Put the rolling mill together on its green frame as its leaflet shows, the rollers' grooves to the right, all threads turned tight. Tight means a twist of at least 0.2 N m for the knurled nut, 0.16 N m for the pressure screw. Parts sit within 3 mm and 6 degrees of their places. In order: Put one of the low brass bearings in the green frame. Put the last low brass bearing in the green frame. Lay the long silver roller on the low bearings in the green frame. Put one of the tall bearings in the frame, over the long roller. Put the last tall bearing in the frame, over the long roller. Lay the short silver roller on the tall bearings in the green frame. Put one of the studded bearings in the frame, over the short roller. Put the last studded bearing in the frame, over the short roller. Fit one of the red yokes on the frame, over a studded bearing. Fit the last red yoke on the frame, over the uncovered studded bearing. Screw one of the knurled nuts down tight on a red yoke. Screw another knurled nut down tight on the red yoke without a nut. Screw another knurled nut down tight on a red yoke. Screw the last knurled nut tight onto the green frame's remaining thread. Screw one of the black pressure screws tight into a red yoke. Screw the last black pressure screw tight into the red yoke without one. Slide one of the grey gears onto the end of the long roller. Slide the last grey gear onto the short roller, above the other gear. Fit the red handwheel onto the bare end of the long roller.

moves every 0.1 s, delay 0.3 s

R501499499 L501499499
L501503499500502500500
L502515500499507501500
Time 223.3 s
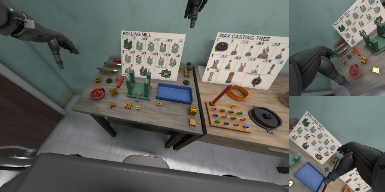C552 R539524351500600500511500599080t513490603i518589604m503590605r489590602l476588586e584489269 L430549334499600500489500401081t513510603i518411604m503410605r489410602l476412586e380519254

L503536501497516501500e491530511
L506561500496526501500e487551515
L508580496496534500500e485571513
R500500499 L510590490498537499500
L512588483501535498500e493583495
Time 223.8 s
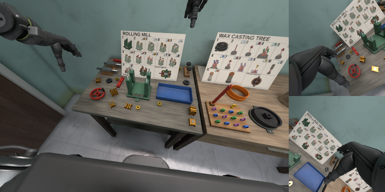C552 R539523352500600500511500599080t513490603i518589604m503590605r489590602l476588586e583489269 L430557335498600498478497403081t513510603i518411604m503410605r489410602l476412586e377527257

L513577480504530497500e499575487
L511558480504522497500e502556484
L507534486503513498500
hold
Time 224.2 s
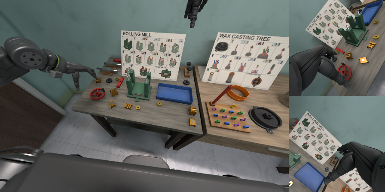C552 R539524351500600500511500599080t513490603i518589604m503590605r489590602l476588586e584489268 L434587332498600496440496420081t513510603i518411604m503410605r489410602l476412586e374555257

L502504497
hold
hold
hold
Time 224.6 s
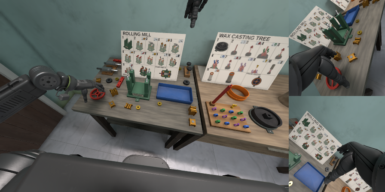C552 R539524351500600500511500599080t513490603i518589604m503590605r489590602l476588586e584489269 L436599328500600500428500431081t513510603i518411604m503410605r489410602l476412586e375564253

hold
hold
L501498498
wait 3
L518493499t500499500i500501500m500502500r500502500l500501501
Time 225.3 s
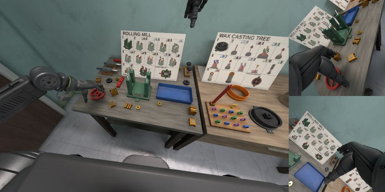C552 R539524351500600500511500599080t513490603i518589604m503590605r489590602l476588586e584489269 L436599328500600500428500431081t513510603i518411604m503410605r489410602l476412586e375564253

L535488499501499501500t500493501i500507501m500507500r500507500l500505503e501412529
L553485498502494502500t500488501i500512501m500512500r500512500l500509504e517375547
L565489496502488503500t500485501i500514501m500512500r500512500l501509504e536384560
L571497494502483503500t500488500i500512500m500512500r500512500l501508503e550420570
L569505494504479503500t500497500i500501500m500501500r500506500l500505502e557454575
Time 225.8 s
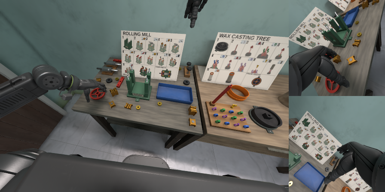C552 R539524352500600500511500599080t513490603i518589604m503590605r489590602l476588586e584489269 L445596328498600501430499429073t513504604i518418605m503417605r490417602l476417588e376541261

L559514495505477503500t500485499i500507500m500505500r500507500l500507501e560478574
L549522497505477503500t500496500i500504500m500504500r500503500e562494570
L537532497504479504500i500503500r500503500e561509563
L527539498504481504500t500497500i500502500
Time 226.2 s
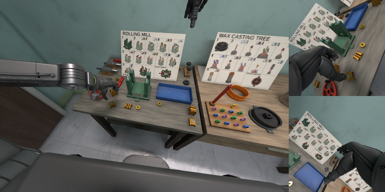C552 R539524351500600500511500599080t513490603i518589604m503590605r489590602l476588586e583489269 L464596327492600502445497416055t513494605i518427606m503426605r490428602l477425592e393518286

L517540498503487503500t500502500i500500499m500502500
L509536498502492501500
L503524498501496500500t500503500i500499500
L500512498
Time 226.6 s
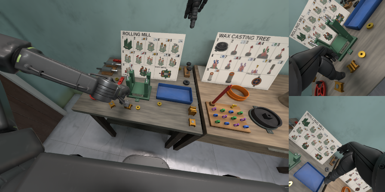C552 R539524351500600500511500599080t513490603i518589604m503590605r489590602l476588586e583489268 L476607327486599504468499405043t513487605i518432606m503430605r490431602l477430592e413523305

hold
hold
hold
hold
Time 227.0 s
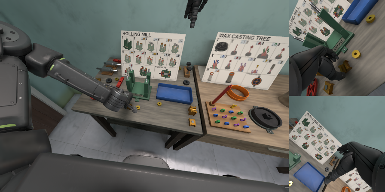C552 R539524351500600500511500599080t513490603i518589604m503590605r489590602l476588586e584489268 L478615326485599504473500404045t513489605i518431605m503432605r490431602l477430592e416527309

hold
L500500499
L500500500
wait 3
L500506498500502500500e505501502
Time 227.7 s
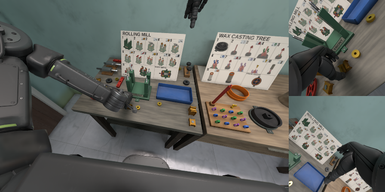C552 R539524351500600500511500599080t513490603i518589604m503590605r489590602l476588586e584489268 L478616327485599504473500404045t513489605i518431605m503432605r490431602l477430592e416527309

L500511498500504500500e507501503
L500511498
hold
hold
hold
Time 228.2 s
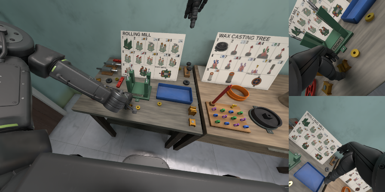C552 R539524351500600500511500599080t513490603i518589604m503590605r489590602l476588586e584489268 L478618326485599505470500405045t513489605i518431605m503432605r490431602l477430592e418528309

hold
R500504498e500505501 L500504499e501504500
R500509499e500511501 L500509500e501509500
R500513499e500515501 L500513500e501513500
R500510499e500512501 L500510500e500511500
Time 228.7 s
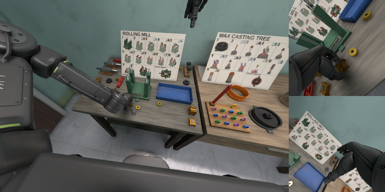C552 R539524351500600500511500599080t513490603i518589604m503590605r489590602l476588586e584489268 L477619326485599505469500405045t513489605i518431605m503432605r490431602l477430592e418528310

L500505499
hold
hold
Li500501500
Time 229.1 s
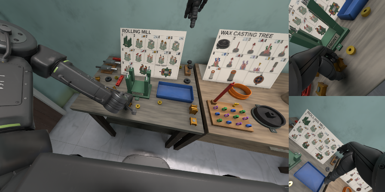C552 R539524351500600500511500599080t513490603i518589604m503590605r489590602l476588586e584489268 L477619327485599505469500405045t513489605i517432605m503432605r490431602l477430592e418527309

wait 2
Lt500497500i500503500m500504500r500503500l500504500
Lt500491500i500509500m500509500r500509500l500509500
Lt500489500i500512500m500511500r500511500l500511500
Lt500496500m500505500r500505500l500505500
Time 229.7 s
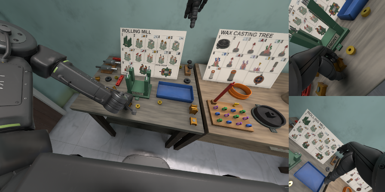C552 R539524351500600500511500599080t513490603i518589604m503590605r489590602l476588586e584489269 L478619327486599505469501405044t513489605i517431605m503433605r490432602l477431592e418528309

Lt500496500i500506500m500504500r500504500l500504500
Lt500493498i500503499m500503499r500505500l500504500
Lt502480494i500510497m500506498
Lt503469488i500516495m500509497r500505499
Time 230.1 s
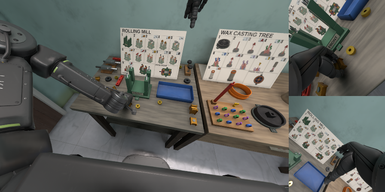C552 R539524351500600500511500599080t513490603i518589604m503590605r489590602l476588586e583489268 L478618327486599505469501405028t513481605i517441606m503441606r490441602l477440592e418528309

L500498499t502470488i500517495m500509497r500506498l500501500
L501486499500503500500i500518494m501511496l500502500
L503474498500507500500t501472489i500517495
L508466498500518500500t500478492i500513496m501508497r501504499l500502500
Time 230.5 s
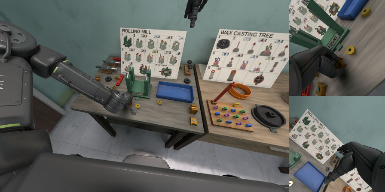C552 R539524351500600500511500599080t513490603i518589604m503590605r489590602l476588586e584489268 L477619327486599505469500405023t514478604i517441605m503442605r489443602l477444592e418527309

L514466497500528500500t498486496i500508498m500505498r501503499
L519469497500536500500t498486496r501502499e484479480
R501500499 L522473497500541500500t498486496e486485483
L523477498500543499500m500505499e490487486
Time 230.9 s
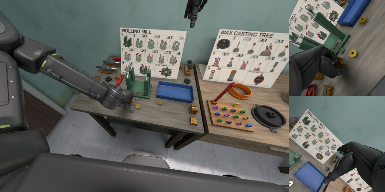C552 R539524351500600500511500599080t513490603i518589604m503590605r489590602l476588586e584489268 L480609326486599507453500412024t514479604i518442605m504443605r489444602l477446592e414519304

L524480498500544499500t498487497i500507499r500501500e497489491
L525485498500542499500t499485496e505490497
L526492497500540499500i499508498e516490504
L524503498500537499500i499507498r500503499e521496510
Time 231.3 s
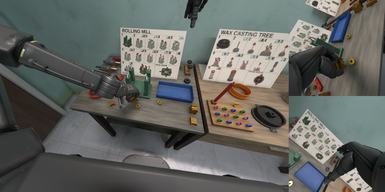C552 R539524351500600500511500599080t513490603i518589604m503590605r489590602l476588586e584489268 L488601326491599512417499445024t513479604i518442605m503443605r490443602l477446592e411514299

L521512499500535499500t499487496i500506498m500505498e516511516
L515520500500531498500t499488497r500502499
L509523500500526498500i500506499
L503518499500516498500t500483495i500507498
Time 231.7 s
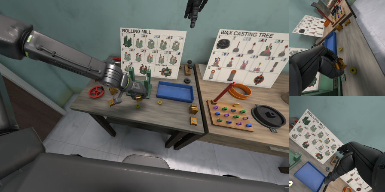C552 R539524351500600500511500599080t513490603i518589604m503590605r489590602l476588586e584489268 L496601325496599514401498487024t513479604i517442605m503443605r490443602l477446592e416513302

L500509498500508499500t500481494i500509498m500506498
R500499498 L500502498
Lt500482495
Li499509498
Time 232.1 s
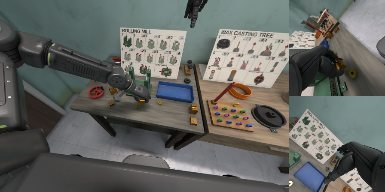C553 R539524351500600500511500599080t513490603i518589604m503590605r489590602l476588586e584489268 L498607325502599514401500511024t513479604i518442605m503443605r489443602l477446592e414524306

hold
R500498499 L500497499t500484495i499508498
R500493499e499494501 L500493499t500485496m501505498e500495500
R500486498e499487501 L500486499i500507498e500488501
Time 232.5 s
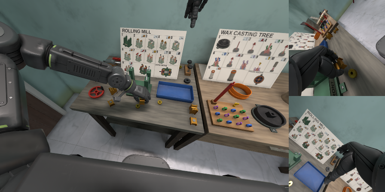C552 R539524351500600500511500599080t513490603i518589604m503590605r489590602l476588586e584489268 L498608325502599514401500511024t513479604i517442605m503443605r489443602l477446592e414525306

R500479498e500480501 L500479499t499486496e500481501
R500473498e499476502 L500473499t499485496e499476500
R500469499e499474502 L500468499t500484495i500508498e498474499
R500468499e498473502 L500468498t500482495i500509498m500506498e499473499
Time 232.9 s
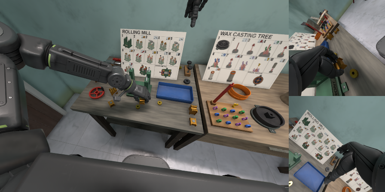C553 R539523351500600500511500599080t513490603i518589604m503590605r489590602l476588586e583488268 L498607325502599514401500511024t513479604i517442605m504443605r489443602l477446592e413525306

R500471499e499474502 L500470498e499474500
R500473499e499474501 L501473498e500475501
R500473499e500475502 L501473499e500475501
R500473499e500474501 L500473499e501475501
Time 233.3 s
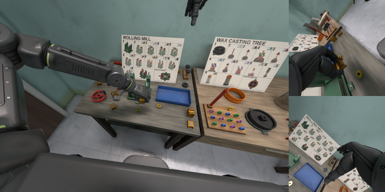C552 R539522351500600500511500599080t513490603i518589604m503590605r489590602l476588586e583488268 L498606325502599514401500511024t513479604i517442605m503443605r489443602l477446592e413524306

R500471498e500474501 L500471499e500474500
R500472498e499474501 L500472499e500474500
R500473498e499475501 L500473499e500475500
R500475499e500476502 L500475499e500477501
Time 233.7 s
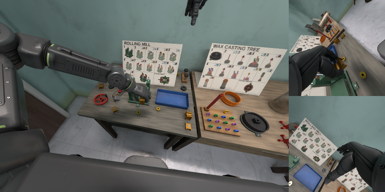C553 R539522351500600500511500599080t513490603i518589604m503590605r489590602l476588586e583488268 L498606325502599514401500511024t513479604i517442605m503443605r489443602l477446592e413524306

R501475499e500475502 L500475499e500477501
R501475499e500474502 L500474498e500476501
R500474498e500474501 L500473498e501474501
R500475498e500474501 L501475498t500483495e501475501
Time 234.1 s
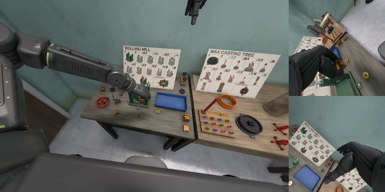C552 R539522351500600500511500599080t513490603i518589604m503590605r489590602l476588586e583488268 L498606325502599514401500511024t513479604i517442605m503443605r489443602l477446592e413524306

R500480498e501476501 L501480499e503478503
R500487499e501484502 L500488499e502486503
R500494499e500493502 L500494499e501494501
hold
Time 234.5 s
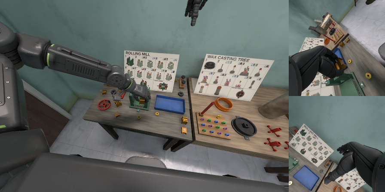C552 R539523351500600500511500599080t513490603i518589604m503590605r489590602l476588586e583488268 L498607325502599514401500511024t513479604i517442605m503443605r489443602l477446592e413524306

hold
hold
R500499498
hold
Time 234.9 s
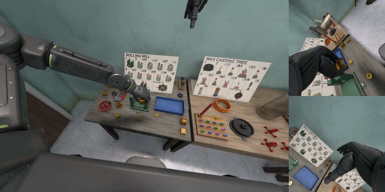C553 R539524351500600500511500599080t513490603i518589604m503590605r489590602l476588586e584489268 L498608325502599514401500511024t513479604i517442605m503443605r489443602l477446592e414525306

hold
B506506498
B515516494
B525527489
B533536487
B539541485
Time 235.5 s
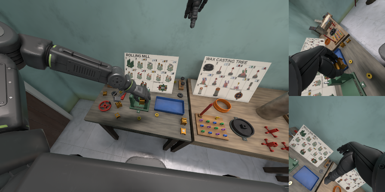C552 R539523351500600500511500599080t513490603i518589604m503590605r489590602l476588586e581489271 L498607326501599515401500511024t513479604i517442605m503443605r489443602l477446592e412525309

B540542484
B538539485
B532534487
B524525491
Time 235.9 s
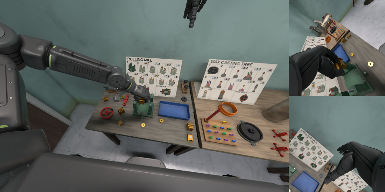C553 R539524352500600499511500599080t513490603i518589604m503590605r489590602l476588586e582489270 L498608325502599514401500511024t513479604i517442605m503443605r489443602l477446592e413525309

R504498494 B513514495
hold
hold
hold
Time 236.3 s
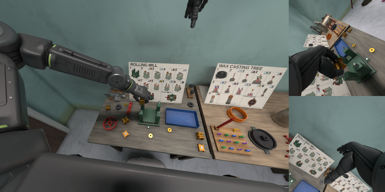C553 R539524350500600499511501599080t513490603i518589604m503590605r489590602l476588586e585488266 L499608324502599514401501511024t513479604i517442605m503443605r489443602l477446592e415524304

hold
hold
hold
hold
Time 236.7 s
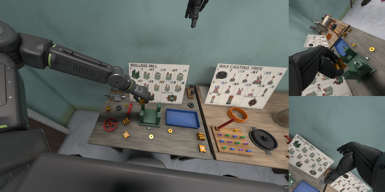C552 R539523351500600500511500599080t513490603i518589604m503590605r489590602l476588586e583489269 L498607325502599514401500511024t513479604i517442605m503443605r489443602l477446592e413525307

hold
hold
hold
hold
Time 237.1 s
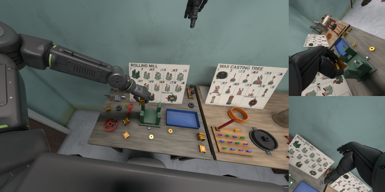C553 R539524351500600500511500599080t513490603i518589604m503590605r489590602l476588586e584488268 L498608325502599514401500511024t513479604i517442605m503443605r489443602l477446592e414524306

hold
L499499499
L494497502500498500500
L483494507500495500500
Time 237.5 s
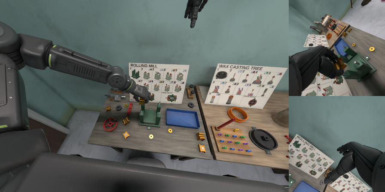C553 R539524351500600500511500599080t513490603i518589604m503590605r489590602l476588586e584489268 L498608325502599514401500511024t513479604i517442605m503443605r489443602l477446592e414525306

L468490514499491500500
L451485520498486500500
L433481524497481500500
L418477522496475500500
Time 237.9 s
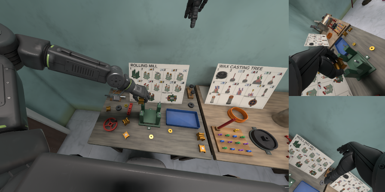C552 R539524351500600500511500599080t513490603i518589604m503590605r489590602l476588586e583489268 L495607327501599514400500508024t513479604i517442605m503443605r489443602l477446592e408525303

L408476516496470500500
L406478505495468500500
L414484495495468499500
L430492486495470499500
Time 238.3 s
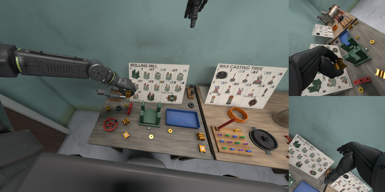C553 R539524351500600500511500599080t513490603i518589604m503590605r489590602l476588586e584489268 L471600335499599510401501484024t513479604i517442605m503443605r489443602l477446592e389529286

L449500483495473499500
L468506482496478499500
Re499500501 L483508484496483499500e495549472
L493508487497488499500e500542483
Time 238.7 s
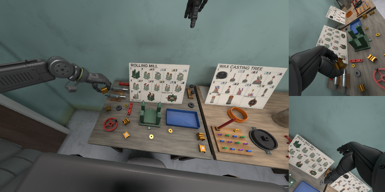C552 R539524351500600500511500599080t513490603i518589604m503590605r489590602l476588586e584489269 L443595334498600505414501449024t513479604i517442605m503443605r489443602l477446592e375544262

L500505491498492499500e502530492
L502503494e502516497
hold
hold
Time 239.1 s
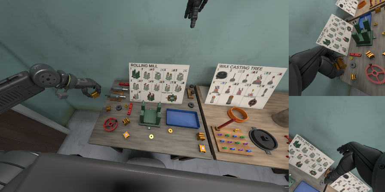C552 R539524351500600500511500599080t513490603i518589604m503590605r489590602l476588586e584489268 L436598329500600500426500433024t513479604i517442605m503443605r489443602l477446592e374560254

hold
hold
hold
hold
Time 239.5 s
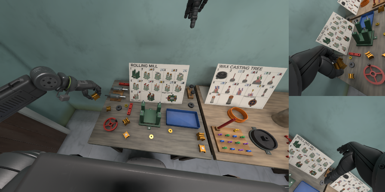C552 R539524351500600500511500599080t513490603i518589604m503590605r489590602l476588586e584489268 L436599328500600500428500431024t513479604i517442605m503443605r489443602l477446592e374562253

L501498498t499484496
hold
L502498498
hold
Li500507498
Lt500485496m500505499
hold
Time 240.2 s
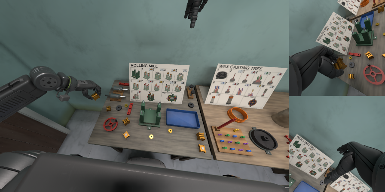C552 R539524351500600500511500599080t513490603i518589604m503590605r489590602l476588586e584489268 L437599328500600500428500431024t512479604i517443605m503443605r489443602l477446592e374562253

hold
Le502510501
Le503516501
L508498498t500486496e504514506
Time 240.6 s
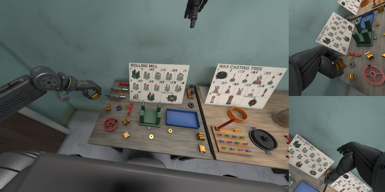C552 R539524351500600500511500599080t513490603i518589604m503590605r489590602l476588586e584489268 L437599328500600500428500431024t512479604i517442605m503443606r489443602l477446592e374562253

L521497498i500506498e502492516
L532496498e501486522
L545496497500502500500t501486496e511515533
L561496497501505500500t501483496i499508499m501506498e525541547
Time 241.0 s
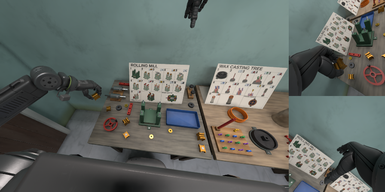C552 R539524351500600500511500599080t513490603i518589604m503590605r489590602l476588586e584489268 L439598328500600500428500431024t512479604i517442605m503443606r489443602l477446592e376565255

L575498496503514501500t501481495i499509499e536545560
L581500496505524502500i500510498m500507498e541529566
L581506495506534503500t500482495e543517564
L578512495507540503500t500486496i500507498m500505498e547518557
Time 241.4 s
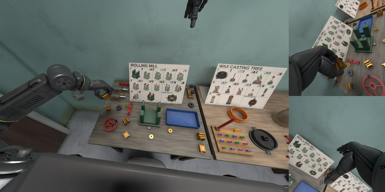C552 R539524351500600500511500599080t513490603i518589604m503590605r489590602l476588586e584489269 L457598327500600500424500435024t513479604i517442605m504442606r489443602l477446592e382574270

L570520495508540502500t500488497i500506498e545515546
L560526495507537500500t499490498i500505499m501504499r501501500e538509535
L546534496506531500500t499491498e530509523
L533540497505526499500t499489497
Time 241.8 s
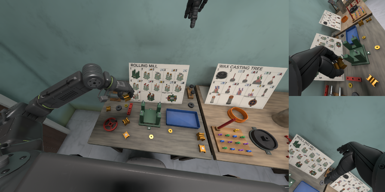C553 R539524351500600500511500599080t513490603i518589604m503590605r489590602l476588586e583488268 L483602326497600508404499472024t513479604i517442605m503442605r489443602l477446592e397580290

L520542498504519499500t500489497m500505498
L510540498503513499500t500490497
L504530498t500490498
L501517498t500488497
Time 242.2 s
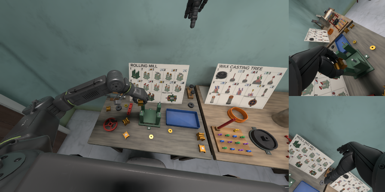C552 R539524351500600500511500599080t513490603i518589604m503590605r489590602l476588586e583488268 L497615326500599514400499505025t512479604i517442605m504442606r490442602l477446592e406584296

Lt501484496i500507498m500505498r500502499
hold
Lt501483496i500509498m500507498l500501500
hold
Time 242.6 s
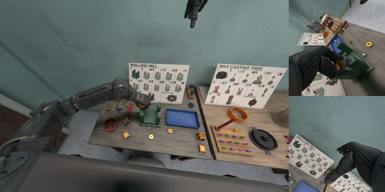C552 R539524351500600500511500599080t513490603i518589604m503590605r489590602l476588586e584488268 L498623325502599515401500511025t513480604i517442605m504443605r490443602l477446592e407587294

hold
L500499499500501500500t500485496i499508498m500506498r500501500
L499499500500503500500t500488497i499506498m500505498
L498500501500505500500t500489498i500505499
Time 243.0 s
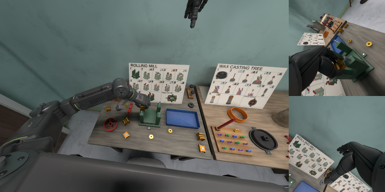C552 R539524351500600500511500599080t513490603i518589604m503590605r489590602l476588586e584488268 L498623326502599515401500511024t513479605i518442605m504443605r490443602l477447592e407587294

L498503501t500490498
L499506500i500505499
L500509499500501500500m500504499
L500509498t500491498
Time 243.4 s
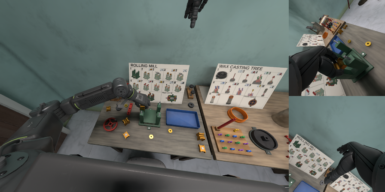C552 R539524351500600500511500599080t513490603i518589604m503590605r489590602l476588586e584488268 L497624326502599515401500515025t513480605i517442605m503443605r490443602l477447592e407587295

Lt499491498i500504499
L500503499
hold
Lt500490498i500505499
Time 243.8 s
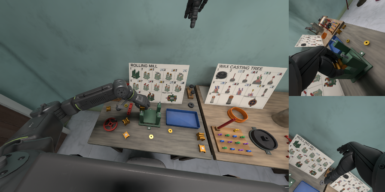C552 R539524351500600500511500599080t513490603i518589604m503590605r489590602l476588586e584488268 L497627326502599515401500516025t513480605i517442605m503443605r490443602l477447592e407588294

Lt500489498
Lt500489497
L500505500
L500515500
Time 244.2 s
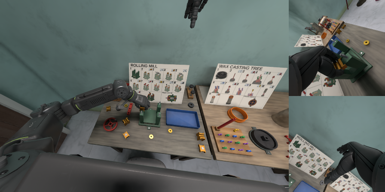C552 R539524351500600500511500599080t513490603i518589604m503590605r489590602l476588586e584489268 L497627326502599515401500516025t513480605i517442605m503443605r490443602l477447592e407588294

L500525499i500506499m501505499
L500530499t500486497i500507498m501506498
L500531499t500485496i500508498
L500529499l500501500
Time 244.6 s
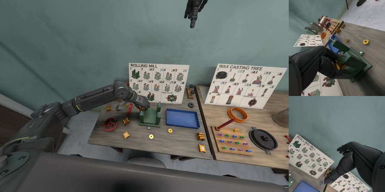C552 R539524351500600500511500599080t513490603i518589604m503590605r489590602l476588586e584489268 L497631326502599515401500516025t513480604i517442605m503442606r490443602l477447592e408590293

L500523499t500488497i500506499
L500513499t500489498i499505499m500505498r499501500l501501500
Lt500490498
hold
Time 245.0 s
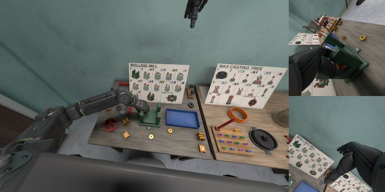C552 R539524351500600500511500599080t513490603i518589604m503590605r489590602l476588586e583489268 L497641326502599515401500516024t513479604i518442605m504443606r490443602l476447592e409593291

Lt500490498i500505499r500501500
hold
hold
Li500504499m500504499l500501500
Lt500491498
L499500500
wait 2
Lt500492498
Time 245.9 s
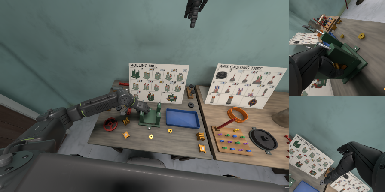C552 R539524351500600500511500599080t513490603i518589604m503590605r489590602l476588586e583489268 L497643326502599515401500516025t513480605i517442605m504442606r489443602l477447592e409594291

Lt500497500i500501500m500501500l500501500
Lt500501500i500499500m500499500r500499500l500499500
Lt500501500i500499500m500499500r500498500l500498500
Lt500502500i500498500m500498500r500497500l500497500
Lt500503500i500497500m500497500r500497500l500497500
Lt500506500i500494500m500493500r500494500l500493500
Lt500508500i500492500m500491499r500492500l500487500
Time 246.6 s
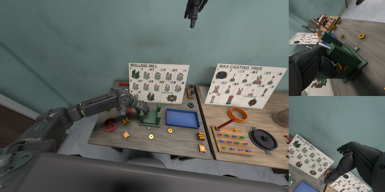C552 R539524351500600500511500599080t513490603i518589604m503590605r489590602l476588586e583489268 L497643326502599515401500516028t513481605i517440605m504441606r489441602l477445592e409594291

Li500494500m500494499r500493500l500488500
Lt500503500
hold
hold
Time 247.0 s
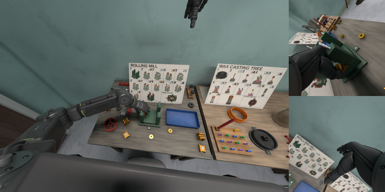C552 R539524351500600500511500599080t513490603i518589604m503590605r489590602l476588586e583489268 L497643326502599515401500516044t513489605i517432605m504432605r489433602l477433592e409594291

L500497499
L500484499
L500468499
L500456499
L500452499
L496454500500499500500
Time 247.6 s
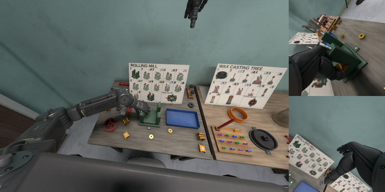C552 R539524351500600500511500599080t513490603i518589604m503590605r489590602l476588586e584489268 L497640326502599515401500516045t513489605i517432605m504432605r489431602l477430592e408592291

L492457501500498500500
L483462504500497500500
L473468506500496500500
L459477510500495500500
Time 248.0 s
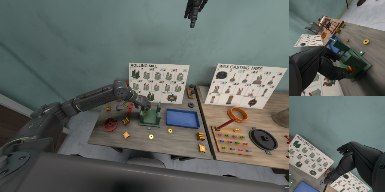C552 R539524351500600500511500599080t513490603i518589604m503590605r489590602l476588586e583488268 L496624326502599515401500515045t513489605i517432605m504432605r489431602l477430592e406587294

L447486513500494500500
L437498515500492500500
L431508517499490500500e463478466
L429518517500489500500e467477466
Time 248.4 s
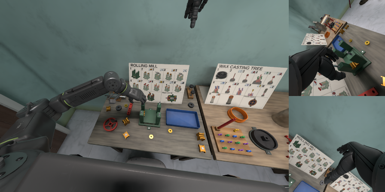C552 R539524351500600500511500599080t513490603i518589604m503590605r489590602l476588586e583488268 L486614329502599516401500510045t513489605i517432605m504432605r489431602l477430592e397580290

L430525517500489500500e473481468
L433533517500489501500
L436538516500490501500
L442545514500490501500
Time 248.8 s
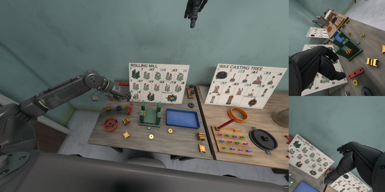C552 R539524351500600500511500599080t513490603i518589604m503590605r489590602l476588586e584489268 L463617335501599515400501499045t513489605i517432605m504432605r489431602l477430592e385572278

L448551512500491501500
L459554509500492501500
L471554507501494501500
L484549503501496501500
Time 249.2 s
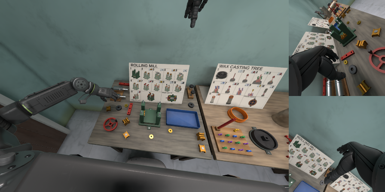C552 R539523351500600500511500599080t513490603i518589604m503590605r489590602l476588586e584489268 L441631341499599515401501487045t513489605i517432605m504432605r489431602l477430592e382572271

L493541501501497501500
L499526499
hold
hold
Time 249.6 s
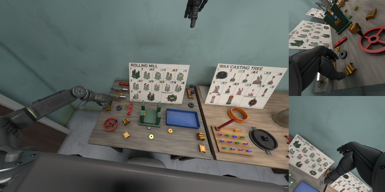C552 R539523351500600500511500599080t513490603i518589604m503590605r489590602l476588586e584489268 L431649343498599515402501480045t513489605i517432605m504432605r489431602l477430592e384578271

hold
hold
hold
hold
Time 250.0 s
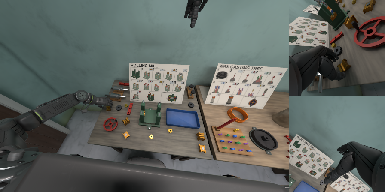C552 R539523351500600500511500599080t513490603i518589604m503590605r489590602l476588586e584488268 L430654343497599515402500479045t513489605i517432605m504432605r489431602l477430592e385580271

L502499499
hold
L502498499
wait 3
L503506500500498500500
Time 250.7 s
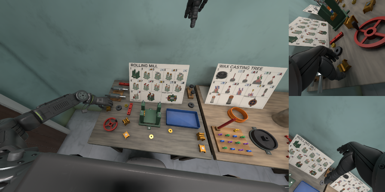C552 R539523351500600500511500599080t513490603i518589604m503590605r489590602l476588586e584488268 L431653343497599515402500479045t513489605i517432605m504432605r489431602l477430592e385580271

L504513500500496500500
L504520500500496500500
L503521499
L502515499500499501500
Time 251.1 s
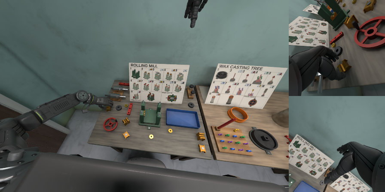C552 R539523351500600500511500599080t513490603i518589604m503590605r489590602l476588586e584488268 L431655344497599515403500477045t513489605i517432605m504432605r489431602l477430592e386581272

L501507498
hold
L500502499i501500500
L500502499
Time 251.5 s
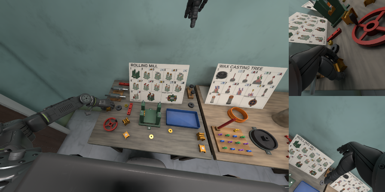C552 R539523351500600500511500599080t513490603i518589604m503590605r489590602l476588586e584489268 L432661344496599515403500475045t513490605i517432605m504432605r489431602l477430592e388584272

hold
Lt499493500i501506500m500505500r500506500l500503500
Lt499488500i500511500m500511500r500511500l500509500
Li500512500m500511500r500511500l500510499
Lt501494499i500505500m500501500r500504500l500505499
Lt502484495i500510498m500501499
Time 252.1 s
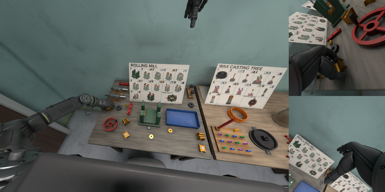C552 R539524351500600500511500599080t513490603i518589604m503590605r489590602l476588586e584489269 L432661344496599515403500475038t512485605i517433605m504437605r489437602l477434592e387584272

Lt503472489i500516496m500505497
L499495499t503472488i500517495m500508497r500501499
L500481499t502473488i500520494m500512496r501507498l499502500
L504465498500501500500t502474489m500513496l499504500e490480500
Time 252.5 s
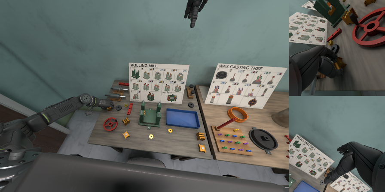C552 R539524351500600500511500599080t513490603i518589604m503590605r489590602l476588586e583489269 L432661344497599515403500475024t514475603i517438605m504439605r489440603l477439591e387584272

L512453496500502500500t501480493i500516496m500511497r501505499e488474500
L523447493500504500500t500480493i500514497m500509498
L536444491500505500500t500478492i500514497
L546445488500506500500t500476491
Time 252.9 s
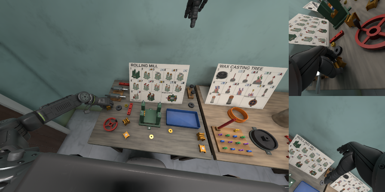C553 R539524351500600500511500599080t513490603i518589604m503590605r489590602l476588586e584488268 L433652343496599515403500476023t515476604i517439605m503441605r490443602l476442591e385579271

L554449487500506500500t500477491
L559454485500507500500t499479492i500512497m501507497
L562458485500508500500t499481494i500511498m501506498
L564461484500508499500t499482494i500510498r500502500
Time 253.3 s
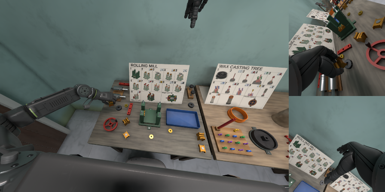C552 R539524351500600500511500599080t513490603i518589604m503590605r489590602l476588586e584489268 L447633340497599515402500482023t514477604i518440605m503441605r490443602l476443591e383573273

L566464484500508499500t499483494
L568468483500508499500t499483495i499509498
L569472483500508500500t499484495m500506498r500503499
L570476482500508500500
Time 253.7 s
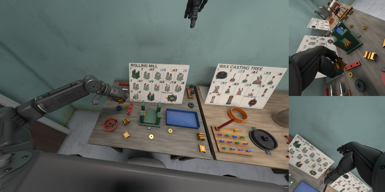C552 R539524351500600500511500599080t513490603i518589604m503590605r489590602l476588586e584489268 L469620335498599516400500491024t514477604i518440605m504441605r490442602l476443591e389576282

L571479482500508500500
L571485482500508500500t500483494e554509538
L569491482500507499500t500481494i500510498
L562499484500506499500t500478493i500513497m500508498l500502500
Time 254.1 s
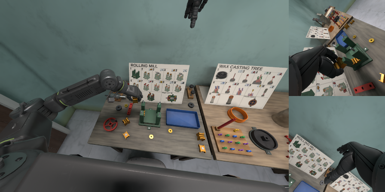C552 R539524351500600500511500599080t513490603i518589604m503590605r489590602l476588586e584488268 L493612330499599516400499500024t513477604i517440605m504441605r490442602l476443591e404582295

L553507486500504499500t500477492m500509498l500503500
L540515489500503499500t500478492
L529523492500503499500t500480493i500512497m500508497
L518528494t499482494i500510498
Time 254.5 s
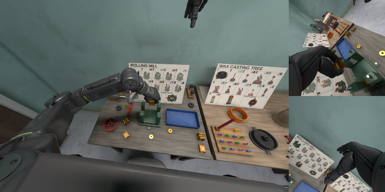C552 R539524351500600500511500599080t513490603i518589604m503590605r489590602l476588586e583488268 L515610325501599515400499508024t513477604i517440605m504441605r490442602l476445591e422585305

L510532496t499483495m500507498
L503527498t499484495i500509498m500506498r500502500
L500517498t499485495i500508498
L499506499501500500500t499486496i500507498
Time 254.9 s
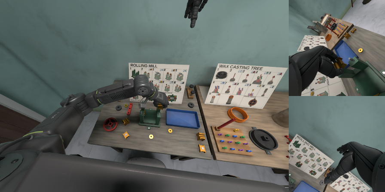C552 R539524351500600500511500599080t513490603i518589604m503590605r489590602l476588586e583488268 L523619323501599515401500510024t513477604i517440605m503442605r490442602l477446591e429589305

Lt499487496
Lt500484495i500508498r500503499
L500499499t500482494i500509498
Lt501480494i500510498m500507498
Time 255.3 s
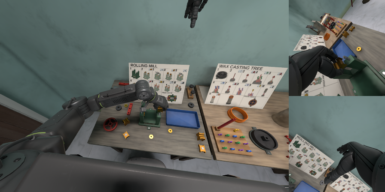C552 R539524351500600500511500599080t513490603i518589604m503590605r489590602l476588586e583488268 L523624323501599515401500510024t512478604i517441605m503442605r489442602l477446591e429591304

Lt501479493
hold
L499500499t501480494
Lt500481494
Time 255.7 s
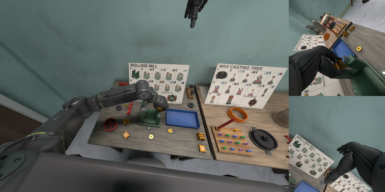C552 R539524351500600500511500599080t513490603i518589604m503590605r489590602l476588586e583488268 L523624323501599515401500510024t513478604i517441605m503442605r489443602l477446591e429591304

Lt500482495i500509498m501507498
Lt500484495
Lt500485495i500508498m501506498r500502500
Lt500486496i500507498m500506498
L499498499500501500500
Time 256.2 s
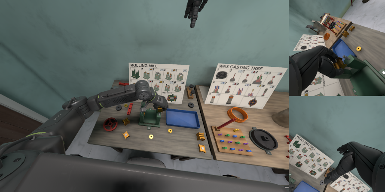C552 R539524351500600500511500599080t513490603i518589604m503590605r489590602l476588586e583488268 L523624323501599515401500510024t513478604i518441605m504442605r489443602l477446591e429591303

L498497499499505500500t500483495i500508498r501503499
L497497500499508501500t501481494i499509498m500507498
L498501500499507501500t501480494i499510498
L499505500
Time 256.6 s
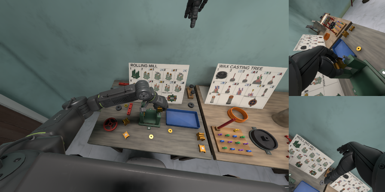C552 R539524351500600500511500599080t513490603i518589604m503590605r489590602l476588586e583488268 L523624323501599515401500511024t513478604i518441605m504442605r489442603l477446591e429591304

L500507499i500510498
L500508499
L499506499t500483495i500509498
Lt500484495
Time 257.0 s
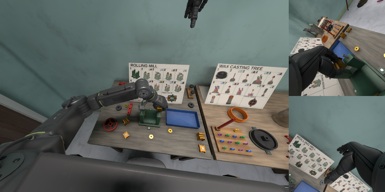C552 R539524351500600500511500599080t513490603i518589604m503590605r489590602l476588586e583488268 L522625323502599514402499518024t513478604i517440605m504442605r490443602l477446591e429591304

Lt500485496i500508499r500502500
Lm500506498
Lt500486496i500508498
Lt500487496i500507498r500503499
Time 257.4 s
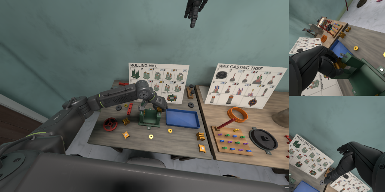C552 R539524351500600500511500599080t513490603i518589604m503590605r489590602l476588586e583488268 L522627323502599514402499518024t513478604i517440605m504441606r490442602l477446591e429591304

L499505499t500489497i500506498
L499515499
L499524499t501485496i500508499
L499529499t502482494i500509498m501507497
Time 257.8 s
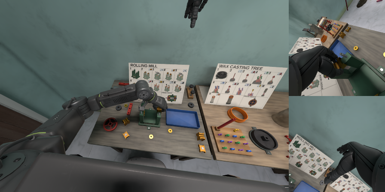C552 R539524351500600500511500599080t513490603i518589604m503590605r489590602l476588586e583488268 L522627323502599514402499518024t512478604i517440605m503441606r489442603l477446591e429591303

L499530499t502481494i500510498
L499529499t502482495i500509498
L499523498m500507498
L499513499
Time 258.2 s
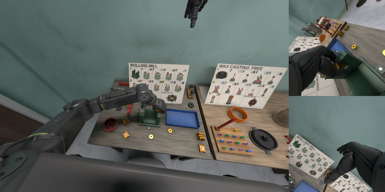C552 R539524351500600500511500599080t513490603i518589604m503590605r489590602l476588586e583488268 L522635323502599514402499518024t513478604i517440605m504441605r489442602l476446591e429595301

L499505499
Lt501484495l501501500
Li500508498
Lt501485495
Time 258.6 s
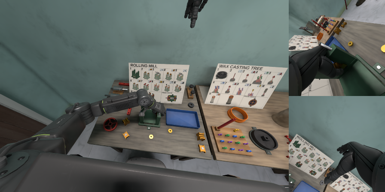C552 R539524351500600500511500599080t513490603i518589604m503590605r489590602l476588586e583488268 L522642323501599514402499518024t513477604i518440605m504441605r489442602l476446591e430597299

L499500499t501489497i500506499m500505499r500502500
Lt500496500i500502500m500502500r500501500l499500500
Lt500501500i500499500m500499500r500499500l500499500
Lt500501500i500499500m500499500r500499500l500498500
Lt500502500i500498500m500498500r500498500l500498500
Lt500502500i500498500m500498500r500497500l500497500
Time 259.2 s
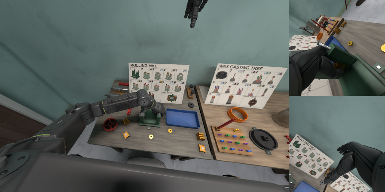C552 R539524351500600500511500599080t513490603i518589604m503590605r489590602l476588586e583488268 L522643323502599514402499518026t513479605i518439606m504440606r489441603l477445592e430597299

Lt500507500i500495500m500495500r500494500l500493500
Lt500512500i500490500m500490500r500490499l499485500
Lt500513500i500490500m500489500r500489499l500486501
Lm500493500l501491500
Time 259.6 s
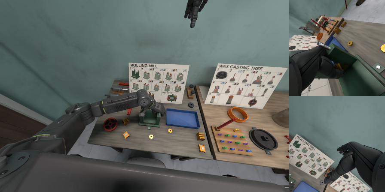C552 R539524351500600500511500599080t513490603i518589604m503590605r489590602l476588586e583488268 L522643323501599514402499518031t513481605i518437606m504438606r489439603l477442592e430597299

Li500498500
Ll500498499
L500497499
L500484499l499496499
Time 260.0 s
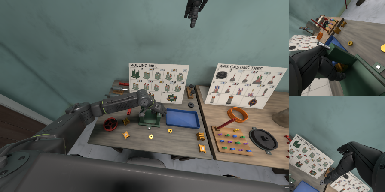C552 R539524351500600500511500599080t513490603i518589604m503590605r489590602l476588586e583488268 L522643323501599514402499518054t512494605i518427606m504427606r489427602l477427592e430597299

L500469499
L500458499
L499454499
L496457498500497500500
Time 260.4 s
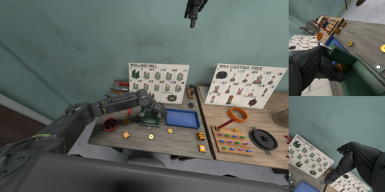C552 R539524351500600500511500599080t513490603i518589604m503590605r489590602l476588586e583488268 L522640323501599514402499518055t512495605i518427606m504427606r489427602l477427592e429596300

L491460498500494500500
L481466498499490501500
L469471499498487501500
L454478501498482502500
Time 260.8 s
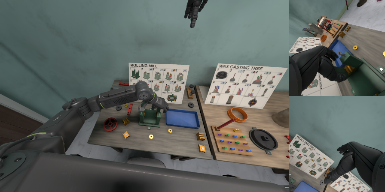C552 R539524351500600500511500599080t513490603i518589604m503590605r489590602l476588586e583488268 L522625323501599514401499516055t512495605i518427606m504427606r489427602l477425592e428591304

L442484504497477502500
L433492510497472503500e446484476
L430499515496468503500
L430505522496465503500
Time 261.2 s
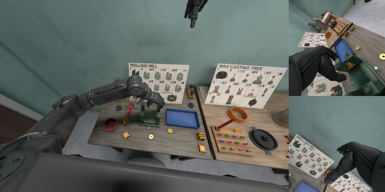C552 R539524351500600500511500599080t513490603i518589604m503590605r489590602l476588586e583488268 L510615323498599513400498499055t512495605i518427606m504427606r489427602l477425592e416587301

L431509527495463502500
L433513532495461502500
L436517536495461502500
L439521541495461502500
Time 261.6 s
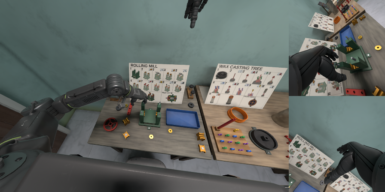C552 R539524351500600500511500599080t513490603i518589604m503590605r489590602l476588586e584489268 L487615329492599506408495462055t512495605i518427606m504427606r489427602l477425592e399581291

L443523545495462501500
L447525549496463500500
L451527552496465500500
L456529553497469500500
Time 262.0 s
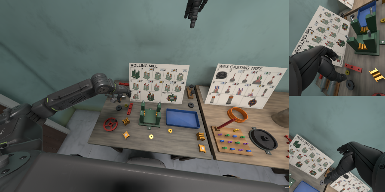C552 R539524351500600500511500599080t513490603i518589604m503590605r489590602l476588586e584489268 L465621341490599495434490425055t512495605i518427606m504427606r489427602l477425592e392579284

L462530552498473500500
L471529544499479500500
L479528535499484500500
L488528522500490500500
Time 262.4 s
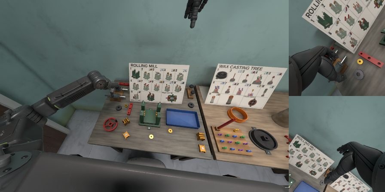C552 R539524351500600500511500599080t513490603i518589604m503590605r489590602l476588586e584489268 L448630359495599487468486406055t512495605i518427606m504427606r489427602l477425592e395582286

L494527512500494500500
L498519505501497501500
L499510501
hold
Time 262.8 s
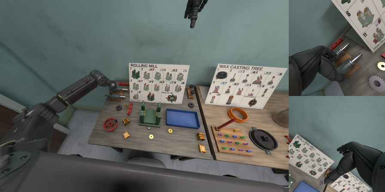C553 R539524351500600500511500599080t513490603i518589604m503590605r489590602l476588586e584488268 L441640370498599484486484402055t512495605i518427606m504427606r489427602l477425592e401586290

hold
hold
hold
Li500499500
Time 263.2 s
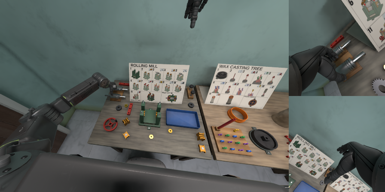C552 R539524351500600500511500599080t513490603i518589604m503590605r489590602l476588586e584488268 L441643371498599484488484402055t512495605i518427606m504427606r489427602l477425592e402587290

Lt500504500i500495500m500497500r500506499l500501500
Lt500509500i501489500m500492500r500520492l502515501
Lt500513499i502487499m501487500r502535474l505536490
Lt500512499m501487500r502532463l505540468
Li501495498m501491499r502517465l503524460
Ll500505470
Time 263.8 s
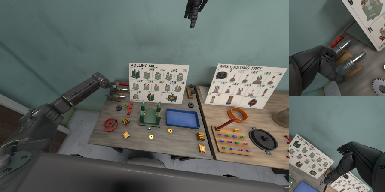C552 R539524351500600500511500599080t513490603i518589604m503590605r489590602l476588586e584488268 L441643371498599485488484402073t512503605i519416606m504419606r489449592l479444592e402587290

Ll500499489
Lr500500497
Lt500491501i500504500m500506500l501499498
Lt500485501i500510500m500512500l500499498
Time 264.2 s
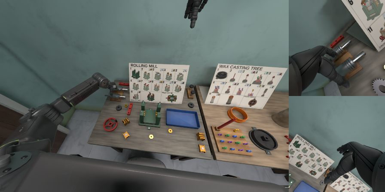C552 R539524351500600500511500599080t513490603i518589604m503590605r489590602l476588586e584488268 L441643371498599485487484402081t512510603i520414605m505410605r491466557l482468552e402587290

Lt500486501m500512500
Lt500494500i501505498m500510500
Lt500497500i501500499
Lt500497500m500501500
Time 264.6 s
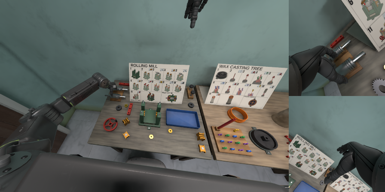C552 R539524351500600500511500599080t513490603i518589604m503590605r489590602l476588586e584488268 L441643371498599485487484402062t513497604i519424606m505421605r491466556l482467550e402587290

L502503498500499500500t500499500i500502500m500501500e501499502
L503510498500498499500
L503517498
L502524498i500501500
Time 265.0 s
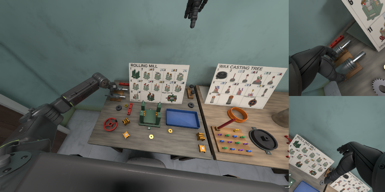C552 R539524351500600500511500599080t513490603i518589604m503590605r489590602l476588586e584488268 L441644371498599485488484402056t513494604i520424605m505425605r491466556l482467550e402587290

L501526498500499500500
L500527499
L501522499
hold
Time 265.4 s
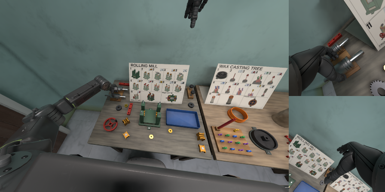C552 R539524351500600500511500599080t513490603i518589604m503590605r489590602l476588586e584488268 L441651371499599484489484402055t513494604i520427605m505426605r491466556l482467550e404589290

hold
hold
hold
Lt500497500i500503500m500503500
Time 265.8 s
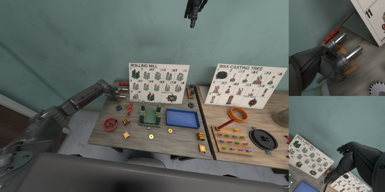C552 R539524351500600500511500599080t513490603i518589604m503590605r489590602l476588586e584488268 L442657371499599484490484402055t513494604i520427605m505426605r491466556l482467550e406592290

Lt500495500i500506500m500505500
Lt500495500m500505500
Lt500495500i500505500m500505500
Lt500496500i500505500m500505500
Lt500496500i500505500m500505500
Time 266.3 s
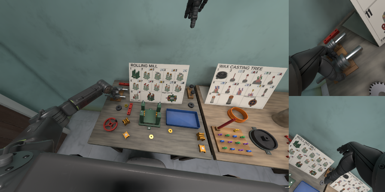C552 R539524351500600500511500599080t513490603i518589604m503590605r489590602l476588586e584488268 L442657371499599484490484402047t513490604i520432605m505431605r491466556l482467550e406592290

Lt500496500i500505500m500505500
Lt500496500i500502500m500505500
Lt500494499i499503499m500503499
Lt501480496i499509498m500509497r500500498l501500498
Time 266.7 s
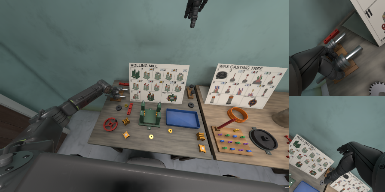C552 R539524351500600500511500599080t513490603i518589604m503590605r489590602l476588586e584488268 L442657371499599484490484402038t513487605i520437605m505436606r491466556l482467550e406592290

L500500498t503468490i498516497m500515495
Lt503466488i498517496m500518494r500500497l501500498
L501497498t503466488i498519495m500520493l501500498
L501487498r500500498
L502474495r500500498l501500498
L505462485i498520495r500500498l500500498
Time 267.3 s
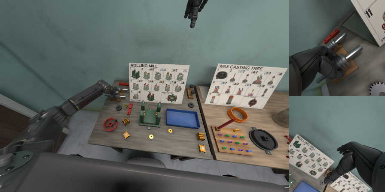C552 R539524351500600500511500599080t513490603i518589604m503590605r489590602l476588586e584488268 L441657371499599485490485402035t513484604i520437605m505436605r491466553l482467548e406592290

L510455473
L518449460m498519493r500500498l500500498
L525447451
L533447447e482485491
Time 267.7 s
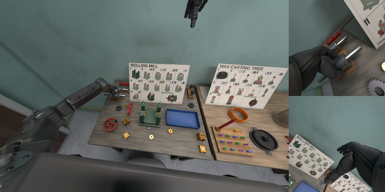C553 R539524351500600500511500599080t513490603i518589604m503590605r489590602l476588586e584488267 L443648366499599484490484402034t512484604i520437605m506437605r492467551l482467546e401589287

L539450446t504466487r500499498l500499499e488480501
L544453448e494474512
L549455451499501500500e501467524
L555457455e512452540
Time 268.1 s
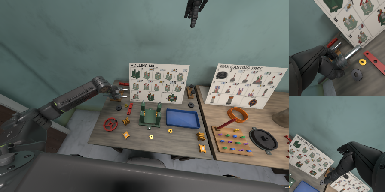C553 R539524351500600500511500599080t513490603i518589604m503590605r489590602l476588586e584488268 L453631350499599485490485402034t512484605i519437605m505437606r492466549l482467544e394583283

L559461459e524437552
L563465464e541426559
L564470469e555427556
Re500499502 L566476476e568438550
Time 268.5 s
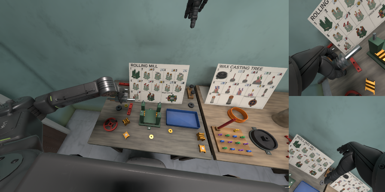C553 R539524351500600500511500599080t513490603i518589604m503590605r489590602l476588586e584488268 L471618335499599485489485402034t513484605i519437605m505437606r492466548l482466544e397569294

L566482482499500501500e574449540
Re499504502 L560492488e571462529
L551500494e562469519
L538511498e552481511
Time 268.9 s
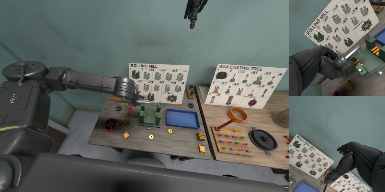C553 R539524351500600500511500599080t513490603i518589604m503590605r489590602l476588586e584488268 L494611326499599485489485402034t513484605i519437605m505437606r492466548l482466544e417549312

L528517500e541489507
L516525500e532496504
L508526499e522498503
L502519499e514500501
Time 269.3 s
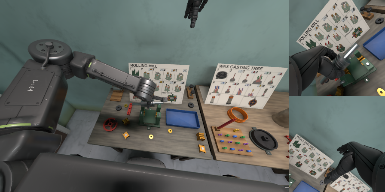C553 R539524351500600500511500599080t513490603i518589604m503590605r489590602l476588586e583488268 L509614325498599484489484402034t513484604i519437605m505437606r492466548l482466544e436540318

hold
Lt502467487r500499499l500499499
hold
hold
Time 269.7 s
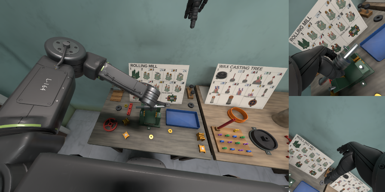C553 R539524351500600500511500599080t513490603i518589604m503590605r489590602l476588586e583488268 L511622325499599484489484402034t513484604i519437605m505437606r492466548l482466544e442540318

L500497499501502504500
L500498499501504507500
L501498499502506509500
L502499499502506509500
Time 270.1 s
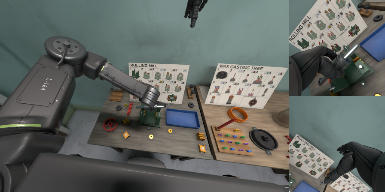C553 R539523351500600500511500599080t513490603i518589604m503590605r489590602l476588586e583488268 L511622325498599484489484402034t513484604i519437605m505437606r492465547l482465543e443540318

L501501499501504507500
L500505499
L500508499t501467488i499519495r500499500
L499511499
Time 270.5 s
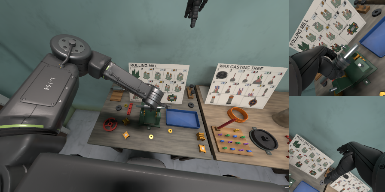C553 R539524351500600500511500599080t513490603i518589604m503590605r489590602l476588586e583488268 L511623325487598486484484403034t513484604i519437605m505437606r492465547l482465543e447539318

L499517499
L500524498e507518501
L500529499e508520501
L500531499e509521501
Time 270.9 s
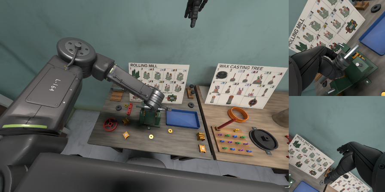C553 R539523351500600500511500599080t513490603i518589604m503590605r489590602l476588586e583488268 L511628325486598486484484403034t512484604i520437605m505437606r492464547l482465543e449542319

L499530499e506521500
L499529498e507523499
L499519498e504517499
Le502509499
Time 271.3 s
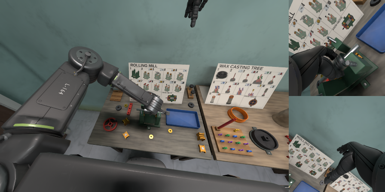C553 R539523351500600500511500599080t513490603i518589604m503590605r489590602l476588586e583488268 L511639325485598486484484403034t512484604i520438605m505437606r492464547l482465543e452550319

hold
hold
hold
hold
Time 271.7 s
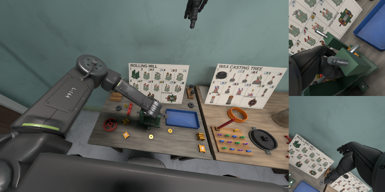C552 R539525351500600500511500599080t513490603i518589604m503590605r489590602l476588586e584489268 L511646325485598486484484403034t513484604i520438605m505438605r492464547l482465543e453555319

Rt500505501i500495501m500494500r500495500l500496502 L499501499t500482496i499510498m500509497
Rt500511501i500489501m500489500r500489500l500492504 Lt500499500i500500501m500501500
Rt500511501i500487501m500488500r500488500l500492504 Lt500501500i500499500m500499500
Rt500512500i500489500m500488500r500488500l500494503 Lt500501500i500498500m500498500
Rt500511500i500490500m500489500r500489500l501492502 Lt500501500m500498500
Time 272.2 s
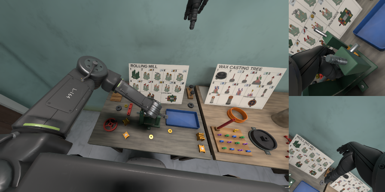C552 R539525351500600500511500599076t513495604i518583606m503584605r490584602l476584588e584489268 L511646325486598486484484403035t513485605i520437606m505437605r492464547l482465543e452555319

Rt500509500i500497500m500498500r500494500l501493502 Lt500502500i500497500m500497500
Rt500501500m500499500r500499500l500496501 Lt500509500i500492500m500493500r500500502l500500502
Rt500502500i500499500m500499500r500498500l500497500 Lt499508500m500493500r500501503l500501502
Rt501515498i500491499m500494499l500497500 Lt499505500i500496500m501496500r500502506l501502505
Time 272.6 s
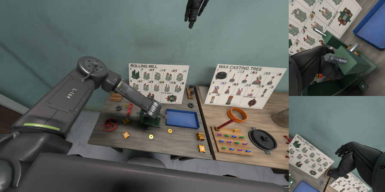C552 R539525351500600500511500599049t513509605i518571606m503572605r490570602l477573592e584489268 L511646325486598486484484403041t513487605i520434606m505434606r492464547l482465543e452555319

Rt500501500i500499500m500498500l500499500 Ll500501503
Rt500505500i500497500m500497500l500499500 Lt500499500r500500503l500500502
Rt499494500i500502500m500500501 Lr500500502l500500501
Rt500496500 Ll500500501
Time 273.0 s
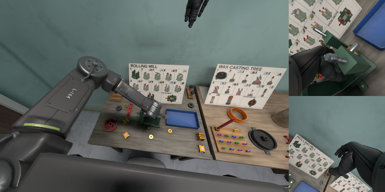C552 R539525351500600500511500599037t513517604i518566605m503568605r490569602l477571592e584489268 L511646325486598486484484403053t513494605i520428606m505428606r492466552l482467547e452555319

Lr500500502l500500501
Ll501500502
Rl500501500
L500490499
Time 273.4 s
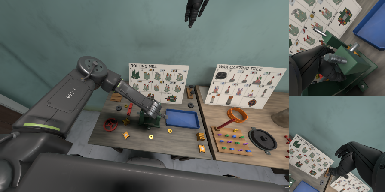C552 R539525351500600500511500599044t513511604i518568605m503568606r490569602l477570592e584489268 L511646325486598486484484403052t513493605i520428606m506428606r492466555l482467548e452555319

L500474499e497480502
R494507496500499500500 L500460499e494470501
R485521491500498500500 L499453499500501500500e490466500
R474537486500495499500e502506508 L495450499501502499500e484465498
R465551482500493499500e501509513 L488449499501505499500e476463496
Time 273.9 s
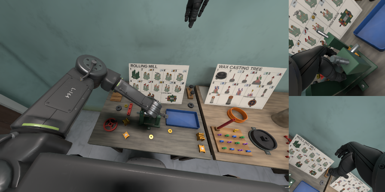C552 R539524351500600500511500599045t513511604i518568605m503568606r490569602l477571592e583489268 L511640325486598486484484403052t513493605i520428606m506428606r492466555l482467550e451550319

R460558480500491499500 L475450500502508498500e461462492
R459561480500490499500 L461451501502511498500
R458562479500489499500 L446455501502514497500
R458563478500488499500 L434460501503517497500
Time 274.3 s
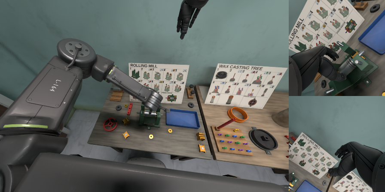C552 R530537347501600500505500600045t513511604i518568605m503568606r490569602l477571592e583490271 L509623325487598488480486403052t513493605i520428606m506428606r492466555l482467550e443537318

R458562478500487499500e474507523 L427466500503519496500
R459563479500486498500e471510526 L424472500502520495500e393511436
R460563479500486498500e476525536 L423477500502520494500e395531420
R461564479500485498500e486545546 L421482501502520494500e408545408
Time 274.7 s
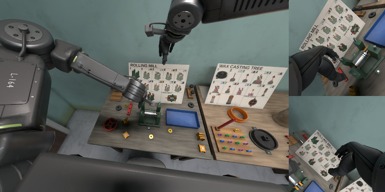C552 R516559340503600500492500600045t513511604i518568605m503568606r490569602l477571592e577492278 L491608326489599494463490408052t513493605i520428606m506428606r492466555l482467550e415527308

R461563479500485499500e492562551 L421486502502519495500e428548404
R462563480501486500500e485563546 L421488502502517495500
R463563480501486500500e477559538 L427491501501514496500
R463563479501486499500e471559532 L437493501501511497500
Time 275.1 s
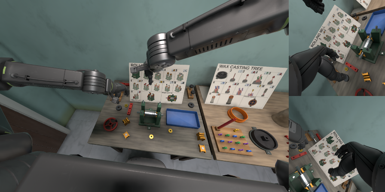C552 R503581334506600501475501597045t513511604i518568605m503568606r490569602l477571592e571505292 L465600327495600498442495419052t513493605i520428606m506428606r492466555l482467550e383540279

R463564479501487499500e472567528 L455496500500507498500
R463565481501488499500e471570522 L475498500500504500500
R464565482501488499500e474576516
R465565482502489499500e476583508 Le500498500
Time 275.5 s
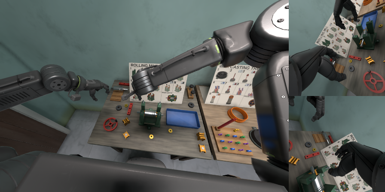C552 R489603327508600503459501591045t513511604i518568605m503568606r490569602l477571592e562525304 L441597327500600500429500429052t513493605i520428606m506428606r492466555l482467550e374551256

R468563482502490500500e481588500 L501499499500500500500
R472561483502492500500e486586492
R479554487501494500500e491577486
R487546492501496500500e495562484
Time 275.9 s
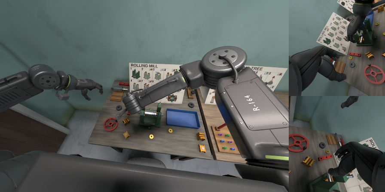C552 R476626321509600505447501585045t513511604i518568605m503568606r490569602l477571592e553553308 L437598327500600500428500431052t513493605i520428606m506428606r492466555l482467550e374552254

R495534496e498543486
R500520499e500523492
Re500508497
hold
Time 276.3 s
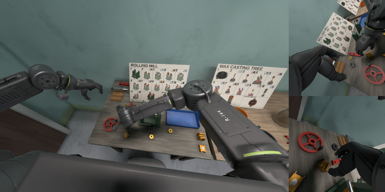C552 R469644317508600506441500581045t513511604i518568605m503568606r490569602l477571592e551575303 L437597328500600500428500431052t513493605i520428606m506428606r492466555l482467550e374552254

hold
R501499499
hold
hold
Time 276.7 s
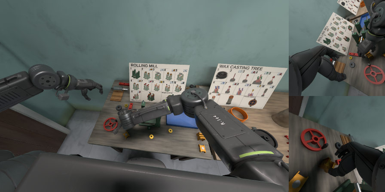C552 R469647317508599506441500580045t513511604i518568605m503568606r490569602l477571592e551577303 L437597328500600500428500431052t513493605i520428606m506428606r492466555l482467550e374552254

R502499499
hold
hold
R501499499
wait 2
R502507499500502500500e501513495
R503515499500504500500e502524489
R503522499e502532485
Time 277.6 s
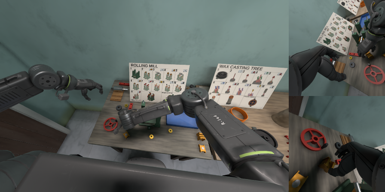C552 R469647317508599506441500580045t513511604i518568605m503568606r490569602l477571592e551577303 L437597328500600500428500431052t513493605i520428606m506428606r492466555l482467550e374552254

R502523499e501530484
R502517499e500522488
hold
hold
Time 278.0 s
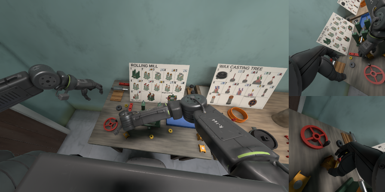C552 R469653317509599506443500582045t513511604i518568605m503568606r490569602l477571592e552586299 L437597328500600500428500431052t513493605i520428606m506428606r492466555l482467550e374552254

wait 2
Rt500506500i500494500m500494499r500494500l500495500
Rt500511500i500489500m500488499r500489500l500489500
Rt500503500i500498500m500498500r500494500l500493500
Rt501514497i500494499m500497499r500495500l500494500
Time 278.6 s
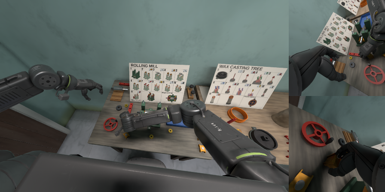C552 R470656317508599506443500582044t513511604i518568605m503568606r490568602l477570592e552589297 L437598328500600500428500431052t513493605i520428606m506428606r492466555l482467550e374552254

Rt500502500i500496500m500496500r500496500l500498500
Rt500498500m500495500l500496500
Rt499499500i500500501m500501500r500499500
Rt501515496i500495498m500500499r500498499l500497500
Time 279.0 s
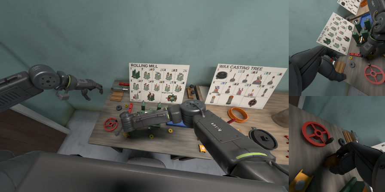C552 R470656317508599506443500582027t513521604i518560605m503561605r490560602l477561592e552589297 L437598328500600500428500431052t513493605i520428606m506428606r492466555l482467550e374552254

Rt502528491i499487496m500495498r500496499
Rt504533486i499483494m500492497r500494498
R500491499t503530487i499482494m500492497
R500477499500499500500t502531487i500480493m501490497l500498500
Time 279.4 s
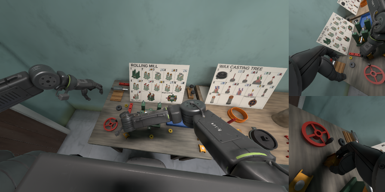C552 R470656317508599506443500582025t513521604i518559605m503559605r489558602l477557592e552589297 L437598328500600500428500431052t513493605i520428606m506428606r492466555l482467550e374552254

R502459499500494500500r501495499
R506442500500486500500t501529488i500481494m501492498e518464518
R512431501500478500500t500527490i500482495m500493498r501496499e528453520
R520426501500471500500t499524491i500484495e538441519
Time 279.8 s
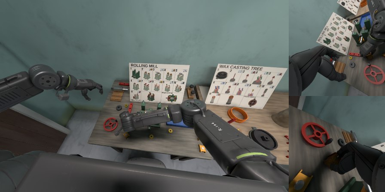C552 R470652317508599506443500582023t514523604i517559605m503558604r489557602l477556592e554586298 L437598328500600500428500431052t513493605i520428606m506428606r492466555l482467550e374552254

R529428502500467500500t499522492i500485496m500494498
R539434503500465500500t499520494i500488497m500495499
R548443504500466500500t498518494r500497499
R557452506500467500500t498517495i500489497m500496499
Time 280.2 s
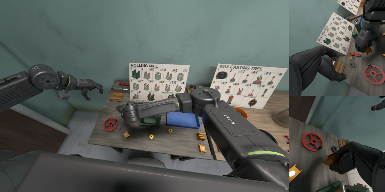C552 R474629317507599508423500564023t514522604i518558605m503558605r490557602l477555592e566568305 L437598328500600500428500431052t513493605i520428606m506428606r492466555l482467550e374552254

R565463507499471500500t498516495i499490497
R571475509499477500500t499515496i499491498
R570488509499484501500m500497499r501497499
R566500508t500516496e548500465
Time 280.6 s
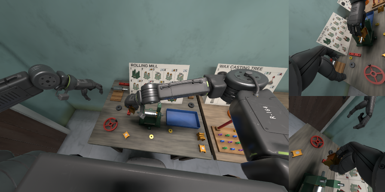C552 R493610319503599511403501525024t513521604i518558605m503558605r489557602l477555592e587551300 L436597327500600500428500431052t513493605i520428606m506428606r492466555l482467550e374552254

R556510506500496500500t500517495m500496499e537505470
R543516504e526508477
R529521502e516510485
R517526501e505513494
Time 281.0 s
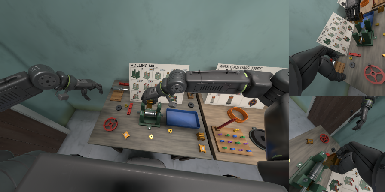C552 R513607322501599510401500511024t513521604i517558605m503558605r490557602l477555592e605548289 L436597328500600500428500431052t513493605i520428606m506428606r492466555l482467550e373552254

R508524500e500512499
Re498508501
R501505499
hold
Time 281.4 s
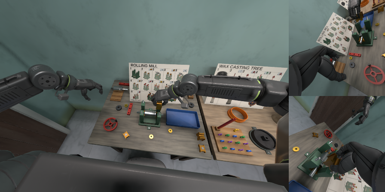C552 R523615323501599510401500510024t513521604i517558606m503558605r490557602l477555592e609553285 L436597328500600500428500431052t513493605i520428606m506428606r492466555l482467550e373552254

hold
R502500498499498500500
R502501498498496499500
R502503498
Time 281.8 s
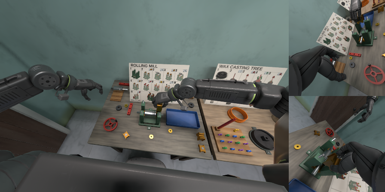C552 R523618323501599510401500511024t513521604i517558606m503558605r490557602l477555592e609554285 L436598328500600500428500431052t513493605i520428606m506428606r492466555l482467550e373552254

R501506498m501496498r500498500
R501508499
R501508499
R501507499t500519494i500489497m500495499r500496499
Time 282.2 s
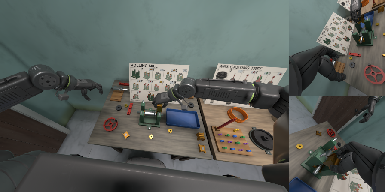C552 R524620323502600509400501507024t513521604i517558606m503558605r490557602l477555592e608554285 L436598328500600500428500431052t513493605i520428606m506428606r492466555l482467550e373552254

Rt500522492i500488496m500494498
Ri500487496
hold
Rt501523492r500496499
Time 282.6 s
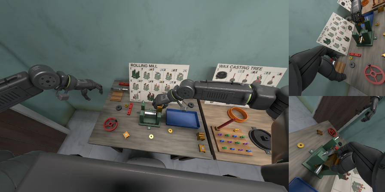C552 R524622323502600508400501507024t513522604i518558605m504558605r490557602l477555592e608556286 L436598328500600500428500431052t513493605i520428606m506428606r492466555l482467550e373552254

hold
hold
Rt500521493i500488497
R499498499i500489497m500495498
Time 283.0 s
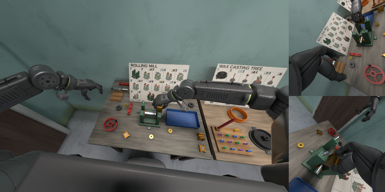C552 R524622323502600509400501507024t513521604i518558605m504558605r489557602l477555592e608556286 L436598328500600500428500431052t513493605i520428606m506428606r492466555l482467550e373552254

Rt500520493
Rt500519494i499490497
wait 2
R499508498
R499518498
R499526499t500521493e494512504
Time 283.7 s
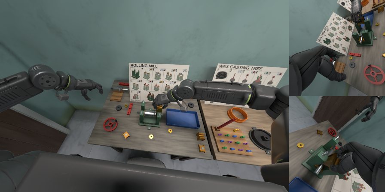C552 R523622323502600509400502507024t513521604i518558605m504558605r489557602l477555592e608556286 L436598328500600500428500431052t513493605i520428606m506428606r492466555l482467550e373552254

R499528499e494511504
R499526499t501522493i500490498
R499524499t501523492i500490497
R499516499
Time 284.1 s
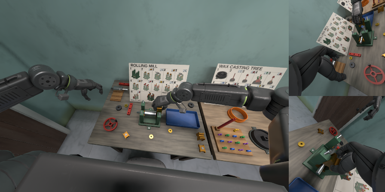C552 R523628323502600508400502507024t513521604i517557605m504557604r489557602l477555592e606559287 L436597328500600500428500431052t513493605i520428606m506428606r492466555l482467550e373552254

hold
hold
hold
R499501499t500518495i500492498m500497499
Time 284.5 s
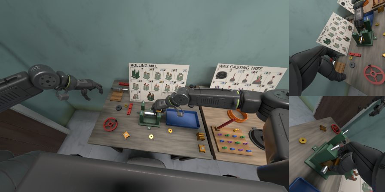C552 R523636323502600508400501507024t513521604i518557605m504557604r489556602l477555592e605562287 L436597328500600500428500431052t513493605i520428606m506428606r492466555l482467550e373552254

Rt500506499i500497500m500499500r500499500
Rt500499500i500501500m500501500r500501500l500501500
Rt500499500i500502500m500502500r500502500l500502500
Rt500499500i500502500m500503500r500503500l500503500
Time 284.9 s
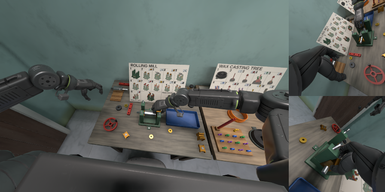C552 R523636323502600509400501507024t513520604i518557605m504557604r489556602l477555592e605562287 L436597328500600500428500431052t513493605i520428606m506428606r492466555l482467550e373552254

Rt500499500i500503500m500503500r500503500l500503500 L501499499
Rt500495499i500507500m500506500r500507500l500507500
Rt500492499i500512500m500508500r500510500l501511500
Rt500493500i500513500m500506501r500508500
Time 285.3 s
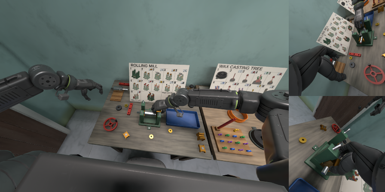C552 R523636323502600509400501507029t513517605i518558605m504560604r489559602l477557592e605562287 L436598328500600500428500431052t513493605i520428606m506428606r492466555l482467550e373552254

Rt500497501i500510500l500507500
R501497499i500506500
R501483499t500501500
R501468499i500498500
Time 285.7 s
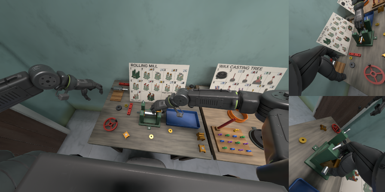C552 R523636323502600509400501507047t513510604i518570605m504567605r489568602l477568592e605562287 L436597328500600500428500431052t513493605i520428606m506428606r492466555l482467550e373552254

R503459498i500495500
R506458495i500495500
R517459490501500500500i500496500
R530459484e528477471
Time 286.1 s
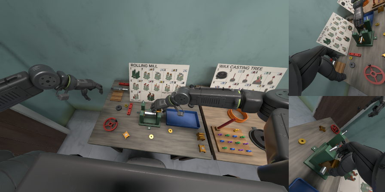C552 R523630323502600509400501507047t513510604i518573605m504568605r489569602l477571592e607558286 L436597328500600500428500431052t513493605i520428606m506428606r492466555l482467550e373552254

R546462477502500500500
R558467471503500500500
R566478467503500500500
R570489465504500500500
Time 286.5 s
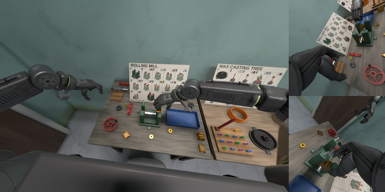C552 R530616320502599510400501507045t513510604i518568605m504568605r489569602l477571592e616551277 L436598328500600500428500431052t513493605i520428606m506428606r492466555l482467550e374552254

R570503464503500500500
R569515465503500500500
R566527466503500500500
R563537468504500499500
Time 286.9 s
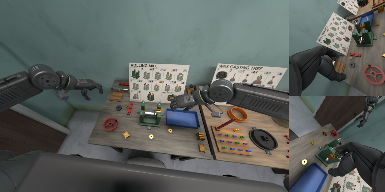C552 R552608310501599515400500507045t513510604i518568605m504568605r489569602l477571592e628550250 L436597328500600500428500431052t513493605i520428606m506428606r492466555l482467550e373552254

R557548471504500499500
R550556474503501499500
R540560479503501499500
R530560484
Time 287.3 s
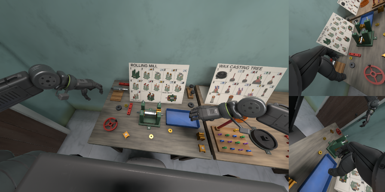C552 R574618299501598520400499508045t513510604i518568605m504568605r489569602l477571592e631552228 L436597328500600500428500431052t513493605i520428606m506428606r492466555l482467550e373552255

R518554490
R509543494501500499500
R503527497
R501512498
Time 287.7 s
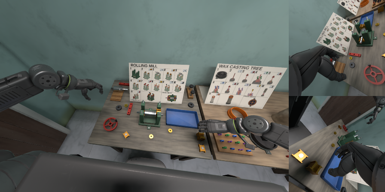C552 R587638293501597523400499508045t513510604i518568605m504568605r489569602l477571592e631553227 L436597328500600500428500431052t513493605i520428606m506428606r492466555l482467550e373552255

hold
hold
hold
hold
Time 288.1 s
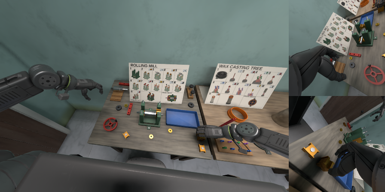C552 R589647292501597524400499508045t513510604i518568605m504568605r489569602l477571592e631555230 L436597328500600500428500431052t513493605i520428606m506428606r492466555l482467550e373552254

hold
R501507500500502499500
R501515501500504499500
R501521501
R501522500
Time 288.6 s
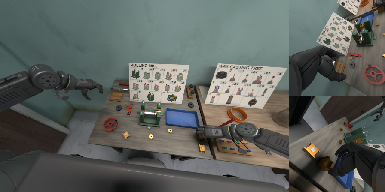C552 R589648292502597524400500509045t513510604i518568605m504568605r489569602l477571592e631555231 L436597328500600500428500431052t513493605i520428606m506428606r492466555l482467550e373552255

R500515499
R500508499
hold
hold
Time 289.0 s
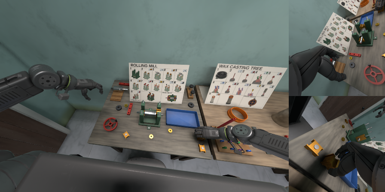C552 R589655292503597524401500512045t513510604i518568605m504568605r489569602l477571592e630558235 L436597328500600500428500431052t513493605i520428606m506428606r492466555l482467550e373552254

hold
Rt500503500i500497500m500497500r500497500l500499500
Rt500508500i500491500m500492500r500492500l500493500
Rt500512500i500488500m500489500r500488500l500490500
Rt500505500i500498500m500499500r500494500l500493499
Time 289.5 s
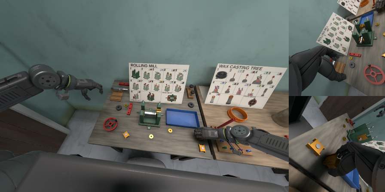C552 R589656292503597524401500512044t513511604i518567605m504567605r489568602l477570592e630558236 L436597328500600500428500431052t513493605i520428606m506428606r492466555l482467550e373552255

Rt501515497i500494499m500497499r500495500l500494499
Rt502526491i499489497m500494498l500496500
Rt503532486i499484495m500491497
Rt503529487i499483494r501493498
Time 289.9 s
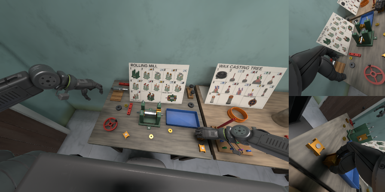C552 R589656292503597524401500512025t513521604i518559605m504560605r489558603l477559591e630558236 L436597328500600500428500431052t513493605i520428606m506428606r492466555l482467550e373552254

R499497499t502530487i500480494m500489497l500497500
R499486500
R498473502t501529488
R492461510t500527489i499483494m501491497r501495499
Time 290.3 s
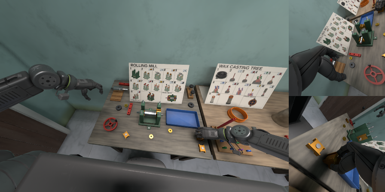C552 R589656292503597524401500512023t515523604i517559605m503559605r489557602l477557592e630558235 L436597328500600500428500431052t513493605i520428606m506428606r492466555l482467550e373552254

R485453518t500523491i499486496m501493497r500496499
R476449528t499520493i499488497m500494498
R469447534t499518494
R462447537t498517495i499489497m500495499r501497499e500495526
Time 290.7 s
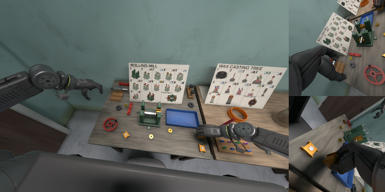C552 R587644295503597524401500512023t514523604i518558605m504558605r489557602l477555592e630555232 L436597328500600500428500431052t513493605i520428606m506428606r492466555l482467550e373552255

R457449537i500489497e498493535
R453452536t498517495e496490542
R449455534t499517495i500490497
R445459532501500501500i500491498r500497499
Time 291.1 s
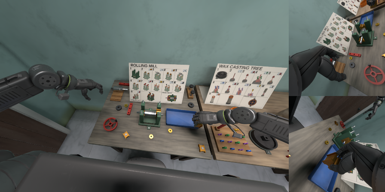C552 R575627308504597524401501512024t513522604i517558605m503558605r489557602l477555592e630553239 L436597328500600500428500431052t513493605i520428606m506428606r492466555l482467550e373552254

R441462530
R437467527t500520494i499490497m500495498e477486559
R434472524e472484560
R430479519e466485560
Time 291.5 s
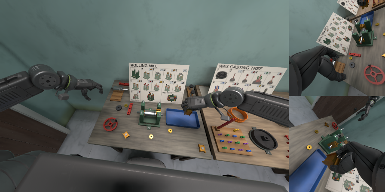C552 R557613319503597524401501511024t513521604i518558605m503558605r489557602l477555592e627550256 L436597328500600500428500431052t513493605i520428606m506428606r492466555l482467550e373552254

R428485515i500489497e459488559
R426493510t500521493i500488497e453492557
R425499505m500494498e449495553
R428508499
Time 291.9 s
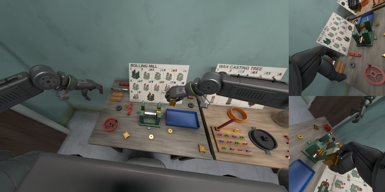C552 R534605327504597524401501512024t513522604i517558605m503558605r489557602l477555592e616545277 L436598328500600500428500431052t513493605i520428606m506428606r492466555l482467550e373552254

R433516494
R446520492t499521493
R460522491
R477525493
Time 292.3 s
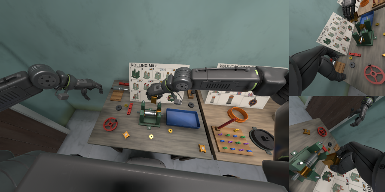C552 R506608328504597524401501512024t513522604i518558605m503558605r489557602l477555592e598544294 L436597328500600500428500431052t513493605i520428606m506428606r492466555l482467550e374552254

R489526495t500520494i500489497
R497520497
Rt500519494m501495498
Rt500518494i499490497
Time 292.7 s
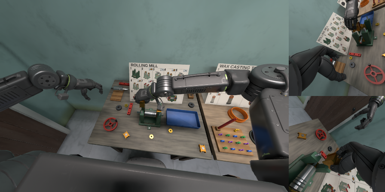C552 R498615326503597524401501512024t513522604i518558605m503558605r489557602l477555592e590551299 L437597327500600500428500431052t513493605i520428606m506428606r492466555l482467550e374552254

hold
hold
Rt500521493i500489497
Rt500522493i500488497m500494499
Rm500494498
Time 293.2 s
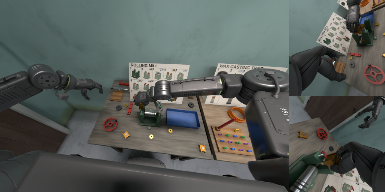C552 R497618326503597524401500512024t513521604i517558605m504558605r489557602l477555592e589553300 L436597328500600500428500431052t513493605i520428606m506428606r492466555l482467550e374552254

hold
Rt500521493
Rt500520494i499489497
R502499499t500519494
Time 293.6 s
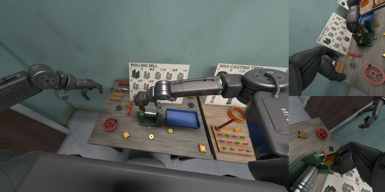C552 R497618326503597524401500512024t512522604i518558605m504558605r489557602l477555592e589553299 L436597328500600500428500431052t513493605i520428606m506428606r492466555l482467550e373552254

Rt500518494i499490497m500495498
hold
hold
R501498498499499500500t500520494i500489497
R502498498497498500500t501521493i500488497m500494499
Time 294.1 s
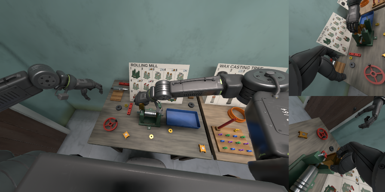C552 R498618326503597524401500512024t512521604i517558605m504558605r489557602l477555592e589553299 L436597328500600500428500431052t513493605i520428606m506428606r492466555l482467550e373552254

R503498498496498500500
R503498498496498500500
R503501499m500494498
R502504498t500519494i499489497
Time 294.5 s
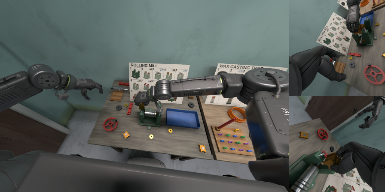C552 R498618326503598521400501510024t513522604i518558605m504558605r489557602l477555592e589552299 L436597328500600500428500431052t513493605i520428606m506428606r492466555l482467550e374552254

R501507498t500518494i499490497m500495498r501498500
R501508498t500517495
Re498500501
Rt501518494i500490497r500497499
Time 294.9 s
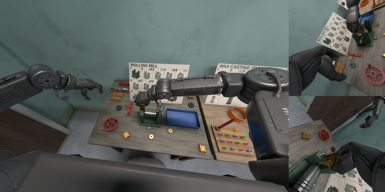C552 R499619326502598519400501509024t513521604i517558605m503558605r489557602l477555592e589552299 L436597328500600500428500431052t513493605i520428606m506428606r492466555l482467550e373552254

hold
Rt501520494i500489497r500496499
Rt501522492i500488496m500494498
Rt501523492i500487496
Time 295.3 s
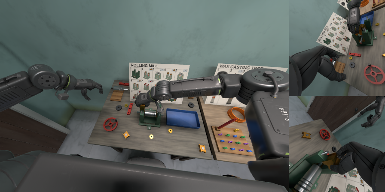C552 R499621326502598519400501509024t513521604i517558605m503558605r489557602l477555592e589553300 L436597327500600500428500431052t513493605i520428606m506428606r492466555l482467550e374552254

R501504499t501524492i500485496m500492498l500498500
R501513499
R501522498m501492498
R501527498t500522493i499487496m501493498
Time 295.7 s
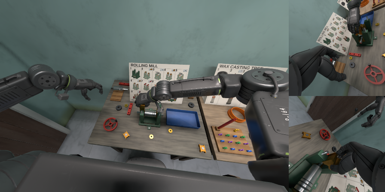C552 R499622326502598519400501509024t513522604i518558605m503558605r489557602l477555592e589553300 L436597327500600500428500431052t513493605i520428606m506428606r492466555l482467550e374552254

R501527498t500519494i499489497m501494498
R501525498t500517495i500490497m500494498r501497499
R501519498t500516496
R501511498t499515496i500491498m500495499r501498499
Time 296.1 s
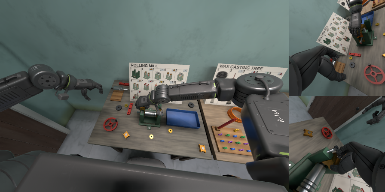C552 R499630326503598519400501509024t513522604i517558605m504558605r489557602l477553592e588559300 L436597327500600500428500431052t513493605i520428606m506428606r492466555l482467550e374552254

R501504498t499515496
hold
Rt500514496r500499500
hold
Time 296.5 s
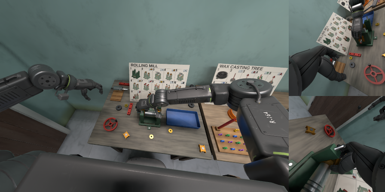C552 R499636326503598519400501509024t513521604i518558605m503558606r490557602l476554592e587562299 L437597327500600500428500431052t513493605i520428606m506428606r492466555l482467550e374552254

R501500498t500510498i500494499m500497499 L501499501500499501500t500501500i500499500m500498500
Rt500504500i500498500m500499500r500499500 L503498515499496501500
Rt500499500i500501500m500501500r500500499l500501500 L505498532499492502500m500499500
Rt500499500i500501500m500501500r500501500l500502500 L508503550498486502500
Rt500499500i500502500m500502500r500502500l500503500 L510509561497481503500
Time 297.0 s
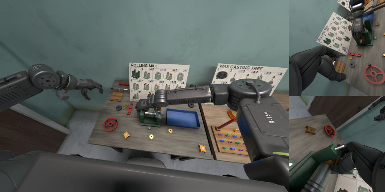C552 R498636326502598520400501509025t513520605i518558606m503558606r489558603l476554592e587563300 L437597329499600500429499430054t513494605i520428606m506427606r492466555l482467550e374551256

Rt500498500i500502500m500503500r500503500l500503500 L511518566496477503500
R501496499t500495500i500505500m500505500r500506500l500507500 L511525566496474503500
R501483499t500491500i500508500m500508500r500509500l500511500 L510532563496473503500
R501469499t500493500l501510500 L509537560497473503500e545498560
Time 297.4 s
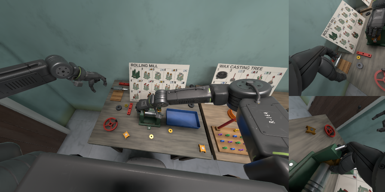C552 R498636326503598519400501509030t512518605i518561606m503561606r489560602l476557592e587563299 L439601351497600493447493415054t513494605i520427606m506427606r492466555l482467550e380542275

R502459498l501508500 L508543557497475503500e548505555
R504456497m500501499 L508547554498478502500
R509457493499500500500e512469496 L507551549499484502500
R517459489498500500500 L507554545500490501500
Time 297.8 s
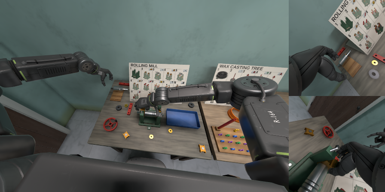C553 R499628326502598520400501509045t512511605i518568606m503568606r489568602l477569592e588558299 L442613369497599487472486405054t513494605i520427606m506427606r492466555l482467550e394541295

R529462483 L506553537
R540467477498500500500 L505549529
R551475470497500501500 L503543518
R559483465496500501500 L502536509
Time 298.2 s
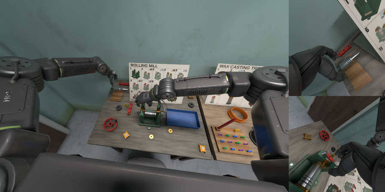C553 R504613323502598519400501509045t512510605i518568606m503568605r489569602l477571592e595547296 L444631385498599483486483402054t513494605i520427606m506427606r492466555l482467550e411551309

R564493463495500500500e553495444 L501523503
R566501462495500500500
R565510462495500500500 L500503499501499500500
R564516462495500500500
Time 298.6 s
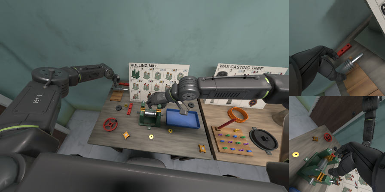C553 R522607312501599516400500509045t512510605i518568606m503568605r489569602l477571592e612544280 L444644391498599484487484402054t513494605i520427606m506427606r492466555l482467550e419562312

R563523463495500500500
R562527464495500500500
R560532465495500500500
R559536466495500500500
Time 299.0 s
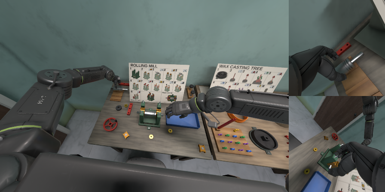C552 R544611300501599511400500509045t512510605i518568606m503568605r489569602l477571592e627548255 L444645391498599485488485402054t513494605i520427606m506427606r492466555l482467550e420563312

R557540467495500499500
R555543467495500499500
R552547469496500499500
R549549471496500499500
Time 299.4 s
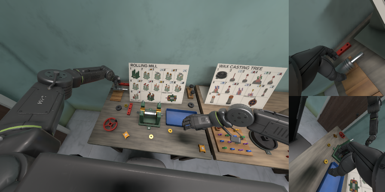C552 R567625287500600505400499509045t512510605i518568606m503568605r489569602l477571592e631552233 L444645391498599485488485402054t513494605i520427606m506427606r492466555l482467550e420563312

R542548475497500499500
R534544479
R522539486498500499500 L499499499
R513533492
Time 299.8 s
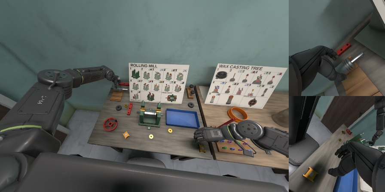C552 R581639279499600501400499509045t512510605i518568606m503568605r489569602l477571592e630553224 L444645391498599485488485402054t513494605i520427606m506427606r492466555l482467550e420563312

R505522496
hold
hold
hold
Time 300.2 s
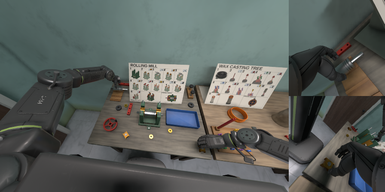C552 R587651276500600499400500509045t512510605i518568606m503568605r489569602l477571592e630555229 L444645391498599485488485402054t513494605i520427606m506427606r492466555l482467550e420563312

hold
hold
hold
hold
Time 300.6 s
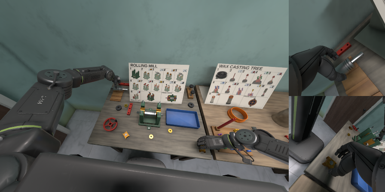C552 R588652275500600500400500509045t512510605i518568606m503568605r489569602l477571592e630555229 L444645391498599485488485402054t513494605i520427606m506427606r492466555l482467550e420563312

R498499500 L499499499
R497499500
hold
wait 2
L498507498
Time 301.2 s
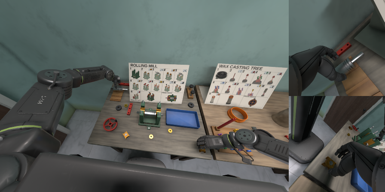C552 R587652276500600500400500509045t512510605i518568606m503568605r489569602l477571592e630555229 L444645391498599485488485402054t513494605i520427606m506427606r492466555l482467550e420563312

L497515498
L498521498
L499523498
L499522499500500500500
L499520499
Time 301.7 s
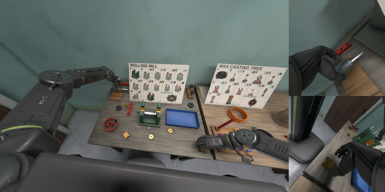C552 R587652276500600500400500509045t512510605i518568606m503568605r489569602l477571592e630555229 L443648391498599485488485402054t513494605i520427606m506427606r492466555l482467550e421566312

L499514498
hold
hold
L500500499
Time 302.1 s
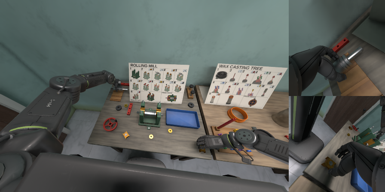C552 R587652276500600500400500509045t512510605i518568606m503568605r489569602l477571592e630555229 L443656391498599484488484402054t513494605i520427606m506427606r492466555l482467550e425572312

hold
hold
hold
Lt500496500i500503500m500505500
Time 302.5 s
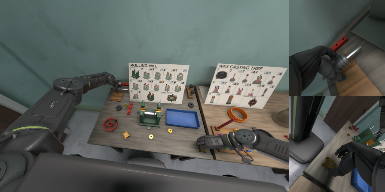C552 R587652276500600500400500509045t512510605i518568606m503568605r489569602l477571592e630555229 L443657391498599484488484402054t513494605i520427606m506427606r492466555l482467550e425573312

hold
Lt500496500m500505500
Lt500496500i500503500m500505500
Lt500496500i500504500m500505500
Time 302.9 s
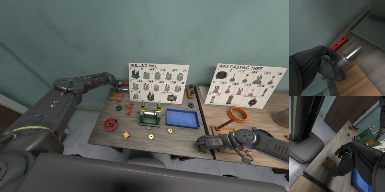C552 R587652276500600500400500509045t512510605i518568606m503568605r489569602l477571592e630555229 L443657391498599484488484402049t513491605i520429606m506431606r492466555l482467550e425573312

Lt500496500m500506500
Lt500496500i500505500m500506500
Lt500501500i500506500m500501500
Li500506499m500501499
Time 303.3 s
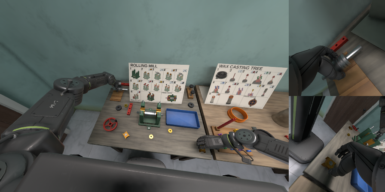C552 R587652276500600500400500509045t512510605i518568606m503568605r489569602l477571592e630555229 L443657391498599484488484402040t513487605i520433606m506436606r492466555l482467550e425573312

hold
Lt501486498i499507499m500508498r500500499
Lt502472493i499513497m499514496r500500497l500500498
Lt503464488i498519495m499520493
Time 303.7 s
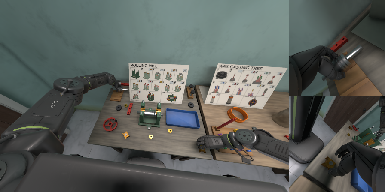C552 R587652276500600499400500509045t512510605i518568606m503568605r489569602l477571592e630555229 L443657391498599484488484402039t513489605i520438605m506437605r492466555l482467550e425573312

Li498519494l500500498
L499491497t503466488i498520494m499521492r500500498l500500498e497491503
L499477497r500500498
L500459496r500500498l501500498
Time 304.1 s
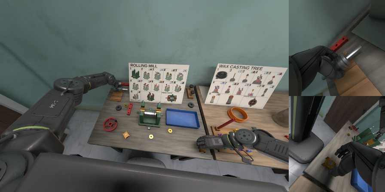C552 R587652276500600500400500509045t512510605i518568606m503568605r489569602l477571592e630555229 L443657391498599485488485402035t513485604i520438605m505437605r492466553l482467548e425573312

L501442491
L504431482t503465487m500519493r500500498l500499498
L506429471e462445487
L510433461
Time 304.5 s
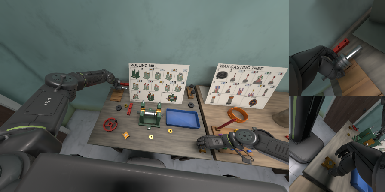C553 R587652275500600499400500509045t512510605i518568606m503568605r489569602l477571592e631555228 L443647389498599485488484402034t513485605i520439605m505439605r492466551l483467546e419563311

L515440452r499499498l500499499
R500500499 L521447445499500500500
L527454441
L534461440e485480485
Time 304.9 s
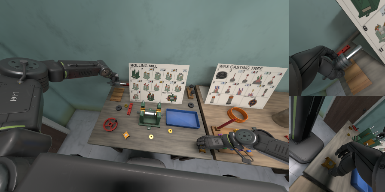C553 R587652275500600499400500509045t512510605i518568606m503568605r489569602l477571592e631555229 L446626378498599485488485402034t513485605i520439605m506439606r492466549l482466544e406546306

L539468440e495482492
L545475442499500500500e504485500
L549481443e514486508
L554486447e523490516
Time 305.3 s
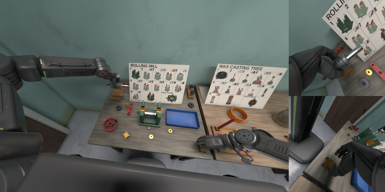C552 R587652276500600499400500509045t512510605i518568606m503568605r489569602l477571592e631555229 L457613359498599485488485402034t513485605i520439605m506439606r491465548l482465543e399538300

L558491450e534492523
L562496455e547496529
L565501459e556499531
L566506465e565500530
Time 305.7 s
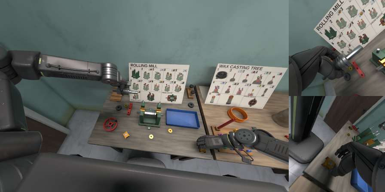C552 R587652276500600499400500509045t512510605i518568606m503568605r489569602l477571592e630555229 L475609340498599485489485402034t513485605i520439605m506439606r491465548l482465543e405534304

L565510471e571498526
L557512478e568499519
L545513485500500499500e555504512
L529517491e538511507
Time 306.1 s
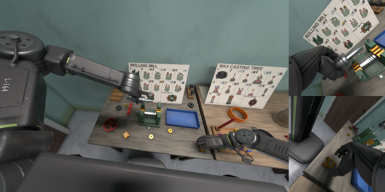C552 R587652276500600500400500509045t512510605i518568606m503568605r489569602l477571592e630555229 L497612328497599485489484402034t513485605i520439605m506439606r491465548l482465543e426534314

L516521496e523515505
L506519498
L501511499
hold
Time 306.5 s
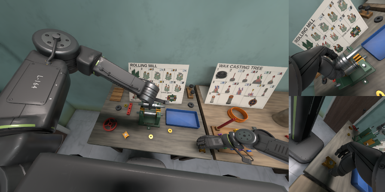C552 R587652276500600500400500509045t512510605i518568606m503568605r489569602l477571592e630555229 L510618325497599484489484402034t513485605i520439605m506439606r491465548l482465543e441536318

hold
hold
hold
hold
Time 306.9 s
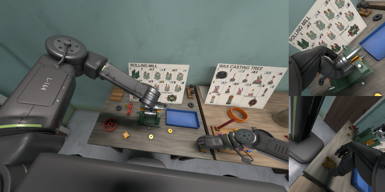C552 R587652276500600499400500509045t512510605i518568606m503568605r489569602l477571592e630555229 L511622324498599484488484402034t513485605i520439605m506439606r491465548l482465543e443539319

hold
L498496499
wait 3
L499497500500499501500
L498497501
L498498501500499502500
L498498501
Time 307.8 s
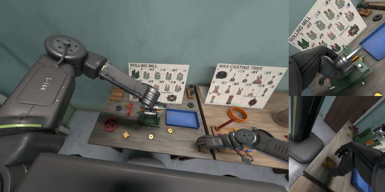C552 R587652276500600499400500509045t512510605i518568606m503568605r489569602l477571592e630555229 L511622325498599484489484402034t513485605i520439605m506439606r491465548l482465543e443539319

L499501500
L499503500
L499505499501500500500
L499506499
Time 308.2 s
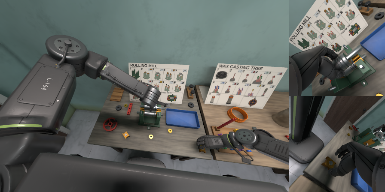C552 R587652276500600499400500509045t512510605i518568606m503568605r489569602l477571592e630555229 L510622325496599484490484402034t513485605i520439605m506439606r491465548l482465543e443539319

L499510499
L499515499
L499519499
L499520499e506513501
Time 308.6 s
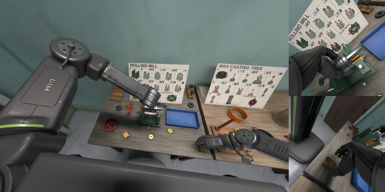C552 R587652276500600500400500509045t512510605i518568606m503568605r489569602l477571592e630555229 L510626325496599485490484402034t513485605i520439605m506439606r491465548l482465543e444542319

L499513499
hold
L499499499
hold
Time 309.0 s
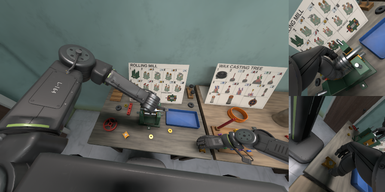C553 R587652276500600499400500509045t512510605i518568606m503568605r489569602l477571592e630555229 L510633325496599485490484402034t513485605i520439605m506439606r491465548l482465543e446547319

hold
R499506498501501500500
R498512498501502500500
R498517498501502500500
R498516499
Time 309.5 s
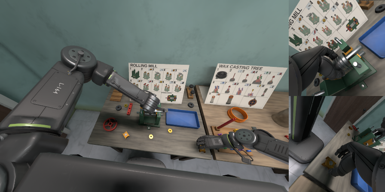C552 R587652276500600500400500509045t512510605i518568606m503568605r489569602l477571592e630555230 L510634326496599485490485402034t513485605i520439605m506439606r491465548l482465543e446547320

R499511499500501500500
hold
R499501499
hold
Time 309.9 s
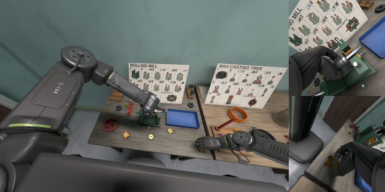C552 R586658275500600500401500511045t512510605i518568606m503568605r489569602l477571592e630557234 L510634326496599485490485402034t513485605i520439605m506439606r491465548l482465543e446547319

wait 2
Rt500503500i500497500m500498501r500497500l500499500 L499500499t503473492i499515496m499515494r500499499l500500499
Rt500509500i500492500m500492501r500492500l500493500 Lt501491498i500505499m500505498l500500499
Rt500509500i500491500m500491500r500491500 Lt500501500i500499500m500499500r500501500l500500501
Rt501510498i499495499m500497499l500493499 Lt500501500i499498500r500501501l500500501
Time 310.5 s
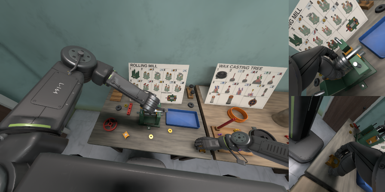C552 R586659275500600500401500512045t512511605i518568606m503568605r489568602l477570592e630557234 L510634326496599485490485402034t513485605i520439605m506439606r491465547l482465543e446547319

Rt500501500i500497500m500497500r500498500l500501499 Lt500501500i499498500m500498500
Rt500504499i500496499m500498499r500494500l499497500 Lt500501500i500498500m500498500
Rt501517496i500489498m500494499l499493500 Lt500505500i500495500m500495500r500500501l501500501
Rt503529489i499483495m500492497l500492500 Lt500508500i500491500m500492500r500501503l500500501
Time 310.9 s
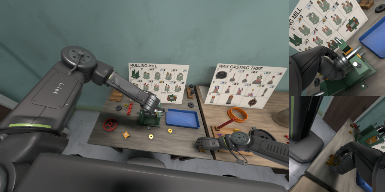C552 R587659275500600500401500512028t513520604i518560605m503561605r489560602l477563592e630557234 L510634326496599485490485402039t513488605i520436605m506437606r491465548l481465544e446547320

Rt504533486i499482494m500492497r501494498 Lt500505500i500494500l501502503
Rt503532486i499481493m501491497r501493498l500498500 Lt500502500m499496500l500501502
Rt502530488i500481494l500498500 Lt500499500r500499504
Rt501527490i500483495m501492498r500495498 Ll500500501
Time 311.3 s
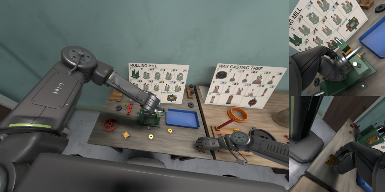C552 R586659275500600500401500512023t514522604i517558605m503558604r489557603l477556592e630557234 L510634326496599485490485402053t513494605i520429605m506429606r492466551l482466546e446547320

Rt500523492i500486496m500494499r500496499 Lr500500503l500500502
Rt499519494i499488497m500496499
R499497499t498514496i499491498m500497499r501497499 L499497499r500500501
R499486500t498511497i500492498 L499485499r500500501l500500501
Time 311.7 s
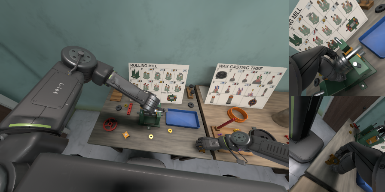C552 R586659275500600500401500512023t514522604i518558605m504558605r489556602l477554592e630557234 L510634326496599485490485402052t513493605i520429605m505428606r492466554l482466548e446547320

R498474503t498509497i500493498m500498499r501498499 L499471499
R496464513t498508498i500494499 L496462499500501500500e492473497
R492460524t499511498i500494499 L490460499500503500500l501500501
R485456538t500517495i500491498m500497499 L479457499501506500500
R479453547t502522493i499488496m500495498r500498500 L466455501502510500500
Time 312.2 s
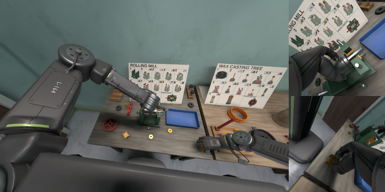C552 R586654276500600500401500512025t513520604i518557605m504558605r490556602l477554592e630555230 L510628325496599485490485402052t513493605i520429605m505428606r492466555l481466549e444542319

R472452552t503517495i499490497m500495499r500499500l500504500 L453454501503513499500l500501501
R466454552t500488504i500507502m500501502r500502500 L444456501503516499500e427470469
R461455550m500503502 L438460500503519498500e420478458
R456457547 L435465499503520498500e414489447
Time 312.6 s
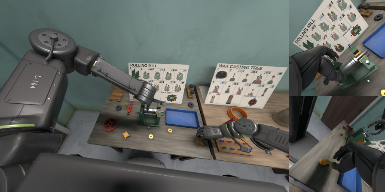C552 R581638290500600500401500512001t513537599i517548603m504554603r490554602l477554592e630554235 L503613326495599487482487403052t513493605i520429605m505428606r492466556l482466550e429531315

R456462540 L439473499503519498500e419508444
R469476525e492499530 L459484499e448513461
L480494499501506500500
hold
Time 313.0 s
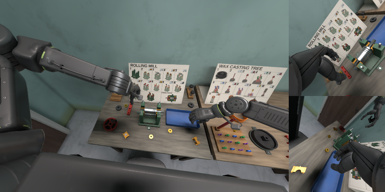C552 R568624307500600500401500512020t512523604i518556605m504556605r490556602l477558592e628552251 L482600326495600493461491408052t513493605i520429605m505428606r492466556l482467550e401526299

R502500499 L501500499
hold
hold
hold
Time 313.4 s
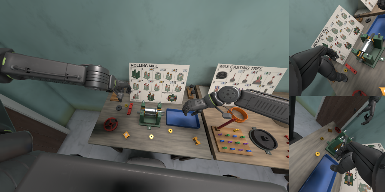C552 R563619312500600500401500512021t512522604i518556605m504556605r490556602l477558592e627552254 L475597326496600494453493412052t513493605i520429605m505428606r492466556l482467550e395529294

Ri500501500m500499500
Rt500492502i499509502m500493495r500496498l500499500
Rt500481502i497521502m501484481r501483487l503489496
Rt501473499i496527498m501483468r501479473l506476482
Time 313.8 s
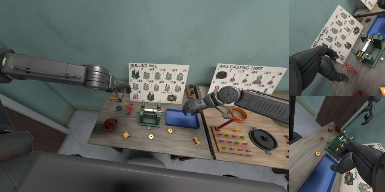C552 R563619312500600500401500512021t512522604i518556605m504556605r490556602l477558592e627552254 L475597326495600494454493412052t513493605i520429605m505428606r492466556l482467550e395529294

Rt501475497i499522496m499490466r501484460l505476467
Ri498514496m501495477r501493471l503488466
Ri498508497l500499480
Rm501499496l499502492
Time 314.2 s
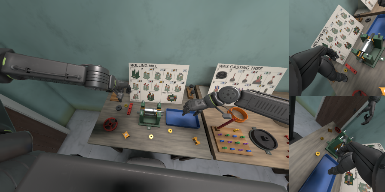C552 R563619312500600500401500512050t513497605i515581606m504538573r491534573l482534573e627552254 L475597326495600494454493412052t513493605i520429605m505428606r492466556l482467550e395529294

Rr500500498l500500497
Rm500500499r500501497l500500497
hold
hold
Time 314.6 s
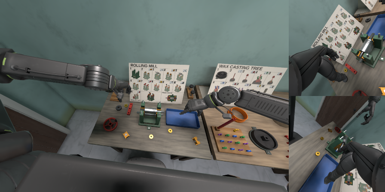C552 R563619312500600500401500512059t513489603i513586605m505536562r492533558l482533552e627552254 L475597326495600494454493412052t513493605i520429605m505428606r492466556l482467550e395529294

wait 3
Re500508498
Re500518495
Re500521494
Re499523494
Re498523495
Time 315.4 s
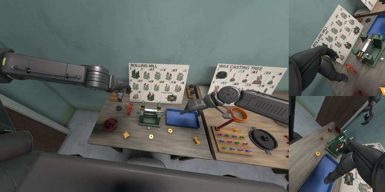C552 R563619312500600500401500512059t513489603i513586605m505536562r492533556l482533550e627555253 L475597326495600494454493412052t513493605i520429605m505428606r492466556l482467550e395529294

Re497524495
Re496525495
Re495527494
Re494529494
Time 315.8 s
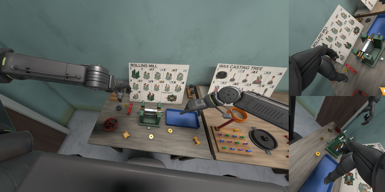C552 R563619312500600500401500512059t513489603i513586605m505536562r492533556l482533550e627562251 L475597326495600494454493412052t513493605i520429605m505428606r492466556l482467550e395529294

Re492531495
Re490534494
Rt500506501i500498500e488535494
R514502500505507500500t500512501i500492500
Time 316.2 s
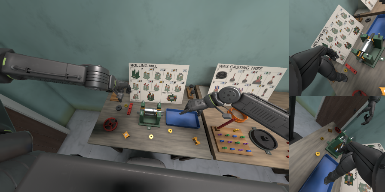C552 R563619312500600500401500512059t513489603i513586605m505536562r492533556l482533550e625572249 L475597327495600494454493412052t513493605i520429605m505428606r492466556l482467550e395529294

R532506500512515501500t500515501i500489500e513480464
R547511498520524500500t500508500e523446450
R551514495525529497500t500505500i500498499
R543512494523527495500t500504500i500498500
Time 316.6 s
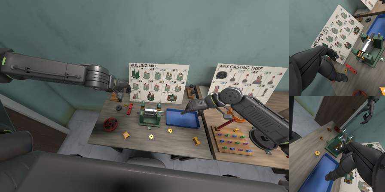C553 R567620312499600505402498519044t513500604i513577606m505536562r492533556l482533550e625577242 L475597326495600494454493412052t513493605i520429605m505428606r492466556l482467550e395529293

R530509494518521494500t500502500
R519507495514515495500
R514506495512513495500
R513506494510512495500
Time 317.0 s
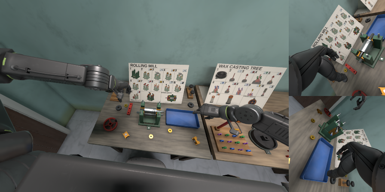C552 R583625312509595529412494547036t513506604i513573605m505536562r492533556l482533550e630554230 L475597327495600494454493412052t513493605i520429605m505428606r492466556l482467550e395529294

R512508492510512494500
R512510490510514493500
R511512489511516491500
R510512489512517490500
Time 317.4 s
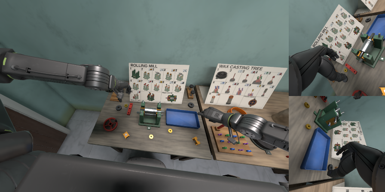C552 R589628310520590538420493560036t513506604i513572605m505536562r492533556l482533550e631548228 L475597327495600494454493412052t513493605i520429605m505428606r492466556l482467550e395529294

R504517484512520487500
R498522478513524483500
R491521477511523483500
R486516479507520485500
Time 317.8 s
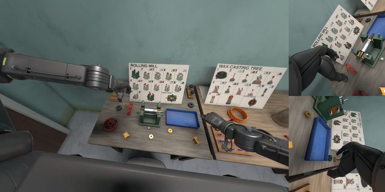C552 R593632307539581543433493573036t513506604i513572605m505536562r492533556l482533550e630551227 L475597327495600494454493412052t513493605i520429605m505428606r492466556l482467550e395529294

R484513482504517486500
R481513484503514487500
R480514484502513488500e476563490
R470518477502512489500e459578460
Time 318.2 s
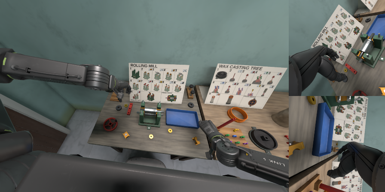C552 R590638300562568539451495587036t513506604i513572605m505536562r492533556l482533550e628568230 L475597327495600494454493412052t513493605i520429605m505428606r492466556l482467550e395529294

R461523467501513490500e436587433
R459524463500511492500e429573429
R463522466e435549440
R475520477e454526458
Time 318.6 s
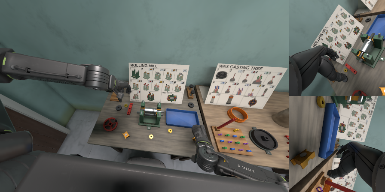C552 R580644292575559531464498593036t513506604i513572605m505536562r492533556l482533550e616592220 L475597327495600494454492412052t513493605i520429605m505428606r492466556l482467550e395529294

R489520488e471513472
R500515495e484505484
R502509498
hold
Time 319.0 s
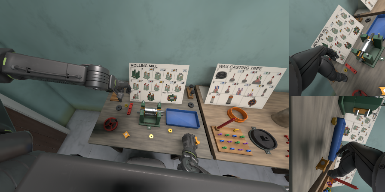C552 R571651284579555526470500595036t513506604i513572605m505536562r492533556l482533550e599605204 L475597327495600494454493412052t513493605i520429605m505428606r492466556l482467550e396529295

hold
hold
hold
hold
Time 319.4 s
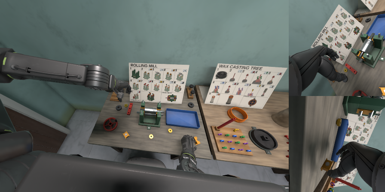C552 R571654284579555526469500595036t513506604i513572605m505536562r492533556l482533550e597606201 L475597327495600494454493412052t513493605i520429605m505428606r492466556l482467550e396529294

hold
R501500499
hold
R501500499
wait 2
R506502500
R511504502500501499500e500498496
R515508503e498498494
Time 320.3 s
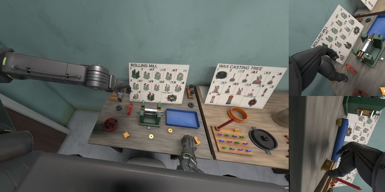C552 R572654284579555526469500595036t513506604i513572605m505536562r492533556l482533550e597606201 L475597327495600494454493412052t513493605i520429605m505428606r492466556l482467550e395529294

R517510504e499498495
R518512504
R517511504
R512508503
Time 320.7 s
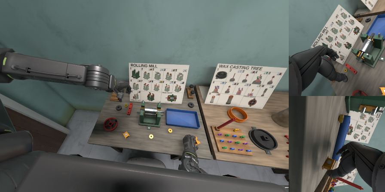C552 R576656285580555525470500595036t513506604i513572605m505536562r492533556l482533550e597605200 L475597327495600494454493412052t513493605i520429605m505428606r492466556l482467550e395529294

hold
hold
hold
hold
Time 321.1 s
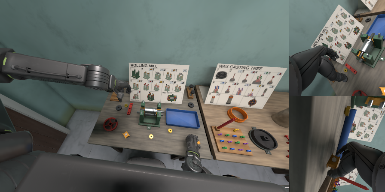C552 R581659286580554525470500595036t513506604i513572605m505536562r492533556l482533550e598604201 L475597327495600494454493412052t513493605i520429605m505428606r492466556l482467550e395529294

hold
Rt500505500i500495500
Rt500510500i500489500
Rt500511500i500488500
Rt500511500i500488500
Rt499509500i499495500
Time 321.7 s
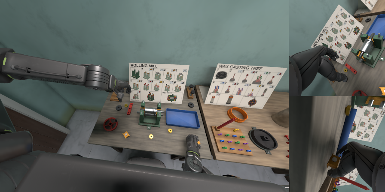C552 R581659286580555525470500595029t513510604i513567605m505536562r492533556l482533550e598604201 L475597327495600494454493412052t513493605i520429605m505428606r492466556l482467550e395529294

Rt499500500i500497499
Rt501512497i502485495m500500499r500500498l500500499
Rt502525491i504472489m500500497l500500498
Rt504532487i505469486r500500497l501500498
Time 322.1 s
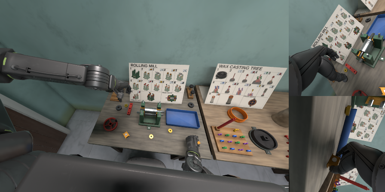C552 R581659286580555525470500595017t513518605i513560606m505536562r492533556l482533550e598604201 L475597327495600494454493412052t513493605i520429605m505428606r492466556l482467550e395529294

Rm500500497l501500498
Rt505532487i500468485m500500497r500500498l501500498e493502493
Rr500500498l500500498e480505482
R499499499m500500497r500500498l500500498e466507473
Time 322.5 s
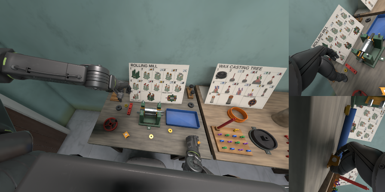C552 R581659286580555525470500595015t512519604i515557605m505536559r492533553l482533548e598604201 L475597327495600494454493412052t513493605i520429605m505428606r492466556l482467550e395529294

Re456508469
Rm500500497r500500498l500501498e450507470
Re447506473
R501489498e460502478
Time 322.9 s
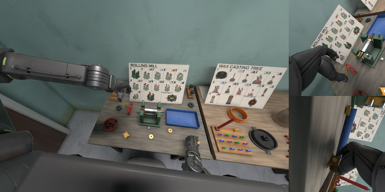C552 R580659286580555525470500595015t513519604i513557605m505536556r492533551l482533545e589606193 L475597327495600494454493412052t513493605i520429605m505428606r492466556l482467550e395529294

R501475498m500501499r500501498l500501499
R502463497502497505500
R502457495503494513500
R504461493503489523500
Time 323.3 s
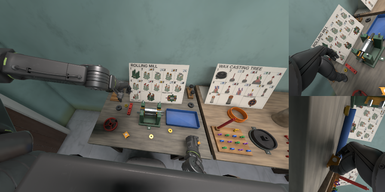C552 R581656286580555525470500595015t513519604i513557605m505537553r492533549l482534544e575607186 L475597327495600494454493412052t513493605i520429605m505428606r492466556l482467550e396529294

R504469492503485532500r499501499
R505478493499482537500
R504483493495481539500
R503489495491483534500e551444514
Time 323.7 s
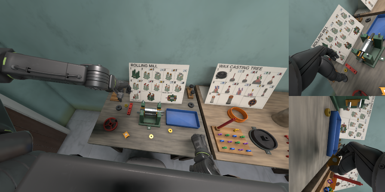C552 R581644284562570535461489592015t513519604i513557605m505537553r492534548l482535543e590595181 L475597327495600494454493412052t513493605i520429605m505428606r492466556l482467550e396529294

R502494496490487527500e522470505
R503498497491491521500e505491501
R503499497492492519500e504496503
R503502497488490520500e515492515
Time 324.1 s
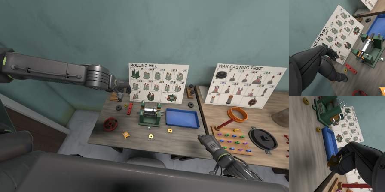C552 R581641282521591536450479584015t513519604i513557605m505537553r491535547l482535543e609575184 L475597327495600494454493412052t513493605i520429605m505428606r492466556l482467550e395529294

R504506498483487522500e524492528
R504509500478485524500e524502537
R502510502473483525500e519516541
R500511502469482523500e519519552
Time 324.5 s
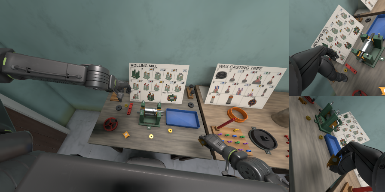C552 R582642281495597523445478581015t513519604i513557605m505537553r491535547l482535543e613573189 L475597327495600494454493412052t513493605i520429605m505428606r492466556l482467550e396529295

R499513502467482519500
R501515501469484513500
R503519500475488508500
R502519499483493504500
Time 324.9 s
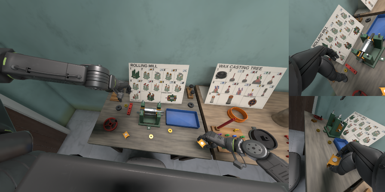C552 R581647281468594486434488574015t513519604i513557605m505537553r491535547l482535543e620578205 L475597327495600494454493412052t513493605i520429605m505428606r492466556l482467550e395529294

R500513499
R499506499497498500500
R499501499
hold
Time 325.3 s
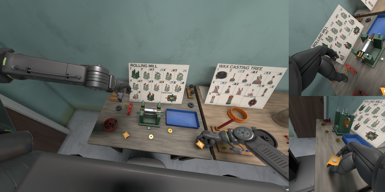C552 R582653280464584460426500568015t513519604i513557605m505537553r491535547l482535543e621583217 L475597327495600494454493412052t513493605i520429605m505428606r492466556l482467550e395529294

hold
R499503499504501497500
R498507499507501494500
R497510498508500493500
R497511499507500493500
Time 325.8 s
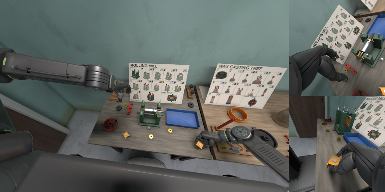C552 R582653280464584460426500567015t513519604i513557605m505537553r491535547l482535543e621584218 L475597327495600494454493412052t513493605i520429605m505428606r492466556l482467550e395529294

R498511499
R499511500
R499507499501500499500
R499503499
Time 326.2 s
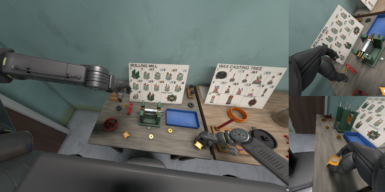C552 R581657280471590468426500567015t513519604i513557605m505537553r491535547l482535543e621584216 L475597327495600494454493412052t513493605i520429605m505428606r492466556l482467550e395529294

hold
hold
hold
Li500499500
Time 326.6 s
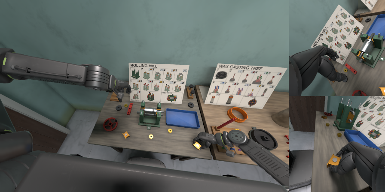C552 R581660280472591469426500567015t513519604i513557605m505537553r491535547l482535543e620585216 L475597327495600494454493412052t513493605i520429605m505428606r492466556l482467550e395529294

Lt500504501i500494501m500497500r500501504
Lt500510500i499491500m499492500r499499521l501502511
Lt500514499i498486499m499486500r498477542l499492531
Lt500513498i498488498m499486499r498448540l495465539
Lr499449523l493448524
Lr500470505l495457505
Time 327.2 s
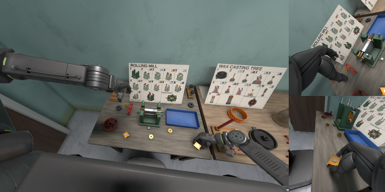C552 R581660280472591469426500567015t513519604i513557605m505537553r491535547l482535543e620585216 L475597327495600494454493412065t513500605i519421606m505423606r491468570l483470557e395529294

Lr500488499l499478495
Lr500494499l500490496
Lr500495499
Rt501517495i502483495r500501500 L491502498500501500500t500495501i500509501m499507500r500505499l500503501
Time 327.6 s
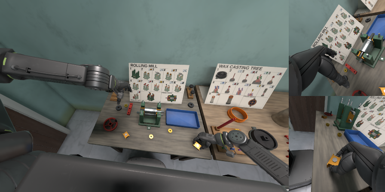C552 R581660280472591469426500567015t513519604i513557605m505537553r491535547l482535543e620585216 L475597327495600494454493412081t512510603i518411604m504411605r490416603l476419589e395529294

Rt499500500i500499500r500500499 L476506496500502499500t500489501i500515501m499512500r500511500l501509504e477519479
Rt500499500i500501500r500499500 L457512494501504499500t500486501i500514501m500513501r500511500l500511504e460534459
Rt500499500i500501500r500499500 L443519491501506499500t500487500i500512500m500513500r500512500l500509502e451546441
Rt501499500i500502500 L437525486501508499500t500489500i500505500m500507500r500511500l500505500e455548429
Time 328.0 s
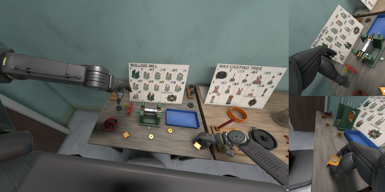C552 R581660280472591469426500567016t513519604i513558605m505537553r491535547l482535543e620585216 L473598326495600494453492412079t513508604i518417605m503415605r490415602l477417588e392531292

Rt501498500r500501500 L439530483501508499500t500495500i500504500m500505500r500504500l500501499
R502493502t500492500i500508500m500499503r500500502l500500501 L448532481502508499500t500496500m500501500r500503500l499499499
R507480507t500488500i500513500m500500505r500500504l501498503 L461533480502508499500t501486499i500508500m500504500l499498498
R510464514502501499500t500491500i500510500m500500505l500498504 L474534478501508500500t500497500i500502500m500501500l499497498
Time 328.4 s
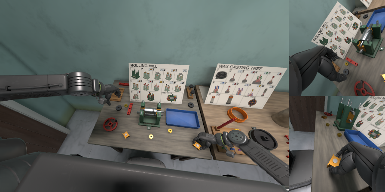C552 R581660280472591469426500567020t513516604i513561605m505537553r491534547l482535543e620585216 L453606323497600495446494416049t513491605i518430605m503429605r490430602l478432593e377546269

R511450520505503497500t500496500m500500505r500500502l500499502 L486535476501508500500t500502500i500499500m500502500l500499499
R508440525508506494500m500500504r500501503l500500501 L500537473501508499500l500499499e498502491
R504433529511508491500m500500503l500500501 L513539470501508499500
R500430532512510489500m500500502r500500503 L527541468500509499500
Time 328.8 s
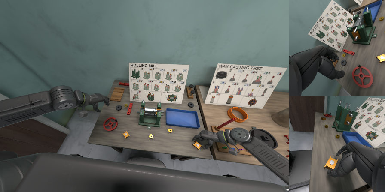C552 R584652284473591470427500568036t513506604i513572605m505537558r491534551l482533546e624578217 L442616317497600498439496421039t513484604i518435606m503431605r490431602l477430592e373553253

R499429535513510487500l500500501 L539541468500510499500e510509543
R498429536512511486500l501500501 L548540469501510498500e516520553
R498430537511510486500r500499501l501500501 L554538471501509498500
R497435534509509487500l500500501 L552533476501507497500
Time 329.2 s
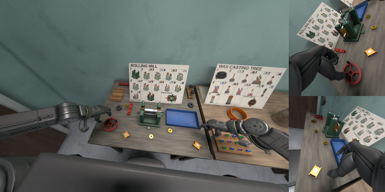C552 R586630294481597484434499575036t513506604i513572605m505537562r492535554l481533548e627566217 L447631307497600499431497428044t513489604i518432606m503432605r490431602l477430591e374554260

R497445530506507490500l500500502 L544528482501506498500
R498460521504505494500 L531525488
R499477511 L519524491500502499500
L510521495500501499500
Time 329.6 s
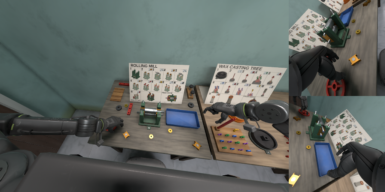C552 R585605308498600498443500582036t513506604i513572605m505537562r492534555l482533549e630558223 L466645297499600500423499436044t513489604i518432606m503432605r490431602l477430591e382565278

hold
L501505499
hold
hold
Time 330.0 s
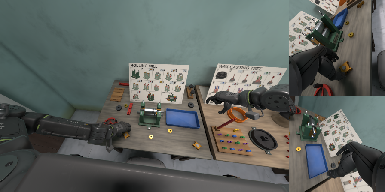C552 R585599311500600500445500584036t513506604i513572605m505537562r492534555l482533550e630555226 L471652295500600500422500437044t513489604i518432606m503432605r490431602l477430591e387572282

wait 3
L500500499
hold
hold
L499507500500501500500
L499513500
L499518500
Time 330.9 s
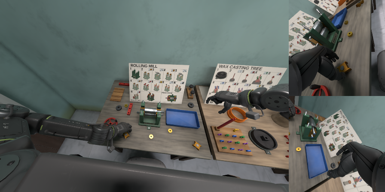C552 R585599312500600500445500584036t513506604i513572605m505537562r492534555l482533550e630555226 L471653295500600500422500437044t513489604i518432606m503432605r490431602l477430591e387572282

L500518500e506509505
L500512499
hold
hold
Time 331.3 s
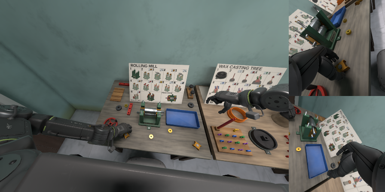C552 R585599312500600500445500584036t513506604i513572605m505537562r492534555l482533550e630555226 L471658296500600500422500438044t513489604i518432606m503432605r490431602l477430591e389575283

hold
Lt500497500i500503500m500503500r500503500l500504500
Lt500491500i500508500m500508500r500508500l500509500
Lt500497500i500504500m500503500r500507500l500506500
Lt501489498i500505499m500502499r500506500l500505500
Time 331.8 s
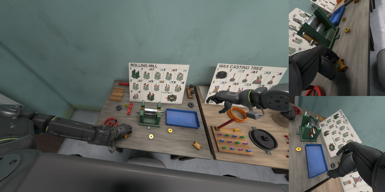C552 R585598311500600500445500584036t513506604i513572605m505537562r492534555l482533550e630555226 L471659295500600500422500438044t513489604i518433606m503433605r490432602l477431591e389575283

Lt500499500i500503500m500502500r500502500
Lt500497500i500505500m500504500r500505500l500504500
Lt499504500i500504500
Lt500503500i500500499m500505500
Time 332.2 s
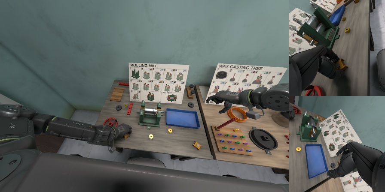C552 R585598312500600500445500584036t513506604i513572605m505537562r492534555l482533550e630555226 L471659295500600500421500438029t513480604i518440605m503438605r490439602l477439591e389575283

Lt501488498i500506499m500502500r500503500l500503500
Lt502474492i500512496m500504498r500501500l500501500
Lt503465486i499518494m500507497r500503500l500502500
Lt503469487r500507498
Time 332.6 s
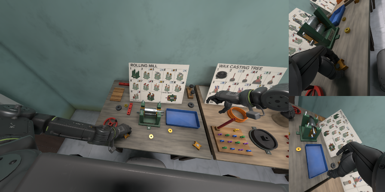C552 R585599311500600500445500584036t513506604i513572605m505537562r492534555l482533550e630555226 L471659295500600500421500438025t513480604i518443605m503442605r490443603l477443591e389575283

L500497500t503469487i499520493m501510497r500508497l500503500
L500485500501501500500t502471488i500520494m501509497l500502500
L501468502501503500500t501474490i501516495m501507497r501505498
L506450507500509500500t499478492i501514496m500505498r501503499
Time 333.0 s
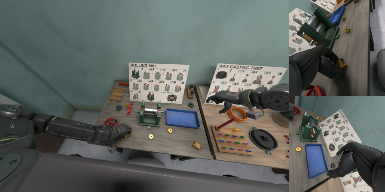C552 R585598312500600500445500584036t513506604i513572605m505537562r492534555l482533550e630555226 L471659295500600500421500438023t514478604i516442605m503443605r489444602l477444592e389575283

L511438513500515500500t498482495i500511497m500503499r500502500e497456514
L517432520500522501500t498485496i500509498r500502500e502451520
L522430526500527500500t498487497i500508498m500502500e510446525
L527433531500530500500t499488497e518446531
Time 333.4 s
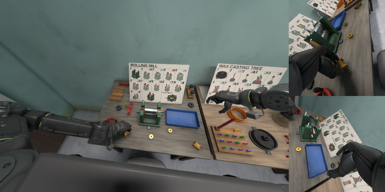C552 R585598312500600500445500584036t513506604i513572605m505537562r492534555l482533550e630555226 L473645298500600500416500445024t514479604i518443605m503443604r490444602l477445592e387566285

Re501497500 L530437536500531500500t499489497e526448533
L533447538500528500500t499488497e532459533
L533459537500524499500t499486497i499509498m500503499e533473530
L532474534500519499500t500482495i499510497m500504498r500504499
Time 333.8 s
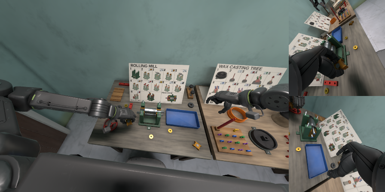C552 R585599312500600500445500584036t513506604i513572605m505537562r492534555l482533550e630555225 L481623308499600500403499476025t513480604i518443605m503443605r489444602l477445592e392549294

L528488531500515499500t501480494i500511497
L523503526500512499500t501479494i500512497m500505499l500501500
L518515520500509499500
L511524513501507499500t501480494
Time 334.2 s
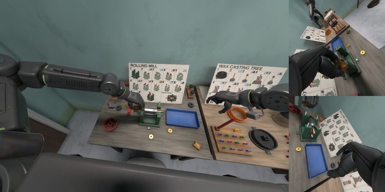C552 R585599311500600500445500584036t513506604i513572605m505537562r492534555l482533550e630555225 L492612320499600500400499501024t512480604i517443605m503443605r489444602l477445592e403542304

L505528507t501482495i500511497m500504499
L501521502t500485496i500509498m500503499e507512505
L500511499500501500500t500487497i500508498e504504503
Lt500488497i499507498m501502499r501503499
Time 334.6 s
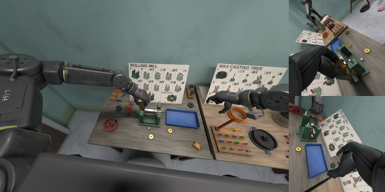C552 R585599311500600500445500584036t513506604i513572605m505537562r492534555l482533550e630555225 L497619326500600500401500511024t512480604i518443605m503443605r489444602l477446591e409548309

L499500499t499490498
Li500506498
Lr500502499
L499499499499501500500t500487497i500507498
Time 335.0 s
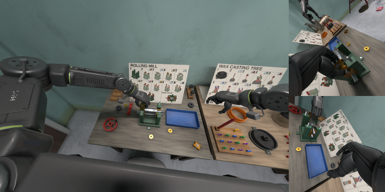C552 R585599311500600500445500584036t513506604i513572605m505537562r492534555l482533550e630555225 L498622326500600500401500512025t512481605i517443605m504443605r490444602l477446591e411549309

L499499498497503500500t500485496
L500501498497504501500t501484496i499508498
L500504498t501484496m500503499
L500507499499502500500t501483496i500509498
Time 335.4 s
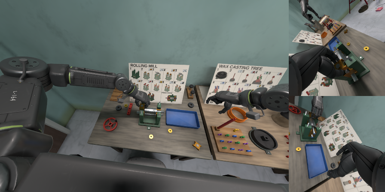C552 R585599311500600500445500584036t513506604i513572605m505537562r492534555l482533550e630555225 L497622326499600499401500513025t512481605i518444605m504443605r490444602l477446591e411550309

L499509499
L499508499t501484496
hold
Lt500486497
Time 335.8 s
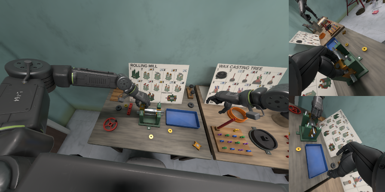C552 R585599311500600500445500584036t513506604i513572605m505537562r492534555l482533550e630555225 L497624326499600496401500516024t513480605i518443605m504443605r490444602l477446591e412552310

Lt500487497i500509498m500502500
Li500508498r500502500
Lt500488497
Lt500489497i499507498
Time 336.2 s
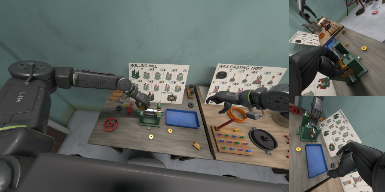C552 R585599311500600500445500584036t513506604i513572605m505537562r492534555l482533550e630555225 L497626326499600496401500516025t513480605i518443605m504443605r490444602l477446591e412553310

Rt500499500i500503500m500500503r500500501
Rt500494501i502508501m499503518r500499512l501498504
Rt500488500i504511500m498521536r499509533l501500521
Rt500486499i504510500m498541537r498539544l498520538
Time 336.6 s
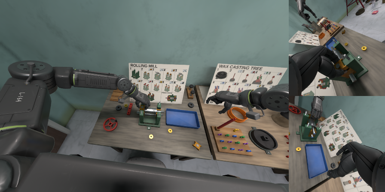C552 R585599311500600500445500584037t513505604i513573605m505537563r492534555l482533550e630555225 L498626326499600496401500516025t512481604i517443605m504443605r489444603l477446591e412553310

Rt500490498i503509498m499548523r498554533l493550532
Rm500528508r499545512l493552513
Rm500516500r500519500l497532498
Rr500509498l500514495
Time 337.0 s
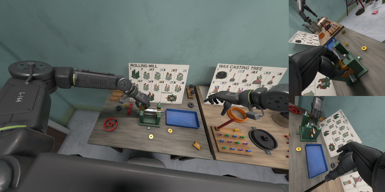C552 R585599311500600500445500584076t513491604i517586605m503573605r490566603l480552590e630555225 L498626326499600496401500516025t512481604i517443605m504443605r489444603l477446591e412553310

Lt501486497i500508498r500503499
Re499502503 Lt501483496i500510498m500503499
Rm500501500r500501500
Re499509501 Li500510497
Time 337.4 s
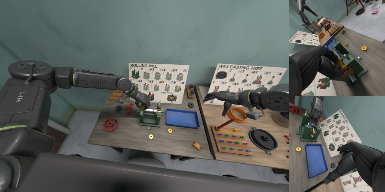C552 R585599311500600500445500584080t513489603i517589604m503589605r489589602l477586587e630555225 L498626326499600496401500516025t513481604i517443605m504443605r489444602l477446591e412553310

Rt500501500i500499500m500499500r500499500l499500500e499513500 Lt501487497i500508497m500502499
R498500492500496499500t500506501i500494501m500493500r500493500l500495503 L499500499t500494499i500504499m500501500r500501500
R497502481500490499500t500511501i500489501m500488500r500488500l500490504 Lt500499500i500500501m500499500r500499500
R495509471500482500500t500515501i500491500m500488500r500488500l500490504 Lt500501500i500499500l500499500
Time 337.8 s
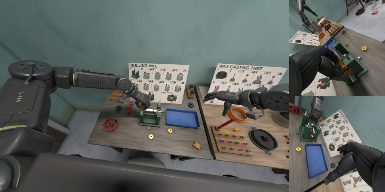C552 R585599311500600500445500584080t513490603i517588605m503589605r489590602l477586587e630558225 L497626326499600496401500516024t513480604i518443605m504443605r489444602l477446591e412553310

R495518464500473500500t500513500m500488500r500488500l500492502 Lt500501500i500498500m500498500r500498500l500498500
R495527464500466500500t500510500i500493499m500490500r500490500l500494501 Lt500502500i500498500m500497500r500497500l500497500
R495531467499461500500i500493499m500495500r500495500l500496500e497505490 Lt500503500i500496500m500496500r500496500l500496500
R496534471499459500500i500497500m500496500r500496500e503490500 L499491499t500506500i500492500m500493500r500492500l500489500
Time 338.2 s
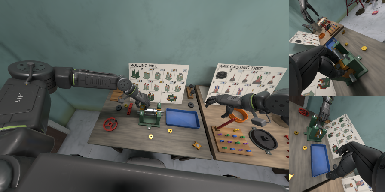C552 R584602304500600500431500572058t513505605i517576606m503575605r489576602l477574592e627569220 L497626326499600496401500516027t513482605i518442606m504442605r489443602l477445592e412553310

R496534474499458500500m500499500r500498500 L498479499t500504500i500494500l500489500
R496535477500458500500t500507500i500498500m500498500 L493469499
R496535479500458500500t500501500m500499500 L485467499e484483491
R498533481500461500500t500505500m500498500 L472469500500498500500e475484484
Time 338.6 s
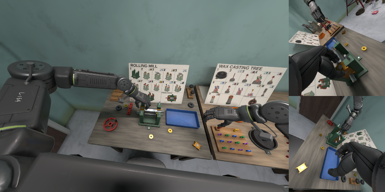C552 R583613293500600500405500532047t513510604i517571606m503569605r489569602l477570592e626570218 L497623326499600497401500516039t513487605i518435606m504435605r489435603l477435592e411551310

R500531483500465500500t500497500m501500500 L459473500500497500500e467487476
R499530485500467500500m500501500e496524517 L449476500499493500500e459491467
R496534484500464500500m500501500e493532519 L440477500500483500500e451492455
R496539484500461499500e495521527 L432478500501471500500e446494442
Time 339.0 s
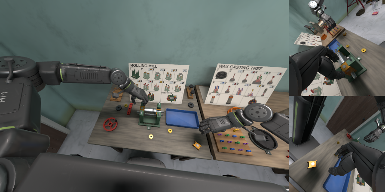C552 R582625287500600500401500486041t513514605i517568605m503567605r489569602l477570592e629563226 L489612326499600497401500514040t513487605i518434606m504434605r489434602l477432592e403546304

R496544485500462499500e495514532 L429481500501462500500
R498546486499465499500e495510533 L429483500501457500500
R499542489499474500500e495509527 L429485500501456501500
R500536493500483500500e494511520 L430486500501457501500
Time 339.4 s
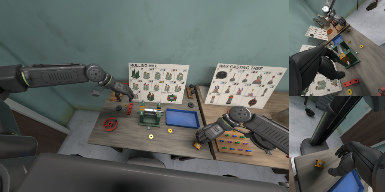C552 R581639282500600500417500445045t513511605i517568605m503568605r489569602l477570592e627572234 L468605327500600498401500486040t513487605i518434606m504434605r489434602l477432592e385544286

R500523496e496508511 L437489500501465501500
R499511497500497499500 L448491500500474501500
R500503498500499499500 L466495500500485501500
R500500499
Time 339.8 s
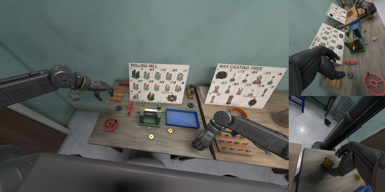C552 R581652280500600500433500426045t513511605i517568605m503568605r489569602l477570592e626575241 L445600327501600500420501440040t513487605i518434606m504434605r489434602l477432592e374549261

hold
hold
hold
hold
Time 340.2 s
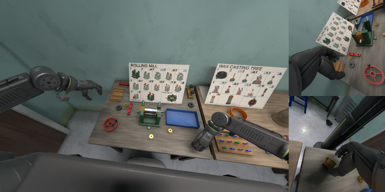C552 R581652280501600500434500425045t513511605i517568605m503568605r489569602l477570592e626575242 L436599328500600500428500430040t513487605i518434606m504434605r489434602l477432592e373551254

hold
hold
hold
L501499499
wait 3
R500505499500503500500
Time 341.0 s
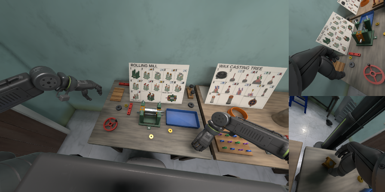C552 R581652280501600500434500425045t513511605i517568605m503568605r489569602l477570592e626575242 L436599328500600500428500430040t513487605i518434606m504434605r489434602l477432592e373551254

R500511498501505501500
R500517498501505501500e499501503
R500518498
R500513499500501500500
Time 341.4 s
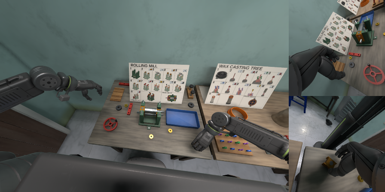C552 R581654280500600500432500427045t513511605i517568605m503568605r489569602l477570592e625576242 L436599328500600500428500430040t513487605i518434606m504434605r489434602l477432592e373551254

R500507499
hold
hold
hold
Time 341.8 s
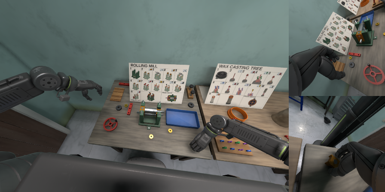C552 R581659279500600500430500429045t513511605i517568605m503568605r489569602l477570592e625577243 L436599327500600500428500430040t513487605i518434606m504434605r489434602l477432592e373551254

Rt500503500i500497500m500497500r500497500l500497500
Rt500509500i500492500m500492500r500492500l500491500
Rt500506500i500494500m500494500r500494500l500494500
Rt500510498i500495499m500498499r500494500l500495500
Rt500501500i500498500m500498500r500498500
Ri500496500m500495500r500495500l500495500
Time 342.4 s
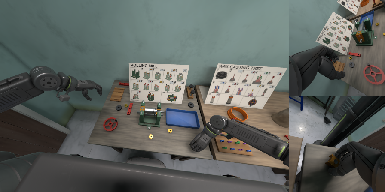C552 R581659279500600500430500429035t513516605i517563605m503563605r489564602l477564592e625577243 L436599327500600500428500430040t513487605i518434606m504434605r489434602l477432592e373551254

Rt500497501m500496501
Rt500502500i500499500m500499500r500496500l500496500
Rt501516496i500494498m500498498
Rt503529490i500488496m500495497r500498500
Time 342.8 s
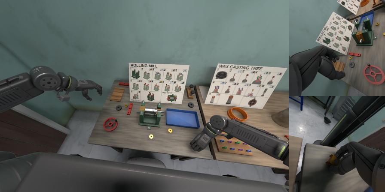C552 R581659279500600500430500429028t513518604i517559605m503559605r489559602l477560592e625577243 L436599327500600500428500430040t513487605i518434606m504434605r489434602l477432592e373551254

R500497500t503533486i500484495m500492497r500494498
R499486500t502530487i500483494
R497472502500502500500t502530487i500480494m500490497r501493498l500498500
R489460507500505500500t501529488i499481494r501494498
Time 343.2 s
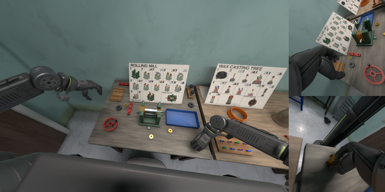C552 R581659279500600500430500429024t514522604i517559605m503558604r489557603l476557592e625577243 L436599327500600500428500430040t513487605i518434606m504434605r489434602l477432592e373551254

R479453515500509500500t501526490i499483495m501492498r501495499e505483505
R468449524500514500500t500523491i499487496m501494498e502487513
R460448530500518500500t499520494i500488497m501495499r500497499 L499500499
R454449534500522501500t499517495i500490498m500496499r500496499
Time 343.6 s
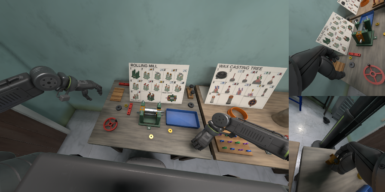C552 R579649281500600500427500431023t514522604i517558605m503557604r489556602l476556592e626572242 L436599327500600500428500430040t513487605i518434606m504434605r489434602l477432592e373551254

R451450536500524501500t498516495i500489497
R449452537500526501500t498515496i500490498r501497499
R448455539500527501500t498513497i500491498m500497499
R446458540500527501500i500492498
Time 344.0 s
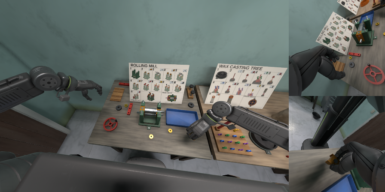C552 R566632292501600500414501449024t514521604i517558605m504558605r489556602l476555592e625571249 L436599327500600500428500430040t513487605i518434606m504434605r489434602l477432592e373551254

R445462542500526501500
R445468541501524501500i500493498r500498499
R447476539501521501500
R455488533501517501500
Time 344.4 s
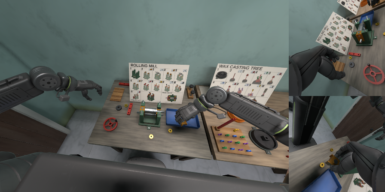C552 R548617305501600500402501478024t513520605i517557605m503557605r490556602l476555592e620574263 L436599327500600500428500430040t513487605i518434606m504434605r489434602l477432592e373551254

R463499527501513501500
R473511519501510501500e481507519
R481521514501507501500
R489529508501505500500
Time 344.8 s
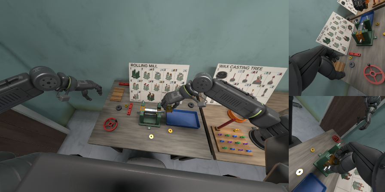C552 R530609318500600499400500502024t512520605i517557605m503557605r490557602l476555592e610577276 L436599327500600500428500430040t513487605i518434606m504434605r489434602l477432592e373551253

R495532504501504500500t501515496r500498500
R499524501
hold
Rt501516495i500492498r500497499
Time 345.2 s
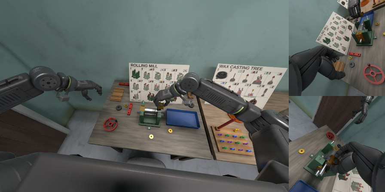C552 R524617323500600499400500510024t512520605i517557605m503557605r490557602l476555592e606580279 L436599327500600500428500430040t513487605i518434606m504434605r489434602l477432592e373551253

Rt501517495i500491498m500496499r500496499
R501500499t501518495i500490498
Rt501519494i500489497
hold
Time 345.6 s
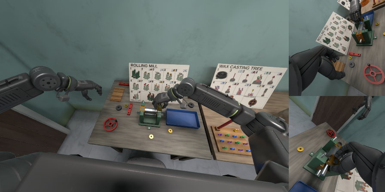C552 R523621324500600500401500512024t513521604i517558605m503558605r489557602l476555592e605582278 L436599327500600500428500430040t513487605i518434606m504434605r489434602l477432592e373551253

Rt500517495i500490497
R501500498499497501500
R501502497499495501500
R501505498499495501500
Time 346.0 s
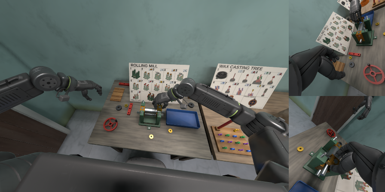C552 R524621324500600500401500512024t513521604i518558605m503558605r489557602l476555592e606582278 L436599327500600500428500430040t513487605i518434606m504434605r489434602l477432592e373551253

R501507498t500516496
R501509499
R501509499
Ri499491498m500497499
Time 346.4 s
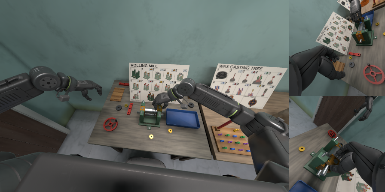C552 R524623323499600499400499507024t513521604i518558605m503558605r489557602l476555592e605583278 L436599327500600500428500430040t513487605i518434606m504434605r489434602l477432592e373551253

hold
hold
hold
Rt500515496i500492498
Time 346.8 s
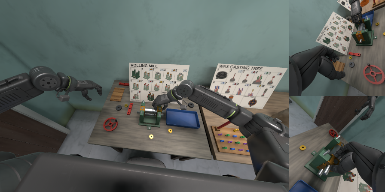C552 R524626323499600499400499507024t513521605i517558605m503557605r489556602l476555592e605584278 L436599327500600500428500430040t513487605i518434606m504434605r489434602l477432592e373551253

Li500499500
Lt500505501i500493501m500496501r500505498l500501500
Lt500514500i501485500m500489501r501520489l502513498
Lt500520499i502480499m501481501r502529473l505531485
Lt500518498i502487498m502481499r502526462l505533467
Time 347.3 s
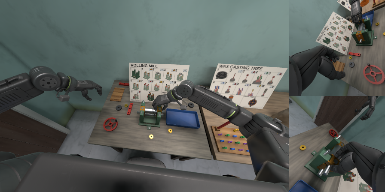C552 R524626323499600499400499506024t513521605i517558605m503558605r489556602l476555592e605584278 L436599327500600500428500430043t513488605i518432606m504433605r489435602l477433592e373551253

Li501491498r502512466l504518462
Ll501504475
hold
hold
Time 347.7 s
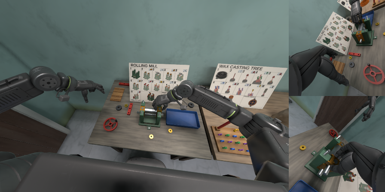C552 R524626323499600499400499506024t513521605i517558605m503558605r489556602l476555592e605584278 L436599327500600500428500430081t513509604i520413605m505412606r492467563l482468560e373551254

Ll500500499
R501500499t499508498i500496499m500499500r500499500 L507506502500503500500t500491501i500506501m500506500
Rt500499500i500499500m500499500r500499500 L519519507500508500500t500485501i500511501m500511500
Ri500501500m500501500r500501500l500501500 L532535514500516500500t500486501i500513501m500512500
Rt500499500i500502500m500502500r500502500l500502500 L542547518500524500500t500489500i500512500m500512500
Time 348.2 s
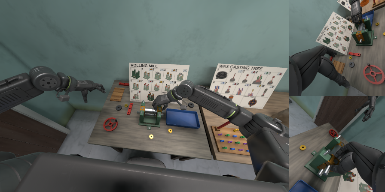C552 R524626323499600499400499506025t513520605i517558605m503558605r489557602l476555592e605584278 L437599327500600500428500431081t513508604i520412605m505412605r492467556l482467550e373551254

Rt500499500i500503500m500503500r500503500l500503500 L547555521500531500500t500488500i500512500m500512500
Rt500497500i500504500m500504500r500503500l500504500 L549559521501535500500t500494500i500511500m500512500
R501492498t500494500i500508500m500507500r500508500l500510500 L549561521501537500500t500495500i500505500m500505500
R501479498i500508500 L548562520502537499500t500500499i500500499m500501500
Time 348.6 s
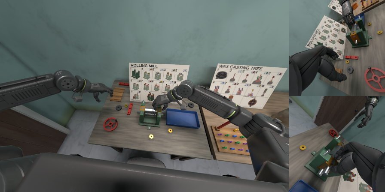C552 R524626323499600499400499507028t513519605i517559605m503559605r489559602l476557592e605584278 L449614333500600499413499451050t513491605i520429605m505428605r492467556l482467550e379548273

R506464497i501504500m500503500l501507500 L544561518501534499500t500490499i500504499m500503499r500500499l500500499e553539555
R516455496i501500500 L539559515501529499500t500499500i500502500m500502500l500500499e552542543
R530450493500502500500 L530553511501522499500t500493499i500504500m500504499e545540529
R545449490499506500500i500499500 L519546505502514499500t500503500i500500501m500500501l500500501e533534517
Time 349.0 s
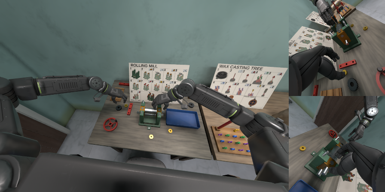C553 R524620323499600499400499507041t513513605i517567605m503566605r489566602l477567592e606581278 L464635341499600499400499493039t513486604i520434605m505434605r492467556l482467550e395556296

R557452487499515500500 L510533501502507499500i500499500
R565458485500525500500 L503518499
R570467484500535499500 L501506499501501500500
R573477484499541499500 L500501499
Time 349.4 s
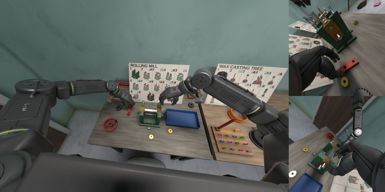C553 R537603320499600499401499514041t513513605i518566605m503566605r489566602l477568592e615572271 L472652344500600499401500513035t513484604i520437605m505436605r492467555l482467550e407568304

R575489484499543499500
R576500484500542499500
R569508485500537499500
R557513487500528499500
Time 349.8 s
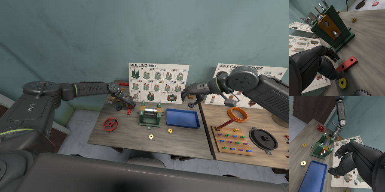C552 R562594316499600500417500555041t513513605i518566605m503566605r489566602l477568592e628559247 L472654344500600500401500514037t513486604i520436605m505435606r492467555l482467550e408569304

R539513491500517499500
R521509495500508499500
hold
hold
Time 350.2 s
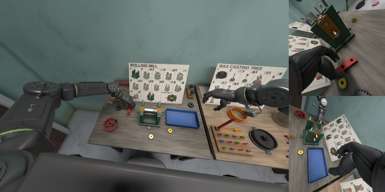C552 R583598312499600500442500582041t513513605i518566605m503566605r489566602l477568592e630547227 L472654344500600500401500514037t513486604i520436605m505435606r492467555l482467550e408569305

hold
R499499498500500500500
L500500499
L500506499500501500500
L500512499
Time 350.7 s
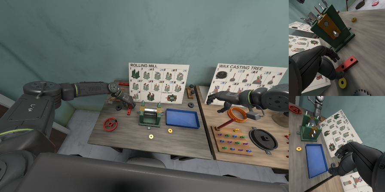C552 R585599311500600500444500583041t513513605i518566605m503566605r489566602l477568592e630546226 L472654344500600500401500514037t513486604i520436605m505435606r492467555l482467550e408569305

L500517498
L500516499
L500512498
hold
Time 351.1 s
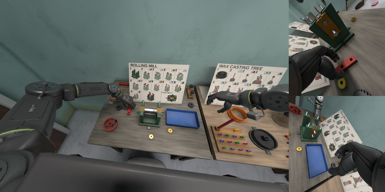C552 R585599311500600500444500583041t513513605i518566605m503566605r489566602l477568592e630546226 L472656344500600500401500515037t513486604i520436605m505435606r492467555l482467550e409572305

hold
hold
Lt500498500i500502500m500504499
Lt500492500i500508500m500509499
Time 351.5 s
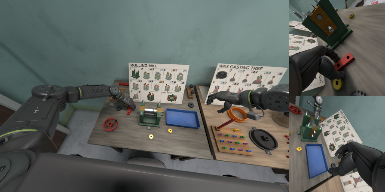C552 R585599311500600500444500583041t513513605i518566605m503566605r489566602l477568592e630546226 L472660344500600500401500515037t513486604i520436605m505435606r492467555l482467550e411574304

Lt500488500i500511500m500511499
Lt500497500i500501500m500501500l500500499
Lt501487497i499506499m500506498r500499499l500500498
Lt503475490i498511496m499511495r500500498l501500498
Lt504468485i498516494m499516493r500500497l501500498
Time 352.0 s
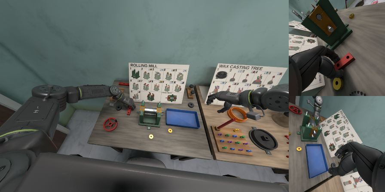C552 R585599311500600500444500583041t513513605i518566605m503566605r489566602l477568592e630546226 L472660344500600500401500515021t513478604i520444605m505445605r492467555l482467550e410574304

Lt503471487l501499498
L499497499t503471486i499516494m499516493r500500498
L499486499i499516495r500500498l500500498
L500471499i498515495r500500498l500500498
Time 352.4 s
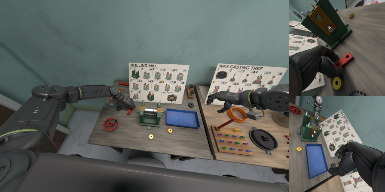C552 R585599311500600500444500583041t513513605i518566605m503566605r489566602l477568592e630546225 L472660344500600500401500515016t513474603i519445604m505445604r492466553l483467548e411574304

L503454498r500500498e488470502
L506442495e486463501
L512435490499499500500t503471486r499499498l500500498e487459501
L517433486e490461500
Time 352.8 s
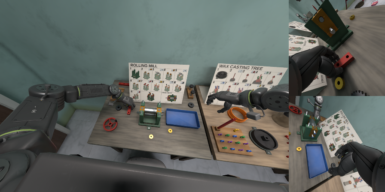C552 R585599311500600500444500583041t513513605i518566605m503566605r489566602l477568592e630546225 L472655344500600500401500515016t513474603i519445605m504446604r492466550l482467545e408569304

L524434482499498500500e493463500
R500499499 L529437479e498463502
L533443475t502472487r500499499l500499499
L535449474500499500500
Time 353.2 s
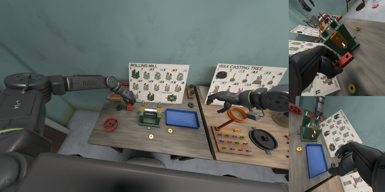C552 R585599311500600500444500583041t513513605i518566605m503566605r489566602l477568592e630546225 L477633341500600500401500514016t513474603i518445605m504446604r491466548l482467544e403555304

L533462475
L528474478
L523488482499499499500
L518499486
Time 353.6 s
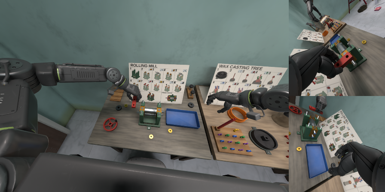C552 R585599311500600500444500583041t513513605i518566605m503566605r489566602l477568592e630546226 L488614333499600501401499512016t513474603i518445605m504446604r491465547l482466543e405544306

L511512490e511502507
L506519494e509506506
L501517497
hold
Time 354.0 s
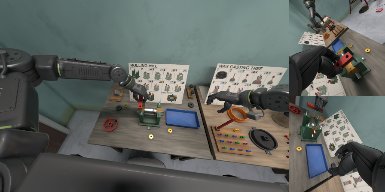C552 R585599311500600500444500583041t513513605i518566605m503566605r489566602l477568592e630546226 L496611327500600500401500511016t513474603i518445605m504446604r491465547l482466543e409542308

Lt501472487r500499499l500499500
hold
hold
L499499499499504500500
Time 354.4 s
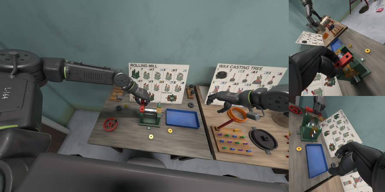C552 R585599311500600500444500583041t513513605i518566605m503566605r489566602l477568592e630546225 L497616327500600499401500511016t513474603i518445605m504446604r491465547l482466543e410544309

L498500499497507499500
L498501499497507499500
L498502499
L499503499
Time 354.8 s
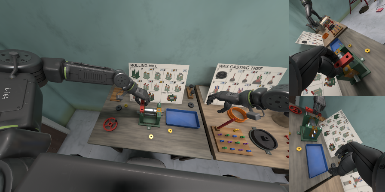C552 R585599311500600500444500583041t513513605i518566605m503566605r489566602l477568592e630546226 L497616327500600499401500514016t512474603i518445605m504446604r492464547l481465543e410545309

L499504499
L499504499t501473488
L499504499
hold
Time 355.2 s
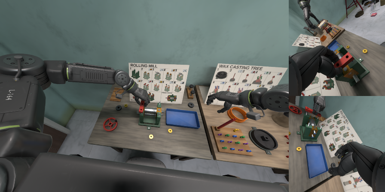C552 R585599311500600500444500583041t513513605i518566605m503566605r489566602l477568592e630546225 L497617326501600497402501518016t512474603i518445605m504446604r492464547l481465543e411547309

hold
hold
L499494499
L499488498
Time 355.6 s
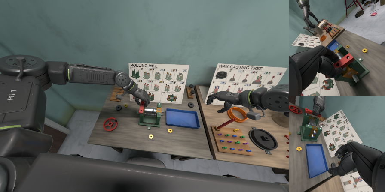C552 R585599311500600500444500583041t513513605i518566605m503566605r489566602l477568592e630546226 L497619327501600497402501518016t512474604i518445605m504446604r492464547l481465543e411548310

L499488498
hold
hold
hold
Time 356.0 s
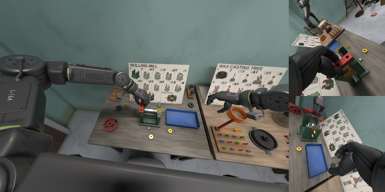C552 R585599311500600500444500583041t513513605i518566605m503566605r489566602l477568592e630546225 L497617326501600497402501518016t511474604i518445605m504446604r492464547l481465543e410547309

Lt502473488i500513495m501514494
hold
L499499499500498500500
L499499499500494500500t503474489i498512496
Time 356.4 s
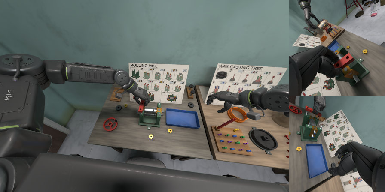C552 R585599311500600500444500583041t513513605i518566605m503566605r489566602l477568592e630546225 L497616326501600497402501518016t511474604i518446605m504446604r492464547l481465543e410547309

L499500499500492500500t503475489i498511496
L499502498t504476490e501495500
L499503498
L500503499
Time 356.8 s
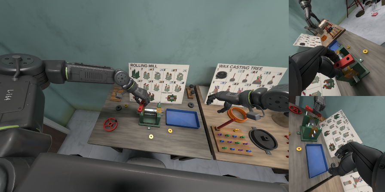C552 R585599311500600500444500583041t513513605i518566605m503566605r489566602l477568592e630546225 L497616326501600497401501515016t509474603i520446604m506445605r492464547l481465543e410546309

L500503499m499514494
L499504499
L499504499t505476491
Lt505475490
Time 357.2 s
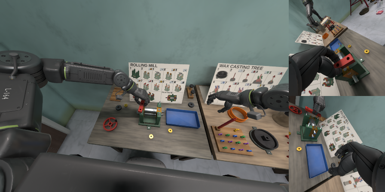C552 R585598311500600500444500583041t513513605i518566605m503566605r489566602l477568592e630546225 L497616326501600496401501511016t510474603i520446604m506445605r492464547l481465543e410544309

hold
Lt505474489m499514494
Lt506473488i498512496m499515493
hold
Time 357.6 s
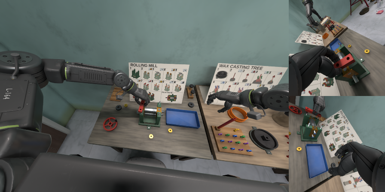C552 R585598311500600500444500583041t513513605i518566605m503566605r489566602l477568592e630546226 L497617327501600497401501511016t510475604i519447604m505445604r492464547l481465543e410545309

Lt506472488
L499498499
L499494499
L499494499
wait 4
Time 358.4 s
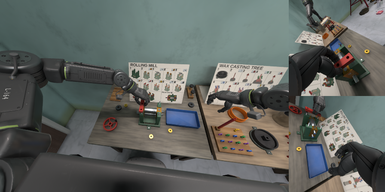C552 R585598311500600500444500583041t513513605i518566605m503566605r489566602l477568592e630546225 L497616326501600496401501511016t512475604i519446605m505446604r492464547l481465543e410544309

Lt504473489m500514494
hold
L498499499501500501500
L497499499
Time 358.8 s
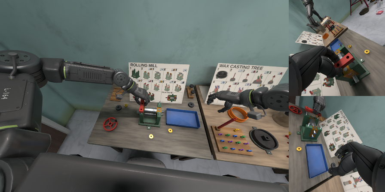C552 R585598311500600500444500583041t513513605i518566605m503566605r489566602l477568592e630546225 L497615326501600496401501511016t513475604i519446605m505446604r492464547l481465543e410544309

L498501499501501500500t503475489i499512496m499513494
L499502499i499511496
L499503499t503476490m498512494
L499503499
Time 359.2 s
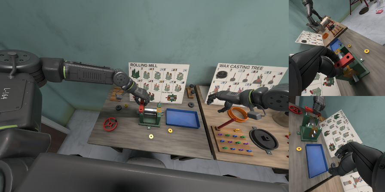C552 R585598311500600500444500583041t513513605i518566605m503566605r489566602l477568592e630546225 L497616326500600497401501511016t513475604i520446605m506446604r492464547l481465543e410544309

L499504499m499512495
L499504499
Lt503474489i498512496m500513495
hold
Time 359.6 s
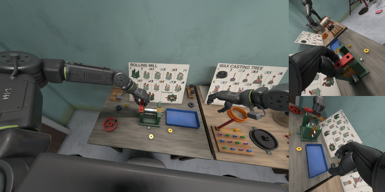C552 R585598311500600500444500583041t513513605i518566605m503566605r489566602l477568592e630546225 L497617327501600498401501512016t513475604i519446605m505446604r492464547l481465543e410545309

hold
L499494499
L499489499
L499489499
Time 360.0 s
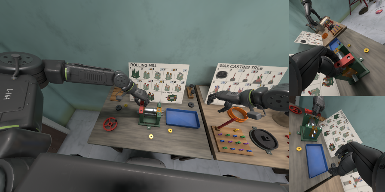C552 R585598311500600500444500583041t513513605i518566605m503566605r489566602l477568592e630546225 L497618326500600498401501512016t513475604i519445605m506446604r492464547l481465543e410545309

hold
Lt502475489
hold
hold
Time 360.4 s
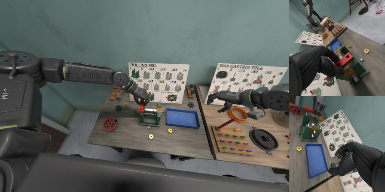C552 R585598311500600500444500583041t513513605i518566605m503566605r489566602l477568592e630546225 L497615326500600498401501512016t513475604i519445605m506446605r492464547l481465543e409544308

L501501500501501500500t501476490i500511496m499512494
L502502500502502500500
L502502500
hold
hold
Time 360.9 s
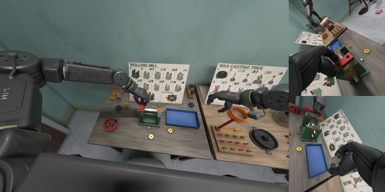C552 R585598311500600500444500583041t513513605i518566605m503566605r489566602l477568592e630546225 L497616327500600498401501513016t513475604i520446605m506446605r492464547l481465543e410544309

hold
Lt502475490m498514494
hold
L499499499500499500500
L498499499500497500500
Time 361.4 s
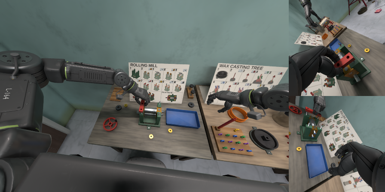C552 R585598311500600500444500583041t513513605i518566605m503566605r489566602l477568592e630546225 L497616327500600499401500514016t513475604i520446605m506446605r492464547l481465543e410545309

L498499498500496500500
L498500498
hold
L499501499e502498501
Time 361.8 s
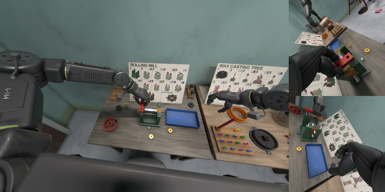C552 R585598311500600500444500583041t513513605i518566605m503566605r489566602l477568592e630546225 L497616327500600499401500512016t513475604i520446605m504446605r492464547l481465543e410544309

L499502499
L499502499
L499502499
L499502499
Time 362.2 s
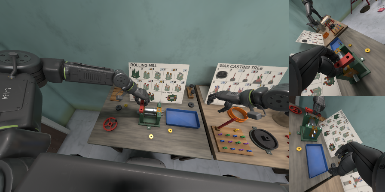C552 R585598311500600500444500583041t513513605i518566605m503566605r489566602l477568592e630546225 L497617327500600499400500510016t513475604i520446605m504446605r492464547l481465543e410544309

hold
hold
hold
L499505499
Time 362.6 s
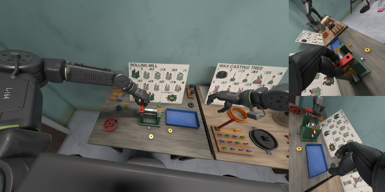C552 R585598311500600500444500583041t513513605i518566605m503566605r489566602l477568592e630546225 L497618327500600499400500510016t512475604i520446604m504446605r492464547l481465543e410544309

L500511499
L500515499
L500514499
L499509498
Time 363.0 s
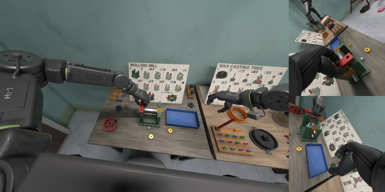C552 R585598311500600500444500583041t513513605i518566605m503566605r489566602l477568592e630546225 L497620327500600499400500510016t512475604i520446604m504446605r492464547l481465543e411545309

L499504498
hold
hold
L499501499t501487496i499506499m500507497
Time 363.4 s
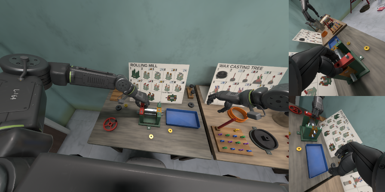C552 R585598311500600500444500583041t513513605i518566605m503566605r489566602l477568592e630546225 L497624327500600499400500510016t512475604i520446604m504446605r492464547l481465543e412548310

Lt501500500i500501500m500501500
Lt500501500i500499500m500499500
Lt500501500i500498500m500498500
L499500499t500501500i500498500m500498500
Lt500502500i500497500m500497500
Lt500510500i500492500m500492500r500501503l500501503
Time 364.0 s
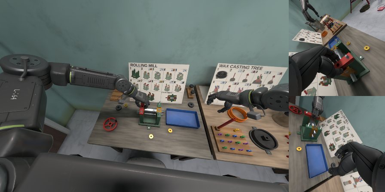C552 R585598311500600500444500583041t513513605i518566605m503566605r489566602l477568592e630546226 L497624327500600499400500510020t512477604i520444605m504444605r492464547l481465543e412548310

Lt500509500
Lt500506500r500502506l501502505
Lm501498500l500500503
L499493499r500500503l501502503
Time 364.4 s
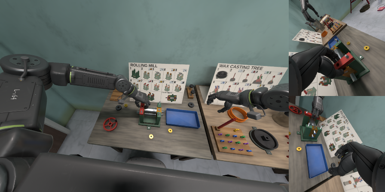C552 R585598311500600500444500583041t513513605i518566605m503566605r489566602l477568592e630546226 L497624327500600499400500510035t512484604i520437605m505437605r492465549l481466545e412548310

L499482500r500500502l501501502
L496474503500498500500r500500502l501501502e494487496
L493473509499495500500l500500501e493486495
L486476520498489500500r500500501e490488493
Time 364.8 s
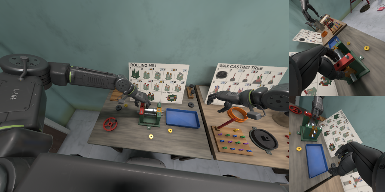C552 R585598311500600500444500583041t513513605i518566605m503566605r489566602l477568592e630546225 L497622327500600499400500510038t512486604i520435605m505435605r492466554l482467549e411547310

L477479534498483500500e487490491
L468482547497475499500e484493489
L463486555497469499500e486494490
L460490559497464499500e490493492
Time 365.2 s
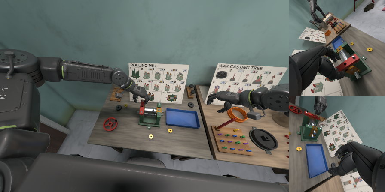C552 R585599311500600500444500583041t513513605i518566605m503566605r489566602l477568592e630546226 L493613333500600497400500499038t512486604i520435605m505435605r492466555l482468550e407542307

L459494560497460499500e495491495
L460497560496458499500
L460500559497458498500
L460503559497458498500e506501505
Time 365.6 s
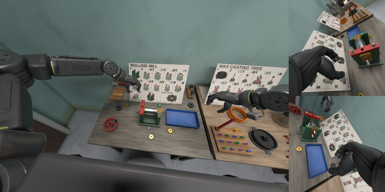C552 R585599311500600500444500583041t513513605i518566605m503566605r489566602l477568592e630546226 L481610353504600493408501460038t512486604i520435605m505435605r492466555l482468550e403540304

L460506559498458497500
L461511559498460497500e513513511
L461516557499463497500
L466520551500468498500
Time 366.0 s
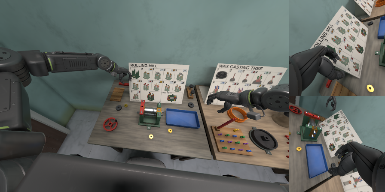C552 R585599311500600500444500583041t513513605i518566605m503566605r489566602l477568592e630546226 L467611373510599492439500421038t512486604i520435605m506435605r492466555l482468550e405540305

L472523541500475499500
L480524530501482499500
L487525519501487500500
L493521510501491500500
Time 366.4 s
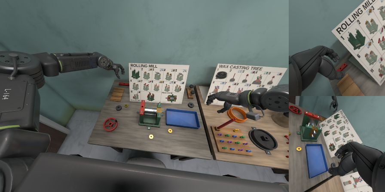C552 R585599311500600500444500583041t513513605i518566605m503566605r489566602l477568592e630546225 L455617391516598494474499403038t512486604i520435605m506435605r492466555l482468550e411546309

L497514504
hold
hold
hold
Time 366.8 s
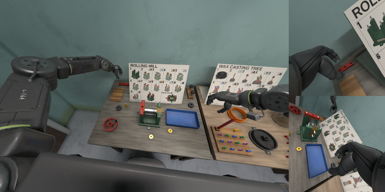C552 R585599311500600500444500583041t513513605i518566605m503566605r489566602l477568592e630546225 L452625396518598497486499401038t512486604i520435605m506435605r492466555l482468550e415551311

hold
B504500500
B514501500
B525502500
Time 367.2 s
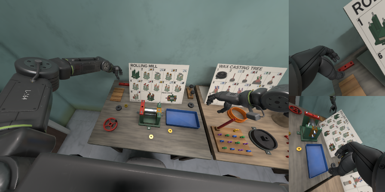C552 R585599311500600500444500583041t513513605i518566605m503566605r489566602l477568592e630546225 L452625397517598497487499401038t512486604i520435605m506435605r492466555l482468550e415551312

B532503500
B531503500
L499500500 B522502500
hold
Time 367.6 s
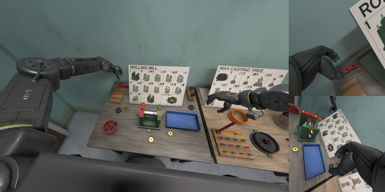C552 R585599312500600500444500583041t513513605i518566605m503566605r489566602l477568592e630547227 L452625397517598497487500401038t512486604i520435605m506435605r492466555l482468550e415552313

hold
hold
hold
hold
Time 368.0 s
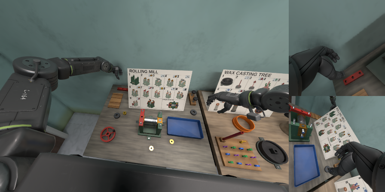C553 R585599310500600500444500583041t513513605i518566605m503566605r489566602l477568592e630545223 L452625396517598497487500401038t512486604i520435605m506436605r492466555l482468550e414550310

hold
hold
hold
hold
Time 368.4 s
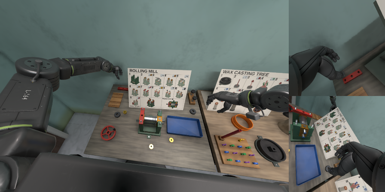C553 R585599311500600499444500583041t513513605i518566605m503566605r489566602l477568592e630546225 L452626397517598497487499401038t512486604i520435605m506435605r492466555l482468550e415551311

hold
hold
hold
R499503499e500505501 L500503499e501505500
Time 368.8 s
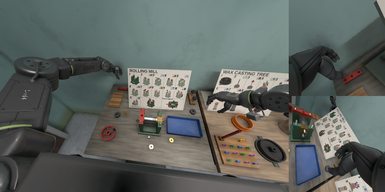C552 R585599311500600500444500583041t513513605i518566605m503566605r489566602l477568592e630546226 L452625397517598497487500401038t512486604i520435605m506435605r492466555l482468550e415551312

R499510498e500512501 L499510498e501512500
R499520498e500521502 L499520498e501522501
R500528499e500527502 L499527499e502528501
R500531500e500530502 L500531499e502532501
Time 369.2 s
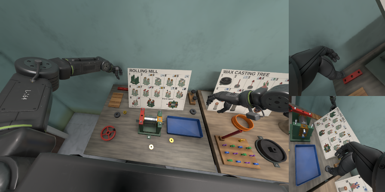C552 R585599311500600500444500583041t513513605i518566605m503566605r489566602l477568592e630546225 L452625397517598497487499401038t512486604i520435605m506435605r492466555l482468550e415551312

R500529500e500530501 L500529499e501530501
R499523499e500529501 L500523499e500527500
R499513498e501520501 L499513498
hold
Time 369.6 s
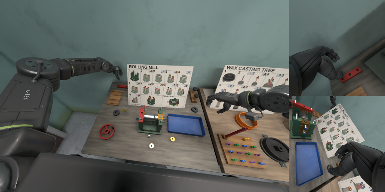C552 R585600311500600500444500583041t513513605i518566605m503566605r489566602l477568592e630546226 L452626397517598497487499401038t512486604i520435605m506435605r492466555l482468550e415552312

hold
hold
L500500499
hold
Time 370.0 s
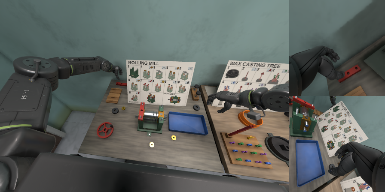C552 R585599311500600500444500583041t513513605i518566605m503566605r489566602l477568592e630546225 L452625397517598497487500401038t512486604i520435605m506435605r492466555l482468550e415551312

hold
L501515499
L502529499
L502538499501500500500
L501535499
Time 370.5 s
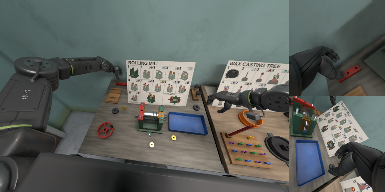C552 R585599311500600500444500583041t513513605i518566605m503566605r489566602l477568592e630546225 L452626397517598497487499401038t512486604i520435605m506435605r492466555l482468550e415552312

L500523499
hold
hold
hold
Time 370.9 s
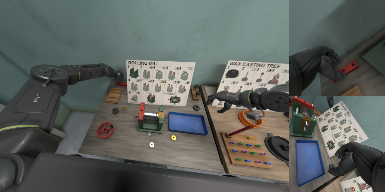C552 R585599311500600500444500583041t513513605i518566605m503566605r489566602l477568592e630546225 L452638397517598497487500401038t512486604i520435605m506435605r492466555l482468550e419560312

hold
L498505496
L498510494
L498516493500501500500
L499518495
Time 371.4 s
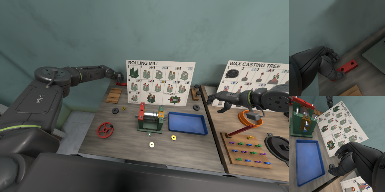C552 R585599311500600500444500583041t513513605i518566605m503566605r489566602l477568592e630546225 L452639397517598498487500401038t512486604i520435605m506435605r492466555l482468550e419561313

L499514497
L499508498500500500500
hold
hold
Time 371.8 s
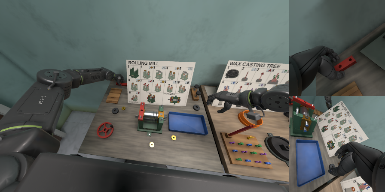C552 R585599311500600500444500583041t513513605i518566605m503566605r489566602l477568592e630546225 L452644395517598497486500401038t512486604i520435605m506435605r492466555l482468550e420565312

hold
Lt500494500i500505500m500505500
Lt500489500i500510500m500511500
Lt500489500i500511500m500511500
Lt501496500i500501500m500501500
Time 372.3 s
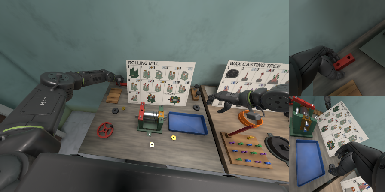C552 R585599311500600500444500583041t513513605i518566605m503566605r489566602l477568592e630546225 L452646395517598497486500401036t512485604i520436605m506436605r492466555l482468550e420565312

Lt502487496i499506499m499505498r500500498l500499499
Lt503475490i498511496m499511495l501500498
Lt504469485i498516494m499515493r500500497l501500498
Lt503471486l501500498
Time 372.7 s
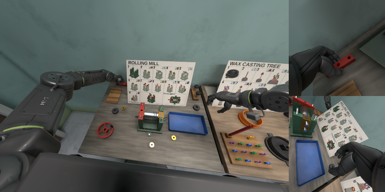C552 R585599311500600500444500583041t513513605i518566605m503566605r489566602l477568592e630546225 L452646395517598497486500401019t513476604i520444605m505444605r492466555l482467550e420565312

L500492499t504470486i498517494m499516493r500500498l500500498
L499479498r500500498l500500498e494483501
L498467494500503500500r500500498l500500498e486473498
L496460485500505500500r500500498
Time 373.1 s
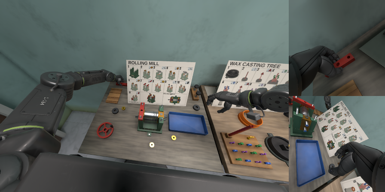C552 R585599311500600500444500583041t513513605i518566605m503566605r489566602l477568592e630546225 L452645395517598497486500401016t513473604i520445605m504445604r492466552l483467547e420565312

L494457471500509500500t503471486i498516494m501514494r500500498l500499498
L492456456500513500500t503472487i498515495m501513495r500499498e452471474
L492457443499517500500t502473488
L495459435499520500500t502474488i499514495l500499499
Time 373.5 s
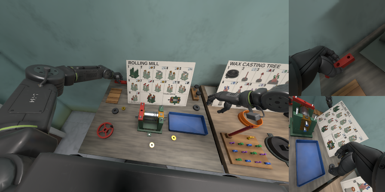C553 R585599311500600500444500583041t513513605i518566605m503566605r489566602l477568592e630546225 L451634391517599497481500402016t513474604i519445605m504446604r492466549l482467545e412554310

L499461432499523499500t502475489m500513494r500499499
L504465430499525499500t502476490
L510467430499526499500i498513496m500512495e469493462
L516469430499527500500t502477490i498512496r499499499
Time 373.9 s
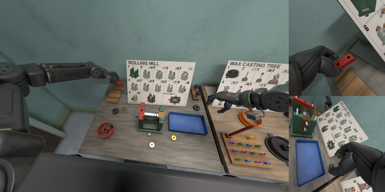C552 R585599311500600500444500583041t513513605i518566605m503566605r489566602l477568592e631546225 L449620371515599494461500408016t512474604i520445605m505445605r492465548l482465543e394546296

L523470431499528500500t502477491
L529472433499529500500
R500500499 L537474436499530500500t502478491m499511495
L544476440499530500500i499511496
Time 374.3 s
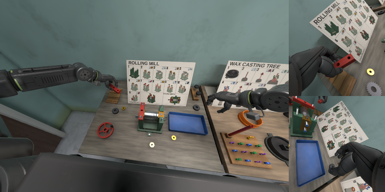C552 R585599311500600500444500583041t513513605i518566605m503566605r489566602l477568592e631546226 L454610348513599490435500424016t512474604i520445605m506445605r491464547l482465543e384545283

L550478445498530500500e510489516
L556480451498529499500t503477491i499512496m499512495e521485529
L562482457499528499500t503476490i498512496
L566485462499527499500
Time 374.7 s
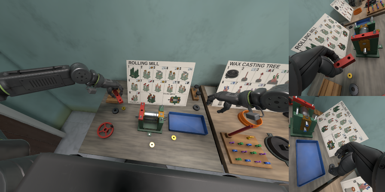C552 R585599311500600500444500583041t513513605i518566605m503566605r489566602l477568592e631546226 L468601327508599486413500451016t512474604i520446605m506445605r491464547l482465543e384543283

L570487469499525500500
L573490474499523499500e562487552
L574493481500521499500e568490548
L572497486500519499500e570497542
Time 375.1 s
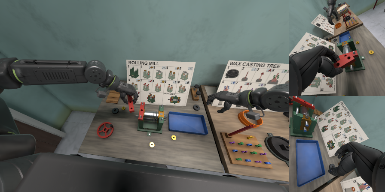C552 R585599311500600500444500583041t513513605i518566605m503566605r489566602l477568592e630546226 L489596314502599483402499481016t512474604i520445605m505445605r491464547l482465543e396537297

L563500491500515499500t504476490m499513494e563502532
L549503495500511499500
L533509497500507498500
L520517498500504499500t503475490i498513496
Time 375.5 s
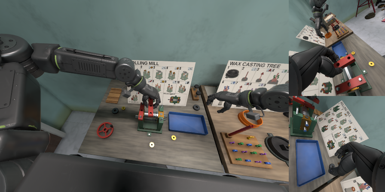C552 R585599311500600500444500583041t513513605i518566605m503566605r489566602l477568592e630546226 L513595310498598482400499504016t512474604i520445605m505445605r491464547l482465543e419535312

L510518499
L504512499500501499500
hold
L500500499
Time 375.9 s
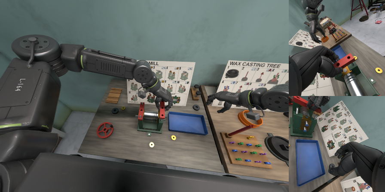C552 R585599311500600500444500583041t513513605i518566605m503566605r489566602l477568592e630546226 L522600309497598482401499511016t512474604i519445605m505445605r491464547l482465543e429539316

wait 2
L498500500500500499500t503477491m500512495
L497501500499500498500
L497502500
L498502499
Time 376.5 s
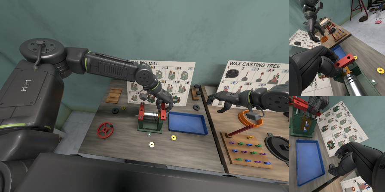C552 R585599311500600500444500583041t513513605i518566605m503566605r489566602l477568592e630546226 L523601309498598482401500511016t512474604i519445605m505445605r491464547l482465543e429540317

L499503499
L499503499
L499504499t502477491i499512496m500511495
L499503499
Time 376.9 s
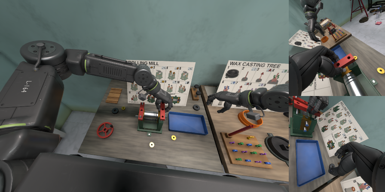C552 R585599311500600500444500583041t513513605i518566605m503566605r489566602l477568592e630546226 L523602310500598481401502511016t512474604i519445605m505445605r491464547l482465543e429542316

L499502499
hold
hold
hold
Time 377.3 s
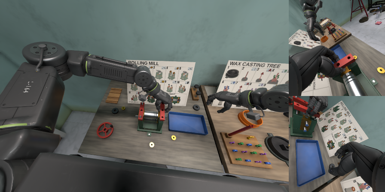C552 R585599311500600500444500583041t513513605i518566605m503566605r489566602l477568592e630546226 L523604310500598481401502511016t512474604i519445605m506445605r491464547l482465543e429542317

L499509499
L499518499e505509502
L499518499e504508501
Re500502501
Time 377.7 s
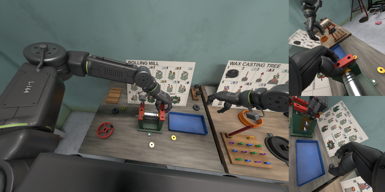C552 R585599311500600500444500583041t513513605i518566605m503566605r489566602l477568592e630546226 L523605310500598481401502511016t512474604i519445605m506445605r491464547l482465543e429543317

hold
hold
hold
hold
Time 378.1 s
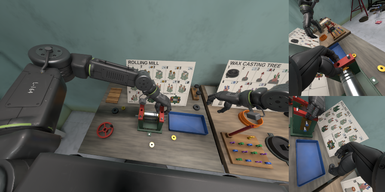C552 R585599311500600500444500583041t513513605i518566605m503566605r489566602l477568592e630546225 L523609310500598481401502511017t512475604i519445605m506445605r491464547l482465543e430544317

hold
hold
L498499499
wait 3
Ri500501500
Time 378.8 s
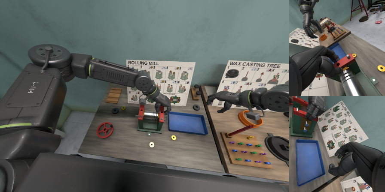C552 R585599311500600500444500583041t513513605i518566605m503566605r489566602l477568592e630546226 L522609310500598481401502511016t512474604i519445605m506445605r491464547l482465543e430544317

Rt500495501i500507502m500504501r501495498l500498500
Rt500487500i501514501m501512501r501481490l502486498
Rt500481499i502519499m502519501r502471473l505469485
Rt500482498i502513498m502519499r502474462l505467467
Ri501509498r502487466l501482465
Rr501497481l500496477
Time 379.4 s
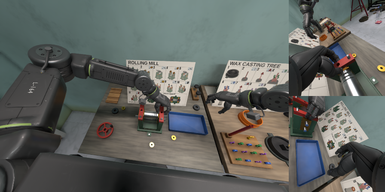C552 R585599311500600500444500583065t513501605i519580606m504577606r490546590l480551588e630546226 L522609310500598481401502511016t512474604i519445605m506445605r491464547l482465543e430544317

Rl501501489
Rr500501497
R506500507t500505501i500495501m500494500 L499500499t501488496i500506498m499506498
R517502520500501500500t500511501i500489501m500488500r500500499l500500499 Lt499500500i500501500m500501500
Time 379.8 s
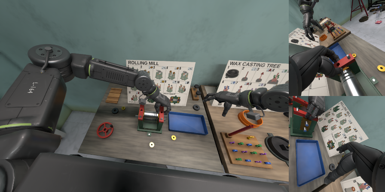C552 R585599311500600500444500583080t513489603i520589604m505589605r492533557l482533553e630546226 L522609310500598481401502511016t512474604i519445605m506445605r491464547l482465543e430544317

R528505537500502500500t500512501i500488500m500488500 Lt500501500i500499500m500499500
R534508552500503500500t500513500i500489500m500488500 L499500499t500501500i499498500m500499500
R532512563501504499500t500512500i500488500m500488500 Lt500501500i500498500m500498500
R525515570501505499500t500504500i500497500m500495500 Lt500502500i500497500m500497500
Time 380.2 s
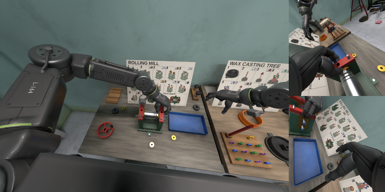C552 R590600317499600499445500584067t513499605i520578605m505579605r492534555l482533550e630549230 L523609310500598481401502511020t512476604i520444605m506444605r491464547l482465543e430544317

R514519573501506499500t500510500i500494500m500495500r500500499l500500499e482535565 L498493499t500510500i500492500m500492500r500501503l500500501
R503523573501506499500t500502500i500498500m500498500r499500500l501500500 L498480499i500494500l500502505
R492526571501506498500t500504500i500495500m500496500l501500500 L492469500t501507500i500496500r500501506l500501503
R483530569501506498500t500509499i500495500m500494499 L483464502t501502500r500501504
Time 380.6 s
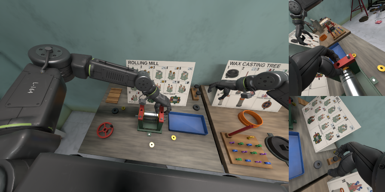C552 R600605340499600499449500586048t513509605i520570605m505569605r492534555l482533550e627563248 L522609310500598481401502511027t512480604i519440605m506440605r491464547l482465543e429544317

R475534563501506498500t501523495i499489498m500489497r500500498l500500498 L468464505r500500503l501500501
R469540557502505498500t500503500i500498500m500498500r501500500l500501500 L452465509r500500502
R469543546502505498500t500492501i500503500m500503501l500500501 L438468512500498500500e444494472
R473545533l500500501 L430473513501492500500l500500501e438495463
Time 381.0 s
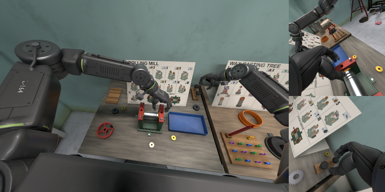C553 R596616364499600498455501589028t513521603i519562605m505562604r491534555l482533550e615572271 L518598310500598482401502511038t513486604i519436605m506435605r491466553l482467547e423540314

R481543520502503499500m500503501r500500501 L427480513503485501500r500500501l500500501e435496454
R488540510 L425487513504478501500l500500501e435502445
R494531504 L424493513505473502500l500500501e439506438
R498518501 L424499513506470502500r500501501l500500501e447510434
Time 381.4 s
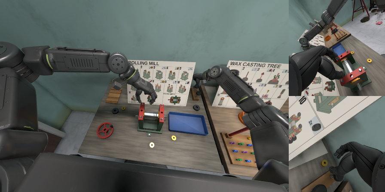C553 R587631377499600499459501591037t513515604i519565605m505564605r492534555l482533550e602578283 L496589315502599483400502503038t513486604i519436605m506435605r491466554l482467548e402538302

L425505514506468503500
L426511514506468504500
L427516514506469504500l501500501
L429521514505471505500
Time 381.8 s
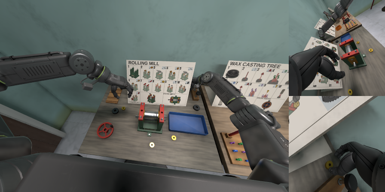C552 R586639379500600500460500592038t513514604i519565605m505565605r492534556l482533550e598581285 L470588320505600491405502469038t513486604i519436605m506435605r491466556l482467549e383541280

L435524512504475505500
L446524510502481504500
L462518507502488503500
L479510503
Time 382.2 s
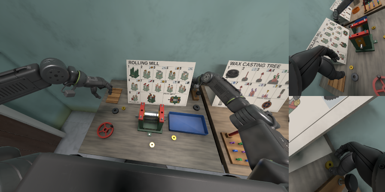C552 R586639379500600500460500592038t513514604i519565605m505565605r492534556l482533550e598581285 L446594326503600499421501439038t513486604i519436605m506435605r491467556l482467550e374549260

L492504501
hold
hold
hold
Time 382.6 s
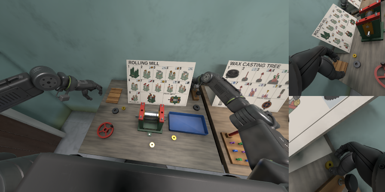C552 R586639379500600500460500592038t513514604i519565605m505565605r492534556l482533550e598581285 L436599328501600500428501431038t513486604i519436605m506435605r491467556l482467550e373551253

hold
hold
L502499499
hold
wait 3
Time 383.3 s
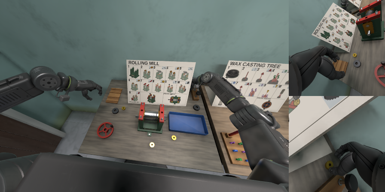C552 R586639379500600500460500592038t513514604i519565605m505565605r492534556l482533550e598581285 L436599328500600500428500431038t513486604i519436605m506435605r491467556l482467550e373551254

R500506498
R500512497499500500500
R500517497
R500517498
R500512499
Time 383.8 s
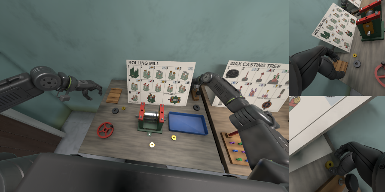C552 R586641379500600500460500592038t513514604i519565605m505565605r492534556l482533550e597582286 L436599328500600500428500431038t513486604i519436605m506435605r491467556l482467550e373551254

hold
hold
hold
Rt500504500i500498500m500497500
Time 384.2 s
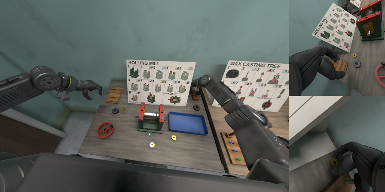C552 R586646379500600499460501592038t513514604i519565605m505565605r492534556l482533550e595583286 L436599328500600500428500431038t513486604i519436605m506435605r491467556l482467550e373551254

Rt500506500i500492500m500491500
Rt500506500i500489500m500489500
Rt500505500i500496500m500494500
Rt500504500i500496500m500496500
Rt500504500
Rt500501499i501500500
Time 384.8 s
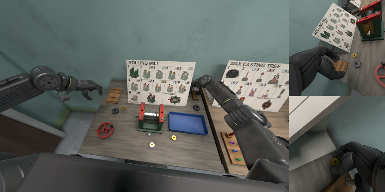C552 R586646379500600499460501592024t513519605i519556605m505556606r492534556l482533550e595583286 L436599328500600500428500431038t513486604i519436605m506435605r491467556l482467550e373551254

Rt501513496i500495498m500493497r500500499l500500499
R500497498t502525491i499489496m499488494r500500497l500500498
R500485498t503529488i498486495m499485492l501500498
R501470498t503529488r500500497l501500498
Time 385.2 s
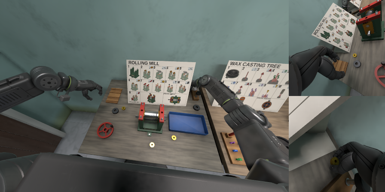C552 R586646379500600499460500592020t513522604i520555605m505554606r492534555l482533550e595583286 L436599328500600500428500431038t513486604i519436605m506435605r491467556l482467550e373551254

R504452496500499500500i497485495m500484493l501500498
R508441491500498500500t502527489i497486495m500485493r500500498l500500498e527476490
R513435483500497500500t501525490i498487496m500486494r500500498l500500498
R519435475500496500500t500523492i499489497m500489495r500500498l500500498
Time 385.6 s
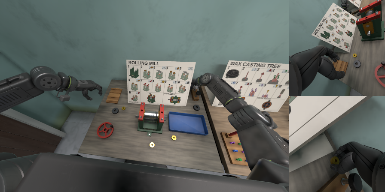C552 R587637378500600500460500592017t514524604i520554605m504553605r492533552l483533547e599581285 L436599328500600500428500431038t513486604i519436605m506435605r491467556l482467550e373551254

R524439464500496500500t500520493i499490497m500490496r500500498
R526445455499496501500t500517495i499492498m500491497r499501498l500501498
R525453446499495501500t500514496i499493498m500492497
R521461439499495501500t500513496i499494498m500493497
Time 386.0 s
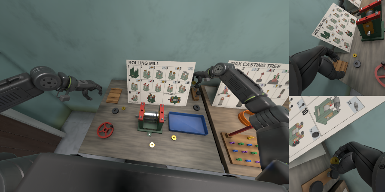C552 R592616371501600500456500590018t513523604i520554605m505553605r492533550l482533545e611572277 L436599328500600500428500431038t513486604i519436605m506435605r491467556l482467550e373551254

R514470433499495501500t500511497i499495498r500501499l500501499
R506477429499495501500
R495485427499495501500t500514496i499494498r500501499
R485491427498495501500t501517495i498493498m500491496r500501499
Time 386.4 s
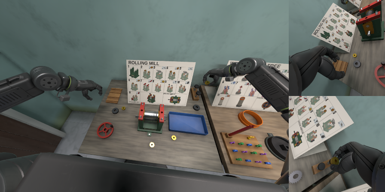C552 R599601352501600501452500588018t513523604i520554605m505553605r491534548l482534543e624565259 L436599328500600500428500431038t513486604i519436605m506435605r491467556l482467550e373551254

R475496430498495501500t501519494i498492498m500490496
R468500434498496501500t501520494i498491498r500501500
R466503446499497501500
R468504458499497501500t501519494
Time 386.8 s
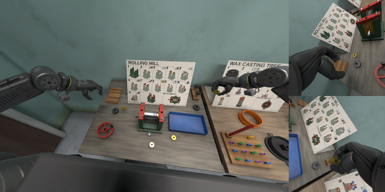C552 R596597328501600501447500585018t513523604i520554605m505553605r492535547l482535543e630555238 L436599328500600500428500431038t513486604i519436605m506435605r491467556l482467550e373551254

R479503475499498501500t501517494i499491497
R489502488t500516495i499492497m500491496
Rt500514496i499493498m500492497
hold
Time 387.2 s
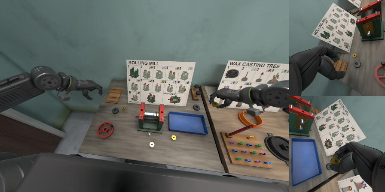C552 R586598313501600500445500583018t513523604i520554605m505553605r492536547l482535543e631547227 L436599328500600500428500431038t513486604i519436605m506435605r491467556l482467550e373551255

hold
hold
R500497499e500499500 L500497498e500497500
R500490499e500492500 L500491499e500491500
R500481499e500484500 L500482499e500483500
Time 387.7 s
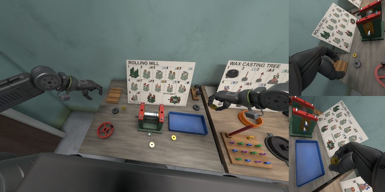C552 R585599312500600499445501583018t513523604i520554605m505553605r492536547l482535543e631546227 L436599328500600500428500431038t513486604i519436605m506435605r491467556l482467550e373551255

R500473499t500514496e500478500 L500473499e500478501
R500471499e500476500 L500471499e500476500
R500472498e500476500 L500472499e500476500
R500475498e500477500 L500475499e500476501
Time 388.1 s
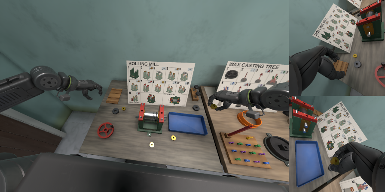C552 R585598312500600499444500583018t513523604i520554605m505553605r492536547l482535543e631545226 L436598328500600500428500431038t513486604i519436605m506435605r491467556l482467550e373550254

R500480499e500478501 L500480499e500477501
R500488499e500483502 L500488499e500482501
hold
L499498499
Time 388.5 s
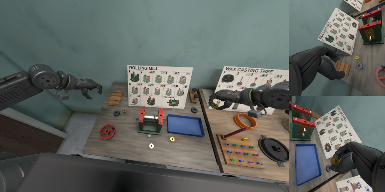C552 R585597311500600499444501583018t512523604i520554605m505553605r492536547l482535543e631545226 L436597328500600501428500431038t513486604i519436605m506435605r491467556l482467550e373550255

hold
hold
hold
hold
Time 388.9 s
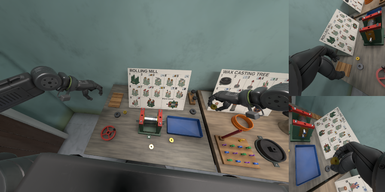C552 R585599311500600499444501583018t512523604i520554605m505553605r492536547l482535543e631547226 L436599328500600500428500431038t513486604i519436605m506435605r491467556l482467550e373551254

B492500500
B478500500
B467499500
R499496492 B467499500
B477500500
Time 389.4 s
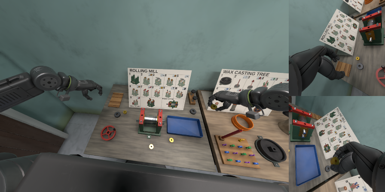C553 R585599311500600499444501583018t512523604i520554605m505553605r492536547l482535543e630546222 L436599327500600500428500431038t513486604i519436605m506435605r491467556l482467550e373551250

hold
hold
hold
hold
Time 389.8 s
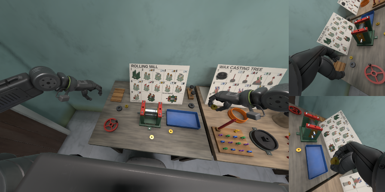C552 R585598313500600501445500583018t512523604i520554605m505553605r492536547l482535543e631547230 L436598329500600502428501431038t513486604i519436605m506435605r491467556l482467550e373551258

hold
hold
hold
hold
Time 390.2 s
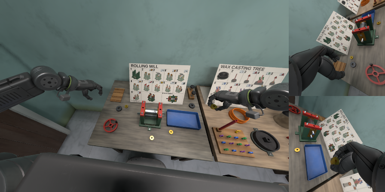C553 R585599311500600499444501583018t512523604i520554605m505553605r492536547l482535543e630546225 L436599327500600500428500431038t513486604i519436605m506435605r491467556l482467550e373551253

hold
hold
Rt501513496
hold
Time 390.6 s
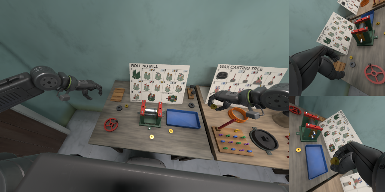C552 R585599312500600499444501583018t512523604i520554605m505553605r492536547l482535543e631547227 L436599328500600500428500431038t513486604i519436605m506435605r491467556l482467550e373551255

R498499499500499500500
R486500500500491500500
R471501501500481500500t501516496m500492496
R458502500500470500500m500491496
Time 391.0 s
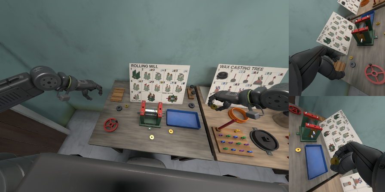C552 R585598312500600499444501583018t512522604i520554605m505553605r492536547l482535543e631547227 L436599328500600501428500431038t513486604i519436605m506435605r491467556l482467550e373551255

R453502500500462500500t501516495i499492497
R454502500500457500500
R457502500500456501500t501515496i499493498m500492497
R460502500500456501500
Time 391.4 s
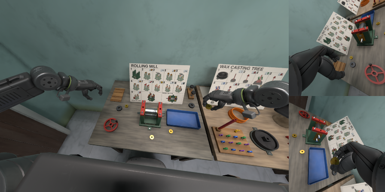C552 R575599312501600499426501567018t513523604i520554605m505553605r492536547l482535543e630554236 L436599328500600500428500431038t513486604i519436605m506435605r491467556l482467550e373551254

R461503500500456501500t501516495e481525552
R462503500501456500500e479514553
R462504500501456500500e477503554
R463504500500456500500e475495554
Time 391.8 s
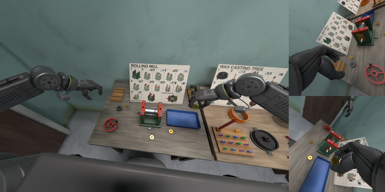C552 R560600312500600499402500521018t513522604i520554605m505553605r492536547l482535543e626566253 L436599328500600500428500431038t513486604i519436605m506435605r491467556l482467550e373551254

R463505500500456500500t501514496e471485556
R462506500500456500500e467476556
R461507500500457500500e462468555
R461510500500458500500i499493498e456465553
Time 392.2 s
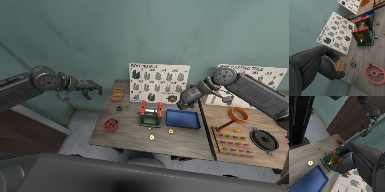C552 R547602312500600500405500468018t513523604i520554605m505553605r492536547l482535543e617565272 L436599328500600500428500431038t513486604i519436605m506435605r491467556l482467550e373551254

R461512500500460500500e451464549
R465515500501466500500t500513496e451473541
R471517499501473500500e457482531
R481522499501481500500e467491521
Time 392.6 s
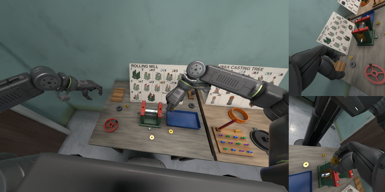C552 R533605313500600499433500425018t513523604i520554605m505553605r492536547l482535543e603554290 L436599328500600500428500431038t513486604i519436605m506435605r491467556l482467550e373551254

R490525499500488501500t501515496e476496514
R497519499500494501500
R500510499t501516496i499493498m500491496
R501503498501499500500
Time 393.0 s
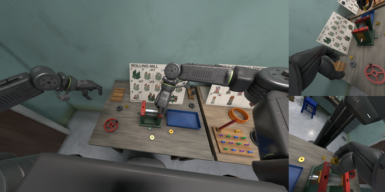C552 R524612313501600500460500408018t513522604i520554605m505553605r492536547l482535543e591549299 L436599328500600500428500431038t513486604i519436605m506435605r491467556l482467550e374551254

hold
Rt501515496m500492497
hold
R501500499t501513496i499494498m501493497
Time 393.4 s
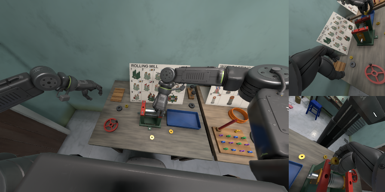C552 R523616313500600500464500407018t513523604i520554605m505553605r492536547l482535543e589549300 L436599328500600500428500431038t513486604i519436605m506435605r491467556l482467550e373551254

R502501499498501501500e499499501
R502503499e499498501
R502506499e497498502
R501508499e495498503
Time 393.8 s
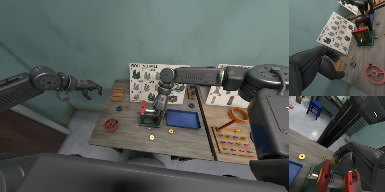C552 R523616313500600499463499407019t513522604i520554605m506553605r492536547l482535543e589549300 L436599328500600500428500431038t513486604i519436605m506435605r491467556l482467550e373551254

R501509498t501516496i498493498m499492497e495498503
R501507498e495497502 Le500499502
Rm499492496
Ri499493498
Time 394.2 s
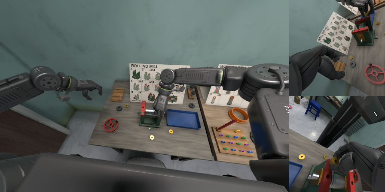C552 R524619313499600498463498407019t513522604i520554605m506553605r492536547l482535543e588549300 L436599328500600500428500431038t513486604i519436605m506435605r491467556l482467550e373551254

hold
Rt501516495m500492497
hold
R501501499501502500500t501519494i499491497m500491496
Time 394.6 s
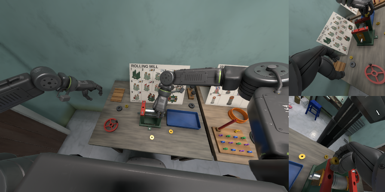C552 R524620313499600498463498407018t513523604i520554605m505553605r492536547l482535543e587548301 L436599328500600500428500431038t513486604i519436605m506435605r491467556l482467550e373551254

R500501498507519496500t502526490i498487496m500487494
R499501497514540491500t502527489i498487495e518477489
R497500497518556485500t502527489m499486494
R496500498517563482500
R497499500511565486500t503529488i498488496m499487495e495462495
R498499501505566493500t503529488m500488495e505482493
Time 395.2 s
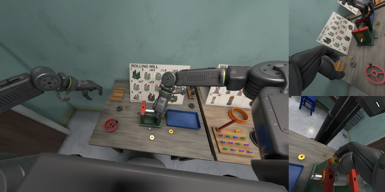C552 R524620313508599507439510421018t513523604i520553604m506553604r492536547l482535543e592541298 L436599328500600500428500431038t513486604i519436605m506435605r491467556l482467550e373551254

R498496501502566498500t503526490i499490497m499490495e512495492
R498496501501565501500t503524491i499492498m499491496e516506492
R499497502501565501500t504522492m499491496e511508495
R499497502501565501500t505521493i498493498m500492496
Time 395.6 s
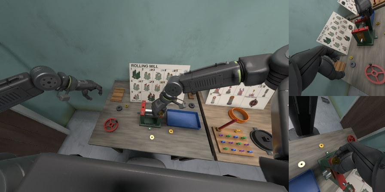C552 R524620313530595501405530496015t511523604i520552604m506551605r492536547l482535543e592532296 L436599328500600500428500431038t513486604i519436605m506435605r491467556l482467550e373551254

R500497503501566500500t505519493i498494498
R501497502501566500500t505518494
R501497502501566500500i499495499m500493497e494511506
R502497502501565500500t506520494m500492497e489506508
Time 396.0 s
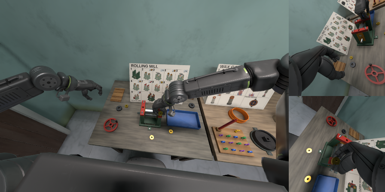C552 R523620313524595482423530556016t510523604i520552604m505552605r492536547l482535543e596536294 L436599328500600500428500431038t513486604i519436605m506435605r491467556l482467550e373551254

R502497501501565500500e482501511
R502497500501565499500e470486514
R502497500500565499500t506519494m499492496e462474514
R503498499500566499500t506517494e460469512
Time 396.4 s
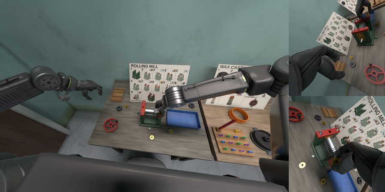C552 R523620313504595470485530594017t511523604i520552604m506552605r492536547l482535543e593539297 L436599328500600500428500431038t513486604i519436605m506435605r491467556l482467550e373551254

R503498499500566499500t507516495m499493497e459470509
R503497498500563499500m499492497e463477507
R502497498500546499500t507519493i498494498m500491496
R502497499500525499500t507520493m500490496e486492502
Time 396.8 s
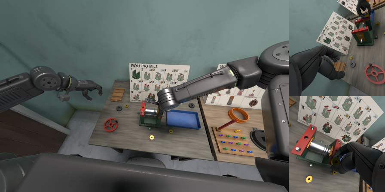C552 R524620313482595476555530578016t511523604i520552604m505553605r492536547l482535543e581530301 L436599328500600500428500431038t513486604i519436605m506435605r491467556l482467550e373551254

Ri498492497
R501498500t506522492i499491497m499489495
hold
hold
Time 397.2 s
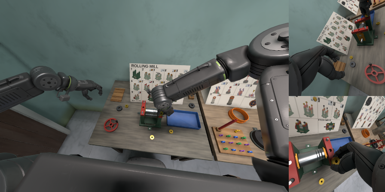C552 R524620313473596487586530542017t512523604i519553604m505553605r492536547l482535543e575527302 L436599328500600500428500431038t513486604i519436605m506435605r491467556l482467550e374551254

R501495500t503513496i499495498m500494497
R500493500500495500500t500501500i500499500m501500500
R500493501500476500500t500499500i500501500m501501500
R499494502500454500500t500498500i500501500m500501500e510491494
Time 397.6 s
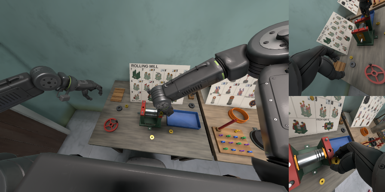C552 R524620313474596488586529541016t513523604i520553604m504552605r492536547l482535543e574526302 L436599328500600500428500431038t513486604i519436605m506435605r491467556l482467550e373551254

R499496501500437500500t500498500m500500499e514488491
R498497500500431500500t500498500i499502500m500499499e523499491
R497498499500429500500t500496499i500505500m500504498r500499502l500499502e535511490
R497499499500429500500t500497500i500506501m501505499r500499503l500498504
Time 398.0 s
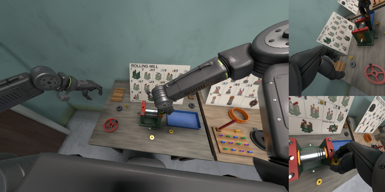C552 R524619313479596479568530567023t513521605i520556605m505557607r492536547l482535543e577524300 L436599328500600500428500431038t513486604i519436605m506435605r491467556l482467550e373551254

R498500499501429500500i500503501m501505499r500497504l500499503e532517490
R498500498501428501500i500501500m500502500r500499505e529517490
R499500497500428501500m500499500l500500501e525515491
R499500497500429501500m500499500r500501503l500500501e519514493
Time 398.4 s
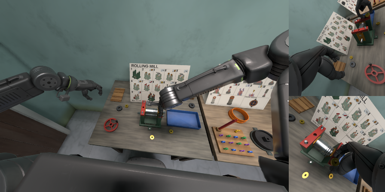C552 R523618313502595470495530595031t513517604i520561605m505561605r492535550l482533546e587527297 L436599328500600500428500431038t513486604i519436605m506435605r491467556l482467550e373551254

R499500497500429501500t500501500r500500502l500500501
R499499497500429501500l500500501
R500499497500429501500l501500501
R500499496500429501500l501500501
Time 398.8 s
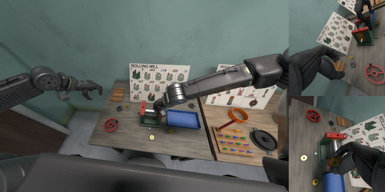C552 R523619313524595482425530558032t513517605i520561605m505561605r492534554l482533547e594531295 L436599328500600500428500431038t513486604i519436605m506435605r491467556l482467550e373551254

R501499496500428501500l500500501
R502500495499428501500l500500501
R503500496499428500500l500500501e485516511
R503500496499428500500l500500501e480507512
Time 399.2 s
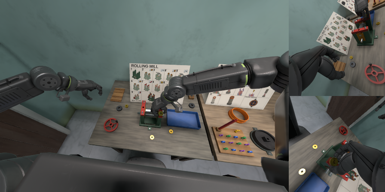C552 R523619313530595506406530482031t513518605i520561605m505561605r492534555l482533548e594537296 L436599328500600500428500431038t513486604i519436605m506435605r491467556l482467550e373551254

R503499497500428500500e477500512
R503499497500428500500e472490512
R504500498500428500500e467480511
R504500500500432499500e468472508
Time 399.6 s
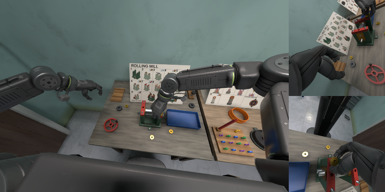C552 R524619312514596525453529417031t513518605i520561605m505561605r492534555l482533549e588540299 L436599328500600500428500431038t513486604i519436605m506435605r491467556l482467550e373551254

R503499500500452499500e475479505
hold
R502499499
hold
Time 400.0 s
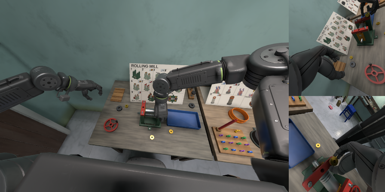C552 R524619312490596527529529409031t513518605i520561605m505561605r492534555l482533550e579533302 L436599328500600500428500431038t513486604i519436605m506435605r491467556l482467550e373551254

hold
hold
R501501498t500505500i500496500m500495500
R501501498501501500500
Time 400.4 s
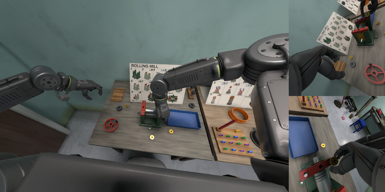C552 R524618312488596526541529413031t513518605i520561605m505561605r492534555l482533550e578532302 L436598328500600500428500431038t513486604i519436605m506435605r491467556l482467550e373551254

R502502498t500505500i500496500
R501501499501505500500t499500500i500496500m500495500
R500501498500523500500i500501500e504501499
R499501498500545500500t501507498i500499499m500499499
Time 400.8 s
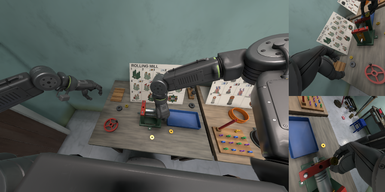C552 R524619312488596527540529413024t513521605i520558605m505557605r492534555l482533550e578532302 L436599328500600500428500431038t513486604i519436605m506435605r491467556l482467550e374551254

R498501499500561500500t503520494i499493498m500495497r500500498l501500499e514499495
R498500500500569501500t505530489i499487496m499490495l501500498
R498499500500571501500t506530488i498487496m499489495r500500497e517491491
R498499500500572501500i498487496l500500498
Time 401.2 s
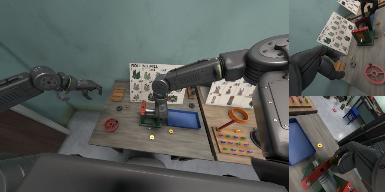C552 R524619312500595530501530405021t511522604i520556605m505555604r492534555l482533549e581533302 L436599328500600500428500431038t513486604i519436605m506435605r491467556l482467550e374551254

R498499500500572501500m500489496r500500498l500500498e521495489
R498499500501572501500i498486496r500500498e523502489
R499499500501572501500r500500498l500500498e524507489
R500499501500572501500e522510490
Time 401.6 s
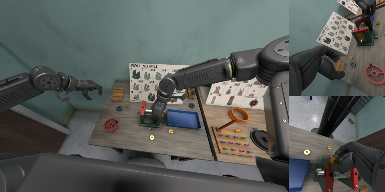C552 R524619313523595520429530436019t511523604i520556605m505554604r492534552l482533547e586530298 L436599327500600500428500431038t513486604i519436605m506435605r491467556l482467550e373551254

R500499501500572501500r500500498l500501498e517506492
R500499501501572501500
R501499501501572501500
R501499501502572501500t507529488r500501499l500501499
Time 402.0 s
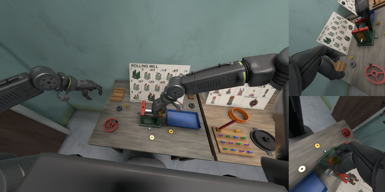C552 R524620313530595496406531512019t511523604i520556605m505554604r492534550l482534545e593532295 L436599327500600500428500431038t513486604i519436605m506435605r491467556l482467550e373551254

R502499500502572501500e500513503
R502499500502572501500
R502499500501572500500e485507511
R502500499500572500500r499501499e475497514
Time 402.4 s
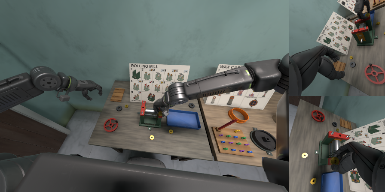C552 R524620313517595475447530579019t511523604i520556605m505554604r492534548l482535543e595535294 L436599328500600500428500431038t513486604i519436605m506435605r491467556l482467550e373551254

R502500499500572500500e464483515
R502500498501572499500e458472514
R502499498501572499500e454471512
R502499498501568499500e460477509
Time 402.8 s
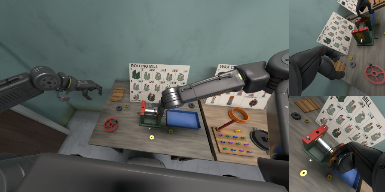C552 R524620313492595471525530592019t512524604i520556605m505554604r491535547l482535543e589535298 L436599328500600500428500431038t513486604i519436605m506435605r491467556l482467550e373551254

R501499498500548499500e473485505
R501499499500526499500
R501499500500509500500
hold
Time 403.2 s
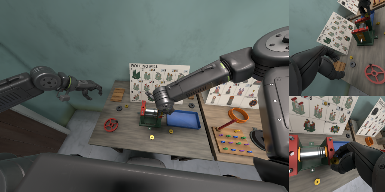C552 R525620313475596486583529548019t512524604i520556605m505554604r491535547l482535543e576527302 L436599328500600500428500431038t513486604i519436605m506435605r491467556l482467550e374551254

hold
R500498500500499500500t505522492i498489496m500492497r500501500
R500498501500495500500t502508498i499496499m500497499r500501500
R500498502500475500500t500499500i500501500m500501500r500499500
R499498502500454500500t500499500i500501500m500501500r500499500e509493495
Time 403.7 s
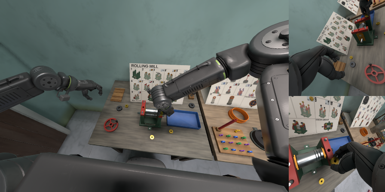C552 R524620313474596488586529541019t512523604i520556605m505554604r491535547l482535543e575526302 L436599328500600500428500431038t513486604i519436605m506435605r491467556l482467550e373551254

R498498502500437500500t500499500i500502500m500502500
R498499501500431500500t500499500i500503500m500502500e524500491
R498499500500429500500t500495500i500504500m500504500r500500501l500499501e534510490
R498499499500429500500i500502500m501505500l500500502e537514489
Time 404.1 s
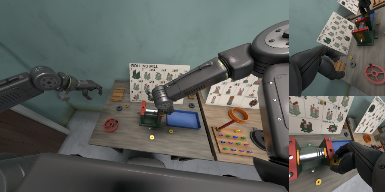C552 R524619313480596480568529567024t512521605i520557605m505556605r491535547l482535543e577524300 L436599328500600500428500431038t513486604i519436605m506435605r491467556l482467550e373551254

R498499499500429500500t501497500i500501500m501503500r500499505l500499504e533515489
R498500498500428500500t501500500r500499504l500499502e531516489
R498499497500428501500l501498503e523515491
R498499497500428501500r500500502l501499503e518511493
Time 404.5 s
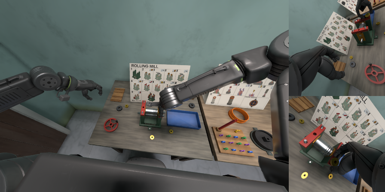C552 R524619313503596471495530595032t512517605i520561605m505561605r491535549l481535544e588528297 L436599328500600500428500431038t513486604i519436605m506435605r491467556l482467550e373551254

R499499497500429501500
R499500497500429501500r500500502
R499500496499429501500r500500502l500500501
R499499496499429501500
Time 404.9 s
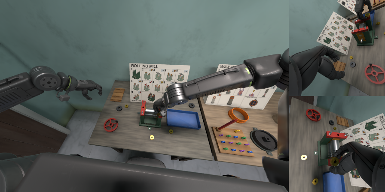C552 R524619313527595485419531549031t512517605i520561605m506561605r492534553l482533549e594531295 L436599328500600500428500431038t513486604i519436605m506435605r491467556l482467550e373551254

R501499495499428501500
R502499495499428501500e491520509
R503500496499428500500e485515511
R502500497500428500500e480508512
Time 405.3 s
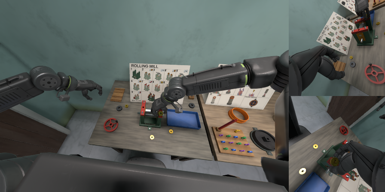C552 R524619313530595506407531481031t512517605i520561605m506561605r492534555l482533550e594536296 L436599328500600500428500431038t513486604i519436605m506435605r491467556l482467550e373551254

R503500497500428500500e477503512
R503499498500428500500e475493511
R504499498500428499500e471482510
R504499499500432499500e470476508
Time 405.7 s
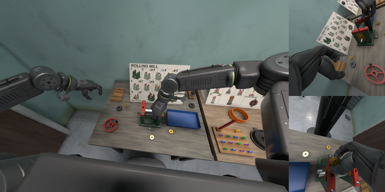C552 R524619312515595526453530417031t512517605i520561605m506561605r492534555l482533550e588540299 L436599328500600500428500431038t513486604i519436605m506435605r491467556l482467550e373551254

R503500499500452499500e478481505
hold
R502500500500492499500
hold
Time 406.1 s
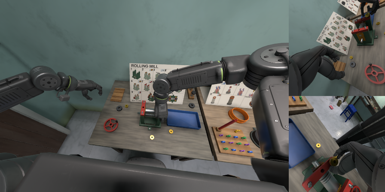C552 R524619312490595528530530409031t512517605i520561605m506561605r492534555l482533550e579534302 L436599328500600500428500431038t513486604i519436605m506435605r491467556l482467550e373551254

hold
R501499499
hold
hold
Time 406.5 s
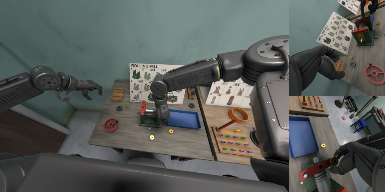C552 R524619312488596526542529414031t512517605i520561605m506561605r492534555l482533550e578533303 L436599328500600500428500431038t513486604i519436605m506435605r491467556l482467550e373551254

R501499498
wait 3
R501500499t500506500i500496500m500495500
R501501499500501500500m500491500
R501501499500502500500t500505500i500496500m500496500
R501501499500506500500t500500499i500496500m500496500
R500501498500524500500i500496500m500501500
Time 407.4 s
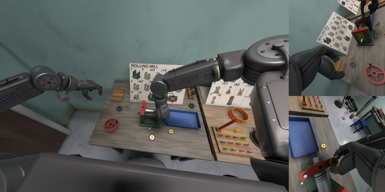C552 R524619312488596526541529414026t513520605i520559605m506559605r492534555l482533550e578533303 L436599328500600500428500431038t513486604i519436605m506435605r491467556l482467550e374551254

R499501498501545501500t501506499i500499500m500498500e512502496
R498500499501561501500t502519495i499495498m499493497r500500498l500500499
R498500500500568501500t504529490i498490496m499488495l501500498e515496493
R498500500500571501500t505530488i498487495m499487494r500500497
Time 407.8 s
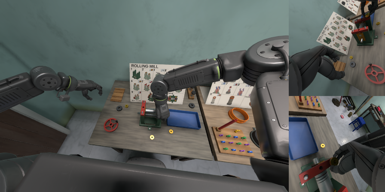C552 R524619312493596528527529408023t512519604i520555605m506556605r492534555l482533550e580534302 L436599328500600500428500431038t513486604i519436605m506435605r491467556l482467550e374551254

R499500500500572501500t506529489l501501498
R499500500500572501500r500500498l501500498e517493490
R499500501500572501500t508528489r500500498l500500498e522500489
R500500501500572501500r500500498l500500498e523506489
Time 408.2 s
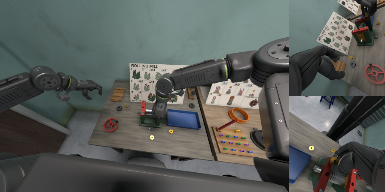C552 R524619312515595526453530417018t510523604i520555605m505554604r492534553l483533548e586532299 L436599328500600500428500431038t513486604i519436605m506435605r491467556l482467550e374551254

R500500501500572501500e521506490
R501501500500572502500i498487496r500500498l500500498e519509491
R501501500501571502500
R502501500501571501500
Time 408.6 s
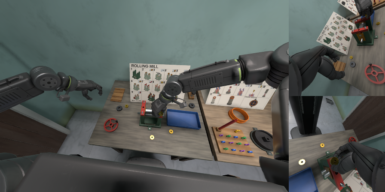C552 R524619313530595506407531482018t510523604i520555605m505553604r492534550l482533545e592532296 L436599328500600500428500431038t513486604i519436605m506435605r491467556l482467550e374551254

R502500500501572501500i497486495r500501499l500501499
R502500500501572501500
R503501500501572501500e493516507
R503501499501572500500e485509511
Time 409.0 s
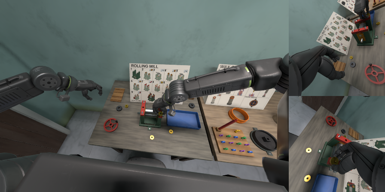C552 R524619313524595482425531558018t510524604i521555605m504554604r492534549l482533544e596535294 L436599328500600500428500431038t513486604i519436605m506435605r491467556l482467550e373551254

R503501499501572500500t508528489r500501499l500501499e475496514
R502501498501572500500e461478516
R502501497501572499500e453467515
R503501497501572499500e455471512
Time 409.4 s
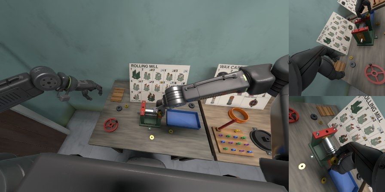C552 R524620313502595470495530595018t511524604i520556605m504553604r492535548l482534543e592538297 L436599328500600500428500431038t513486604i519436605m506435605r491467556l482467550e373551254

R502500497501568499500e460477508
R501500498501548499500
R501500499500525499500
R501500500500509499500
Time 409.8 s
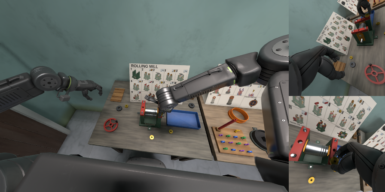C552 R524620313478595479568530567018t512524604i520556605m504553604r492535547l482535542e579528301 L436599328500600500428500431038t513486604i519436605m506435605r491467556l482467550e373551254

hold
hold
hold
R501500500500499500500t503515496i499492498m500495498
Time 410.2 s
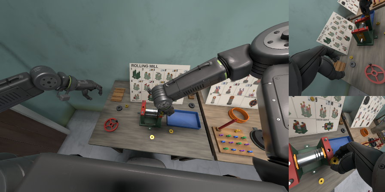C552 R525619313474596488586529541018t512524604i519556605m504553604r492535547l482535542e575526302 L436598328500600500428500431038t513486604i519436605m506435605r491467556l482467550e373551254

R500499501500494500500t500499500i500499500m500499500
R500499501500475500500i500501500m500501500e502492497
R499498502500454500500t500499500i500502500m500501500
R498498501500438500500t501499500i500502500m500502500
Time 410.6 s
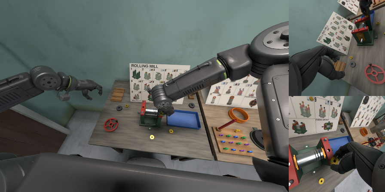C552 R525619313474596487586529543020t512522604i520556605m504554604r492535547l482535542e576526302 L436599328500600500428500431038t513486604i519436605m506435605r491467556l482467550e374551254

R497499501500431500500t500498500i500503500m500502500e525502492
R498499500500429500500t500497500i500503500m500504500e534513491
R498500499500428500500i500501500m500503499e537519490
R498500498501428500500i500499500e532515489
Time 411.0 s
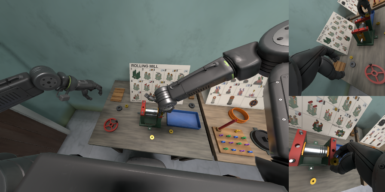C552 R524619313487596474544530585025t512520604i520559605m504557605r492535547l482535542e580524299 L436599328500600500428500431038t513486604i519436605m506435605r491467556l482467550e374551254

R498500498501429501500t500498500i500499500m501501500r500498502l500499501e528513489
R498499497500429501500t501499500i500501500m501501501r500499505l500498504e521512491
R498499497500429501500l500499503e517510493
R499499497500429501500r500500503l501499505
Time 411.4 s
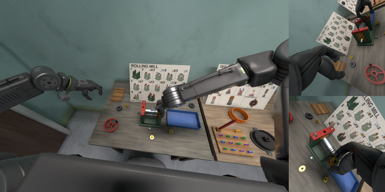C552 R524619313512595473464530589029t512518604i520559605m504560604r492535547l482535543e590529296 L436599328500600500428500431038t513486604i519436605m506435605r491467556l482467550e373551254

R499500497500429501500r500500502
R500500497500429501500l501500503
R500499496500429501500r500500502
R501499495499428501500l500500501
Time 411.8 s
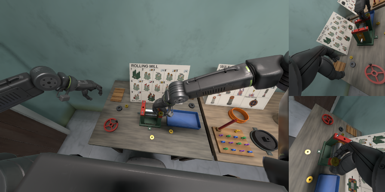C552 R524619313529595491410530531031t513517604i520561605m505561605r492534552l482533548e594531295 L436599328500600500428500431038t513486604i519436605m506435605r491467556l482467550e373551254

R502499495499428500500r500500502e489520510
R502500496499428500500e486517511
R502500497500428500500e481510512
R503500497500428500500e477502512
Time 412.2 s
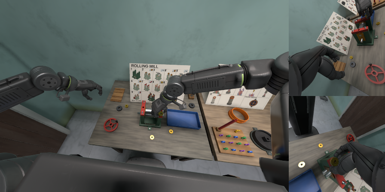C552 R524619312526595515417530453031t513517604i520561605m505561605r492534554l482533550e593538297 L436599328500600500428500431038t513486604i519436605m506435605r491467556l482467550e373551254

R504500497500428500500e472493512
R504499498500428499500e468482511
R504499499500432499500e470476508
R503499500500452499500e478482505
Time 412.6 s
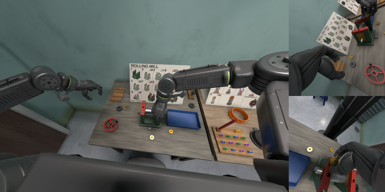C552 R524619312505595529482530406031t513517604i520561605m505561605r492534555l482533550e586539300 L436599328500600500428500431038t513486604i519436605m506435605r491467556l482467550e373551254

R502500500500475499500
hold
hold
hold
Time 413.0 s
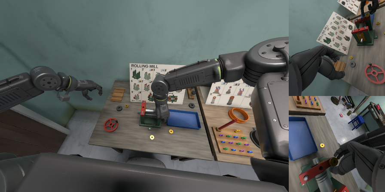C552 R524619312488596527540529413031t513517604i520561605m505561605r492534555l482533550e579533302 L436599328500600500428500431038t513486604i519436605m506435605r491467556l482467550e374551254

R501499499
Rt500505500i500496500m500496500
R501500498500501500500
R501501499500502500500t500505500i500496500m500496500
Rt500499500i500496500m500496500
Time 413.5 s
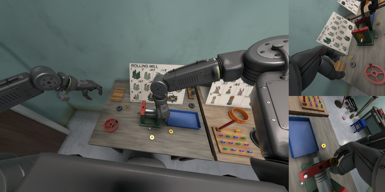C552 R524619312488596527541529414031t513517604i520561605m505560605r492534555l482533550e578533302 L436599328500600500428500431038t513486604i519436605m506435605r491467556l482467550e373551254

R500501499500514500500t500499500i500496500m500496500
R499501498500534500500t500502500i500501500m501500500e507502498
R498501499500554501500t501514497i500496499m500496498r500500499l500500499
R498500499501566501500t502525492i499491497m500492496r500500497l500500498e517498493
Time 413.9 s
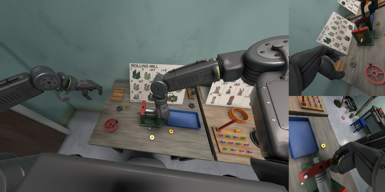C552 R524619312488596527540529413023t513520605i520556605m505556605r492534555l482533550e579534302 L436599328500600500428500431038t513486604i519436605m506435605r491467556l482467550e374551254

R498500499500570501500t504530488i498486495m499487494e516494492
R498500499500571501500m499488495l501500498
R498500500500572501500t506529488i498486495m499487495r500500498l501501498
R498499501500572501500r500500498e521496489
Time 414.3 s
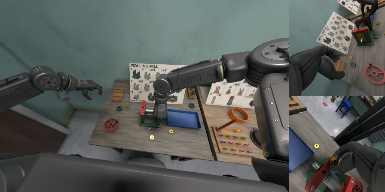C552 R524620312506595529481530406020t511522604i520555605m505555604r492534553l482533548e583533300 L436599328500600500428500431038t513486604i519436605m506435605r491467556l482467550e374551254

R499499501500572501500i498487496r500500498l500500498e522502489
R500499501500571501500e523507489
R500500501501571501500r499500498l500500498e522510490
R501500501501572501500
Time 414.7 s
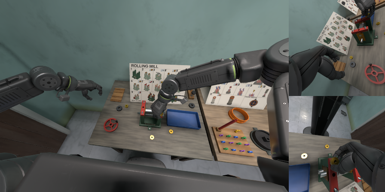C552 R524620313526595515417530453019t512523604i521554605m505554604r492534551l483534546e590531297 L436599328500600500428500431038t513486604i519436605m506435605r491467556l482467550e373551254

R501500501501572501500
R502500501501572501500i497486495r500501498l500501499
R502500501501572501500
R503500501501572501500
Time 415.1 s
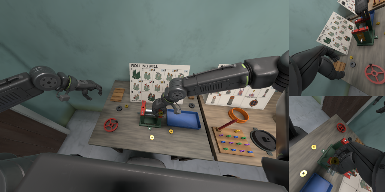C552 R524620313529595490410530532019t512523604i521555605m504554605r491534549l482534544e595533294 L436599328500600500428500431038t513486604i519436605m506435605r491467556l482467550e373551254

R503500500501572500500e490512509
R504500499501572500500e481503512
R503500499501572499500e468487516
R503500498501572499500e457472516
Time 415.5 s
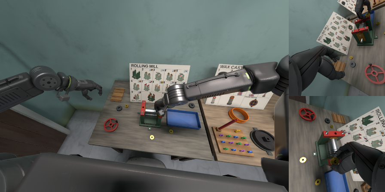C552 R524619313511595472465530589019t512523604i520555605m504554605r492535547l482535543e595538295 L436599328500600500428500431038t513486604i519436605m506435605r491467556l482467550e373551254

R504500497501572499500e452468514
R503500497501571499500e457473510
R503500497500559499500e467481506
R502500498500536499500
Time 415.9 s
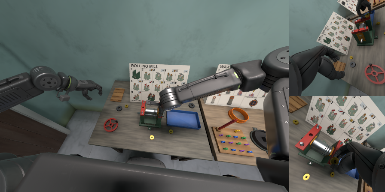C552 R524620313486595474544530585019t512523604i520555605m504554605r492535547l482535543e583531300 L436599328500600500428500431038t513486604i519436605m506435605r491467556l482467550e373551254

hold
hold
R501500499500501500500
hold
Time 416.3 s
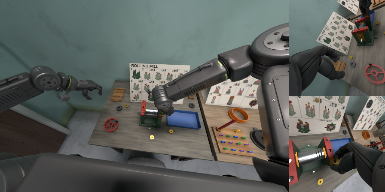C552 R525620313474596487585529543019t513523604i520555605m504554605r492535547l482535543e575526302 L436599328500600500428500431038t513486604i519436605m506435605r491467556l482467550e374551254

hold
R501499499500499500500t503522492i499488496m500491496r500501500
R501498499500495500500t501508498i500496499m500497499
R500498500500476500500t500499500i500501500m500501500r500499500
R499498501500454500500t500499500i499501500m500501500r500499500e508492495
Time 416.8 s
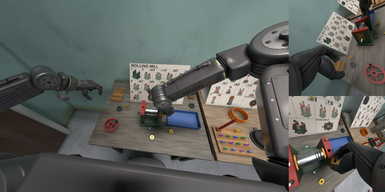C552 R525620313474596488586529541019t513523604i520555605m504554605r492535547l482535543e575526302 L436599328500600500428500431038t513486604i519436605m506435605r491467556l482467550e374551254

R499499501500438500500t500498500i499502500m500502500
R498499501500431500500t499498500i500502500m500502500e526500491
R498499500500429500500t499495500i500505500m500504500r500500501l500500501e535513490
R498499499500429500500t499496500i500504500m501504500r500499502l500499503e538519489
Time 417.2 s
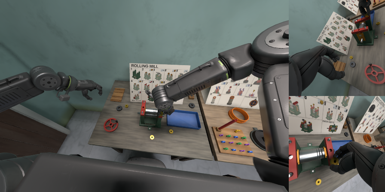C552 R524619313480596480568529568023t513521604i520557605m504556605r492534548l482535543e577524300 L436599328500600500428500431038t513486604i519436605m506435605r491467556l482467550e373551254

R498500499500429500500t500498500i500501500r500499505l500499502e534517489
R498500498500429501500r500500503l501498503e528515489
R498500497500428501500i500499500r500500502l501498503e521511491
R498499497500428501500r500500502e516508493
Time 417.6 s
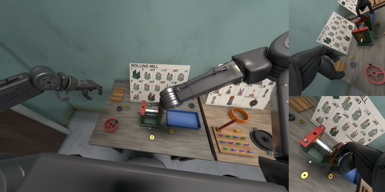C552 R524619313503596470495530595031t512517604i520562605m505560605r492534549l482534545e589528297 L436599328500600500428500431038t513486604i519436605m506435605r491467556l482467550e373551254

R499499497500429501500
R499500497500429501500r500500502l500500501
R499500496500429501500
R499499496499429501500r500500502
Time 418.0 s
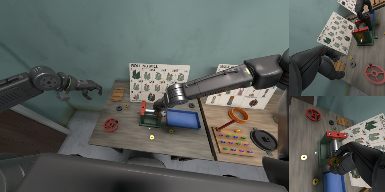C552 R524619313525595482424530558031t513517604i520561605m505561605r492533553l482532548e594531295 L436599328500600500428500431038t513486604i519436605m506435605r491467556l482467550e373551254

R501499495499429500500l500501501
R502499495499428500500e492521509
R503500496499428500500e485515511
R503500496499428500500e480507512
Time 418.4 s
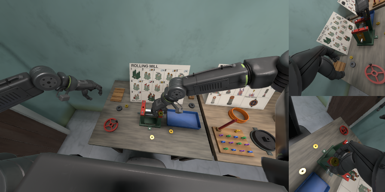C552 R524619313530595506407531481031t513517604i520561605m505561605r492533555l482532549e594536296 L436599328500600500428500431038t513486604i519436605m506435605r491467556l482467550e373551254

R503500497499428500500e477502512
R503499498500428500500e475493511
R503499499500428500500e471483510
R504499499500432499500e470476508
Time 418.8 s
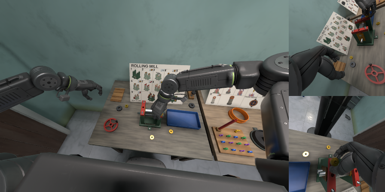C552 R524619312515595526453530417031t513517604i520561605m505561605r492533556l482533550e588540299 L436599328500600500428500431038t513486604i519436605m506435605r491467556l482467550e373551254

R503500499500452499500e478481505
R502500499500475499500
hold
hold
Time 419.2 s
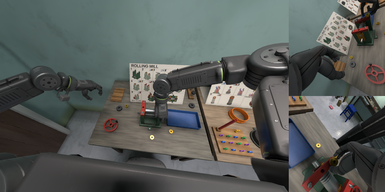C552 R524619312491596528530530409031t513517604i520561605m505561605r492533556l482533550e579534302 L436599328500600500428500431038t513486604i519436605m506435605r491467556l482467550e373551254

hold
hold
R501500499500501500500t500505500i500496500m500495500
hold
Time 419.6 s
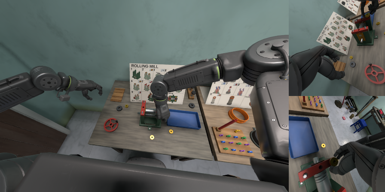C552 R524619312488596526542529414031t513517604i520561605m505561605r492533556l482533550e578533303 L436599328500600500428500431038t513486604i519436605m506435605r491467556l482467550e373551254

R501501499500502500500t500505500i500495500m500495500
R501501499500506500500t500499500i500495500m500495500
R500501499500524500500i500495500
R499501499501545500500t501512498i500496499m500497499r500501499e510503497
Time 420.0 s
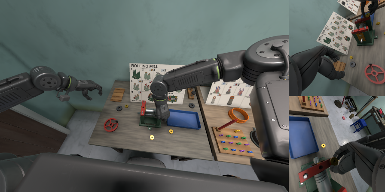C552 R524620312488596526541529413024t513520605i520557605m505556605r492533556l482533550e578533303 L436599328500600500428500431038t513486604i519436605m506435605r491467556l482467550e374551254

R498500499501561501500t502524493i499492497m500493496r500500498l500500498e516500494
R497500500501568501500t504532488i498489496m500488494r500500497e515496493
R497500500500571501500t505530488i498488496l501500498
R498500500500572501500t506530488i498486495m499486494r500500498l501501498e514489491
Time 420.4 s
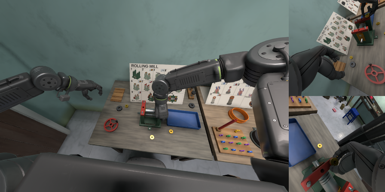C552 R524620312500595530501530405021t512521605i520554605m505555605r492534555l482533549e581534302 L436599328500600500428500431038t513486604i519436605m506435605r491467556l482467550e373551254

R499500501500572501500r500500498e517493490
R499501501500572501500r500500498l500500498e522499489
R500501501500572501500e525508489
R501501501500571502500t507529488m500488495r500500498l500500498e524509489
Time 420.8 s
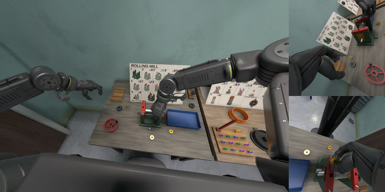C552 R524620312523595520429531436018t510523604i521554605m505554604r492534552l483534547e586531299 L436599328500600500428500431038t513486604i519436605m506435605r491467556l482467550e373551254

R501501501501571502500e520511491
R502501501501571501500
R502501501501572501500t508528489r500501498l500501499
R503501501501572501500
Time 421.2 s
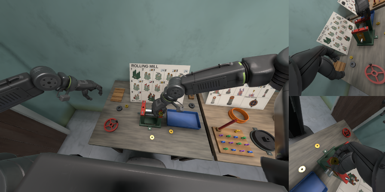C552 R524620313530595493407531522018t510523604i521554605m505554605r492533549l482533544e594533295 L436599328500600500428500431038t513486604i519436605m506435605r491467556l482467550e373551254

R503501500501572501500
R503501499501572501500t508526490r499501499l500501499e493514507
R503502499502572501500e484509511
R503502498502572500500t507521493i497488496m500490496e475497514
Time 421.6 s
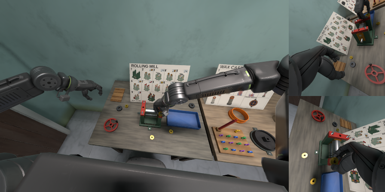C552 R524620313517595475447531579018t511524604i521554605m505554605r492534548l482534544e596537294 L436599328500600500428500431038t513486604i519436605m506435605r491467556l482467550e373551254

R503503497501572500500t502517494i498490497r500501500e464480515
R503503496501572500500t502518493i498489496m500489495e453470515
R503503496501572499500e454473513
R503503495501568498500t504517493e460479510
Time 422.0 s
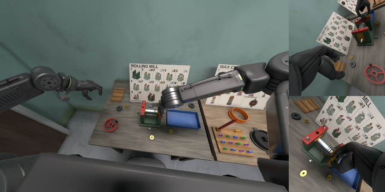C552 R524619313492595471525530592013t512529603i520554605m505554605r491535547l482535543e589536298 L436599328500600500428500431038t513486604i519436605m506435605r491467556l482467550e373551254

R502503496500548499500e472488506
R501503497500525499500
Rt506518493
hold
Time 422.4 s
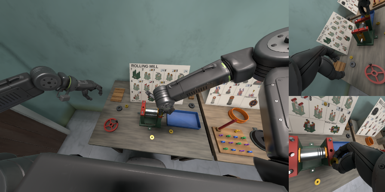C552 R525619313474596486583530548012t510529602i520553605m506554605r492536547l482535543e577527301 L436599328500600500428500431038t513486604i519436605m506435605r491467556l482467550e374551254

Rt506520492i498489496m499487494
R500503498
R500502498t503510497i499494499m499494498
R500501498t499500500i499500500m500500501
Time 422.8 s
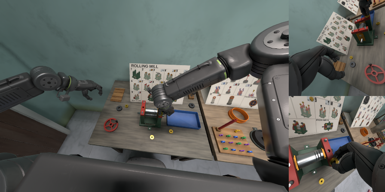C552 R525619313473596487586530541012t511529603i521553605m506554605r492536547l482535543e575526302 L436599328500600500428500431038t513486604i519436605m506435605r491467556l482467550e373551254

R500501499500486499500t500499500i500501500m500501500
R499501500500464499500t500498500i500501499m500501499
R498501500500444500500t500497500i500502499m500502499e509491494
R498501500500433500500t500497501i500502500m500502500e519498493
R498501499500428500500t499491501i499505500m500505500r500500501l500498502e531508491
R498501499501427500500t499489502i499504501m500505500r500498505l501498503e536515490
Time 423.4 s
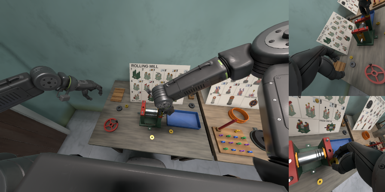C552 R524619313477596481574529560016t512527602i521556605m506556605r492536547l482535543e577525301 L436599328500600500428500431038t513486604i519436605m506435605r491467556l482467550e374551254

R498501498501427500500t500488502m500503500l500498505e536518489
R498500498501428500500t501495501r500499503e532517489
R498500498501428500500t501500500i500501500m500499500r500500502l500499502e526513490
R498500497500427500500r500500502l501500501e520510492
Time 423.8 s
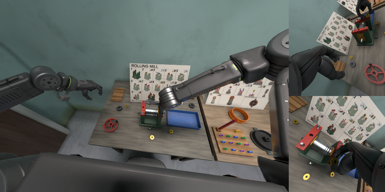C552 R524619313499595470505530595030t512519604i520560605m506562605r492534550l482533545e587528297 L436599328500600500428500431038t513486604i519436605m506435605r491467556l482467550e374551254

R498499497500427501500t500502500l501500501
R499499496500427501500r500500502l500500501
R499499497501428501500l500500501
R500499497500428501500l500500501
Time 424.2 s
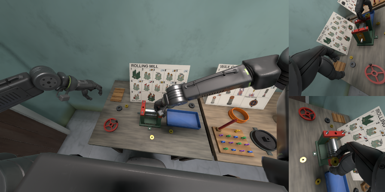C552 R524620313523595479432531566032t513516604i520561605m506561605r492534553l482532548e594532295 L436599328500600500428500431038t513486604i519436605m506435605r491467556l482467550e373551254

R500499496500428501500r500500501
R501500496499428501500
R502500496499428501500e488518510
R503500496499428500500e484513511
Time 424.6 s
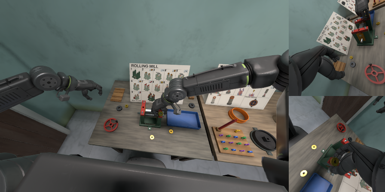C552 R524619313531595503405531492031t513517604i520561605m506561605r492534555l482532550e594535296 L436599328500600500428500431038t513486604i519436605m506435605r491467556l482467550e373551254

R503499496500428500500e478504512
R503499497500428500500e476501512
R504499498500428500500e472489511
R504500499500428499500e467477510
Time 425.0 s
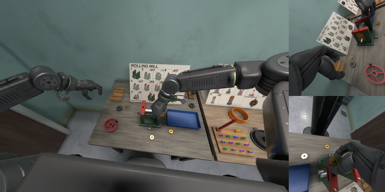C552 R524619312517595524444530423031t513517604i520561605m506561605r492534556l482532550e589540299 L436599328500600500428500431038t513486604i519436605m506435605r491467556l482467550e373551254

R504500500500441499500e472477507
R503499500500464499500e481486504
hold
hold
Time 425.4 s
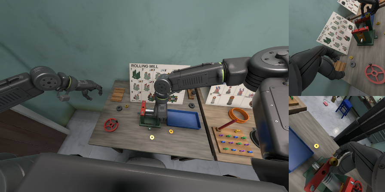C552 R524620312493596529522529407031t513517604i520561605m506561605r492534556l482532550e580535302 L436599328500600500428500431038t513486604i519436605m506435605r491467556l482467550e373551254

R502500499
hold
hold
hold
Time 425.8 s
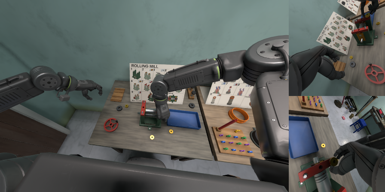C552 R524619312488596526541529414031t513517604i520561605m506561605r492534556l482532550e578533303 L436599328500600500428500431038t513486604i519436605m506435605r491467556l482467550e374551254

R501500499
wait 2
R501501499t500505500i500495500m500496500
R500502500
R500502500500501500500i500495500m500496500
R500501499500505500500t500499500i500495500m500496500
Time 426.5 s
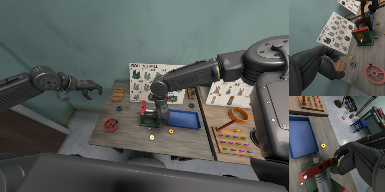C552 R524620312488596526541529414029t513518604i520560605m506560605r492534556l482532550e578533303 L436599328500600500428500431038t513486604i519436605m506435605r491467556l482467550e373551254

R500501498500524500500i500499500m500496500
R499501499501545500500t500502500i500499500m500501500e509501497
R498500499501561500500t501514497i499495499m499497499r500500499l500501499
R497500500501568501500t503525492i498490497m499491496r500500497l501500498e516496493
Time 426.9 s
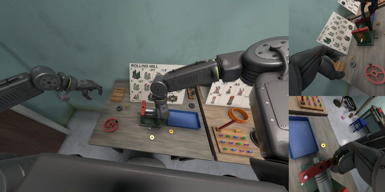C552 R524620312490596527534529410024t512519605i520556606m506555605r492534556l482532550e579534303 L436599328500600500428500431038t513486604i519436605m506435605r491467556l482467550e374551254

R497500500500571501500t504530488i498487495m499486494l501500498
R497500500500571501500t504528489i498487495l501500498e514488491
R497500502501572501500t505529488m499483493r500500498l500500498e517492490
R497500504501572501500i498490497m499483494r500500498l500500498e521498489
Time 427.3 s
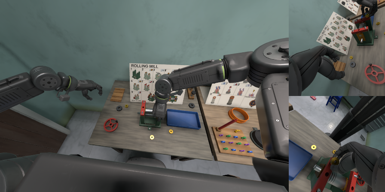C552 R524621312513595527462530412021t512522604i520554605m505557605r492534553l483533548e584533300 L436599328500600500428500431038t513486604i519436605m506435605r491467556l482467550e373551254

R498500503501572501500t507530488i498489497r500500498l500500498e523505489
R500499503501571501500e523506489
R500499503501572501500t505529488i497487495r500500498l500501498e519508491
R500499504501572501500
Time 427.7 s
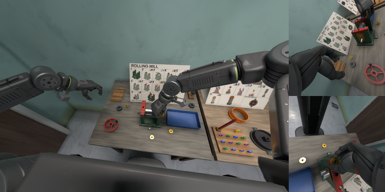C552 R524621313529595509409530471019t512522604i521554605m505555604r492534551l482533546e590532297 L436599328500600500428500431038t513486604i519436605m506435605r491467556l482467550e373551254

R501499506501572500500t510525490i496489496m499486494r500501498
R502499507502572500500t511524491i496492497l500501499
R503499507502573500500t507522491i497495498m497481492r500501499
R506499506502573499500t502521491r500501499e496515506
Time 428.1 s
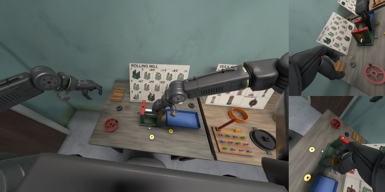C552 R523621313525595484418530549016t511525604i521549604m507559606r492534549l482534544e595535296 L436598328500600501428501431038t513486604i519436605m506435605r491467556l482467550e373551255

R510499505501573499500t497517493i499493498m497483494l500501499e487507509
R513500503501573498500t496509497e476495513
R516500500501573498500t497507498r499501499e464475514
R517501497500574497500t496486506i500505502m496495499r500499506l501498505e457466514
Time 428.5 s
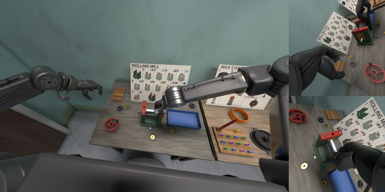C552 R523620313504595470482530594000t518540599i519548603m508557606r492535548l482535543e596539296 L437599328501600500428501431038t513486604i519436605m506435605r491467556l482467550e376551255

R518501495499574497500m495495499e454469512
R505499497500493500500t498487504i500504501m494495499r500499505e500504501 B500500500
R506499497500500501500m494494498e496501502
R507498497m495497498r500500502l500500501
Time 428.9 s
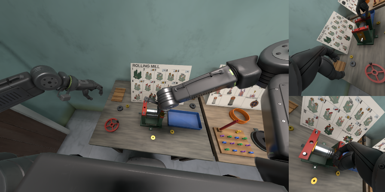C553 R523620314478595477558531575008t513532604i520550605m510555606r492534552l482533546e585531299 L438599327501600500428501431038t513486604i519436605m506435605r491467556l482467550e377550253

Rl500500501
Rl500500501
Rr500500501l500500502
R499500495t500498500i500503500m498494497
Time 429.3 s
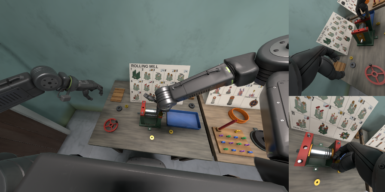C553 R520620315476595478556532576014t513526605i520552605m505556606r492534555l482533548e581531300 L437598327500600500428500431038t513486604i519436605m506435605r491467556l482467550e373551253

R501499495t500492500i500508500m498499497
R501498495500497499500t500487500i500513500m498504498
R499497494500482499500m499504498
R497498494499464499500t500494500m500503499e506494496
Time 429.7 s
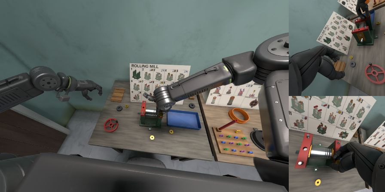C553 R521620314477595478558532575020t513524605i520555605m502559605r492534555l482533550e581531300 L436599327500600500428500431038t513486604i519436605m506435605r491467556l482467550e374551253

R497499494499450500500m501502499e511493493
R497500493499444500500m501501500e511492493
R498499492499442500500m503501501e513491492
R499499492499442500500e513497493
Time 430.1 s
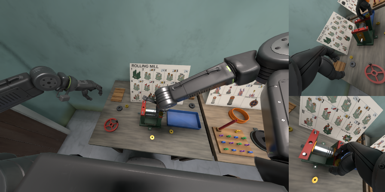C552 R520619313486595471530532590038t513514605i520565605m502564604r492534555l482533550e583529300 L436599328500600500428500431038t513486604i519436605m506435605r491467556l482467550e374551254

R500499492499442501500m502500501e516504493
R502499492499442501500e520511493
R503499492499442501500e517508494
R505500492499442501500
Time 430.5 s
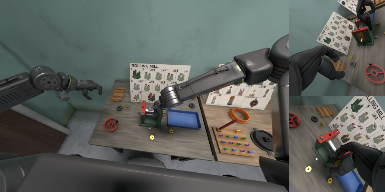C552 R520619310509594468465533588039t513513605i520565605m505565605r492534555l482533550e587528297 L436599328500600500428500431038t513486604i519436605m506435605r491467556l482467550e374551254

R505500493500441501500
R506500494500441502500
R508501498501439509500
R511502504502436517500
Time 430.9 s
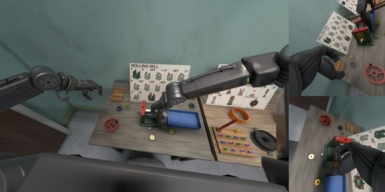C552 R521619308527594479417534544039t513513605i520565605m505565605r492534555l482533550e591530296 L436598328500600500428500431038t513486604i519436605m506435605r491467556l482467550e373551254

R512504509499435524500
R510504512496436527500
R506503509495453521500e503540500
hold
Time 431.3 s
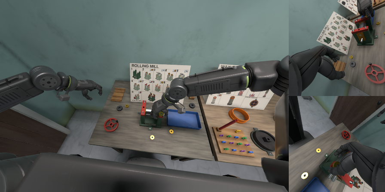C552 R524619310520598500405519475039t513513605i520565605m505565605r492534555l482533550e599541293 L436598328500600500428500431038t513486604i519436605m506435605r491467556l482467550e374551254

hold
R500500499500498501500
hold
hold
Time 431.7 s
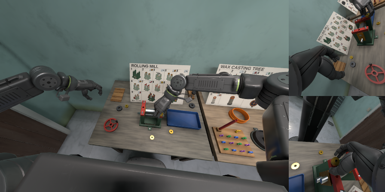C553 R525620312501600500421501439039t513513605i520565605m505565605r492534555l482533550e600551293 L436599328500600500428500431038t513486604i519436605m506435605r491467556l482467550e373551254

hold
hold
R502499500
R503499502501500501500
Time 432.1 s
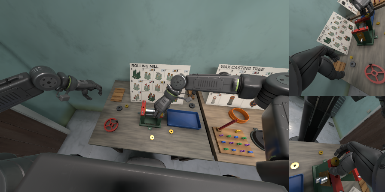C552 R524621313501600499421500438039t513513605i520565605m505565605r492534555l482533550e600551293 L436599328500600500428500431038t513486604i519436605m506435605r491467556l482467550e373551254

hold
hold
hold
hold
Rt500505500i500495500m500495500
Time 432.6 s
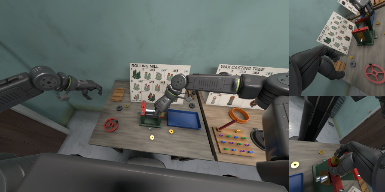C552 R525620313500600500421500438039t513513605i520565605m505565605r492534555l482533550e600551293 L436599328500600500428500431038t513486604i519436605m506435605r491467556l482467550e373551254

hold
Rt500505500i500495500m500495500
Rt500505500i500495500m500495500
Rt500505500i500499500
Rt500505500i500501500m500501500
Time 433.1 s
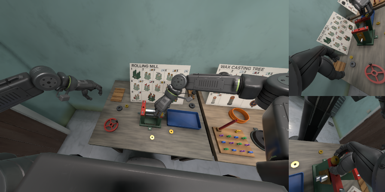C552 R525620313500600500421500438031t513517605i520561605m505561605r492534555l482533550e600551293 L436599328500600500428500431038t513486604i519436605m506435605r491467556l482467550e373551254

Rt500505500i500501500
Rt500505500
Rt500505500
Rt500505500
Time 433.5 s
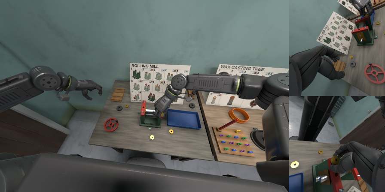C552 R525620313500600500421500438024t513524605i520561606m505560605r492534555l482533550e600551293 L436599328500600500428500431038t513486604i519436605m506435605r491467556l482467550e373551254

Rt500502500i500498500m500499500
Rt501514495i499492498m500493498r500500499l500500499
Rt503526488i498485496m500487495r500500497l500500498
Rt504533482i498481494m500484493
R501499499500504500500l501500498
R501499498500511500500m499484494r500500498l501500498
R501499497500518500500m499484494r500500498
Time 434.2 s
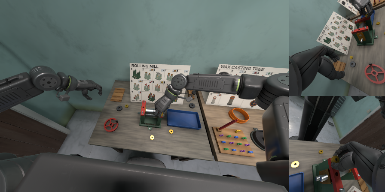C552 R525621313500600500421500438017t513529604i520559605m505559604r492534553l482533548e600551293 L436599328500600500428500431038t513486604i519436605m506435605r491467556l482467550e373551254

R501499497500522500500r500500498l500500498
R501499497500523501500e513492490
R501499497500523501500t508532483r500500498l500500498
R500499497500523500500
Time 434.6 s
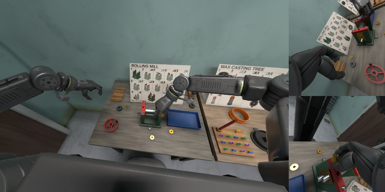C552 R525621313501600500412500453017t510529604i521558605m504559605r492534551l483533546e603551290 L436598328500600500428500431038t513486604i519436605m506435605r491467556l482467550e373551254

R500499497500523500500
R500499497501524500500r499501498l500501499
R500499496501524500500
R500499496500524500500t511532482m500483493l500501499
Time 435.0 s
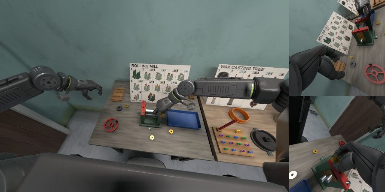C552 R525621312500600500402500482016t509529604i521557605m504559605r492534549l482533544e607548287 L436599328500600500428500431038t513486604i519436605m506435605r491467556l482467550e373551254

R500499496500523500500e503488496
R500499496500523500500t514533482r500501499l500501499e504496495
R499499496500523500500e506505494
R499499496500519501500e506509494
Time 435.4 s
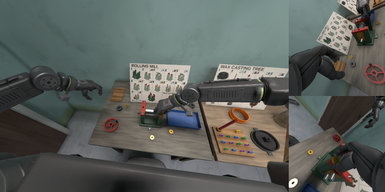C552 R525621312501600500400501507016t507529604i521557605m505560605r491535548l482534543e609543285 L436599328500600500428500431038t513486604i519436605m506435605r491467556l482467550e373551254

R499499497500512501500t517533481r500501500e504509496
hold
Rt519534481m499481492
hold
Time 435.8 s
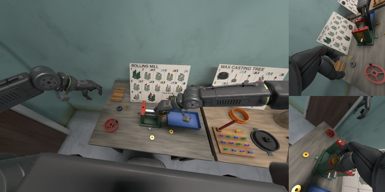C552 R525621311500600500404500529016t505529603i521555605m506560605r491536547l482535543e610545283 L436599327500600500428500431038t513486604i519436605m506435605r491467556l482467550e373551254

Rt520534480
Rt515527488i497489497m499486495
R500499498500500499500t506510498i499496499m499495499
R500499498500497499500t500499500i500501500m500501500
R501500499500484499500t500499500i500501500m500501500e497497504
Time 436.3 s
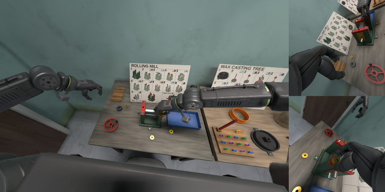C553 R525620311500600500405500530016t505529604i521555605m506560605r492536547l482535543e611545282 L436598327500600500428500431038t513486604i519436605m506435605r491467556l482467550e373551253

R502500500500469499500t501499500i500502500m500502500e497513504
R503499502500456500500t501499500i500503500m500502500
R502499503500445500500t502493500i500506500m500505500r500499501l500499501
R500499504499435501500t505486500i499510500m500509500r500500503
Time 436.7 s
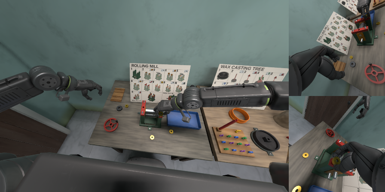C552 R525621311501600500402501520020t504527604i521557605m506562605r492536547l482535543e610545284 L436598328500600500428500431038t513486604i519436605m506435605r491467556l482467550e373551254

R498499504499429501500t506488500i499509500r500499503l500498504e460518533
R496499504499430501500t505493500i499504500m500503500r500498504l500499503e452503536
R496498502499450501500i500499500m500498500r500498504l501499505e460495528
Rt502500501i500497501m500496500e476492516
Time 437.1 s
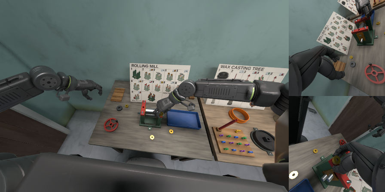C552 R526621313502600500411502455037t508517604i521565605m506569605r492536549l481534544e602554291 L436598328500600500428500431038t513486604i519436605m506435605r491467556l482467550e373551254

R500499499500491499500m500495500l501500503
Rt501500500i500499500r500500502
Rl500500501
hold
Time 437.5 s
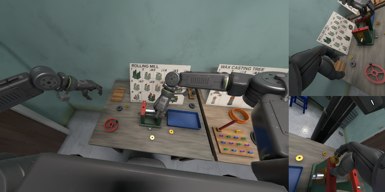C552 R525620314500600500447499415041t512513604i520566606m505568605r492533553l482533549e593552297 L436599327500600500428500431038t513486604i519436605m506435605r491467556l482467550e374551254

Rt500504500i500495500m500495500
hold
Rt500504500i500495500m500495500
Rt500504500i500495500m500495500
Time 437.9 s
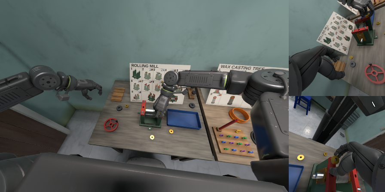C552 R525620314501600500448500415039t512514604i520565605m505565605r492533555l482533550e592552298 L436598328500600500428500431038t513486604i519436605m506435605r491467556l482467550e373551254

Rt500504500i499500500m500495500
Rt500504500m500499500
Rt500504500
Rt500504500m500500499
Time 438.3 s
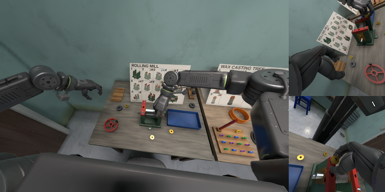C552 R525620314501600500447500415029t512519604i521560606m505559606r492533555l482533550e593552298 L436598328500600500428500431038t513486604i519436605m506435605r491467556l482467550e373551254

Rt500504500
Rt500504500
Rt500504500
Rt500504500
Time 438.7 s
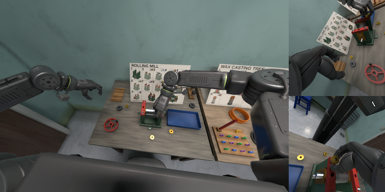C552 R525620314501600500447500415024t513524604i520562606m505560605r492533555l482533550e593552298 L436598328500600500428500431038t513486604i519436605m506435605r491467556l482467550e373551254

Rt500500499i500499500
Rt501512496i500492499m500493498r500500499l500500499
Rt503524489i499486496m499487495r500500498l500500498
Rt504532484i498482494m499483493r500500497l501500498
R502499499500504501500l501500498
R503499498500511501500i498482495r500500498l501500498
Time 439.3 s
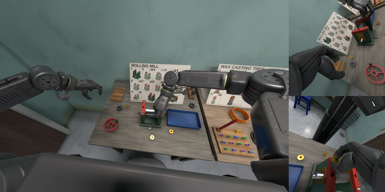C552 R525620314501600500447500415018t512528604i520560605m505559605r492533554l482533549e593552298 L436598328500600500428500431038t513486604i519436605m506435605r491467556l482467550e373551254

R503499497500518500500r500500498
R503499497500522500500r500500498l500500498
R503499497500523500500
R503499497501524500500t509530484i497484495r500500498l500500498
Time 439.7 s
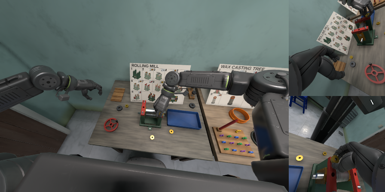C552 R525620314500600500439500421016t510529603i521559605m504557604r492533551l483533547e595552296 L436598328500600500428500431038t513486604i519436605m506435605r491467556l482467550e374551254

R503499496501524500500e515494489
R503499496500524500500
R502499496500523501500t514530485m500484494r500501499l500501499
R502499496500524501500
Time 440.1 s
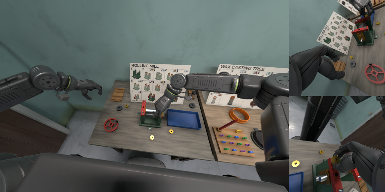C552 R525620313501600500419501441015t506530603i521558605m505558604r492533549l482533545e601551292 L436598328500600500428500431038t513486604i519436605m506435605r491467556l482467550e373551254

R502499496500524501500t518530484l500501499
R502499496500524500500
R502499496500520500500t521530484m499483493r500501499l500501499e507491493
R501499497e503492497
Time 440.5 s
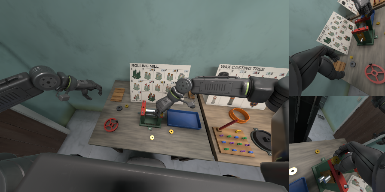C553 R525620312500600500406500465014t502530602i521556605m506558605r492534548l482534544e606550288 L436598327500600500428500431038t513486604i519436605m506435605r491467556l482467550e373551253

Rt521531483m498481491
hold
Rt522531482m498480491r499501500
hold
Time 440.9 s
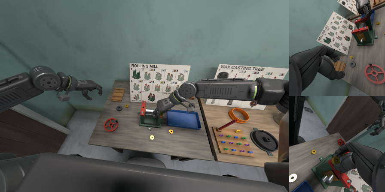C552 R525621312500600500402500481015t504530603i521555605m506560605r492535547l482535543e607548286 L436599328500600500428500431038t513486604i519436605m506435605r491467556l482467550e373551254

Rt514525489i497490497m500485495 L504499499t500501500i501498500m500499500
Rt505509498i499496499m500495499r501500500 L518499501
Rt498500500i500501500m500501500r501499500 L536500504500501500500
Rt499500500m500501500 L556501503500502500500
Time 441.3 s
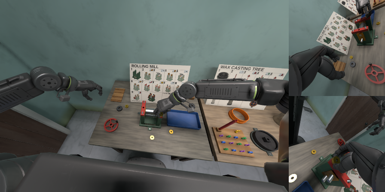C552 R526621312500600500402500481016t507528603i521556605m505559605r491536547l482535543e608548286 L436599328500600500428500431038t513486604i520436605m506435605r491467556l482467550e373551254

Rt500499500i500502500m500502500 L569503501500503500500
Ri500503500m500502500 L574506494500503500500
R501498499t503493500i500506500m500505500r500500501l500500501 L575509487500503500500
R501488498500501500500t506486500i500512500m500509500 L573513480500504499500e537496561
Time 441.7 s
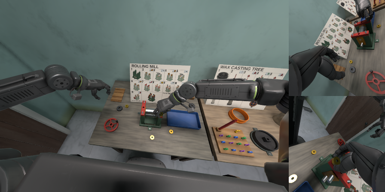C552 R526621312500600500402500481020t503526604i521557605m505562605r492535547l482535543e608548287 L452600329500600500427500432040t513487604i520434605m506434605r491467556l482467550e377548268

R503477498500502500500t506488501i499509501m500506500r499499505l500498504 L571516473501504499500e541498559
R510470498501506500500t505493501i499504501m500502500r499499504l500499503 L567521467501504499500
R520470499501511500500i499498500m500498500l501499504 L563525462501504499500
R537472498500521500500t502499500m500496500r500500502l501499503 L558530458500505499500
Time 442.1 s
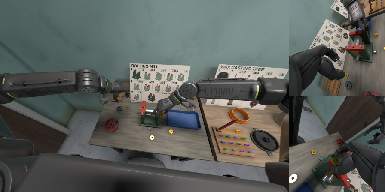C553 R526617312500600500402500483041t509515604i521568605m505569605r492534549l482534544e608546285 L477603324499600500424499435040t513487604i520434605m506434605r491467556l482467550e389545289

R552474498500529500500e537487445 L553535455500505499500
R562477498500537500500t501500500r500500502e539492433 L546541453500504499500
R565481497500541500500r500500502l500500501e535500427 L539547454500504499500
R566484498499543500500l500500501e530513425 L531553457500504499500
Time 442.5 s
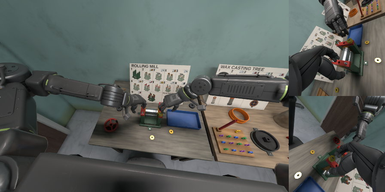C553 R537607312500600501400500504041t512513605i520566605m505566606r492534553l482533549e618540273 L498614311499600500420499439040t513487604i520434605m506434605r491467556l482467550e406553306

R566487498499543500500 L524559462
R569489499499542500500r500500501 L516562470500503500500e527551493
R569490499500539499500 L510562478e518544489
R562492498500531499500 L504555487e510534488
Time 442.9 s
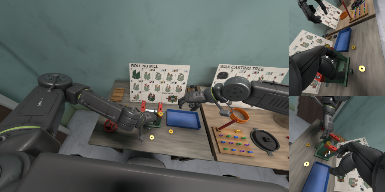C552 R559601312500600500414500551040t512513605i520566605m505566606r492534555l482533550e628543247 L510631297500600500418500443040t513487604i520434605m506434605r491467556l482467550e421571311

R550494498499522499500 L500544493501501499500e504525489
R531497499499513499500 L498527498e501514493
R515498500 Le500506497
R504499500 L498504500500500500500
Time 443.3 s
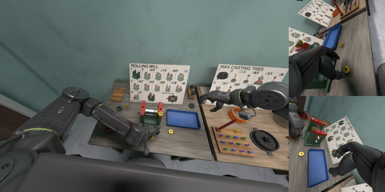C552 R581599311499600500440499580040t512513605i520566605m505566606r492534556l482533550e630551228 L513651291500600500417500445040t513487604i520434605m506434605r491467556l482467550e427584308

hold
L499500499
hold
hold
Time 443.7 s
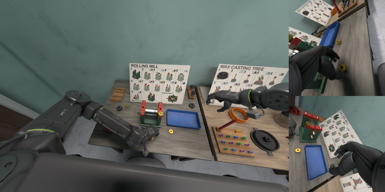C552 R585598311500600500445500583040t512513605i520566605m505566606r492534556l482533550e630552226 L512654291500600500417500445040t513487604i520434605m506434605r491467556l482467550e427586307

hold
R497499500 L498499501
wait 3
L499500499
hold
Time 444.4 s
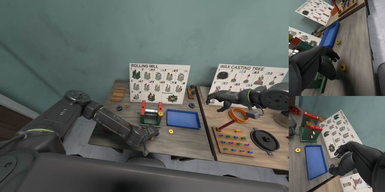C552 R584598312500600500444500583040t512513605i520566605m505566606r492534556l482533550e630551226 L512654292500600500417500445040t513487604i520434605m506434605r491467556l482467550e427585307

hold
L499506500
L499512500
L499517500
L499517500
L499512499
hold
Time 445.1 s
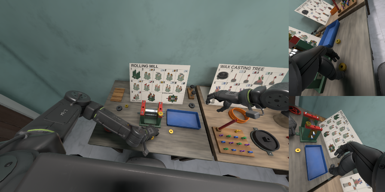C552 R584598312500600500444500583040t512513605i520566605m505566606r492534556l482533550e630551226 L512656292500600500417500445040t513487604i520434605m506434605r491467556l482467550e427587306

hold
hold
Lt500497500i500503500m500503500
Lt500492500i500509500m500508500
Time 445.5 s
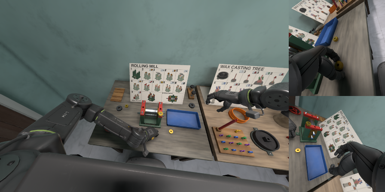C552 R584598312500600500444500583040t512513605i520566605m505566606r492534556l482533550e630551226 L512660292500600500417500445040t513487604i520434605m506434605r491467556l482467550e427589305

Lt500493500i500507500m500507500
Lt500490499i499504499m499504499r500500499l500500499
Lt499500500i500502500m500502500l500501500
Lt500498500i500504500m500504500
Lt500498500l500500501
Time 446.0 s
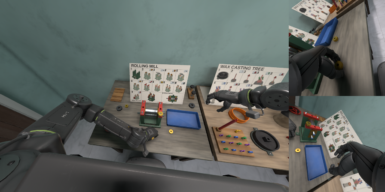C552 R584598312500600500444500583040t512513605i520566605m505566606r492534556l482533550e630551226 L512660292500600500417500445026t513480604i520441605m506441605r491467556l482467550e427589305

Li500503500m500504500
Lt501490498i499504499m500504499l500499499
Lt502478493i498510497m499510496r500499498l500500498
L499497500t504468486i498516494m499515493r500500497l501500498
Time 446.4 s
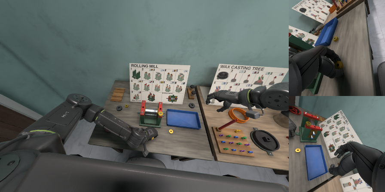C552 R584598312500600500444500583040t512513605i520566605m505566606r492534556l482533550e630551226 L512660292500600500417500445022t513478604i520444605m506444605r491467555l482467550e427589305

L499484500t503471487i498515494m499514493l501500498
L499468501t503473488i498516494m500515493r500500498l501500498e497482509
L497450503t502475490i497515495m500514494r500500498e494471514
L494438507500496500500t502477491i497513496m500513495r500500498l500500498e492464515
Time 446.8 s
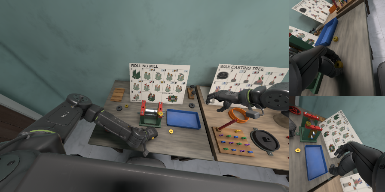C552 R584598312500600500444500583040t512513605i520566605m505566606r492534556l482533550e630551226 L512659292500600500417500445017t513475604i521445605m505445605r492466553l482467548e427588305

L491435512500484500500t502480493i497511497m499511496r500500498e493470512
L489440514500470500500t503483494i498509497m499509496r500500498l500500498e505471514
L490452513499464500500t503486496i499508498m500508497r500499498e532441528
L491463512499463501500t502488497i499507498m500507498l500499498e560404535
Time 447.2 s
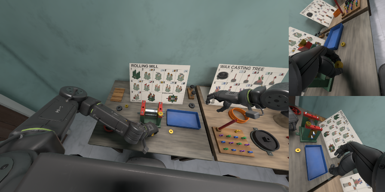C552 R584598312500600500444500583040t512513605i520566605m505566606r492534556l482533550e630551226 L511640294500600500420500440018t512476604i520446605m505445605r492467550l482467546e424578310

L490469515500463502500t501488497e574383526
L487470518501459502500r500499499e572390507
L485468521502455502500l500499499e559407492
L483468522501453502500r500499499e542426484
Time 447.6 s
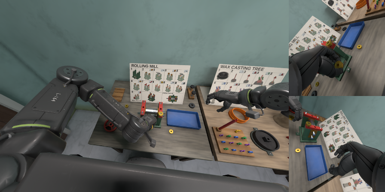C552 R584598312500600499444501583040t512513605i520566605m505566606r492534556l482533550e630551226 L508625299501600499452499412019t513477604i520446605m505445605r492466548l482466544e439552319

L483469523501454501500e528439481
L483472524500458501500e518450480
L485478524500464501500t502486496m500507497r500499499e513459481
L486488522500471501500e508474487
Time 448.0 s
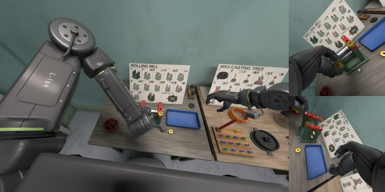C552 R584598312500600500444500583040t512513605i520566605m505566606r492534556l482533550e630551226 L503615306501600500503500400019t512477604i520446605m505445605r492465547l482465543e455525316

L488499519501477500500e506490494
L491513512501484500500t502485495i499508498
L495520507501490500500t502484495m500507497
L497516502m500508497
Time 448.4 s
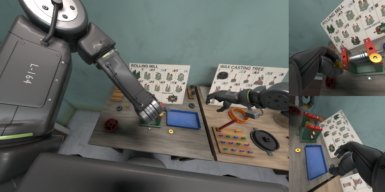C552 R584598312500600500444500583040t512513605i520566605m505566606r492534556l482533550e630551226 L498610314500600500539500408019t513477604i520446605m505445605r492464547l482465543e457514311

Lt501484495i498509497
hold
hold
hold
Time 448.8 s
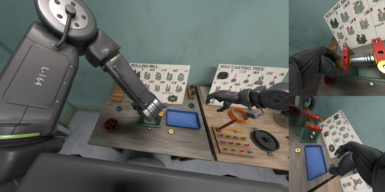C552 R584598311500600500444500583040t512513605i520566605m505566606r492534556l482533550e630551226 L497616316500600500547500412018t513476604i521446605m505445605r492464547l482465543e460518312

L500500499499500500500
L501502499t503483495
R499499499 L501504499
L500507499
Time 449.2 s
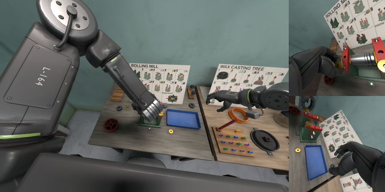C552 R584598312500600500444500583040t512513605i520566605m505566606r492534556l482533550e630551226 L497616316500600500547500412018t512476604i520446605m505445605r492464547l482465543e460518312

L499508499
L499508499
L499506499
L499503499500500500500
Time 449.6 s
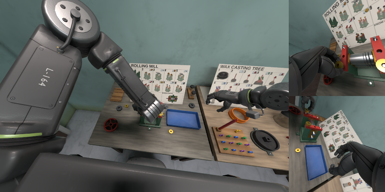C552 R584598312500600500444500583040t512513605i520566605m505566606r492534556l482533550e630551226 L498618316500600500547500412018t513476604i520446605m505445605r492464547l482465543e461520313

hold
hold
hold
L499501500492522498500t502480493i498511497m500510496
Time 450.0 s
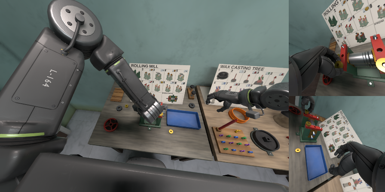C552 R584598312500600500444500583040t512513605i520566605m505566606r492534556l482533550e630551226 L498619316500600500547500412018t513476604i520446605m505445605r492464547l482465543e461521314

L499501501483544495500t503473489i498514495m499513494e439507506
L500501502477560496500i498515495m499514494e416518507
L500501502476565498500t503472488e418527504
L502500501483566500500i497514495e438525499
L503499499491567500500m501512496e458517497
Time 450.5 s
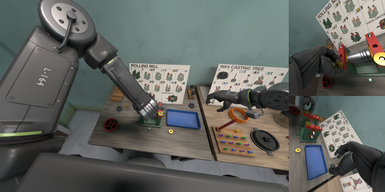C552 R584598312500600500444500583040t512513605i520566605m505566606r492534556l482533550e630551226 L497619316500599488520488403018t512476604i521446605m505445604r492464547l482465543e445522315

L503497498497567499500t502473489i497512496e469514496
L503497497500567498500t502475490m500510496e478509497
L502497497500567498500t503477491i498510497m499509496e485511498
L502497496500567498500t503478492i499509497m500508496
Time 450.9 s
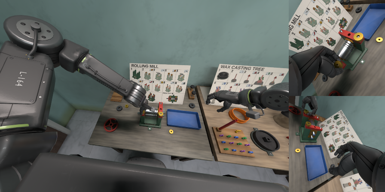C552 R584598311500600500444500583040t512513605i520566605m505566606r492534556l482533550e630551226 L498620316482595475447469421016t513476604i520448604m505447605r492464547l482465543e429530314

L501497496500567498500t502480492
L501497496500566498500t502481493i499509497m500507496
L501497495500566499500i499508498m500507497
L500497495500567499500t501480493
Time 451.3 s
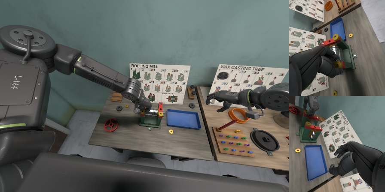C552 R584598311500600499444500583040t512513605i520566605m505566606r492534556l482533550e631551226 L498620316470595494406470483016t513476604i519447605m505447605r492464547l482465543e425533314

L499497495500567499500t501479492i499509497e511519506
L499497495500567500500e517516507
L498497495500567500500t500480493e519510506
L498497496500567500500e524502506
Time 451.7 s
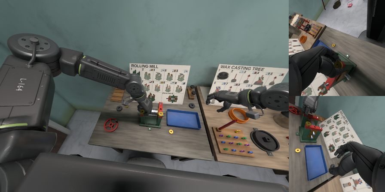C553 R584598311500600500444500583040t512513605i520566605m505566606r492534556l482533550e631552225 L498620316476596517421471554017t513477604i520447605m506447605r492464547l482465543e426539315

L497497496500567500500e526495505
L497497497500567501500t500479493m499508496e529485504
L497497497501567501500e533477502
L497497498501564501500e535469499
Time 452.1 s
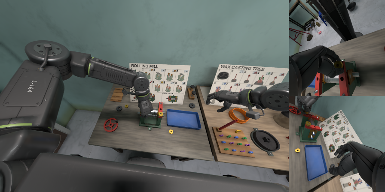C553 R584598311500600500444500583040t512513605i520566605m505566606r492534556l482533550e630551225 L498620315499596529493471595017t513477604i520447605m506447605r492464547l482465543e433541317

L497497498500545501500
L497497498500524501500e516485498
hold
Lt498478492
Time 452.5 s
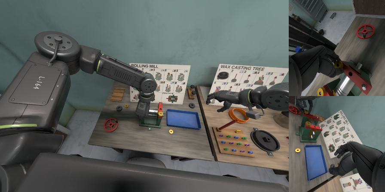C553 R584598311500600499444500583040t512513605i520566605m505566606r492534556l482533550e630552225 L498620315518595524553470579017t514477604i520447605m505447605r492464547l482465543e443533317

L498497498501501501500
hold
L498497497501500501500t499489497i499505499m500504498
L498495497501499501500t501500500i500501500m500501500
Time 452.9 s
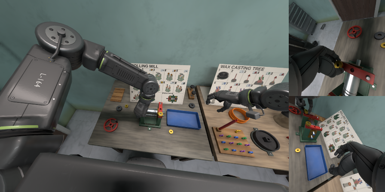C553 R584598311500600499444500583040t512513605i520566605m505566606r492534556l482533550e630551225 L497620315520596521563471572017t514476604i520446605m505447605r492464547l482465543e444531317

L499494497501486501500t501501500i500499500m500499500
L500495496500464500500t500501500i500499500m500499500e491499499
L501496497500444500500t500501499i499499499m500499499e486500499
L502499498500433500500t500501499i499499499m500498499e484498498
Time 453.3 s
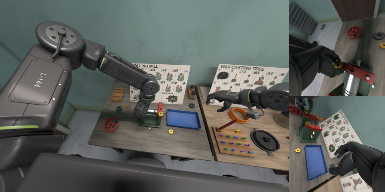C553 R584598311500600500444500583040t512513605i520566605m505566606r492534556l482533550e630551225 L497620315519596521563471572020t514478605i521445605m505445606r492464547l482465543e444531317

L501500500500429501500t500504500i500495500m500494500r500501503l500501503
L501500500500428500500m500495500
L501499501500427500500t499502500i500497501r500502506l501501505e478496495
L502499501500427500500t499500500r500501503l500500503e475500495
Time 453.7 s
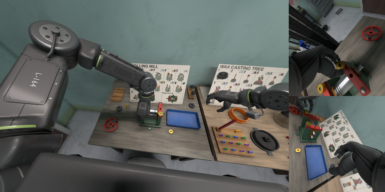C552 R584598311500600500444500583040t512513605i520566605m505566606r492534556l482533550e630551226 L498619315502596529507471595025t514481604i520443604m505443605r492464547l482465543e439530317

L501499501499427500500l500500502e474504495
L500500501499428499500r500500502l500500501e473508495
L500500502500428499500t500499500l500500501e477510496
L500500502500428499500l500500501
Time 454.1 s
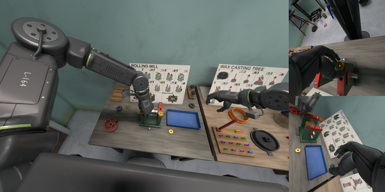C552 R584598311500600500444500583040t512513605i520566605m505566606r492534556l482533550e630551226 L498619316478595521432470567032t513483605i520439605m505439605r492466552l482466548e432529315

L500499502501428500500r500500502l501501502
L499499502501428500500
L498499502501428500500
L497499502501427500500
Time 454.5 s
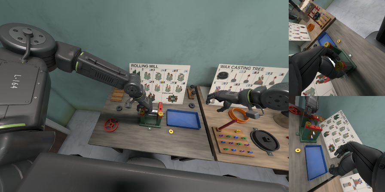C552 R584598311500600500444500583040t512513605i520566605m505566606r492534556l482533550e630551226 L498619316470595497405470492031t513483605i520439605m505439605r492466554l482466549e426531314

L496500502501427500500
L495500502501427500500e519507506
L495500500501428501500e529496506
L496499499501428501500e540479504
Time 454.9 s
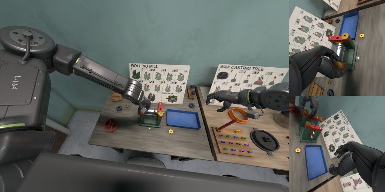C552 R584598311500600500444500583040t512513605i520566605m505566606r492534556l482533550e630551226 L498619316483595475445469422031t513483605i520439605m505439605r492466555l482467550e426535315

L496499498501428502500e545474502
L495499498501428502500e545472499
L495499498501440502500e535480498
L496499499501463502500e522488498
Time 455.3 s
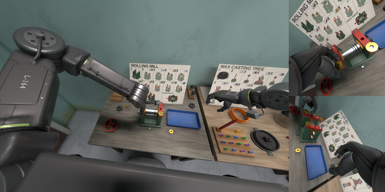C552 R584598311500600500444500583040t512513605i520566605m505566606r492534556l482533550e630551226 L498618316509595470523469408031t513483605i520439605m505439605r492466555l482467550e437530316

Le511495499
hold
hold
hold
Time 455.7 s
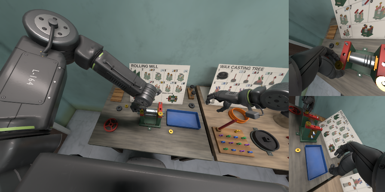C552 R584598311500600500444500583040t512513605i520566605m505566606r492534556l482533550e630551226 L497619316523596481574470439031t513483605i520439605m505439605r492466555l482467550e445525316

hold
hold
hold
L499500498
hold
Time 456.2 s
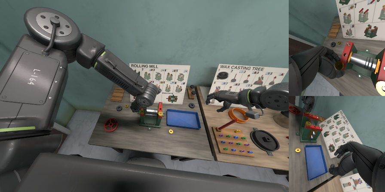C552 R584598311500600500444500583040t512513605i520566605m505566606r492534556l482533550e630551226 L497619316523596482575471440031t513483605i520439605m505439605r492466555l482467550e446525316

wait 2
L498500500t500497500i500503500m500503500
L498501500500501499500t500495500i500506500m500505500
L498501500500502499500t500495500m500505500
L498501500500506499500t500495500i500506500m500505500
L499500500500523500500t500498500i500502500m500501500
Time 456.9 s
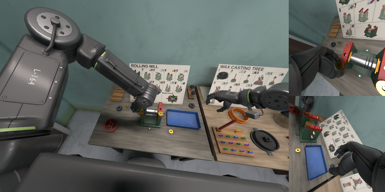C552 R584598311500600500444500583040t512513605i520566605m505566606r492534556l482533550e630551226 L497619316523596481575471440026t513480605i520442606m505442605r492466555l482467550e446525316

L501500501501544500500t501487496i499506498m500504498r500500499l500500499e493493497
L502500501501560500500t501476492i498511496m500509496r500500497l500500498
L502500500500567499500t502470488i498514495m500512495e475503498
L502499500500569499500i498514495l501500498e465514499
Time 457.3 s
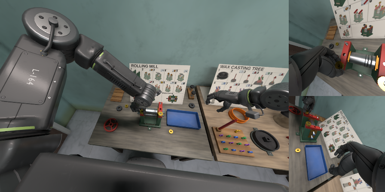C552 R584598311500600500444500583040t512513605i520566605m505566606r492534556l482533550e630551226 L497619316518596477558470424022t513479605i520445606m505445605r492466555l482467550e444524315

L502499499500570499500t503471488i498515495m499513495r500500498l501500498e463516499
L502499498501570499500r500500498e466514497
L502499497501570499500r500500498l500500498e469516497
L502499497501570499500e473516497
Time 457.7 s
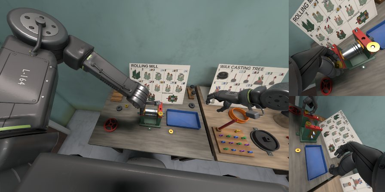C552 R584598312500600500444500583040t512513605i520566605m505566606r492534556l482533550e630551226 L498619316495595470485470406019t513477604i520445605m505445605r492466552l483467547e435526315

L502499497500570499500t502472488r499500498l500500498e482513498
L501499496500570499500
L501499496500570499500
L500498496501570499500t503473489r500499498l500499499
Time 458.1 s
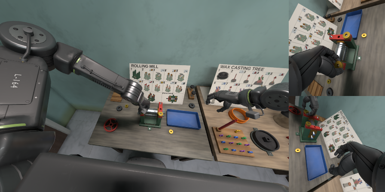C552 R584598311500600500444500583040t512513605i520566605m505566606r492534556l482533550e630551226 L498620316475596484420470448019t513476604i520445605m504445605r492466550l483467545e426531314

L500498496501570499500
L499499495500571499500
L498499495500571500500e511523507
L497499495500571500500t501474489m501511495r500499499l500499499e516517507
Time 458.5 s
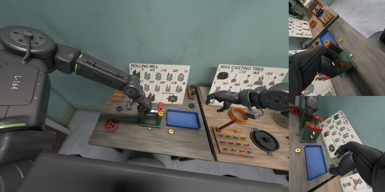C552 R584598311500600500444500583040t512513605i520566605m505566606r492534556l482533550e630551226 L498620316472596508408471524019t513477604i520445605m504446605r492466548l482466544e425534314

L497499496500571500500t501475490i498514495e521512507
L496499496500571501500e524503506
L495499497500571501500i498513496m500510496r500499500e527500506
L495499498501571501500e529487504
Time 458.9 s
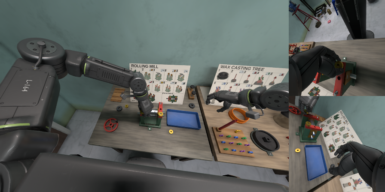C553 R584598311500600499444500583040t512513605i520566605m505566606r492534556l482533550e630551226 L498620315488596526456471585019t513477604i520446605m505446605r492465547l482465543e429540316

L496499499501567501500e532477502
L496499499501547501500e526478500
L497499499501525501500e516485499
Lt502476491i497512496m500509497
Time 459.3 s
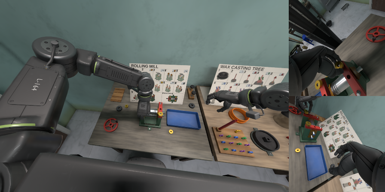C553 R584598311500600499444500583040t512513605i520566605m505566606r492534556l482533550e630551226 L497620315512596527533471590019t513478604i521446605m505446605r492464547l482465543e438538318

hold
hold
hold
L498498498501499501500t501488497i499506498m500505498
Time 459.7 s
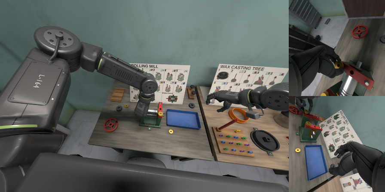C552 R584598311500600500444500583040t512513605i520566605m505566606r492534556l482533550e630551226 L497620315517596524552471580019t513478604i520446605m506446605r492464547l482465543e442534318

L498497498501495501500t500501500i501500500m500501500
L499497498501476501500i500499500m500499500
L501497498500455500500t500501500i500498500m500498500e489501499
L501498499500439500500t500501500i499498500m500498500
L501499500500433500500t500502500i500497500m500497500e481494496
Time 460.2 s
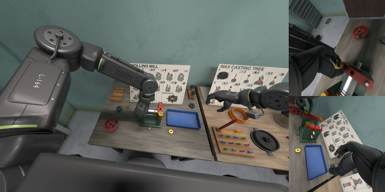C552 R584598311500600500444500583040t512513605i520566605m505566606r492534556l482533550e630551226 L497619315514596526545471584023t513480605i521445606m506445605r492464547l482465543e441533318

L501500500500430500500t500504500i500495500m500495500r500500501l500500502
L502500500500430499500t500502500i500496500r500502505l500501503
L502500501500430499500r500501504l500502505e481492494
L501499501500430499500e477498494
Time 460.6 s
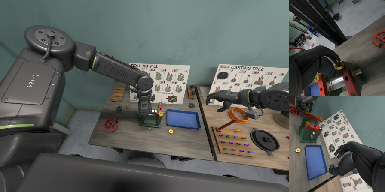C552 R584598311500600500444500583040t512513605i520566605m505566606r492534556l482533550e630551226 L498619315492596529475470592028t513482605i521441606m506441605r492464547l482465543e436532317

L501499502499430499500t500499500r500500502l500500502e477503495
L500499502499430499500l501500501e479508496
L500499502500430499500r500500502l501500501e483505496
L499499502500430499500l500500501
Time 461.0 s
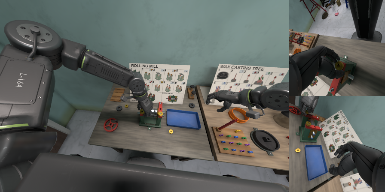C552 R584598311500600500444500583040t512513605i520566605m505566606r492534556l482533550e630551226 L498619316473595514415470543032t512483605i520439606m506439605r492465552l482467548e429531315

L499499502500430499500r500500502l500500502
L499499502500430499500
L498500502501429500500
L497500502501429500500r500501501e509513506
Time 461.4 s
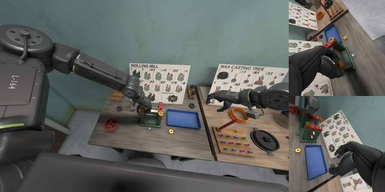C552 R584598311500600500444500583040t512513605i520566605m505566606r492534556l482533550e630551226 L498619316472595489411470466031t513482605i520439606m506439605r492465554l482467549e424532314

L496500502501429500500e517507507
L496500500501430500500e525501507
L496499499500430501500e535485506
L495499498500430501500e543473503
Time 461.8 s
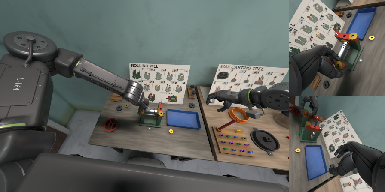C552 R584598311500600500444500583040t512513605i520566605m505566606r492534556l482533550e630551226 L498619316490595472466470411031t513482605i520439606m506439605r492466555l482467550e426536315

L495499498500430501500e546468500
L495500498500433502500e539477499
L496499499500453502500e525488499
L497499499500475501500
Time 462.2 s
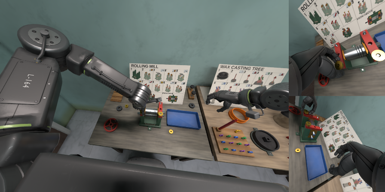C552 R584598311500600500444500583040t512513605i520566605m505566606r492534556l482533550e630551226 L497619316515595473543470415031t513482605i520439606m506439605r492466556l482467550e438530316

hold
hold
hold
hold
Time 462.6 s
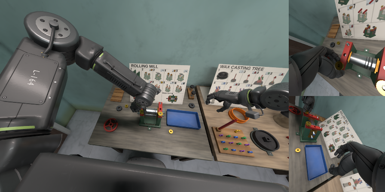C552 R584598311500600500444500583040t512513605i520566605m505566606r492534556l482533550e630551226 L497619316524595482574470440031t513482605i520439606m506439605r492466556l482467550e444527316

L499500499t500494500i500506500m500505500
L499501499500501500500
L499501499500502500500t500494500i500506500m500505500
L499501499500506500500t500500499i499505500m500505500
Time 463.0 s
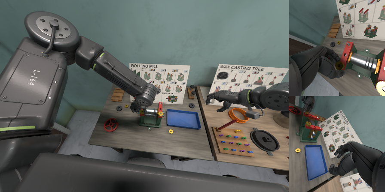C552 R584598311500600500444500583040t512513605i520566605m505566606r492534556l482533550e630551226 L497619316524595482574470440029t513481605i520440606m506440605r492466556l482467550e444527316

L499501500500524500500t500493498i499504499m500503499
L501501501500544500500t501481494i498509497m499507497r500500498l500500498e493493497
L502500500501560500500t503471489i498514495m499511495l501500498
L502500500501567500500t503469488i498515495m499511495r500500497l501500498e479498497
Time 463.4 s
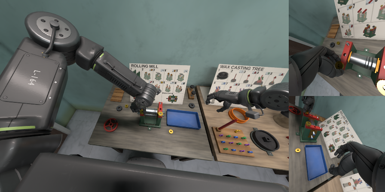C552 R584598311500600500444500583040t512513605i520566605m505566606r492534556l482533550e630551226 L497619316522595479568470434023t513480605i520444606m506445605r492466556l482467550e444527316

L503500499500569499500l501500498e470507498
L502500499500569499500i498516494r500500498e465514498
L502499498500570499500r500500498l500500498e464517497
L502499498501570499500r500500498l500500498e470513496
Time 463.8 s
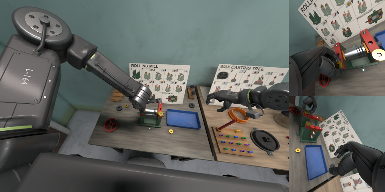C552 R584598312500600500444500583040t512513605i520566605m505566606r492534556l482533550e630551226 L497620317501596471505471405019t513477604i520445605m504446604r492466553l483467548e438525315

L502499497501570499500e476512497
L501499496500570499500i497515495r500500498l500500498e483512498
L501500496500570500500e490510500
L500500496500570499500e497511501
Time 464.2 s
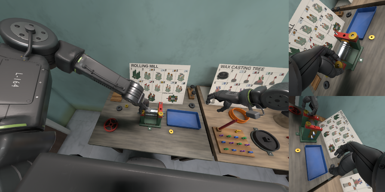C552 R584598311500600500444500583040t512513605i520566605m505566606r492534556l482533550e630551226 L498619316479596479432471432019t513477604i521445605m504446604r492467550l482467546e428530314

L500499496500570499500t502472488r499499499l500499499
L499499495500570499500
L499499495500571499500
L498500495500571499500r500499499l500499499e510519506
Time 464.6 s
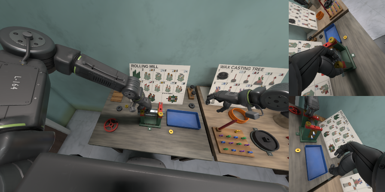C552 R584598311500600500444500583040t512513605i520566605m505566606r492534556l482533550e630551226 L498620316470596501405470505019t513477604i520445605m504446604r492466549l482467544e425534314

L498500496500571500500e516516507
L497499496500571500500e521511507
L497499497501571500500e526505507
L496500497501571500500e528497506
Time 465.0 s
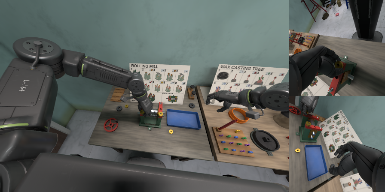C553 R584598311500600500444500583040t512513605i520566605m505566606r492534556l482533550e630551226 L498620316482596523439471574019t513477604i520445605m504446604r492465548l482465543e427540316

L496500498501571501500t501472488m501510496r500499499e532484504
L496499498501567501500e533477502
L496499499501547501500e525480500
L497499499501525501500t500472489m500508497
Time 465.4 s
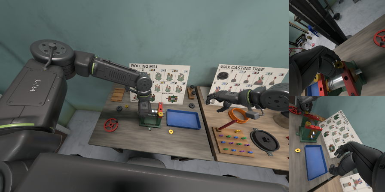C553 R584599311500600499444501583040t512513605i520566605m505566606r492534556l482533550e630552225 L498620315506596529515471594019t513477604i520445605m504446604r492465547l482465543e435540318

L497499499501509501500
hold
Lt499473489m500507497
hold
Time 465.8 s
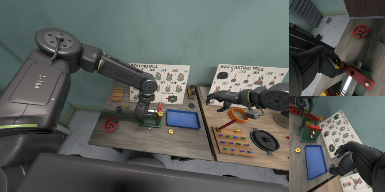C552 R584598311500600500444500583040t512513605i520566605m505566606r492534556l482533550e630551226 L497620315517596524551471581020t513478604i519444606m505447604r492464547l482465543e441535318

Lt499474490
Lt500486496i499508498m500504499
L498498499501499500500t501500500i499500500m500501500
L499497498501487500500t501501500i500499500m500499500
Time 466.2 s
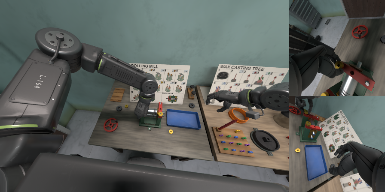C552 R584598311500600500444500583040t512513605i520566605m505566606r492534556l482533550e630551226 L497620315516596524552471580020t512478604i519444606m505446604r492464547l482465543e441535318

L500497498501465500500t500501500i500498500m500499500e493500499
L501498499501446500500t500501500i500497500m500498500
L501499500500435500500t500501500i500497500m500497500e484497497
L501500500500431500500t501504500i500496500m500495500r500500502l500500502
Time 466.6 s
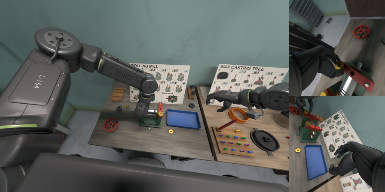C552 R584598311500600500444500583040t512513605i520566605m505566606r492534556l482533550e630551226 L497619315510596527532471590024t512481605i519443606m505445605r492464547l482465543e440535318

L501500500500430500500t501502500r500501503l500501503e483487494
L502500500500429500500t500501500r500502506l500502505
L501499501500429500500e483492494
L501499502499430499500i501500500m500499501r500500503l500500503e478503495
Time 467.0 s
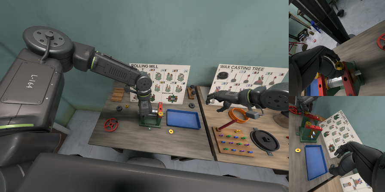C552 R584598311500600500444500583040t512513605i520566605m505566606r492534556l482533550e630551226 L498619315490596528466470589031t513483605i519439606m505440605r492465549l482466544e435533316

L500499502499430499500r500500502l501500501e474507495
L500499502500430499500r500500502l501500501e478510496
L499499502500430499500l500500501
L499499502500430499500l500500501
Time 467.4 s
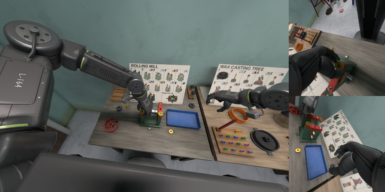C552 R584598311500600500444500583040t512513605i520566605m505566606r492534556l482533550e630551226 L498619316472595510411470534032t512483605i520438606m505439605r492466553l482467548e428531315

L499500503501430499500r500500501l500500501
L498500503501430500500
L498499502501430500500
L496499502501429500500e512510506
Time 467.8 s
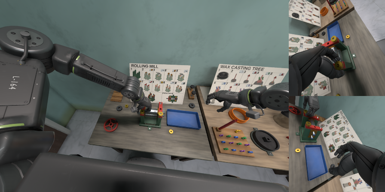C552 R584598311500600500444500583040t512513605i520566605m505566606r492534556l482533550e630551226 L498619316475595483420470448032t512483605i520438606m505439606r492466555l482467550e424533314

L496500501501429500500e520505507
L496500500501430500500e533489506
L495500499500430501500e541477504
L495500498500430501500e544471502
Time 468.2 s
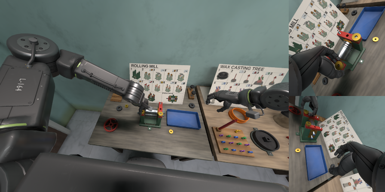C552 R584598311500600500444500583040t512513605i520566605m505566606r492534556l482533550e630551226 L498619316493595471476470408032t512483605i520438606m505439606r492466556l482467550e427537315

L495500498500430502500i499500500e542474500
L495500498500442502500e535479498
L496499498500464502500e522487498
Li500499500e510494499
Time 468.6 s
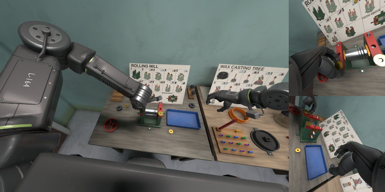C552 R584598312500600500444500583040t512513605i520566605m505566606r492534556l482533550e630551226 L497619316518595475552470420031t512483605i520440606m505439606r492466556l482467550e440529317

hold
hold
L499500499
Lt500496500i500504500m500504500
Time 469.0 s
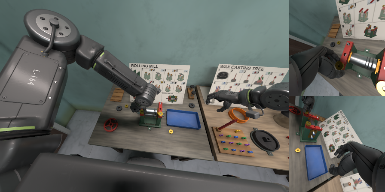C552 R584598311500600500444500583040t512513605i520566605m505566606r492534556l482533550e630551226 L497619316523596482575470441032t512483605i519439606m505439606r492466556l482467550e445526316

Lt500494500i500506500m500506500
L499501499500501500500t500494500i500506500m500506500
L499501499500502499500t500494500i500506500m500506500
L499501499500506499500t501493498i500504499m500503499
L500501500500524500500t502482494i499509497m499507496r500500498l500500498
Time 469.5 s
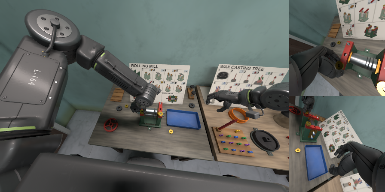C552 R584598311500600500444500583040t512513605i520566605m505566606r492534556l482533550e630551226 L497619316523596481575471440024t513479605i520443606m505443606r492466556l482467550e445526316

L501501501501544500500t503472489i498513495m499511494l501500498
L502501501501560500500t502472489i498514495m500511495r500500497e487493497
L502500500500567499500t502472488i498514495l501500498e476500497
L502500499500569499500r500500498e468509498
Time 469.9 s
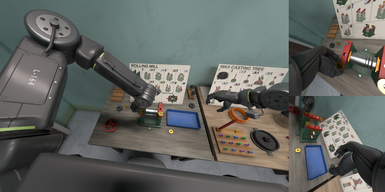C552 R584598311500600500444500583040t512513605i520566605m505566606r492534556l482533550e630551226 L497620316520596478564470429020t513478604i520444605m505446605r492466554l482467549e444525316

L503500499500569499500r500500498l500500498e462516499
L503500498500570499500m499511495r500500498l500500498e465518498
L502500497500570500500e470515497
L502500496500570500500r500500498l500499498e476512497
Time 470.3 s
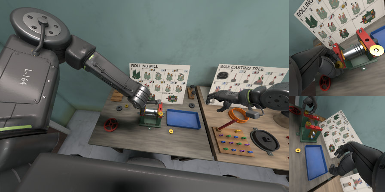C552 R584598312500600500444500583040t512513605i520566605m505566606r492534556l482533550e630551226 L498620317499596471495471405019t513477604i520445605m505446604r492466552l483467547e435527315

L502500496500570499500e482510497
L501500496500570499500e492507499
L500499495500570499500m500511496r500499498l500499499
L500499495501570499500
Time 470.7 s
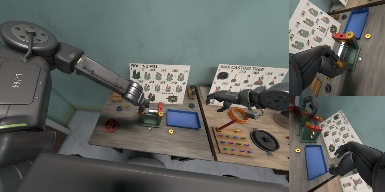C552 R584598311500600500444500583040t512513605i520566605m505566606r492534556l482533550e630552226 L498620316477595481426470440019t512477604i520445605m504446604r492466550l482466544e426531314

L499499495500570499500
L499500495500571499500
L498500495500571500500r499499499e512522507
L497500496500571500500e516518507
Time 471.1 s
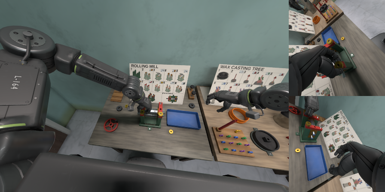C552 R584598311500600500444500583040t512513605i520566605m505566606r492534556l482533550e630552226 L498620316471596505406471514019t512477604i520445605m504446604r492465548l482465543e425535314

L497499496500571500500e521512507
L496499497500571501500e524502506
L496500497501571501500e528500506
L496500498501571501500e529487504
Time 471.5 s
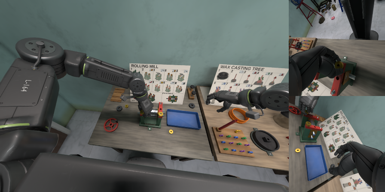C552 R584598311500600500444500583040t512513605i520566605m505566606r492534556l482533550e630552226 L498620316485596525447471580019t512477604i520445605m504446604r491465547l482465543e429541316

L496499498501567501500e532477502
L496499499501547501500e526477500
L497499499501525501500t501471488m501508497r500499500
hold
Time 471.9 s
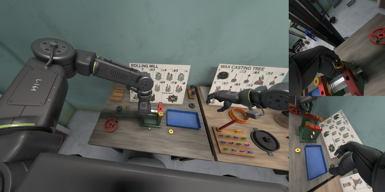C553 R584598311500600500444500583040t512513605i520566605m505566606r492534556l482533550e630551226 L498620315509596528524471593019t514478604i520445605m504447604r491465547l482465543e438538318

hold
hold
Lt498471488i498515495
Lt499485496i499508498m500504499
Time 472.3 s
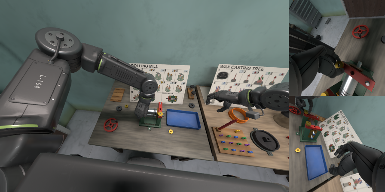C552 R584598311500600500444500583040t512513605i520566605m505566606r492534556l482533550e630551226 L497620315517596524552471581019t515478604i520444605m505447604r491464547l482465543e441534318

L497498499501499500500t501500500i499500500m500501500
L498497499501487500500t501501500i500499500m500499500
L500498499501465501500t501501500i500498500m500498500e492499499
L501499499501446501500t500501500i500497500
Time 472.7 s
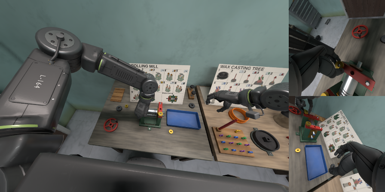C552 R584598311500600500444500583040t512513605i520566605m505566606r492534556l482533550e630551226 L497620315517596524552471580020t514478605i520445605m505447605r491464547l482465543e441534318

L501499499500435500500t500502500i500497500m500498500e484496497
L501499500500431500500t499503499i500496500m500495500r500502502l500500501
L502499500500430500500t499502500i500498500m500495500r500502503l500502504e483487494
L502500501500430500500t499501500r500502506l500501503e483490494
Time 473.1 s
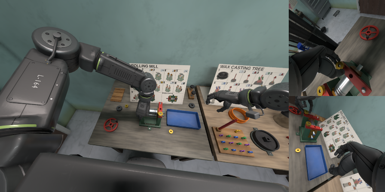C552 R584598311500600500444500583040t512513605i520566605m505566606r492534556l482533550e630551226 L497619315502596530505470595026t515481605i520441605m505444605r491464547l482465543e438534317

L502500501500430499500t499500500e480495494
L501499502500430499500t499499500l500500501e478501495
L500499502500430499500r500500502l500500501e476504495
L499499502499430499500r500500502l500500501e478509496
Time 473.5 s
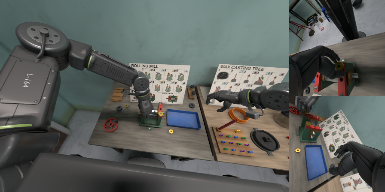C552 R584598311500600500444500583040t512513605i520566605m505566606r492534556l482533550e630551226 L498619316481595523440470574031t514483605i520439605m505440605r491466552l482467546e432530315

L499500502500430499500l500500501
L499499502500430499500l501500501
L499499502501430499500l501500501
L498499502501430499500l500500501
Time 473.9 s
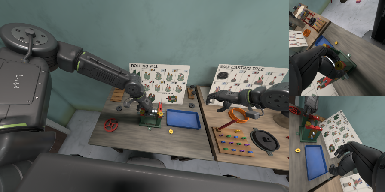C552 R584598311500600500444500583040t512513605i520566605m505566606r492534556l482533550e630551226 L498619316470595501405470505031t513483604i520439605m505439605r491466555l481466547e425532314

L498500502501429500500l500500501
L496500502501429500500e512512506
L496500501501429500500e520504507
L496500500501430500500l500500501e532487506
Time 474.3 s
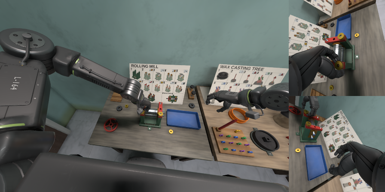C552 R584598311500600500444500583040t512513605i520566605m505566606r492534556l482533550e630551226 L498620316479595479432470433031t513483604i520439605m505439605r491466555l482467549e424536314

L495500499500430501500e541475504
L494500498500430501500i500499500e545469501
L495500498500430502500l501501500e542474500
L496499498500442502500e535480498
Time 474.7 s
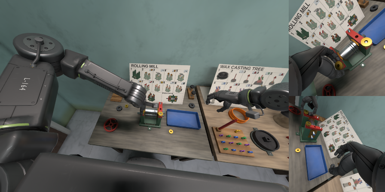C552 R584598311500600500444500583040t512513605i520566605m505566606r492534556l482533550e630551226 L498619316503595470505470405030t513483604i520440605m505439605r491466555l482467550e433533316

L497499498500464501500
Li501498500
hold
Li500499500
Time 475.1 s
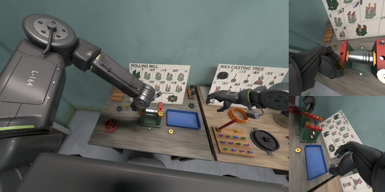C552 R584598312500600500444500583040t512513605i520566605m505566606r492534556l482533550e630551226 L497619316522595480570470435030t513483604i520440605m505439605r491466555l482467550e444526316

Li500500501
L499500499t500497500i500502500m500502500
Lt500495500i500505500m500504500
L499501499500501500500i500506500m500504500
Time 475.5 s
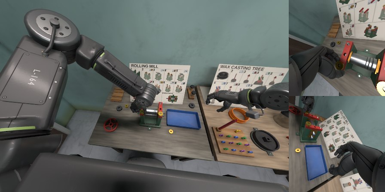C552 R584598311500600500444500583040t512513605i520566605m505566606r492534556l482533550e630551226 L497619316523596482575470440030t513482604i520439606m505440605r492466555l482467550e445526316

L499501500500502500500t500496500i500505500m500504500
L499501500500506500500t500501500i500505500m500504500
L500501500500524500500t500498500i500501500m499500500
L501501500500544500500t501487496i499505498m500504498r500500499l500500499e493494498
L502501500500560500500t502475492i498510497m500508497r500500498l500500498
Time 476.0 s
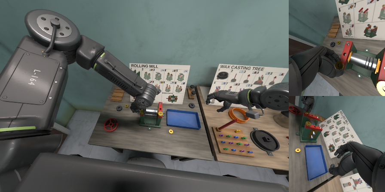C552 R584598311500600500444500583040t512513605i520566605m505566606r492534556l482533550e630551226 L497619316523596481574470439023t513479605i520444606m505444605r492466555l482467550e445526316

L503501500500567500500t503469488i498514495m500512495r500500497e474503499
L503501500500569499500t503471488i498515495l501500498e466513499
L503501499500570499500i498516495m499512495r500500498l501499498e462516499
L503501498500570499500r500500498e466515498
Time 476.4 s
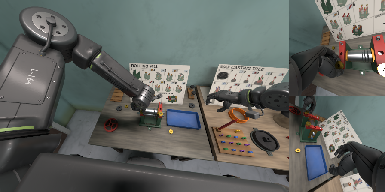C552 R584598312500600500444500583040t512513605i520566605m505566606r492534556l482533550e630551226 L497620317510596472534471411020t513478604i520444605m505445604r492467554l482467548e441525315

L503500497500571499500r500500498l500500498e469516497
L503501496500571499500e473516497
L502501496500571499500r500500498l500500498e482511497
L501501495500570499500
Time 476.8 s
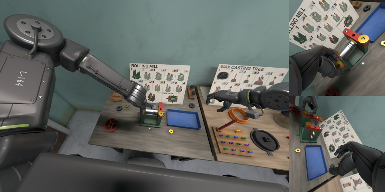C552 R584598312500600500444500583040t512513605i520566605m505566606r492534556l482533550e631551226 L498620317486595474457470415019t512477604i520444605m504446604r492467551l483467546e430529315

L501500495500570499500
L500500495500570499500r500499499l500499499
L499501495499570499500
L498501495499570499500e503523506
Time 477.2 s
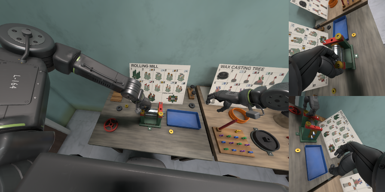C552 R584598311500600500444500583040t512513605i520566605m505566606r492534556l482533550e630551226 L498619316471595493408470476019t512477604i520444605m504446604r492467549l482467544e426531314

L497501495499570499500e510523507
L497501495499570500500m501510496r500499499l500499499e514518507
L496501495499571500500e518515507
L496501496499571500500e522506506
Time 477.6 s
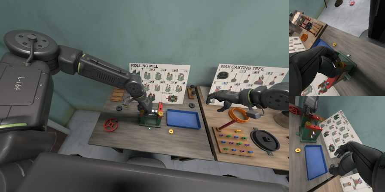C552 R584598311500600500444500583040t512513605i520566605m505566606r492534556l482533550e630551226 L498619316475595517420470552019t512477604i520444605m504446604r492466548l482466543e427537315

L495501497500571500500e526502506
L495501498500570501500r499499499e528489504
L495501499500566501500e533479502
L496501499500547501500e526479500
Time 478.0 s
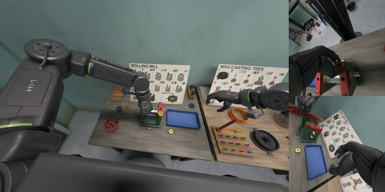C552 R584598311500600500444500583040t512513605i520566605m505566606r492534556l482533550e630551226 L498620316497595529485470594019t512477604i520445605m505446604r492465547l482465543e433540317

L496501499500525501500e515486499
Le507497500
L497501499
hold
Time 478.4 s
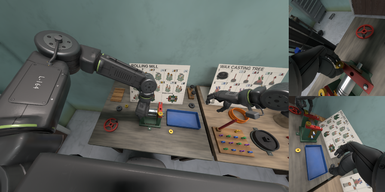C552 R584598312500600500444500583040t512513605i520566605m505566606r492534556l482533550e630551226 L497620316516595525549470582019t513477604i520445605m505447604r491464547l482465543e441534318

hold
L498500499t502485496i499508498m500505498
L498499499500495501500t501500500i500499500m500501500
L499499498499476500500t500501500m500499500
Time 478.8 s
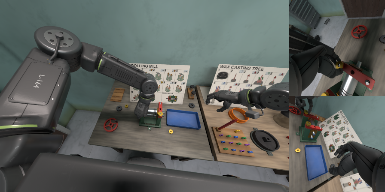C552 R584598312500600500444500583040t512513605i520566605m505566606r492534556l482533550e630551226 L497620316517595525552470580018t512477604i520445605m505447604r491464547l482465543e441534318

L500499498499454500500t500501500i500498500m500499500e490501499
L501499498500438500500t501501500i500498500m500498500
L502499499500431500500t501501500i500497500m500497500e483493496
L502500499499430500500t501504500i500496500m500495500r500500502l500501503
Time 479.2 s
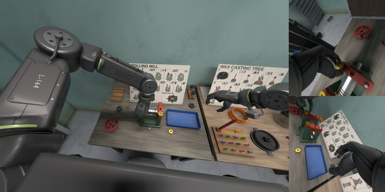C552 R584598311500600500444500583040t512513605i520566605m505566606r492534556l482533550e630551226 L497620315511596528533470590023t511480604i520444605m505445605r491464547l482465543e440534318

L502499500499429499500t501503500r500501503
L502499501499429499500t500501500r500502506l501502505e482492494
L502499501499429499500r500501503l500500503e478497494
L501499502499429499500l500500502e478503495
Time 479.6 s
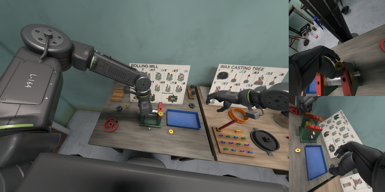C552 R584598311500600500444500583040t512513605i520566605m505566606r492534556l482533550e630551226 L498620316487595527457470585031t513483604i520439606m505440605r491465549l481466545e434532316

L500499502499430499500r500500502l500500501e478511496
L500499502500430499500e484508497
L500499502500430499500l501500501
L499499502500429499500r500500502
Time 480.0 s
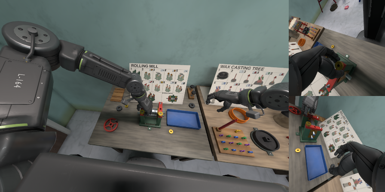C552 R584598311500600500444500583040t512513605i520566605m505566606r492534556l482533550e630551226 L498620316471595507408470524031t512483604i520439606m505439605r491466552l481466548e427532314

L499499502500429499500l500500501
L498500502501430500500e503512504
L497500502501430500500
L496500501501430500500e517507506
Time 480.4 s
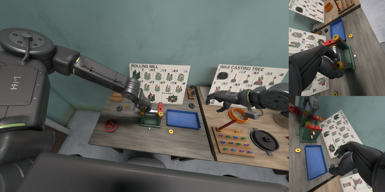C552 R584599311500600500444500583040t512513605i520566605m505566606r492534556l482533550e630551226 L498620316475595483420470448031t512483604i520439606m505439605r491466555l482466549e424535314

L496500500501429500500e525497507
L495500500500429501500m500499501e537483505
L493500500500429502500e542473503
L490500500500429502500i497499500e542471500
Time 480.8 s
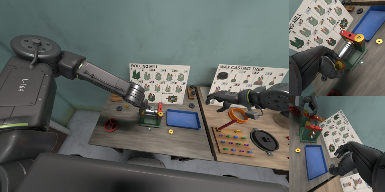C552 R584598312500600500444500583040t512513605i520566605m505566606r492534556l482533550e630551226 L498620316497595470485470406031t512483604i522439606m505439605r491466555l481466549e428537316

L488500499500432502500i496497500e536479499
L493500498500452501500i498497500e525490500
hold
L500500498500492501500i499497500
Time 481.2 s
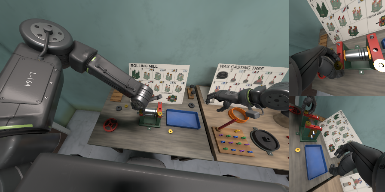C552 R584598312500600500444500583040t512513605i520566605m505566606r492534556l482533550e630551226 L497619316520595477560470426030t512483604i520441605m505439606r491466555l481466549e441528316

Li501500500
hold
hold
L499500500500501500500t500495500i501504500m500506499l501501501
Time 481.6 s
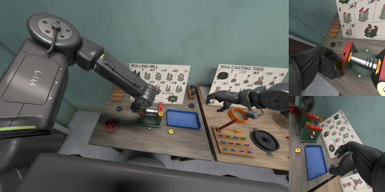C552 R584598311500600500444500583040t512513605i520566605m505566606r492534556l482533550e630551226 L497620316523596482575470440032t512483604i519438605m505439606r491466555l481466549e444527316

Li500509500
L500501499500502500500t500495500i500499500m500506500
L500501499500506500500t500501500i500498500m500504500
L500501500500524500500t501496499i500504499m500501500
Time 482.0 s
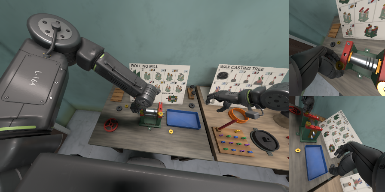C552 R584598311500600500444500583040t512513605i520566605m505566606r492534556l482533550e630551226 L497620316523596482574471440026t512480605i520441606m505443605r491466555l482467550e444528317

L501501501500544499500t501487497i499510498m500504498r500500498l500500498e491494497
L502500501500560499500t502477493i499515497m500508496
L504500500500567499500t502470488i500519495m500511495r500500497l501500498e478499497
L507501500500570499500i501520495l501499498e471507498
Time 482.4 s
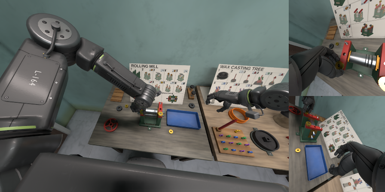C552 R584598312500600500444500583040t512513605i520566605m505566606r492534556l482533550e630551226 L497620316518596477559471425025t514480605i518439605m505446605r491466555l482467550e443527316

L510501500500572498500i501522494r500500498e467514498
L513501498500573498500t506483492r500500498l500500498e467518498
L516500494500573498500t504488495i503519495m500504499r500500498l500500498e473515498
L514499491500573499500t504490496r500500498e479512497
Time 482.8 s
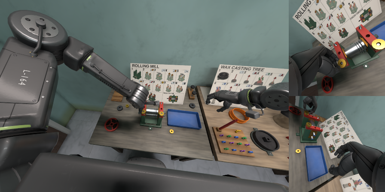C552 R585598312501600499444501583040t512513605i520566605m505566606r492534556l482533550e633551226 L497620317495596471488470405000t511461599i515442605m505455601r491466552l482467547e437527315

L509499487499572499500t506493498r500500498l500499498e483515498
L503499486499572498500t506498501i500509498m499507498r500499498e488512499
L500499486499571498500t507503503i500507499m499505499r500499498l500499498
L498500487500571498500t508505504i500506499m500503500
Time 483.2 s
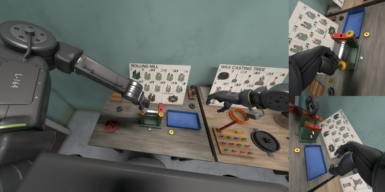C553 R584598310500600499445501583040t512513605i520566605m505566606r492534556l482533550e630552224 L497620317474595484421470447000t507457597i519450604m505451603r492466550l482466545e426531312

L497501489500571499500t509507504i499506499m500502500r500499499l500499499
L496502490499571500500t510507504i499505499m501500500
L494502491499571500500t510506503r500499501l500500501e511524507
L492502492498571500500t510504502i499505498m500498500r500500502l501501502e516520507
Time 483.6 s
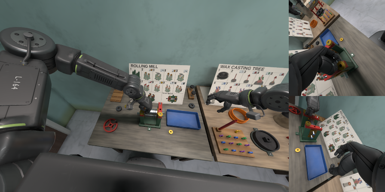C553 R584598311500600500444500583040t512513605i520566605m505566606r492534556l482533550e629552225 L498620316472596509407470524001t502463601i521447606m505452604r492465548l482465543e424535314

L491502494499571500500t510502501m500499500r500501503l501501503e520514507
L491502496499571501500t510500501i500504499r500501503l501501503e523504506
L492502498500571501500t509498500r500501503e528499506
L492502499500571501500l500501502e530489504
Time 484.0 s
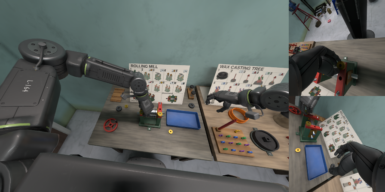C552 R584599311500600500444500583040t512513605i520566605m505566606r492534556l482533550e629551226 L498620316487595527456470585013t503473603i520446606m505450605r492465550l482466545e428541317

L493501500500567501500t506495500m500501500r500500502e532479502
L494501501500547501500e525480500
L496500501500525501500t501490498m500503499
Lr500500499l500500499
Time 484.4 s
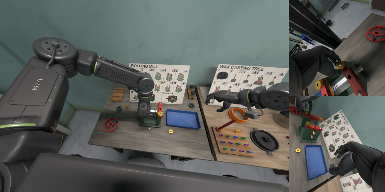C552 R584598312500600500444500583040t512513605i520566605m505566606r492534556l482533550e630551227 L497620315512595528533470589020t509479605i521445606m505448605r492466553l482467548e437538318

Lt500491498m501502499
hold
hold
L497499500t500496500i500502500m500501500
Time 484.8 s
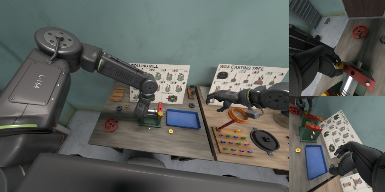C552 R584598312500600500444500583040t512513605i520566605m505566606r492534556l482533550e630551227 L497620316517595525552470580020t511479605i521445606m505448605r492466552l482467547e441534318

L498498500500496500500t499500500i500501500m499500500
L498498500500480500500t500501500i500499500m500499500
L500498499500462500500t500501500i500498500m500499500e492500499
L501499499500448500500t501502500i500497500m500498500
L502499499500442500500t501503500i500497500m500498500e485495497
L502499499499441500500t501507499i499492499m500491499r500500501l500500501
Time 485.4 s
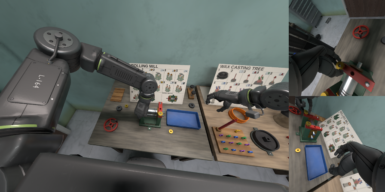C552 R584598312500600500444500583040t512513605i520566605m505566606r492534556l482533550e630551226 L497619315513595526542470586022t510480605i521444607m505446606r492466552l482467547e440534318

L502499500498440499500i499492499m501488499r500500502e485494496
L500500502492440496500t501504499i499494499m501491499l500500501
L497501505486441490500t501501500i500498500m500497500r500500502l500500501e461510492
L494503505483441484500m500501500l500500501e448516487
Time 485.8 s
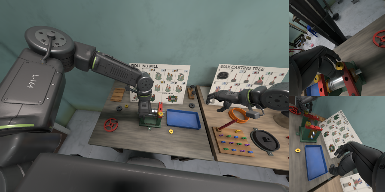C552 R584598311500600500444500583040t512513605i520566605m505566606r492534556l482533550e630551226 L497619315494596529479470593033t511485605i520438606m505440605r492466553l482467547e435533317

L492503504485444481500i500501500l501500501e446516483
L493502502490460486500l501500501
L496500500495479492500
L498500499l500500501
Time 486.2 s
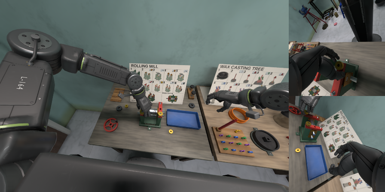C552 R584598311500600500444500583040t512513605i520566605m505566606r492534556l482533550e630551226 L497620316492599508421489560040t512487605i520434606m505434605r492466555l482467549e420536313

hold
hold
hold
Lt500494500i500506500m500505500
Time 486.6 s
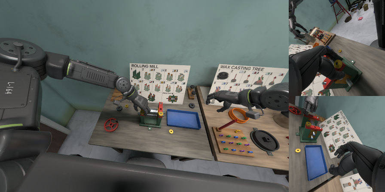C552 R584598311500600500444500583040t512513605i520566605m505566606r492534556l482533550e630551226 L496621316500600500407500537039t512487605i520435606m505435605r492466555l482467550e415538311

hold
Li500506500m500505500
Lt500495500i500501500m500499500
Lt500495500m500499500
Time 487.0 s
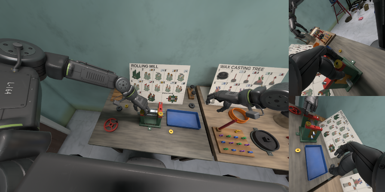C552 R584598311500600500444500583040t512513605i520566605m505566606r492534556l482533550e630551226 L496621316500600500407500537034t512484605i520438606m505437605r492466555l482467550e415538311

Lt500495500
Lt500495500
Lt500495500
Lt500495500
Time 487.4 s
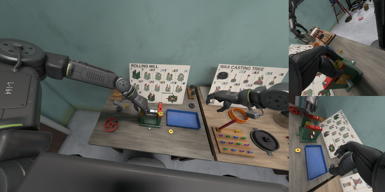C552 R584598311500600500444500583040t512513605i520566605m505566606r492534556l482533550e630551226 L496621316500600500407500537028t513478605i520439606m505437605r492466555l482467550e415538311

Lt500495500
Lt500495500
Lt501493498i499506499m500504499
Lt502482492i499512497m500510497r500500498l500500498
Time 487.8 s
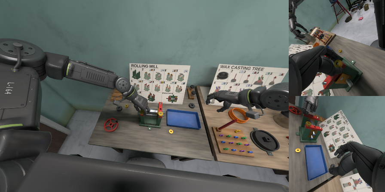C552 R584598311500600500444500583040t512513605i520566605m505566606r492534556l482533550e630551226 L496621316500600500407500537022t513473605i520439606m505437605r492466555l482467550e415538311

Lt503473486i498518495m500515495
L500499500500504500500t504471485i498518495m500515495r500500497l501500498
L501499500500512500500l501499498
L501499501500519500500t502474488i498516496m499512496r500500498
L502499501500522500500t501477490i498515496m499510497r500500498l500500498
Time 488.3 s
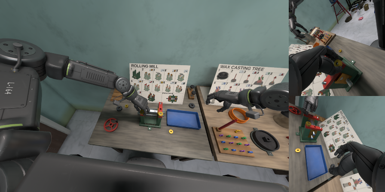C552 R584598311500600500444500583040t512513605i520566605m505566606r492534556l482533550e630551226 L496621317500600500407500538017t513470604i521441606m505439605r492466553l482467548e415538311

L501499500500523500500t500475488r500500498l500500498e513511507
L502499500501523500500t499472486i497518494m501511496r500500498
L502499501501524500500t498469483i497519493m501512495r500500498l500500498
L502499501500524500500t498468483i497519494m501513495r500499498
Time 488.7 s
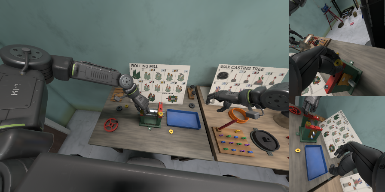C552 R584598311500600500444500583040t512513605i520566605m505566606r492534556l482533550e630551226 L497621317500600500419500558017t517470604i521440606m504441605r492466551l482467546e417543313

L502499501500523500500t496469482l500499499e518505507
L503499501500523500500t495469483l500499499
L503499501500523500500
L503499500500524500500t491471483r499499499l500499499
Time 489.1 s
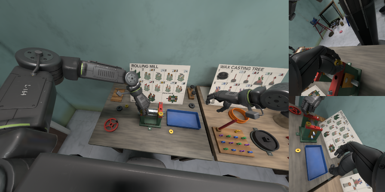C552 R584598312500600500444500583040t512513605i520566605m505566606r492534556l482533550e631551226 L497621317500600500438500579015t520469604i522441605m504442604r492465548l482466544e423546315

L503499500501524500500e522500506
L504499500501524500500t489471483i496520493
L504498500501520500500
Lt486471483
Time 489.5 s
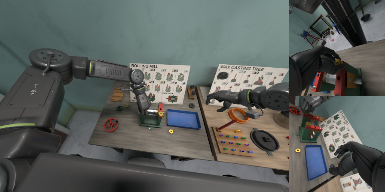C552 R584598312500600500444500583040t512513605i520566605m505566606r492534556l482533550e631551226 L498621318500600500465500594014t523468603i521441606m504442604r491464547l482465543e429547317

hold
hold
L502499499500501500500
Lt489470483m501511496
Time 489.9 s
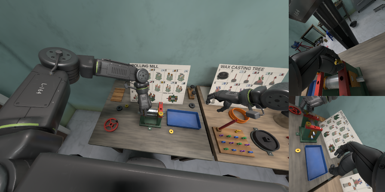C552 R584598312500600500444500583040t512513605i520566605m505566606r492534556l482533550e631551226 L498620318500600500478500598015t522468604i520439606m504443604r491464547l482465543e434547318

hold
Lt493476488i498517495m501508497
Lt496492497i500506499m500503499
L501499499500495500500t501500500i500499500m500499500
L500499499501475500500t500501500i500499500
L497500499501452500500t499501500i499498500m500498500e462492489
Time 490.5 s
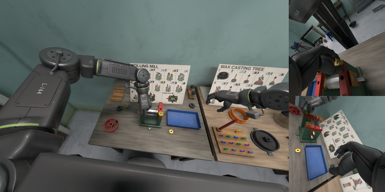C552 R584598311500600500444500583040t512513605i520566605m505566606r492534556l482533550e631551226 L498620318500600500479500598017t519470604i521438606m504442604r491464547l482465543e434547318

L494500498500436500500t498501500i499498500m500497500
L493499496500430499500t498506499i499495499m500494500r500500501l500501501e455476481
L494499495499433499500t496515500i500494500m500492501r500501504e464474482
L497499494500438499500t495514500i500497500m501494501r500501503l500502504e488457488
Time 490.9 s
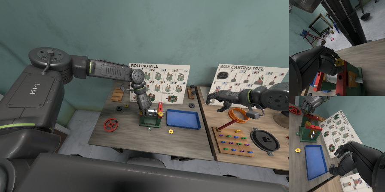C552 R584598311500600500444500583040t512513605i520566605m505566606r492534556l482533550e630551226 L497621318499600501438498579022t519473604i520436606m504440604r491464547l482465543e423545315

L498498494500449498500t496508500i500501500m501498500r500501506l500501503e515442493
L499497495500469498500i500504500m501502500r500501504l501501505e524450497
L498497497499486498500t499500500m500502500r500501504e516472498
Lr500500502l501500503
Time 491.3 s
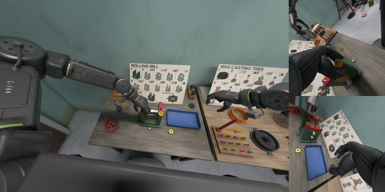C552 R584598311500600500444500583040t512513605i520566605m505566606r492534556l482533550e631551226 L497621317499600501401498515042t514487604i520432605m505433605r491466551l481467546e418531311

Lt499500500
Ll500500501
Lt499499500i500502500m500502500
Lt500495500i500506500m500505500
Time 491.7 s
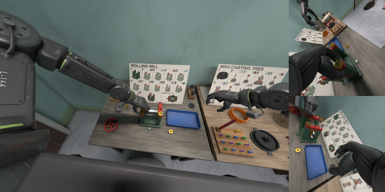C552 R584598312500600500444500583040t512513605i520566605m505566606r492534556l482533550e630551226 L496620316500600500400500503039t513487604i520435606m505435605r491466555l482467550e422524310

Lm500505500
Lt500496500i500506500m500505500
Lt500496500i500501500m500501500
hold
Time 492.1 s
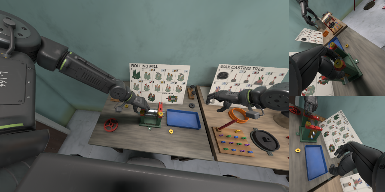C552 R584598311500600500444500583040t512513605i520566605m505566606r492534556l482533550e630551226 L496620316500600500400500503032t513483604i520438606m505439605r491466555l482467550e422524310

Lt500496500
Lt500496500
Li500500499
Lt500496500
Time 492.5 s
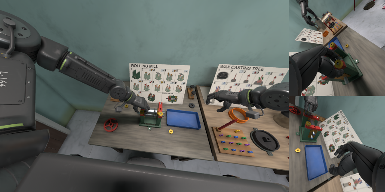C552 R584598311500600500444500583040t512513605i520566605m505566606r492534556l482533550e630551226 L496620316500600500400500503028t513479604i520438606m505439606r491466555l482467550e422524310

hold
Lt500497500
Lt500497500i499500500
Lt500497500
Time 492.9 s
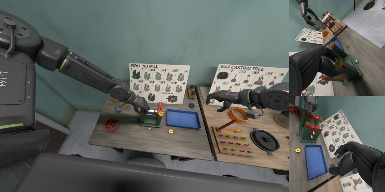C552 R584598311500600500444500583040t512513605i520566605m505566606r492534556l482533550e630551226 L496620316500600500400500503024t513475604i520438605m505439606r491466555l482467550e422524310

Lt499497500
Lt500498499i500501500m500503499
Lt501485494i499508499m500509497r500500498l500500498
Lt503473487i499515496m500515494
Lt504470484i498517495m500517493r500500497l501500498
L501500499500506500500t504470484l501499498
L501499499500514500500r500500498
L500499500500520500500m499515494r500500498l500500498
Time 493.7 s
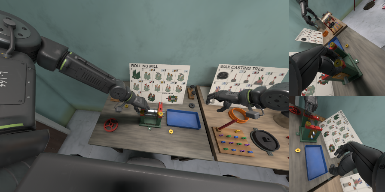C552 R584598311500600500444500583040t512513605i520566605m505566606r492534556l482533550e630551226 L496621316500600500400500503017t513470603i520440605m505441605r491466553l482467548e422524310

L499499501500523500500i499515496r500500498l500500498
L500499500500523500500
L501499500500524499500t499470484r500500498l500500498
L501499500500524499500t497474487i499516496m501511496r500499498
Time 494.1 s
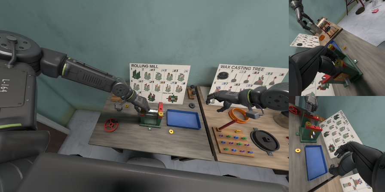C552 R584598311500600500444500583040t512513605i520566605m505566606r492534556l482533550e631551226 L497621317499600500403499522017t517470604i519439605m504442604r492466551l482467546e414537310

L501499500500524499500t496470484i498517495m501512495r500499498l500499498
L501499500500523500500t494471484e513511507
L501499499500523500500i498518495m501510496r500499499
L501499498500523500500t496471484r500499499
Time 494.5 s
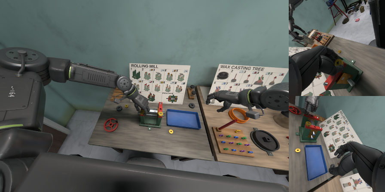C552 R584598311500600500444500583040t512513605i520566605m505566606r492534556l482533550e630551226 L497621318500600500413500549016t518470604i520439605m504445604r492465549l482466544e414545311

L501499498500523500500
L500499497500518500500t498472485i500520494r500499499
Lt507478490i499523493m500507498
Lt511483491i499518495m499509496
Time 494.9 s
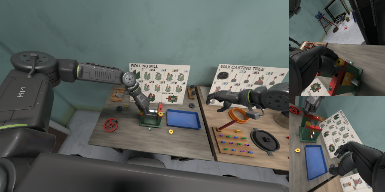C553 R584598311500600499444500583040t512513605i520566605m505566606r492534556l482533550e630551225 L497620318500600500429500570007t507463601i519439605m505449603r492464547l482465543e419548313

Lt508488494m499512495
Lt509487493i498516495m499514494
Li498517494
R493502498500497500500i500499500 Lt508490494i498516494m498513494
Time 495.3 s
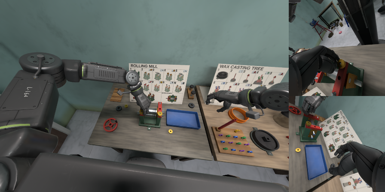C552 R584598311500600500444500583040t512513605i520566605m505566606r492534556l482533550e629551226 L498620318501600500435500576000t507452596i520443605m506447604r492464547l482465543e419549315

R480510494500491500500 Lt506504502i500508498m499505498r500501501l500500502
R466519490500482499500 Lt502525507i501497500m499493500r500502506l500501503
R456528488500473499500 Lt505531508i501492500m500488501r500502505l501502506
R452533487500465500500 Lt504536508i501491500m500489501l500501503
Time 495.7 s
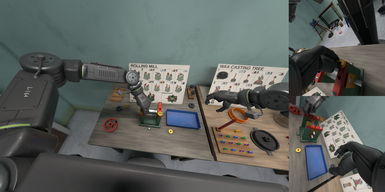C552 R582600311500600499441500581040t512513605i520565605m505566606r492534556l482533550e629551227 L498620318501600500435500576000t507451597i519443605m505447604r492464547l482465543e419549314

R453535488500461501500 L495503500t506540506r500500502
R457536489500459501500 L497500500t509536502i500498500l500500501e503495501
R463536489500459501500 L499485499500499501500t504509500m500499500r500500502l501501502
R466537488500459501500 L496473499500496501500t501495500
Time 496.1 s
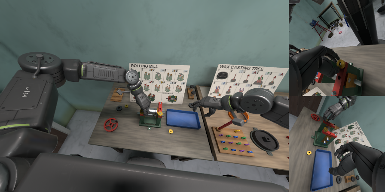C552 R568610307501600499416501554040t512513605i520565605m505566606r492534556l482533550e630548239 L497620318501600500435500576036t510484604i520434605m505435605r492466552l482467548e420549314

R467538489501459501500 L486469500500489500500t499489501r500500502l500500501
R468541490501459500500 L473470503500480500500
R469545492500459500500 L458474506500470500500e449482469
R472550492500461500500 L449478508500462500500e441483458
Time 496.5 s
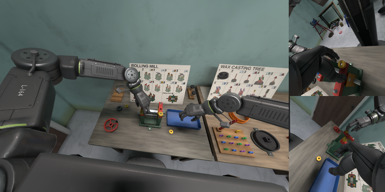C552 R555623303501600500400501508040t512513605i520565605m505566606r492534556l482533550e626548257 L496613318500600500432500573044t513491604i520434605m505434605r492466555l482468549e417544313

R478553494500464501500 L446482508500457500500e441488451
R485552495501471501500 L447485507499456500500e445494447
R492544496501480500500 L450487506499455500500e449506444
R497533497501489500500 L451489506500455500500
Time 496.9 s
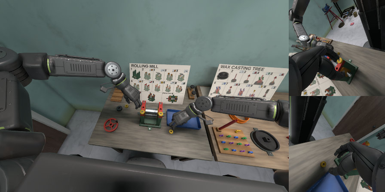C553 R547640301500600499408500462040t512513605i520565605m505566606r492534556l482533550e617557275 L481605320500600501408499539040t513487605i520434605m505434605r492466555l482467550e399538299

R499519498 L450491507500455500500
L447491508500455500500
L443492508500455500500
L443492509500458501500
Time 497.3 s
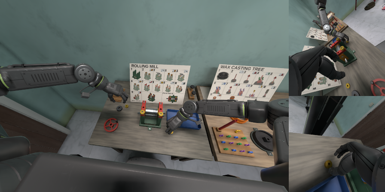C552 R544654300500600500416500445040t512513605i520565605m505566606r492534556l482533550e610565281 L463602323500600501401500486040t513487605i520434605m505434605r492466555l482467550e382541279

L446494508500465501500
L457495507500475501500
L474498504
L489499501
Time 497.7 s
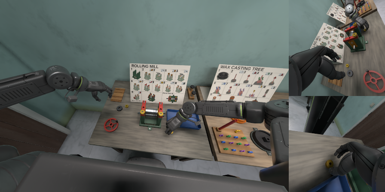C552 R544654301500600500416500445040t512513605i520565605m505566606r492534556l482533550e610566281 L444599327501600501420501440040t513487605i520434605m505434605r492466555l482467550e374549259

hold
L500499499500500501500
hold
hold
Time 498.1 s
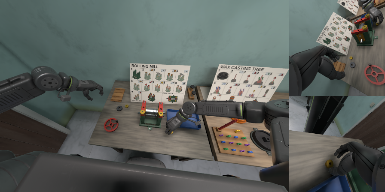C552 R544654301500600500416500445040t512513605i520565605m505566606r492534556l482533550e610566281 L437599328500600500427501431040t513487605i520434605m505434605r492466555l482467550e373552254

hold
R501500499
R502500499 L502499499
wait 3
R501506499
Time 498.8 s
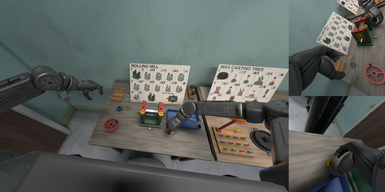C552 R545654300500600500416500445040t512513605i520565605m505566606r492534556l482533550e610566281 L437599328500600500427500431040t513487605i520434605m505434605r492466555l482467550e373551255

R502512499
R502517499
R501517499
R500512499
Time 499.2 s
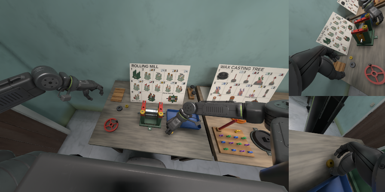C552 R545656301500600500416500445040t512513605i520565605m505566606r492534556l482533550e610567281 L437599328500600500427500431040t513487605i520434605m505434605r492466555l482467550e373551255

R500506499
hold
hold
hold
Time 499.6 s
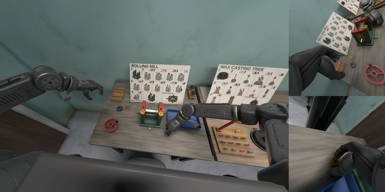C552 R545661300500600500416500445040t512513605i520565605m505566606r492534556l482533550e608570281 L437599328500600500427500431040t513487605i520434605m505434605r492466555l482467550e373551255

Rt500506500i500495500m500494500
Rt500511500i500489500m500488500
Rt500505499i500498500m500497499
Rt501516496i499492498m500493497r500500498l500501499
Rt500503500i500496500m500496500r500501500l500501500
Rt500498501i500498500m500497501r500500501l500500501
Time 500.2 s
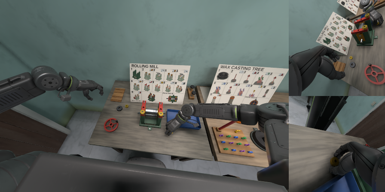C552 R545661301500600500416500445025t512520605i520558605m505558606r492534556l482533550e608570281 L437599328500600500427500431040t513487605i520434605m505434605r492466555l482467550e373551255

Rt501506498i500497499m500498499r500500501l500499500
Rt503522492i499492497m500493496r500500497l500500498
Rt504532485i498486495m500488494r500500497l501500498
Ri498485495m500487494l501501498
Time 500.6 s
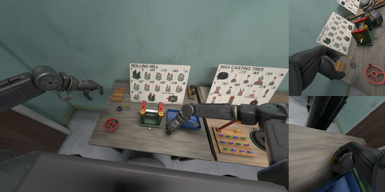C552 R545661301500600500416500445022t512522605i520557605m505555605r492534556l482533550e608570281 L437599328500600500427500431040t513487605i520434605m505434605r492466555l482467550e373551255

R500492499500499500500t503529486i497482494m499485493r500500498l501501498
R501478499t503529487r500500498
R503462504500496500500r500500498l500500498
R507449510500493500500t503528487i498483494m501486494r500500498l500500498e508472500
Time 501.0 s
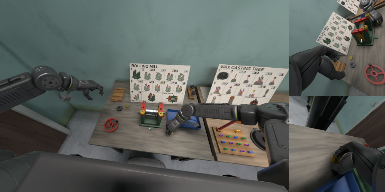C552 R545661300500600500416500445017t513526603i520557605m505556604r492534553l482533548e609570281 L437599328500600500427500431040t513487605i520434605m505434605r492466555l482467550e373551255

R510442520500488500500t502526488i499484495m501488495r500500498e504470504
R513439530500485500500t502524490i499485496r500500498l500500498e498470509
R511439539499482500500t502523491i498486496m500489496r500501498e489472516
R507441544499480500500t501522491i498487496l500501499e479472525
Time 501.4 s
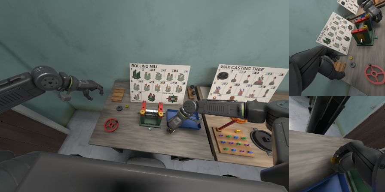C552 R547648303500600501419500441017t513526603i519557605m504555604r492534550l482534545e612561281 L437599328500600500427500431040t513487605i520434605m505434605r492466555l482467550e373551255

R499445544499479500500t501520492i498488496m501490496r500501499l500501499e468465532 Le499500501
R490451541500480500500t501519493m501491496e461463534
R480457536500483499500t501518494i498489497m501491497r500501499e456467533
R470464530500485499500t501518494i499490497m500492497e450468531
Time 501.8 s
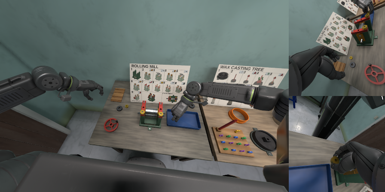C552 R550627316500600500434500425017t513526603i520557605m504555604r492535548l482534544e606551287 L437599328500600500427500431040t513487605i520434605m505434605r492466555l482467550e373552255

R462472523500486500500e446468527
R458481515501488500500r499501499e444471524
R459490508501490500500e452483518
R465499503501493500500t503520493i498490497m500491497e462495514
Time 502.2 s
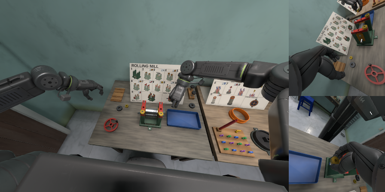C552 R543613328500600499451500413018t512525604i520556605m505555605r492536547l482535543e590539298 L437598327500600500427500431040t513487605i520434605m505434605r492466555l482467550e373551255

R475508500500495500500
R485518499
R493520499500498500500
R498514498
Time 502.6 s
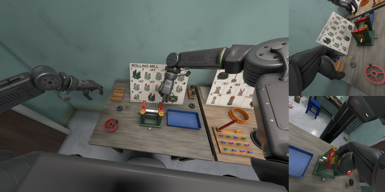C552 R529610332500600500461500408018t512525604i521556605m505555605r491536547l482535543e577535303 L438599327500600500427500431040t513487605i520434605m505434605r492466555l482467550e374551255

hold
hold
hold
R501499499
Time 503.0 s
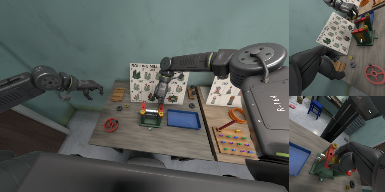C553 R526616332501600499463500407018t512525604i520556605m506555605r491536547l482535543e574539304 L438599327500600500427500431040t513487605i520434605m505434605r492466555l482467550e374551254

hold
R501500500500501501500
R502501500500501502500
R502504500
R502506499
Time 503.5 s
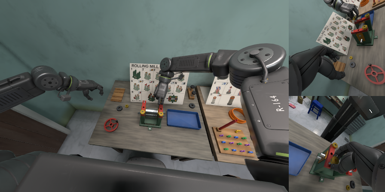C552 R526616332501600500463500407018t512525604i520556605m506555605r491536547l482535543e574539305 L438599327500600500427500431040t513487605i520434605m505434605r492466555l482467550e374551255

R501508499t503519493m499491496
R501508499
R501506499
Rt503520492m500491496
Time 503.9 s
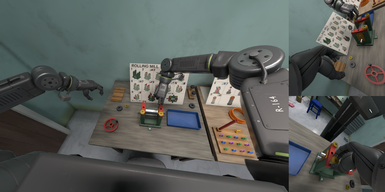C552 R526618332499600499462499407018t512525604i520556605m506555605r491536547l482535543e575541305 L438599327500600500427500431040t513487605i520434605m505434605r492466555l482467550e374551255

Rt503521492i498488496m500490496
Rt502522491
Ri498487496
hold
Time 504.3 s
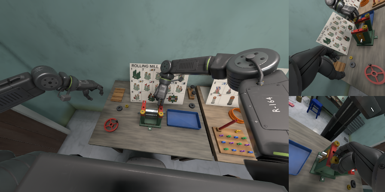C552 R527619332499600499463499407017t514526604i520556605m505555604r491536547l482535543e575542305 L438599328500600500427500431040t513487605i520434605m505434605r492466555l482467550e374551255

R500500498504511497500t502524490i497486496m500488495
R500500497511532493500t502525490e530496490
R499500496516551487500i497485495e542494484
R498500497517561484500t502525489e532484485
R497499499513565485500t503526489i499486496e518480489
R498500500507565491500e513480490
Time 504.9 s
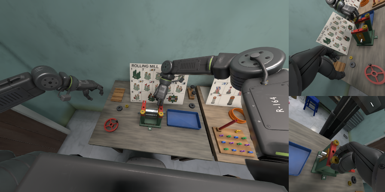C552 R527619332509599508438512423018t513525604i519556605m505554604r491536547l482535543e582540302 L438598328500600500427500431040t513487605i520434605m505434605r492466555l482467550e374551255

R499499501503565496500t503528488i498487496m500491497e516490490
R500498500501565500500e516496491
R500497500500565501500e512497493
R500497500500565501500e509500495
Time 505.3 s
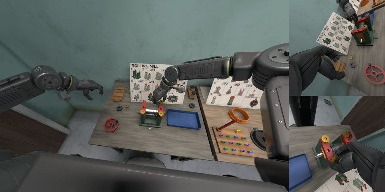C552 R527620332528596506406529480018t514524604i521555605m505554603r491536547l482535543e588534298 L438599328500600500427500431040t513487605i520434605m505434605r492466555l482467550e374551255

R500496501500565501500
R499496502501566501500t504526489m499489496
R500496502501566500500
R500496502501566500500
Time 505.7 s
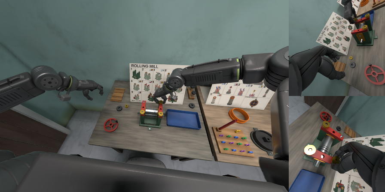C552 R526620331525596484419530551016t512526604i519555605m506555604r491536547l482535543e591534296 L437598327500600500427500431040t513487605i520434605m505434605r492466555l482467550e373551254

R501496502501565500500t506525489m500489495
R503497502501565500500t507523490i498489496m500489495e485501508
R504497502500566499500t509522491m500489495
R503496501500566499500i498491497m500490495e476496510
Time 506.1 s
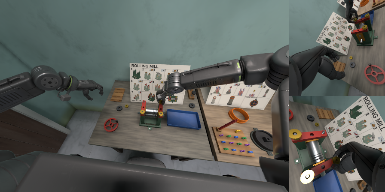C552 R526620331506595471478530593016t509526604i521555605m505555605r491536547l482535543e590533298 L437598328500600500427500431040t513487605i520434605m505434605r492466555l482467550e374551255

R503496500500566499500e474496510
R503496499500566499500e470489509
R503496499500554499500e475490507
R502496499500533499500
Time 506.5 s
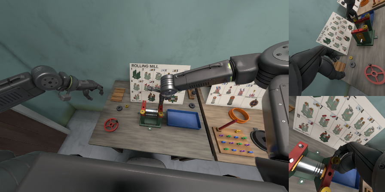C552 R526620331483595475549530582016t511525604i521553604m505554605r491536547l482535543e583533301 L437598328500600500427500431040t513487605i520434605m505434605r492466555l482467550e373551255

hold
Rt508523490i497491497m499489495
R502497500500501499500
hold
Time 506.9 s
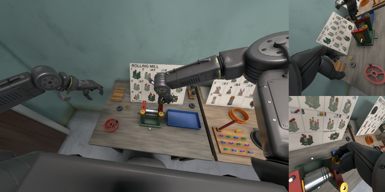C552 R526620331473595488585530543016t511526604i521554604m506555605r491536547l482535543e577531302 L438599327500600500427500431040t513487605i520434605m505434605r492466555l482467550e374551255

Rt506519493i498492498m500491496
R502495500t502506498i500497499m500497499
R502493500499495500500t500499500i501500500m500501500
R502493501500476500500t500499500i500501500m500501500
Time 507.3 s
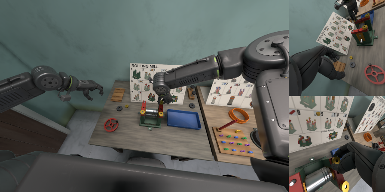C552 R526620332473595488586530541016t512526604i520554604m505555605r491536547l482535543e577531302 L438599327500600500427500431040t513487605i520434605m505434605r492466555l482467550e374551255

R501494502500454499500t500499500i500501500m500501500e512494494
R500496501500438499500t500499500i500501500m501500499e516493492
R499499500500431499500t500495500i500505500m501503499r500499501l500500501e521498491
R499500500500429500500t500494500i500504500m501505499l501498502e528507490
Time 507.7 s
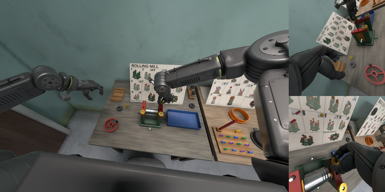C552 R526619332476595482574530560022t512522604i520556605m504559606r491536547l482535543e579530301 L438599327500600500427500431040t513487605i520434605m505434605r492466555l482467550e374551254

R499500500501428500500t501496500m500504500r500498505l500498504
R499500499501428500500m500500501r500499503l500499503
R498500498501428500500r500499506
R498500497501428500500l501500501e510506496
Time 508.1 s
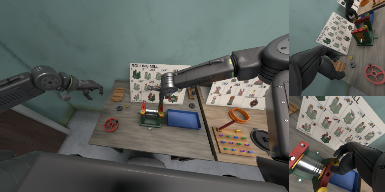C552 R526618332498595470506530595031t512517604i520561605m505563605r491535549l482533545e587530298 L438598328500600500427500431040t513487605i520434605m505434605r492466555l482467550e374551255

R498499497500428501500r500500504l501500501
R499499497500429501500l500500501
R499500496500429501500l500500501
R500500496500429501500l500500501e500528505
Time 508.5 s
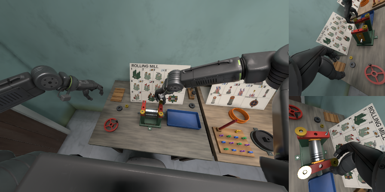C552 R526618332522595480431530566031t512517604i520561605m505561606r491534555l482533547e591532296 L437598328500600500427500431040t513487605i520434605m505434605r492466555l482467550e374551255

R501500495500428501500l501500501e496526506
R501499495500428501500l501500501e490522508
R502500495500428500500l500500501e484516510
R502500496500428500500l500500501e479507511
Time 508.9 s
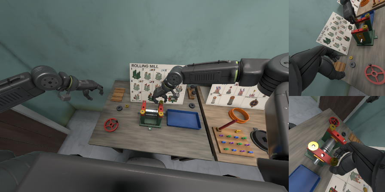C552 R526618332529596503405530492031t512517604i520561605m505561606r491534556l482533549e592541297 L437599328500600500427500431040t513487605i520434605m505434605r492466555l482467550e373551255

R502500497500428500500e473494512
R503500497500428500500e468482512
R504499498501428499500e466472510
R505499499501428499500e467473508
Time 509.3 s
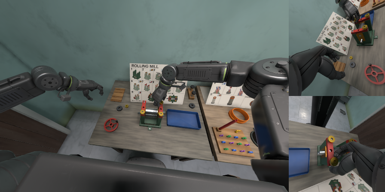C552 R526619331517596524443529423031t512517604i520561605m505561606r491534556l482533550e586544301 L437598327500600500427500431040t513487605i520434605m505434605r492466555l482467550e374551255

R505499499501432499500e472476505
R504499500500452499500e481485503
hold
hold
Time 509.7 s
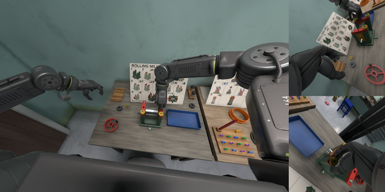C552 R526619331492595529521530407031t512517604i520561605m505561606r491534556l482533550e576535304 L438598327500600500427500431040t513487605i520434605m505434605r492466555l482467550e374551255

hold
hold
hold
R501500498t500504500i499496500m500494499
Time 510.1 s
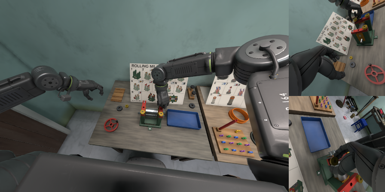C552 R527619331487596527540529413031t512517604i520561605m505561606r491534556l482533550e574534304 L438599327500600500427500431040t513487605i520434605m505434605r492466555l482467550e374551255

R501501497500501499500
Rt500504500m500494499
R501501498500505499500t500504500i500496500m500495500
R500501498500524500500t500499500m500501500
R499501498500545500500t500504499i500499500m500499499e507502498
R498500499501561501500t502516496i499495499m500493497r500500498l500500499
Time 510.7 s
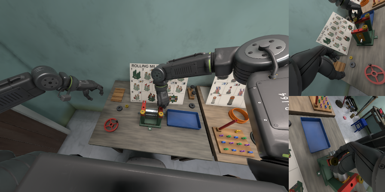C552 R527619331488596527540529413023t513520604i520557605m505556605r491534556l482533550e573534304 L438599327500600500427500431040t513487605i520434605m505434605r492466555l482467550e374551255

R498500500501568500500t504527491i499490497m499488495l501500498
R498499500500571501500t506529489i498488496m499487495r500500497
R499500500500572501500t506529489i498486496m499487495l501501498e524503492
R499500500500572501500i498486495r500500498l501500498
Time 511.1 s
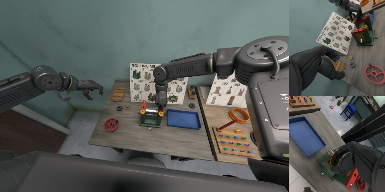C552 R526619331504595530491530405021t511522604i520556605m505554604r491534555l482533549e577534303 L438598327500600500427500431040t513487605i520434605m505434605r492466555l482467550e374551255

R499500500500572501500r500500498l500500498e521498491
R500500501500572501500t507529488r500500498l500500498e520496490
R501500501501572501500e521500490
R501500501501572501500t508529488r500500498l500500498e519502491
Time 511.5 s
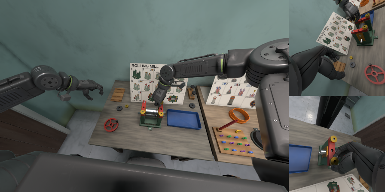C552 R526619331525595517423530444018t510523604i520554605m504552604r492534552l483533547e584534300 L438598327500600500427500431040t513487605i520434605m505434605r492466555l482467550e374551254

R501500500501571501500e515504493
R502500500501571501500e510502495
R502500500501572501500t508528489r500501498l500501499
R502500500501572501500
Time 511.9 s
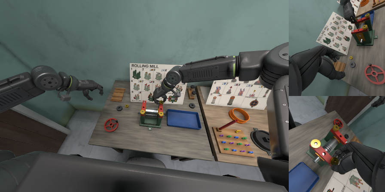C552 R526619332530595493408531523018t510523604i520555605m504552604r492534550l482533544e591533297 L438599327500600500427500431040t513487605i520434605m505434605r492466555l482467550e374551254

R502500499501572501500e489497505
R502500499502572500500
R502501498501572500500t508527489m501489495r500501499l500501500e483501509
R502501498501572500500e478503511
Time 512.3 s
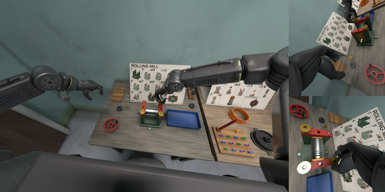C552 R526619332514595473456531585018t511523604i520555605m504552604r492535548l482534543e590533297 L437598327500600500427500431040t513487605i520434605m505434605r492466555l482467550e373551254

R502501497501571500500e475499511
R501500497501571499500e471495511
R501500497500568499500e469492510
R500500498500548499500
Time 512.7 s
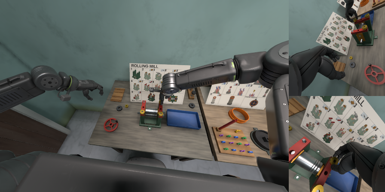C552 R527619332488595472536530588018t512523604i520555605m505553604r492535547l481535543e584532300 L437598328500600500427500431040t513487605i520434605m505434605r492466555l482467550e373551255

R500500500500525499500
hold
hold
hold
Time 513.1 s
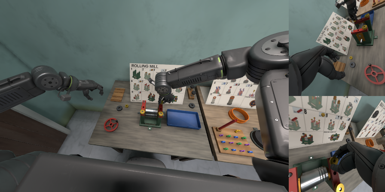C552 R527619331474596486585530544018t512523604i521555605m506553604r492536547l481535543e577531302 L438599328500600500427500431040t513487605i520434605m505434605r492466555l482467550e374551255

R499499501t505521493i498489497m499492497
R499498501500495500500t502507498i499496499m500497499
R499498502500476500500t500499500i500501500m500501500
R498499502500454500500i500501500e511495495
R497499502501437500500t500498500i500501500m501501500
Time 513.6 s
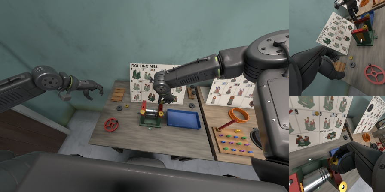C552 R527619332474596487586529541018t512523604i521556605m505553605r492536547l481535543e577530303 L437599328500600500427500431040t513487605i520434605m505434605r492466555l482467550e373551255

R497499501501430500500t501498500i500502500m501502500
R496499501500428501500t501495500i500505500m501505500r500500501l500499501e527507490
R497499500500428501500t501496500m500505500r500498503l500500502e526508490
R498499498500429501500t501498500i500502500m499505500r500499505l500499503
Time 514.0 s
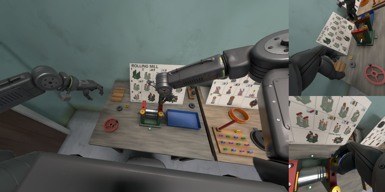C552 R527619332484596475553529579024t511520604i520557605m506556605r492536547l481535543e582529300 L437599328500600500427500431040t513487605i520434605m505434605r492466555l482467550e373551255

R499499497501429501500m499502500r500499503
R499499497500429500500t500501500r500500502l501498504
R498499497500428500500i499500500m500499500r500500502
R498499498500429501500
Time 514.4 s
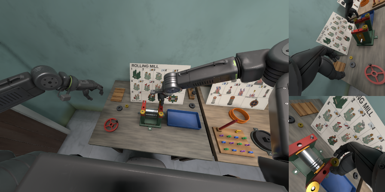C552 R526619332509595471475530592032t513517604i521562605m505562605r492534551l481534545e590531297 L438598328500600500427500431040t513487605i520434605m505434605r492466555l482467550e374551255

R499500497500429501500r500500502l500500502e505524502
R501500496500429501500r500500502
R501499495499428501500
R501499495499428501500r500500501e490522508
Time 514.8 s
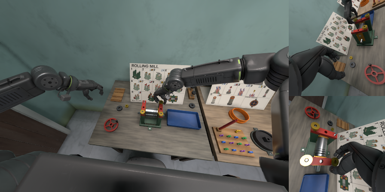C552 R526619331529595490410531532031t513517604i520561605m505561605r492534553l482533549e592536297 L437598328500600500427500431040t513487605i520434605m505434605r492466555l482467550e374551255

R501500495499428501500r500500501e482514511
R502500496500428500500e479506511
R503499497500428500500e473493512
R504499497500428500500e468481512
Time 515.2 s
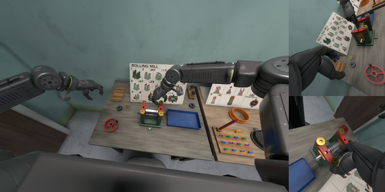C552 R526619331528595512412530462031t513517604i520561605m505561605r492534555l482533550e590544299 L437598327500600500427500431040t513487605i520434605m505434605r492466555l482467550e373551255

R504499498500428500500e466473510
R504499499500428499500e466473508
R505499500500432499500e469477506
R504499500500452499500
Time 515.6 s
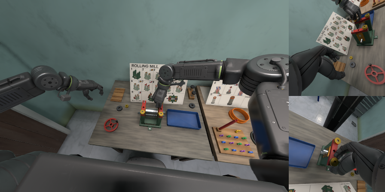C552 R526619331508596528471529409031t513517604i520561605m505561605r492534556l482533550e581540303 L437599327500600500427500431040t513487605i520434605m505434605r492466555l482467550e374551255

R503500499500475499500
hold
hold
hold
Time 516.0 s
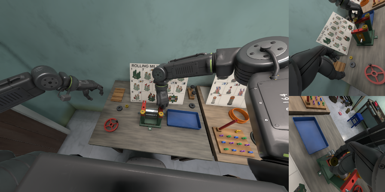C552 R527619331488596527538529412031t513517604i520561605m505561605r492534556l482533550e574534304 L438599327500600500427500431040t513487605i520434605m505434605r492466555l482467550e374551255

R501499499
Rt500504500i500495500m500495500
R501500499500501500500
R501501499500502500500t500504500i500495500m500495500
Rt500501500i500495500m500495500
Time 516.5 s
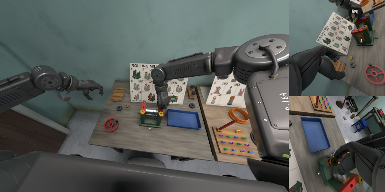C552 R527619331488596526541529413031t513518604i520561605m505561605r492534556l482533550e573533304 L438598327500600500427500431040t513487605i520434605m505434605r492466555l482467550e374551255

R500501499500514500500t500499500i500497500m500498500
R499501498501534500500t501511498i500496499m500496498r500500499l500500499e505502499
R498501499501554500500t502523493i499492497m500491496r500500497l501500498e508501498
R498500500501565500500t504530488i498488495m499488494
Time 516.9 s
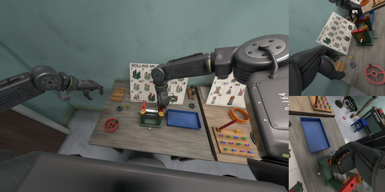C552 R527619331489596526539529413023t512520604i520556606m505555606r492534556l482533550e574534304 L438598327500600500427500431040t513487605i520434605m505434605r492466555l482467550e374551255

R498500500500570501500t505528489l501500498
R498500500500571501500t505528489i498486496m499487495r500500498l501500498e524506493
R498501500500572501500i498485495r500500498
R498501501500572501500r500500498l500500498
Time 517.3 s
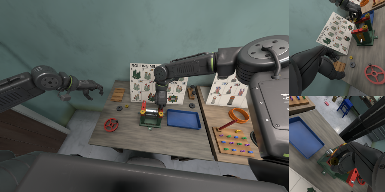C552 R526619331507595529481530407019t511523604i520555605m505554604r492534553l483533548e578534303 L438599327500600500427500431040t513487605i520434605m505434605r492466555l482467550e374551255

R499502502500572501500t505525491i498487496m501489496r500500498l500500498e521497490
R501503503500572502500t504522491i498487496m501488495r500500498e521499490
R502503502500571502500e523506490
R503503502501571502500t504521492i497489496m499488495r500501498l500501499e520505491
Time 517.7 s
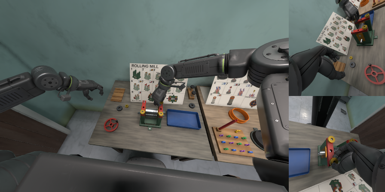C552 R526619331527595515417531453012t511528603i520553605m504552604r492534551l483533546e585533300 L438599328500600500427500431040t513487605i520434605m505434605r492466555l482467550e374551255

R503503501501571501500t505518494i497491497m499490496e513504494
R504503501501572501500t505515495i498492497m499491496l500501499
R504503501501572501500t505513496i498492497m500492496r499501499l500501499
R505503500501572501500t506512497i499493498m500492497
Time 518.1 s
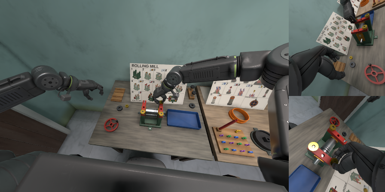C552 R526619332529595490410531532011t510528603i520552605m505552605r492534549l482534544e591533297 L438599328500600500427500431040t513487605i520434605m505434605r492466555l482467550e374551255

R505503499501572501500t506511497l500501499
R505503498501572500500t506512497r500501499
R504503497501572500500i498492497e483506510
R504503496501571499500e477501511
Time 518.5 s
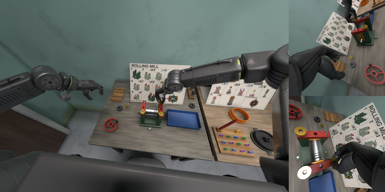C552 R526619332511595472466530589012t511528603i520553605m504553605r491535548l482535543e590532297 L438598328500600500427500431040t513487605i520434605m505434605r492466555l482467550e374551255

R503503496501571499500e475500511
R502504495501571499500e469494511
R501503496501559499500e472494509
R501503497501536498500
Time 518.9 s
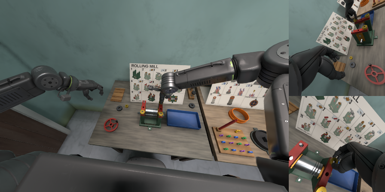C552 R527619332486595473545530584012t512528603i520554605m504553605r492536547l482535543e583532300 L437599328500600500427500431040t513487605i520434605m505434605r492466555l482467550e373551255

Rt504513495i498490497m500491496
R500503498500504499500
hold
Rt504516494i499489496m500490495
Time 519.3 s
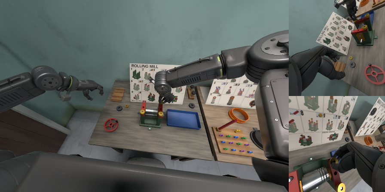C552 R527619332473596487586529542012t512528603i520554605m504553605r492536547l482535543e577530302 L437599328500600500427500431040t513487605i520434605m505434605r492466555l482467550e374551255

Rt503513496i499491498m500492497
R499502499t501504499i499497499m500497499
R499501499500494499500t500499500i499501500m500501500
R499501500500475499500i499502500m500501500
R498501500500453500500t500498500i500502500m500502500e510496495
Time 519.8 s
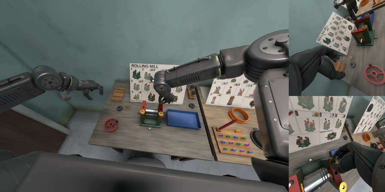C552 R527619332473596488587529541013t512528603i521554605m504553605r492536547l482535543e577530302 L437599328500600500427500431040t513487605i520434605m505434605r492466555l482467550e373551255

R498501501500437500500t500497501i500502500m500502500
R497501500500430500500t500492501i500505500m500506500r500499501l500499501
R497501499501428500500t499489502m501506500e527509491
R498501498501427500500t499487502m501504500r500499505l500498504
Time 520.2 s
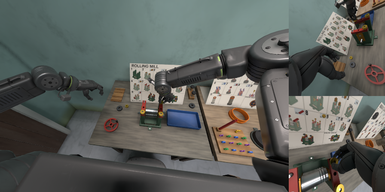C552 R527619332479596479569530566016t512527602i520557606m504556606r492536547l482535543e580529301 L438598328500600500427500431040t513487605i520434605m505434605r492466555l482467550e374551255

R499500498501427500500t500491502r500499504l500499503
R498500498501427500500t500499501m501500500l501498503
R498499498500427500500t500502500r500498503l501499502e516514495
R498499498500427501500r500499503l501499502
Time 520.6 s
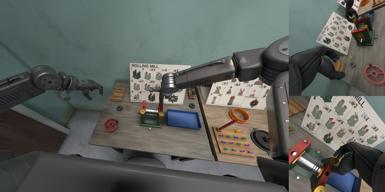C552 R526619332502595470496530595032t512516604i520561606m505561606r492535550l482533545e588531298 L438598328500600500427500431040t513487605i520434605m505434605r492466555l482467550e374551255

R499499497500428501500r500500502
R500500497501428501500t500501500r500500501l500500501
R500500496500428501500r500501501
R501500495500428501500l500500501e494523506
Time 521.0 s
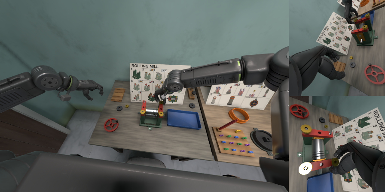C552 R526619331524595481425531559032t512517605i520561606m505561606r492533554l482532548e593536296 L437599328500600500427500431040t513487605i520434605m505434605r492466555l482467550e374551255

R501499495499428501500e487519509
R502499496500428501500r500500501l500501501e483512510
R502499496500428500500e479506511
R503500496500428500500e473492512
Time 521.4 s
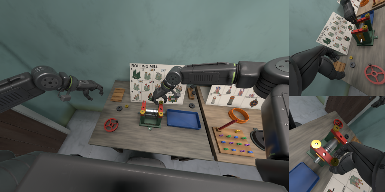C552 R526619331530595506406530482031t513517605i520561606m505561606r492534555l482532549e592544298 L437599327500600500427500431040t513487605i520434605m505434605r492466555l482467550e373551255

R503500497500428500500e468479512
R504499498500428499500e464471511
R505499499500428499500e465470508
R505499500500432499500e471478506
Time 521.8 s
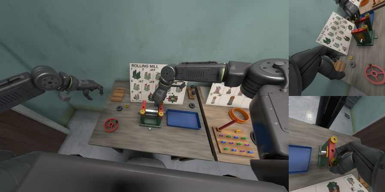C552 R526619331514596526452530417031t513517605i520561606m505561606r492534556l482533550e584543302 L437598327500600500427500431040t513487605i520434605m505434605r492466555l482467550e373551254

R504499500500452499500
R503499500500475499500
hold
hold
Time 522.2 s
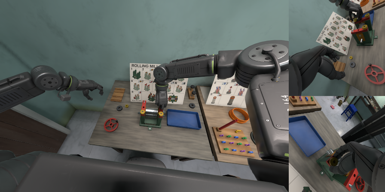C552 R527619331491596528529529409031t513517605i520561606m505561606r492534556l482533550e575535304 L438598327500600500427500431040t513487605i520434605m505434605r492466555l482467550e374551255

R501500499
hold
Rt500506500i500494500m500494500
R501501499500501500500
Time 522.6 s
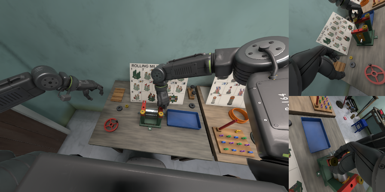C552 R527619331488596526541529414031t513517605i520561606m505561606r492534556l482533550e574534304 L438599327500600500427500431040t513487605i520434605m505434605r492466555l482467550e374551255

R501501499500502500500t500506500i500494500m500494500
R501501499500503500500t500502499i500498499m500499499
R500501499500514500500t501513496i499494498m500495498r500500499l500500499
R499501499500535500500t503524491i499489496m499490495r500500497l500500498e505503499
R498501499500554500500t504530487i498486495m499487494l501500498
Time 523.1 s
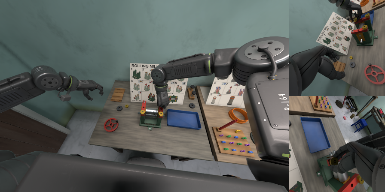C552 R527619331488596526540529413023t512521605i520556606m505556606r492534556l482533550e574535304 L438599327500600500427500431040t513487605i520434605m505434605r492466555l482467550e374551255

R498501499501565500500t504529488i498486495l501500498e513500496
R498501499501569501500i498486495m500488495r500500498l501500498
R498500499501571501500m500489496r500500498
R498500500500572501500t505529488r500500498l500500498
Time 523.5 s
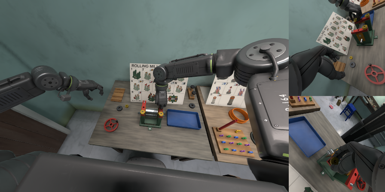C552 R526620331504596529491529405019t512523604i520555605m505554604r492534553l482533548e577536303 L438599327500600500427500431040t513487605i520434605m505434605r492466555l482467550e374551255

R498500501500572501500e523498490
R499501502500572501500i497487496r500500498l500500498e521497490
R500501502500572501500e520498490
R500500502501572501500e518499491
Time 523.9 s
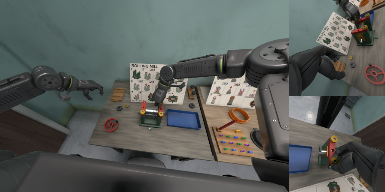C552 R526620331525595517422530445019t511523604i521554605m505554604r492534551l482533546e583534301 L438599327500600500427500431040t513487605i520434605m505434605r492466555l482467550e374551255

R501500502501572501500t506529488r500501498l500501499e517503492
R501501501501571501500e516506493
R502501501501571501500e509505496
R502501501501572501500
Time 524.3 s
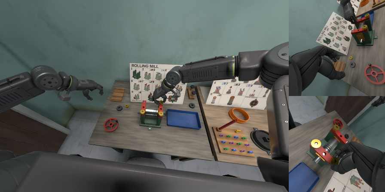C552 R526619332530595493408531523019t512523604i521555605m505554604r492534549l482533544e590533298 L437598328500600500427500431040t513487605i520434605m505434605r492466555l482467550e374551255

R503501501501572500500i497486495r499501499l500501499
R503501500501572500500e489499506
R503501500501572500500
R503501499501572499500
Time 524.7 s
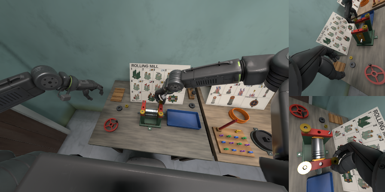C552 R526619332514595473456530585019t512523604i520555605m505554604r492535548l482534543e591534297 L437598328500600500427500431040t513487605i520434605m505434605r492466555l482467550e373551255

R504501498501572499500e477500511
R503501497501571499500e472493511
R503501497501571499500e465486511
R502501497500559499500e467484508
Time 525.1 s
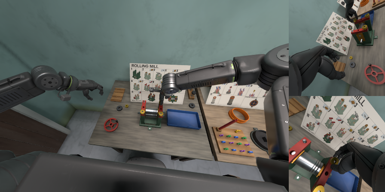C552 R527619332488595472536530588019t512523604i519555605m504554604r491535547l482535543e586535300 L437598328500600500427500431040t513487605i520434605m505434605r492466555l482467550e373551255

R502500498500537499500
R501500499500516499500
hold
hold
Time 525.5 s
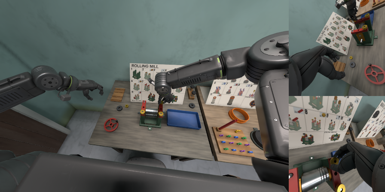C552 R527619332474596487585530544019t512523604i519555605m504554604r491535547l482535543e577530302 L438598328500600500427500431040t513487605i520434605m505434605r492466555l482467550e374551255

hold
R501500499500499500500t503522492i499489497m500492497r500501500
R501499500500495500500t501508498i500496499m500497499
R500499501500475500500t500499500i500501500m500501500r500499500
R499499501500454500500t500499500m500501500r500499500e510494495
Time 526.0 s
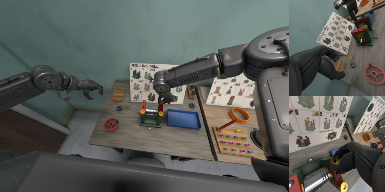C552 R527619332474596488587529540019t512523604i519555605m504554604r491535547l482535543e576529302 L438598328500600500427500431040t513487605i520434605m505434605r492466555l482467550e374551255

R498499501500437500500t500499500i499502500m500502500e521501493
R498499500500431500500t500498500i500503500m500502500
R498499500500429500500t500495500i500505500m500504500r500500501l500500501
R498499499501429500500t500496500m501505500r500500503e527513491
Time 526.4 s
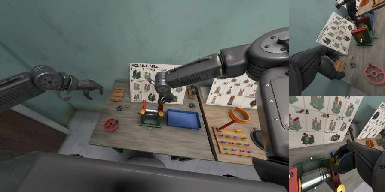C552 R527619332479596479568529567023t513521604i519557605m504556605r491535547l482535543e579528301 L438598328500600500427500431040t513487605i520434605m505434605r492466555l482467550e374551255

R498500499501428501500t500498500i500501500m501503500r500499503l500498504
R498500498500428501500r500499506l500499503
R498500498500429501500l501499504
R498499497500429501500l501499503
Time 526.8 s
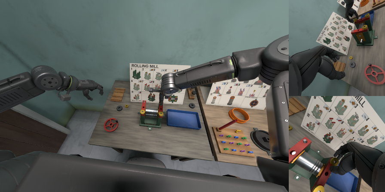C552 R526619332503595470496530595032t513517604i519562605m505561605r492535549l482535544e588532298 L438598328500600500427500431040t513487605i520434605m505434605r492466555l482467550e374551255

R498499497500429501500i501500500r500500502
R499499496500429501500
R500500496499429501500l500500501
R501500495499428501500l500500501e495525506
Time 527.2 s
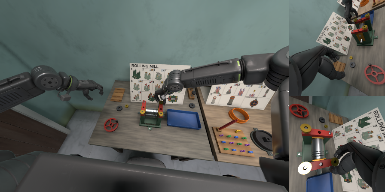C552 R526619332524595482425531559031t513517604i519561605m505561605r492534554l482533548e592535297 L437598328500600500427500431040t513487605i520434605m505434605r492466555l482467550e374551255

R501500495499428501500e489520508
R501499496500428501500e483513510
R502499496500428501500e479506511
R503499496500428500500e472494513
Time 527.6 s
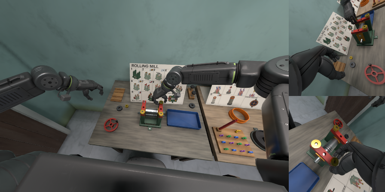C552 R526619331530595505406530482031t513517604i520561605m505561605r492534555l482533550e591544298 L437598327500600500427500431040t513487605i520434605m505434605r492466555l482467550e373551255

R504500497500428500500e467482513
R504499498500428499500e465474511
R504499499500428499500e465470508
R505499500500432499500e470476506
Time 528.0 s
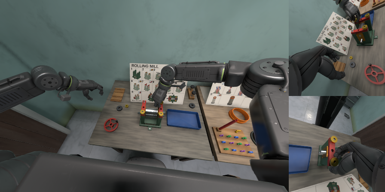C552 R526619331514596526452529417031t513517604i520561605m505561605r492534555l482533550e584543302 L437598327500600500427500431040t513487605i520434605m505434605r492466555l482467550e374551255

R504499500500452499500e481485503
R503499499500475499500
hold
R502500499
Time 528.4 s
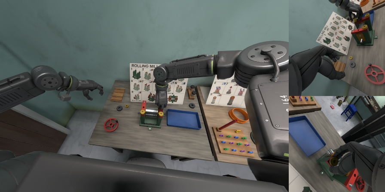C552 R527619331491596528529529409031t513517604i520560605m505561605r492534555l482533550e574535304 L438599327500600500427500431040t513487605i520434605m505434605r492466555l482467550e374551255

hold
hold
R500500499500501500500t500505500i500496500m500495500
hold
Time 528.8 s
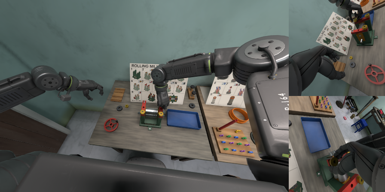C552 R527619331488596526541529413031t513517604i520560605m505561605r492534555l482533550e573534304 L438599327500600500427500431040t513487605i520434605m505434605r492466555l482467550e374551255

R501501499500502500500t500505500i500496500
R501501499500506500500t500504500i500496500m500495500
R500501498500524500500t500501500i499500500m500498500
R499500498501545500500t501511497i499496499m500496498r500500499e508502498
R498500499501561501500t503523492i498491497m500492496r500500498l500500498e511500497
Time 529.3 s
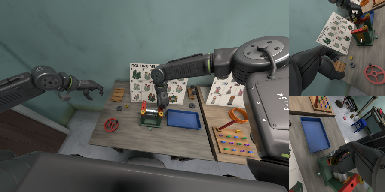C552 R527620331489596526539529413023t513521605i520557605m505557605r492534555l482533550e573535304 L438599327500600500427500431040t513487605i520434605m505434605r492466555l482467550e374551255

R498500500500568501500t505530488i498487496m499489495r500500497l501500498
R498500500500571501500i498487496
R499500500500572501500t506528489i498485496m500489496r500500498l501501498e523502492
R499500500500572500500i498485495r500500498e524502491
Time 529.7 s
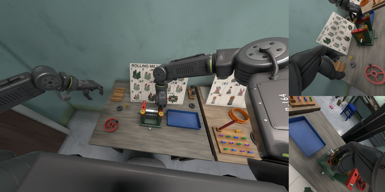C552 R526620331504595530491530405019t510523604i520556605m505554604r492534554l482533549e577535303 L438599327500600500427500431040t513487605i520434605m505434605r492466555l482467550e374551255

R499500500500572501500r500500498l500500498e523499490
R500500501501572501500t508529488r500500498l500500498e521497490
R501500501501572501500e521499490
R501500501501572501500r500501498l500500498e519502491
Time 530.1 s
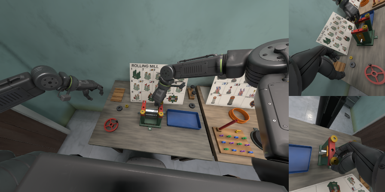C552 R526620331525595517422530445018t510523604i520555605m505553604r492534551l483533546e584534300 L438598327500600500427500431040t513487605i520434605m505434605r492466555l482467550e374551254

R501500501500572501500e514502493
R501501500501572501500e510502495
R502500500501572501500
R502500500501572501500t509529488r500501499l500501499
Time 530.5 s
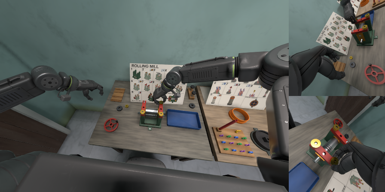C552 R526620332530595493408531523018t510523604i520555605m505553604r492534549l482533544e591534297 L438599327500600500427500431040t513487605i520434605m505434605r492466555l482467550e374551254

R502500500501572501500
R502500499501572500500e485501508
R502500499501572499500
R502500498501572499500r499501499l500501500e477499511
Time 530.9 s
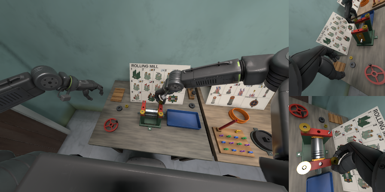C552 R526620332514595473457530585018t511523604i520555605m505553604r492535548l482534543e591534297 L437598327500600500427500431040t513487605i520434605m505434605r492466555l482467550e373551254

R502500498501571499500e475499511
R501501498501571499500e470493511
R501500498501568499500e468489510
R501500498500548499500
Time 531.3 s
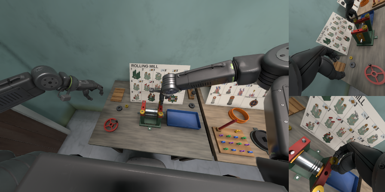C552 R527620332489595472536530588018t512523604i520555605m505553604r491536547l482535543e585534300 L437598328500600500427500431040t513487605i520434605m505434605r492466555l482467550e373551255

R500500499500526499500e484494504
hold
hold
hold
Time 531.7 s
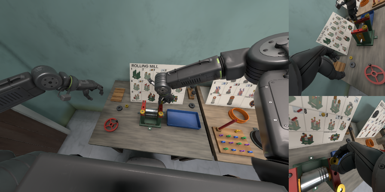C552 R527620332474596486585529544018t511523604i520555605m505553604r491536547l482535543e577531303 L438599328500600500427500431040t513487605i520434605m505434605r492466555l482467550e374551255

hold
R500499501500499501500t505515496i499492498m499495498
R500498501500494501500t499500500i500499500m500499500
R499498502500475501500t500499500i500501500m500501500
R498499502500454500500t500499500i500502500m501501500e511495495
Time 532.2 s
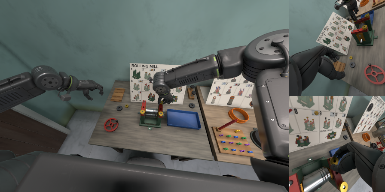C552 R527620332474596487587529540018t511523604i520555605m505553604r491536547l482535543e576530303 L437599328500600500427500431040t513487605i520434605m505434605r492466555l482467550e374551255

R498499502500438500500t501499500i500502500m501502500
R497499501500431500500t501498500i500503500m500502500e526504491
R498499500500429500500t501495500i500504500m500505500r500499503l500499503
R498499499501428501500t501496500i500502500m500505500
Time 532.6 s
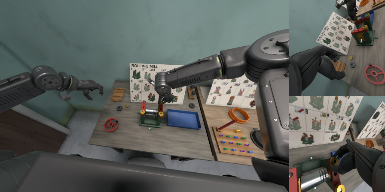C552 R527620332479596479568529567024t511520605i520557605m505556605r491536547l482535543e579529301 L437599328500600500427500431040t513487605i520434605m505434605r492466555l482467550e373551255

R498499498501428501500t501498500i500501500m500503500r500498506l501498505e523510491
R498499498500429501500t501501500r500500503
R498500497500429501500r500500503l500500502
R498500497500429501500l500500501
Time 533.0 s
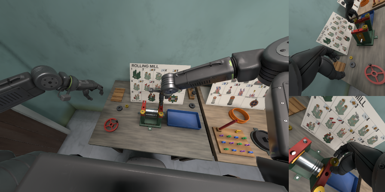C552 R526620332502595470495530595032t512516605i520561605m505561605r491535550l481534545e588532298 L438598328500600500427500431040t513487605i520434605m505434605r492466555l482467550e374551255

R499500497500429501500r500500502l500500501
R499499497500429501500l501500501
R500499496500428501500l501500501
R500499495499428501500r500499501
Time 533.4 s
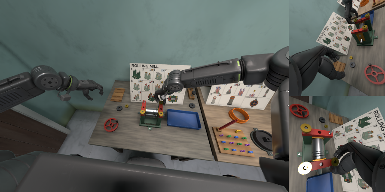C552 R526620331524595482425530559031t513518604i520561605m505561605r491535553l482533548e592536297 L437598328500600500427500431040t513487605i520434605m505434605r492466555l482467550e374551255

R501500495499428501500l500500501e489521508
R502500495499428501500e483513510
R502500496500428501500e479506511
R503500496500428500500e472494513
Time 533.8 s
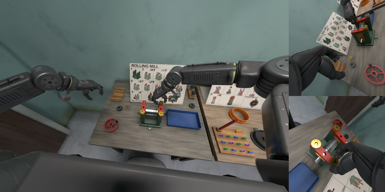C552 R526619331530595506406530482031t513518604i520561605m505561605r491534555l482533550e591545298 L437598328500600500427500431040t513487605i520434605m505434605r492466555l482467550e373551255

R505500497500428499500e468480512
R508500497500428499500i503495500e467472510
R511500497500428498500i505494500e466470508
R514500498500431498500i506493499e472475505
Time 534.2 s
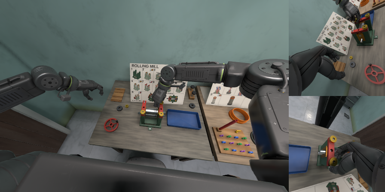C553 R526619331514596526452529417033t513518604i517565606m505561605r491534555l482533550e584543302 L438599327500600500427500431040t513487605i520434605m505434605r492466555l482467550e374551254

R517500499500451497500i508493499e483484502
R512500500500473499500i504498500e489494502
Ri500502500
hold
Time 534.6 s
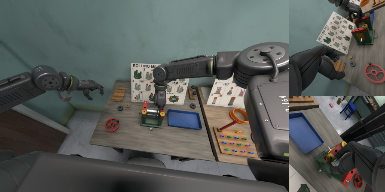C552 R527620331491596528527530408030t513518604i519560605m505561605r491534555l482533550e578535304 L439599327500600500427500431040t513487605i520434605m505434605r492466555l482467550e376551256

Ri499502500
hold
hold
hold
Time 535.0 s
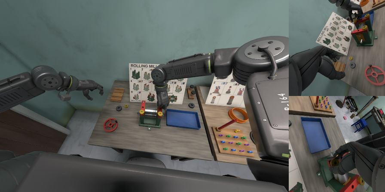C552 R526619331488596526541529413030t513518605i520560605m505561605r491534555l482533550e573534304 L437598327500600500427500431040t513487605i520434605m505434605r492466555l482467550e373551254

R504500499
hold
hold
hold
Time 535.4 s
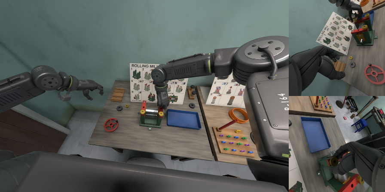C552 R527620331488596526541529413031t513518605i520561605m505561605r491534555l482533550e574534304 L438598327500600500427500431040t513487605i520434605m505434605r492466555l482467550e373551255

hold
R502500499500501500500t500502500i500499500m500499500
R501501499t500505500i500496500m500496500
R501501499500502500500t500505500m500496500
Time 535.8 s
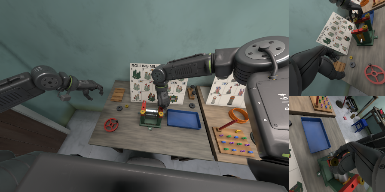C552 R527620331488596526541529413031t513518605i520561605m505561605r491534555l482533550e574534304 L438598327500600500427500431040t513487605i520434605m505434605r492466555l482467550e374551255

R500501499500506500500t499500500i500496500m500496500
R500501498500524500500t500499499i500496500m500496500
R499500498500544500500i500496500m500496500e507501498
R498500499501561500500t500501500i500498500m500501500
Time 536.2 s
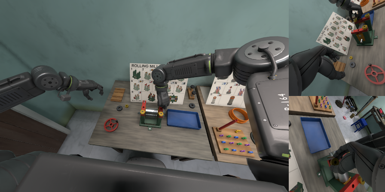C552 R527620331489596527538529412024t513520605i520557605m505557605r491534555l482533550e574535304 L438598327500600500427500431040t513487605i520434605m505434605r492466555l482467550e374551255

R497500500501568501500t501513498i499497499m500497499r500500499l501500499
R495500501501571501500t502523494i498492497m499491497r500500497l501500498
R493500502500572501500t503528489i497488496m499486495
R493500503500572501500t502524490m499485494l501500498e521498491
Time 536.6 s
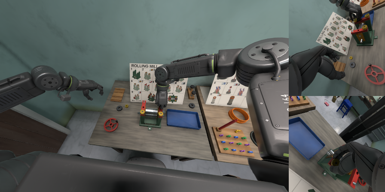C552 R527620331507595529481530406021t513521604i521554605m506557604r491534555l482533550e577535303 L437598328500600500427500431040t513487605i520434605m505434605r492466555l482467550e373551255

R495500504501572501500t499523490i499492497m499482493r500500498l501500498e522498490
R497500506501572501500t496522491i499491497r500500498e521499490
R499500507501572501500t494522491r500500498l500500498e519497490
R501499507501572501500r500500498l500500498e518501491
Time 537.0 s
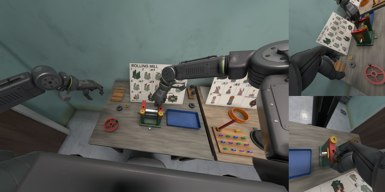C552 R527620331527595514417530453013t518527603i520550604m505556604r491534552l483533547e585535301 L437598328500600500427500431040t513487605i520434605m505434605r492466555l482467550e374551256

R502499507501572500500e516502492
R504500507501572500500t492521491r500501498l500501498e512502494
R506500506502572500500e503500498
R507500505502572500500t491520491i498492497m500484493r500501498e497497501
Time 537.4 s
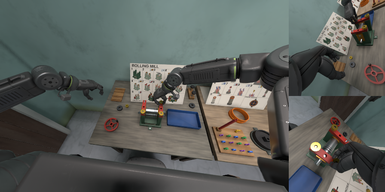C552 R527620331528595489410531532013t519527603i520550604m505556605r492533550l482533545e592535298 L438599328500600500427500431040t513487605i520434605m505434605r492466555l482467550e374551256

R508500504502572500500
R509500503501572500500t490520491i498493497r500501499l500501499
R510500501501572499500e486503508
R510500500501572499500e480500510
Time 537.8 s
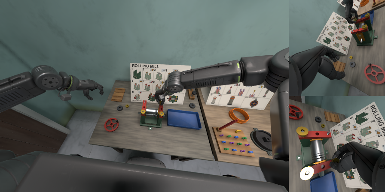C552 R527620332510595472466530589014t518527603i520550604m505556605r492534548l482534544e592534297 L438599328500600500427500431040t513487605i520434605m505434605r492466555l482467550e375551256

R510500498501572498500t490521491m499485494r500501499e476497511
R510500496500572499500e470491511
R509500494500568499500e467483509
R508500494500548498500t489522491m499485494e473484506
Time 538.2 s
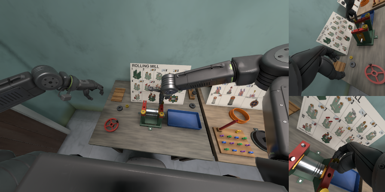C553 R527620332485595474545530584014t517526604i520549604m506556605r492535547l482535543e587535299 L438599327500600500427500431040t513487605i520434605m505434605r492466555l482467550e375551255

R507500494500525498500e484490503
hold
Rt491524490i499496499
R505499493t501525490i498495498m498487495
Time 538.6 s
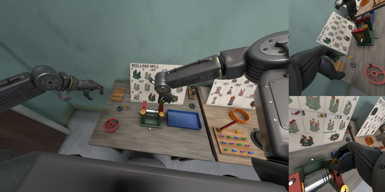C553 R527620332473596488586529542015t514524604i520548603m506555605r492536547l482535543e578530301 L438599327500600500427500431040t513487605i520434605m505434605r492466555l482467550e375551254

Rt501524490m498488495
Rt500512496i499497499m499494498
R504497494499499500500t495498500i501499499m501500500
R503496495499486500500t494497501i501499500m502502500
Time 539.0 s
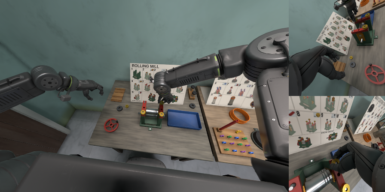C553 R528620332474596488587529541014t519526604i519549604m505554605r492536547l482535543e577530301 L438599327500600500427500431040t513487605i520434605m505434605r492466555l482467550e374551253

R501497497499465500500t494497500i500500499m501503500
R500499499500445500500t494498500i499500499m501503500e513495494
R498500500500434500500t497498500i499500499m500503500e521504493
R498499500500430500500t497492500i500508500m500508500r500500502l500499503
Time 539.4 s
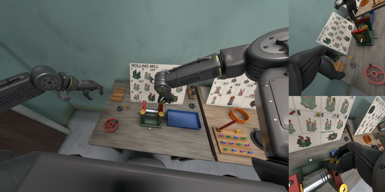C553 R528619332475596484580529553020t517522604i521552605m506556605r492536547l482535543e578529301 L438598327500600500427500431040t513487605i520434605m505434605r492466555l482467550e374551254

R497499499500429500500t497490500i500512501r500499503
R497499499501428500500t498494500i499512501m499505501r500498506l500499505e528513490
R497499498501428500500i499505501r500499504
R498500498501428500500t500501500r500500503
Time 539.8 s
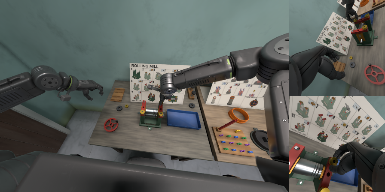C552 R527619332495595470519530593034t514515604i521561604m506563605r492536549l482534545e585530299 L438598327500600500427500431040t513487605i520434605m505434605r492466555l482467550e373551255

R499499498501428501500i500498500r500500502l500500501
R499499497500429501500i500499500l500500501
R499499497500429501500r500500502
R501500497501429505500r500500502l501499502
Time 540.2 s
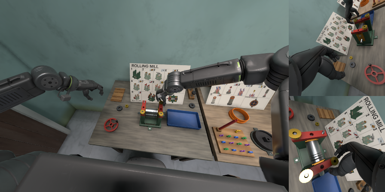C552 R527619332519595476442531576040t513513604i520566605m505565606r492534553l482534548e592534296 L437599328500600500427500431040t513487605i520434605m505434605r492466555l482467550e373551255

R504501497501429513500l501499501
R507502499499429521500
R509504501494430524500e497544502
R507503502493442521500e485532508
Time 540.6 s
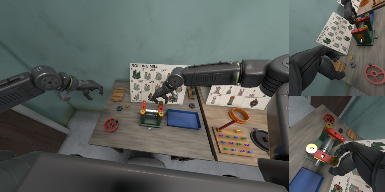C552 R527619331526596497404526507039t513513604i520565605m505565606r492534556l482533550e596543296 L438599328500600500427500431040t513487605i520434605m505434605r492466555l482467550e374551255

R503501501495464514500e484517509
hold
hold
R501500498
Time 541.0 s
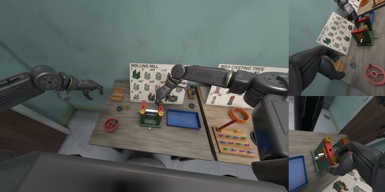C553 R528620332501600501419502441039t513513604i520565605m505565606r492534556l482533550e593555297 L437598327500600500427500431040t513487605i520434605m505434605r492466555l482467550e373551254

hold
hold
hold
R499500499
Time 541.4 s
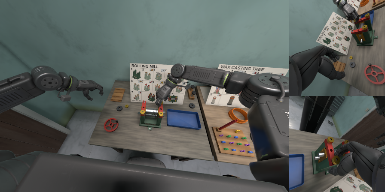C552 R528621332500600500422500438039t513513604i520565605m505565606r492534556l482533550e593555297 L437599327500600500427500431040t513487605i520434605m505434605r492466555l482467550e373551255

hold
R499499499
hold
hold
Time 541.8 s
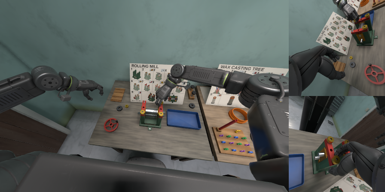C552 R528621332500600500421500438039t513513604i520565605m505565606r492534556l482533550e593555297 L437599327500600500427500431040t513487605i520434605m505434605r492466555l482467550e374551255

hold
R501500499t500505500i500495500m500494500
hold
Rt500505500i500495500m500494500
Rt500504500i500499500m500499499
Rt500504500i500501500m500500499
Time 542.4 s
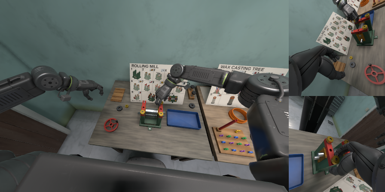C552 R528621332500600500421500438033t513516604i520562605m505561606r492534556l482533550e592555298 L437599327500600500427500431040t513487605i520434605m505434605r492466555l482467550e374551255

Rt500504500i500501500
Rt500504500
Rt500504500
Rt500504500
Rt500504500
Rt500504500
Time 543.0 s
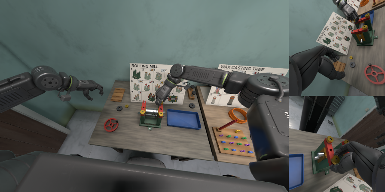C552 R528621332500600500421500438027t513523604i520563606m505562605r492534556l482533550e592556297 L438599327500600500427500431040t513487605i520434605m505434605r492466555l482467550e374551255

Rt499504500
Rt499504500
Rt500504498i500496499m500497499
Rt502517493i499489498m500490497r500500498l500501498
Rt504528485i498483495m499484494l500500498
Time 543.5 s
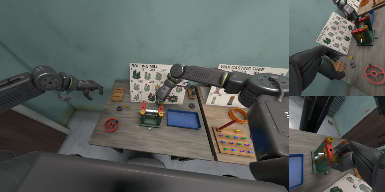C552 R528621332500600500421500438020t513529604i520562605m505561605r492534556l482533550e592555297 L437599327500600500427500431040t513487605i520434605m505434605r492466555l482467550e374551255

R501499499500504500500t504531484i498482495m499483494r500500497
R500498498500511500500t504530484l501500498
R500498498500518500500t503524489i498486497m500487496r500500498
R501498498500522501500t503522490i498489497m500489496r500500498l501501498
R501498497500523501500r500500498l500500498e516495490
R501499497500523501500r500500498l500500498
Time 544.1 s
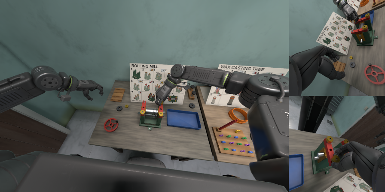C552 R528621332500600500417500444017t513530604i521559605m505559605r492534553l483533547e594555296 L437599327500600500427500431040t513487605i520434605m505434605r492466555l482467550e373551254

R501499497500523500500
R500498497500523500500t505522490r500500498l500501498
R500498497500523500500
R500499497500523501500e511488492
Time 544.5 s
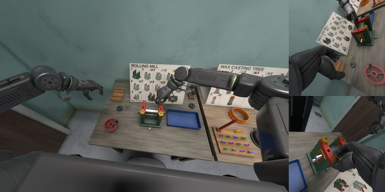C552 R528621332500600500405500468017t511529604i521559605m505560605r492534550l482533545e600553293 L437598327500600500427500431040t513487605i520434605m505434605r492466555l482467550e373551254

R500499497500524500500t508526488i497488497m500487495r499501499l500501499
R500499496500524500500t509529485i497487496m500485494
R499498496500524500500t510532483i497485496m500484494
R499498497500523500500r500501499
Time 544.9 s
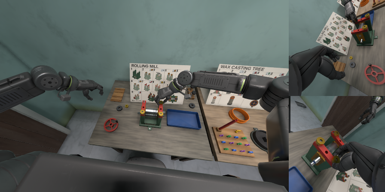C552 R528621331500600500400500495017t510529604i521558605m505560605r492534548l482534543e604549290 L437598327500600500427500431040t513487605i520434605m505434605r492466555l482467550e373551255

R499498497500519501500t512532483m499483493
R499498497500512501500t514532482r500501499
hold
hold
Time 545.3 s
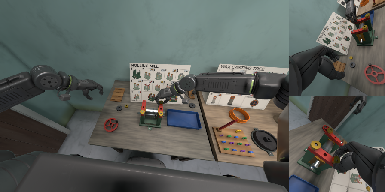C552 R527620330500600500403501523017t507529603i521557605m506560605r491535547l482535543e605543288 L437598327500600500427500431040t513487605i520434605m505434605r492466555l482467550e373551254

Rt517532482
hold
Rt514527487i498489496m499486494
Rt505511497i499496499m499494499
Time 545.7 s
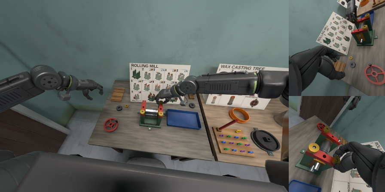C553 R527620330499600500405500530016t506529603i521557605m506560605r492536547l482535543e605542288 L437598327500600500427500431040t513487605i520434605m505434605r492466555l482467550e373551254

R501499500500497499500t492498500i500501500m501500500
R502499502500480499500t489495501i501504501m501501500e502526501
R503500503500459499500t492495500i501504500m501502499
R503500504500441500500t492498499i500504500m500502500
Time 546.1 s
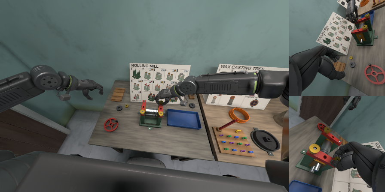C552 R527620330500600499405500530013t518532603i520555604m505561605r492536547l482535543e605542289 L437598328500600500427500431040t513487605i520434605m505434605r492466555l482467550e374551255

R502500504500431502500t496495499i500506500m500505500r500500501l500500501e466526525
R499499504499427502500t500487500i499510500m500510500r500500503l500499503e450512533
R497499504499427502500t503488501i499510500m500508500r500499503l501498503e439497536
R496498502499443501500t504492501i499506500m499502500r500498505l500499503e446491529
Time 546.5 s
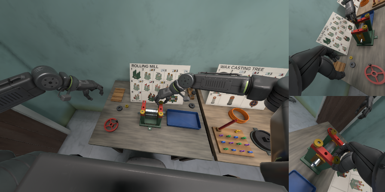C552 R528621331502600500402502482024t508526604i521561605m506564605r492536547l482535543e600554292 L437599328500600500427500431040t513487605i520434605m505434605r492466555l482467550e373551255

R497498501500467500500t503497500i500499500m499497500r500499503e465490517
Rt502499500i500496500m500495500r500500503l500500501
Ri500495500m500495500r500500502l500500501
Rt501500500l500500501
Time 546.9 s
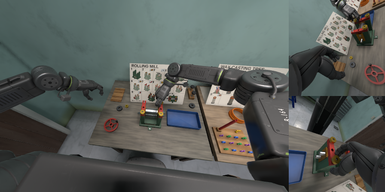C553 R527621333499600500442499418044t511514604i520571605m505571605r492534552l482534546e584552302 L438598327500600500427500431040t513487605i520434605m505434605r492466555l482467550e374551254

Rr500500502l500500501
R501499499t501503500i500497500m500497500r500500502l501499503
Rt500504500i500495500m500495500
Rt500504500m500495500
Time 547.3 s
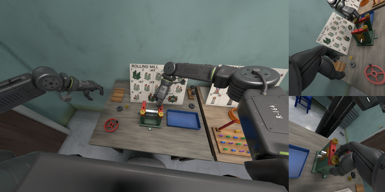C552 R527622333500600500447500415040t512513604i520566605m505566605r492534554l482534547e582553303 L438599327500600500427500431040t513487605i520434605m505434605r492466555l482467550e373551255

Rt500504500i500496500m500495500
Rt500504500i500501500m500495500
Rt500504500m500500499
Rt500504500m500501499
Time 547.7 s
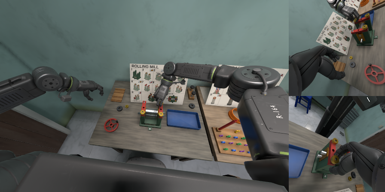C552 R527621333500600500447500415031t512518604i520562605m505561606r492534556l482533550e583553302 L438599327500600500427500431040t513487605i520434605m505434605r492466555l482467550e374551255

Rt500504500
Rt500504500
Rt500504500
Rt500503500m500500501
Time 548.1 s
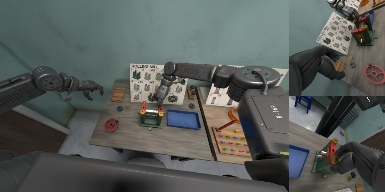C552 R527621333500600500447500415028t513522604i520563605m505562605r492534556l482533550e583553302 L438599327500600500427500431040t513487605i520434605m505434605r492466555l482467550e374551255

Rt500503500m500500501
Rt500503500m501500500
Rt500503500m500500499
Rt500503500
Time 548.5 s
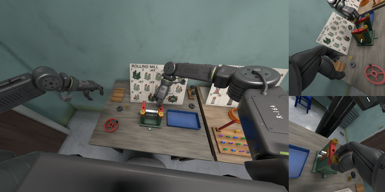C552 R527621333500600500447500415023t513527604i520563605m505562606r492534556l482533550e583553302 L438599327500600500427500431040t513487605i520434605m505434605r492466555l482467550e374551255

Rt501506498i500496500m499495499r500500499
Rt502516494i499491499m500490498r500500497l500500498
hold
R501499498500502500500t502518493i499491498m500490497l501500498
R502499498500509500500t502521491i499489498m499489496r500500498l501500498e506498498
R502499498500516500500t503522490i499489497r500500498
R502499497500521500500t504525489i498487497m500487496r500500498l500500498e516495493
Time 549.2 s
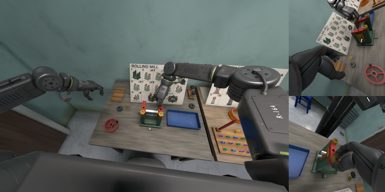C552 R527621333500600500447500415019t513529604i520562605m505560605r492534553l482533548e583553302 L438599327500600500427500431040t513487605i520434605m505434605r492466555l482467550e374551254

R502499497500523501500t505527487i498485496m500486495r500500498l500500498
R503499496500524500500t507530484i498484496m500484494r500500498
R502499496500524500500t509531483r500500498l500501498
R502499496500523500500r500500498e518495491
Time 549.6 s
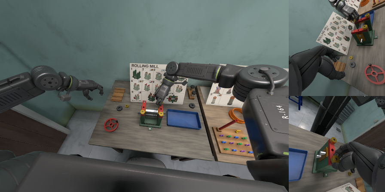C553 R527620332500600500432500426017t510530604i520560605m505559605r492534551l483533546e588550300 L438598327500600500427500431040t513487605i520434605m505434605r492466555l482467550e374551254

R502499496500523501500t512531483m500483493r500501498e516492489
R502499496500523501500t514531483l500501499e516494490
R502499495500524500500e515492490
R501499495500524500500t518531483i496487496r499501499
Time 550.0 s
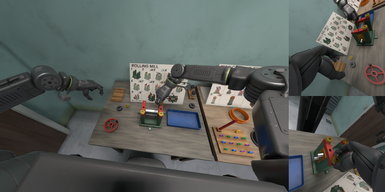C553 R528621332500600500415500448015t506531603i522558605m505559605r492534549l482534544e594549297 L437599327500600500427500431040t513487605i520434605m505434605r492466555l482467550e374551254

R501499495500522500500
Rt521531483l500501499
R501499497500507501500t522532482r500501499
hold
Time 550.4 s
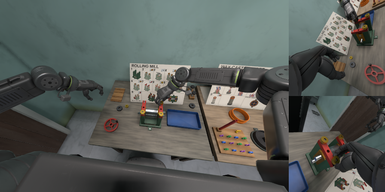C553 R528621331500600499404500473014t502532602i522557605m506559605r492535548l482534543e599546293 L438599327500600500427500431040t513487605i520434605m505434605r492466555l482467550e374551254

R500499498t521532481m499481492
hold
Rt516531484m498482493
Rt509515495i498495498m499492497 L509507505500498500500
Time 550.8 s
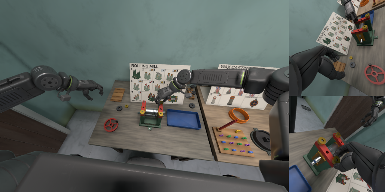C553 R528621331499600499402499482015t505531603i521557605m506560605r491536547l482535542e600545293 L437598327500600500427500431040t513487605i520434605m505434605r492466555l482467550e373551254

Rt499500500i500501500m501500500 L521518514500495500500
Rt500499500m501501500 L533532525500490500500
Rt501499500i500502500m500502500 L541542531500485500500
Rt502499500i500503500m500502500 L545551532500482500500e530497572
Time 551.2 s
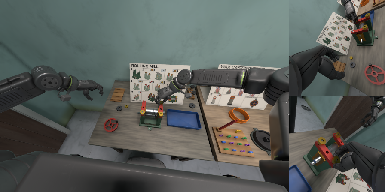C552 R528620331499600499402499482017t505529604i521557605m505561605r491536547l482535542e600545293 L439600329500600500428500430040t513487605i520434605m505434605r492466555l482467550e374550258

Rt502498500i500504500m500504500 L545556531501480499500e536510570
R501491498500501500500t505485500i500510501m500508500r500499503l500499503 L542561527501480499500
R502479498t506485500i499508501e502485497 L538564524502479499500
R508471496501504499500t505489500i499504500m499502500r500498506l501498505e509480491 L531566519502481499500
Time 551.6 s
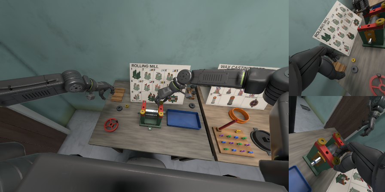C552 R528620331499600499402499482022t505527604i521560605m506563605r491536547l482535542e600545293 L452614339499600499442498419040t513487605i520434605m505434605r492466555l482467550e383547281

R516470493500509499500t503497501i499499500m499498500r500499503l500499502e516478484 L523567514502483499500
R531472488500518500500i499498500m500496500l501498503e529478470 L515560508502488499500
R547474483500527500500t501501500m500497500r500500502e542483453 L508550503502492500500
R558477479500535500500t501500500i500499500r500500503l501499502e550491438 L504533500
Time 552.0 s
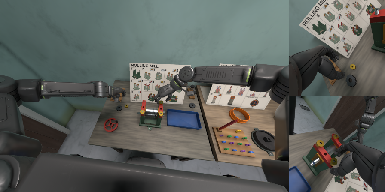C553 R529614330500600500401500485043t511513604i520568605m506569605r492534551l482533546e603539289 L463637348500600499462499407040t513487605i520434605m505434605r492466555l482467550e397558297

R563480476499539500500r500500502l500500501e551504427 L502517499501498500500
R564484476499542500500r500500502e546516421
R564487476499543500500l500501501e538526418
R566489477500543500500
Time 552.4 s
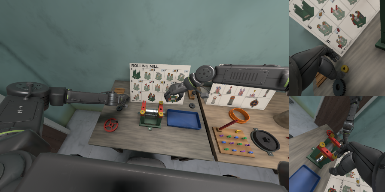C553 R545605325500600500402500518040t512513605i520566606m505566605r492534554l482532549e619535270 L466653350500600500471500404040t513487605i520434605m505434605r492466555l482467550e402568300

R568490476500541499500 L499499499
R562492478499534499500
R553494481499525499500
R536497487499515499500
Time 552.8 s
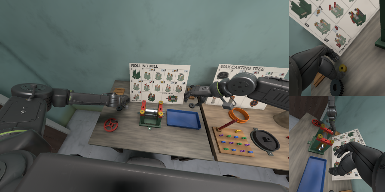C552 R567601317499600500423499563040t512513605i520566606m505566605r492534556l482533550e630545241 L466654350500600500471500404040t513487605i520434605m505434605r492466555l482467550e402568301

hold
hold
hold
hold
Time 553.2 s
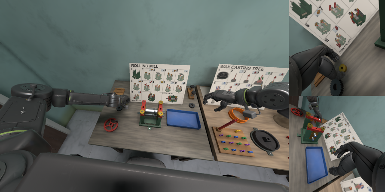C552 R584599312499600500444500583040t512513605i520566606m505566605r492534556l482533550e630552226 L466653350500600500471500404040t513487605i520434605m505434605r492466555l482467550e402568301

hold
hold
hold
R499499499 L499500500
hold
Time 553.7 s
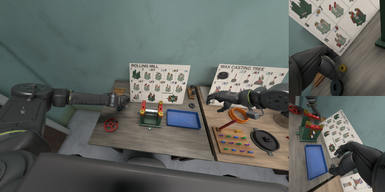C552 R585599311500600499444500583040t512513605i520566606m505566605r492534556l482533550e630552226 L466654350500600500471500404040t513487605i520434605m505434605r492466555l482467550e402568301

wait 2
L498506498
R499499499 L497512498
L497517498
L498518499
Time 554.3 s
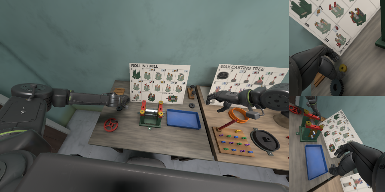C552 R585599311500600499444501583040t512513605i520566606m505566605r492534556l482533550e630552226 L466655350500600500471500404040t513487605i520434605m505434605r492466555l482467550e402568301

L499512499
L499506499
hold
hold
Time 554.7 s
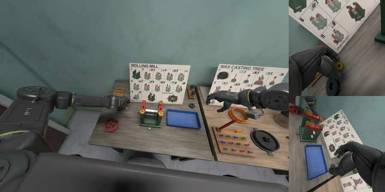C552 R585599311500600499444501583040t512513605i520566606m505566605r492534556l482533550e630552226 L465660350500600500471500404040t513487605i520434605m505434605r492466555l482467550e403572300

hold
Lt500495500i500505500m500506500
Lt500490500i500511500m500511500
Lt500489500i500511500m500511500
Lt500492498i500504499m500504499
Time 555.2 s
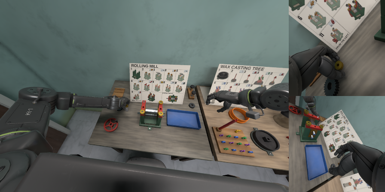C552 R585599311500600499444501583040t512513605i520566606m505566605r492534556l482533550e630552226 L465660350500600500471500404038t513486605i520435605m505436605r492466555l482467550e403572300

Lt500499500i500501500m500502500
Lt501490497i499505499m500505498r500500499
Lt502478493i498512497m500512496r500500497l501499498
Lt504467485i498517494m499517492
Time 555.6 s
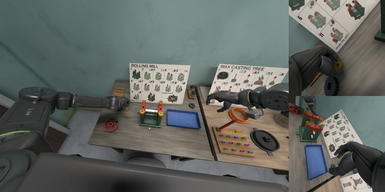C552 R585599311500600499444501583040t512513605i520566606m505566605r492534556l482533550e630552226 L465660350500600500471500404022t513478604i520443605m505444605r492466555l482467550e403572300

L499492499500499500500t503469486m499516493l501500498
L499478499t503471487m499515493r500500498l500500498
L502461498500495500500t502474489i498515495m500514494r500500498
L506446497500489500500t502477491i498513496m500512495r500500498l500500498e493476502
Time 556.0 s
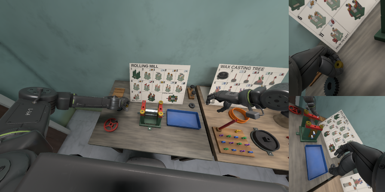C552 R585599311500600499444501583040t512513605i520566606m505566605r492534556l482533550e630552226 L465660350500600500471500404017t513475604i520445605m504446605r492466553l483467548e403572300

L514437493500482500500t501481493i498511497m501510496r500500498e500475507
L522433490499477500500t501484495i498509498m501508497r500500498l500499498e509477513
L529435486499474500500t501487496i498508498m500507497r500500498e520478520
L535440483499473500500t501489497i498506498m500506498l500499498e533472528
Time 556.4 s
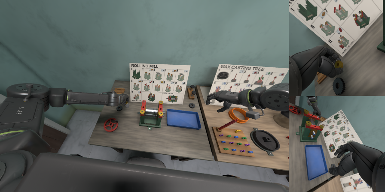C552 R585599311500600499444501583040t512513605i520566606m505566605r492534556l482533550e631552226 L467644349500600501482501402017t513476604i521445605m505446605r492466550l482467545e401565300

Re501499501 L540446481499472500500t500492498i499505498m500505498r500499498e555444538
L545450479499472501500t500491498l500499499e579415539
L545455479500473502500t501487496i499507498m500506497e591406528
L541464480501477503500t502482495i499508498m499508497r499499500e585423513
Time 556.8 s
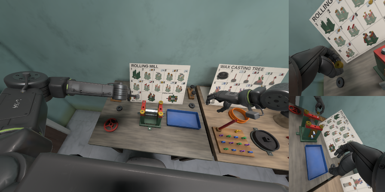C552 R585599311500600499444501583040t512513605i520566606m505566605r492534556l482533550e631552226 L479623344502600499513499401019t513477604i520445605m505446605r492466548l482466543e410555309

L535476482501482502500t502480494i499509498m499509497e571447502
L528489485500488501500t502479493i498510497r499499500e556468498
L520501489499492500500t502481494i498510497e543482498
L512514494499495500500t501484495e535493499
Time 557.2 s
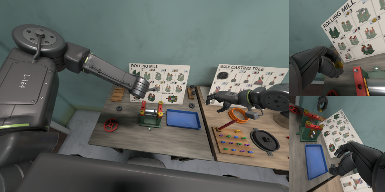C552 R585599311500600499444501583040t512513605i520566606m505566605r492534556l482533550e630552226 L493611337500600501540500408018t513476604i520445605m505446605r491465547l482465543e437528316

L506520496t501485495i499509497m500508496e527500500
L502516498500499500500t501486496i499508498m501507497e517501500
Lt501487496i499507498
Lt501486496m500506498
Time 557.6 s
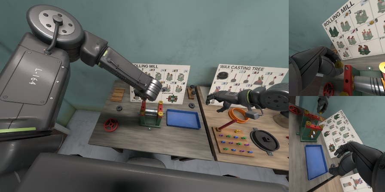C552 R584599311500600499444501583040t512513605i520566606m505566605r492534556l482533550e630551226 L499614335500600500547500412018t513476604i520445605m504446605r491464547l482465543e451524315

hold
hold
R499499499 L499500499501500500500
L500501500
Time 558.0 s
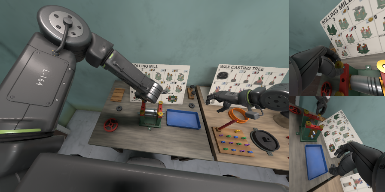C552 R584599311500600499444501583040t512513605i520566606m505566605r492534556l482533550e630552226 L499616335500600500547500412019t513477604i520445605m505446605r491464547l482465543e453524315

L499504499501500500500
L499506499501500500500
L499508499
L499508499
L499506499
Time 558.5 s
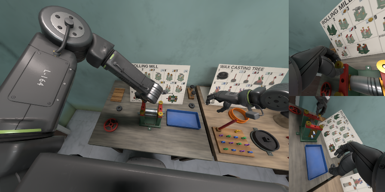C552 R585599311500600499444501583040t512513605i520566606m505566605r492534556l482533550e630552226 L500617335500600501547501412019t513477604i520445605m505446605r491464547l482465543e453525316

hold
hold
L499501501492522498500t502483494i498509497m500509496
L499501502483544496500t503474490i498514495m500513494e444508501
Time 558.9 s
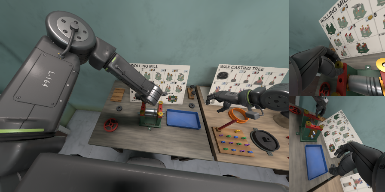C552 R585599311500600499444501583040t512513605i520566606m505566605r492534556l482533550e630552226 L500619335500600501547501412019t512477604i520445605m505446605r491464547l482465543e454527316

L500500503476561496500t503473489i498515495m500514494e432516500
L501500503476566499500e440523499
L502499501483567501500t503472488i498514495
L503498499492567501500m500512496
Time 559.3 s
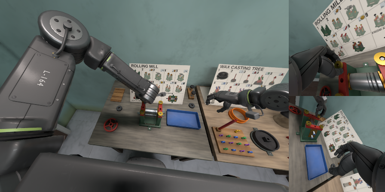C552 R584599311500600499444500583040t512513605i520566606m505566605r492534556l482533550e630552226 L499620335500599489520489403018t513476604i520446605m505446604r491464547l482465543e441528317

L503496499497567499500t501473489i498511496m499510495
L503496498499567499500t501475491i498510497
L503496498500566499500t501477492i499509497m499509496
L502496497501566499500t500479492m500508496
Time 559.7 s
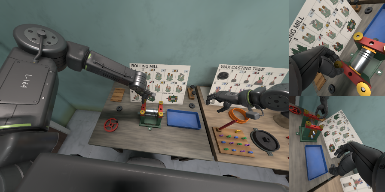C553 R585599311500600499444501583040t512513605i520566606m505566605r492534556l482533550e630552225 L500620335482595476446470421016t514476604i520448604m506448605r491464547l482465543e430533315

L502497497500567499500t500480493i500508498m500507497e498523503
L502497496500567499500t499482494i499507498m500506497
L501497496499567499500e507521504
L500497495499567499500t499483494i499507498e513520505
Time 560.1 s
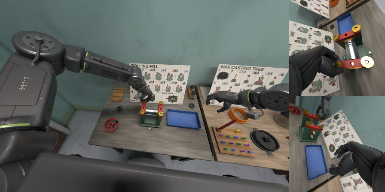C552 R585599311500600499444501583040t512513605i520566606m505566605r492534556l482533550e630552226 L500620335470595495406470483016t514476604i520447604m505448605r491464547l482465543e428539316

L500497495499567500500e518512505
L499497496500567500500t499481494e521507505
L499497496500567500500t499479492i499508497m500508496e526498505
L498497496500566501500t499478492i499509497e531485504
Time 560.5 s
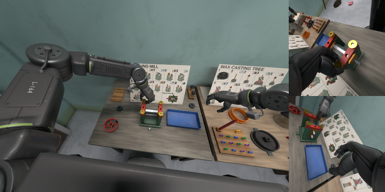C552 R585599311500600499444501583040t512513605i520566606m505566605r492534556l482533550e630552226 L500620335476596517422471555017t514477605i519447605m505447605r491464547l482465543e431545317

L497497496500566501500t498478492e535476503
L497497497501567501500t498476490i499510497m500509495e533474501
L496497498501567501500t499475490m500510495e527481500
L496497498501563501500e520490500
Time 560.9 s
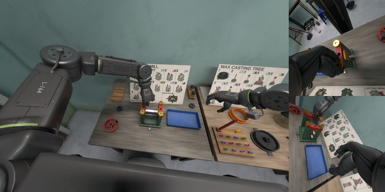C553 R585599311500600499444501583040t512513605i520566606m505566605r492534556l482533550e630552225 L500620334496596529484471594017t514477604i519447604m505448605r491464547l482465543e440542318

L497497498500545502500e513496500
Lt498476490
Lt498477491m499509496
hold
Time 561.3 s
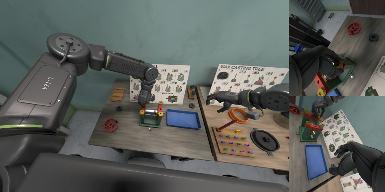C553 R585599311500600499444501583040t512513605i520566606m505566605r492534556l482533550e630552225 L500620334518595524554470579016t514476604i519447604m506448605r491464547l482465543e446537318

hold
L499495498t498483494i499507498m499507497
L499493498501495500500t499494499i500502500m500502499
L500493497501476500500t500501500i500499500m500499500e497496499
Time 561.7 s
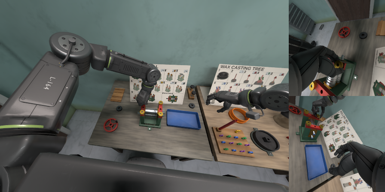C553 R585599311500600499444501583040t512513605i520566606m505566605r492534556l482533550e630552225 L500620334520596522563471572016t514476604i519447604m506448605r491464547l482465543e447537318

L500494496501453500500t500502500e495494499
L501495497500437500500t500502500i499500499m500500499e492495499
L502497498500430500500t501501500i499500500m500500499e487497499
L502499500499428500500t501504499i500495500m500494499r500501501l500501501
L501500501499427500500t500504499i500493500m500494500r500501504l500500502
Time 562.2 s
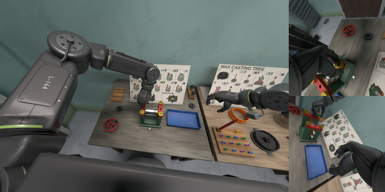C552 R585599311500600499444501583040t512513605i520566606m505566605r492534556l482533550e630552225 L500619334511595528536470588023t513479605i520443605m506444606r491464547l482465543e445535318

L501500501499427499500t499503500i501495500r500501503l500501503
L500500501500428499500t499500500i500500501r500501506l501503503
L500499501500428499500l501502504e480492495
L500499502500428499500i500502500e479497495
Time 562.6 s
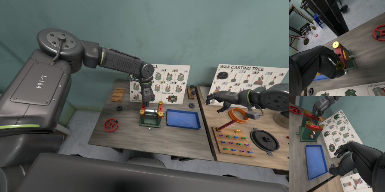C552 R585599311500600499444501583040t512513605i520566606m505566605r492534556l482533550e630552226 L500619334486595527457470585032t513483604i519438605m506440605r491465550l481465544e439534317

L500500502500427499500r500500502l500500502e479502496
L499500502500428499500m499500500e484504497
L499499502500428499500l500500501e487501497
L498499502500428499500
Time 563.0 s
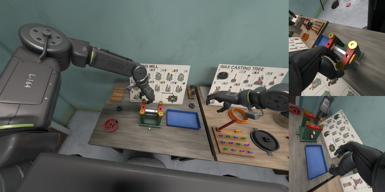C552 R585599311500600499444500583040t512513605i520566606m505566605r492534556l482533550e630552226 L500619335471595508407470523031t513483604i520439605m506439605r491466555l482467549e432532316

L498499502501427499500
L497500501501427499500
L496500501501427500500
L495500501501427500500e517500504
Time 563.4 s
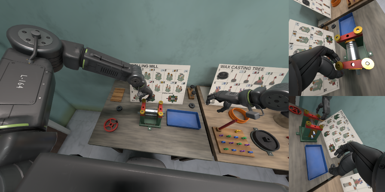C552 R585599311500600499444501583040t512513605i520566606m505566605r492534556l482533550e630552226 L500618335475595482423470444031t513483604i520439605m505439605r491466555l482467550e430531315

L495500500501427500500e522501505
L495499499501428501500e527497504
L496499498500428501500e528499504
L496499497500432501500e531494502
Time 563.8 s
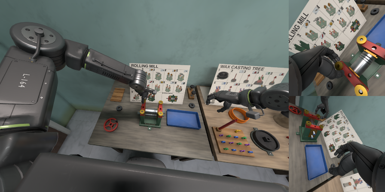C552 R585599311500600499444501583040t512513605i520566606m505566605r492534556l482533550e630552226 L500619335498595470493470405031t513483604i520439605m505439605r491466555l482467550e435531316

L497499497500451501500e525492500
hold
L498500498500491501500
hold
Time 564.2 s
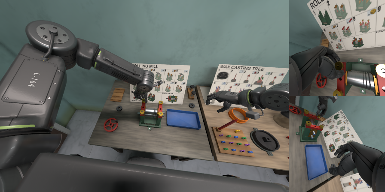C552 R585599311500600499444501583040t512513605i520566606m505566605r492534556l482533550e630552226 L500619335521595479565470430031t513483604i520439605m505439605r491466555l482467550e443529317

hold
hold
L498500499500501500500t500496500i500504500m500505500
L498501499500502501500
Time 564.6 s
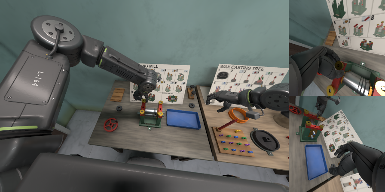C552 R585599311500600499444501583040t512513605i520566606m505566605r492534556l482533550e630552226 L499618335523596482575471440031t513483604i520439605m505439605r491466555l482467550e445529317

L498501499500503501500t500496500i500504500m500505500
L499501499500506500500t500497500i500504500m500505500
L500501500500523500500t500501500i500504500
L501501501499544500500t500496499i500502499m500502499e488498499
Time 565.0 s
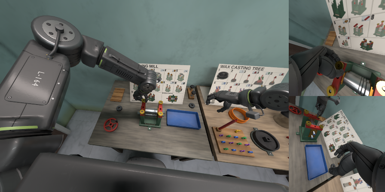C552 R585599311500600499444501583040t512513605i520566606m505566605r492534556l482533550e630552226 L499619335522596482574471439024t513480604i520443605m505443605r491466555l482467550e445529317

L502500500499560500500t501484496i499506498m500506497r500500498l501499499e479502499
L502500500500567499500t502473491i498511497m500511495l501500498
L502499499500569499500t502471489i498513496m500513494r500500497l501500498
L502499499500570499500i498514495m500514494l500500498
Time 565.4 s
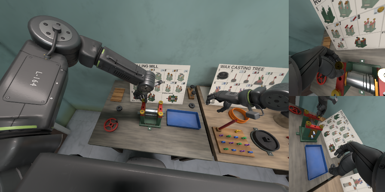C552 R585599311500600499444501583040t512513605i520566606m505566605r492534556l482533550e630552226 L499619335512596473542471414021t513479604i520445605m505445605r491466555l482467550e442529317

L503499498500570499500t502472489i498514495r500500498l500500498e473511497
L502499497500570499500r500500498
L502499496500570499500r500500498l501499498
L501499496500570499500
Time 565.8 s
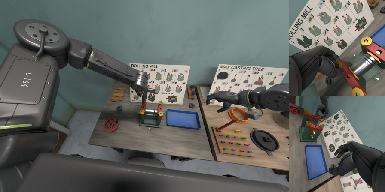C552 R585599311500600499444501583040t512513605i520566606m505566605r492534556l482533550e630552226 L500619335488595473465470411019t513477604i520445605m505446604r491466552l482467547e433531316

L501500496500570499500r500500498l500499498
L500499496500570500500
L500499495500571500500r500499498l500500498
L499499495499571500500e508525505
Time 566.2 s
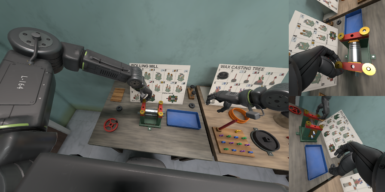C552 R585599311500600499444501583040t512513605i520566606m505566605r492534556l482533550e630552225 L500619335472595490411470466019t513478604i519446605m505446604r492466550l482466545e428535315

L498500495499571499500e512521505
L497500496499571499500e520513506
L497499496500571500500t502471488m500513495r500499499l500499500e523510506
L497499496500571500500e528501506
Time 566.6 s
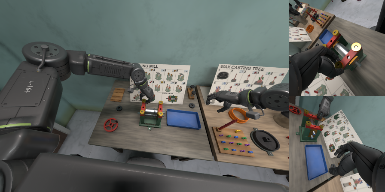C552 R585599311500600499444501583040t512513605i520566606m505566605r492534556l482533550e630552225 L500619334473595513415470544019t513478604i519446605m505446604r492466548l482466543e429544317

L496499497500570500500e531484504
L495500498500570500500e536471502
L495499499501570500500e536468500
L496499500501566501500e532476499
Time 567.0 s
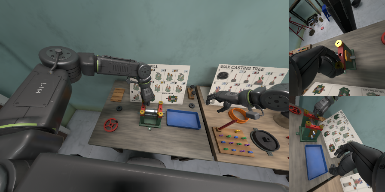C553 R585599311500600499444501583040t512513605i520566606m505566605r492534556l482533550e630552225 L500620334493596528476471593019t513478605i519446605m506446605r492465547l482465543e437545318

L496499500501547501500e520486499
L497499500501525501500t502471488i499512496m499512495r500499499e510493499
hold
hold
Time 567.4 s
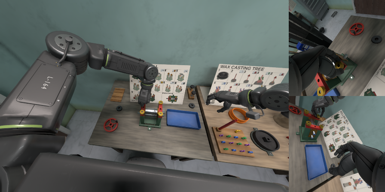C552 R585599311500600499444501583040t512513605i520566606m505566605r492534556l482533550e630552226 L499620334514596525547471584019t514478605i519446605m506447605r492465547l482465543e446536318

hold
L498498499t501479493i498509498m499509497
L499497499500495500500t500493498i499503499m500503499
L500497498500476500500t500501500i500499500m501500500
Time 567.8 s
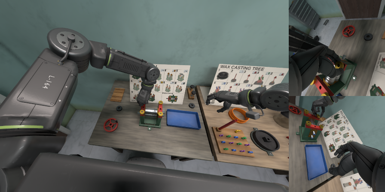C552 R584599311500600499444501583040t512513605i520566606m505566605r492534556l482533550e630552226 L499619334516596524553471580019t514478604i521446605m506446605r492464547l482465543e447535318

L501498498501455500500t500501500m501499500e492501500
L502499498501439500500t501501500i500498500m500499500e488498499
L502499499501432500500t501502500i500498500m500498500
L502500500500430499500t501505500i500495500m499495500r500501501l500500501
L502499501500430499500t500503500i500496500l501502502e476502498
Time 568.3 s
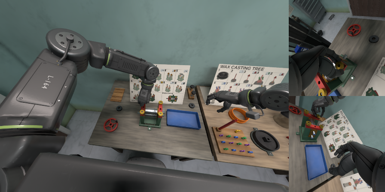C552 R585599311500600499444501583040t512513605i520566606m505566605r492534556l482533550e630552226 L499619334507596528525471592023t513480605i521444605m506444605r492464547l482465543e445535318

L501499501500430499500t499501500i499497500r500502505l500502504
L501499501500430499500r500501504l500501503e479495496
L501499502500430499500e479495495
L500500502500430499500t500499500r500500502l500500501e480501496
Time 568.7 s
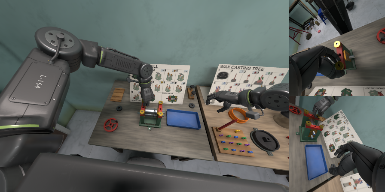C552 R585599311500600499444501583040t512513605i520566606m505566605r492534556l482533550e630552226 L500619334483595525449470580031t513484605i521440605m505440605r492465548l482466544e438534317

L500499502501430499500l500500501e481501496
L499499502501430499500r500500502l500500501e484504497
L499499502501430499500l501500501e491502498
L498500502500430499500r500500503l501500503
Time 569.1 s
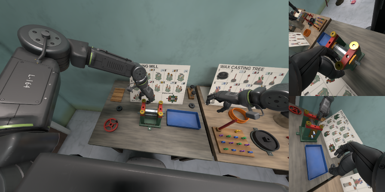C552 R585599311500600499444501583040t512513605i520566606m505566605r492534556l482533550e630552226 L500619335470595504406469515031t513483605i520439605m505439605r492466552l482467547e431533316

L498499502501430499500r500500502l500500501
L497499501501430500500l500500501
L497499500501429500500e515497503
L496500500501429500500
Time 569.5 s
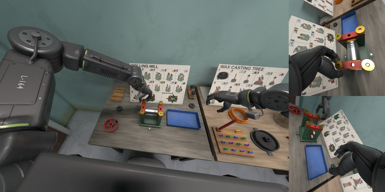C552 R585599311500600499444501583040t512513605i520566606m505566605r492534556l482533550e630552226 L500619335476595481426470440031t513483605i520439605m505439605r492466555l482467549e429532315

L496500500501429501500e522501505
L495500499501430501500e527497504
L495500498500430501500e529494503
L496499497500434501500e531490501
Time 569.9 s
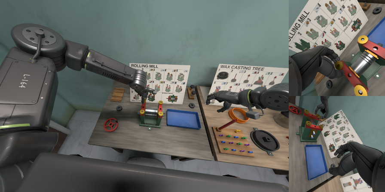C552 R585599311500600499444501583040t512513605i520566606m505566605r492534556l482533550e630552226 L500619335499595470495470405031t513483605i520439605m505439605r492466555l482467550e434532316

L497499497500453501500e524494501
L498499498500475501500
L498500498500491501500
hold
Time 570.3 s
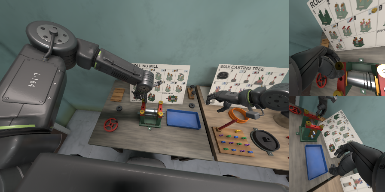C552 R585599311500600499444501583040t512513605i520566606m505566605r492534556l482533550e630552226 L499619335521595478565470430031t513483605i520439605m505439605r492466555l482467550e443530317

hold
hold
L499500499500501500500t500495500i500504500m500505500
L499500499500502500500
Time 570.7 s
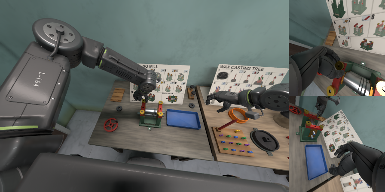C552 R585599311500600499444501583040t512513605i520566606m505566605r492534556l482533550e630552226 L499619335523596482575471440031t513483605i520439605m505439605r492466555l482467550e445530317

L499501499t500495500i500504500m500505500
L499501499500506500500t499500500i500504500m500505500
L500501500500523500500i500504500m500501499
L501500500500544500500t500493498i500502499m500503498e489496498
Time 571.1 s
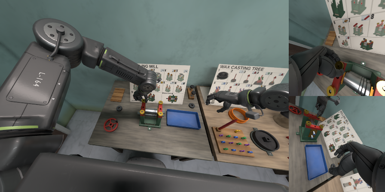C552 R585599311500600499444501583040t512513605i520566606m505566605r492534556l482533550e630552226 L499619335522596481574471439024t513480605i520443605m505443606r492466555l482467550e444530317

L502500501500560499500t502480494i499506498m500507497r500500498l500500499
L502499499500567499500t503471489i498511496m500512495l500500498e475505498
L502499499500569499500t503471489i498513496m500513495r500500497l501500498
L502499500500570499500m499514495l501499498
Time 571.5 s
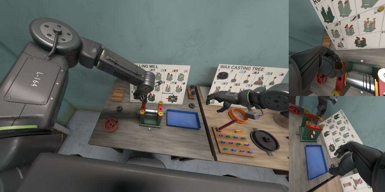C552 R585599311500600499444501583040t512513605i520566606m505566605r492534556l482533550e630552226 L499620335512596473542471414021t513478604i520444605m505445605r492466555l482467549e441529317

L502498499500570499500t502473489i498514496r500500498l501499498
L503498498500570499500r500500498l500500498e478510497
L502499497500570499500r500500498l500500498
L502499497500570499500
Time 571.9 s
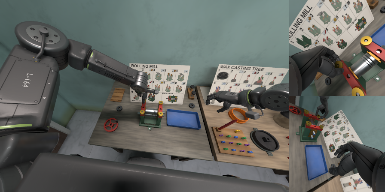C552 R585599311500600499444501583040t512513605i520566606m505566605r492534556l482533550e630552226 L500620335489595472465470411018t515476604i520445605m504446605r492466552l483466547e433531316

L501499496500570499500t500473488r500500498l500500498
L501498496500570499500
L500498495500570499500
L500498495500571499500t500474489i499513495m501512494r499499498l500499499e508524505
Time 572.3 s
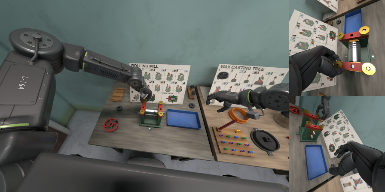C552 R585599311500600499444501583040t512513605i520566606m505566605r492534556l482533550e630552226 L500620335472595490411470466018t514476604i519445605m503446605r492466550l482466545e428536315

L499499495499571500500e513520505
L498499495499571500500e520514506
L497499496500571500500e523510506
L497498496500571500500t500472488i498512496m501512495r500499499l500499500e527496505
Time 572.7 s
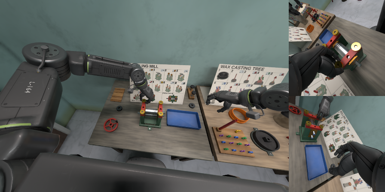C553 R585599311500600499444501583040t512513605i520566606m505566605r492534556l482533550e630552225 L500620335474595514415470544018t514477604i520445605m504446605r491465548l482466543e429544316

L496499497500571500500e534484505
L496499497500571501500e539472503
L495498498500571501500e536469500
L495498499501566501500e531475499
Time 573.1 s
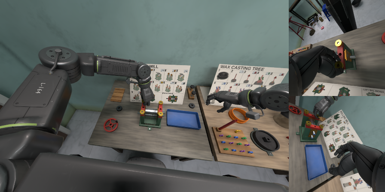C553 R585599311500600499444501583040t512513605i520566606m505566605r492534556l482533550e630552225 L500620334493596528476471593019t513477604i520446605m505446605r491464547l482465543e437544318

L496498499501547501500e520486499
L497498499501525501500e511492499
hold
hold
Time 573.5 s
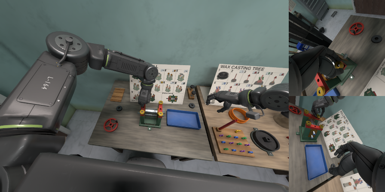C553 R585599311500600499444501583040t512513605i520566606m505566605r492534556l482533550e630552225 L499620334515596525546471584019t513477604i521446605m506446605r491464547l482465543e446536318

hold
L498499499501500501500
hold
hold
L498497498501499500500t500485496i499506498m499506498
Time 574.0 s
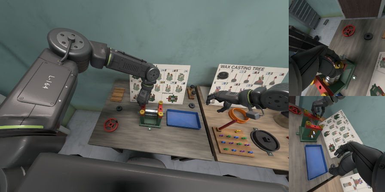C553 R585599311500600499444501583040t512513605i520566606m505566605r492534556l482533550e630552225 L500620334517596524553471580019t513477604i521446605m506446605r491464547l482465543e448535318

L498497498501495500500t500501500i500500501m500501500
L499497498501476500500i500499500m500499500
L500497498501455501500t500501500i500499500m501498500e492501500
L501498499501439501500t500501499i500498499m500498499
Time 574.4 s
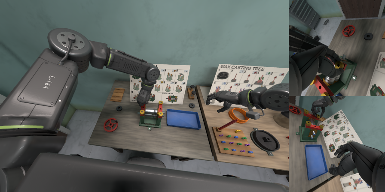C553 R585599311500600499444501583040t512513605i520566606m505566605r492534556l482533550e630552225 L499619334516596524552471581021t514479605i521445605m505446605r491464547l482465543e447535318

L501499500500432501500t500501500i500497500m500497500
L501500500500430500500t500504500i500496500m500496500r500500502l500502502
L501500500500430500500t500502500i499497500m500496500r500501503l500501502
L501500501501430500500i499498500r500502506l501502505e477496496
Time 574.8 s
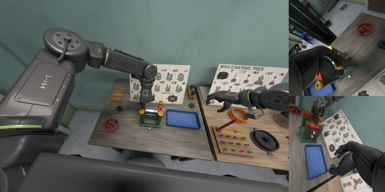C552 R584599311500600499444500583040t512513605i520566606m505566605r492534556l482533550e630552226 L500619334498596529496471595025t513481604i521443605m506443605r491464547l482465543e443535318

L501499502501429500500m499499500r500501503l500501502
L501499502501429499500l500500501e478495495
L500499502500429499500r500500502l500500501e479496495
L499499502500430499500r500500502e481500496
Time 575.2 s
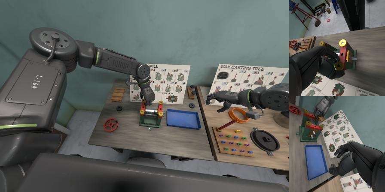C552 R585599311500600499444501583040t512513605i520566606m505566605r492534556l482533550e630552226 L500619335476595519427470561031t513483604i520439605m506439605r491466552l482467547e436534317

L499499502500430499500e486501497
L499500502501430499500r500500502l500500501e490503498
L498500502501430499500l500500501
L498499502501430500500l501500501
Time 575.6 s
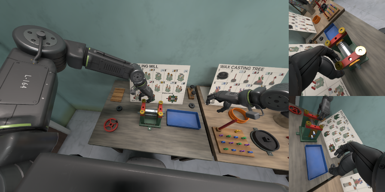C552 R585599311500600499444501583040t512513605i520566606m505566605r492534556l482533550e630552226 L500619335470595495406469485031t513483604i520439605m505439605r492466553l482467548e430533316

L497499502501430500500r500500501l501500501
L496499501501430500500e514498503
L495500500501429500500l500500501e518500504
L495500499501429501500e523502505
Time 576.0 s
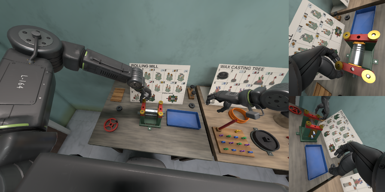C552 R585599311500600499444501583040t512513605i520566606m505566605r492534556l482533550e630552226 L500619335483595474448469420031t513483604i520439605m505439605r492466555l482467549e430532315

L496500498501430501500e526498504
L496500498501430501500e529498504
L496499497501434502500e531492502
L496499497500453502500e524493501
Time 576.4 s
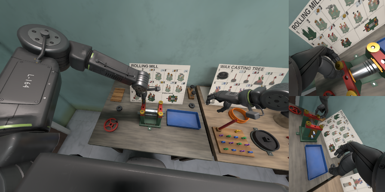C552 R585599311500600499444501583040t512513605i520566606m505566605r492534556l482533550e630552226 L500619335508595471525470408031t513483604i520439605m505439605r492466556l482467550e436532317

L497499498500475501500e514495500
hold
hold
hold
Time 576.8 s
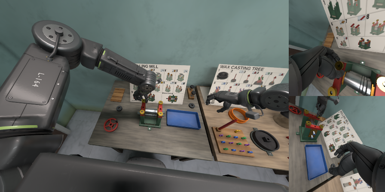C552 R584599311500600499444501583040t512513605i520566606m505566605r492534556l482533550e630552226 L499619335523596481574471439031t513483604i520439605m505439605r492466556l482467550e444530317

hold
L499500499500501500500t500495500i500504500m500504500
L499501499
L499501499500502500500m500504500
L499501499500506500500t499499500i500504500m500504500
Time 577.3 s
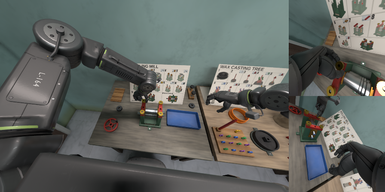C552 R585599311500600499444501583040t512513605i520566606m505566605r492534556l482533550e630552226 L499619335523596482574471440031t513483604i520439605m505439605r492466556l482467550e444530317

L499501500500524500500t499501500m500504500
L500501500500544500500t500499500i500499500m500499500e489497498
L502500500500559500500t501487497i499503499m500503499r500500499l500500499
L503499500500567500500t502476492i499509497m500508496r500500497l500500498
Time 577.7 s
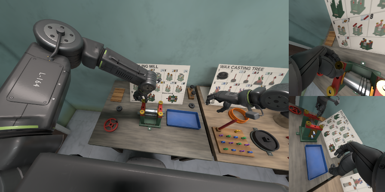C552 R585599311500600499444501583040t512513605i520566606m505566605r492534556l482533550e630552226 L499620335522596480571471436023t513480604i520444605m505444605r492466556l482467550e444530317

L502499499500569500500t503471489i498514496m500513495l501500498e472508498
L502499500500570499500t502474490m500513494l501499498
L502499499500570499500t502473489i498514495m500514494r500500498l501499498
L503499498500570499500i498515495r500500498e484502497
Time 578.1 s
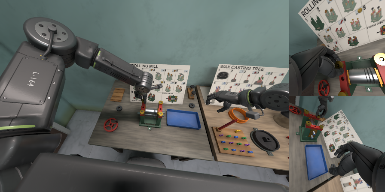C552 R585599311500600499444500583040t512513605i520566606m505566605r492534556l482533550e630552226 L500620335503596471514471406020t514477604i520444605m505445605r492466554l482467548e437530316

L503499496499570499500t499472489i499517495m499511496r500500498l500500498
L503499495499570499500
L502499495499570499500i499518494r500500498l500500498
L501499495500571499500i498513495m500512495r500500498
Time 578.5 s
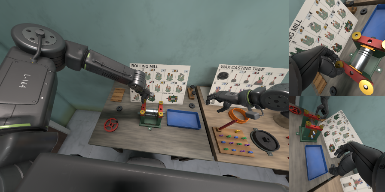C553 R585599311500600499444501583040t512513605i520566606m505566605r492534556l482533550e631552225 L500620335478595480432470433020t516477604i519442606m505447604r492466551l482466546e431532315

L500499495500571499500e499529504
L499499495499571500500r500499498l500499499e507526505
L499499495499571500500e512521505
L498499495499571500500e519517506
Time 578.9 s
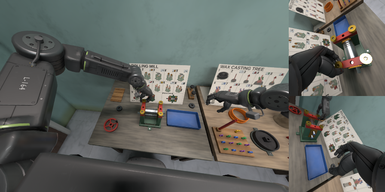C552 R585599311500600499444501583040t512513605i520566606m505566605r492534556l482533550e630552226 L500620335470595499405470495019t514477604i520445605m504446604r492466549l482466544e428539316

L497499496500571500500e523511506
L497499496500571500500e526500505
L496499497500571500500t499472488r500499499l500500499e531486504
L496499498500570501500e536478503
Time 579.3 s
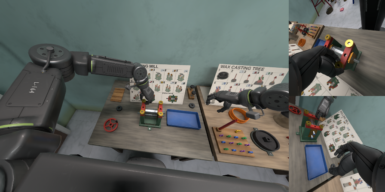C553 R585599311500600499444501583040t512513605i520566606m505566605r492534556l482533550e630552225 L500620334479596521433471568018t514477605i519445605m504447604r492465548l482465543e432545317

L495499498501570501500e535474501
L496499499501567501500e528481500
L496499499501548501500e518490500
hold
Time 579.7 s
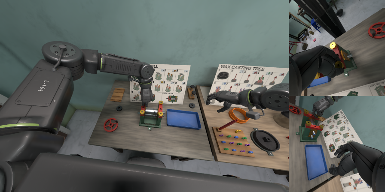C553 R585599311500600499444501583040t512513605i520566606m505566605r492534556l482533550e630552225 L500620334502596529506471596018t514477605i519446604m504447604r492464547l482465543e443540318

Li499512496m501510496
hold
hold
L498498499t499478492i498509498m500508497
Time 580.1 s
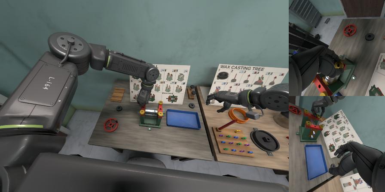C553 R585599311500600499444501583040t512513605i520566606m505566605r492534556l482533550e630552225 L499620334516596524552471580018t514477604i519446604m504447604r492464547l482465542e446537318

L498497498501495500500t499492498i499503499m500503499
L499497498501476500500t500501500i500499500m499500500
L501497498501455500500t500501500i500499500m499499500e492501500
L502498498501439501500t501501500i500498500m500498500e489498499
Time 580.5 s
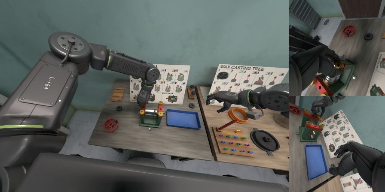C553 R585599311500600499444501583040t512513605i520566606m505566605r492534556l482533550e630552225 L499620334516596524553471580019t513478605i520446605m505446605r492464547l482465542e446537318

L502499499501432501500t501501500i500498500m500498500
L501500500500430500500t501504500i500495500m500495500r500501501l500500501e484492497
L501500501500430500500t500503499i500496500r500502503l501502502e481495497
L501499502500430500500r500501505l500501503
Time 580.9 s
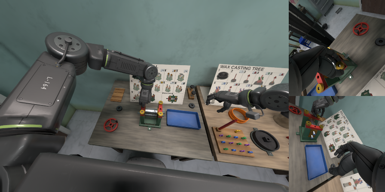C552 R585599311500600499444500583040t512513605i520566606m505566605r492534556l482533550e630552226 L500619334501596529506471595024t513481605i520444605m505444605r492464547l482465542e443537318

L500499502501429500500t499500499m501498500r500501504l501502504e478493495
L500499503501429500500t499499500l500501505e481492495
L499500502501429499500r500500502e480496495
L499499502501430499500r500500502e482500496
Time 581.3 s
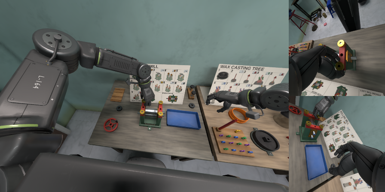C552 R585599311500600499444501583040t512513605i520566606m505566605r492534556l482533550e630552226 L500619334478595521433470568032t513484604i520439605m505440605r492466551l482466545e436534317

L499499502501431499500e484503497
L499499502501430499500r500500502l500500501e492500498
L498499502501430499500
L498499502501430499500
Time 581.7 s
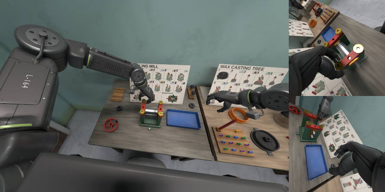C552 R585599311500600499444500583040t512513605i520566606m505566605r492534556l482533550e630552226 L500619335469595498405469495031t512483604i520439605m506439605r492466553l482468549e430533316

L497500501501430499500
L496500501501429500500e515498503
L495500501501429500500e519499504
L495499500501429501500e524501505
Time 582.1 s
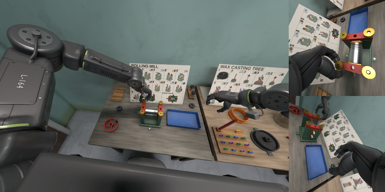C552 R585599311500600499444501583040t512513605i520566606m505566605r492534556l482533550e630552226 L500619335481595477440470426031t512483604i520439605m506439605r492466555l482468550e431532315

L496499499501430501500e526499504
L496500498501430501500e527500504
L496500497500434501500e531492501
L497499497500453501500e525491500
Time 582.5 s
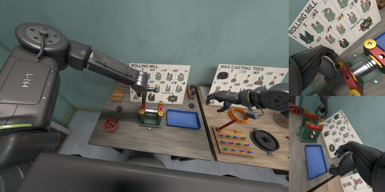C552 R585599311500600499444501583040t512513605i520566606m505566605r492534556l482533550e630552226 L499619335505595471515470406031t512483604i520439605m506439605r492466555l482468550e437532317

L497499498500475501500
hold
hold
hold
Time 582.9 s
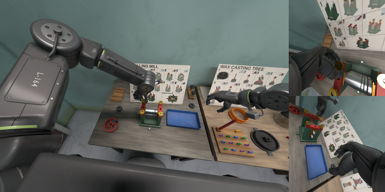C552 R585599311500600499444501583040t512513605i520566606m505566605r492534556l482533550e630552226 L499619335522596481572470437031t512483604i520439605m506439605r492466555l482468550e445529317

hold
Lt500496500i499504500m500504500
L500501499500501500500
L499501499500502500500t500496500m500504500
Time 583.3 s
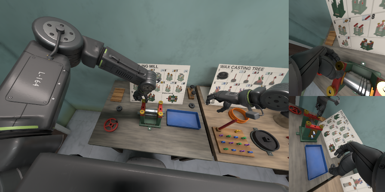C552 R585599311500600499444501583040t512513605i520566606m505566605r492534556l482533550e630552226 L499619335523596482574471440031t512483604i520439605m506439605r492466555l482468550e445529317

L499501499500506500500t500496500i500503500m500505500
L499501500500524500500t500501500i500503500
L501500500500544500500i500501500m500499500e489496498
L502500500500560500500t501489497i500503499m500504498l501500499e480503499
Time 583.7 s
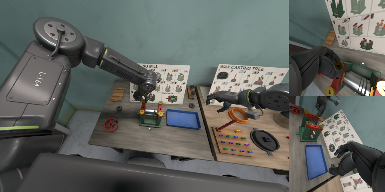C552 R585599311500600499444501583040t512513605i520566606m505566605r492534556l482533550e630552226 L499620335522596481573471438024t513480604i520443605m506443605r492466555l482468550e445529317

L503500500500567500500t502477493i499508497m499509496r500500498l501500498
L502499499500569499500t503471489i498513496m499514494
L502499499500570499500t502473490r500500497l501500498e471510497
L502499498500570499500i499513496l501500498
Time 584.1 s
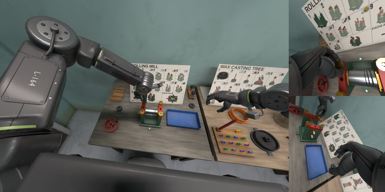C552 R585599311500600499444501583040t512513605i520566606m505566605r492534556l482533550e630552226 L500620335506596471524470408021t513478604i520444605m505444605r492466555l482468549e439530317

L502499498500570499500r500500498
L503499496499570499500t500473489i499516495m500511495r500500498l500500498
L502500495499570500500
L501499496500570499500i498513496m500512495r500500498l500500498
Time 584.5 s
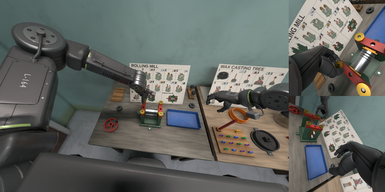C552 R585599311500600499444501583040t512513605i520566606m505566605r492534556l482533550e631552226 L500620335483596476447470420020t515478604i520442605m505447604r492466552l483467547e431532315

L500499496500570499500
L500499496500570499500r499499498l500499499
L499499495499571500500e507527505
L499499495499571500500e512522505
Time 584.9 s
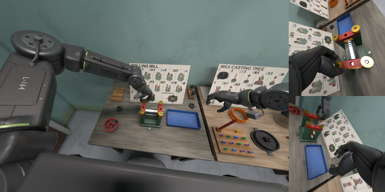C552 R585599311500600499444501583040t512513605i520566606m505566605r492534556l482533550e630552226 L500620335470595496406470485019t513477604i520446605m504446604r492467549l483467545e427538316

L498499495499571500500r500499499l500499499e520514506
L497500496500571499500e524507506
L497500496500571500500e526499505
L496500497500571500500e532483504
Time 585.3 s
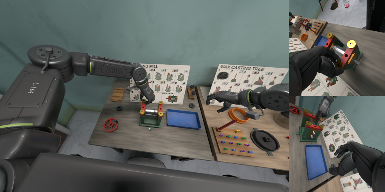C553 R585599311500600499444501583040t512513605i520566606m505566605r492534556l482533550e630552225 L500620334477596518426470561019t513477604i520446605m504446604r491466548l482466544e430546317

L496500498500571501500e538475503
L496499499501571501500e538468500
L496499499501567501500t501471488i498510496m500510496r500499499l500499499e533475499
L496499499501547501500e521485499
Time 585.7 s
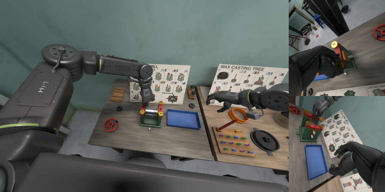C552 R585599311500600499444501583040t512513605i520566606m505566605r492534556l482533550e630552225 L500620334500596529496471596018t513478604i520447604m504447604r492465548l482466543e440542318

L497499499501525501500e510492499
hold
hold
Lt499472488i498512496
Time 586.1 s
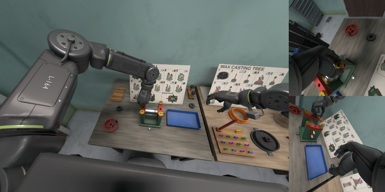C553 R585599311500600499444501583040t512513605i520566606m505566605r492534556l482533550e630552225 L499620334516596524551471581019t514478604i520446604m504447604r492464547l482465542e447535318

hold
Lt499485495i499506498m500505498
L498498499501499500500t501500500i500500501m500501500
L499497498501486500500t500501500i500499500m500499500
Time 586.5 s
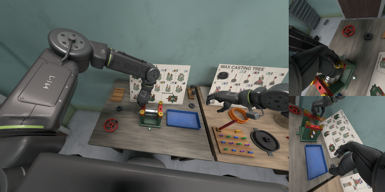C553 R585599311500600499444501583040t512513605i520566606m505566605r492534556l482533550e630552225 L499620334516596524553471580019t514478604i520446604m504447604r492464547l482465542e448535318

L500497498501465500500t500501500i500498500m500498500e495500500
L501499499501446501500t500501500i500498500m500498500
L501499500500435500500t500501500i500497500m500497500e486498499
L501500500500431500500t500503500i500497500m500496500e480502499
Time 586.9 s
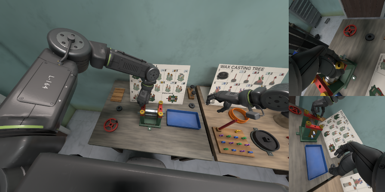C552 R585599311500600499444500583040t512513605i520566606m505566605r492534556l482533550e630552226 L499619334512596526540471587023t514481605i520444605m504446605r492464547l482465542e447535318

L501499501500430500500i500499500
L502499501500429500500i500499500m500497500r500501502l500501501e475501497
L502499501501429500500r500502502
L501499502501429500500t499500500i500498501r500501505l500502504e478494495
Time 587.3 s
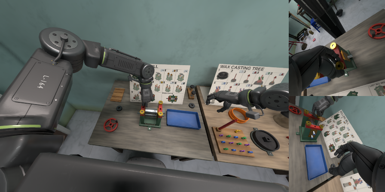C552 R585599311500600499444501583040t512513605i520566606m505566605r492534556l482533550e630552226 L500620334489596527467471590029t514483605i520441605m504442605r492464547l482465542e441535318

L500499502501430499500t499499500m501499501l500501503e478496495
L500499502500430499500r500500503l501501505e479501496
L499499502500430499500r500500502e481502496
L499500502500430499500l501500503e486503497
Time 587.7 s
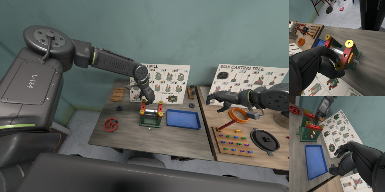C552 R585599311500600499444500583040t512513605i520566606m505566605r492534556l482533550e630552226 L500619335471595511411469534031t513484605i520440605m505440605r492466551l481467546e434533316

L498500502501430499500r500500502
L498499502501430499500l500500501
L497499502501430500500r500500502
L497499501501430500500
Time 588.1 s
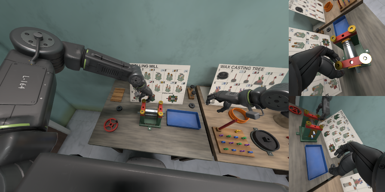C552 R585599311500600499444501583040t512513605i520566606m505566605r492534556l482533550e630552226 L500619335473595486415469457031t513483605i520439606m506438606r492466554l482467549e429533315

L496499501501429501500
L496500500501429501500e519503505
L496500499501429501500e525500505
L495500498501430501500e527498504
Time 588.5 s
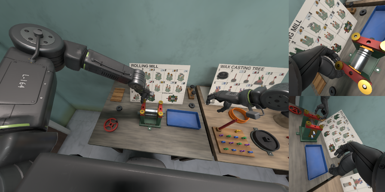C552 R585599311500600499444501583040t512513605i520566606m505566605r492534556l482533550e630552226 L500619335492595471475470408031t513483605i520439606m505439606r492466555l482467550e432532316

L495500497501430501500e531492502
L496500497501442501500e528492501
L497499498500464501500e519494500
hold
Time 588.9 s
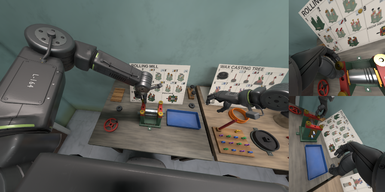C552 R585599311500600499444501583040t512513605i520566606m505566605r492534556l482533550e630552226 L499619335517595475552470420031t513483605i520439606m505439606r492466555l482467550e440532317

hold
hold
hold
L499500499500501500500t500497500i500504500m500504500
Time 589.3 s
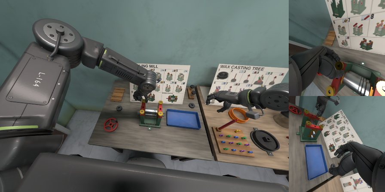C552 R585599311500600499444501583040t512513605i520566606m505566605r492534556l482533550e630552226 L499619335523596482574471440031t513483605i520439606m505439606r492466555l482467550e444530317

L499501499t500495500i500506500m500506500
L499501499500502500500t500495500i500506500m500506500
L499501499500506500500t499495500i499505500m500505500
L500501499500524500500t500493499i499504499m500503499
L501501500500544500500t501482495i498509497m499508496r500500498l500500498e489498499
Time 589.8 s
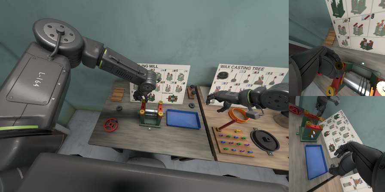C552 R585599311500600499444501583040t512513605i520566606m505566605r492534556l482533550e630552226 L499620335522596481574471439024t513480605i520443606m505443606r492466555l482467550e444530317

L502500500500560500500t502472489i498515495m499512494
L503500500500567499500t502471488i498515494m499512494r500500498l501500498e475504498
L502499499500569499500t502471488i498517494m500513495r500500498l501500498
L502499499500570499500r500500498
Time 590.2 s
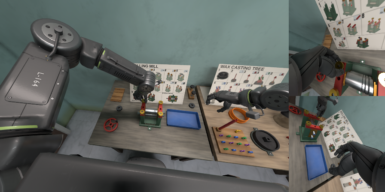C552 R585599311500600499444501583040t512513605i520566606m505566605r492534556l482533550e630551226 L499620335515596475550471419020t513478605i520445606m505446605r492466554l482467549e441530317

L502499498500570499500r500500498l500500498
L503500497500570499500r500500498l500500498e478513498
L503500495499570500500t499473489i498517495m500510496r500500498
L502501495499570500500t498475490i498516495m500509496r500500498l500500498
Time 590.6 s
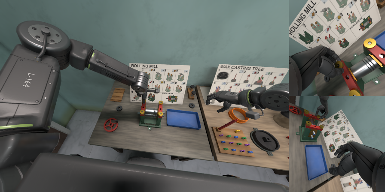C552 R585599311500600499444501583040t512513605i520566606m505566605r492534556l482533550e630552226 L500620335491596472475471408019t515478605i520444606m504447605r492466552l483467547e433531316

L501500495499570499500t498478492i497513496r500500498l500499498
L500500495499570499500t499479493i497511496m501509496r500499498
L499500496499570499500t500480494m501508497
L499500496500571499500i498510497l500499499e506524504
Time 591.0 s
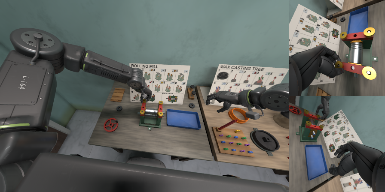C552 R585599311500600499444501583040t512513605i520566606m505566605r492534556l482533550e630552226 L500620335473595487415470457019t513478604i521446605m504446605r492466549l482467544e428536316

L498500496500571499500t501479493r499499499e513520505
L497500495500571500500i499511496e517515505
L495501496499571500500t500478492i499513496e523511506
L496501497499571500500t500476492m500508497e526500505
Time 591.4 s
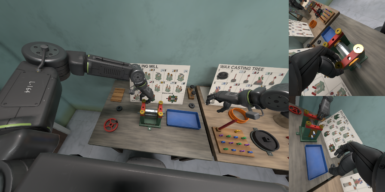C552 R585599311500600499444501583040t512513605i520566606m505566605r492534556l482533550e630552226 L500620335472595511411470534020t513478605i519445606m505447605r492465548l482466543e429544317

L496501498499571501500t501475491i498512496m500509496e532484504
L495501498500571501500m500510496e537474503
L495501499500571501500t502475491e537468500
L495501500500566501500t502476491m499509497e531476499
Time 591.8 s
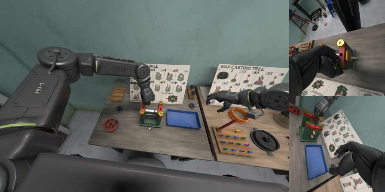C552 R585599311500600499444501583040t512513605i520566606m505566605r492534556l482533550e630552226 L500620334490596527466471590019t512478605i520446605m505447605r491464547l482465543e437545319

L496500500500547501500m499508497e522486499
L497500500500525501500
Lt498477492m500507497
hold
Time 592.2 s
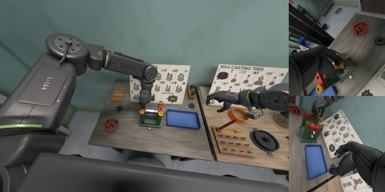C552 R585599311500600499444501583040t512513605i520566606m505566605r492534556l482533550e630552226 L499620334513596526542471586019t515478605i520446605m505448605r491464547l482465543e446536319

hold
hold
L498499499t499488497i499506498m500504498
L498498499501496500500t500501500i500501500m500501500
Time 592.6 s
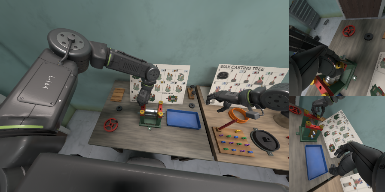C552 R585599311500600499444501583040t512513605i520566606m505566605r492534556l482533550e630552226 L499620334516596523553471580018t514478604i520446605m505447605r491464547l482465543e447535318

L499498499501480500500i500499500m500499500
L500498499501461500500t500501500i500498500m500498500e494500500
L501498499500448501500t500501500i500498500m500498500
L502499499500443500500t500502500i500497500m500498500e490497499
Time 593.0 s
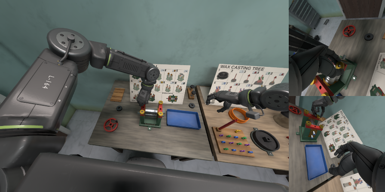C552 R585599311500600499444501583040t512513605i520566606m505566605r492534556l482533550e630552226 L499619334515596525548471583022t514480605i521445606m505446606r491464547l482465543e447535318

L502500500500441500500t500507500i500492500m500491500r500500501l500500502e484501499
L501500501499441499500i499492500m500491500r500501505l500501502
L499500502493441496500t499505500l501502505
L497501504487441490500t499502500i499495500r500501502l500501503e461521497
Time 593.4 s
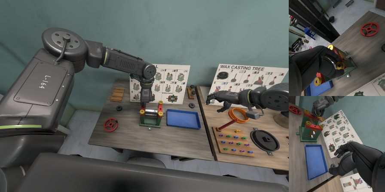C552 R585599311500600499444501583040t512513605i520566606m505566605r492534556l482533550e630552226 L500619334496596529488471595028t514482605i521441606m505442606r491464547l482465543e443535318

L494503505484441484500r500500502e447528492
L492503504485445482500l500500501e446525488
L492502502490461486500i501500500r500500503
L495501500495480492500i500501500r500500502l500500501
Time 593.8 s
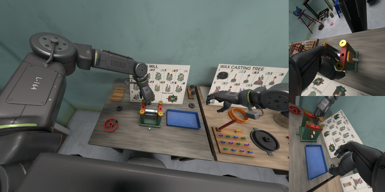C552 R584599311500600499444500583040t512513605i520566606m505566605r492534556l482533550e630552226 L499620335489599511426485566040t513487605i520434606m505435606r491466552l482467547e430540317

Li500501500l500500501
Lr500500501l500500501
Lt500499500l501500501
Ll501500501
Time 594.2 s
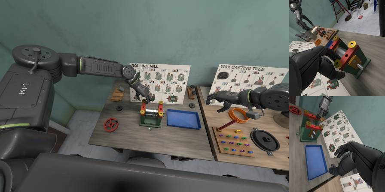C552 R585599311500600499444501583040t512513605i520566606m505566605r492534556l482533550e631552226 L498620335500600500407500538040t513487605i520434606m505435606r491466554l481467548e421544314

hold
Ll500500501
L498499498
hold
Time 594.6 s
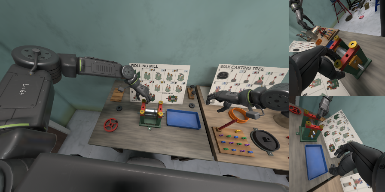C552 R585599311500600499444501583040t512513605i520566606m505566605r492534556l482533550e630552226 L498620335500600500407500538039t513487605i520435606m505435606r491466555l482467549e420544314

hold
L499500499
hold
hold
L500500499500499500500
L501499500
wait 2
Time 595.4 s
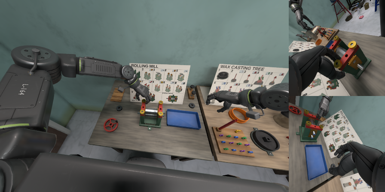C552 R585599311500600499444501583040t512513605i520566606m505566605r492534556l482533550e630552226 L498620335500600500407500538039t513486605i520435606m505435606r491466555l482467550e420544314

hold
L499500499
hold
hold
L500500499
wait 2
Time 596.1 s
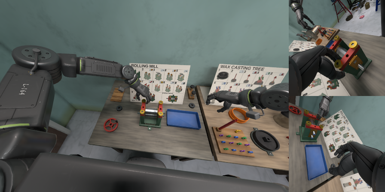C552 R585599311500600499444501583040t512513605i520566606m505566605r492534556l482533550e630552226 L498620335500600500407500537039t513486605i520435606m505435606r491466555l482467550e421544314

hold
Lt500497500i500503500m500503500
Lt500495500i500505500m500505500
Lt500495500i500505500m500505500
Lt500495500i500506500m500506500
Lt500495500i500506500m500506500
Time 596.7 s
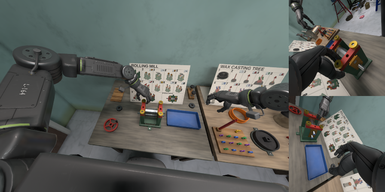C552 R585599311500600499444501583040t512513605i520566606m505566605r492534556l482533550e630552226 L499621335500600500407500537034t513484605i520437606m505438606r491466555l482467550e421544314

Lt500495500i500501500m500501500
Lt500495499
Lt500495500
hold
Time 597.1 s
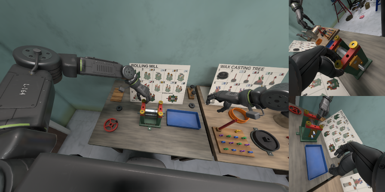C552 R585599311500600499444500583040t512513605i520566606m505566605r492534556l482533550e630552226 L499620335500600500407500537024t513478605i520441606m505442606r491466555l482467550e421544314

Lt500497500
Lt500494498i500506499m500505498
Lt502482493i499513497m500512496r500500498l500500498
Lt504471486i498519494m500517493l501500498
Lt504469484i497519493m499517492r500500498
L498499499501501500500t504469484i497519493m499517492r500500498l501499498
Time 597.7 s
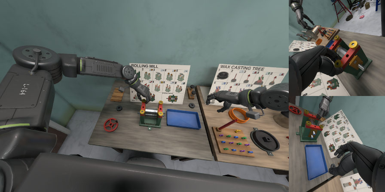C552 R585599311500600499444501583040t512513605i520566606m505566605r492534556l482533550e630552226 L499621335500600500407500537019t513473604i520442606m505443605r491466554l482467549e421544314

L498499499501508499500m499516493r500500498
L499499500500515499500t504472487i498518494m501514495r500500498l500500498
L500499500500521500500t504471486i498520494r500500498l500500498
L500499500500523500500t504472487i497519494m501513495r500500498
L500499500500523500500t502477489i497516495m500511495r500500498l500500498e519505506
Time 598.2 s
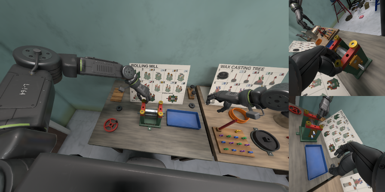C552 R585599311500600499444501583040t512513605i520566606m505566605r492534556l482533550e630552226 L499621336500600500409500541016t513472604i520441605m503444604r492466552l482466547e421545314

L500499500500523500500t501478491m500510496r500499498
L500499500500523500500r500499498l500499498
L500499500500523500500t500475489i498518495m500511496r500499498
L501499500500523500500t500472486i498520494m500512495
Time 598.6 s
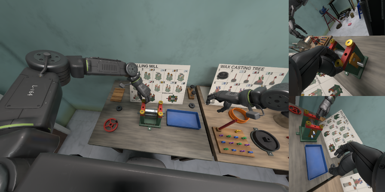C552 R585599311500600499444501583040t512513605i520566606m505566605r492534556l482533550e630552226 L499621336500600500423500564017t515472604i520441606m504445605r492466549l482466544e427548316

L501499500501523500500t500469484i497521493m500514494r500499499
L501499500501524500500
L501499500501524500500e524502504
L502499500500524500500t497470484i497522492e528497504
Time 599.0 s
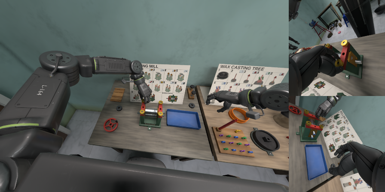C552 R585599311500600499444501583040t512513605i520566606m505566605r492534556l482533550e630552226 L500621336500600500443500582016t517472604i521441606m504445605r492465547l482465543e434550318

Re500499501 L502499500500522500500e530487503
L501499500500515500500t493470484m501511495
L500499500501508500500
Lt490471485i500523492m501509496
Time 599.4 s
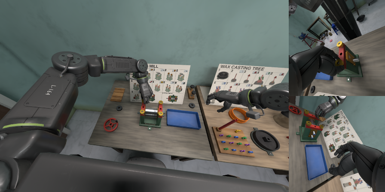C552 R585598311500600499444501583040t512513605i520566606m505566605r492534556l482533550e630552226 L500620336500600500469500595015t520472604i518440606m504447604r492464547l482465543e442549319

hold
hold
Lt510479489i496523493m499510495
L495499502t510489494i496518494m499509495
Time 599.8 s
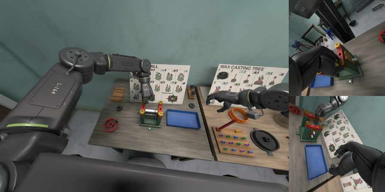C552 R585599311500600499444501583040t512513605i520566606m505566605r492534556l482533550e630552226 L501621337500600500478500598010t510468602i520440606m505449604r492464547l482465543e445548320

L496499503t506505503i498507498m499500499r500501501l500500502
L496496503t502524507i499496499m500489501r500502506l501502506e504492500
L496491502t501531507i500493500m500486502r500501505l500501505
L494490501501487500500t503535507i499493500r500501503
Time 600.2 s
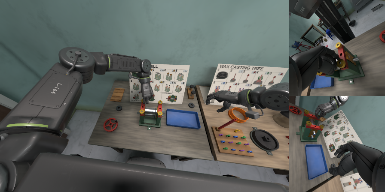C552 R584599312500600499444500583040t512513605i520566606m505566605r492534556l482533550e630551227 L501620337500600500479500598000t506455597i521443606m505450603r492464547l482465543e444548320

L494494499500463500500t508522503i499495500r500500502l500500501
L493498497500442500500t506507501i499498500l500500501e442502491
L493499496500430500500t503499500i500500499r500500502l500500501e435500486
L494499495500428499500t500496500i500501500r500500502l500500501e438496482
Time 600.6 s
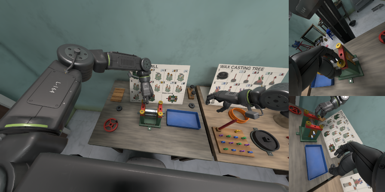C552 R584599311500600499444501583040t512513605i520566606m505566605r492534556l482533550e630552226 L500618337500600501471499596037t508486604i520435606m505436605r492466552l482466548e441544319

L496499495500429499500l501501501
L498500495499439498500e471477486
L500504496499461497500e488484493
L500507497500481497500e497495498
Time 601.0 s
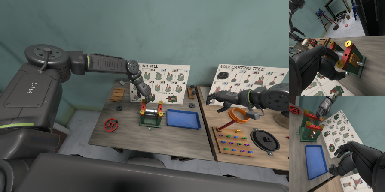C552 R585598311500600499444501583040t512513605i520566606m505566605r492534556l482533550e630552226 L499618336498600501411498546040t513487605i520434605m505435605r492466555l482467549e421542314

L500506498e499503500
Le499503500
L499500499500500500500
hold
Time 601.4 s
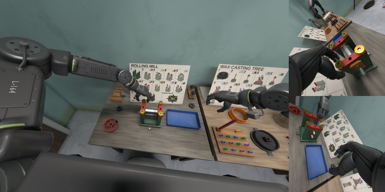C552 R585599311500600499444500583040t512513605i520566606m505566605r492534556l482533550e630552226 L498620335500600500400500503039t513487605i519434605m505435605r492466555l482467550e418538312

hold
Lt500498500i500502500m500502500
Lt500495500i500505500m500505500
Lt500495500m500505500
Lt500495500i500505500m500505500
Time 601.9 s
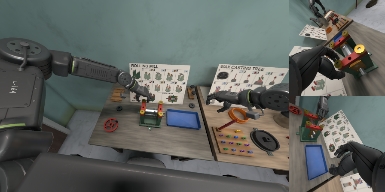C552 R585599311500600499444501583040t512513605i520566606m505566605r492534556l482533550e630552226 L499621335500600500400500502039t513487605i519435605m505435605r492466555l482467550e418538312

Lt500495500i500505500m500505500
Lt500495500i500503500m500501500
Lt500495500i500500499
Lt500495499
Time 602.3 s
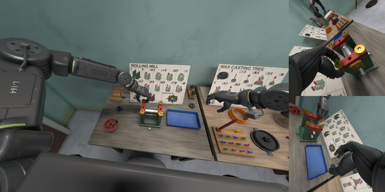C552 R585599311500600499444501583040t512513605i520566606m505566605r492534556l482533550e630552226 L499621335500600500400500503028t513481605i520440606m505440606r492466555l482467550e418538312

Lt500494500
Li500499500
Lt500497499i500501500m500503499
Lt501485494i499508499m500510497r500500499l500500499
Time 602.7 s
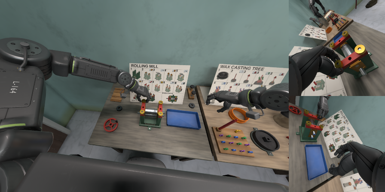C552 R585599311500600499444501583040t512513605i520566606m505566605r492534556l482533550e630552226 L499621335500600500400500503023t513475605i520440605m505440606r492466555l482467550e418538312

Lt503473487i499515496m500516493r500500497l500500498
Lt504469484i498517495m500518492
L499499498500501500500t504469484i498517495l501500498
L500499499500507500500m499517493r500500498l501500498
L500499499500514500500r500500498
L500499500500520499500t502469484r500500498l500500498
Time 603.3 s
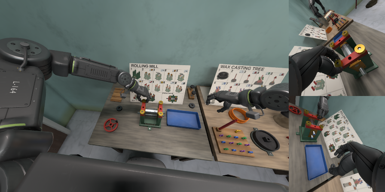C552 R585599311500600499444501583040t512513605i520566606m505566605r492534556l482533550e630552226 L499621335500600500400500503018t514472604i520441605m506442605r492466552l482467548e418538312

L500499500500522499500t501471485i498516495m500515494r500500498l500500498
L500499501500523499500r500500498
L500499500500524500500t501469484i498518494r500499498l500499498e513514506
L500499500500524500500t500469484
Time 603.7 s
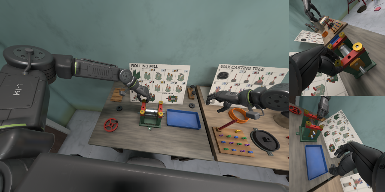C552 R585599311500600499444501583040t512513605i520566606m505566605r492534556l482533550e630552225 L499621336500600500402500522017t515472604i520441605m504444605r492466550l483467545e417545313

L501499499500524500500t499470484r499499499
L501499500500523500500
L501499500500523500500
L501499500501524500500t497470484m500511495r500499499l500499500e522503507
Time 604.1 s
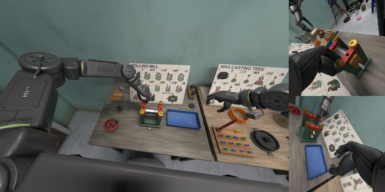C552 R585599311500600499444501583040t512513605i520566606m505566605r492534556l482533550e630552225 L499621336500600500412500548016t517472604i519440605m504446604r492465548l482466543e421549314

L501499499501523500500
L501499499500518500500t494470484i499520494m501509496r500499499
L500499499500510500500
Lt492470484l500499499
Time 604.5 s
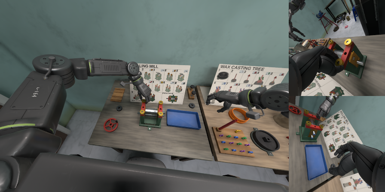C552 R585599311500600499444501583040t512513605i520566606m505566605r492534556l482533550e630552225 L500621337500600500429500570015t519471604i519439605m504448604r492465547l482466543e428551316

L499499498
Lt510478488m499509495
Lt511485493i499517495m499511495
Lt508491496i499514496m499512495l500500501
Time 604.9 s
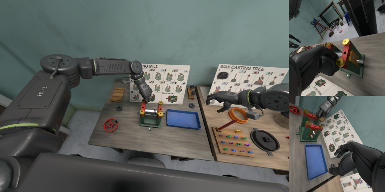C553 R584599311500600499444501583040t512513605i520566606m505566605r492534556l482533550e629552225 L500621336500600499435501576000t505456597i519443605m506450603r492464547l482465543e430552317

L495498502t506504502i499507498m500504498r500501503l500500502
L495496501t502524508i500496500m500493501l501502503
L495492501t501532508i500491500m500487501r500502507l501502504
L494491500500494500500t502536507i501491500r500501504
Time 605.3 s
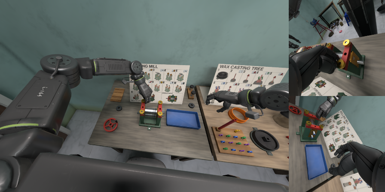C552 R584599311500600499444500583040t512513605i520566606m505566605r492534556l482533550e629552226 L500621336500600500436500576000t507452596i520444605m505448604r492464548l481464543e430552317

R498499499 L494495498500482500500t507533503
L496497497500470500500t506512501i500498500r500500502l500500501
Re500500501 L497499495500462500500t503500500l500500501e472488490
L497501495500465500500t501495500i500501500l500500501e476488491
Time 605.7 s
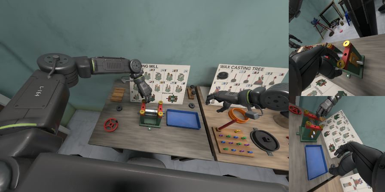C552 R585599311500600499444501583040t512513605i520566606m505566605r492534556l482533550e630552226 L500618337500600500430500572040t509487604i520435605m505435605r492466553l482467547e428550316

L497506497500477500500t500496500r500500501l500500501e487494495
L498509498l500500501e495502498
Ll500500501e500504500
Lt500499500
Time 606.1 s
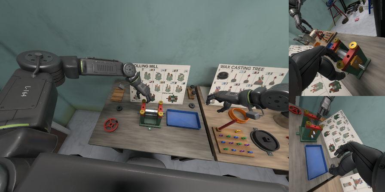C552 R585599311500600499444500583040t512513605i520566606m505566605r492534556l482533550e630552226 L499619336499600500408499539040t513488604i520435605m505435605r492466555l482467548e419547314

L499500499
hold
hold
L499499499500500499500t500499500i500501500m500502500l500501501
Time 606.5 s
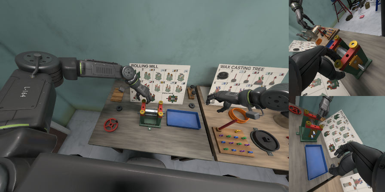C552 R585599311500600499444501583040t512513605i520566606m505566605r492534556l482533550e630552226 L499621335499600500407500537039t513487604i520435605m505435605r492466555l482467549e419547313

L499499499500501499500t500495500i500505500m500505500
L499499499500508499500
L499499500500515499500t500496500i500505500m500505500
L500499500500521500500t500496500i500505500m500505500e515506506
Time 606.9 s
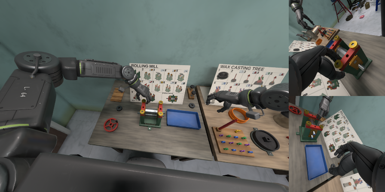C552 R585599311500600499444501583040t512513605i520566606m505566605r492534556l482533550e630552226 L499621335500600500407500537036t513485604i520437605m505437605r492466555l482467550e419548314

L500499501501522500500i499500500m500505500
L500499500501523500500t500497500m500500499
L500499500500523500500t500496500i500499500m500499500
L500499500500523500500
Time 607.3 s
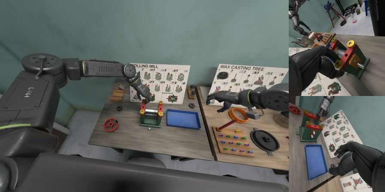C552 R585599311500600499444501583040t512513605i520566606m505566605r492534556l482533550e630552226 L499620336500600500417500556027t513480604i520440606m505442606r492466555l482468550e423550315

L500500500500523500500t500496500
L500500500501523500500t499497500e521503505
L500500500501523500500t499497500
L500499499500523500500t500497500e526496506
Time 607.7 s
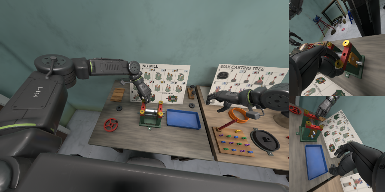C552 R585599311500600499444501583040t512513605i520566606m505566605r492534556l482533550e630552226 L499620336501600500435501576024t513476604i520439606m505440606r492466555l482468550e429552317

L500500499500523500500t500497500e526494505
L501499499500523501500t500500499i500502500m500502500e530489505
Re501499502 L501499499501522501500t501488496i499508498m500508497r500500499l501499499e530486504
L500499499501516500500t503475489i498515496m500513494r500500497l501500498
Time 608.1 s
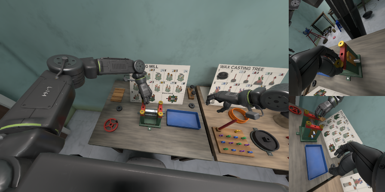C552 R585599311500600499444501583040t512513605i520566606m505566605r492534556l482533550e630552226 L499621336501600500459501591022t513474605i520438606m505441606r492466555l482468550e436552319

Lm500512495l501500498e512492501
Lt502479491m500509497l501500498
Lr500500498l501500498
Lt502476489i498515496m499510496r500500498l500500498
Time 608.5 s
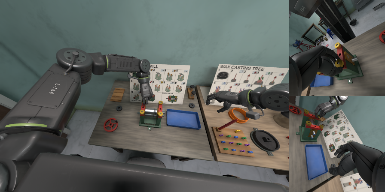C552 R584599311500600499444501583040t512513605i520566606m505566605r492534556l482533550e630552226 L500621336501600500478500598017t513471603i520440605m505444604r492466553l482467548e443548319

Lt503473487i498517495m499512495r500500498l500500498
L499499499500504500500t503471484i498519494m500513494r500500498l500500498e511495501
L500499499500512500500t503471485r500500498e524485500
L500499499500518501500r500499498l500499498e537476498
L499499498500522501500e546471495
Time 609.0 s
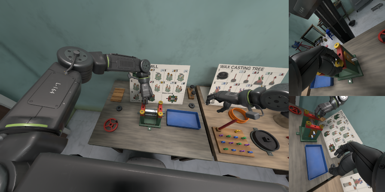C552 R584599311500600499444501583040t512513605i520566606m505566605r492534556l482533550e630552226 L500621336501600500479500598016t513471603i520440605m504445604r492467551l482467546e444547319

L499499498501523500500e549471492
L498499498501523500500m499510496r500499499l500499499e544477490
L497499498502519500500
L496499498501512500500t498470484m500508497
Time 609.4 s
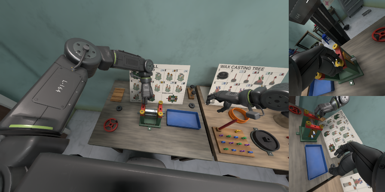C552 R584599311500600499444501583040t512513605i520566606m505566605r492534556l482533550e630552226 L500621336500600500499501600015t515471604i520440605m505446604r492466548l482466544e458537318

hold
Lt496470484m501507497r499499499
hold
hold
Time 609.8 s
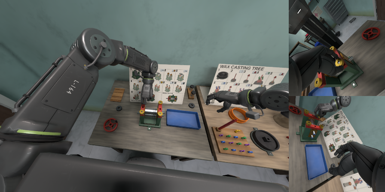C552 R584599311500600499444501583040t512513605i520566606m505566605r492534556l482533550e629551226 L500621336501600501519499598015t518471604i519439605m504448604r492465548l482465543e464534316

Lt497484494i500510498m500504499
Lt508502501i500499500m500499500r501500500
Lt511508503m499497501
Lt511507502i500497500m500496500
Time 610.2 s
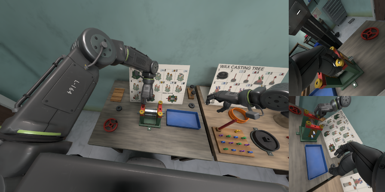C552 R584599311500600499444500583040t512513605i520566606m505566605r492534556l482533550e629552226 L501621336501600500519499598007t506465601i519440605m505449603r491464547l482465543e464534316

L496500500t508503500i500498500m500497500
Lt504502500i500497500m500497500e504500499
Lt500512500i500492500m501489501r500501503l500500502
Lt497512501i500493500m501487501l500501503
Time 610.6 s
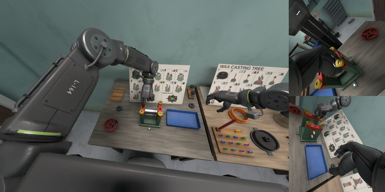C552 R584599311500600499444501583040t512513605i520566606m505566605r492534556l482533550e630551226 L500620336501600501520499598020t515474604i519437605m504446604r492464547l482465543e464534316

Li500497500m502489501r500503504l500501505
Lt497504500i500502500m501497500r499501505l500501504
Li500504500m500502500
Li500504500
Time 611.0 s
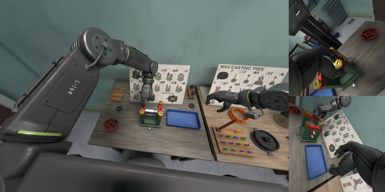C552 R584599311500600499444501583040t512513605i520566606m505566605r492534556l482533550e630552226 L500620336501600501520499598039t515484604i519430605m505435605r492465550l482466545e466533316

Lt499500500r500500502l500500501
hold
hold
Ll501500501
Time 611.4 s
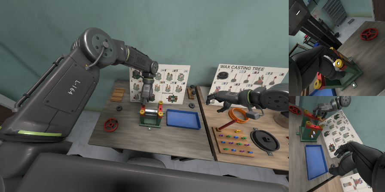C552 R584599311500600499444501583040t512513605i520566606m505566605r492534556l482533550e630552226 L500621336501600501520499598039t513486604i519434605m505435605r492466555l482467549e465533316

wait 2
L499499500500496500500
L498499501500478500500e478508506
L497499501499457500500e453512509
L495500500499441500500e432516509
L494499500499435499500e422515503
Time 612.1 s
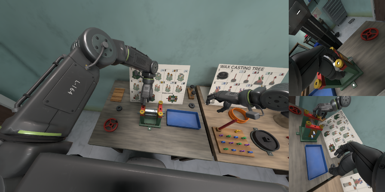C552 R584599311500600499444500583040t512513605i520566606m505566605r492534556l482533550e630552226 L500620336501600501512499599039t513486604i519435605m505435605r492467556l482467550e463534317

L494499499500433499500e418518496
L495498498500433499500e424516490
L496498497500432499500e431514485
L497499496500433498500e442505482
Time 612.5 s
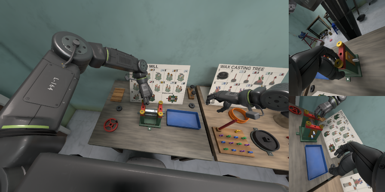C552 R585599311500600499444501583040t512513605i520566606m505566605r492534556l482533550e630552226 L499621336499600501444499583039t513486604i520435605m505435605r492467556l482467550e440539318

L498498495500436498500e464486485
L501498494500441497500e504452492
L501497494500455497500e532437496
L499497496500473498500e532451497
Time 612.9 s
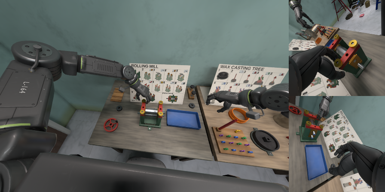C552 R585599311500600499444501583040t512513605i520566606m505566605r492534556l482533550e630552226 L498621336498600501402498517039t513486604i519435605m505435605r492467556l482467550e420540313

Le517477498
hold
hold
hold
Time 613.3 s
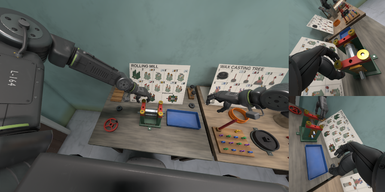C552 R585599311500600499444500583040t512513605i520566606m505566605r492534556l482533550e630552226 L498620335500600500403500477039t513486604i519435605m505435605r492467556l482467550e427523312

Lt500498500i501503500m500502500
L500499498500502500500t500495500i501505500m500504500
L501499498500509500500i500505500m500504500e477527501
L499499500500516500500t500496500i500505500m500504500
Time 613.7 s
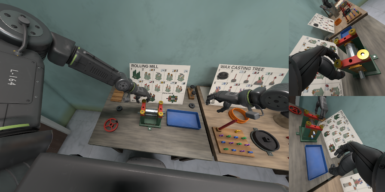C552 R585599311500600499444501583040t512513605i520566606m505566605r492534556l482533550e630552226 L498621335500600500403500477038t513486604i520435605m505435605r492467556l482467550e429523312

L498500501500521500500t500496500i500505500m500504500
L497500502500523499500t500496500i500505500m500504500
L498500501500523499500t500496500i500501500m501500500
L499499501500523499500t500496500m500499500
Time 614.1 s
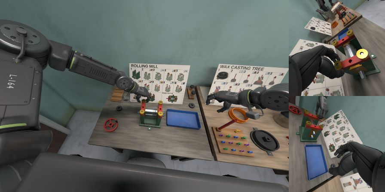C552 R585599311500600499444500583040t512513605i520566606m505566605r492534556l482533550e630552226 L499620335500600500400500492028t513481604i520441606m505440605r492467556l482467550e419534312

L499499500500523499500t500496500m500499500
L499499500500523499500t500496500
L499500500500523500500t500496500e511513505
L500500500500523500500t499496500
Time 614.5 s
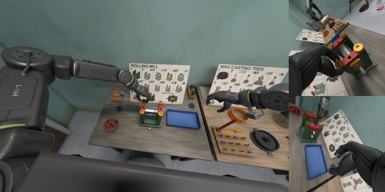C552 R585599311500600499444500583040t512513605i520566606m505566605r492534556l482533550e630552226 L498620336500600500402500519023t513476604i521440606m505440605r492467556l482467550e416545312

L501499501500523500500t499500500
L501499500500523500500t501488496i499510498m500507498r500500499l500500499
L500499501501523500500t503476489i498516495m500513495r500500497l500500498
L500500500501522500500t503475489i498516495
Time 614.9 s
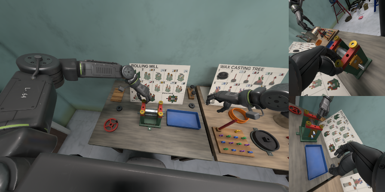C552 R585599311500600499444501583040t512513605i520566606m505566605r492534556l482533550e630552226 L499621336500600500411500546022t513474605i521439606m505440605r492467556l482467550e420550314

L500499500500515500500t501478490m500509497l500500498e513502504
L500499499500508500500r500500498l501500498
Lt499475488i497517495m500509497r500500498
Lt499472486i497519494m500511496r500500498l500500498
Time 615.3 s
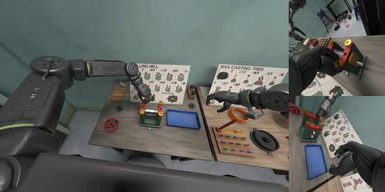C552 R585599311500600499444501583040t512513605i520566606m505566605r492534556l482533550e630552226 L499621336500600500425500566017t516472604i521440605m505444604r492467553l482467548e425553316

Lt500469484i497520493m500512495r500500498l500500498
Lr500500498
Lt499470484r500499498l500499498
hold
L499498499
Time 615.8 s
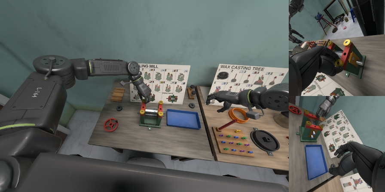C552 R585599311500600499444501583040t512513605i520566606m505566605r492534556l482533550e630552226 L499620336500600500427500568017t516472604i520440605m505444604r492467549l482466544e426552316

hold
Lt498470484i498520494r500499499l500499499
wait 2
Lt498484494i499511498m500506498
Lt500501500i499500500m500501500r500501501l500501501
Li500499500m500499500
Lt500501500i500499500m500499500
Lt499501500i500498500m500498500
Lt499502500i500498500m500497500
Lt498512500i500492500m500490500r500500502l500500501
Lt498512500i500495499
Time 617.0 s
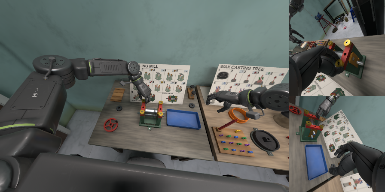C552 R585599311500600499444501583040t512513605i520566606m505566605r492534556l482533550e630552226 L499620336500600500427500568023t516475604i520437606m505441605r492466549l482466544e426552316

Lt498509500i500498499m500496500r500500504l501501504
Lt498503500i500502500l501501504
Li500503500m500502500l500500503
Li500502500r500500502l500500501
Ll500500501
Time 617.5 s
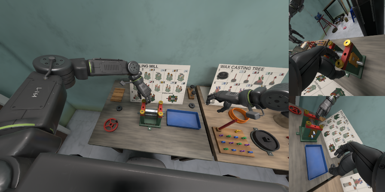C552 R585599311500600499444501583040t512513605i520566606m505566605r492534556l482533550e630552226 L499620336500600500427500568040t514486604i520433605m505433605r492466552l482466546e426552316

Lr500500502l500501502
Ll500500501
Ll500500501
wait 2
L499500499500496500500
L498500498500480500500
L496500497500461500500e472487491
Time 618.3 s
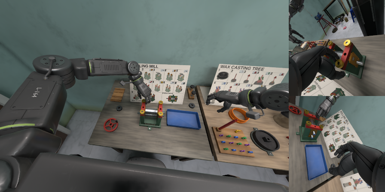C552 R585599311500600499444501583040t512513605i520566606m505566605r492534556l482533550e630552226 L499620336500600500427500568039t513486604i520435605m505435605r492466555l482467550e426552316

L495499495500448500500e468475487
L495498494500446499500e477467489
L497498495500461498500e489471493
L499498497500479498500e495483496
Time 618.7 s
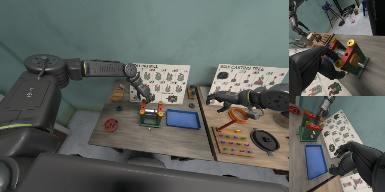C552 R585599311500600499444501583040t512513605i520566606m505566605r492534556l482533550e630552226 L499621336499600500407499537039t513486604i520435605m505435605r492466555l482467550e419548313

hold
hold
hold
hold
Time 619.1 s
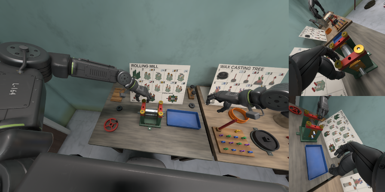C552 R585599311500600499444501583040t512513605i520566606m505566605r492534556l482533550e630552226 L498620335500600500400500503039t513486604i520435605m505435605r492466555l482467550e416540312

Lt500495500i500505500m500504500
L500500499
L500500499500500501500t500495500i500505500m500504500
L499500499500501501500t500496500i500505500m500504500
L499500499500507500500t500496500i499500500m500504500
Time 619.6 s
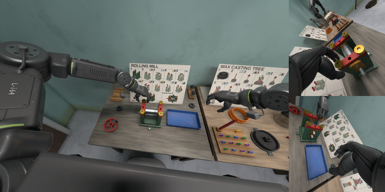C552 R585598311500600499444501583040t512513605i520566606m505566605r492534556l482533550e630552226 L498620335500600500400500503034t513484605i520437605m505437605r492466555l482467550e416540312

L499500500500513500500t500496500i500499500m500499500
L498500500500518500500t500496500i500499500
L499500501500519500500t500496500
L499499500500514499500t500496500
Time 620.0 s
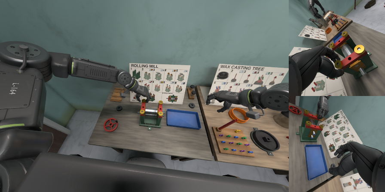C552 R585599311500600499444501583040t512513605i520566606m505566605r492534556l482533550e630552226 L498620335500600500400500508026t513479605i520440605m505441605r492466555l482467550e416542312

Lt500496500
Lt500496500
Lt500495498i500504499m500502499
Lt501482493i499511498m500509498r500500498l501500498
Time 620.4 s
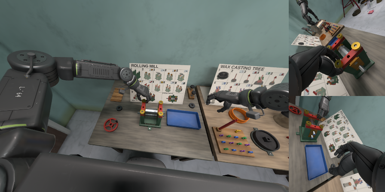C552 R585599311500600499444501583040t512513605i520566606m505566605r492534556l482533550e630552226 L498620335500600500404500527023t513475605i520439606m505438605r492466555l482467550e417547312

Lt503471486i498517495m500515495
L500499499500503500500t504469484i498518495m500515495r500500497
L500499500500510500500i498518494m500515494l500500498
L500499500500516500500t504472486i498517495m500512495r500500498e510506505
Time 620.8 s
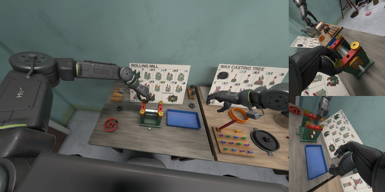C552 R585599311500600499444501583040t512513605i520566606m505566605r492534556l482533550e630552226 L498620335500600500404500527019t513472604i520440605m505441604r492466554l482467549e417547312

L500499500500519500500t503475489i497515496m500510497r500500498l500500498
L500499499500517500500t503474487i497516495m500511496r500500498l500500498
Lt502471485i497518494m500512495r499500498
Lt502469484i498519494r499500498l500499498
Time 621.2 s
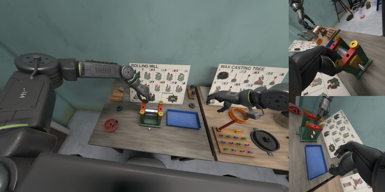C552 R585599311500600499444501583040t512513605i520566606m505566605r492534556l482533550e630552225 L499620336500600500409500542017t514471604i521440605m505442604r492466551l482467546e419549313

Lr500499498
Ll500499498
hold
L499499499500502500500
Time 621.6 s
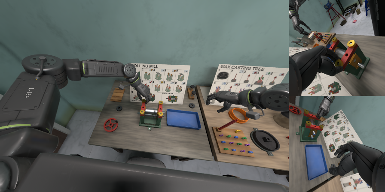C552 R585599311500600499444501583040t512513605i520566606m505566605r492534556l482533550e630552225 L499620336500600500413500549017t515471604i520440605m505443604r492466548l482465543e421550314

L499499499500507500500t501469483r499499499
L500499499500513500500
L500499500500518500500
L501499500500519500500
L500499499500514500500t499470484r500499499
L500499499
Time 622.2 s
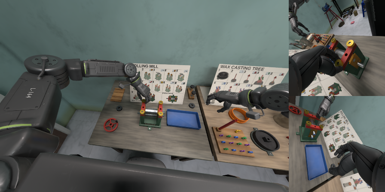C552 R585599311500600499444501583040t512513605i520566606m505566605r492534556l482533550e630552226 L499620336500600500418500557017t516471604i520440605m505443604r491465547l482465543e423552315

Lt496470485m500511496
hold
Lt495470484m500510496
hold
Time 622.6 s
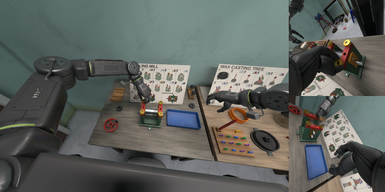C552 R585599311500600499444501583040t512513605i520566606m505566605r492534556l482533550e630552225 L499620336500600499427500569016t518471604i520440605m505444604r491464547l482465543e426553316

L500499499501504500500e504498501
L500499499501511500500t494470484e511499503
L501499499500517500500
L501499499500520500500
L501499499500517500500t492471484
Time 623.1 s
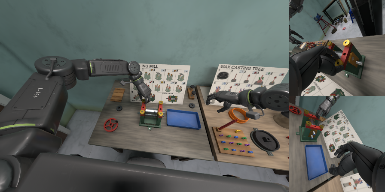C552 R585599311500600499444501583040t512513605i520566606m505566605r492534556l482533550e630552226 L499620336500600500430500572016t518471604i520440605m504444604r491464547l482465543e428553316

hold
L500499499
hold
Lt490470484
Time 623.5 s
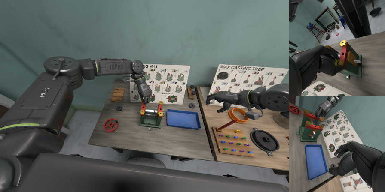C552 R585599311500600499444501583040t512513605i520566606m505566605r492534556l482533550e630552226 L499621336500600500445500584016t518471604i520440605m504445604r491464547l482465543e432554317

hold
L500499499500503500500
L500499499500508500500
L501499499500515500500e515496502
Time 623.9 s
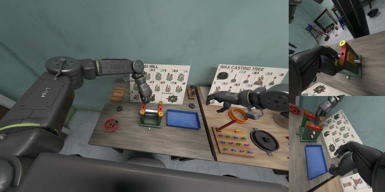C552 R585599311500600499444501583040t512513605i520566606m505566605r492534556l482533550e630552226 L499621336500600500446500584016t518471604i520440605m504445604r491464547l482465543e433554318

L500500498500519500500t496472485i498521493e521493504
L498499499501519500500t514483491i498519494m500510496
L496499502501514500500t512490495e515494502
Li498516495e509496501
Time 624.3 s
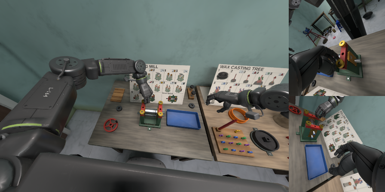C552 R584599311500600499444500583040t512513605i520566606m505566605r492534556l482533550e629552226 L500621336500600499458500591000t503451595i520444605m505448602r491464547l482465543e436553319

Lt510489494i498517494m499512495
Lm499513494
L495500502500500500500i497519493
Lt510489494m499514494
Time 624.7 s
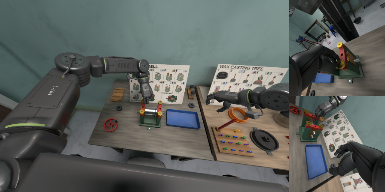C552 R584599312500600499444500583040t512513605i520566606m505566605r492534556l482533550e629551227 L500620336500600500469500595000t506450595i521444605m505447604r491464547l482465543e439552320

R500503509500502500500t500498500i500502500m500502500 Lt509493496i497517495m500512495r500500501
R504510525500504500500 Lt505509504i499506498m500502498r500500503l500500502
R509518543500508500500 Lt501529508i500495500m500492501r500502506l501502506
R512526557500512500500 Lt505532509i501490500m500488501r500502507l500501504
R513530565500515499500 Lt506539508i501490500m500489501
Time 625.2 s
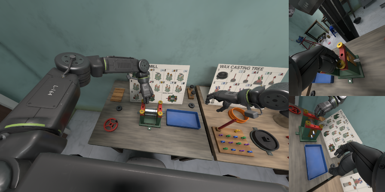C552 R585600315500600499446500584043t512512605i520567606m505567605r492534556l482533550e630550230 L500620336500600500469500595000t506451596i519444605m506447604r491464548l482465543e439552320

R514532568501518499500 Lt505539505l500500501
R515534568501519499500 L497495500500499500500t509526501i500499500r500500501e501493500
R515535565502520499500 L498477498500497500500t503504500r500500501l500500501e499477500
R515536563502519499500 L495462497500490500500t501493501l500500501
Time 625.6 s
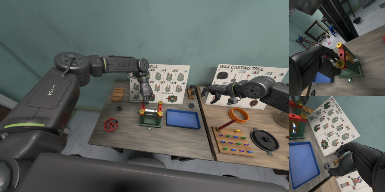C552 R590610335500600498460502592044t512511605i520568605m505568605r492534556l482533550e628545249 L500620337500600500469500595040t510487604i520433605m505435605r491466555l482467547e440551319

R515538562502518499500 L489455496500482500500l500500501
R512539556502516499500 L478457496500472500500t499494500
R509538546502513499500 L466462495500465500500l501500501
R506535532502509499500e471524535 L457469494499459500500
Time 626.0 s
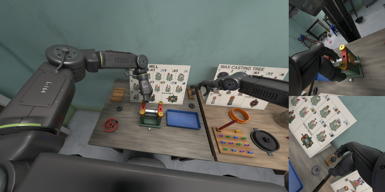C552 R596623357499600498481502598044t512511605i520568605m505568605r492534556l482533550e619547270 L498611336500600500460499591043t513490605i520434605m505434605r491466555l482467549e435543318

R504532518502506499500 L453475492499456500500
R502525508 L452482491499454499500e433487458
R501515502 L452488491500453500500
L452492492500454500500
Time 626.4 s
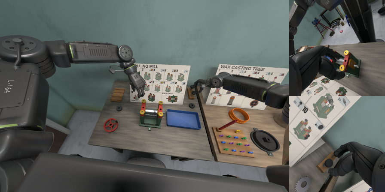C553 R599636370499600499493501600044t512511605i520568606m505568605r492534556l482533550e610555282 L486599334499600501423499564040t513487604i520434605m505434605r492466556l482467550e414535309

L452495492499454500500e446509447
L452497492499454499500e450518444
L451499492500454499500e455524441
L449501491500454500500e461529439
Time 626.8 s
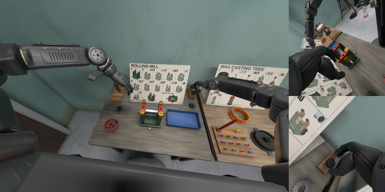C552 R599639372500600500494500600044t512511605i520568605m505568605r492534556l482533550e609558284 L470596332499600501401499514040t513487604i520434605m505434605r492466556l482467550e392533292

L445503490500454500500e468533436
L444505491500458500500
L447506491500465500500
L460506494499476501500
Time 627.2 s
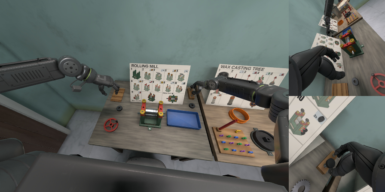C552 R599639372500600500494500600044t512511605i520568605m505568605r492534556l482533550e609558284 L452596329500600500409500459040t513487604i520434605m505434605r492466556l482467550e378543270

L477504496
hold
hold
R500500499
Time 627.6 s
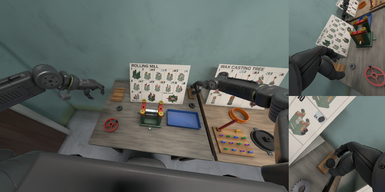C552 R600639372500600500494500600044t512511605i520568606m505568605r492534556l482533550e609558285 L438598328501600500427501432040t513487604i520434605m505434605r492466556l482467550e373552255

hold
hold
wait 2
L501499499
hold
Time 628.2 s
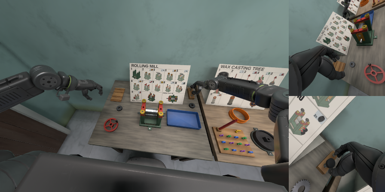C552 R599639372500600500494500600044t512511605i520568605m505568605r492534556l482533550e609558284 L437598327500600500427499431040t513487604i520434605m505434605r492466556l482467550e373552254

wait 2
R501505500
R502511501
R501516501
R500516501
R500511499
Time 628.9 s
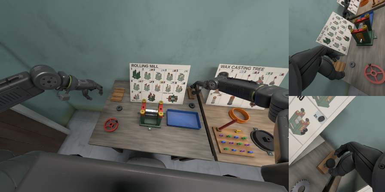C552 R600640372500600500494500600044t512511605i520568605m505568605r492534556l482533550e608559285 L437598327500600500427499431040t513487604i520434605m505434605r492466556l482467550e373552254

R500505499
hold
hold
hold
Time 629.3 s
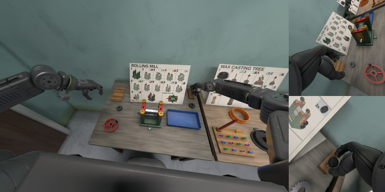C552 R600645372500600499494501600044t512511605i520568605m505568605r492534556l482533550e606563286 L437598327500600500427499431040t513487604i520434605m505434605r492466556l482467550e373551254

Rt500506500i500494500m500494500
Rt500511500i500489500m500489500
Rt501509499i499496499m500496499r500500499
Rt500501500i500498500m500499500r500499500
Rt501500500i500499500m500499500
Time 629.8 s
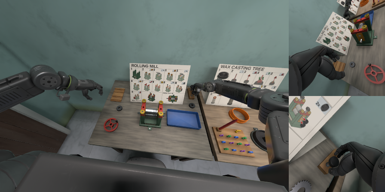C552 R600646373500600500494500600034t512516605i520562606m505562606r492534556l482533550e606563286 L437598327500600500427499431040t513487604i520434605m505434605r492466556l482467550e373552254

Rt501514497i499491499m500491498r500500499l500500499
Rt503527491i498485496m499486495r500500497l500500498
Rt504533486i498482494m499484493
R500491498t503530488i498483495m499486495r500500497l501500498
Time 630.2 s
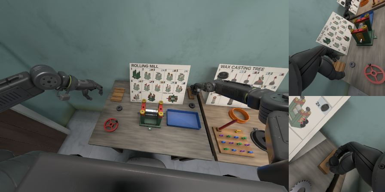C552 R600646373500600500494500600027t513520604i520559605m505559605r492533555l482533550e606563286 L437598327500600500427499431040t513487604i520434605m505434605r492466556l482467550e373552254

R500476498t503528489m500486495l501501498
R496465496500496500500t502525490i498484495m500487495r500500498
R490461492500490500500t501521493i499487497m501490496r500500498l500500498
R479461485500480500500t501516495i499490497m501492497r500500498l500500498e516481485
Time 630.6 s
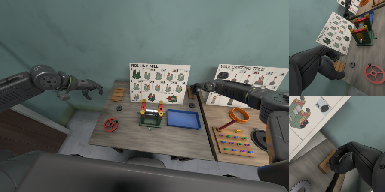C552 R600643373500600500494500600023t513522604i520559605m504557605r492533552l483533547e607561285 L437598327500600500427499431040t513487604i520434605m505434605r492466556l482467550e373551254

R467461477500469500500t500512497i499492498m501494498r500500498e518486480
R459463471500460500500t500510498i499494499m500495499r500501498l500500498e516492482
R456465469500455501500t500509498m500496499l500501498e512497485
R457469469500453501500
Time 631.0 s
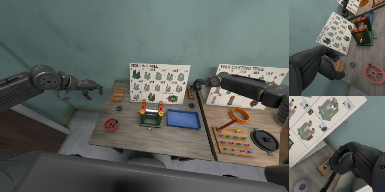C552 R594630369501600500475500597025t513521604i520558605m505558605r492533549l482534545e613554280 L437598327500600500427499431040t513487604i520434605m505434605r492466556l482467550e373552254

R458473470499453501500t501510498r500501499
R460476472499453501500t501512497i499493498m500495498
R461478473499453501500t502514497i499492498m500494498
R461479473499452501500r499501499e489499515
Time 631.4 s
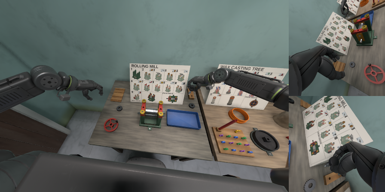C552 R579620359501600501429500571025t512520604i520558606m505558605r492534548l482535543e617554276 L437599327500600500427499431040t513487604i520434605m505434605r492466556l482467550e373552255

R461480473499452501500t502516496i499492498m500493498
R461480474499452501500
R461481473499453501500i498492498r500501500
R461481473499453501500t501515496m500494498e477493525
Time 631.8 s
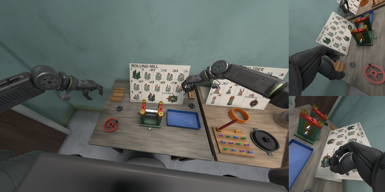C552 R566612350501600501402501522025t513520604i521558605m505557605r491535547l482535543e614553279 L437598327499600500427499431040t513487604i520434605m505434605r492466556l482467550e373551255

R460482472499453501500e474482526 Le500498502
R458482471499453500500e469473528
R455483469499453500500e465465527
R452483467499454500500e458458527
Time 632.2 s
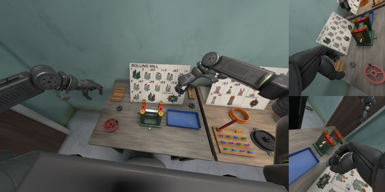C552 R553606341500600501406500467025t512520604i520558605m505557605r491536547l482535543e607551286 L437598327499600500427499431040t513487604i520434605m505434605r492466556l482467550e373551254

R451485465499456500500e453456525
R455490467499462500500e454464521
R463496472499471500500e463477515
R474505480500481500500e473493512
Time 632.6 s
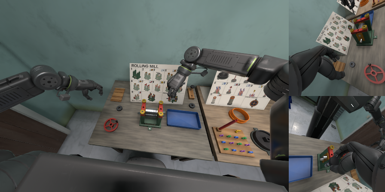C552 R537600330500600501436501423025t512520604i520558605m505557605r491536547l482535543e595537295 L437598327499600500427499431040t513487604i520434605m505434605r492466556l482467550e373551254

R484516487500488501500e483505509
R492519493500493501500e489510507
R497514496
hold
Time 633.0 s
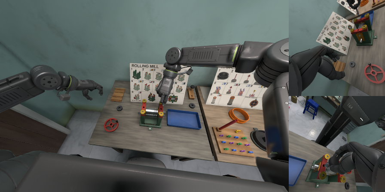C552 R526601323500600500460501408025t512520604i520558605m505557605r491536547l482535543e585532300 L437598327500600500427499431040t513487604i520434605m505434605r492466556l482467550e374551255

R501501498
hold
hold
hold
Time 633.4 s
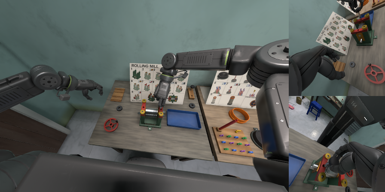C552 R525605322500600500463500407025t512520604i520558605m505557605r491536547l482535543e583534301 L437598327500600500427499431040t513487604i520434605m505434605r492466556l482467550e374551254

hold
hold
R502499499
hold
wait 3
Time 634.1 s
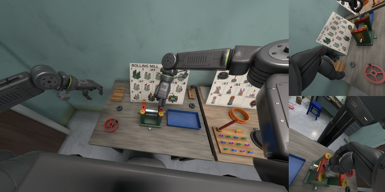C552 R525605322500600500463500407025t512520604i520558605m505557605r491536547l482535543e584534301 L437598327500600500427499431040t513487604i520434605m505434605r492466556l482467550e374551254

R501500499499500500500
R501502498498500500500
R501504498
R501507498
R501508499
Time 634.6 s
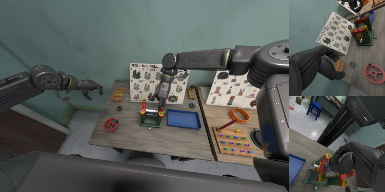C552 R525605322500600499463499407025t512520604i520558605m505557605r491536547l482535543e583535301 L437598327500600500427499431040t513487604i520434605m505434605r492466556l482467550e374551254

R501509499t502515496
R501506499
hold
hold
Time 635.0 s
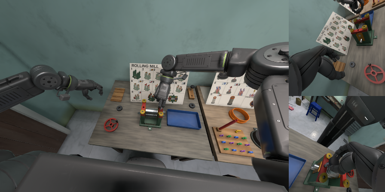C552 R525608322500600498463498407025t512520604i520558605m505557605r491536547l482535543e583537301 L437598327500600500427499431040t513487604i520434605m505434605r492466556l482467550e374551254

hold
R501503499
R501506499
hold
hold
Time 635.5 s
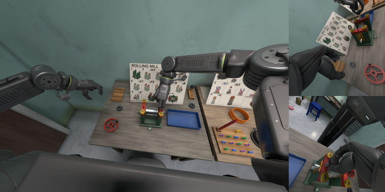C552 R525609322500600498463498407025t513520604i520558605m505557605r491536547l482535543e583537301 L437598327500600500427499431040t513487604i520434605m505434605r492466556l482467550e374551254

hold
R500501497507522495500t502518495i499490497m499492497e511486493
R499501496515543490500t503526491i498486496m499489496e523478485
R498500496519559484500m499488496e524471482
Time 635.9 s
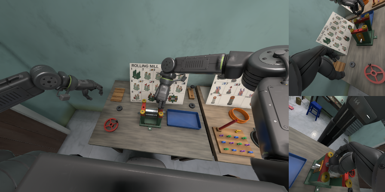C552 R525610322500600498463498407025t513520604i520558605m505557605r491536547l482535543e583538302 L437598327500600500427499431040t513487604i520434605m505434605r492466556l482467550e374551254

R497499497517563483500t503529489i498485496m500488496e512468485
R497499499510565487500t504529489e505473489
R498499501505565493500t504527490i498487496m501490497e508483490
R500499502502565498500t503525492i498490497m500492498e514497491
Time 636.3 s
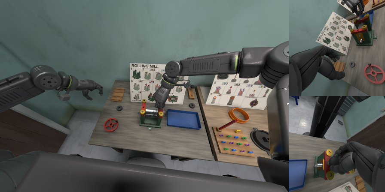C552 R525611322520597511420523444024t512520605i520557605m504556604r491536547l482535543e589529297 L437598327500600500427499431040t513487604i520434605m505434605r492466556l482467550e373552255

R501500502501565500500t503521494i498491498m500493498e515502492
R502500502501565500500t503518495i498492498m500494498e510501494
R502501502501566500500t503516495e506502497
R503501501501566500500t503515496i499492498m501495498
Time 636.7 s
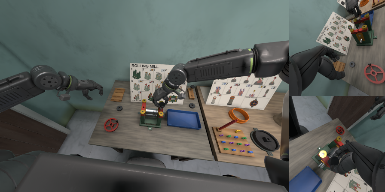C552 R525610322529595492408530525024t512520605i520557605m505557605r491536547l482535543e593526294 L437598327500600500427499431040t513487604i520434605m505434605r492466556l482467550e374551255

R503501501501566501500t503514496
R503501500501566501500t503518495i499491498m500493498
R503501500501565500500t504521494i498489497m500491497e485498508
R504501499501565500500t504522493m500490497
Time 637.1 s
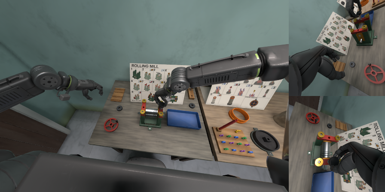C552 R525610323518595475445530577024t512521604i521557605m505557605r491536547l482535543e594525293 L437598327500600500427499431040t513487604i520434605m505434605r492466556l482467550e374551255

R504501499501565499500e479498511
R503501498500566499500t505522493e475494511
R503501497500566499500
R503501496500566499500e468488509
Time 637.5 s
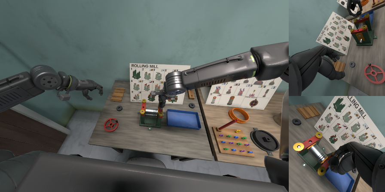C552 R526610323495595471514530594024t512521604i521557605m505557605r491536547l482535543e589525295 L437598327500600500427499431040t513487604i520434605m505434605r492466556l482467550e373552255

R502501496500562499500t505520494m500491497e467485507
R501500497500544499500e473486504
Rt504519494i498490497m500492497
Rt504518495
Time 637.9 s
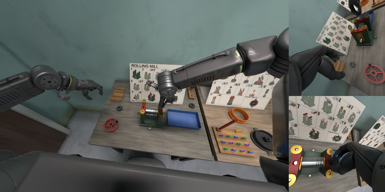C552 R526610322476595482576530557024t512521604i521557605m505557605r491536547l482535543e579521298 L437598327499600500427499431040t513487604i520434605m505434605r492466556l482467550e373551255

R500500499500502500500
hold
hold
Rt502509498i499495499m500496499
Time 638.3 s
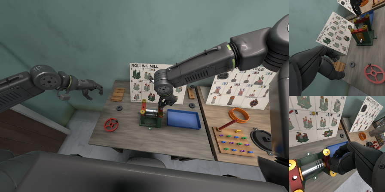C552 R526610322474596487586529541024t512521604i521557605m505557605r491536547l482535543e576519299 L437598327500600500427499431040t513487604i520434605m505434605r492466556l482467550e373551255

R500500499500495500500t500501500i500499500m500499500
R499500500500476500500t500499500i500501500m500501500
R498501501500454500500t500499500i500502500m500502500e512499496
R498501501500438500500t500498500i500502500m500502500
R498500500500432501500t500497500i500503500m500502500
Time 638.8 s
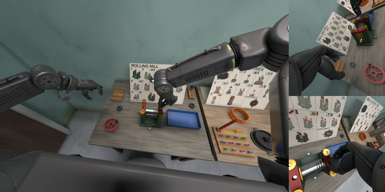C552 R526610322475596485583529548026t513520604i521559605m505558605r491536547l482535543e577519298 L437598327500600500427499431040t513487604i520434605m505434605r492466556l482467550e374551255

R498499500500430501500t500494500i500505500m500505500r500498502l500500502e531511491
R498499499500429501500t500495500i499504500r500498503l500499503
R498500499501429501500t500498500i499502500r500498506l500499505
R498499498501429501500e524515492
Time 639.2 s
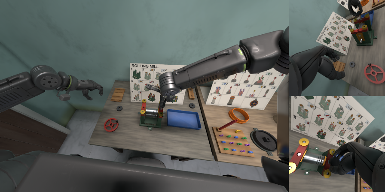C552 R526610323492595471526530592034t513516604i521562605m505563606r491536548l482535543e584520296 L437598327500600500427500431040t513487604i520434605m505434605r492466556l482467550e374551255

R498499498501430501500m500499500
R499499497500430501500r500500502l500500501
R499500497500430501500r500500502l500500501
R499500496500429501500
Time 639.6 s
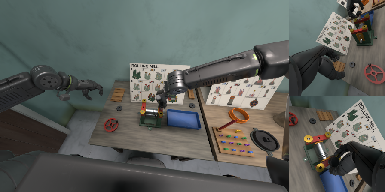C552 R525610322517595475448530580038t513514604i520565605m505565606r492534553l482534548e593524293 L437598327500600500427499431040t513487604i520434605m505434605r492466556l482467550e373551255

R500500496500429501500
R501499496499429501500l501500501
R501499496499429501500e493524510
R502499496499429501500e486516512
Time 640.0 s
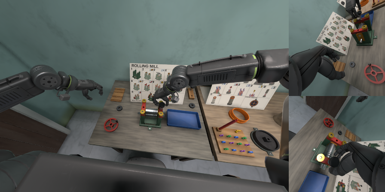C552 R525610322530595495406530515038t513514604i520565605m505564606r492534555l481534549e596532294 L437598327500600500427499431040t513487604i520434605m505434605r492466556l482467550e373551255

R502500496500429501500l500499501e481510513
R503500496500429500500e476499513
R503500496500429500500e469481512
R504499498500429500500e464469510
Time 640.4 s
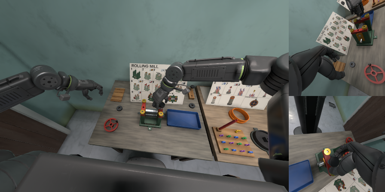C552 R525610322523596518426529439038t513514604i520565605m505564606r492534555l482533550e592539297 L437598327500600500427499431040t513487604i520434605m505434605r492466556l482467550e373552254

R504499499500429500500e462466508
R504499500500433500500e464466504
R504499500500453499500e474476502
R503499499500475499500e485487501
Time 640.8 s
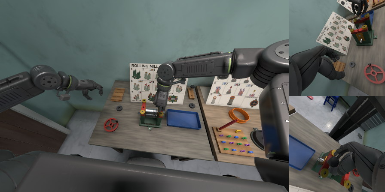C552 R525610321500596529497529404038t513514604i520565605m505564606r492534555l482533551e582531300 L437598327500600500427499431040t513487604i520434605m505434605r492466556l482467550e374551254

hold
hold
hold
hold
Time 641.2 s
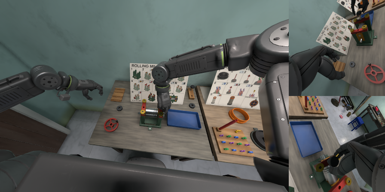C552 R526610322489596526536528411038t513514604i520565605m505564606r492534555l482533551e576525301 L437598327500600500427499431040t513487604i520434605m505434605r492466556l482467550e374551255

R500500499501501500500t500505500i500495500m500494500
hold
R501501499501502500500t500505500i500495500m500494500
R501501499501506500500t500504500i500495500m500496500
R500501499500524500500t500504499i500497499m500497498l500500499
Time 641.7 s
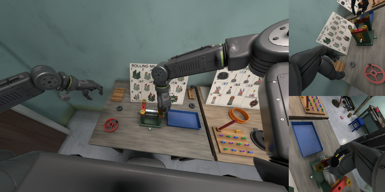C552 R526611322489596527536529411033t513516604i520562605m505561606r492534555l482533551e576525301 L437598327500600500427499431040t513487604i520434605m505434605r492466556l482467550e374551255

R499501499500544501500t502516496i499493498m500492497r500500498l500500498e507499497
R498500500500560501500t504527491i498488497m500487495l501500498e515504496
R498500500501567501500t504529490i498487497m500486495r500500497l501500498e522507494
R498500500500570501500t504529490i498486496m499485495l501501498e526510493
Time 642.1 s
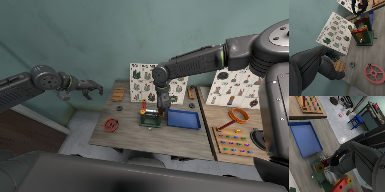C552 R526611322494596529522529407028t512518604i520559605m505558605r492534555l482533550e577525301 L437598327500600500427499431040t513487604i520434605m505434605r492466556l482467550e374552255

R498501501500571501500i498485495m499485494r500500498l501500498
R499501501500571501500r500500498l500500498e522500490
R499501502500571501500t505526491i498487497m500487495r500500498l500500498e520498490
R500501502500571501500t504524492i498489497m500488496r500500498l500500498e520499489
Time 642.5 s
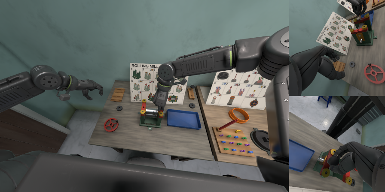C552 R525611322516595525449530419025t512520604i520558605m505557605r492534552l483533547e584526298 L437598327500600500427499431040t513487604i520434605m505434605r492466556l482467550e374551255

R501501502500571501500t504522493i498490497m500489496r500500498e519502490
R501501502501571501500t504520494i499491498m499490497r500501498l500501498e518504491
R502501501501570501500t504519495i499492498m499491497e517507493
R502500501501570502500t504518495m499492497
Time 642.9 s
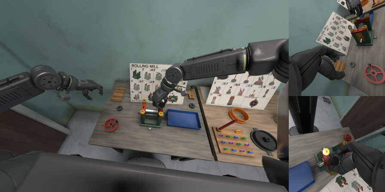C552 R525611322530595505406531485025t512520604i520557605m506557605r492533550l482533545e591525295 L437598327500600500427499431040t513487604i520434605m505434605r492466556l482467550e374552255

R503501501501571501500m500492497r500501499l500501499
R503501501501571501500t504517496i499493498
R503501500501571500500t505519495i499492498m500491497
R503501499502571500500t505521494i499490498m500490497r499501499
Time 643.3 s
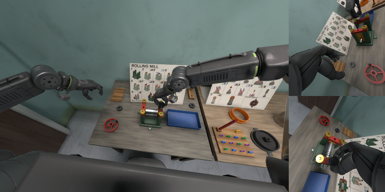C552 R525611323523595481426530560025t512519604i520558605m505557605r492534548l482534543e593526293 L437598327500600500427499431040t513487604i520434605m505434605r492466556l482467550e373551254

R503500499502571500500t505522493i498490497m500490496e481501511
R503500498501571500500t505524492i498489497m500489496e474497512
R503501497501571500500r500501500e472495512
R502501497500571499500t506525492e467487510
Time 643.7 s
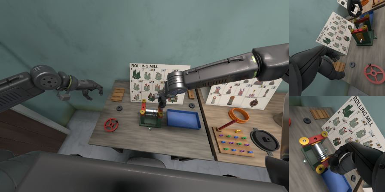C552 R526611323501595470497530595025t512519604i520558605m505557605r491535547l482535543e590526295 L437598327500600500427499431040t513487604i520434605m505434605r492466556l482467550e373551255

R502501497500567499500m500488495e460482508
R501501497500547499500t505523493
R500500499501525499500t505522493m500489496e481489502
Rt505521494i499490497m500490496
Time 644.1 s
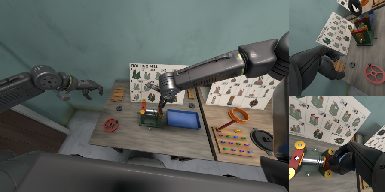C552 R526611323478595480569530565025t512520604i520558605m505557605r491536547l482535543e580522298 L437598327499600500427499431040t513487604i520434605m505434605r492466556l482467550e373552255

Rt505520494
hold
Ri499491498
R500500500500499499500t503510498i499495499m500495498
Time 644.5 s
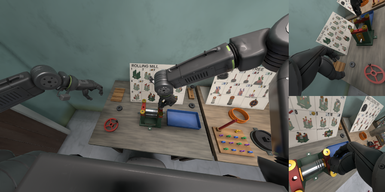C552 R526611323473596488587529541025t512520604i520558605m505557605r491536547l482535543e575519299 L437598328500600500427499431040t513487604i520434605m505434605r492466556l482467550e373551255

R500499500500498499500t500499500i500499500m500499500
R499499500500486499500i500501500m500501500
R498499501500464500500t500499500i500502500m500501500
R498499501500445500500t501499500i500502500m500502500e516497493
R498499500500434500500t500497500i500502500m500502500
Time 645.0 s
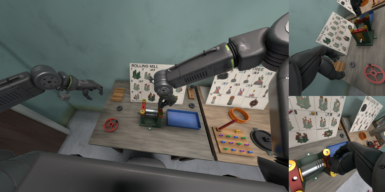C552 R526611323474596488586529542027t511518604i520559605m505558606r491536547l482535543e575518299 L437598328500600500427499431040t513487604i520434605m505434605r492466556l482467550e373551255

R498499500500430500500t501495500i500504500m500505499r500498502l500499503e530510492
R498499500500429500500t501496500r500499503
R498499499500429500500t501498500m500502500r500498505l500499505e533519492
R498500498501429500500r500500504
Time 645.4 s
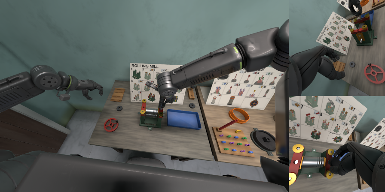C552 R526611323486596474545529584032t512516604i520561605m505561606r491536547l482535543e582519296 L437598327500600500427499431040t513487604i520434605m505434605r492466556l482467550e374551255

R499500498501429500500r500500502
R499499498500430501500r500500502l501500501
R499499497500430501500l501500501
R499499497500430501500r500500502
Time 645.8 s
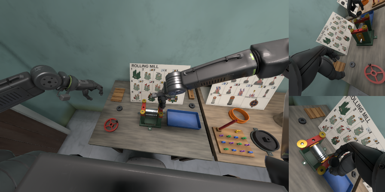C552 R525611322511595472467530589038t512513604i520564605m505565605r491534552l481534548e591524293 L437598327500600500427499431040t513487604i520434605m505434605r492466556l482467550e373551255

R500500496500429501500t500501500l500500501
R500500496500429501500r500500501
R501500496500429501500e496526509
R501499496500429500500r500499501e490522511
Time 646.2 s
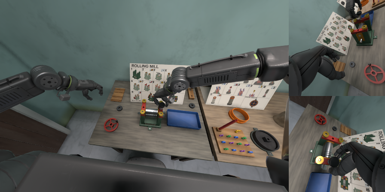C552 R525611322528595490411530535038t513513604i520564605m505564605r492534554l482533549e595530293 L437598327500600500427499431040t513487604i520434605m505434605r492466556l482467550e374552255

R502499495500429500500e484513512
R502500496499429500500e480509513
R503500497499429500500e473493513
R503500497500429499500e467478512
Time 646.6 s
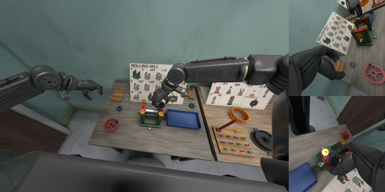C552 R525611322526595514415530456038t513514604i520564605m505564605r492534555l482533549e593538296 L437598327500600500427499431040t513487604i520434605m505434605r492466556l482467550e373552254

R504499498500429499500e464468509
R504499499500429499500e464467506
R504499499500441499500e472477504
R503499500500464499500e484487502
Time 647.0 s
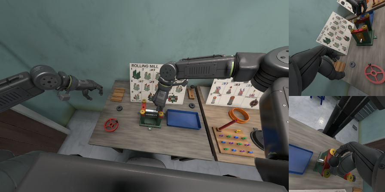C552 R525611321507596529477529407038t513514604i520564605m505564605r492534556l482533549e584533300 L437598327500600500427499431040t513487604i520434605m505434605r492466556l482467550e373551254

hold
hold
hold
hold
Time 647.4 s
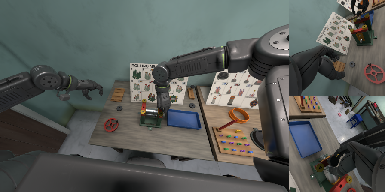C552 R526611322489596527535529411038t513514604i520564605m505564605r492534556l482533549e577527301 L437598327500600500427499431040t513487604i520434605m505434605r492466556l482467550e374551255

Rt500503500i500497500m500497500l500499501
R501500498500501500500t500505500i500495500m500495500
R501501498500502500500i500495500m500495500
R501501499500506500500t500504500i500494500m500495500
R500501499501524501500t500499500i500499500m500498500
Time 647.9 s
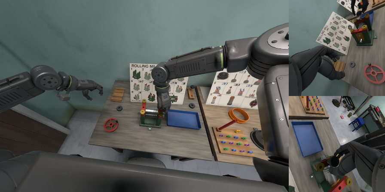C552 R526611322489596527536529412035t513515604i520563605m505563605r492533556l482533550e577527301 L437598327500600500427499431040t513487604i520434605m505434605r492466556l482467550e374551255

R499501499501544501500t501511498i499495499m500495498r500500499l501500499e508500497
R498501499501560501500t502522494i499490497m500490496r500500497l501500498
R497500500500567500500t504529489i498485495m500487494
R498500500500570501500t504528490m500488495l501500498
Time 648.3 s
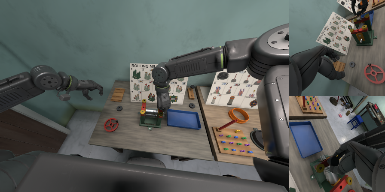C552 R526611322494596529522530407029t512518604i520559606m505559606r492533556l482532550e578527301 L437598327500600500427499431040t513487604i520434605m505434605r492466556l482467550e374552255

R498500501500571501500t504529489i498484495m500487495r500500498l501500498e522502491
R498500501500571501500t504528490r500500498
R499500502500571501500r500500498l500500498e520500490
R500500502500570501500t504527491i497486496m499488496r500500498l500500498e522501489
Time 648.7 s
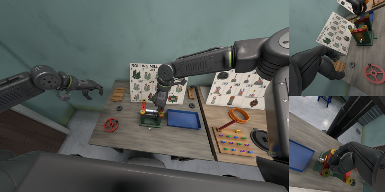C552 R525611322517595526449531420025t512521604i521558605m505557604r492533553l483533548e584526298 L437598327500600500427499431040t513487604i520434605m505434605r492466556l482467550e374551255

R500500502500570502500t505524492m499489497r500500498e520503490
R501501502500570502500t505522493i497488497m499490497r500500498l500501498e519505491
R501501502501571502500t504520494i497489497m500491497r500501498e513506494
R502501502501571501500t504518495i497490498m500493498
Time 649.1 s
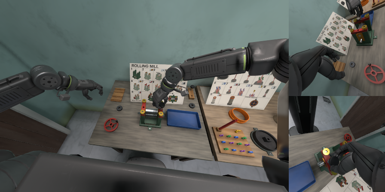C552 R525611322531595505406531485024t511520604i521558605m505557605r492533550l482533545e591526295 L437598327500600500427500431040t513487604i520434605m505434605r492466556l482467550e374551255

R502500501501571501500t504517496i498491498l500501499
R503500501501571501500t504517496m500494498r500501499
R503501500501571500500t504516496
R503501500501571500500l500501499e485500509
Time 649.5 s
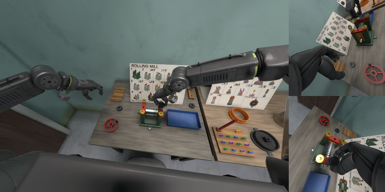C552 R525611323523595481426530561025t512520604i520558606m505557605r492534548l482534544e593526293 L437598327500600500427499431040t513487604i520434605m505434605r492466556l482467550e373551255

R503501499501571500500t505518495m500493497r499501499
R503500498501571500500t505521494i498489497m500491497e474497512
R503500498501571499500t505523492i498488496r500501500e472495512
R503501497500571499500t505525492i498487496m500490497r500501500e464488511
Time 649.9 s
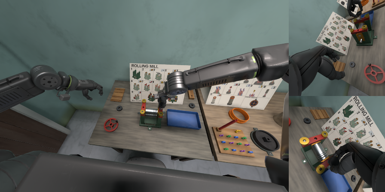C552 R525611323501595470497530595025t512519604i520558606m505557605r492535547l482535543e589525295 L437598327499600500427499431040t513487604i520434605m505434605r492466556l482467550e373552255

R502501497500567499500m500490496e466485508
R501500497500548499500i498486496m500489496
R501500498t506524492i498487496
Rt506522492m501490496
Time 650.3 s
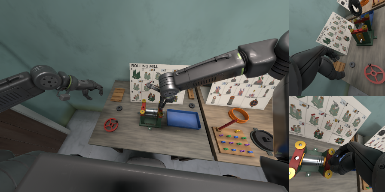C552 R526611323478595480569530566025t512520604i520558605m504557605r492536547l482535542e580522299 L437598327499600500427499431040t513487604i520434605m505434605r492466556l482467550e373551255

R500501499500502499500t506521493i498488496
Rt505521494m501491497
Rm500491497
R500500500t504522493i498487497m500490497
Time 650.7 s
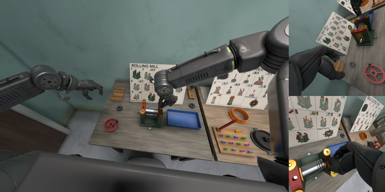C552 R526611322473596488586530541025t513520604i520558605m505557605r491536547l482535542e577520299 L437598327500600500427499431040t513487604i520434605m505434605r492466556l482467550e373551255

Rt502512497i499493498m500495498
R500499500500498499500t501500500i501500500m501500500
R500498500500486499500t500499500i500501500m500501500
R499498501500464500500t500499500i500501500m500501500e506497496
R498499502500445500500t500498500i499502500m500501500
R498499501500434500500t500497500i500503500m500502500e518496491
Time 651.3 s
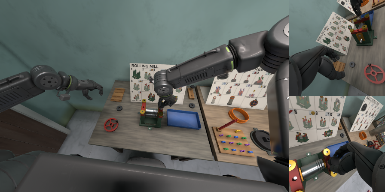C552 R526611323474596488586529541027t512519604i520559605m505559605r491536547l482535542e577520299 L437598327500600500427499431040t513487604i520434605m505434605r492466556l482467550e373551255

R498499500500430500500t500494500i500505500m500505500r500499503l500499503e526504491
R498499499500429500500t500496500i500503500m500505499e530511491
R498500498501429500500t500498500m500503500r500498506l501498505
R499500498501430500500r500500503l500500503e527516492
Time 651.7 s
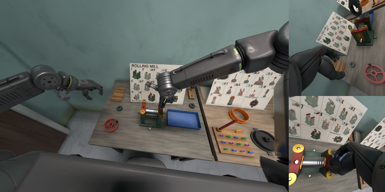C552 R526611323486596474545529584033t512516604i520562605m505561606r491536547l482535543e583519296 L437598327500600500427499431040t513487604i520434605m505434605r492466556l482467550e374551254

R499500498501430500500m500499500r500500503l500500502e524517493
R499500498500430500500r500500502l500500501
R499499497500429501500l500500501
R499499497500429501500l500500501
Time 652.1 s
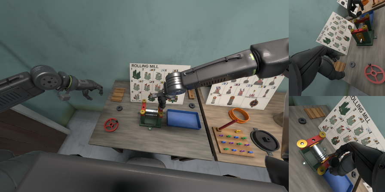C552 R525611322514595474458530586039t512513604i520564605m505565605r492535553l482534548e592524293 L437598327500600500427499431040t513487604i520434605m505434605r492466556l482467550e373551255

R499499496500430501500r500500501
R500500496499430500500
R501500496499429500500l501500501e495524509
R501500496499429500500e489520511
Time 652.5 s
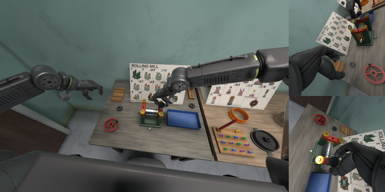C552 R525611322528595490411530534038t512513604i520564605m505565605r492534554l481534549e596531293 L437598327500600500427499431040t513487604i520434605m505434605r492466556l482467550e374551255

R501499495499429501500e484513512
R502499495500429500500r500499501l500499501e480509513
R503499496500428500500e476495512
R504500497500428500500e467479512
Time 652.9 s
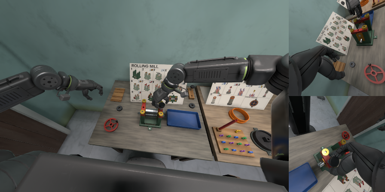C552 R525611322527595514415530456038t512513604i520564605m505565605r492534555l482534550e593538297 L437598327500600500427499431040t513487604i520434605m505434605r492466556l482467550e373551254

R504500499500429499500e464467509
R504499499500429499500e464465506
R504499499500442499500e473477504
R503499499500464499500
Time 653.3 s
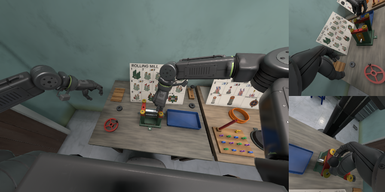C552 R525611322506596529477530407038t512513604i520564605m505565605r492533556l482533550e584533300 L437598327500600500427499431040t513487604i520434605m505434605r492466556l482467550e373551254

hold
hold
hold
hold
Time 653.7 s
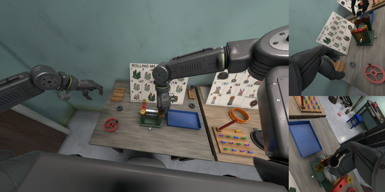C552 R526611322489596527535529411038t512513604i520564605m505565605r492533556l482533550e578527301 L437598327500600500427499431040t513487604i520434605m505434605r492466556l482467550e374551255

R501500499500501500500t500503500i500497500m500498500
R501501499500502500500t500505500i500495500m500495500
Ri500495500
R501501499500506500500t500504500i500495500m500495500
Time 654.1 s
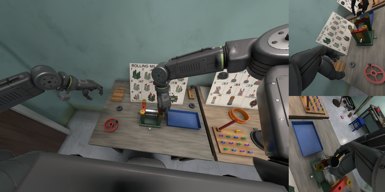C552 R526611322489596527537529412038t512514604i520564605m505564605r492533556l482533550e577527301 L437598327500600500427499431040t513487604i520434605m505434605r492466556l482467550e374551254

R500500499501524500500t500504500i500499500m500495500e503500499
R498500499501544500500i500497499m500499499
R498500499500560501500t502515497i499492498m500494498r500500498l500500498e511497495
R498500500500567501500t504525492i498486496m500489495l501500498e517501494
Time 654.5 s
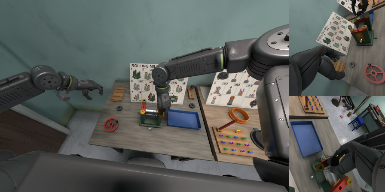C552 R526611322491596528532529410029t512518604i520560606m505559605r492533556l482533550e578527301 L437598327500600500427499431040t513487604i520434605m505434605r492466556l482467550e374551255

R498500501500571501500t505528490i498485496m500487496r500500497
R499500501500571501500t505529489i498484495m500487495l501501498
R499501501500571501500r500500497l501500498e520498490
R500501501500571501500t506528489i498484495l500500498e520498489
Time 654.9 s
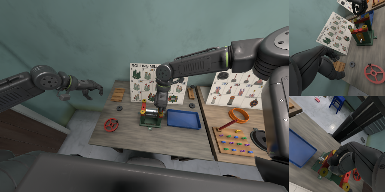C552 R525611322511595528467530410025t511520604i520558605m505557604r492533554l482533549e583527299 L437598327500600500427499431040t513487604i520434605m505434605r492466556l482467550e374551255

R500501501500571501500t506526490r500500498l500500498e522502489
R500501501500571501500t507524491i498486496m500489496r500500498l500500498e520503490
R501501501501571502500t507522493i498487497m500490497r500500498e518505491
R502501501501571502500t507521493i498488497m500491497r500500498l500501498e515506493
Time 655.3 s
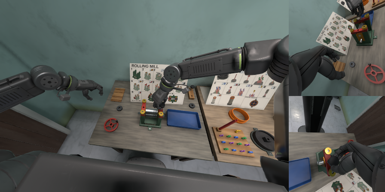C552 R525611322529595511411531465024t510521604i520558605m505557604r492533551l482533546e589526296 L437598327500600500427499431040t513487604i520434605m505434605r492466556l482467550e374552255

R502500500501571501500t506520494i498489497m500492497r500501498e508503496
R502501500501571501500t506519495i498490497m500493498
R502501500501571501500t507517496l500501499
R502500499501571501500r500501499e489498506
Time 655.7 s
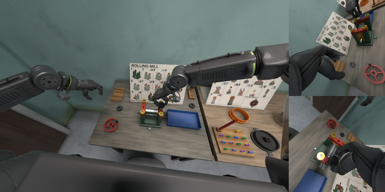C552 R525611323527595487415530544024t511520604i521558605m505557605r492533549l482534544e594527293 L437598327500600500427499431040t513487604i520434605m505434605r492466556l482467550e373551254

R503500499501572501500i498491498m500494498
R503501498501571500500t507520494i498490497m500493497e481499511
R502501498501571500500t508522493i498489497m499491497r499501500e474498513
R501501497501571499500t507524492i498487496e469492513
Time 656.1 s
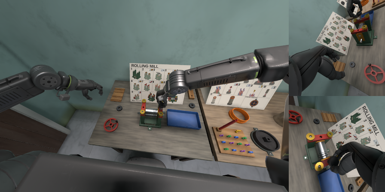C552 R525611323507595471477530592025t511520604i520557605m505557605r492535548l482535543e591526294 L437598327499600500427499431040t513487604i520434605m505434605r492466556l482467550e373552254

R501501497501571499500t507528490i498485496m500489496e465488511
R501501497501567499500r500501499e462482508
R500500498501548499500i498484495e469485505
Rt508525491i498485495m500490496
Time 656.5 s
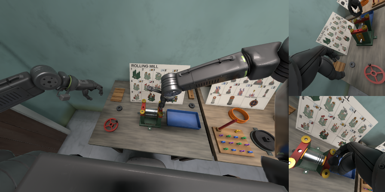C552 R526612323483595476554530579024t512520604i520558605m504557605r491535547l482535543e582524298 L437598327499600500427499431040t513487604i520434605m505434605r492466556l482467550e373552255

Rt508523493i498487496m500491497
R500501501500502500500t507520494i498488497m500491497
Rt507519494m500492497
Rt507518495i499489497m500493498
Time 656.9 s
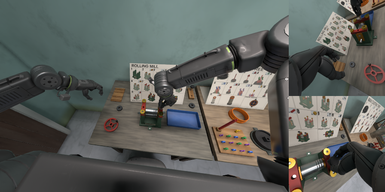C552 R526611322474596488586529542024t511521604i520558605m505557605r491536547l482535543e576520299 L437598328500600500427499431040t513487604i520434605m505434605r492466556l482467550e374551255

R499500501t504509498i499494499m500496499
R499499501500499500500t499500500i500499500m501500500
R499499501500486500500t500499500i500501500m500501500
R498499502500464500500t501499500i500502500m500501500e508496496
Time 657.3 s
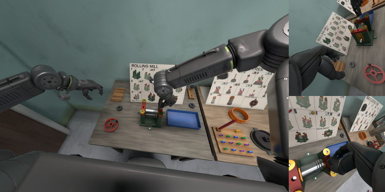C552 R526611323474596488587529541025t512520604i520558606m504557605r491536547l482535543e576520299 L437598328500600500427499431040t513487604i520434605m505434605r492466556l482467550e373551255

R498499501500445500500t501499500i500502500m500501500
R498499500500434500500t501498500i500503500m500502500
R498499499500430500500t501494500i500504500m501506500r500499503l500500502e531509491
R498499499501429500500t501496500m501506499l500499503
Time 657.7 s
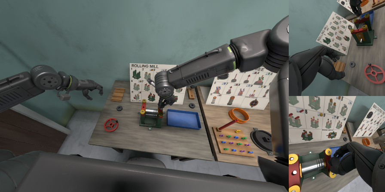C552 R526611323479596479569529567030t512518604i520561606m504560605r491536547l482535543e578519298 L437598327500600500427499431040t513487604i520434605m505434605r492466556l482467550e374551254

R498499499501429500500m501503500r500498506l500498505e530515491
R498499499500430500500e527516492
R498500498500430500500r500500503l500500502
R498500498500430501500r500500502l501500501
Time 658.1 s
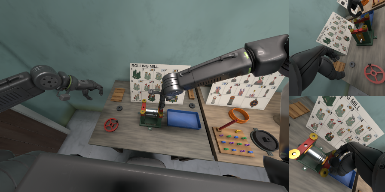C552 R525611323502596471496529595039t512514604i520564606m505566605r492535550l482534546e588522295 L437598327500600500427499431040t513487604i520434605m505434605r492466556l482467550e374551255

R499500497500429501500r500500502l501500501
R499499497500429501500l501500502
R500499496500429501500
R500500496500430501500r500500501l500500501e502526506
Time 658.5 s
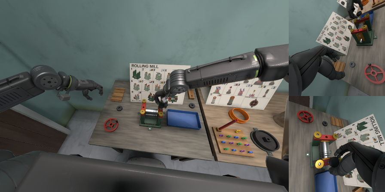C552 R525611322524595482426530560039t513513604i520565606m505565605r492534554l482533548e594527293 L437598327500600500427499431040t513487604i520434605m505434605r492466556l482467550e373551255

R501500496499429501500e495524509
R501500496499429500500e490522511
R502499496499429500500e485516512
R502499496500429500500e482510512
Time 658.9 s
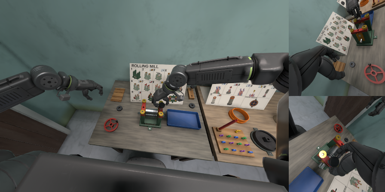C552 R525611322530595505406530485039t513513604i520565606m505565605r492534555l482533550e595535295 L437598327500600500427499431040t513487604i520434605m505434605r492466556l482467550e373551255

R503499496500429500500e475494512
R503500497500429500500e469478511
R504500498500429499500e463469510
R504499499500429499500e462466507
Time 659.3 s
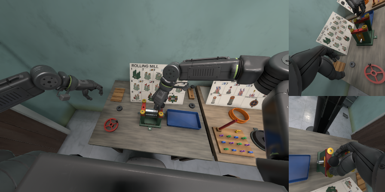C552 R525611322516596525449530419039t513513604i520565606m505565605r492534556l482533550e589538298 L437598327500600500427499431040t513487604i520434605m505434605r492466556l482467550e373551254

R504499499500442499500e472475504
R504499500500464499500e483486502
hold
R502500499
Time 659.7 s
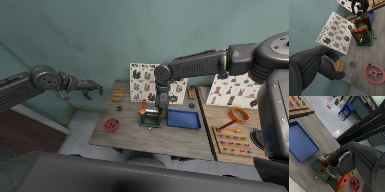C552 R525611322492596528524529408039t513513604i520565606m505565605r492534556l482533550e579528301 L437598327500600500427499431040t513487604i520434605m505434605r492466556l482467550e374551254

hold
hold
hold
hold
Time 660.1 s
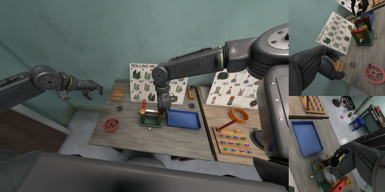C552 R526611322489596527537529412039t513513604i520565606m505565605r492534556l482533550e577527301 L437598327500600500427499431040t513487604i520434605m505434605r492466556l482467550e374551255

Rt500505501i500494500m500495500
R501500499500501500500
R501501499500502500500t500505500i500493500m500495500
R501501499500506500500t500506500i500498500m500495500
R500501499500524500500t500507499i500495499m500497499
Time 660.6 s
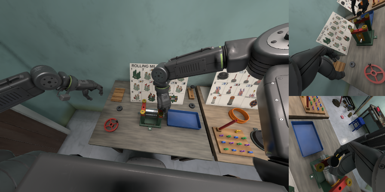C552 R526611322489596527536529412034t513516605i520562606m505563605r492534556l482533550e577527301 L437598327500600500427499431040t513487604i520434605m505434605r492466556l482467550e374551255

R499501499501544501500t502518495i499490497m500493497r500500498l500500498e509501497
R498501499501560501500t504528490i498485495m499488495
R498500500500567501500t504529489i498485495m499488495r500500497l501500498
R498500500500570501500t505530489i497483495m499487496l501501498
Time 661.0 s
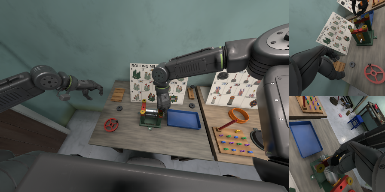C552 R526612322494596529522529407028t512519605i520559606m505559605r492534556l482533550e578527301 L437598327500600500427499431040t513487604i520434605m505434605r492466556l482467550e374552255

R498501501500571501500r500500498e523503491
R498501501500571501500t505528489m500488496r500500498l500500498
R499501502500571501500t505525491i498486496m501491497r500500498l500500498e520500490
R500501502500571501500t504522493i498488497m501493498r500500498e521500489
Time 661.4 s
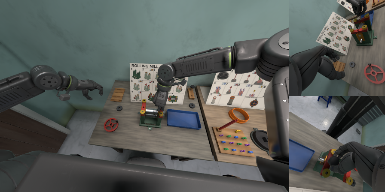C552 R525611322516595526449530419024t511521604i521558605m504557604r492534552l482534547e584527298 L437598327500600500427499431040t513487604i520434605m505434605r492466556l482467550e374551255

R500501502500571501500t504519494i498489497m501494498r500500498l500500498e520504490
R501501502501571502500t504517495i498490497m500495498r500500498e517504491
R501501501501571501500t504515497i498491498m500496499r500501498l500501498e513505494
R502501501501571501500t504515497
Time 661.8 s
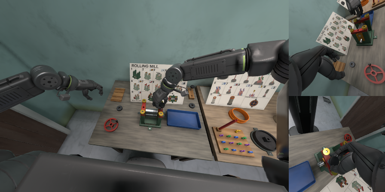C552 R525611322531595502405531495025t512520604i521558606m505557605r492534550l482534545e591526295 L437598327500600500427499431040t513487604i520434605m505434605r492466556l482467550e374551255

R502501501501571501500t504518496i498490498m500495499
R503501501501571501500t505518495r500501499
R503501500501571501500t505517495
R504501500501571500500t506516496i498491498e486501509
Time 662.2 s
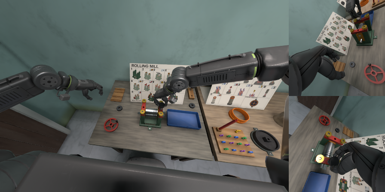C552 R525612323524595481427531561025t511519605i521557606m505557605r492535548l482535543e593526293 L437598327500600500427499431040t513487604i520434605m505434605r492466556l482467550e373551255

R503501499501571500500e481501511
R503501498501571499500t506518495i498490497r499501500e475496512
R503501497501570499500e470493512
R503501497501570499500e466486510
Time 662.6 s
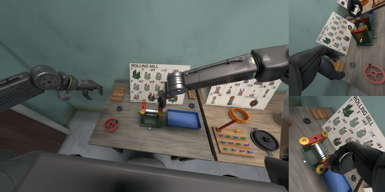C552 R525612323500595470497530595025t512520604i520557606m505557605r492535547l482535543e590526295 L437598327500600500427499431040t513487604i520434605m505434605r492466556l482467550e373551255

R502501496501567499500t505520494i498488496m500493497e463482508
R501501497500548499500t505522493i498487496m500492497e470485505
R501501498500525499500
R500501499t505524492i498486496m501491497
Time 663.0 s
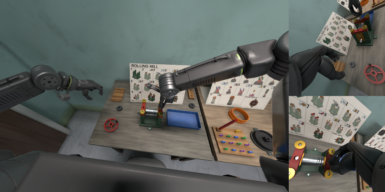C552 R526612323478595480569530566025t512520604i520558606m505557605r491536547l482535543e580522299 L437598327499600500427499431040t513487604i520434605m505434605r492466556l482467550e373551255

Ri498485496
hold
Rt505523493
R500500500t503512497i498493498m500495498
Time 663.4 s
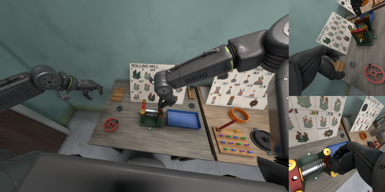C552 R526612322473596488586529541024t512521604i521558606m505557605r491536547l482535543e576520299 L437598327500600500427499431040t513487604i520434605m505434605r492466556l482467550e374551255

R500499500t499500500i499500500m499500500
R500499500500486500500t500499500i500501500m500501500
R499499501500464499500t500499500i500501500m500501500
R499499501500444499500t501498500i500502500m501502500e514496493
R498499501500434500500t500498500i500503500m500502500
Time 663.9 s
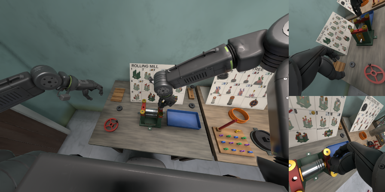C552 R526612322474596487585529543027t511519604i520559606m504559605r491536547l482535543e576520299 L437598327500600500427499431040t513487604i520434605m505434605r492466556l482467550e374551255

R498499500500430500500t500494500i500505500m500506500r500498502l500500502e530508491
R498499499501430500500t500496500m500505500r500499503l500499503
R498500499501429500500m500502500r500499506l500498505e533518492
R498500499500429501500i499500499r500499505
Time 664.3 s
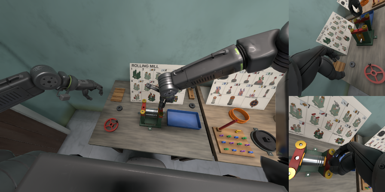C552 R526611323490596472536530588034t512516604i521563606m505563605r491536548l482535543e582519296 L437598327500600500427499431040t513487604i520434605m505434605r492466556l482467550e374551255

R498500498500429501500l500500502
R498499497500430501500r500500502l501500501
R498499497500430501500l501500501
R499499497500430501500r500500501
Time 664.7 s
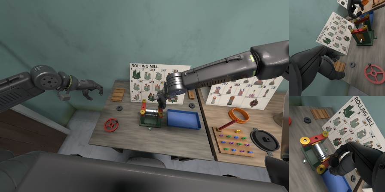C552 R525612322514595473457530585038t512514604i520564605m505565605r491534554l481533548e591524294 L437598327500600500427499431040t513487604i520434605m505434605r492466556l482467550e373551255

R500500497500429501500l500500501
R500500496500429501500l500500501
R501500495500429500500e496527509
R501499495500429500500e491521510
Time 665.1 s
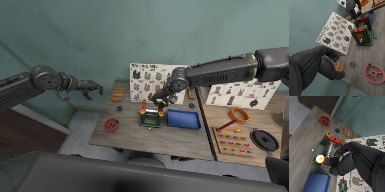C552 R525612322530595496406530515038t512514604i520564605m505565605r491534555l482533549e595530294 L437598327500600500427499431040t513487604i520434605m505434605r492466556l482467550e374552255

R502499495500429500500e484514512
R502500496499429500500e481507512
R503500497499429500500e474495513
R503500498499429500500e468481512
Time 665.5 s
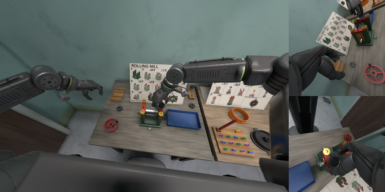C552 R525611322523595519426530439038t512514604i520564605m505565605r491534555l482533550e593538297 L437598327500600500427499431040t513487604i520434605m505434605r492466556l482467550e373551254

R504499498500429499500e465470509
R505499499501429499500e464466506
R504499499500442499500e471474504
R503499500500464499500
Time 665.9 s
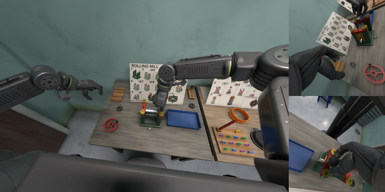C552 R525611322503596529487529405038t512514604i520564605m505565605r491534555l482533550e584533300 L437598327500600500427499431040t513487604i520434605m505434605r492466556l482467550e373551254

hold
hold
hold
hold
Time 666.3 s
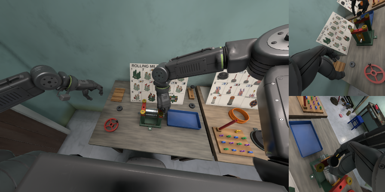C552 R526612322489596527536529411038t512514604i520564605m505565605r491534555l482533550e577527301 L437598327500600500427499431040t513487604i520434605m505434605r492466556l482467550e374551255

R501500498500501500500t501503500i500498500m500498500
Rt501505500i500496500m500495500
R501501499500502500500
R501501499500506500500t500504500i500496500m500495500
R500501499500524500500t500504500i500496500m500495500
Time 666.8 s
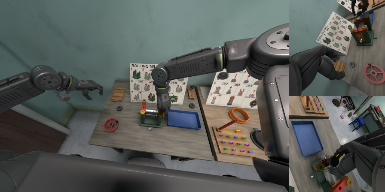C552 R526612322489596527536529411034t513516604i520562605m505563605r491534555l482533550e577527301 L437598327500600500427499431040t513487604i520434605m505434605r492466556l482467550e374552255

R499500498501544500500t500499500i500501500m500498500e508500497
R498500499501560500500t501511497i500496499m500496498e511497495
R498500500501567501500t503522494i499491498m500491497r500500498l501500498e518501493
R498500501500570501500t504530490i499487497m500487495
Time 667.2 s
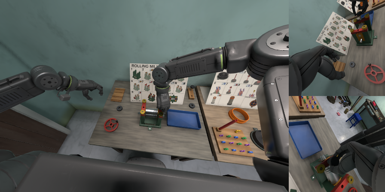C552 R526612322496596529514529405029t512518605i520560605m505559606r491534555l482533550e578528301 L437598327500600500427499431040t513487604i520434605m505434605r492466556l482467550e374551255

R498500501500571501500t505528490r500500497e524503491
R498500501500572501500t505528490i498485496m500486495l501500498
R499501501500572501500r500500498e521498489
R500501501500571501500t505528489r500500498l500500498e520499489
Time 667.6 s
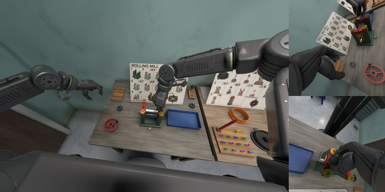C552 R525612322519595524441530425024t512521604i521559605m505557605r491534553l482533548e584527298 L437598327500600500427499431040t513487604i520434605m505434605r492466556l482467550e374551255

R500501501500571502500t505527490i497487496m499488495r500500498l500500498e520504490
R501501501501571502500t505525491i498489497m499489496r500500498e518505491
R502501501501571502500t505523492i498490497m500490496r500501498l500501498e515506493
R502501501501571501500t505521494m500491497r500501498
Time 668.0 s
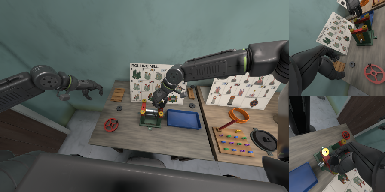C552 R525612322531595501405531495024t511520604i521558605m505557605r492534551l482533545e591526295 L437598327500600500427499431040t513487604i520434605m505434605r492466556l482467550e374552255

R502501501501571501500t505520494i498491498m500491497
R502501501501571501500r500501499l500501499
R503501500501571501500t506520494m500492497r500501499
R503501500501571500500e486501509
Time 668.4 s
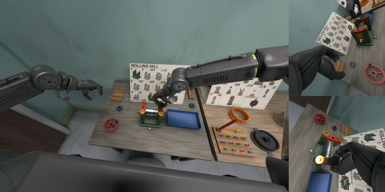C552 R525612323522595478433531568025t511520604i520558605m505557605r492534548l482534544e593526293 L437598327500600500427499431040t513487604i520434605m505434605r492466556l482467550e373551254

R503501499501571500500t506521494i499490498m500491497r500501499
R502501498501571500500t505522493i498489497e475497512
R503501498501571499500t507522493i498489497m500490496e472496512
R503501497501571499500i498490497e466488511
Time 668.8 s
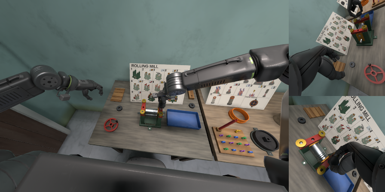C552 R526612323498595470507530595025t511520604i520558605m505557605r492536547l482535543e589526296 L437598327499600500427499431040t513487604i520434605m505434605r492466556l482467550e373551255

R502501496501567499500t512521494i499491498e462482508
R501501497501548499500t515520494m500491497e467483505
R499501498500526499500
Rt518517495
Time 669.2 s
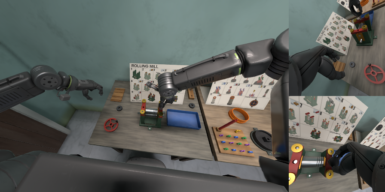C552 R526612323476595482575530559022t505523603i520557605m505557604r492536547l482535543e580522299 L437598327499600500427499431040t513487604i520434605m505434605r492466556l482467550e373551255

R499502501t516515496i497490497
Rt514513497m500491497
Ri497491497m500492497
R499501501t507507499i499495499m500496499
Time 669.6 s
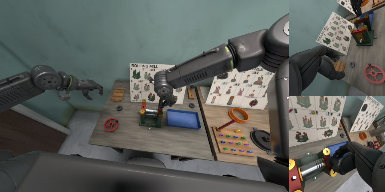C552 R526612323473596487586529541021t507524603i521558605m505557605r492536547l482535543e576520299 L437598328500600500427499431040t513487604i520434605m505434605r492466556l482467550e373551255

R499500501500499500500t500501500i501500500m500501500
R498499501501487500500t500500499i501501500
R498499502501466500500t501499500i501502500m500502500
R498499502501447499500t501498500i500502500m500502500e512496494
R498499500500436499500t501498500i500503500m500502500
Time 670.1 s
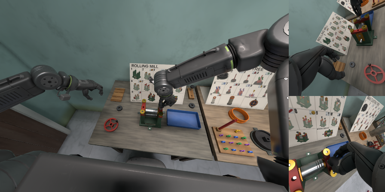C552 R526611323474596486585530544024t506522603i521559605m505559605r492536547l482535543e576519299 L437598328500600500427499431040t513487604i520434605m505434605r492466556l482467550e373551255

R498499499500433500500t503491500i500508500m500508499r500500501l500500502e528508492
R498499499500432500500t505489501i499507500m501508500r500498505l500499503
R499500499500432500500t504493501i499504500m501505500r500499504l500498505e532519492
R499500499501431500500
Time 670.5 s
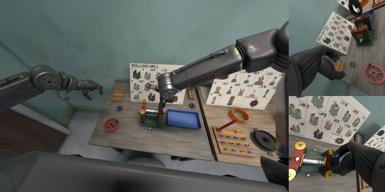C552 R526611323489596473538529588033t508518603i521563605m505563605r492536547l482535543e582519296 L437598327500600500427499431040t513487604i520434605m505434605r492466556l482467550e374551255

R498500498500431501500t501500500r500500502l500500502
R498499498500431501500l501500501
R498499497500432501500r500500502l501500501
R499499497500432501500r500500502l500500501
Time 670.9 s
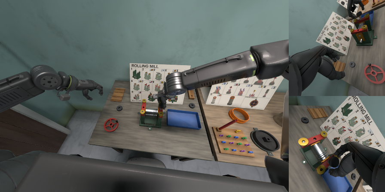C552 R525611322513595473462530588044t512511604i520568605m506568605r492535552l481533548e591524294 L437598327500600500427499431040t513487604i520434605m505434605r492466556l482467550e373551255

R500500496501432505500l500500502
R503500497502431513500
R505501497500432520500r500499501
R507502499496432524500e511555500
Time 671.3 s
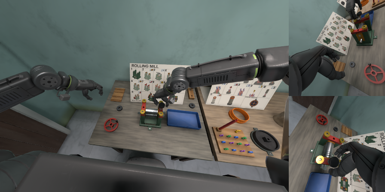C552 R525611322528596490410529532044t512511604i520568605m506568605r492535554l482533549e595529293 L437598327500600500427500431040t513487604i520434605m505434605r492466556l482467550e374552255

R506501500494444521500e500542504
R503500500495465514500
R500500499498485507500
hold
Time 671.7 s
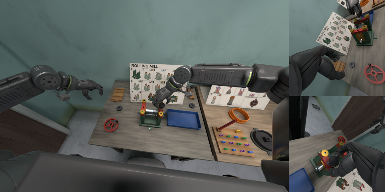C552 R526612323506600502410506457044t512511604i520568605m506568605r492534555l482533550e600546293 L437598327499600500427499431040t513487604i520434605m505434605r492466556l482467550e373552255

hold
hold
Rt501503500i500497500m500497500
Rt501505500i500495500m500495500
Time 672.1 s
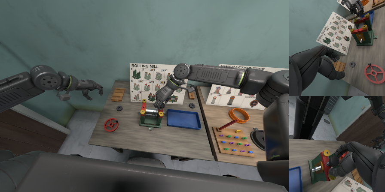C552 R526612322500600500416500445044t512511604i520568605m506568605r492534555l482533550e600549293 L437598327500600500427499431040t513487604i520434605m505434605r492466556l482467550e374552254

Ri500495500m500495500
Rt500504500i500495500m500495500
Rt500503500i500495500m500495500
Rt500503500i500495500m500495500
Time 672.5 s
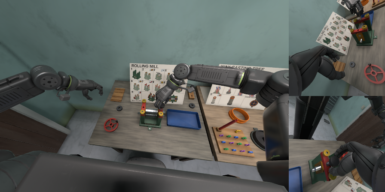C552 R526612322500600500416500445036t513515604i520563605m506564605r492534555l482533550e600549293 L437598327500600500427499431040t513487604i520434605m505434605r492466556l482467550e373551254

R501499499t500503500i500497500m500495500
Rt500503501i500501500m500500499
Rt500504501i500501500m500501500
Rt501511498i499492499m500493498l500500499
Rt502523492i498485496m499485495r500500498l501500498
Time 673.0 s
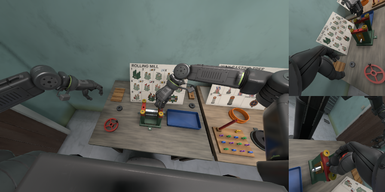C552 R526612322500600500416500445029t513519605i520560606m506560605r492534555l482533550e600549293 L437598327500600500427499431040t513487604i520434605m505434605r492466556l482467550e374551255

Rt503532486i498480494m499480492
R501500499500501500500r500500497l501500498
R502499499500507500500t503533486i498480494m499480492l500500498
R502499499500515500500i497480493r500500498l500500498
R502499499500521500500t504533485r500500498l500500498
R502499498500523500500e512493490
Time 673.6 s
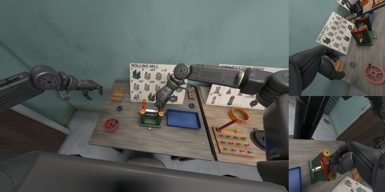C552 R526612322500600500416500446024t513521604i521558605m506558605r492534553l483533548e600549293 L437598327500600500427499431040t513487604i520434605m505434605r492466556l482467550e374551254

R502500499500523500500r500500498l500501498
R501499499500523500500
R501499499500524500500t510532485m500480491r500501498l500501498
R501499500500524500500
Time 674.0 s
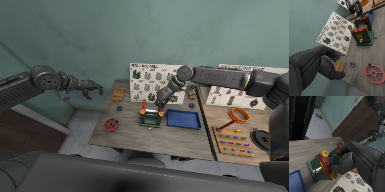C552 R526612322500600500406500467023t509522604i521557605m504557606r492533550l482533546e604547290 L437598327500600500427499431040t513487604i520434605m505434605r492466556l482467550e374551255

R502499500500524500500t514532486e506486493
R502499500501524500500
R502499500501525500500t516533486r499501499l500501499
R502499500501525500500
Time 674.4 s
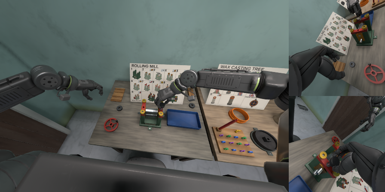C552 R526612322500600499400500493021t505522603i522555605m505558606r492534548l482534544e607544287 L437598327500600500427499431040t513487604i520434605m505434605r492466556l482467550e374551255

R502499500500525500500t518533485
R502499501500523500500e501489497
R502499500500517500500t520533484i495482493m499479490r500501499
Rt519533484i495480492m500482491
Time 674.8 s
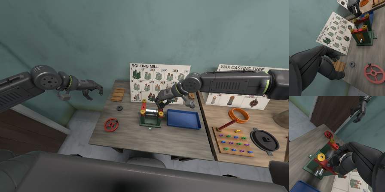C552 R526612322501600500402501521021t504523603i522555605m505558606r491535547l482535543e608538285 L437598328500600500427500431040t513487604i520434605m505434605r492466556l482467550e374551255

hold
Rt520532484i495479492m500483492
hold
hold
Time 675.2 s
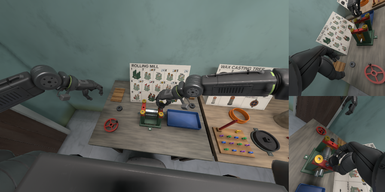C553 R526612322500600500407500538020t505524603i522557605m505555605r491536547l482535543e608537284 L437598327500600499427499431040t513487604i520434605m505434605r492466556l482467550e374551254

Rt510517495i498488497m499491497
Rt498500500i501500500m499500500
Rt498499500i501500500m499501500
Rt500498500i501501500m500502500
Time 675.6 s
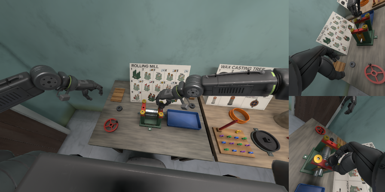C553 R526612322500600500408500538020t508523603i520558606m506555605r491536547l482535543e608537283 L437598327500600499427499431040t513487604i520434605m505434605r492466556l482467550e373552253

Rt501498500i500501500
Rt501498499i500502499m501501499
Rt504491500i500507499m500506499r500499503l500499503
Rt505489501i499511499m500511499
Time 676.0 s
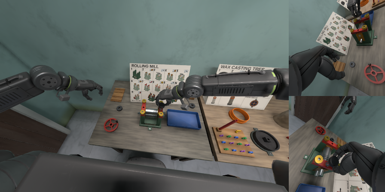C552 R526612322500600500408500539026t505521603i521560606m505559606r491536547l482535543e608537284 L437598327500600500427500431040t513487604i520434605m505434605r492466556l482467550e374552254

Rt505491501i499507500m499511499r500499506l501498505
Rt504496501i499502500m500504500r500499503l500499503
Rl500500502
Rr500500502l500500501
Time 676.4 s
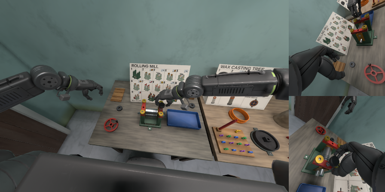C552 R526612322501600500408501539044t509512604i520569605m506567605r491535549l482534545e608537284 L437598327500600500427499431040t513487604i520434605m505434605r492466556l482467550e373551255

R501494499m500499500l500500501
R502483500500501500500
R506476503500503500500r500500502l501500501
R514478509500506500500
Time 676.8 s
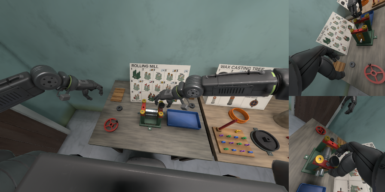C552 R526612322501600500408501539047t512510605i520569605m506569605r492534553l482533548e608537284 L437598327500600500427499431040t513487604i520434605m505434605r492466556l482467550e373551255

R527486518500511500500
R541496529500518500500l500500501e515500483
R553504537500525500500e514502483
R559509542501532500500e513508485
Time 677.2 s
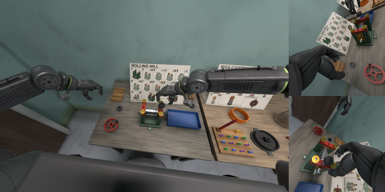C552 R530605325501600500410501544047t512510605i520569605m506569605r492534555l482533549e611534281 L437598327500600500427499431040t513487604i520434605m505434605r492466556l482467550e374552255

R562513544501537500500e512513487
R562516544501540499500e508516493
R562518544500542499500e504514498
R562519545501543499500e498513506
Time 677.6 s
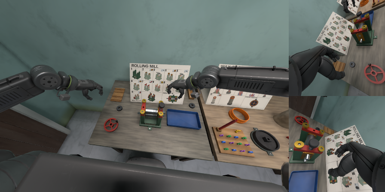C552 R549607339500600499431500572047t512510605i520569605m506569605r492534555l482533550e616536275 L437598327500600500427499431040t513487604i520434605m505434605r492466556l482467550e373551255

R562520545501542499500
R561521545501541499500 L500500499
R561521544501538499500
R560522544501535499500
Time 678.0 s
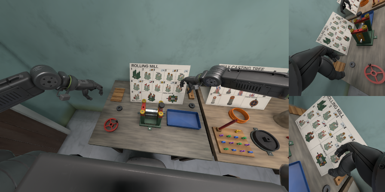C552 R570614355500600499474501596047t512510605i520569605m506569605r492534555l482533550e616541276 L437598327500600500427499431040t513487604i520434605m505434605r492466556l482467550e373551255

R555520539501529499500
R547518533501522499500e480515523
R533512523502514499500
R518506513502508498500
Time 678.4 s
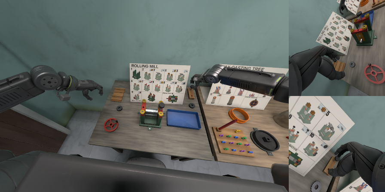C552 R590621370499600498515502599047t512510605i520569605m506569605r492534555l482533550e611547282 L437598327499600500427499431040t513487604i520434605m505434605r492466556l482467550e373552254

hold
R501500501501501499500
hold
hold
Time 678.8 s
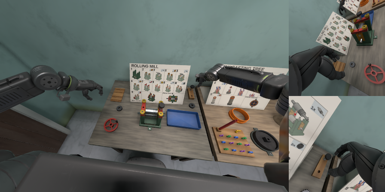C552 R599624376500600499528501596047t512510605i520569605m506569605r492534555l482533550e608550286 L437598327499600500427499431040t513487604i520434605m505434605r492466556l482467550e373552254

B501500500
B508500500
B520500500
B530499500
B531499500
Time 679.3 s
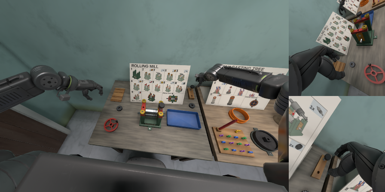C552 R599624377500600500528500596047t512510605i520569605m506569605r492534555l482533550e608550288 L437598327500600500427499431040t513487604i520434605m505434605r492466556l482467550e373552256

R501502502 B524499500
hold
hold
hold
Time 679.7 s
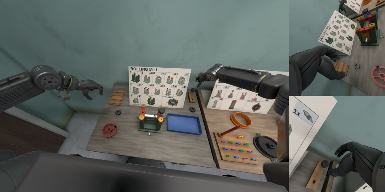C553 R599625376500600499528501596047t512510605i520569605m506569605r492534555l482533550e607550286 L437599327499600499427499431040t513487604i520434605m505434605r492466556l482467550e373551254

hold
hold
hold
hold
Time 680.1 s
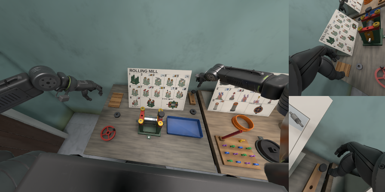C552 R599623376500600500528500596047t512510605i520569605m506569605r492534555l482533550e608550287 L437598327500600500427500431040t513487604i520434605m505434605r492466556l482467550e373552255

hold
hold
hold
hold
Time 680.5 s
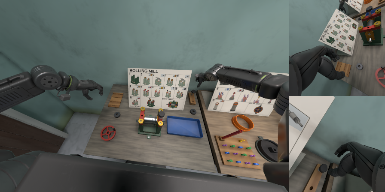C553 R599625376500600499528501596047t512510605i520569605m506569605r492534555l482533550e608550285 L437598327499600499427499431040t513487604i520434605m505434605r492466556l482467550e373552253

R500503500
R502517498
R503531495
R503540495500501501500
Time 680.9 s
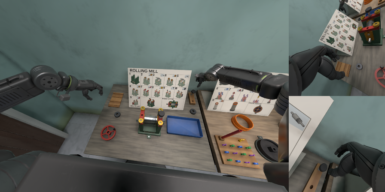C552 R599625376500600500528500596047t512510605i520569605m506569605r492534555l482533550e607550286 L437598327500600500427499431040t513487604i520434605m505434605r492466556l482467550e373551255

R502538497
R501526498
hold
R500503498
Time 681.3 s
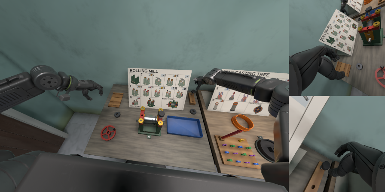C552 R600635376500600499529501596047t512510605i520569605m506569605r492534555l482533550e605557288 L437598327500600500427499431040t513487604i520434605m505434605r492466556l482467550e373552254

hold
hold
hold
hold
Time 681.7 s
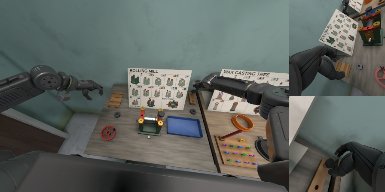C552 R600640375499600499529501596047t512510605i520569605m506569605r492534555l482533550e605559288 L437598327500600500427499431040t513487604i520434605m505434605r492466556l482467550e373552254

hold
R499499499
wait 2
R500505499501500499500
R501511500
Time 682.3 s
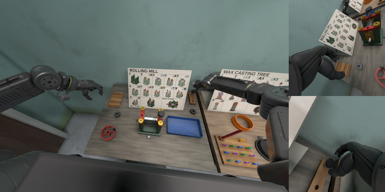C552 R600640375500600499529501596047t512510605i520569605m506569605r492534555l482533550e605559288 L437598327500600500427499431040t513487604i520434605m505434605r492466556l482467550e373552254

R501516500
R501516499e492509504
R501511498e494506504
hold
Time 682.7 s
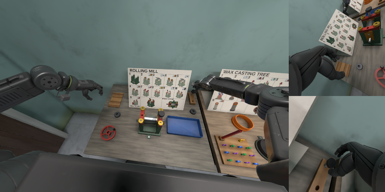C552 R600643376500600500529500596047t512510605i520569605m506569605r492534555l482533550e603561289 L437598327500600500427499431040t513487604i520434605m505434605r492466556l482467550e373552254

hold
hold
Rt500503500i500497500m500497500
Rt500508500i500492500m500492500
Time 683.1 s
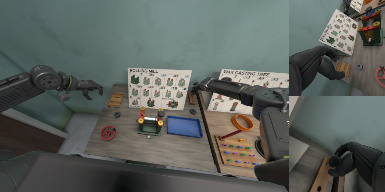C552 R600646376500600500529500596047t512510605i520569605m506569605r492534555l482533550e602562289 L437598327500600500427499431040t513487604i520434605m505434605r492466556l482467550e373552254

Rt500512500i500488500m500488500
Rt501509499i500496500m500496499r500500499l500500499
Rt501500500m500499500r500499500l500499500
Rt500499500i500499500m500499500
Rt501513497i499492499m499492498r500500499l501500499
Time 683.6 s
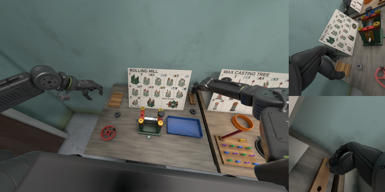C552 R600646376500600500529500596029t513519604i520560605m506561605r492534555l482533550e602562289 L437598327500600500427499431040t513487604i520434605m505434605r492466556l482467550e373552254

Rt502527491i499485496m499486495r500500498l501500498
R500497499t503533486i498483495m499484493r500500497
R500485499l501500498
R499472498500499500500t503531487i498483495m500484494r500500498l501500498
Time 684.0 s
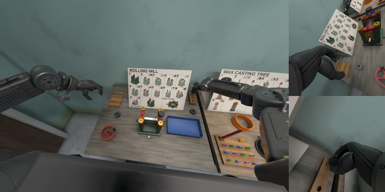C552 R600646376500600500529500596025t513521604i520558605m505558605r492534554l482533549e602562289 L437598327500600500427499431040t513487604i520434605m505434605r492466556l482467550e373552254

R498465492500495500500t503529489i498484495r500500498
R497466483500489500500t502524491i498486496m500487496r500500498l500500498
R493466468500479500500t502519494i498489497m500490497r500500498l500500498e531472470
R488466454500470500500t501515496i498492498m500492498r500500498
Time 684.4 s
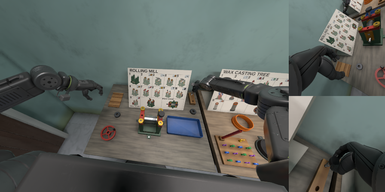C552 R600639375501600500528500596023t513522604i521558605m505558605r492533552l483533547e605558287 L437598327500600500427499431040t513487604i520434605m505434605r492466556l482467550e373552254

R483468446500463501500t501511497i499494498m500493498r500501498l500501498e538482452
R479470444499458501500t501509498i499495499m500495498
R477473447499456501500t501508498i499496499
R476474451499455501500t501511498i499494499m500494498r500501499l500501499
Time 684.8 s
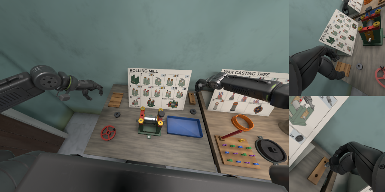C552 R596627362501600501497499600025t513521604i520558605m505558605r492533549l482533544e617549275 L437598327500600500427499431040t513487604i520434605m505434605r492466556l482467550e373552254

R475477455499455501500t501518495i499491498m500491497
R473478458499454501500t502523493i499488497m500489496
R472479460499454501500r499501499l500501500
R472479461500455501500m500488496
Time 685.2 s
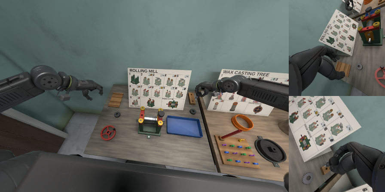C552 R589619346501600501448500586025t513520604i520558605m505558605r492535548l482534543e625548261 L437598327500600500427499431040t513487604i520434605m505434605r492466556l482467550e373551255

R471480463499455501500t502521494i498489497m500489497e500499498
R470480464499455501500t502519494i498490497m500490497r500501500e497497505
R468481466499455501500t502517495i498492498m500492497e496496511
R467482467499455501500t501514496i498493498m500493497e494496515
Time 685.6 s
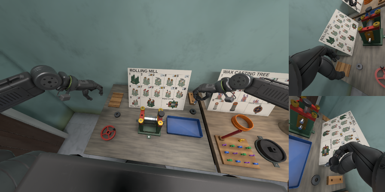C552 R579612332501600501412500547024t513520604i521557605m505558605r491535547l482535543e626549257 L437598327500600500427499431040t513487604i520434605m505434605r492466556l482467550e373551255

R465481468499455500500t501512497i499494499m500494498e491492521
R464481468499455500500t501511498e488490526
R461481469499455500500t501514497e485488530
R459481469499455500500i499493498m500493498e482489533
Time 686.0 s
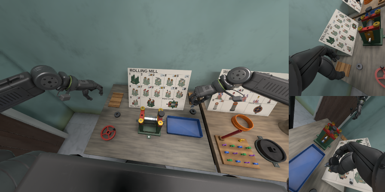C552 R566605320501600501401501489025t513520604i520557605m505558605r491536547l482535543e625547261 L437598327499600500427499431040t513487604i520434605m505434605r492466556l482467550e373551255

R454480470499455500500e475480539
R450480470499455500500t501512497i499494498m500494498e468471543
R445479471499456500500t501511497e457461547
R442479473499458500500t501511498i499495499e449461547
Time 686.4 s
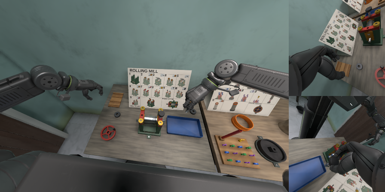C552 R554599311501600501416501446025t513520605i520557605m505558605r491536547l482535543e619542271 L437598327499600500427499431040t513487604i520434605m505434605r492466556l482467550e373551255

R446481477499466500500t501513497i498494499e450470541
R454485483499474500500t502517495i498492498m500492497e456481533
R471490489499485501500t502517496
Rt502516496
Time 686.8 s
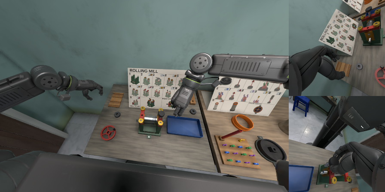C552 R535592302501600501452501412025t513520605i520557605m505558605r491536547l482535543e604530286 L437598327499600500427499431040t513487604i520434605m505434605r492466556l482467550e374551255

hold
hold
R500500499500500500500t501515496i499493498m500493498
hold
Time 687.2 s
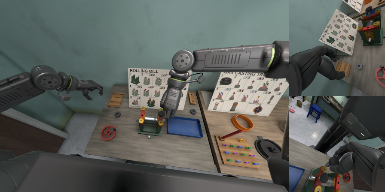C552 R528590300500600500464500407025t513520604i520557605m505558605r491536547l482535543e598528291 L437599327500600500427499431040t513487604i520434605m505434605r492466556l482467550e374551255

hold
B499503500
B494514500
B488528500
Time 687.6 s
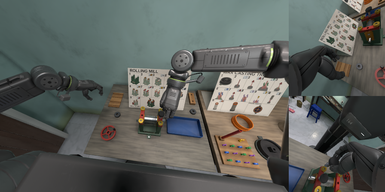C552 R528590300500600500464500407025t513520604i520557605m505558605r491536547l482535543e597528291 L437599327500600500427499431040t513487604i520434605m505434605r492466556l482467550e374551255

B483540500
B481547500
B480550500
B480547499
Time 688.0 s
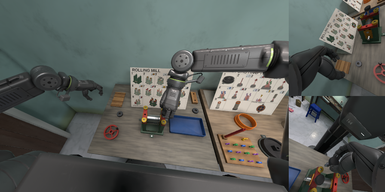C553 R527590299500600500464500407025t513520604i520557605m505558605r491536547l482535543e595528291 L436598327499600500427499431040t513487604i520434605m505434605r492466556l482467550e371552253

B483539499
R506500499 B489527500
B495513500
hold
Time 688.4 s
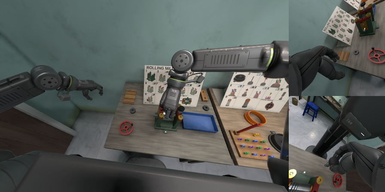C552 R528590300501600500464500407025t513520604i520557605m505558605r491536547l482535543e599528291 L438599328500600500427500431040t513487604i520434605m505434605r492466556l482467550e375551255

hold
hold
hold
hold
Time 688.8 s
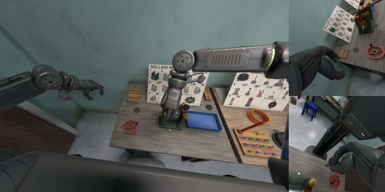C552 R529590300500600500464500407025t513520604i520557605m505558605r491536547l482535543e598528291 L438598327499600500427499431040t513487604i520434605m505434605r492466556l482467550e373551255

hold
hold
hold
hold
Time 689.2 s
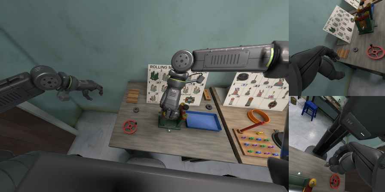C552 R528590300501600500464500407025t513520604i520557605m505558605r491536547l482535543e598528291 L437599327500600500427500431040t513487604i520434605m505434605r492466556l482467550e374552255

hold
hold
R504503515e493495503
R507507533e489498507
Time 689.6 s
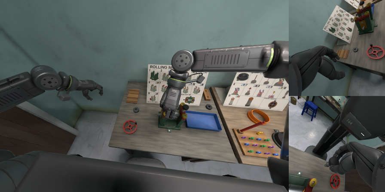C552 R528590299500600500464500407025t513520604i520557605m505558605r491536547l482535543e597528291 L437599327500600500427499431040t513487604i520434605m505434605r492466556l482467550e373552254

R510513548e483502512
R510518551e476501515
R509521543e477502514
R507522531e481505512
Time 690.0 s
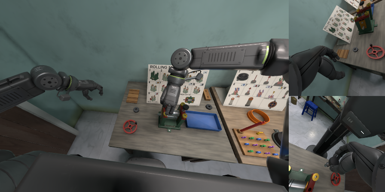C552 R530592309500600499464499407025t513520604i520557605m505558605r491536547l482535543e594528293 L437598327500600500427499431040t513487604i520434605m505434605r492466556l482467550e374552255

R505525517t500515496i499492498m500492497e488510509
R503526508e491512508
R502520503
hold
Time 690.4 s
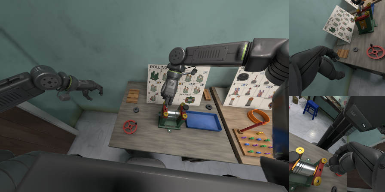C552 R532600321500600499464499407025t513520604i520557605m505558605r491536547l482535543e588529297 L437599327500600500427499431040t513487604i520434605m505434605r492466556l482467550e374552254

hold
hold
hold
R501499498500501502500
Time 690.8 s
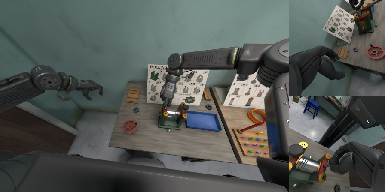C552 R532605322500600500464500407025t512520604i520557605m505558605r491536547l482535543e586532299 L437599327500600500427499431040t513487604i520434605m505434605r492466556l482467550e374552254

R502500498
R502503498500501502500
R502507498
R501509498
R501509499
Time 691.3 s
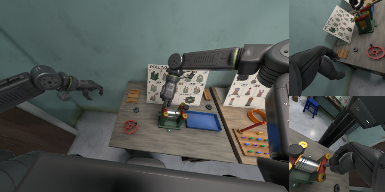C552 R532605322499600500463499407025t512520604i520557605m505558605r491536547l482535543e587532298 L437599327500600500427499431040t513487604i520434605m505434605r492466556l482467550e374552254

R501506499
hold
hold
hold
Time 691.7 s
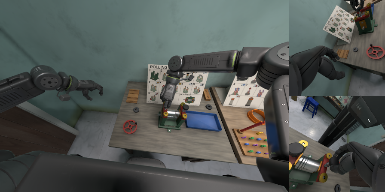C552 R532608322498600500463499407025t512520604i520557605m505558605r491536547l482535543e587534299 L437599327500600500427499431040t513487604i520434605m505434605r492466556l482467550e374552254

hold
hold
R501503499
R501505499t502515496
R501505499
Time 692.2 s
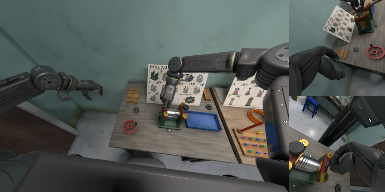C552 R532609322498600500463499407025t512520604i520557605m505558605r491536547l482535543e587534299 L437599327500600500427499431040t513487604i520434605m505434605r492466556l482467550e374552254

hold
hold
hold
R499500497507522495500t503523493i498488497m500489496
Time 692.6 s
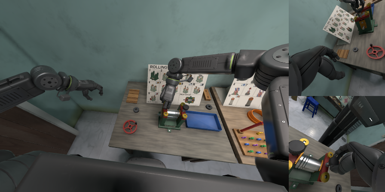C552 R532610322498600500463499407025t513520604i520557605m505558605r491536547l482535543e587535299 L437599327500600500427499431040t513487604i520434605m505434605r492466556l482467550e373552254

R498500496514544490500t503528491i498486496m500487495e526489483
R497500496517560484500t503528490e528485480
R496499498515564483500t503528490e516479484
R497499500509565487500t504525491i498490497m499489496e510483488
R498499501505565493500t505522493i498492498m499491497e511490489
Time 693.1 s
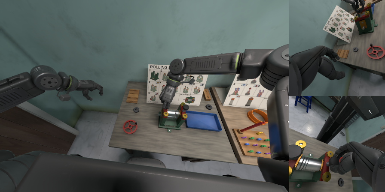C552 R532611322508599509437512423024t512519605i520556605m506557604r491536547l482535543e594532295 L437599327500600500427499431040t513487604i520434605m505434605r492466556l482467550e374552254

R499500502502565498500t504518495i498493498m499491497e513498490
R500500503500565500500t504515496i498494498m500492497e514503491
R501500503500565501500t503514497i499495499m500493498e511504493
R502500502500565501500t503513497
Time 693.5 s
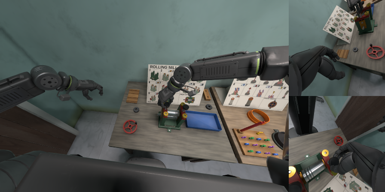C552 R532610322529595503405530490023t512520604i520556605m506557605r491536547l482535543e598527291 L437598327500600500427500431040t513487604i520434605m505434605r492466556l482467550e374551255

R503500501501565501500t503516496i499494498m500492497
R503500501501565501500t503518495i499493498
R503501501500566500500i499492498m500491497
R504501500500566500500t504520494i499491498m499490496e488499509
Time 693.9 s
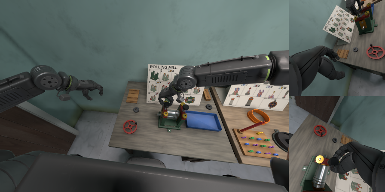C552 R531610322523596482425530559024t512520604i520556605m506557605r491536547l482535543e600527289 L437598327500600500427499431040t513487604i520434605m505434605r492466556l482467550e373551255

R504501499500565500500t505521494m499489496e485499511
R504501499500565500500t505520494e482499512
R504501498500565500500e477496513
R504501497500565499500t504518495e474492513
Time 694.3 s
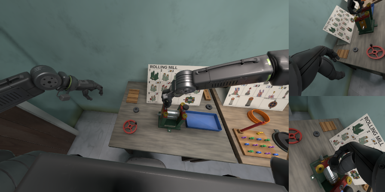C552 R532610323503596471488529595023t512521604i520556605m505558605r491536547l482535543e597526291 L437598327500600500427499431040t513487604i520434605m505434605r492466556l482467550e373551255

R503501496499565499500t504517495i498492498m500490496e468488513
R502501496499562499500e469486511
R501501496500544499500t504516496e475490508
R501501497500523499500t504515496e486495504
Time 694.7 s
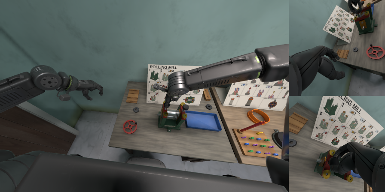C552 R532610323481595477557530576023t512521604i520556605m505558605r491536547l482535543e589523295 L437598327499600500427499431040t513487604i520434605m505434605r492466556l482467550e373551255

hold
hold
hold
Rt502512497i499494498m500492497
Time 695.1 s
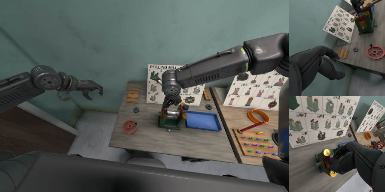C552 R533610323473595488586530541023t513522604i519556605m505558605r491536547l482535543e584520296 L437598327500600500427499431040t513487604i520434605m505434605r492466556l482467550e373552255

R499501499499495499500t501504499i500498499m500497499
R499501499500476499500t500499500i500501500m500501500
R498501500500454499500t500499500i500501500m500501500e511499495
R497501500500438500500t500498500i500501500m500502500
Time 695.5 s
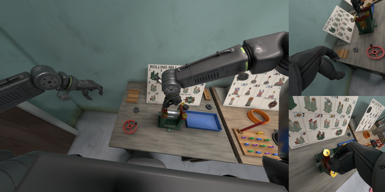C552 R533610323473595488586530542023t513522604i520557605m505558605r491536547l482535543e584520296 L437598327500600500427499431040t513487604i520434605m505434605r492466556l482467550e373552255

R498500500500431500500t500498500i500502500m500502500e527509489
R498500499500429500500t499495500i500506500m500505500r500499501l500499501
R498499498501428500500t499495500m500505500r500500503l500500502e534521487
R498499498501428500500m500503500r500498505l500499503
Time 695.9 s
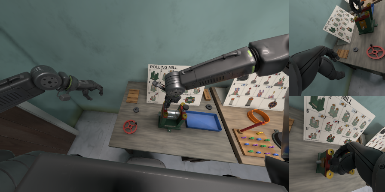C552 R532610323485595474546530584029t513519604i520559605m505562606r491536547l482535543e589521294 L437599327500600500427499431040t513487604i520434605m505434605r492466556l482467550e374551254

R499500498501429500500t500498500i500501500r500499503l501498503
R499500498501429500500m500499500r500498503l501498504
R499500497501429500500r500499503
R499499497501429500500l500500503
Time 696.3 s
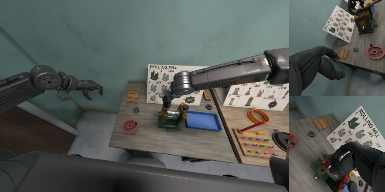C552 R532610322510595472467530590038t512514604i520565605m505566606r492534552l482534546e598526290 L437598327500600500427499431040t513487604i520434605m505434605r492466556l482467550e373552255

R499499497501429501500
R500500496500429501500r500500501e499521507
R500500496500429501500e494520510
R501500496500428500500
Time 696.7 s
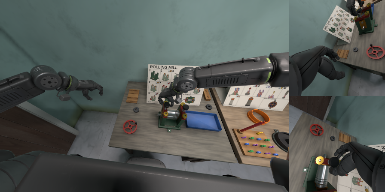C552 R532610322528595490411530535038t513514604i520565605m505565606r492533554l482533550e601531289 L437598327500600500427499431040t513487604i520434605m505434605r492466556l482467550e374552255

R501500496500428500500
R502500496500429500500e483511514
R503499496500429500500e476496515
R503499497500429500500e471481514
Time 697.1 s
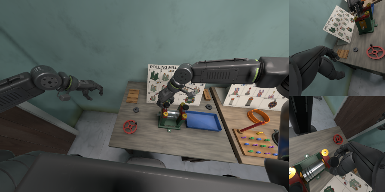C552 R532610322526595514415530456038t513514604i520565605m505565606r492533555l482533550e599537293 L437599327500600500427499431040t513487604i520434605m505434605r492466556l482467550e373552255

R504499498500429499500e466471513
R504499499500429499500e465468510
R505499499501433499500e469471507
R504499499500453499500e479482504
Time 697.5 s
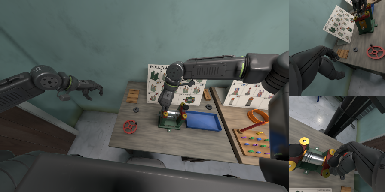C552 R532610321506596529477529407038t513514604i520565605m505565606r492533555l482533550e590533297 L437598327499600500427499431040t513487604i520434605m505434605r492466556l482467550e373552254

R503499499500475499500e489491502
hold
hold
hold
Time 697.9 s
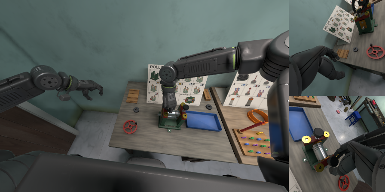C552 R532610321489596527535529411038t513514604i520565605m505565606r492533555l482533550e583526299 L437599327500600500427499431040t513487604i520434605m505434605r492466556l482467550e374552255

hold
R501501499501501500500t500505500i500495500m500495500
R501501499501502500500
R502502499i500495500m500494500
R501501499500506500500t500504500i500495500m500494500
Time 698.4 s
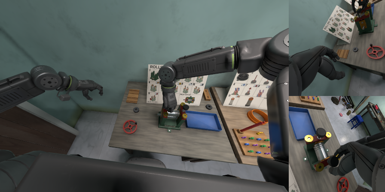C552 R532610322489596527536529412036t513515604i520564605m505564606r492533555l482533550e582526299 L437599327500600500427499431040t513487604i520434605m505434605r492466556l482467550e374552254

R500501499500524500500t500501500i501500500
R498501499500544500500t501510498i500495499m500496498l500500499e506501498
R498501500500560500500t503521494i499490497m500491496r500500498l500500498
R498500501500568501500t504529490i498486496m500487494l501500498
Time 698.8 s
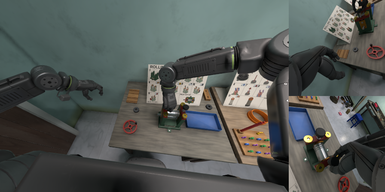C552 R532611322492595528528530409028t512518604i520559606m505558606r492533555l482533550e583526299 L437598327500600500427499431040t513487604i520434605m505434605r492466556l482467550e374552255

R498500501500571501500r500500497l501500498
R499500501500571501500t504528490i498485496m499486495l501501498e525507489
R499501501500571501500t505528490r500500498
R499501501500571501500m499485494r500500498l500500498e523504487
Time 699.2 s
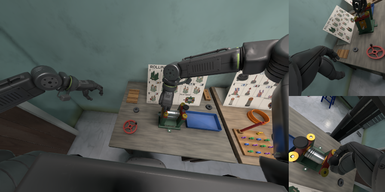C552 R532611322514595527458530415025t512521604i520558605m506557605r492533553l482533548e588527297 L437599327500600500427499431040t513487604i520434605m505434605r492466556l482467550e374551255

R500501502500571501500t505526491i498486496m500487495r500500498l500500498e522503487
R501501502500571502500t505524493i498488497m501489496r500500498e522506487
R502501501500571502500t505521494i498490497m501492497r500501498l500500498e518506489
R502501501501571502500t505518495i497491498m500493498l500501498e514505491
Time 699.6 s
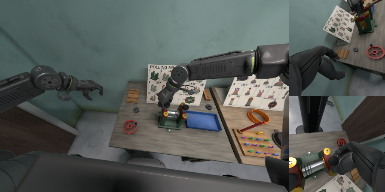C552 R532611322530595508408531475024t511520604i521557605m504556605r492533550l482534545e595527293 L437599327500600500427499431040t513487604i520434605m505434605r492466556l482467550e374552255

R502501500501572501500t505516496i498492498m500494498e511506494
R502501500501572501500t505515496r500501499
R503501500501572501500
R503501500501571501500t505517496m500493498
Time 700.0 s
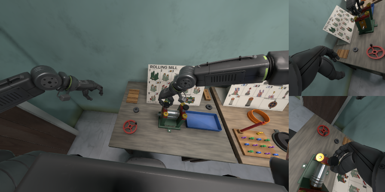C552 R532611323526595484420530552025t512520604i520558605m505557605r492534548l482534543e600529289 L437599327500600500427499431040t513487604i520434605m505434605r492466556l482467550e373552254

R503501499501571501500t506521494i498489497m500491497r500501499e487501510
R502501499501571501500t506525492i497487496m500489496e481498513
R502501498501571500500e476495515
R502501498501571500500i498487496e469488515
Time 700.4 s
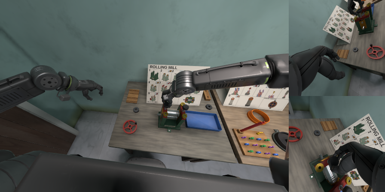C552 R532611323504595470487530595025t512520604i521558605m504557605r492535548l482535543e599529290 L437598327500600500427499431040t513487604i520434605m505434605r492466556l482467550e373552255

R502501497500571499500e463479514
R501501497500568499500e461477512
R500501498500548499500t506523493i498488497m500491497
R500501499501526499500t506521493i498489497e482492505
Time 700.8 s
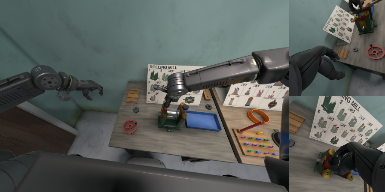C552 R533611323480595478562530573024t512520604i520558605m504556605r492536547l482535543e590525295 L437598327499600500427499431040t513487604i520434605m505434605r492466556l482467550e373551255

Rt507521494m501492497
Rt506520494
Rt506519494i499490497
hold
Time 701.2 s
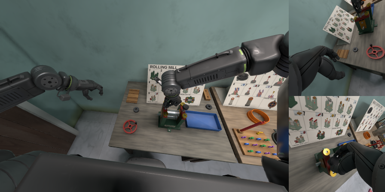C552 R533611323473596488587529541024t512520604i520558605m504557605r492536547l482535543e583521297 L437598328500600500427499431040t513487604i520434605m505434605r492466556l482467550e373551255

R499500501500499500500t503510498i499495499m500496499
R499499501t500501500i499500500m499500500
R499499501500486500500t500499500i500501500m500501500
R499499501500465500500t501499500i500501500m500501500
R498499501500445500500t501498500i500502500m500501500e514498492
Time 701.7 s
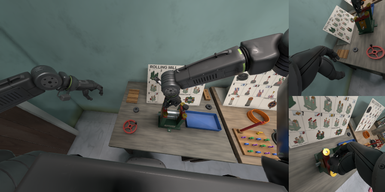C552 R533611323473596488586529541026t511519604i520559606m505558605r492536547l482535543e583521297 L437599328500600500427499431040t513487604i520434605m505434605r492466556l482467550e373551255

R498499500500434500500t501497500i500503500m500502500e525507490
R498499500501430500500t500494500i500505500m501505500r500500502l500500502
R498499499501430500500t500496500m501506499r500499503l500499503e533520488
R498500499501429500500t500498500i500502500m501504500r500498504l501498503
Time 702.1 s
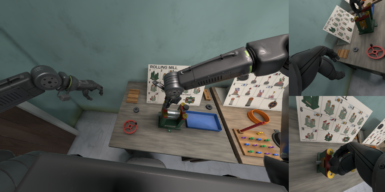C552 R532611323484596475554530579031t512517604i520561606m504560606r492536547l482535543e588521294 L437599327500600500427499431040t513487604i520434605m505434605r492466556l482467550e374552254

R498500499500429500500m500501500r500499505l500499504
R498500498500429500500m500499500
R498499497500430501500t501501500l500500503
R499499497500430501500r500500502
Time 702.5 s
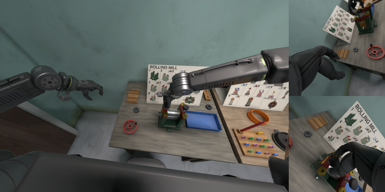C552 R532611323508595471476530592039t512513604i520565606m505566605r492534552l482533547e597526291 L437599327500600500427499431040t513487604i520434605m505434605r492466556l482467550e373552255

R499499497500430501500
R500500497500429501500l500500501
R500500496500429501500e497521508
R500500495500429501500
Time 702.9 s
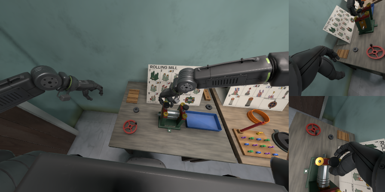C552 R532611322527595487415530544038t513514604i520565606m505565605r492534555l482533549e601530289 L437599327500600500427499431040t513487604i520434605m505434605r492466556l482467550e374552255

R501499495500429500500
R502499496500429500500e484513514
R503500496500429500500e481506514
R503500497500429500500e474492515
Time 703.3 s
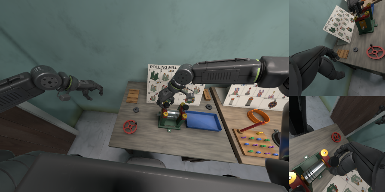C552 R532611322528595511411530465038t513514604i520565606m505565605r492534555l482533550e599537292 L437599327500600500427499431040t513487604i520434605m505434605r492466556l482467550e373552254

R503500497500429499500e469479514
R504499498500429499500e465469512
R504499499500429499500e464467509
R504499500500441499500e473474505
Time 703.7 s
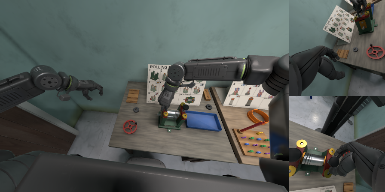C552 R532611322509595528467530410038t513514604i520565606m505565605r492534555l482533550e592535297 L437598327499600500427499431040t513487604i520434605m505434605r492466556l482467550e373552254

R503499500500464499500e482485503
hold
hold
hold
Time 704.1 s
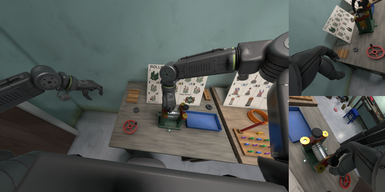C552 R532611322489596528533530410038t513514604i520565606m505565605r492534555l482533550e583526299 L437598327500600500427499431040t513487604i520434605m505434605r492466556l482467550e374552255

hold
R501500499t500502500i500497500m500498500
R501501498500501500500t500505500i500495500m500495500
R501501498500502500500i500495500
R501501499500506500500t500504500i500494500m500495500
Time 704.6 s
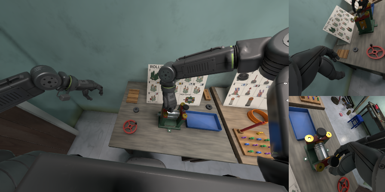C552 R532611322489596527536529412037t513514604i520564606m505564605r492534555l482533550e582526299 L437598327500600500427499431040t513487604i520434605m505434605r492466556l482467550e374552254

R500501499500524500500t500499500i500495500m500495500
R499501499501544500500t500505499i500497499m500498499e507500497
R497500499501560501500t501517496i499492498m500493498r500500498l500500498
R497500500500568501500t503528491i498488496m499489495l501500498e518504493
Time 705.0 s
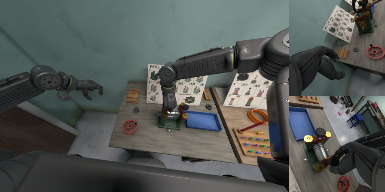C552 R533611322492596528528529409029t513517604i520559606m505559605r492534555l482533550e583526299 L437598327500600500427499431040t513487604i520434605m505434605r492466556l482467550e374551255

R497500500500570501500t504528490i498486495m499488495r500500497e524508491
R498500501500571501500t504528490i498484495m500486495l501500498
R498500501500571501500m500488496r500500498e524505488
R499500502500571501500r500500498l500500498e523504487
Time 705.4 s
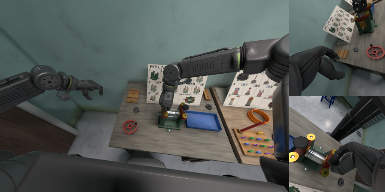C552 R532611322514595527457530415025t513520604i520558605m504557604r492534553l482533548e588527297 L437598327500600500427499431040t513487604i520434605m505434605r492466556l482467550e373552255

R499500502500570501500r499500498l500500498e523506487
R500500502500570502500t503527491i497486496m500489496r499500498e520505488
R501501502500570502500t503525491m500490496r500500498l500500498e517504489
R501501502500571502500t503523492i497487496r500501498e515506491
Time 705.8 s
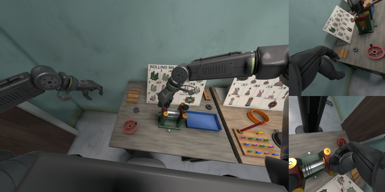C552 R532611322530595508408531476024t513520604i521558605m505557604r492534551l482533546e595528293 L437598327500600500427499431040t513487604i520434605m505434605r492466556l482467550e373552255

R502501502501571501500t503522493i498488497m500491497l500501498e509505495
R502500502501571501500t503521494m500492498r500501499
R503500501501571501500r500501499
R503501501501571501500t504520494i498489497l500501499
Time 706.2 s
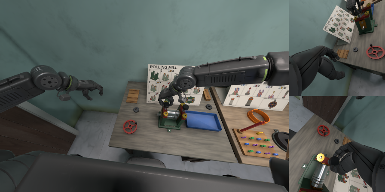C552 R532611323525595483420530552025t512520604i520558605m504557604r492535548l482533544e600529289 L437598327500600500427499431040t513487604i520434605m505434605r492466556l482467550e373552255

R504501500501571500500t504519495i498490497m501493497e487500510
R504501499501572500500t504518495r500501499e480497513
R504501498500572500500e476493514
R503501498500571499500t504520494e469487515
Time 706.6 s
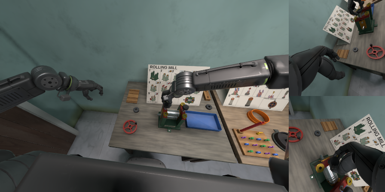C552 R532612323504596471486529595025t512520604i520558605m505557605r492535547l482535543e599530291 L437599327500600500427499431040t513487604i520434605m505434605r492466556l482467550e373552255

R503500497500571499500t505523493i498488497m500491497e463480514
R502500496500567499500t506527491i498486496m500489496e461477512
R502500497500548499500t506528490i498485495m500488496e470483508
Rt506527490
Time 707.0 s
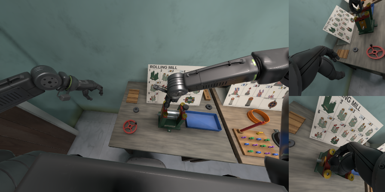C552 R532611323480595478562530573025t512520604i520558605m505558605r492536547l482535542e590526295 L437598327499600500427499431040t513487604i520434605m505434605r492466556l482467550e373551255

Rt506526491
R501501499500502499500t506524492i497486496m500489496
Rt506523492i497487496
Rt505521493i498488496m500491497
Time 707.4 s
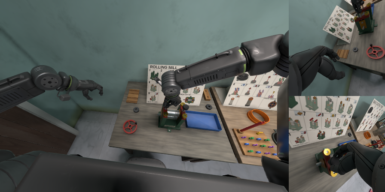C552 R533611323473596488586530541024t512521604i521558605m505558605r492536547l482535542e583521297 L437599327500600500427499431040t513487604i520434605m505434605r492466556l482467550e374551255

Rt505520494i498488497m500492497
R500500500t502510498i499494499m500496499
R500499500500499499500t500501500i499500500m500499500
R500498500500486499500t500499500i500501500m500501500
R499499501500464499500t500499500i500501500m500501500
R499499501499445499500t501498500i500502500m500502500e515498492
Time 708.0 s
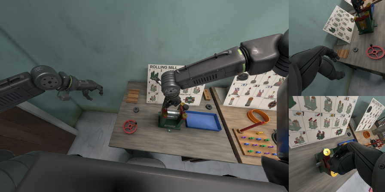C552 R533611323473596488587529541026t512520604i520558606m505558605r492536547l482535542e583521297 L437599328500600500427499431040t513487604i520434605m505434605r492466556l482467550e373551255

R498499500499434500500t500498500i500503500m500502500e525507490
R498499500500431500500t500494500i500505500m500506500r500499503l500499502
R498499499501429500500t500496500l500499504e534518487
R499500499501429500500m500503500r500498506l500499503
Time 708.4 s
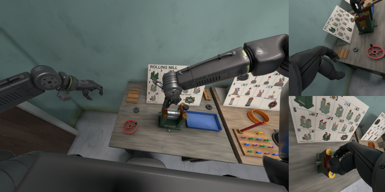C552 R533611323481596478562529573031t513517604i520561606m505561605r492536547l482535542e588521294 L437599327500600500427499431040t513487604i520434605m505434605r492466556l482467550e374551254

R498500498500429500500m500499500l501499505
R498499498500429500500t500501500m500499500r500500503
R498499497500429500500r500500502
R499499497500429501500r500500502
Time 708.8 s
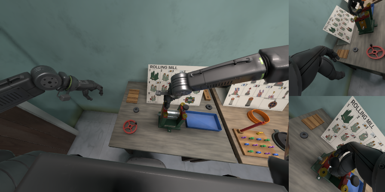C552 R532611323505596471486529595039t513513604i520565606m505566605r492534551l482534546e597526291 L437598327500600500427499431040t513487604i520434605m505434605r492466556l482467550e373552255

R499500497500429501500l500500501
R500500497500429501500
R500500496500430501500e498522508
R500500495500429501500e493519510
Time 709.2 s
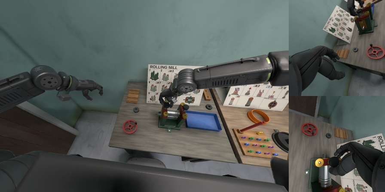C552 R532611322526595484420530552038t513514604i520565606m505565605r492534555l482533549e600529289 L437598327500600500427499431040t513487604i520434605m505434605r492466556l482467550e374552255

R501499495500429500500
R501499495500429500500e484513514
R502499496499429500500e480508515
R503500497499429500500e475495515
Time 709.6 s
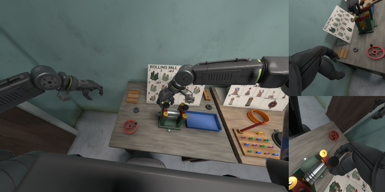C552 R532611322529595509408530475038t513514604i520565606m505565605r492534555l482533550e599536292 L437599327500600500427499431040t513487604i520434605m505434605r492466556l482467550e373552254

R504500497500429499500e469480514
R504499498500429499500e465469512
R504499499501429499500e464466509
R504499500500442499500e470473506
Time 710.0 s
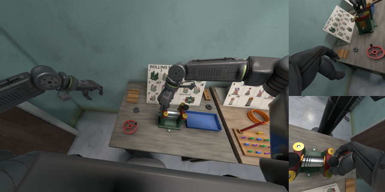C552 R532611322512596526458529414038t513514604i520565606m505565605r492534555l482533550e592536297 L437599327500600500427499431040t513487604i520434605m505434605r492466556l482467550e373552254

R503499500500464499500
R503499499
hold
hold
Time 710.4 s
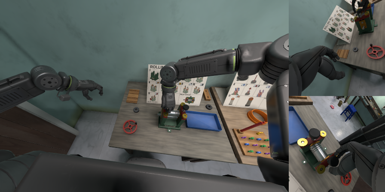C552 R532611322490596528530530409038t513514604i520565606m505565605r492534555l482533550e583526299 L437599327500600500427499431040t513487604i520434605m505434605r492466556l482467550e374552255

hold
R500500499t500503500i500496500m500497500
R500501499500501500500t500505500i500494500m500495500
R501501499500502500500i500494500m500495500
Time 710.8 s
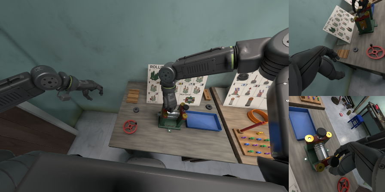C552 R533611322489596527537529412038t513514604i520565606m505565605r492534555l482533550e582526299 L437599327500600500427499431040t513487604i520434605m505434605r492466556l482467550e373551254

R501501499500506500500t500504500i500494500m500495500
R500501499501524500500t500504500i500499499m500495500
R498501499501544500500t501510498i499493498m500496498e507500497
R497500499500560501500t503521494i498488497m500491496r500500498l500500498
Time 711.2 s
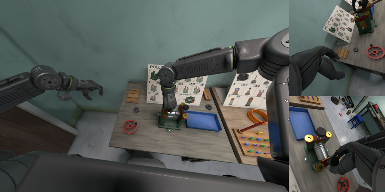C552 R533611322490596527534529411029t512518605i520560606m505560605r492534555l482533550e582526299 L437599327500600500427499431040t513487604i520434605m505434605r492466556l482467550e374552255

R498500500500568501500t504529489i498484496m500487495
R498500500500571501500r500500498l501500498e525510491
R499501501500571501500t505529489i498483495m499487495r500500498l501501498
R499501501500571501500r500500498e525506488
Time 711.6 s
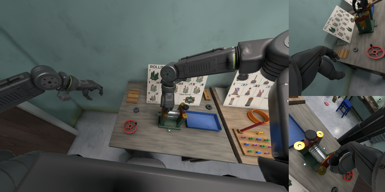C552 R532611322505595530487530406026t512520604i520559605m505558605r492534554l482533549e586526298 L437599327500600500427499431040t513487604i520434605m505434605r492466556l482467550e374551255

R499501501500571501500t505527490i497484495r500500498l500500498e523503487
R500501502500571501500t505524492i498486496m500490496r500500498l500500498e522504487
R501501502500571502500t505521494i498488497m500492498r500500498e521505487
R501501502501570502500t505519495i498489497m500493498r500500498l500500498e517504489
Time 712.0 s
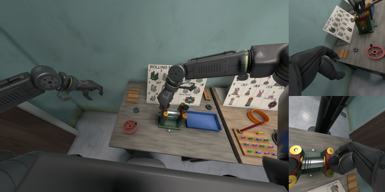C552 R532612322526595517420531448024t511521604i521558605m505557605r492534552l483534547e594528294 L437599327500600500427499431040t513487604i520434605m505434605r492466556l482467550e374552255

R502501501501570501500t505517495i498490497m500494498r499500498e515507491
R502501501501571501500t505515496i499491498l500501499
R502501501501571501500i499491498m500495498r500501499l500501499
R503500500501571501500t505520494i498489497m500493497r500501499
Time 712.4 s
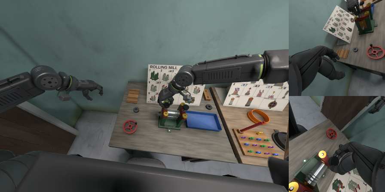C552 R532612323529595492408530525025t512520604i520558606m505557605r492534549l482534544e600529290 L437599327500600500427499431040t513487604i520434605m505434605r492466556l482467550e374552255

R503500500501571501500t505525492i498486496m500490497r500501499l500501499
R503501499501571500500t506527490i498485495m500489496r500501499
R503501499501571500500t506529489i498484495m500488495e482501513
R503501498501571499500e477497515
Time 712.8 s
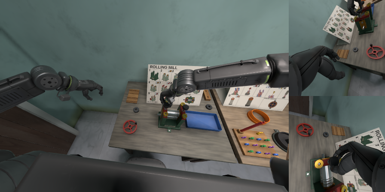C552 R532612323513595473458530586025t512520604i520558606m505557605r492535548l482534543e599529290 L437599327500600500427499431040t513487604i520434605m505434605r492466556l482467550e373552254

R502501497501571499500t507527490m500489496e470486515
R502501497501571499500t507525492i498486496m500490497e462478514
R502501497501567499500t506522493i498487496m500491497e462477512
R501501498500547499500t506520494i498488497m500492497
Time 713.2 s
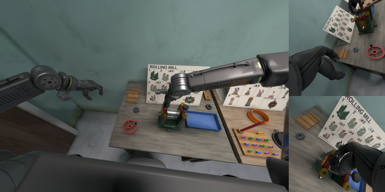C552 R532612323488595473537530588024t511520604i520558605m505557605r492536547l482535543e593528294 L437598327499600500427499431040t513487604i520434605m505434605r492466556l482467550e373552255

R500501499500525499500t506518495i499489497m500493498e483493505
Rt506516496i499490498m500494498
hold
hold
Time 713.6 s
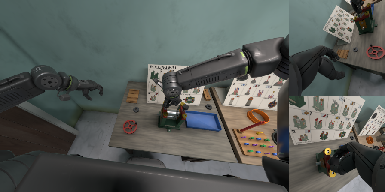C552 R533612323474596487585530544025t512520604i520558606m505557605r492536547l482535543e584522297 L437599328500600500427499431040t513487604i520434605m505434605r492466556l482467550e374552255

Rt506518495
R500500500t503509498i499495499m500497499
R500499500500498500500t500500501i500499500m500499500
R499499500500486500500t500499500i500501500m500501500
R499499501500464500500t500499500i500502500m500502500
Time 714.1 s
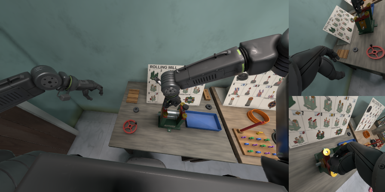C552 R533612323473596488587529540025t512520604i520558606m505557605r492536547l482535543e583521297 L437598328500600500427499431040t513487604i520434605m505434605r492466556l482467550e373551255

R498499501500445500500t501498500i500502500m500502500e514498492
R498499500500434500500t501497500i500503500m500502500e525507490
R498499500501430500500t501495500i500505500m500505500r500500502l500499503
R498499499501429500500t501497500m501505500r500499503e532520488
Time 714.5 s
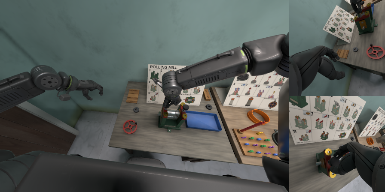C552 R533611323479596479569530566030t511518604i520560606m504560605r492536547l482535543e586521295 L437599327500600500427499431040t513487604i520434605m505434605r492466556l482467550e374551254

R498500499501429500500i500502499m501503500r500499506l501498505
R498500499501429500500m501500500r500499505l500499503
R498499498501429500500l500500502
R498499497500429500500r500500502l500500501
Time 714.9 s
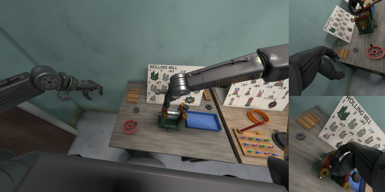C552 R532611323501596470496530595039t513514605i520565606m505565605r492535550l482534546e596525292 L437599327500600500427499431040t513487604i520434605m505434605r492466556l482467550e373552255

R499499497500429500500r500500502l500500501
R499500497500429501500l500500501
R500500497500430501500l500500501e503520504
R500500496500430501500l501499501
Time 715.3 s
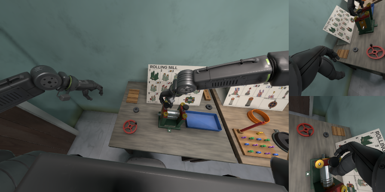C552 R532611322524595482426530560038t513514605i520565605m506565605r492534554l482533548e600528289 L437598327500600500427499431040t513487604i520434605m505434605r492466556l482467550e373552255

R500499495500429501500
R501499495499428500500e490519512
R502499496499428500500e482511515
R503500496500429500500e479504515
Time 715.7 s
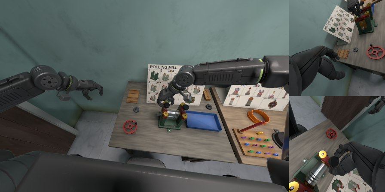C552 R532611322530595505406530485038t513514605i520565605m506565605r492534555l482533550e600535291 L437598327500600500427499431040t513487604i520434605m505434605r492466556l482467550e373552255

R502500497500429500500e476493514
R503500497500429500500e469480514
R504499498500429499500e465470512
R504499499500429499500e465467509
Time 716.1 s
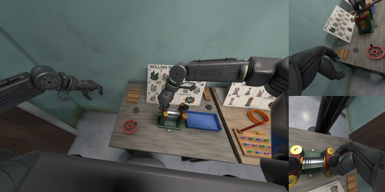C552 R532611322515596525449529419038t513514605i520565605m506565605r492534555l482532550e594538296 L437599327500600500427499431040t513487604i520434605m505434605r492466556l482467550e373552254

R504499500500442499500e472473505
R503499500500464499500
hold
hold
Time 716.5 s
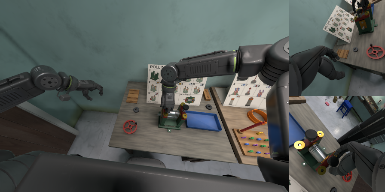C552 R532611322492596528524529408038t513514605i520565605m506565605r492534555l482532550e584528299 L437599327500600500427499431040t513487604i520434605m505434605r492466556l482467550e374552254

hold
hold
R501500498501501500500t500503500i500498500m500497500
R501501498t500505500i500496500m500495500
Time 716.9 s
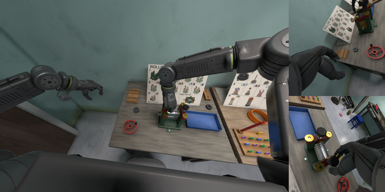C552 R532611322489596527537529412038t513514605i520565605m506564605r492534555l482532550e582526299 L437598327500600500427499431040t513487604i520434605m505434605r492466556l482467550e373551255

R501501499500502500500t500505500i500496500m500495500
R501501499500506500500t500505500i500495500m500495500
R500501499500524500500t500504500i500496500m500495500
R499500499500544500500t500499500i500496500m500500499e507500497
R498500499500560501500t501511498m499494498r500500499
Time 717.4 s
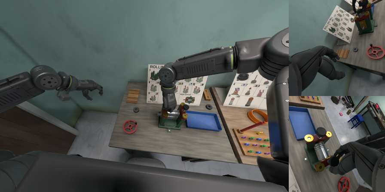C552 R532612322489596527535529411030t513518605i520561605m506560605r492534555l482532550e582526299 L437598327500600500427499431040t513487604i520434605m505434605r492466556l482467550e374552255

R498500500500568501500t503523493i499492498m499489496r500500497l500500498e518504493
R497500500500570501500t504530489i498487496m499485495e525510491
R497500501500571501500l501500498
R498500501500571501500t503529489i498485496m500485495r500500498l501500498e524505488
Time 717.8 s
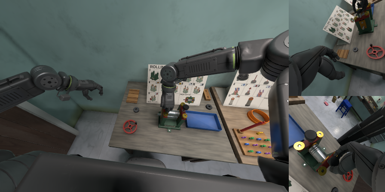C552 R532612322505595529486530406027t512519605i521559605m505559605r492534555l482532550e586526298 L437598327500600500427499431040t513487604i520434605m505434605r492466556l482467550e374551255

R499501501500571501500r500500498e523503487
R499501502500570501500t503527490i497486496m500486495r500500498l500500498e522504487
R500501502500570501500t503524492i497489497m500488496r500500498l500500498e520505488
R501501502501570501500t503520494i498491498m500491497r500500498e518506489
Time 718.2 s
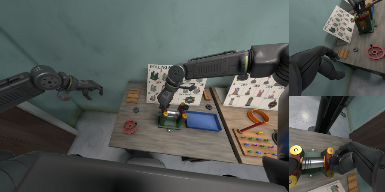C552 R532612322525595516420530448024t513521604i521558605m505557605r492534552l483532547e594528294 L437598327500600500427499431040t513487604i520434605m505434605r492466556l482467550e373552255

R502501502501571501500t502518495i499492498m500492497r499500498l500501498e515506491
R502501502501571501500t502515496i499493498m500493497e509505495
R502501501501571501500t502514497i498494499m500494498r500501498
R503501501501571501500t503513497i498494498r500501499l500501499
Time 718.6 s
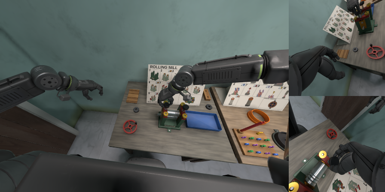C552 R532612323529595492408530525025t512520604i520558605m505557605r492534549l483533545e600529290 L437599327500600500427499431040t513487604i520434605m505434605r492466556l482467550e373552255

R503501500501571501500t504518495i498492498m500492497r500501499
R504501500501571500500t504521494i499491498m500490497r500501499e487501510
R504500499501571500500t504526492i499488497m500488496l500501500e482497512
R504500498501571499500t505528490i498487496m500487495r500501499e477494514
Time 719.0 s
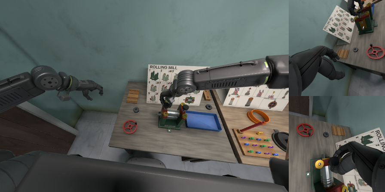C552 R532612323513595473458530586026t512519604i520558605m505558605r492535548l482534543e600530290 L437599327500600500427499431040t513487604i520434605m505434605r492466556l482467550e373552255

R503501497501570499500e469487515
R503501497500570499500t505525491i498488496m500488495e460479515
R503501497500567499500t504523493i498489497m500489496e461477512
R502501497500548499500t504521493
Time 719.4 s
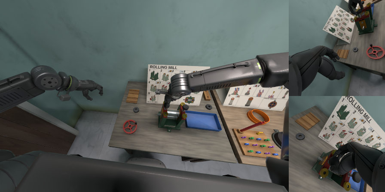C552 R532612323487595473537530588024t512521604i520558605m505557605r492536547l482535543e593528294 L437598327499600500427499431040t513487604i520434605m505434605r492466556l482467550e373552255

Rt504521494i498490497m500490497
Rt504519494
R501501499500501499500t504518495i499491498m501491497
Rt503518495
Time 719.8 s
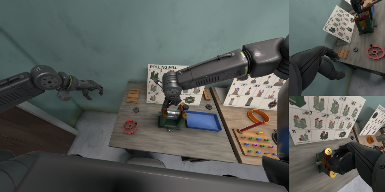C552 R533612323473595487585530543025t512521604i520558605m505558605r492536547l482535543e585522297 L437598327500600500427499431040t513487604i520434605m505434605r492466556l482467550e374552255

Rt503519495
R500500500t501510498i499495499m500495499
R500499500t499500500i499500500m499500500
R499499500500486499500t500499500i500501500m499501500e500496499
R499499501500464499500t500499500i500502500m500502500
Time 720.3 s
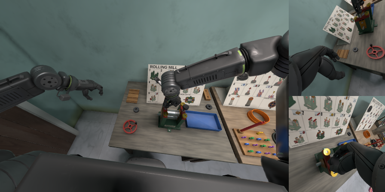C552 R533612323473596488587530540025t513520604i520558605m505558605r492536547l482535543e584522297 L437598327500600500427499431040t513487604i520434605m505434605r492466556l482467550e374551255

R498499501500444500500t501498500i500502500m500502500e513495492
R498499500500434500500t500497500i500503500m500502500e525503489
R499499500501430500500t500494500i500505500m500505500r500499503l500499503
R498499499501429500500t500496500i500503500m501505499e535520487
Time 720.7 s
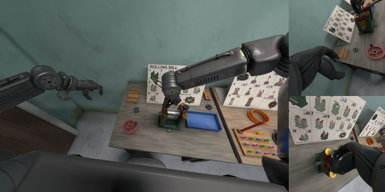C552 R532612323479596479569529566030t512518605i520560606m505561606r492536547l482535543e586521296 L437599327500600500427499431040t513487604i520434605m505434605r492466556l482467550e374551254

R498499499501429500500t500498500m501503499r500498506l500498505
R498500499500429500500m501500500r500500504l500500503
R498500498500430500500t500501500m500499500r500500502l500500502
R498500497500430500500r500500502l500500501
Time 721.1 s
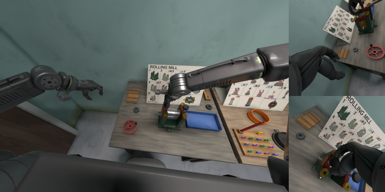C552 R532611323502596470496530595039t512513605i520564606m505566605r492534550l482534546e596526292 L437598327500600500427499431040t513487604i520434605m505434605r492466556l482467550e373552255

R499499497501430501500
R499499497500429501500l501500501
R500499497500429501500r500500502l501499502e503520504
R500499496500429501500l500500501
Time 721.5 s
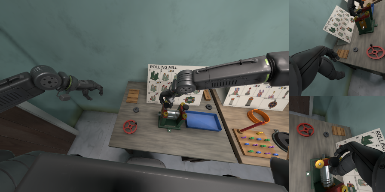C552 R532612322524595482426530561038t512514605i520564606m505565605r492534554l481533548e600528289 L437598327500600500427499431040t513487604i520434605m505434605r492466556l482467550e374552255

R501500496500429501500l500500501e494522510
R501500495499429500500e489517512
R502500496500429500500e483510514
R502499496500429500500e481506514
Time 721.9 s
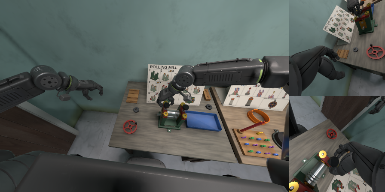C552 R532612322529595505406530485038t512514605i520564606m505565605r492534556l482533550e600535291 L437598327500600500427499431040t513487604i520434605m505434605r492466556l482467550e373551255

R503500497500429500500e477496514
R503499497500428499500e470481514
R504500498500429499500e465469512
R504499499500429499500e464465509
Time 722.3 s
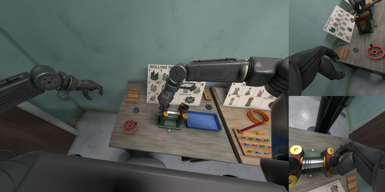C552 R532612322515596525449530419038t512514605i520564606m505565605r492534556l482533550e595538296 L437599327500600500427499431040t513487604i520434605m505434605r492466556l482467550e374552254

R504499499500442499500e470473506
R503499500500464499500
hold
hold
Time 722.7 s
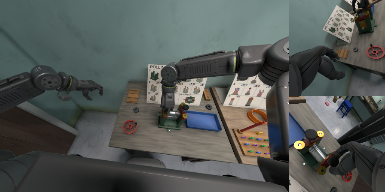C552 R532612322492596529524530408038t512514605i520564606m505565605r492534556l482533550e584528299 L437599327500600500427499431040t513487604i520434605m505434605r492466556l482467550e374552254

hold
hold
Rt500503500i500497500m500497500
R501500498500501500500t500505500i500494500m500495500
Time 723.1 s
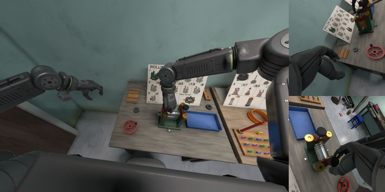C552 R532612322489596527536529412038t512514605i520564606m505565605r492534556l482533550e582526299 L437599327500600500427499431040t513487604i520434605m505434605r492466556l482467550e373551255

R501501498500502500500t500505500
R501501499500506500500t500505500i500494500m500495500
R500501499501524500500t500500499i499500500m500495500e503501499
R499501499501544500500t501506499i499496499m500498499
R498500499500560501500t502518495i499491497m500494497r500500498l500500498e512501495
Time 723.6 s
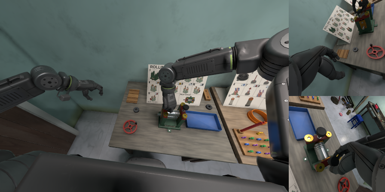C552 R532612322489596527535529411029t512518605i520560606m505560605r492534556l482533550e582526299 L437599327500600500427499431040t513487604i520434605m505434605r492466556l482467550e374552255

R498500500500568501500t504528491i498485496m500489496e519505493
R498500500500571501500t504530489i498485495m500488495r500500497l501500498e524509491
R498500501500571501500i498484495m499487495l501501498
R499500501500571501500r500500498e524505488
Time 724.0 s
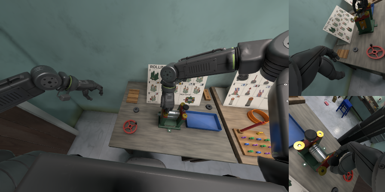C552 R532612322504595530487530405026t511519604i520558605m505558604r492534555l482533549e586527298 L437599327500600500427499431040t513487604i520434605m505434605r492466556l482467550e374551255

R499500501500571501500t506528490r500500498l500500498e523503487
R499501502500572502500r500500498l500500498e522504487
R500501502500571502500t507526491i497485496m500490497r500500498e521505487
R501500501500571502500t506525491i497487496m501492497r500500498l500500498e518506489
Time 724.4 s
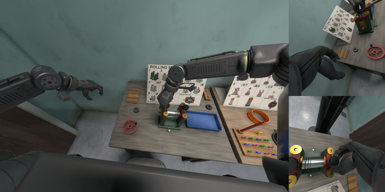C552 R532612322526595517421531447024t510521604i521558605m504557604r492534552l483534547e593528294 L437599327500600500427499431040t513487604i520434605m505434605r492466556l482467550e373552255

R501501501500571501500t506523493i497488497m501493498r500500498e514507492
R502501501501571501500t506521494i498488497m501493498r500501498l500501498e509505495
R502501501501571501500t506520494i498489497m500493498
R502501500501571501500t506519495m500494498
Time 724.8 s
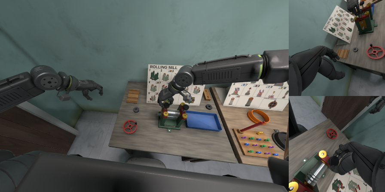C552 R532612323529595492408530525024t511521604i520558605m505557604r492534550l482534545e600529290 L437598327500600500427499431040t513487604i520434605m505434605r492466556l482467550e373551255

R502501500501572501500t506518495i498490497r499501499
R503501499501572501500i498489497e489502509
R503501499501572500500t506520494e483498512
R502501498501571500500t507523493i498487497m500492498r500501499e476497515
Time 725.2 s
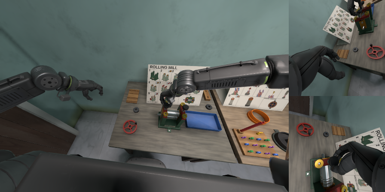C552 R532612323514595473458530585025t511520604i520558605m504557604r492535548l482535543e600530290 L437599327500600500427499431040t513487604i520434605m505434605r492466556l482467550e373552255

R502501498501571499500t509524492i498487496m500491497e468487516
R503501497501571499500e462478514
R504502496500568499500t511522493e462477512
R503502496500548499500t514521494i498490497e472485508
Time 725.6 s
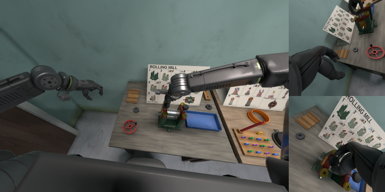C552 R532612323488595473536530588023t509521604i520557605m505558605r491536547l482535543e593529294 L437598327500600500427499431040t513487604i520434605m505434605r492466556l482467550e373551255

R501502497500526499500
Rt517519495
Rt517517495m500491497
R500502499t517516496i497490497m500492497
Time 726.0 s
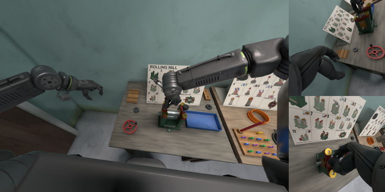C552 R533612323474596487584530545021t505523603i521556605m505557605r492536547l482535543e584522297 L437598327500600500427499431040t513487604i520434605m505434605r492466556l482467550e374552255

Rt516515496
R500501499t508508499i498495499m500496499
R500500499500500500500t499500500i500499500m499500500
R499499500500488500500t500499500i500501500m500501500
R499499501500467500500t500499500i500501500m500502500
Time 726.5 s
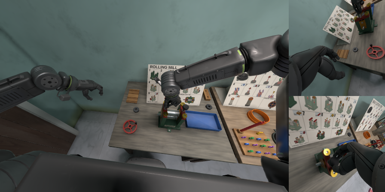C552 R533612323473596488586529541022t505523603i521557605m505558605r492536547l482535543e583522297 L437598327500600500427499431040t513487604i520434605m505434605r492466556l482467550e373551255

R498499501500447499500t501498500i500502500m500502500e513497493
R498499500500436499500t501497500i500503500m500502500
R498499500500433500500t504490501i500508500m500508500r500499503l500500502e527509489
R498499499500432500500t505491501i499508500l500499503e531516488
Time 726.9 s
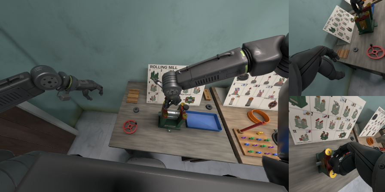C552 R533611323479596480569529566026t505521603i521559605m505561605r492536547l482535543e586521295 L437598327500600500427499431040t513487604i520434605m505434605r492466556l482467550e374551254

R498500499501432501500t505494501m500505500r500498506l500498505e533520487
R499500499501432500500t504498501i499502500r500500503
R498500498501432501500t503499500r500500503l500500502
R498499497500432500500r500500502l500500501
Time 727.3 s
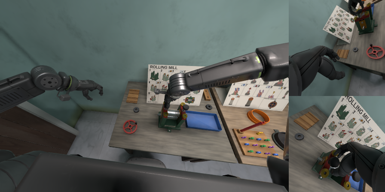C552 R532612323503596471490530595043t510511604i521567605m505568605r492534552l482533547e595525292 L437599327500600500427499431040t513487604i520434605m505434605r492466556l482467550e373552255

R498499497500432501500t501500500l501500501
R499499497500432501500r500500502l501500502
R501500497501432505500r500500501
R503500497502431513500l500500501
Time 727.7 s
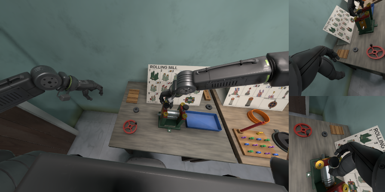C552 R532612322524595482424530558044t512511604i520568605m505568605r492534554l482533549e600528289 L437599327500600500427499431040t513487604i520434605m505434605r492466556l482467550e374552255

R505501498500431520500r500499501
R507501499496432524500e507548501
R505501500494444521500e496538507
R502500500496465514500e493521507
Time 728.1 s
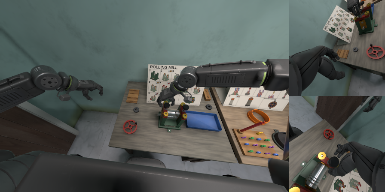C552 R532612322520598500402520493044t512511604i520568605m505568605r492534555l482533550e605539288 L437599327500600500427499431040t513487604i520434605m505434605r492466556l482467550e374552255

R500500499498485507500
hold
hold
hold
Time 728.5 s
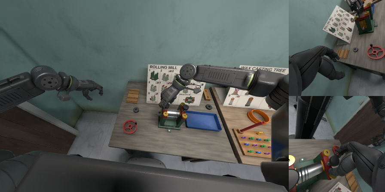C553 R533612322500600501416500446044t512511604i520568605m505568605r492534556l482533550e604548290 L437599327500600500427499431040t513487604i520434605m505434605r492466556l482467550e373552254

hold
hold
hold
R501500499
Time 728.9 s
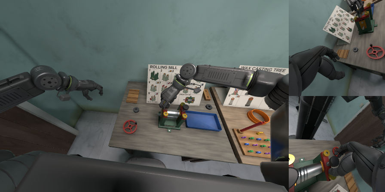C552 R533612322500600501416500446044t512511604i520568605m505568605r492534556l482533550e604549290 L437598327500600500427499431040t513487604i520434605m505434605r492466556l482467550e373552255

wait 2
Rt500505500i500495500m500495500
hold
Rt500505500i500495500m501495500
Rt500504500i500495500m501495500
Rt500504500i500495500m500495500
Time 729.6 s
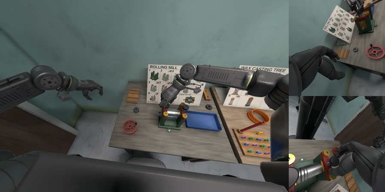C552 R533612323500600500416500446039t512513605i520565605m505565605r492534556l482533550e604549290 L437599327500600500427499431040t513487604i520434605m505434605r492466556l482467550e373552254

Rt500504500i500499500m500495500
Rt500504500m499500500
Rt500504500m500501500
Rt500501500i499499500m500498500
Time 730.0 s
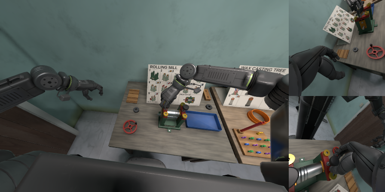C552 R533612322500600500416500446029t512518605i520561606m505560606r492534556l482533550e604549290 L437599327500600500427499431040t513487604i520434605m505434605r492466556l482467550e374552255

Rt501512497i499492498m500491497r500500499l500500499
Rt502524491i498485496m500485494r500500497l500500498
Rt504533485i498481494m499481492l501500498
R501499499500504500500r500500497l501500498
R501499499500511500500i498482495l501500498
R501499499500517500500r500500498
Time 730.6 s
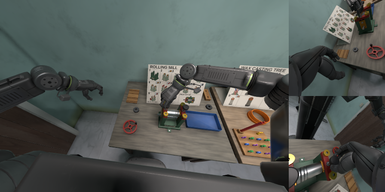C552 R533612323500600500416500446024t513523604i520560605m505559605r492534554l482533549e604549290 L437599327500600500427499431040t513487604i520434605m505434605r492466556l482467550e374552255

R501499499500521500500r500500498l500500498
R501499499500523500500
R501499499500524500500r500500498l500500498e512492488
R501499500500524500500t510532485m500481492r500500498
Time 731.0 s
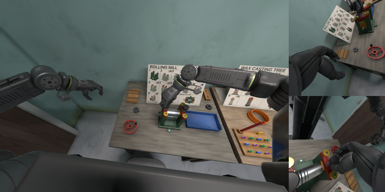C552 R533612322500600500410500457023t510523604i522559605m504559605r492534551l483533546e606548288 L437599327500600500427499431040t513487604i520434605m505434605r492466556l482467550e373552255

R501499500500524500500
R501499499500524500500
R501499498501524500500t513531486i495482494r500501499l500501499
R501499498501524500500e506485492
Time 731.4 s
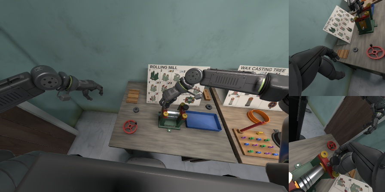C552 R533612322500600500401500483021t506524603i522558605m504558605r492533549l482533544e610546284 L437599327500600500427499431040t513487604i520434605m505434605r492466556l482467550e374551255

R501499498500524500500t516530486
R501499498500524500500t518531486r499501499l500501499
R502499497500524500500t520531485i496481493m500483493
R502498495500519500500m500487494
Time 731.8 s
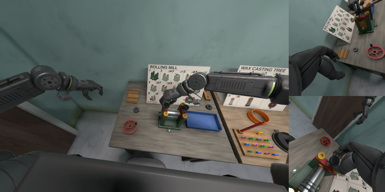C552 R533613322501600500401501511020t503525603i522558605m505558605r492534548l482534543e612542281 L437599327500600500427499431040t513487604i520434605m505434605r492466556l482467550e373551255

R501498494500512500500
Rt520530485i495479492r500501500
hold
hold
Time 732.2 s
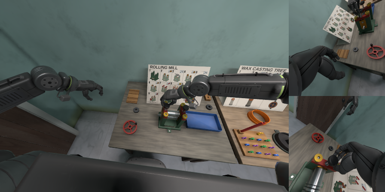C553 R533613322500600500407500536017t504527602i522558605m504554604r491535547l482535543e613537279 L437599327500600499427499431040t513487604i520434605m505434605r492466556l482467550e373552253

Rt511528487i498483495
Rt507521492i499487496m500493497
Rt502507498i500495499m500498499
Rt501498501i499500500m500501500
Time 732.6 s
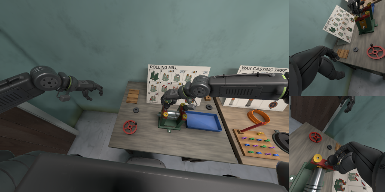C553 R533613322500600500408500539014t506528603i519559605m504550603r491536547l482535543e612537278 L437599326499600499427499431040t513487604i520434605m505434605r492466556l482467550e373552252

Rt502497501i499500500m501502500
Rt503496501i500501500m501502500
Rt503497500i500501500m501502500
Rt504493500i500504500m501504500r500499501l500500501
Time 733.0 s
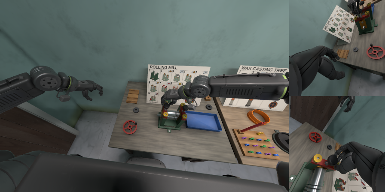C553 R533612322500600500408500539017t503527602i519561606m503553603r491536547l482535543e612537279 L437599327500600500427499431040t513487604i520434605m505434605r492466556l482467550e373552253

Rt506486500i501511499m501511500r500499504
Rt508481500i501513499m502517500r500499503l500499503
Rt505488501i501508500r500499506l501497504
Rt502495501i500501500m501505500l501498505
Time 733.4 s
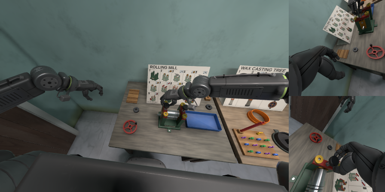C552 R533612322500600500408500539029t506520603i519564606m504560604r491535548l482535543e613537280 L437599327500600500427499431040t513487604i520434605m505434605r492466556l482467550e373552254

Rt500501501i500497500m500499501
R500498499r500500502l500500502
R500488499t501501500
R499477499501501500500m500499500l500500501
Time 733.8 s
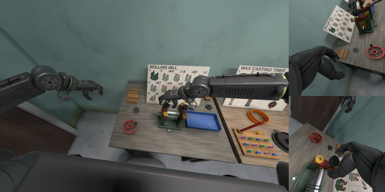C552 R533612322500600500408500539055t512506604i520574605m505574605r492534554l482532548e612537280 L437599327500600500427499431040t513487604i520434605m505434605r492466556l482467550e373552255

R494472501501502500500
R486475504502504500500
R475483509502506499500
R466492513503509499500
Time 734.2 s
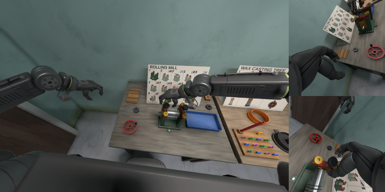C552 R533608322500600500408500539052t513507604i520572605m505572605r492534555l482532550e613535279 L437599327500600500427499431040t513487604i520434605m505434605r492466556l482467550e373552255

R457506517504513498500
R450519519505517497500
R446533520507520497500
R445543520508523496500
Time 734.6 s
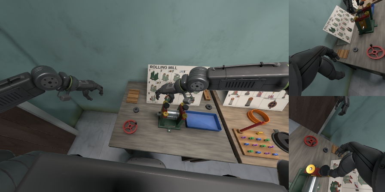C552 R524603326502600502411501547052t513507604i520572605m505572605r492534555l482532550e604531287 L437599327499600500427499431040t513487604i520434605m505434605r492466556l482467550e373551255

R447551519509525496500e437552538
R451557518508526495500e431556530 Le500500501
R455561516508526495500e429557521
R460564514507524494500e430558511
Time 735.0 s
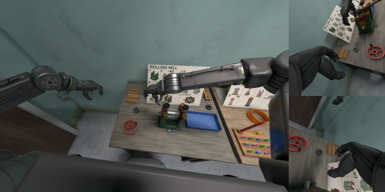C552 R506615333509599507425502566052t513507604i520572605m505572605r492534555l482532550e585542301 L437599327499600500427499431040t513487604i520434605m505434605r492466556l482467550e374551255

R466563511505520494500
R473561508504516495500e448561492
R483553505503511497500e465558486
R492543502502507498500e481550484
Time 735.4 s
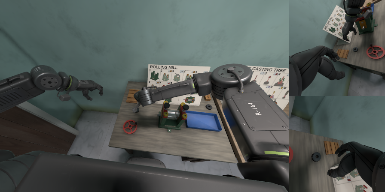C552 R491635340519598510448501585052t513507604i520572605m505572605r492534555l482532550e561561307 L437599327499600500427499431040t513487604i520434605m505434605r492466556l482467550e374551254

R499527500
hold
hold
R501501499501500500500
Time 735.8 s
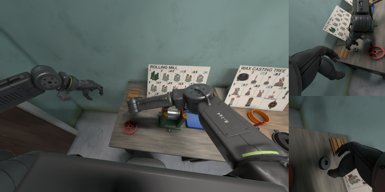C552 R485653342524597509460501591052t513507604i520572605m505572605r492534555l482532550e552578302 L437599327500600500427499431040t513487604i520434605m505434605r492466556l482467550e374551255

hold
hold
R502505499
R503511499e500512495
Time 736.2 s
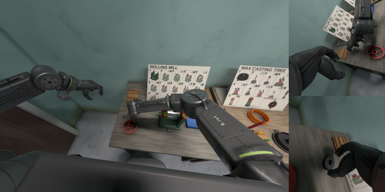C552 R485655342524597510460500592052t513507604i520572605m505572605r492534555l482532550e552579302 L437598327500600500427499431040t513487604i520434605m505434605r492466556l482467550e374551255

R503515499e499517492
R502515499501501500500e499518491
R501510499
hold
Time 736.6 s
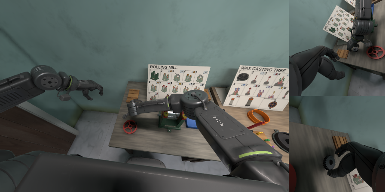C552 R486657342524596510460500592052t513507604i520572605m505572605r492534555l482532550e552582301 L437598327500600500427499431040t513487604i520434605m505434605r492466556l482467550e374551255

R501501499
hold
hold
Rt500506500i500494500m500494500
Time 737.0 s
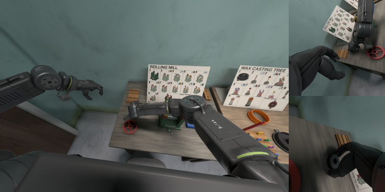C552 R486660342524596511461500592052t513507604i520572605m505572605r492534555l482532550e551585299 L437598327500600500427499431040t513487604i520434605m505434605r492466556l482467550e374551255

Rt500512500i500488500m500489500
Rt500512500i500488500m500488500
Rt500504500i500498500m500498500
Rt501517497i499493499m500495498r500500498l500501499
Rt502530491i499487497m500489495l501500498
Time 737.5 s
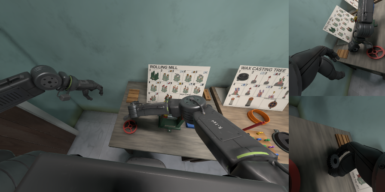C552 R486660342524596511461499592038t513514605i520565605m505564605r492534555l482532550e552585299 L437598327500600500427499431040t513487604i520434605m505434605r492466556l482467550e374551255

Rt503534488i498483496m499485494r500500497l501500498
Rt504535487i498480495m499483494l501500498
R501493499t504534487i498479495m500482494r500500498l501500498e503500500
R503480500r500500498l500500498e509498501
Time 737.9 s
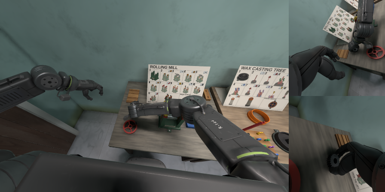C552 R486660342524596511461499592035t512517604i520565605m505563605r492534554l482533548e552585299 L437598327500600500427499431040t513487604i520434605m505434605r492466556l482467550e374551255

R510469506m500483494r500500498l500500498e518492504
R521463514
R535461522t504534487i498481495m499484494r500500498l500501498
R548459527t504533488m500485495r500500498
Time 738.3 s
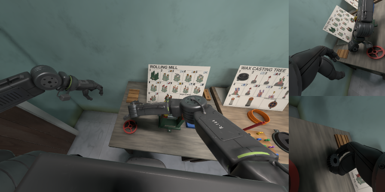C552 R486657342524596511461500592034t512517605i520564605m506562605r492534551l483533546e555584299 L437598327500600500427499431040t513487604i520434605m505434605r492466556l482467550e374551255

R557459529500500502500t504532488r500501498
R564460529500501504500t504531489i497482495l500501499e556470497
R569463525500502509500t504530490i497482496r500501499e562473489
R574466521501503517500m499486496r500501499e571478477
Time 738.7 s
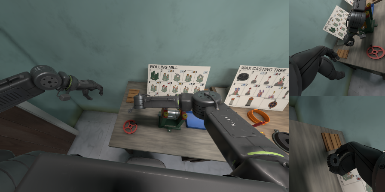C552 R501642351524597511461499592034t512517605i521564605m505562605r492534549l482534544e569576302 L437598327500600500427499431040t513487604i520434605m505434605r492466556l482467550e374551254

R578471515501504525500l500501499e577486463
R581475509501506531500e576492451
R583482500500507536500e570494443
R583488491499507539500t503529490r499501499e561489441
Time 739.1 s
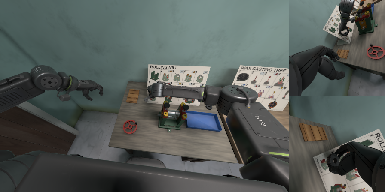C552 R521632359511599511463494593034t513517605i520564605m505562605r492535548l482535543e593568295 L437599327500600500427500431040t513487604i520434605m505434605r492466556l482467550e374552254

R574494486498507537500e546483451
R555498484498506530500e528473471
R540502487499506522500e513462492
R532503488499505518500e502457504
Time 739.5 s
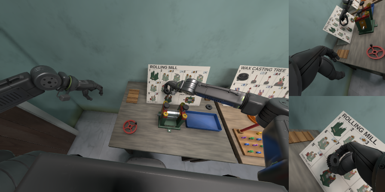C552 R547626358471595510475482595034t513516605i520564605m505562605r491536547l482535542e615565276 L437599327500600500427500431040t513487604i520434605m505434605r492466556l482467550e373552254

R530504487498504516500e499464507
R531506479496503519500e502481499
R539514465494504526500i499483496m500488496e510503483
R544522452492506533500e517524467
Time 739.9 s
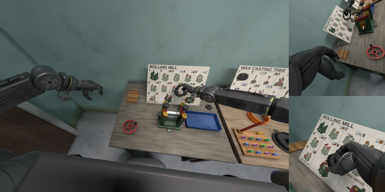C552 R561626355446583513487477597034t513516605i520564605m505562605r491536547l482535542e618552274 L437599327500600500427499431040t513487604i520434605m505434605r492466556l482467550e373551255

R542530440490506536500e517538460
R533534436490506535500e513543459
R520533440491505529500t504529491e507539465
R507529448492504523500e503531474
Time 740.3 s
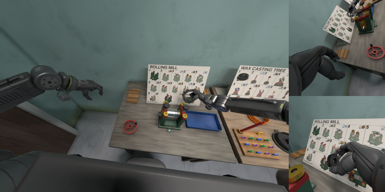C552 R574631343423563511500482598034t512516605i521564605m505562605r491536547l482535542e623557264 L437599327500600500427499431040t513487604i520434605m505434605r492466556l482467550e373552254

R495523460494503517500
R487517471495502512500
R479511483497501508500
R477506491498501505500t504528491i497484496
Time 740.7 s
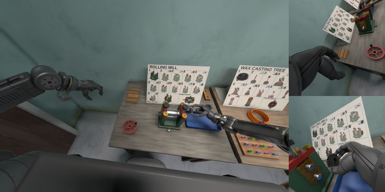C552 R579641323407535511510494599034t512516605i521564605m505562605r491536547l482535542e624569255 L437598327499600500427499431040t513487604i520434605m505434605r492466556l482467550e373552255

R482502496
R491500498499500501500
Rt504530490i498482496m501487496
Rt504532489
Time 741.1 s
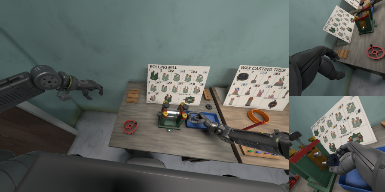C552 R573644317404526512512499599034t512516605i520564605m504562605r491536547l482535542e624572254 L437598327499600500427499431040t513487604i520434605m505434605r492466556l482467550e373551255

Ri499482495m500486495
Rt504531489
hold
Rm500487496
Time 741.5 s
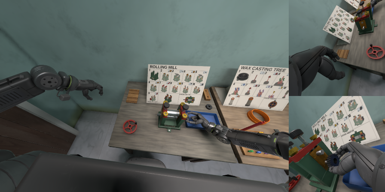C552 R571645317404526511512500599034t513516605i519564605m505562605r491536547l482535542e624572254 L437598327499600500427499431040t513487604i520434605m505434605r492466556l482467550e373551255

R499499500
hold
hold
hold
R499500499500501501500
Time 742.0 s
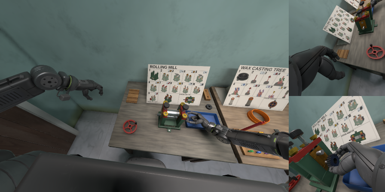C552 R571644318404526511512500599034t513516605i520564605m505562605r491536547l482535542e624572254 L437598327499600500427499431040t513487604i520434605m505434605r492466556l482467550e373551255

R498500499501501502500
R495500500
R493500500500500501500
R491500500
R490499500
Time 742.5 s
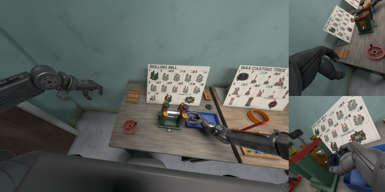C552 R571645318404525512512499599034t513516605i520564605m505562605r491536547l482535542e623573255 L437598327499600500427499431040t513487604i520434605m505434605r492466556l482467550e373551255

R487499500
R485499501
R488499501
hold
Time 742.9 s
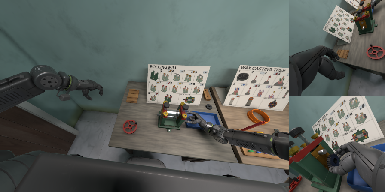C552 R567645318404524512512500599034t512516604i520564605m505562605r491536547l482535542e623574255 L437598327499600500427499431040t513487604i520434605m505434605r492466556l482467550e373551255

hold
hold
hold
Rt504525493i498486497m500490497
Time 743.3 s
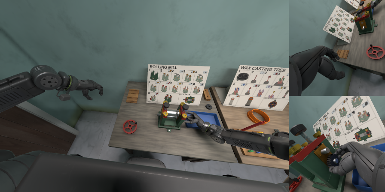C552 R564645318404524512512500599034t512516604i520563605m505562605r491536547l482535542e622574256 L437598327499600500427499431040t513487604i520434605m505434605r492466556l482467550e373551255

Rt501509498i499495499m500496499
Rt500499500i500501500m500501500
Rt500499500i500501500
Rt500499500i500502500m500502500
Rt501499500i500502500m500502500
Rt501494500i500505500m500506500r500499501l500499501
Rt501491500i500508500m500508500l501498502
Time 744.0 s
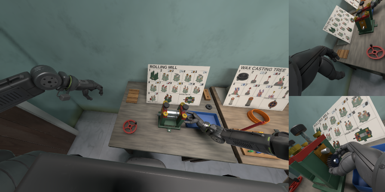C552 R564645318404524512512500599038t512513604i520565605m504563605r491536547l482535542e622574256 L437598327499600500427499431040t513487604i520434605m505434605r492466556l482467550e373551255

Rt500494500i500505500m501506500r500500504l500499503
Rt500498500i500502500r500499504l501499505
R502500499r500499506
R514500497t500501500l500500503
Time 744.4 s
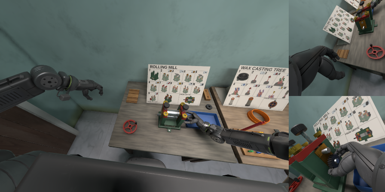C552 R564645318404524512512500599051t512507605i520572605m505570605r491535548l482534544e622574256 L437598327500600500427499431040t513487604i520434605m505434605r492466556l482467550e373551255

R527499496501500499500r500500503l500500501
R539497499502502494500l500500501
R546496505503503486500r500500501
R552494513504505476500e510477488
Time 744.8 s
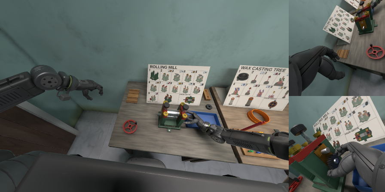C552 R567645318404525512512500599053t512506605i520572605m505572605r491534554l482533548e623573255 L437598327500600500427499431040t513487604i520434605m505434605r492466556l482467550e373551255

R555493521503507468500l500500501
R554493525501508462500
R551493527499509460500
R548494528496508460500
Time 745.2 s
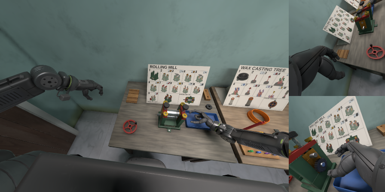C552 R583644321411542517515494599053t512507605i520572605m505572605r491534555l482533549e626567251 L437598328500600500427499431040t513487604i520434605m505434605r492466556l482467550e373551255

R546495529493508460500
R545498531489508460500
R545500533486509462500
R544503533485508466500e490490538
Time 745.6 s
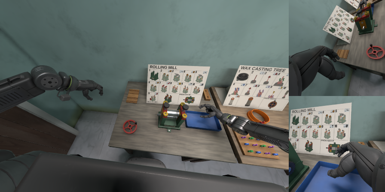C552 R601644331440577522520487597053t512507605i520572605m506572605r491534555l482533550e628561248 L437599328499600500427499431040t513487604i520434605m505434605r492466556l482467550e373551255

R541506531485507471500e486495542
R532510525487505478500e485503537
R523513519490504485500e486511529
R513519511494503491500e487515524
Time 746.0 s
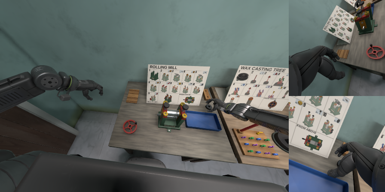C552 R618645342480597512525493597053t512507605i520572605m506572605r491534555l482533550e626557258 L437599328499600500427499431040t513487604i520434605m505434605r492466556l482467550e373551255

R506523505496502494500e488516519
R502518502e491511513
Re495507507
hold
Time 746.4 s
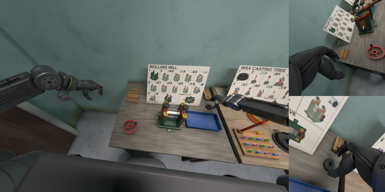C552 R627651347497600501529499596053t512507605i520572605m506572605r491534555l482533550e621560267 L437598327499600500427499431040t513487604i520434605m505434605r492466556l482467550e373551255

R499500499
hold
hold
R501506500500499500500
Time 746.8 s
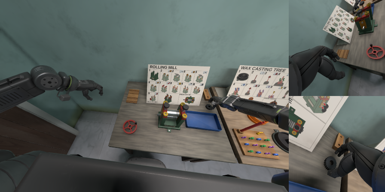C552 R627654348500600500529500596053t512507605i520572605m506572605r491534555l482533550e620562268 L437599327499600500427499431040t513487604i520434605m505434605r492466556l482467550e373552255

R502512501
R502517501
R501517501
R500511500
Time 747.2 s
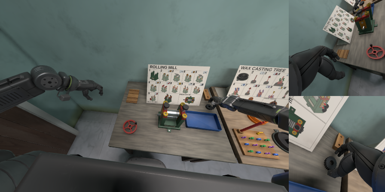C552 R627656348500600500529500596053t512507605i520572605m506572605r491534555l482533550e619563269 L437599327499600500427499431040t513487604i520434605m505434605r492466556l482467550e373552255

hold
R500501499
hold
hold
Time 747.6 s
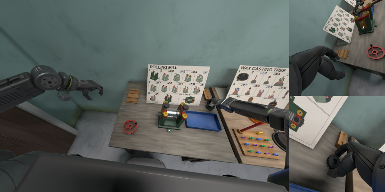C552 R628661348500600500528500596053t512507605i520572605m506572605r491534555l482533550e617566271 L437599327499600500427499431040t513487604i520434605m505434605r492466556l482467550e373552254

hold
Rt500506500i500494500m500494500
Rt500511500i500488500m500489500
Rt500512500i500488500m500488500
Rt500503500i500499500m500499500
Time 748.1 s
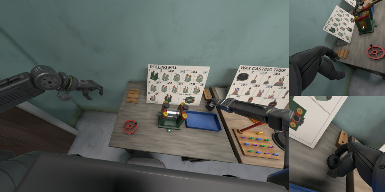C552 R628661349500600500528500596050t512508605i520571605m505571605r491534555l482533550e617567271 L437599327499600500427499431040t513487604i520434605m505434605r492466556l482467550e373552255

Rt501513498i499496499m500496498r500500499l501500499
Rt503526493i498489498m499490496r500500497l501500498
Rt503533488i498484496m499485494
Rt503531489l501500498
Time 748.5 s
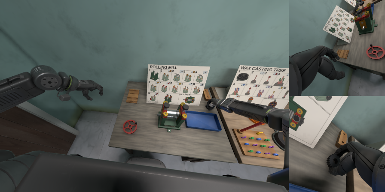C552 R628661349500600500528500596037t512514605i520564605m506564605r491534555l482533550e617567271 L437599327500600500427499431040t513487604i520434605m505434605r492466556l482467550e373552255

R499492498t503533488i498480495m500481494r500500498l501500498
R498481498i498479495r500500498
R495472496t502530490i498481496m500483495r500500498l500500498
R488468492t501524493i499486497m500488496r500500498l500500498
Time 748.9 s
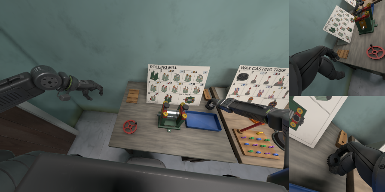C552 R628661348500600500528500596034t513517604i520564605m505563605r491534552l483533547e617566271 L437599327499600500427499431040t513487604i520434605m505434605r492466556l482467550e373551255

R477469484501500501500t502528491i499484496m500486495r500500498
R463469476502499504500t502530490i498483496m500485495r500501498l500500498
R455471471506499512500t503533488i498482495m499484494r500501498
R454475469512497523500l500501499
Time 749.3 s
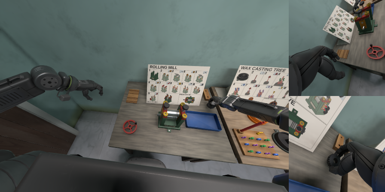C552 R624651346500600500529500596034t512516604i520563605m505562605r492534550l482533545e622561264 L437599327500600500427499431040t513487604i520434605m505434605r492466556l482467550e373552254

R459482470514497532500r500501499
R464487472514496538500
R468490476512496542500
R470492478510496543500e501497496
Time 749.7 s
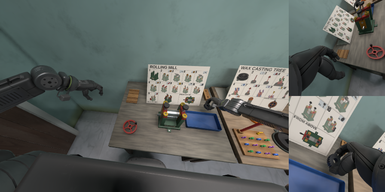C552 R609643337479597511527495596034t512516604i520563605m504562605r492535548l482534543e628559250 L437599327500600500427499431040t513487604i520434605m505434605r492466556l482467550e373552255

R472493480507497543500e499504502
R471495479503497543500e498512503
R470496479500496544500e496516508
R469497479497496544500
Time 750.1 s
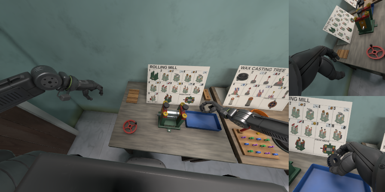C552 R597639330436574520525495597034t512516604i520563605m504562605r492535548l482534543e629558246 L437599328500600500427499431040t513487604i520434605m505434605r492466556l482467550e373551255

R466497479494496542500
R463496479491497539500
R462496481490497533500
R464497485492497525500
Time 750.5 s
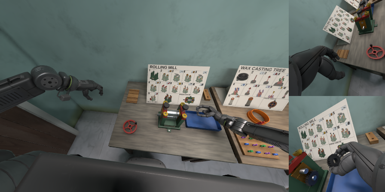C552 R585636323407533516520510597034t512516604i520563605m504562605r492535548l482534543e627564249 L437599327499600500427499431040t513487604i520434605m505434605r492466556l482467550e373551255

R472498490495498515500
R483499495497499507500
R493499498
hold
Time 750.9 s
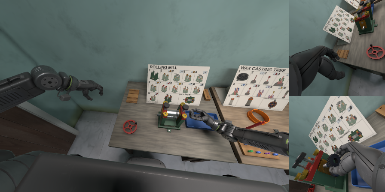C552 R573635318401502511512525596034t512516604i520563605m504562605r492535548l482534543e625568252 L437599327499600500427499431040t513487604i520434605m505434605r492466556l482467550e373551255

R500499499
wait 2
R498499499501502500500
R496499499501503500500
R494499500
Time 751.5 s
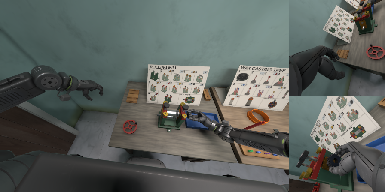C552 R571634317401500511511526596034t512516604i520563605m504562605r492535548l482534543e625569252 L437599327499600500427499431040t513487604i520434605m505434605r492466556l482467550e373551255

R492499500
R491499500500501500500
R490499500
R488499501
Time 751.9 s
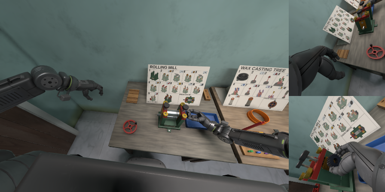C552 R569634318401500514513525596034t512516604i520563605m504562605r492535548l482534543e625569252 L437599327499600500427499431040t513487604i520434605m505434605r492466556l482467550e373551255

R485499501
R488499500
hold
R498499499
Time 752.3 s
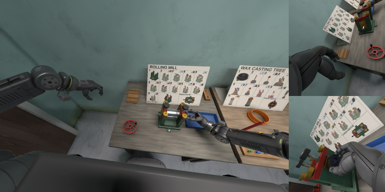C552 R565634318401500514514526596034t512516604i520563605m504562605r492535548l482534543e625570252 L437599327499600500427499431040t513487604i520434605m505434605r492466556l482467550e373551255

hold
hold
Rt502525493i498486497m501488497r500501499 L514506492500509500500t500499500i500501500
Rt501509498i499495499m500496499r500501500 L529513485500520500500t500499500m500501500
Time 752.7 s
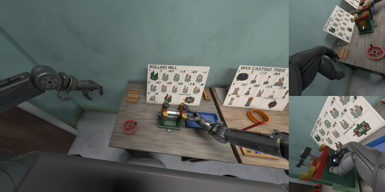C552 R564634318401500514514526596034t512516604i520563605m504562605r492535548l482534543e624570252 L437599327499600500427499431040t513487604i520434605m505434605r492466556l482467550e373551255

Rt500499500i500501500m499500500r500499500 L542520479500532500500t500500501
Rt500499500i500501500m499501500r500499500 L545524477500539499500t500501500
Rt500499500i500501500m500501500 L544526478500543499500
Rt500499500i500502500m500502500 L539525480500542499500
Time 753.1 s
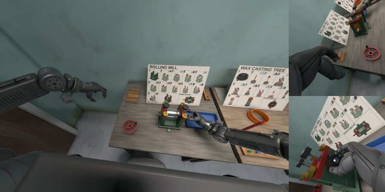C552 R564634319401500514514526596037t511515604i520564605m504564605r492536548l482534543e625570253 L445602324499600500416499446039t513486605i520435605m505435605r492466556l482467550e374549260

Rt501494500i500506500m500506500r500500501l500500501e500504496 L527518485500530499500
Rt501492500i500507500m501510500r500499503l500499503e501509488 L514509492500516499500t500499500
Rt501495500i500504500m502510500l500499502e501512482
Rt501499500m501503500r500499505l501499505e500515479
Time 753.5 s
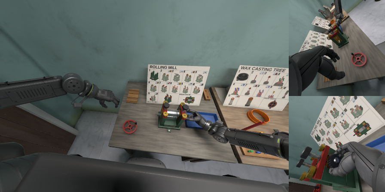C552 R564634318401500514514526596042t511512604i520567605m504565605r492535548l482534543e625570252 L458611317499600500400499491039t513487604i520435605m505435605r492466556l482467550e379546275

Rm500498500r500500504e499515479
R500500499500500500500m500497500e498516480
Rr500500502e497516481
Rl500500501e496516481
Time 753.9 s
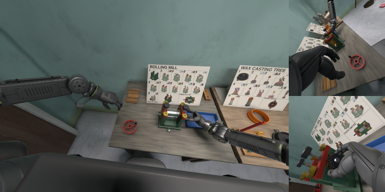C552 R564634318401500514514526596052t512507604i520571605m505573605r492534553l482533548e625575245 L460611317500600500400500496039t513486604i520435605m505435605r492466556l482467550e380545276

Re495516481
Rr500500501e494517482
Re493518482
Re491519482
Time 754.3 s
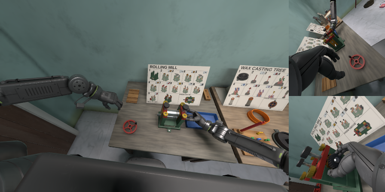C552 R563634318401500514513526596051t513508604i520571605m505571605r492534555l482533550e624580239 L460611317500600500400500496038t513486604i520435605m505435605r492466556l482467550e380545276

Re490520481
Re488521482
Re487522482
Re485522482
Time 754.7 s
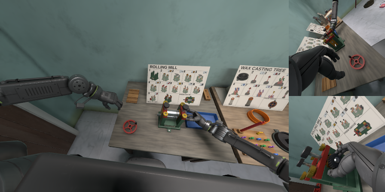C552 R564634318401500514513526596051t513508604i520571605m505571605r492534555l482533550e621586232 L460611317500600500400500496038t513486604i520435605m505435605r492466556l482467550e380545276

Re483523483
R502499499e481523483 L501501498500502500500
R513500498e485517486 L511511493500514500500
R525499496500500499500e494506491 L524523488500528500500
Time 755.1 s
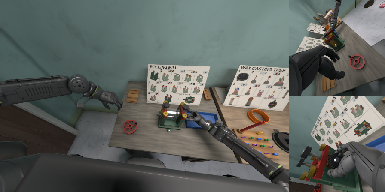C552 R564634318401500514513526596051t513508604i520571605m505571605r492534556l482533550e616594226 L460611317500600500400500496038t513486604i520435605m505435605r492466556l482467550e380545276

R532496496503497493500 L534538484500536500500
R531491496506493485500 L538549482500536500500
R527482496510488477500 L533556483500526499500
R522475495512485471500 L525558486500514499500
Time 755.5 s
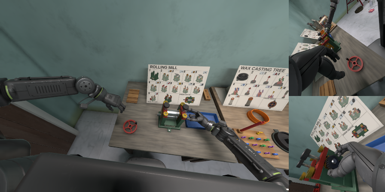C552 R570634318401502513514525596051t513508604i520571605m505571605r492534556l482533550e614597223 L466618314499600500402499521038t513486604i520435605m505435605r492466556l482467550e386546287

R516470494513483467500 L515553490e524527521
R511469494514482465500 L506544494e517522513
R508469495514482465500 L501528497
R506470496513482465500 L499514499
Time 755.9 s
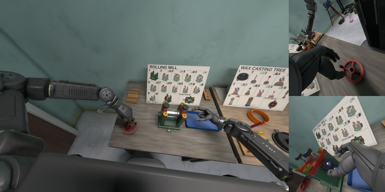C552 R578628316405533500504510599051t513508604i520571605m505571605r492534556l482533550e622584224 L476638309500600499410500543038t513486604i520435605m505435605r492466556l482467550e397555299

R504470495513482465500
R503470494513482464500
R502469494513482464500
R501468494513482465500
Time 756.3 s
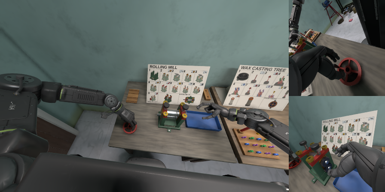C552 R582619314429569490483496598051t513508604i520571605m505571605r492534556l482533550e629563227 L476645309500600500410500543038t513486604i520435605m505435605r492466556l482467550e400558301

R500467493512483465500e491416516
R499467492512483466500e479403522
R499468492510485470500e470407522
R499471493508487476500e467425517
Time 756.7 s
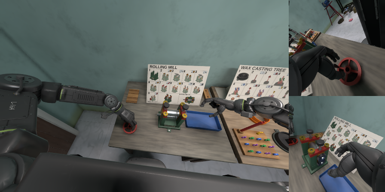C552 R584609313467594492460493592051t513508604i520571605m505571605r492534556l482533550e630538232 L476645309500600500410500543038t513486604i520435605m505435605r492466556l482467550e400558301

R499480495504492485500e476454509
R500489497502496493500
hold
hold
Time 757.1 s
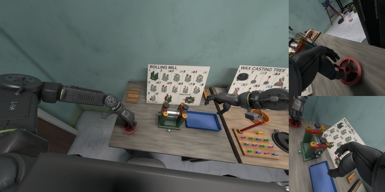C552 R585599311498600500445499584051t513508604i520571605m505571605r492534556l482533550e620510237 L476645309500600500410500543038t513486604i520435605m505435605r492466556l482467550e400559301

hold
hold
L499509500
L499518500500501500500
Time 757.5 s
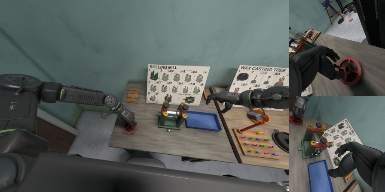C552 R585599311500600500444500583051t513508604i520571605m505571605r492534556l482533550e619509237 L476645309500600500410500543038t513486604i520435605m505435605r492466556l482467550e400558301

L500525500
L500527499
L500527499
L499525499
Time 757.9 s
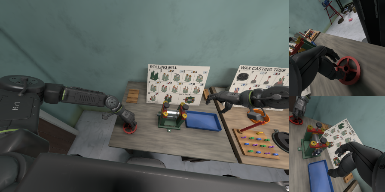C552 R585599311499600500444500583051t513508604i520571605m505571605r492534556l482533550e619509237 L476650309500600500410500544038t513486604i520435605m505435605r492466556l482467550e401562302

L499517499
hold
hold
hold
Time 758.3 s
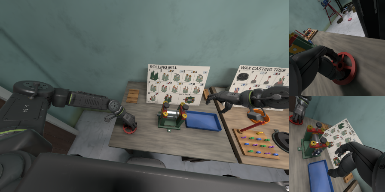C552 R585599311499600500444500583051t513508604i520571605m505571605r492534556l482533550e619509237 L476659309500600499410500544038t513486604i520435605m505435605r492466556l482467550e404568302

Lt500497500i500503500m500502500
Lt500495500i500505500m500504500
Li500505500m500505500
Lt500496500i500505500m500504500
Lt500496500i500505500m500505500
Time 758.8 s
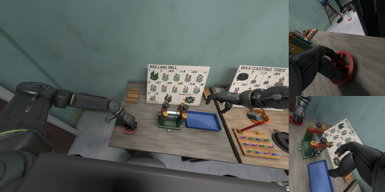C552 R585599311499600500444500583051t513508604i520571605m505571605r492534556l482533550e619509237 L476659309500600500410500544036t513485604i520437605m505436605r492466556l482467550e404568302

Lt500496500i500500499m500499500
Lt500494499i500503499m500502499
Lt502481495i499510498m499509497r500500498l500500499
Lt503470488i498517495m499516494l500500498
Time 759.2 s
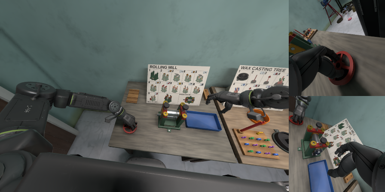C552 R585599311499600500444500583051t513508604i520571605m505571605r492534556l482533550e619509237 L476659309500600500410500544027t513481605i520442606m505440605r492466555l482467550e404568302

Lt503475491i498514496m499512496r500500497
L500497499t502479493i499512497m500510497l501500498
L500487499499498500500t502480493i499511497m500509497r500500498l501500498e499490502
L502476500496494501500t501482494i499510497m500508497r500500498
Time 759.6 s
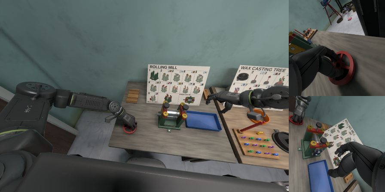C552 R585599311499600500444500583051t513508604i520571605m505571605r492534556l482533550e619509237 L476659309500600500410500544023t513478604i520443605m505442605r492466554l482467548e404568302

L506470504490485503500t501485495i499509497m499507497r500500498l500500498
L511471507483476506500t501487496i499508498m499506498r500500498
L516478510477469507500t502485496r500500498l500500498
L519484511474466506500t502481494i499510497m499508497r500500498e513497510
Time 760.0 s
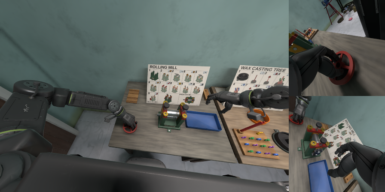C552 R585599311499600500444500583051t513508604i520571605m505571605r492534556l482533550e619509237 L477655309499600497408500540024t513478604i519443605m506442605r492466551l483467546e403564302

L519489512473465505500t503477492i499512496m499510496r500499498l500499499
L518492512473464504500i499513496l500499499
L517495511473464503500t503475491m499511496
L516497510473464502500i499513496r500499499l500499499
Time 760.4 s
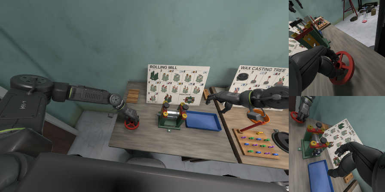C552 R585599311499600500444500583051t513508604i520571605m505571605r492534556l482533550e619509237 L482647312498595470400499505024t512479604i519443605m505442605r492466549l482467544e406562305

L515498510473464500500e499517495
L514498509473464499500t503476491m500510496e496522491
L514499508473464498500t503477492i499512496r499499499e493525487
L514500507473464497500t502479493i500511497m500509497e492526485
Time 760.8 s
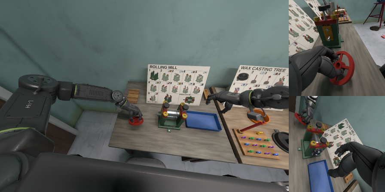C552 R585599311499600500444500583051t513508604i520571605m505571605r492534556l482533550e619509237 L489645315514581442407490464023t512478604i519443605m505442605r492465548l482465543e408565306

L514501507473463495500e492526484
L514501506473463494500t502480493e492526483
L514501506473463493500t503481494i499510497m499509497e492527480
L515501505474464492500t503482495m499508497e493529478
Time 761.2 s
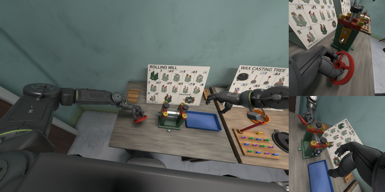C552 R585599311499600500444500583051t513508604i520571605m505571605r492534556l482533550e619509237 L495645318543558431429474434023t512478604i520443605m506442605r491464547l482465543e406574301

L516501505475464490500t503483495i499509498e495529478
L518502504475464489500e499529479
L521502504475463488500t504483495e503528482
L523502503477465488500t504481494i499510497m499509496
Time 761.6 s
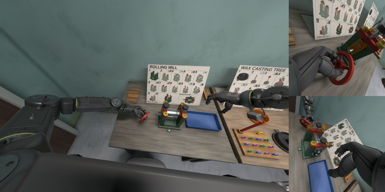C552 R585599311499600500444500583051t513508604i520571605m505571605r492534556l482533550e619509237 L501644321575532442459455421024t511478604i520443605m506442605r491464547l482465543e403583294

L525501502481471489500t504480493i499512496m499510496
L525501500486478492500t503479493
L519500499492487495500t503476491i499513496m499511496
Lt504474491i499514496m499512496
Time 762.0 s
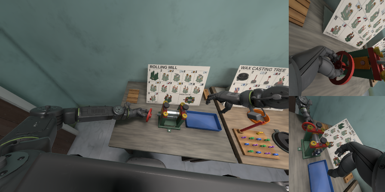C552 R585599311499600500444500583051t513508604i520571605m505571605r492534556l482533550e619509237 L509645324596508474485436425023t512478604i519442605m505442605r491464547l482465543e405592289

Lt504474490m499512495
hold
Lt504477492i499514496m499512496
Lt503479492i499513496m499511496
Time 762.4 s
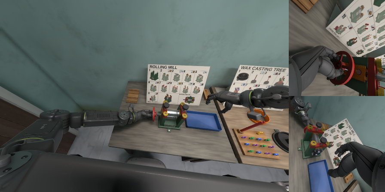C552 R585599311499600500444500583051t513508604i520571605m505571605r492534556l482533550e619509237 L515645324599500488492429430023t512478604i519442605m505442605r491464547l482465543e408595289

L500498498500500501500t503480493m499510496
L501498498499500503500t503481494i499512497m500509497
L501497498498500505500t503482494i499511497
L500497499498500506500e507475525
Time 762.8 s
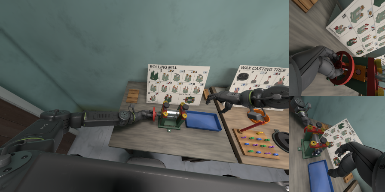C552 R585599311499600500444500583051t513508604i520571605m505571605r492534556l482533550e619509237 L515645324599500488492429430023t513478604i519442605m505442605r491464547l482465543e409595290

L500498499499500506500
L503498499
L507499498t502480493i499512496m499510496e510492512
L509499498i499513496m499511496e511495510
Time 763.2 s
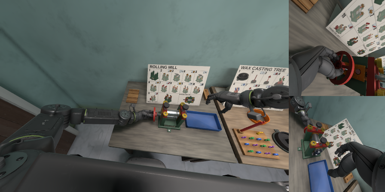C552 R585599311499600500444500583051t513508604i520571605m505571605r492534556l482533550e619509237 L516644324599505489496428431023t513478604i519442605m506442605r491464547l482465543e410588297

L512499497t503479493e514497511
L517498497t503478493
L518499497t503478492
hold
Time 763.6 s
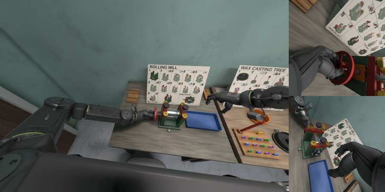C552 R585599311499600500444500583051t513508604i520571605m505571605r492534556l482533550e619509237 L518645324599508489498427431023t512478604i519442605m505442605r491464547l482465543e414586300

L504499498
L501498498
hold
hold
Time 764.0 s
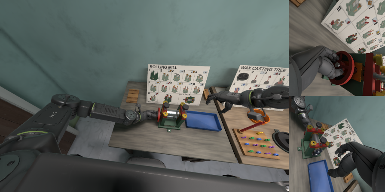C552 R585599311499600500444500583051t513508604i520571605m505571605r492534556l482533550e619509237 L523644323599508489498427431023t512478604i519442605m505442605r491464547l482465543e417586303

Lt502484495i500510498m499509497
L501499498t501494499i500503499m500503499
Lt500501500i500499500m500499500
Lt500501500i500499500m500499500
Lt500502500i500499500m500499500
L501499499t500502500i500498500m500499500
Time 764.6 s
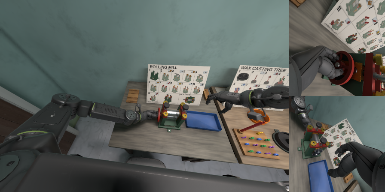C552 R585598311499600500444500583051t513508604i520571605m505571605r492534556l482533550e619509237 L523644323599508489498427431025t512478604i519441605m506441605r491464547l482465543e418585303

Lt500506500i500496500m500496500r500501501l500500501
Li500495500m500495500r501502503
Lr500501505l501502504
Li501500500l501503504
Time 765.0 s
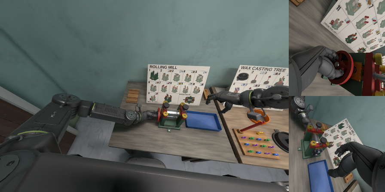C552 R585599311499600500444500583051t513508604i520571605m505571605r492534556l482533550e619509237 L523644323599508488498427431029t512480604i519438605m506438605r491464547l482465543e418586303

L497500500t501502501m499497501r500500502l500501504
L486500501r500500502l500500503
L473500502m499496501
L464499503m500499500r500500502
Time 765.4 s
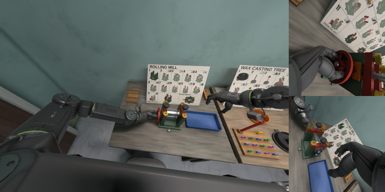C552 R585599311499600500444500583051t513508604i520571605m505571605r492534556l482533550e619509237 L524644323599508488498427431036t512484604i520435605m506436605r491466552l482467547e418586303

L461497503m500502500r500500502l500500501
L463492504t500499500m501503500
L466485503
L468472503r500500501
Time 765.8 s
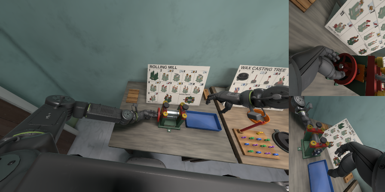C552 R585599311499600500444500583051t513508604i520571605m505571605r492534556l482533550e619509237 L515644324599508489498427431039t513486605i520436605m505433606r491466554l482467549e409584298

L468462503
L472460503
L479464501
L488476500l501500500
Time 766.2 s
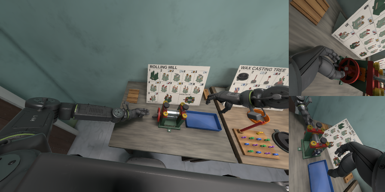C552 R585599311499600500444500583051t513508604i520571605m505571605r492534556l482533550e619509237 L503638325599508489498427431037t513485605i520436605m506436606r491466555l482467550e399576294

hold
hold
hold
hold
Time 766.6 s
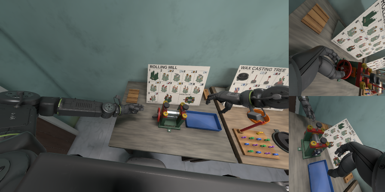C552 R585598311499600500444500583051t513508604i520571605m505571605r492534556l482533550e619509237 L496627326599508489498428431037t513485605i520436605m506436606r492466555l482467550e394568293

hold
hold
hold
hold
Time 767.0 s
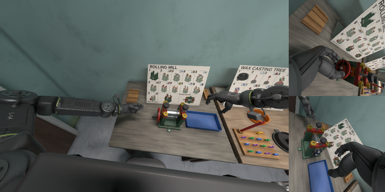C552 R585599311499600500444500583051t513508604i520571605m505571605r492534556l482533550e619509237 L496627326599508488498427431037t513485605i520436605m506436606r492466555l482467550e394568293

hold
hold
hold
hold
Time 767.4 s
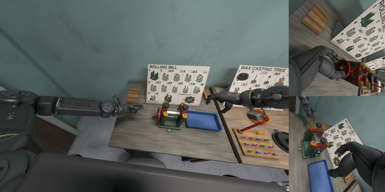C552 R585599311499600500444500583051t513508604i520571605m505571605r492534556l482533550e619509237 L496627326599508488498427431037t513485605i520436605m506436606r492466555l482467550e394568293

done
